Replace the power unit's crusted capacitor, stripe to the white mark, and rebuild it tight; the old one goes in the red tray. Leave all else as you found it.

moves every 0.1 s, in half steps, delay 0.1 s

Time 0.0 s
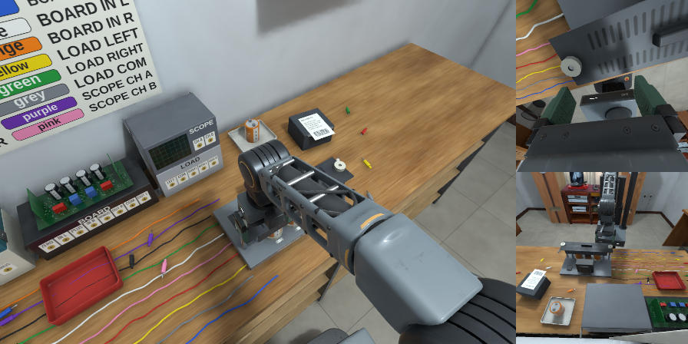C551 R498640327500600501588500547094e541568257

hold
R500494500
R500482500e500482500
R500466500e500464500
R500454500e500456500
R500450500e501458498
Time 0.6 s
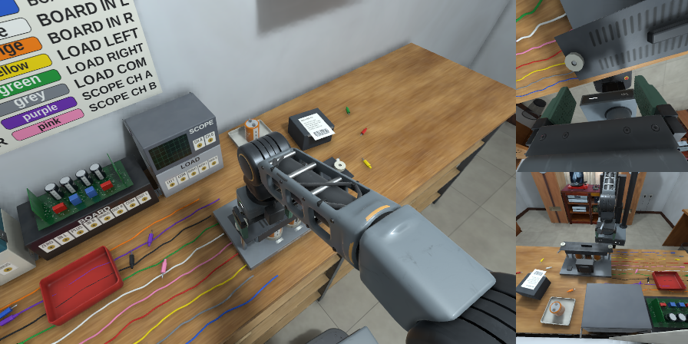C551 R498634327500600501588500547094e541564257

R500454500e500460500
R500460500e500460500
R500462500e500460500
R500468500e499460502
R500484500e499470502
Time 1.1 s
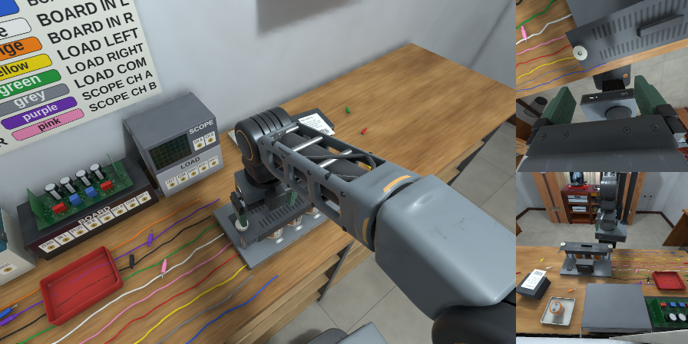C551 R498622327500600501588500547094e541553257

hold
hold
hold
hold
hold
B495500496
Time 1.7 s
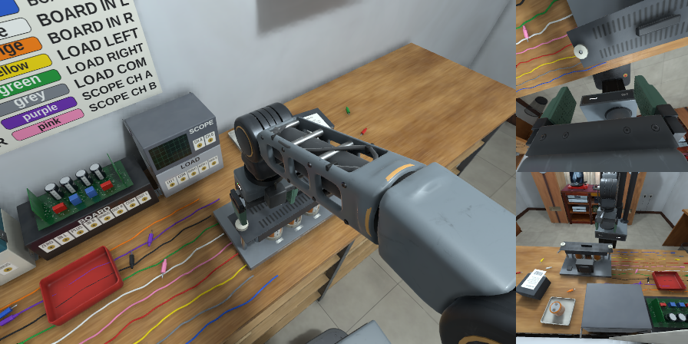C551 R498621327500600501588500547094e541549257

B483500489
B469501479
R503496497 B458501471
B449502465
B442502462
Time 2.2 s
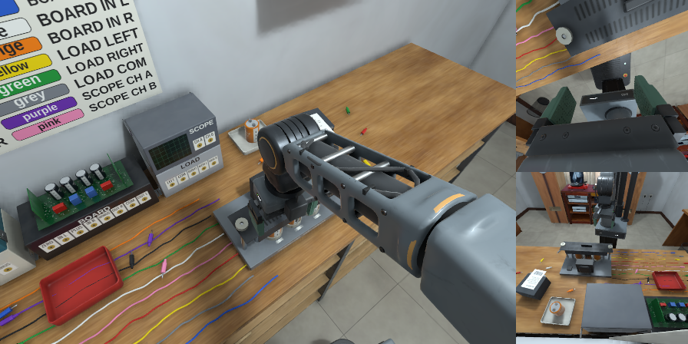C551 R509621320500600500591500542094e548549247

B439502460
B441502461
B445502463
B452502469
R500500500 B463501476
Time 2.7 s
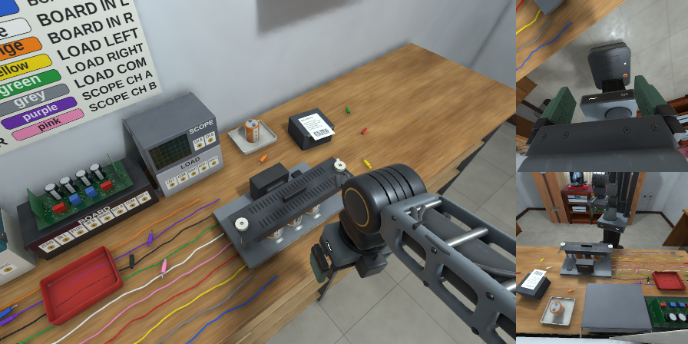C551 R535621296500600501596500528094e562549219

B476501485
B489500494
R499502502 B499500494
B506500485
B510500470
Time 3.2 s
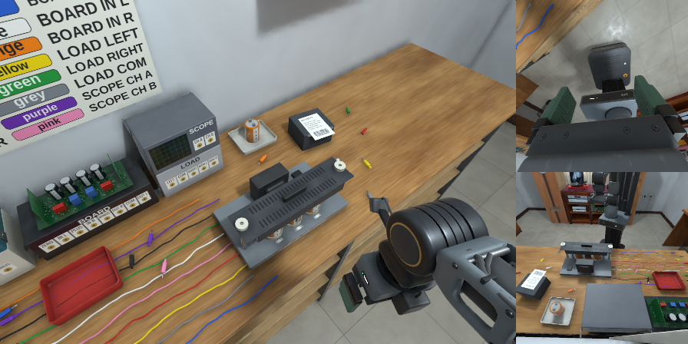C551 R543621287500600501597500523094e567549208

B513500457
R502500501 B515499447
B518499439
B521499432
B522499428
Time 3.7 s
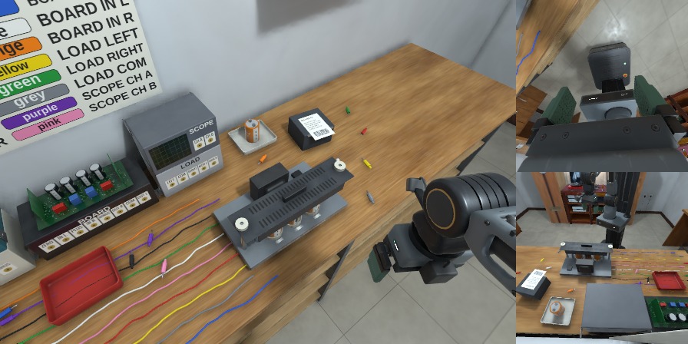C551 R560621298500600501600500506094e570549216

B523498424
B524498422
B523498424
B522498428
B521499434
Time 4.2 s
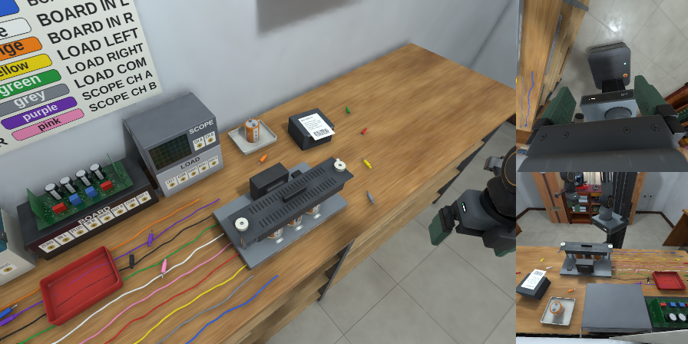C551 R588621309500600501598500481094e578549229

B519499441
B516499450
B512499459
B508499472
R498498499 B505500484
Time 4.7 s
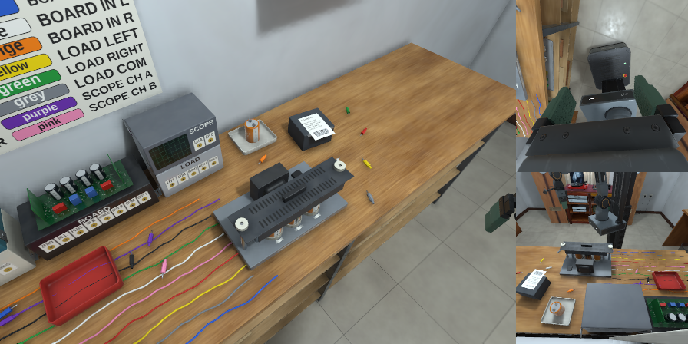C551 R617621312500600500591500458094e586549236

B503500497
R498500500 B503500507
B505500517
B509500526
B513500534
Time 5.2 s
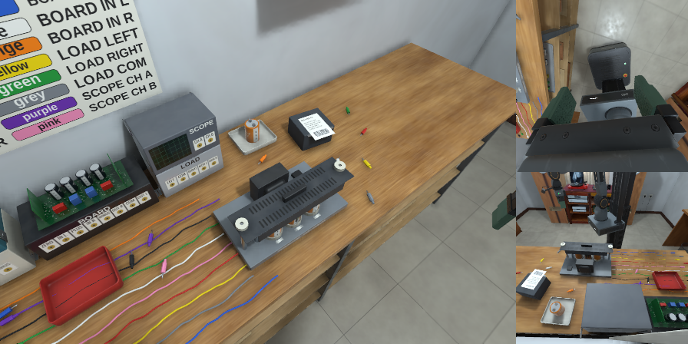C551 R619621314500600501590500456094e588549238

B516500542
R498500500 B519501551
B522501558
B525501563
B527501568
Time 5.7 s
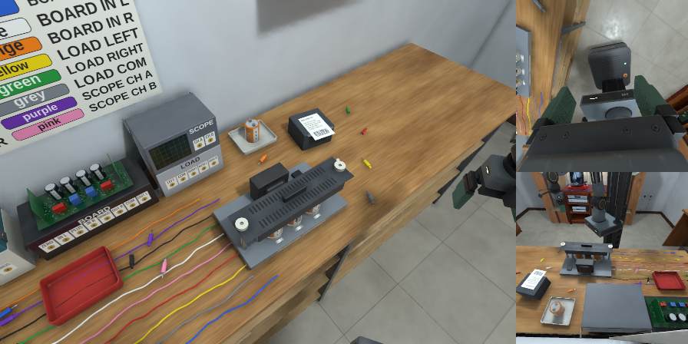C551 R604621328500600501596500473094e587549248

B528502574
R498500500 B529502578
B531502580
B532502581
B532503583
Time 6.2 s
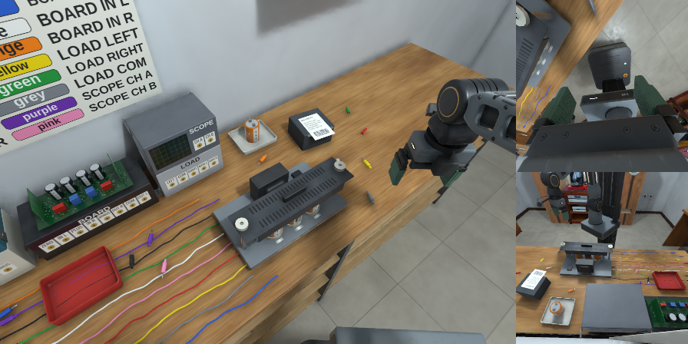C551 R576621346500600501600500500094e582549264

B531503582
B531503579
B530502575
B528502572
B527502568
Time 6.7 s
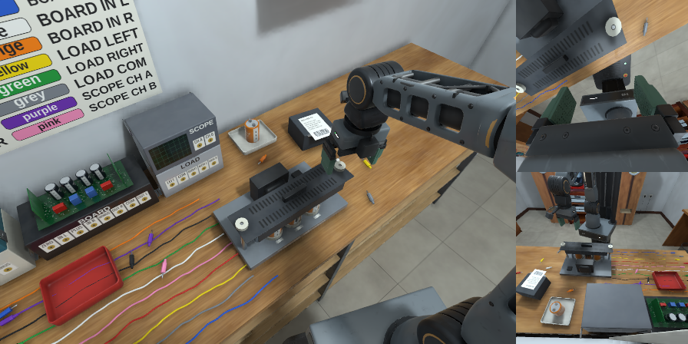C551 R544621356500600501596500528094e572549280

B525502563
R500500502 B522502556
B519501548
B516501540
B513501533
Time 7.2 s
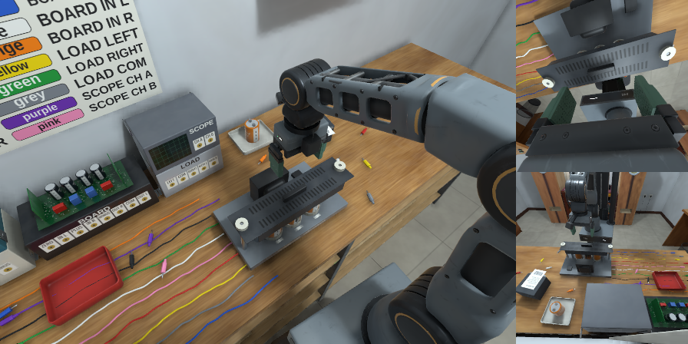C551 R514621356500600501586500552094e561549289

B510501526
R502500500 B507501516
R502500501 B503501507
hold
hold
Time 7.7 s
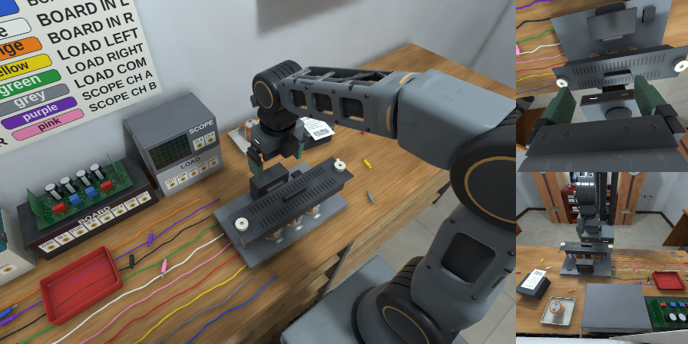C551 R504621355500600501581500558094e557549292

hold
R495504495500506500497 B500500500
R490508486500514500488
R482514476500522500500
R474520467500530500478
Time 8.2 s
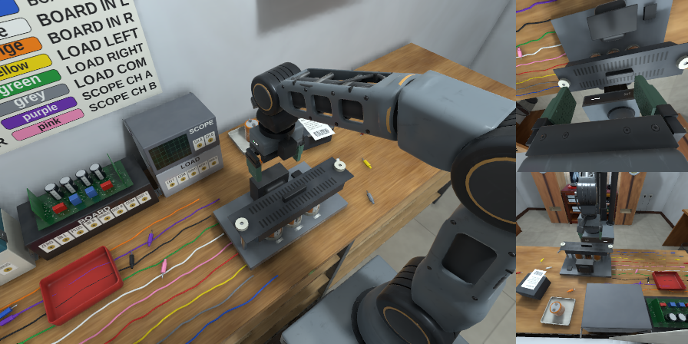C551 R504621354500600501583500556094e557549292

R468522462500536500500
R468524460500538500468
R470524460500538500500
R470524462500538500466
R468522462500538500500
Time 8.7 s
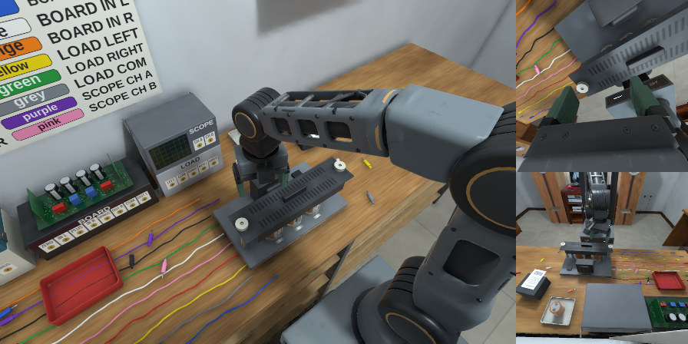C551 R495628344500600501597500524078e555549291

R470522460500538500475
R470524462500536500500
R471522466500534500489
R479516474500526502500
R488510482499516502500
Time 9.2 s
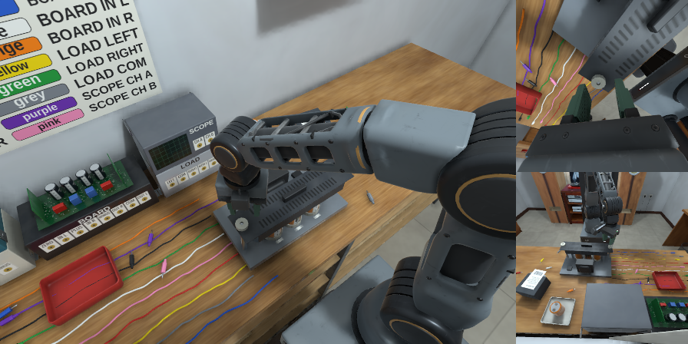C551 R487634334501600501600499492040e551549291

R494504491498508500500
hold
hold
hold
R500514500500500500497
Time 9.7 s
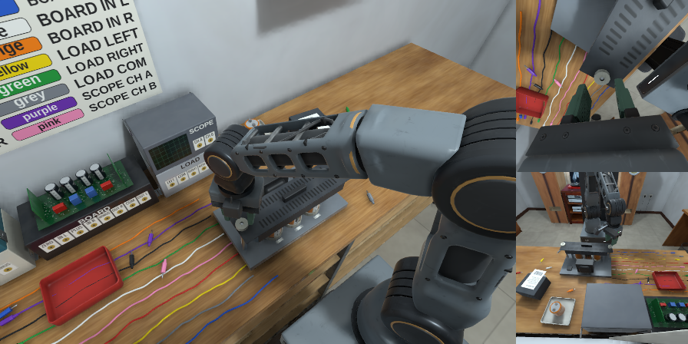C551 R485636331500600500598500481040e550550292

R500530498500500500496
R500540498
R502540500
R502534500
R500522500
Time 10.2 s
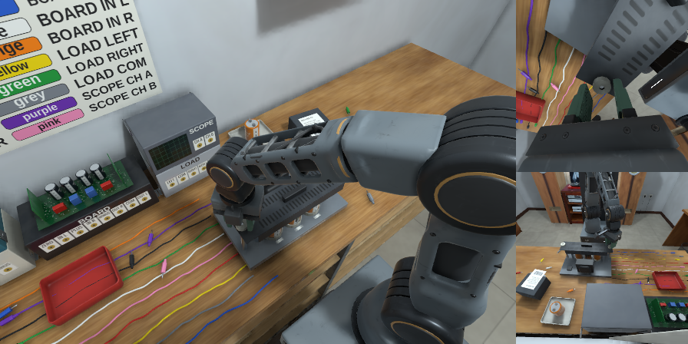C551 R485643331500600500598500481036e547550293

R500510500
R500504500
hold
R500500500500500500482
hold
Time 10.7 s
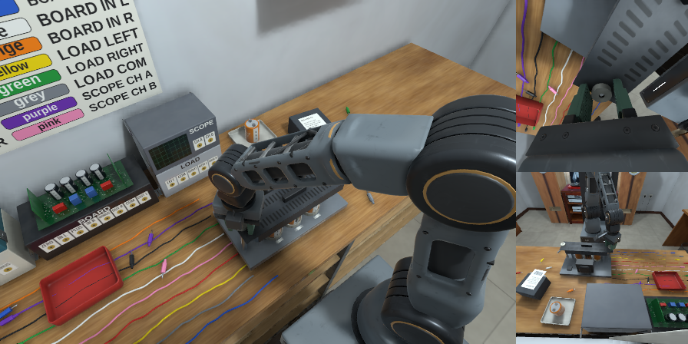C551 R485647331500600500598500481036e546551294

hold
hold
hold
hold
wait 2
R500500500500454500500
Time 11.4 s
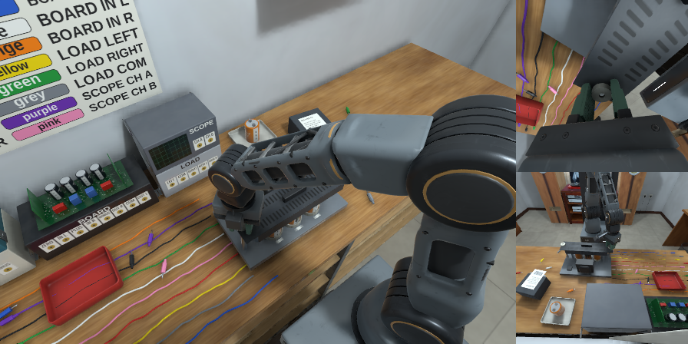C551 R485647331500600500598500481028e546551294

R500500500500408500500
R500500500500394500500
R500500500500392500500
R500500500498392500500
R500500500498392500500
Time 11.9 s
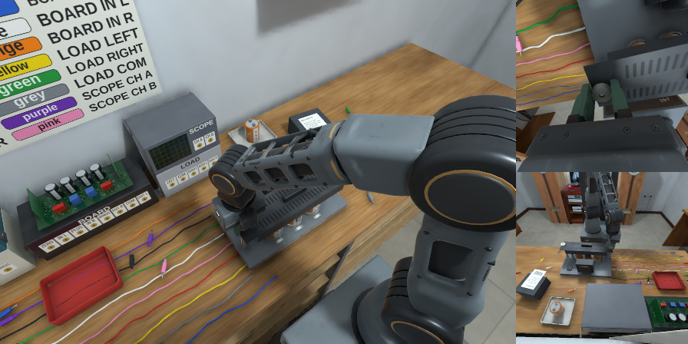C551 R485647331500600501579499562028e546551294

R500500500498392500500
R500500500498392500500
R500500500498390500500
R500500498498390500500
R500500498498392500500
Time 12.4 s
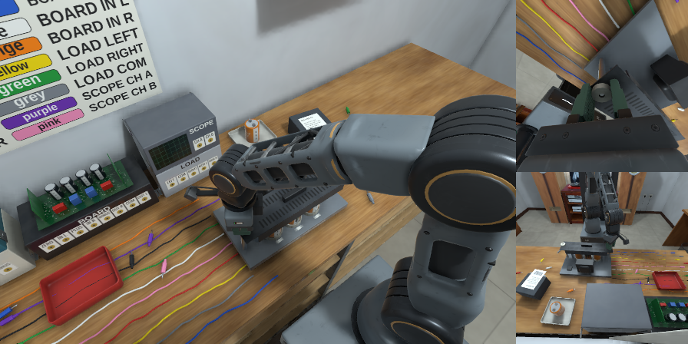C551 R485647331500600501487499599028e546551294

R500500498498392500500
R500500498498392500500
R500500498498392500500
R500500498498392499500
R500500498498392499500
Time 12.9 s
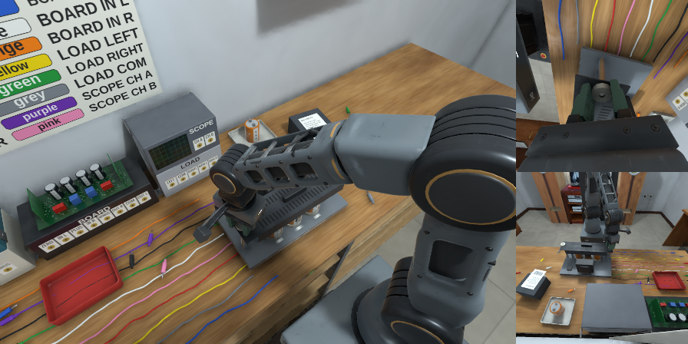C551 R485647331499600501408499540028e546551294

R500500498498392499500
R500500498498390499500
R501500498498390499500
R501500498498400499510
R501500498498438499506
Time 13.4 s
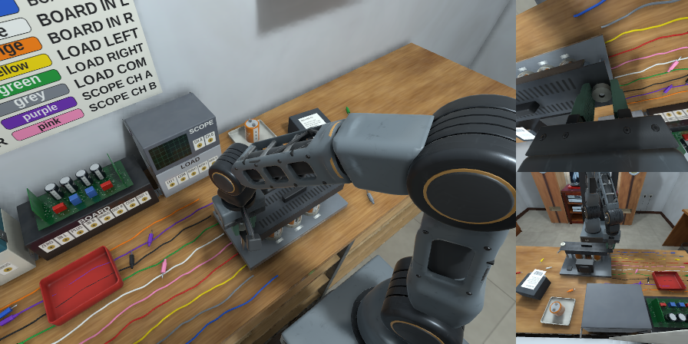C551 R485646331500600500418500442028e546551294

R501500498500478500500
hold
hold
hold
hold
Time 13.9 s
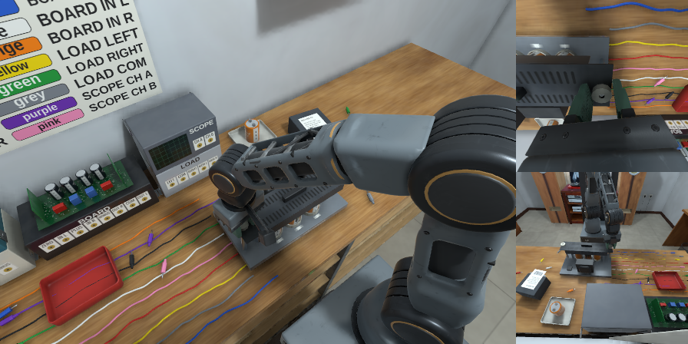C551 R485646331500600500430500428034e546551294

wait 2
R500500500500546498500
R500500500500592498500
R500500500500606500500
R500498500500608500500
R500498500500608500500
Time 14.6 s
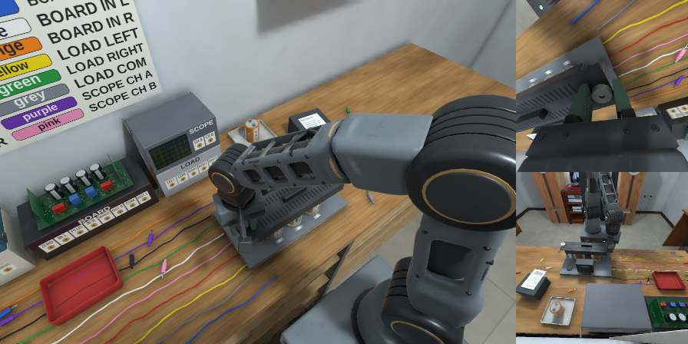C551 R485647331500600499406500465034e546551294

R500500500502608500500
R500500500502608500500
R500500500500608500500
R500500500500608500500
R500500502500608500500
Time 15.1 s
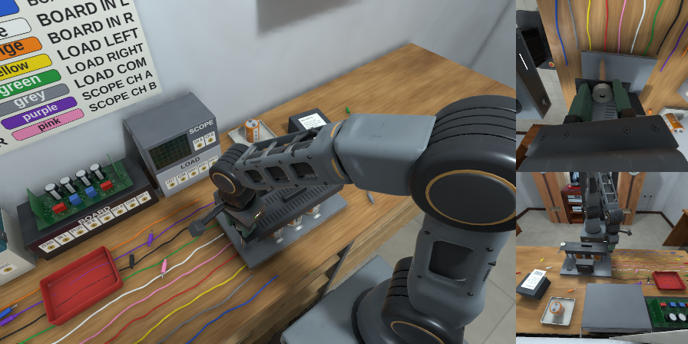C551 R485646331499600500429500570034e546551294

R500500500500608500500
R500500500500608500500
R500500500500606498500
R500500500500606498500
R500500500500608500500
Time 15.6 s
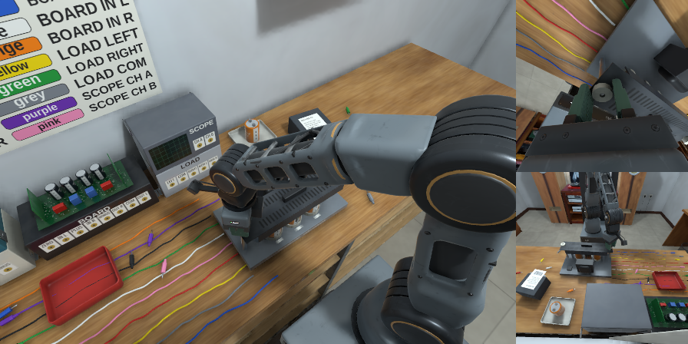C551 R485646331500600500523500597034e546551294

R500500500500608500500
R500500500500608500500
R500500500502608500500
R500500500502608500500
R500500500500608500500
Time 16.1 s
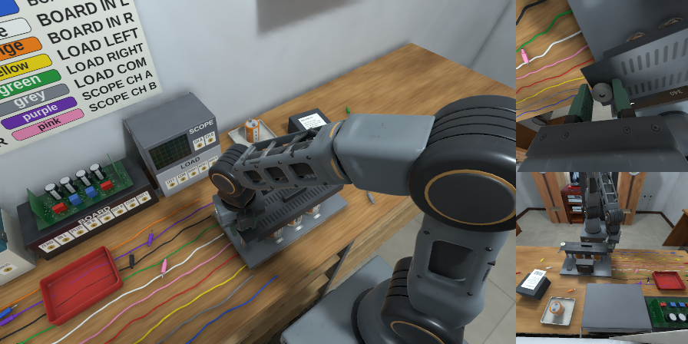C551 R485646331500600501595500531034e546551294

R500500502500608500500
R500500502500608500500
R500500500500608500500
R500500500500608500500
R500500500500608500500
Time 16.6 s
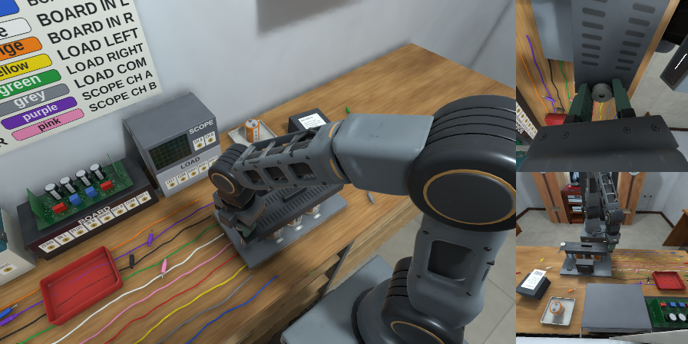C551 R485646331500600500575500434034e546551294

R500500500500608500500
R500500500502608500500
R500498500501600498500
R500498498500562500500
R500500500500522500500
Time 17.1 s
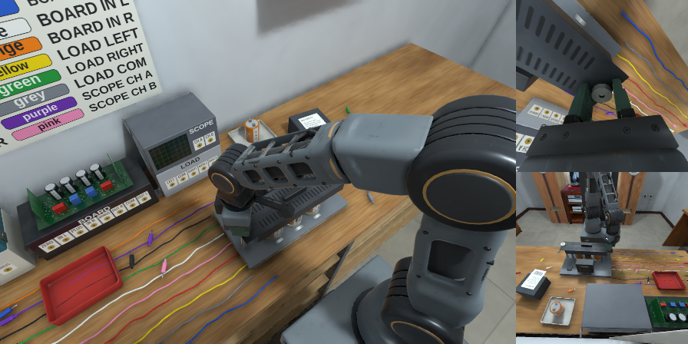C551 R485646331501600500485500401034e546551294

hold
R500500500500500500484
hold
hold
hold
hold
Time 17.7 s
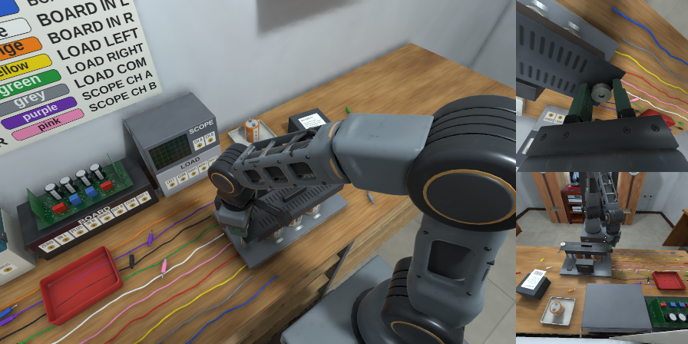C551 R485646331501600500475500403034e546551294

hold
hold
hold
R500500500498454500500
R500500500498408500500
R500500500498392500500
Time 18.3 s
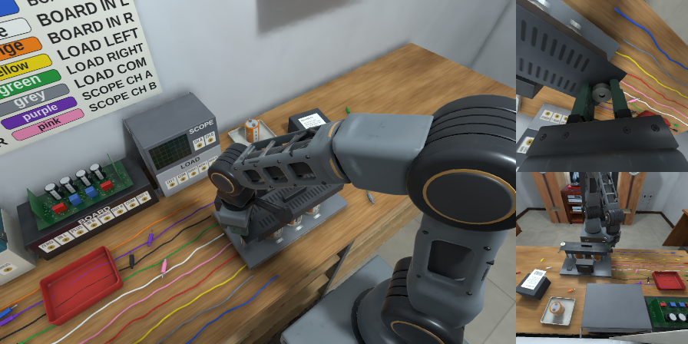C551 R485646331501600500489500401028e546551294

R500500500498392500500
R500500500498392500500
R500500498498392500500
R500500498498392500500
R500500498498392500500
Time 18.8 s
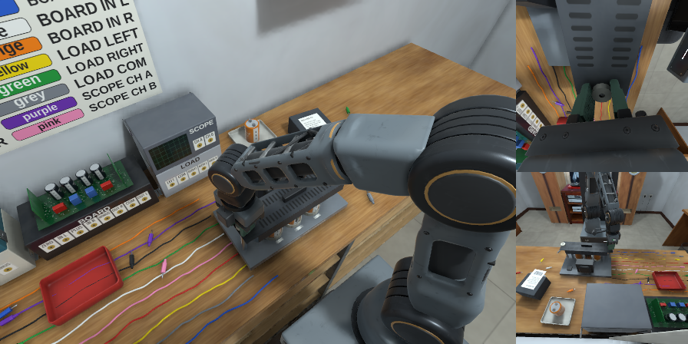C551 R485646331500600501579500439028e546551294

R500500500498392499500
R500500500498392499500
R500500500498392499500
R500500500498392500500
R500500498500392500500
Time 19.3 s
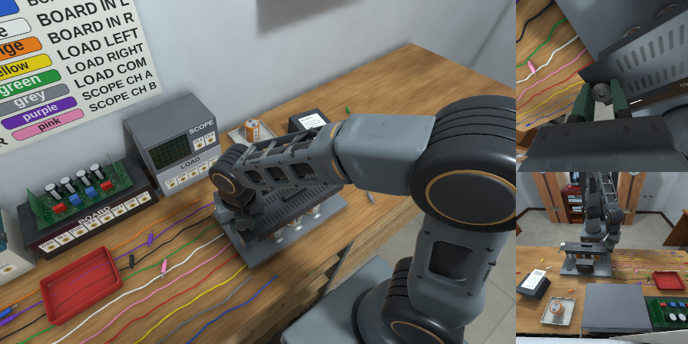C551 R485646331500600501596500526028e546551294

R500500498500392500500
R500500498498392500500
R500500500498392500500
R500500500498392500500
R500500498498392500500
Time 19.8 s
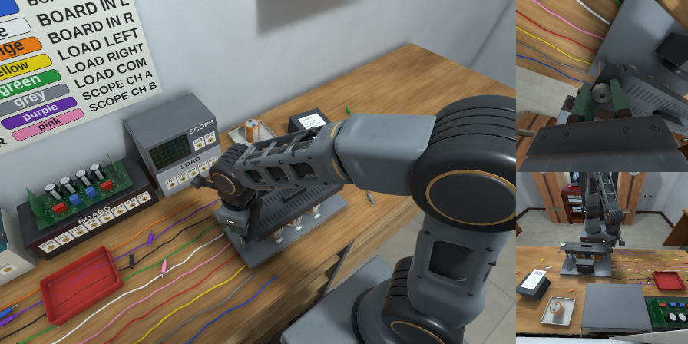C551 R485646331499600501527500596028e546551294

R500500498498392500500
R500500498498392500500
R500500498498392500500
R500500500498392500500
R500500500498392500500
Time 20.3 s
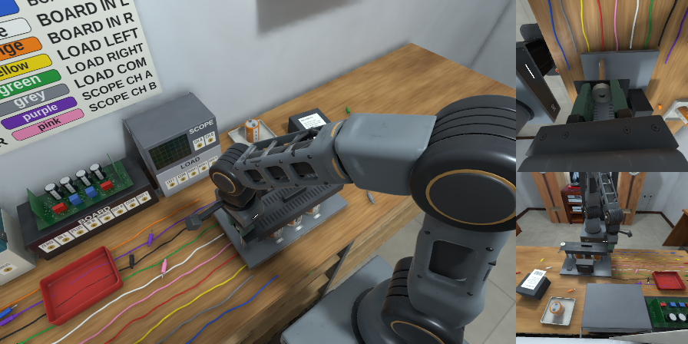C551 R485646331499600500424499565028e546551294

R500500500498392500500
R500500500500392500500
R500500500500392500500
R500500500500392500500
R500500500500400500510
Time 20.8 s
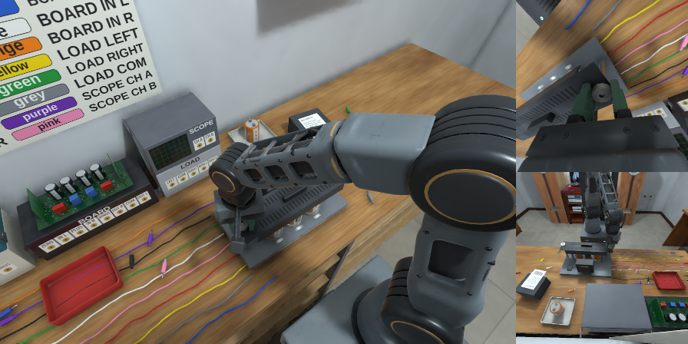C551 R485646331500600500402500479028e546551294

R500500500500438500506
R500500498500478500500
hold
R500500500
hold
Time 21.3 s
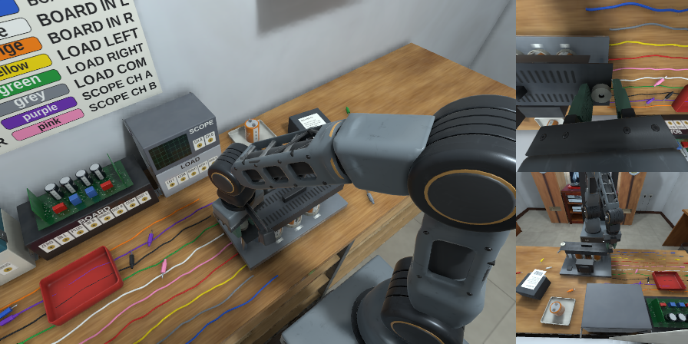C551 R485646331500600500430500428034e546551294

hold
hold
R500500500500546500500
R500500500500590500500
R500500500500606500500
R500500500500608500500
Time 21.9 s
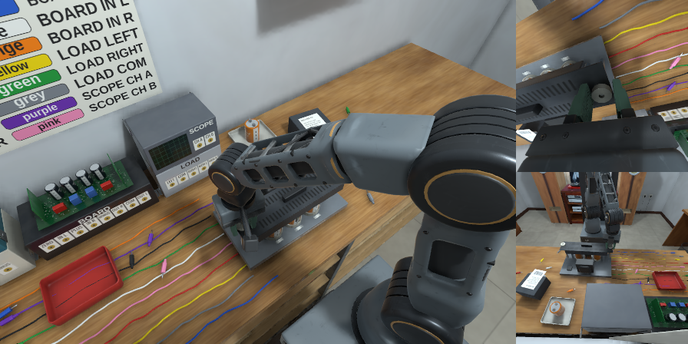C551 R485646331500600500406500465034e546551294

R500500500500608500500
R500500500500608498500
R500500500500608498500
R500500500500608500500
R500500500502608500500
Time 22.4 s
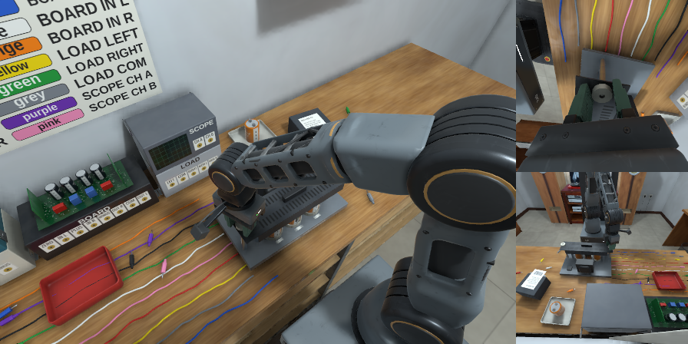C551 R485646331500600499422500562034e546551294

R500500500502608500500
R500500500500608500500
R500500500500608500500
R500500502500608500500
R500500500500608500500
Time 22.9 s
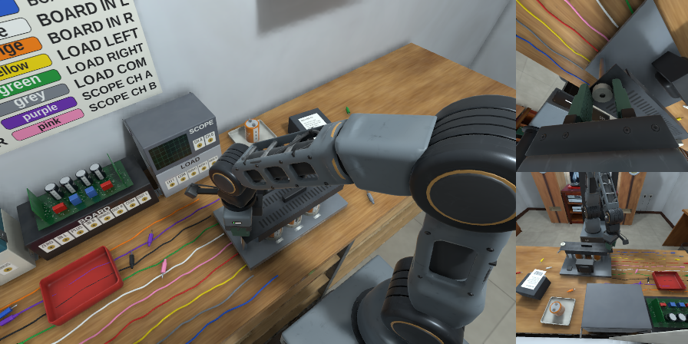C551 R485646331499600500513500599034e546551294

R502500500500608500500
R500500500500608500500
R500500500500608500500
R500500500500608498500
R500500500500608500500
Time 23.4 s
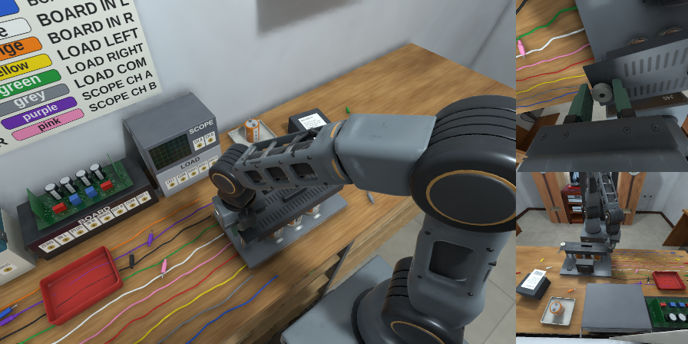C551 R485646331500600501592500540034e546551294

R500500500500608500500
R502500500500608500500
R500500500500608500500
R500500500500608500500
R500500500500608500500
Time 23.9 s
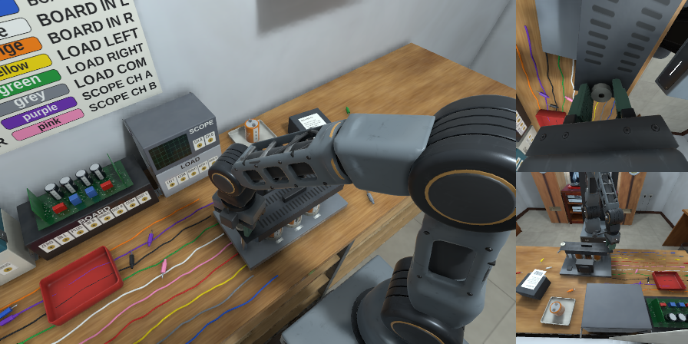C551 R485646331500600500582500442034e546551294

R500500500501608498500
R500498500501608498500
R500498500500608500500
R500500500500600502500
R500500500500562500500
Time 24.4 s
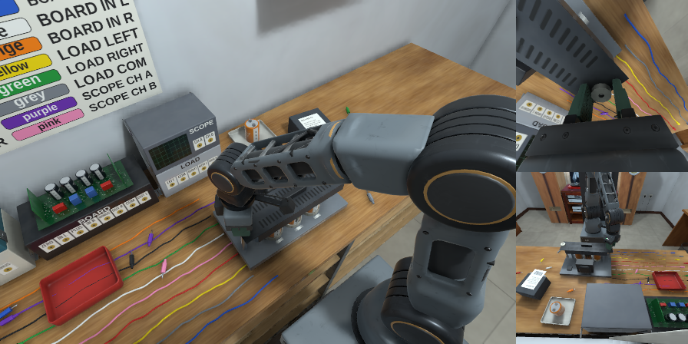C551 R485646331501600500503500400034e546551294

R500500500
hold
R500500500500500500484
hold
hold
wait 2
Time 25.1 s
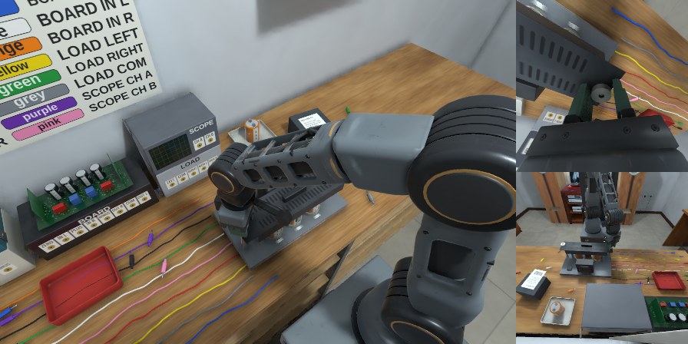C551 R485646331501600499475500403033e546551294

hold
hold
hold
R500500500500454500500
R500500500500408500500
R500500500500392500500
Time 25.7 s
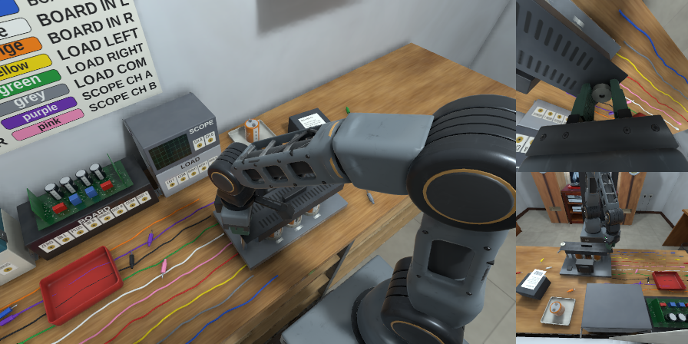C551 R485646331501600500499500400028e546551294

R500500500500392500500
R500500498498392500500
R500500498498392500500
R500500498498392500500
R500500498498392500500
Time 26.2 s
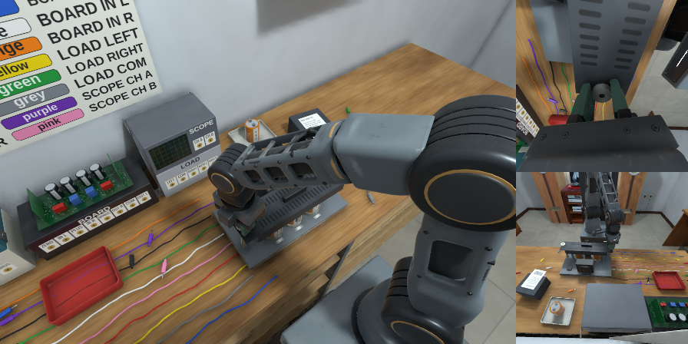C551 R485646331501600501585500447028e546551294

R500500498498392500500
R500500498498392500500
R500500498498394500500
R500500498498394500500
R500500498498392500500
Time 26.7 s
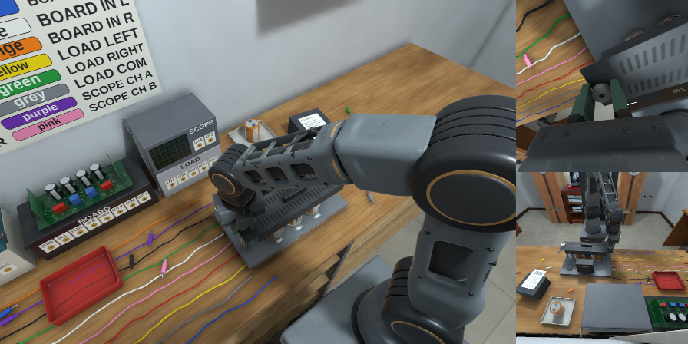C551 R485646331500600501589500545028e546551294

R500500498498392499500
R500500498498392499500
R501500498498392500500
R501500498498392500500
R501500498498392500500
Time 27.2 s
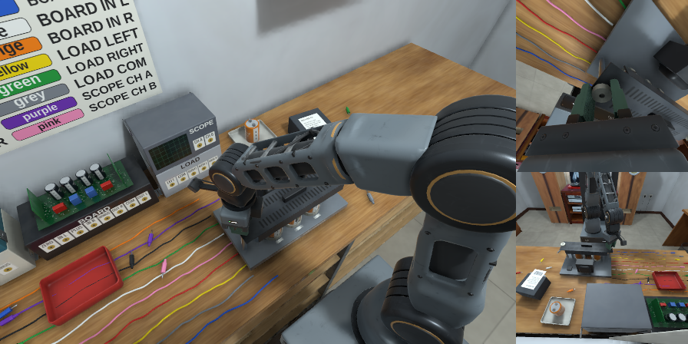C551 R485646331499600501507499600028e547551294

R500500500498392500500
R500500500498392500500
R500500500498392500500
R500500500498392499500
R500500500500392498500
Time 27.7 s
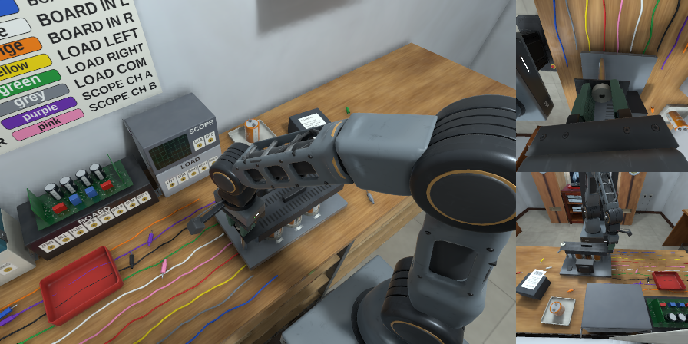C551 R485646331499600500418499558028e547551294

R500500500500392500500
R500500500498392500500
R500500500500392500500
R500500500500392500500
R500500500500400500510
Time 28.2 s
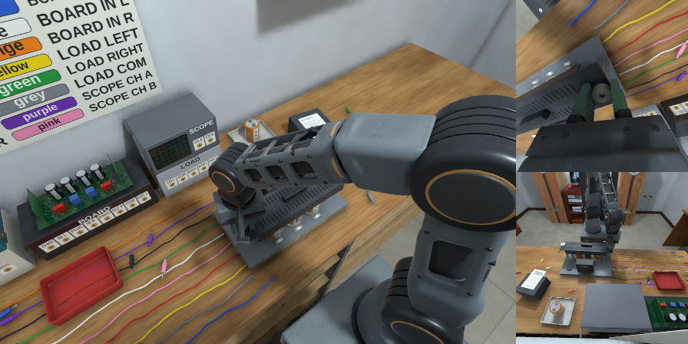C551 R485646331500600500405500470028e546551294

R500500500500438500506
R500500500500478500500
hold
hold
hold
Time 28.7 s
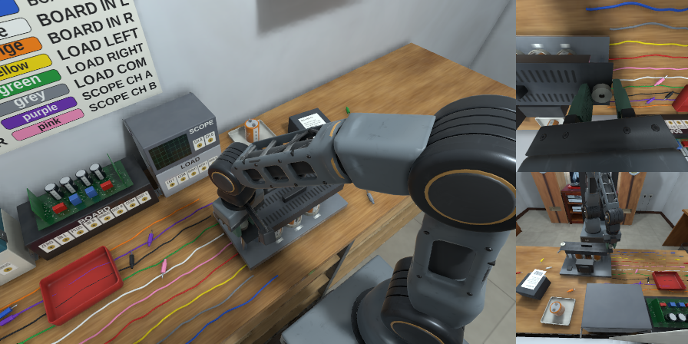C551 R485646331500600500430500428034e546551294

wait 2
R500500500500546500500
R500500500500592500500
R500500500500606500500
R500500500500608500500
R500500500500608500500
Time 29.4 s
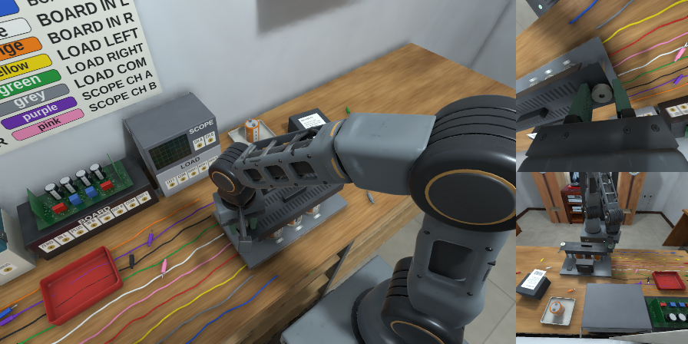C551 R485646331500600500406500466034e546551294

R500500500500608498500
R500500500500608498500
R500500500500608500500
R500500500502608500500
R500500500502608500500
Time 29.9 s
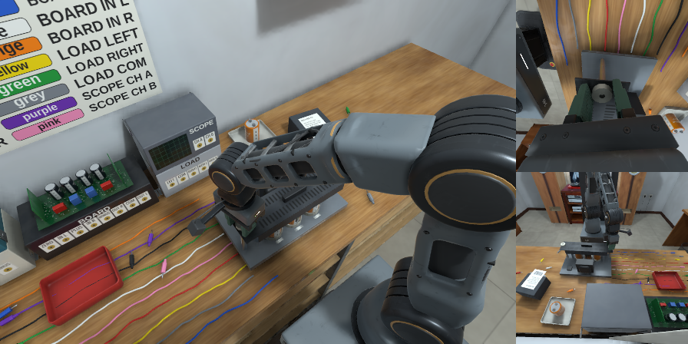C551 R485646331499600499429500570034e546551294

R500500500500608500500
R500500500500608500500
R500500500500608500500
R500500500500608500500
R500500500500608500500
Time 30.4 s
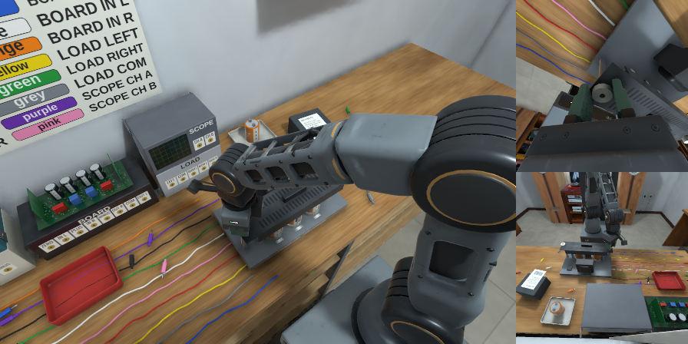C551 R485646331499600501524500597034e546551294

R500500500500608500500
R500500500500608500500
R500500500500608500500
R500500500500608500500
R500500500500608500500
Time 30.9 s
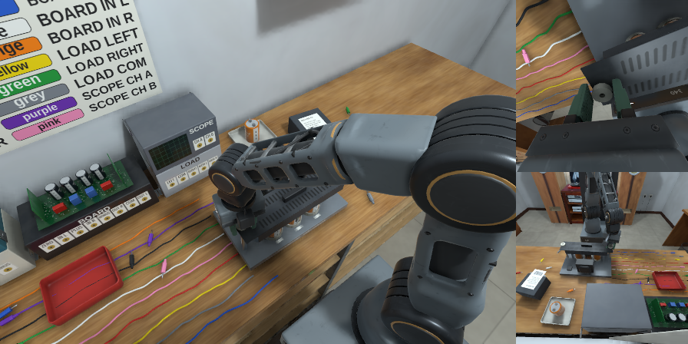C551 R485646331500600501595500530034e546551294

R502498501500608498500
R502498501500608498500
R500500500500608500500
R500500498502608500500
R500500500502608500500
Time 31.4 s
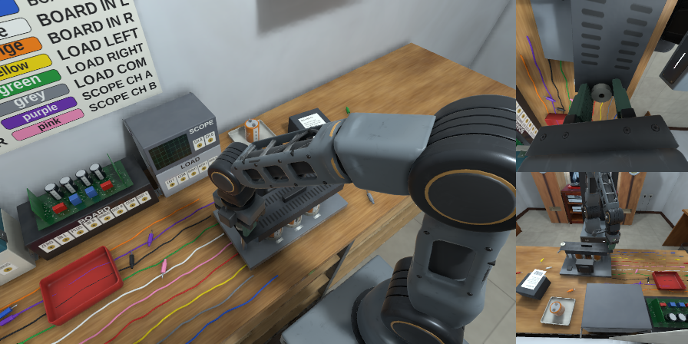C551 R485646331500600500575500434034e546551294

R500500500500608500500
R500500500500608500500
R500500500500600500500
R500500500500562500500
hold
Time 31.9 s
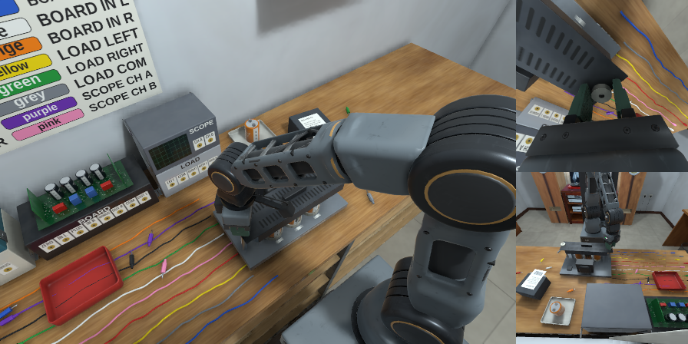C551 R485646331500600500484500401034e546551294

hold
R500500500500500500484
hold
hold
hold
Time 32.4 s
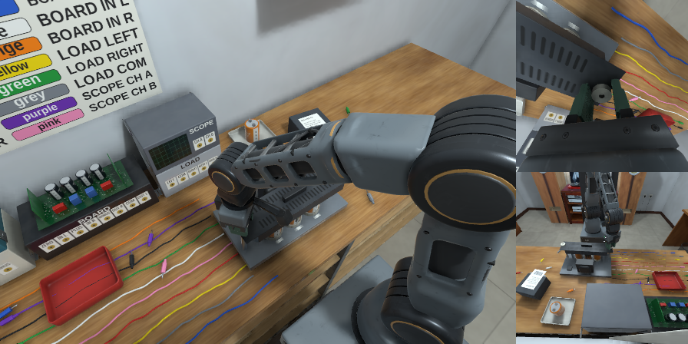C551 R485646331500600499475500403029e546551294

hold
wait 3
R500500500500454500500
R500500500500408500500
R500500500500394500500
R500500498500392500500
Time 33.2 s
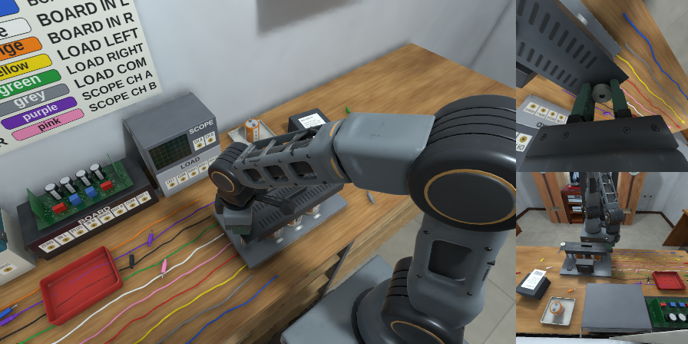C551 R485646331501600500498500400028e546551294

R500500498500392500500
R500500498498392500500
R500500498498392500500
R500500498498392500500
R500500498498392500500
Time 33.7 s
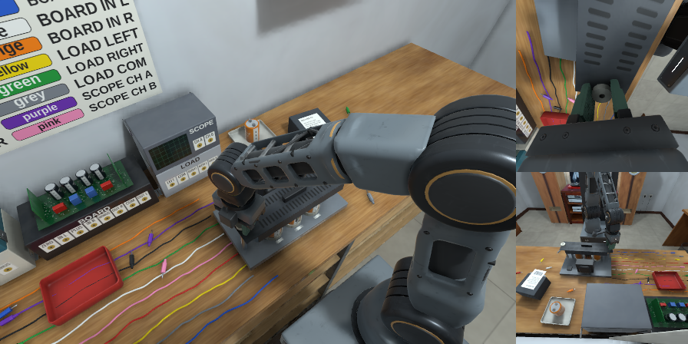C551 R485646331501600501590500456028e546551294

R500500498498392500500
R500500498498392500500
R500500498498392500500
R501500498498392500500
R501500498498392500500
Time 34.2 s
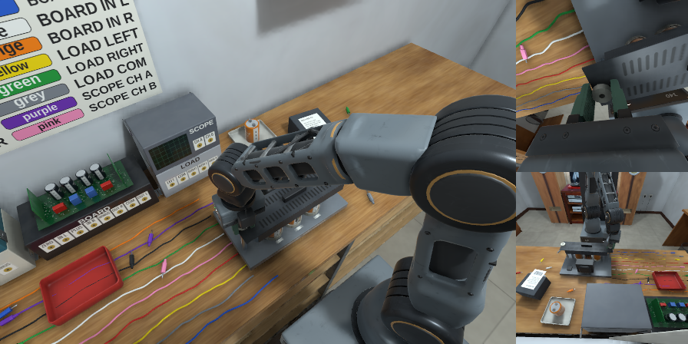C551 R485646331500600501589500545028e546551294

R501500498498392500500
R501500498498392500500
R501500498498392499500
R501500498498394499500
R502500500498392499500
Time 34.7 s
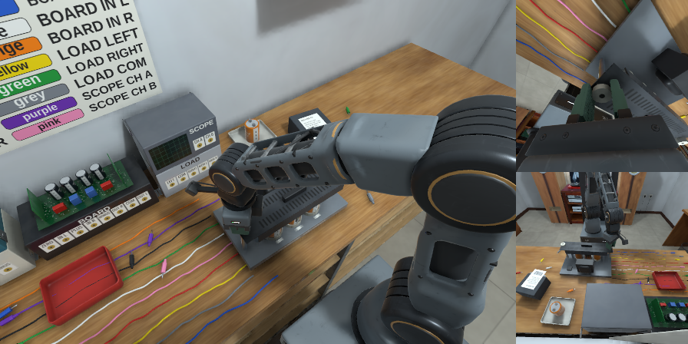C551 R485646331499600501497499600028e547551294

R502500500498392500500
R502500500498392500500
R502500500498392499500
R502500500500392498500
R500500500500392498500
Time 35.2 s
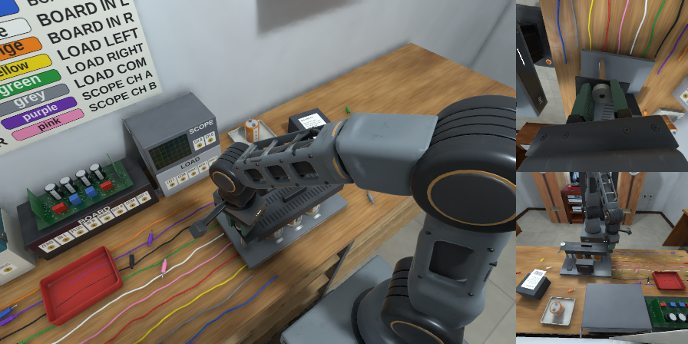C551 R485646331499600500413499549028e547551294

R500500500500392498500
R500500500500392500500
R500500500500392500500
R500500500500400500510
R500500500500438500506
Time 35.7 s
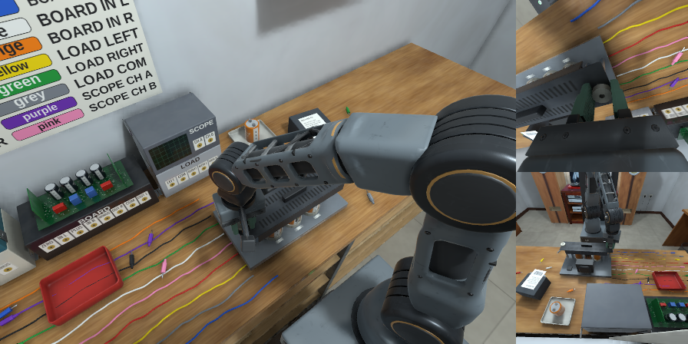C551 R485646331500600500413500451028e546551294

R500500500500478500500
hold
hold
hold
R500500500500546500500
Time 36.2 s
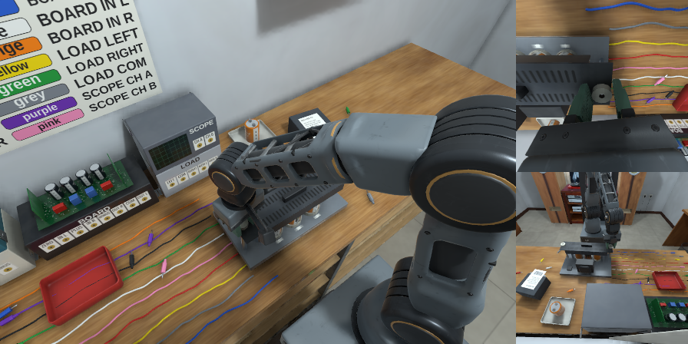C551 R485646331500600500430500429034e546551294

R500500500500592500500
R500500500500608498500
R500500500500608498500
R500500500500608500500
R500498500502608500500
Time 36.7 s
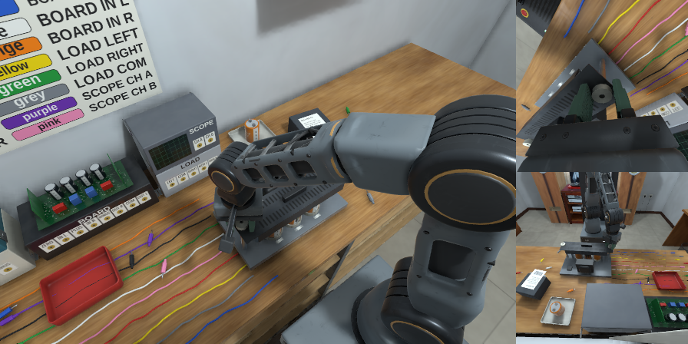C551 R485646331500600499400500507034e546551294

R500498500502608500500
R500500500500606500500
R500500500500608500500
R500500500500608500500
R500500500500608500500
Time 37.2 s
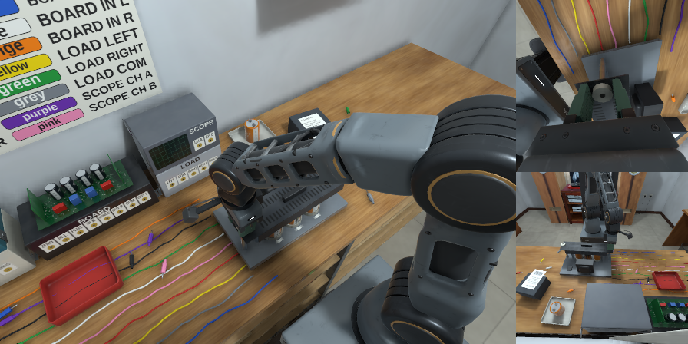C551 R485645331499600500454500589034e547551294

R500500500500608500500
R500500502500608500500
R500500500500608500500
R500500500500608498500
R500500500500608498500
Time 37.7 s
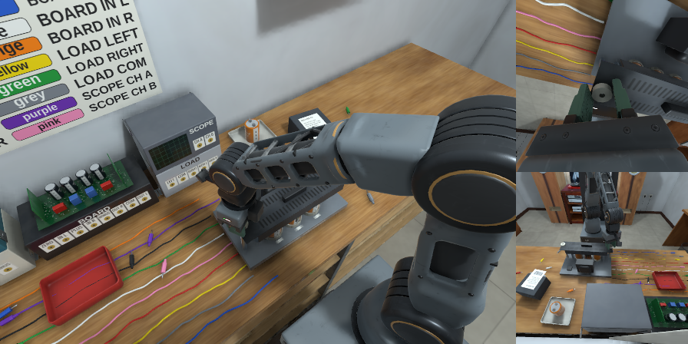C551 R485646331499600500552500585034e547551294

R500500500500608500500
R500500500502608500500
R500500500502608500500
R500500500500608500500
R502500500500608500500
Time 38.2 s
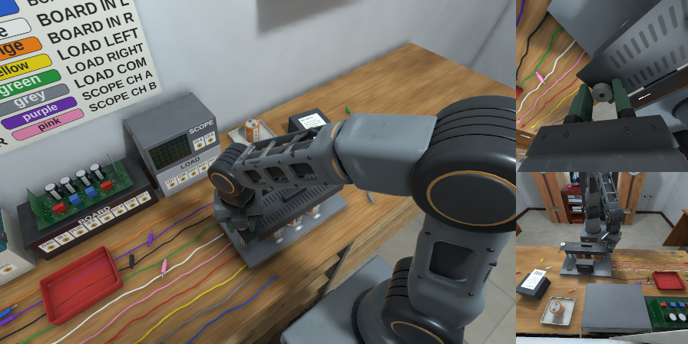C551 R485646331500600501600500499034e546551294

R500500500500608500500
R500500500500608500500
R500500502500608500500
R500500500500608500500
R500500500502608500500
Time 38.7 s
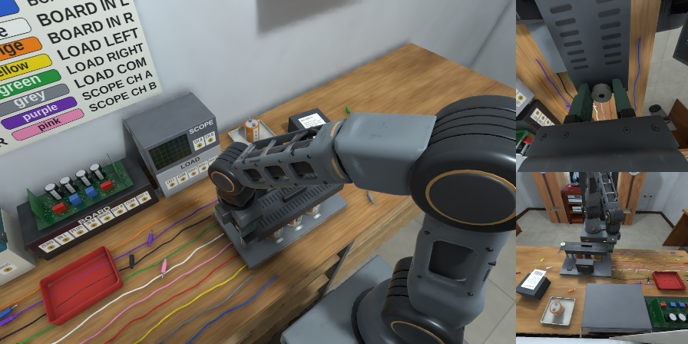C551 R485646331500600500551500414034e546551294

R500500500502608500500
R500500500500600500500
R500500500500562500500
hold
R500500500500502500500
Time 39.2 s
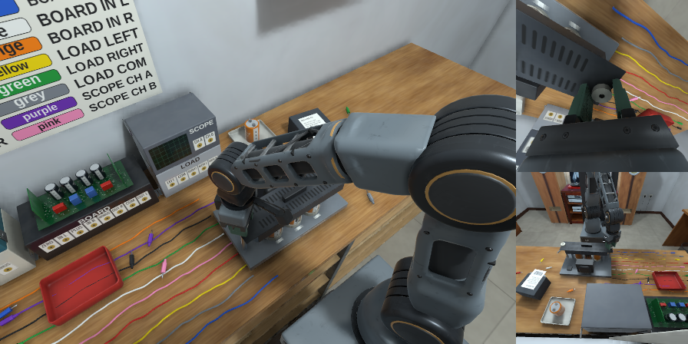C551 R485646331500600500474500403034e546551294

R500500500500500500484
hold
hold
hold
hold
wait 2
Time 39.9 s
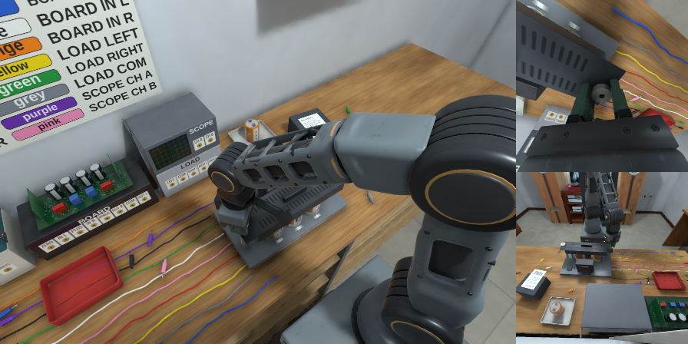C551 R485646331500600500474500403029e546551294

hold
R500498500500454500500
R500498500498408500500
R500498500498394500500
R500498500498394500500
R500498500498392500500
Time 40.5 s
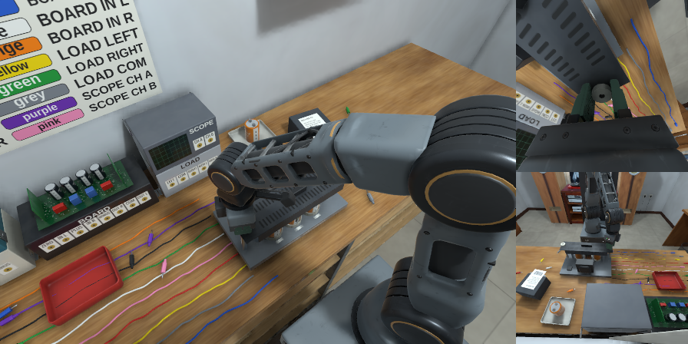C551 R485646331501600500528500404028e546551294

R500498498498392500500
R500496498498392500500
R500496498498392500500
R500496498498394500500
R500496498498394500500
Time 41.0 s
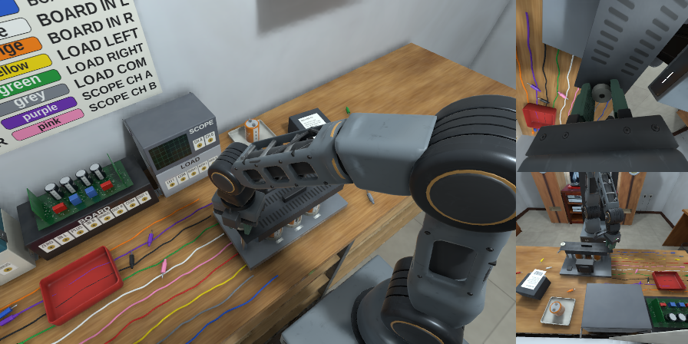C551 R485646331500600501597500474028e546551294

R500496498498392500500
R500496500498392500500
R500496500498392500500
R500494498500392500500
R500494498500394500500
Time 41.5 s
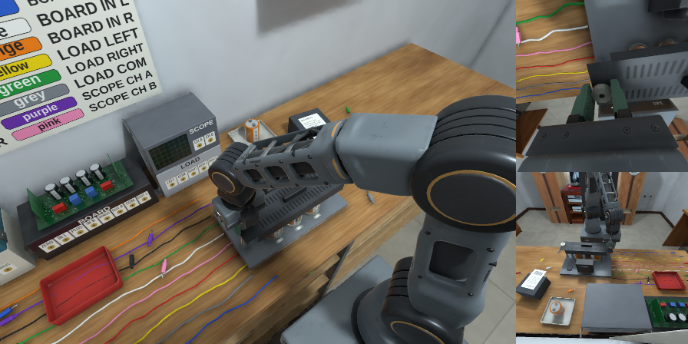C551 R485646331500600501572500569028e547551294

R500494498498394500500
R500494498498392500500
R500494500498392500500
R500494500498392500500
R500494500498392500500
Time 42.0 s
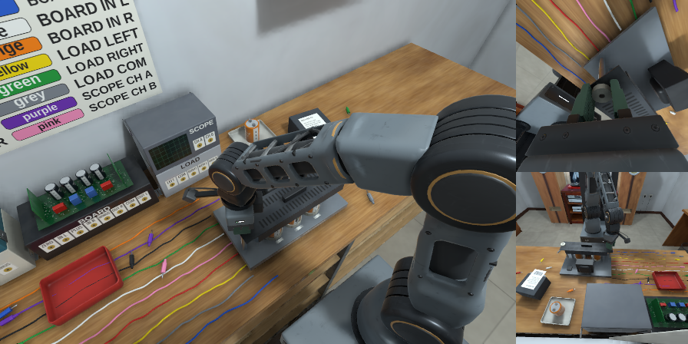C551 R485646331499600500479500598028e547551294

R501494498498394500500
R502498500500400500500
R500500500500438500500
R500500500500478500500
hold
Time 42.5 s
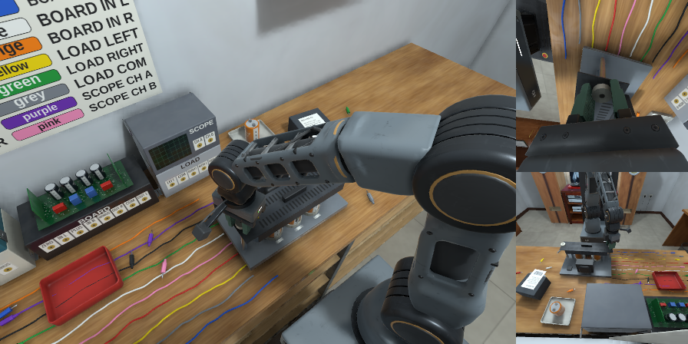C551 R485644331500600499413500549028e547550294

hold
R500492500500502500500
R503482503500504500500
R515474513500508500500
R533472527500510500500
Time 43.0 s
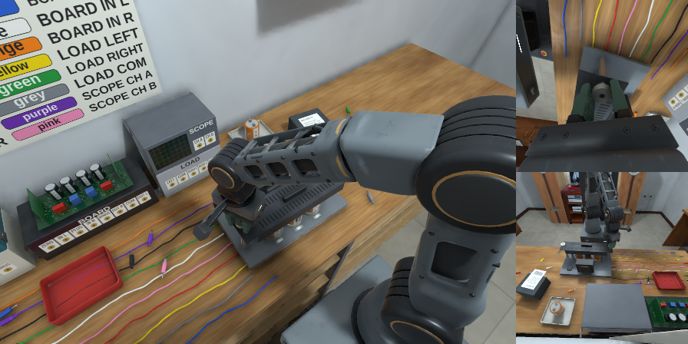C551 R485643331500600499411500546028e548550293

R554482545500512500500
R572492561500512500500
R580498569500512500500
R583500571501514498500
R583500571501514498500
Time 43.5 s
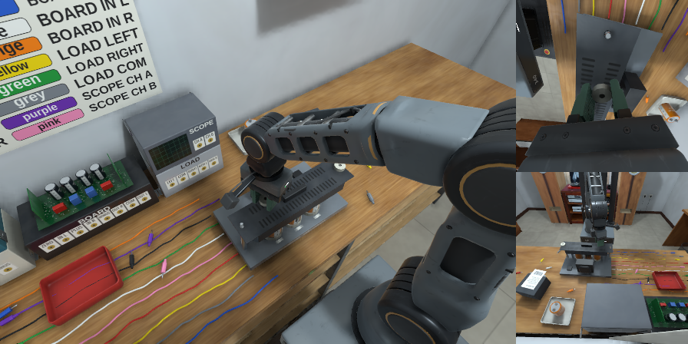C551 R498639342499600499416499555028e555549292

R583500571500512500500
R585500572500512500500
R583500573501512498500
R583500573501512498500
R583500573502512500500
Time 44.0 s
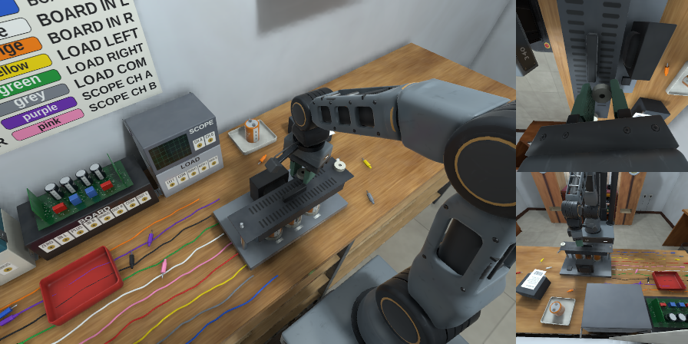C551 R521638361499600499424500565028e557549296

R585502572502512500500
R583504571501512498500
R580512567500512498500
R572526563500512500500
R562550553502512500500
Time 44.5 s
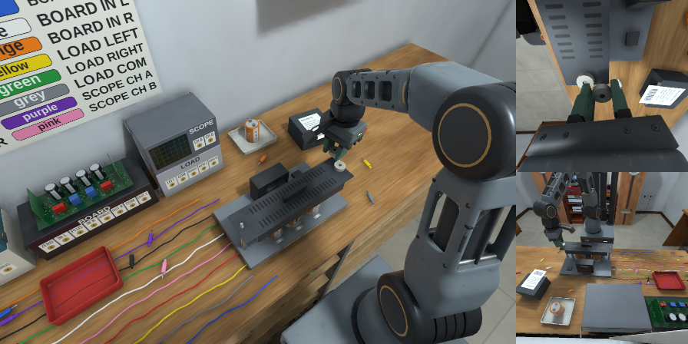C551 R546639382499600499433500574028e559552308

R549574544501512498500
R534592531501510498500
R522602522502508500500
R511606510
R503604503
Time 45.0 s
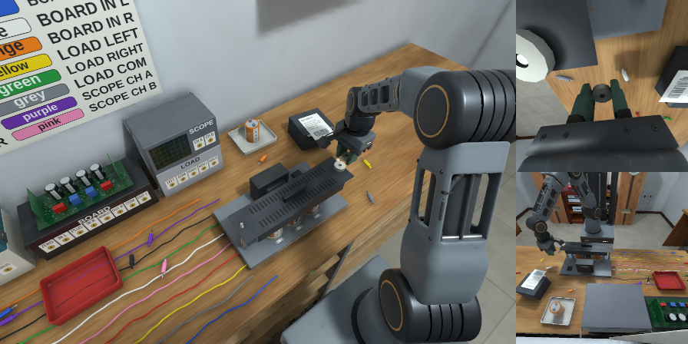C551 R559660393499600500440500580028e562560325

R500590500
R500570498
R500544498500500500500
R500522500500500500510
R500508500
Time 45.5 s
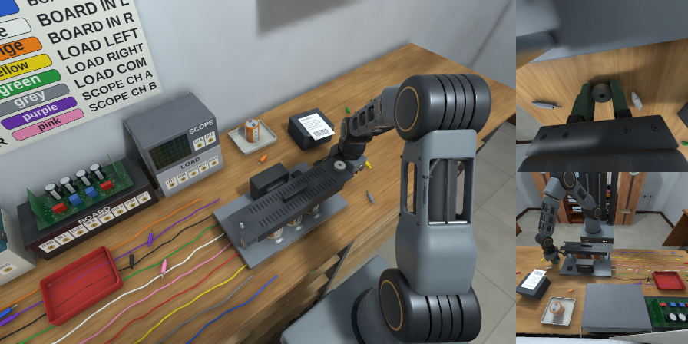C551 R559681393499600500441500580028e562568336

hold
hold
hold
hold
R500492500
R500480500
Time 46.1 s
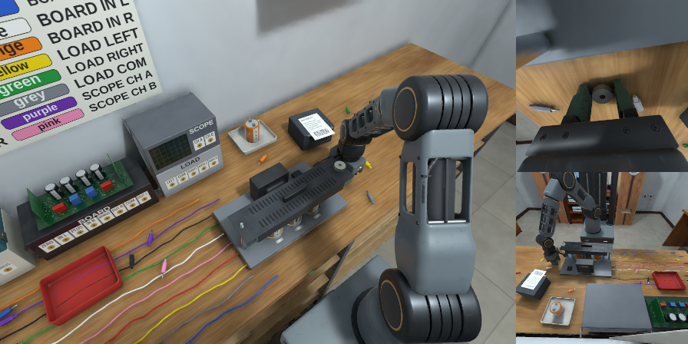C551 R559682393499600500441500580038e561569337

R500460500
R498442500
R500424500
R500414500
R500416500500506500500
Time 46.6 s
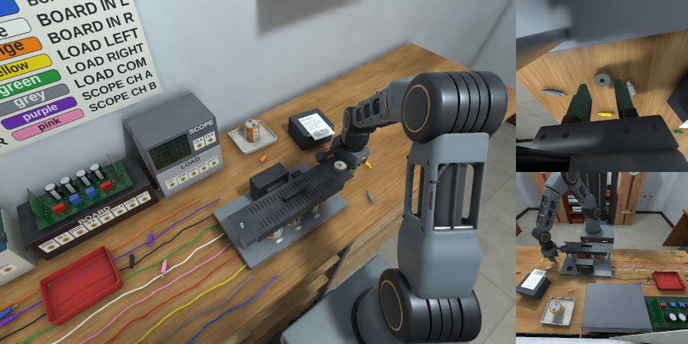C551 R559669393499600500441500580038e562563330

R498428499498514500500
R498450499498522500500
R497470497500530500500
R497480495500534500500
R497482495500536500500
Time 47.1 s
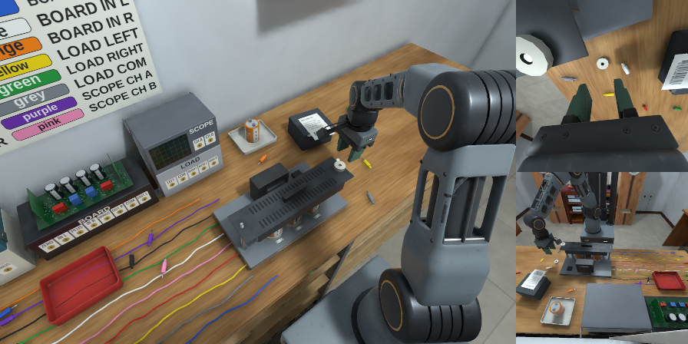C551 R559653393499600500451500587038e562557321

R497484497500536498500
R497484497500536498500
R497482495500536500500
R497482495500536500500
R497484495500536500500
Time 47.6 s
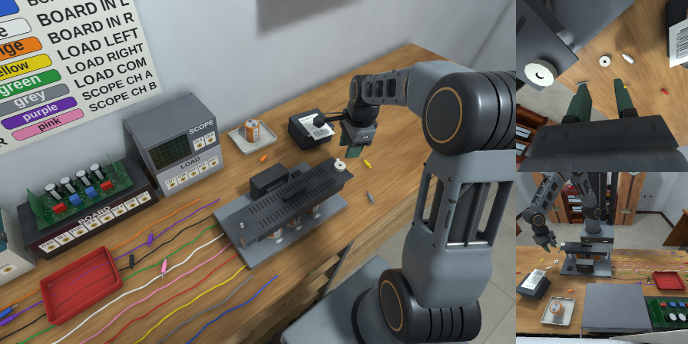C551 R558648391500600500487500599038e562556317

R497484497500536500500
R497484495500536500500
R497482495500536500500
R497484495498536500500
R497484495500536500503
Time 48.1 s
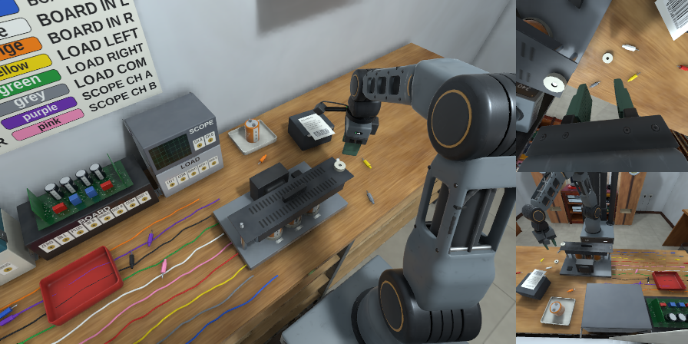C551 R557644390500600501519499598038e562554314

R497484495500536500500
R494486493500536500500
R494490491500538500500
R493494487500536500503
R490494486500536500500
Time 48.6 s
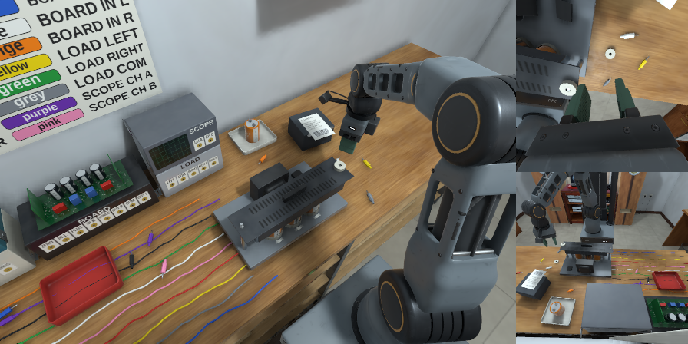C551 R556639388500600501552500586041e561553311

R490496486500536500500
R490496486500536500500
R490496484500536500500
R490496484498536500500
R490496486500536500500
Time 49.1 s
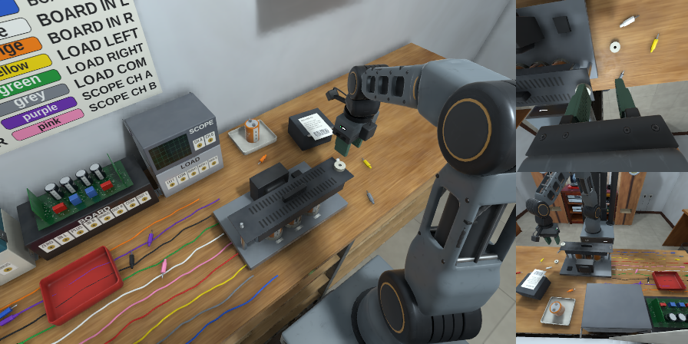C551 R553638384500600501580499560041e561552307

R490496486500536500500
R492496483500536500500
R492496485500536500500
R490496486500536500500
R490498486498536500500
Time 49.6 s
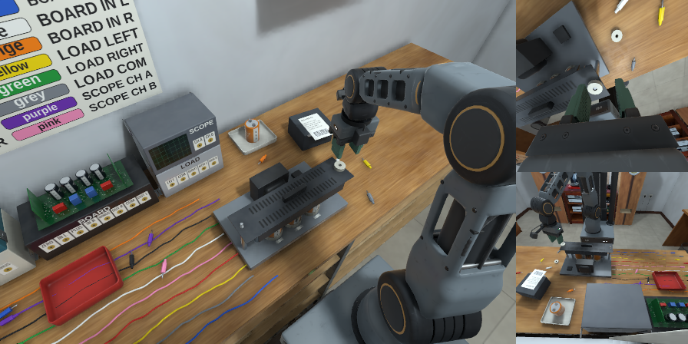C551 R551637380500600501596500529041e561551303

R490496486500536500500
R490496486500534500500
R492496485500532500500
R493498489500524500500
R497498495500514500500
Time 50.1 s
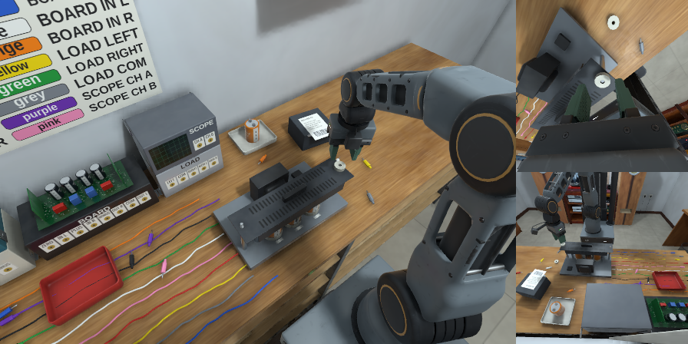C551 R548636376500600501600500495041e561550300

R498500499500506500500
hold
hold
hold
R501514498500506500496
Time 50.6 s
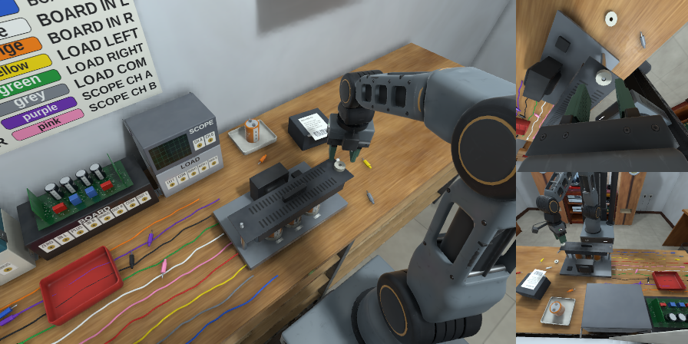C551 R547636375500600501599500489041e561550299

R503528497500512500494
R503538497500510500500
R504540499500506500500
R502534500
R500524500
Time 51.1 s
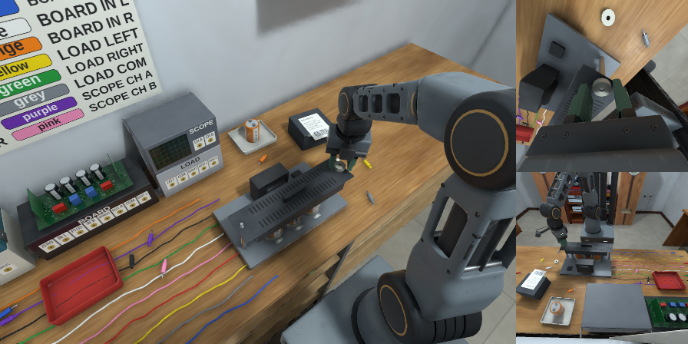C551 R548643374500600501598500482035e560550302

hold
R500504500
R500500500
R500500500500500500483
hold
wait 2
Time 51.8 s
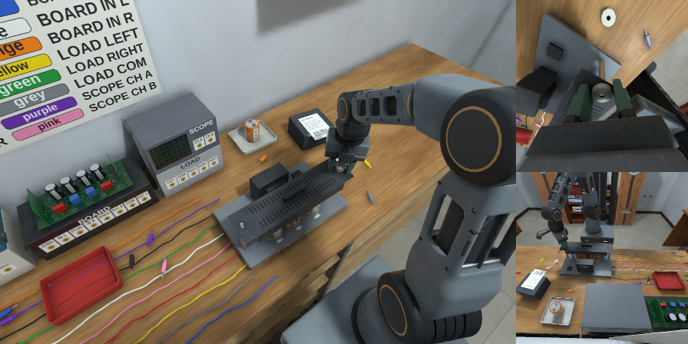C551 R548647374500600501598500482035e560551304

hold
hold
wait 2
R500500500500454500500
R500500500500410500500
R500500500500394500500
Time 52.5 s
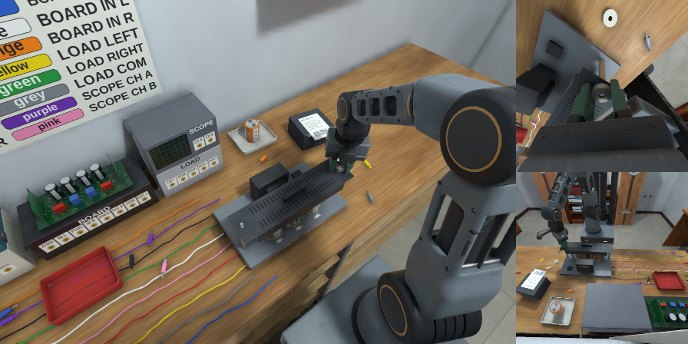C551 R548647374500600501600500496028e560551304

R500500500500392500500
R500500500498394500500
R500500500498394500500
R500500500499392502500
R500500500499392502500
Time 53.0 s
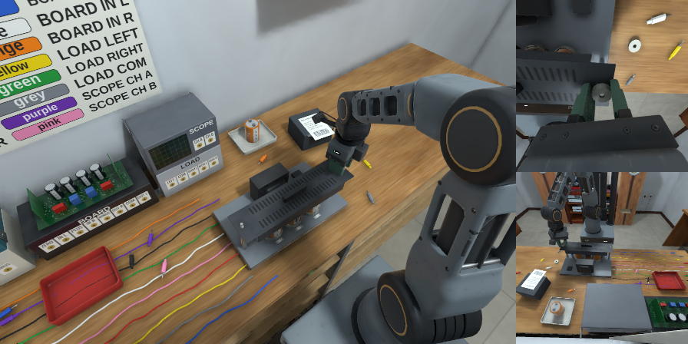C551 R548647374500600501557499582028e560551304

R500500500499394502500
R500500498498394500500
R500500498500392500500
R500500498500392500500
R500500498498394500500
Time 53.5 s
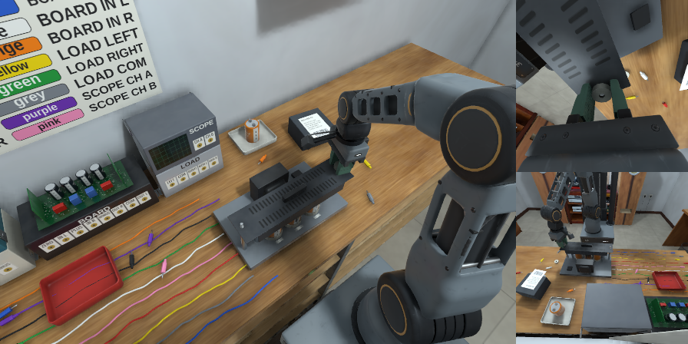C551 R548647375500600500460500591028e560551304

R500500498498394500500
R500500498498392500500
R500500498498400500510
R500500498498438500506
hold
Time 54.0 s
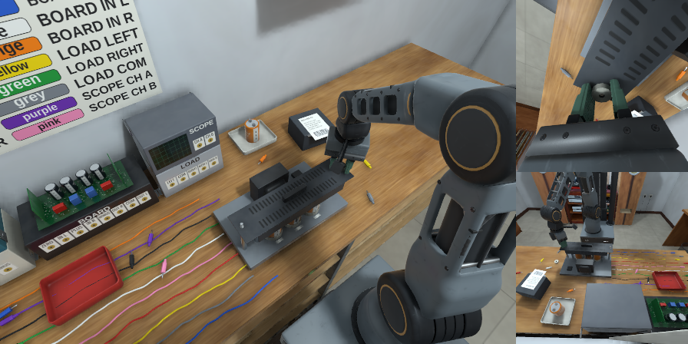C551 R548647375500600500401500516028e560551304

hold
R500500498500500500500
hold
hold
hold
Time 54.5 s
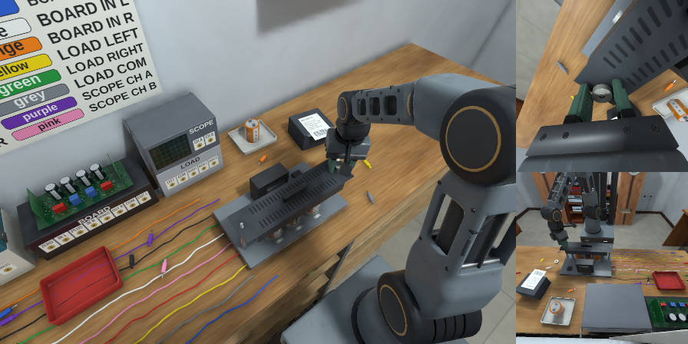C551 R548647374500600500400500506034e560551304

R500500500498546500500
R500500500500592500500
R500500500500608500500
R500500500500608500500
R500500500500608498500
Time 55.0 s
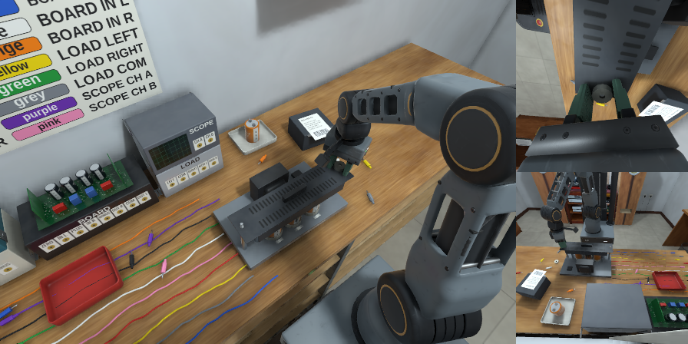C551 R548647374499600500424500565034e560551304

R500500500500608498500
R500498500500608500500
R500500500500608500500
R500500500500608500500
R500500500500608498500
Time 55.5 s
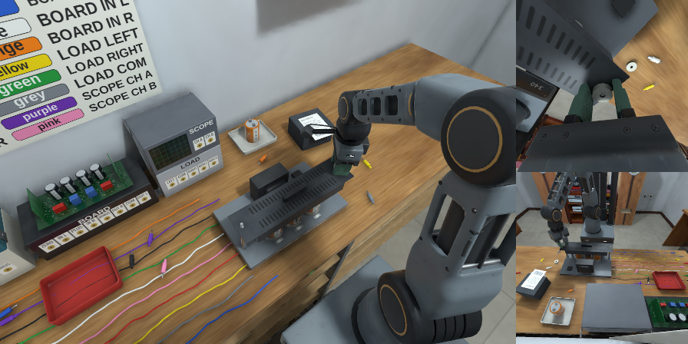C551 R548647374499600500517500599034e560551304

R500500502500608498500
R500500502500608500500
R500500500500608500500
R500500498500608500500
R500500500500608500500
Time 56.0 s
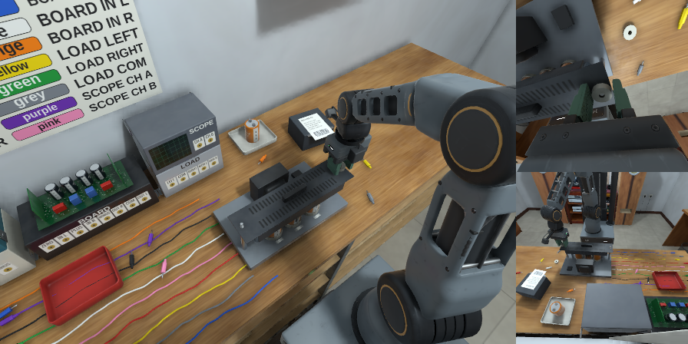C551 R548647374500600501593500536034e560551304

R500500500500608500500
R500500500500608500500
R500500500500608498500
R500500500500608498500
R500500500500608500500
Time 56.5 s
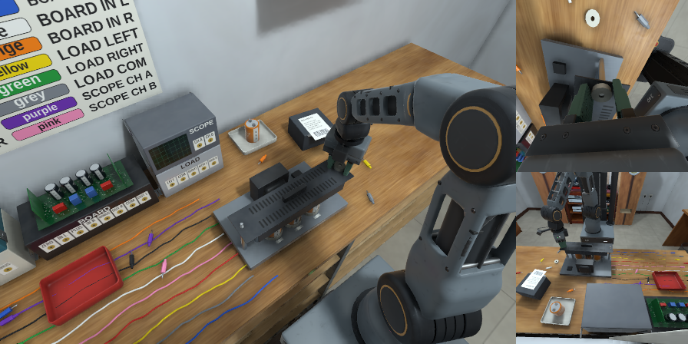C551 R548647374501600500579499439034e560551304

R500500500500608500500
R500500500500608500500
R500500500500608500500
R500500500500606500500
R500500500500606498500
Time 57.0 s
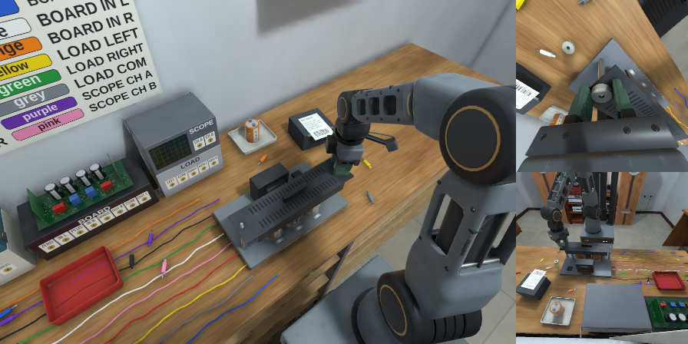C551 R548647374500600500499500400034e560551304

R500500500500608498500
R500498500500608500500
R500498500500600500500
R500500500500562498500
R500500500500522498500
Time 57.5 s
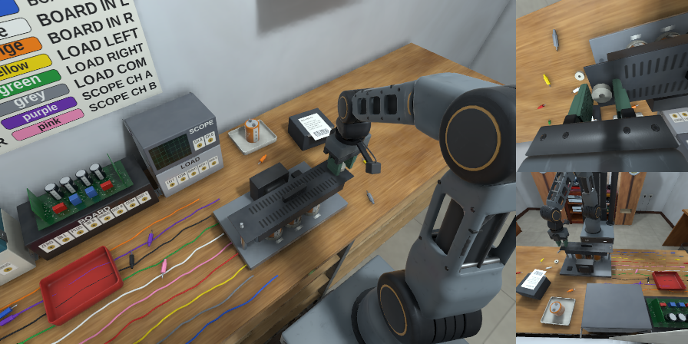C551 R548646374500600499412499452034e560551304

R500500500
R500500500502500500484
hold
hold
hold
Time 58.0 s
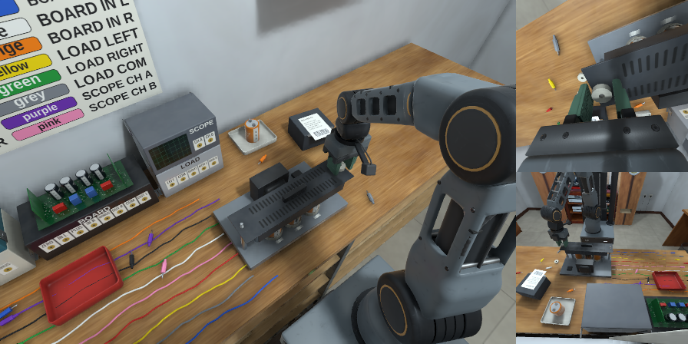C551 R548647374501600500410500456032e560551304

hold
hold
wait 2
R500500500499454502500
R500500500499408502500
R500500500499392502500
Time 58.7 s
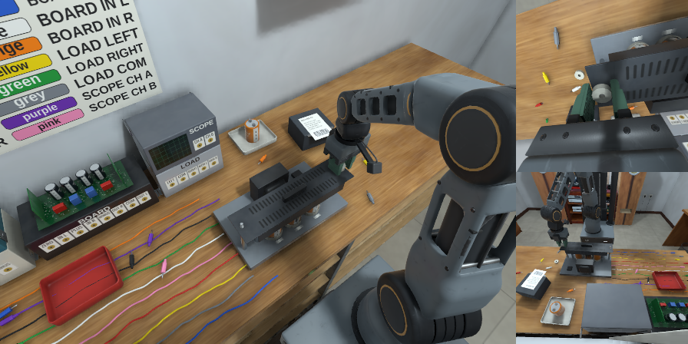C551 R548647374501600500423500436028e560551304

R500500500499392502500
R500500500499392502500
R500500500499394502500
R500500498498392500500
R500500498498392500500
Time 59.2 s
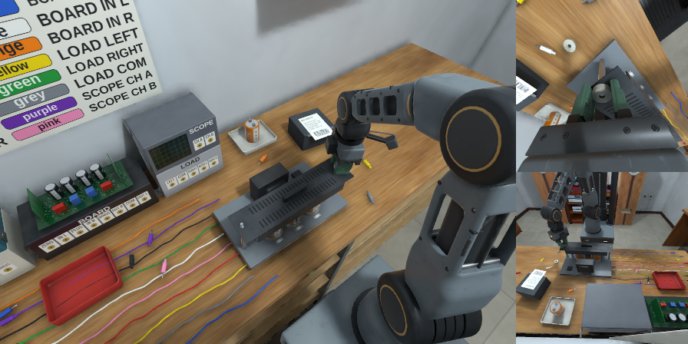C551 R548646375501600500515500401028e560551304

R500500498498392500500
R500500498498392500500
R500500498498392500500
R500500498498392500500
R500500498498392500500
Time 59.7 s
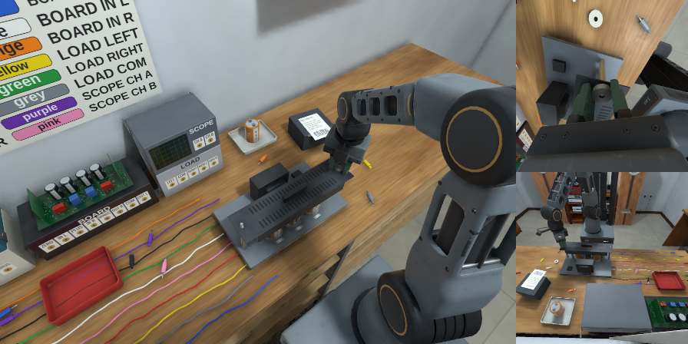C551 R548646375500600501592500462028e560551304

R500500498498392500500
R500500498498392500500
R500500498498392500500
R500500498498392500500
R500500498498392500500
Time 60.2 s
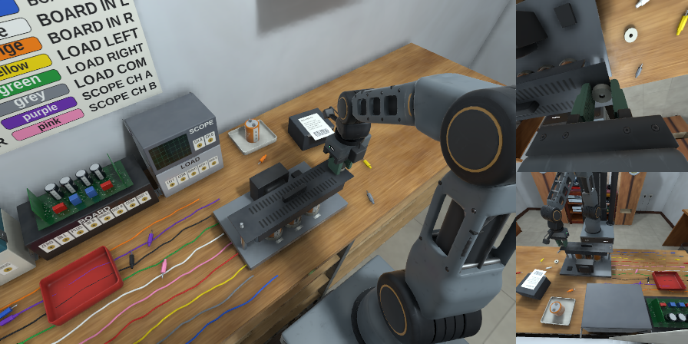C551 R548646375500600501580500559028e560551304

R500500498498392500500
R501500498498392500500
R501500498498392500500
R501500498498392500500
R500500500498392500500
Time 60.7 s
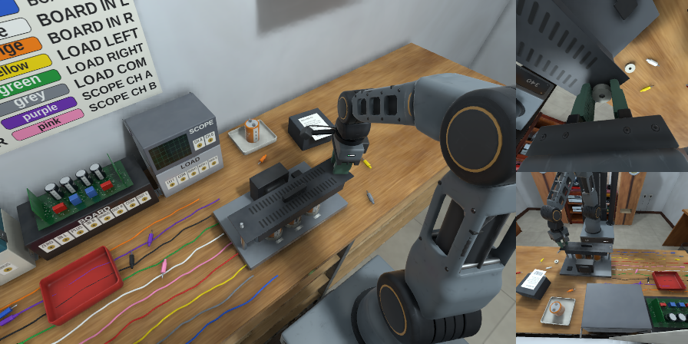C551 R548646374500600501491499600028e560551304

R500500500498392500500
R500500500498392500500
R500500500498392500500
R500500500498392500500
R500500500500398500510
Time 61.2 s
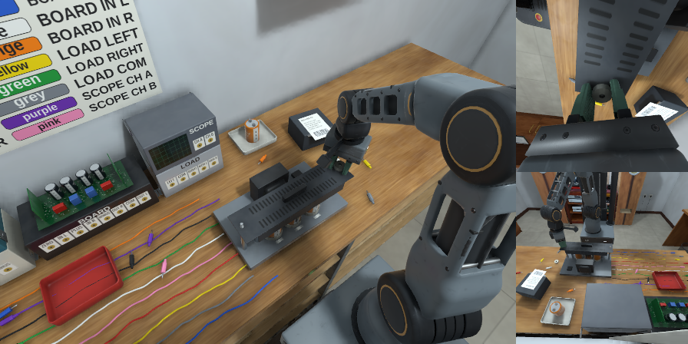C551 R548646374500600500410500543028e560551304

R500500500500436500506
hold
hold
hold
hold
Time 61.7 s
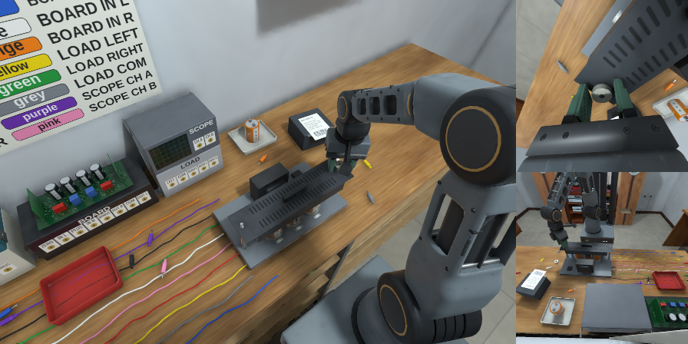C551 R548646374500600500400500506034e560551304

hold
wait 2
R500500500500544500500
R500500500500590500500
R500500500500606500500
R500500500500608500500
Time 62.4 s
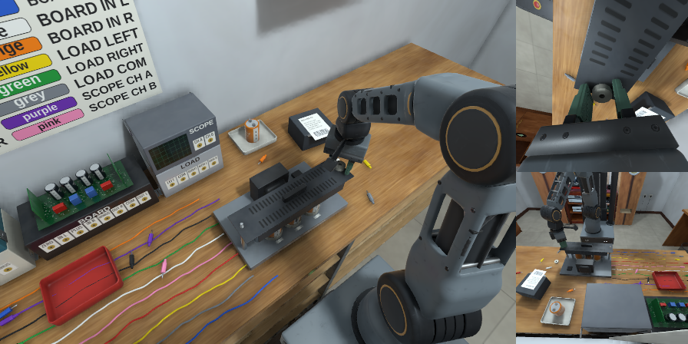C551 R548646374500600500408500539034e560551304

R500500500500610500500
R500500500500608500500
R500500500500608498500
R500500500500608498500
R500500500500608500500
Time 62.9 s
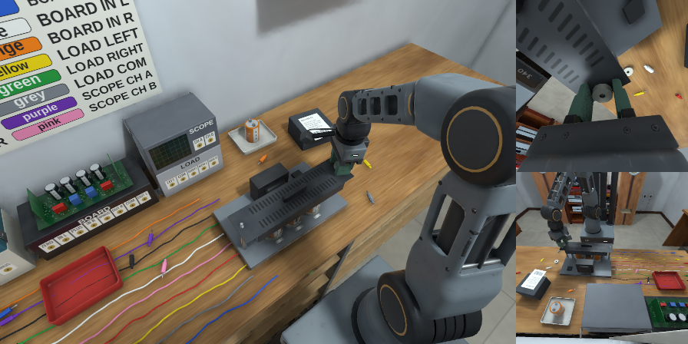C551 R548646374500600500496500600034e560551304

R500500500500608500500
R500500500500608500500
R500500500500608500500
R500500500500608500500
R500500500500608500500
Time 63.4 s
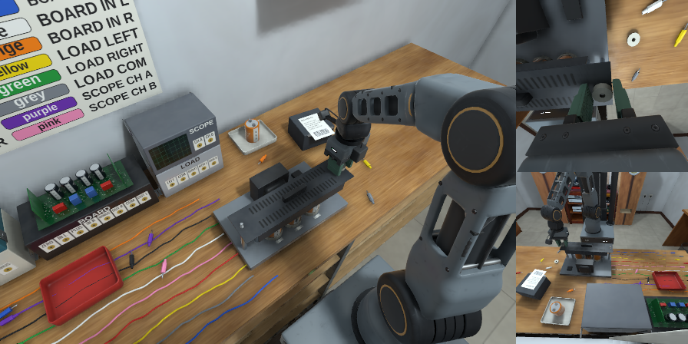C551 R548646374500600501584500555034e560551303

R500500500500608498500
R500500500500608498500
R500500500500608500500
R500500500500606500500
R500500500500608500500
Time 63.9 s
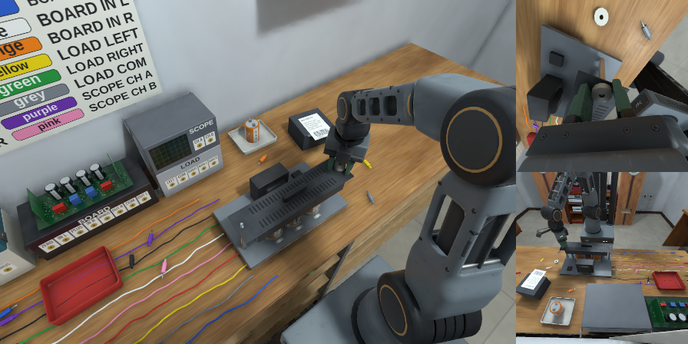C551 R548646374501600500590500456034e560551304

R500500500500608500500
R500500500500608500500
R500500500500608500500
R500500500500608500500
R500500500500608498500
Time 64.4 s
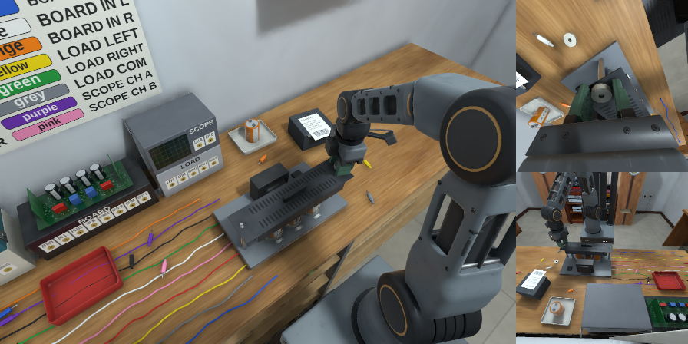C551 R548646374500600500509500400034e560551304

R500500500500608498500
R500498500500608500500
R500498500500608500500
R500500500500600498500
R500500500500562498500
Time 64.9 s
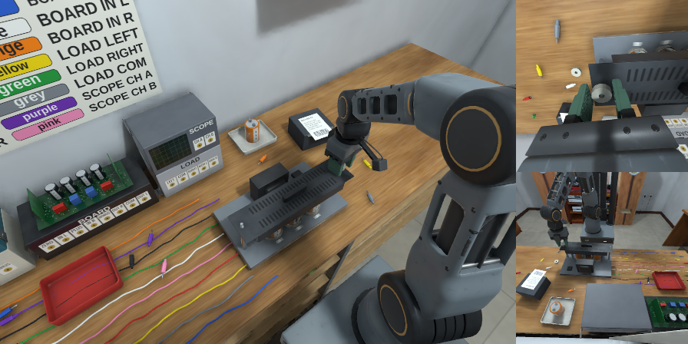C551 R548646374500600499426499433034e560551304

R500500500
hold
R500500500500500500484
hold
hold
hold
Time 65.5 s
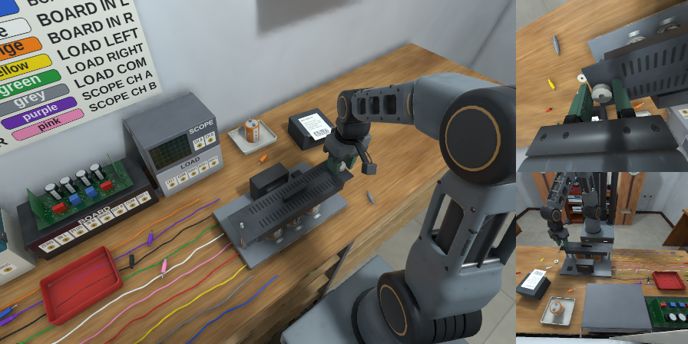C551 R548646374500600499410500456034e560551304

hold
hold
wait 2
R500500500500454502500
R500500500500408502500
R500500500500394502500
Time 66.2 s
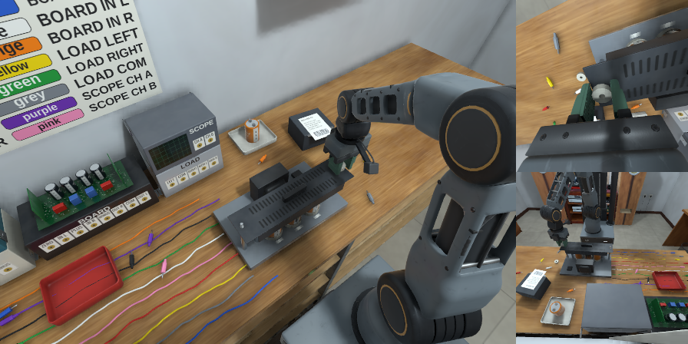C551 R548646374500600499412500452028e560551304

R498500500500394502500
R498500500500392502500
R498500500500392502500
R498500499499392502500
R498500499499392502500
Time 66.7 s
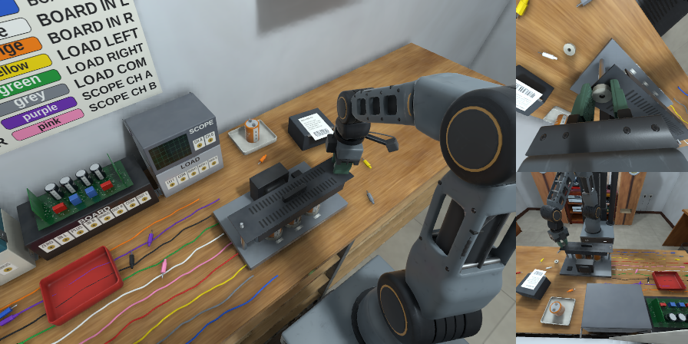C551 R548646375501600500505500400028e560551304

R498500499499392502500
R500500498498392500500
R500500498498392500500
R500500498499392502500
R500500498498392500500
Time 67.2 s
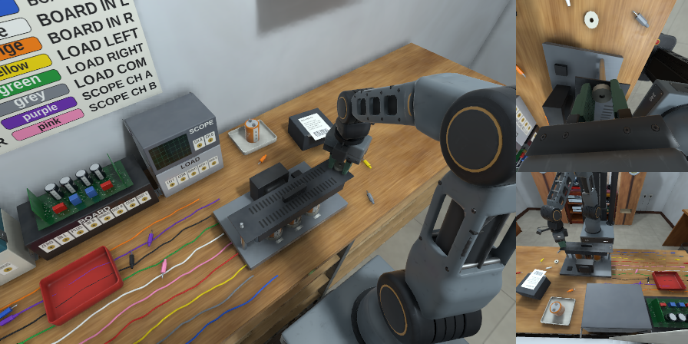C551 R548646375501600501583500444028e560551304

R500500498500392500500
R500500498500392502500
R500500498498392500500
R500500498498392500500
R500500498498392500500
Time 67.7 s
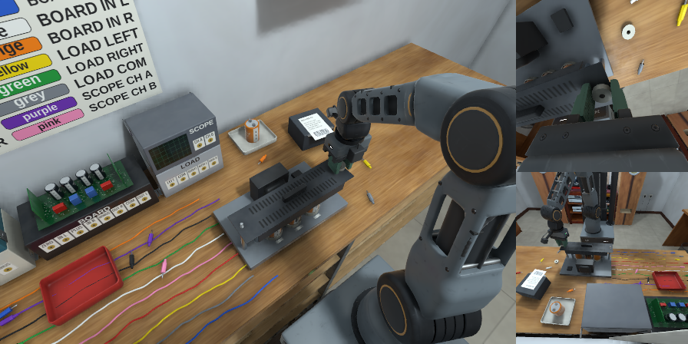C551 R548646375500600501586499551028e560551304

R501500498498392500500
R501500498499392502500
R501500498498392500500
R501500498498392500500
R502500500498392500500
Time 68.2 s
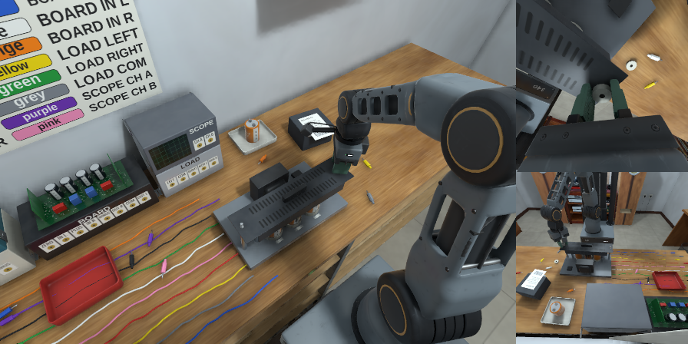C551 R548646375499600501501499600028e560551304

R502500500500392500500
R502500500500392500500
R502500500500392500500
R500500500500392500500
R500500500500400500510
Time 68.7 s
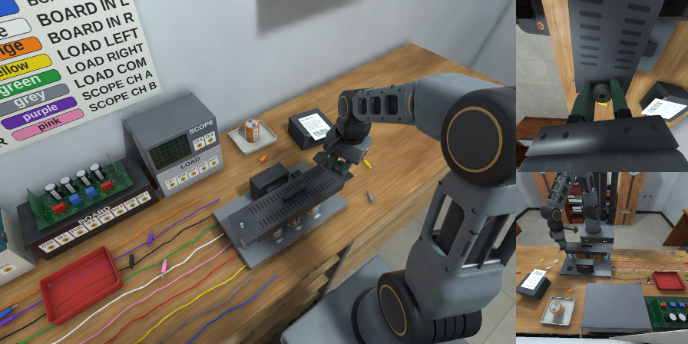C551 R548646374499600500415500553028e560551304

R500500500500438500506
R500500500500478500500
hold
hold
hold
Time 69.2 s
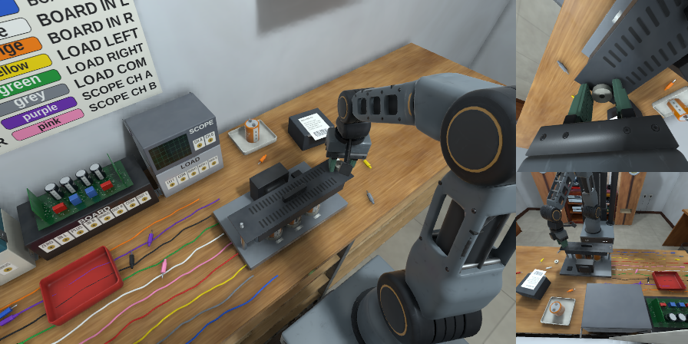C551 R548646374500600500400500507034e560551304

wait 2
R500500500500546500500
R500500500500592500500
R500500500500606500500
R500500500500608500500
R500500500500608500500
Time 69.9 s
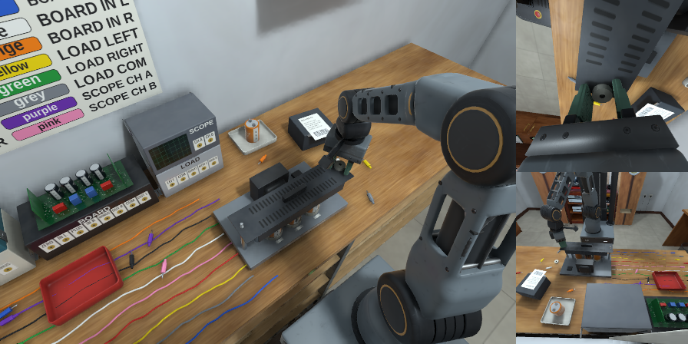C551 R548646374499600500418500557034e560551304

R500500500500608498500
R500500502500608498500
R500500502500608500500
R500500500500608500500
R500500500500608500500
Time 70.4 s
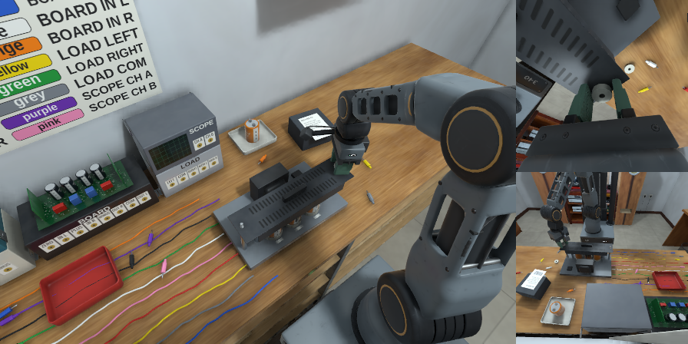C551 R548646375500600500507500600034e560551304

R500500500500608500500
R500500500500608500500
R500500500500608500500
R500500500500608500500
R500500500500608500500
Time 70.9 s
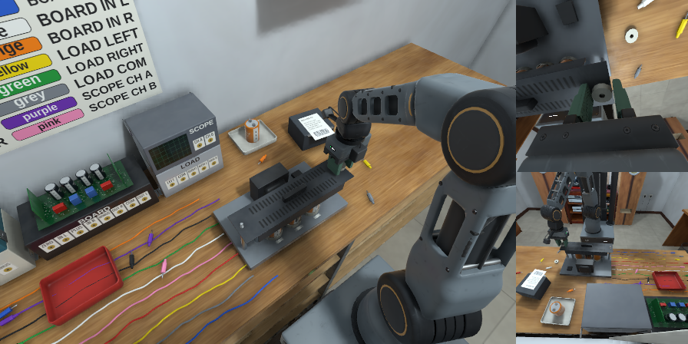C551 R548646374500600501589500545034e560551303

R500500500500608500500
R500500500500608500500
R500500500500608500500
R500500500500608498500
R500500500500608498500
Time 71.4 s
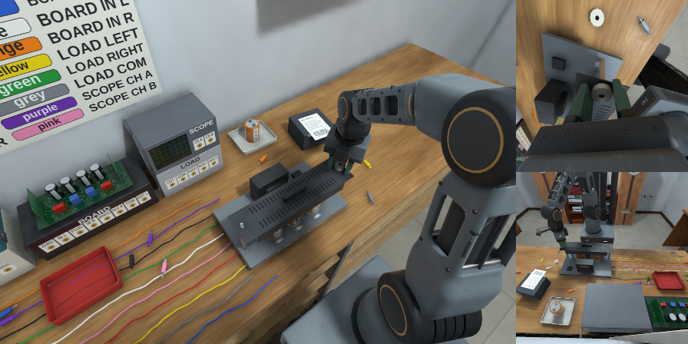C551 R548646374500600501590500456034e560551303

R500500500500608500500
R500500500500606500500
R500500500500608500500
R500500500500608500500
R500498500500608500500
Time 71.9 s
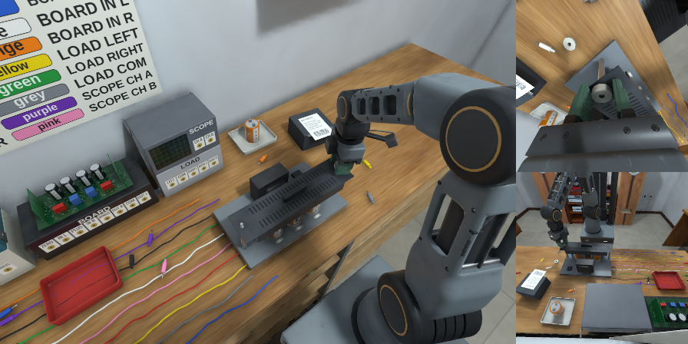C551 R548646374501600500509500400034e560551304

R500498500500608500500
R500500500500608498500
R500500500500600498500
R500500500500562500500
hold
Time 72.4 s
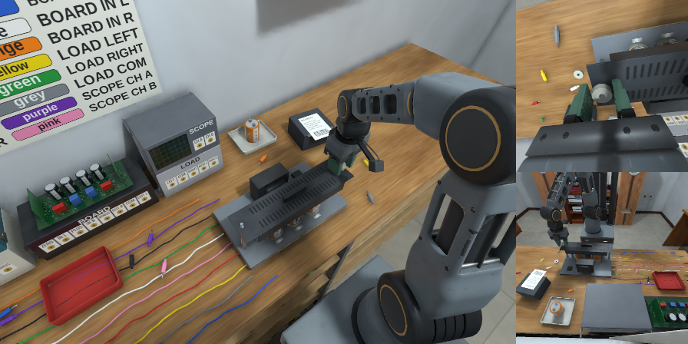C551 R548646374500600499415500448034e560551304

hold
R500500500500500500484
hold
hold
hold
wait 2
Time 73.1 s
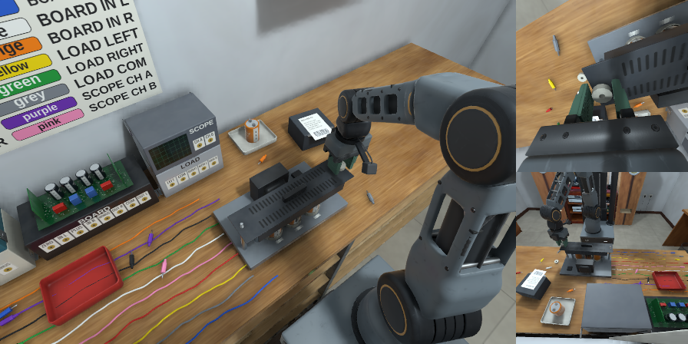C551 R548646374500600499410499456029e560551304

hold
hold
R500500500500454500500
R500500500500408500500
R500500500500394500500
R498500500500394502500
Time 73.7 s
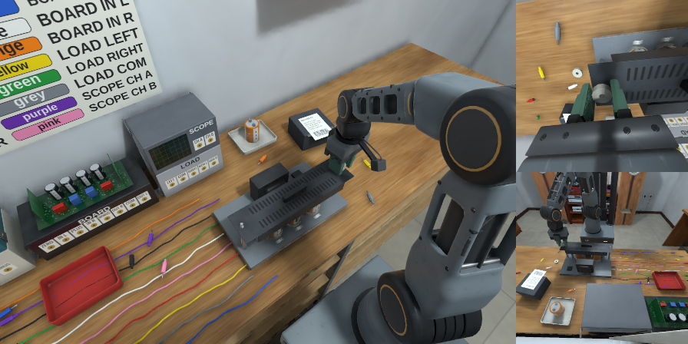C551 R548646374500600499430500428028e560551304

R498500500500392502500
R498500500500392502500
R498500500500392502500
R498500499500392502500
R500500498500392502500
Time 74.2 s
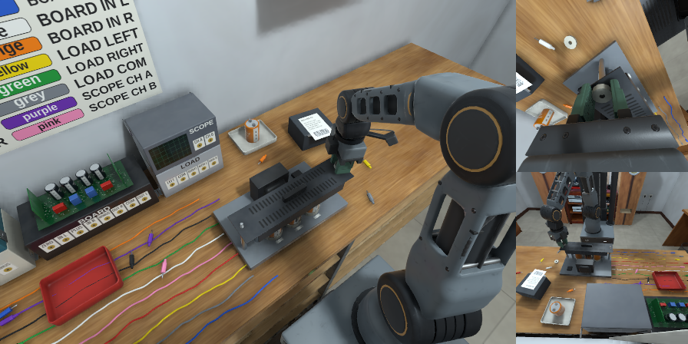C551 R548646375501600500525500403028e560551304

R500500498500392502500
R500500498499392502500
R500500498499392502500
R500500498500392502500
R500500498500392500500
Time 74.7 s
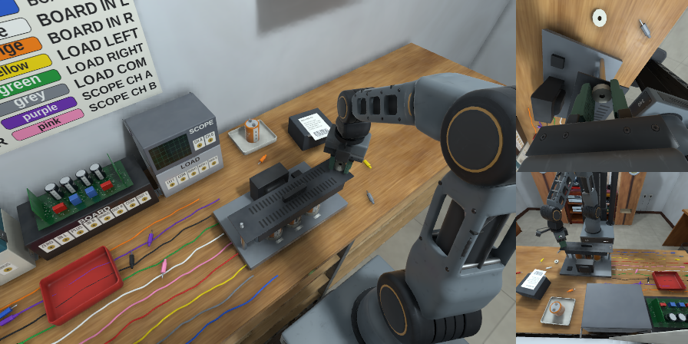C551 R548646375501600501596500471028e560551304

R500500498498392500500
R500500498498392500500
R500500498499392502500
R500500498499392502500
R500500498498392500500
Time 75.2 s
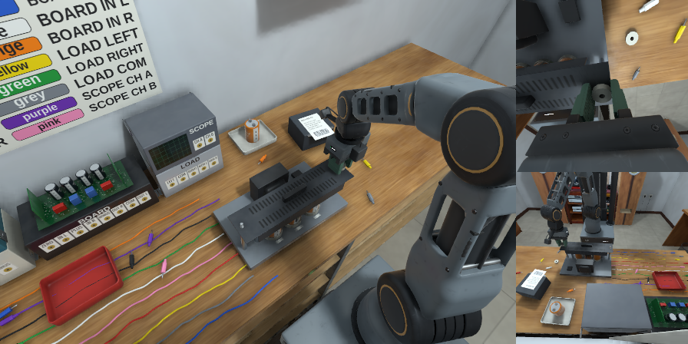C551 R548646375500600501581499559028e560551303

R501500498498394500500
R501500498498392500500
R501500498498392500500
R502500500498392500500
R502500500498392500500
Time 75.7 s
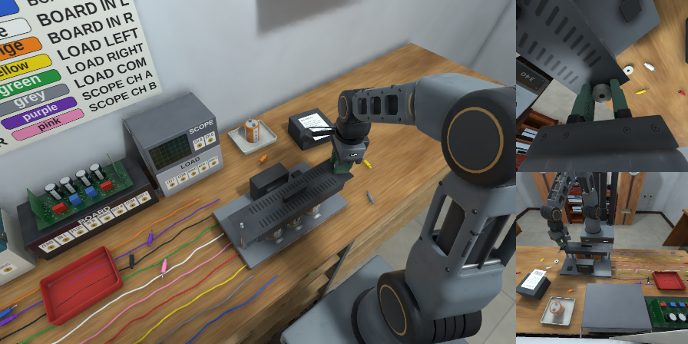C551 R548646374500600501481499598028e560551303

R502500500498392500500
R500500500498392500500
R500500500500392500500
R500500500500400500510
R500500500500438500506
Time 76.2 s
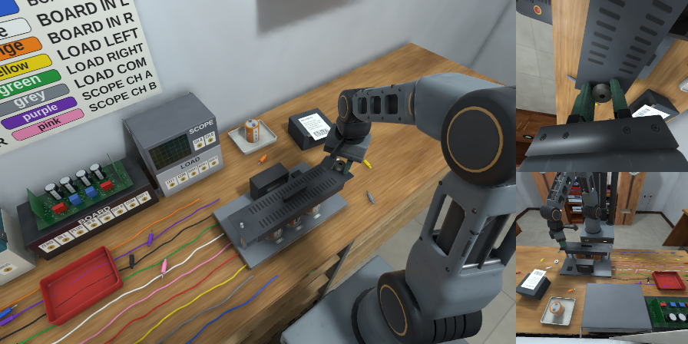C551 R548646374500600500410500544028e560551304

R500500500500478500500
hold
hold
hold
hold
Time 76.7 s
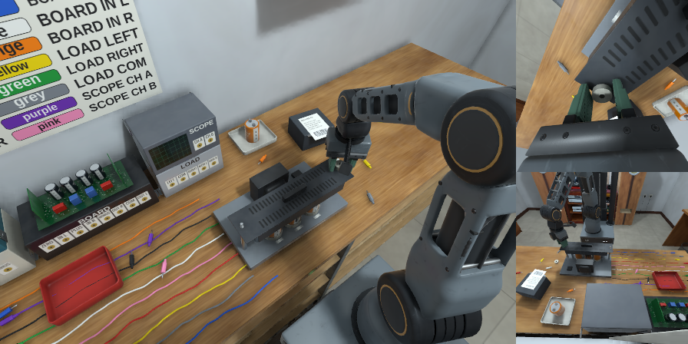C551 R548646374500600500400500507035e560551304

hold
R500500500500546500500
R500500500500592500500
R500500500500606500500
R500500500500608500500
R500500500500608498500
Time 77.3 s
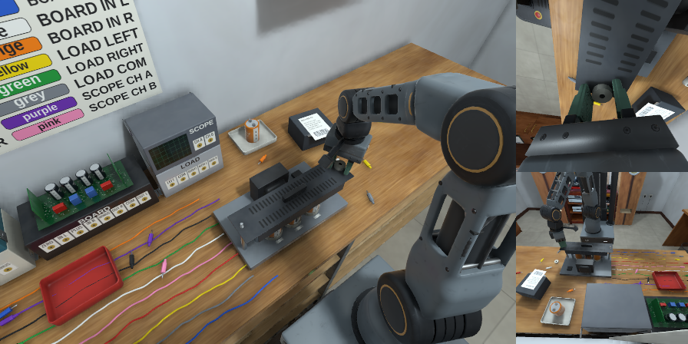C551 R548646374499600500418500558034e560551304

R500500500500608498500
R500500500500608500500
R500500500500608500500
R500500500500608500500
R500500500500608500500
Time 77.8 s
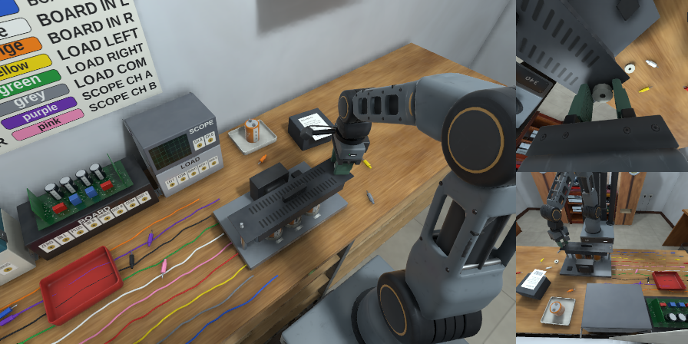C551 R548646374499600500508500600034e560551303

R500500500500608500500
R500500502500608500500
R500500500500608498500
R500500500500608498500
R500500500500608500500
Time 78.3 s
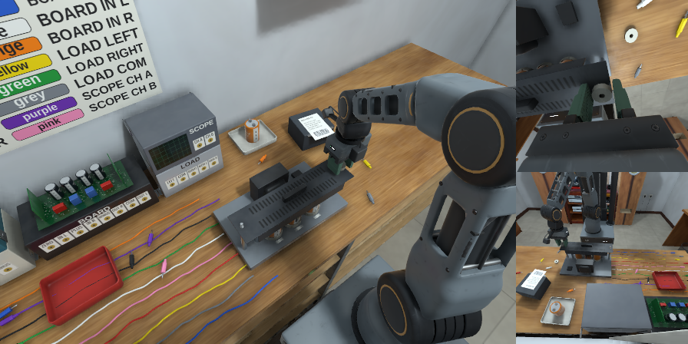C551 R548646374500600501584500554034e560551303

R500500500500608500500
R500500500500608500500
R500500500500606500500
R500500500500608500500
R500500500500608500500
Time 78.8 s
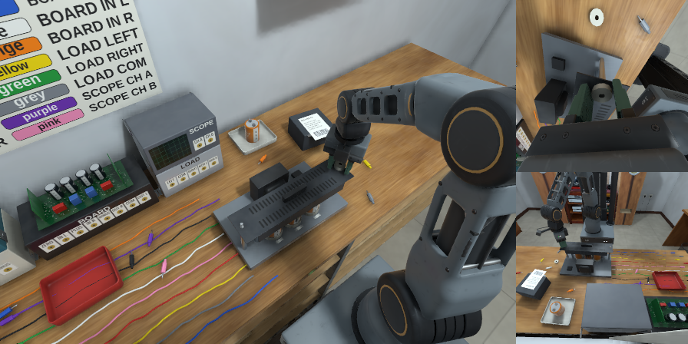C551 R548646374500600500585500447034e560551303

R500500500500608500500
R500500500500608500500
R500500500500608498500
R500500500500608498500
R500498500500608500500
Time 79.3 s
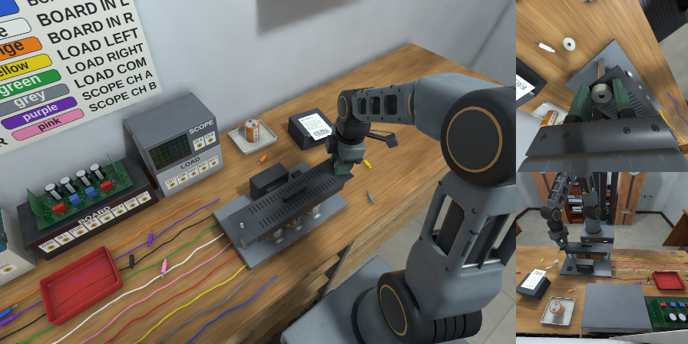C551 R548646374501600500498500400034e560551304

R500498500500608500500
R500500500500608500500
R500500500500600498500
R500500500500562498500
R500500500502522500500
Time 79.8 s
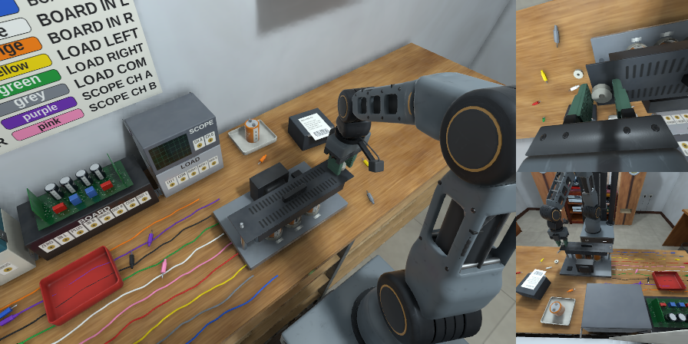C551 R548646374500600499414500448034e560551304

hold
R500500500500500500484
hold
hold
hold
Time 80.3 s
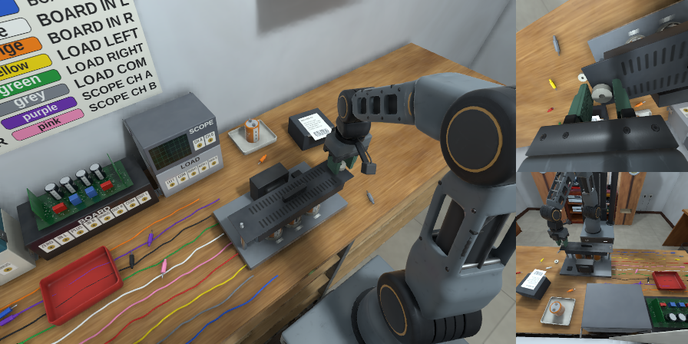C551 R548646374500600499410500457034e560551304

hold
hold
hold
hold
R500500500500454500500
R500498500500408500500
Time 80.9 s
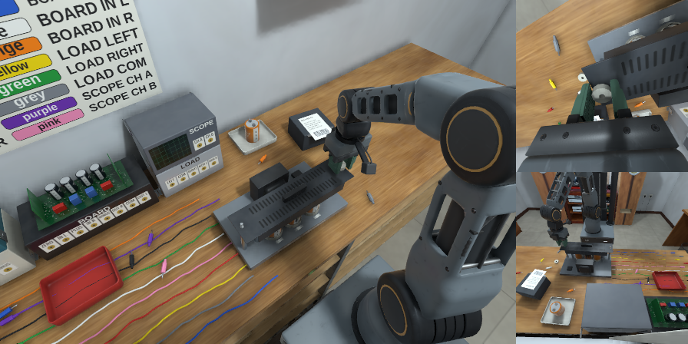C551 R548646374500600499410500457028e560551304

R500498500500392500500
R500498500500390502500
R500498500499392502500
R500498500500392500500
R500498500500392500500
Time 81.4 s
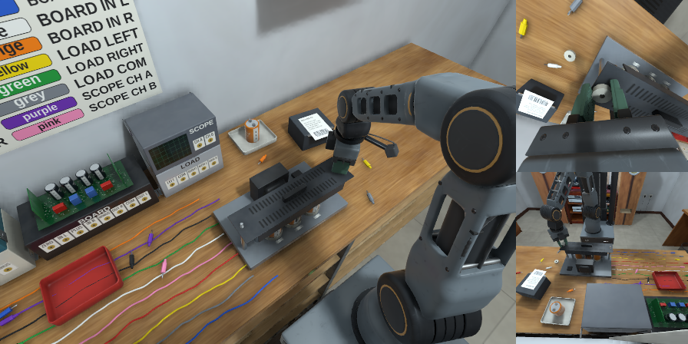C551 R548646374501600500484500401028e560551304

R500498498498392500500
R500498498498390500500
R500498498498390500500
R500496498498392500500
R500496498498392500500
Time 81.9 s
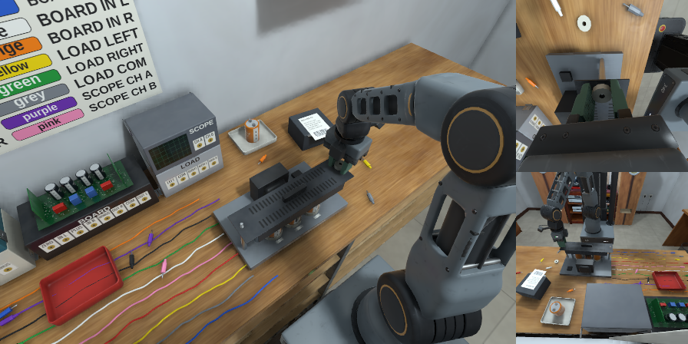C551 R548646375501600501576500436028e560551303

R500496498498392500500
R500496498498392500500
R500496498498390500500
R500496498498390500500
R500496498498392500500
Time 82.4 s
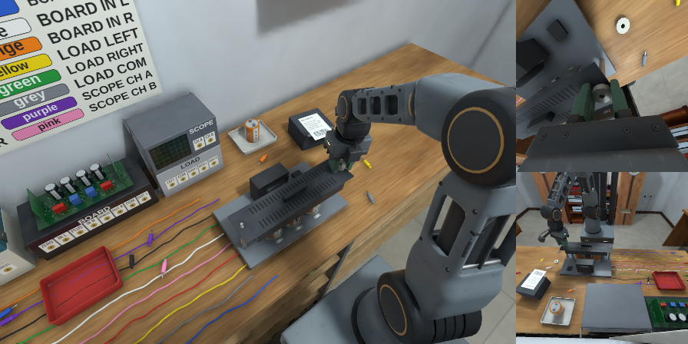C551 R548646375500600501595499533028e560551303

R500496498498392500500
R500496498498392500500
R500494498498392500500
R500494498498392500500
R501494498498392500500
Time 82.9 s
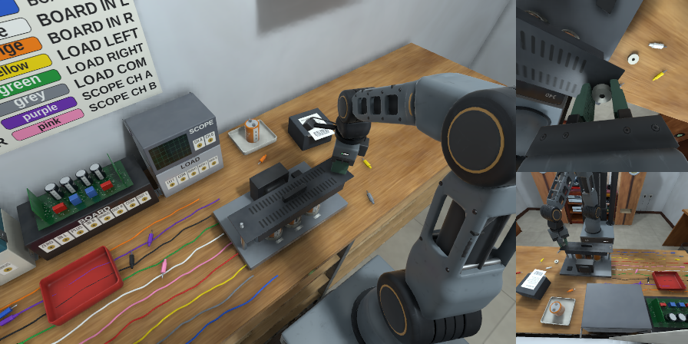C551 R548646375500600501521499598028e560551303

R502494500498390500500
R500494500498390500500
R500494500498392500500
R500500500500400502500
R500502500500438502500
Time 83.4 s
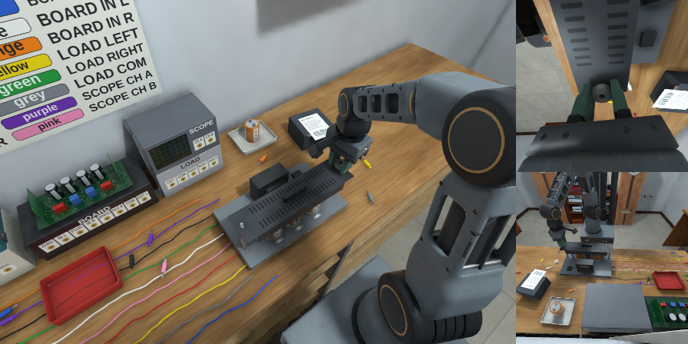C551 R548645374500600499426500568028e560551303

R501500498500478500500
R500500500
hold
R500498500
R500494500500506500500
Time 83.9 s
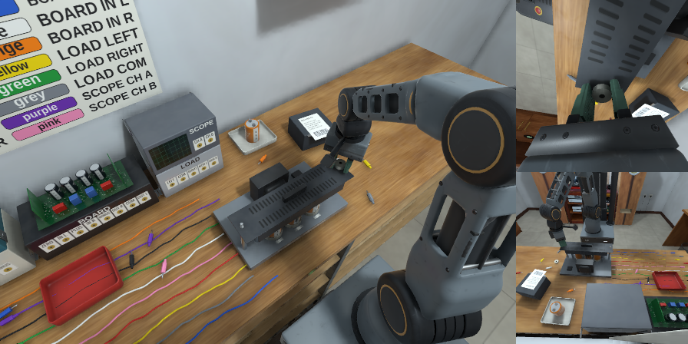C551 R548645374500600499410500545028e560551303

R500486500500512500500
R494478501500522500500
R484474502500530500500
R462478503500534500500
R444488505500536500500
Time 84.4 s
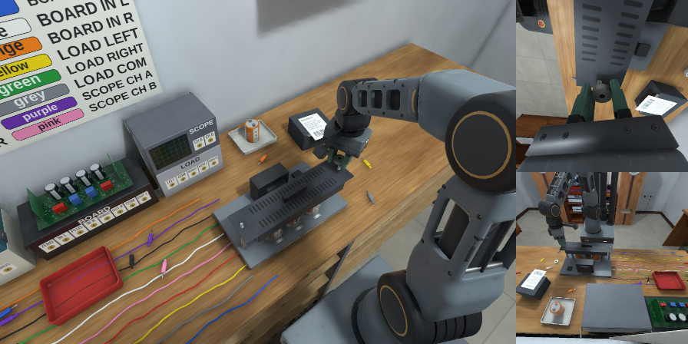C551 R546640375500600500419500558028e560550301

R432496508500536500500
R426498507500536500500
R424500508500536500500
R424504508500536500500
R428512507500536502500
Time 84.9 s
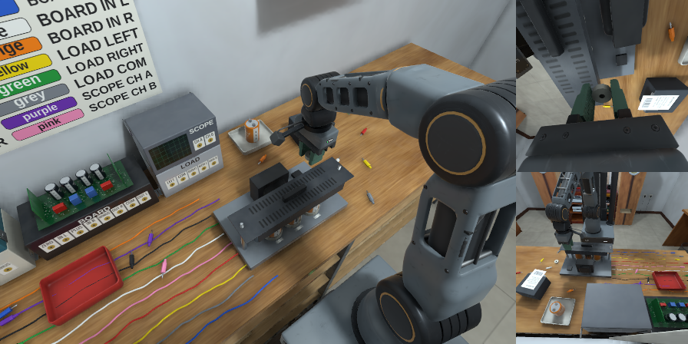C551 R526639377500600500446500584028e555552305

R432522508500536502500
R442536508500536500500
R452550505500534500500
R467550502500526502500
R480544501500518502500
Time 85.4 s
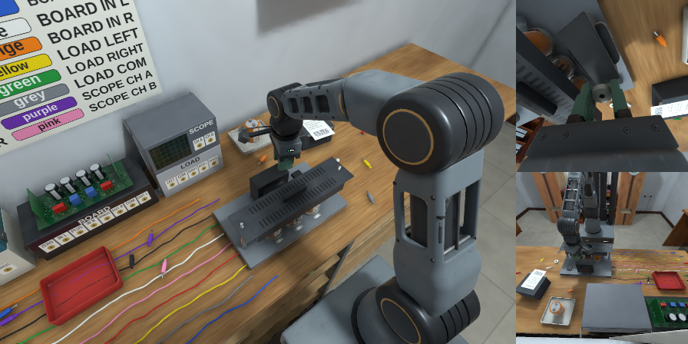C551 R510648378500600500476500597028e547556314

R490530500
R496518501500502500510
hold
R502506500
hold
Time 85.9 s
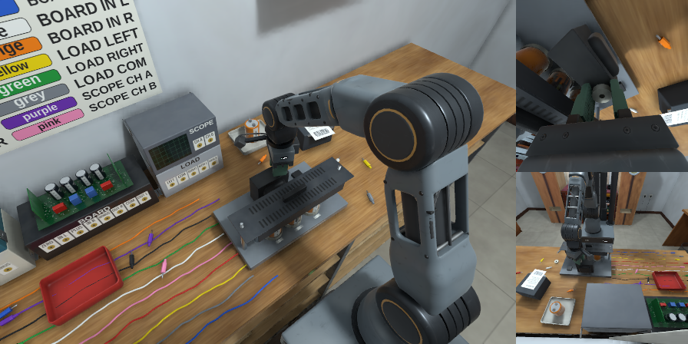C551 R507653379499600500482500598029e544558317

hold
hold
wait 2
R500498500500506500500
R500496500500514500500
R500492500500522500500
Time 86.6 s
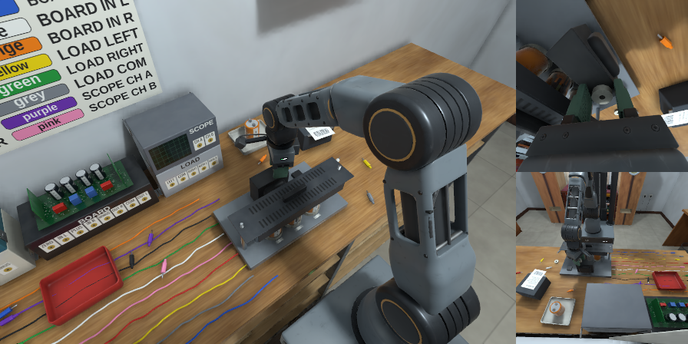C551 R508654379499600500484500599038e544558317

R500488502500530500500
R500488500500536500500
R500488500500538500500
R500488500500538498500
R500488500500538498500
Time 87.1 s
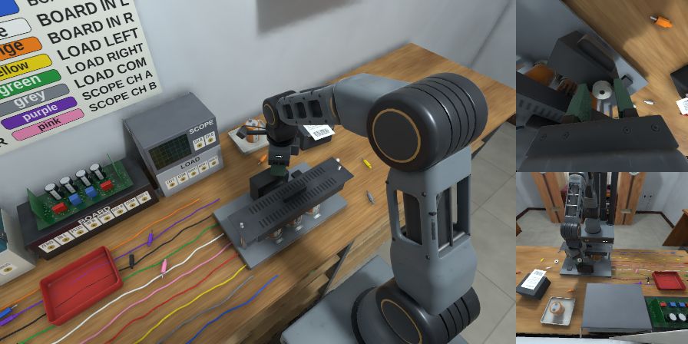C551 R508652379499600500509500600038e545557316

R500488500500538500500
R500486500500538500500
R500486498500538500500
R501486496500538500497
R503484493500538500500
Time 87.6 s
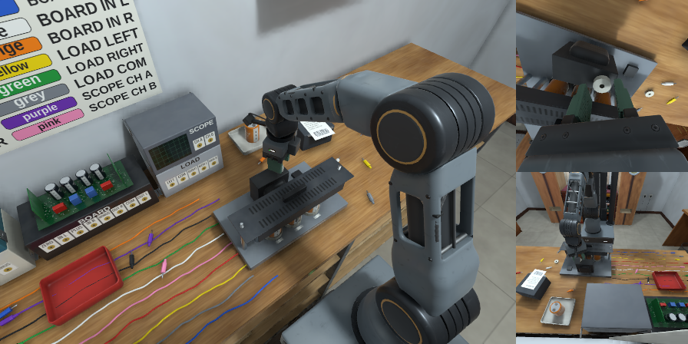C551 R508648379500600500548500588038e545557314

R504482493500536500495
R504480491500536500500
R502480491500538500500
R502480491500538500500
R504482491500538500497
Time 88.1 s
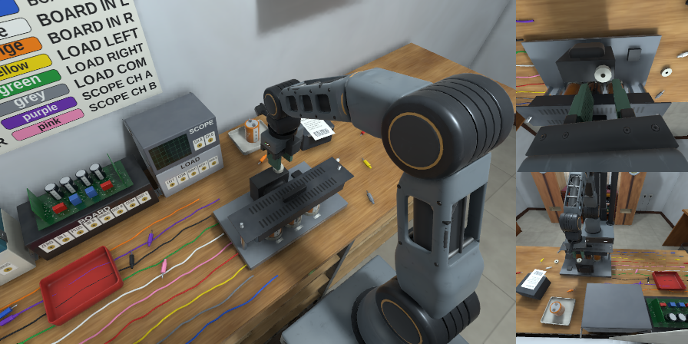C551 R508643376499600501576500565033e547555311

R505486488500538500500
R505490486500538498500
R506494482500538498500
R506496480500536500500
R508498480500536500500
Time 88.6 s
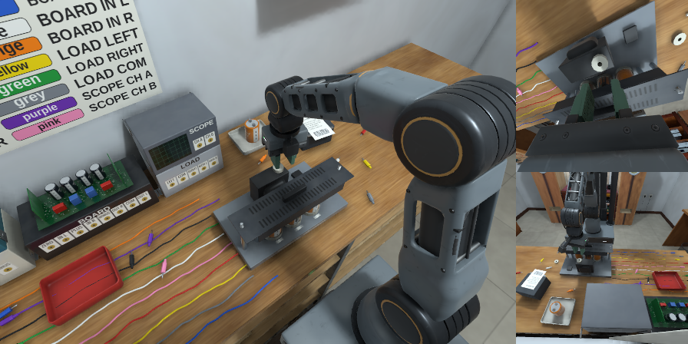C551 R510639373500600501593500537030e549553307

R508498482500538500500
R508498480500538500500
R506498480500538500500
R506498480500538500500
R508498480500538500500
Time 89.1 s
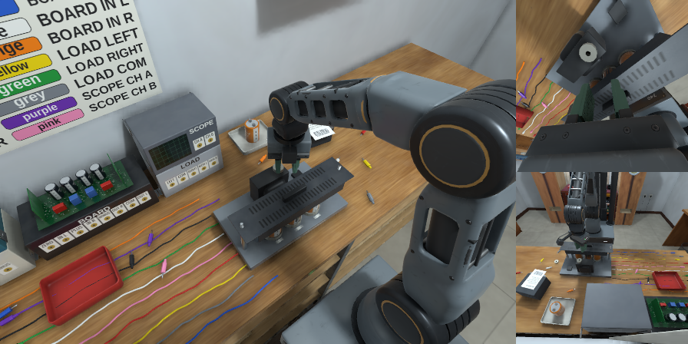C551 R512639367500600501600500498030e552551302

R508496480500536500500
R508496482500536500500
R508498480500538500500
R508498480500538500500
R508498480498538500500
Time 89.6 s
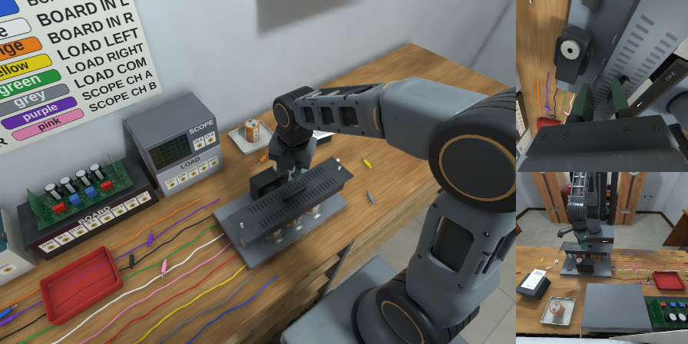C551 R514638362500600501593500463030e555550298

R508498480498538500500
R508498480500538498500
R506496480500538498500
R506498482500536500500
R506498482500534500500
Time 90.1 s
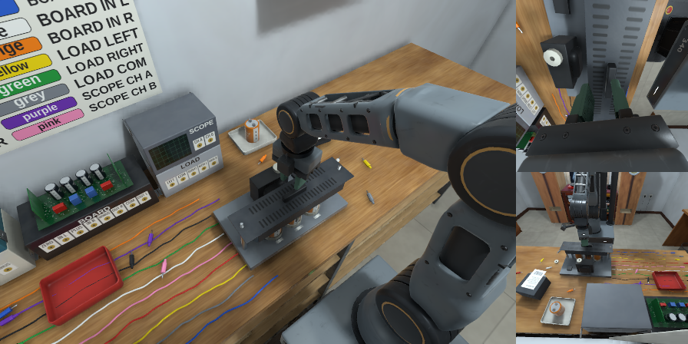C551 R516637356501600500573500432030e557549293

R505498486500526500500
R504500491500516500500
hold
R500500500500502500500
R500500500
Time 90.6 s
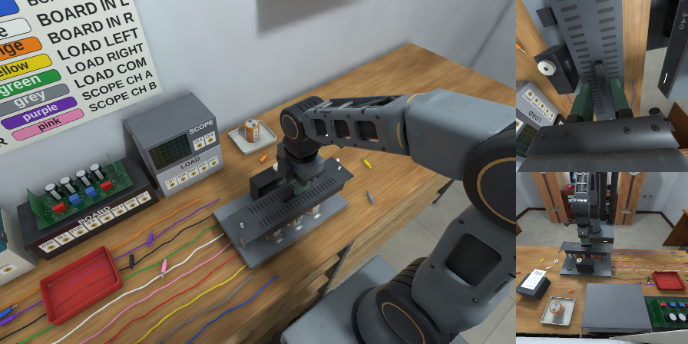C551 R517637353500600500558500418030e559548290

hold
R500502500
R500512500
R500524500
R498534499
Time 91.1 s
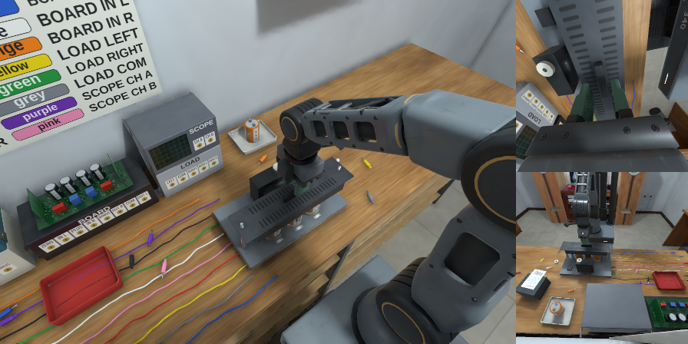C551 R517639353501600500557500418030e559549291

R498536499
R500530500
R502522500
hold
R500502500
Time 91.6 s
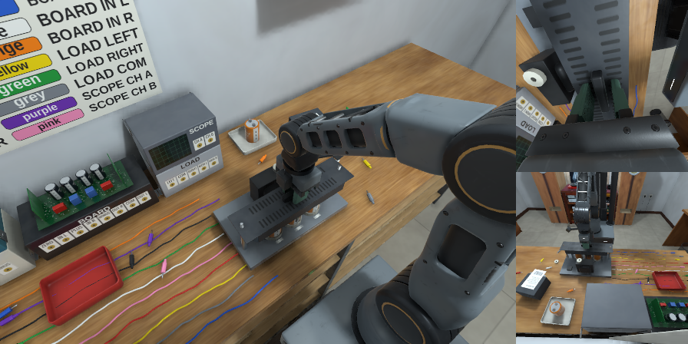C551 R517647353501600500557500418030e556549295

hold
R500500500500500500477
hold
hold
hold
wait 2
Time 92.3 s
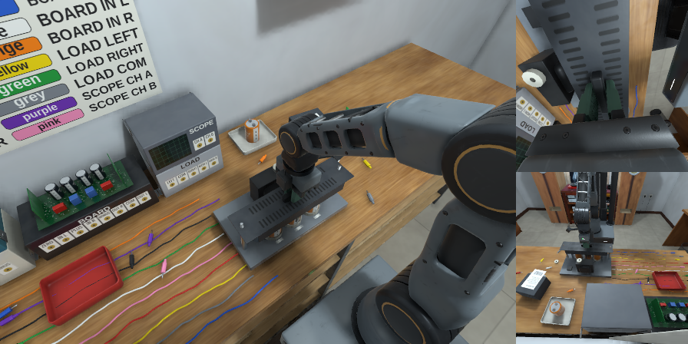C551 R516647353501600500557500418014e556549295

hold
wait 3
R500490500
R500480500
R500460502
R503444503
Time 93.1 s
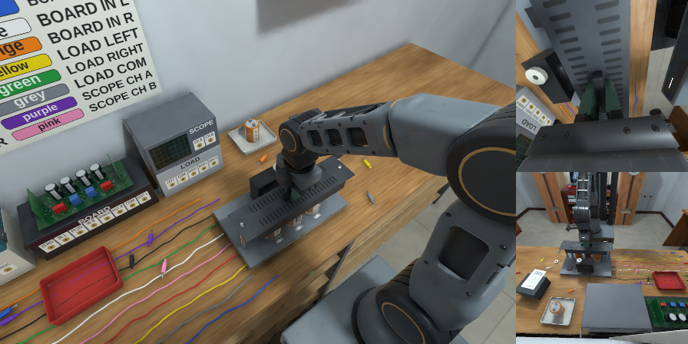C551 R517644353501600500557500418014e557549294

R514440509
R533448519
R557468532
R576484544
R585494548
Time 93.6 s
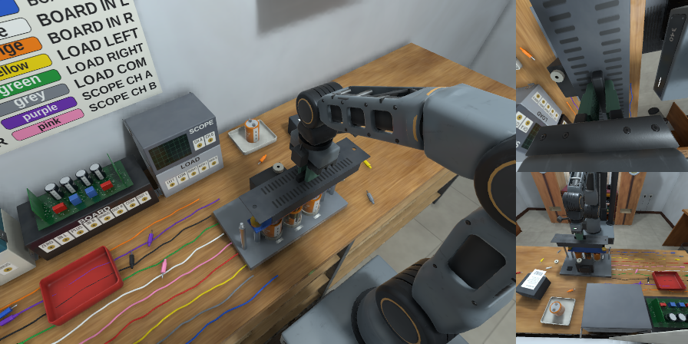C551 R526632358500600500557500418014e561548288

R590498549
R590500551
R591500553
R591500553
R590498551
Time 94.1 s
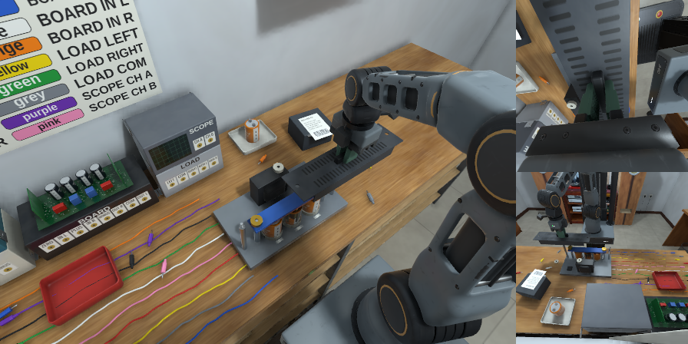C551 R551631372500600500557500418014e562549293

R590498551
R592500550
R592500550
R591500553
R588502551
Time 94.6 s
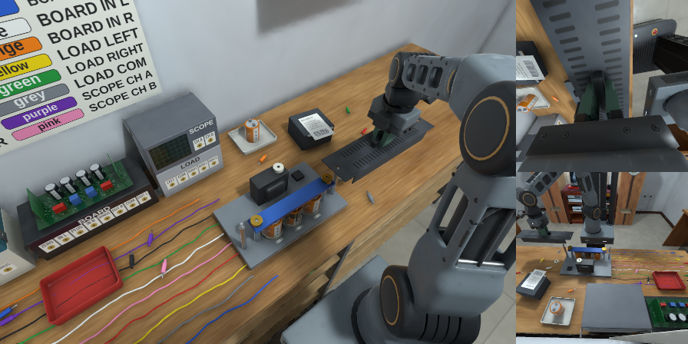C551 R576631385500600500557500418014e566551305

R586510550
R579528545
R569548539
R559568533500500500500
R552580531
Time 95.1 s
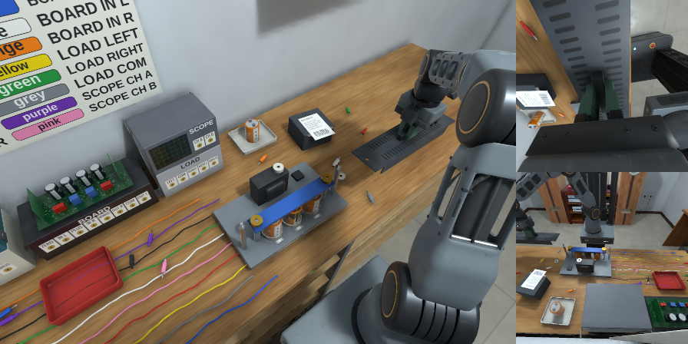C551 R598639397501600500557500418014e574558320

R551584531
R551584531
R548584528
R543582525
R529572518
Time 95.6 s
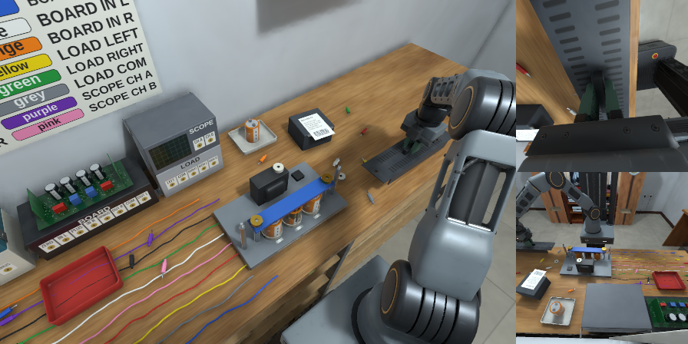C551 R612662405500600500557499418014e583570335

R517558510
R505536505
R500520502502500500510
R498508499502500500509
R500502498500500500500
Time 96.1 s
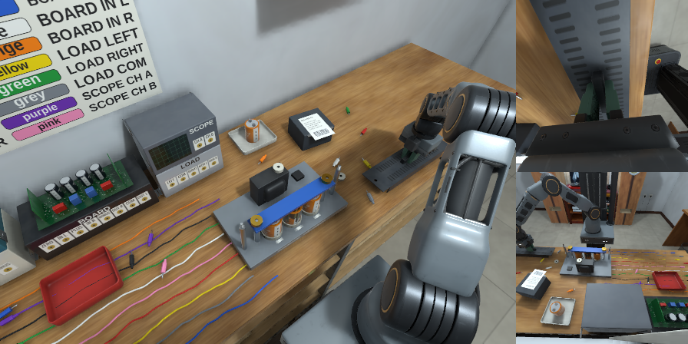C551 R615674407501600501557500418014e587578341

R500502500
hold
hold
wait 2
R500490500
R498480500
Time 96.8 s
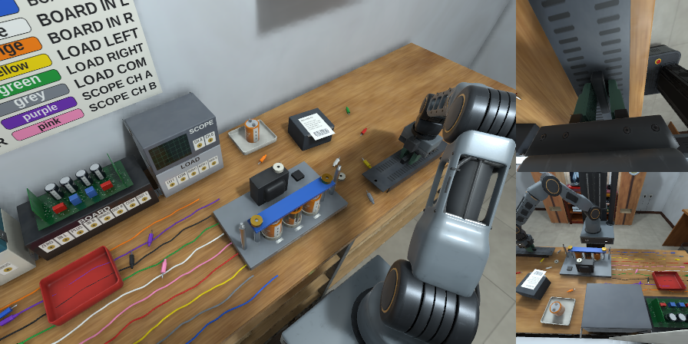C551 R615674407501600500557500418023e587578341

R491466496500504500500
R481456490500510500503
R464454480500520500500
R446460472500528500506
R434462466500534500500
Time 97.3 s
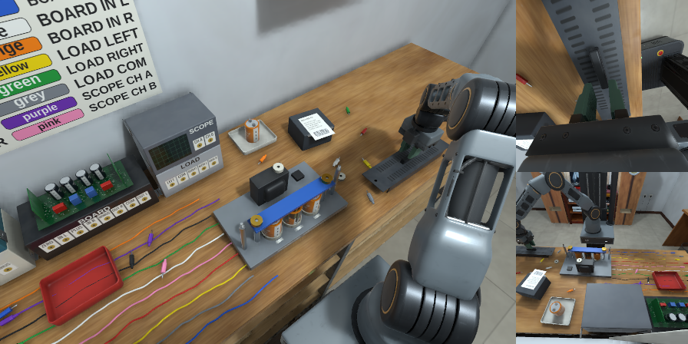C551 R611665404501600501550500414023e584572336

R430464465498536500508
R428466464498538500500
R428466464498538500503
R427464462500538500500
R427464462500538500500
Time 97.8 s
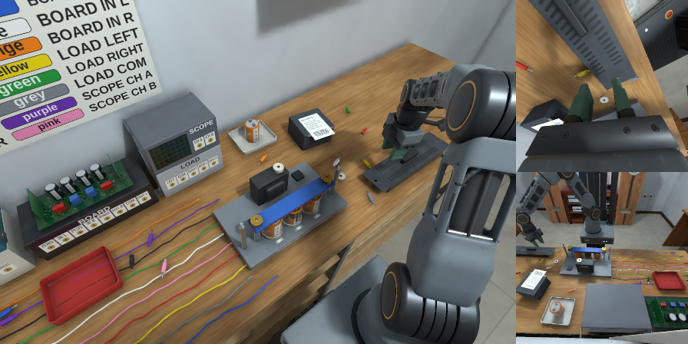C551 R591655395501600500518500402034e574560325

R430466463498538500500
R430466463498538500505
R428466464500538500500
R428466464500538502500
R428474464499538502500
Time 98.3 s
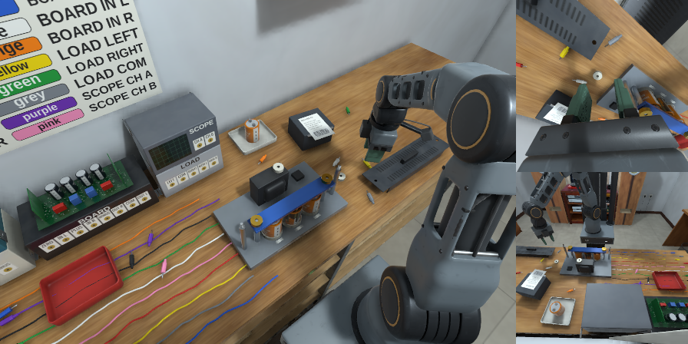C551 R569644384501600500479500402039e566553311

R425480462498538500500
R423490461500536500500
R423496461500536500500
R428502464498536500500
R434504466498534500500
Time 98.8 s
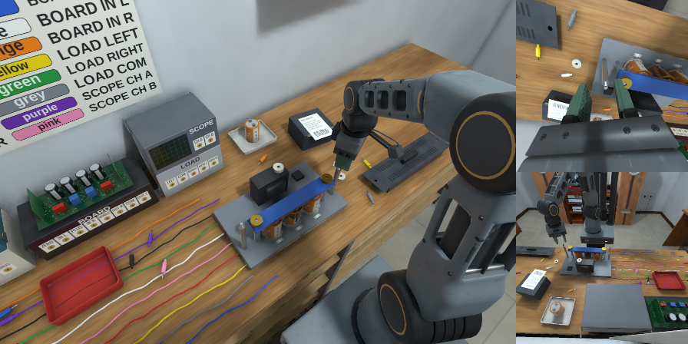C551 R549640373501600500446500416039e561550301

R453506476500526502500
R473506488500516502500
R488506495500508500500
hold
hold
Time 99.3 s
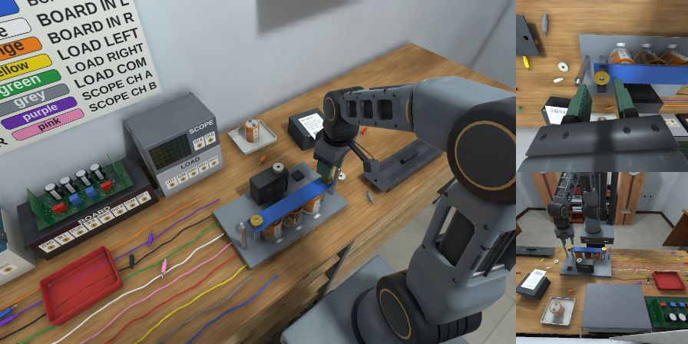C551 R539642369501600500432500427039e559550298

hold
hold
hold
R500514500500498500497
R500530502500494500500
R500540500
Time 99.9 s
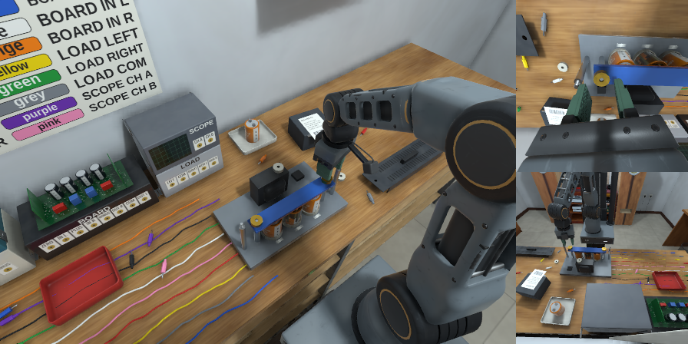C551 R540644369501600500433500426039e559550299

R502542500500498500500
R502534500
R500522500
hold
R500502500
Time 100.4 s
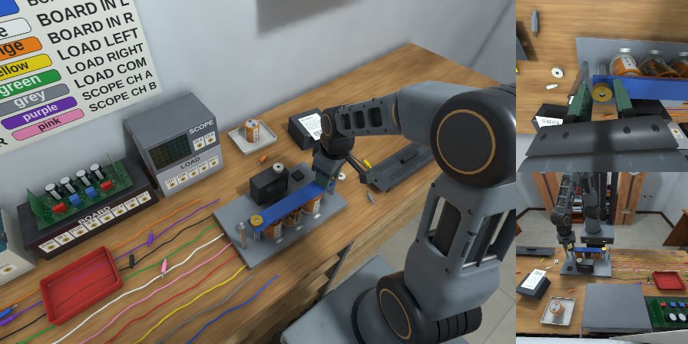C551 R540653369501600500434500425036e558551304

R500500500500500500482
hold
hold
hold
hold
hold
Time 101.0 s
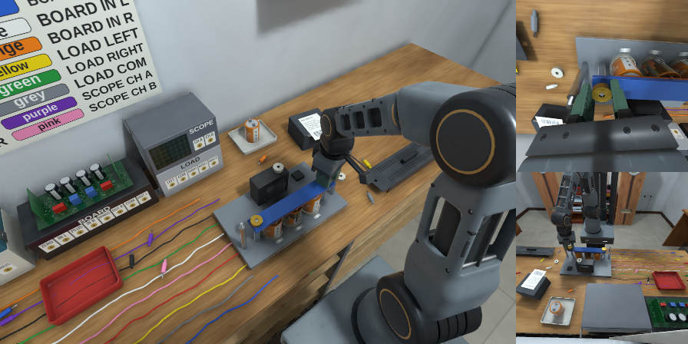C551 R540653369501600500434500425028e558551304

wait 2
R500500500500456500500
R500500500500412502500
R500500500499398502500
R500500500498398500500
R500500500498398500500
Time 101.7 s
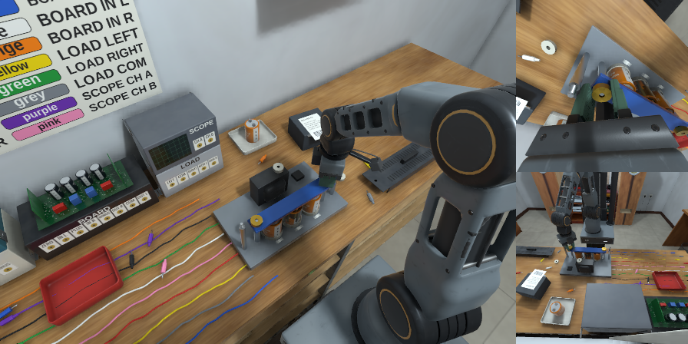C551 R540653369501600500490500400028e558551304

R500500500498398500500
R500500502498398500500
R500500502498396500500
R500500502498396500500
R500500502500398500500
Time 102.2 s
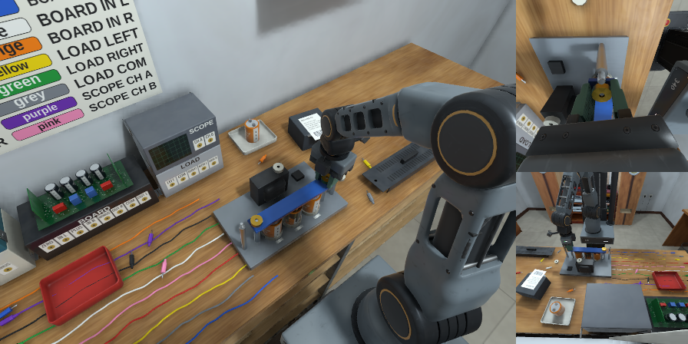C551 R540653369501600501577500436028e558551304

R500500502500398500500
R499500502500398500500
R499500502500398500500
R499500502500398500500
R499500502500396502500
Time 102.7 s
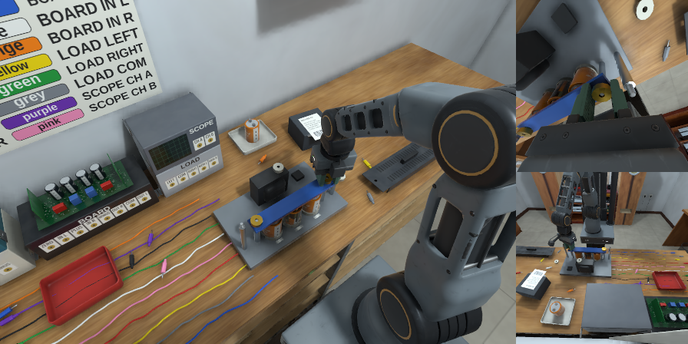C551 R540653369500600501596499528028e558551304

R499500502499396502500
R499500502498398500500
R499500502500398502500
R499500502500398502500
R498500500500398502500
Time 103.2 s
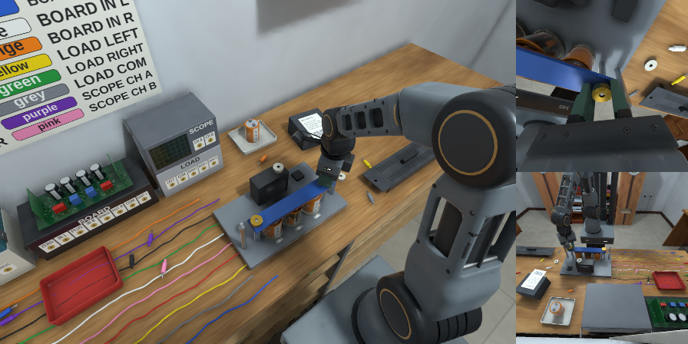C551 R540653369500600500530500595028e558551304

R498500500500398500500
R498500500500396500500
R498500500498396500500
R498500500498398500500
R498500500499398502500
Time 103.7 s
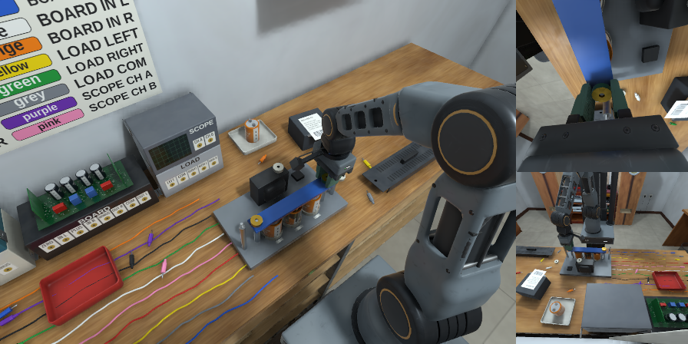C551 R540653369500600500446500584028e558551304

R498500500499396502500
R498500500500398500500
R498500500500406500510
R498500500500440500506
hold
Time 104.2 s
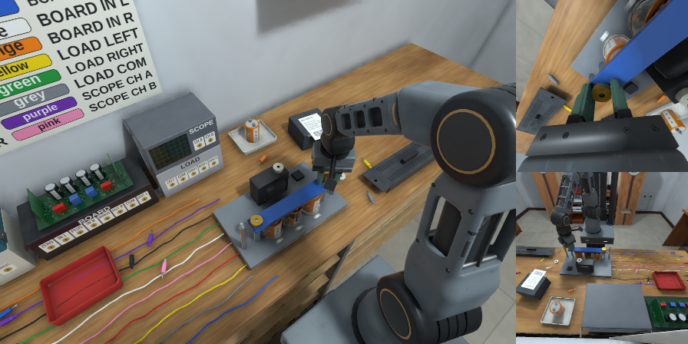C551 R540653369500600499400500499028e558551305

hold
R500500500500500500500
hold
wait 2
R500500500500546500500
R500500500500592500500
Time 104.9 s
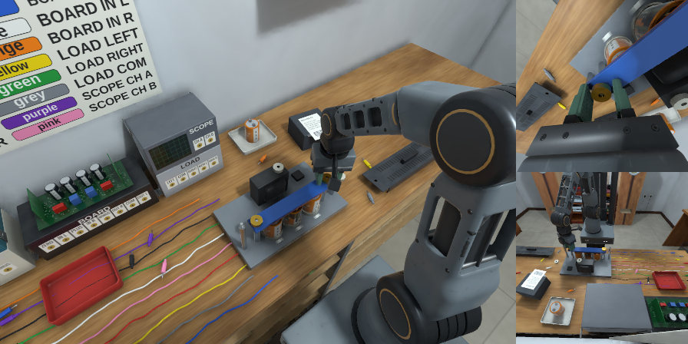C551 R540653369500600499400500495034e558551304

R502500500500608500500
R500500500500608500500
R500500500500608500500
R500500500500608498500
R500500500500608498500
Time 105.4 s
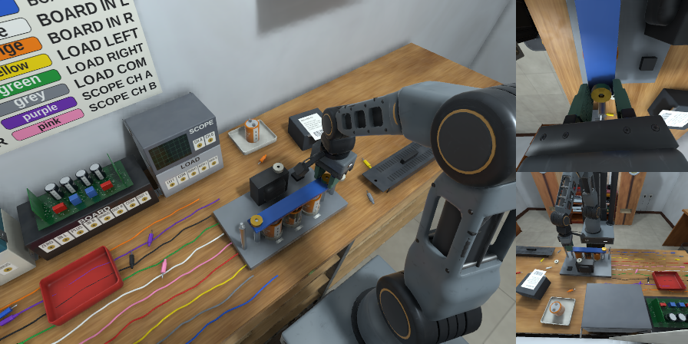C551 R540653369499600500439500579034e558551304

R500500500500608500500
R500500500500608500500
R500500500500608498500
R500500500500608498500
R500500500500608500500
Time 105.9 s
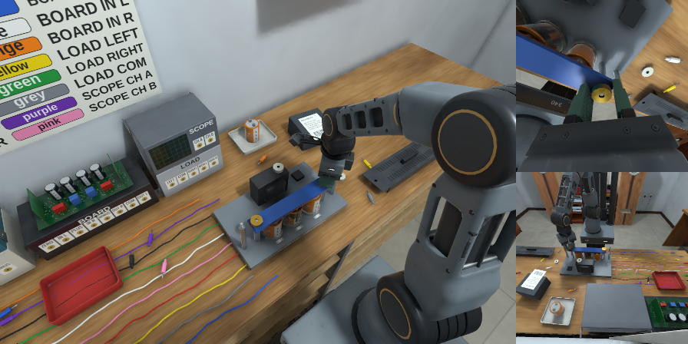C551 R540653369499600500536500593034e558551304

R502498500502608500500
R500500500500608500500
R500500500500608500500
R500498500500608500500
R498500500500608500500
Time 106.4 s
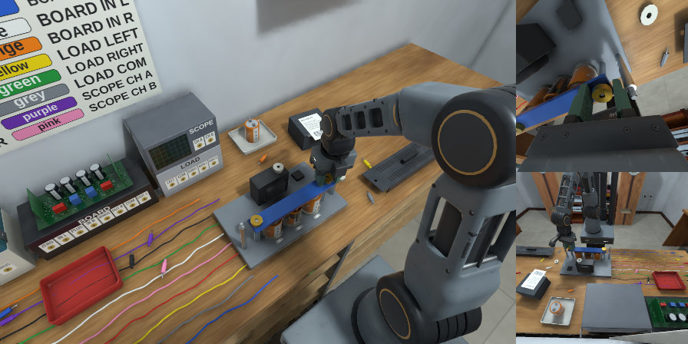C551 R540653369500600501598500518034e558551304

R502500500500608498500
R502500500500608498500
R500500500500608500500
R500500500500608500500
R500500500500608500500
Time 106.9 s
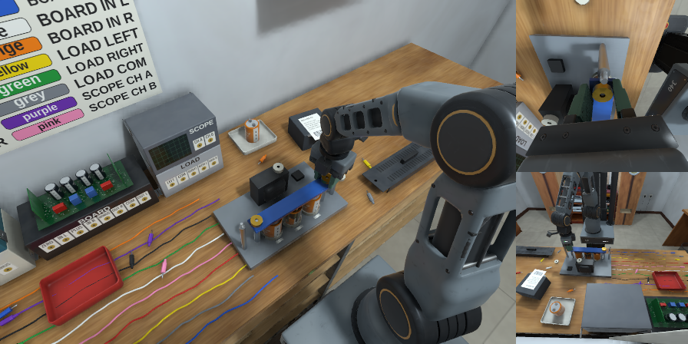C551 R540653369501600500573500432034e558551304

R500500500500608500500
R500500500500608500500
R500500500500608498500
R500500500500608498500
R500500500500608500500
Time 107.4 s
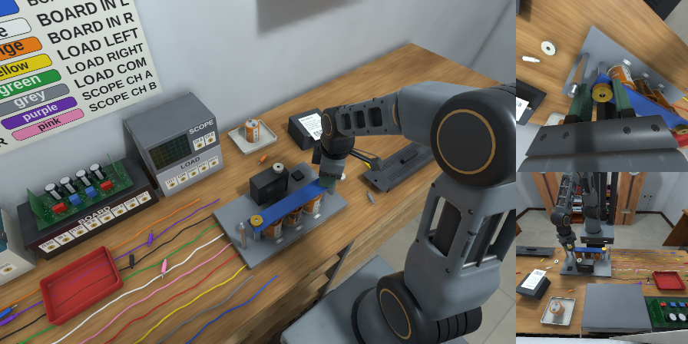C551 R540653369500600499469500405034e558551305

R503500497502602500484
R500500500502562500500
R498500500500520500500
hold
hold
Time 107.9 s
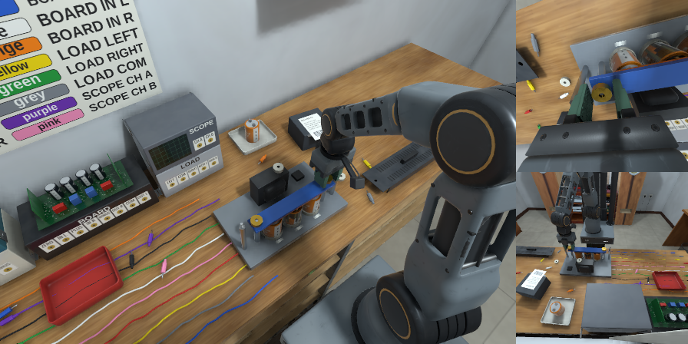C551 R540653369500600500416500446034e558551304

hold
hold
hold
R500500500500456500500
R500500500500410500500
R500500500500392500500
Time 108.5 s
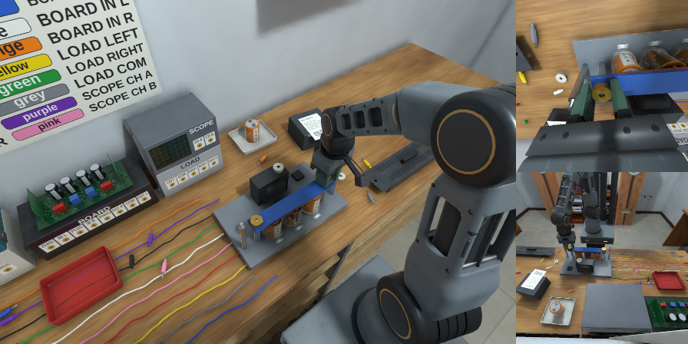C551 R540653369500600500431500428028e558551304

R500500500500392500500
R500500500500392500500
R500500500500394500500
R500500502500392500500
R500500502498392500500
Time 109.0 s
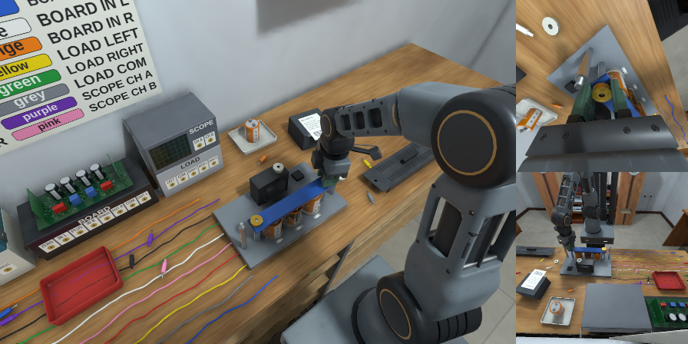C551 R540653369501600500525500403028e558551304

R500500502498392500500
R500500502498392500500
R500500502500392500500
R500500502500392502500
R499500502500394502500
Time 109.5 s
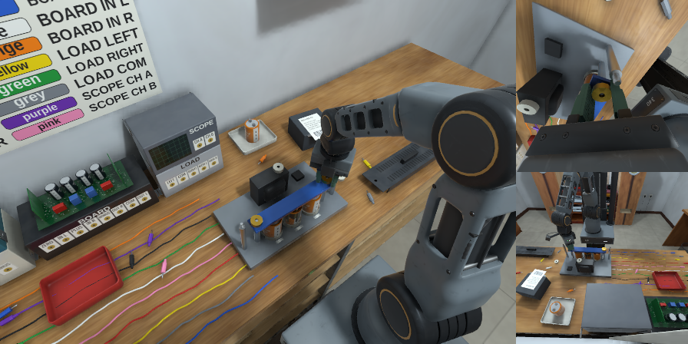C551 R540652369501600501596500472028e558551304

R499500502500394500500
R499500502500392500500
R499500502500392502500
R499500502499392502500
R499500502499392502500
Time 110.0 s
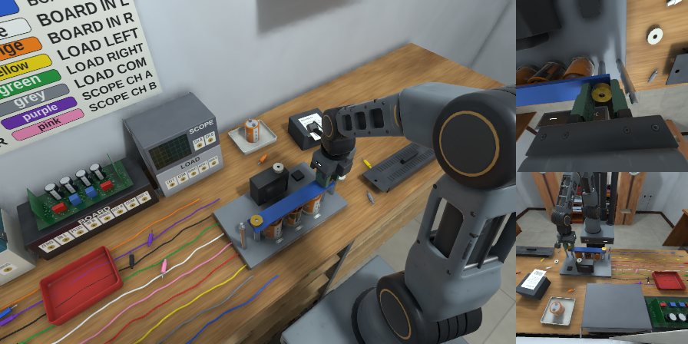C551 R540652369500600501581499559028e558551304

R499500502500392502500
R499500502500392502500
R498500500500392502500
R498500500500392500500
R498500500500392500500
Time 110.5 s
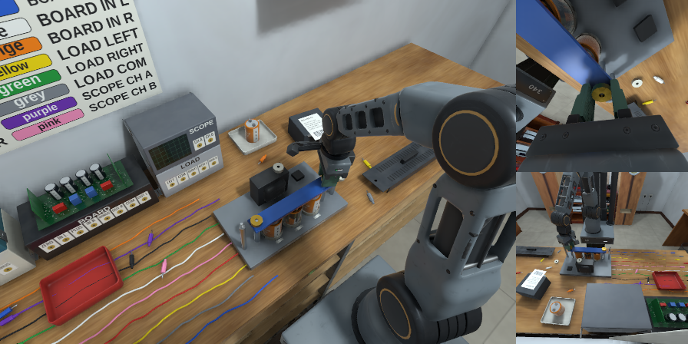C551 R540652369500600500491500600028e558551304

R498500500498392500500
R498500500498392500500
R498500500499392502500
R498500500499392502500
R498500500500400500510
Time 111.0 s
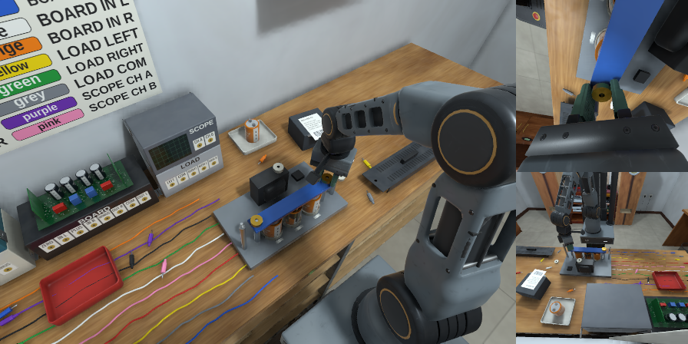C551 R540652369500600499406500534028e558551304

R498500500500438500506
hold
hold
hold
R504500499
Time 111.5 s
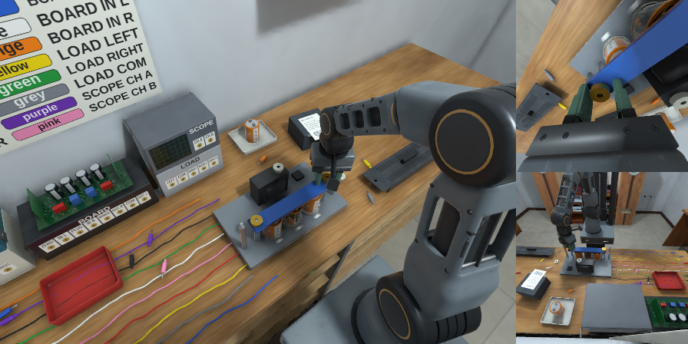C551 R539652369500600499400500497036e558551304

hold
hold
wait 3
R500500500500544500500
R500500500500590500500
R500500500500608500500
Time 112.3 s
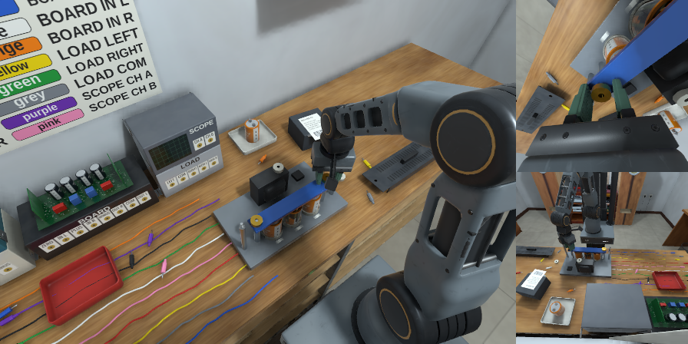C551 R539652369500600499400500502034e558551304

R500500500500608500500
R500500500500608498500
R500500500500608498500
R500500500502608500500
R500500500502608500500
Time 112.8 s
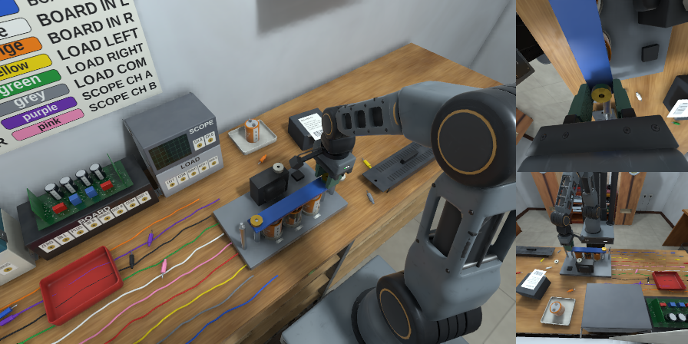C551 R540652369499600499457500591034e558551304

R500498500500608500500
R500500502500608500500
R500500502500608500500
R502500500498608499500
R502500500500608500500
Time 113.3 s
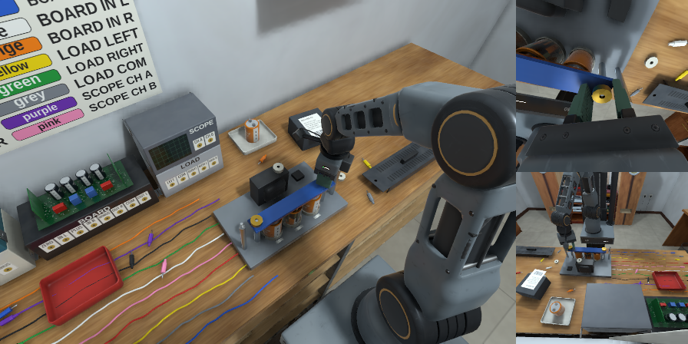C551 R539652369499600501547499588034e558551304

R500500500500608500500
R500500498500608500500
R500500500500608500500
R500500500500608500500
R500500500500608500500
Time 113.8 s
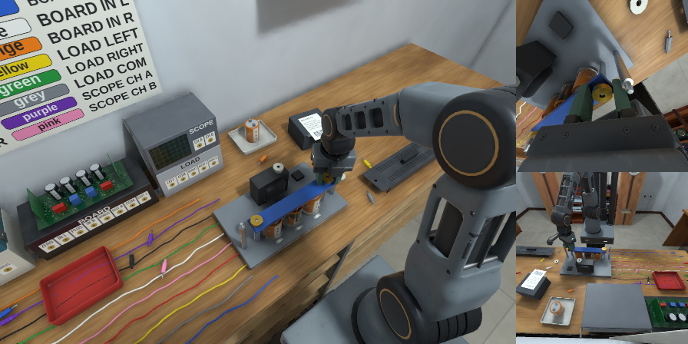C551 R540652369500600501600500495034e558551304

R500500500500608500500
R500500500500608498500
R500500500500608498500
R500500500500608500500
R500500500500608500500
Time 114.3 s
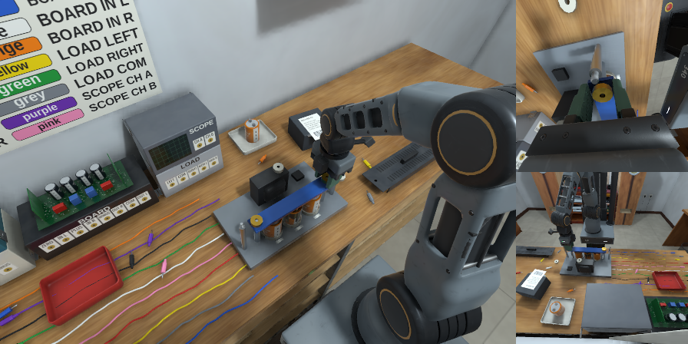C551 R540652369501600500547500412034e558551304

R500498500500608500500
R500500500500608500500
R500500500500608500500
R500500500500608498500
R502500500500600498500
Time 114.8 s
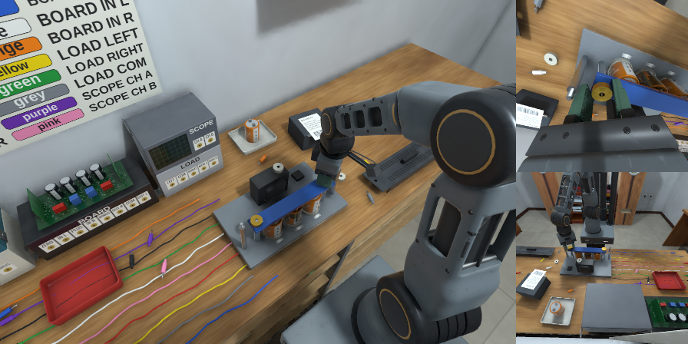C551 R539652369500600499449499414034e558551304

R500500500502562500500
R500500500502522500500
hold
R500500500500500500484
hold
hold
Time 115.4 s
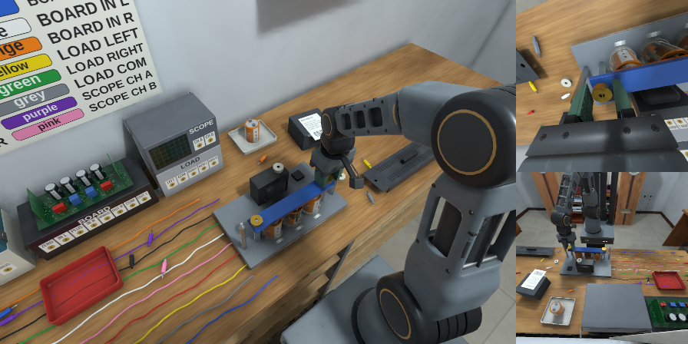C551 R540652369500600500415500448034e558551304

hold
hold
hold
hold
hold
R500500500500454500500
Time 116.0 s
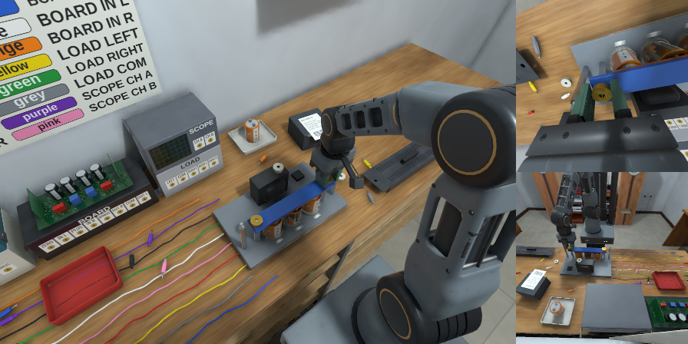C551 R540652369500600500415500448028e558551304

R500500500500408500500
R500500500498392500500
R500500500498392500500
R500500500500392502500
R500500500499392502500
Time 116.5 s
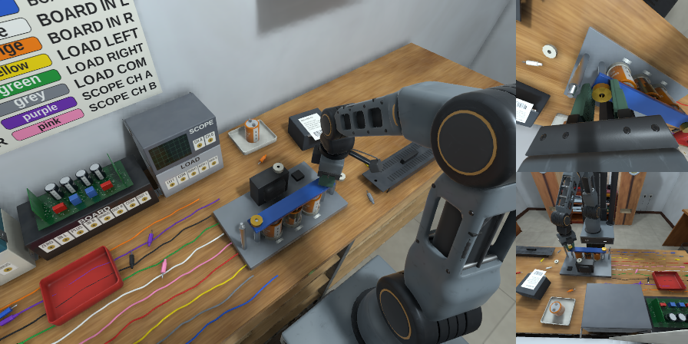C551 R540652369501600500483500401028e558551304

R500500502498392500500
R500500502500392500500
R500500502500392500500
R500500502500392500500
R500500502500392500500
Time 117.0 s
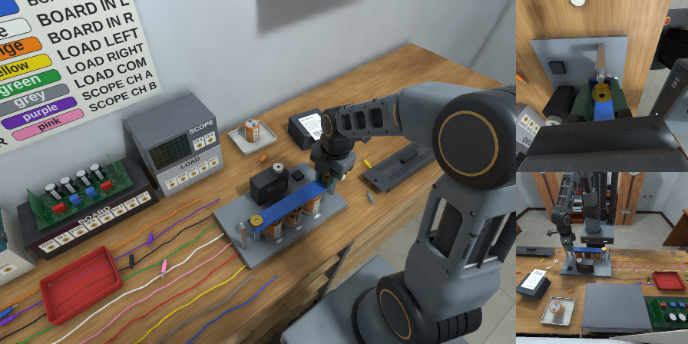C551 R540652369501600501576500435028e558551304

R499500502498392500500
R499500502498392500500
R499500502500390502500
R499500502500390502500
R499500502500392502500
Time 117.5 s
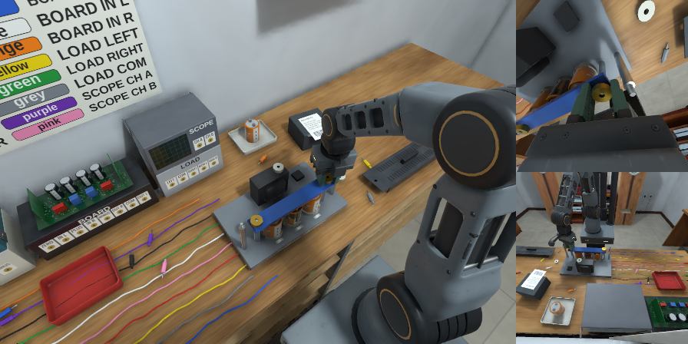C551 R540652369500600501598500522028e558551304

R499500502500392502500
R499500502500392502500
R499500502500392502500
R498500500499392502500
R498500500498392500500
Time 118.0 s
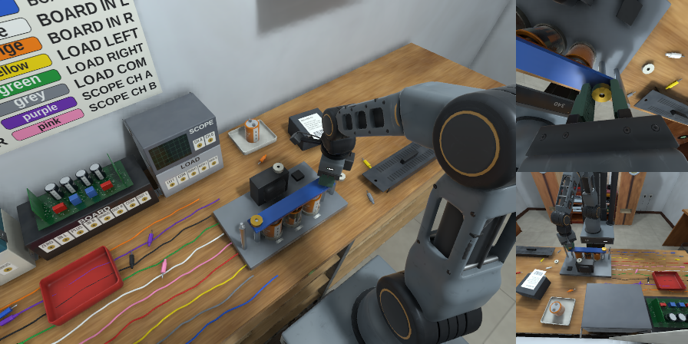C551 R540652369500600501521499598028e558551304

R498500500500392500500
R498500500500392500500
R498500500498392500500
R498500500499392502500
R498500500499392502500
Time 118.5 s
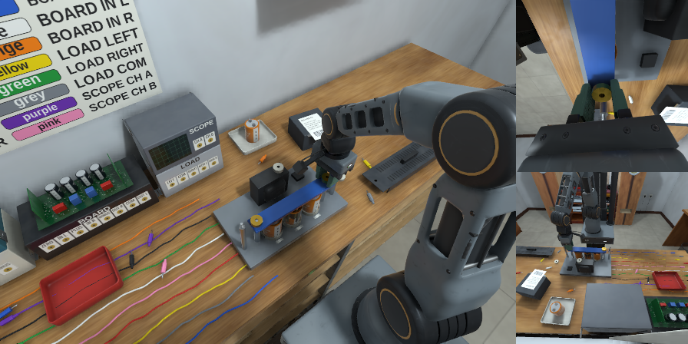C551 R540652369500600500435500576028e558551304

R498500500500392500500
R498500500500398500510
R498500500500436502506
hold
R498500500500498500500
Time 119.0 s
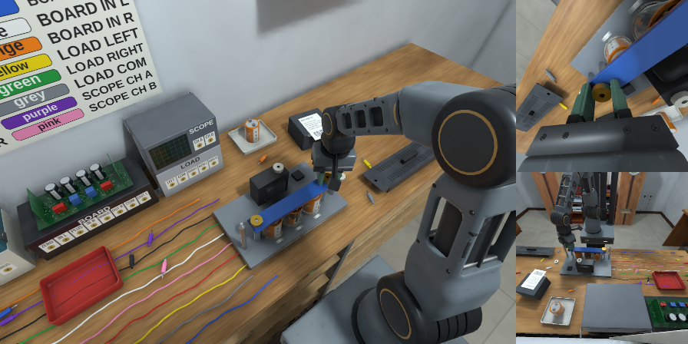C551 R540652369500600500400500496028e558551304

hold
hold
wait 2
R502500500500546500500
R502500500500592500500
R500500500500606500500
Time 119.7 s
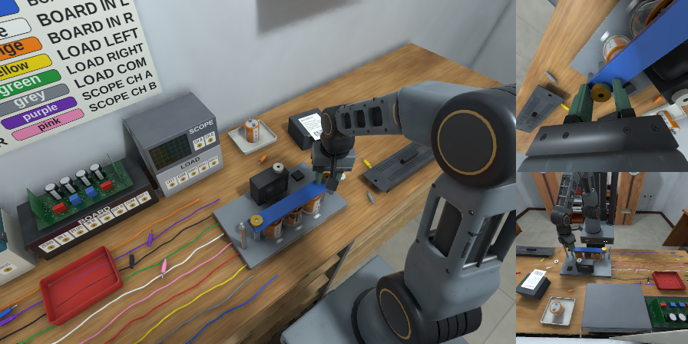C551 R540652369500600499400500510034e558551304

R498500500500608500500
R500500500500608498500
R500500500500608498500
R500500500500608500500
R500500500500608500500
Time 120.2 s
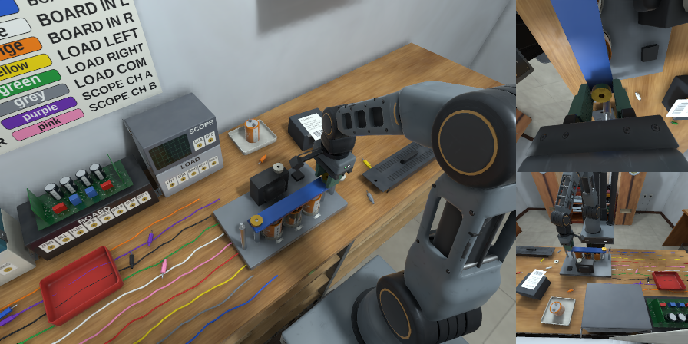C551 R540652369500600500448500585034e558551304

R500498500500608500500
R500500500500608498500
R500500500500608498500
R500500500500608500500
R502500500500608500500
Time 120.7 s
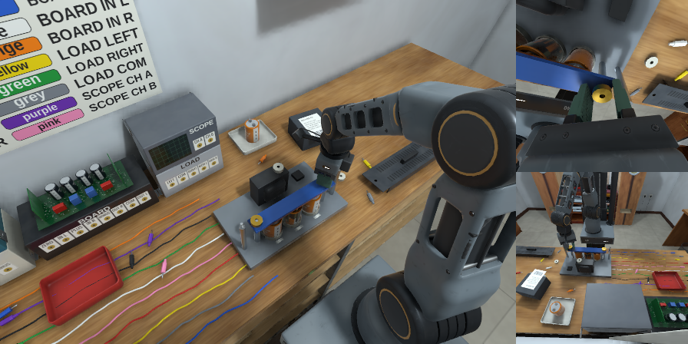C551 R539652369500600500555500584034e558551304

R500500500500608500500
R500500502500608500500
R500500500500608500500
R500500500500608500500
R501500498500608498500
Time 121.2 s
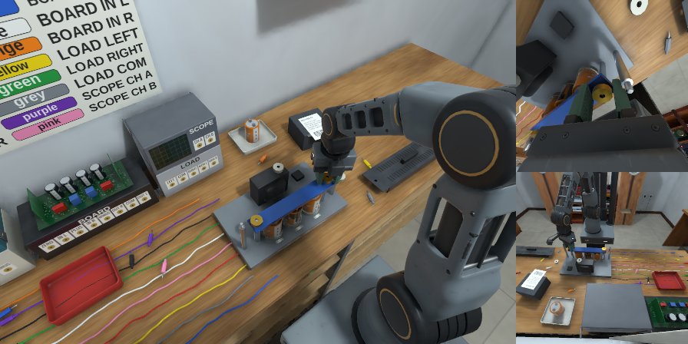C551 R540652369500600501600500506034e558551304

R502500500500608498500
R500500500500608500500
R500500500500608500500
R500500500500608500500
R500500500500608500500
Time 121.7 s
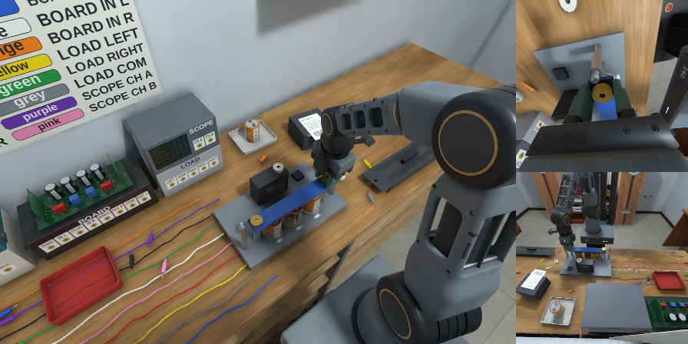C551 R540652369501600500548500412034e558551304

R500500500500608500500
R500500500500608498500
R500500500500608498500
R500500500502608500500
R503498497502600500500
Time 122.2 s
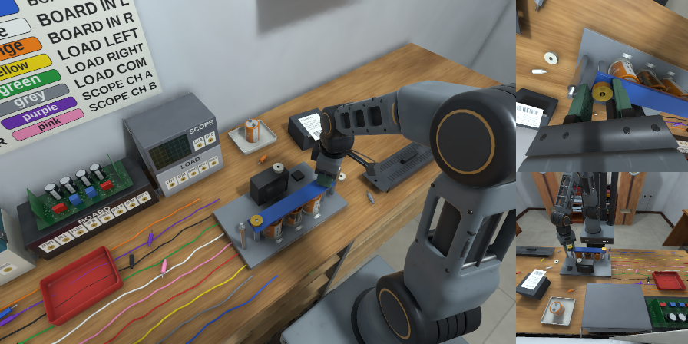C551 R539652369501600499450499413034e558551304

R500498500500562500500
R499500502500522500500
hold
R500500500500500500484
hold
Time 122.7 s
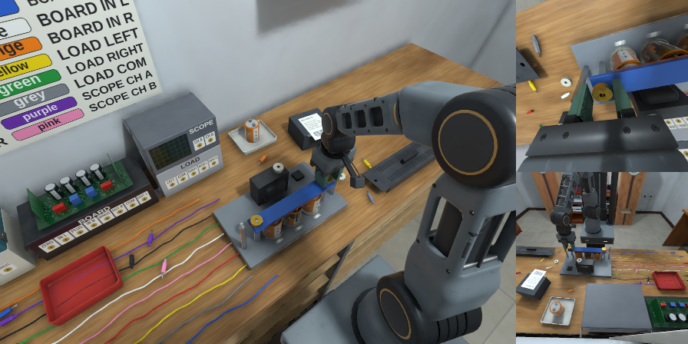C551 R540652369500600500415500447034e558551304

hold
hold
R500500500
hold
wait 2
R500500500500454500500
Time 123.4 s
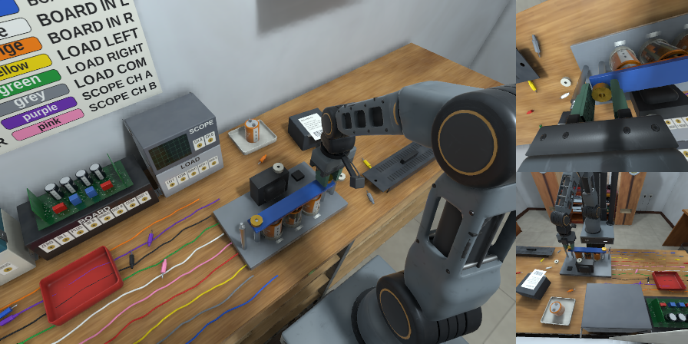C551 R540652369500600500415500447028e558551304

R500500500500408500500
R500500500500392500500
R500500500500392500500
R500500500500392500500
R500500500500392500500
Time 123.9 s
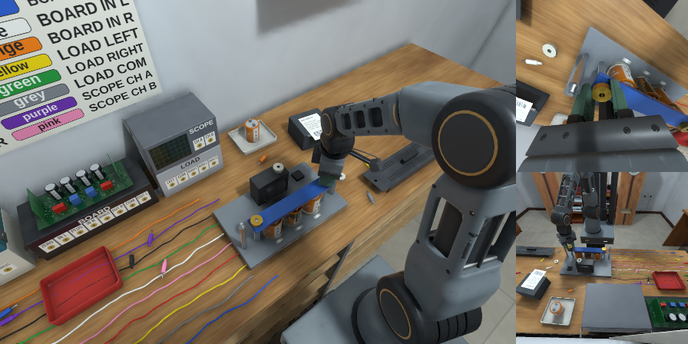C551 R540652369501600500484500401028e558551304

R500500502500392500500
R500500502499392502500
R500500502499392502500
R500500502500392500500
R500500502500392500500
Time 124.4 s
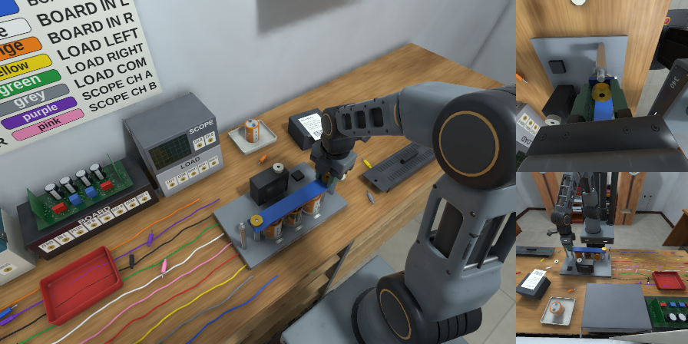C551 R540652369500600500577500436028e558551304

R500500502500392500500
R499500502500392500500
R499500502500392502500
R499500502500392502500
R499500502500392502500
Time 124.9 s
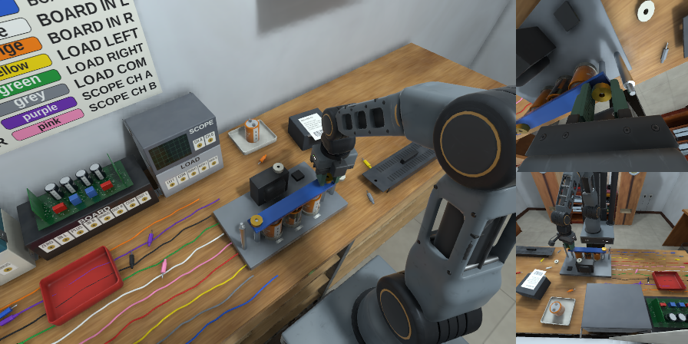C551 R540652369500600501595500532028e558551303

R499500502500392502500
R499500502499392502500
R499500502499394502500
R499500502500392502500
R498500500500392500500
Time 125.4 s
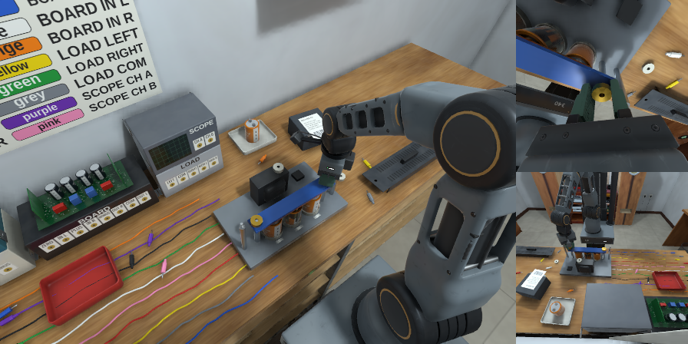C551 R540652369500600500531500595028e558551303

R498500500500392500500
R498500500499392502500
R498500500499392502500
R498500500500392500500
R498500500500392500500
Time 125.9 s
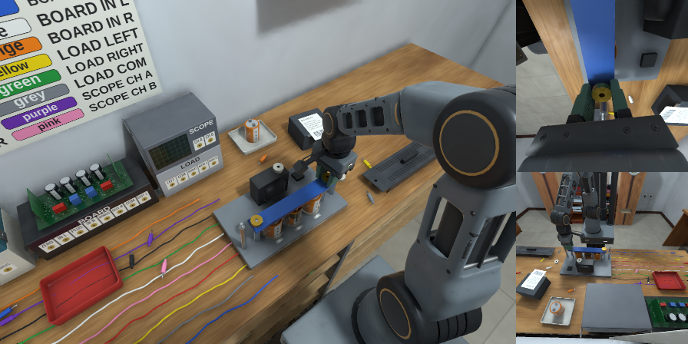C551 R540652369500600500427500569028e558551304

R498500500500392502500
R498500500500400502510
R498500500500438500506
R498500500500478500500
hold
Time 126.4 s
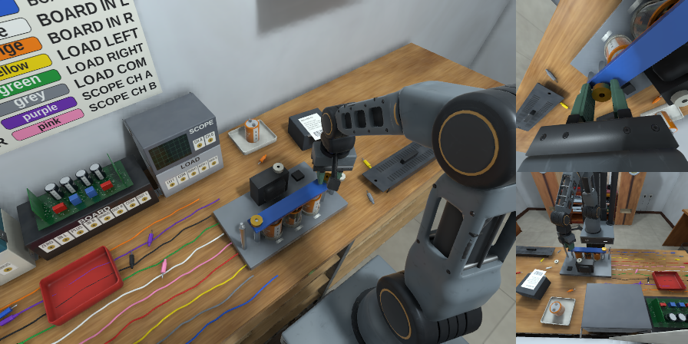C551 R540652369500600500400500498028e558551304

hold
hold
hold
hold
R502500500500546500500
R500500500500590500500
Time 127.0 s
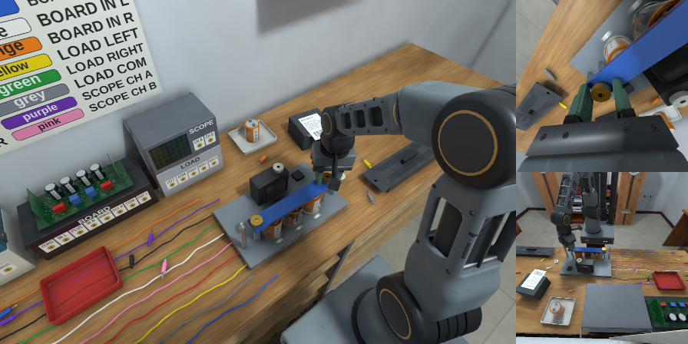C551 R539652369500600500400500501034e558551304

R500500500500606500500
R500500500500608500500
R500500500500606500500
R500500500500606500500
R500500500500606500500
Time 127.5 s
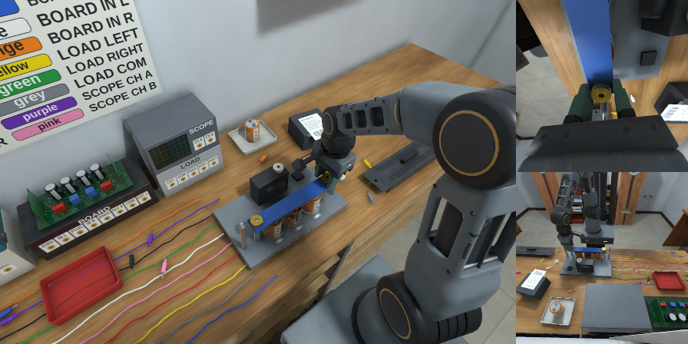C551 R540652369499600500447500585034e558551304

R500500500500608498500
R500500500500608498500
R500500500500606500500
R500500500500606500500
R500500500500608500500
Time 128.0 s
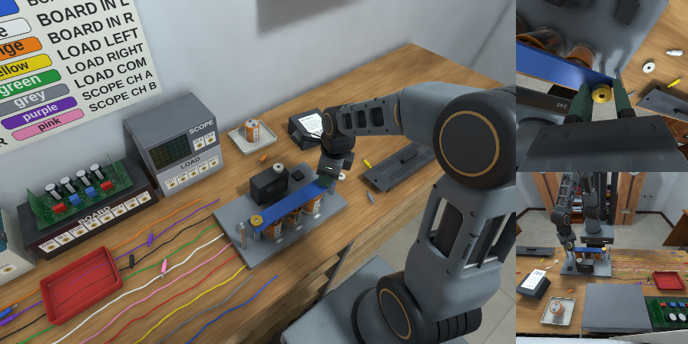C551 R539652369499600501544500590034e558551303

R502500500500608500500
R500500500500606500500
R500500500500606500500
R500500500500606500500
R500500500500606500500
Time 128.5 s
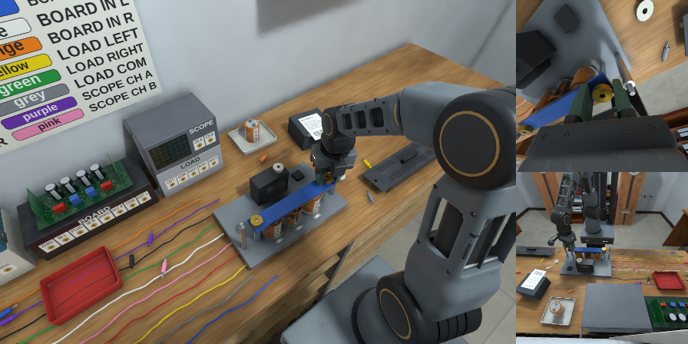C551 R540652369500600501600500509034e558551303

R502500500500600498500
R500500500500562500500
R500500500500522500500
hold
R500500500500500500484
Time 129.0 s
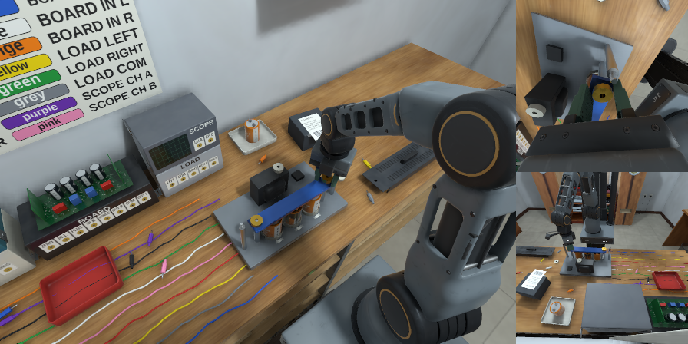C551 R540652369501600501588500453034e558551304

hold
hold
hold
hold
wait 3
R498498500500456500500
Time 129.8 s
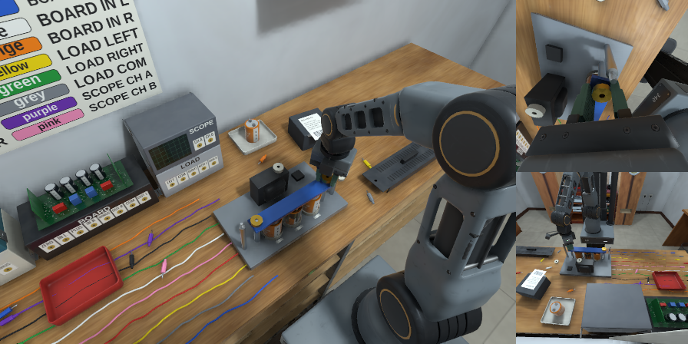C551 R540652369501600501588500453028e558551304

R498498500500412500500
R498498500500396502500
R498498500500396502500
R498496500500396500500
R498496500498396500500
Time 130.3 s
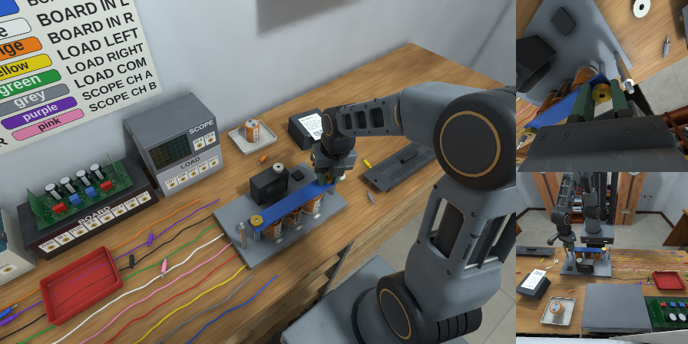C551 R540652369500600501599500513028e558551303

R498496500499396502500
R498496500500396502500
R498496500500396502500
R498496500500396502500
R498494500500396502500
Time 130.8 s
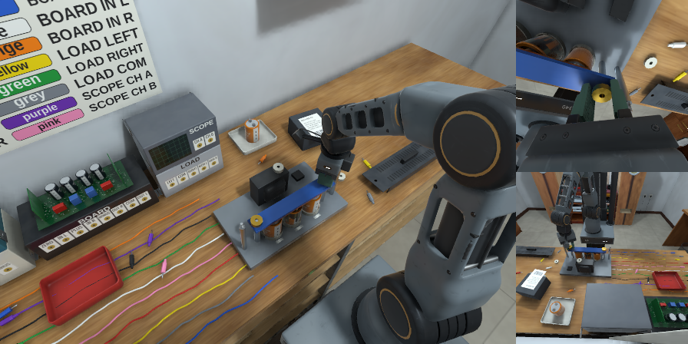C551 R540652369500600501543500590028e558551303

R498494500499396502500
R498494500498398500500
R498494500500398500500
R500494500500396502500
R500498502500404502500
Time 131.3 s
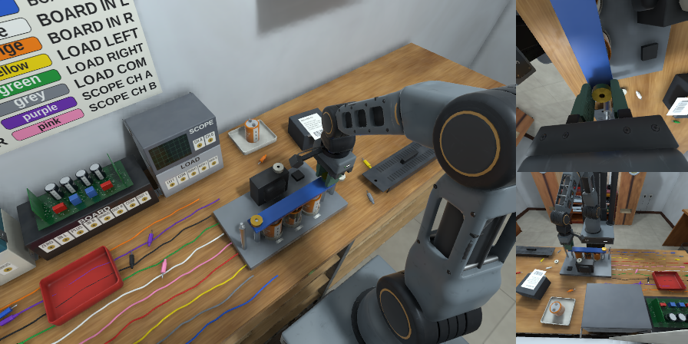C551 R540651369500600500449500586028e558551303

R500500500500440500500
R500500500500478500500
hold
hold
R500492500500504500500
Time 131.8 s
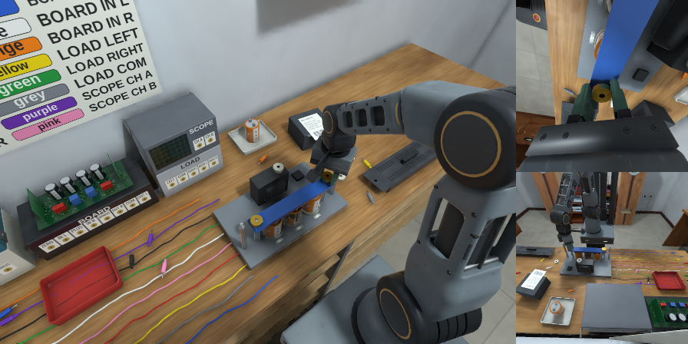C551 R540651369499600500411500545028e558551303

R500480500500506500500
R503466503500510500500
R506456509500514500500
R520458524500516500500
R538470540500516500500
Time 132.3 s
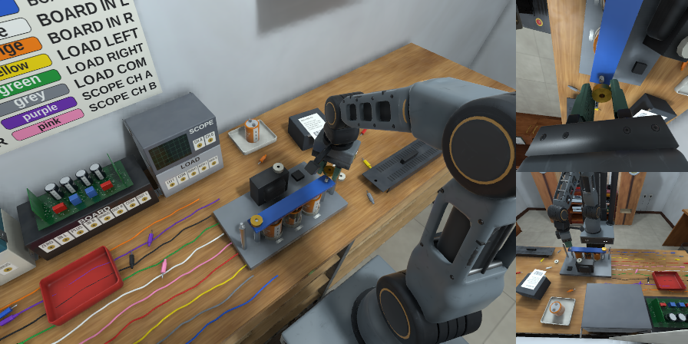C551 R540644370499600500414499552028e559550300

R553488557500516498500
R561504566500516498500
R558528564500516500500
R553550557500516500500
R544568549502516500500
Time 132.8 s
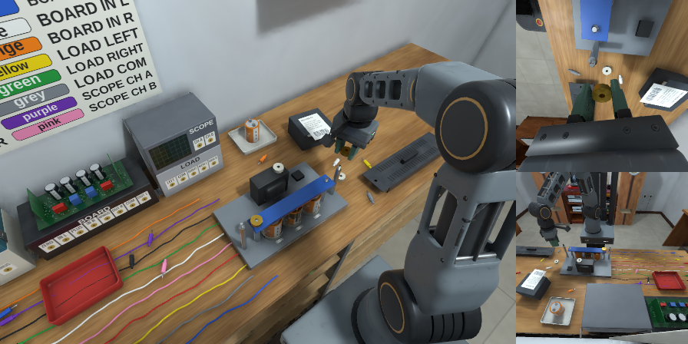C551 R554643384499600499423500564028e561553310

R539580542502516500500
R538586540502516500500
R536588541500516500500
R533586537500516498500
R530582532501514498500
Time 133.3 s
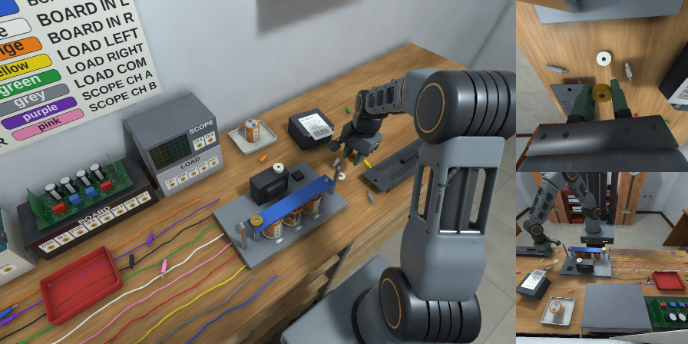C551 R566664397499600499434500575028e565563330

R522572522502510500500
R511558512
R503538505502502500500
R500520502502502500510
R500506500500500500500
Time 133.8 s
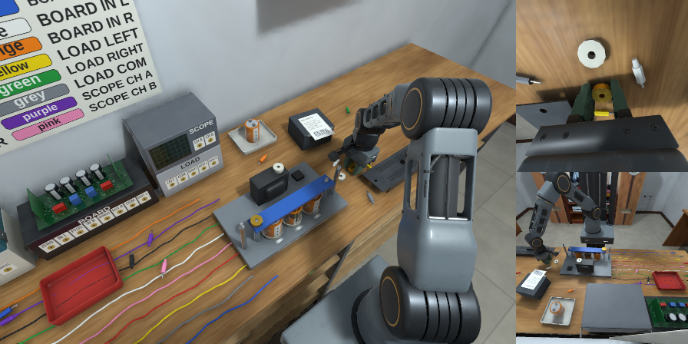C551 R571681402499600500440500580028e567573341

R500504498
hold
hold
hold
hold
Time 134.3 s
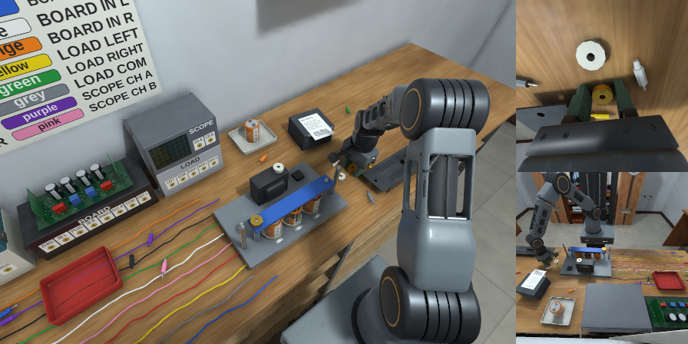C551 R571682402499600500440500580038e567573341

hold
R500490500
R500478500
R500460500
R498442500500502500500
R492428494500506500500
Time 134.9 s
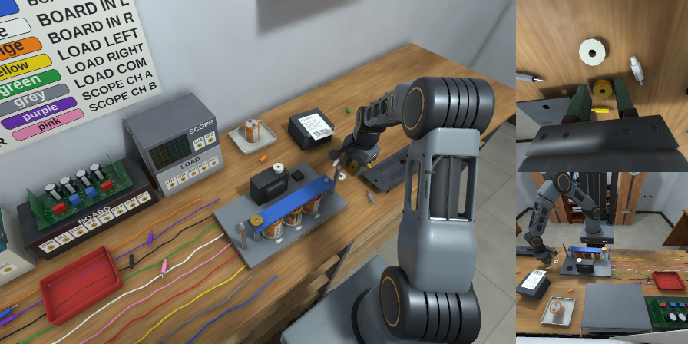C551 R571678402499600500440500580038e567571339

R484422485500514500500
R472424476500524500500
R462430468500530500500
R456434463498534500500
R456434461498536500500
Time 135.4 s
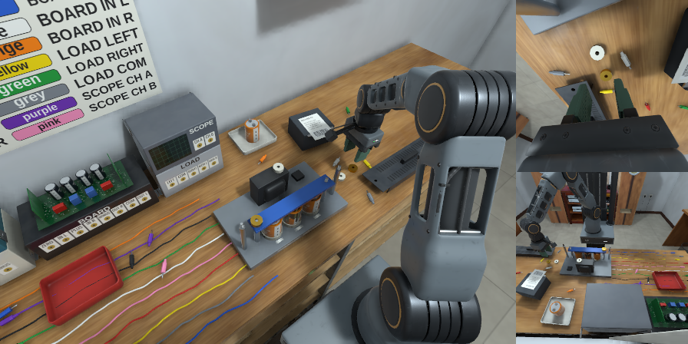C551 R565657397500600501455499589038e564560326

R454438462500538500500
R451444458500538500500
R446460453498538500500
R441476448498536500500
R436490445498536500500
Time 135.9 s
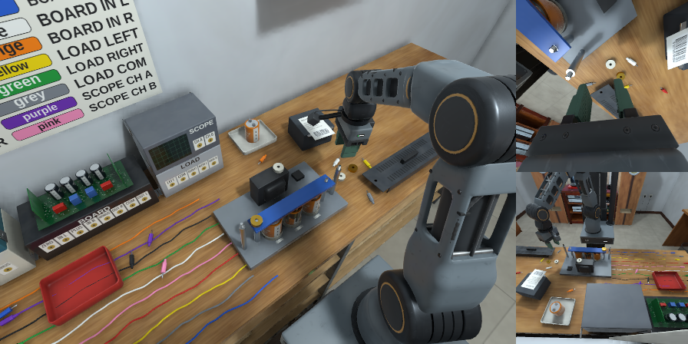C551 R553642387500600501485499599038e560553310

R433498444500538500500
R431500444500538500500
R431500442498536500500
R433502442498536500500
R433502442500538500500
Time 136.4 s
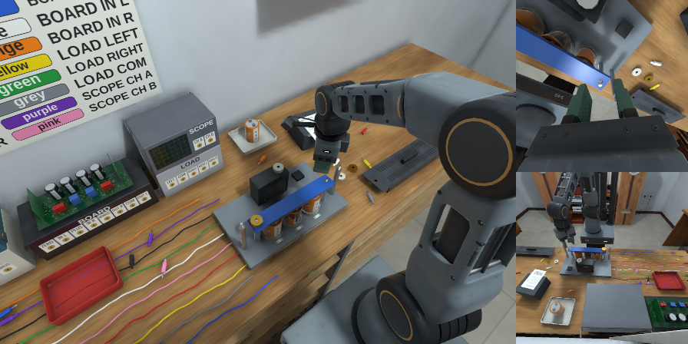C551 R533640370500600501524499597038e558550300

R431500442500538502500
R431500442499536502500
R433500442498536500500
R433502442500538500500
R431500442500538500500
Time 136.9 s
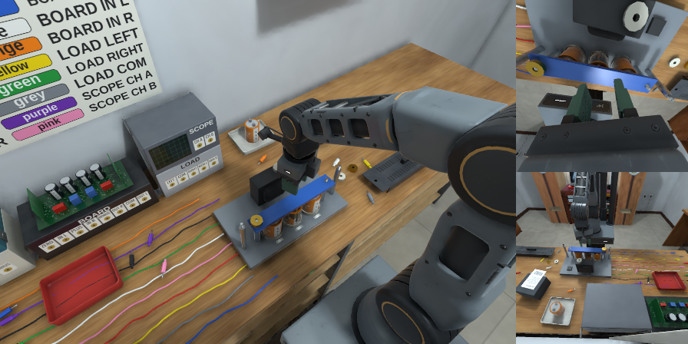C551 R514640354500600501556499583038e557549293

R431500442498536500500
R436504445499536502500
R441506452500534502500
R459506466500524500500
R475508481498514500500
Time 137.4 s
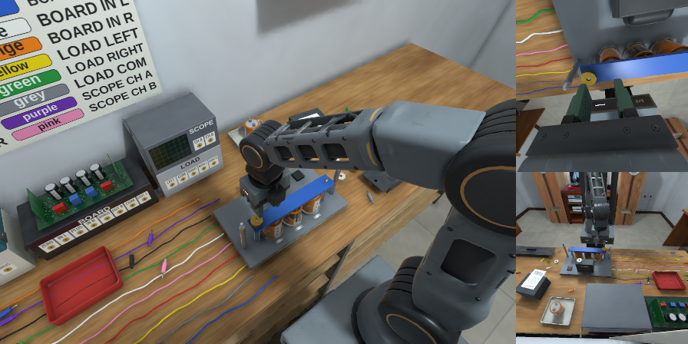C551 R497641339500600501581499558038e554549292

R488506493499508502500
hold
R500500500500500500500
hold
hold
R500506500500506500500
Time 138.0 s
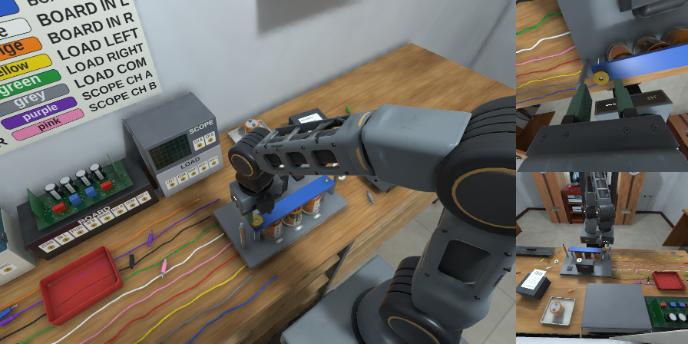C551 R493642337500600501585500552038e552549292

R500514500500514500497
R498522500500522500500
R498528500500526500500
R498532500500518500500
R500534500500508500500
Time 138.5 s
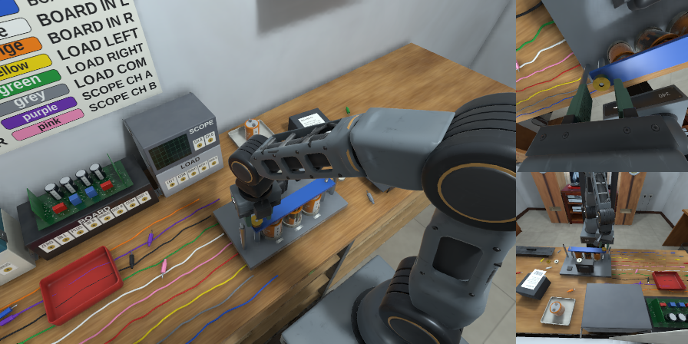C551 R493647337500600500593500537035e550550294

R500528500
R500520500
R500512500
hold
hold
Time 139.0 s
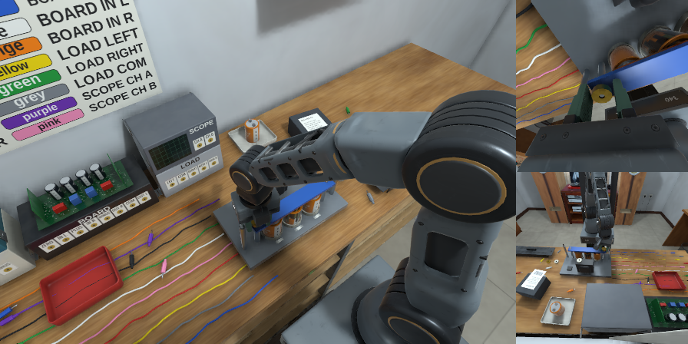C551 R493653337500600500593500536035e546551297

R500498500500500500483
hold
hold
hold
hold
hold
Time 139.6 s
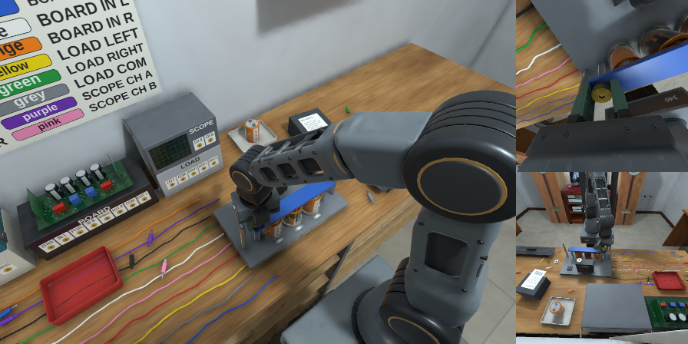C551 R493653337500600500593500536029e546551296

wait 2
R500500500500458502500
R500500500500416502500
R500500500500400500500
R500500500500398500500
R500500500498398500500
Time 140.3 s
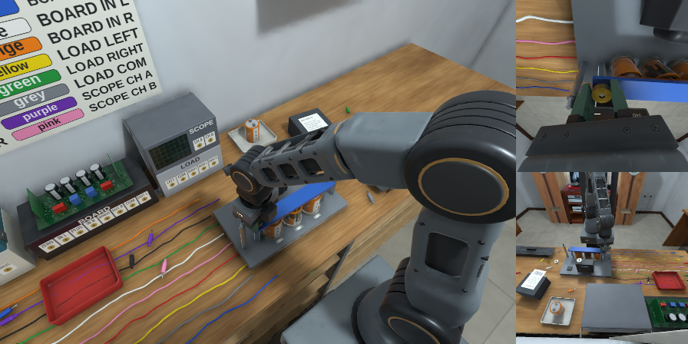C551 R493653337500600501565500576028e547551296

R500500500498400500500
R500500500498400500500
R500500500498398500500
R500500500498398500500
R500500500498398500500
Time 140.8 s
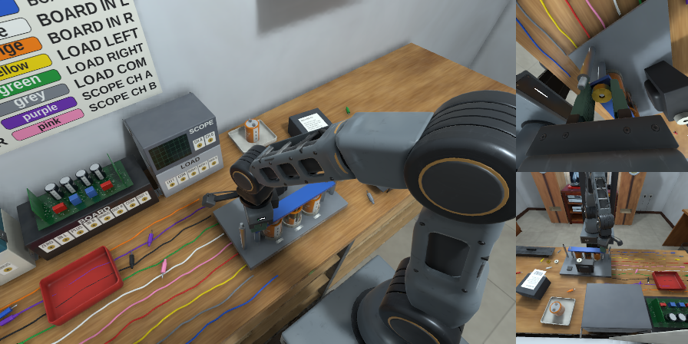C551 R493653337500600500465499594028e547551296

R500500500498400500500
R500500500498400500500
R500500500498398500500
R500500500500398500500
R500500500500400500500
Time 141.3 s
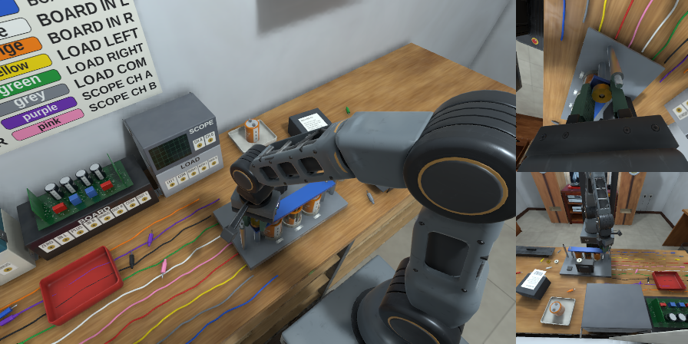C551 R493653337500600500403500524028e547551296

R500500500500398500500
R500500500500398500500
R500500500498406500510
R500500500498442500506
R500500500500480500500
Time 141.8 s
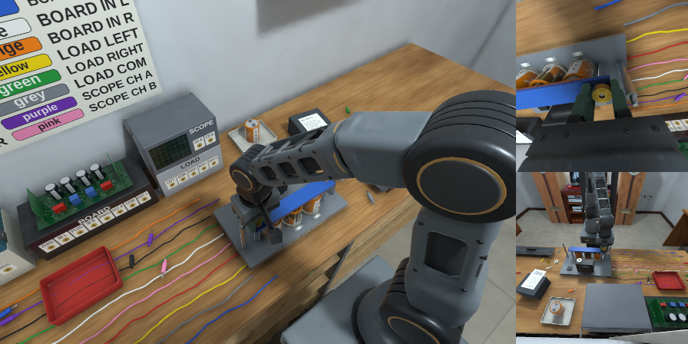C551 R493653337500600499417500444028e546551297

hold
hold
hold
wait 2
R500500500500546500500
R500500500500592500500
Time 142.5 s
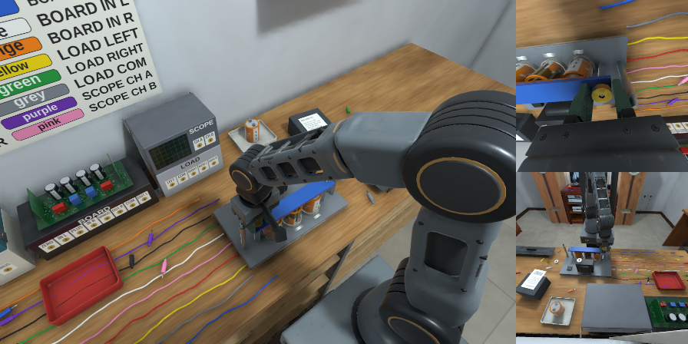C551 R493653337500600500420500440034e546551297

R500500500500606500500
R500500500500608500500
R500500500500608500500
R498500500501608498500
R500500500501608498500
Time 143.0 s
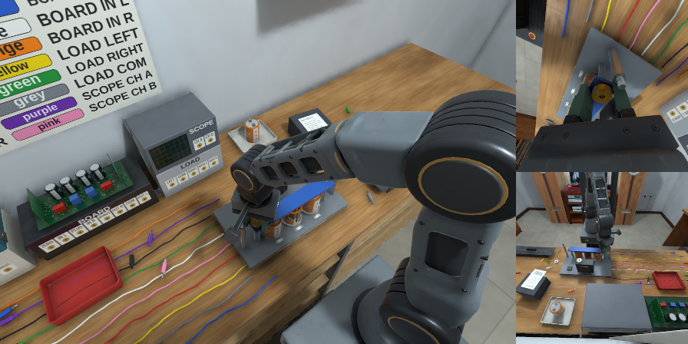C551 R493653336499600499407500536034e547551296

R500500500500608500500
R500500500500608500500
R500500502500608500500
R500498500500608500500
R500498500500608500500
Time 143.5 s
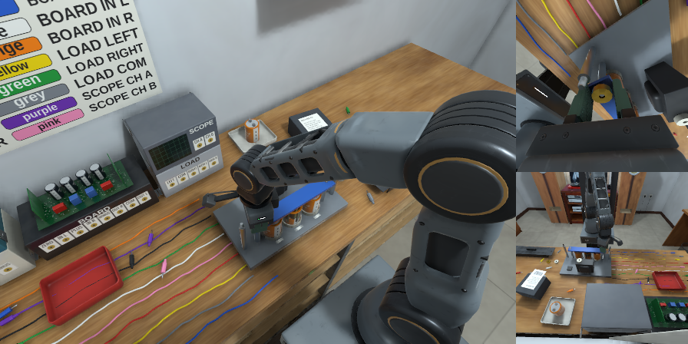C551 R493653337499600500473500596034e547551296

R500500500502608500500
R500502500500608498500
R500500500500608500500
R498500500500608500500
R500500500500606500500
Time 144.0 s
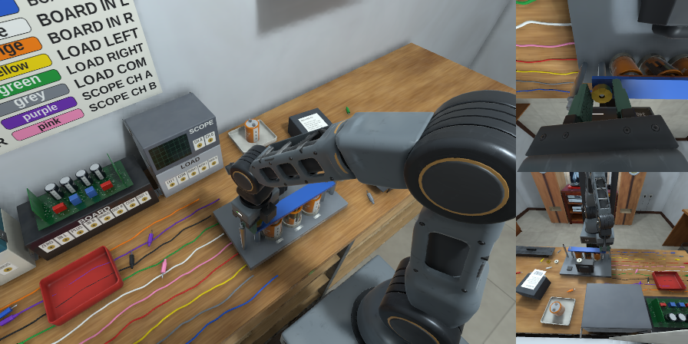C551 R493653337500600501576500565034e547551296

R500500500500608500500
R500500500500608500500
R500500500500608500500
R499498502500608500500
R500500500500608498500
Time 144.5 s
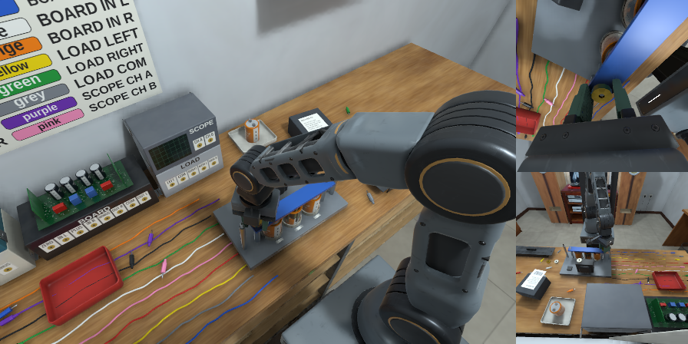C551 R493653337500600501598500479034e547551296

R502500500500608498500
R500500500500608500500
R500500500502608500500
R500500500502608500500
R500500500500608500500
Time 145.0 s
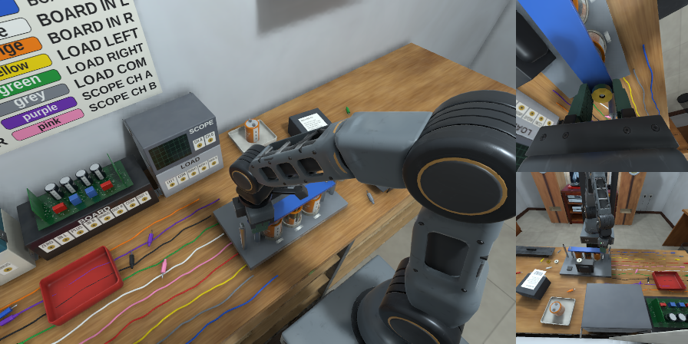C551 R493653337500600500533500405034e546551296

R500500500500600500500
R500500500500562500500
R500500500500522500500
R500500500
R500500500500500500484
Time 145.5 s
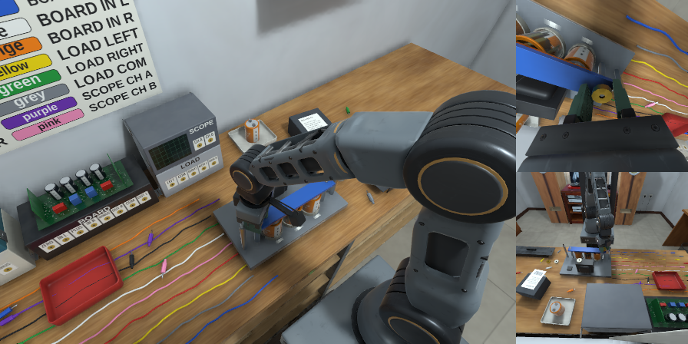C551 R493653337500600500465500407034e546551297

hold
hold
hold
hold
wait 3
R500500500500454500500
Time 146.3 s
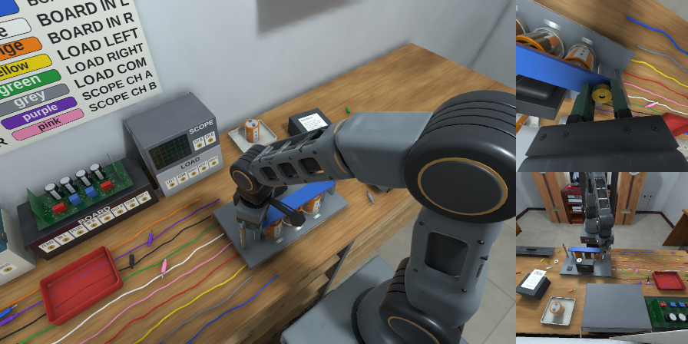C551 R493653337500600500465500406028e547551296

R500500500500408500500
R500500500500394500500
R500500500500392500500
R500500500500392500500
R500500500500392500500
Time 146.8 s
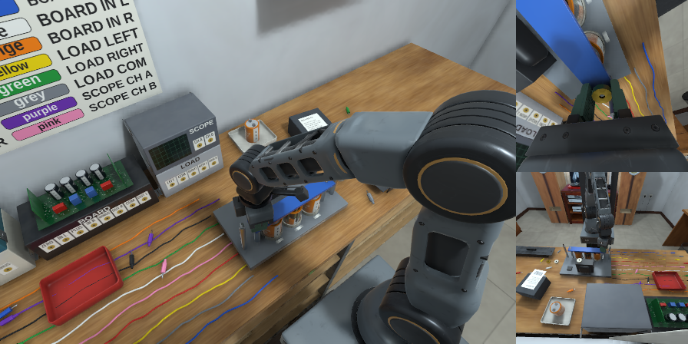C551 R493653337501600500538500407028e547551296

R500500500498392500500
R500500498498392500500
R500500498500392500500
R500500498500392500500
R500500498498392500500
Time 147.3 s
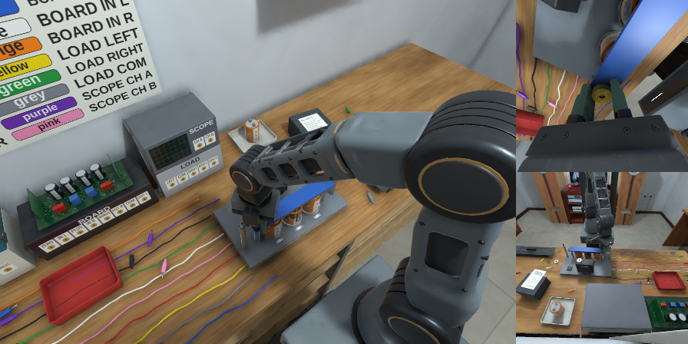C551 R493653337500600501599500485028e547551296

R500500498498392500500
R500500498498392500500
R500500500498392500500
R502500500498392500500
R502500500498392500500
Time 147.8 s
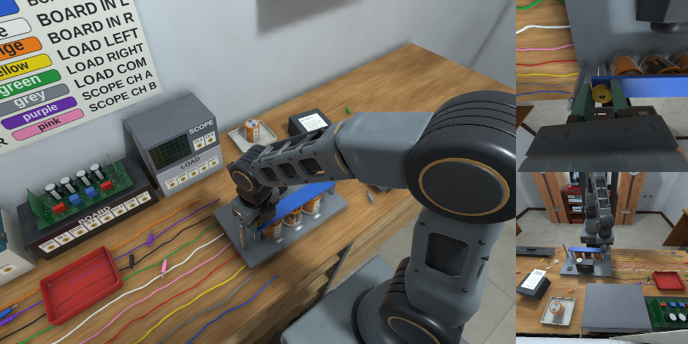C551 R493653337500600501572500570028e547551296

R502500500498392500500
R502500500498392500500
R502500500498392500500
R502500500498392500500
R502500500498392500500
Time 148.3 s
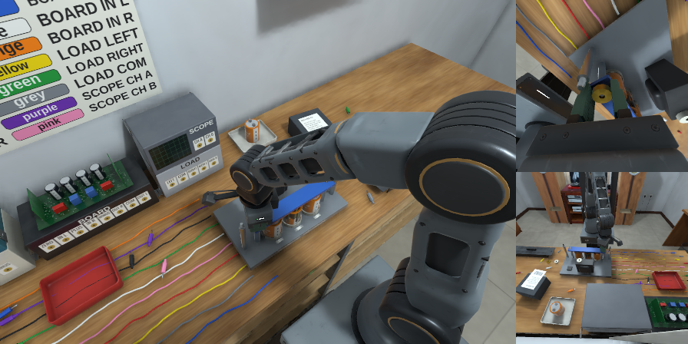C551 R493653337499600500467499595028e547551296

R502500500498392500500
R500500500500392500500
R500500500500392500500
R500500500500392500500
R500500500500392500500
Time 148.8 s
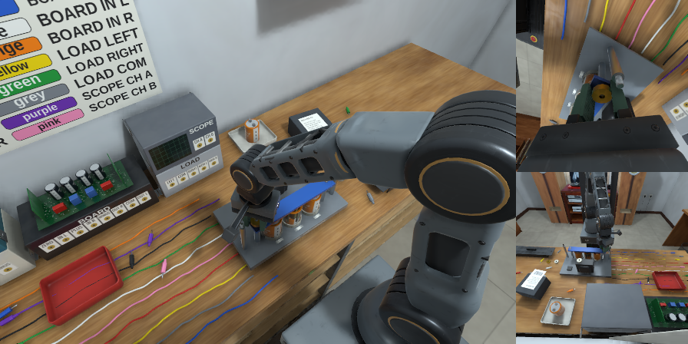C551 R493653336500600500402500521028e547551296

R500500500500392500500
R500500500500398500510
R500500500500436500506
hold
hold
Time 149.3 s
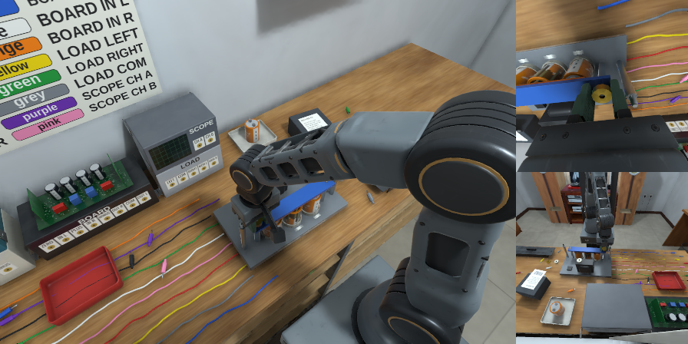C551 R493653336500600500420500439028e547551296

hold
hold
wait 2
R500500500500546500500
R500500500500590500500
R500500502500606500500
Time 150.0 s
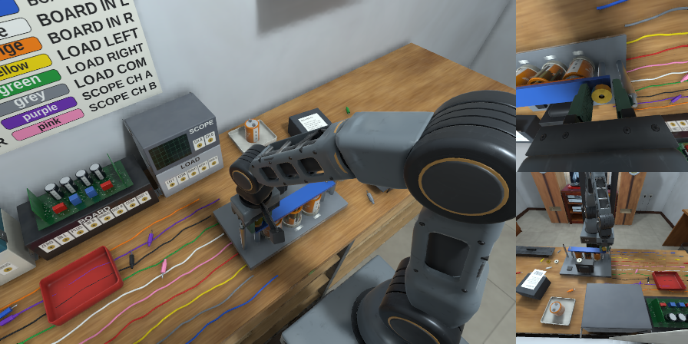C551 R493653336500600500415500448034e547551296

R500500502500608500500
R500500500500608500500
R498500500500608500500
R500500500500608498500
R500500500500608498500
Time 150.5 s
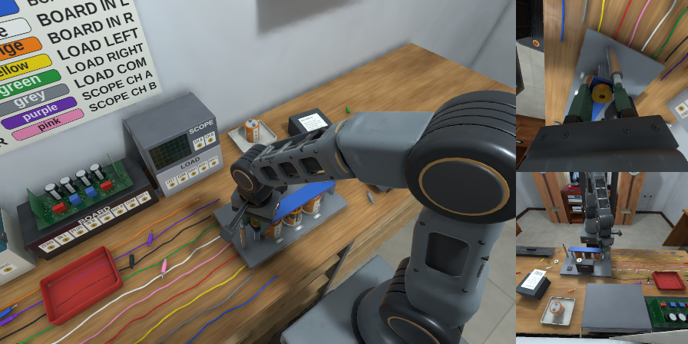C551 R493653337499600500411499546034e547551296

R500500500500608500500
R500498500502608500500
R500498500502608500500
R500500500500608500500
R500500500500608500500
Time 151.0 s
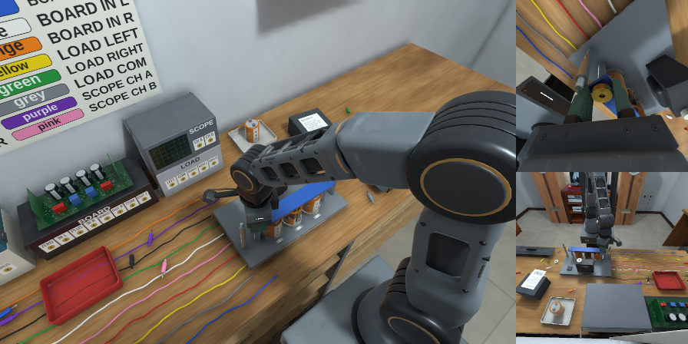C551 R493653337499600501493499600034e547551296

R500500500500608500500
R500500500500608500500
R498500500500608500500
R500500500500608500500
R500500500500608500500
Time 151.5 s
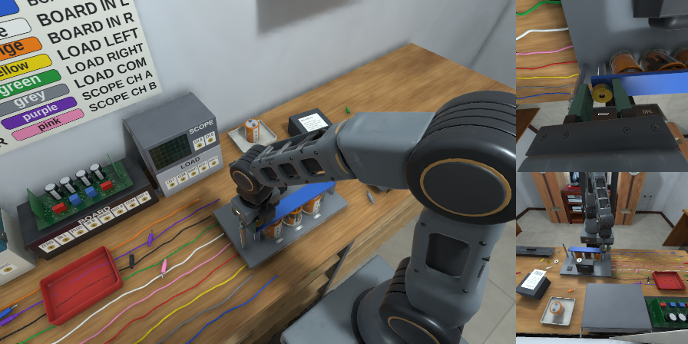C551 R493653337500600501576500565034e547551296

R500500500500608498500
R500500500500608498500
R499500502500608500500
R500500500500608500500
R502500500502608500500
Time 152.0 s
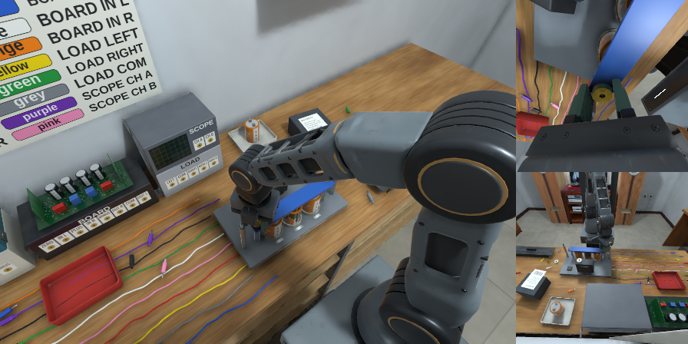C551 R493653337501600500591500459034e547551296

R500500500502608500500
R500500500500608500500
R500500500500608500500
R500500500500608500500
R500500500500600500500
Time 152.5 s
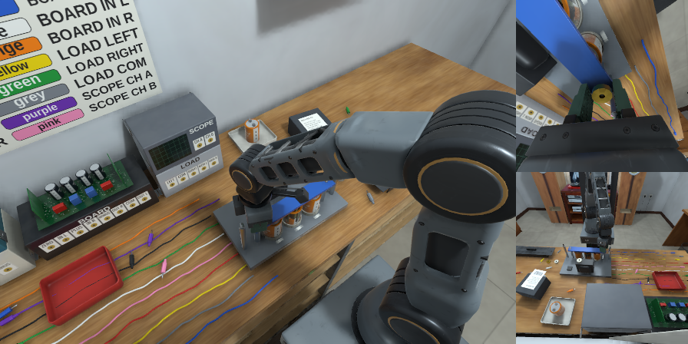C551 R493653337500600500512500401034e547551296

R500500500500562500500
hold
R500500500500502500500
R500500500500500500484
hold
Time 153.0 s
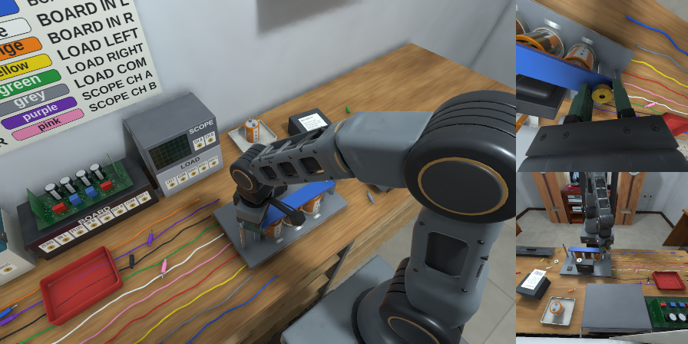C551 R493653337500600499465499406034e547551296

hold
hold
hold
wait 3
R500500500500454500500
R500500500500408500500
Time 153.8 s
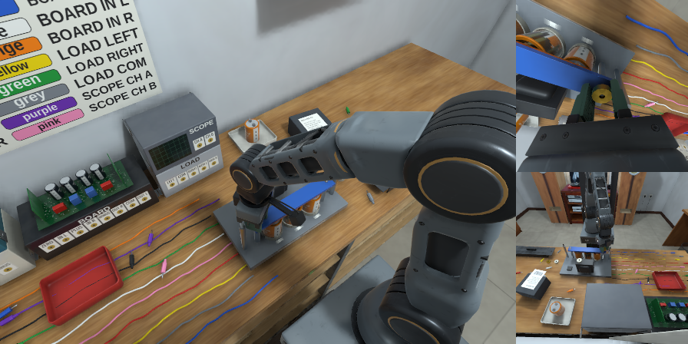C551 R493653337500600499465499406028e547551296

R500500500500394500500
R500500500500394500500
R500500500500392500500
R500500500500392500500
R500500500500392500500
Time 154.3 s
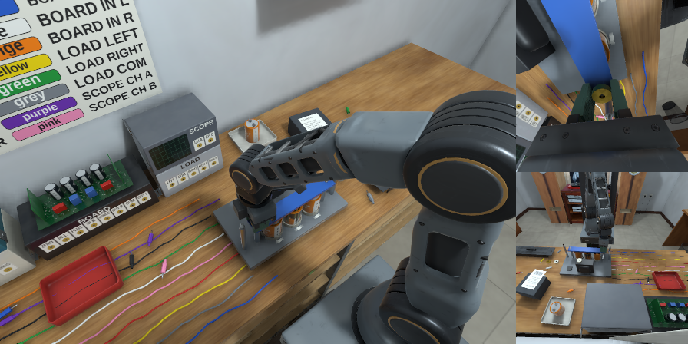C551 R493653337501600500556500417028e547551296

R500500500498392500500
R500500500498392500500
R500500498498392500500
R500500498500392500500
R500500498498392500500
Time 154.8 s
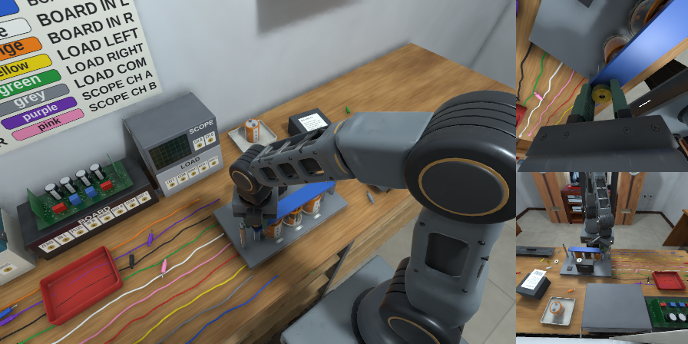C551 R493653337500600501600500505028e547551296

R500500500498392500500
R500500500498392500500
R500500500498392500500
R500500500498392500500
R502500500498392500500
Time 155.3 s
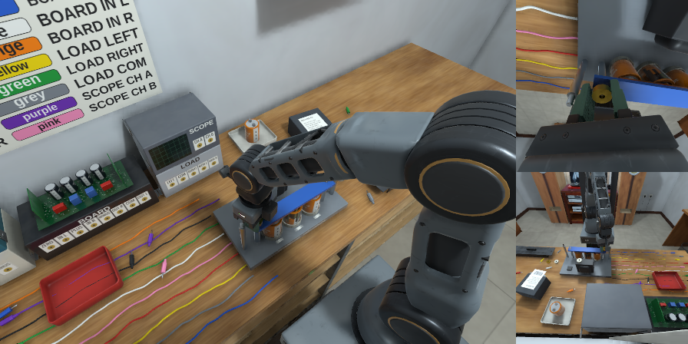C551 R493653337500600501556499583028e547551296

R502500500498392500500
R502500500498392500500
R502500500498392500500
R500500500498392500500
R500500500498392500500
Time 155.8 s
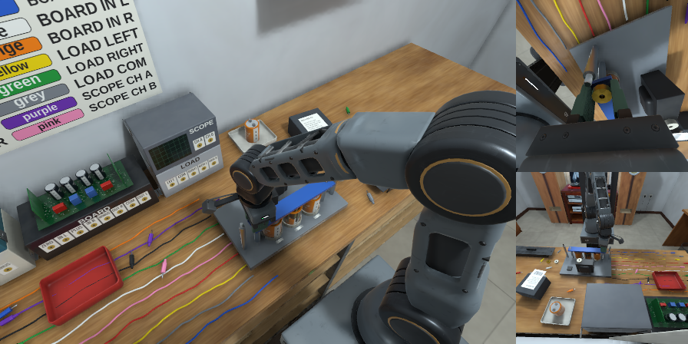C551 R493653337499600500449499586028e547551296

R500500500498392500500
R500500500500392500500
R500498500500392500500
R500498500498392500500
R500500500500392500500
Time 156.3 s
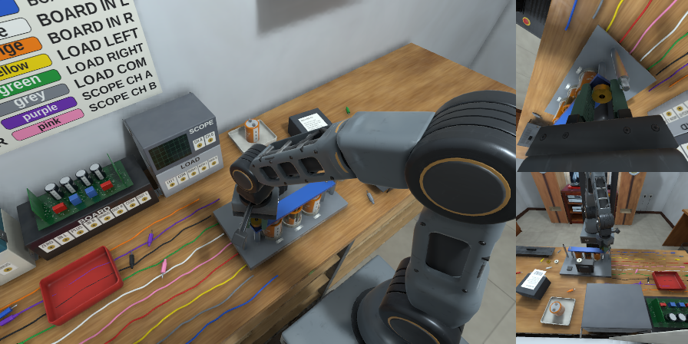C551 R493653336500600500400500501028e547551296

R500500500500400500510
R500500500500438500506
R500500500500478500500
hold
hold
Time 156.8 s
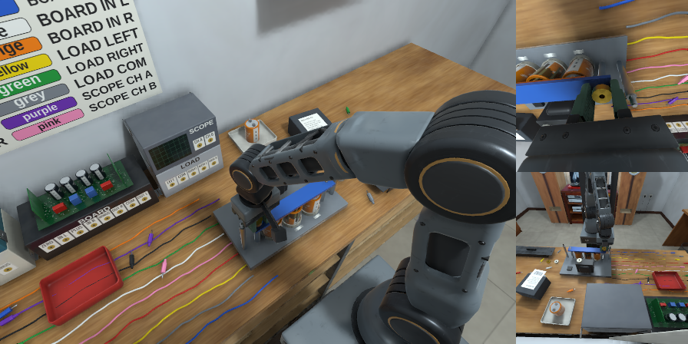C551 R493653336500600500423500437028e547551296

hold
hold
hold
R500500500500546500500
R500500500500592500500
R500500500500608500500
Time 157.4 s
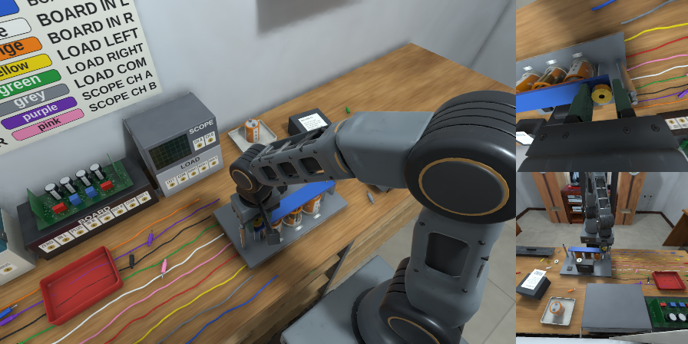C551 R493653336500600500410500457034e547551296

R500498500500608500500
R500498500500608500500
R499500502500608500500
R500502502500608498500
R500500500500608498500
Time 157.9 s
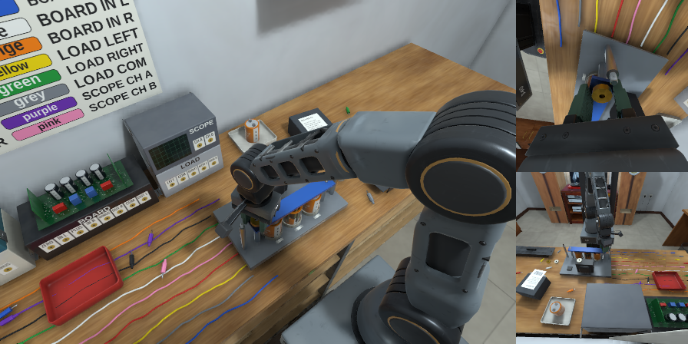C551 R493652337499600499416500555034e547551296

R498500500502608500500
R500500500502608500500
R500500500500608500500
R500498500500608500500
R500500500500608500500
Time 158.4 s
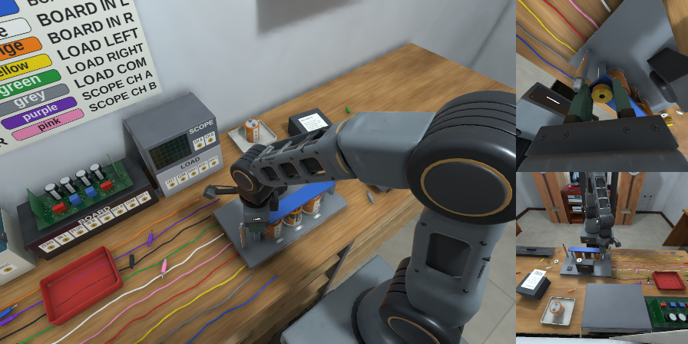C551 R493653337499600500504500600034e547551296

R500500500500608500500
R500500500500608500500
R498500500500608500500
R500500500500608500500
R500500500500608500500
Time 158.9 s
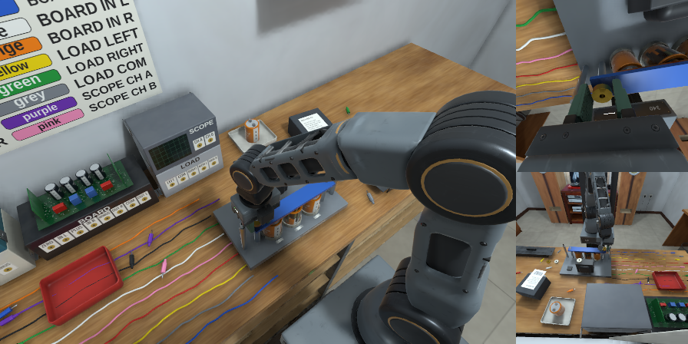C551 R493652337500600501582500557034e547551296

R500500500500608498500
R502500500500608500500
R499500502500608500500
R500500500500608500500
R500500500502608500500
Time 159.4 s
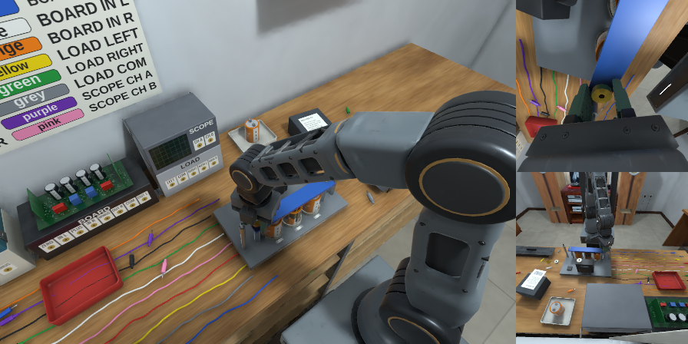C551 R493653337500600500591500459034e547551296

R500500500500608500500
R500500500500608500500
R500500500500608500500
R500500498500608500500
R500500500500600498500
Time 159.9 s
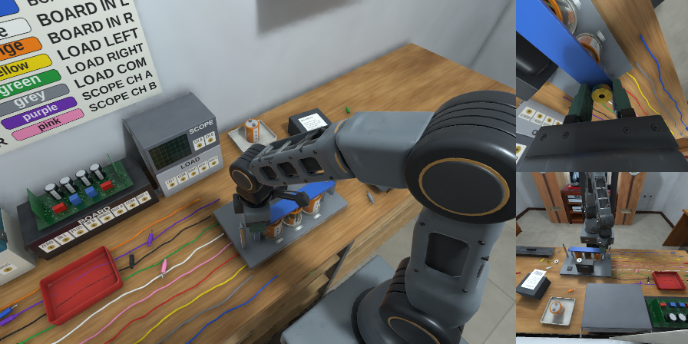C551 R493653337500600500502500400034e547551296

R500500500500562498500
R500500500500522500500
hold
R499500502500500500484
hold
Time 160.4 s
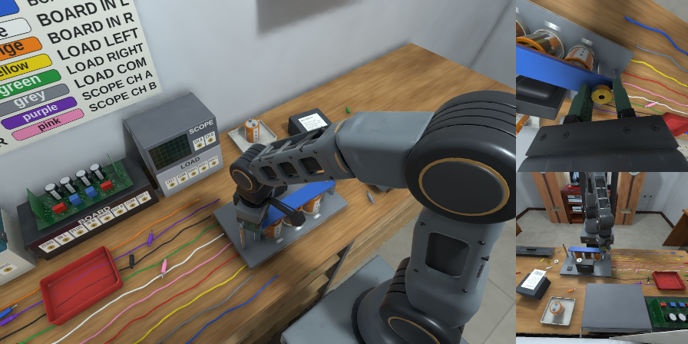C551 R493653336501600499464499407034e547551296

hold
hold
hold
hold
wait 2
R500500500500454500500
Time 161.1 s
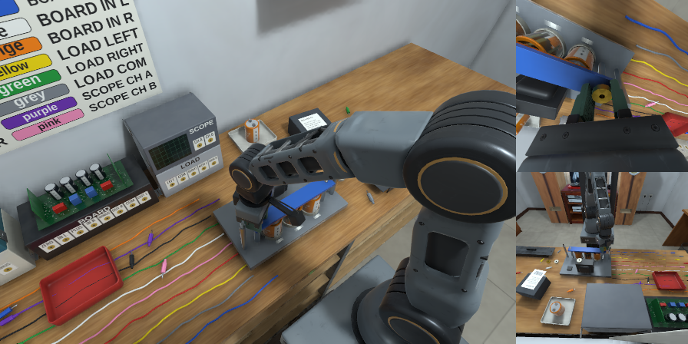C551 R493653337501600499464499407028e547551296

R500500500500408502500
R500500500500392502500
R500498500500392500500
R500500500500392500500
R500500500500392500500
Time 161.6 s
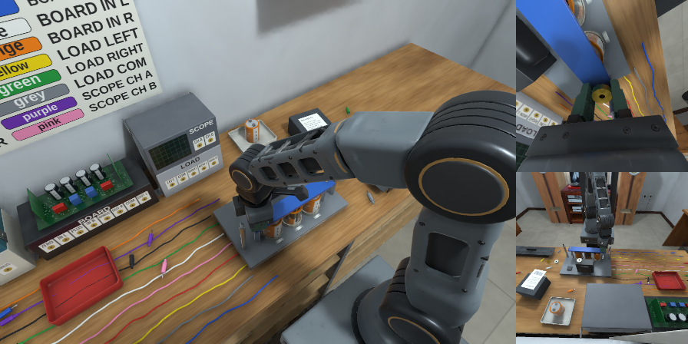C551 R493652337501600500537500407028e547551296

R500500500498392500500
R500500500498392500500
R500500500500392500500
R500500500498392500500
R500500500498392500500
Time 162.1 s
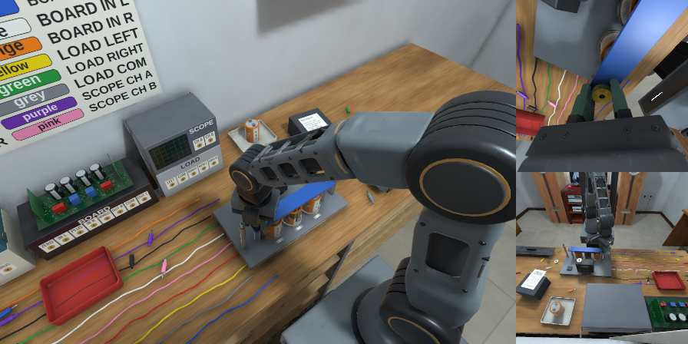C551 R493652337500600501597500474028e547551296

R500500500500392500500
R500500500500392500500
R500500500498390500500
R500498500498390500500
R500498500498392500500
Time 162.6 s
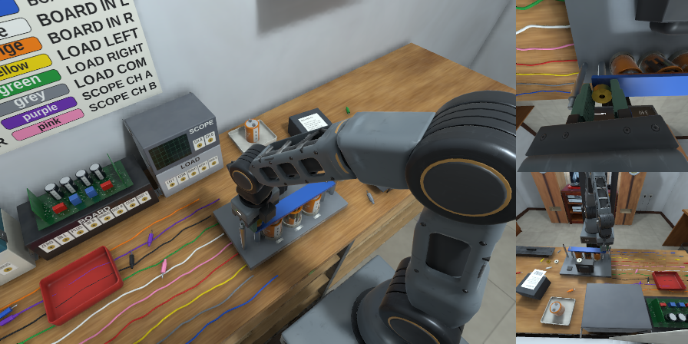C551 R493652337500600501572499569028e547551296

R500500500498392500500
R500500500498392500500
R500500500498392500500
R500500500498392500500
R500500500498392500500
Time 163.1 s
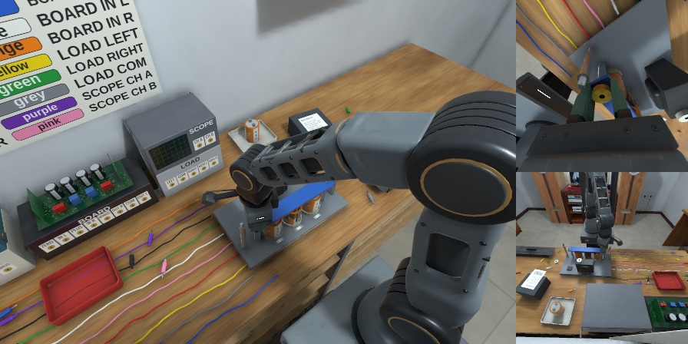C551 R493652337500600501467499595028e547551296

R500500500498392500500
R500500500498392500500
R500498500498392500500
R500498500500392500500
R500498500500392500500
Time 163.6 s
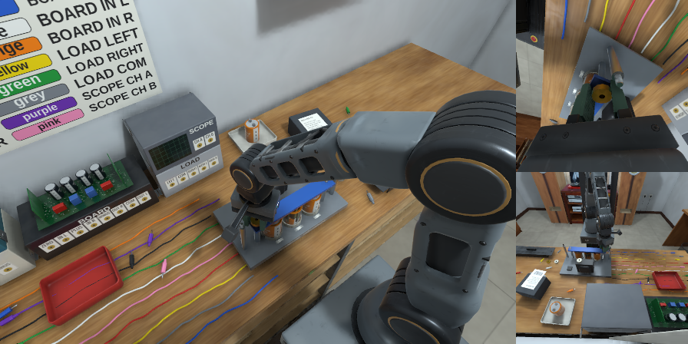C551 R493652336500600500402500521028e547551296

R500500500498392500500
R500500500500398500510
R500500500500436500506
hold
hold
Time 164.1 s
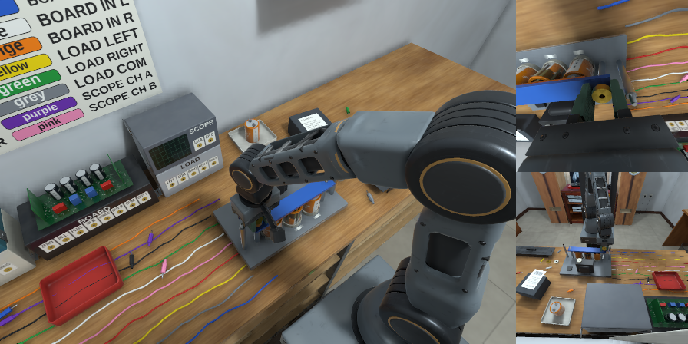C551 R493652336500600500422500437028e547551296

hold
hold
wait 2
R500500500500546500500
R500500500500590500500
R500500500500606500500
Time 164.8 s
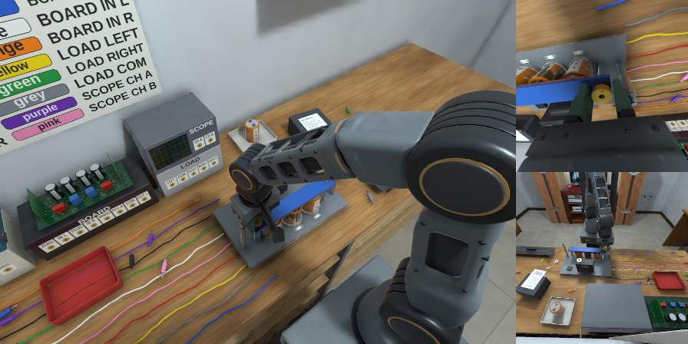C551 R493652336500600500415500448034e547551296

R500498500500608500500
R500498500500608500500
R499500502500608500500
R500502502500608498500
R500500500500608498500
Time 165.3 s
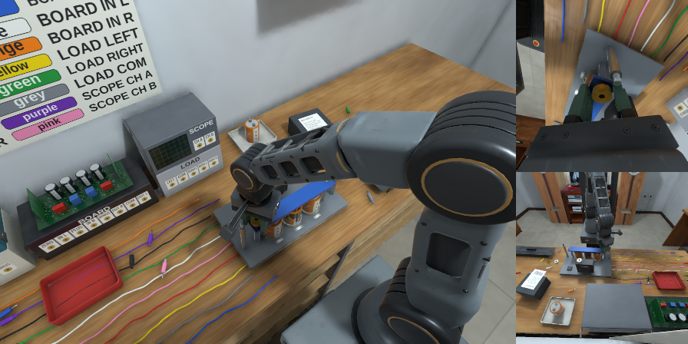C551 R493652336499600499407499536034e547551296

R500500500502608500500
R500500500502608500500
R500500500500608500500
R500500500500608500500
R500500500500608500500
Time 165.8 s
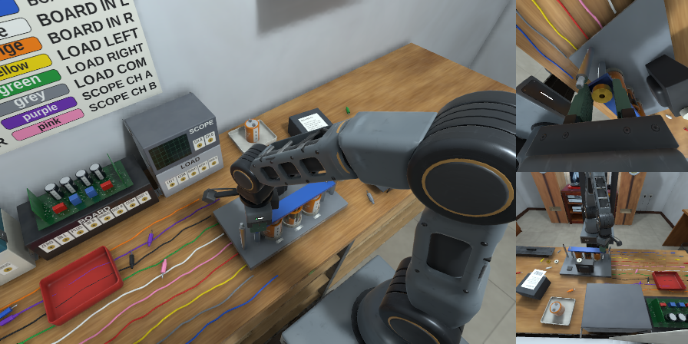C551 R493652337499600500493500600034e547551296

R500498500500608500500
R500500500500608500500
R498500500500608498500
R500500500500608500500
R500500500500608500500
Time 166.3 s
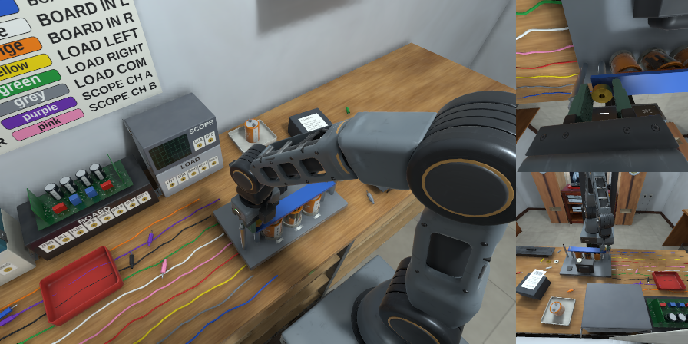C551 R493652337500600501582500557034e547551296

R502500500500608500500
R500500500500608500500
R498500500500608500500
R500500500500608500500
R500500500502608500500
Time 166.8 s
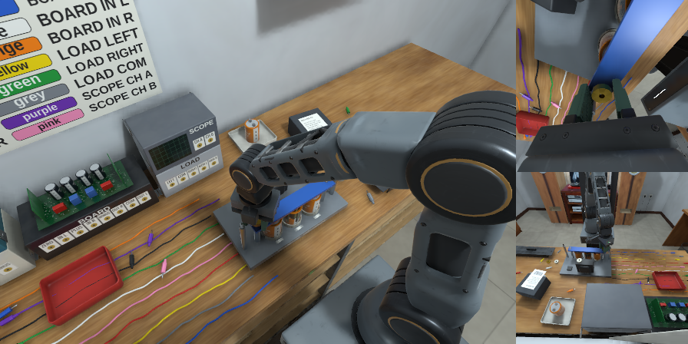C551 R493652337500600500595500469034e547551296

R500500500500608500500
R500500500500608500500
R500498500500608498500
R500498500500608498500
R500500500500600500500
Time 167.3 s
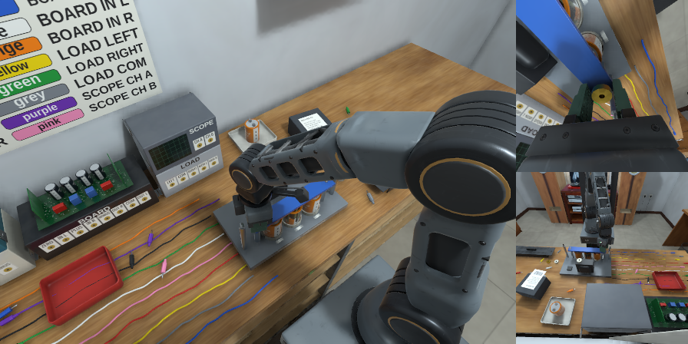C551 R493652336501600500512500401034e547551296

R500502500502562500500
R500500500502522500500
hold
R498500500500500500484
hold
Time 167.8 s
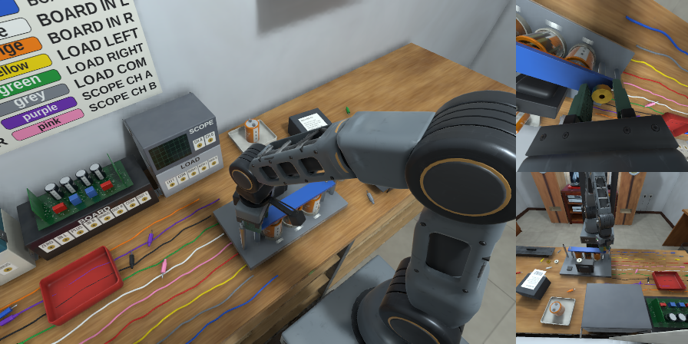C551 R493652336501600500464500407034e547551296

hold
hold
hold
hold
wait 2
R500500500500454500500
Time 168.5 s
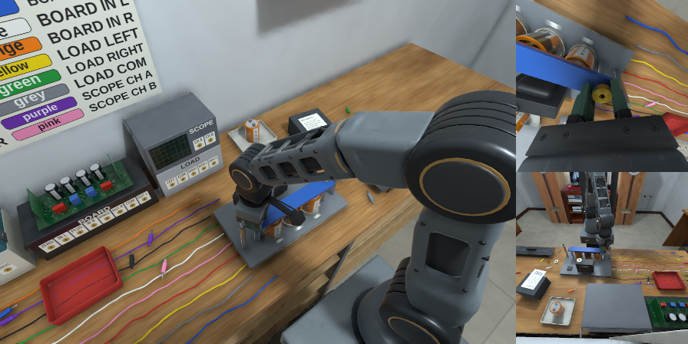C551 R493652337501600500464500407028e547551296

R500500500498410500500
R500500500498396500500
R500498500498396500500
R500498500498396500500
R500498500498396500500
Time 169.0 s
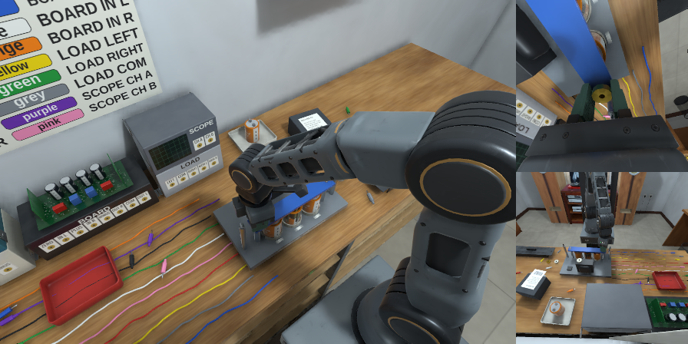C551 R493652337501600501536500407028e547551296

R500498500498396500500
R500498498498396500500
R500498498498396500500
R500498498498396500500
R500498498498396500500
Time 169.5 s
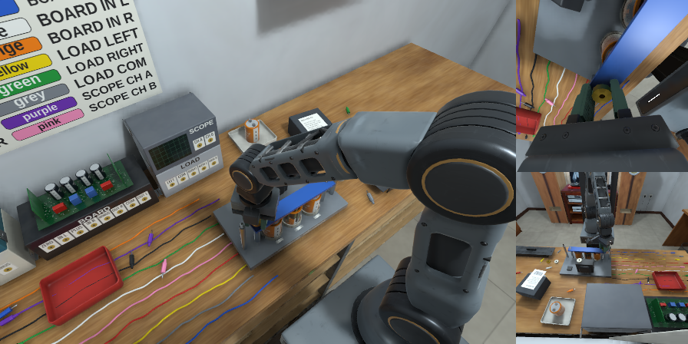C551 R493652337500600501598500479028e547551296

R500498498498396500500
R500496498498396500500
R500496500498396500500
R500496500500396500500
R502496500500398500500
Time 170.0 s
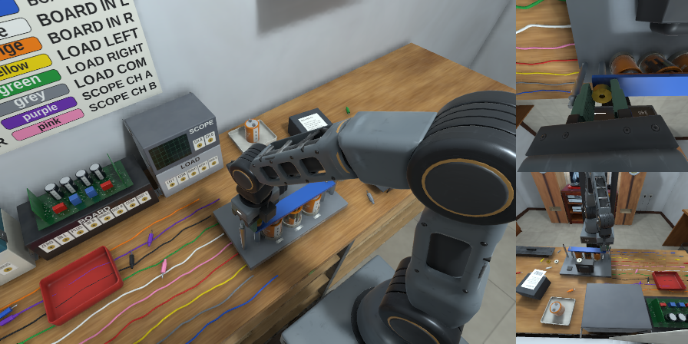C551 R493652337499600501571500570028e547551296

R502496500500396500500
R502496500500396500500
R502496500498396500500
R502496500498396500500
R502496500500396500500
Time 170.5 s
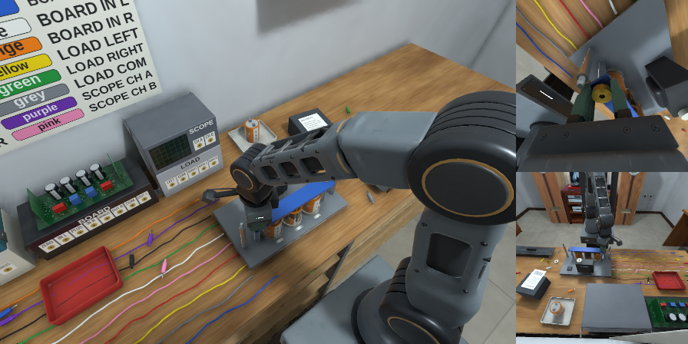C551 R493652337499600500471500596028e547551296

R500494500500396500500
R500494500500396500500
R500494500500396500500
R502496500500396500500
R502500500498402500500
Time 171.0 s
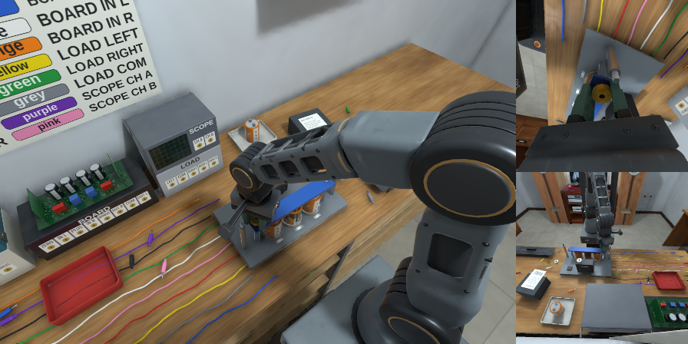C551 R493651336500600500408500538028e548551296

R500500500498440500500
R500500500500480500500
hold
R500500500
hold
R500494500500504500500
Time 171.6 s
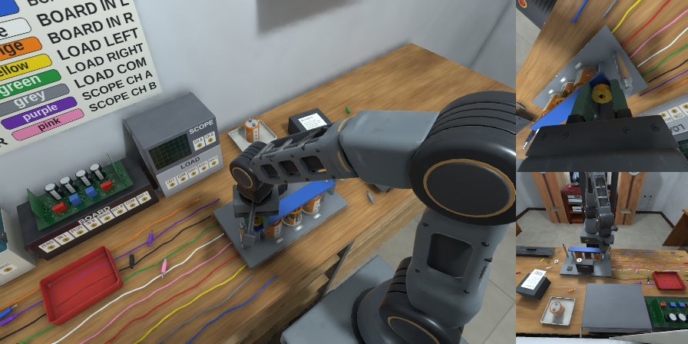C551 R493651336500600499400500492028e547551296

R500486500500510500500
R500474500500520500500
R500464502500528500500
R500460508500532500500
R500466518500532500500
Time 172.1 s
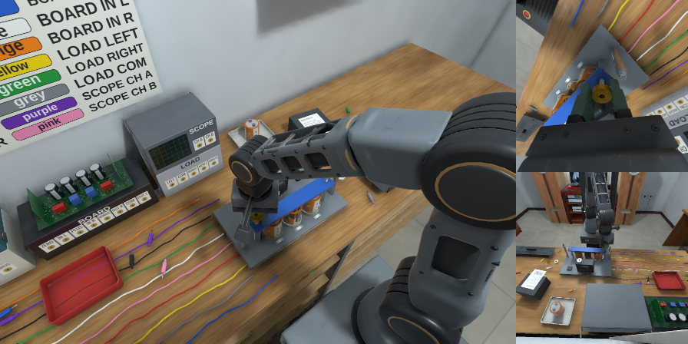C551 R493647336500600499400500503028e550550294

R502480536500534500500
R502494553500534498500
R503510563500534498500
R504520567500534500500
R504524569502532500500
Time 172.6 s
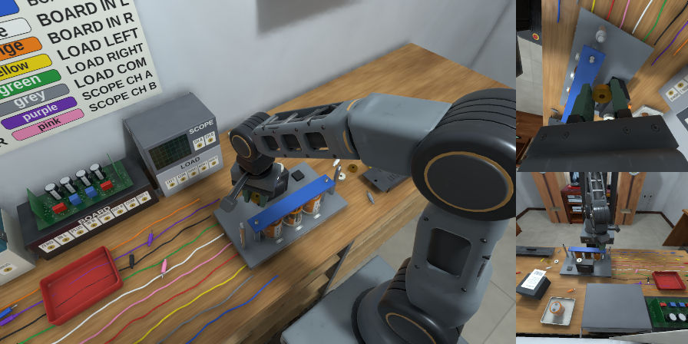C551 R493642348500600499407500538028e548551298

R502526569502532500500
R502526567502532500500
R502526561500530500500
R502526545500522500500
R501526529502514501500
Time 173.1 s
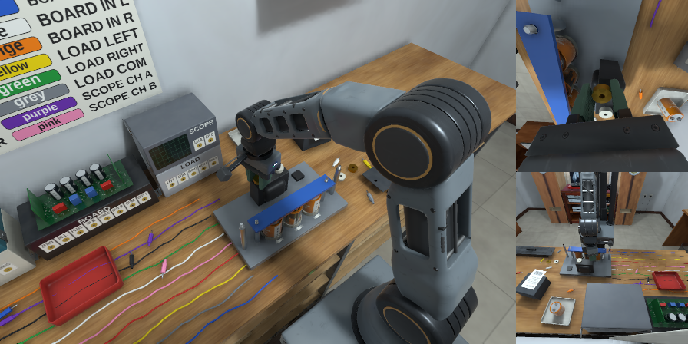C551 R494648365500600499421500562028e541556310

R501520514
R501514504500502500510
R500508500
hold
hold
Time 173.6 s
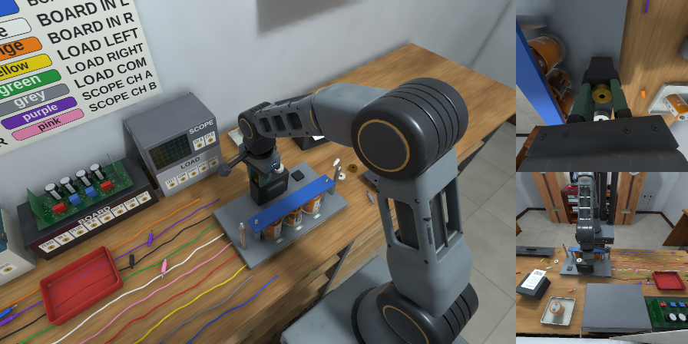C551 R495653370499600500428500569028e539558314

hold
hold
hold
R500498500500506500500
R500496500500512500500
R500494500500522500500
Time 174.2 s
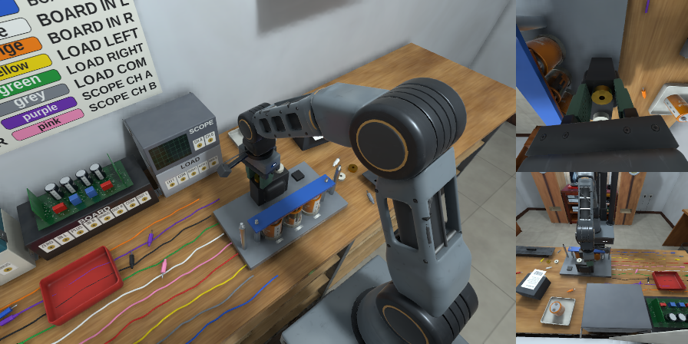C551 R495654370500600499429500570038e539559314

R500492500500530500500
R500492500500534500500
R500492500500536500500
R500492500500536500500
R500492500502536500500
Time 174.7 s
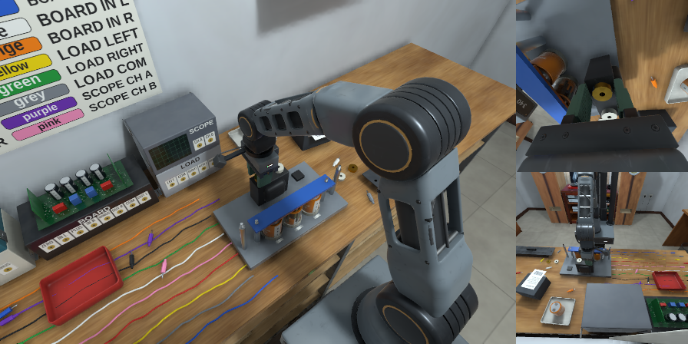C551 R495652370499600499448500585038e540558313

R500492500502538500500
R500492500500538500500
R500490500498536500500
R500490500500536500500
R500492500500536500500
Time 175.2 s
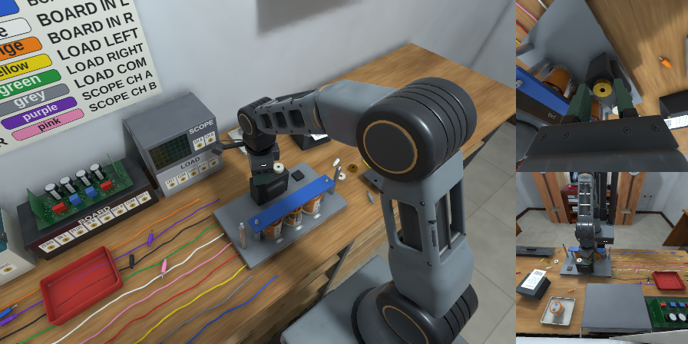C551 R495650370499600500481500598038e541557313

R502492500500536498500
R501494498500536498500
R501494496500536500500
R504496491500538500500
R505498488500538500500
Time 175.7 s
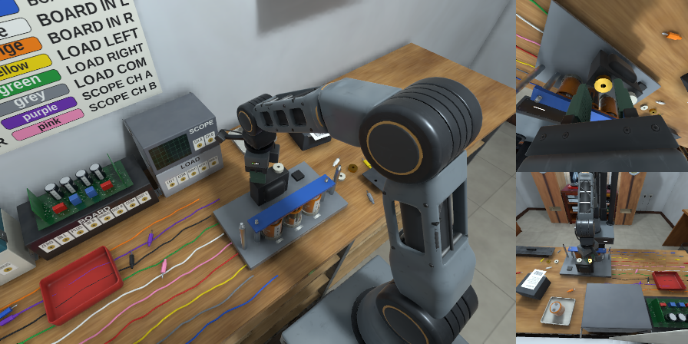C551 R495648369500600500519500598038e541557311

R505498486500536500500
R505498485500536500503
R505500485500536500500
R505500486500536500500
R505498486500536500500
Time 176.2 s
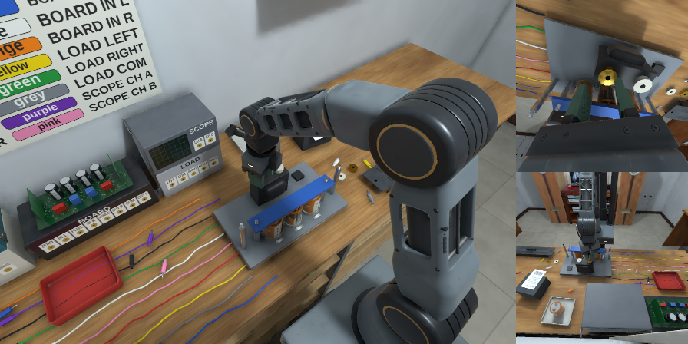C551 R496647366500600501553500585041e543555309

R505498486500536500500
R505498486500536500500
R505498488500534500500
R503500493500522500500
hold
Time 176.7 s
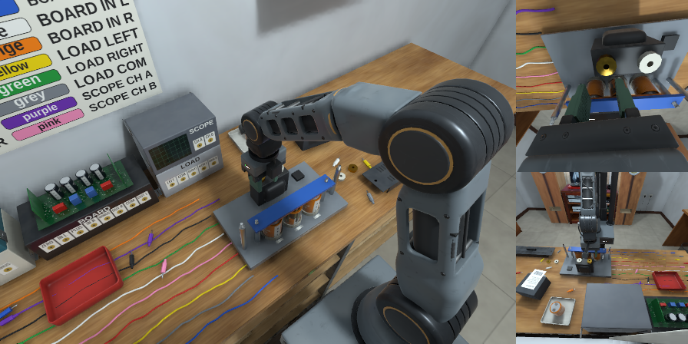C551 R498647362500600501578500562041e545554306

hold
hold
R503498493500516500503
R505498486500532500500
R505498486500536500500
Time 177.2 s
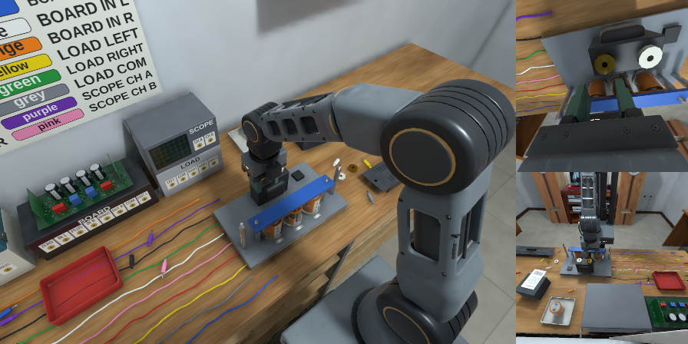C551 R498647361500600501583500555041e545553305

R505498486500536500505
R505500486500536500500
R505498486500538500500
R505498486500538498500
R505500485500536498500
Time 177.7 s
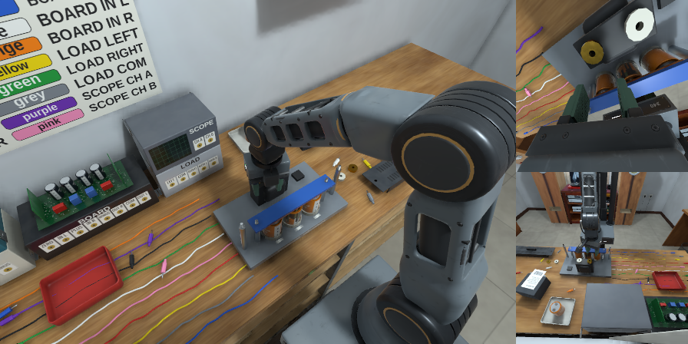C551 R499647358500600501596500527046e547552303

R505500486500536500500
R505498486500536500503
R507498486500536500500
R505498486500536500500
R505498486500538500500
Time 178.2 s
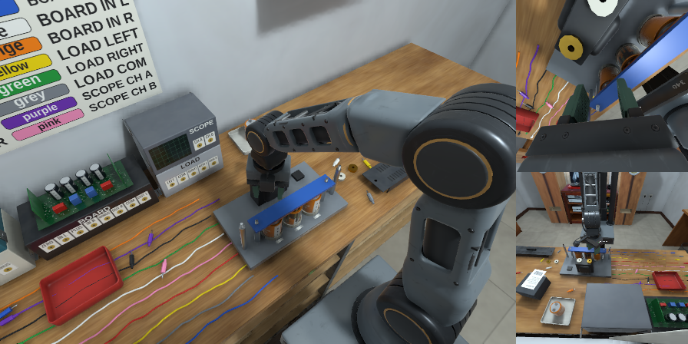C551 R500646354500600501600500492046e549551300

R505500486500538500500
R505498486500536500500
R505498486500536500503
R505500485500536500500
R505500486500536500500
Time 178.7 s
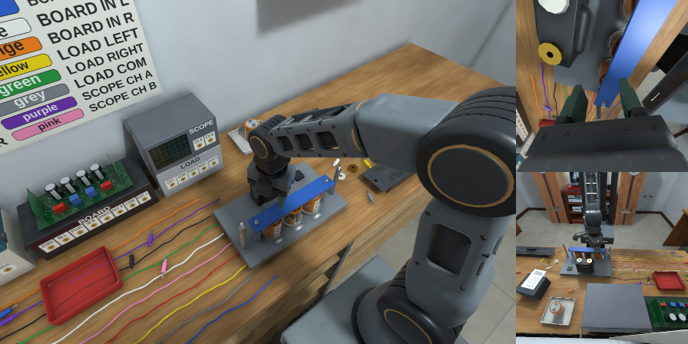C551 R502646350500600501589500454052e551550297

R505498486500536500500
R505498486500536500500
R505498486500536500500
R505498488500532500500
R504500491500524500500
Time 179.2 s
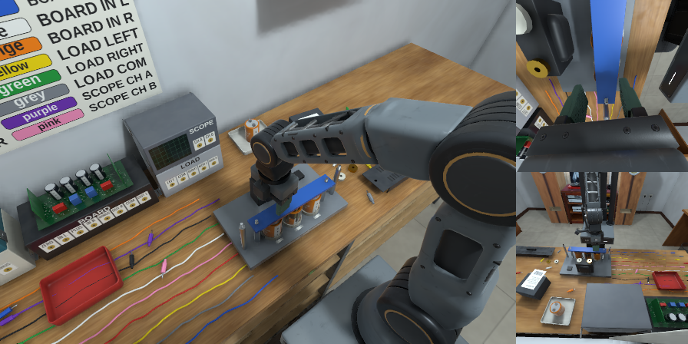C551 R503646346500600501568500426052e553550295

R501500494500516500500
hold
hold
hold
R502514500
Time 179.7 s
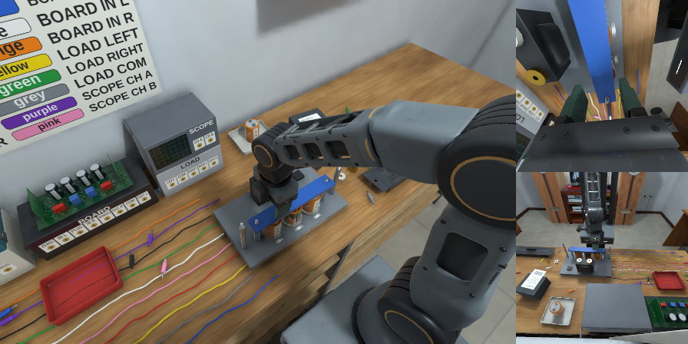C551 R504645344500600500558500418052e554549294

R502526500500502500500
R502536500
R502538500
R502530500
R500520500
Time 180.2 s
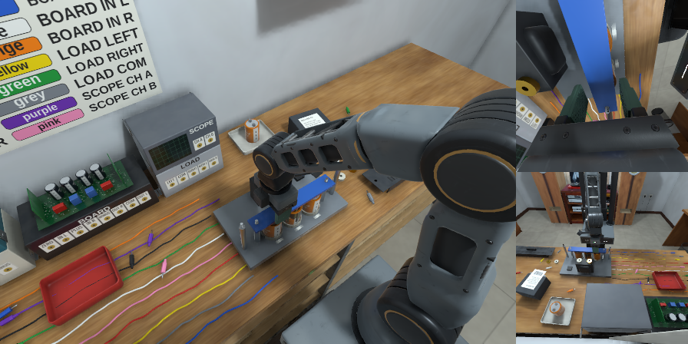C551 R504653344501600500557500418052e551550297

R500510500
hold
hold
R500500500500500500476
hold
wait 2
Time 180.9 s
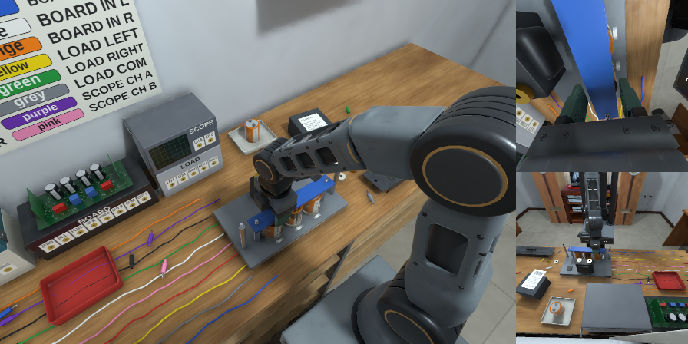C551 R504655344501600500557500418052e549551298

hold
hold
hold
hold
R500490500
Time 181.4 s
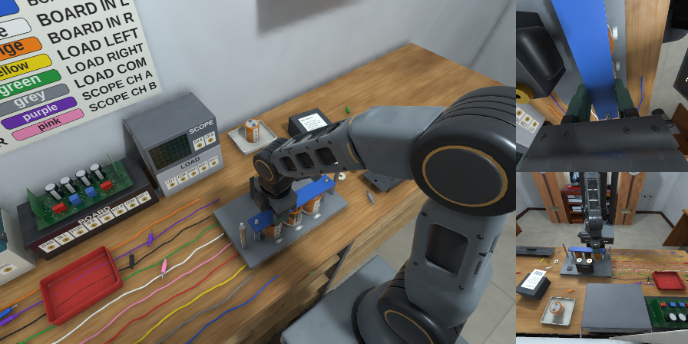C551 R504655344501600500557500418039e549551298

R500478500
R500460500
R503446503
R516444515
R530452530500502500500
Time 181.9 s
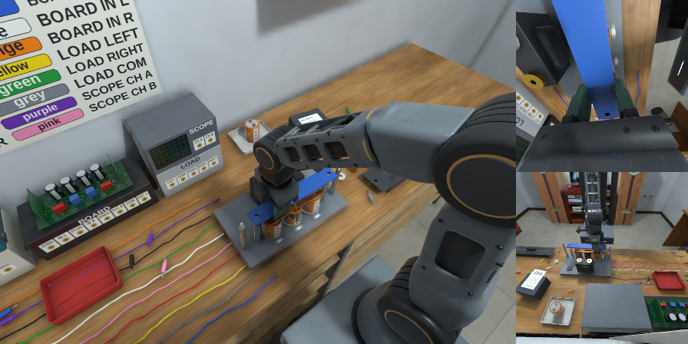C551 R505646345500600501557500418039e553550294

R548470548500504500500
R562486563500504498500
R571496574500504498500
R575500575502506500500
R577500574502506500500
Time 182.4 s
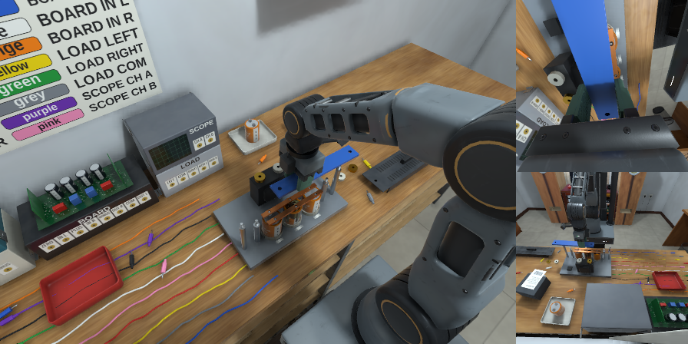C551 R520640360500600500554500416039e557549295

R575500575501506498500
R574502577500504498500
R576502577500504498500
R575502575502506500500
R573508573502506500500
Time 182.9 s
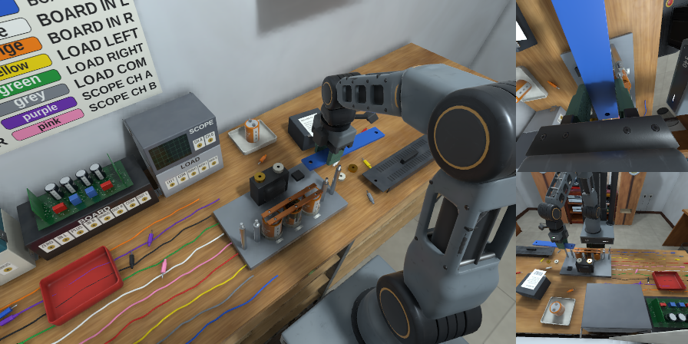C551 R541640381500600499550499413039e558552306

R570522572501506498500
R568534570501506498500
R568546568
R565554567502504500500
R565556565502506500500
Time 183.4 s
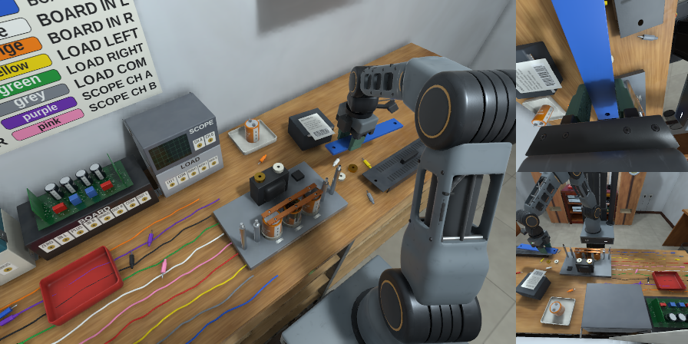C551 R559647398500600500546500411039e562558323

R565556565502506500500
R563556565500506500500
R563558565500506498500
R565558565501504498500
R563556565502504500500
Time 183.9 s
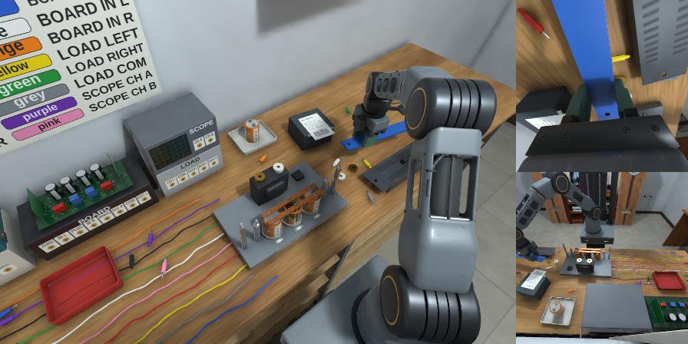C551 R578664417500600499540499409039e569573341

R560558562502506500500
R552560554
R538556538502504500500
R522550524
R509536510
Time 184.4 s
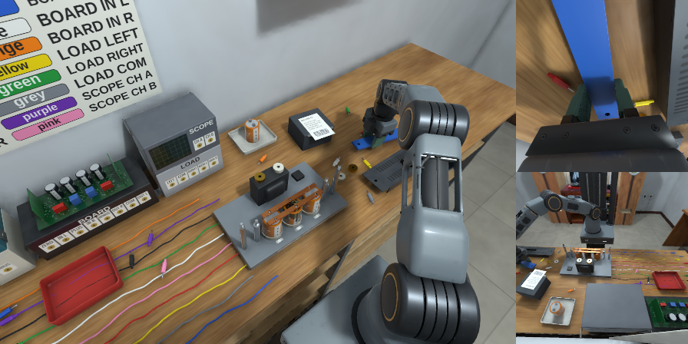C551 R592679430500600499537500407039e577594354

R501522504501500498510
R498508500501500498509
hold
hold
hold
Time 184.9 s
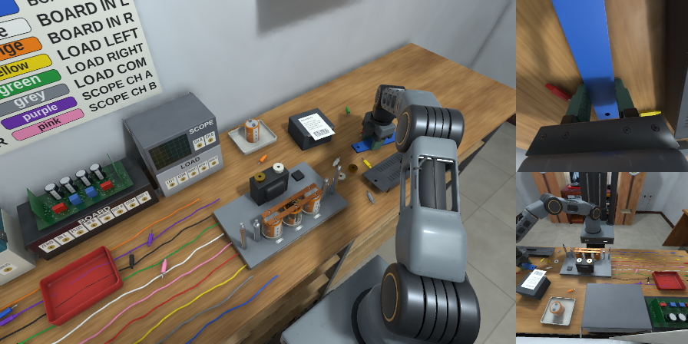C551 R593682431501600500536500407042e577597355

hold
hold
hold
R500490500
R498478499
R489464488500498500497
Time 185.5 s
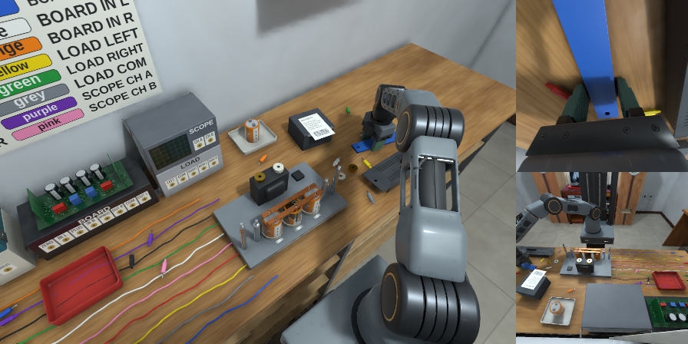C551 R593681431501600500537500407048e577597355

R478452476
R459442458500496500500
R445442441498496500500
R437442433498494500500
R436444431498494500500
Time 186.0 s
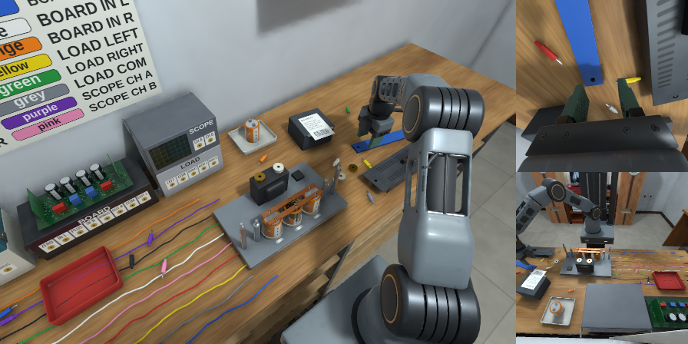C551 R584669423501600501539500408048e573581347

R436444431498494500484
R434444429498494500478
R434442431498494500500
R434442431498494500490
R434444431
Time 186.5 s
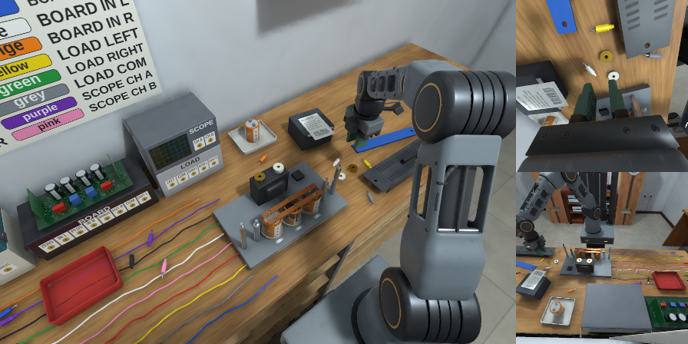C551 R566653404501600501544500410023e564563329

R434448429498496500500
R433460427500494500500
R431474424500494500500
R426488423498494500500
R424498421498494500497
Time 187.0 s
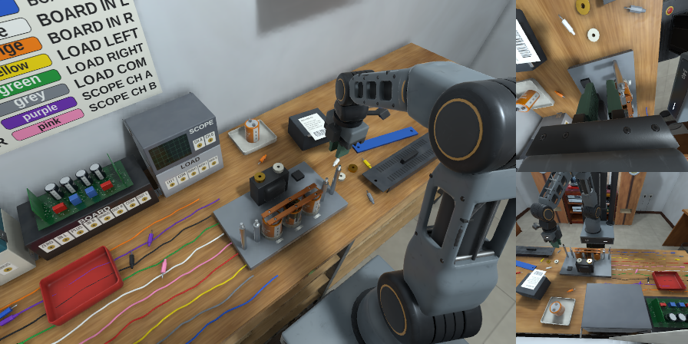C551 R546641382501600501549500413017e559552309

R424508421499494502500
R425512419499494502500
R426516421498494500500
R426518421498494500500
R427518425500494500500
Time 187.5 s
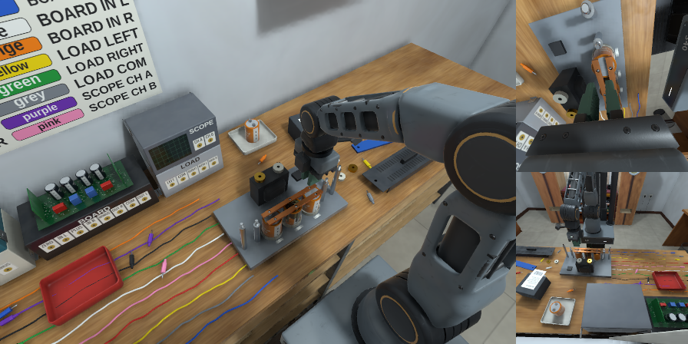C551 R525644360501600500554500416014e558549296

R432516430500496500500
R448512446499496502500
R467508467
R484504483
hold
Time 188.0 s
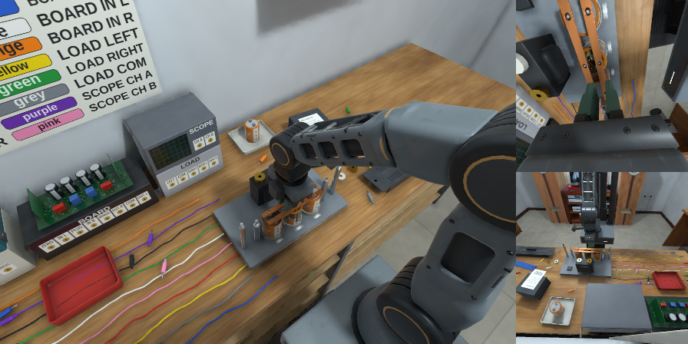C551 R512647346501600500557500418014e556549292

R498500500500500500500
hold
hold
R500514500
R500528500
R500536500
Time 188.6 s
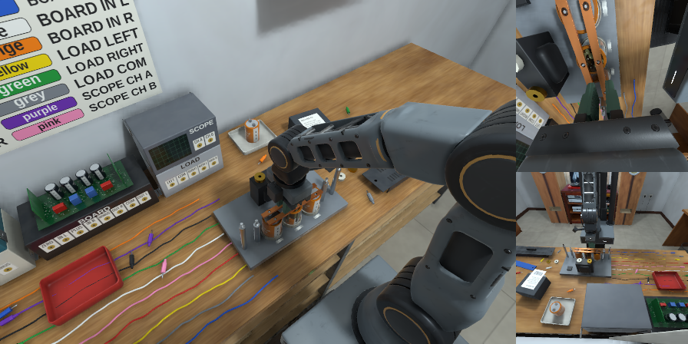C551 R511649346500600500557500418014e556549293

R502536500
R502530500
R500520500
R500510498
hold
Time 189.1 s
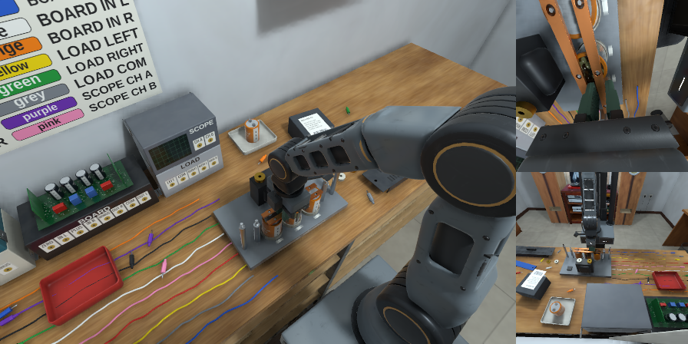C551 R511657345501600500557500418014e552550297

R500500500
R500500502500500500486
hold
R500500500
hold
hold
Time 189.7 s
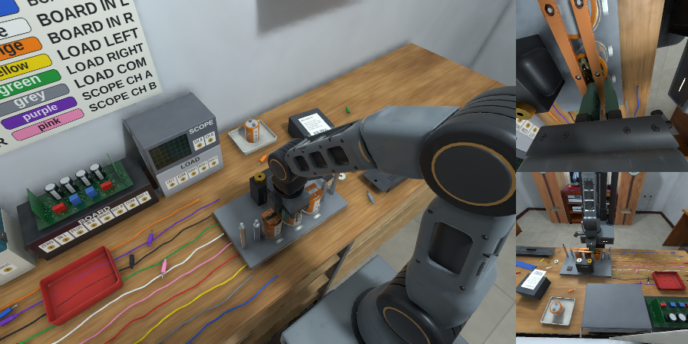C551 R511657346501600500557500418011e552550298

hold
R500490500
R500480500
R502464501
R510448506
R527442518
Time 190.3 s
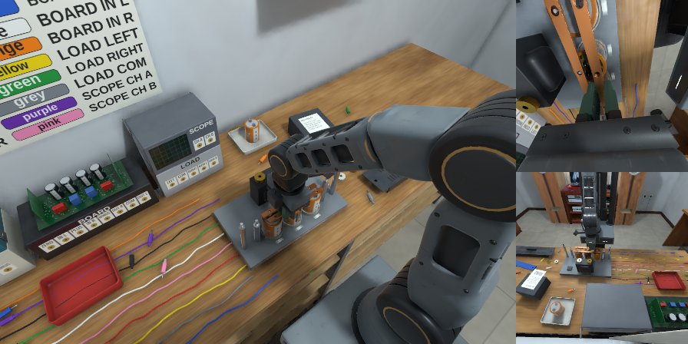C551 R511653346500600500557500418011e554550295

R544446531
R564462544
R576476552
R583488556
R586496558
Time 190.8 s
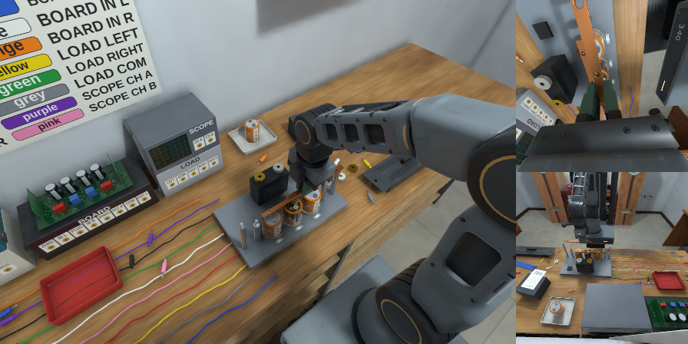C551 R525641355500600500557500418011e560548290

R586500560
R588502559
R588502559
R586502560
R586504560
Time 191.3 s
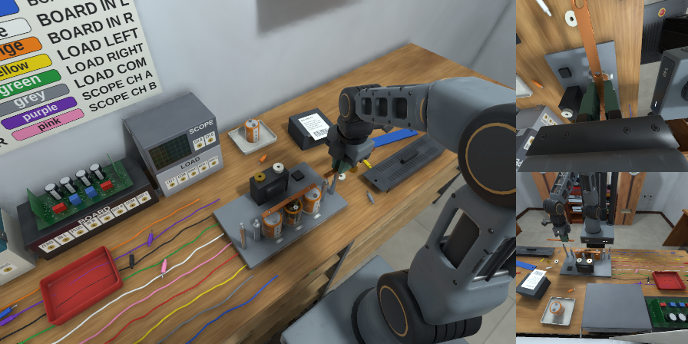C551 R549640370500600500557500418011e561549297

R586510558
R581526555
R576542552
R574554550
R573560548
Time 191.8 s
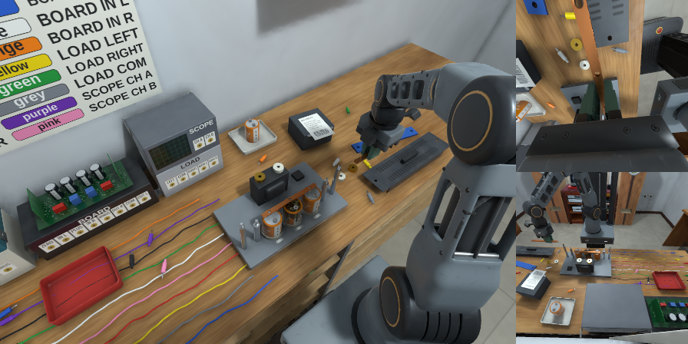C551 R572645386501600500557500418011e566553312

R571562549
R569562547
R564566544
R554568537
R535564525
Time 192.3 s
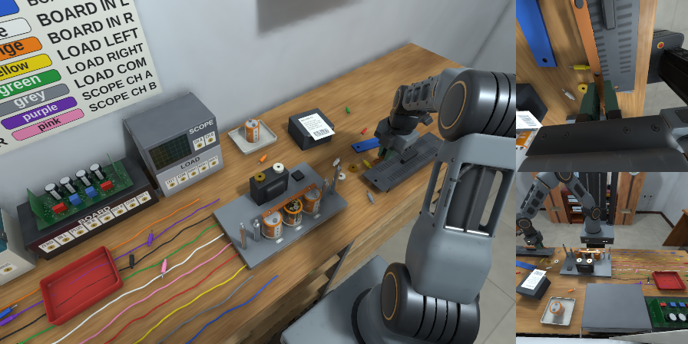C551 R591662398501600500557499418011e574564330

R517554512
R505538505
R500522502500500500510
hold
hold
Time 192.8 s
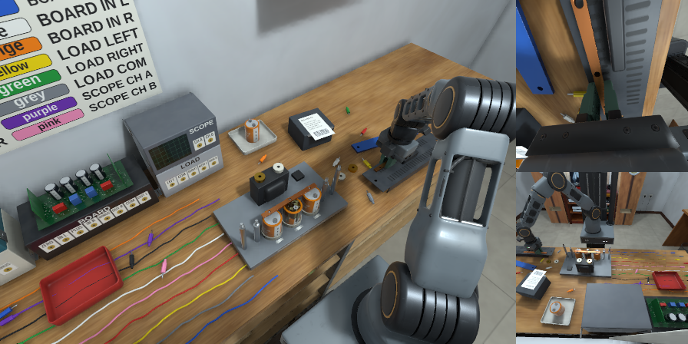C551 R596674402501600500557500418011e578571338

hold
hold
R500502500
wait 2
R500492500
R500482498
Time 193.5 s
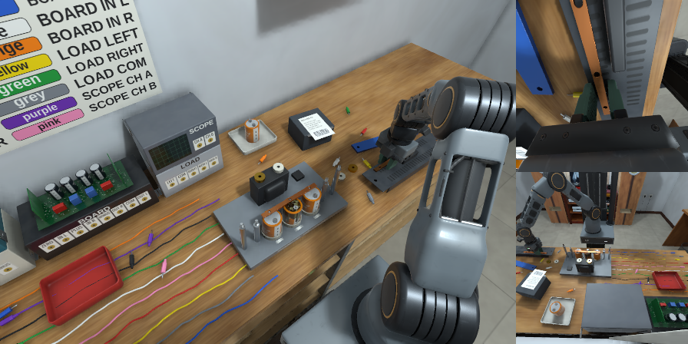C551 R596674402501600500557500418021e578572338

R493464496
R484450492
R464444480
R445446466
R429444459
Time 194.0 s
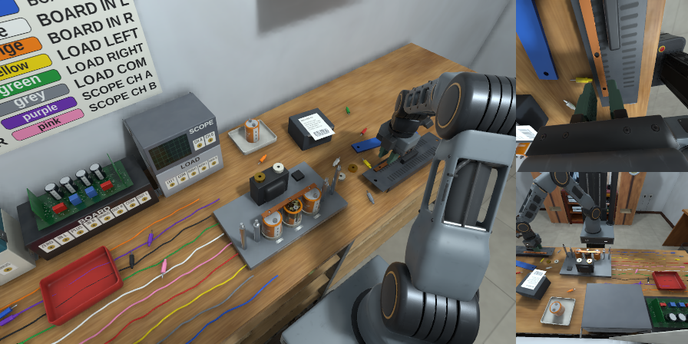C551 R593666400501600500557500418021e575566332

R423444454500500500503
R421446453
R419448453
R419448453
R419452451
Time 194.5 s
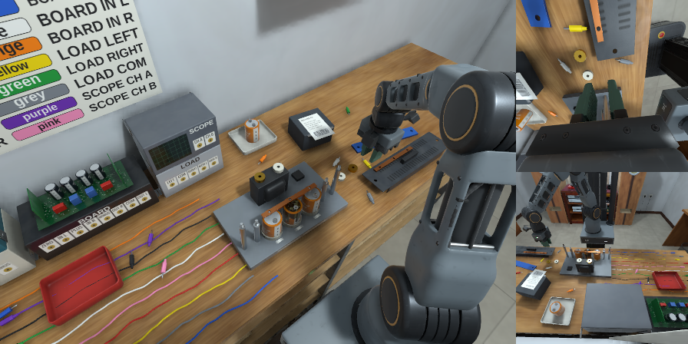C551 R571649387501600501557500418024e566555315

R416464450
R412478449
R409490447
R409498447
R408508448
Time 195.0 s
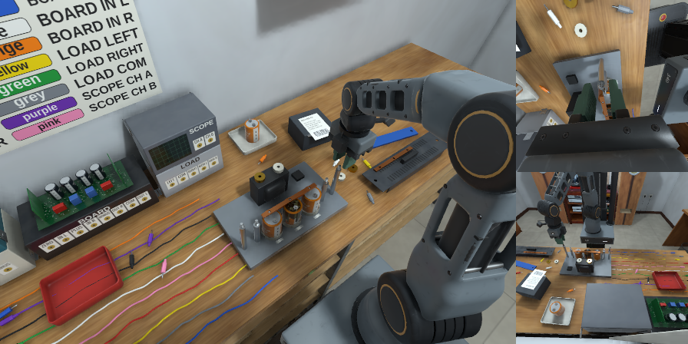C551 R550641375501600501557500418024e560550300

R408514448
R407516446
R409518445
R412518449
R419518453
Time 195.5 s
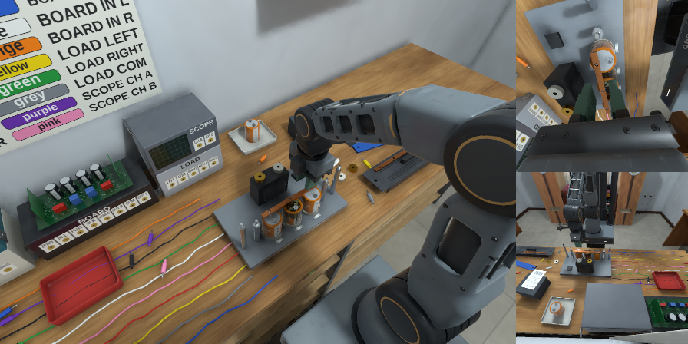C551 R522644359501600501557500418024e557549296

R438514465
R460510477
R479504491
R493502497
hold
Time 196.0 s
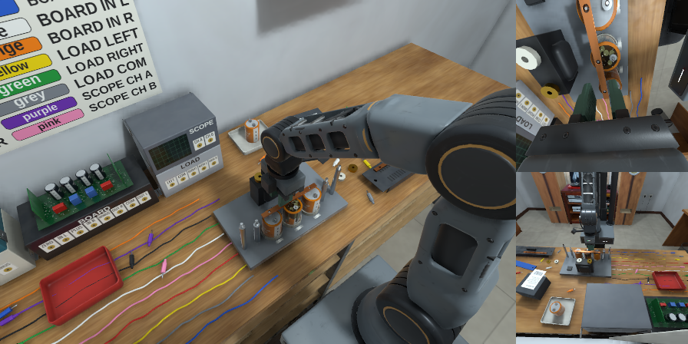C551 R508647351501600500557500418024e553550297

hold
R500514500
R502528500
R502536500
R500536500
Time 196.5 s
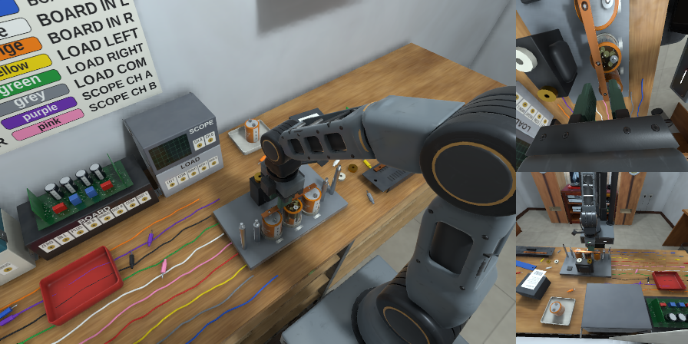C551 R508650351501600500557500418024e551550298

R500530500
R500520500
R500510500
hold
R500500500
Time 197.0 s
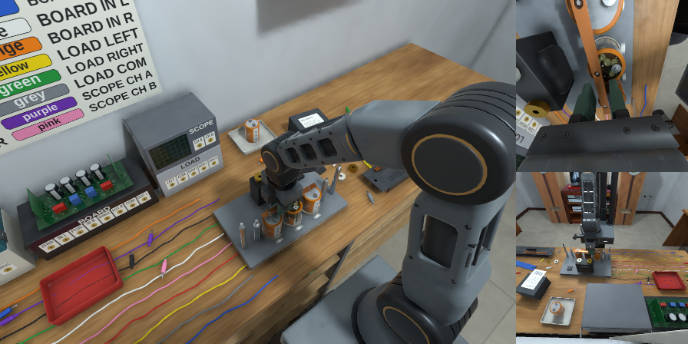C551 R508657351501600500557500418024e549552302

R500500500500498500476
hold
R500500500500500500500
hold
hold
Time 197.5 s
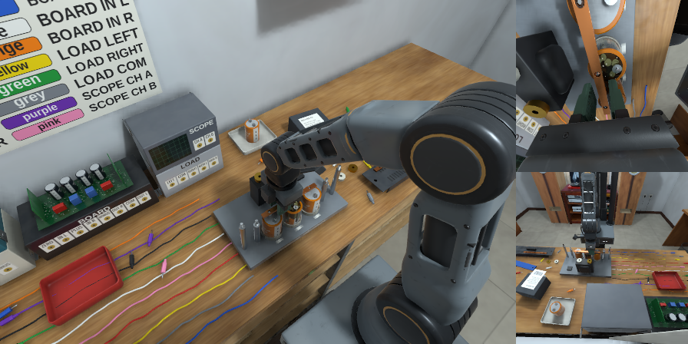C551 R508657351500600500558500418019e549552302

hold
hold
hold
R500490500
R502478500
R504462501
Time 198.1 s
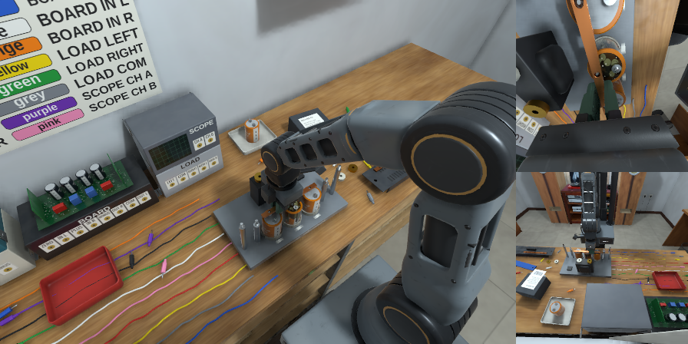C551 R508657351500600500558500418011e549551301

R512450505
R530444513
R550446521
R571460530
R585476537
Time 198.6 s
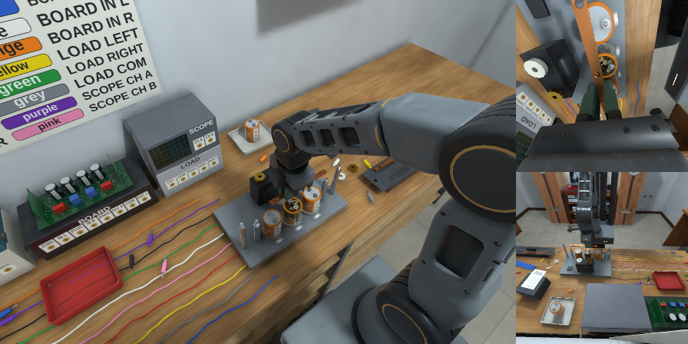C551 R514644353500600500558500418011e556549294

R592490542
R596498541
R596500541
R596500543
R596502543
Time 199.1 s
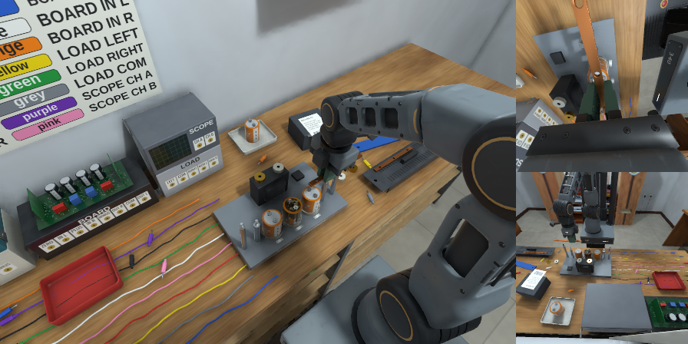C551 R539640364500600500557500418011e561549293

R596504543
R594512541
R592526540
R589538538
R587548537
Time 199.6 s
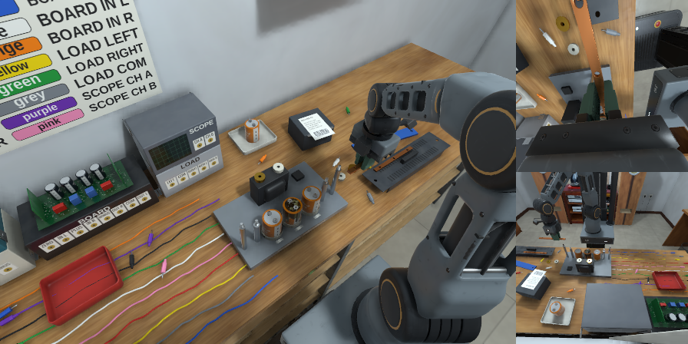C551 R565643375500600500557500418011e564550302

R585552537
R583554538
R583554538
R582554536
R575558532
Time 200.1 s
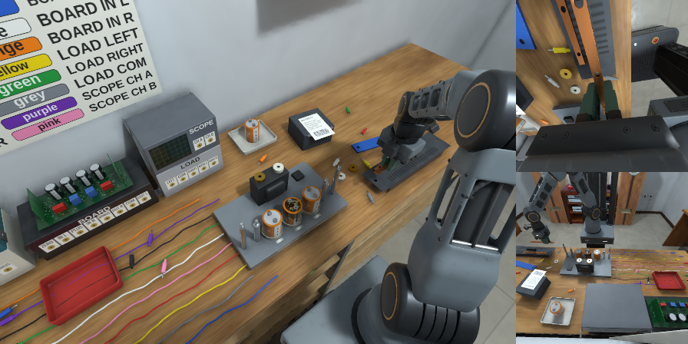C551 R589657385500600500557500418011e572557318

R564560528
R541560519
R521554509
R509538504
R502520501500500500510
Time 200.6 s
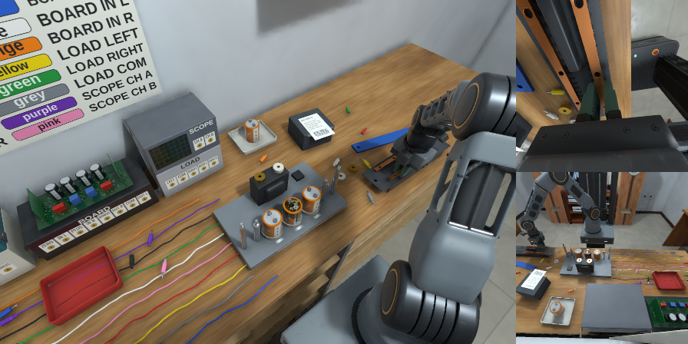C551 R603672391501600500558499418011e581566331

R500508500
hold
hold
hold
hold
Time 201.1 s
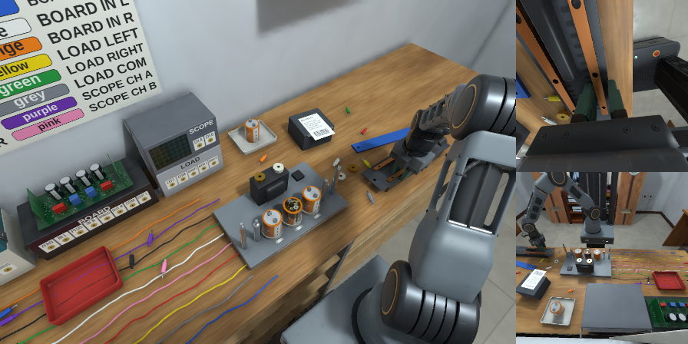C551 R604674391501600500557500418021e581567332

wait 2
R498494500
R498482500500500500503
R496462499
R488446495502498500518
R473434488501494498500
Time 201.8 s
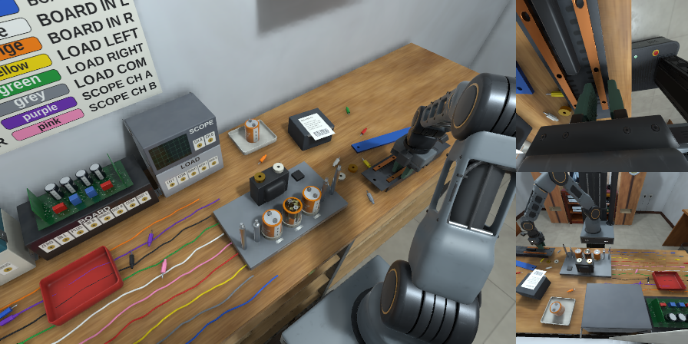C551 R603670391501600500558500418021e580565330

R456426480503490495528
R441424475505488495500
R431428471505486495519
R424440467504486493500
R418450464504484493500
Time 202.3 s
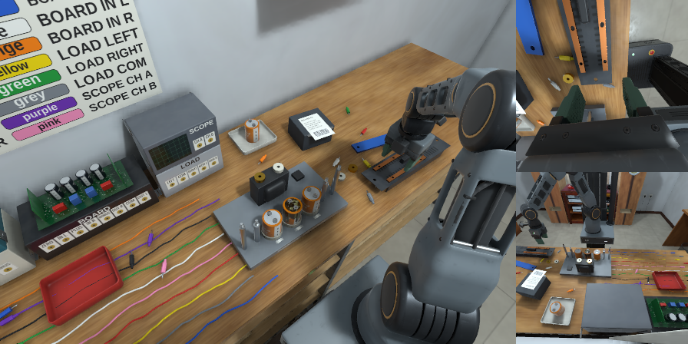C551 R590651385505600504565500424066e571555314

R411462462506484492500
R408472460509486494500
R406478459509486494500
R404484459507484494500
R402496459507484494500
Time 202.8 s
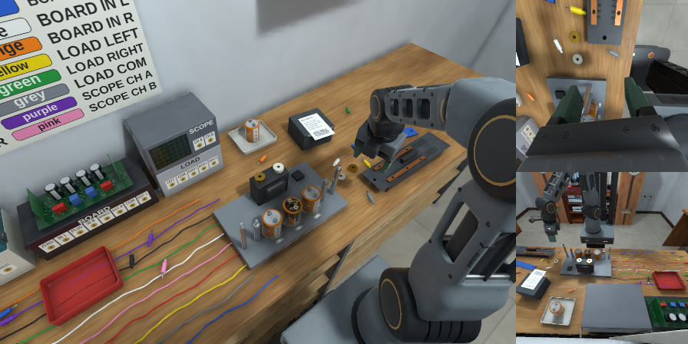C551 R566640375511599513575500434067e563549295

R402504459509486494500
R402510459509486494500
R402516459509484494500
R402518461509484494500
R404520461509486496500
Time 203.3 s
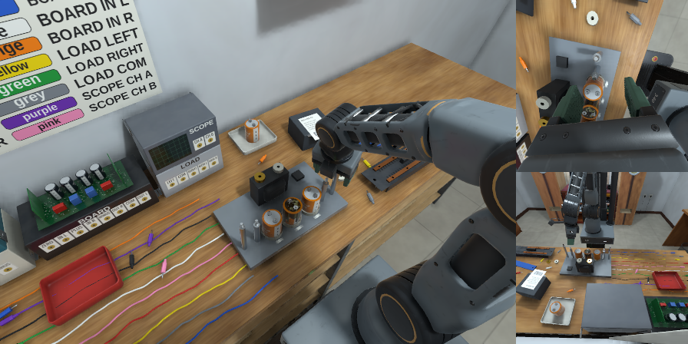C551 R539641364516596523584499445067e562548287

R414526465510486498500
R429532470507488496500
R452532480
R475528491500496500500
R491516498500498502500
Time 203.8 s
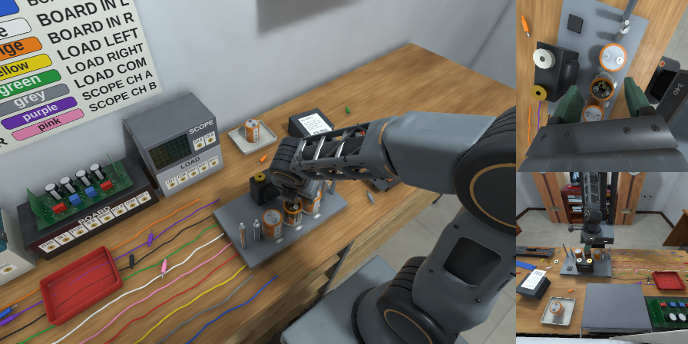C551 R518648355517593532589499455067e556549292

R498506499
hold
hold
R500512502
R502524500
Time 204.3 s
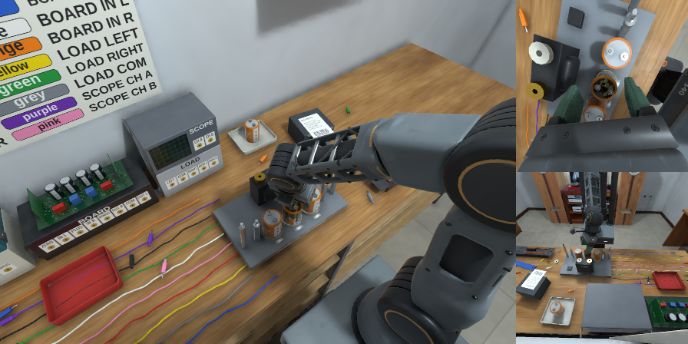C551 R517650355516593532590500455067e555549293

R502532500
R500532500
R500534500
R500534500
R500528500
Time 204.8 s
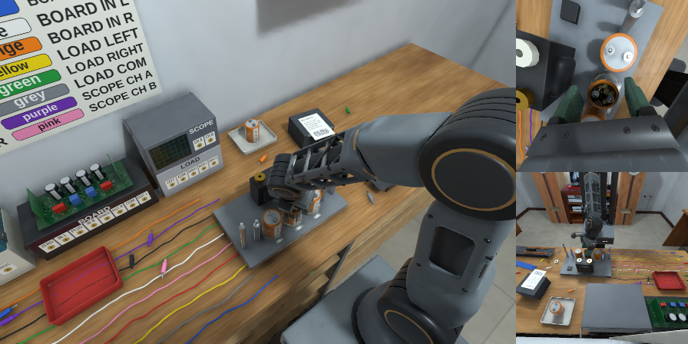C551 R517658355516593532589500455067e550550297

R500518500
R500508500
hold
hold
R500500500500500500473
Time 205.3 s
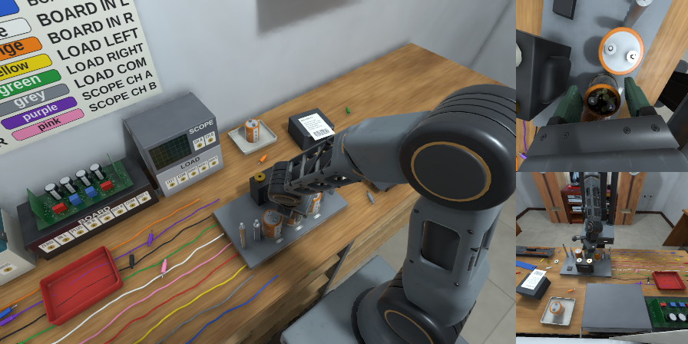C551 R517663355516593532589500455067e548551300

hold
hold
hold
hold
hold
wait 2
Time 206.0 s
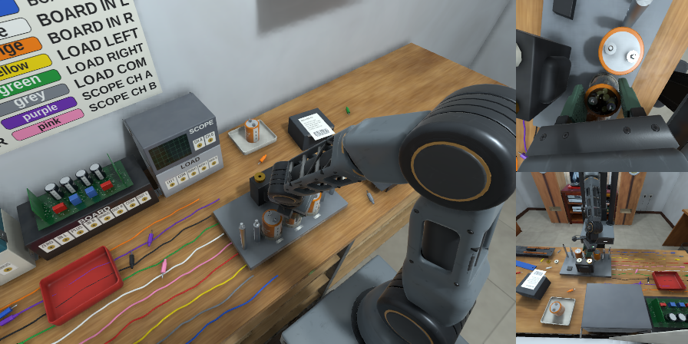C551 R517663355516593532589500455051e547551300

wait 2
R500492500
R500480500
R500460500
R500442500
R498426499
R493416497500498500500
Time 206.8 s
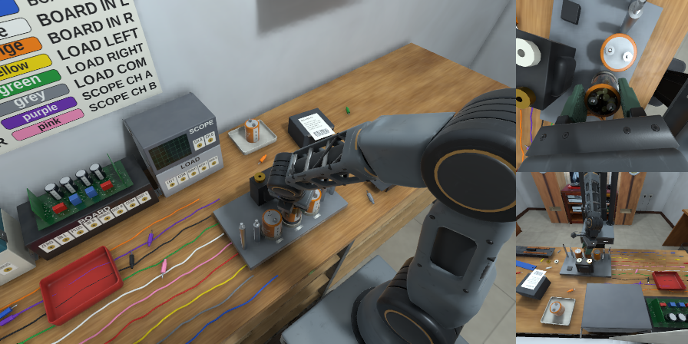C551 R517655355516593532590500455050e552550295

R475416491500490500500
R455426484500482498500
R435438476500474498500
R419450472500468500500
R410462468500464502500
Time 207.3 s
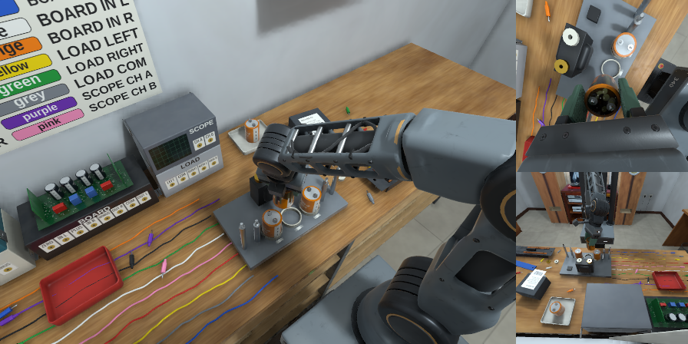C551 R510636352513593533593499464050e560548287

R405472465500464500500
R403482463500464500500
R401494464499464502500
R401502462499464502500
R401506462500464500500
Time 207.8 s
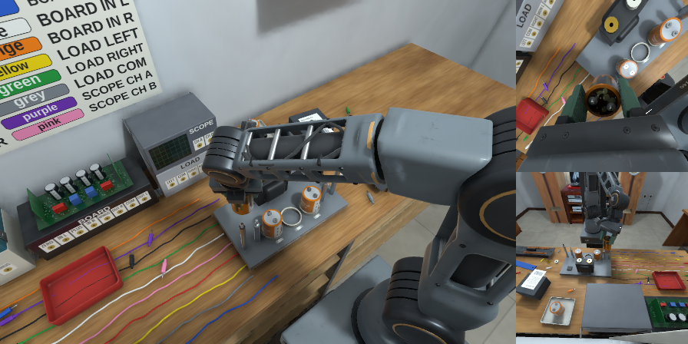C551 R485627343502593536600499497050e553549289

R401512462500464500500
R401518462500464502500
R402522461500464502500
R402524461500464500500
R402524461498464500500
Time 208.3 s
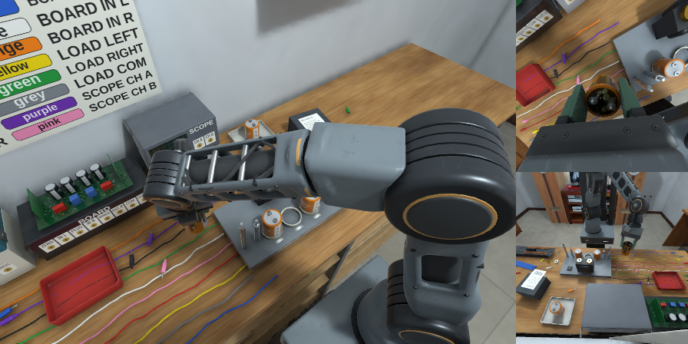C551 R456631331489593534594499533050e537553292

R401524462499464502500
R402524461500464502500
R402526461500464502500
R402526461500464502500
R402524461500464500500
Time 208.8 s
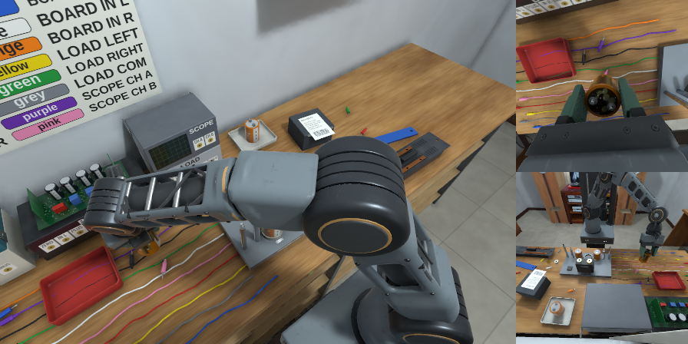C551 R432636322479593529580499560050e519563292

R402524461500464500500
R402526461499464502500
R407526462499464502500
R414522465500468502500
R434516474500476502500
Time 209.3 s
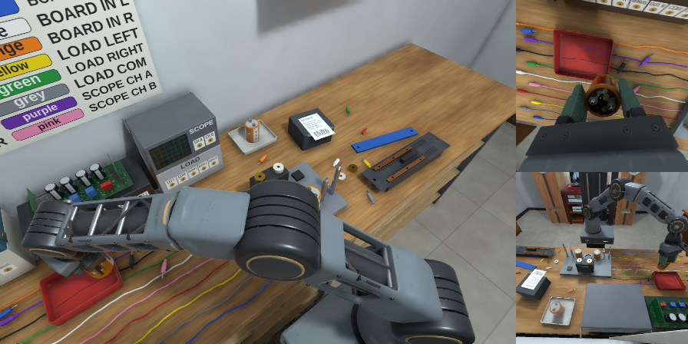C551 R403644310470594519553500585050e500581291

R459512483500484502500
R482506492
R494502499500498500500
hold
hold
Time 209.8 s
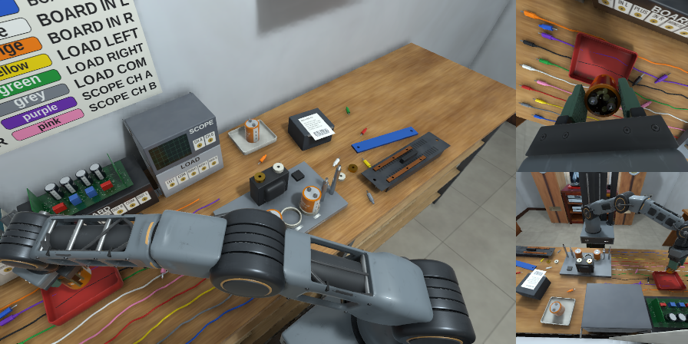C551 R393646306468593515541500591050e493593290

hold
hold
R497514503
R492532508
R488552511
R488562511
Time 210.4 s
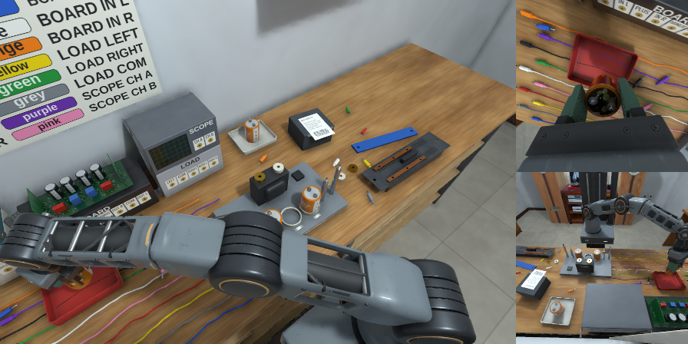C551 R392650307468593515541500591050e492596291

R492564508
R497558505
R500542500
R502530500
R500520500
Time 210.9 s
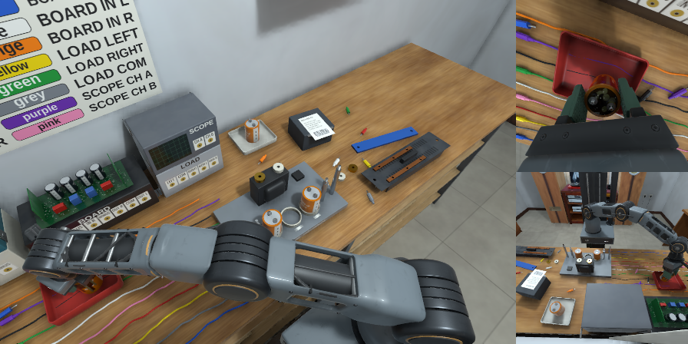C551 R390665309468593515541500591050e489604292

R500514500500500500518
R500506500
hold
hold
hold
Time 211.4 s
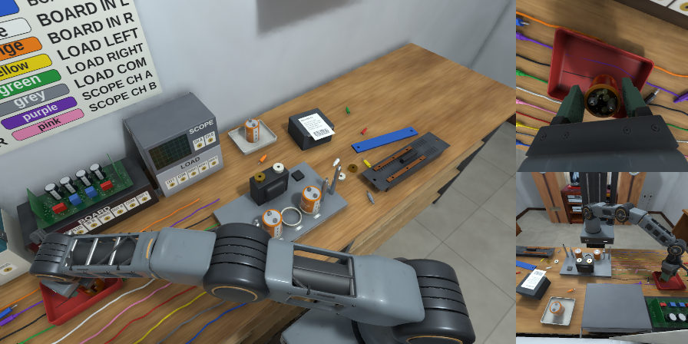C551 R390669309468593515541500591064e488605292

hold
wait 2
R500492500
R500480500
R502462501
R507450504
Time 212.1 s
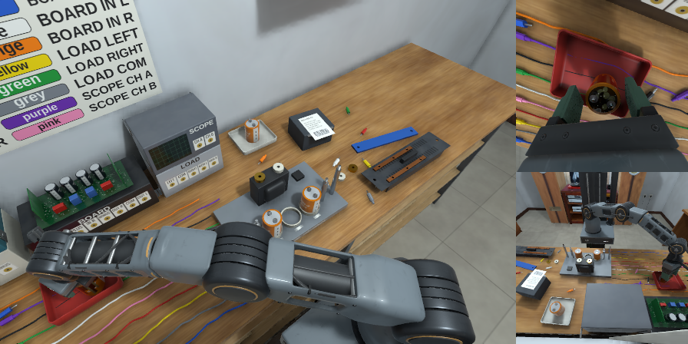C551 R390666309468593515541500591068e489605292

R523448517500502500500
R541458534500506500500
R559474552500508500500
R574488563500508500500
R580496567500510500500
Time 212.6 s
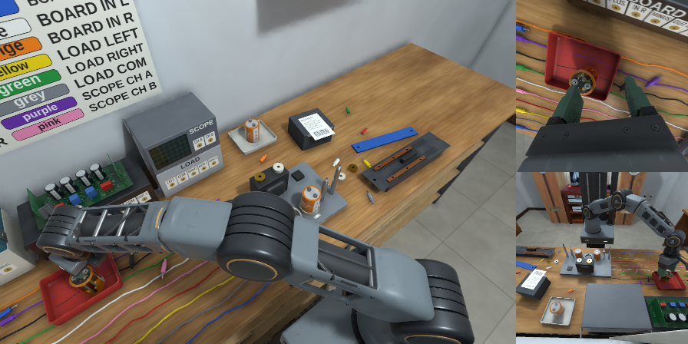C551 R400656317468593517545500589068e495589294

R582496569500510498500
R582496569500510498500
R582496567500510500500
R582496567500510500500
R582496567500510498500
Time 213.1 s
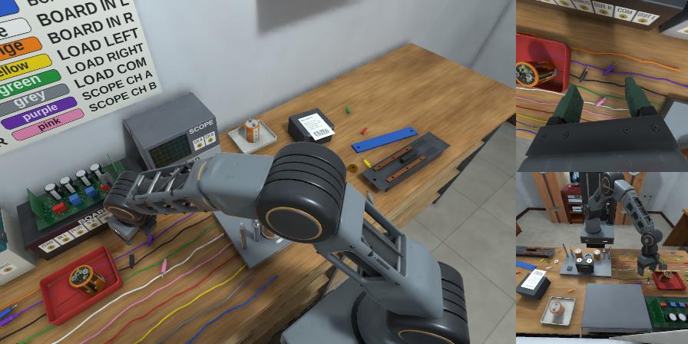C551 R423655336469593519553500585068e509573301

R582498567500508498500
R580498567500510500500
R580496569500510500500
R582496569500510498503
R582496567500510498500
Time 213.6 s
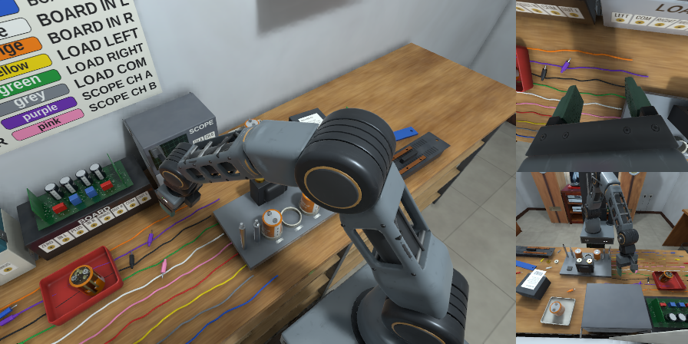C551 R445654355471593522560500580068e522564307

R580496567500510500500
R580496567502510500500
R582498567501510498500
R580496567500510500500
R580496569500510500500
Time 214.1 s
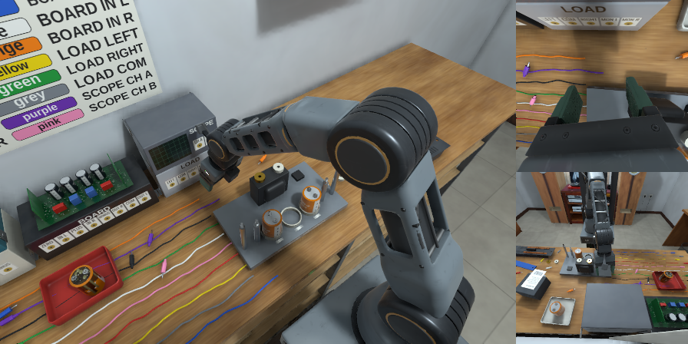C551 R468653373474593524568500574071e532560312

R580496569500508500500
R582498567500508498500
R582500567500510498500
R578500568500510500500
R570500572502510500500
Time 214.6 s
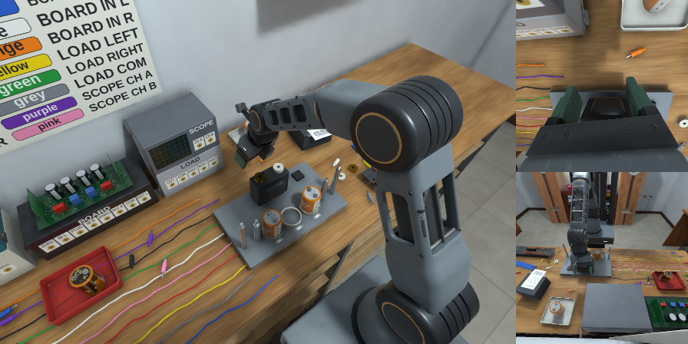C551 R490652392476594526574500568071e540560318

R559500574502510500500
R527500580500510500500
R496500587500510500500
R473506593500510498500
R460508594502510500500
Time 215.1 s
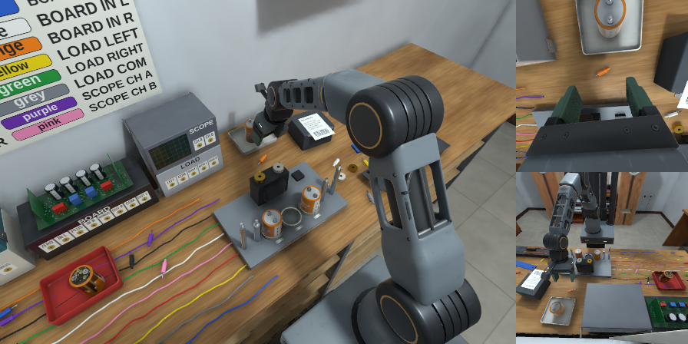C551 R499652414478593528580500561071e542566329

R456508591502510500500
R458510584502508500500
R468508563502506500500
R479506540500504500500
R490500519
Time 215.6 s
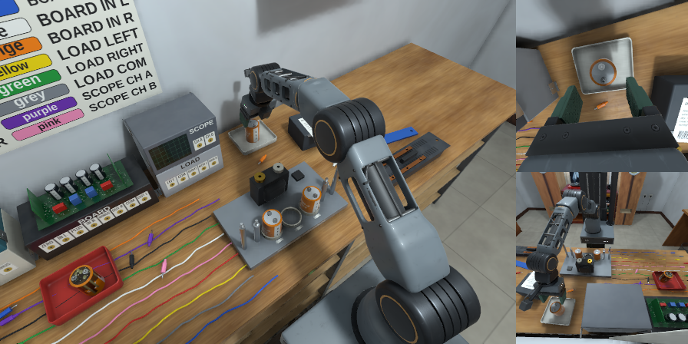C551 R490655434481594530584500555071e534587345

hold
R498500500502500501500
R498500500
hold
hold
hold
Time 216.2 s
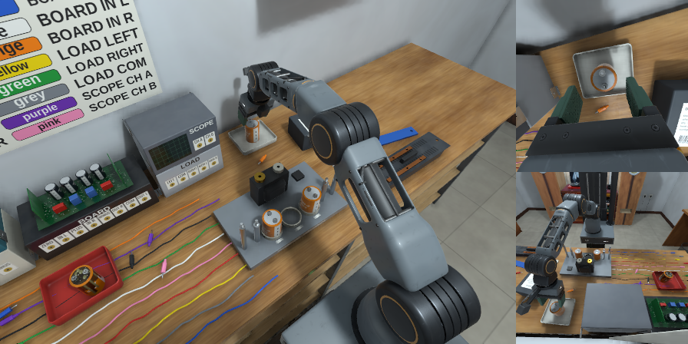C551 R488655437481593530584500554071e534591347

R496510509
R492522516500502500500
R490534519
R493538514
R496538509
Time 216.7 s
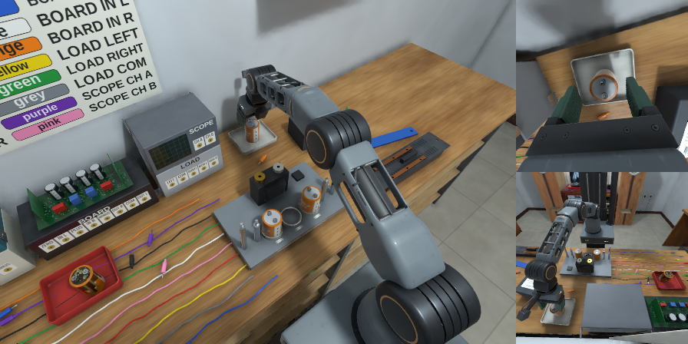C551 R487659440481593530584500554071e532597349

R499534504
R500526500
R500518498
R500508500
hold
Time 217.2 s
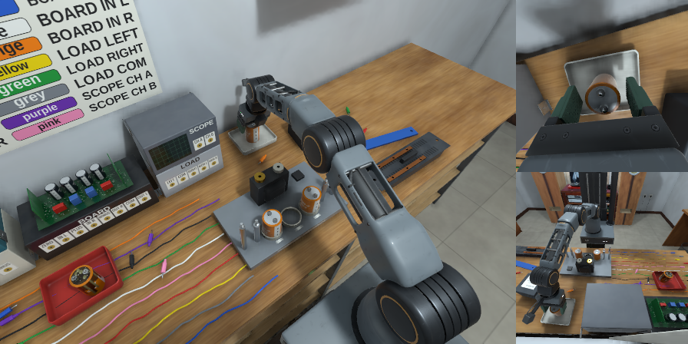C551 R486667441481593530584500553071e531602351

hold
R500500500500500500469
hold
hold
hold
hold
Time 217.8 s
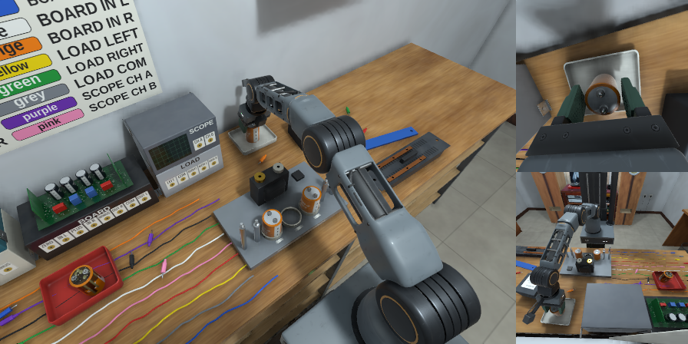C551 R487668441481593530584500554053e531602351

hold
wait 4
R500490500
R500480500
R500458500
R500440500
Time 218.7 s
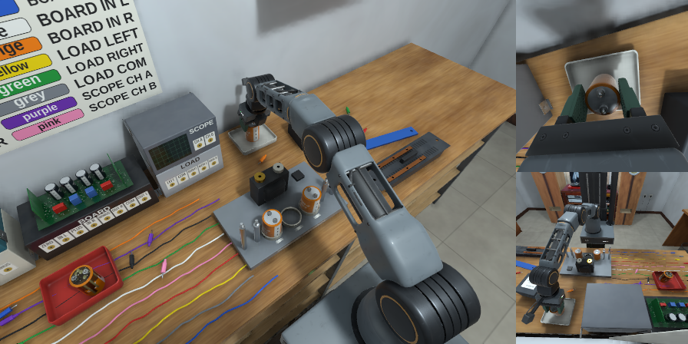C551 R487666441481593530584500554050e532601351

R503424495
R505418486
R512428464
R519444442
R527458422500498500500
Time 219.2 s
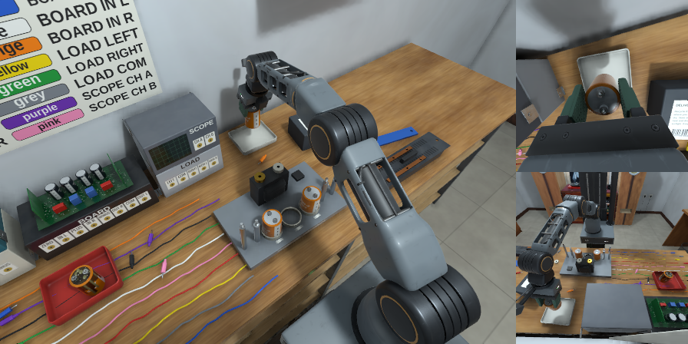C551 R488647437481593531585500553050e534589346

R532470408
R532476402
R532476400498498499500
R532474402
R533476404
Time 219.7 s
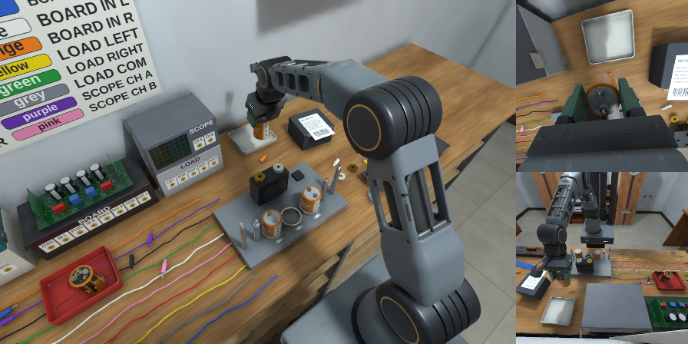C551 R495639415480593531584500554050e542564326

R534480401
R532484402498498500500
R532490402
R534496400500498498500
R534502400
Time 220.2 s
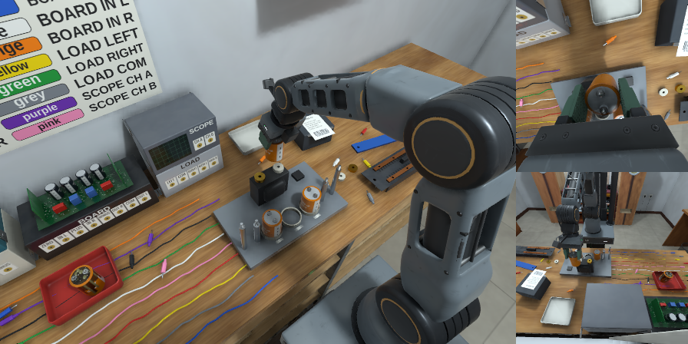C551 R505634386480593530583500555050e552551304

R532506402
R530514409498498500500
R528520417
R520520438
R514514462
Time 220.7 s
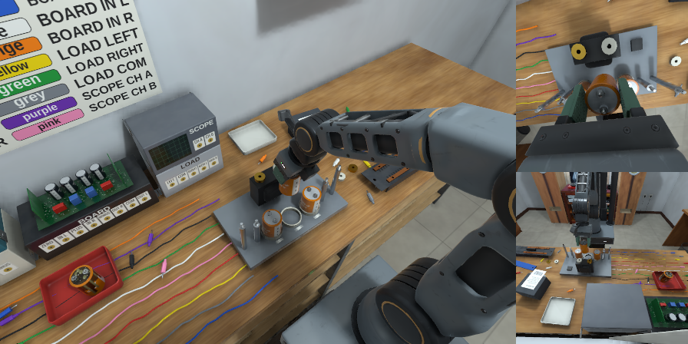C551 R513637360480593530582500557050e564548283

R506508482
hold
hold
hold
R500506500
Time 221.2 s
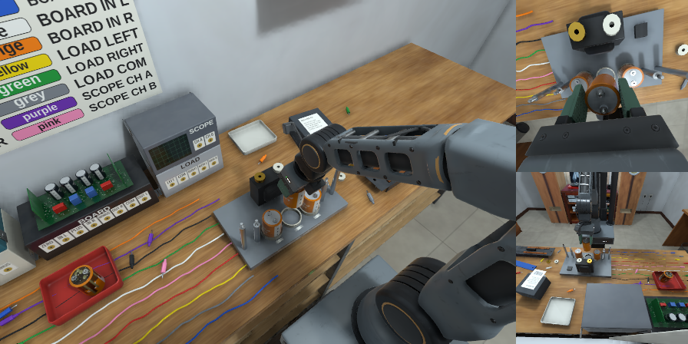C551 R515639354480593530582500557050e566548280

R500516500
R500534500
R502548501
R502556501
R500556500
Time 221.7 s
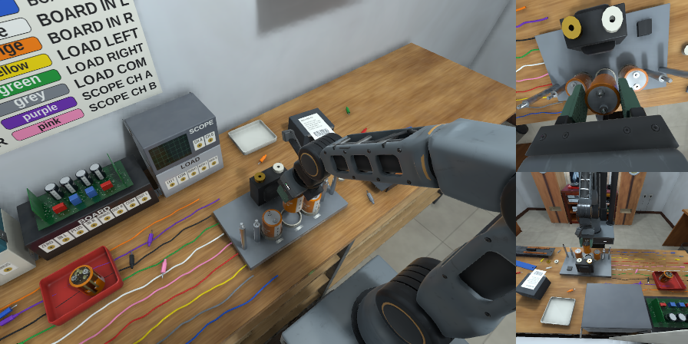C551 R515646355480593530582500557050e563548284

R500546498
R500534500
R502526500
R502522500
R500518500
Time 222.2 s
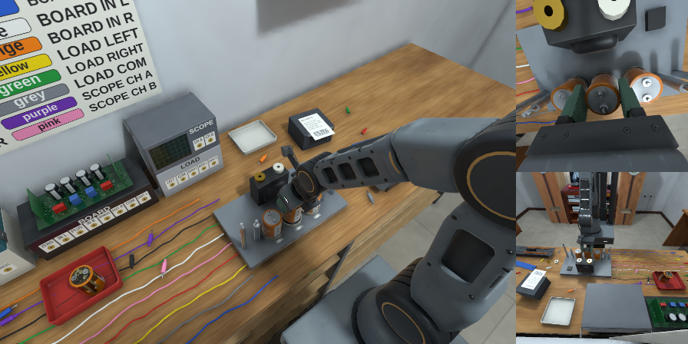C551 R515658355480593530582500557050e557549293

R500516500
R500514500
R500508500
hold
hold
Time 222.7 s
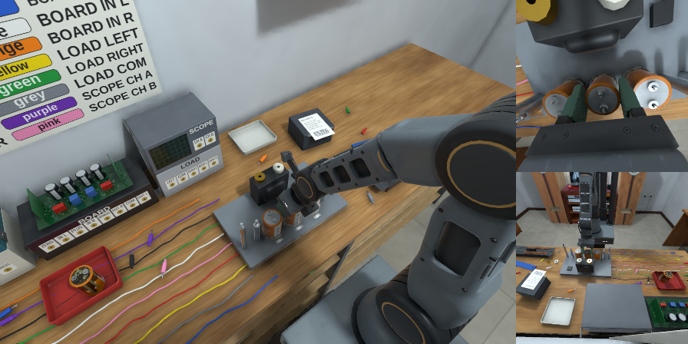C551 R515662355480593530582500557050e555549296

R500502500500500500510
R500502500500500500505
hold
hold
R500496500
R500486500
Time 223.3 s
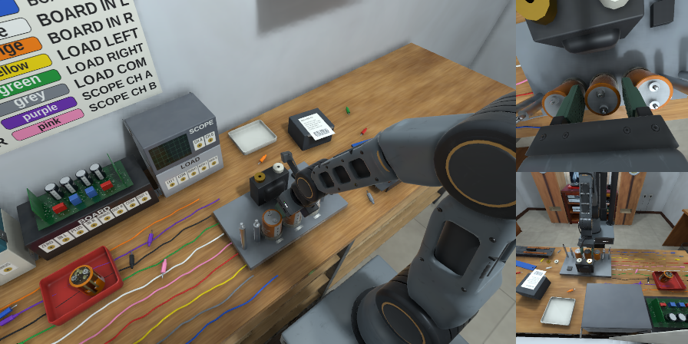C551 R515663355480593530582500557060e555550296

R500470500
R500452500
R507442503500502498495
R516438507498508499500
R532448515496516499490
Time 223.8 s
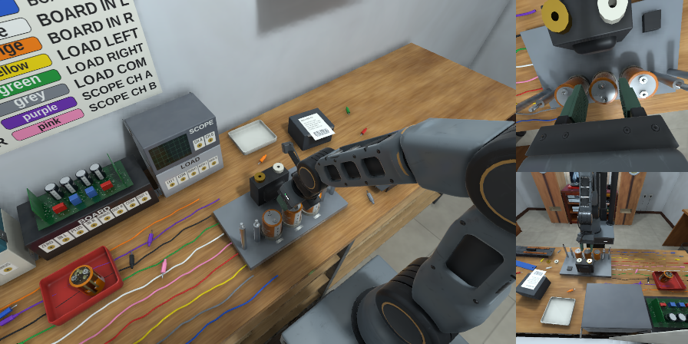C551 R516653355480593530583500556050e560548289

R551466523495524497500
R560480527495530495488
R564486528493532496500
R569488529493532497493
R569488531493532497500
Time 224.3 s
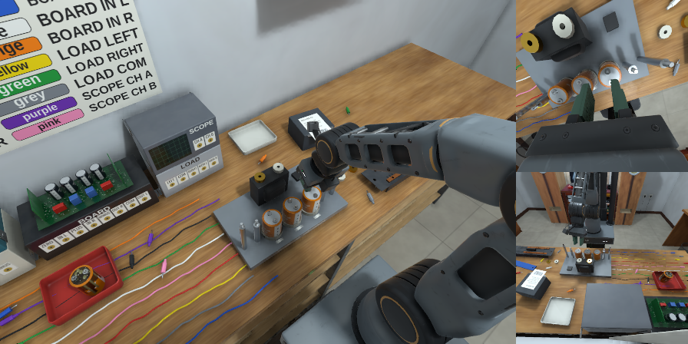C551 R529643360489595528593500536029e564548283

R567488529491534498500
R567490529491534498500
R569492529493532497500
R569492529493532497500
R567494529491534498500
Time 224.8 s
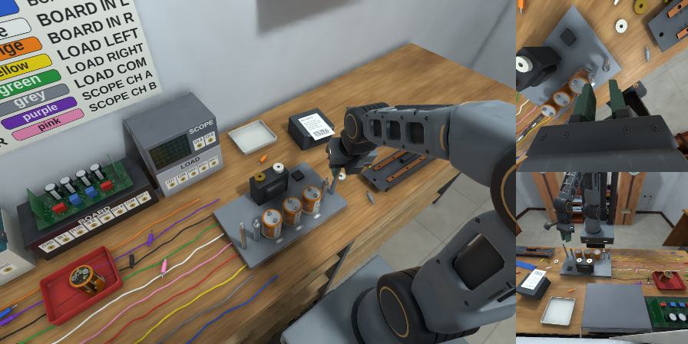C551 R548640368498597523600501506024e563548285

R567500529491534498500
R567508529492534500500
R566516528494532501500
R564524526494532501500
R559530525494534499500
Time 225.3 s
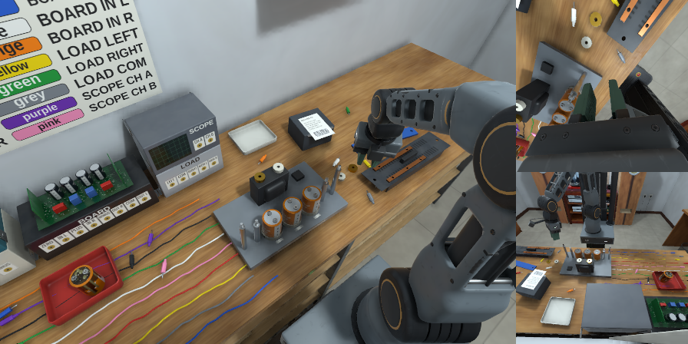C551 R566641376503599515597501475024e564549295

R559534525492534502500
R559536525494532501500
R559536525494532501500
R557534525495532503500
R557534525495532503500
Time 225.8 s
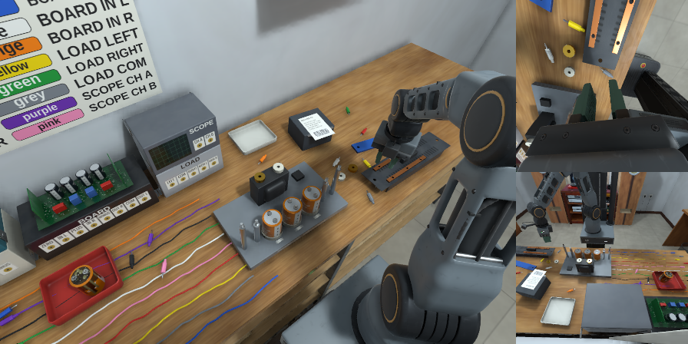C551 R583650383505600507584500446024e568553310

R557534525495534503500
R557534525495532505500
R555532524497530505500
R546526520499526502500
R530518513498518500500
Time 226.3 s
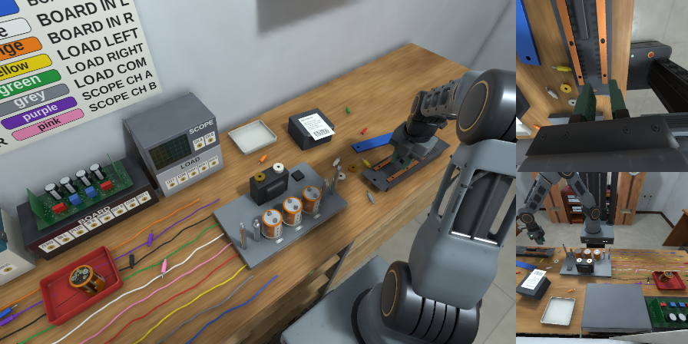C551 R599659390501600501564500423024e577560323

R516510508498510500500
hold
hold
hold
R500500500
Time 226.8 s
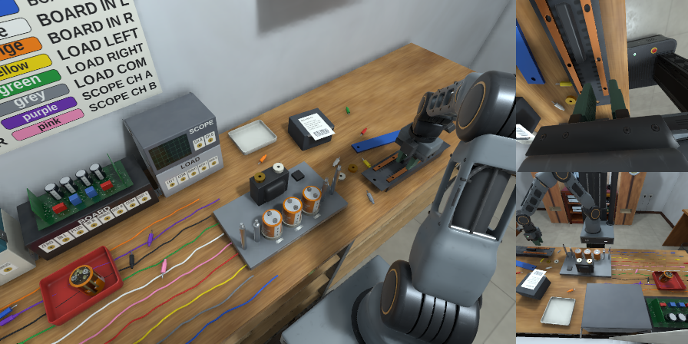C551 R603662392501600500556500417024e579563327

R500502500
R500516500
R500534498
R500546498
R500548500
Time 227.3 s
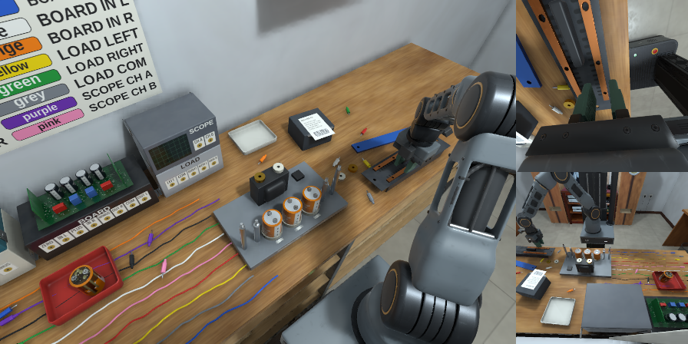C551 R603667391501600500557499418024e580564328

R500538500
R500524500
R500512500
hold
hold
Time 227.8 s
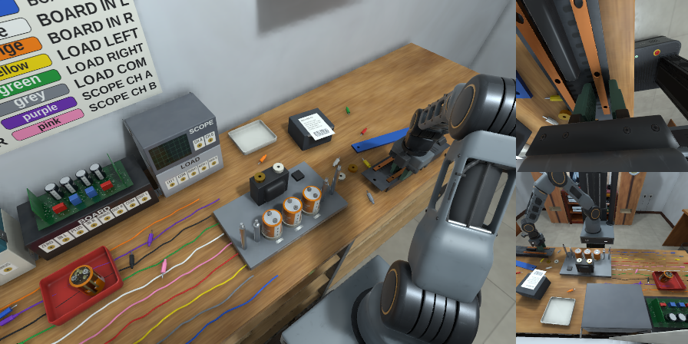C551 R603674391501600500557499418024e581568332

R500498500500500500476
hold
hold
hold
hold
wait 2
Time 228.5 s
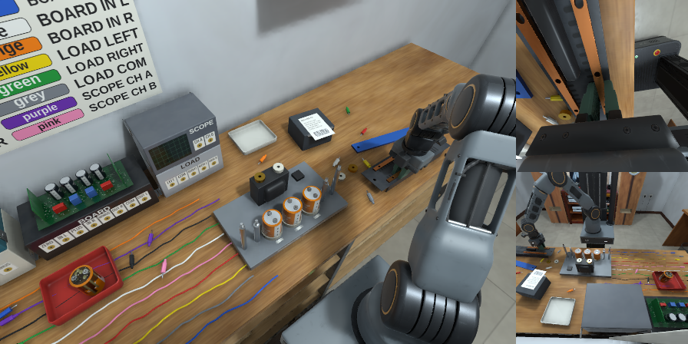C551 R603674391501600500557499418012e581568332

hold
R500490500
R498478499
R488462495
R473448488
R447444478
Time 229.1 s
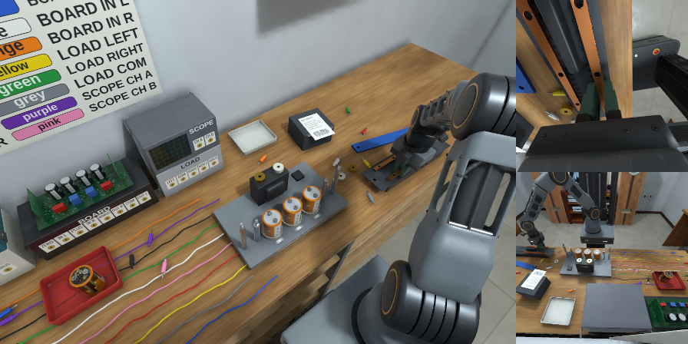C551 R602670391501600500557500418011e580565330

R427446468
R415448463
R413446461
R411446462
R411448462
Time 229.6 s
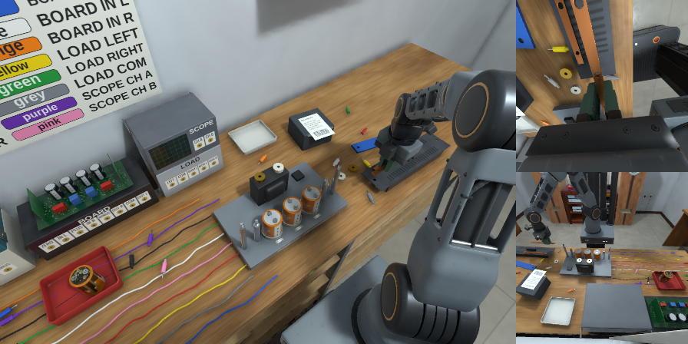C551 R583655383501600500557500418011e570555315

R411452462
R408456460
R406468459
R404480459
R402490458
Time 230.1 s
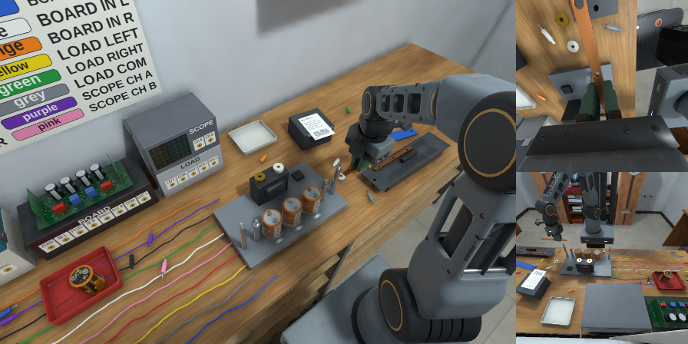C551 R558643372501600500557500418011e562550299

R399498456500498500500
R397500456
R397500456
R400504458
R404512459
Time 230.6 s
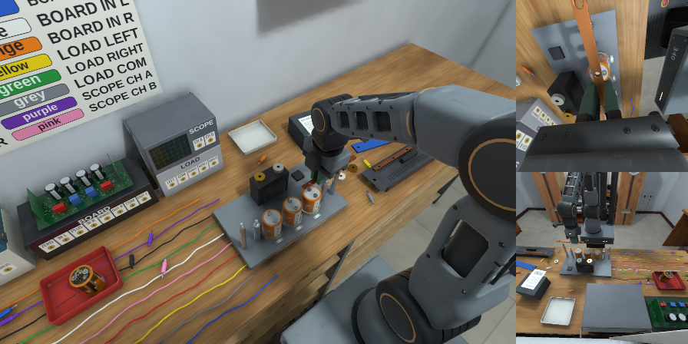C551 R530641360501600501557500418011e559549293

R413530463
R427544468
R452544480
R475534491
R491520496
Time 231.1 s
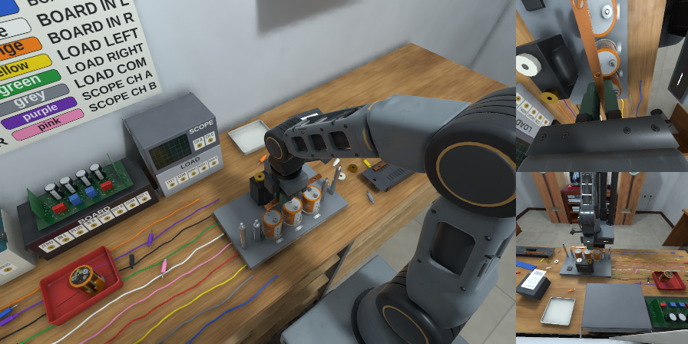C551 R510648352501600500557500418011e552550298

hold
R500500500
hold
hold
R500504500
R500508500
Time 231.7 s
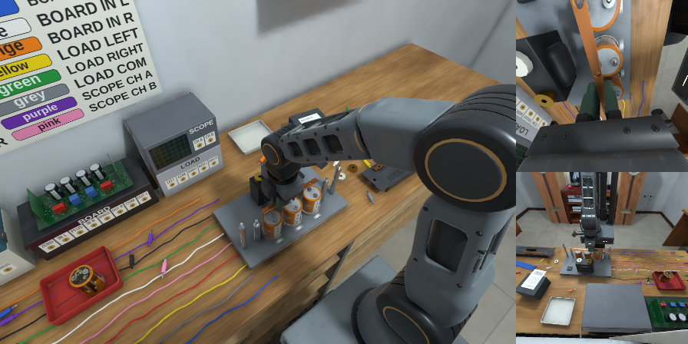C551 R508652351500600500557500418011e551551299

R500514500
R500516498
R500514498
R500512500
R500512500
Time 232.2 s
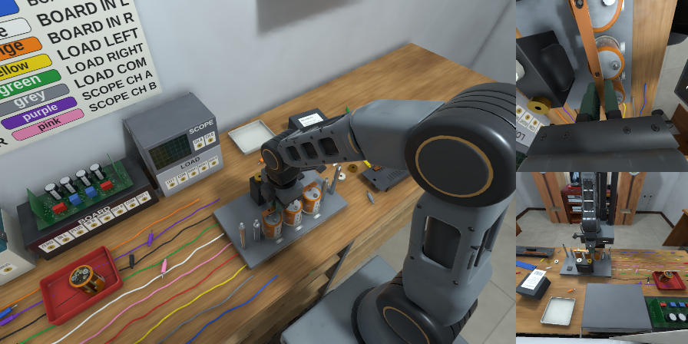C551 R508656351501600500557500418011e549551301

R500508500
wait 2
R500502500500500500510
R500502500500500500504
R502498500
R502490500
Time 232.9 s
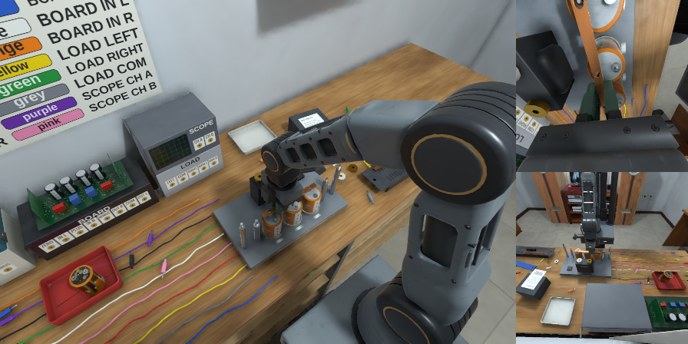C551 R508657351500600500557500418011e549552302

R508476506
R520464514
R541462525500500500503
R562466537
R577468546500500500506
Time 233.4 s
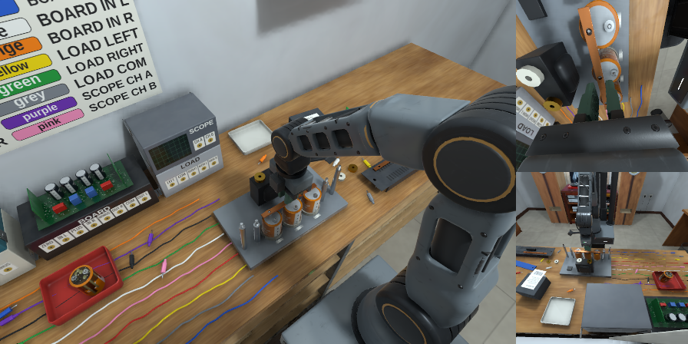C551 R515649355500600500557500418015e553550298

R581470549
R584472550
R586476552
R586480552500500498503
R586488552
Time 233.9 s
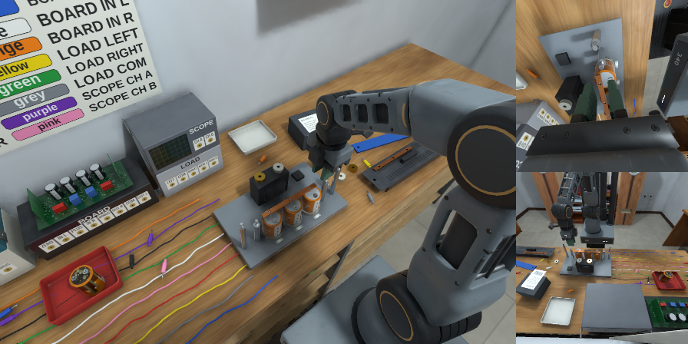C551 R538642368500600500557500418024e559549297

R587498553
R588508551
R586520550
R584530550
R582538551
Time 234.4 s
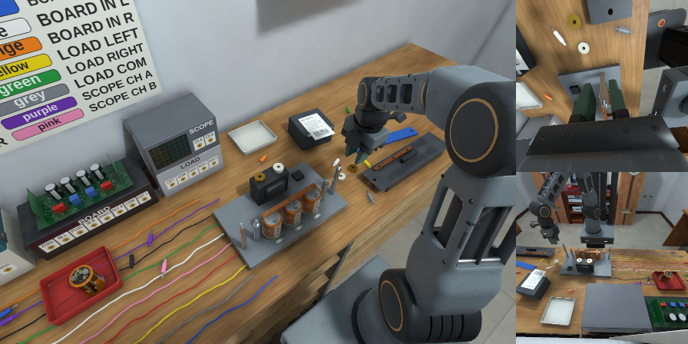C551 R561643381500600499557499418024e562551306

R581544549502500500500
R581546549
R579544549
R577544548
R577542546
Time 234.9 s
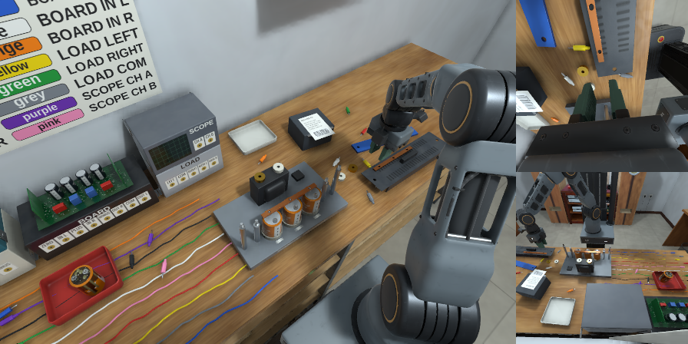C551 R584655395500600500557500418024e570559323

R565536538
R543526527
R524514515
hold
R500502502
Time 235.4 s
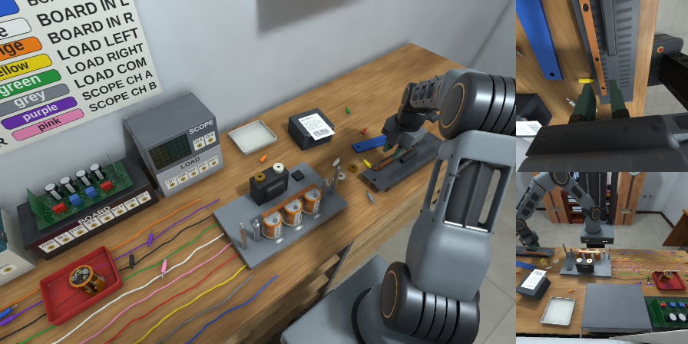C551 R596662402500600500557500418024e577567333

hold
hold
R499516502500502500500
R497534503
R497546503
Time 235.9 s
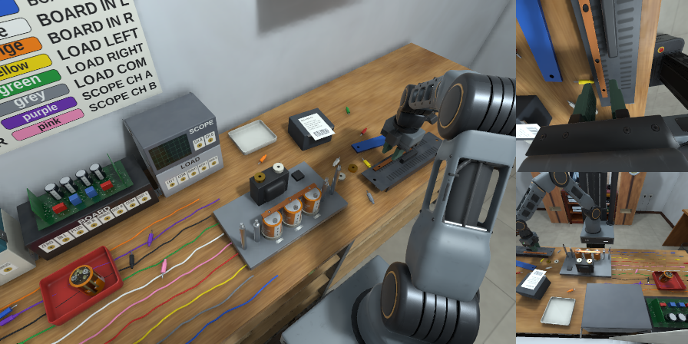C551 R596664402500600500557500418024e577567333

R498548500
R500538500
R500524500
R500512498
hold
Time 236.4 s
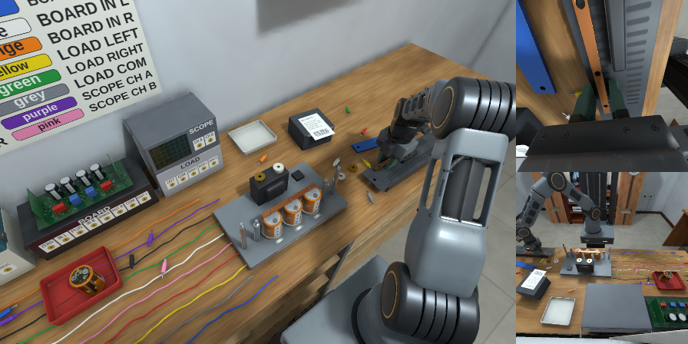C551 R596674402500600500557500418024e578572338

R500500500
R500498500500502500476
hold
R500500500
hold
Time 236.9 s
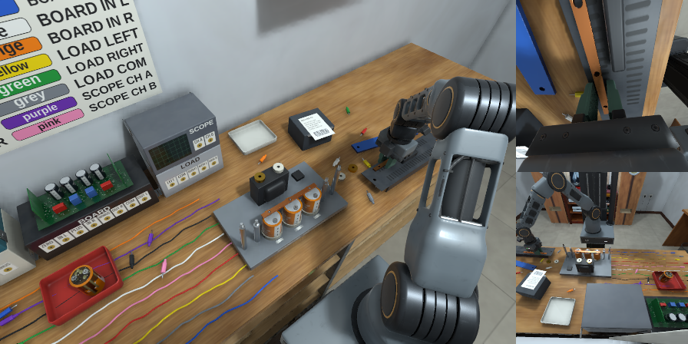C551 R596674402500600500556500417018e578572338

hold
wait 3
R500490500
R498478500
R490460494
R478446485
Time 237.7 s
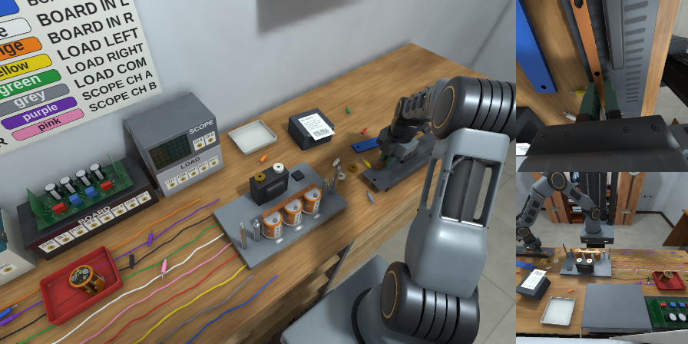C551 R596673402500600500556500417011e578571337

R456438471
R439436459500498500500
R429434451
R426434450
R426438450
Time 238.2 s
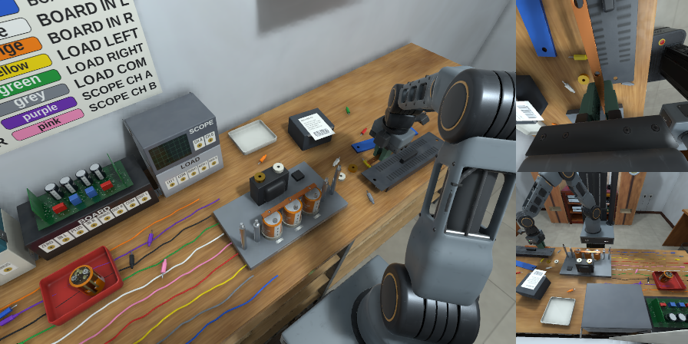C551 R583656394501600501557500418011e570559323

R426442448
R421454445
R417468444
R412484441
R410494439
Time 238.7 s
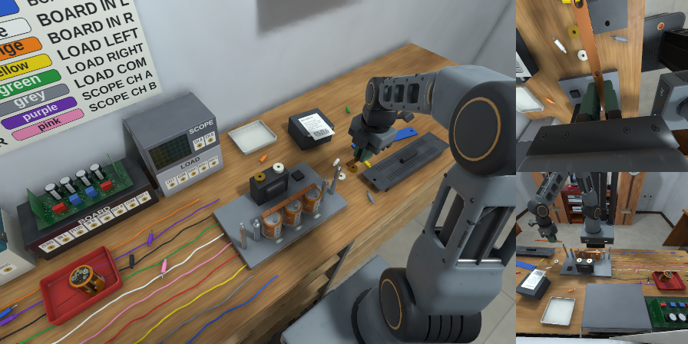C551 R561642379501600501557500418011e563551305

R409500437
R409500437
R409500437
R410500439498498500500
R410506439
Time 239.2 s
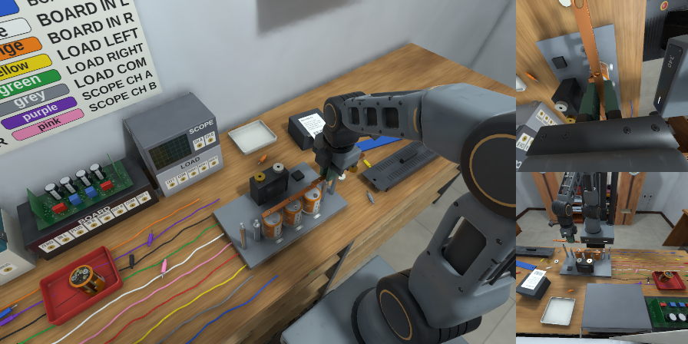C551 R539641364501600501557500418011e560549293

R412512441500500500500
R422528447
R434544456
R457544473
R478534487
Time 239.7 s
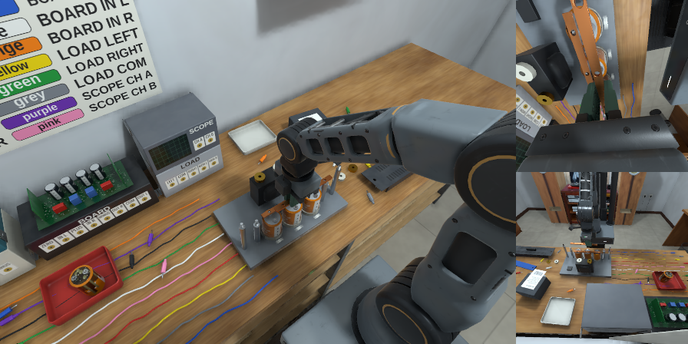C551 R514647347501600501557500418011e557549292

R493518496
R500506498
hold
hold
R498504500
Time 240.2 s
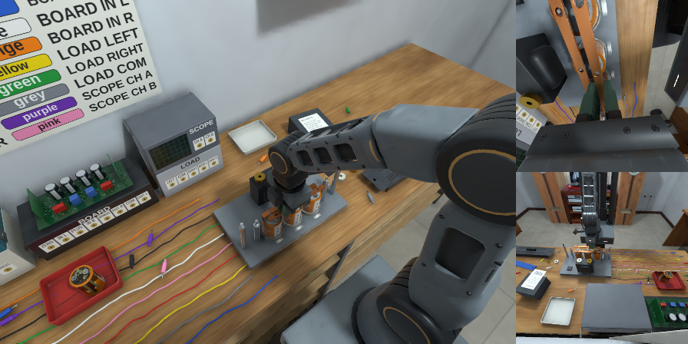C551 R511652345501600500557500418011e554549295

R498508500
R500512500
R502516500
R500516500
R500514500
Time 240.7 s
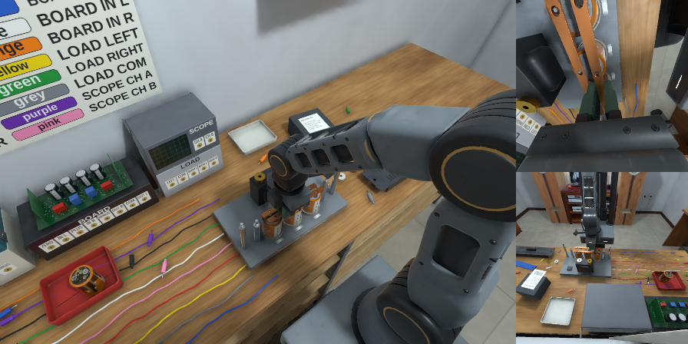C551 R511655345501600500557500418011e553550296

R500510500
R500508500
hold
hold
R500504500500500498510
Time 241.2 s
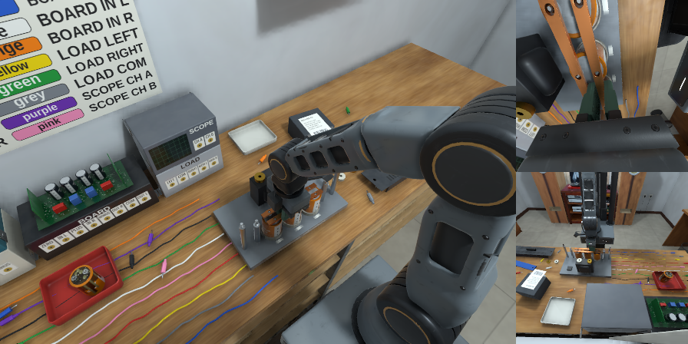C551 R511657346500600500557500418011e552550298

R500504500500500498504
R502498500
R502490500
R508476508502500500504
R519464520
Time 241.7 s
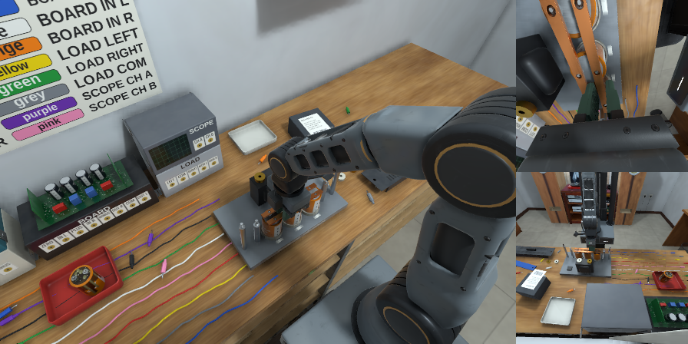C551 R512656346501600500557500418015e552550297

R536462539500502500516
R553466557500504500500
R564468571500506500525
R569470576500506500500
R569472576500506498516
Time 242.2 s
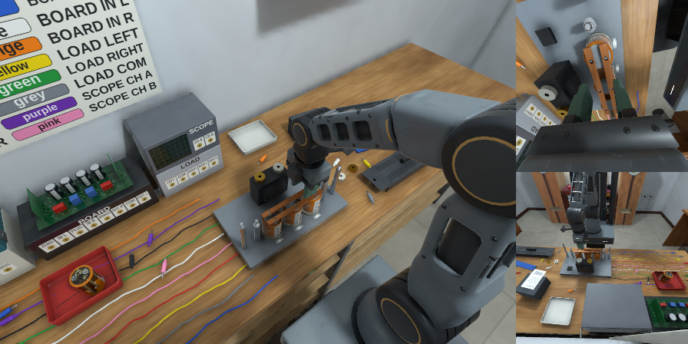C551 R525646360500600500554500416040e557549296

R570476578500506498500
R572482578500506500500
R574488579502506500500
R572498580502506500500
R572510578500506498500
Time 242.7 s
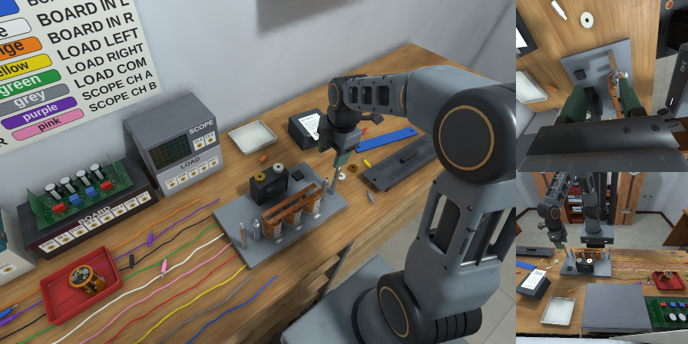C551 R545641381500600500550500413052e559551305

R571524576500506498503
R569536574502506500500
R567544575502506500500
R567548573502506500500
R567550573500506500500
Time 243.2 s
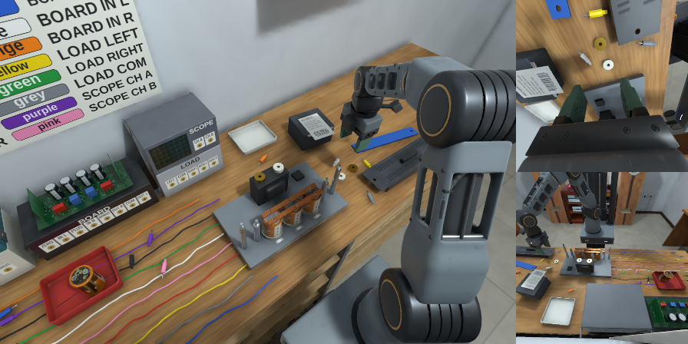C551 R564649401500600500545500411055e563559324

R564550571500506500500
R564550571502506500500
R567550573501506498500
R566550571501506498500
R561548568502506500500
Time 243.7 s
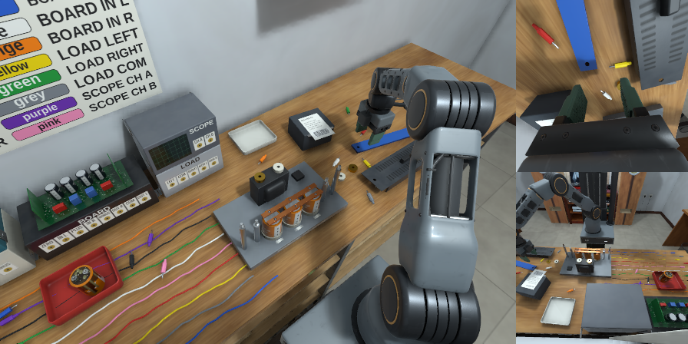C551 R580661418500600499540499408055e571575342

R550540556
R536528541502502500500
R520516524
hold
hold
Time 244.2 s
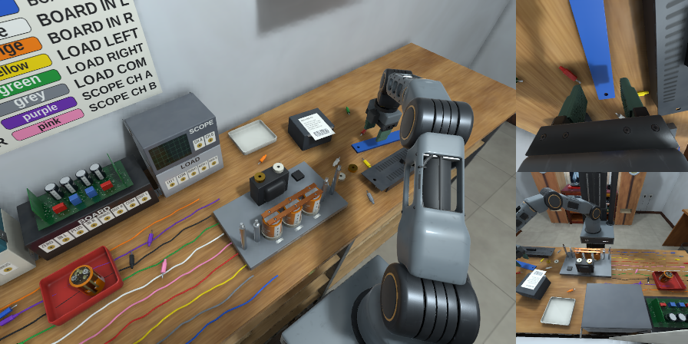C551 R593670431501600500537500407055e577591353

hold
hold
R500518500
R500534500
R500546500
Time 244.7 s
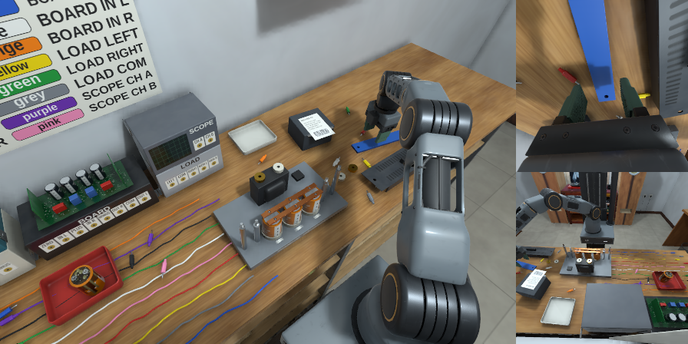C551 R593672431501600500537500407055e577592353

R500546500
R500538500
R500524500
R500512500
hold
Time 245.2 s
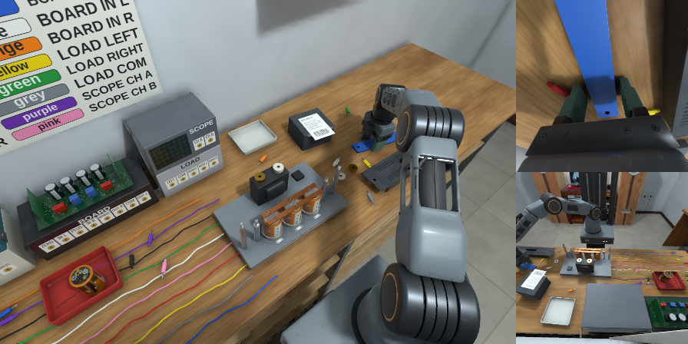C551 R593682431501600500537500407055e577597355

hold
R500500500500502500474
hold
hold
hold
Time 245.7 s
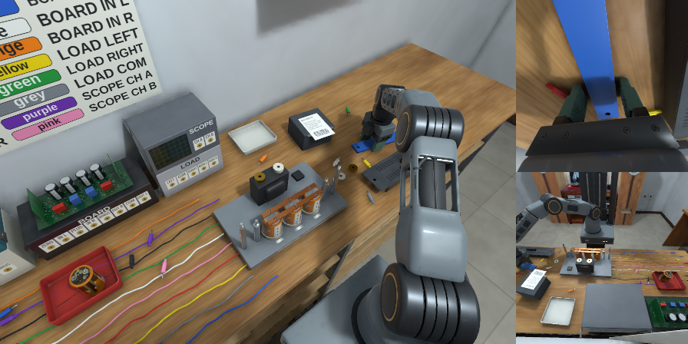C551 R593682431501600500536500407051e577597355

hold
hold
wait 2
R500490498
R497478495
R484462485500498500500
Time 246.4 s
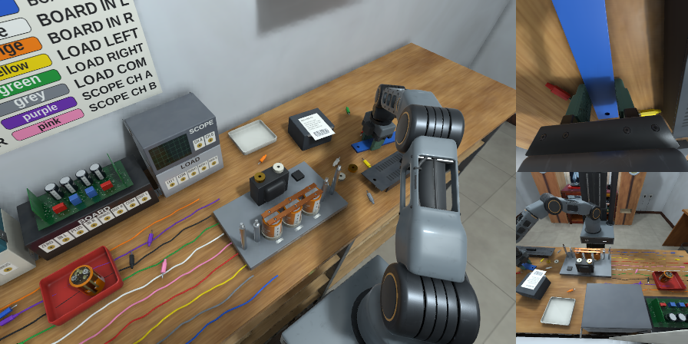C551 R593682431501600500536500407039e577597355

R470452470500496500500
R454446453500496500500
R441444442498496500500
R436442437498494500500
R435444433500494500500
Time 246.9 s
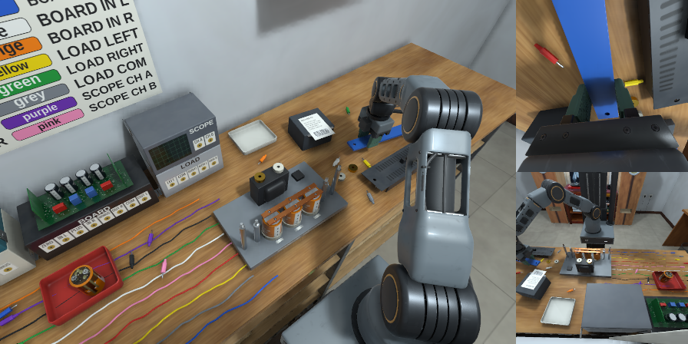C551 R583669422500600501539500408039e572580347

R435444433500494500500
R433444434498494499500
R433444436
R433444436498496500500
R433446434500494500500
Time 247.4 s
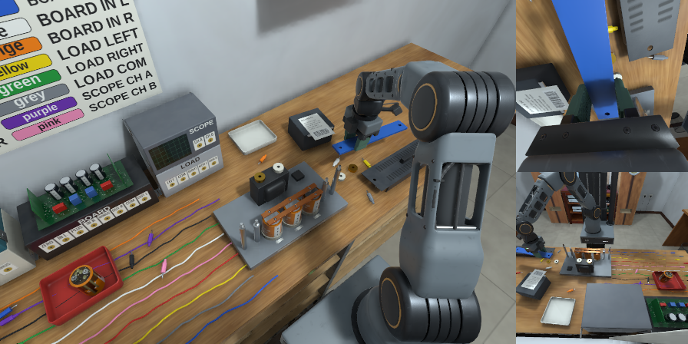C551 R565654404501600500544500410039e564563329

R433448434500494500500
R431460432498494500500
R428472429498494500500
R425486425498494500500
R424494423500494500500
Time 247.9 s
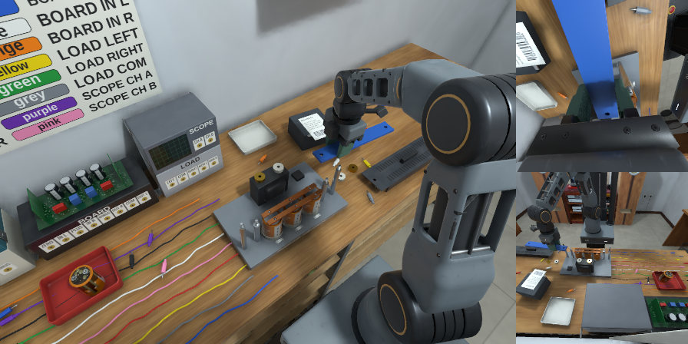C551 R546642385501600500549500413039e559553311

R425500425500496500500
R425500425498496500500
R423500426498494500500
R422498424500494500500
R422498424500494500500
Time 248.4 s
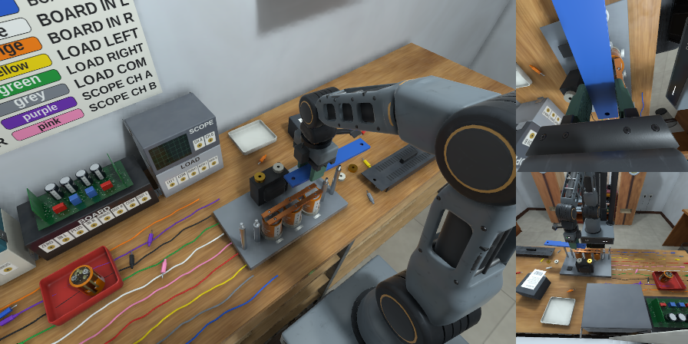C551 R525641365501600500553500415039e557550298

R425502425498494500500
R433510436498496500500
R444518447500496500500
R465524465
R484524483
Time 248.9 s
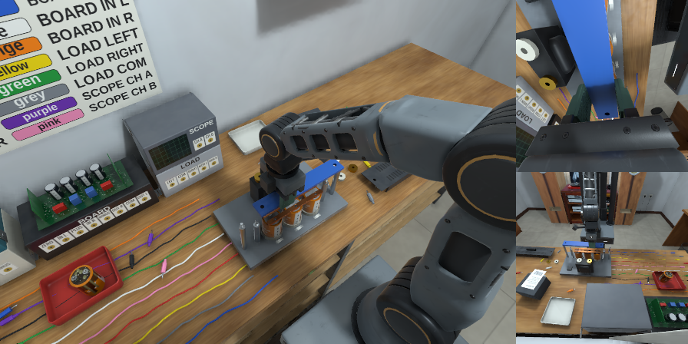C551 R506643346501600500557500418039e555549293

R495514495
hold
hold
hold
R500504500
R500510500
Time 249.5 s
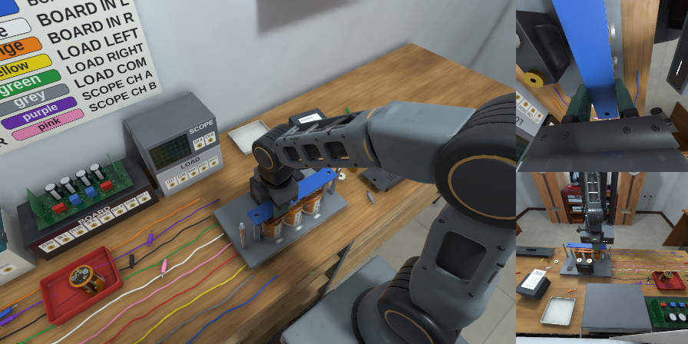C551 R504647344501600500557500418039e553549294

R500514500
R500514500
R500514500
R500514500
R500510500
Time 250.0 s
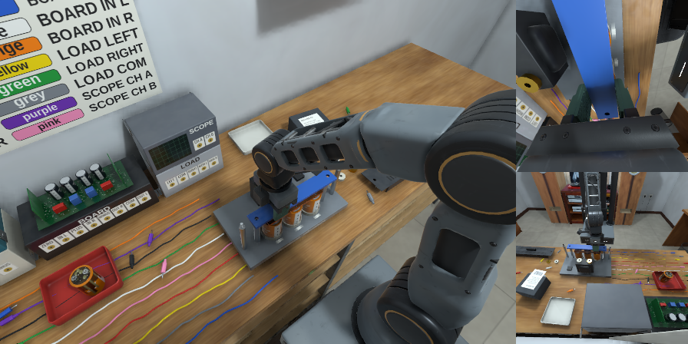C551 R504650344501600500557500418039e552550296

R500506500
hold
hold
R500500500
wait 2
R500500500
R500504500
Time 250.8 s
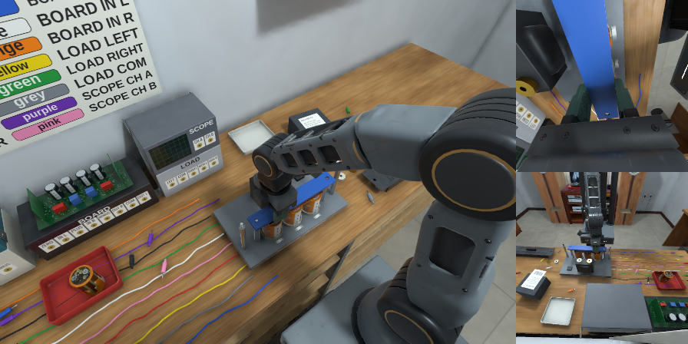C551 R504652344501600500557500418039e551550297

R500512500
R500516500
R500514500
R502510500
hold
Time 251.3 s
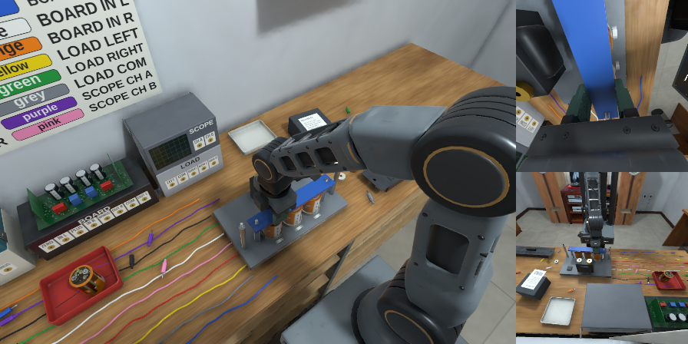C551 R504655344501600500557500418039e549551298

R502504500
hold
hold
R500504500500500500510
R500504500500500500509
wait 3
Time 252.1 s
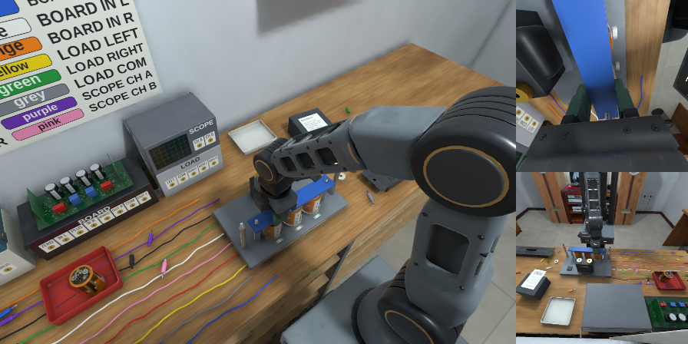C551 R504655344500600500557500418039e549551298

hold
R500494500
R500486500
R499478504500496500500
R496470511500492500500
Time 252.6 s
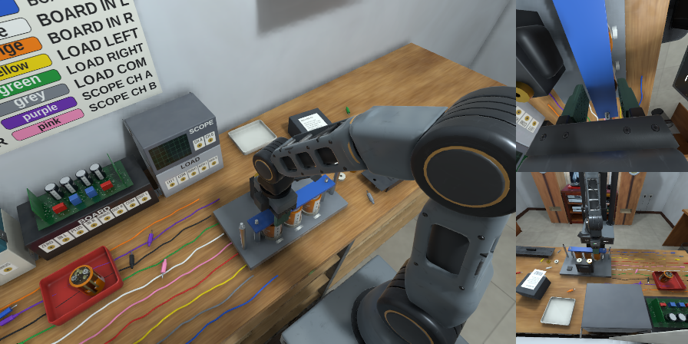C551 R504655344500600500557500418048e550551298

R492470520500484500500
R489476531500474500500
R487484540500466500497
R485486543500464500500
R485486541500464500500
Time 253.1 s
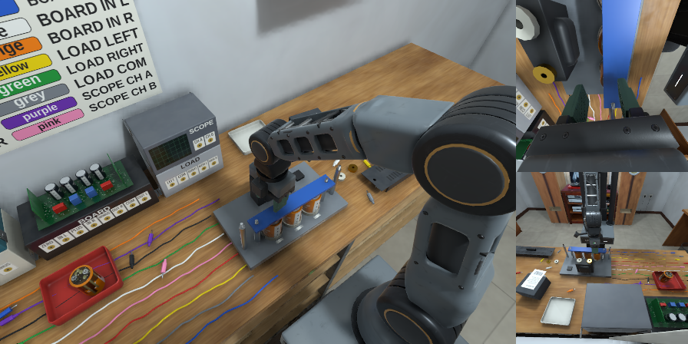C551 R502648351500600500572500431048e550551299

R483486543500464500500
R485486543500464500500
R485486543500466500500
R485486541500466500497
R485488541500466500500
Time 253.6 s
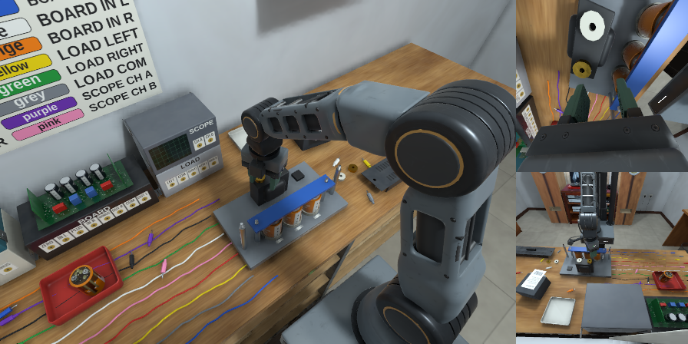C551 R498644361500600500590500456045e545553305

R487490534500472500500
R493492522500482500500
R497496513502490501500
hold
R500500500500498500500
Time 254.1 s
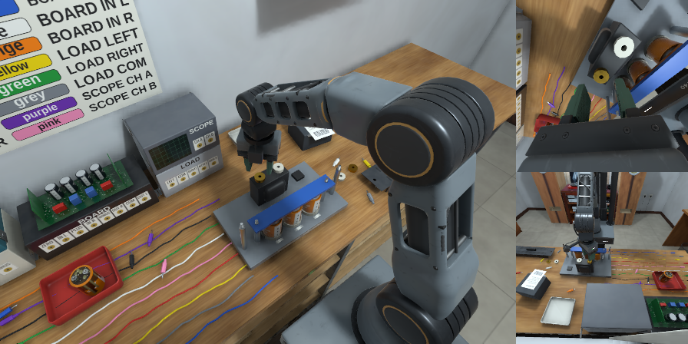C551 R495641370500600501598500480042e543556310

hold
hold
R500516500500504500500
R498534500500508500500
R498546500500508500500
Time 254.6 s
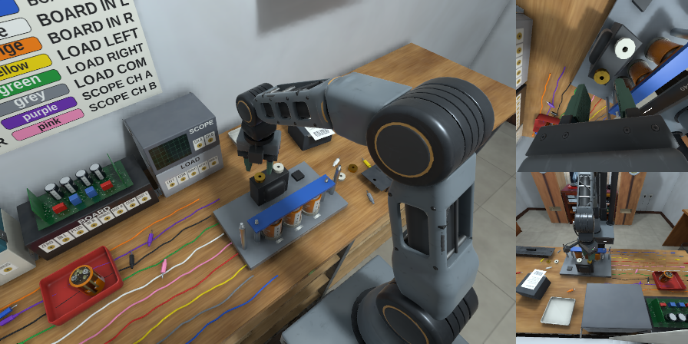C551 R495643370500600501598500480042e542556310

R500546498
R501536498500502500500
R500524500
R500512500
R500504500
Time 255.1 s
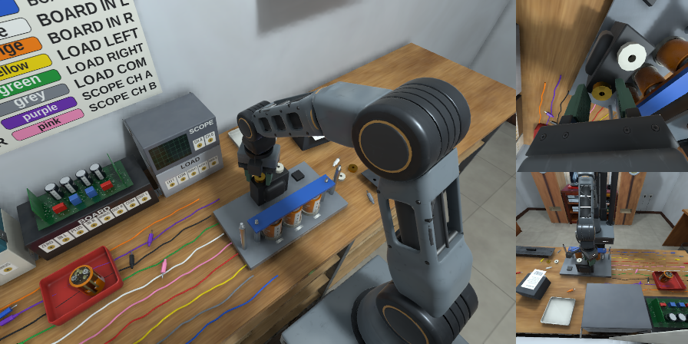C551 R495652370500600500597500476042e539558314

hold
R500500500500500500476
hold
hold
hold
hold
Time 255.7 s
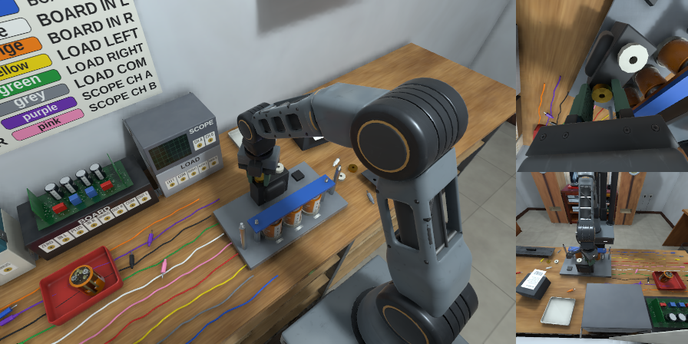C551 R495654370500600500597500476032e539558314

hold
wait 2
R500496500500494500500
R500490500500488500500
R500484500500478500500
R500480498500470500500
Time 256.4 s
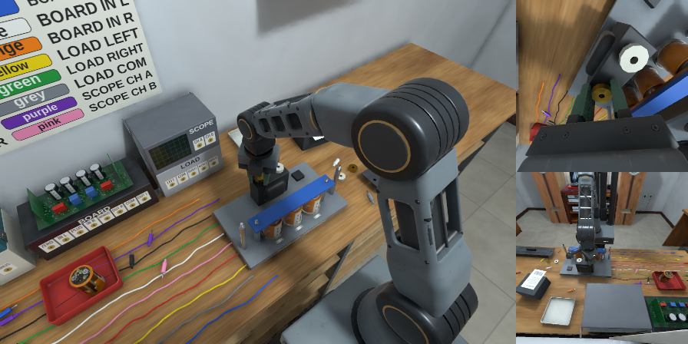C551 R495653370500600501598500480028e540558313

R500478492500464500500
R500480482500462500500
R499486471500464500500
R498488464500464500500
R499488459498462500500
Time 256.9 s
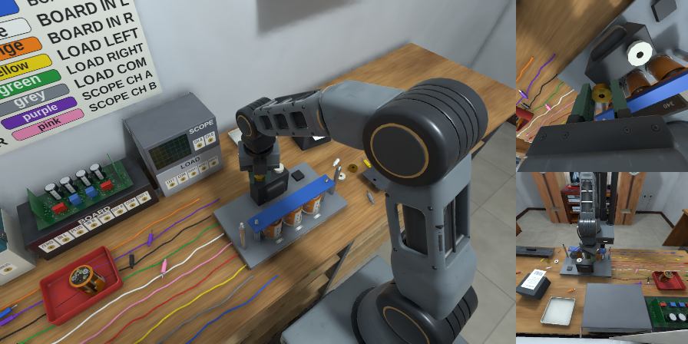C551 R495648367500600501600500510028e542556309

R498490457498462500500
R498490457500464500500
R498490457500464500500
R498490457500462500500
R498490457500462500500
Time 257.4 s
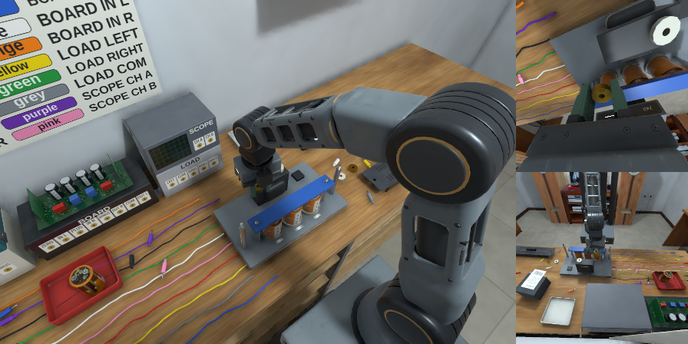C551 R494645355500600501588500547028e546552302

R498490457498462500500
R498490457498462500500
R498490457500464500500
R499492459500464500500
R500502465500464500500
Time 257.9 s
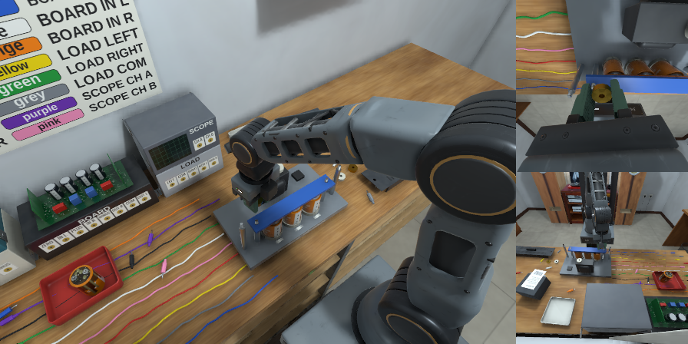C551 R493642343499600501566500575028e550550295

R500510475498468500500
R499512486498476500500
R499512496500484500500
R500508500
R500502500500498500500
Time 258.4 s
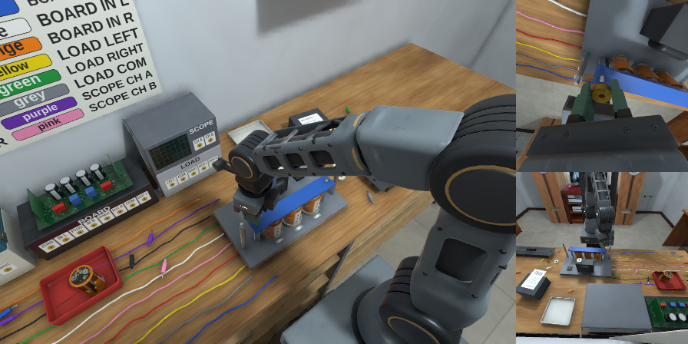C551 R493644337499600500544500590028e551550293

hold
hold
R500506500
R501512498
R501518498
R500522500
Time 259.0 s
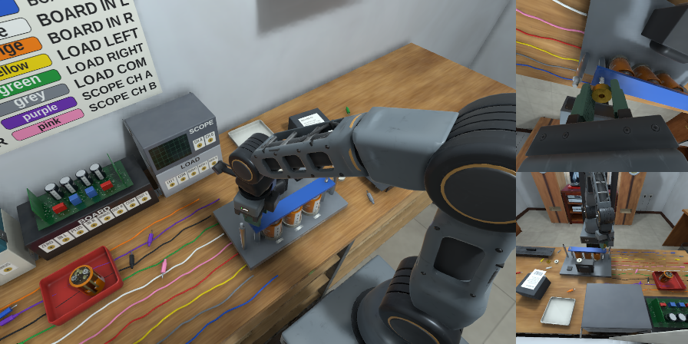C551 R493646337499600500543500590028e550550294

R500520500
R500516500
R502514500
R500514500
R500512500
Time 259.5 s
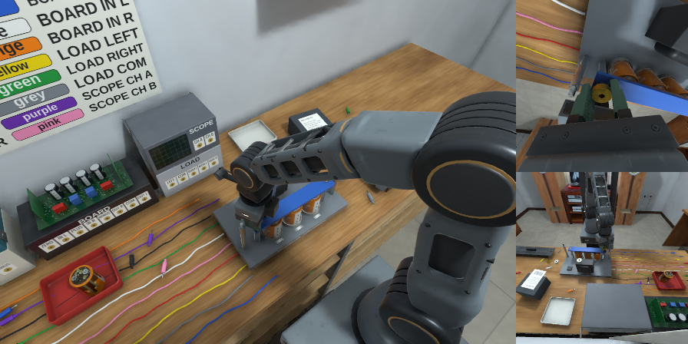C551 R493651336499600500543500590028e548551295

R500508500
hold
hold
R500506500500542500500
R500506500500586500500
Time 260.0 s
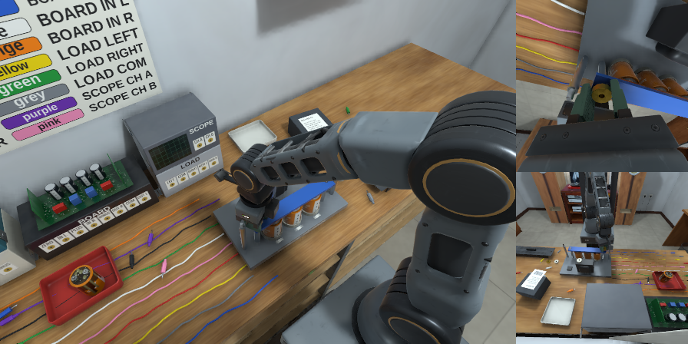C551 R493652336499600500546500589028e547551296

R500506500500602500500
R500506500500602500500
R500506500500602498500
R500506502500602498500
R500506502500602500500
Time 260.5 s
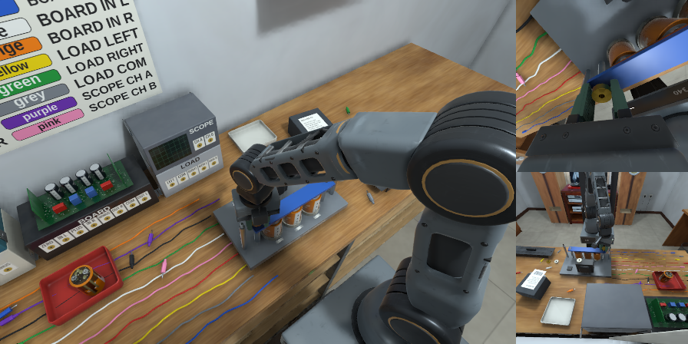C551 R493652336500600500599500514028e547551296

R500504502500604498500
R502504501500604498500
R502504501501602498500
R502504501500604498500
R502504501500604500500
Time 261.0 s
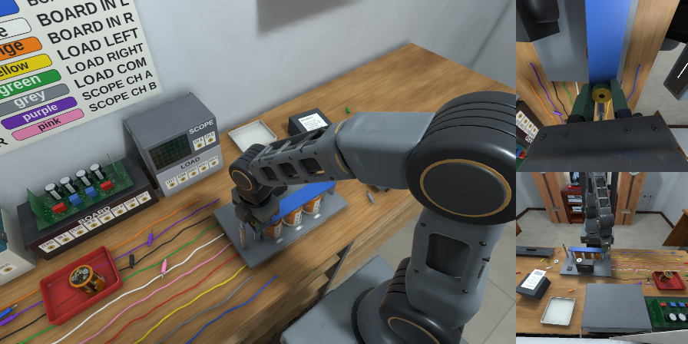C551 R493652336500600500568500427028e547551296

R502504501500604498500
R502502500500602498500
R504502499500602498500
R504502499500596498510
R504502499500560498506
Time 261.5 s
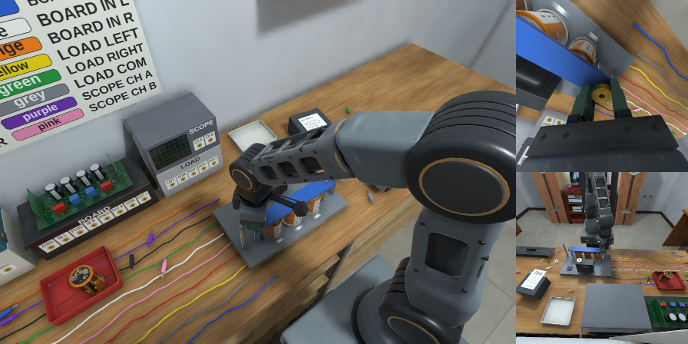C551 R493652337500600500478500402028e547551296

hold
R504502499500504498500
hold
hold
hold
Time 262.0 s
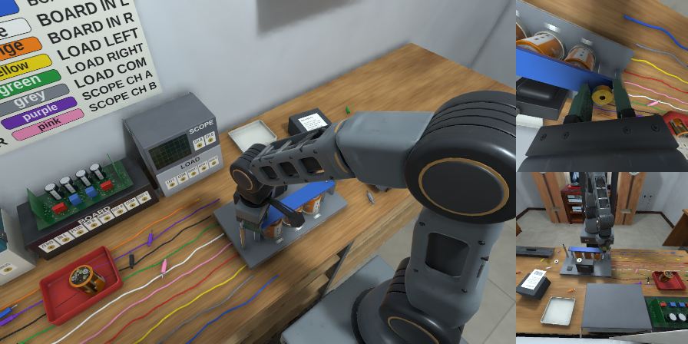C551 R493653336501600500461500408034e547551296

hold
hold
R500500500500454500500
R500500500500408500500
R500500500500392500500
R500500500498392500500
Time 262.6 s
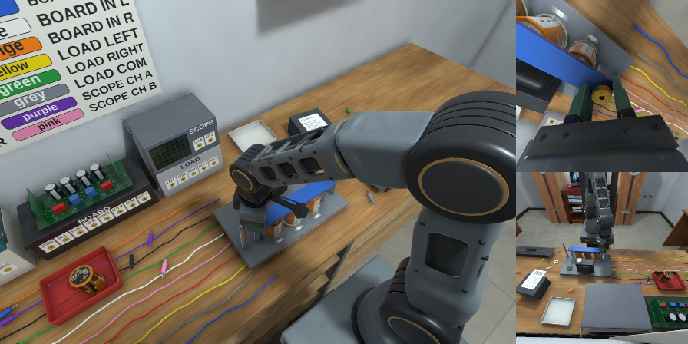C551 R493653336501600500494500400034e547551296

R500500500498392500500
R500500502500392502500
R500500500500392502500
R500500500500392500500
R498500500500392500500
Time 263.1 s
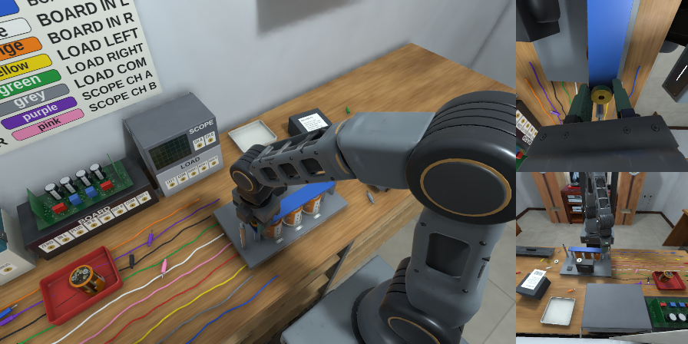C551 R493653336500600501583500443034e547551296

R500500500498392500500
R500500500498392500500
R500500500500392500500
R500500500500392500500
R500500500500392500500
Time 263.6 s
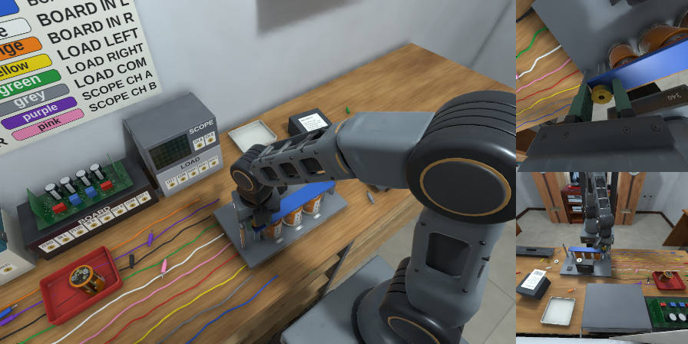C551 R493653337500600501591500541034e547551296

R500500500500392500500
R500500500500392500500
R500500500498392500500
R500500500498392500500
R500500500500392500500
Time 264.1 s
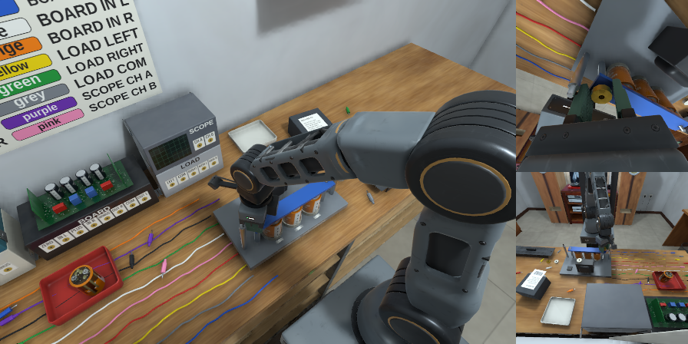C551 R493653337500600500511500599034e547551296

R500500500500392500500
R500500500500392500500
R500500500500392502500
R500500500499392502500
R502498500500392500500
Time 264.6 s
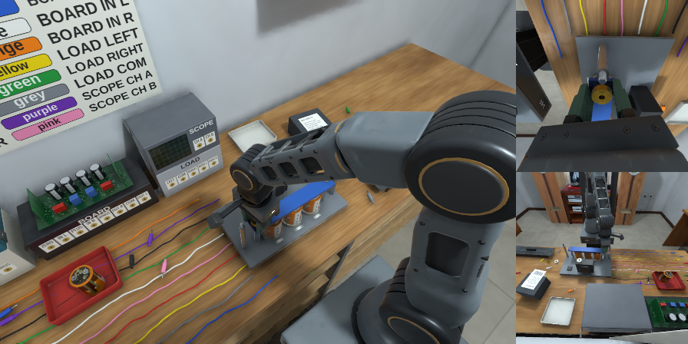C551 R493653337500600500427500569034e547551296

R500498500500392500500
R500500500500392500500
R500502500500392500500
R501500498500400500500
R500500500500438500500
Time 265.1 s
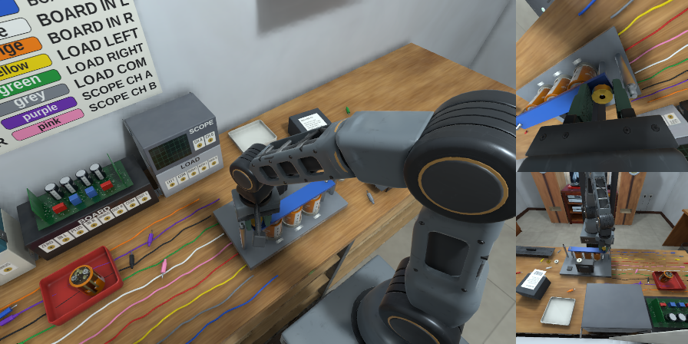C551 R493653337500600500407500464034e547551296

hold
R500500500
R500498500498500500484
hold
hold
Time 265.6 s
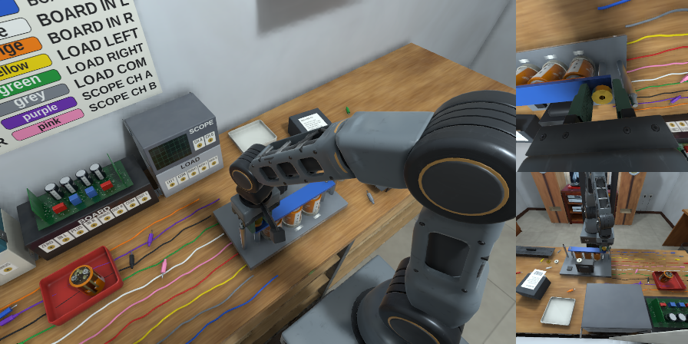C551 R493652336500600499420500439034e547551296

hold
hold
hold
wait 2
R500502500502546500500
R500502500502592500500
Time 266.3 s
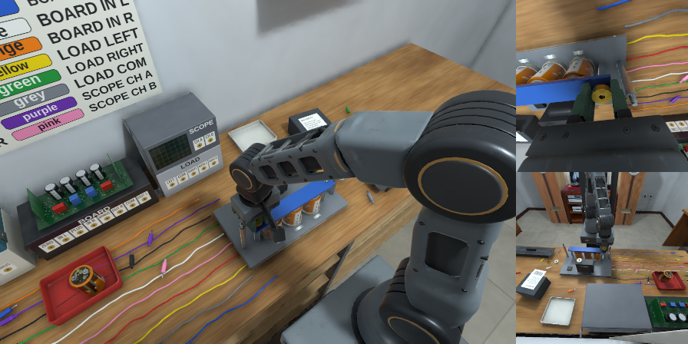C551 R493652337500600499420500439028e547551296

R500502500500608500500
R502502500500608500500
R502502500501608498500
R502502500500608498500
R502502500500610498500
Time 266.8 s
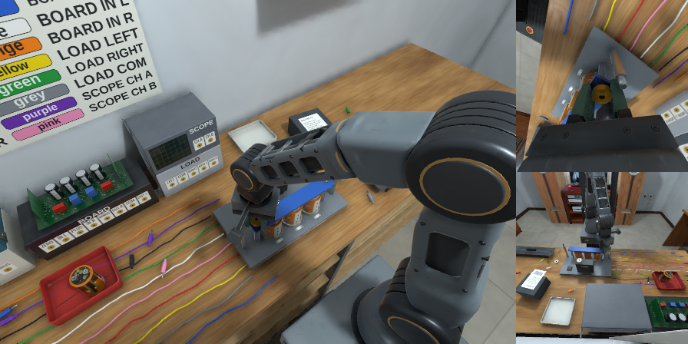C551 R493652336499600500405500530028e547551296

R502502500500610498500
R502502500500608498500
R502502500500608498500
R502502500500608498500
R502502500500608498500
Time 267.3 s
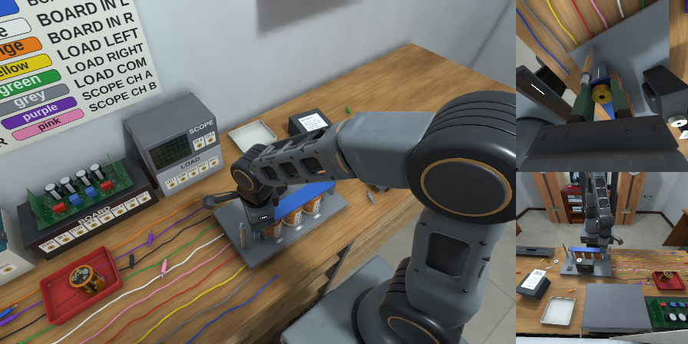C551 R493653337499600500477500597028e547551296

R502502500500608498500
R502502500500608498500
R502502500500608498500
R502502500500608498500
R502502500500608498500
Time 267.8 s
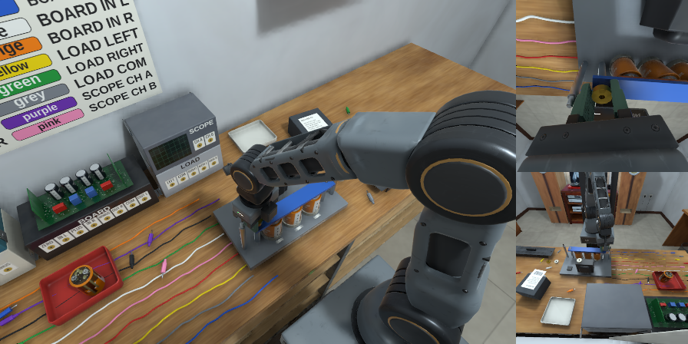C551 R493653337499600501572500570028e547551296

R502502500500608498500
R502502500500608498500
R502502500500610498500
R502502500500608498500
R502502500500608498500
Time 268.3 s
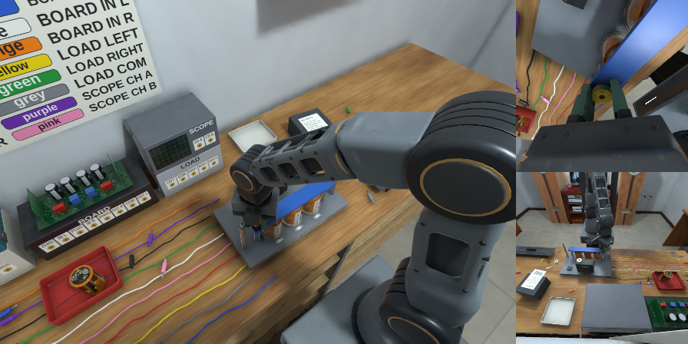C551 R493653337500600501597500474028e547551296

R502502500500608498500
R502502500500608498500
R502502500500608498500
R502502500500610498500
R502502500500610498500
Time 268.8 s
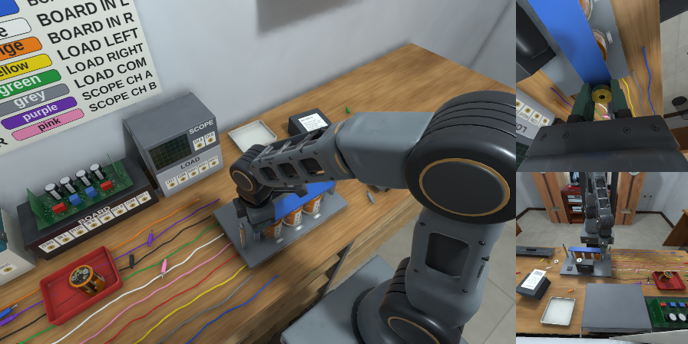C551 R493653337500600500528500404028e547551296

R502502500500600498510
R502500500500562498506
R502500500500522500500
hold
R500500500
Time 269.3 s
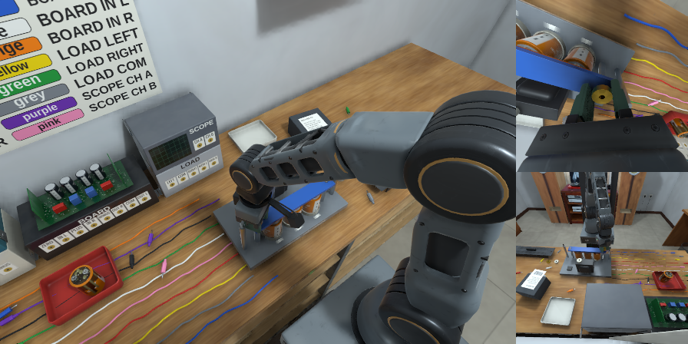C551 R493653336500600500460500408034e547551296

R498500500
hold
hold
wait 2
R500500500500454500500
R500500500498410500500
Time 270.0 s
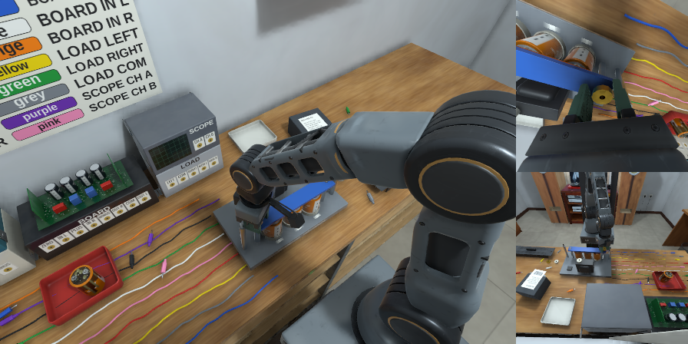C551 R493653337500600500464500407034e547551296

R500500500498394500500
R500500500500392500500
R500500500500392500500
R500500500500392500500
R500500500500392500500
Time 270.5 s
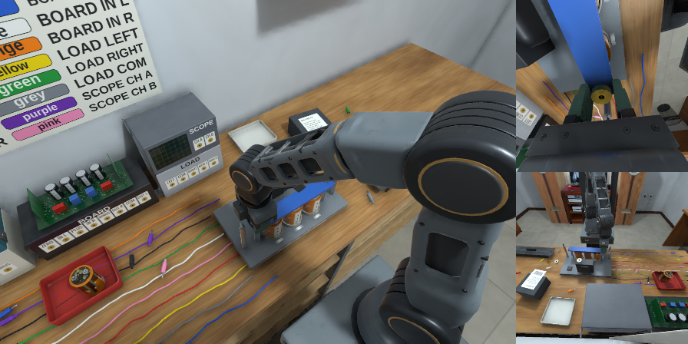C551 R493653336501600500552500414034e547551296

R500500500500392500500
R500500500498392500500
R500500502498392500500
R500500502500392500500
R500500500500392500500
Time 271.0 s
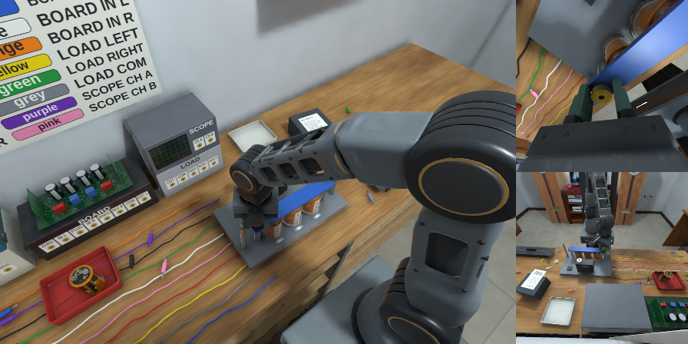C551 R493653337500600500600500500034e547551296

R500500498500392500500
R500500500498392500500
R500500500498392500500
R500500500500392502500
R500500500500392502500
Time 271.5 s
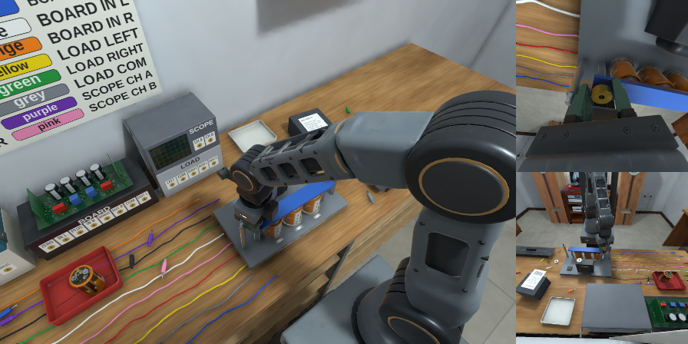C551 R493653337500600500542500591034e547551296

R500498500500392500500
R500500500500392500500
R500500500500392500500
R500500500500392500500
R500500500500392500500
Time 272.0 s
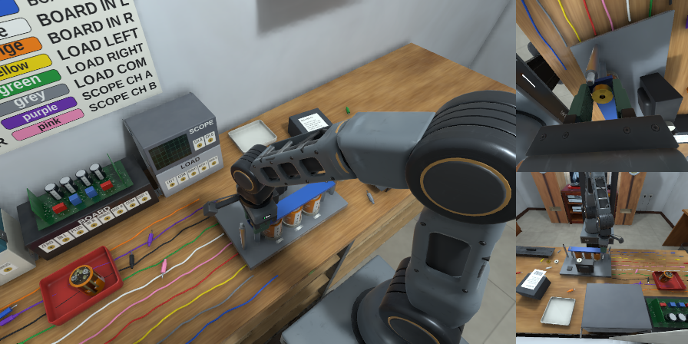C551 R493653337499600500444500583034e547551296

R500500500500392500500
R500500500498392500500
R500500500498392500500
R500500500500392500500
R500500500500392500500
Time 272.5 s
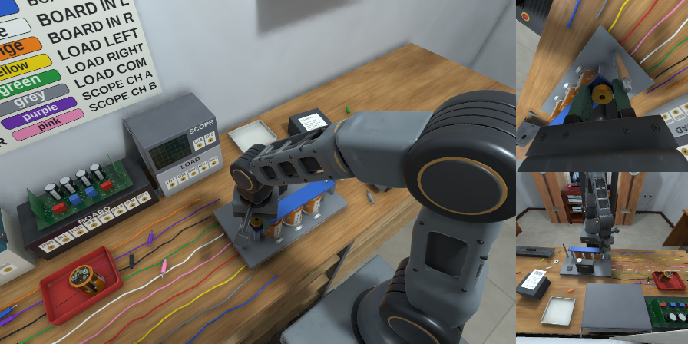C551 R493653337500600499400500495034e547551297

R500500498500400500500
R500500500500438500500
R502500500500478500500
hold
R500500502500500500484
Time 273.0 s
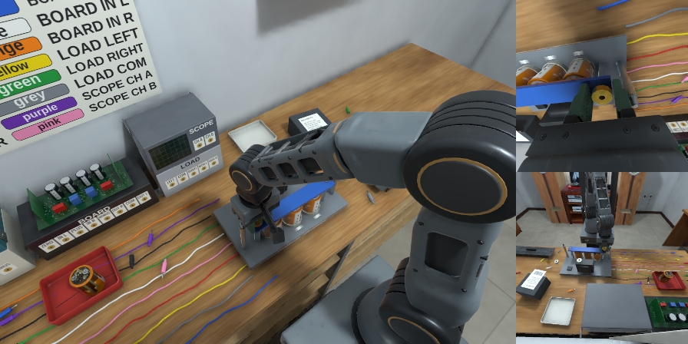C551 R493653336501600500420500440034e546551296

hold
R500500500
hold
hold
hold
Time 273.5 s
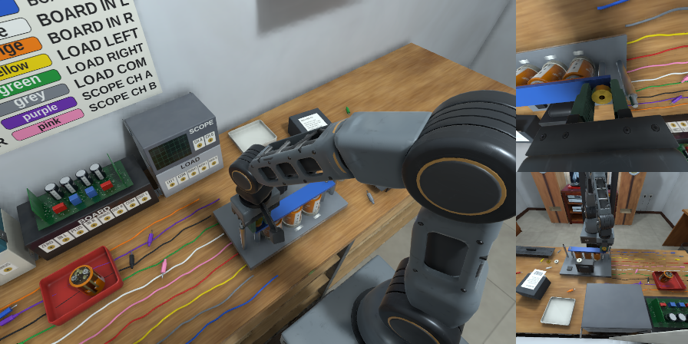C551 R493653337501600500420500440029e546551297

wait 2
R500500500500546500500
R500500500500592500500
R500500500500608500500
R500500500500608500500
R500500500500608500500
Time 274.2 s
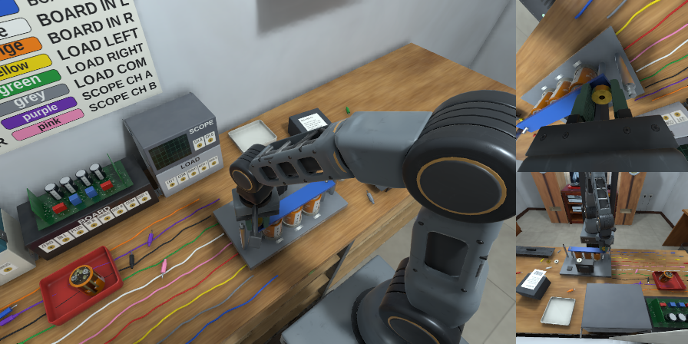C551 R493653336500600499400500491028e546551297

R502500500502608500500
R502500500502608500500
R502500500500608500500
R502500500500608500500
R502500500500608498500
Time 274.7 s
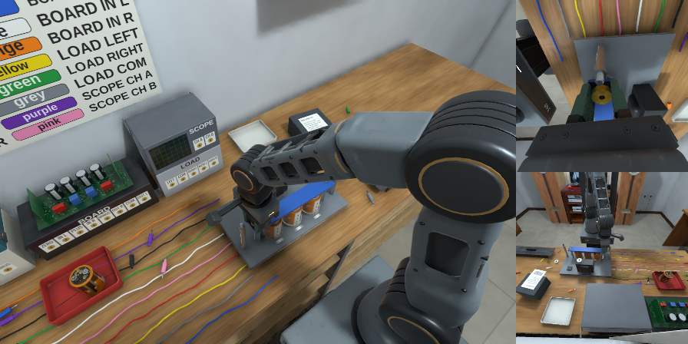C551 R493653337499600500441500581028e547551296

R502500500500606498500
R502500500500608498500
R502500500500608498500
R502500500500608498500
R502500500500608498500
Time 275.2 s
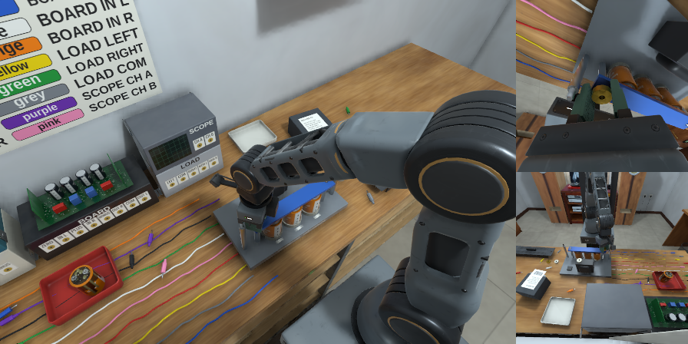C551 R493653337499600500538500592028e547551296

R502500500500608498500
R502500500500608498500
R502500500501608498500
R502500500501608498500
R502500500500608498500
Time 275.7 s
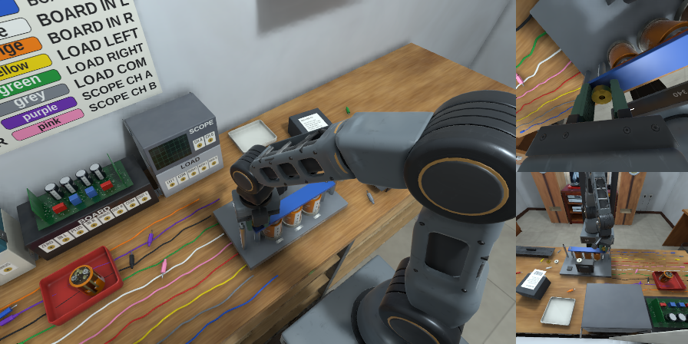C551 R493653337499600500597500525028e547551296

R502500500500608498500
R502500500500608498500
R502500500500608498500
R502500500500608498500
R502500500500608498500
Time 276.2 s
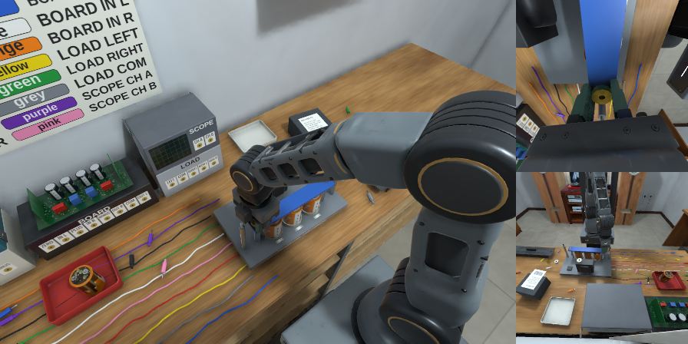C551 R493653337500600500564500423028e547551296

R502500500500608498500
R502500500500608498500
R500500500500600498510
R500500500500562498506
hold
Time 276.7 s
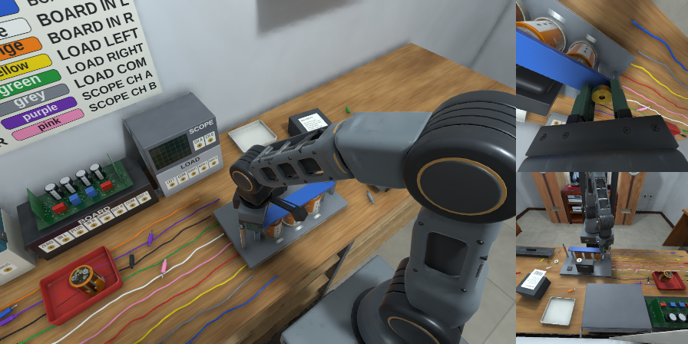C551 R493653337500600500469500405028e546551297

R500500500500502500500
hold
hold
hold
hold
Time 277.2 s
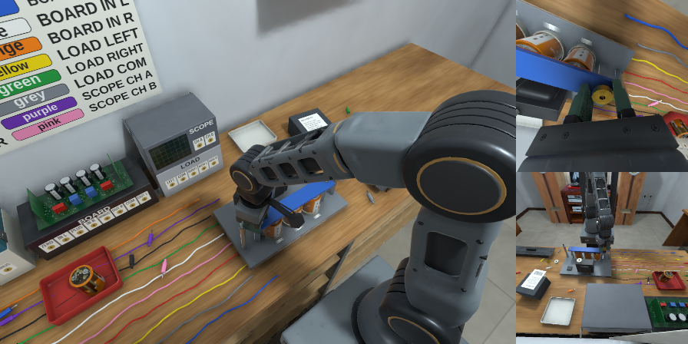C551 R493653337500600500461500408034e546551297

hold
R500498500500454500500
R500498500500408500500
R500500500500394500500
R500500500498394500500
R500500500498392500500
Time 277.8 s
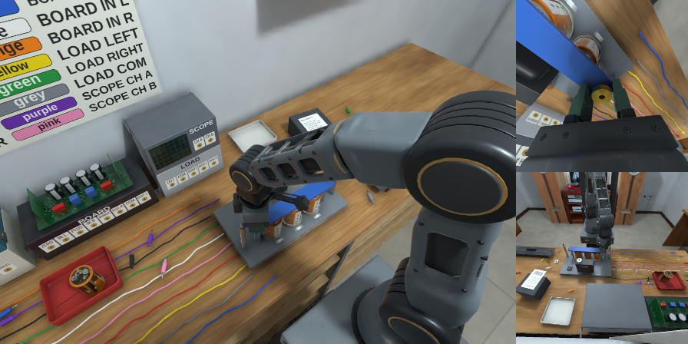C551 R493653337501600500514500401034e546551296

R500500500500392500500
R502500500500392500500
R500500500500392500500
R500500502498392500500
R500500500498392500500
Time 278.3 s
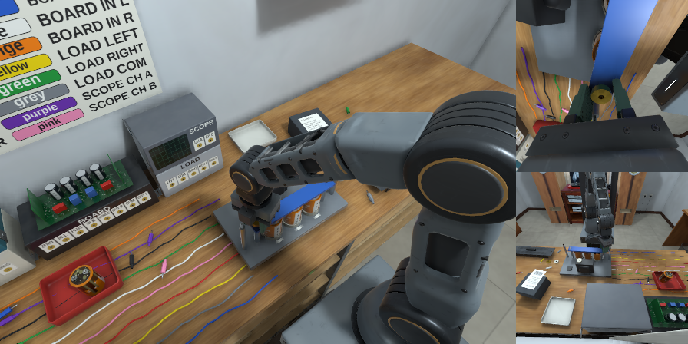C551 R493653336501600501592500461034e547551296

R500500500500392502500
R500500500500392502500
R500500500500392500500
R500500500500392500500
R500500500500392500500
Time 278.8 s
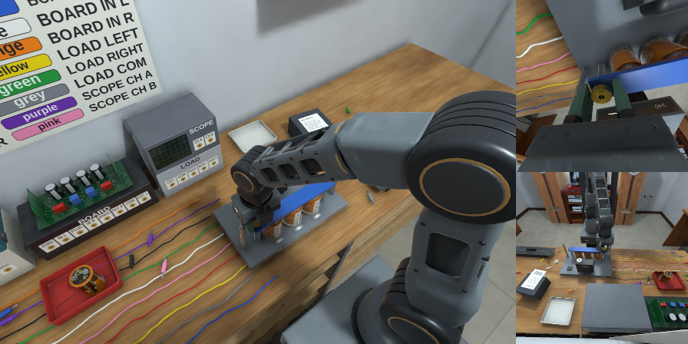C551 R493653337499600501587500550034e547551296

R500500500500392500500
R500500500500392500500
R500500500500392500500
R500498500500392500500
R500500500498392500500
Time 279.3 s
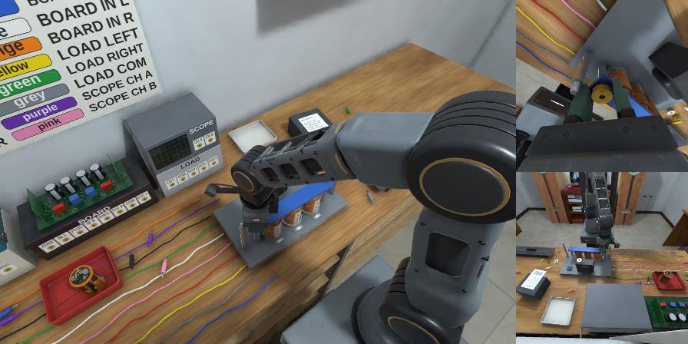C551 R493653336499600500502500600034e547551296

R500500500498392500500
R500500500500392500500
R500500500500392500500
R500500500500392500500
R500500500500392502500
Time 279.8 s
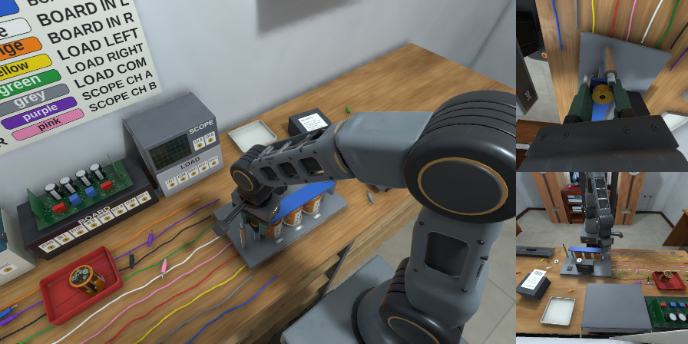C551 R493653336500600499410500544034e547551297

R500500500500392502500
R500500500500392500500
R500500498500400500500
R500500500500438500500
R500500502500478500500
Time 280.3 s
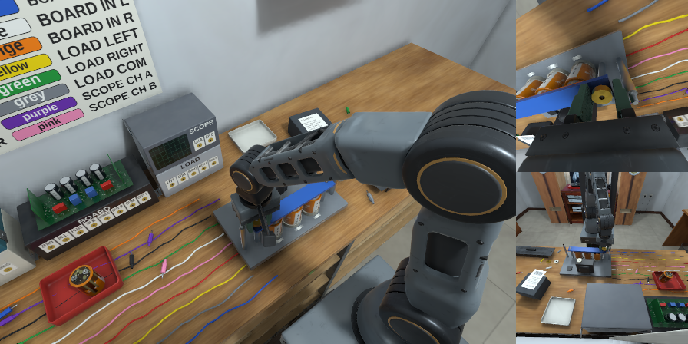C551 R493653336500600500415500448034e546551297

hold
R500500500500500500484
hold
hold
hold
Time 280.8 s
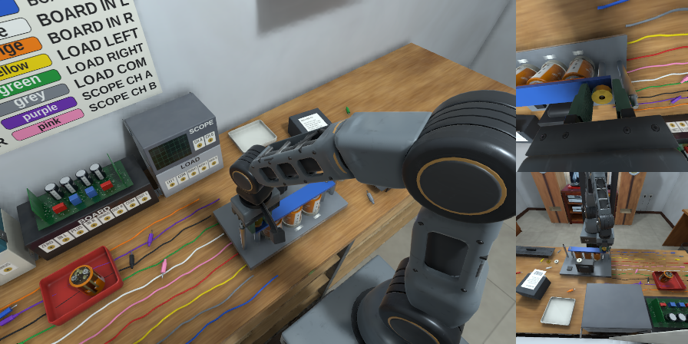C551 R493653336500600500420500440029e546551297

hold
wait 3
R500498500500546500500
R500500500500592500500
R500500500500608500500
R500500500500608500500
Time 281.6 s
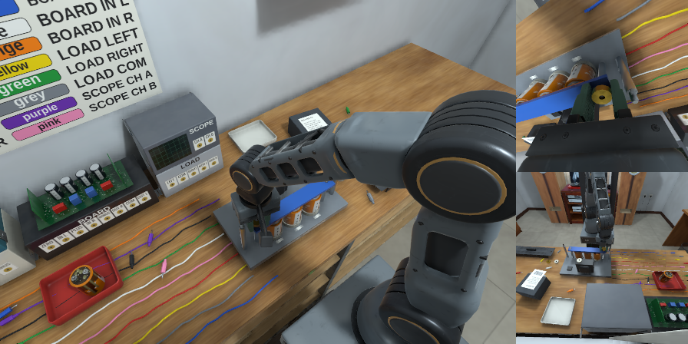C551 R493653336500600500405500470028e546551297

R500500500500608500500
R502500500500608500500
R502500500500608500500
R502500500500608500500
R502500500500608498500
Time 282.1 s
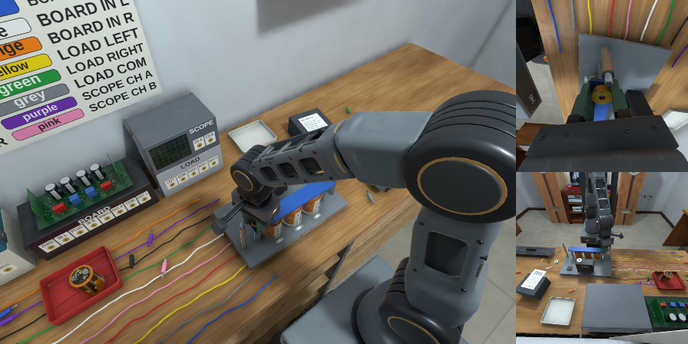C551 R493653336499600500419500558028e547551296

R502500500500608498500
R502500500500608498500
R502500500500608498500
R502500500500608498500
R502500500500608498500
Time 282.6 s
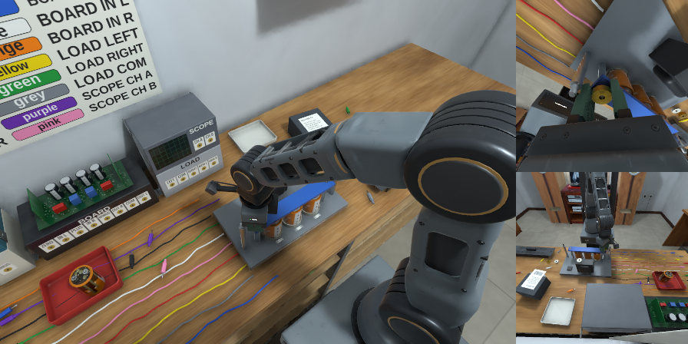C551 R493653337499600500508500600028e547551296

R502500500500608498500
R502500500500608498500
R502500500500608498500
R502500500500608498500
R502500500500608498500
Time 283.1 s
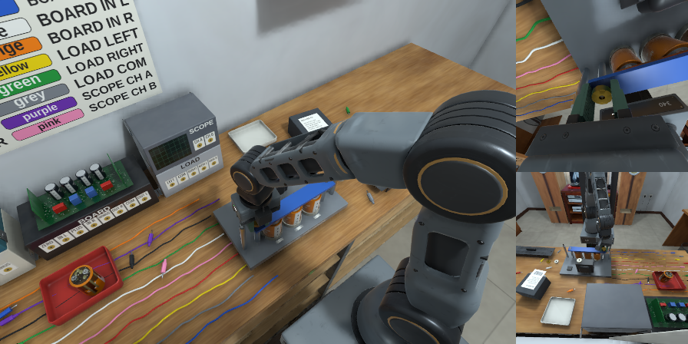C551 R493653337499600501594500535028e547551296

R502500500500608498500
R502500500500608498500
R502500500500608498500
R502500500500608498500
R502500500500608498500
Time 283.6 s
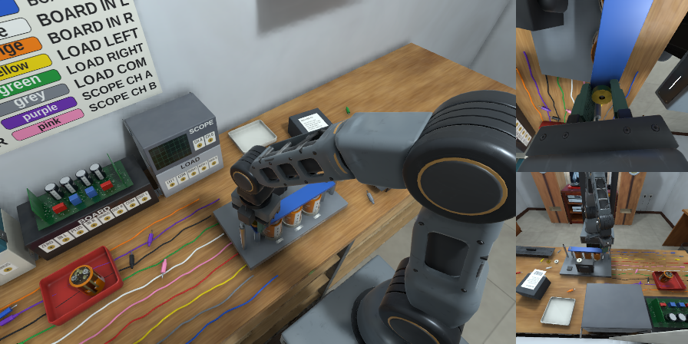C551 R493653337500600501579501438028e547551296

R502500500500608498500
R502500500500608498500
R502500500500608498500
R500498500500600498510
R500498500500562498506
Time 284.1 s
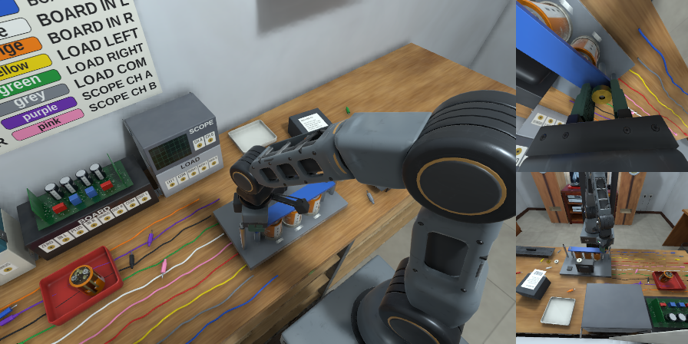C551 R493654337500600500488500401028e546551297

R500498500500522500500
hold
hold
hold
R500500500
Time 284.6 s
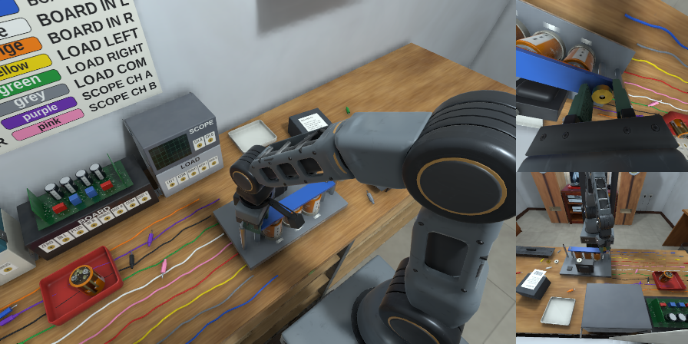C551 R493653337500600500460500408034e546551297

hold
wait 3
R500500500500454500500
R500500500500410500500
R500500500500394500500
R500500500498392500500
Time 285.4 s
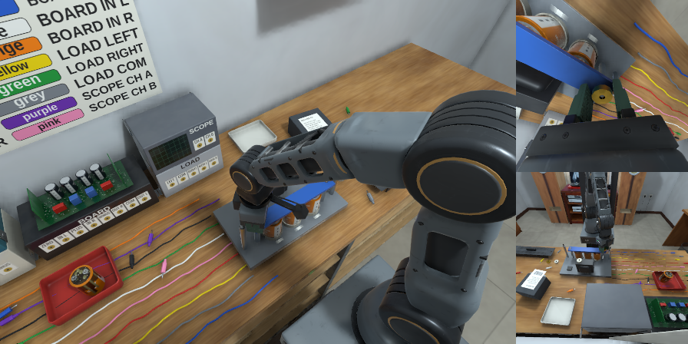C551 R493653337500600500493500400034e546551297

R500500500498392500500
R500500500500392500500
R500500500500392500500
R500500500500392500500
R500500502500392500500
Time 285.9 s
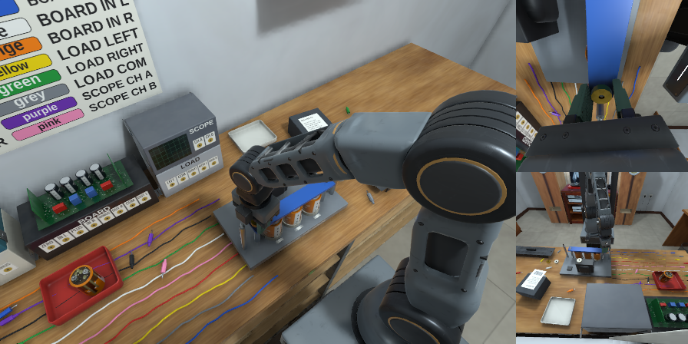C551 R493653336501600500582500443034e546551296

R500500500500392500500
R500500500498392500500
R500500500498392500500
R500500498500392500500
R500500500500392500500
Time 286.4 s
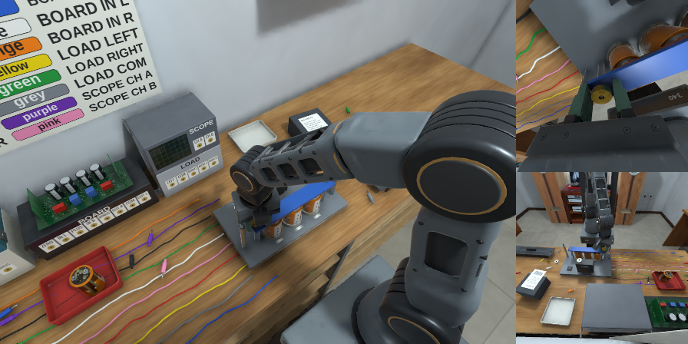C551 R493653337500600500595500531034e546551297

R500500500500392500500
R500500500498392500500
R500500500498392500500
R500500500500392502500
R500498500500392502500
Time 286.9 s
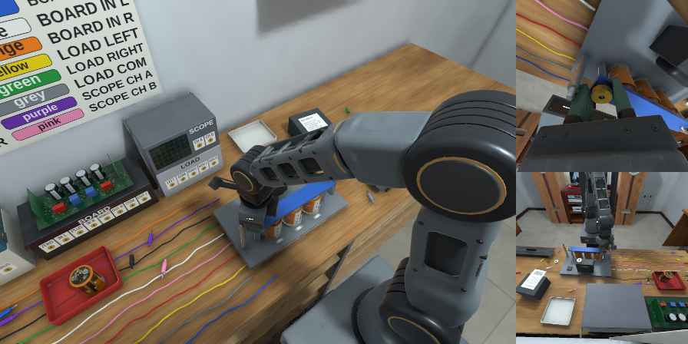C551 R493654337500600500512500599034e546551297

R500498500500392500500
R500500500500392500500
R500500500500392500500
R500500500500392500500
R500500500500392500500
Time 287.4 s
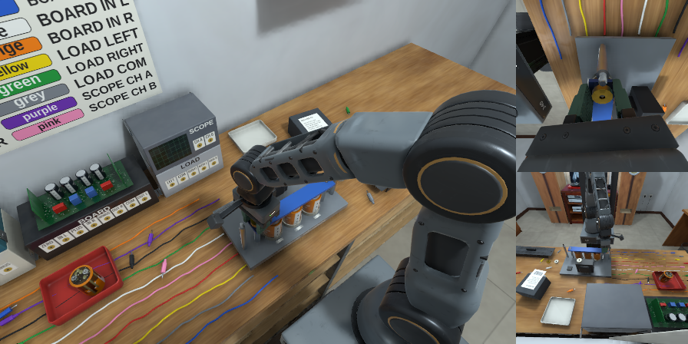C551 R493653336499600500428500569034e547551297

R500500500500392500500
R500500500498392500500
R500500500498392500500
R501500498500400500500
R502500500500438500500
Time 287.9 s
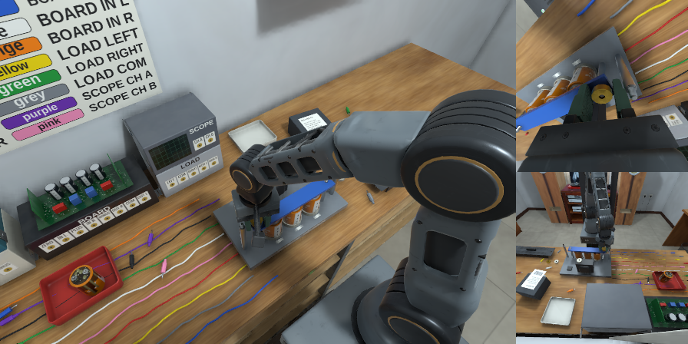C551 R493653337500600499406500465034e546551297

R500500500500478500500
hold
R500500500500500500484
hold
hold
hold
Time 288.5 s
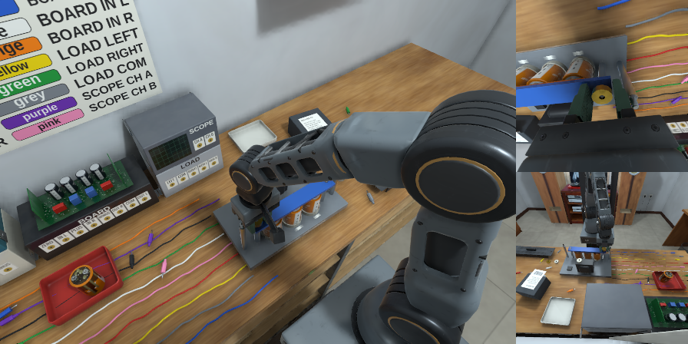C551 R493653336501600500420500440034e546551297

hold
hold
hold
hold
R500500500500544500500
R500500500500588500500
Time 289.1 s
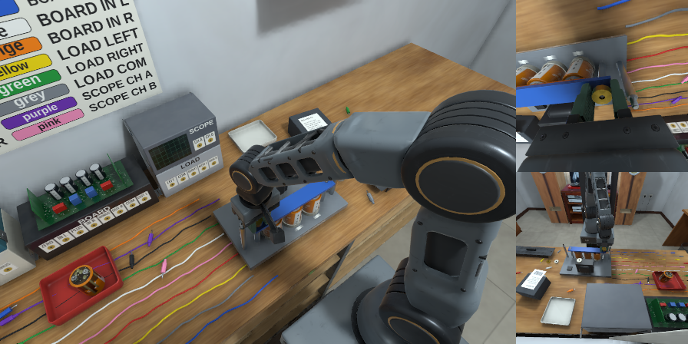C551 R493653336501600499418500443028e546551297

R500500500500602500500
R500500502500602500500
R500500502502602500500
R500500502502602500500
R502500501500602500500
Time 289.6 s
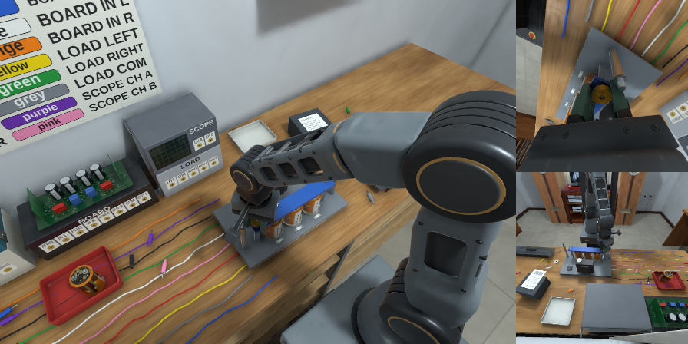C551 R493653336500600499406500535028e546551297

R502500501500602500500
R502500501500602498500
R502500501500602498500
R502500500501602498500
R502500500500602498500
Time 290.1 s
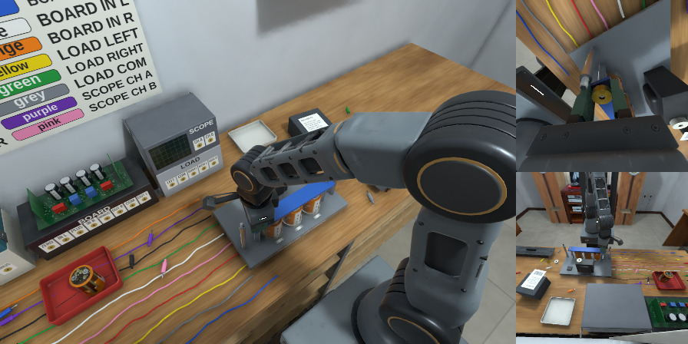C551 R493653337499600500477500597028e547551297

R502500500500602498500
R502500500500604498500
R502500500500604500500
R502500500500602500500
R502500500500602498500
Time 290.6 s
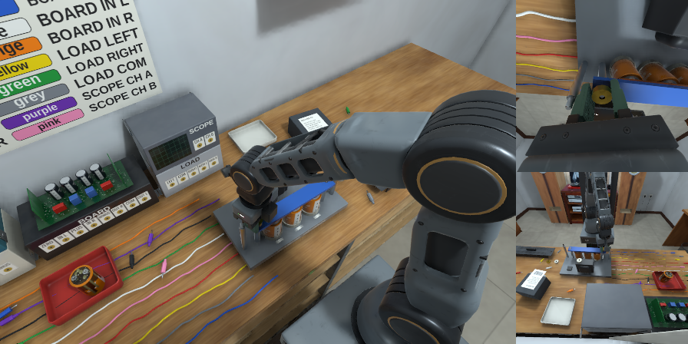C551 R493654337499600500568500574028e546551297

R502500500500602498500
R502500500500602498500
R502500500501602498500
R502500500501602498500
R502500500500602498500
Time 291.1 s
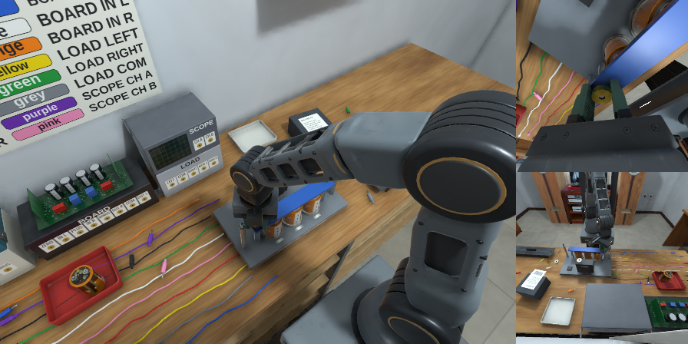C551 R493654337500600501599500486028e546551297

R502500500500602498500
R502500500500602498500
R502500500500604498500
R500500500500604498500
R500500500500602498500
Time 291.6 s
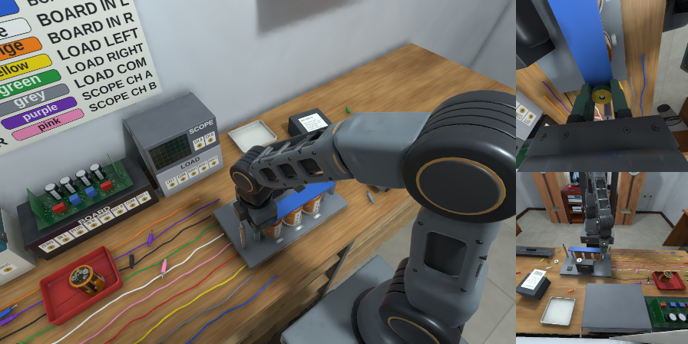C551 R493654337500600500543500410028e546551297

R500500500500596500510
R500500500500562500506
hold
hold
R500500500500502500500
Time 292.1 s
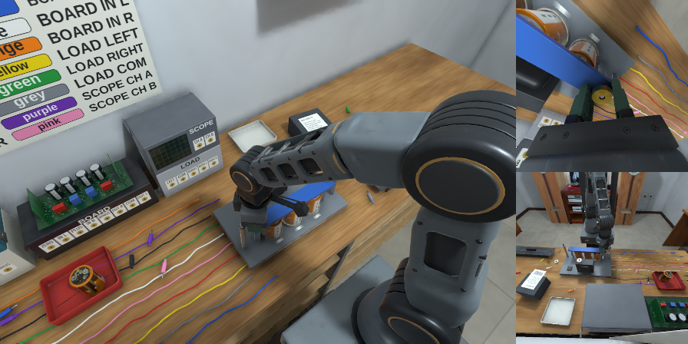C551 R493654337501600500490500400032e546551297

hold
hold
hold
R500496500500494500500
R500492500500488500500
R500484500500480500500
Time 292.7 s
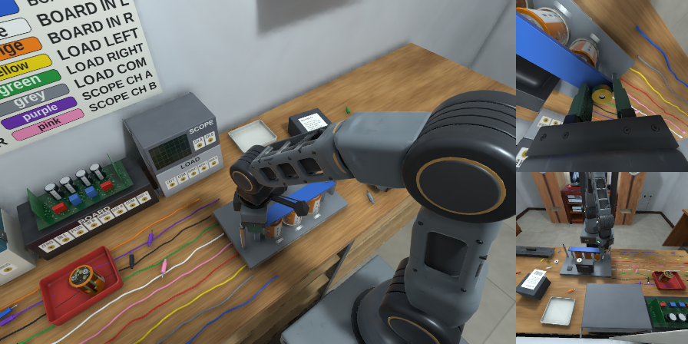C551 R493653337501600500492500400034e546551297

R500478500500470500500
R500476500500464500500
R500476500500464500500
R500474500500464500500
R500470502500462500500
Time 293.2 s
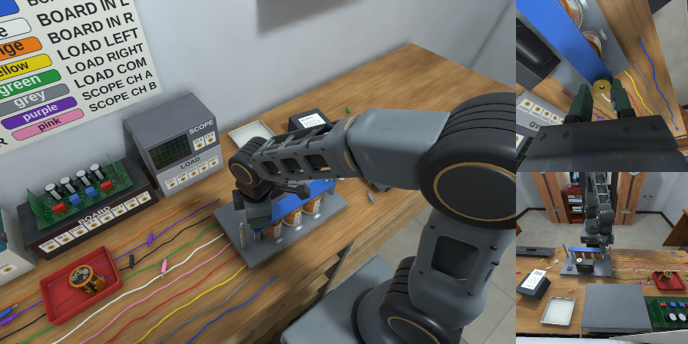C551 R493647337500600500522500402034e549550294

R505472505498462500500
R511474510498464500500
R521484518500464500500
R528492524500464500500
R531498528500462500500
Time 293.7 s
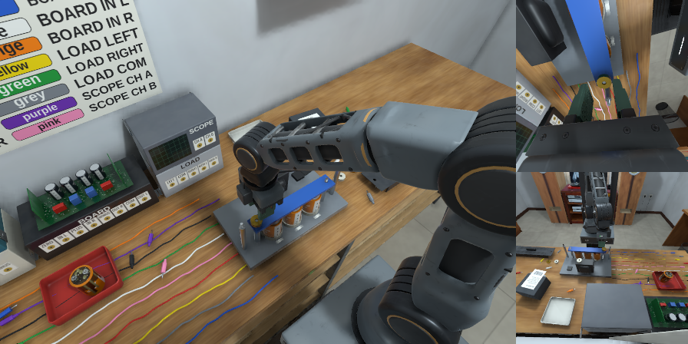C551 R497641339500600500555500417034e553549292

R533500527500462500500
R534500529500464500500
R534500529500464500503
R532500530500462500500
R532500530502462500500
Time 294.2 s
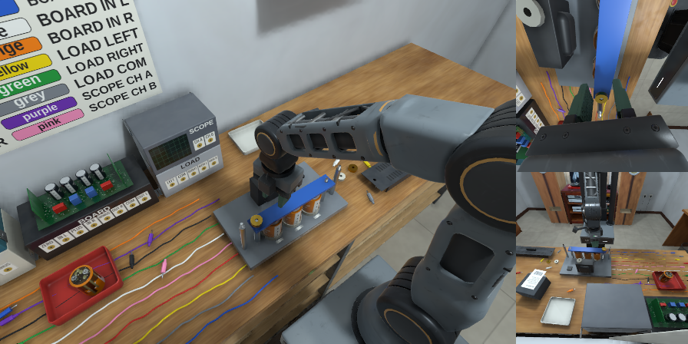C551 R506641347500600500581500441034e555549293

R534500529502464500500
R534500529500464500500
R534500529500462500500
R534500529500462498500
R533500527500464498500
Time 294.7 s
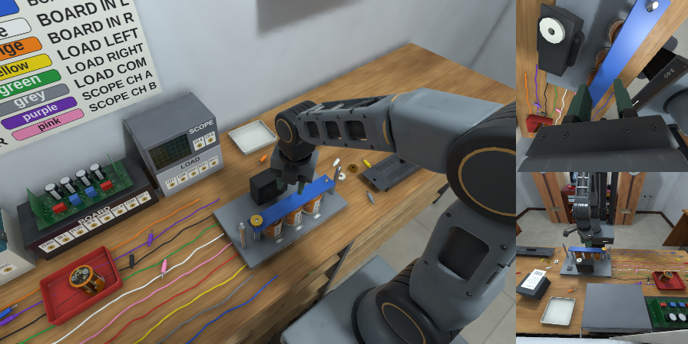C551 R515641355500600500596500473037e557549294

R532500530500464500500
R532500530500462500500
R534500529500462500500
R534500529502464500500
R534500529502464500503
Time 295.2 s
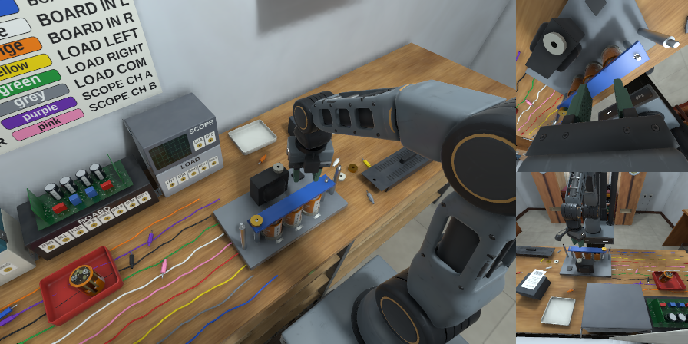C551 R524641363500600500600500509037e557549297

R533500527500462500500
R531500526500466500500
R518500516500480500500
R506500507
hold
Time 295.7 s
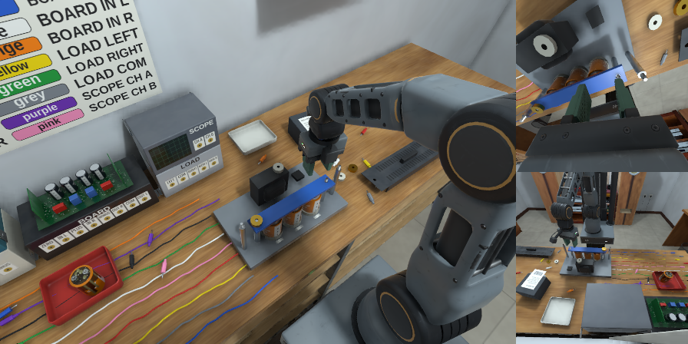C551 R531641369500600500594500535040e558550299

hold
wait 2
R513500511500484500500
R528500524500468500500
R534500531500462500500
R534500529500462500500
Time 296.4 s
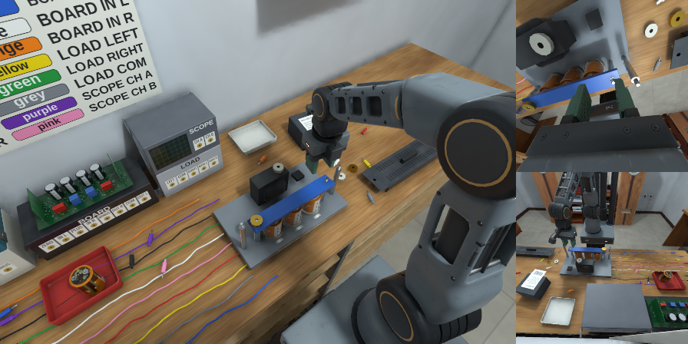C551 R533641371500600500591500542040e558550301

R533500527500464500500
R534500529500464500500
R534500529500462500500
R534500529502462500500
R534500529502464500500
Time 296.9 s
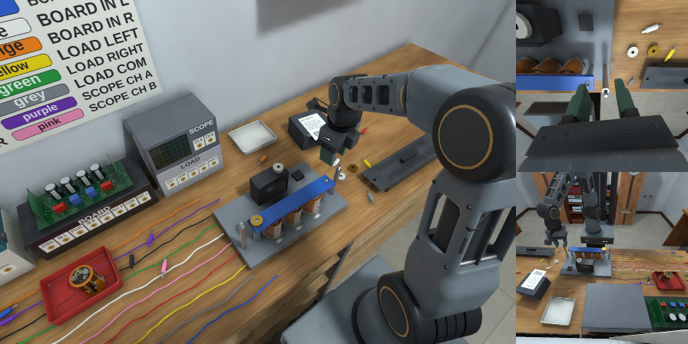C551 R544641380500600500567500574040e559551306

R532500530500464500500
R532502530500462500500
R531502528500462500503
R530510524500464500500
R526520523500464500500
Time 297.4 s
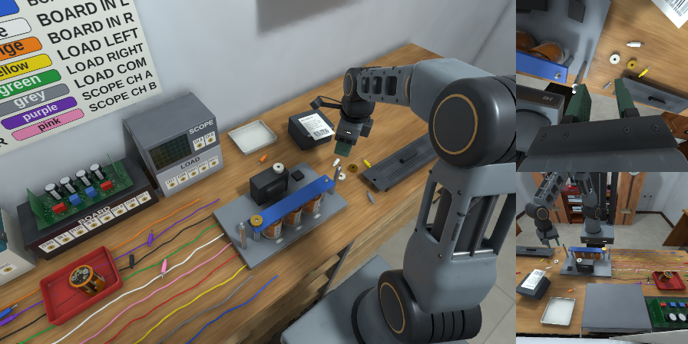C551 R552641387499600500540500592040e561553312

R524528521500464500500
R521532520502462500500
R521532518502462500500
R521534518500464500500
R521534518500464500500
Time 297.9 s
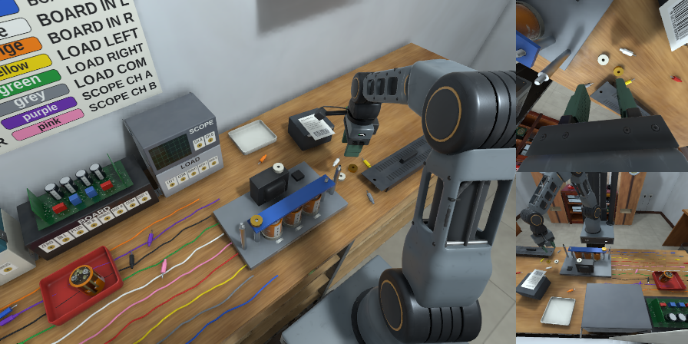C551 R559648393499600500502500600043e562557319

R521534518500464500500
R521534518502462500500
R521534518502462500500
R521534518500464500500
R521536518500464500500
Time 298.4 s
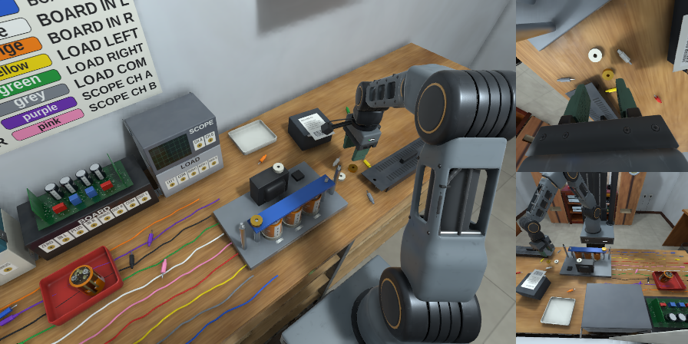C551 R565658398500600500467500594043e564561327

R518538516500468500500
R515538513500472500500
R511532510500480500500
R505524505500490500500
R502514501
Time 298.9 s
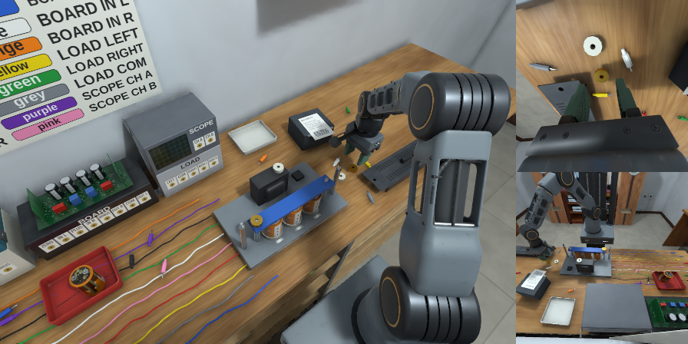C551 R570668402500600499442500581043e566567335

hold
hold
hold
R501516498500498500500
R503534497500496500500
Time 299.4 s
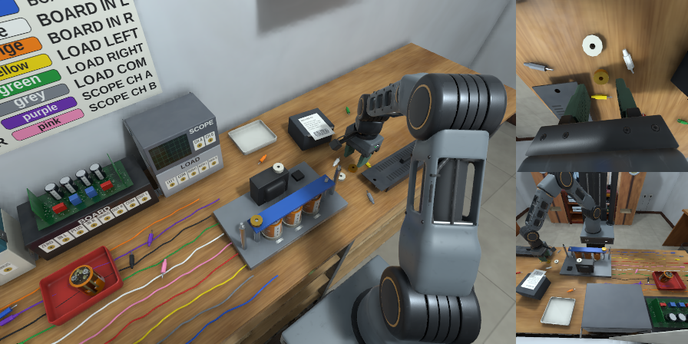C551 R570670402500600500441500581043e566568336

R504546499
R502546500
R500538500
R500526500
hold
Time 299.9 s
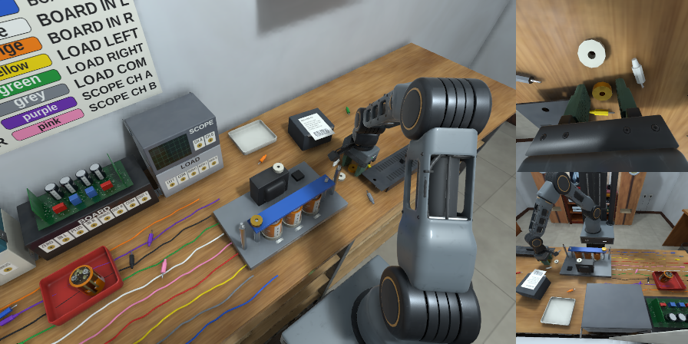C551 R571681402500600499439500580043e567573341

R500502500
R500500500502498500475
hold
R500500500500500500500
hold
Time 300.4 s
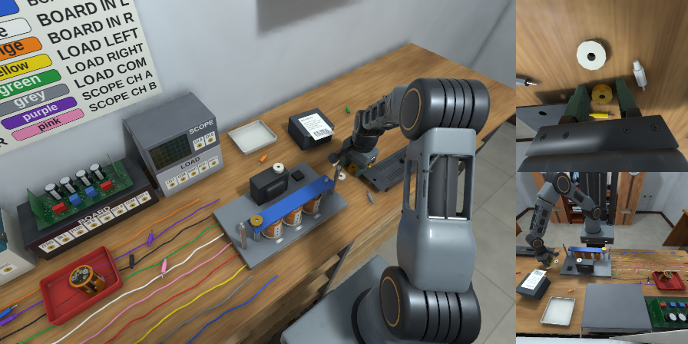C551 R571682402500600500439500579041e567573341

hold
hold
hold
hold
R500490500
R497478497500498500500
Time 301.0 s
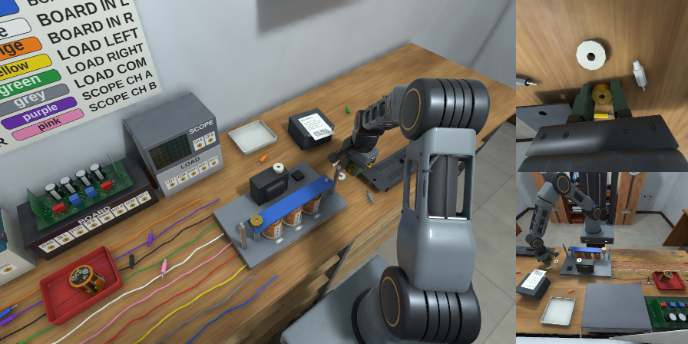C551 R571682402500600500439500579028e567573341

R491456490500494500500
R481436482500488500500
R470422470500480500500
R462416460498472500500
R461414456498470500500
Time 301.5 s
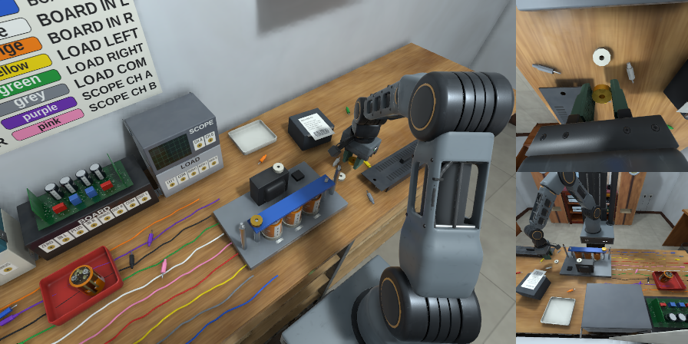C551 R567669398500600500432500573028e565565332

R459412456498470500500
R456416455498470500500
R453424449499470502500
R445444443500470502500
R440466436500470500500
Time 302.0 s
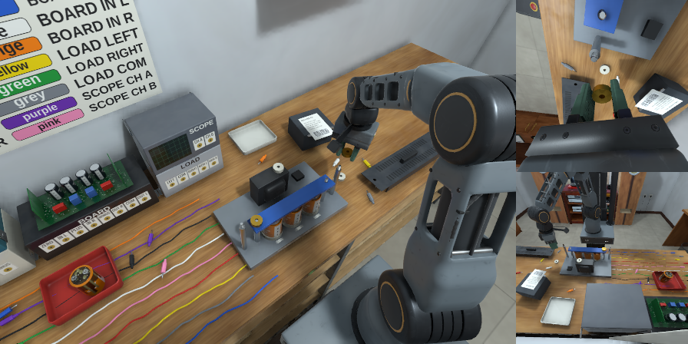C551 R555646385500600500414500551028e561554312

R437490435498470500500
R444508439498472500500
R462516460498480500500
R478516478498488500500
R492512492
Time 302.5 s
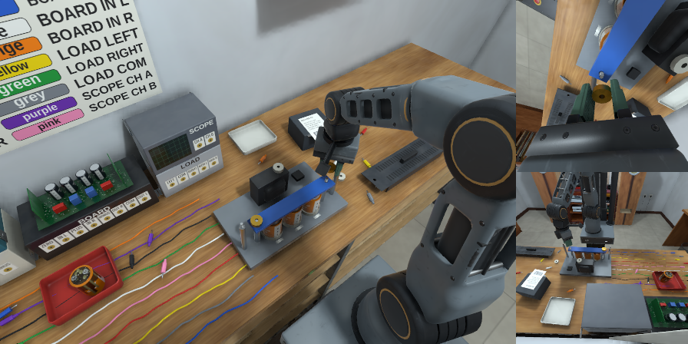C551 R540644370500600499404500527028e559550300

R498504499500498500500
R500500500
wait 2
R500506500
R502512500
R504518499
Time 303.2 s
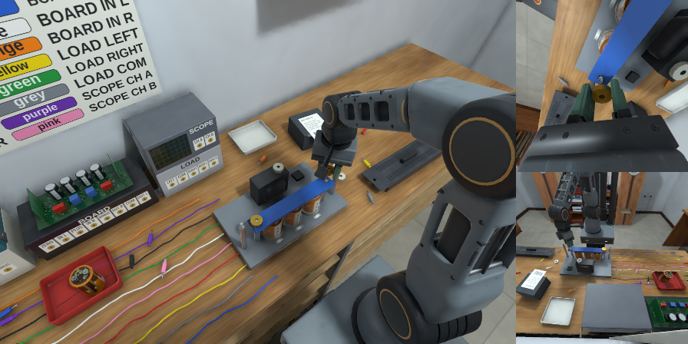C551 R539645369500600499403500525028e559550300

R504520499
R502518500
R500516500
R500514500
R500514500
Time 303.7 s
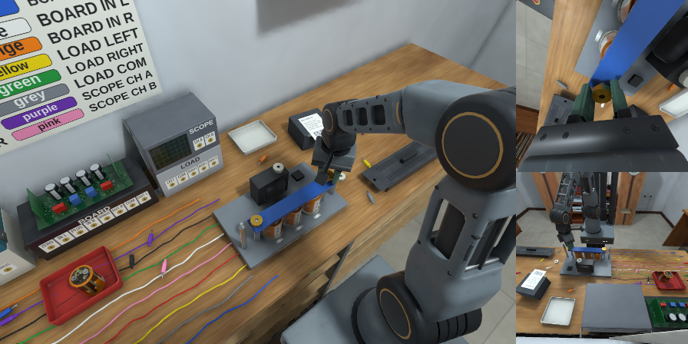C551 R540650369500600499403500525028e558551303

R500510500
R500508500
hold
hold
R500506500500544500500
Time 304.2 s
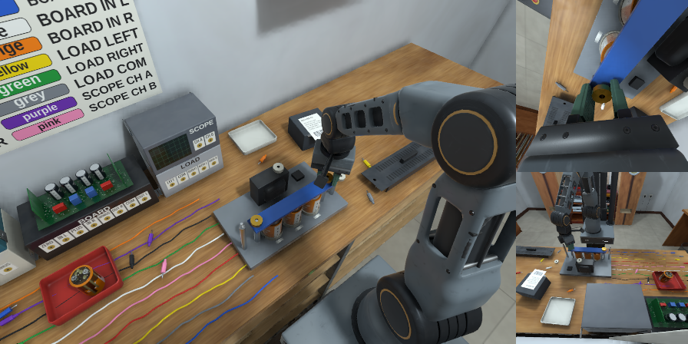C551 R540652369500600499403500525028e558551304

R500506500500588500500
R500506500502602500500
R500504502502604500500
R500504500500604500500
R500504500500604500500
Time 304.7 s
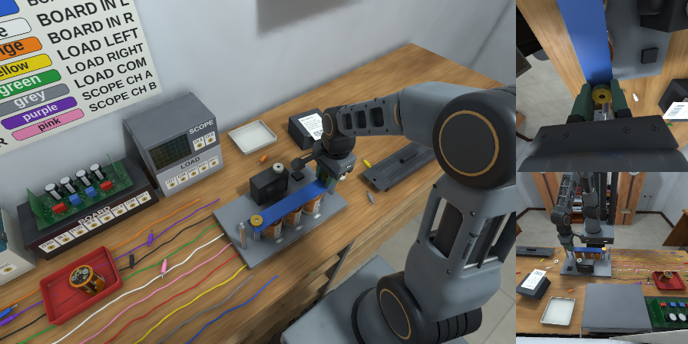C551 R540652369499600500452500587028e558551304

R500504500500606500500
R500504500500606500500
R500504500500604498500
R500504500500604498500
R500504500500604500500
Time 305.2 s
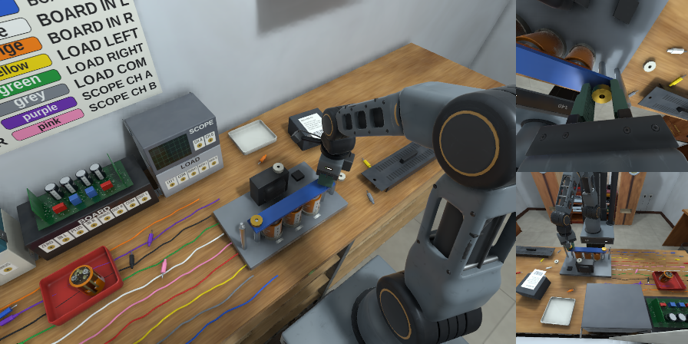C551 R540652369500600501546500589028e558551304

R500504500500604500500
R500504500500606500500
R500504500500606500500
R500504500500604500500
R500504500500604500500
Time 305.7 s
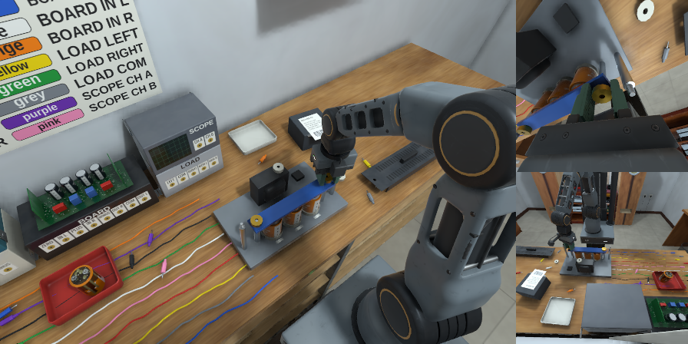C551 R540652369500600501598500520028e558551304

R500504500500604498500
R500502500500604498500
R500502500500606500500
R500502500500606500500
R500502500500604498500
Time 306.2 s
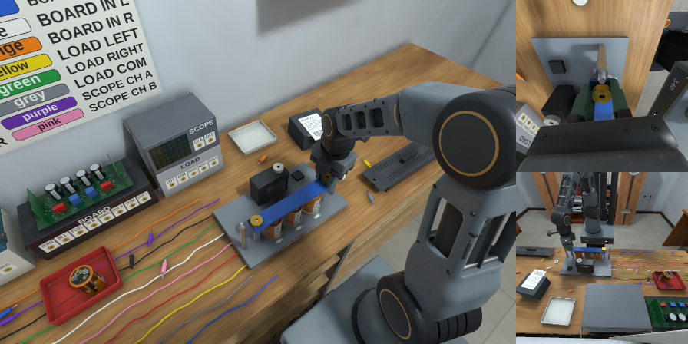C551 R540652369500600501564500423028e558551304

R498502500500604500500
R498502500500604500500
R498502500500604500500
R498502500500604500500
R498502500500604500500
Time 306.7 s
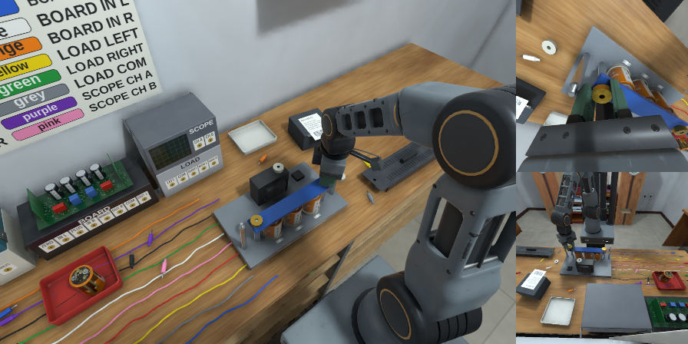C551 R540652369500600500481500402028e558551304

R498502500500606500500
R498502500498598500510
R498502500500560500506
R498502500500522500500
hold
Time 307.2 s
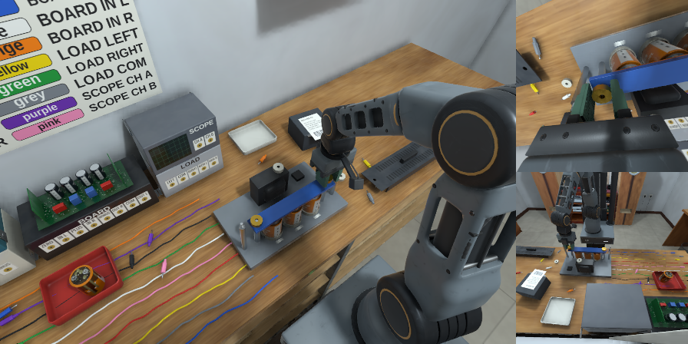C551 R540652369500600500414500449028e558551304

hold
hold
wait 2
R500500500500454500500
R500500500500408500500
R500500502500392500500
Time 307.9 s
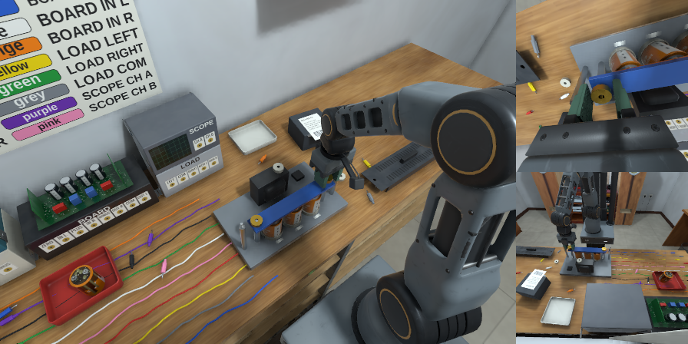C551 R540653369500600500420500439034e558551304

R500500502500392500500
R500500500500392500500
R500500500500392500500
R502500500498392500500
R502500500498392500500
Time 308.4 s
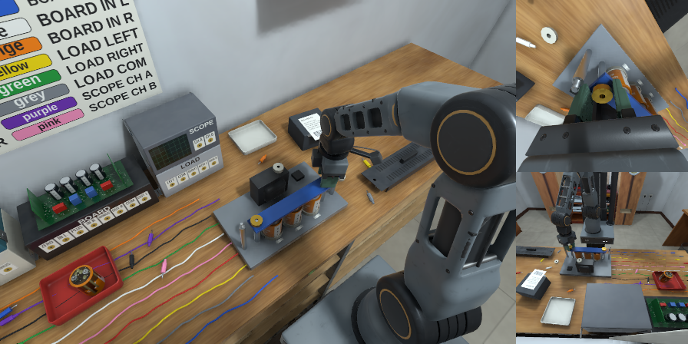C551 R540653369501600500511500401034e558551304

R500500500500392502500
R500500500500392502500
R500500500500392500500
R500500500500392500500
R500500500500392500500
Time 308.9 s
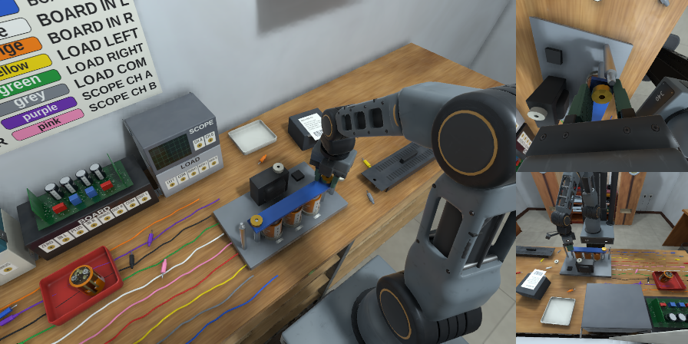C551 R540653369500600501591500458034e558551304

R500498500500394500500
R498500500500392500500
R499500502498392500500
R500500500498392500500
R500500500500392502500
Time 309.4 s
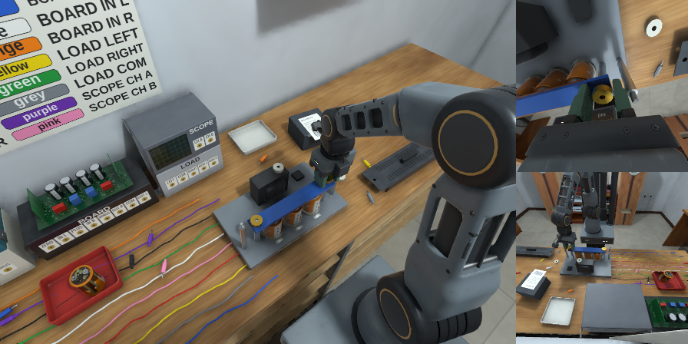C551 R540653369500600501588500547034e558551304

R500500500500392502500
R500500500500392500500
R500500502500392500500
R500500500500392500500
R500500500500392500500
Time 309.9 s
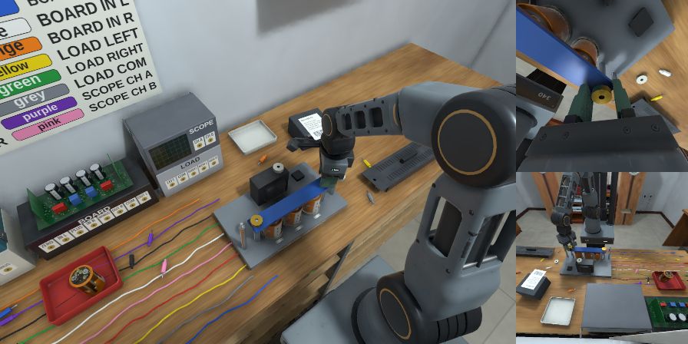C551 R540653369499600500506500600034e558551304

R500500500500392500500
R500500500500392502500
R501500498500392502500
R502500500500392500500
R500500500500400500500
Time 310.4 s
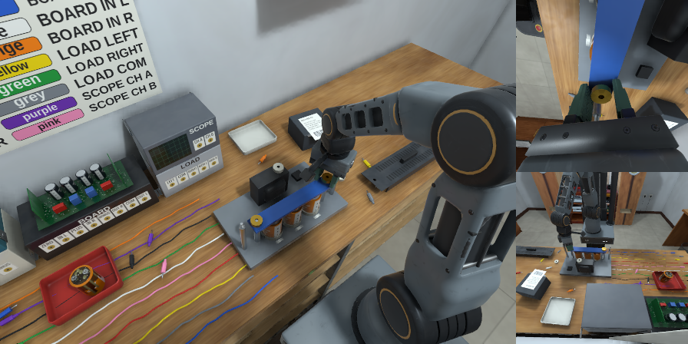C551 R540653369499600500412500547034e558551304

R498500500500438500500
R500500500500478500500
hold
R500500500500500500484
hold
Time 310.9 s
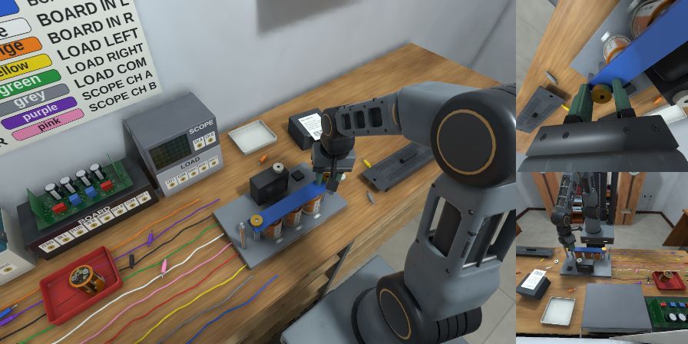C551 R540653369500600500400500501034e558551304

hold
hold
hold
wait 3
R500500500500546500500
R500500500500592500500
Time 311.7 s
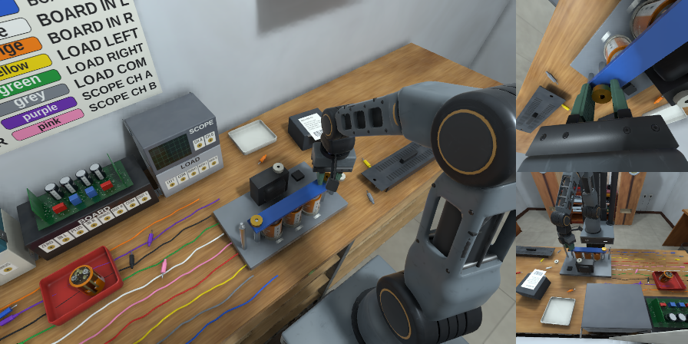C551 R540653369500600500400500500028e558551304

R498500500500608500500
R498500500500608500500
R498500500500608500500
R498500500500608500500
R498500500500608500500
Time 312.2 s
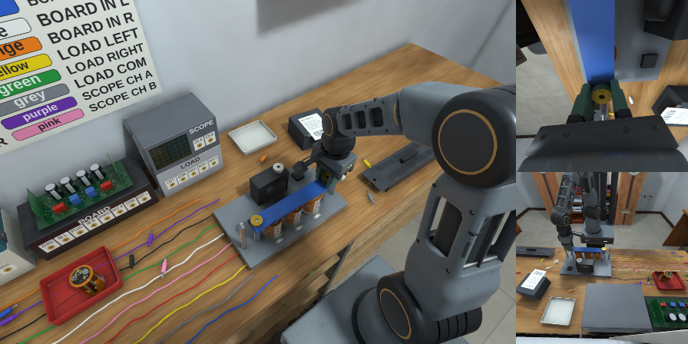C551 R540653369499600500443500582028e558551304

R498500500500608498500
R498500500500608498500
R498500500500608500500
R498500500500608500500
R500500500500608500500
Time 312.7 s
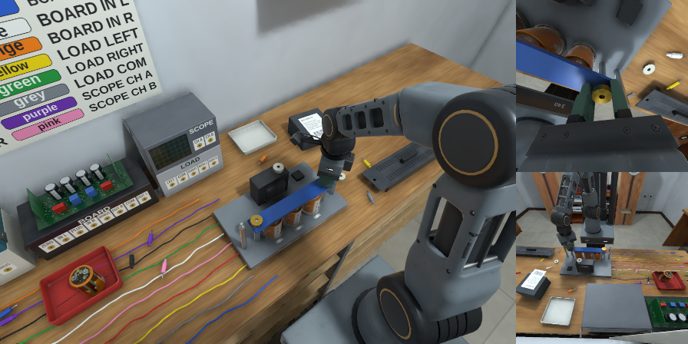C551 R540653369499600501541500591028e558551304

R500500500500608500500
R500500500500608498500
R498500500500608498500
R498500500500608500500
R500500500500608500500
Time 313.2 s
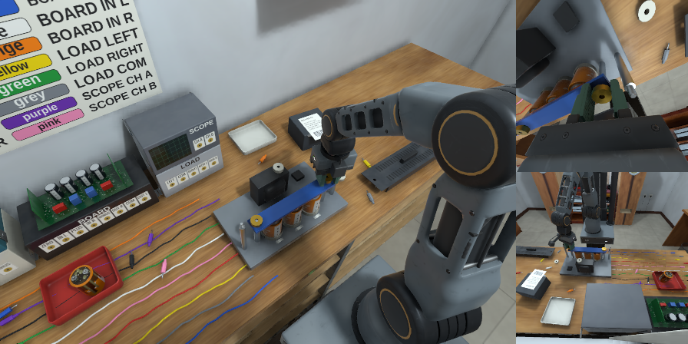C551 R540653369500600501599500512028e558551304

R500500500500608498500
R500500500500608498500
R500500500500608498500
R500500500500608498500
R500500500500608498500
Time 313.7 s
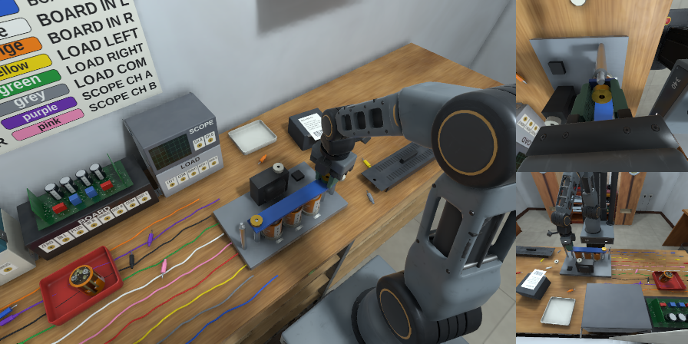C551 R540653369500600500562500421028e558551304

R500500500500608498500
R500500500500608498500
R500500500500608500500
R500500500500608500500
R500500500500608498500
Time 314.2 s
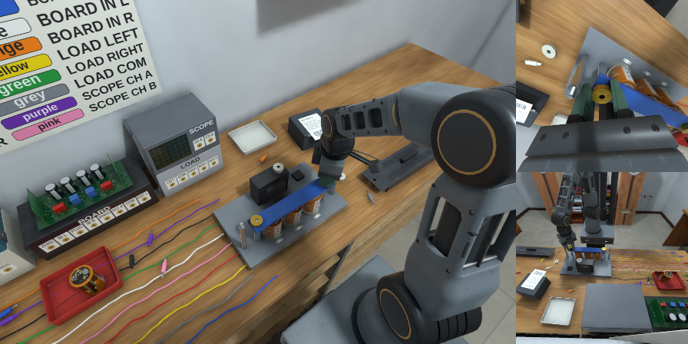C551 R540653369500600500464500407028e558551304

R500500500500600500510
R500500500500562500506
R500500500500522500500
hold
hold
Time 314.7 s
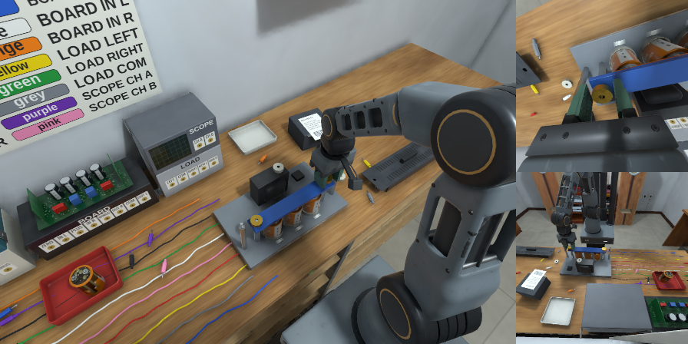C551 R540653369500600500413500451034e558551304

hold
R500500500500454500500
R500500500500410500500
R500500500500394500500
R500500500500392500500
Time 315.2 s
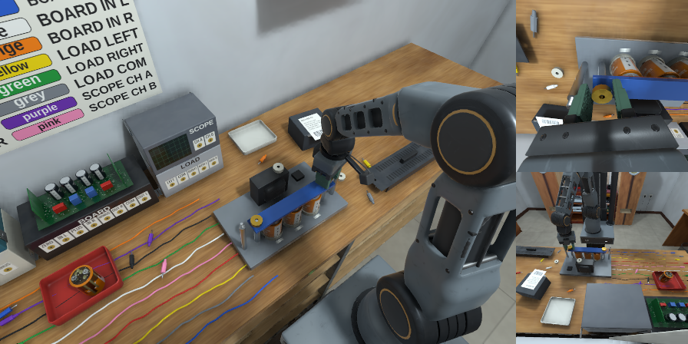C551 R540653369500600500434500425034e558551304

R500500500500392500500
R500500502498392500500
R500500502498392500500
R500500500500392500500
R500500500500392502500
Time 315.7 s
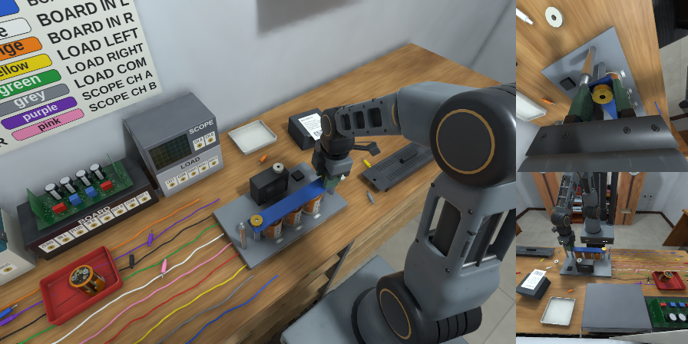C551 R540653369501600500540500408034e558551304

R500500500500392502500
R500500500500392500500
R500498500500392500500
R500498500500392500500
R500500500500392500500
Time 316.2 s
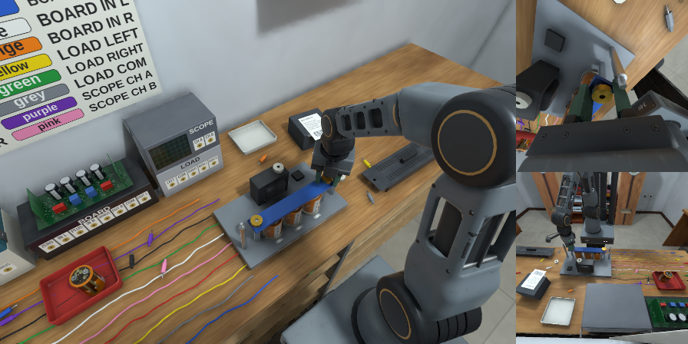C551 R540653369500600501599500487034e558551304

R498500500500392500500
R499502504498392500500
R500500500498392500500
R500500498500392502500
R500500500500392502500
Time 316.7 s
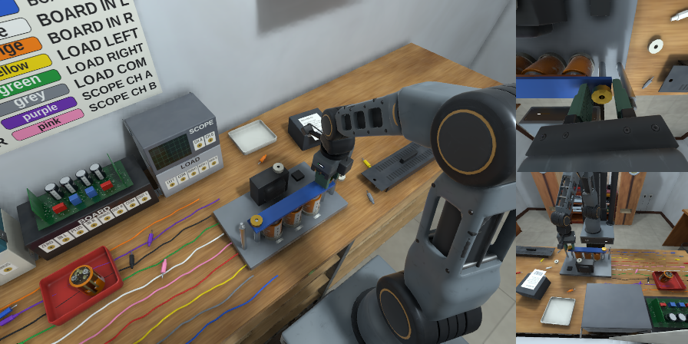C551 R540653369500600500563500578034e558551304

R500500500500392500500
R500500502500392500500
R500500500500392500500
R500500500500392500500
R500500500500392500500
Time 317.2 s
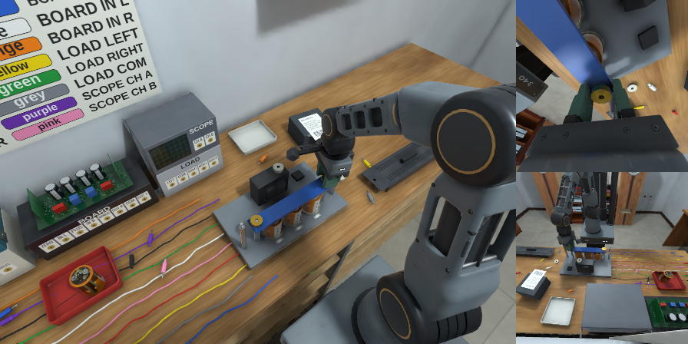C551 R540653369500600500466500594034e558551304

R500500500500392502500
R500500498500392502500
R501500498500392500500
R500500500500398500500
R500500502500438500500
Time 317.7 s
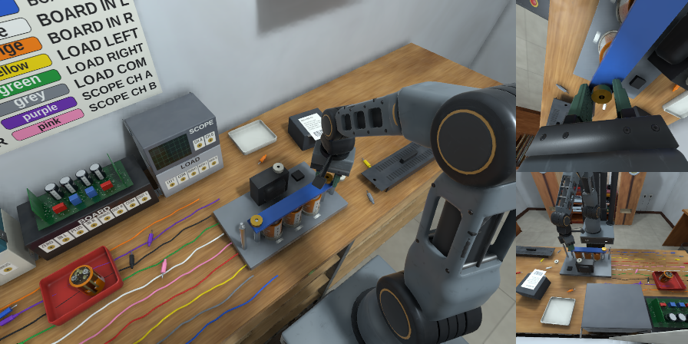C551 R540653369500600500402500519034e558551304

R500500500500480500500
hold
R500500500500500500484
hold
hold
hold
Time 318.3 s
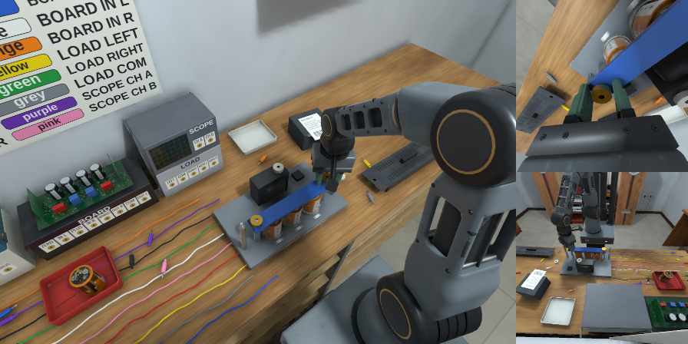C551 R540653369500600500400500501033e558551304

hold
hold
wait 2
R500500500500546500500
R498500500500592500500
R498500500500606500500
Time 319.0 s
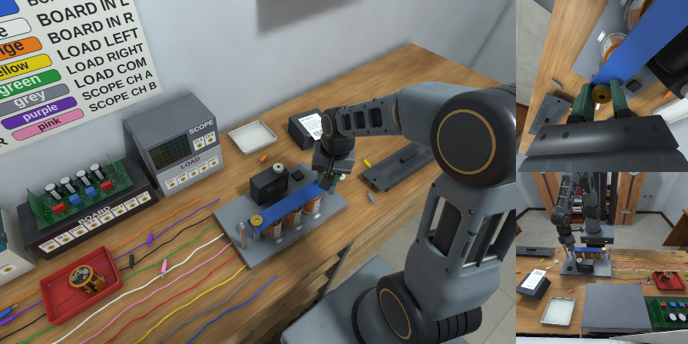C551 R540653369500600500403500525028e558551304

R498500500500606500500
R500500500500608500500
R500500500500608500500
R500500500500608500500
R500500500500608498500
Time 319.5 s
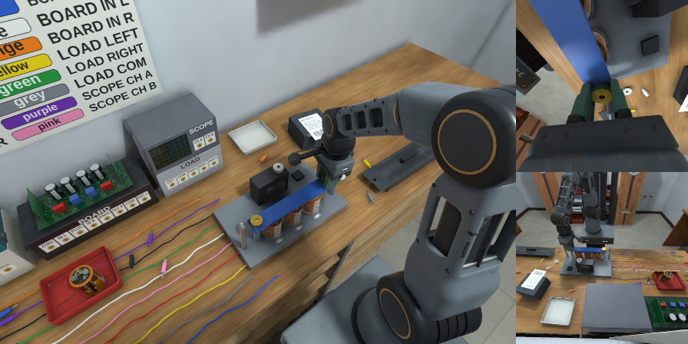C551 R540653369499600500470500596028e558551304

R500500500500608498500
R500500500500608500500
R500500500500608500500
R500500500500608498500
R500500500500608500500
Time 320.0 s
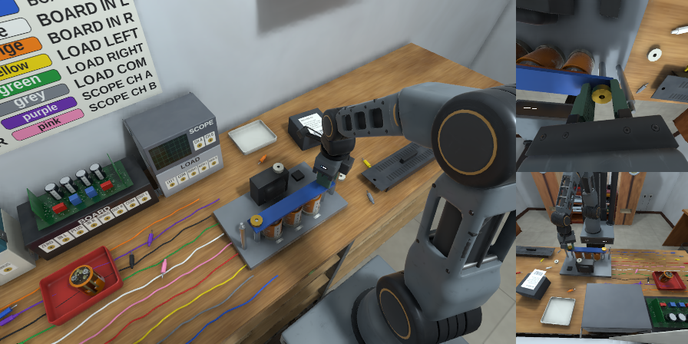C551 R540653369500600501567500575028e558551304

R500500500500608500500
R500500500500608498500
R500500500500608498500
R500500500500608498500
R500500500500608498500
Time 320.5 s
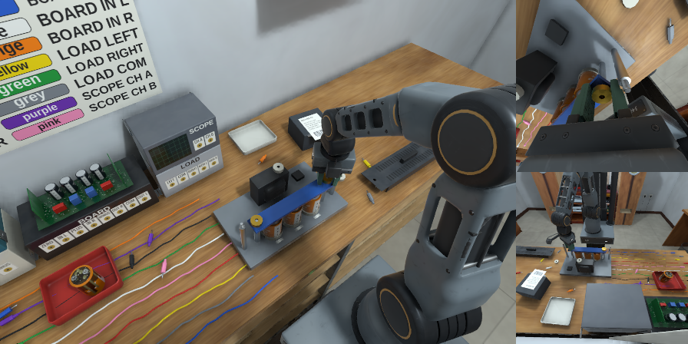C551 R540653369500600501600500492028e558551304

R500500500500608498500
R500500500500608498500
R500500500500608498500
R500500500500608498500
R500500500500608498500
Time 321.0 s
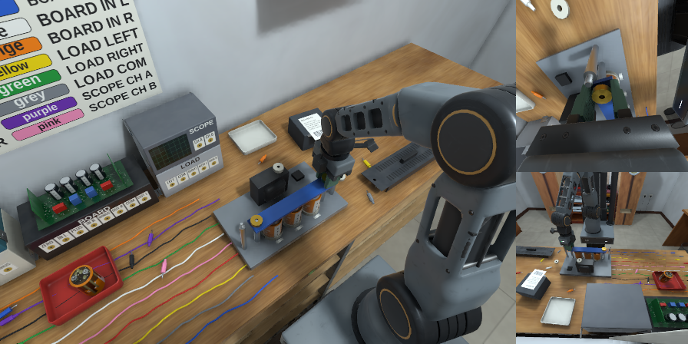C551 R540653369500600500535500406028e558551304

R500500500500608500500
R500500500500608500500
R500500500500608500500
R498500500500608500500
R498500500500600500510
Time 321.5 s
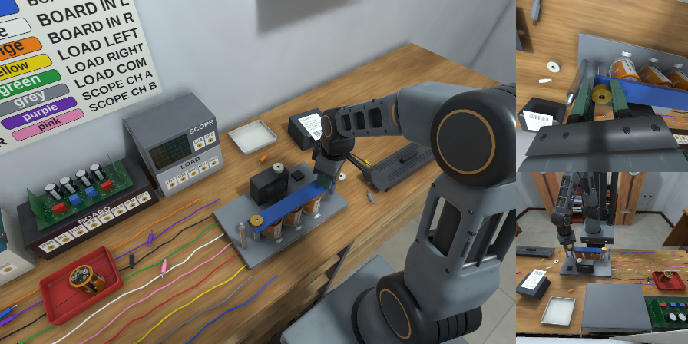C551 R540653369500600500446500416028e558551304

R498500500500562500506
R500500500500522500500
hold
hold
hold
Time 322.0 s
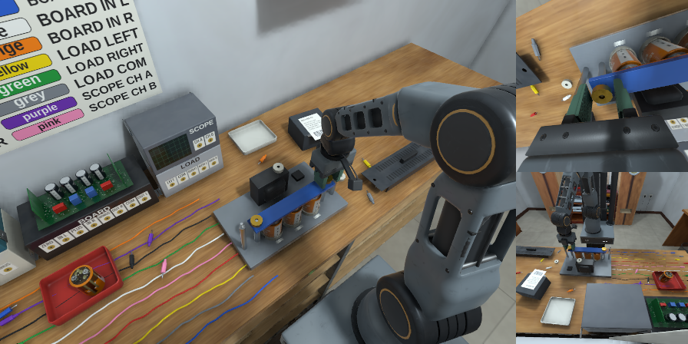C551 R540653369500600500413500451035e558551304

hold
hold
R500500500500454500500
R500500500500410500500
R500500500500394500500
R500500500500392500500
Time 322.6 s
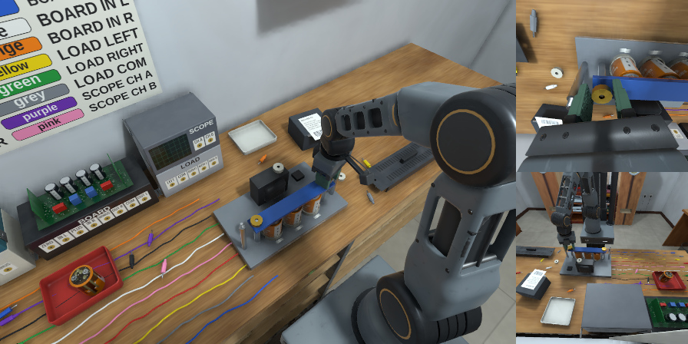C551 R540653369500600500442500418034e558551304

R500500500500392500500
R500498502498392500500
R500500502498392500500
R500500500500392500500
R500500500500392502500
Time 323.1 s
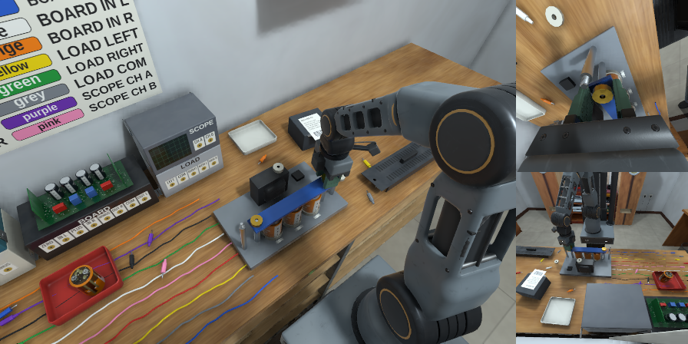C551 R540653369501600500540500409034e558551305

R500500500500392502500
R500500500500392500500
R500500500500392500500
R500500500500392500500
R500500500500392500500
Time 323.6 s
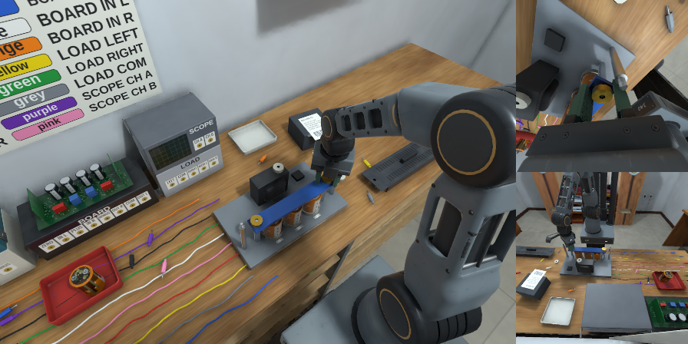C551 R540653369500600501599500488034e558551304

R498500500500392500500
R499500502498392500500
R500500500498392500500
R500500500500392502500
R500500500500392502500
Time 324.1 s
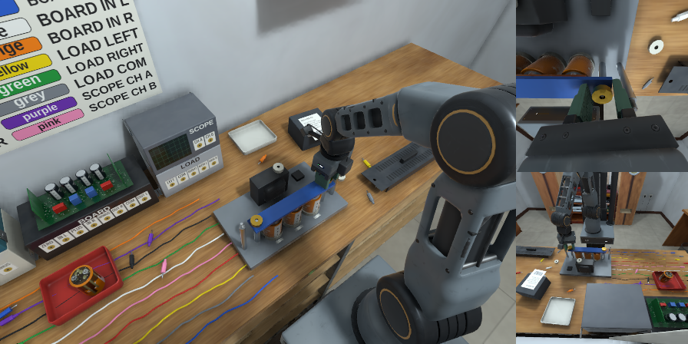C551 R540653369500600500562500579034e558551304

R500500500500392500500
R500500502500392500500
R500500500500392500500
R500500500500392500500
R500500500500392500500
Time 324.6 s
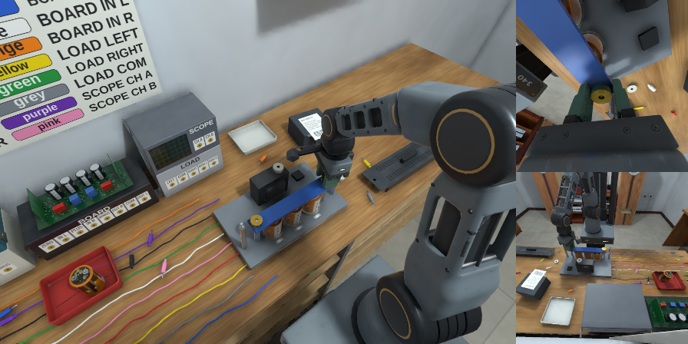C551 R540653369499600500474500597034e558551305

R500500500500392502500
R501500498500392502500
R501500498500394500500
R500500500500400500500
R499500502500438500500
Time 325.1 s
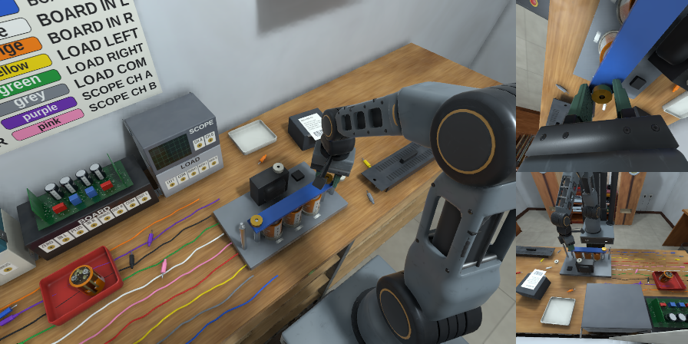C551 R540653369500600500402500519034e558551305

R500500500500478500500
hold
R500500500500500500484
hold
hold
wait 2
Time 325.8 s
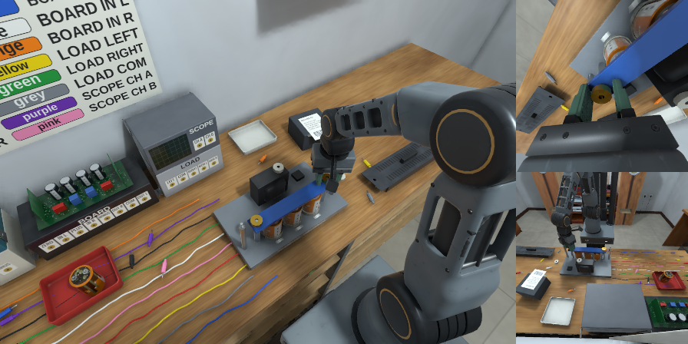C551 R540653369500600500400500500034e558551305

hold
hold
hold
R500500500500546500500
R500500500500592500500
R500500500500608500500
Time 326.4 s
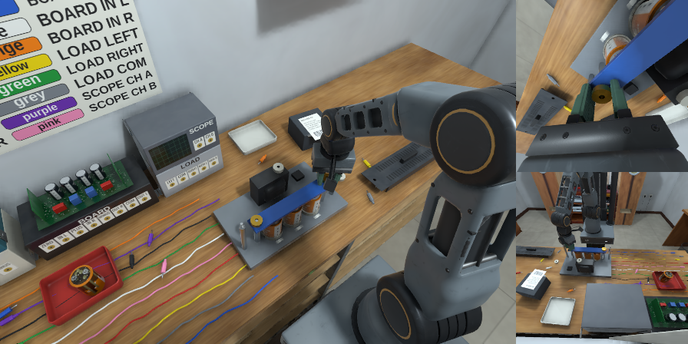C551 R540653369500600500401500514028e558551305

R498500500500608500500
R498500500500608500500
R498500500500608500500
R498500500500608500500
R498500500500608498500
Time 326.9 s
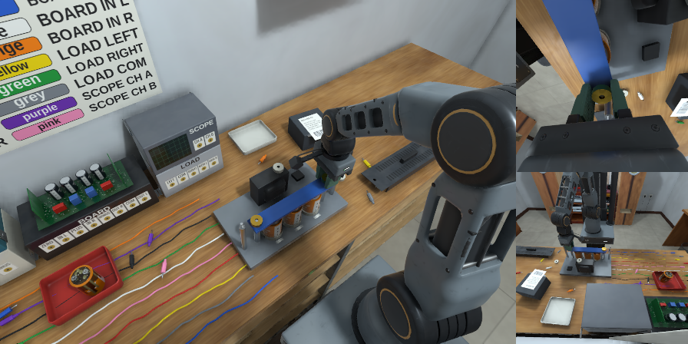C551 R540653369499600500461500592028e558551304

R500500500500608498500
R500500500500608500500
R500500500500608500500
R498500500500608500500
R498500500500608498500
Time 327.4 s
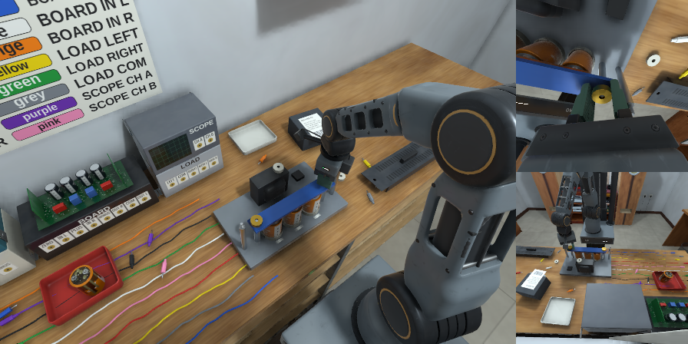C551 R540653369499600501559500581028e558551304

R500500500500608498500
R500500500500608500500
R500500500500610500500
R500500500500608498500
R500500500500608498500
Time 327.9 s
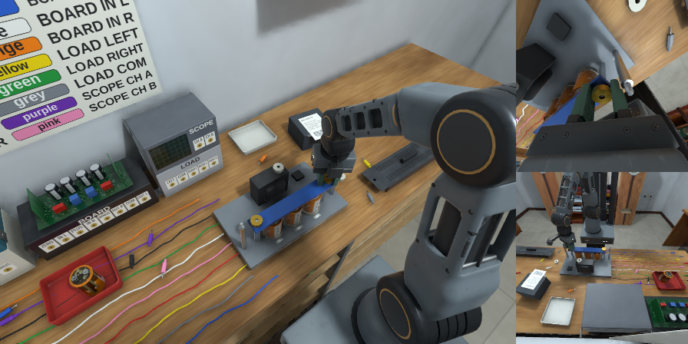C551 R540653369500600500600500502028e558551304

R500500500500608498500
R500500500500608498500
R500500500500608498500
R500500500500608498500
R500500500500608498500
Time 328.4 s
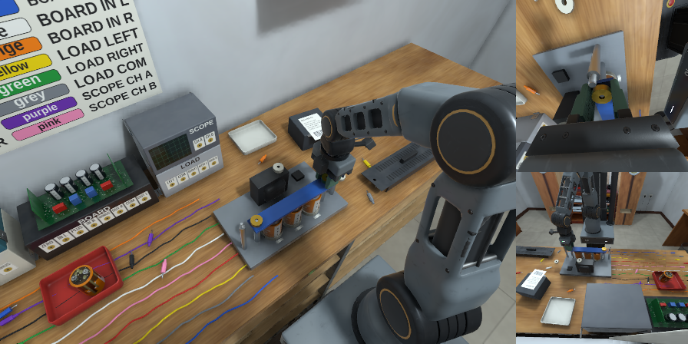C551 R540653369500600500553500415028e558551304

R500500500500608498500
R500500500500608498500
R500500500500608500500
R500500500500608500500
R500500500500602500510
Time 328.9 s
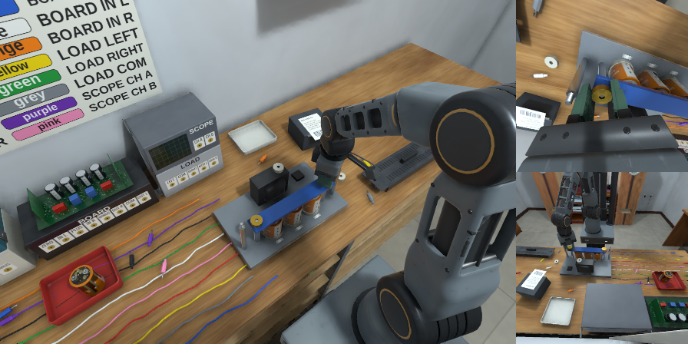C551 R540653369500600500455500411028e558551305

R500500500500564500506
hold
hold
hold
hold
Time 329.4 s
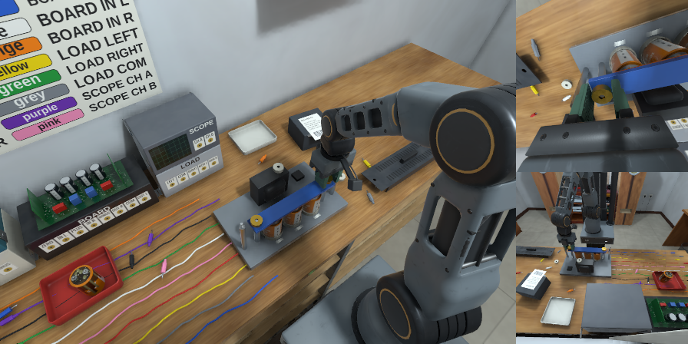C551 R540653369500600500413500451034e558551305

hold
hold
R500500500500456500500
R500500500500410500500
R500500500500394500500
R500498500500394500500
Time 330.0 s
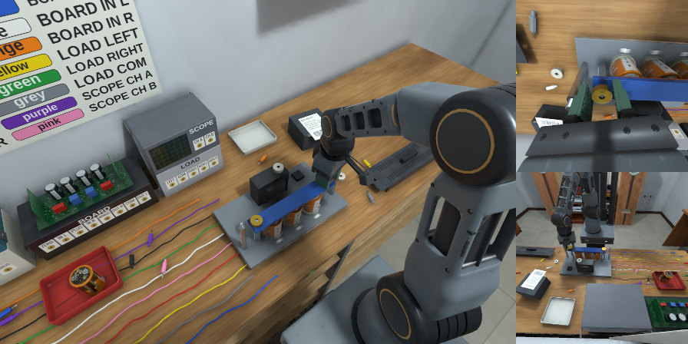C551 R540653369500600500442500419034e558551305

R500498500500394500500
R499500502500392500500
R500500502498392500500
R500500500498394500500
R500500500500394500500
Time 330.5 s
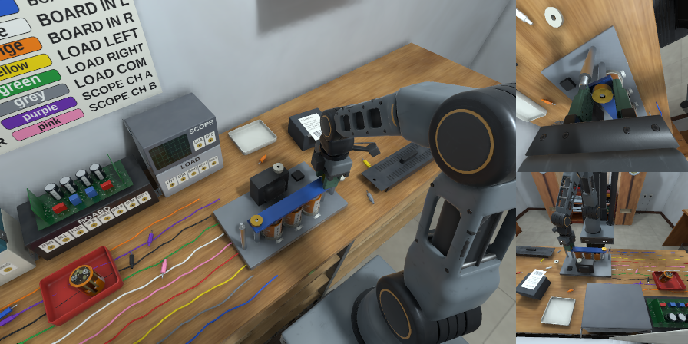C551 R540653369501600500539500408034e558551305

R500500500500392502500
R500500500500392502500
R500500500500394500500
R500500500500394500500
R500500500500394500500
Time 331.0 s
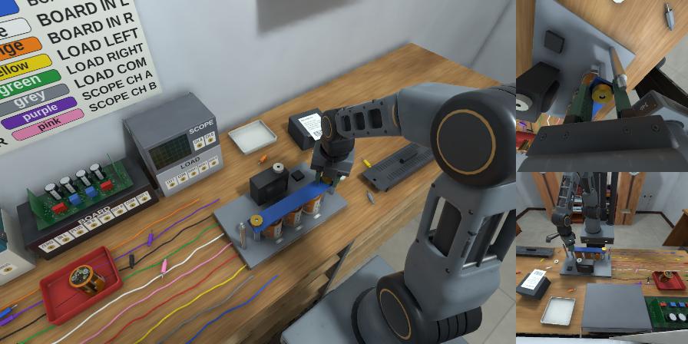C551 R540653369500600501599500485034e558551304

R500500500500394500500
R500500502500392500500
R500500500500392500500
R500500500500400500500
R500500500498438500500
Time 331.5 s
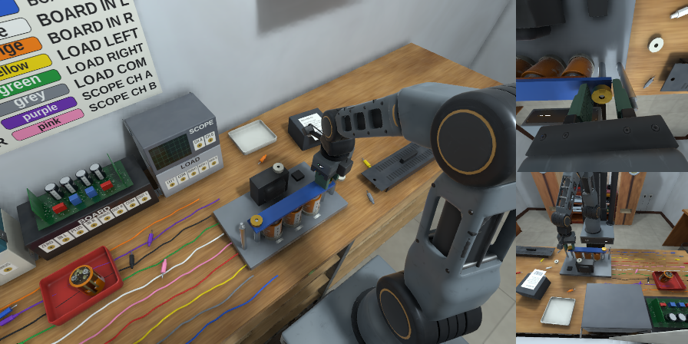C551 R540653369500600501565499576034e558551304

hold
R500500500500498500500
R500500500500500500484
hold
hold
hold
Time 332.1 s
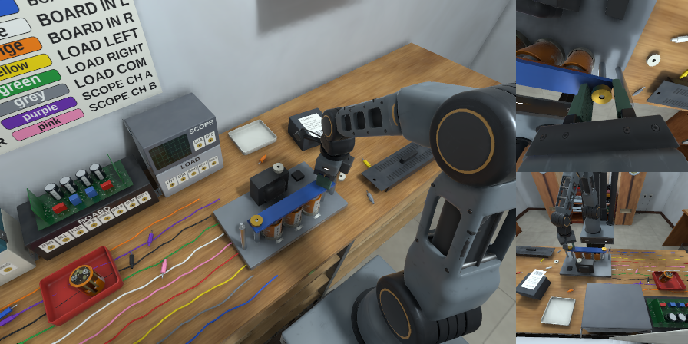C551 R540653369500600500551500586034e558551305

hold
hold
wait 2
R500500500502542500500
R500500500502586500500
R500500500500600500500
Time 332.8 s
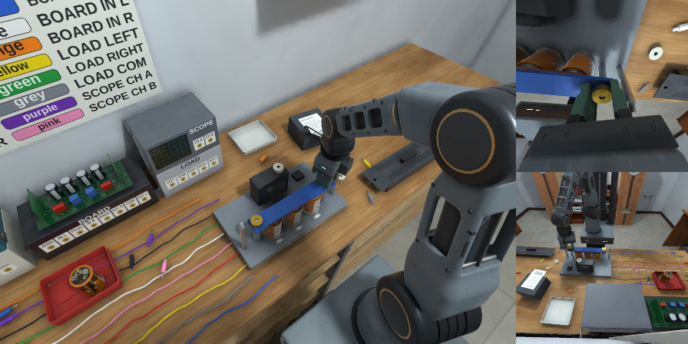C551 R540653369499600500561500579028e558551305

R500500500500600498500
R500500500500600498500
R500500500500600498500
R500500500500600498500
R500500500500600498500
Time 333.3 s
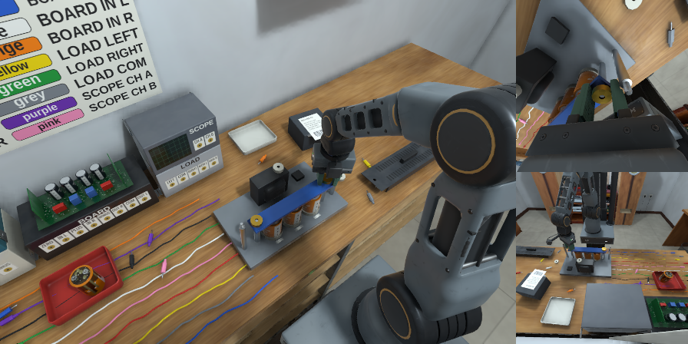C551 R540653369500600500599500486028e558551305

R500500500500600498500
R500500500500600498500
R500500500500600498500
R498500500500600498500
R498500500500600498500
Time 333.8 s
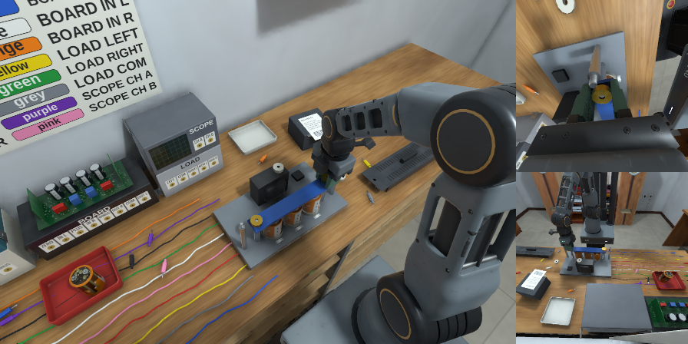C551 R540653369500600500554500416028e558551305

R498500500500600498500
R498500500500600498500
R498500500500594500510
R498500500500560500506
R500500500500524500500
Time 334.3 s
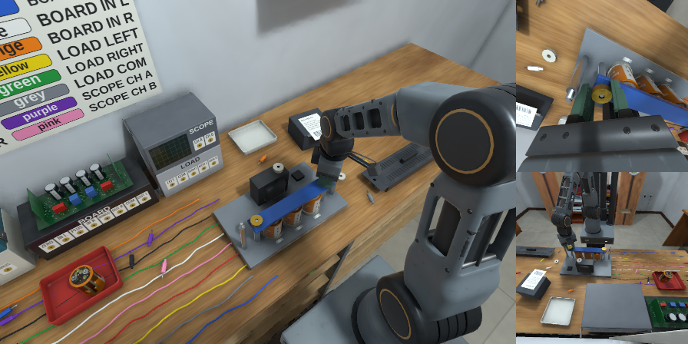C551 R540654369501600500462500408030e558551305

hold
hold
hold
hold
hold
hold
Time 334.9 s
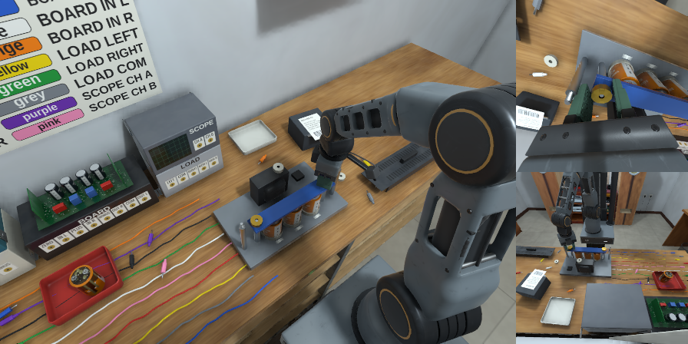C551 R540654369501600500457500410034e558551305

R500492500500496500500
R500480500500490500500
R502462501500482500500
R507450504500476500500
R523452511498474500500
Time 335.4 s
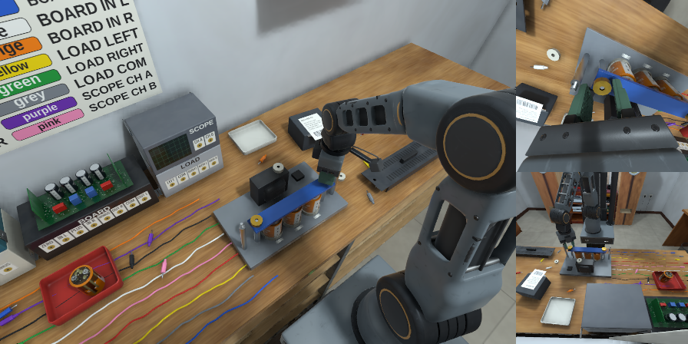C551 R540648369501600500466500406034e558550302

R542462521498472500497
R564478534500472500500
R580492543500472500500
R589504545500470500500
R589512547500470500500
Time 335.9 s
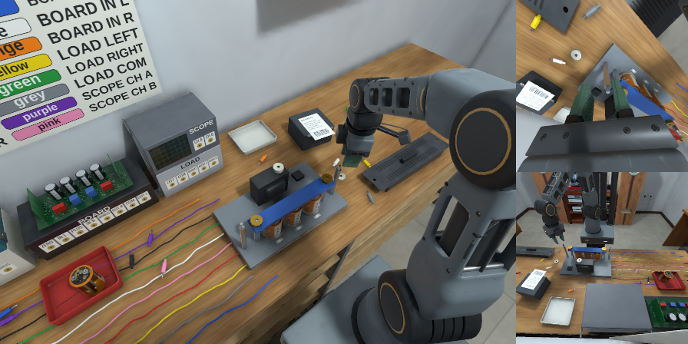C551 R556641377500600499492499400031e562550302

R589522545502472500500
R587530545501472498500
R586532543500472498500
R587534545500470500500
R587536545502470500500
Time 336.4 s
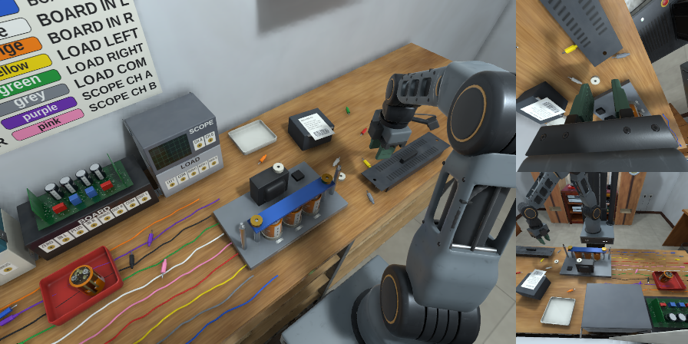C551 R580647389500600499520499402031e568555315

R585536546502472500500
R585536546502472500500
R586536543502472500500
R582534542500472498500
R575530540500474498500
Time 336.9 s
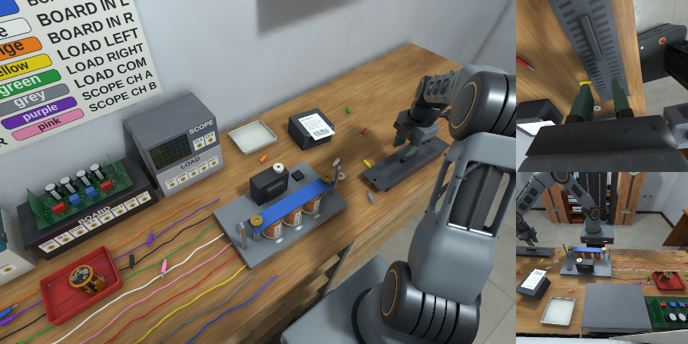C551 R602656400500600500543500410031e579565329

R557524532502480500500
R538516520502488500500
R516508508
hold
hold
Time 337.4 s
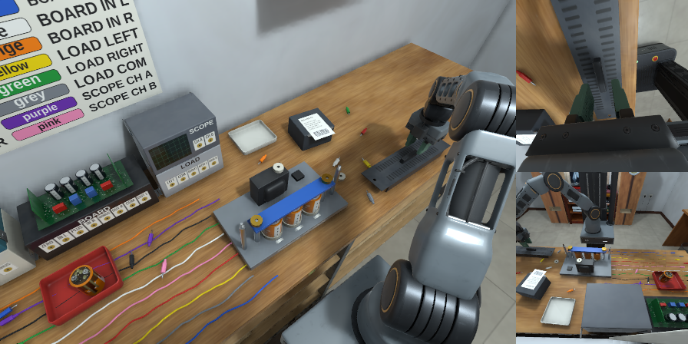C551 R615661407500600500557500418031e586573337

hold
hold
R499516502
R497534503
R497546503
R498546500
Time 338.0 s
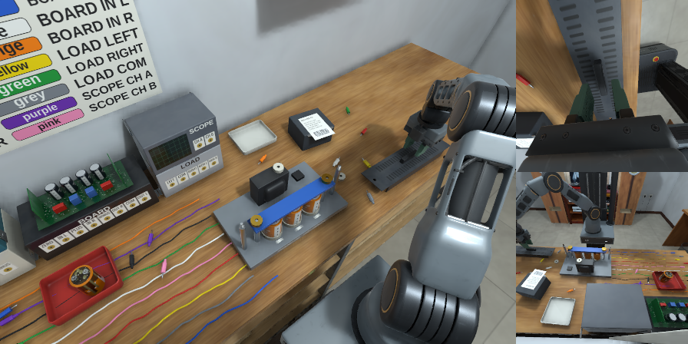C551 R615665407500600500557500418031e586575338

R500538500500502500500
R500526500
R500512500
hold
R500500500
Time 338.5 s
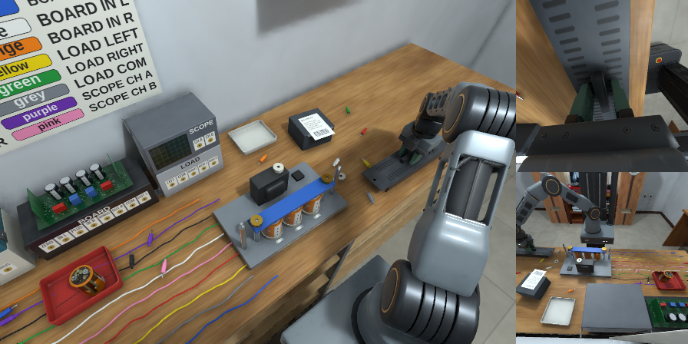C551 R615674407500600500556500417031e587578341

R500500500500500500475
hold
hold
hold
hold
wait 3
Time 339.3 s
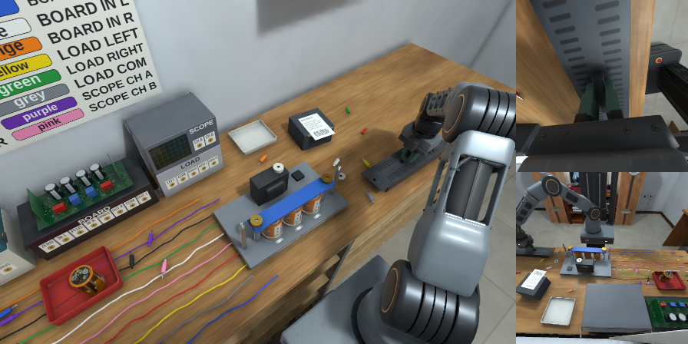C551 R615674407500600500556500417014e587578341

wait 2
R498492500
R496478499
R488456495
R476438487
R462424478
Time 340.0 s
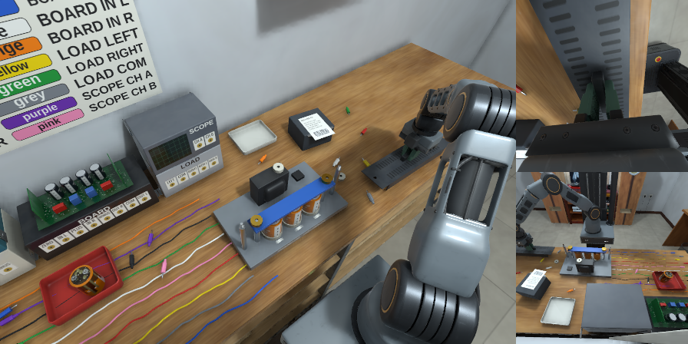C551 R614669407500600500556500417014e586576339

R450416471
R445414468
R443416468
R443416468
R441420467500498500500
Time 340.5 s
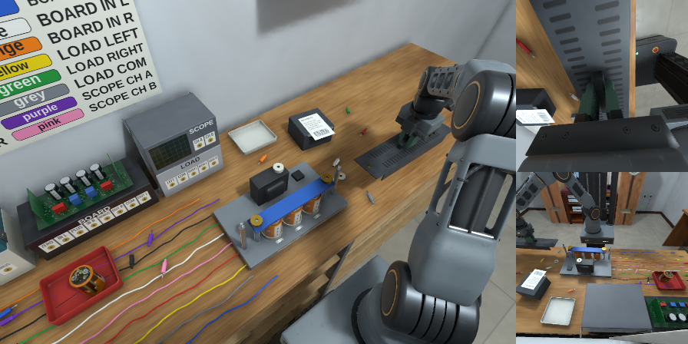C551 R600647399501600500556500417014e577562326

R434436462
R426454458
R417474454
R410490451
R408498450
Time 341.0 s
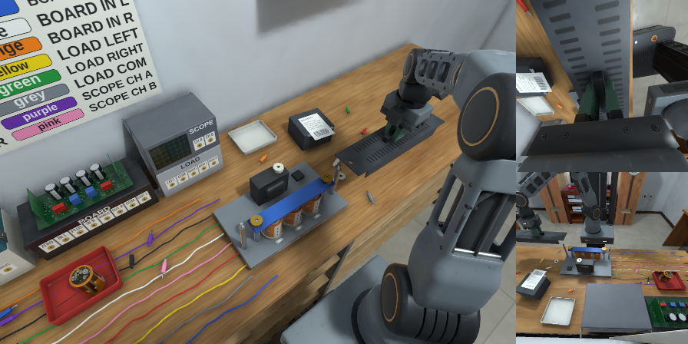C551 R581633389501600501557500418014e568553310

R409498447
R409498447
R408498448
R408500448
R408500448
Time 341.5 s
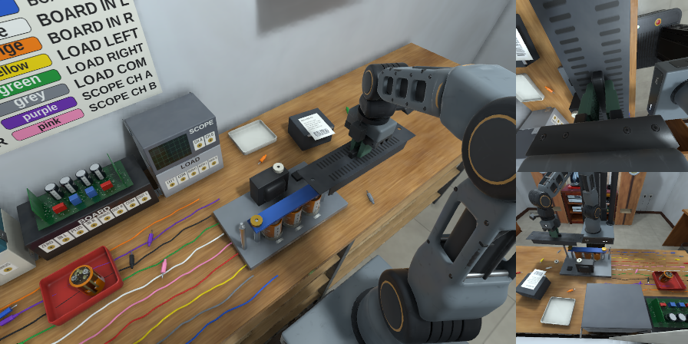C551 R556632375501600501557500418014e562549297

R408498448
R408498448
R408498448
R410500451
R422512457
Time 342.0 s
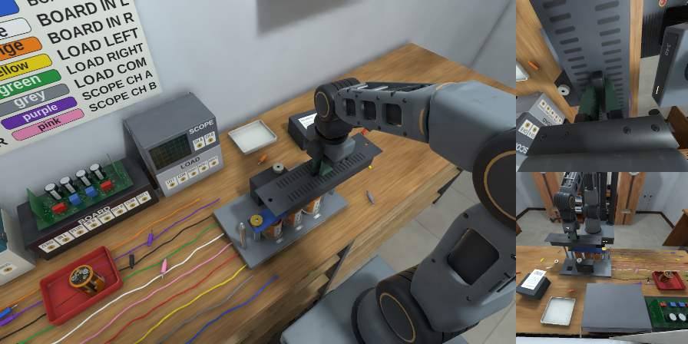C551 R533633362501600501557500418014e561548289

R439526467
R464530480
R484526493
R496516499
hold
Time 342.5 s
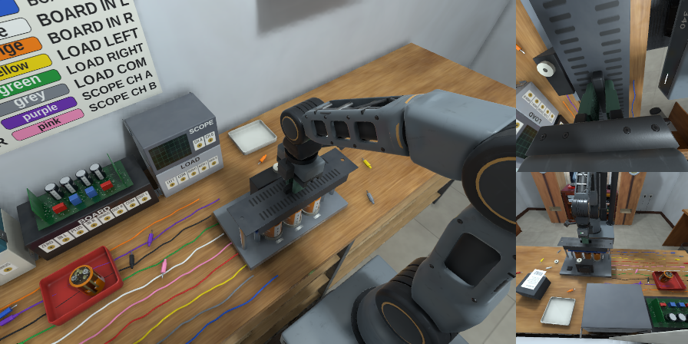C551 R517639353500600500557500418014e559549291

hold
hold
R500502500
R500508498
R500512498500498498500
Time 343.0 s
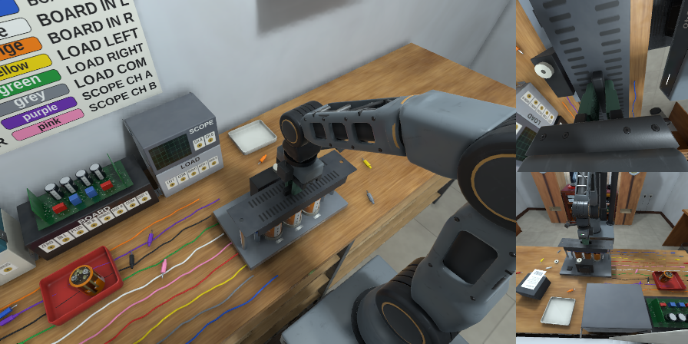C551 R517640353500600500557500418014e558549291

R500512500
R500512500500500500500
R500512500
R500510500
R500506500
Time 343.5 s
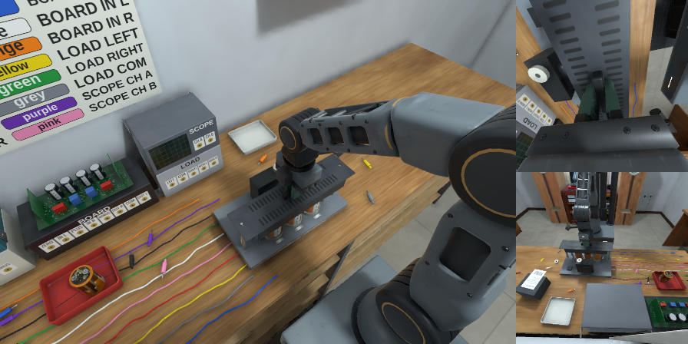C551 R516644353501600500557500418014e557549293

hold
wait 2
R502500500
R501502498
R500506498
R500508500
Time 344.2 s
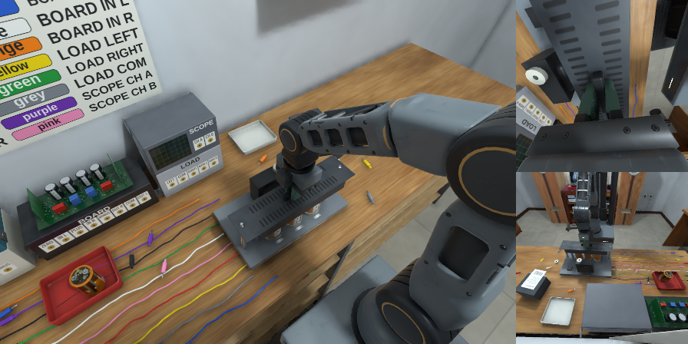C551 R517645353501600500557500418014e557549294

R500508500
R500504500
hold
hold
R502504500500500498510
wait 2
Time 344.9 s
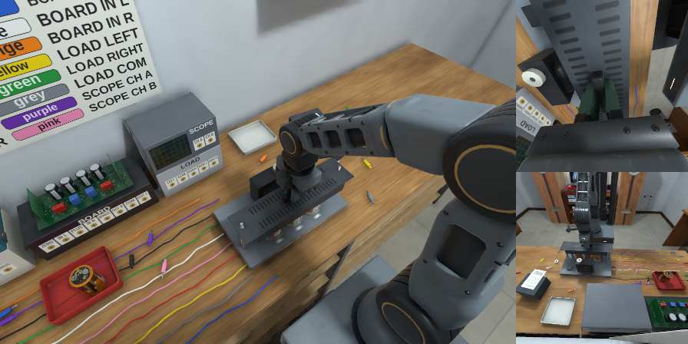C551 R516647352500600500557500418014e556549295

hold
R500500500502500500500
hold
R500494500
R500486500
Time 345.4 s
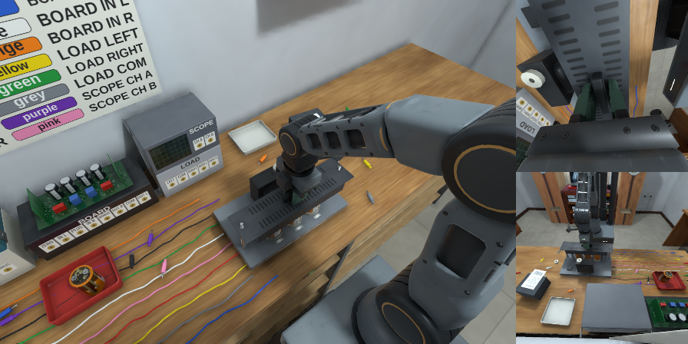C551 R517647352501600500557500418024e556549295

R499476502500498500500
R497466507500494500500
R494468518500486500505
R488480529500476500500
R486492538498468500509
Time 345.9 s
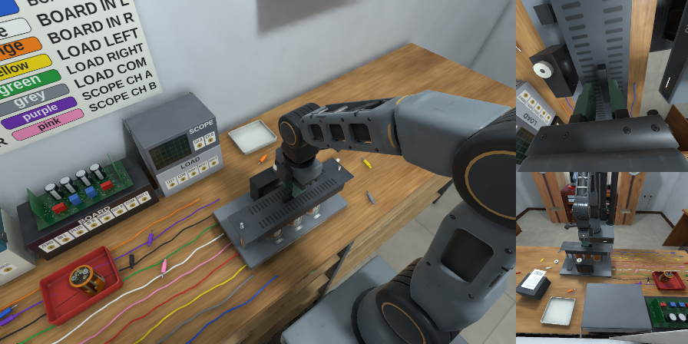C551 R516641353500600501560500420024e557549293

R486498544498464500500
R484500545500464500513
R484500545502464500500
R484500545500462500503
R484500545500462500500
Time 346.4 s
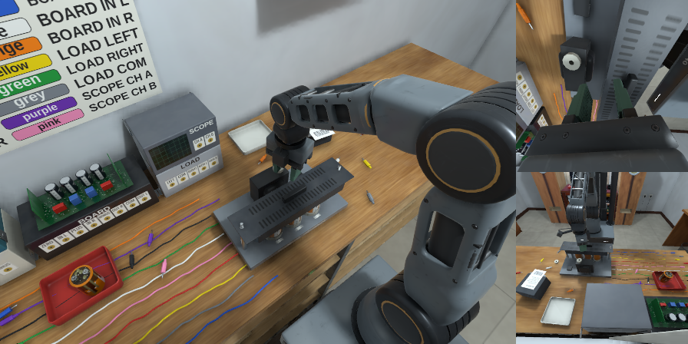C551 R512639366501600500584500446037e552551302

R484502545500464502500
R485506541500466502500
R489510533500470500500
R493508522502480500500
R496506511502490500503
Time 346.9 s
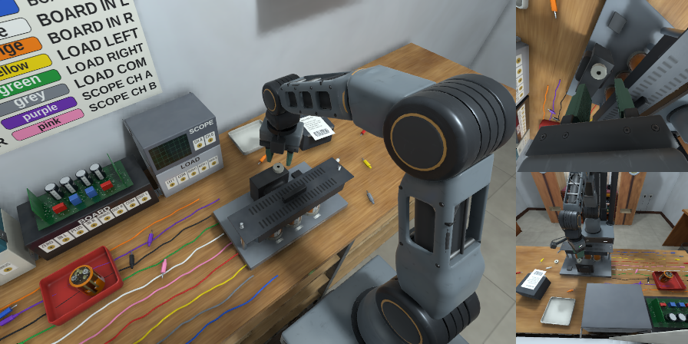C551 R508641377500600500597500476040e547555311

R499502504500496500500
hold
hold
hold
hold
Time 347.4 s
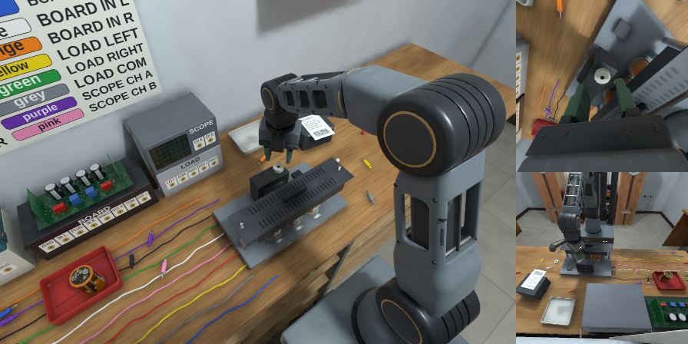C551 R507641379500600500598500481043e546556312

hold
R500508500500506500500
R500516498500514500500
R500526498500520500500
R502532500500522500500
R502536500500516500500
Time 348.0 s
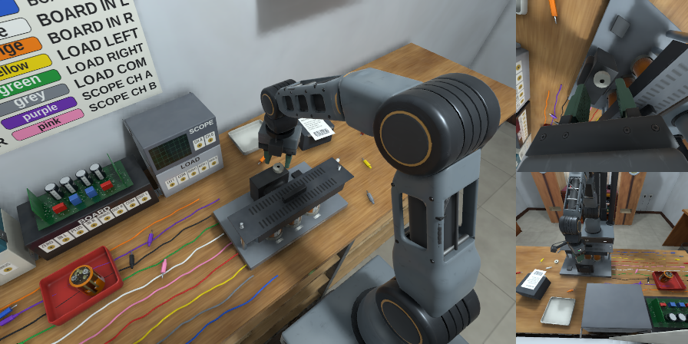C551 R507646378501600500595500470043e546556313

R500536500500508500500
R500530500500504500500
R500520500
hold
R500502500
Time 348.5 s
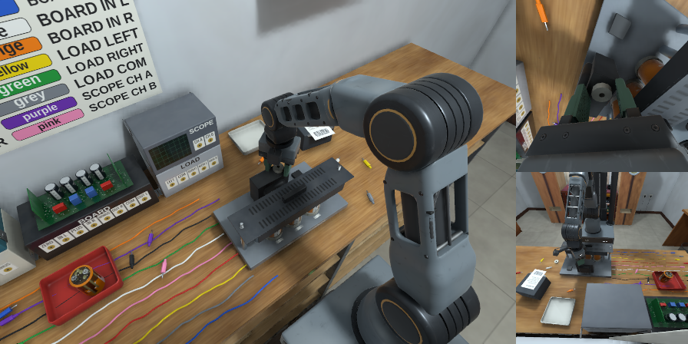C551 R508653378501600500593500464043e544558317

R500500500500500500475
hold
hold
hold
hold
hold
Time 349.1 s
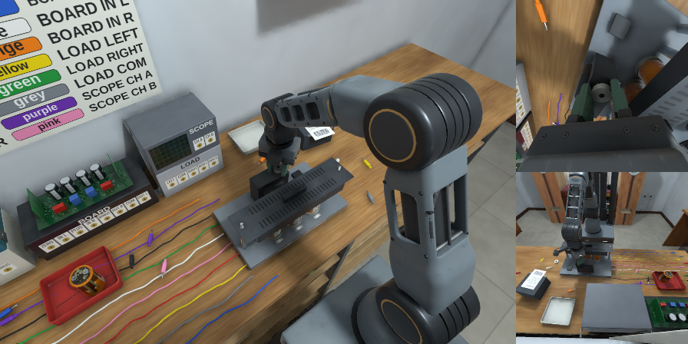C551 R508653378501600500593500464029e544558317

hold
hold
R500494500500494500500
R500486500500486500500
R506474501500478500500
R515462501500470500500
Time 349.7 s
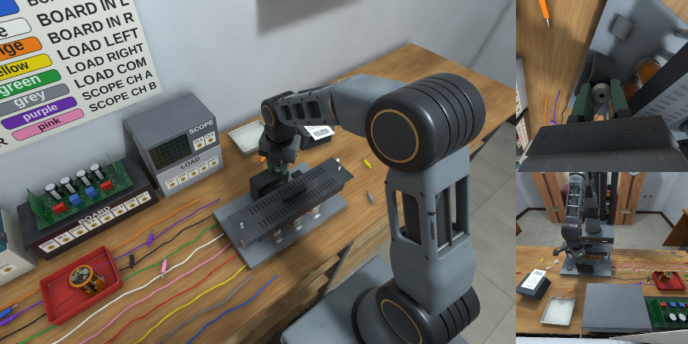C551 R508651378501600500596499471028e544558316

R530456497500466502500
R542456496500464500500
R554464495500464500500
R562476494500464500500
R568486492500464500500
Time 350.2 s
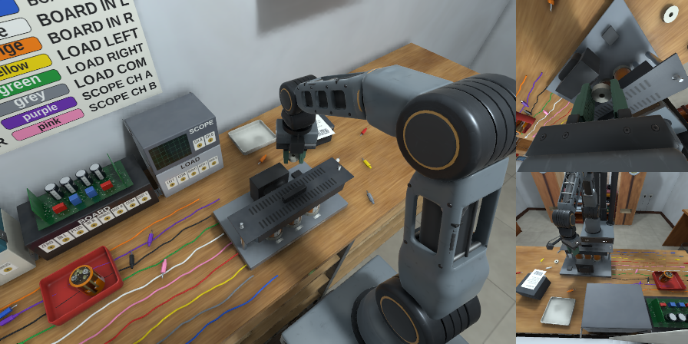C551 R519641378500600501600500504028e551553309

R570492494500462498500
R573496495500462498500
R572496493500464500500
R570496494500466500500
R565496495500468498500
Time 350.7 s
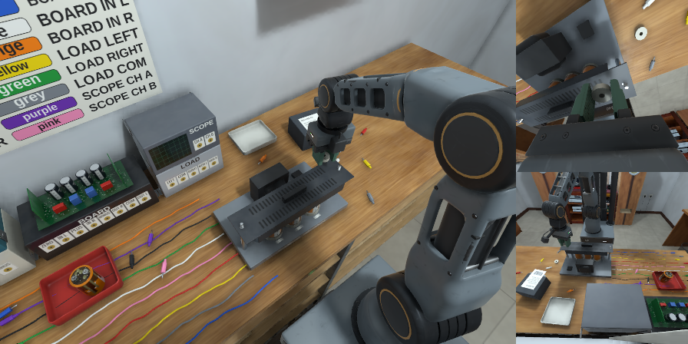C551 R538639375499600501593500538028e558551303

R547498497500474498500
R530498497500484500500
R514500497500492500500
R504500499
hold
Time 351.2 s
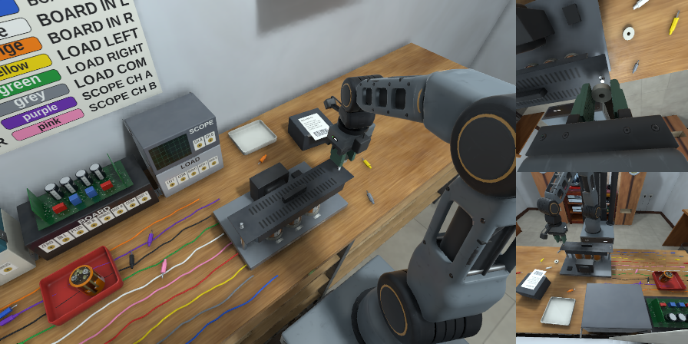C551 R548638374500600501585500553028e561550300

hold
R500506500
R500512500
R500518500
R502522500
R502522500
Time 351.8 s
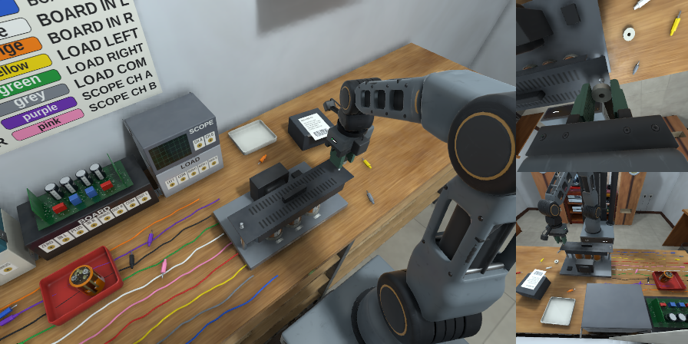C551 R548640375500600501585500553028e561550301

R500518500
R500514500
R500512500
R500514500
R500508502
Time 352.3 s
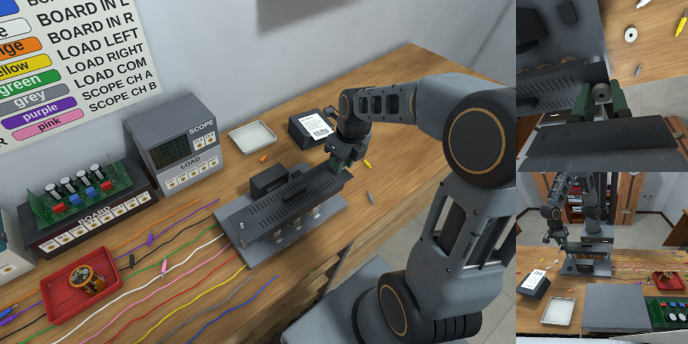C551 R548645374500600500585500553028e560551303

R499508502
hold
hold
R500508502500546500500
R500508502500592500500
R500506502500608500500
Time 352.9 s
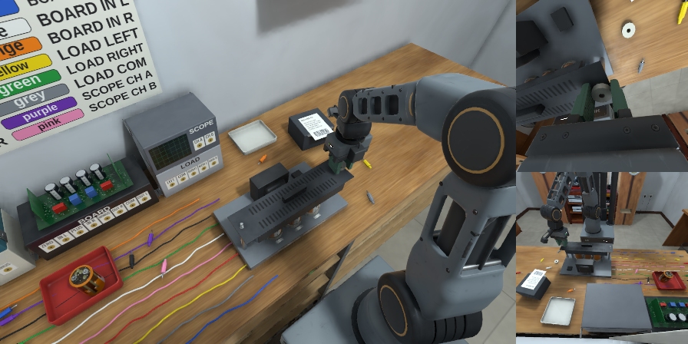C551 R548646374500600500591500541028e560551304

R500506502500610498500
R500506502500610498500
R500506502500608498500
R500506502500608498500
R500504502500610498500
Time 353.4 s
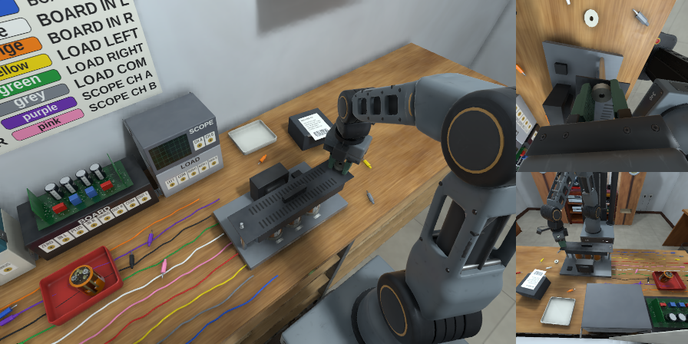C551 R548646374500600500577500436028e560551304

R502504501500610498500
R502504501500610498500
R502504500500610498500
R502502500500610498500
R502502500498608499500
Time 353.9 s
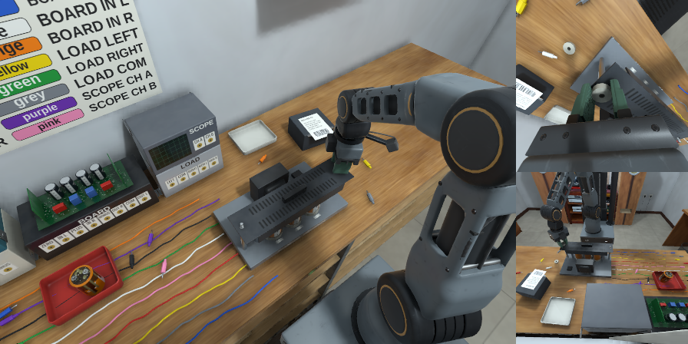C551 R548646374500600500484500401028e560551304

R502502500498608499500
R502502500500608498500
R502502500498602499510
R502502500498564500506
hold
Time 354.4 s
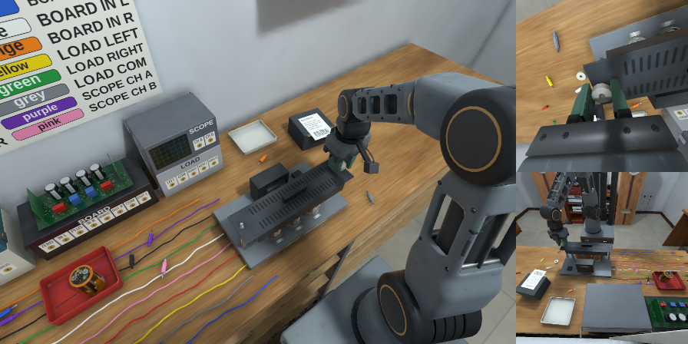C551 R548646375500600500410500457028e560551304

R501502498500504498500
hold
R498498500
hold
hold
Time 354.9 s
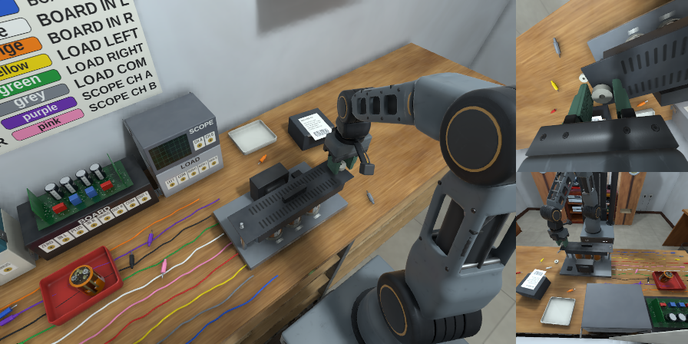C551 R548646374501600500408500461034e560551304

hold
R500500500500454502500
R500500500500408502500
R500500500500394500500
R500500500500392500500
R500500500500392500500
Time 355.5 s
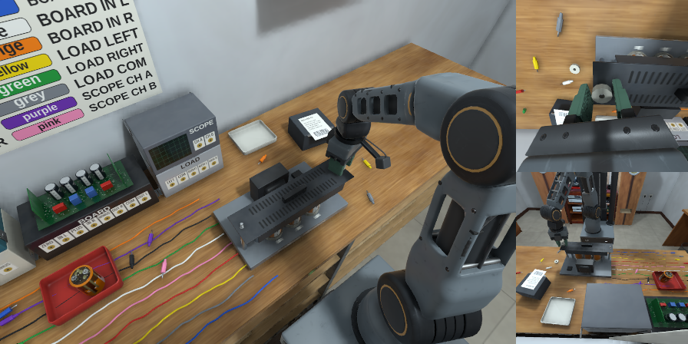C551 R548646374500600500442500419034e560551304

R502500500500392500500
R500500500498392500500
R500500500498392500500
R500500500500392502500
R500500500500392502500
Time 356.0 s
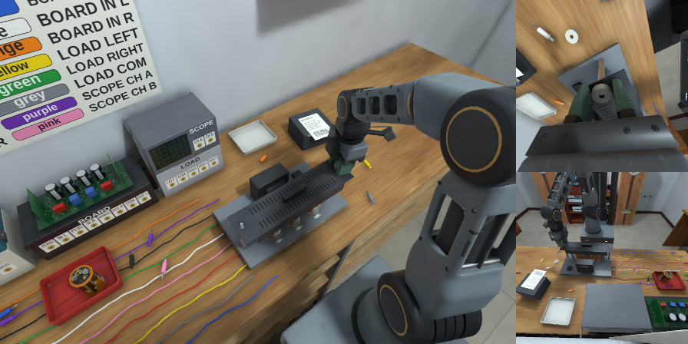C551 R548646374501600500540499408034e560551304

R500500500500392500500
R500500502500392500500
R500500500500392500500
R500500500500392500500
R500500500500392500500
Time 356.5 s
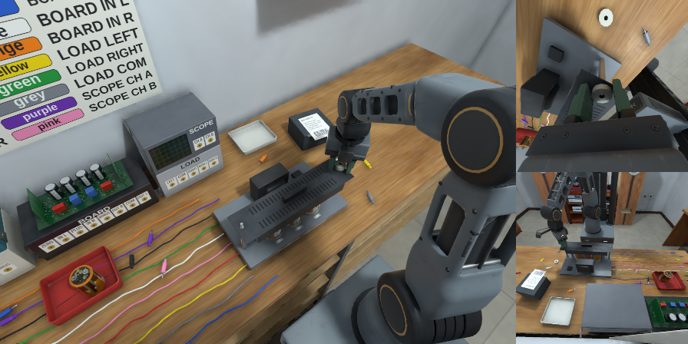C551 R548646375500600501597500476034e560551303

R500500500500392502500
R500500500500392502500
R500500500500392500500
R500500500500392500500
R500500500500392500500
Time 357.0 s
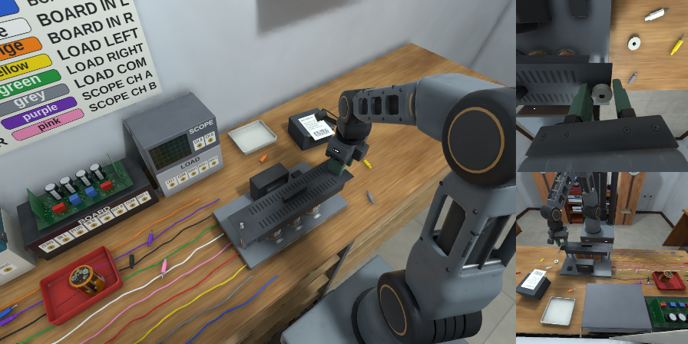C551 R548646374499600501570500571034e560551303

R500500500500392500500
R500500500500392500500
R500500500500392500500
R500500500500392500500
R500500500500392500500
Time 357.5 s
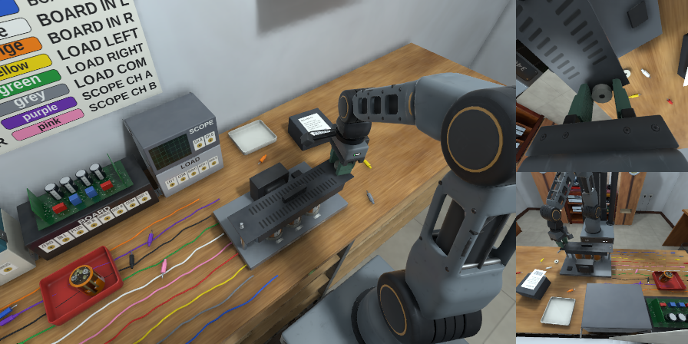C551 R548646374499600500466500594034e560551304

R500500500500392500500
R500500500500392502500
R500500500500400502500
R500500500500438500500
hold
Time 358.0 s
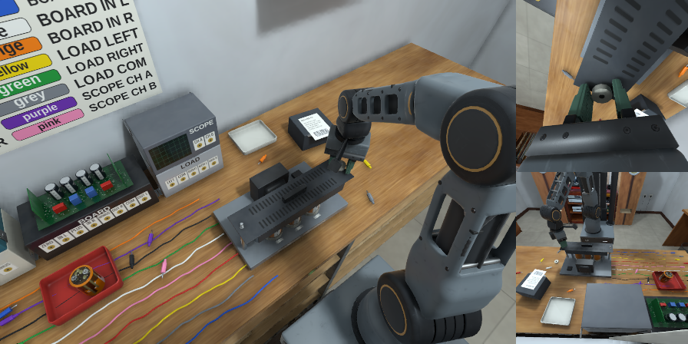C551 R548646374499600500402500521034e560551304

R500500500500498500500
R500500500500500500484
hold
hold
hold
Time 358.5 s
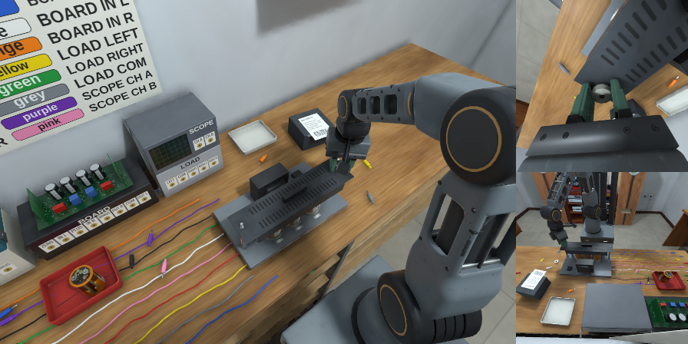C551 R548646374500600499401500512029e560551304

hold
hold
R500500500500546500500
R500500500500592500500
R500500500500606500500
R500500500500608500500
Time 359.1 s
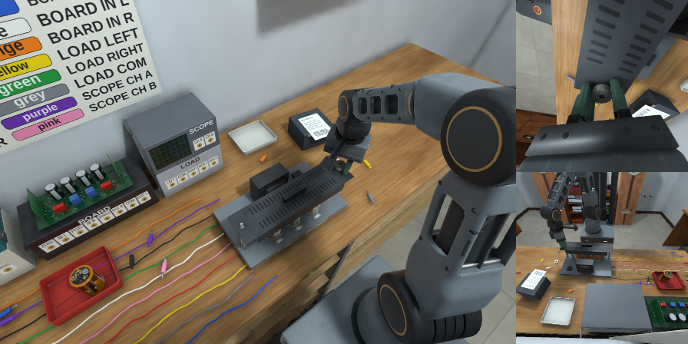C551 R548646374499600500415500553028e560551304

R500500500500608498500
R500500500500608498500
R500500500500608500500
R500500500500608500500
R500500500500608498500
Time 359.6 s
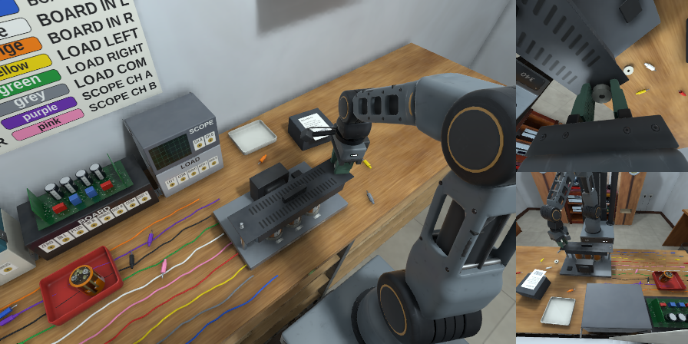C551 R548646374499600501491499600028e560551304

R500500500500608498500
R500500500500608500500
R500500500500608500500
R500500500498608500500
R500500500498608500500
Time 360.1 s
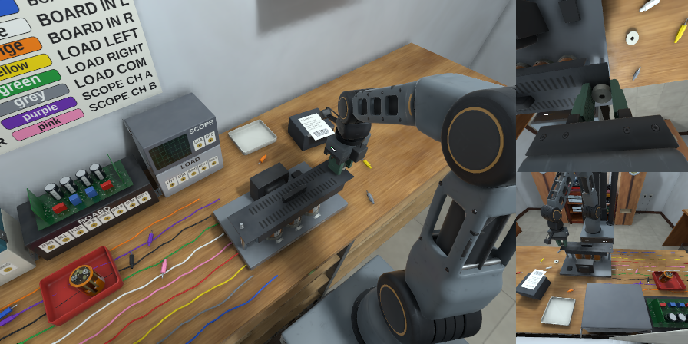C551 R548646375500600501586500550028e560551303

R500500500500608498500
R500500500500608498500
R500500500500608500500
R500500500500608500500
R500500500500608498500
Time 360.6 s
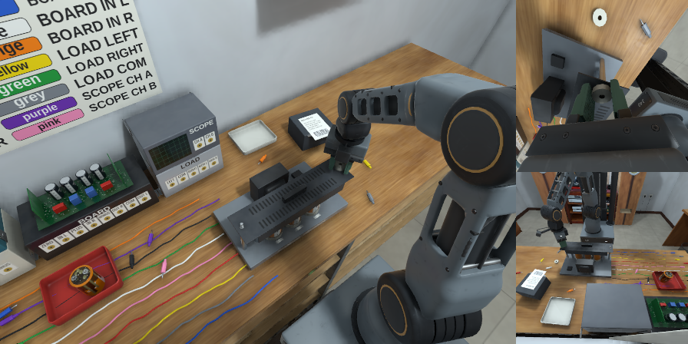C551 R548646375500600501588500452028e560551304

R500500500500608498500
R500500500500608498500
R500500500500608500500
R500500500498608500500
R500500500498608499500
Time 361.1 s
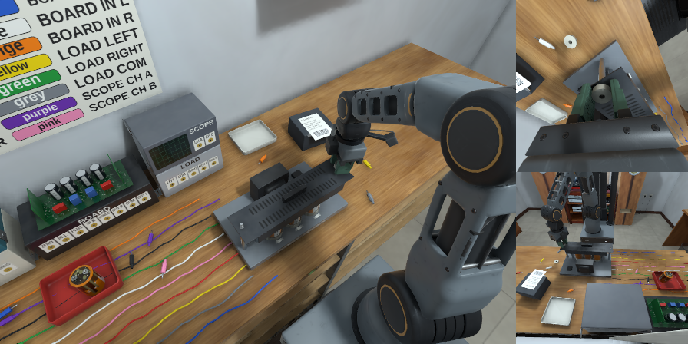C551 R548646374500600500504500400028e560551304

R500500500498608499500
R500500500500608500500
R500500500500608500500
R500500500500600500510
R500500500500562500506
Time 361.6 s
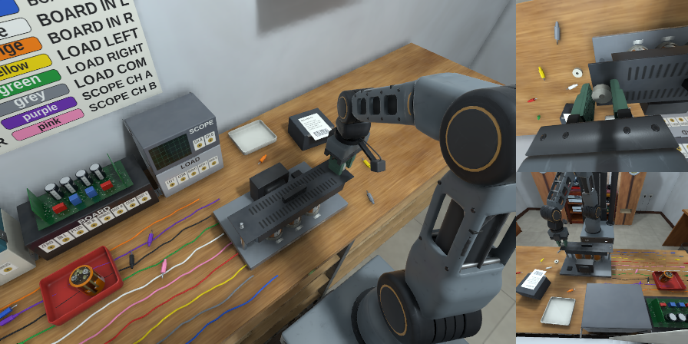C551 R548646374500600500417500444028e560551304

R500500500500522500500
hold
hold
hold
hold
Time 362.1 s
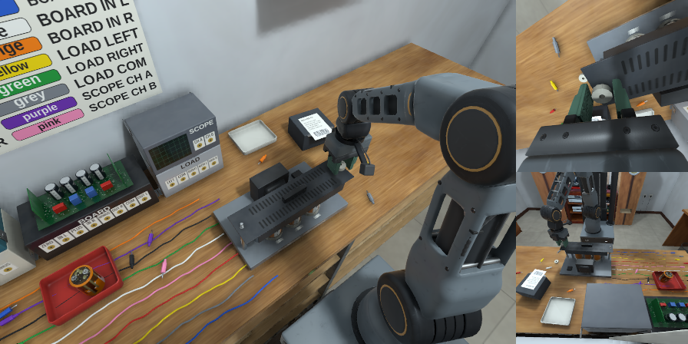C551 R548646374500600500408500460034e560551304

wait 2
R500500500500454500500
R500500500498410500500
R500500500498394500500
R500500500500392500500
R500500500500392502500
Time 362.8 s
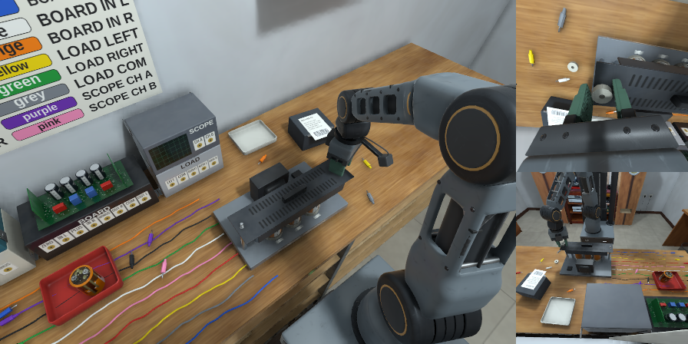C551 R548646374501600499451500413034e560551304

R500500500500392502500
R500500502500392500500
R500498500500392500500
R500500500500392500500
R500500500500392502500
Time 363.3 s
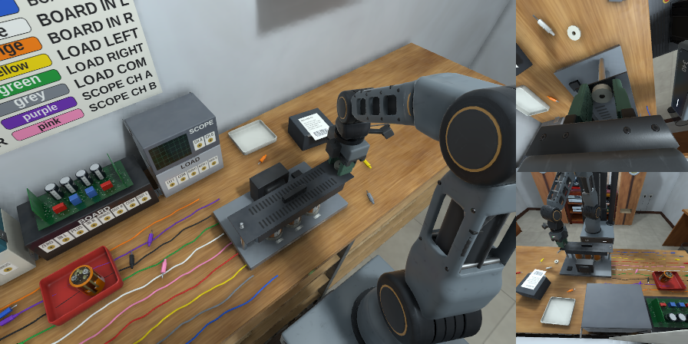C551 R548646374501600500549500413034e560551304

R500500500500392500500
R500500500500392500500
R500500500500392500500
R500500500500392500500
R500500500498392500500
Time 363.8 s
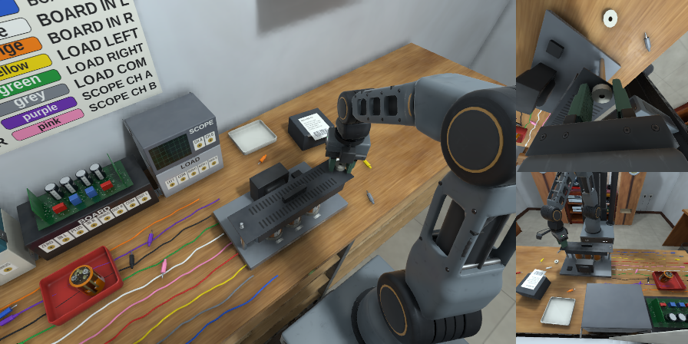C551 R548646374500600501600500497034e560551304

R500500500498392500500
R500500500500392502500
R500500500500392502500
R500500500500392500500
R500500500500392500500
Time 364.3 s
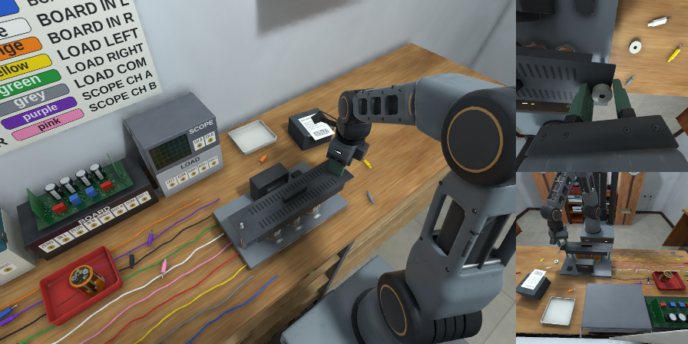C551 R548646374499600500554500584034e560551304

R500500500500392500500
R500500500500392500500
R500500500500392500500
R500500500500392502500
R500500500500392502500
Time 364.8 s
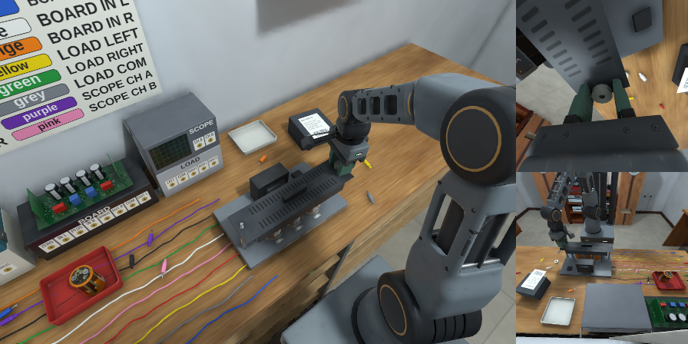C551 R548646374500600500456500590034e560551304

R500500500500392500500
R500500500500392500500
R500500500500400500500
R500498500500438500500
hold
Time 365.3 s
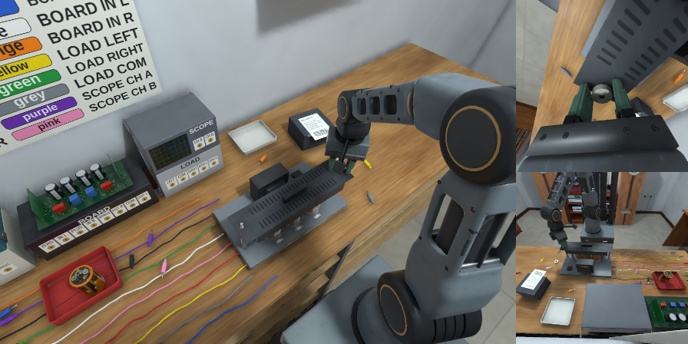C551 R548646374500600499402500521034e560551304

R500500500
R500500500500500502484
hold
hold
hold
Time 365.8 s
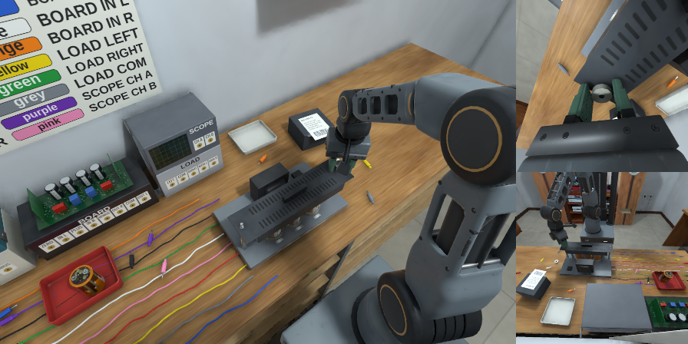C551 R548646374499600500401499511034e560551304

hold
hold
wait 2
R500500500500546498500
R500500500500592498500
R500502500500608498500
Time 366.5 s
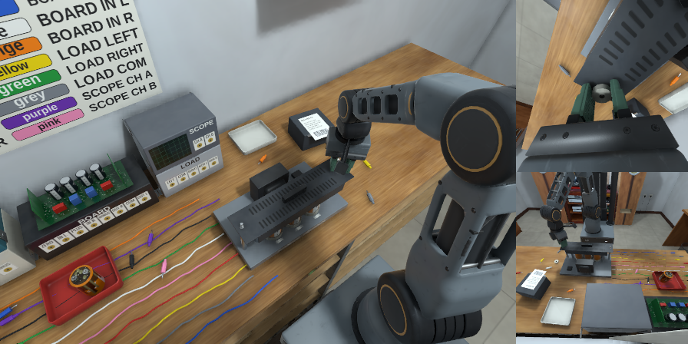C551 R548646374499600500403500525028e560551304

R500502500500608498500
R500500500500608498500
R500500500500608498500
R500500500498608500500
R500500500498608500500
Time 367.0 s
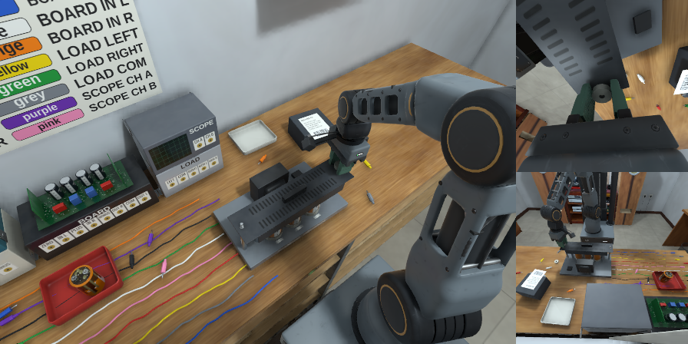C551 R548646374499600501471499596028e560551304

R500500500500608498500
R500500500500608498500
R500500500498608500500
R500500500500608500500
R500502500500608500500
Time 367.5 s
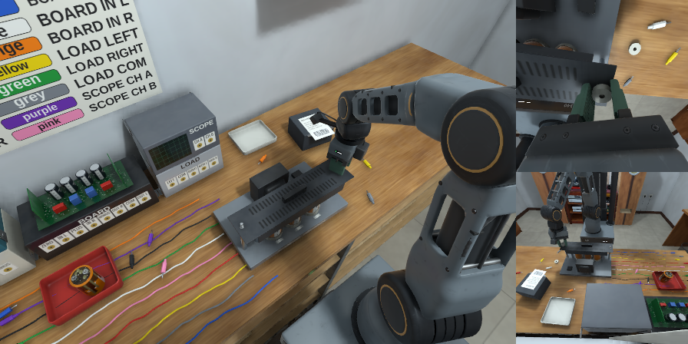C551 R548646375500600501567500574028e560551304

R500502500500608500500
R500502500500608498500
R500502500500608500500
R500500500500608500500
R500500500498608500500
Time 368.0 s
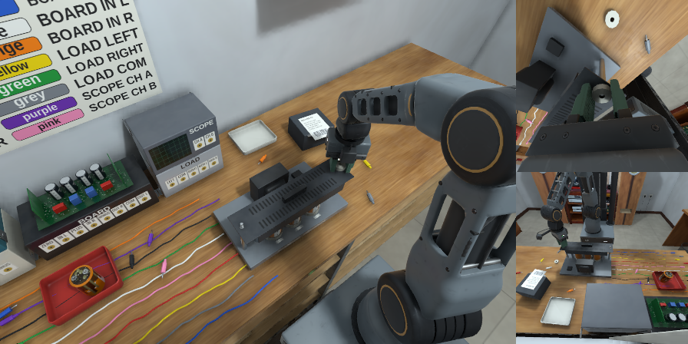C551 R548646375500600501598500481028e560551304

R500500500500610500500
R500500500500608498500
R500500500498608499500
R500500500500608498500
R500500500500608498500
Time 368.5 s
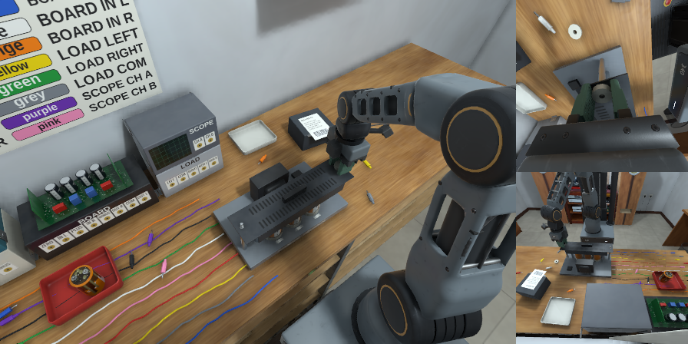C551 R548646374500600500534500406028e560551304

R500500500500608500500
R500500500500608500500
R500500500500608500500
R500500500500608500500
R500500500500602500510
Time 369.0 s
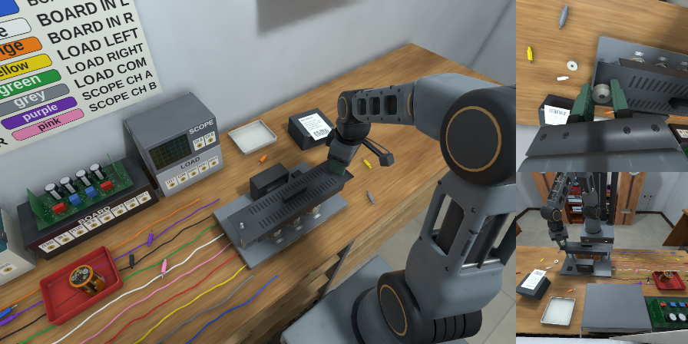C551 R548646374500600500445500416028e560551304

R500500500500564500506
hold
hold
hold
hold
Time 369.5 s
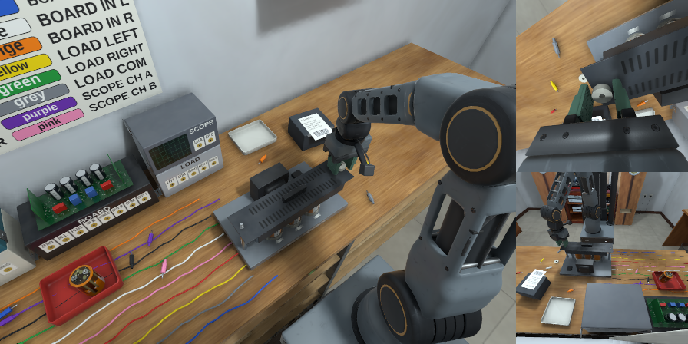C551 R548646374500600500408500461034e560551304

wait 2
R500500500500456500500
R500500500500410500500
R500500500500392500500
R500500500500392500500
R500500500500392500500
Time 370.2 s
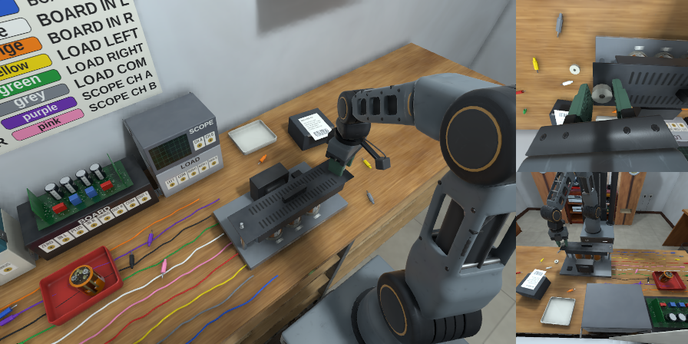C551 R548646374500600500433500426034e560551304

R500500500500392500500
R500500500498392500500
R500500500498392500500
R500500502500392500500
R500500500500392502500
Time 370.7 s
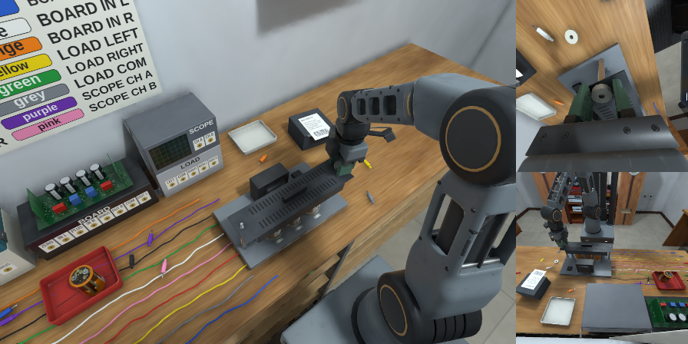C551 R548646374501600500530500404034e560551304

R500500500500392502500
R500500500500392500500
R500500500500392500500
R500500500500392500500
R500500500500392500500
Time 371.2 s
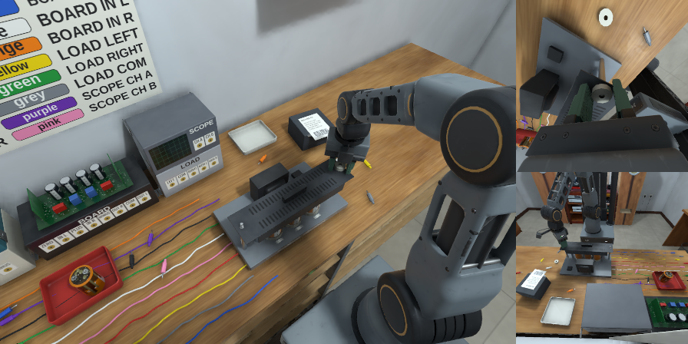C551 R548646374500600501597500476034e560551304

R500500500500392500500
R500500500500392500500
R500500500500392500500
R500500500498392500500
R500500500498392500500
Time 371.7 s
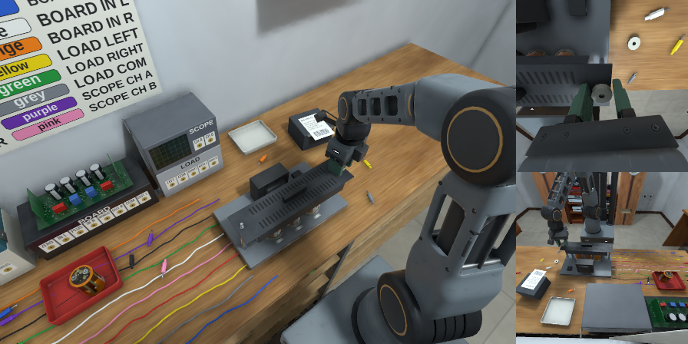C551 R548646374500600501563499578034e560551304

R500500500500394502500
R500500500500392502500
R500500500500392500500
R500500500500392500500
R500500500500392500500
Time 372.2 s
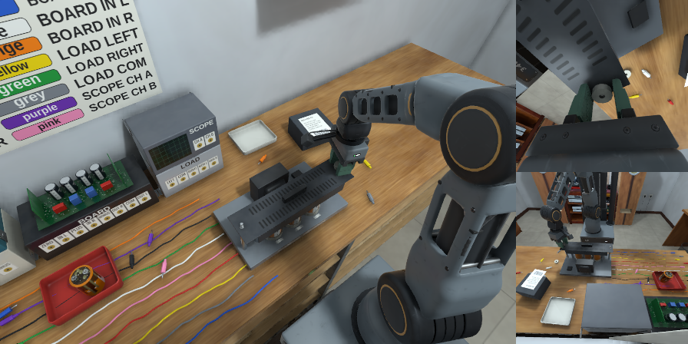C551 R548647374499600500466500594034e560551304

R500500500500392502500
R500500500500392502500
R500500500500400500500
R500500500500438500500
R500500500500478500500
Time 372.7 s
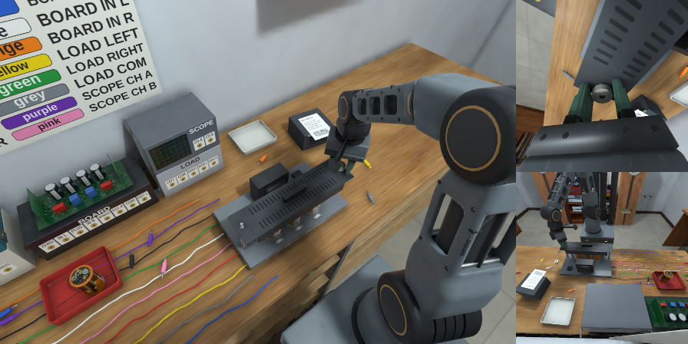C551 R548647374500600499402500522034e560551304

hold
R500498500500500500484
hold
hold
hold
hold
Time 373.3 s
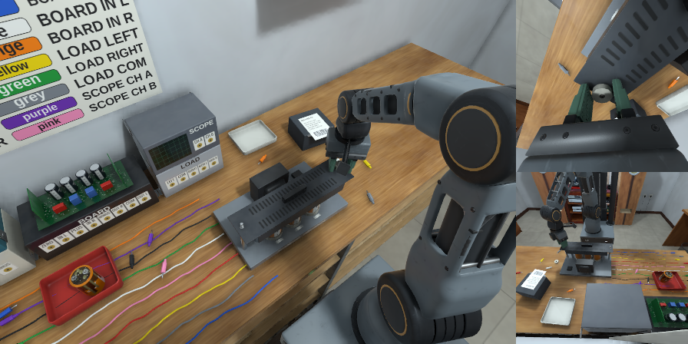C551 R548646374500600499401500512034e560551304

hold
hold
hold
R500500500500546500500
R500500500500592500500
R500500500500608500500
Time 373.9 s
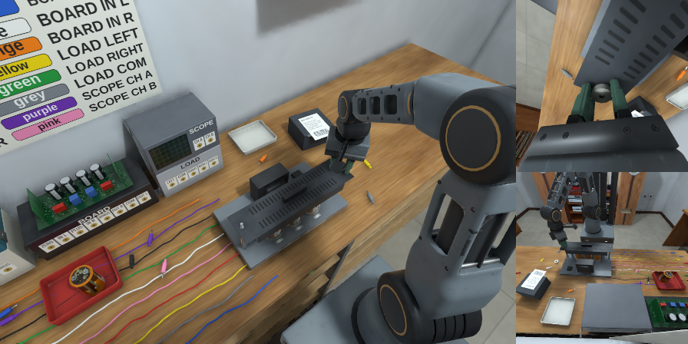C551 R548646374500600499406500535028e560551304

R500500500500608498500
R500500500500608498500
R500500500500608498500
R500500500500608498500
R500500500500608498500
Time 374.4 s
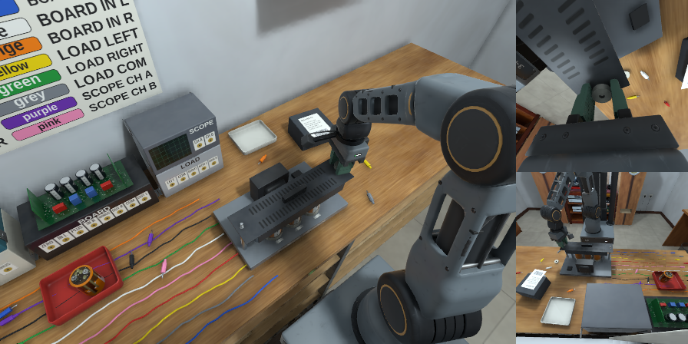C551 R548646374499600500472499596028e560551304

R500500500500608498500
R500500500500608498500
R500500500500608500500
R500500500500608500500
R500500500500608500500
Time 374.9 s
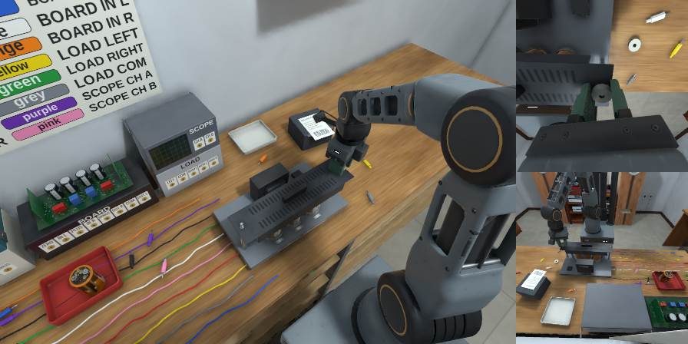C551 R548646375500600501575500567028e560551304

R500502500500608500500
R500502500500608500500
R500502500500608500500
R500500500498608499500
R500500500498608499500
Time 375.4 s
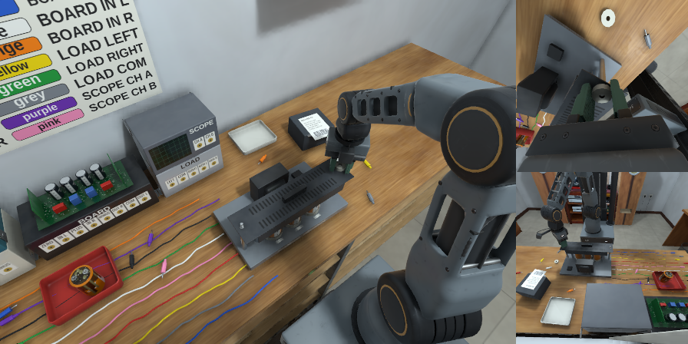C551 R548647375500600501596500471028e560551304

R500500500500608498500
R500500500500608498500
R500500500500608498500
R500500500500608498500
R500500500500608498500
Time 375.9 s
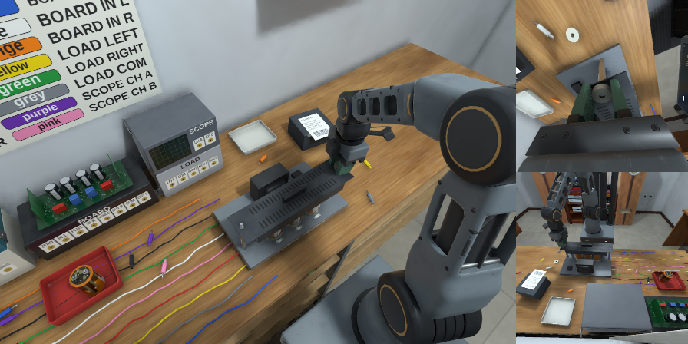C551 R548647374500600500524500403028e560551304

R500500500500608498500
R500500500500608498500
R500500500500608500500
R500500500500608500500
R500500500500602500510
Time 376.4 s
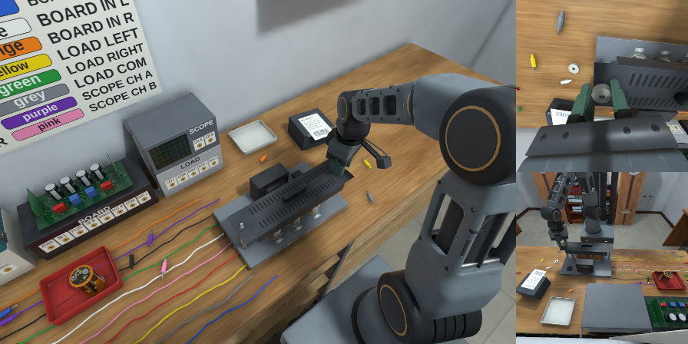C551 R548647374500600500430500429028e560551304

R500500500500564500506
hold
hold
hold
hold
R500500500500454500500
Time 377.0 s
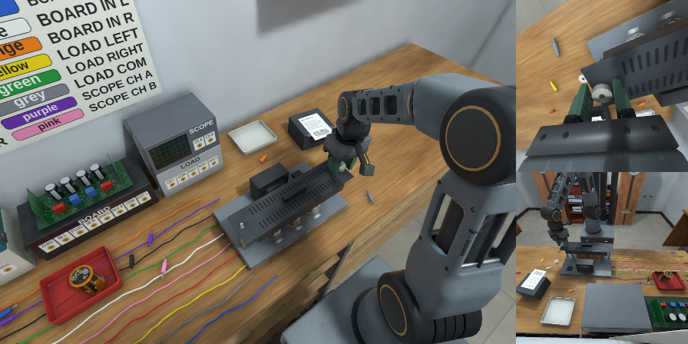C551 R548647374500600500408500461034e560551304

R500500500500408500500
R500500500500394500500
R500500500500392500500
R500500500500392500500
R500500500500392500500
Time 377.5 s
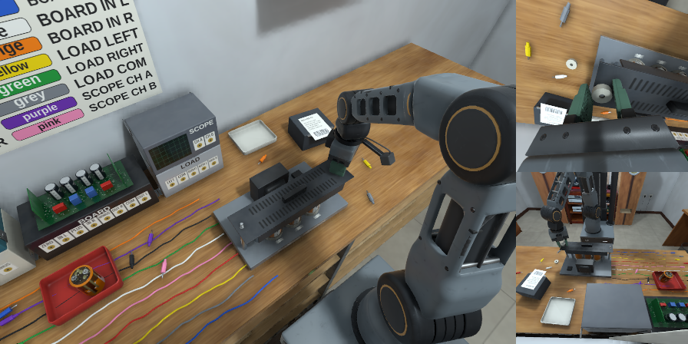C551 R548647374501600500460500409034e560551304

R500500500498392500500
R500500500498392500500
R500500502500392502500
R500500500500392502500
R500500500500392500500
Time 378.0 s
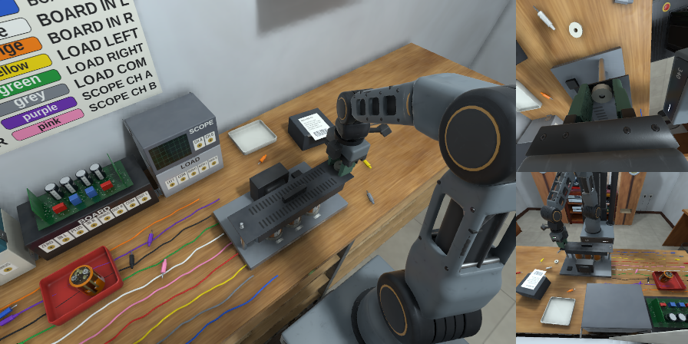C551 R548647375500600500558500418034e560551304

R500500500500392500500
R500500500500392500500
R500500500500392500500
R500500500500392500500
R500500500500392500500
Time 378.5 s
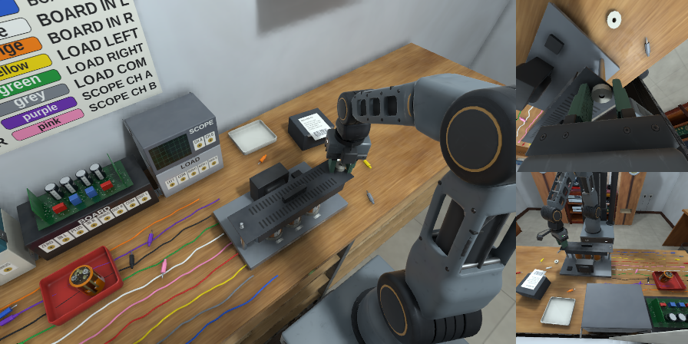C551 R548647374500600501600500507034e560551304

R500500500498392500500
R500500500498392500500
R500500500500392502500
R500500500500392502500
R500500500500392500500
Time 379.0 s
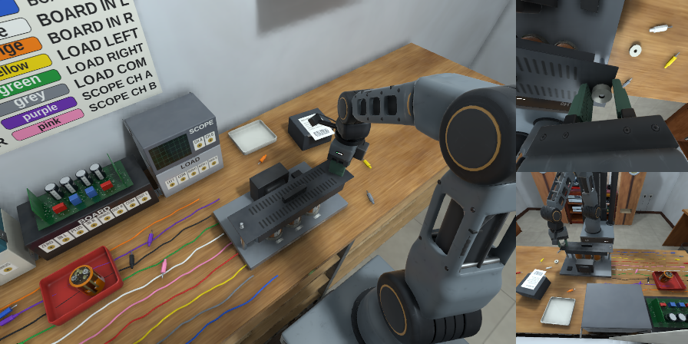C551 R548647375500600500554500584034e560551304

R500500500500392500500
R500500500500392500500
R500500500500392502500
R500500500500392502500
R500500500500392500500
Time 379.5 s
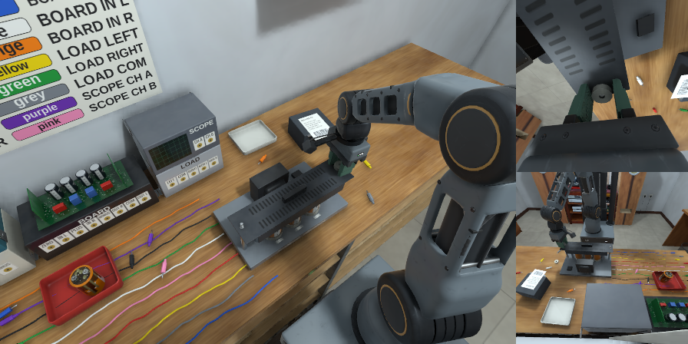C551 R548647374499600500447500585034e560551304

R500500500500392500500
R500500500500400500500
R500500500500438500500
hold
hold
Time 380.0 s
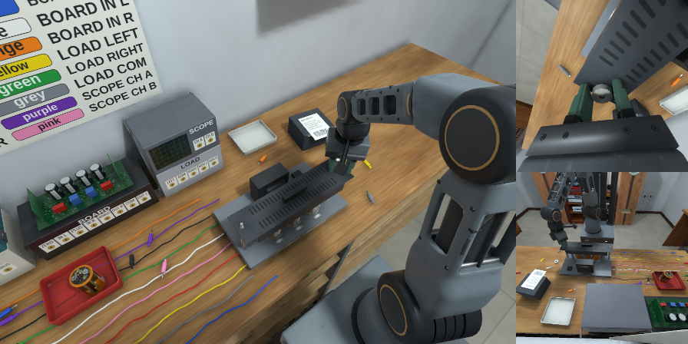C551 R548647374500600499401500513034e560551305

R500498500500500500484
hold
hold
hold
hold
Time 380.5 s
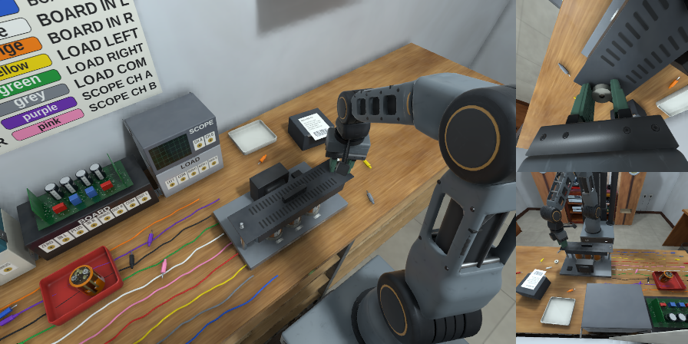C551 R548647374500600499401500512029e560551304

hold
R500500500500544500500
R500500500500588500500
R500500500500602500500
R500500500500602500500
R500500500500602500500
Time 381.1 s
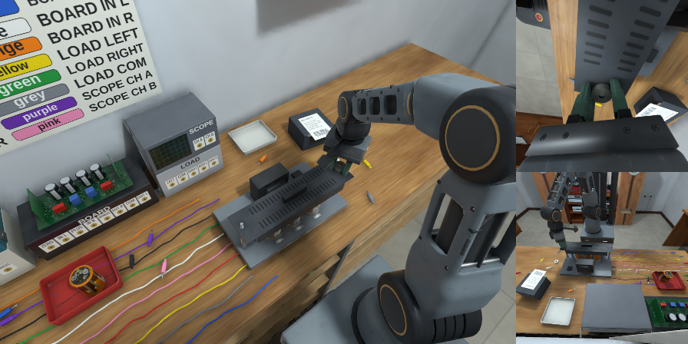C551 R548647374500600499420500560028e560551304

R500500500500602500500
R500500500500602498500
R500500500500602498500
R500500500500602498500
R500500500500604498500
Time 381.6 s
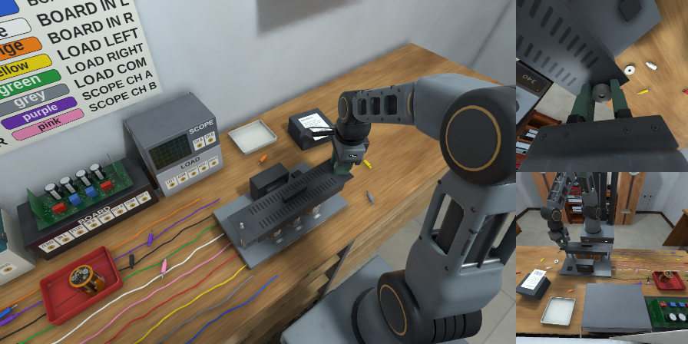C551 R548647374499600500504500600028e560551304

R500500500500604500500
R500500500500602500500
R500500500500602498500
R500500500500604498500
R500500500500602498500
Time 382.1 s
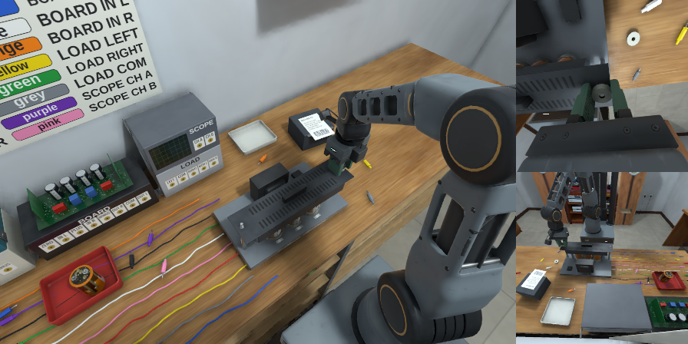C551 R548647374499600500580500561028e560551304

R500500500500602498500
R500500500500602498500
R500500500500602498500
R500500500500604498500
R500500500500604498500
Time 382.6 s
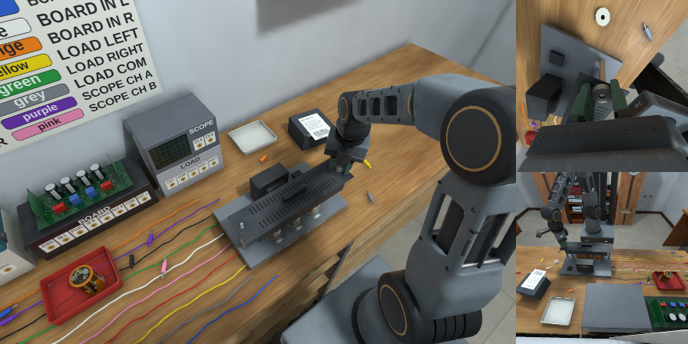C551 R548647374500600501591501459028e560551304

R500500500500602498500
R500500500500602498500
R500500500498602499500
R500500500498602499500
R500500500498604499500
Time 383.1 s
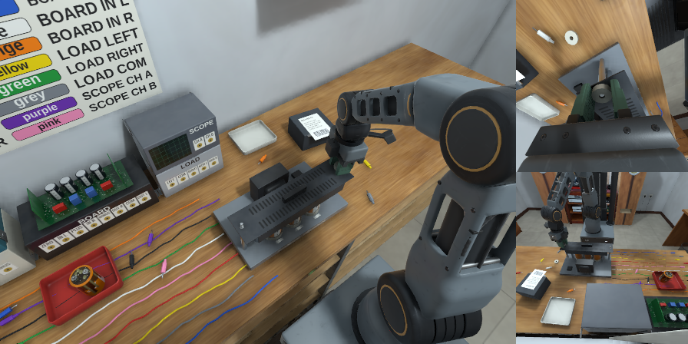C551 R548647374500600501517500401028e560551304

R500500500498604500500
R500500500500604500500
R500500500500598500510
R500500500500562500506
R500500500498524500500
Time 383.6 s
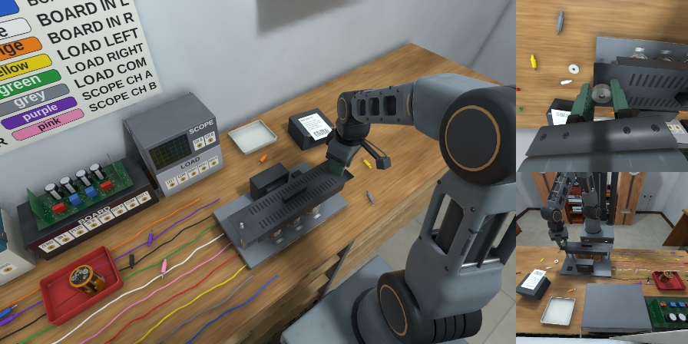C551 R548647374500600500430500428029e560551304

hold
R500500500500502500500
hold
R500500500
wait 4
R500500500500494500500
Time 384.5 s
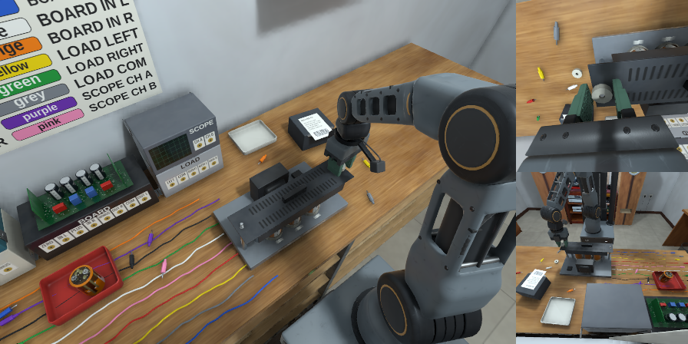C551 R548647374500600499423500436034e560551305

R500498500500488500500
R500496500500478500500
R500492500500470500500
R500492500500466500500
R500492500500462500500
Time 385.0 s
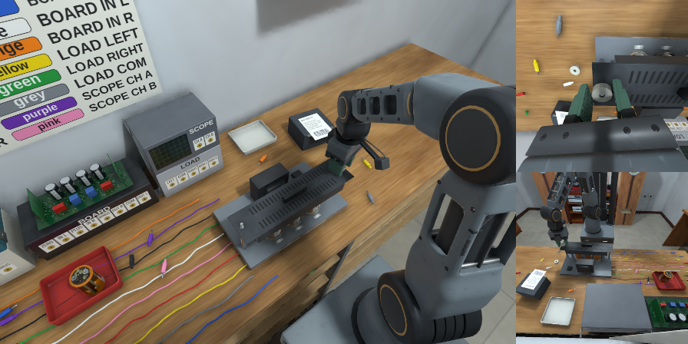C551 R548646374500600499431500427034e560551304

R500492500500462500500
R500492500500462500500
R500494500500462500500
R500494500500464500500
R500492500500464500500
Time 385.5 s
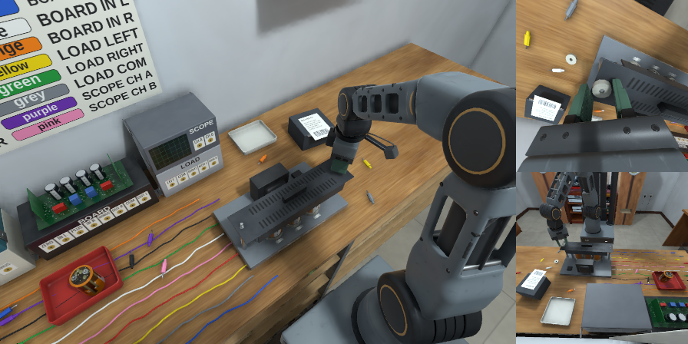C551 R548644374501600500465500406034e560551303

R500492500500462500500
R500492500500462500500
R500492500500464500500
R500492500500464500500
R500492500500462500500
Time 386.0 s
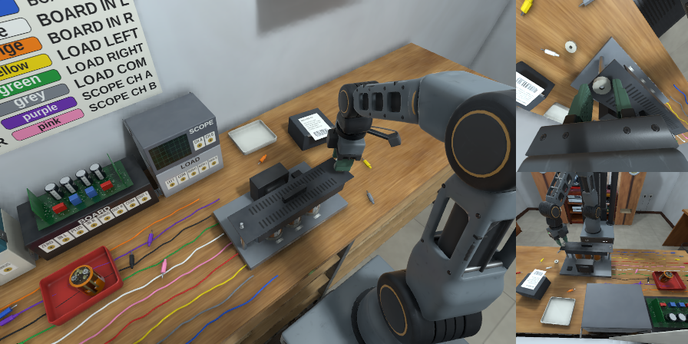C551 R548642374501600500500500400034e560550302

R500492500500462500500
R500494502498464500500
R500494502498464500500
R503496503500462500500
R503496505500462502500
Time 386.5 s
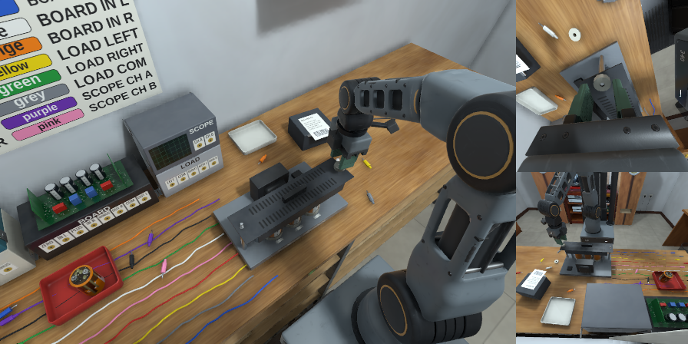C551 R548640375501600500535499406034e561550301

R506498509500464502500
R507500511500464500500
R507500511500462500503
R507500513500462500500
R507500513500464500500
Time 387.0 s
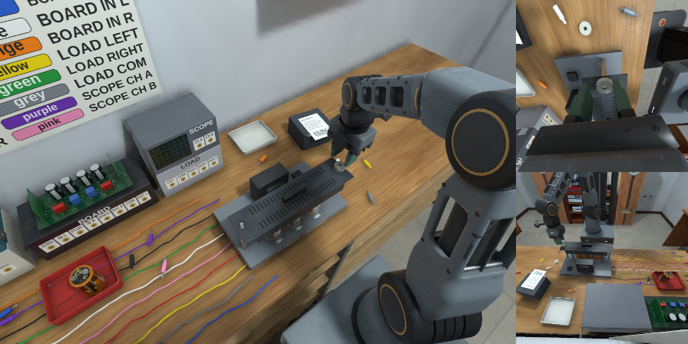C551 R549639377500600500563500422034e561550302

R507500511500464500500
R507500511500462500500
R507500511500462500500
R507500511500464500500
R507500511500464500500
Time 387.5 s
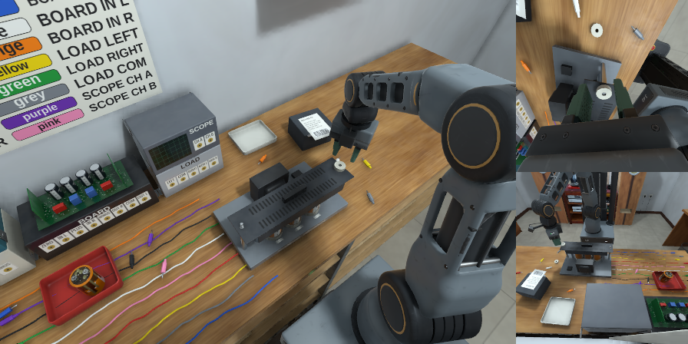C551 R552639380500600500588500453037e561551305

R507500511500462500500
R507500513500462500500
R507500513500462500503
R507500511500464500500
R506500509500466500500
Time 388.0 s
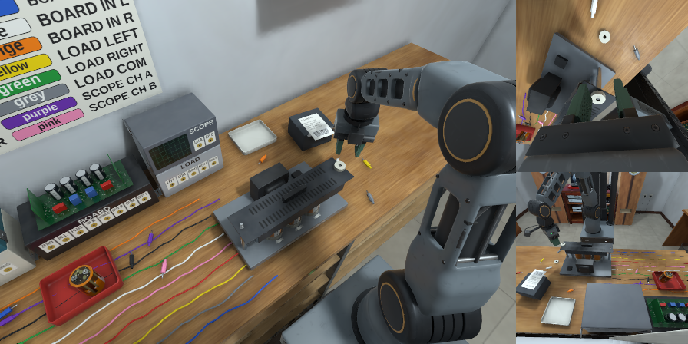C551 R553639383500600500599500484037e561552308

R504500507500478500500
hold
hold
hold
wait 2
R503500503500484500500
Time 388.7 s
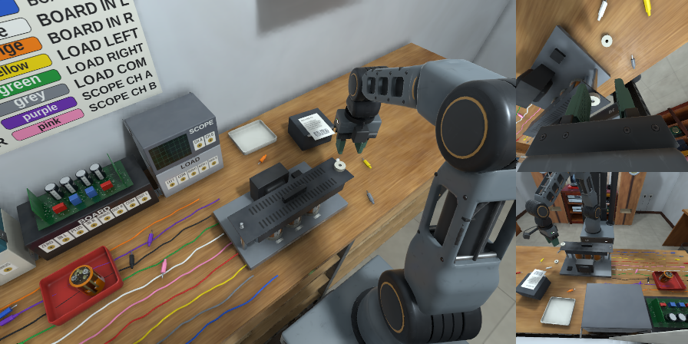C551 R554639385500600500600500504040e561552309

R506500509500468502500
R507500513500464502500
R507498513500462500500
R507498511500462500500
R507500511500462500500
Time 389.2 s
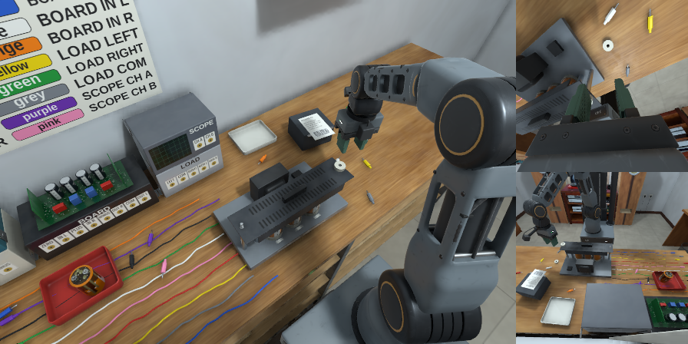C551 R556639387500600500597500526040e562553311

R507502511500462500500
R506504509500464500500
R506506507500464500500
R503508505502462500500
R501512504502462500500
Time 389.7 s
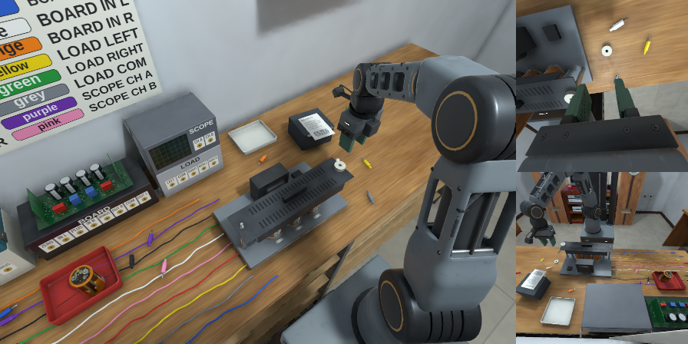C551 R558640389500600500579500562040e562554313

R500512502500464500500
R503512503498464500500
R503512503500462500500
R501514504500462500500
R500512502500462500500
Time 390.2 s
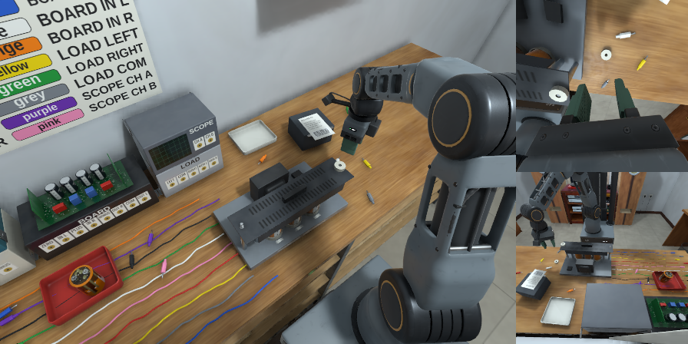C551 R558643391500600500552500586040e562555315

R503512503500464500500
R503512503500464500500
R501512504500462502500
R500512502500462502500
R502514501500464500500
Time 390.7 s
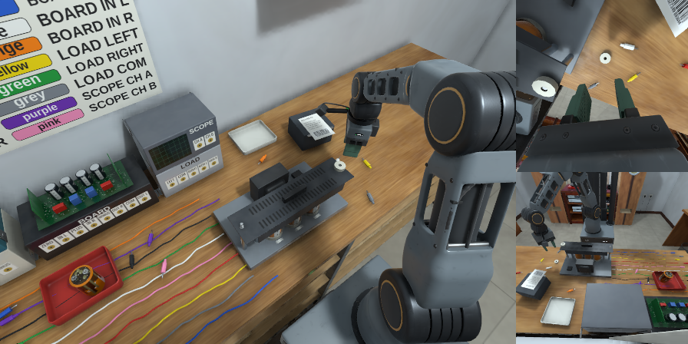C551 R559647391499600500518500598040e562556317

R503514503500464500500
R503512503500462500500
R503512503500462500500
R503512503500464500500
R503512503500464500500
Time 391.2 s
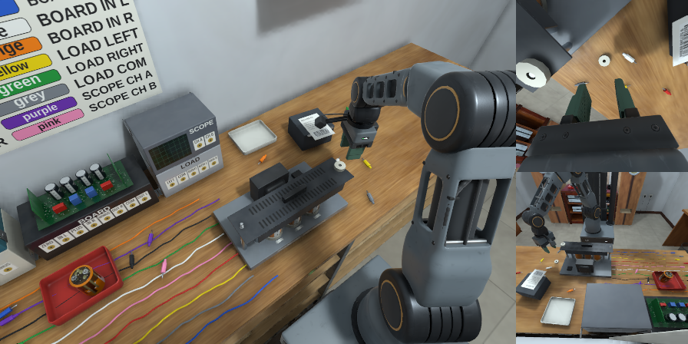C551 R559650392499600500482500598040e562557320

R500512502502462500500
R500514502502462500500
R502520501500466500500
R503530503500472500500
R500550502500480500500
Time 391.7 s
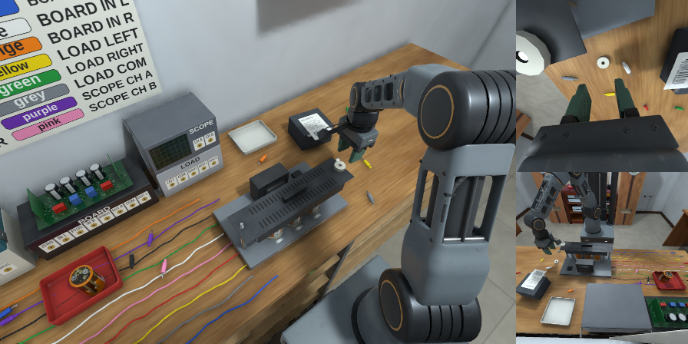C551 R560655393500600500449500586040e562558322

R500566500500488500500
R500560500
R500542500
R500522500
hold
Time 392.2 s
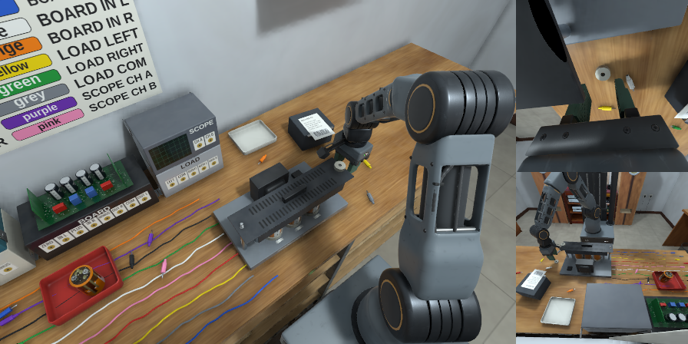C551 R560669393500600500440500580040e562563330

hold
hold
R498516500500502500500
R496534499500506500500
R496544499
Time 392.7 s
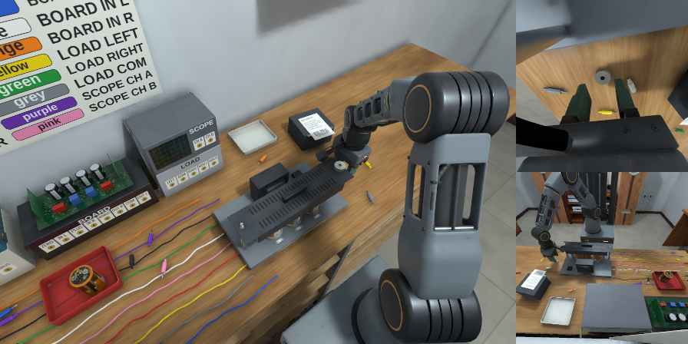C551 R560672393500600500442500581040e562564331

R498546500500504500500
R500536500
R500524500
R500512500
hold
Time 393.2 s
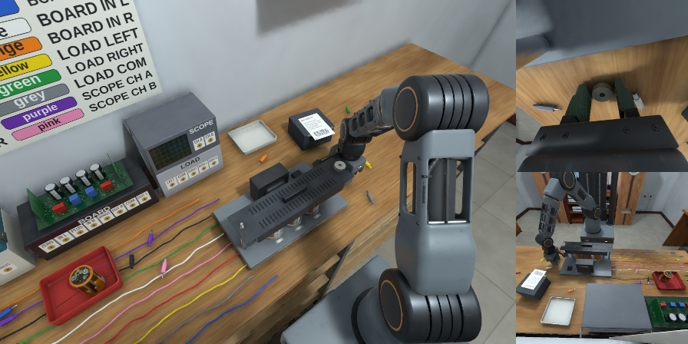C551 R559682393500600500444500583040e561569337

hold
R500498498500500500478
hold
R500500500
hold
hold
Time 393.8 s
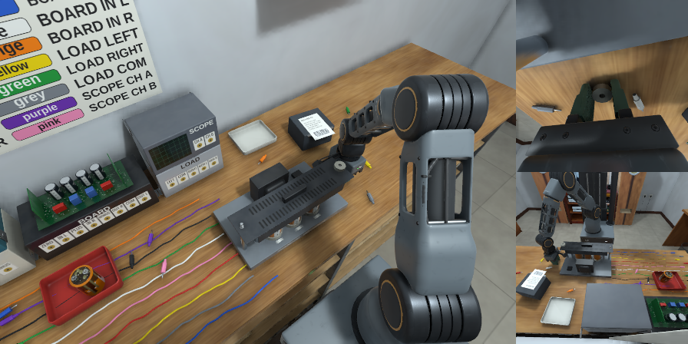C551 R559682393500600500444500583030e561569337

hold
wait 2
R500492500
R500480500
R500462500
R500444500
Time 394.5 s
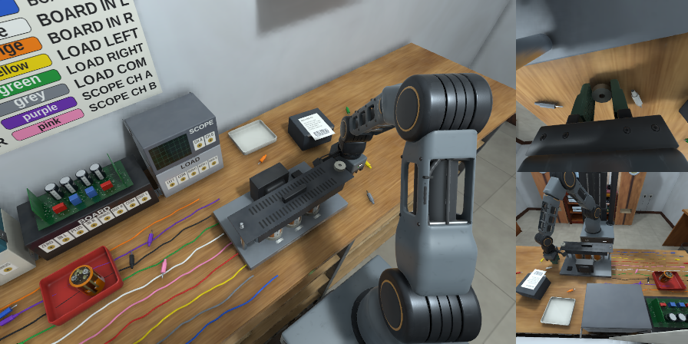C551 R559680393500600500444500583028e561568336

R500426500
R500414498500498500500
R493408496500492500500
R485410489498486500500
R477416481498476500500
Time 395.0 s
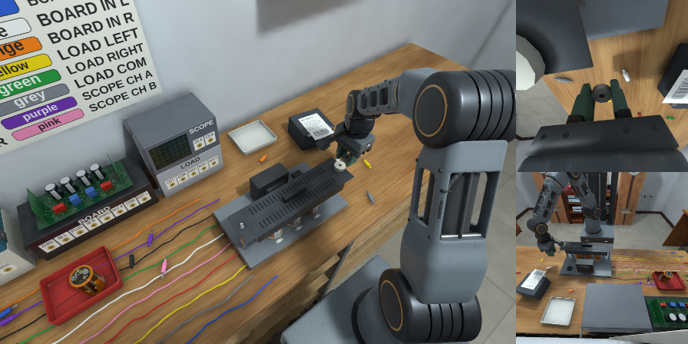C551 R558657392500600500440500580028e562559324

R469424472500468500500
R459440465500466500500
R449458459498466500500
R441478452498464500500
R435492443500464502500
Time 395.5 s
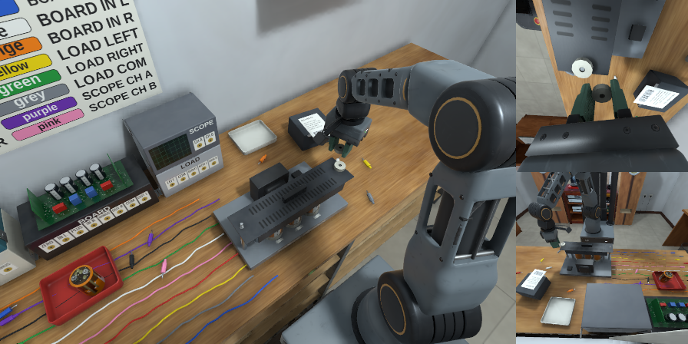C551 R547640383500600500419500559028e560553310

R433498442500464502500
R433498442498464500500
R431498442498466500500
R431498442500466502500
R431500442500464502500
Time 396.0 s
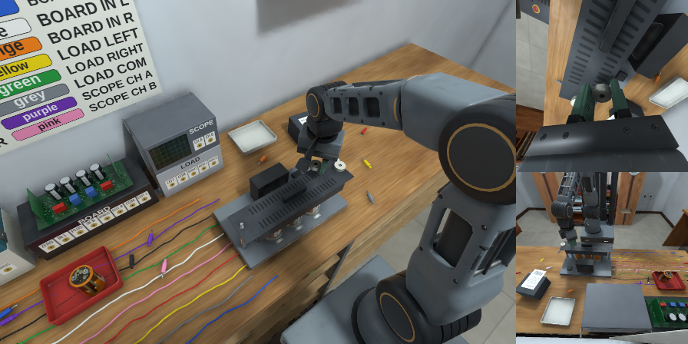C551 R528639367500600500404500529028e558550299

R433500442498464500500
R431500442498464500500
R431500442498464500500
R431500442500464502500
R431498442500466502500
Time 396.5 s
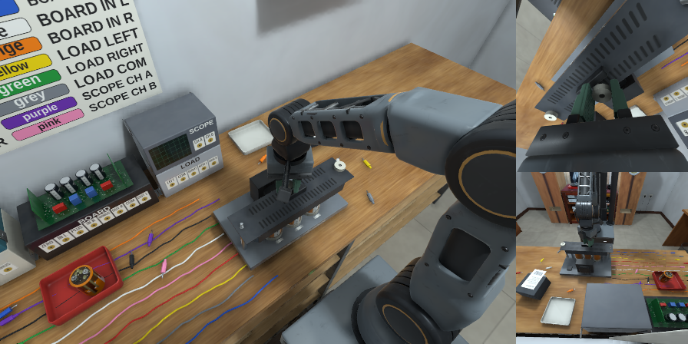C551 R509639351501600499400501494028e556549293

R431498442498466500500
R431500444498464500500
R433500444499466502500
R439500449499470502500
R452500462500476500500
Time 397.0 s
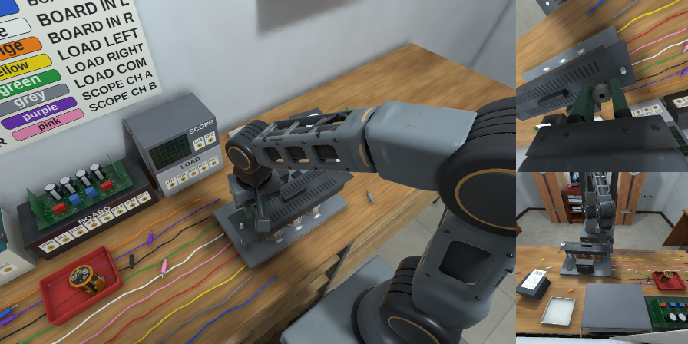C551 R491638335500600499407500462028e553549292

R470500476500484500500
R485500489
hold
hold
R500500500
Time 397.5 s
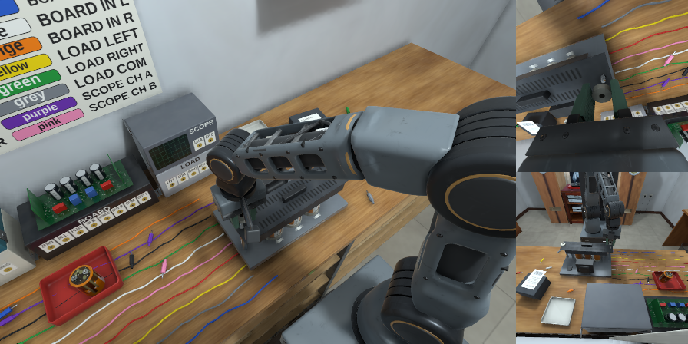C551 R485638331500600500412500453028e550550292

hold
R500508498
R500516498
R498522499
R498522499
R500520498
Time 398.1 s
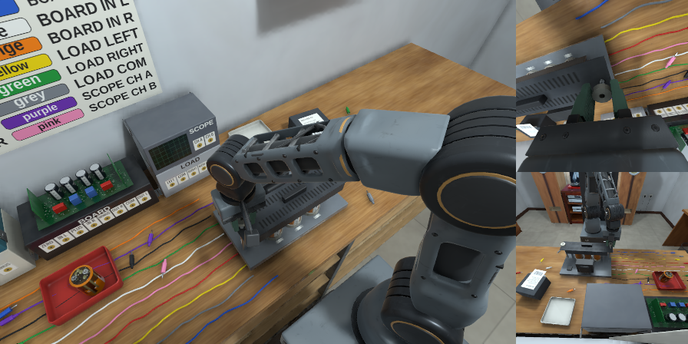C551 R485641331500600500412500453028e548550293

R500518500
R500514500
R500514500
hold
R500506498
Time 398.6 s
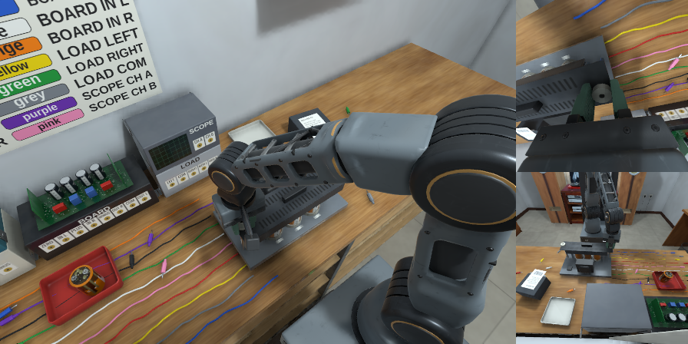C551 R485645331500600500412500453028e546551294

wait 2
R500506498500542500500
R500506498500586500500
R500506498500602500500
R500506498500604500500
R500506500500606500500
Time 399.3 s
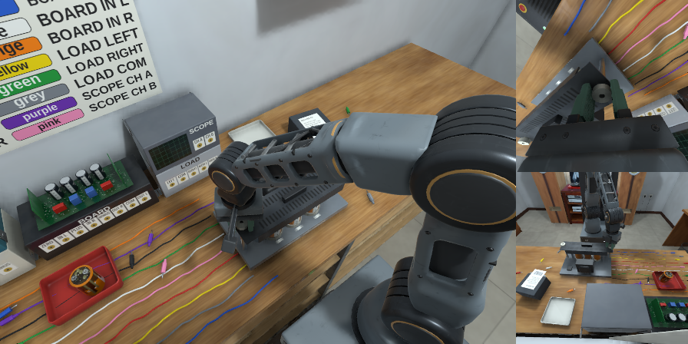C551 R485645331500600500400500502028e546551294

R500504500500606500500
R500504500500604500500
R502504500500604500500
R501504498500604498500
R501504498500604498500
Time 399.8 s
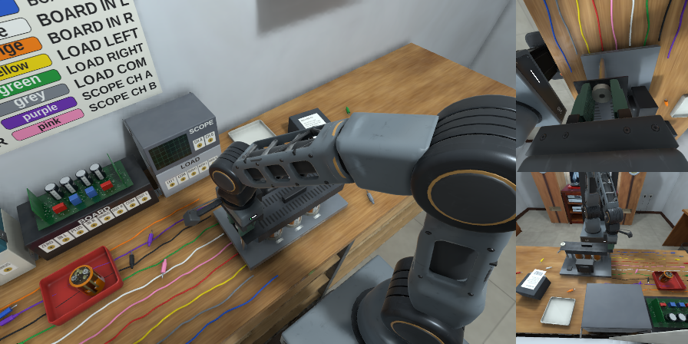C551 R485646331499600500446500584028e547551294

R501504498500604498500
R501504498500604498500
R501504498500604498500
R501504498500606498500
R501504498500604498500
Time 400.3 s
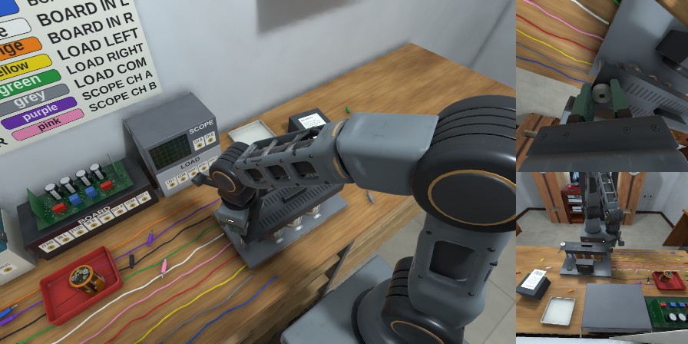C551 R485646331499600500540500592028e547551294

R501504498500604498500
R501504498500604498500
R501504498500604498500
R501502498500604498500
R501502498500606498500
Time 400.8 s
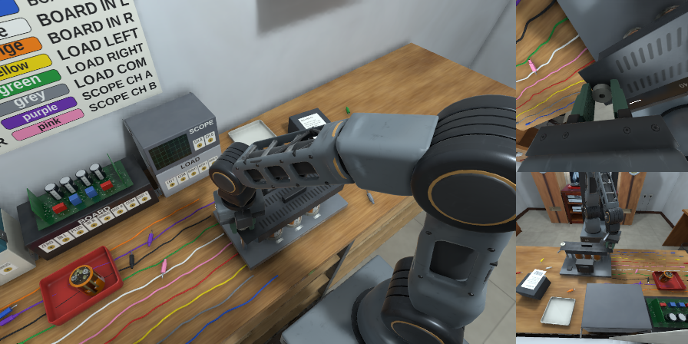C551 R485646331499600501598501518028e547551294

R500502498500606498500
R500502498500604498500
R500502498500604498500
R500502498500604498500
R500502498500604498500
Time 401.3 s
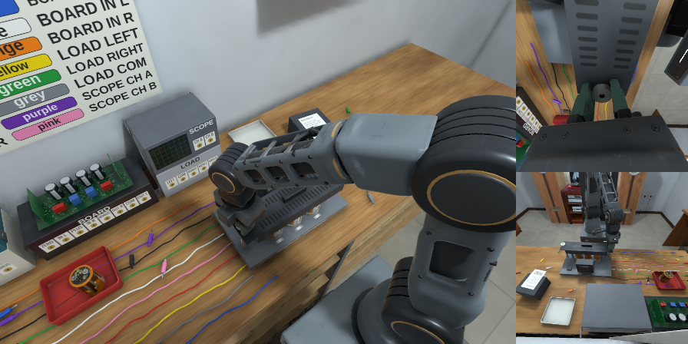C551 R485646331500600501569501428028e546551294

R500502498500604500500
R500502498500606500500
R500502500498598500510
R500502500498560500506
R500502500500522500500
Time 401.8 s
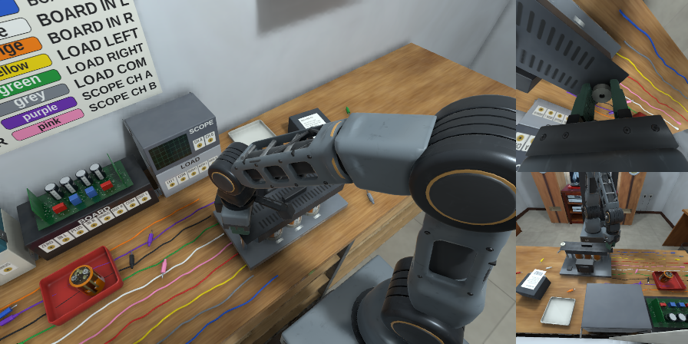C551 R485646331500600500481500402028e546551294

hold
hold
hold
R500498500
hold
hold
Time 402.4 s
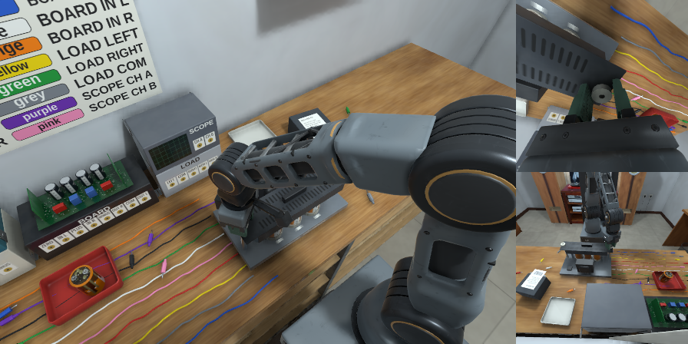C551 R485646331500600500471500404034e546551294

hold
R500500500500454500500
R500500500500410500500
R500500500500394500500
R500500500498392500500
R500500500498392500500
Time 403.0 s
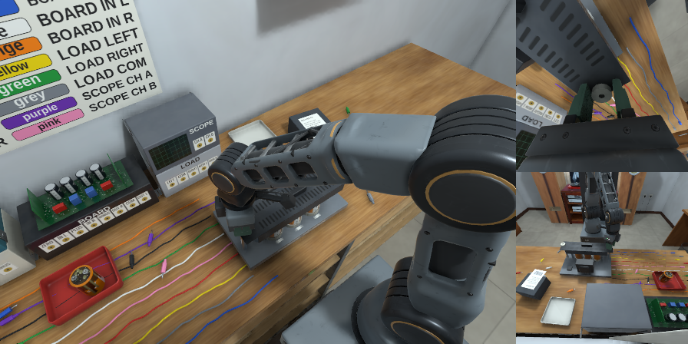C551 R485646331500600500525500403034e546551294

R500500502500392500500
R500500500500392500500
R500500500500392500500
R500500500500392500500
R500500500500392500500
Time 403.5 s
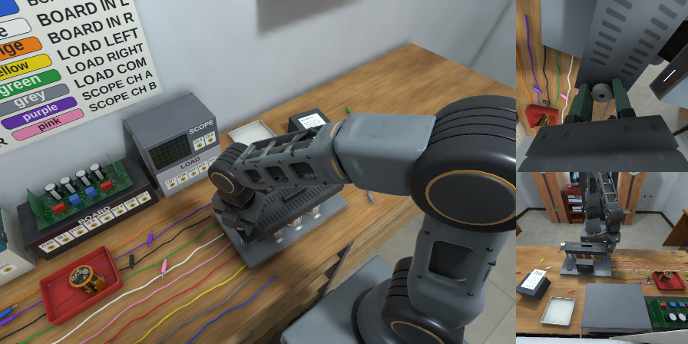C551 R485646331500600500592500461034e546551294

R500500500498392500500
R500500500498392500500
R500500500500392500500
R500500500500392500500
R500500500500392500500
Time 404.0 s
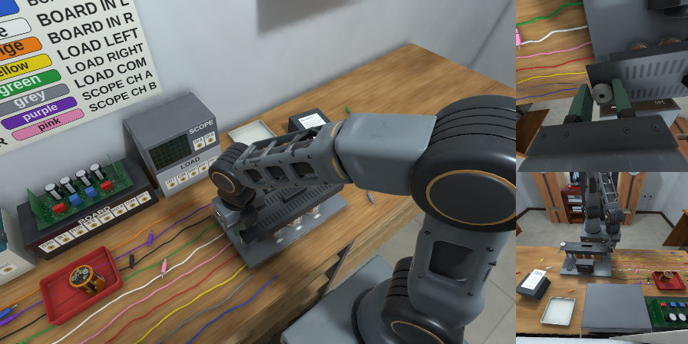C551 R485646331500600501574500567034e546551294

R500500500500392500500
R500500500498392500500
R500500500498392500500
R500500502500392500500
R500500500500392502500
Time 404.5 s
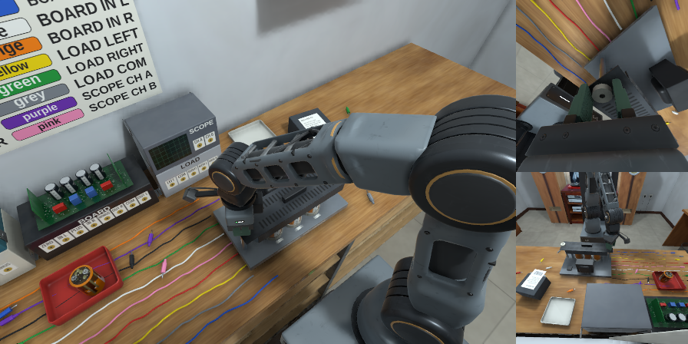C551 R485646331500600500491500600034e546551294

R500500500500392500500
R500500500500392500500
R500500500498392500500
R500500500498392500500
R500500500500392500500
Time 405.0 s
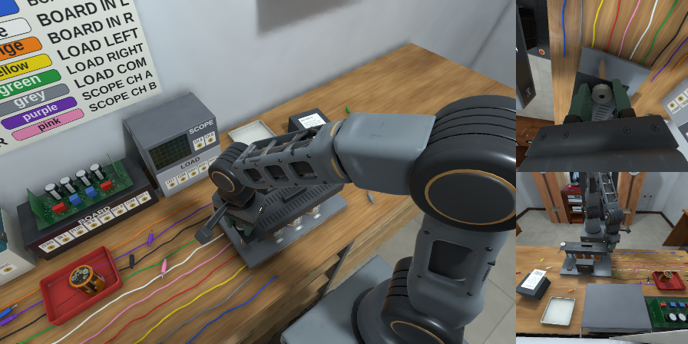C551 R485646331500600500410500543034e546551294

R500500500500392502500
R500500500500392502500
R500500500500400500500
R500500500500438500500
hold
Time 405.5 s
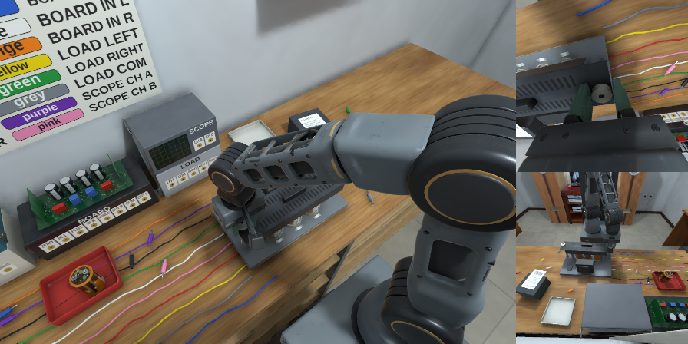C551 R485646331500600500421500439034e546551294

R502498500500498500500
R500500500500500500484
R500500500
hold
hold
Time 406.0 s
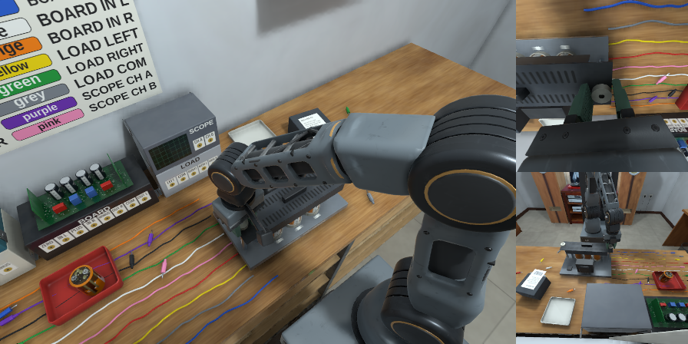C551 R485646331500600500427500431033e546551294

hold
hold
R500500500500546500500
R500500500500592500500
R500500500500608500500
R500500500500608500500
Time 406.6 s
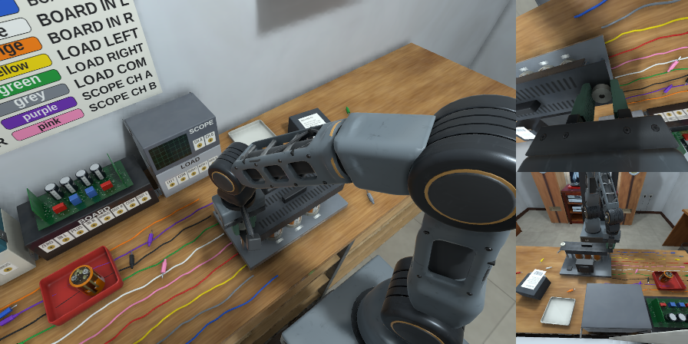C551 R485646331500600500408500460028e546551294

R500500500500608500500
R500500500500608500500
R500500500500608500500
R500500500500608498500
R500500500500608498500
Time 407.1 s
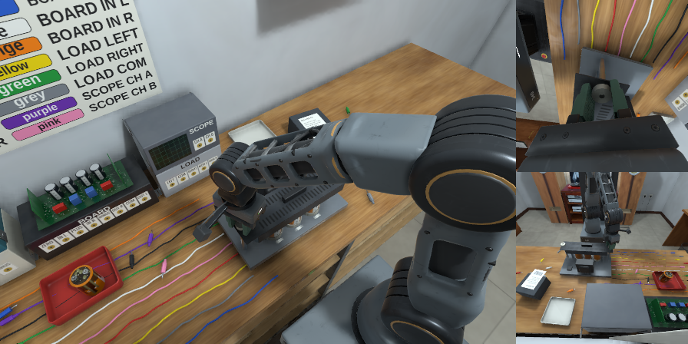C551 R485646331499600500413500549028e546551294

R500500500500608500500
R500500500500608500500
R500500500500608498500
R500500500500608498500
R500500500500608498500
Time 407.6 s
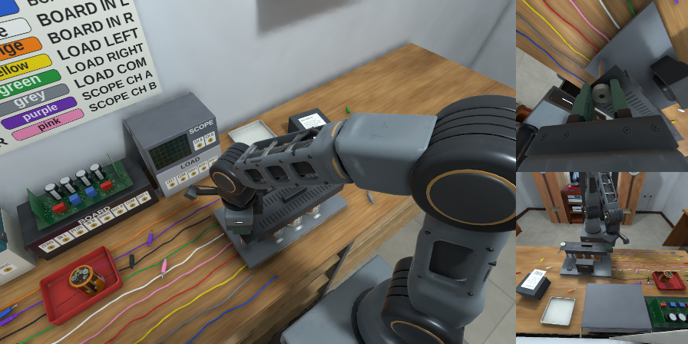C551 R485646331499600500497500600028e546551294

R500500500500608500500
R500500500502608500500
R500500500500608498500
R500500500500608498500
R500500500501608498500
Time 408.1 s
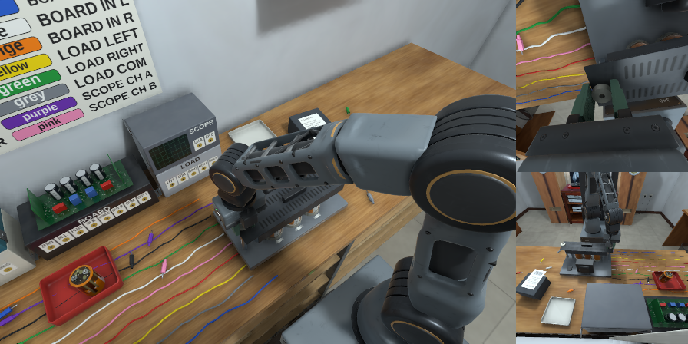C551 R485646331499600500589500545028e546551294

R500500500501608498500
R500500500500608498500
R500500500500608498500
R500500500500608498500
R500500500500608498500
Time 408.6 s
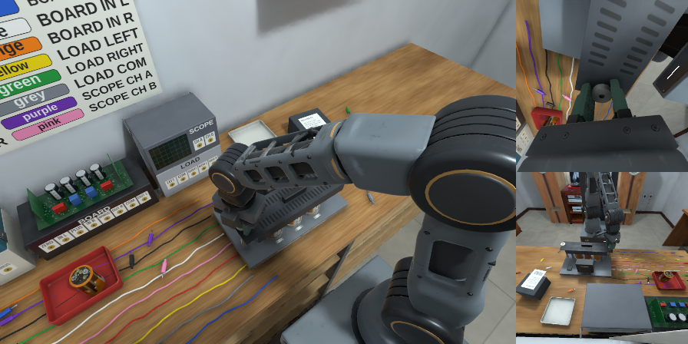C551 R485646331500600501590500456028e546551294

R500500500500608498500
R500500500500608498500
R500500500500608498500
R500500500500602498510
R500500500500564500506
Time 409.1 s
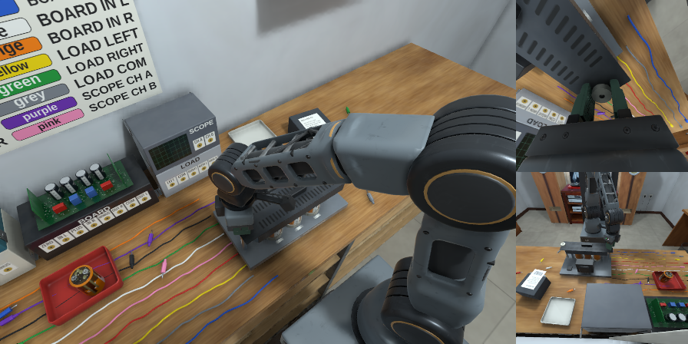C551 R485646331500600500498500400028e546551294

R500500500500522500500
hold
hold
hold
hold
hold
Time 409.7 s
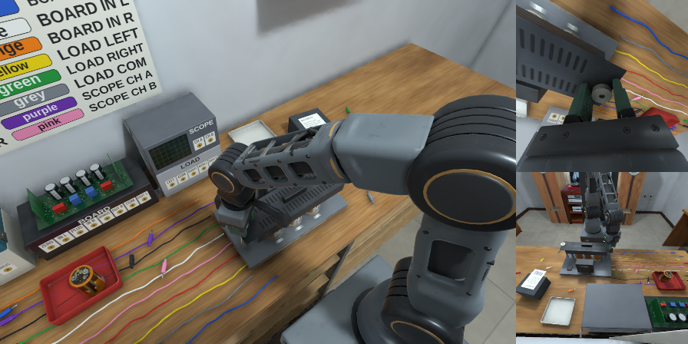C551 R485646331500600500470500404034e546551294

R500500500500454500500
R500500500500408500500
R500500500500394500500
R500500500500392500500
R500498500498392500500
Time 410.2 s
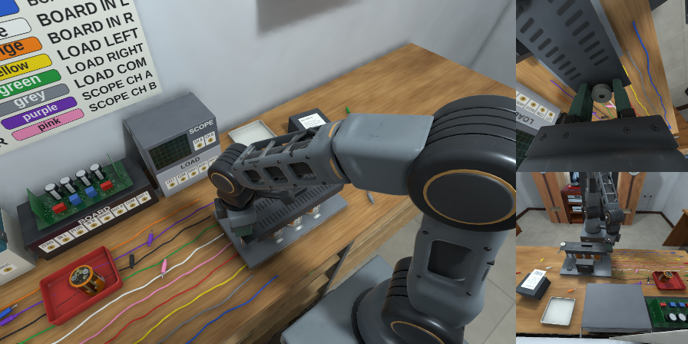C551 R485646331501600500534500406034e546551294

R500498500498392500500
R500500500500392500500
R500500500500392500500
R500500500500392500500
R500500502498392500500
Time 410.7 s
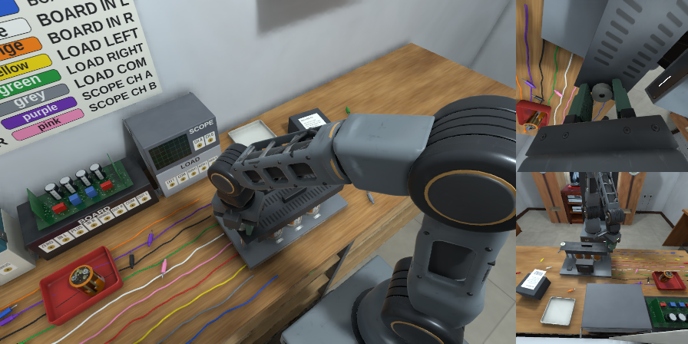C551 R485646331500600501596500471034e546551294

R500500500498392500500
R500500500500392500500
R500500500500392500500
R500500500500392500500
R500500500498392500500
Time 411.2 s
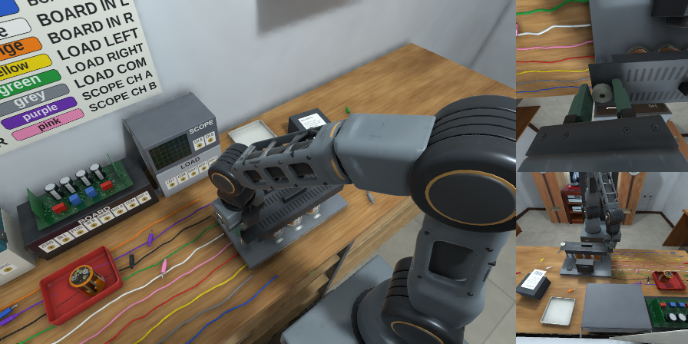C551 R485646331500600501574500567034e546551294

R500500500498392500500
R500500500500392500500
R500500500500392502500
R500500500500392502500
R500500500500392500500
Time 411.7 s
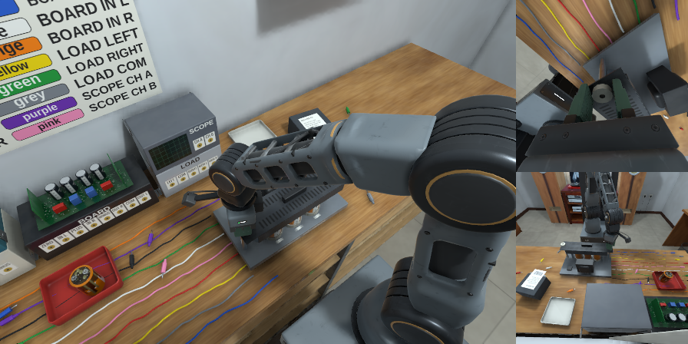C551 R485646331499600500471500596034e546551294

R500500500500392500500
R500500500500392500500
R502500500500392500500
R500500500500392500500
R500500500498394500500
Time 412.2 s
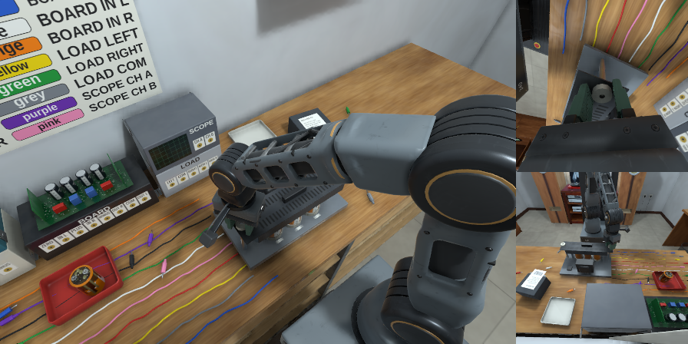C551 R485646331500600500403500524034e546551294

R500500500498392500500
R500500502500392500500
R500500500500400500500
R500500500500438500500
R500498500500478500500
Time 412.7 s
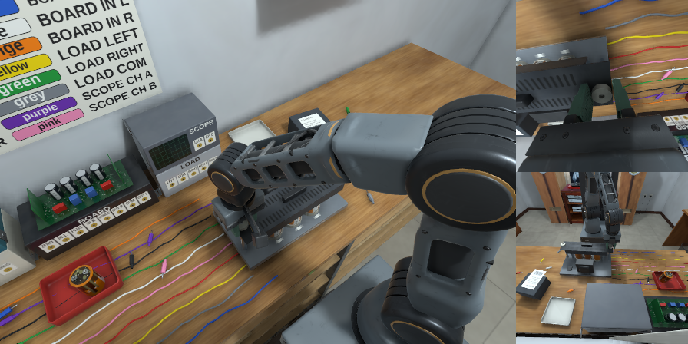C551 R485646331501600499421500439034e546551294

hold
R500500500500502500484
hold
hold
hold
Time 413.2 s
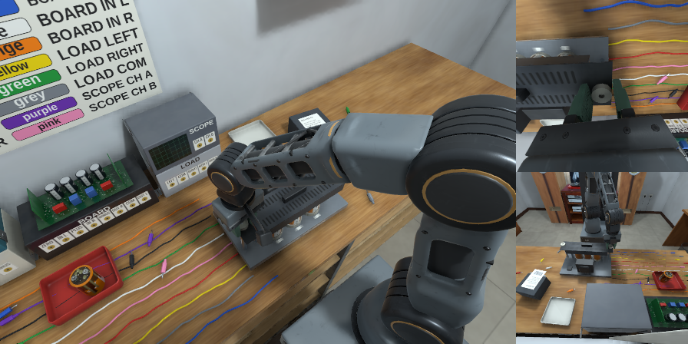C551 R485646331501600500427500432034e546551294

hold
hold
hold
hold
R500500500500544500500
R500500500500590500500
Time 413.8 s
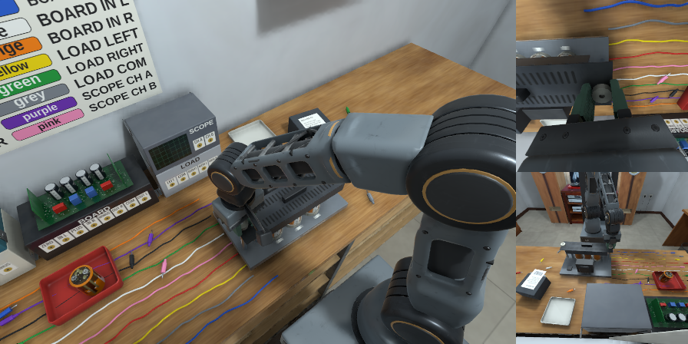C551 R485646331501600499424500435028e546551294

R500500500500608500500
R500500500502608500500
R500500500502608500500
R500500500502608500500
R500500500500608500500
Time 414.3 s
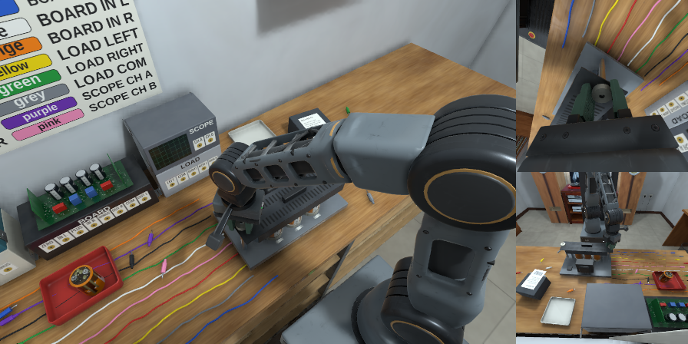C551 R485646331500600499402500521028e546551294

R500500500500608500500
R500500500501608498500
R500500500500608498500
R500500500500608500500
R500500500500608500500
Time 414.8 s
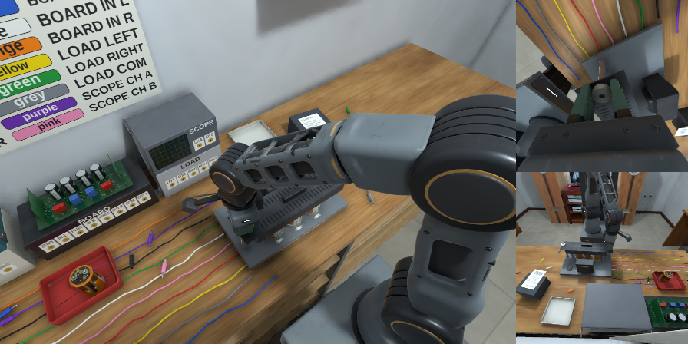C551 R485646331499600500477500597028e546551294

R500500500500608498500
R500500500500608498500
R500500500500608500500
R500500500502608500500
R500500500501608498500
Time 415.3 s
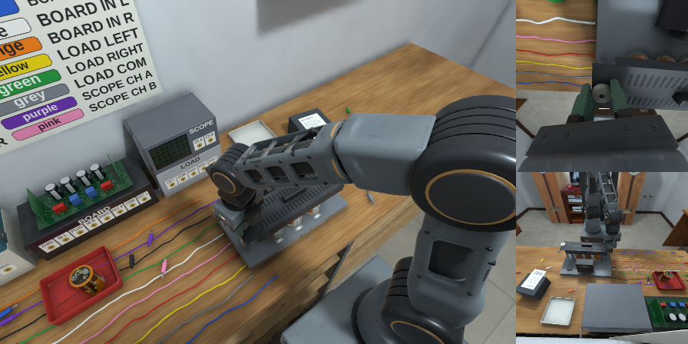C551 R485646331499600500571500570028e546551294

R500500500500608498500
R500500500500608498500
R500500500501608498500
R500500500501608498500
R500500500500608498500
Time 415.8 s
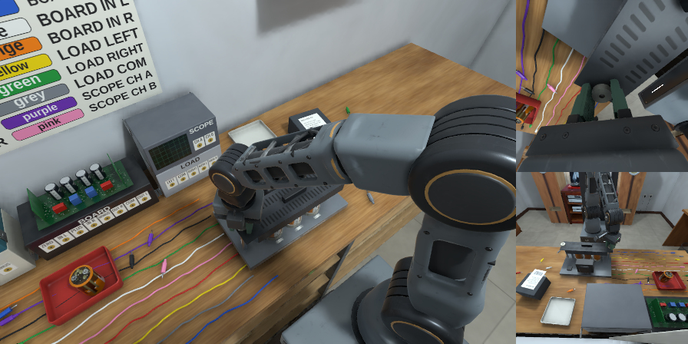C551 R485646331500600501597500475028e546551294

R500500500500608498500
R500500500500608498500
R500500500500608498500
R500500500500608498500
R500500500500608498500
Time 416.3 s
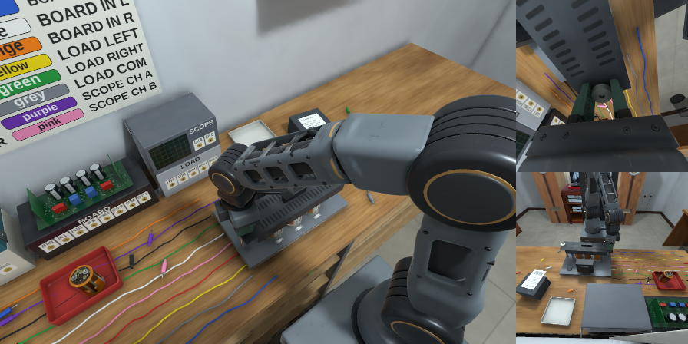C551 R485646331500600500529500404028e546551294

R500500500500600498510
R500500500500562500506
R500500500500522500500
hold
hold
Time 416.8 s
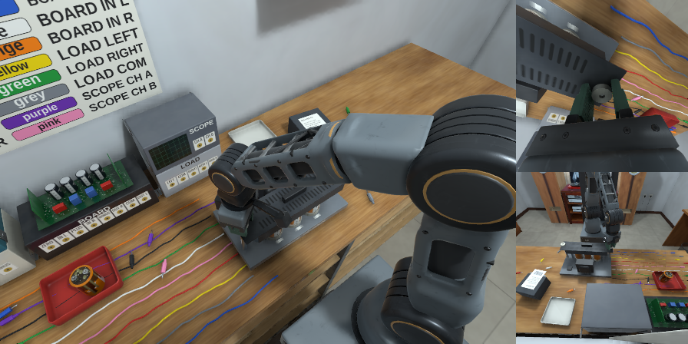C551 R485646331500600500471500404035e546551294

hold
hold
hold
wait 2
R500500500500454500500
R500500500500408500500
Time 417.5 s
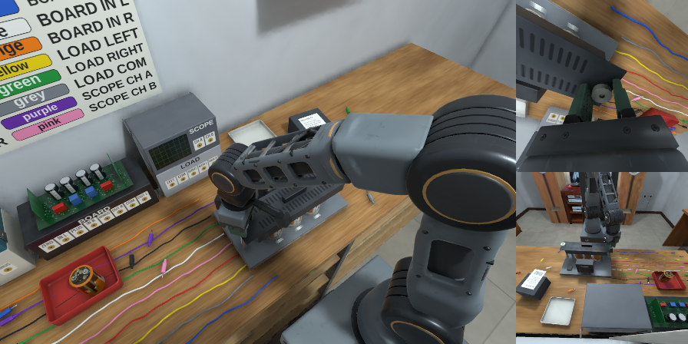C551 R485646331500600500471500404034e546551294

R500500500500394500500
R500500500500394500500
R500500500498392500500
R500500500498392500500
R500500500500392500500
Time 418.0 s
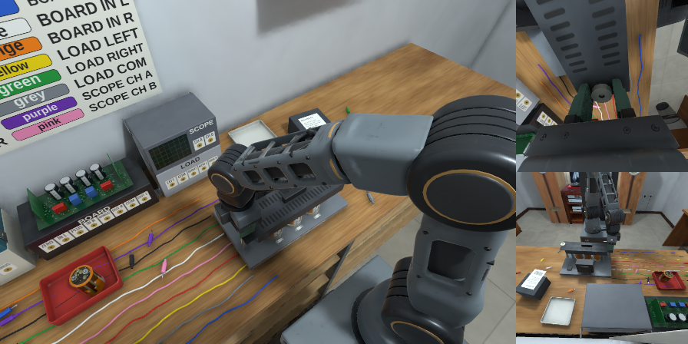C551 R485647331500600500561500421034e546551294

R500498500500392500500
R500498500500392500500
R500500502500392500500
R500500500498392500500
R500500500498392500500
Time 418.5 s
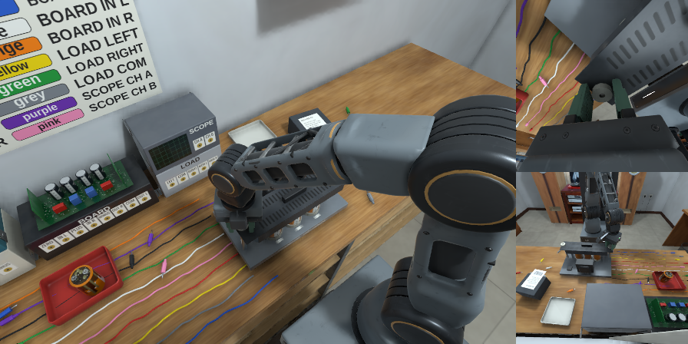C551 R485646331500600501599500512034e546551294

R500500500500392500500
R500500500500392500500
R500500500500392500500
R500500500498392500500
R500500500498392500500
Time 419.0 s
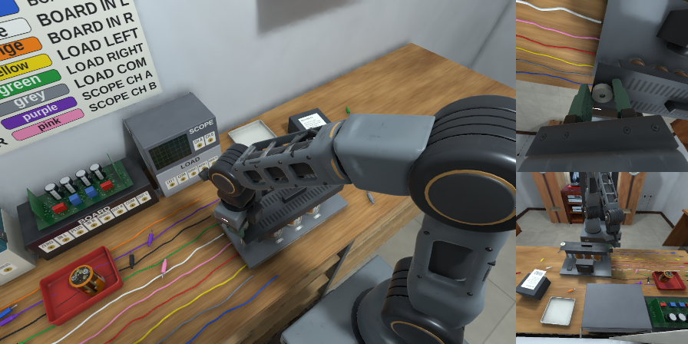C551 R485646331500600501541500591034e546551294

R500500500500392500500
R500500500500392502500
R500500500500392500500
R500500500500392500500
R500500500500392500500
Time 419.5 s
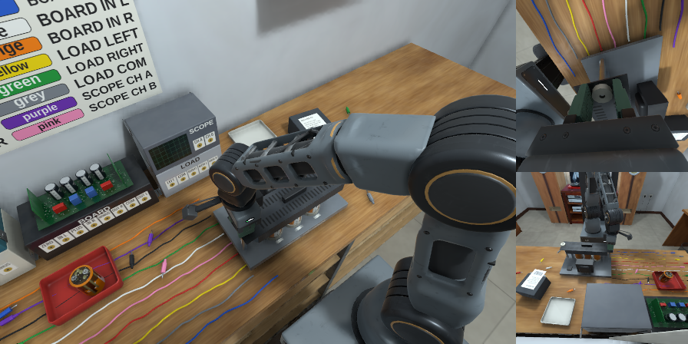C551 R485646331500600500443500582034e546551294

R502500500498394500500
R500500500498394500500
R500500500500392500500
R500500500500390502500
R500500500500392502500
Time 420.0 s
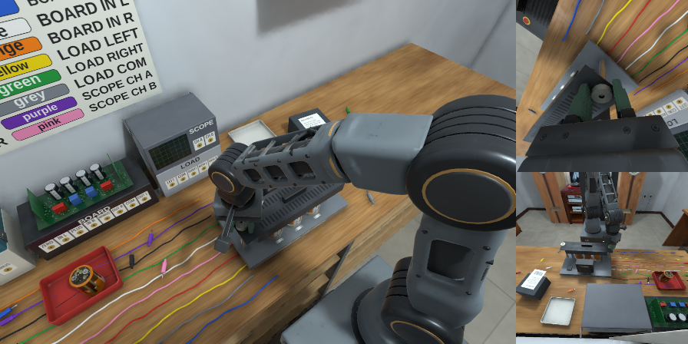C551 R485646331500600499400500494034e546551294

R500500502500400500500
R500500500500438500500
R500500500500478500500
hold
R500500500500500500484
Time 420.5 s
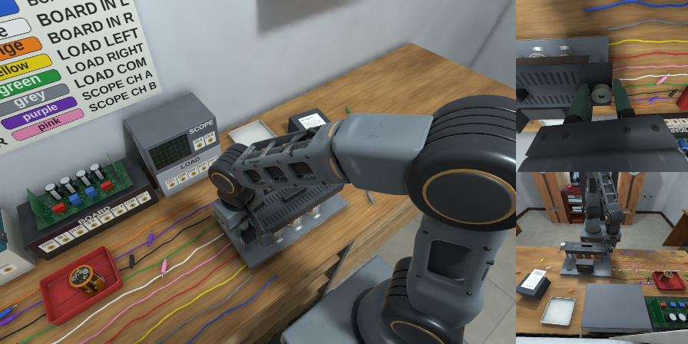C551 R485647331500600500427500432034e546551294

hold
hold
hold
hold
hold
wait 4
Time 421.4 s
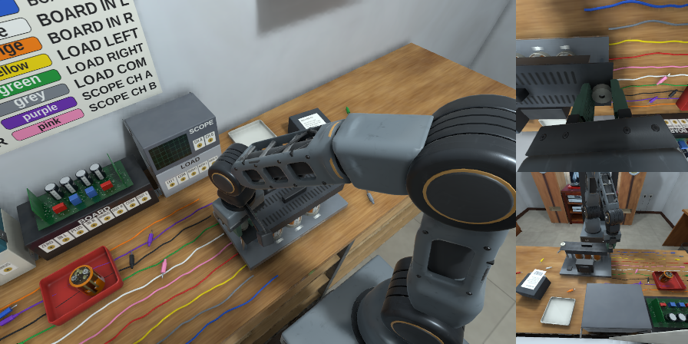C551 R485647331500600500427500431028e546551294

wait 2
R500500500500546500500
R500500500500592500500
R500500500500608500500
R500500500500608500500
R500500500500608500500
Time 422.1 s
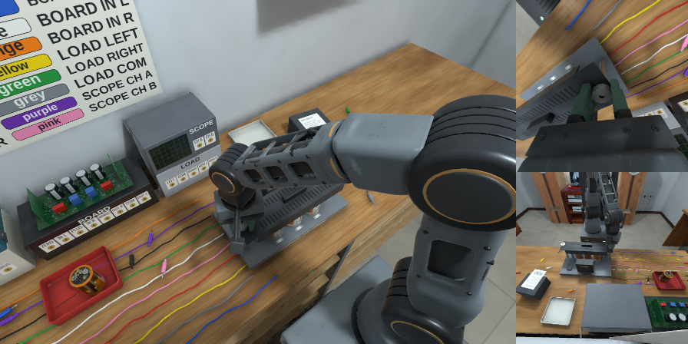C551 R485647331500600500401500489028e546551294

R500500500500608500500
R500500500500608500500
R500500500500608500500
R500500500500608498500
R500500500500608498500
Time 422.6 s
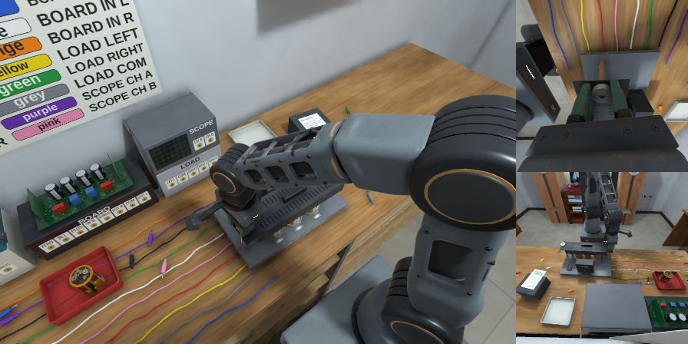C551 R485647331499600500432500573028e546551294

R500500500500608498500
R500500500500608498500
R500500500500608498500
R500500500500608498500
R500500500500608498500
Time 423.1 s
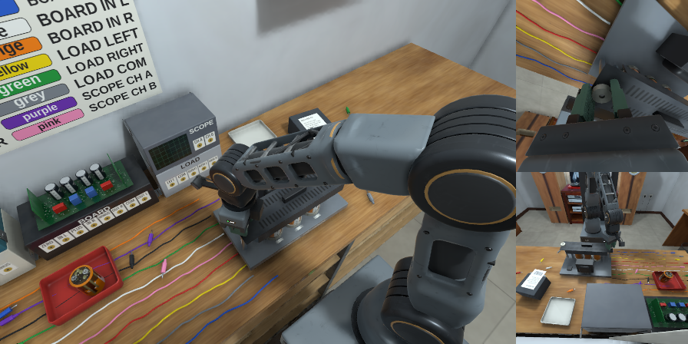C551 R485647331499600500537500593028e546551294

R500500500500608498500
R500500500502610500500
R500500500502610500500
R500500500500608498500
R500500500500608498500
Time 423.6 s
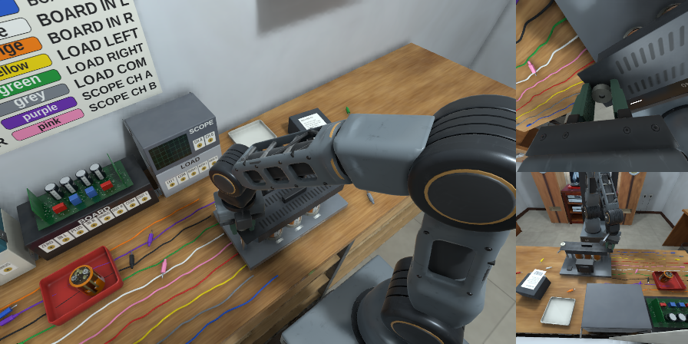C551 R485647331499600501599500516028e546551294

R500500500500608498500
R500500500500608498500
R500500500500608498500
R500500500500608498500
R500500500500608498500
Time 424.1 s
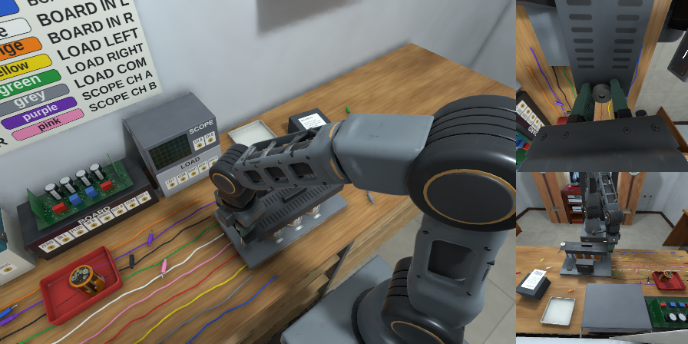C551 R485647331500600500565500424028e546551294

R500500500500608498500
R500500500500608498500
R500500500500602498510
R500500500500564498506
hold
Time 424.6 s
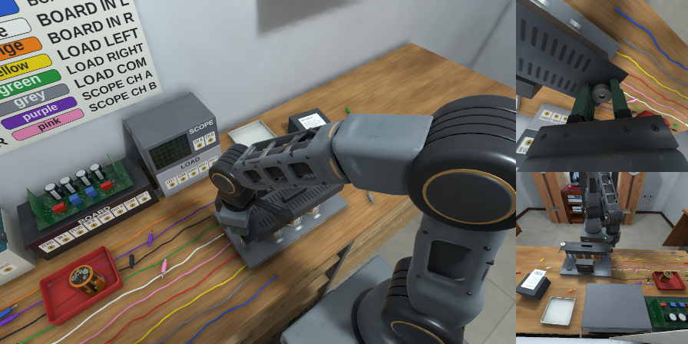C551 R485647331500600500474500403028e546551294

hold
hold
hold
hold
hold
hold
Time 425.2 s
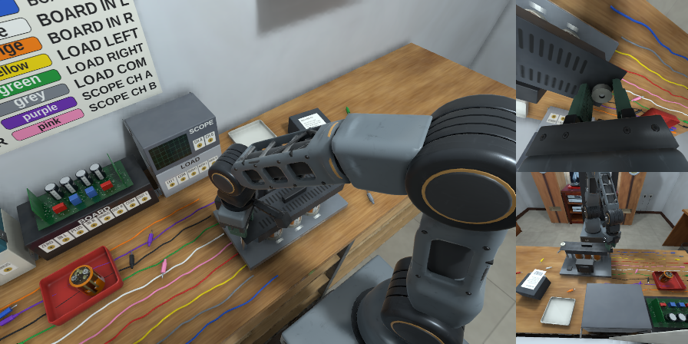C551 R485647331500600500471500404034e546551294

hold
R500498500500458500500
R500498500500416500500
R500500500500402500500
R500500500498402500500
R500500500498400500500
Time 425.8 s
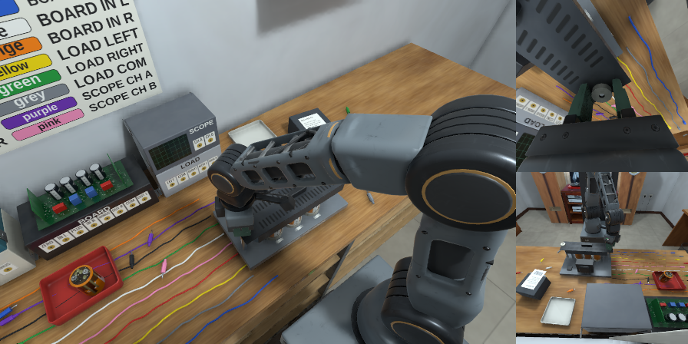C551 R485647331501600500520500402034e546551294

R500500500500400500500
R500500500500400500500
R500500500498400500500
R500500502498400500500
R500500500500400502500
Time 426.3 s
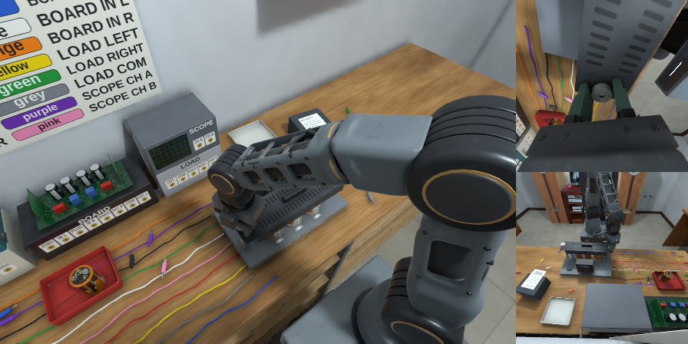C551 R485647331501600500592500460034e546551294

R500500500500400502500
R500500500500400500500
R500500500500400500500
R500500500500402500500
R500500500500402500500
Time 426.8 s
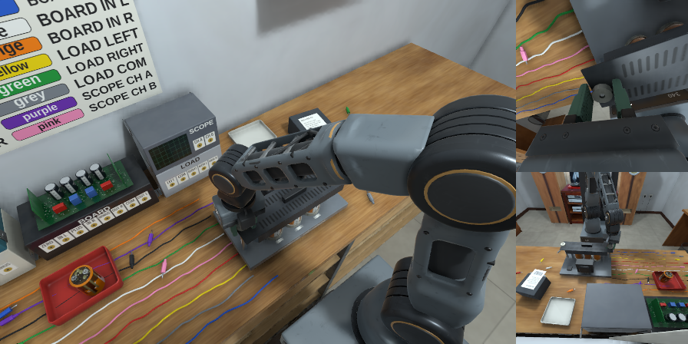C551 R485647331499600501586500552034e546551294

R500500500500400500500
R500500500500400500500
R502500500500400500500
R500500500500400498500
R500500500500400498500
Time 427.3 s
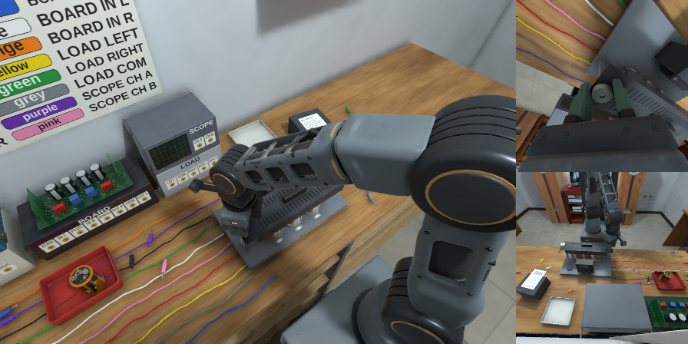C551 R485647331499600501518500598034e546551294

R500500500498400500500
R500500500498408500500
R500500500500442500500
hold
hold
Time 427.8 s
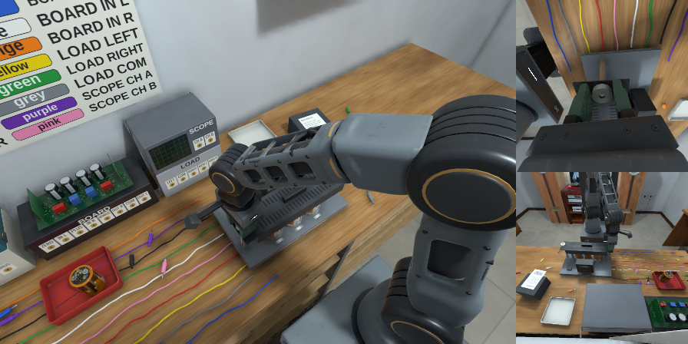C551 R485647331500600500433500574034e546551294

R500500500500500500484
hold
hold
hold
hold
hold
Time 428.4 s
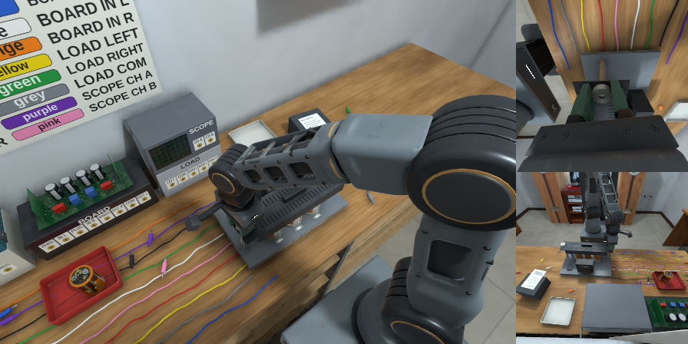C551 R485647331500600500432500573029e546551294

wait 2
R500500500500546500500
R500500500500592500500
R500500500500606500500
R500500500502606500500
R502500500502608500500
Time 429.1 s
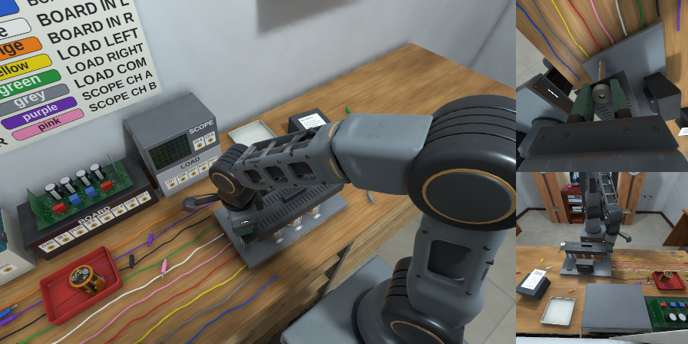C551 R485647331500600500470500595028e546551294

R502500500502608500500
R502500500502606500500
R502500500502606500500
R502500500501608498500
R502500500501608498500
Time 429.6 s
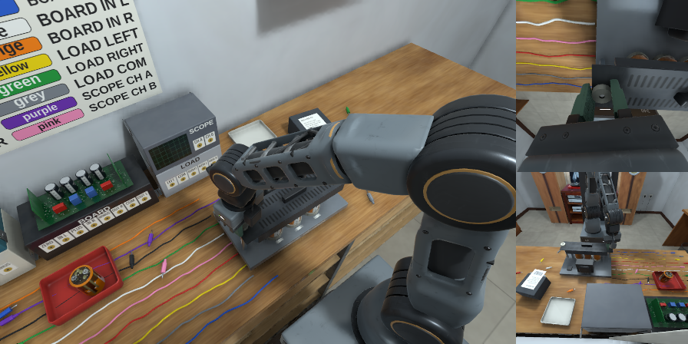C551 R485647331499600500565500576028e546551294

R502500500500606498500
R500500498500608498500
R500500498500608498500
R500500498500608498500
R500500498500608498500
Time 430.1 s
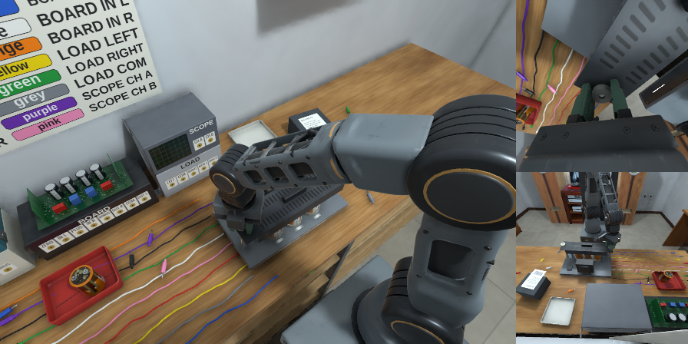C551 R485647331500600500597500474028e546551294

R500500498500602498510
R500500500500566500506
R500500502500526500500
hold
R500500500
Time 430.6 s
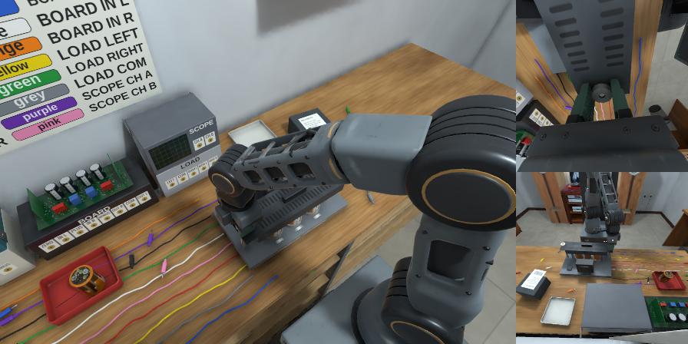C551 R485647331500600500559500419033e546551294

hold
hold
hold
R500492500
R500482500
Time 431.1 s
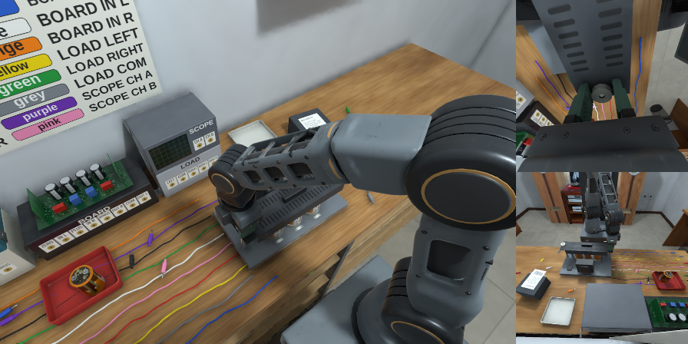C551 R485647331500600500558500419034e546551294

R502468500
R503458497500496500512
R508452492500488500500
R513452487500480500527
R518454481500474500500
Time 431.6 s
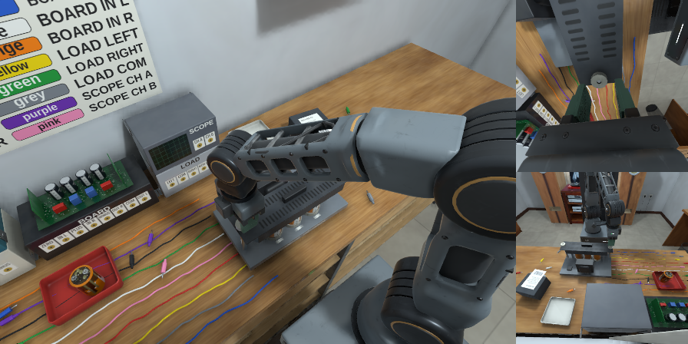C551 R486636330500600500563500422045e551550291

R522458478500470498526
R522458478500468498500
R522456478500468500521
R522458478500470500500
R520462481500472500510
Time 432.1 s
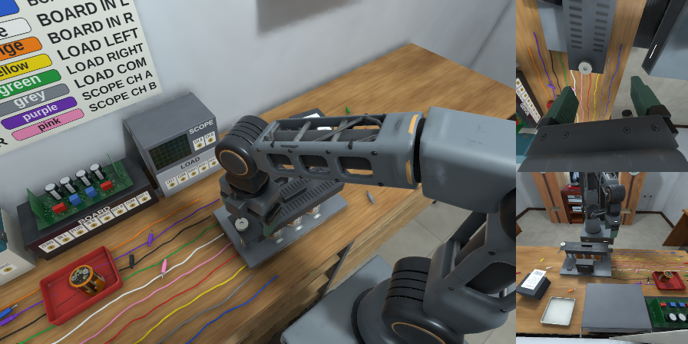C551 R492624324500600501583500444088e561548285

R515472486500478500500
R510482489500486500500
R503492495
R500498500498498499500
hold
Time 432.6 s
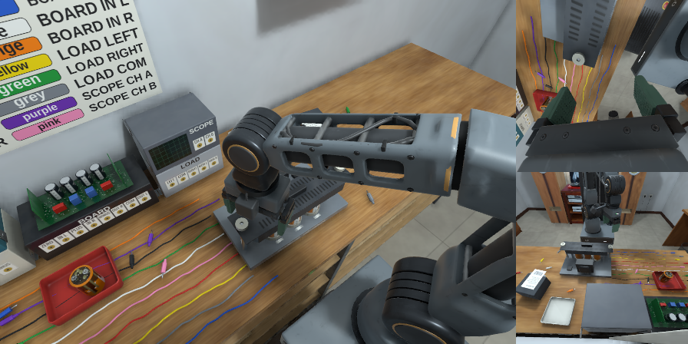C551 R495619321500600501590501456094e567548282

R500500500500500500500
hold
hold
hold
hold
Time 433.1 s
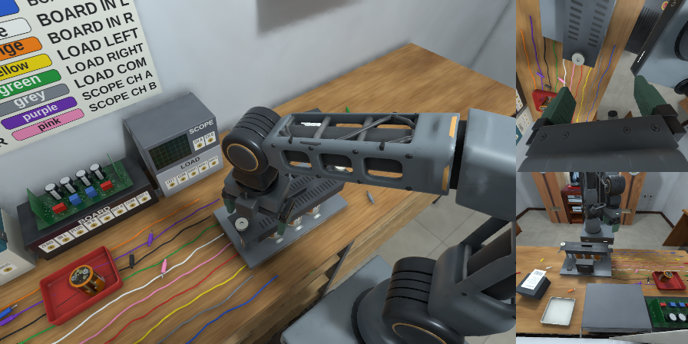C551 R495619321500600500590500457094e567548282

hold
hold
hold
hold
hold
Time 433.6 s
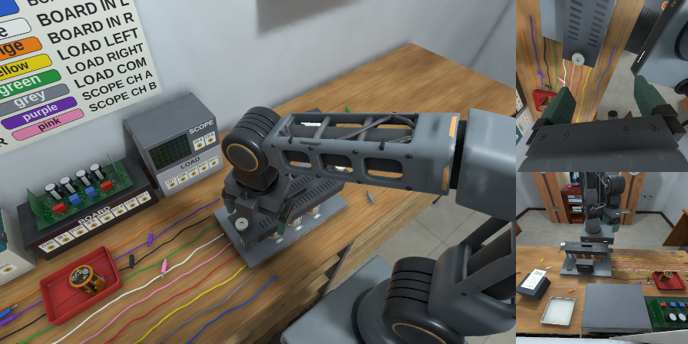C551 R495619321500600500590500457094e567548282

done
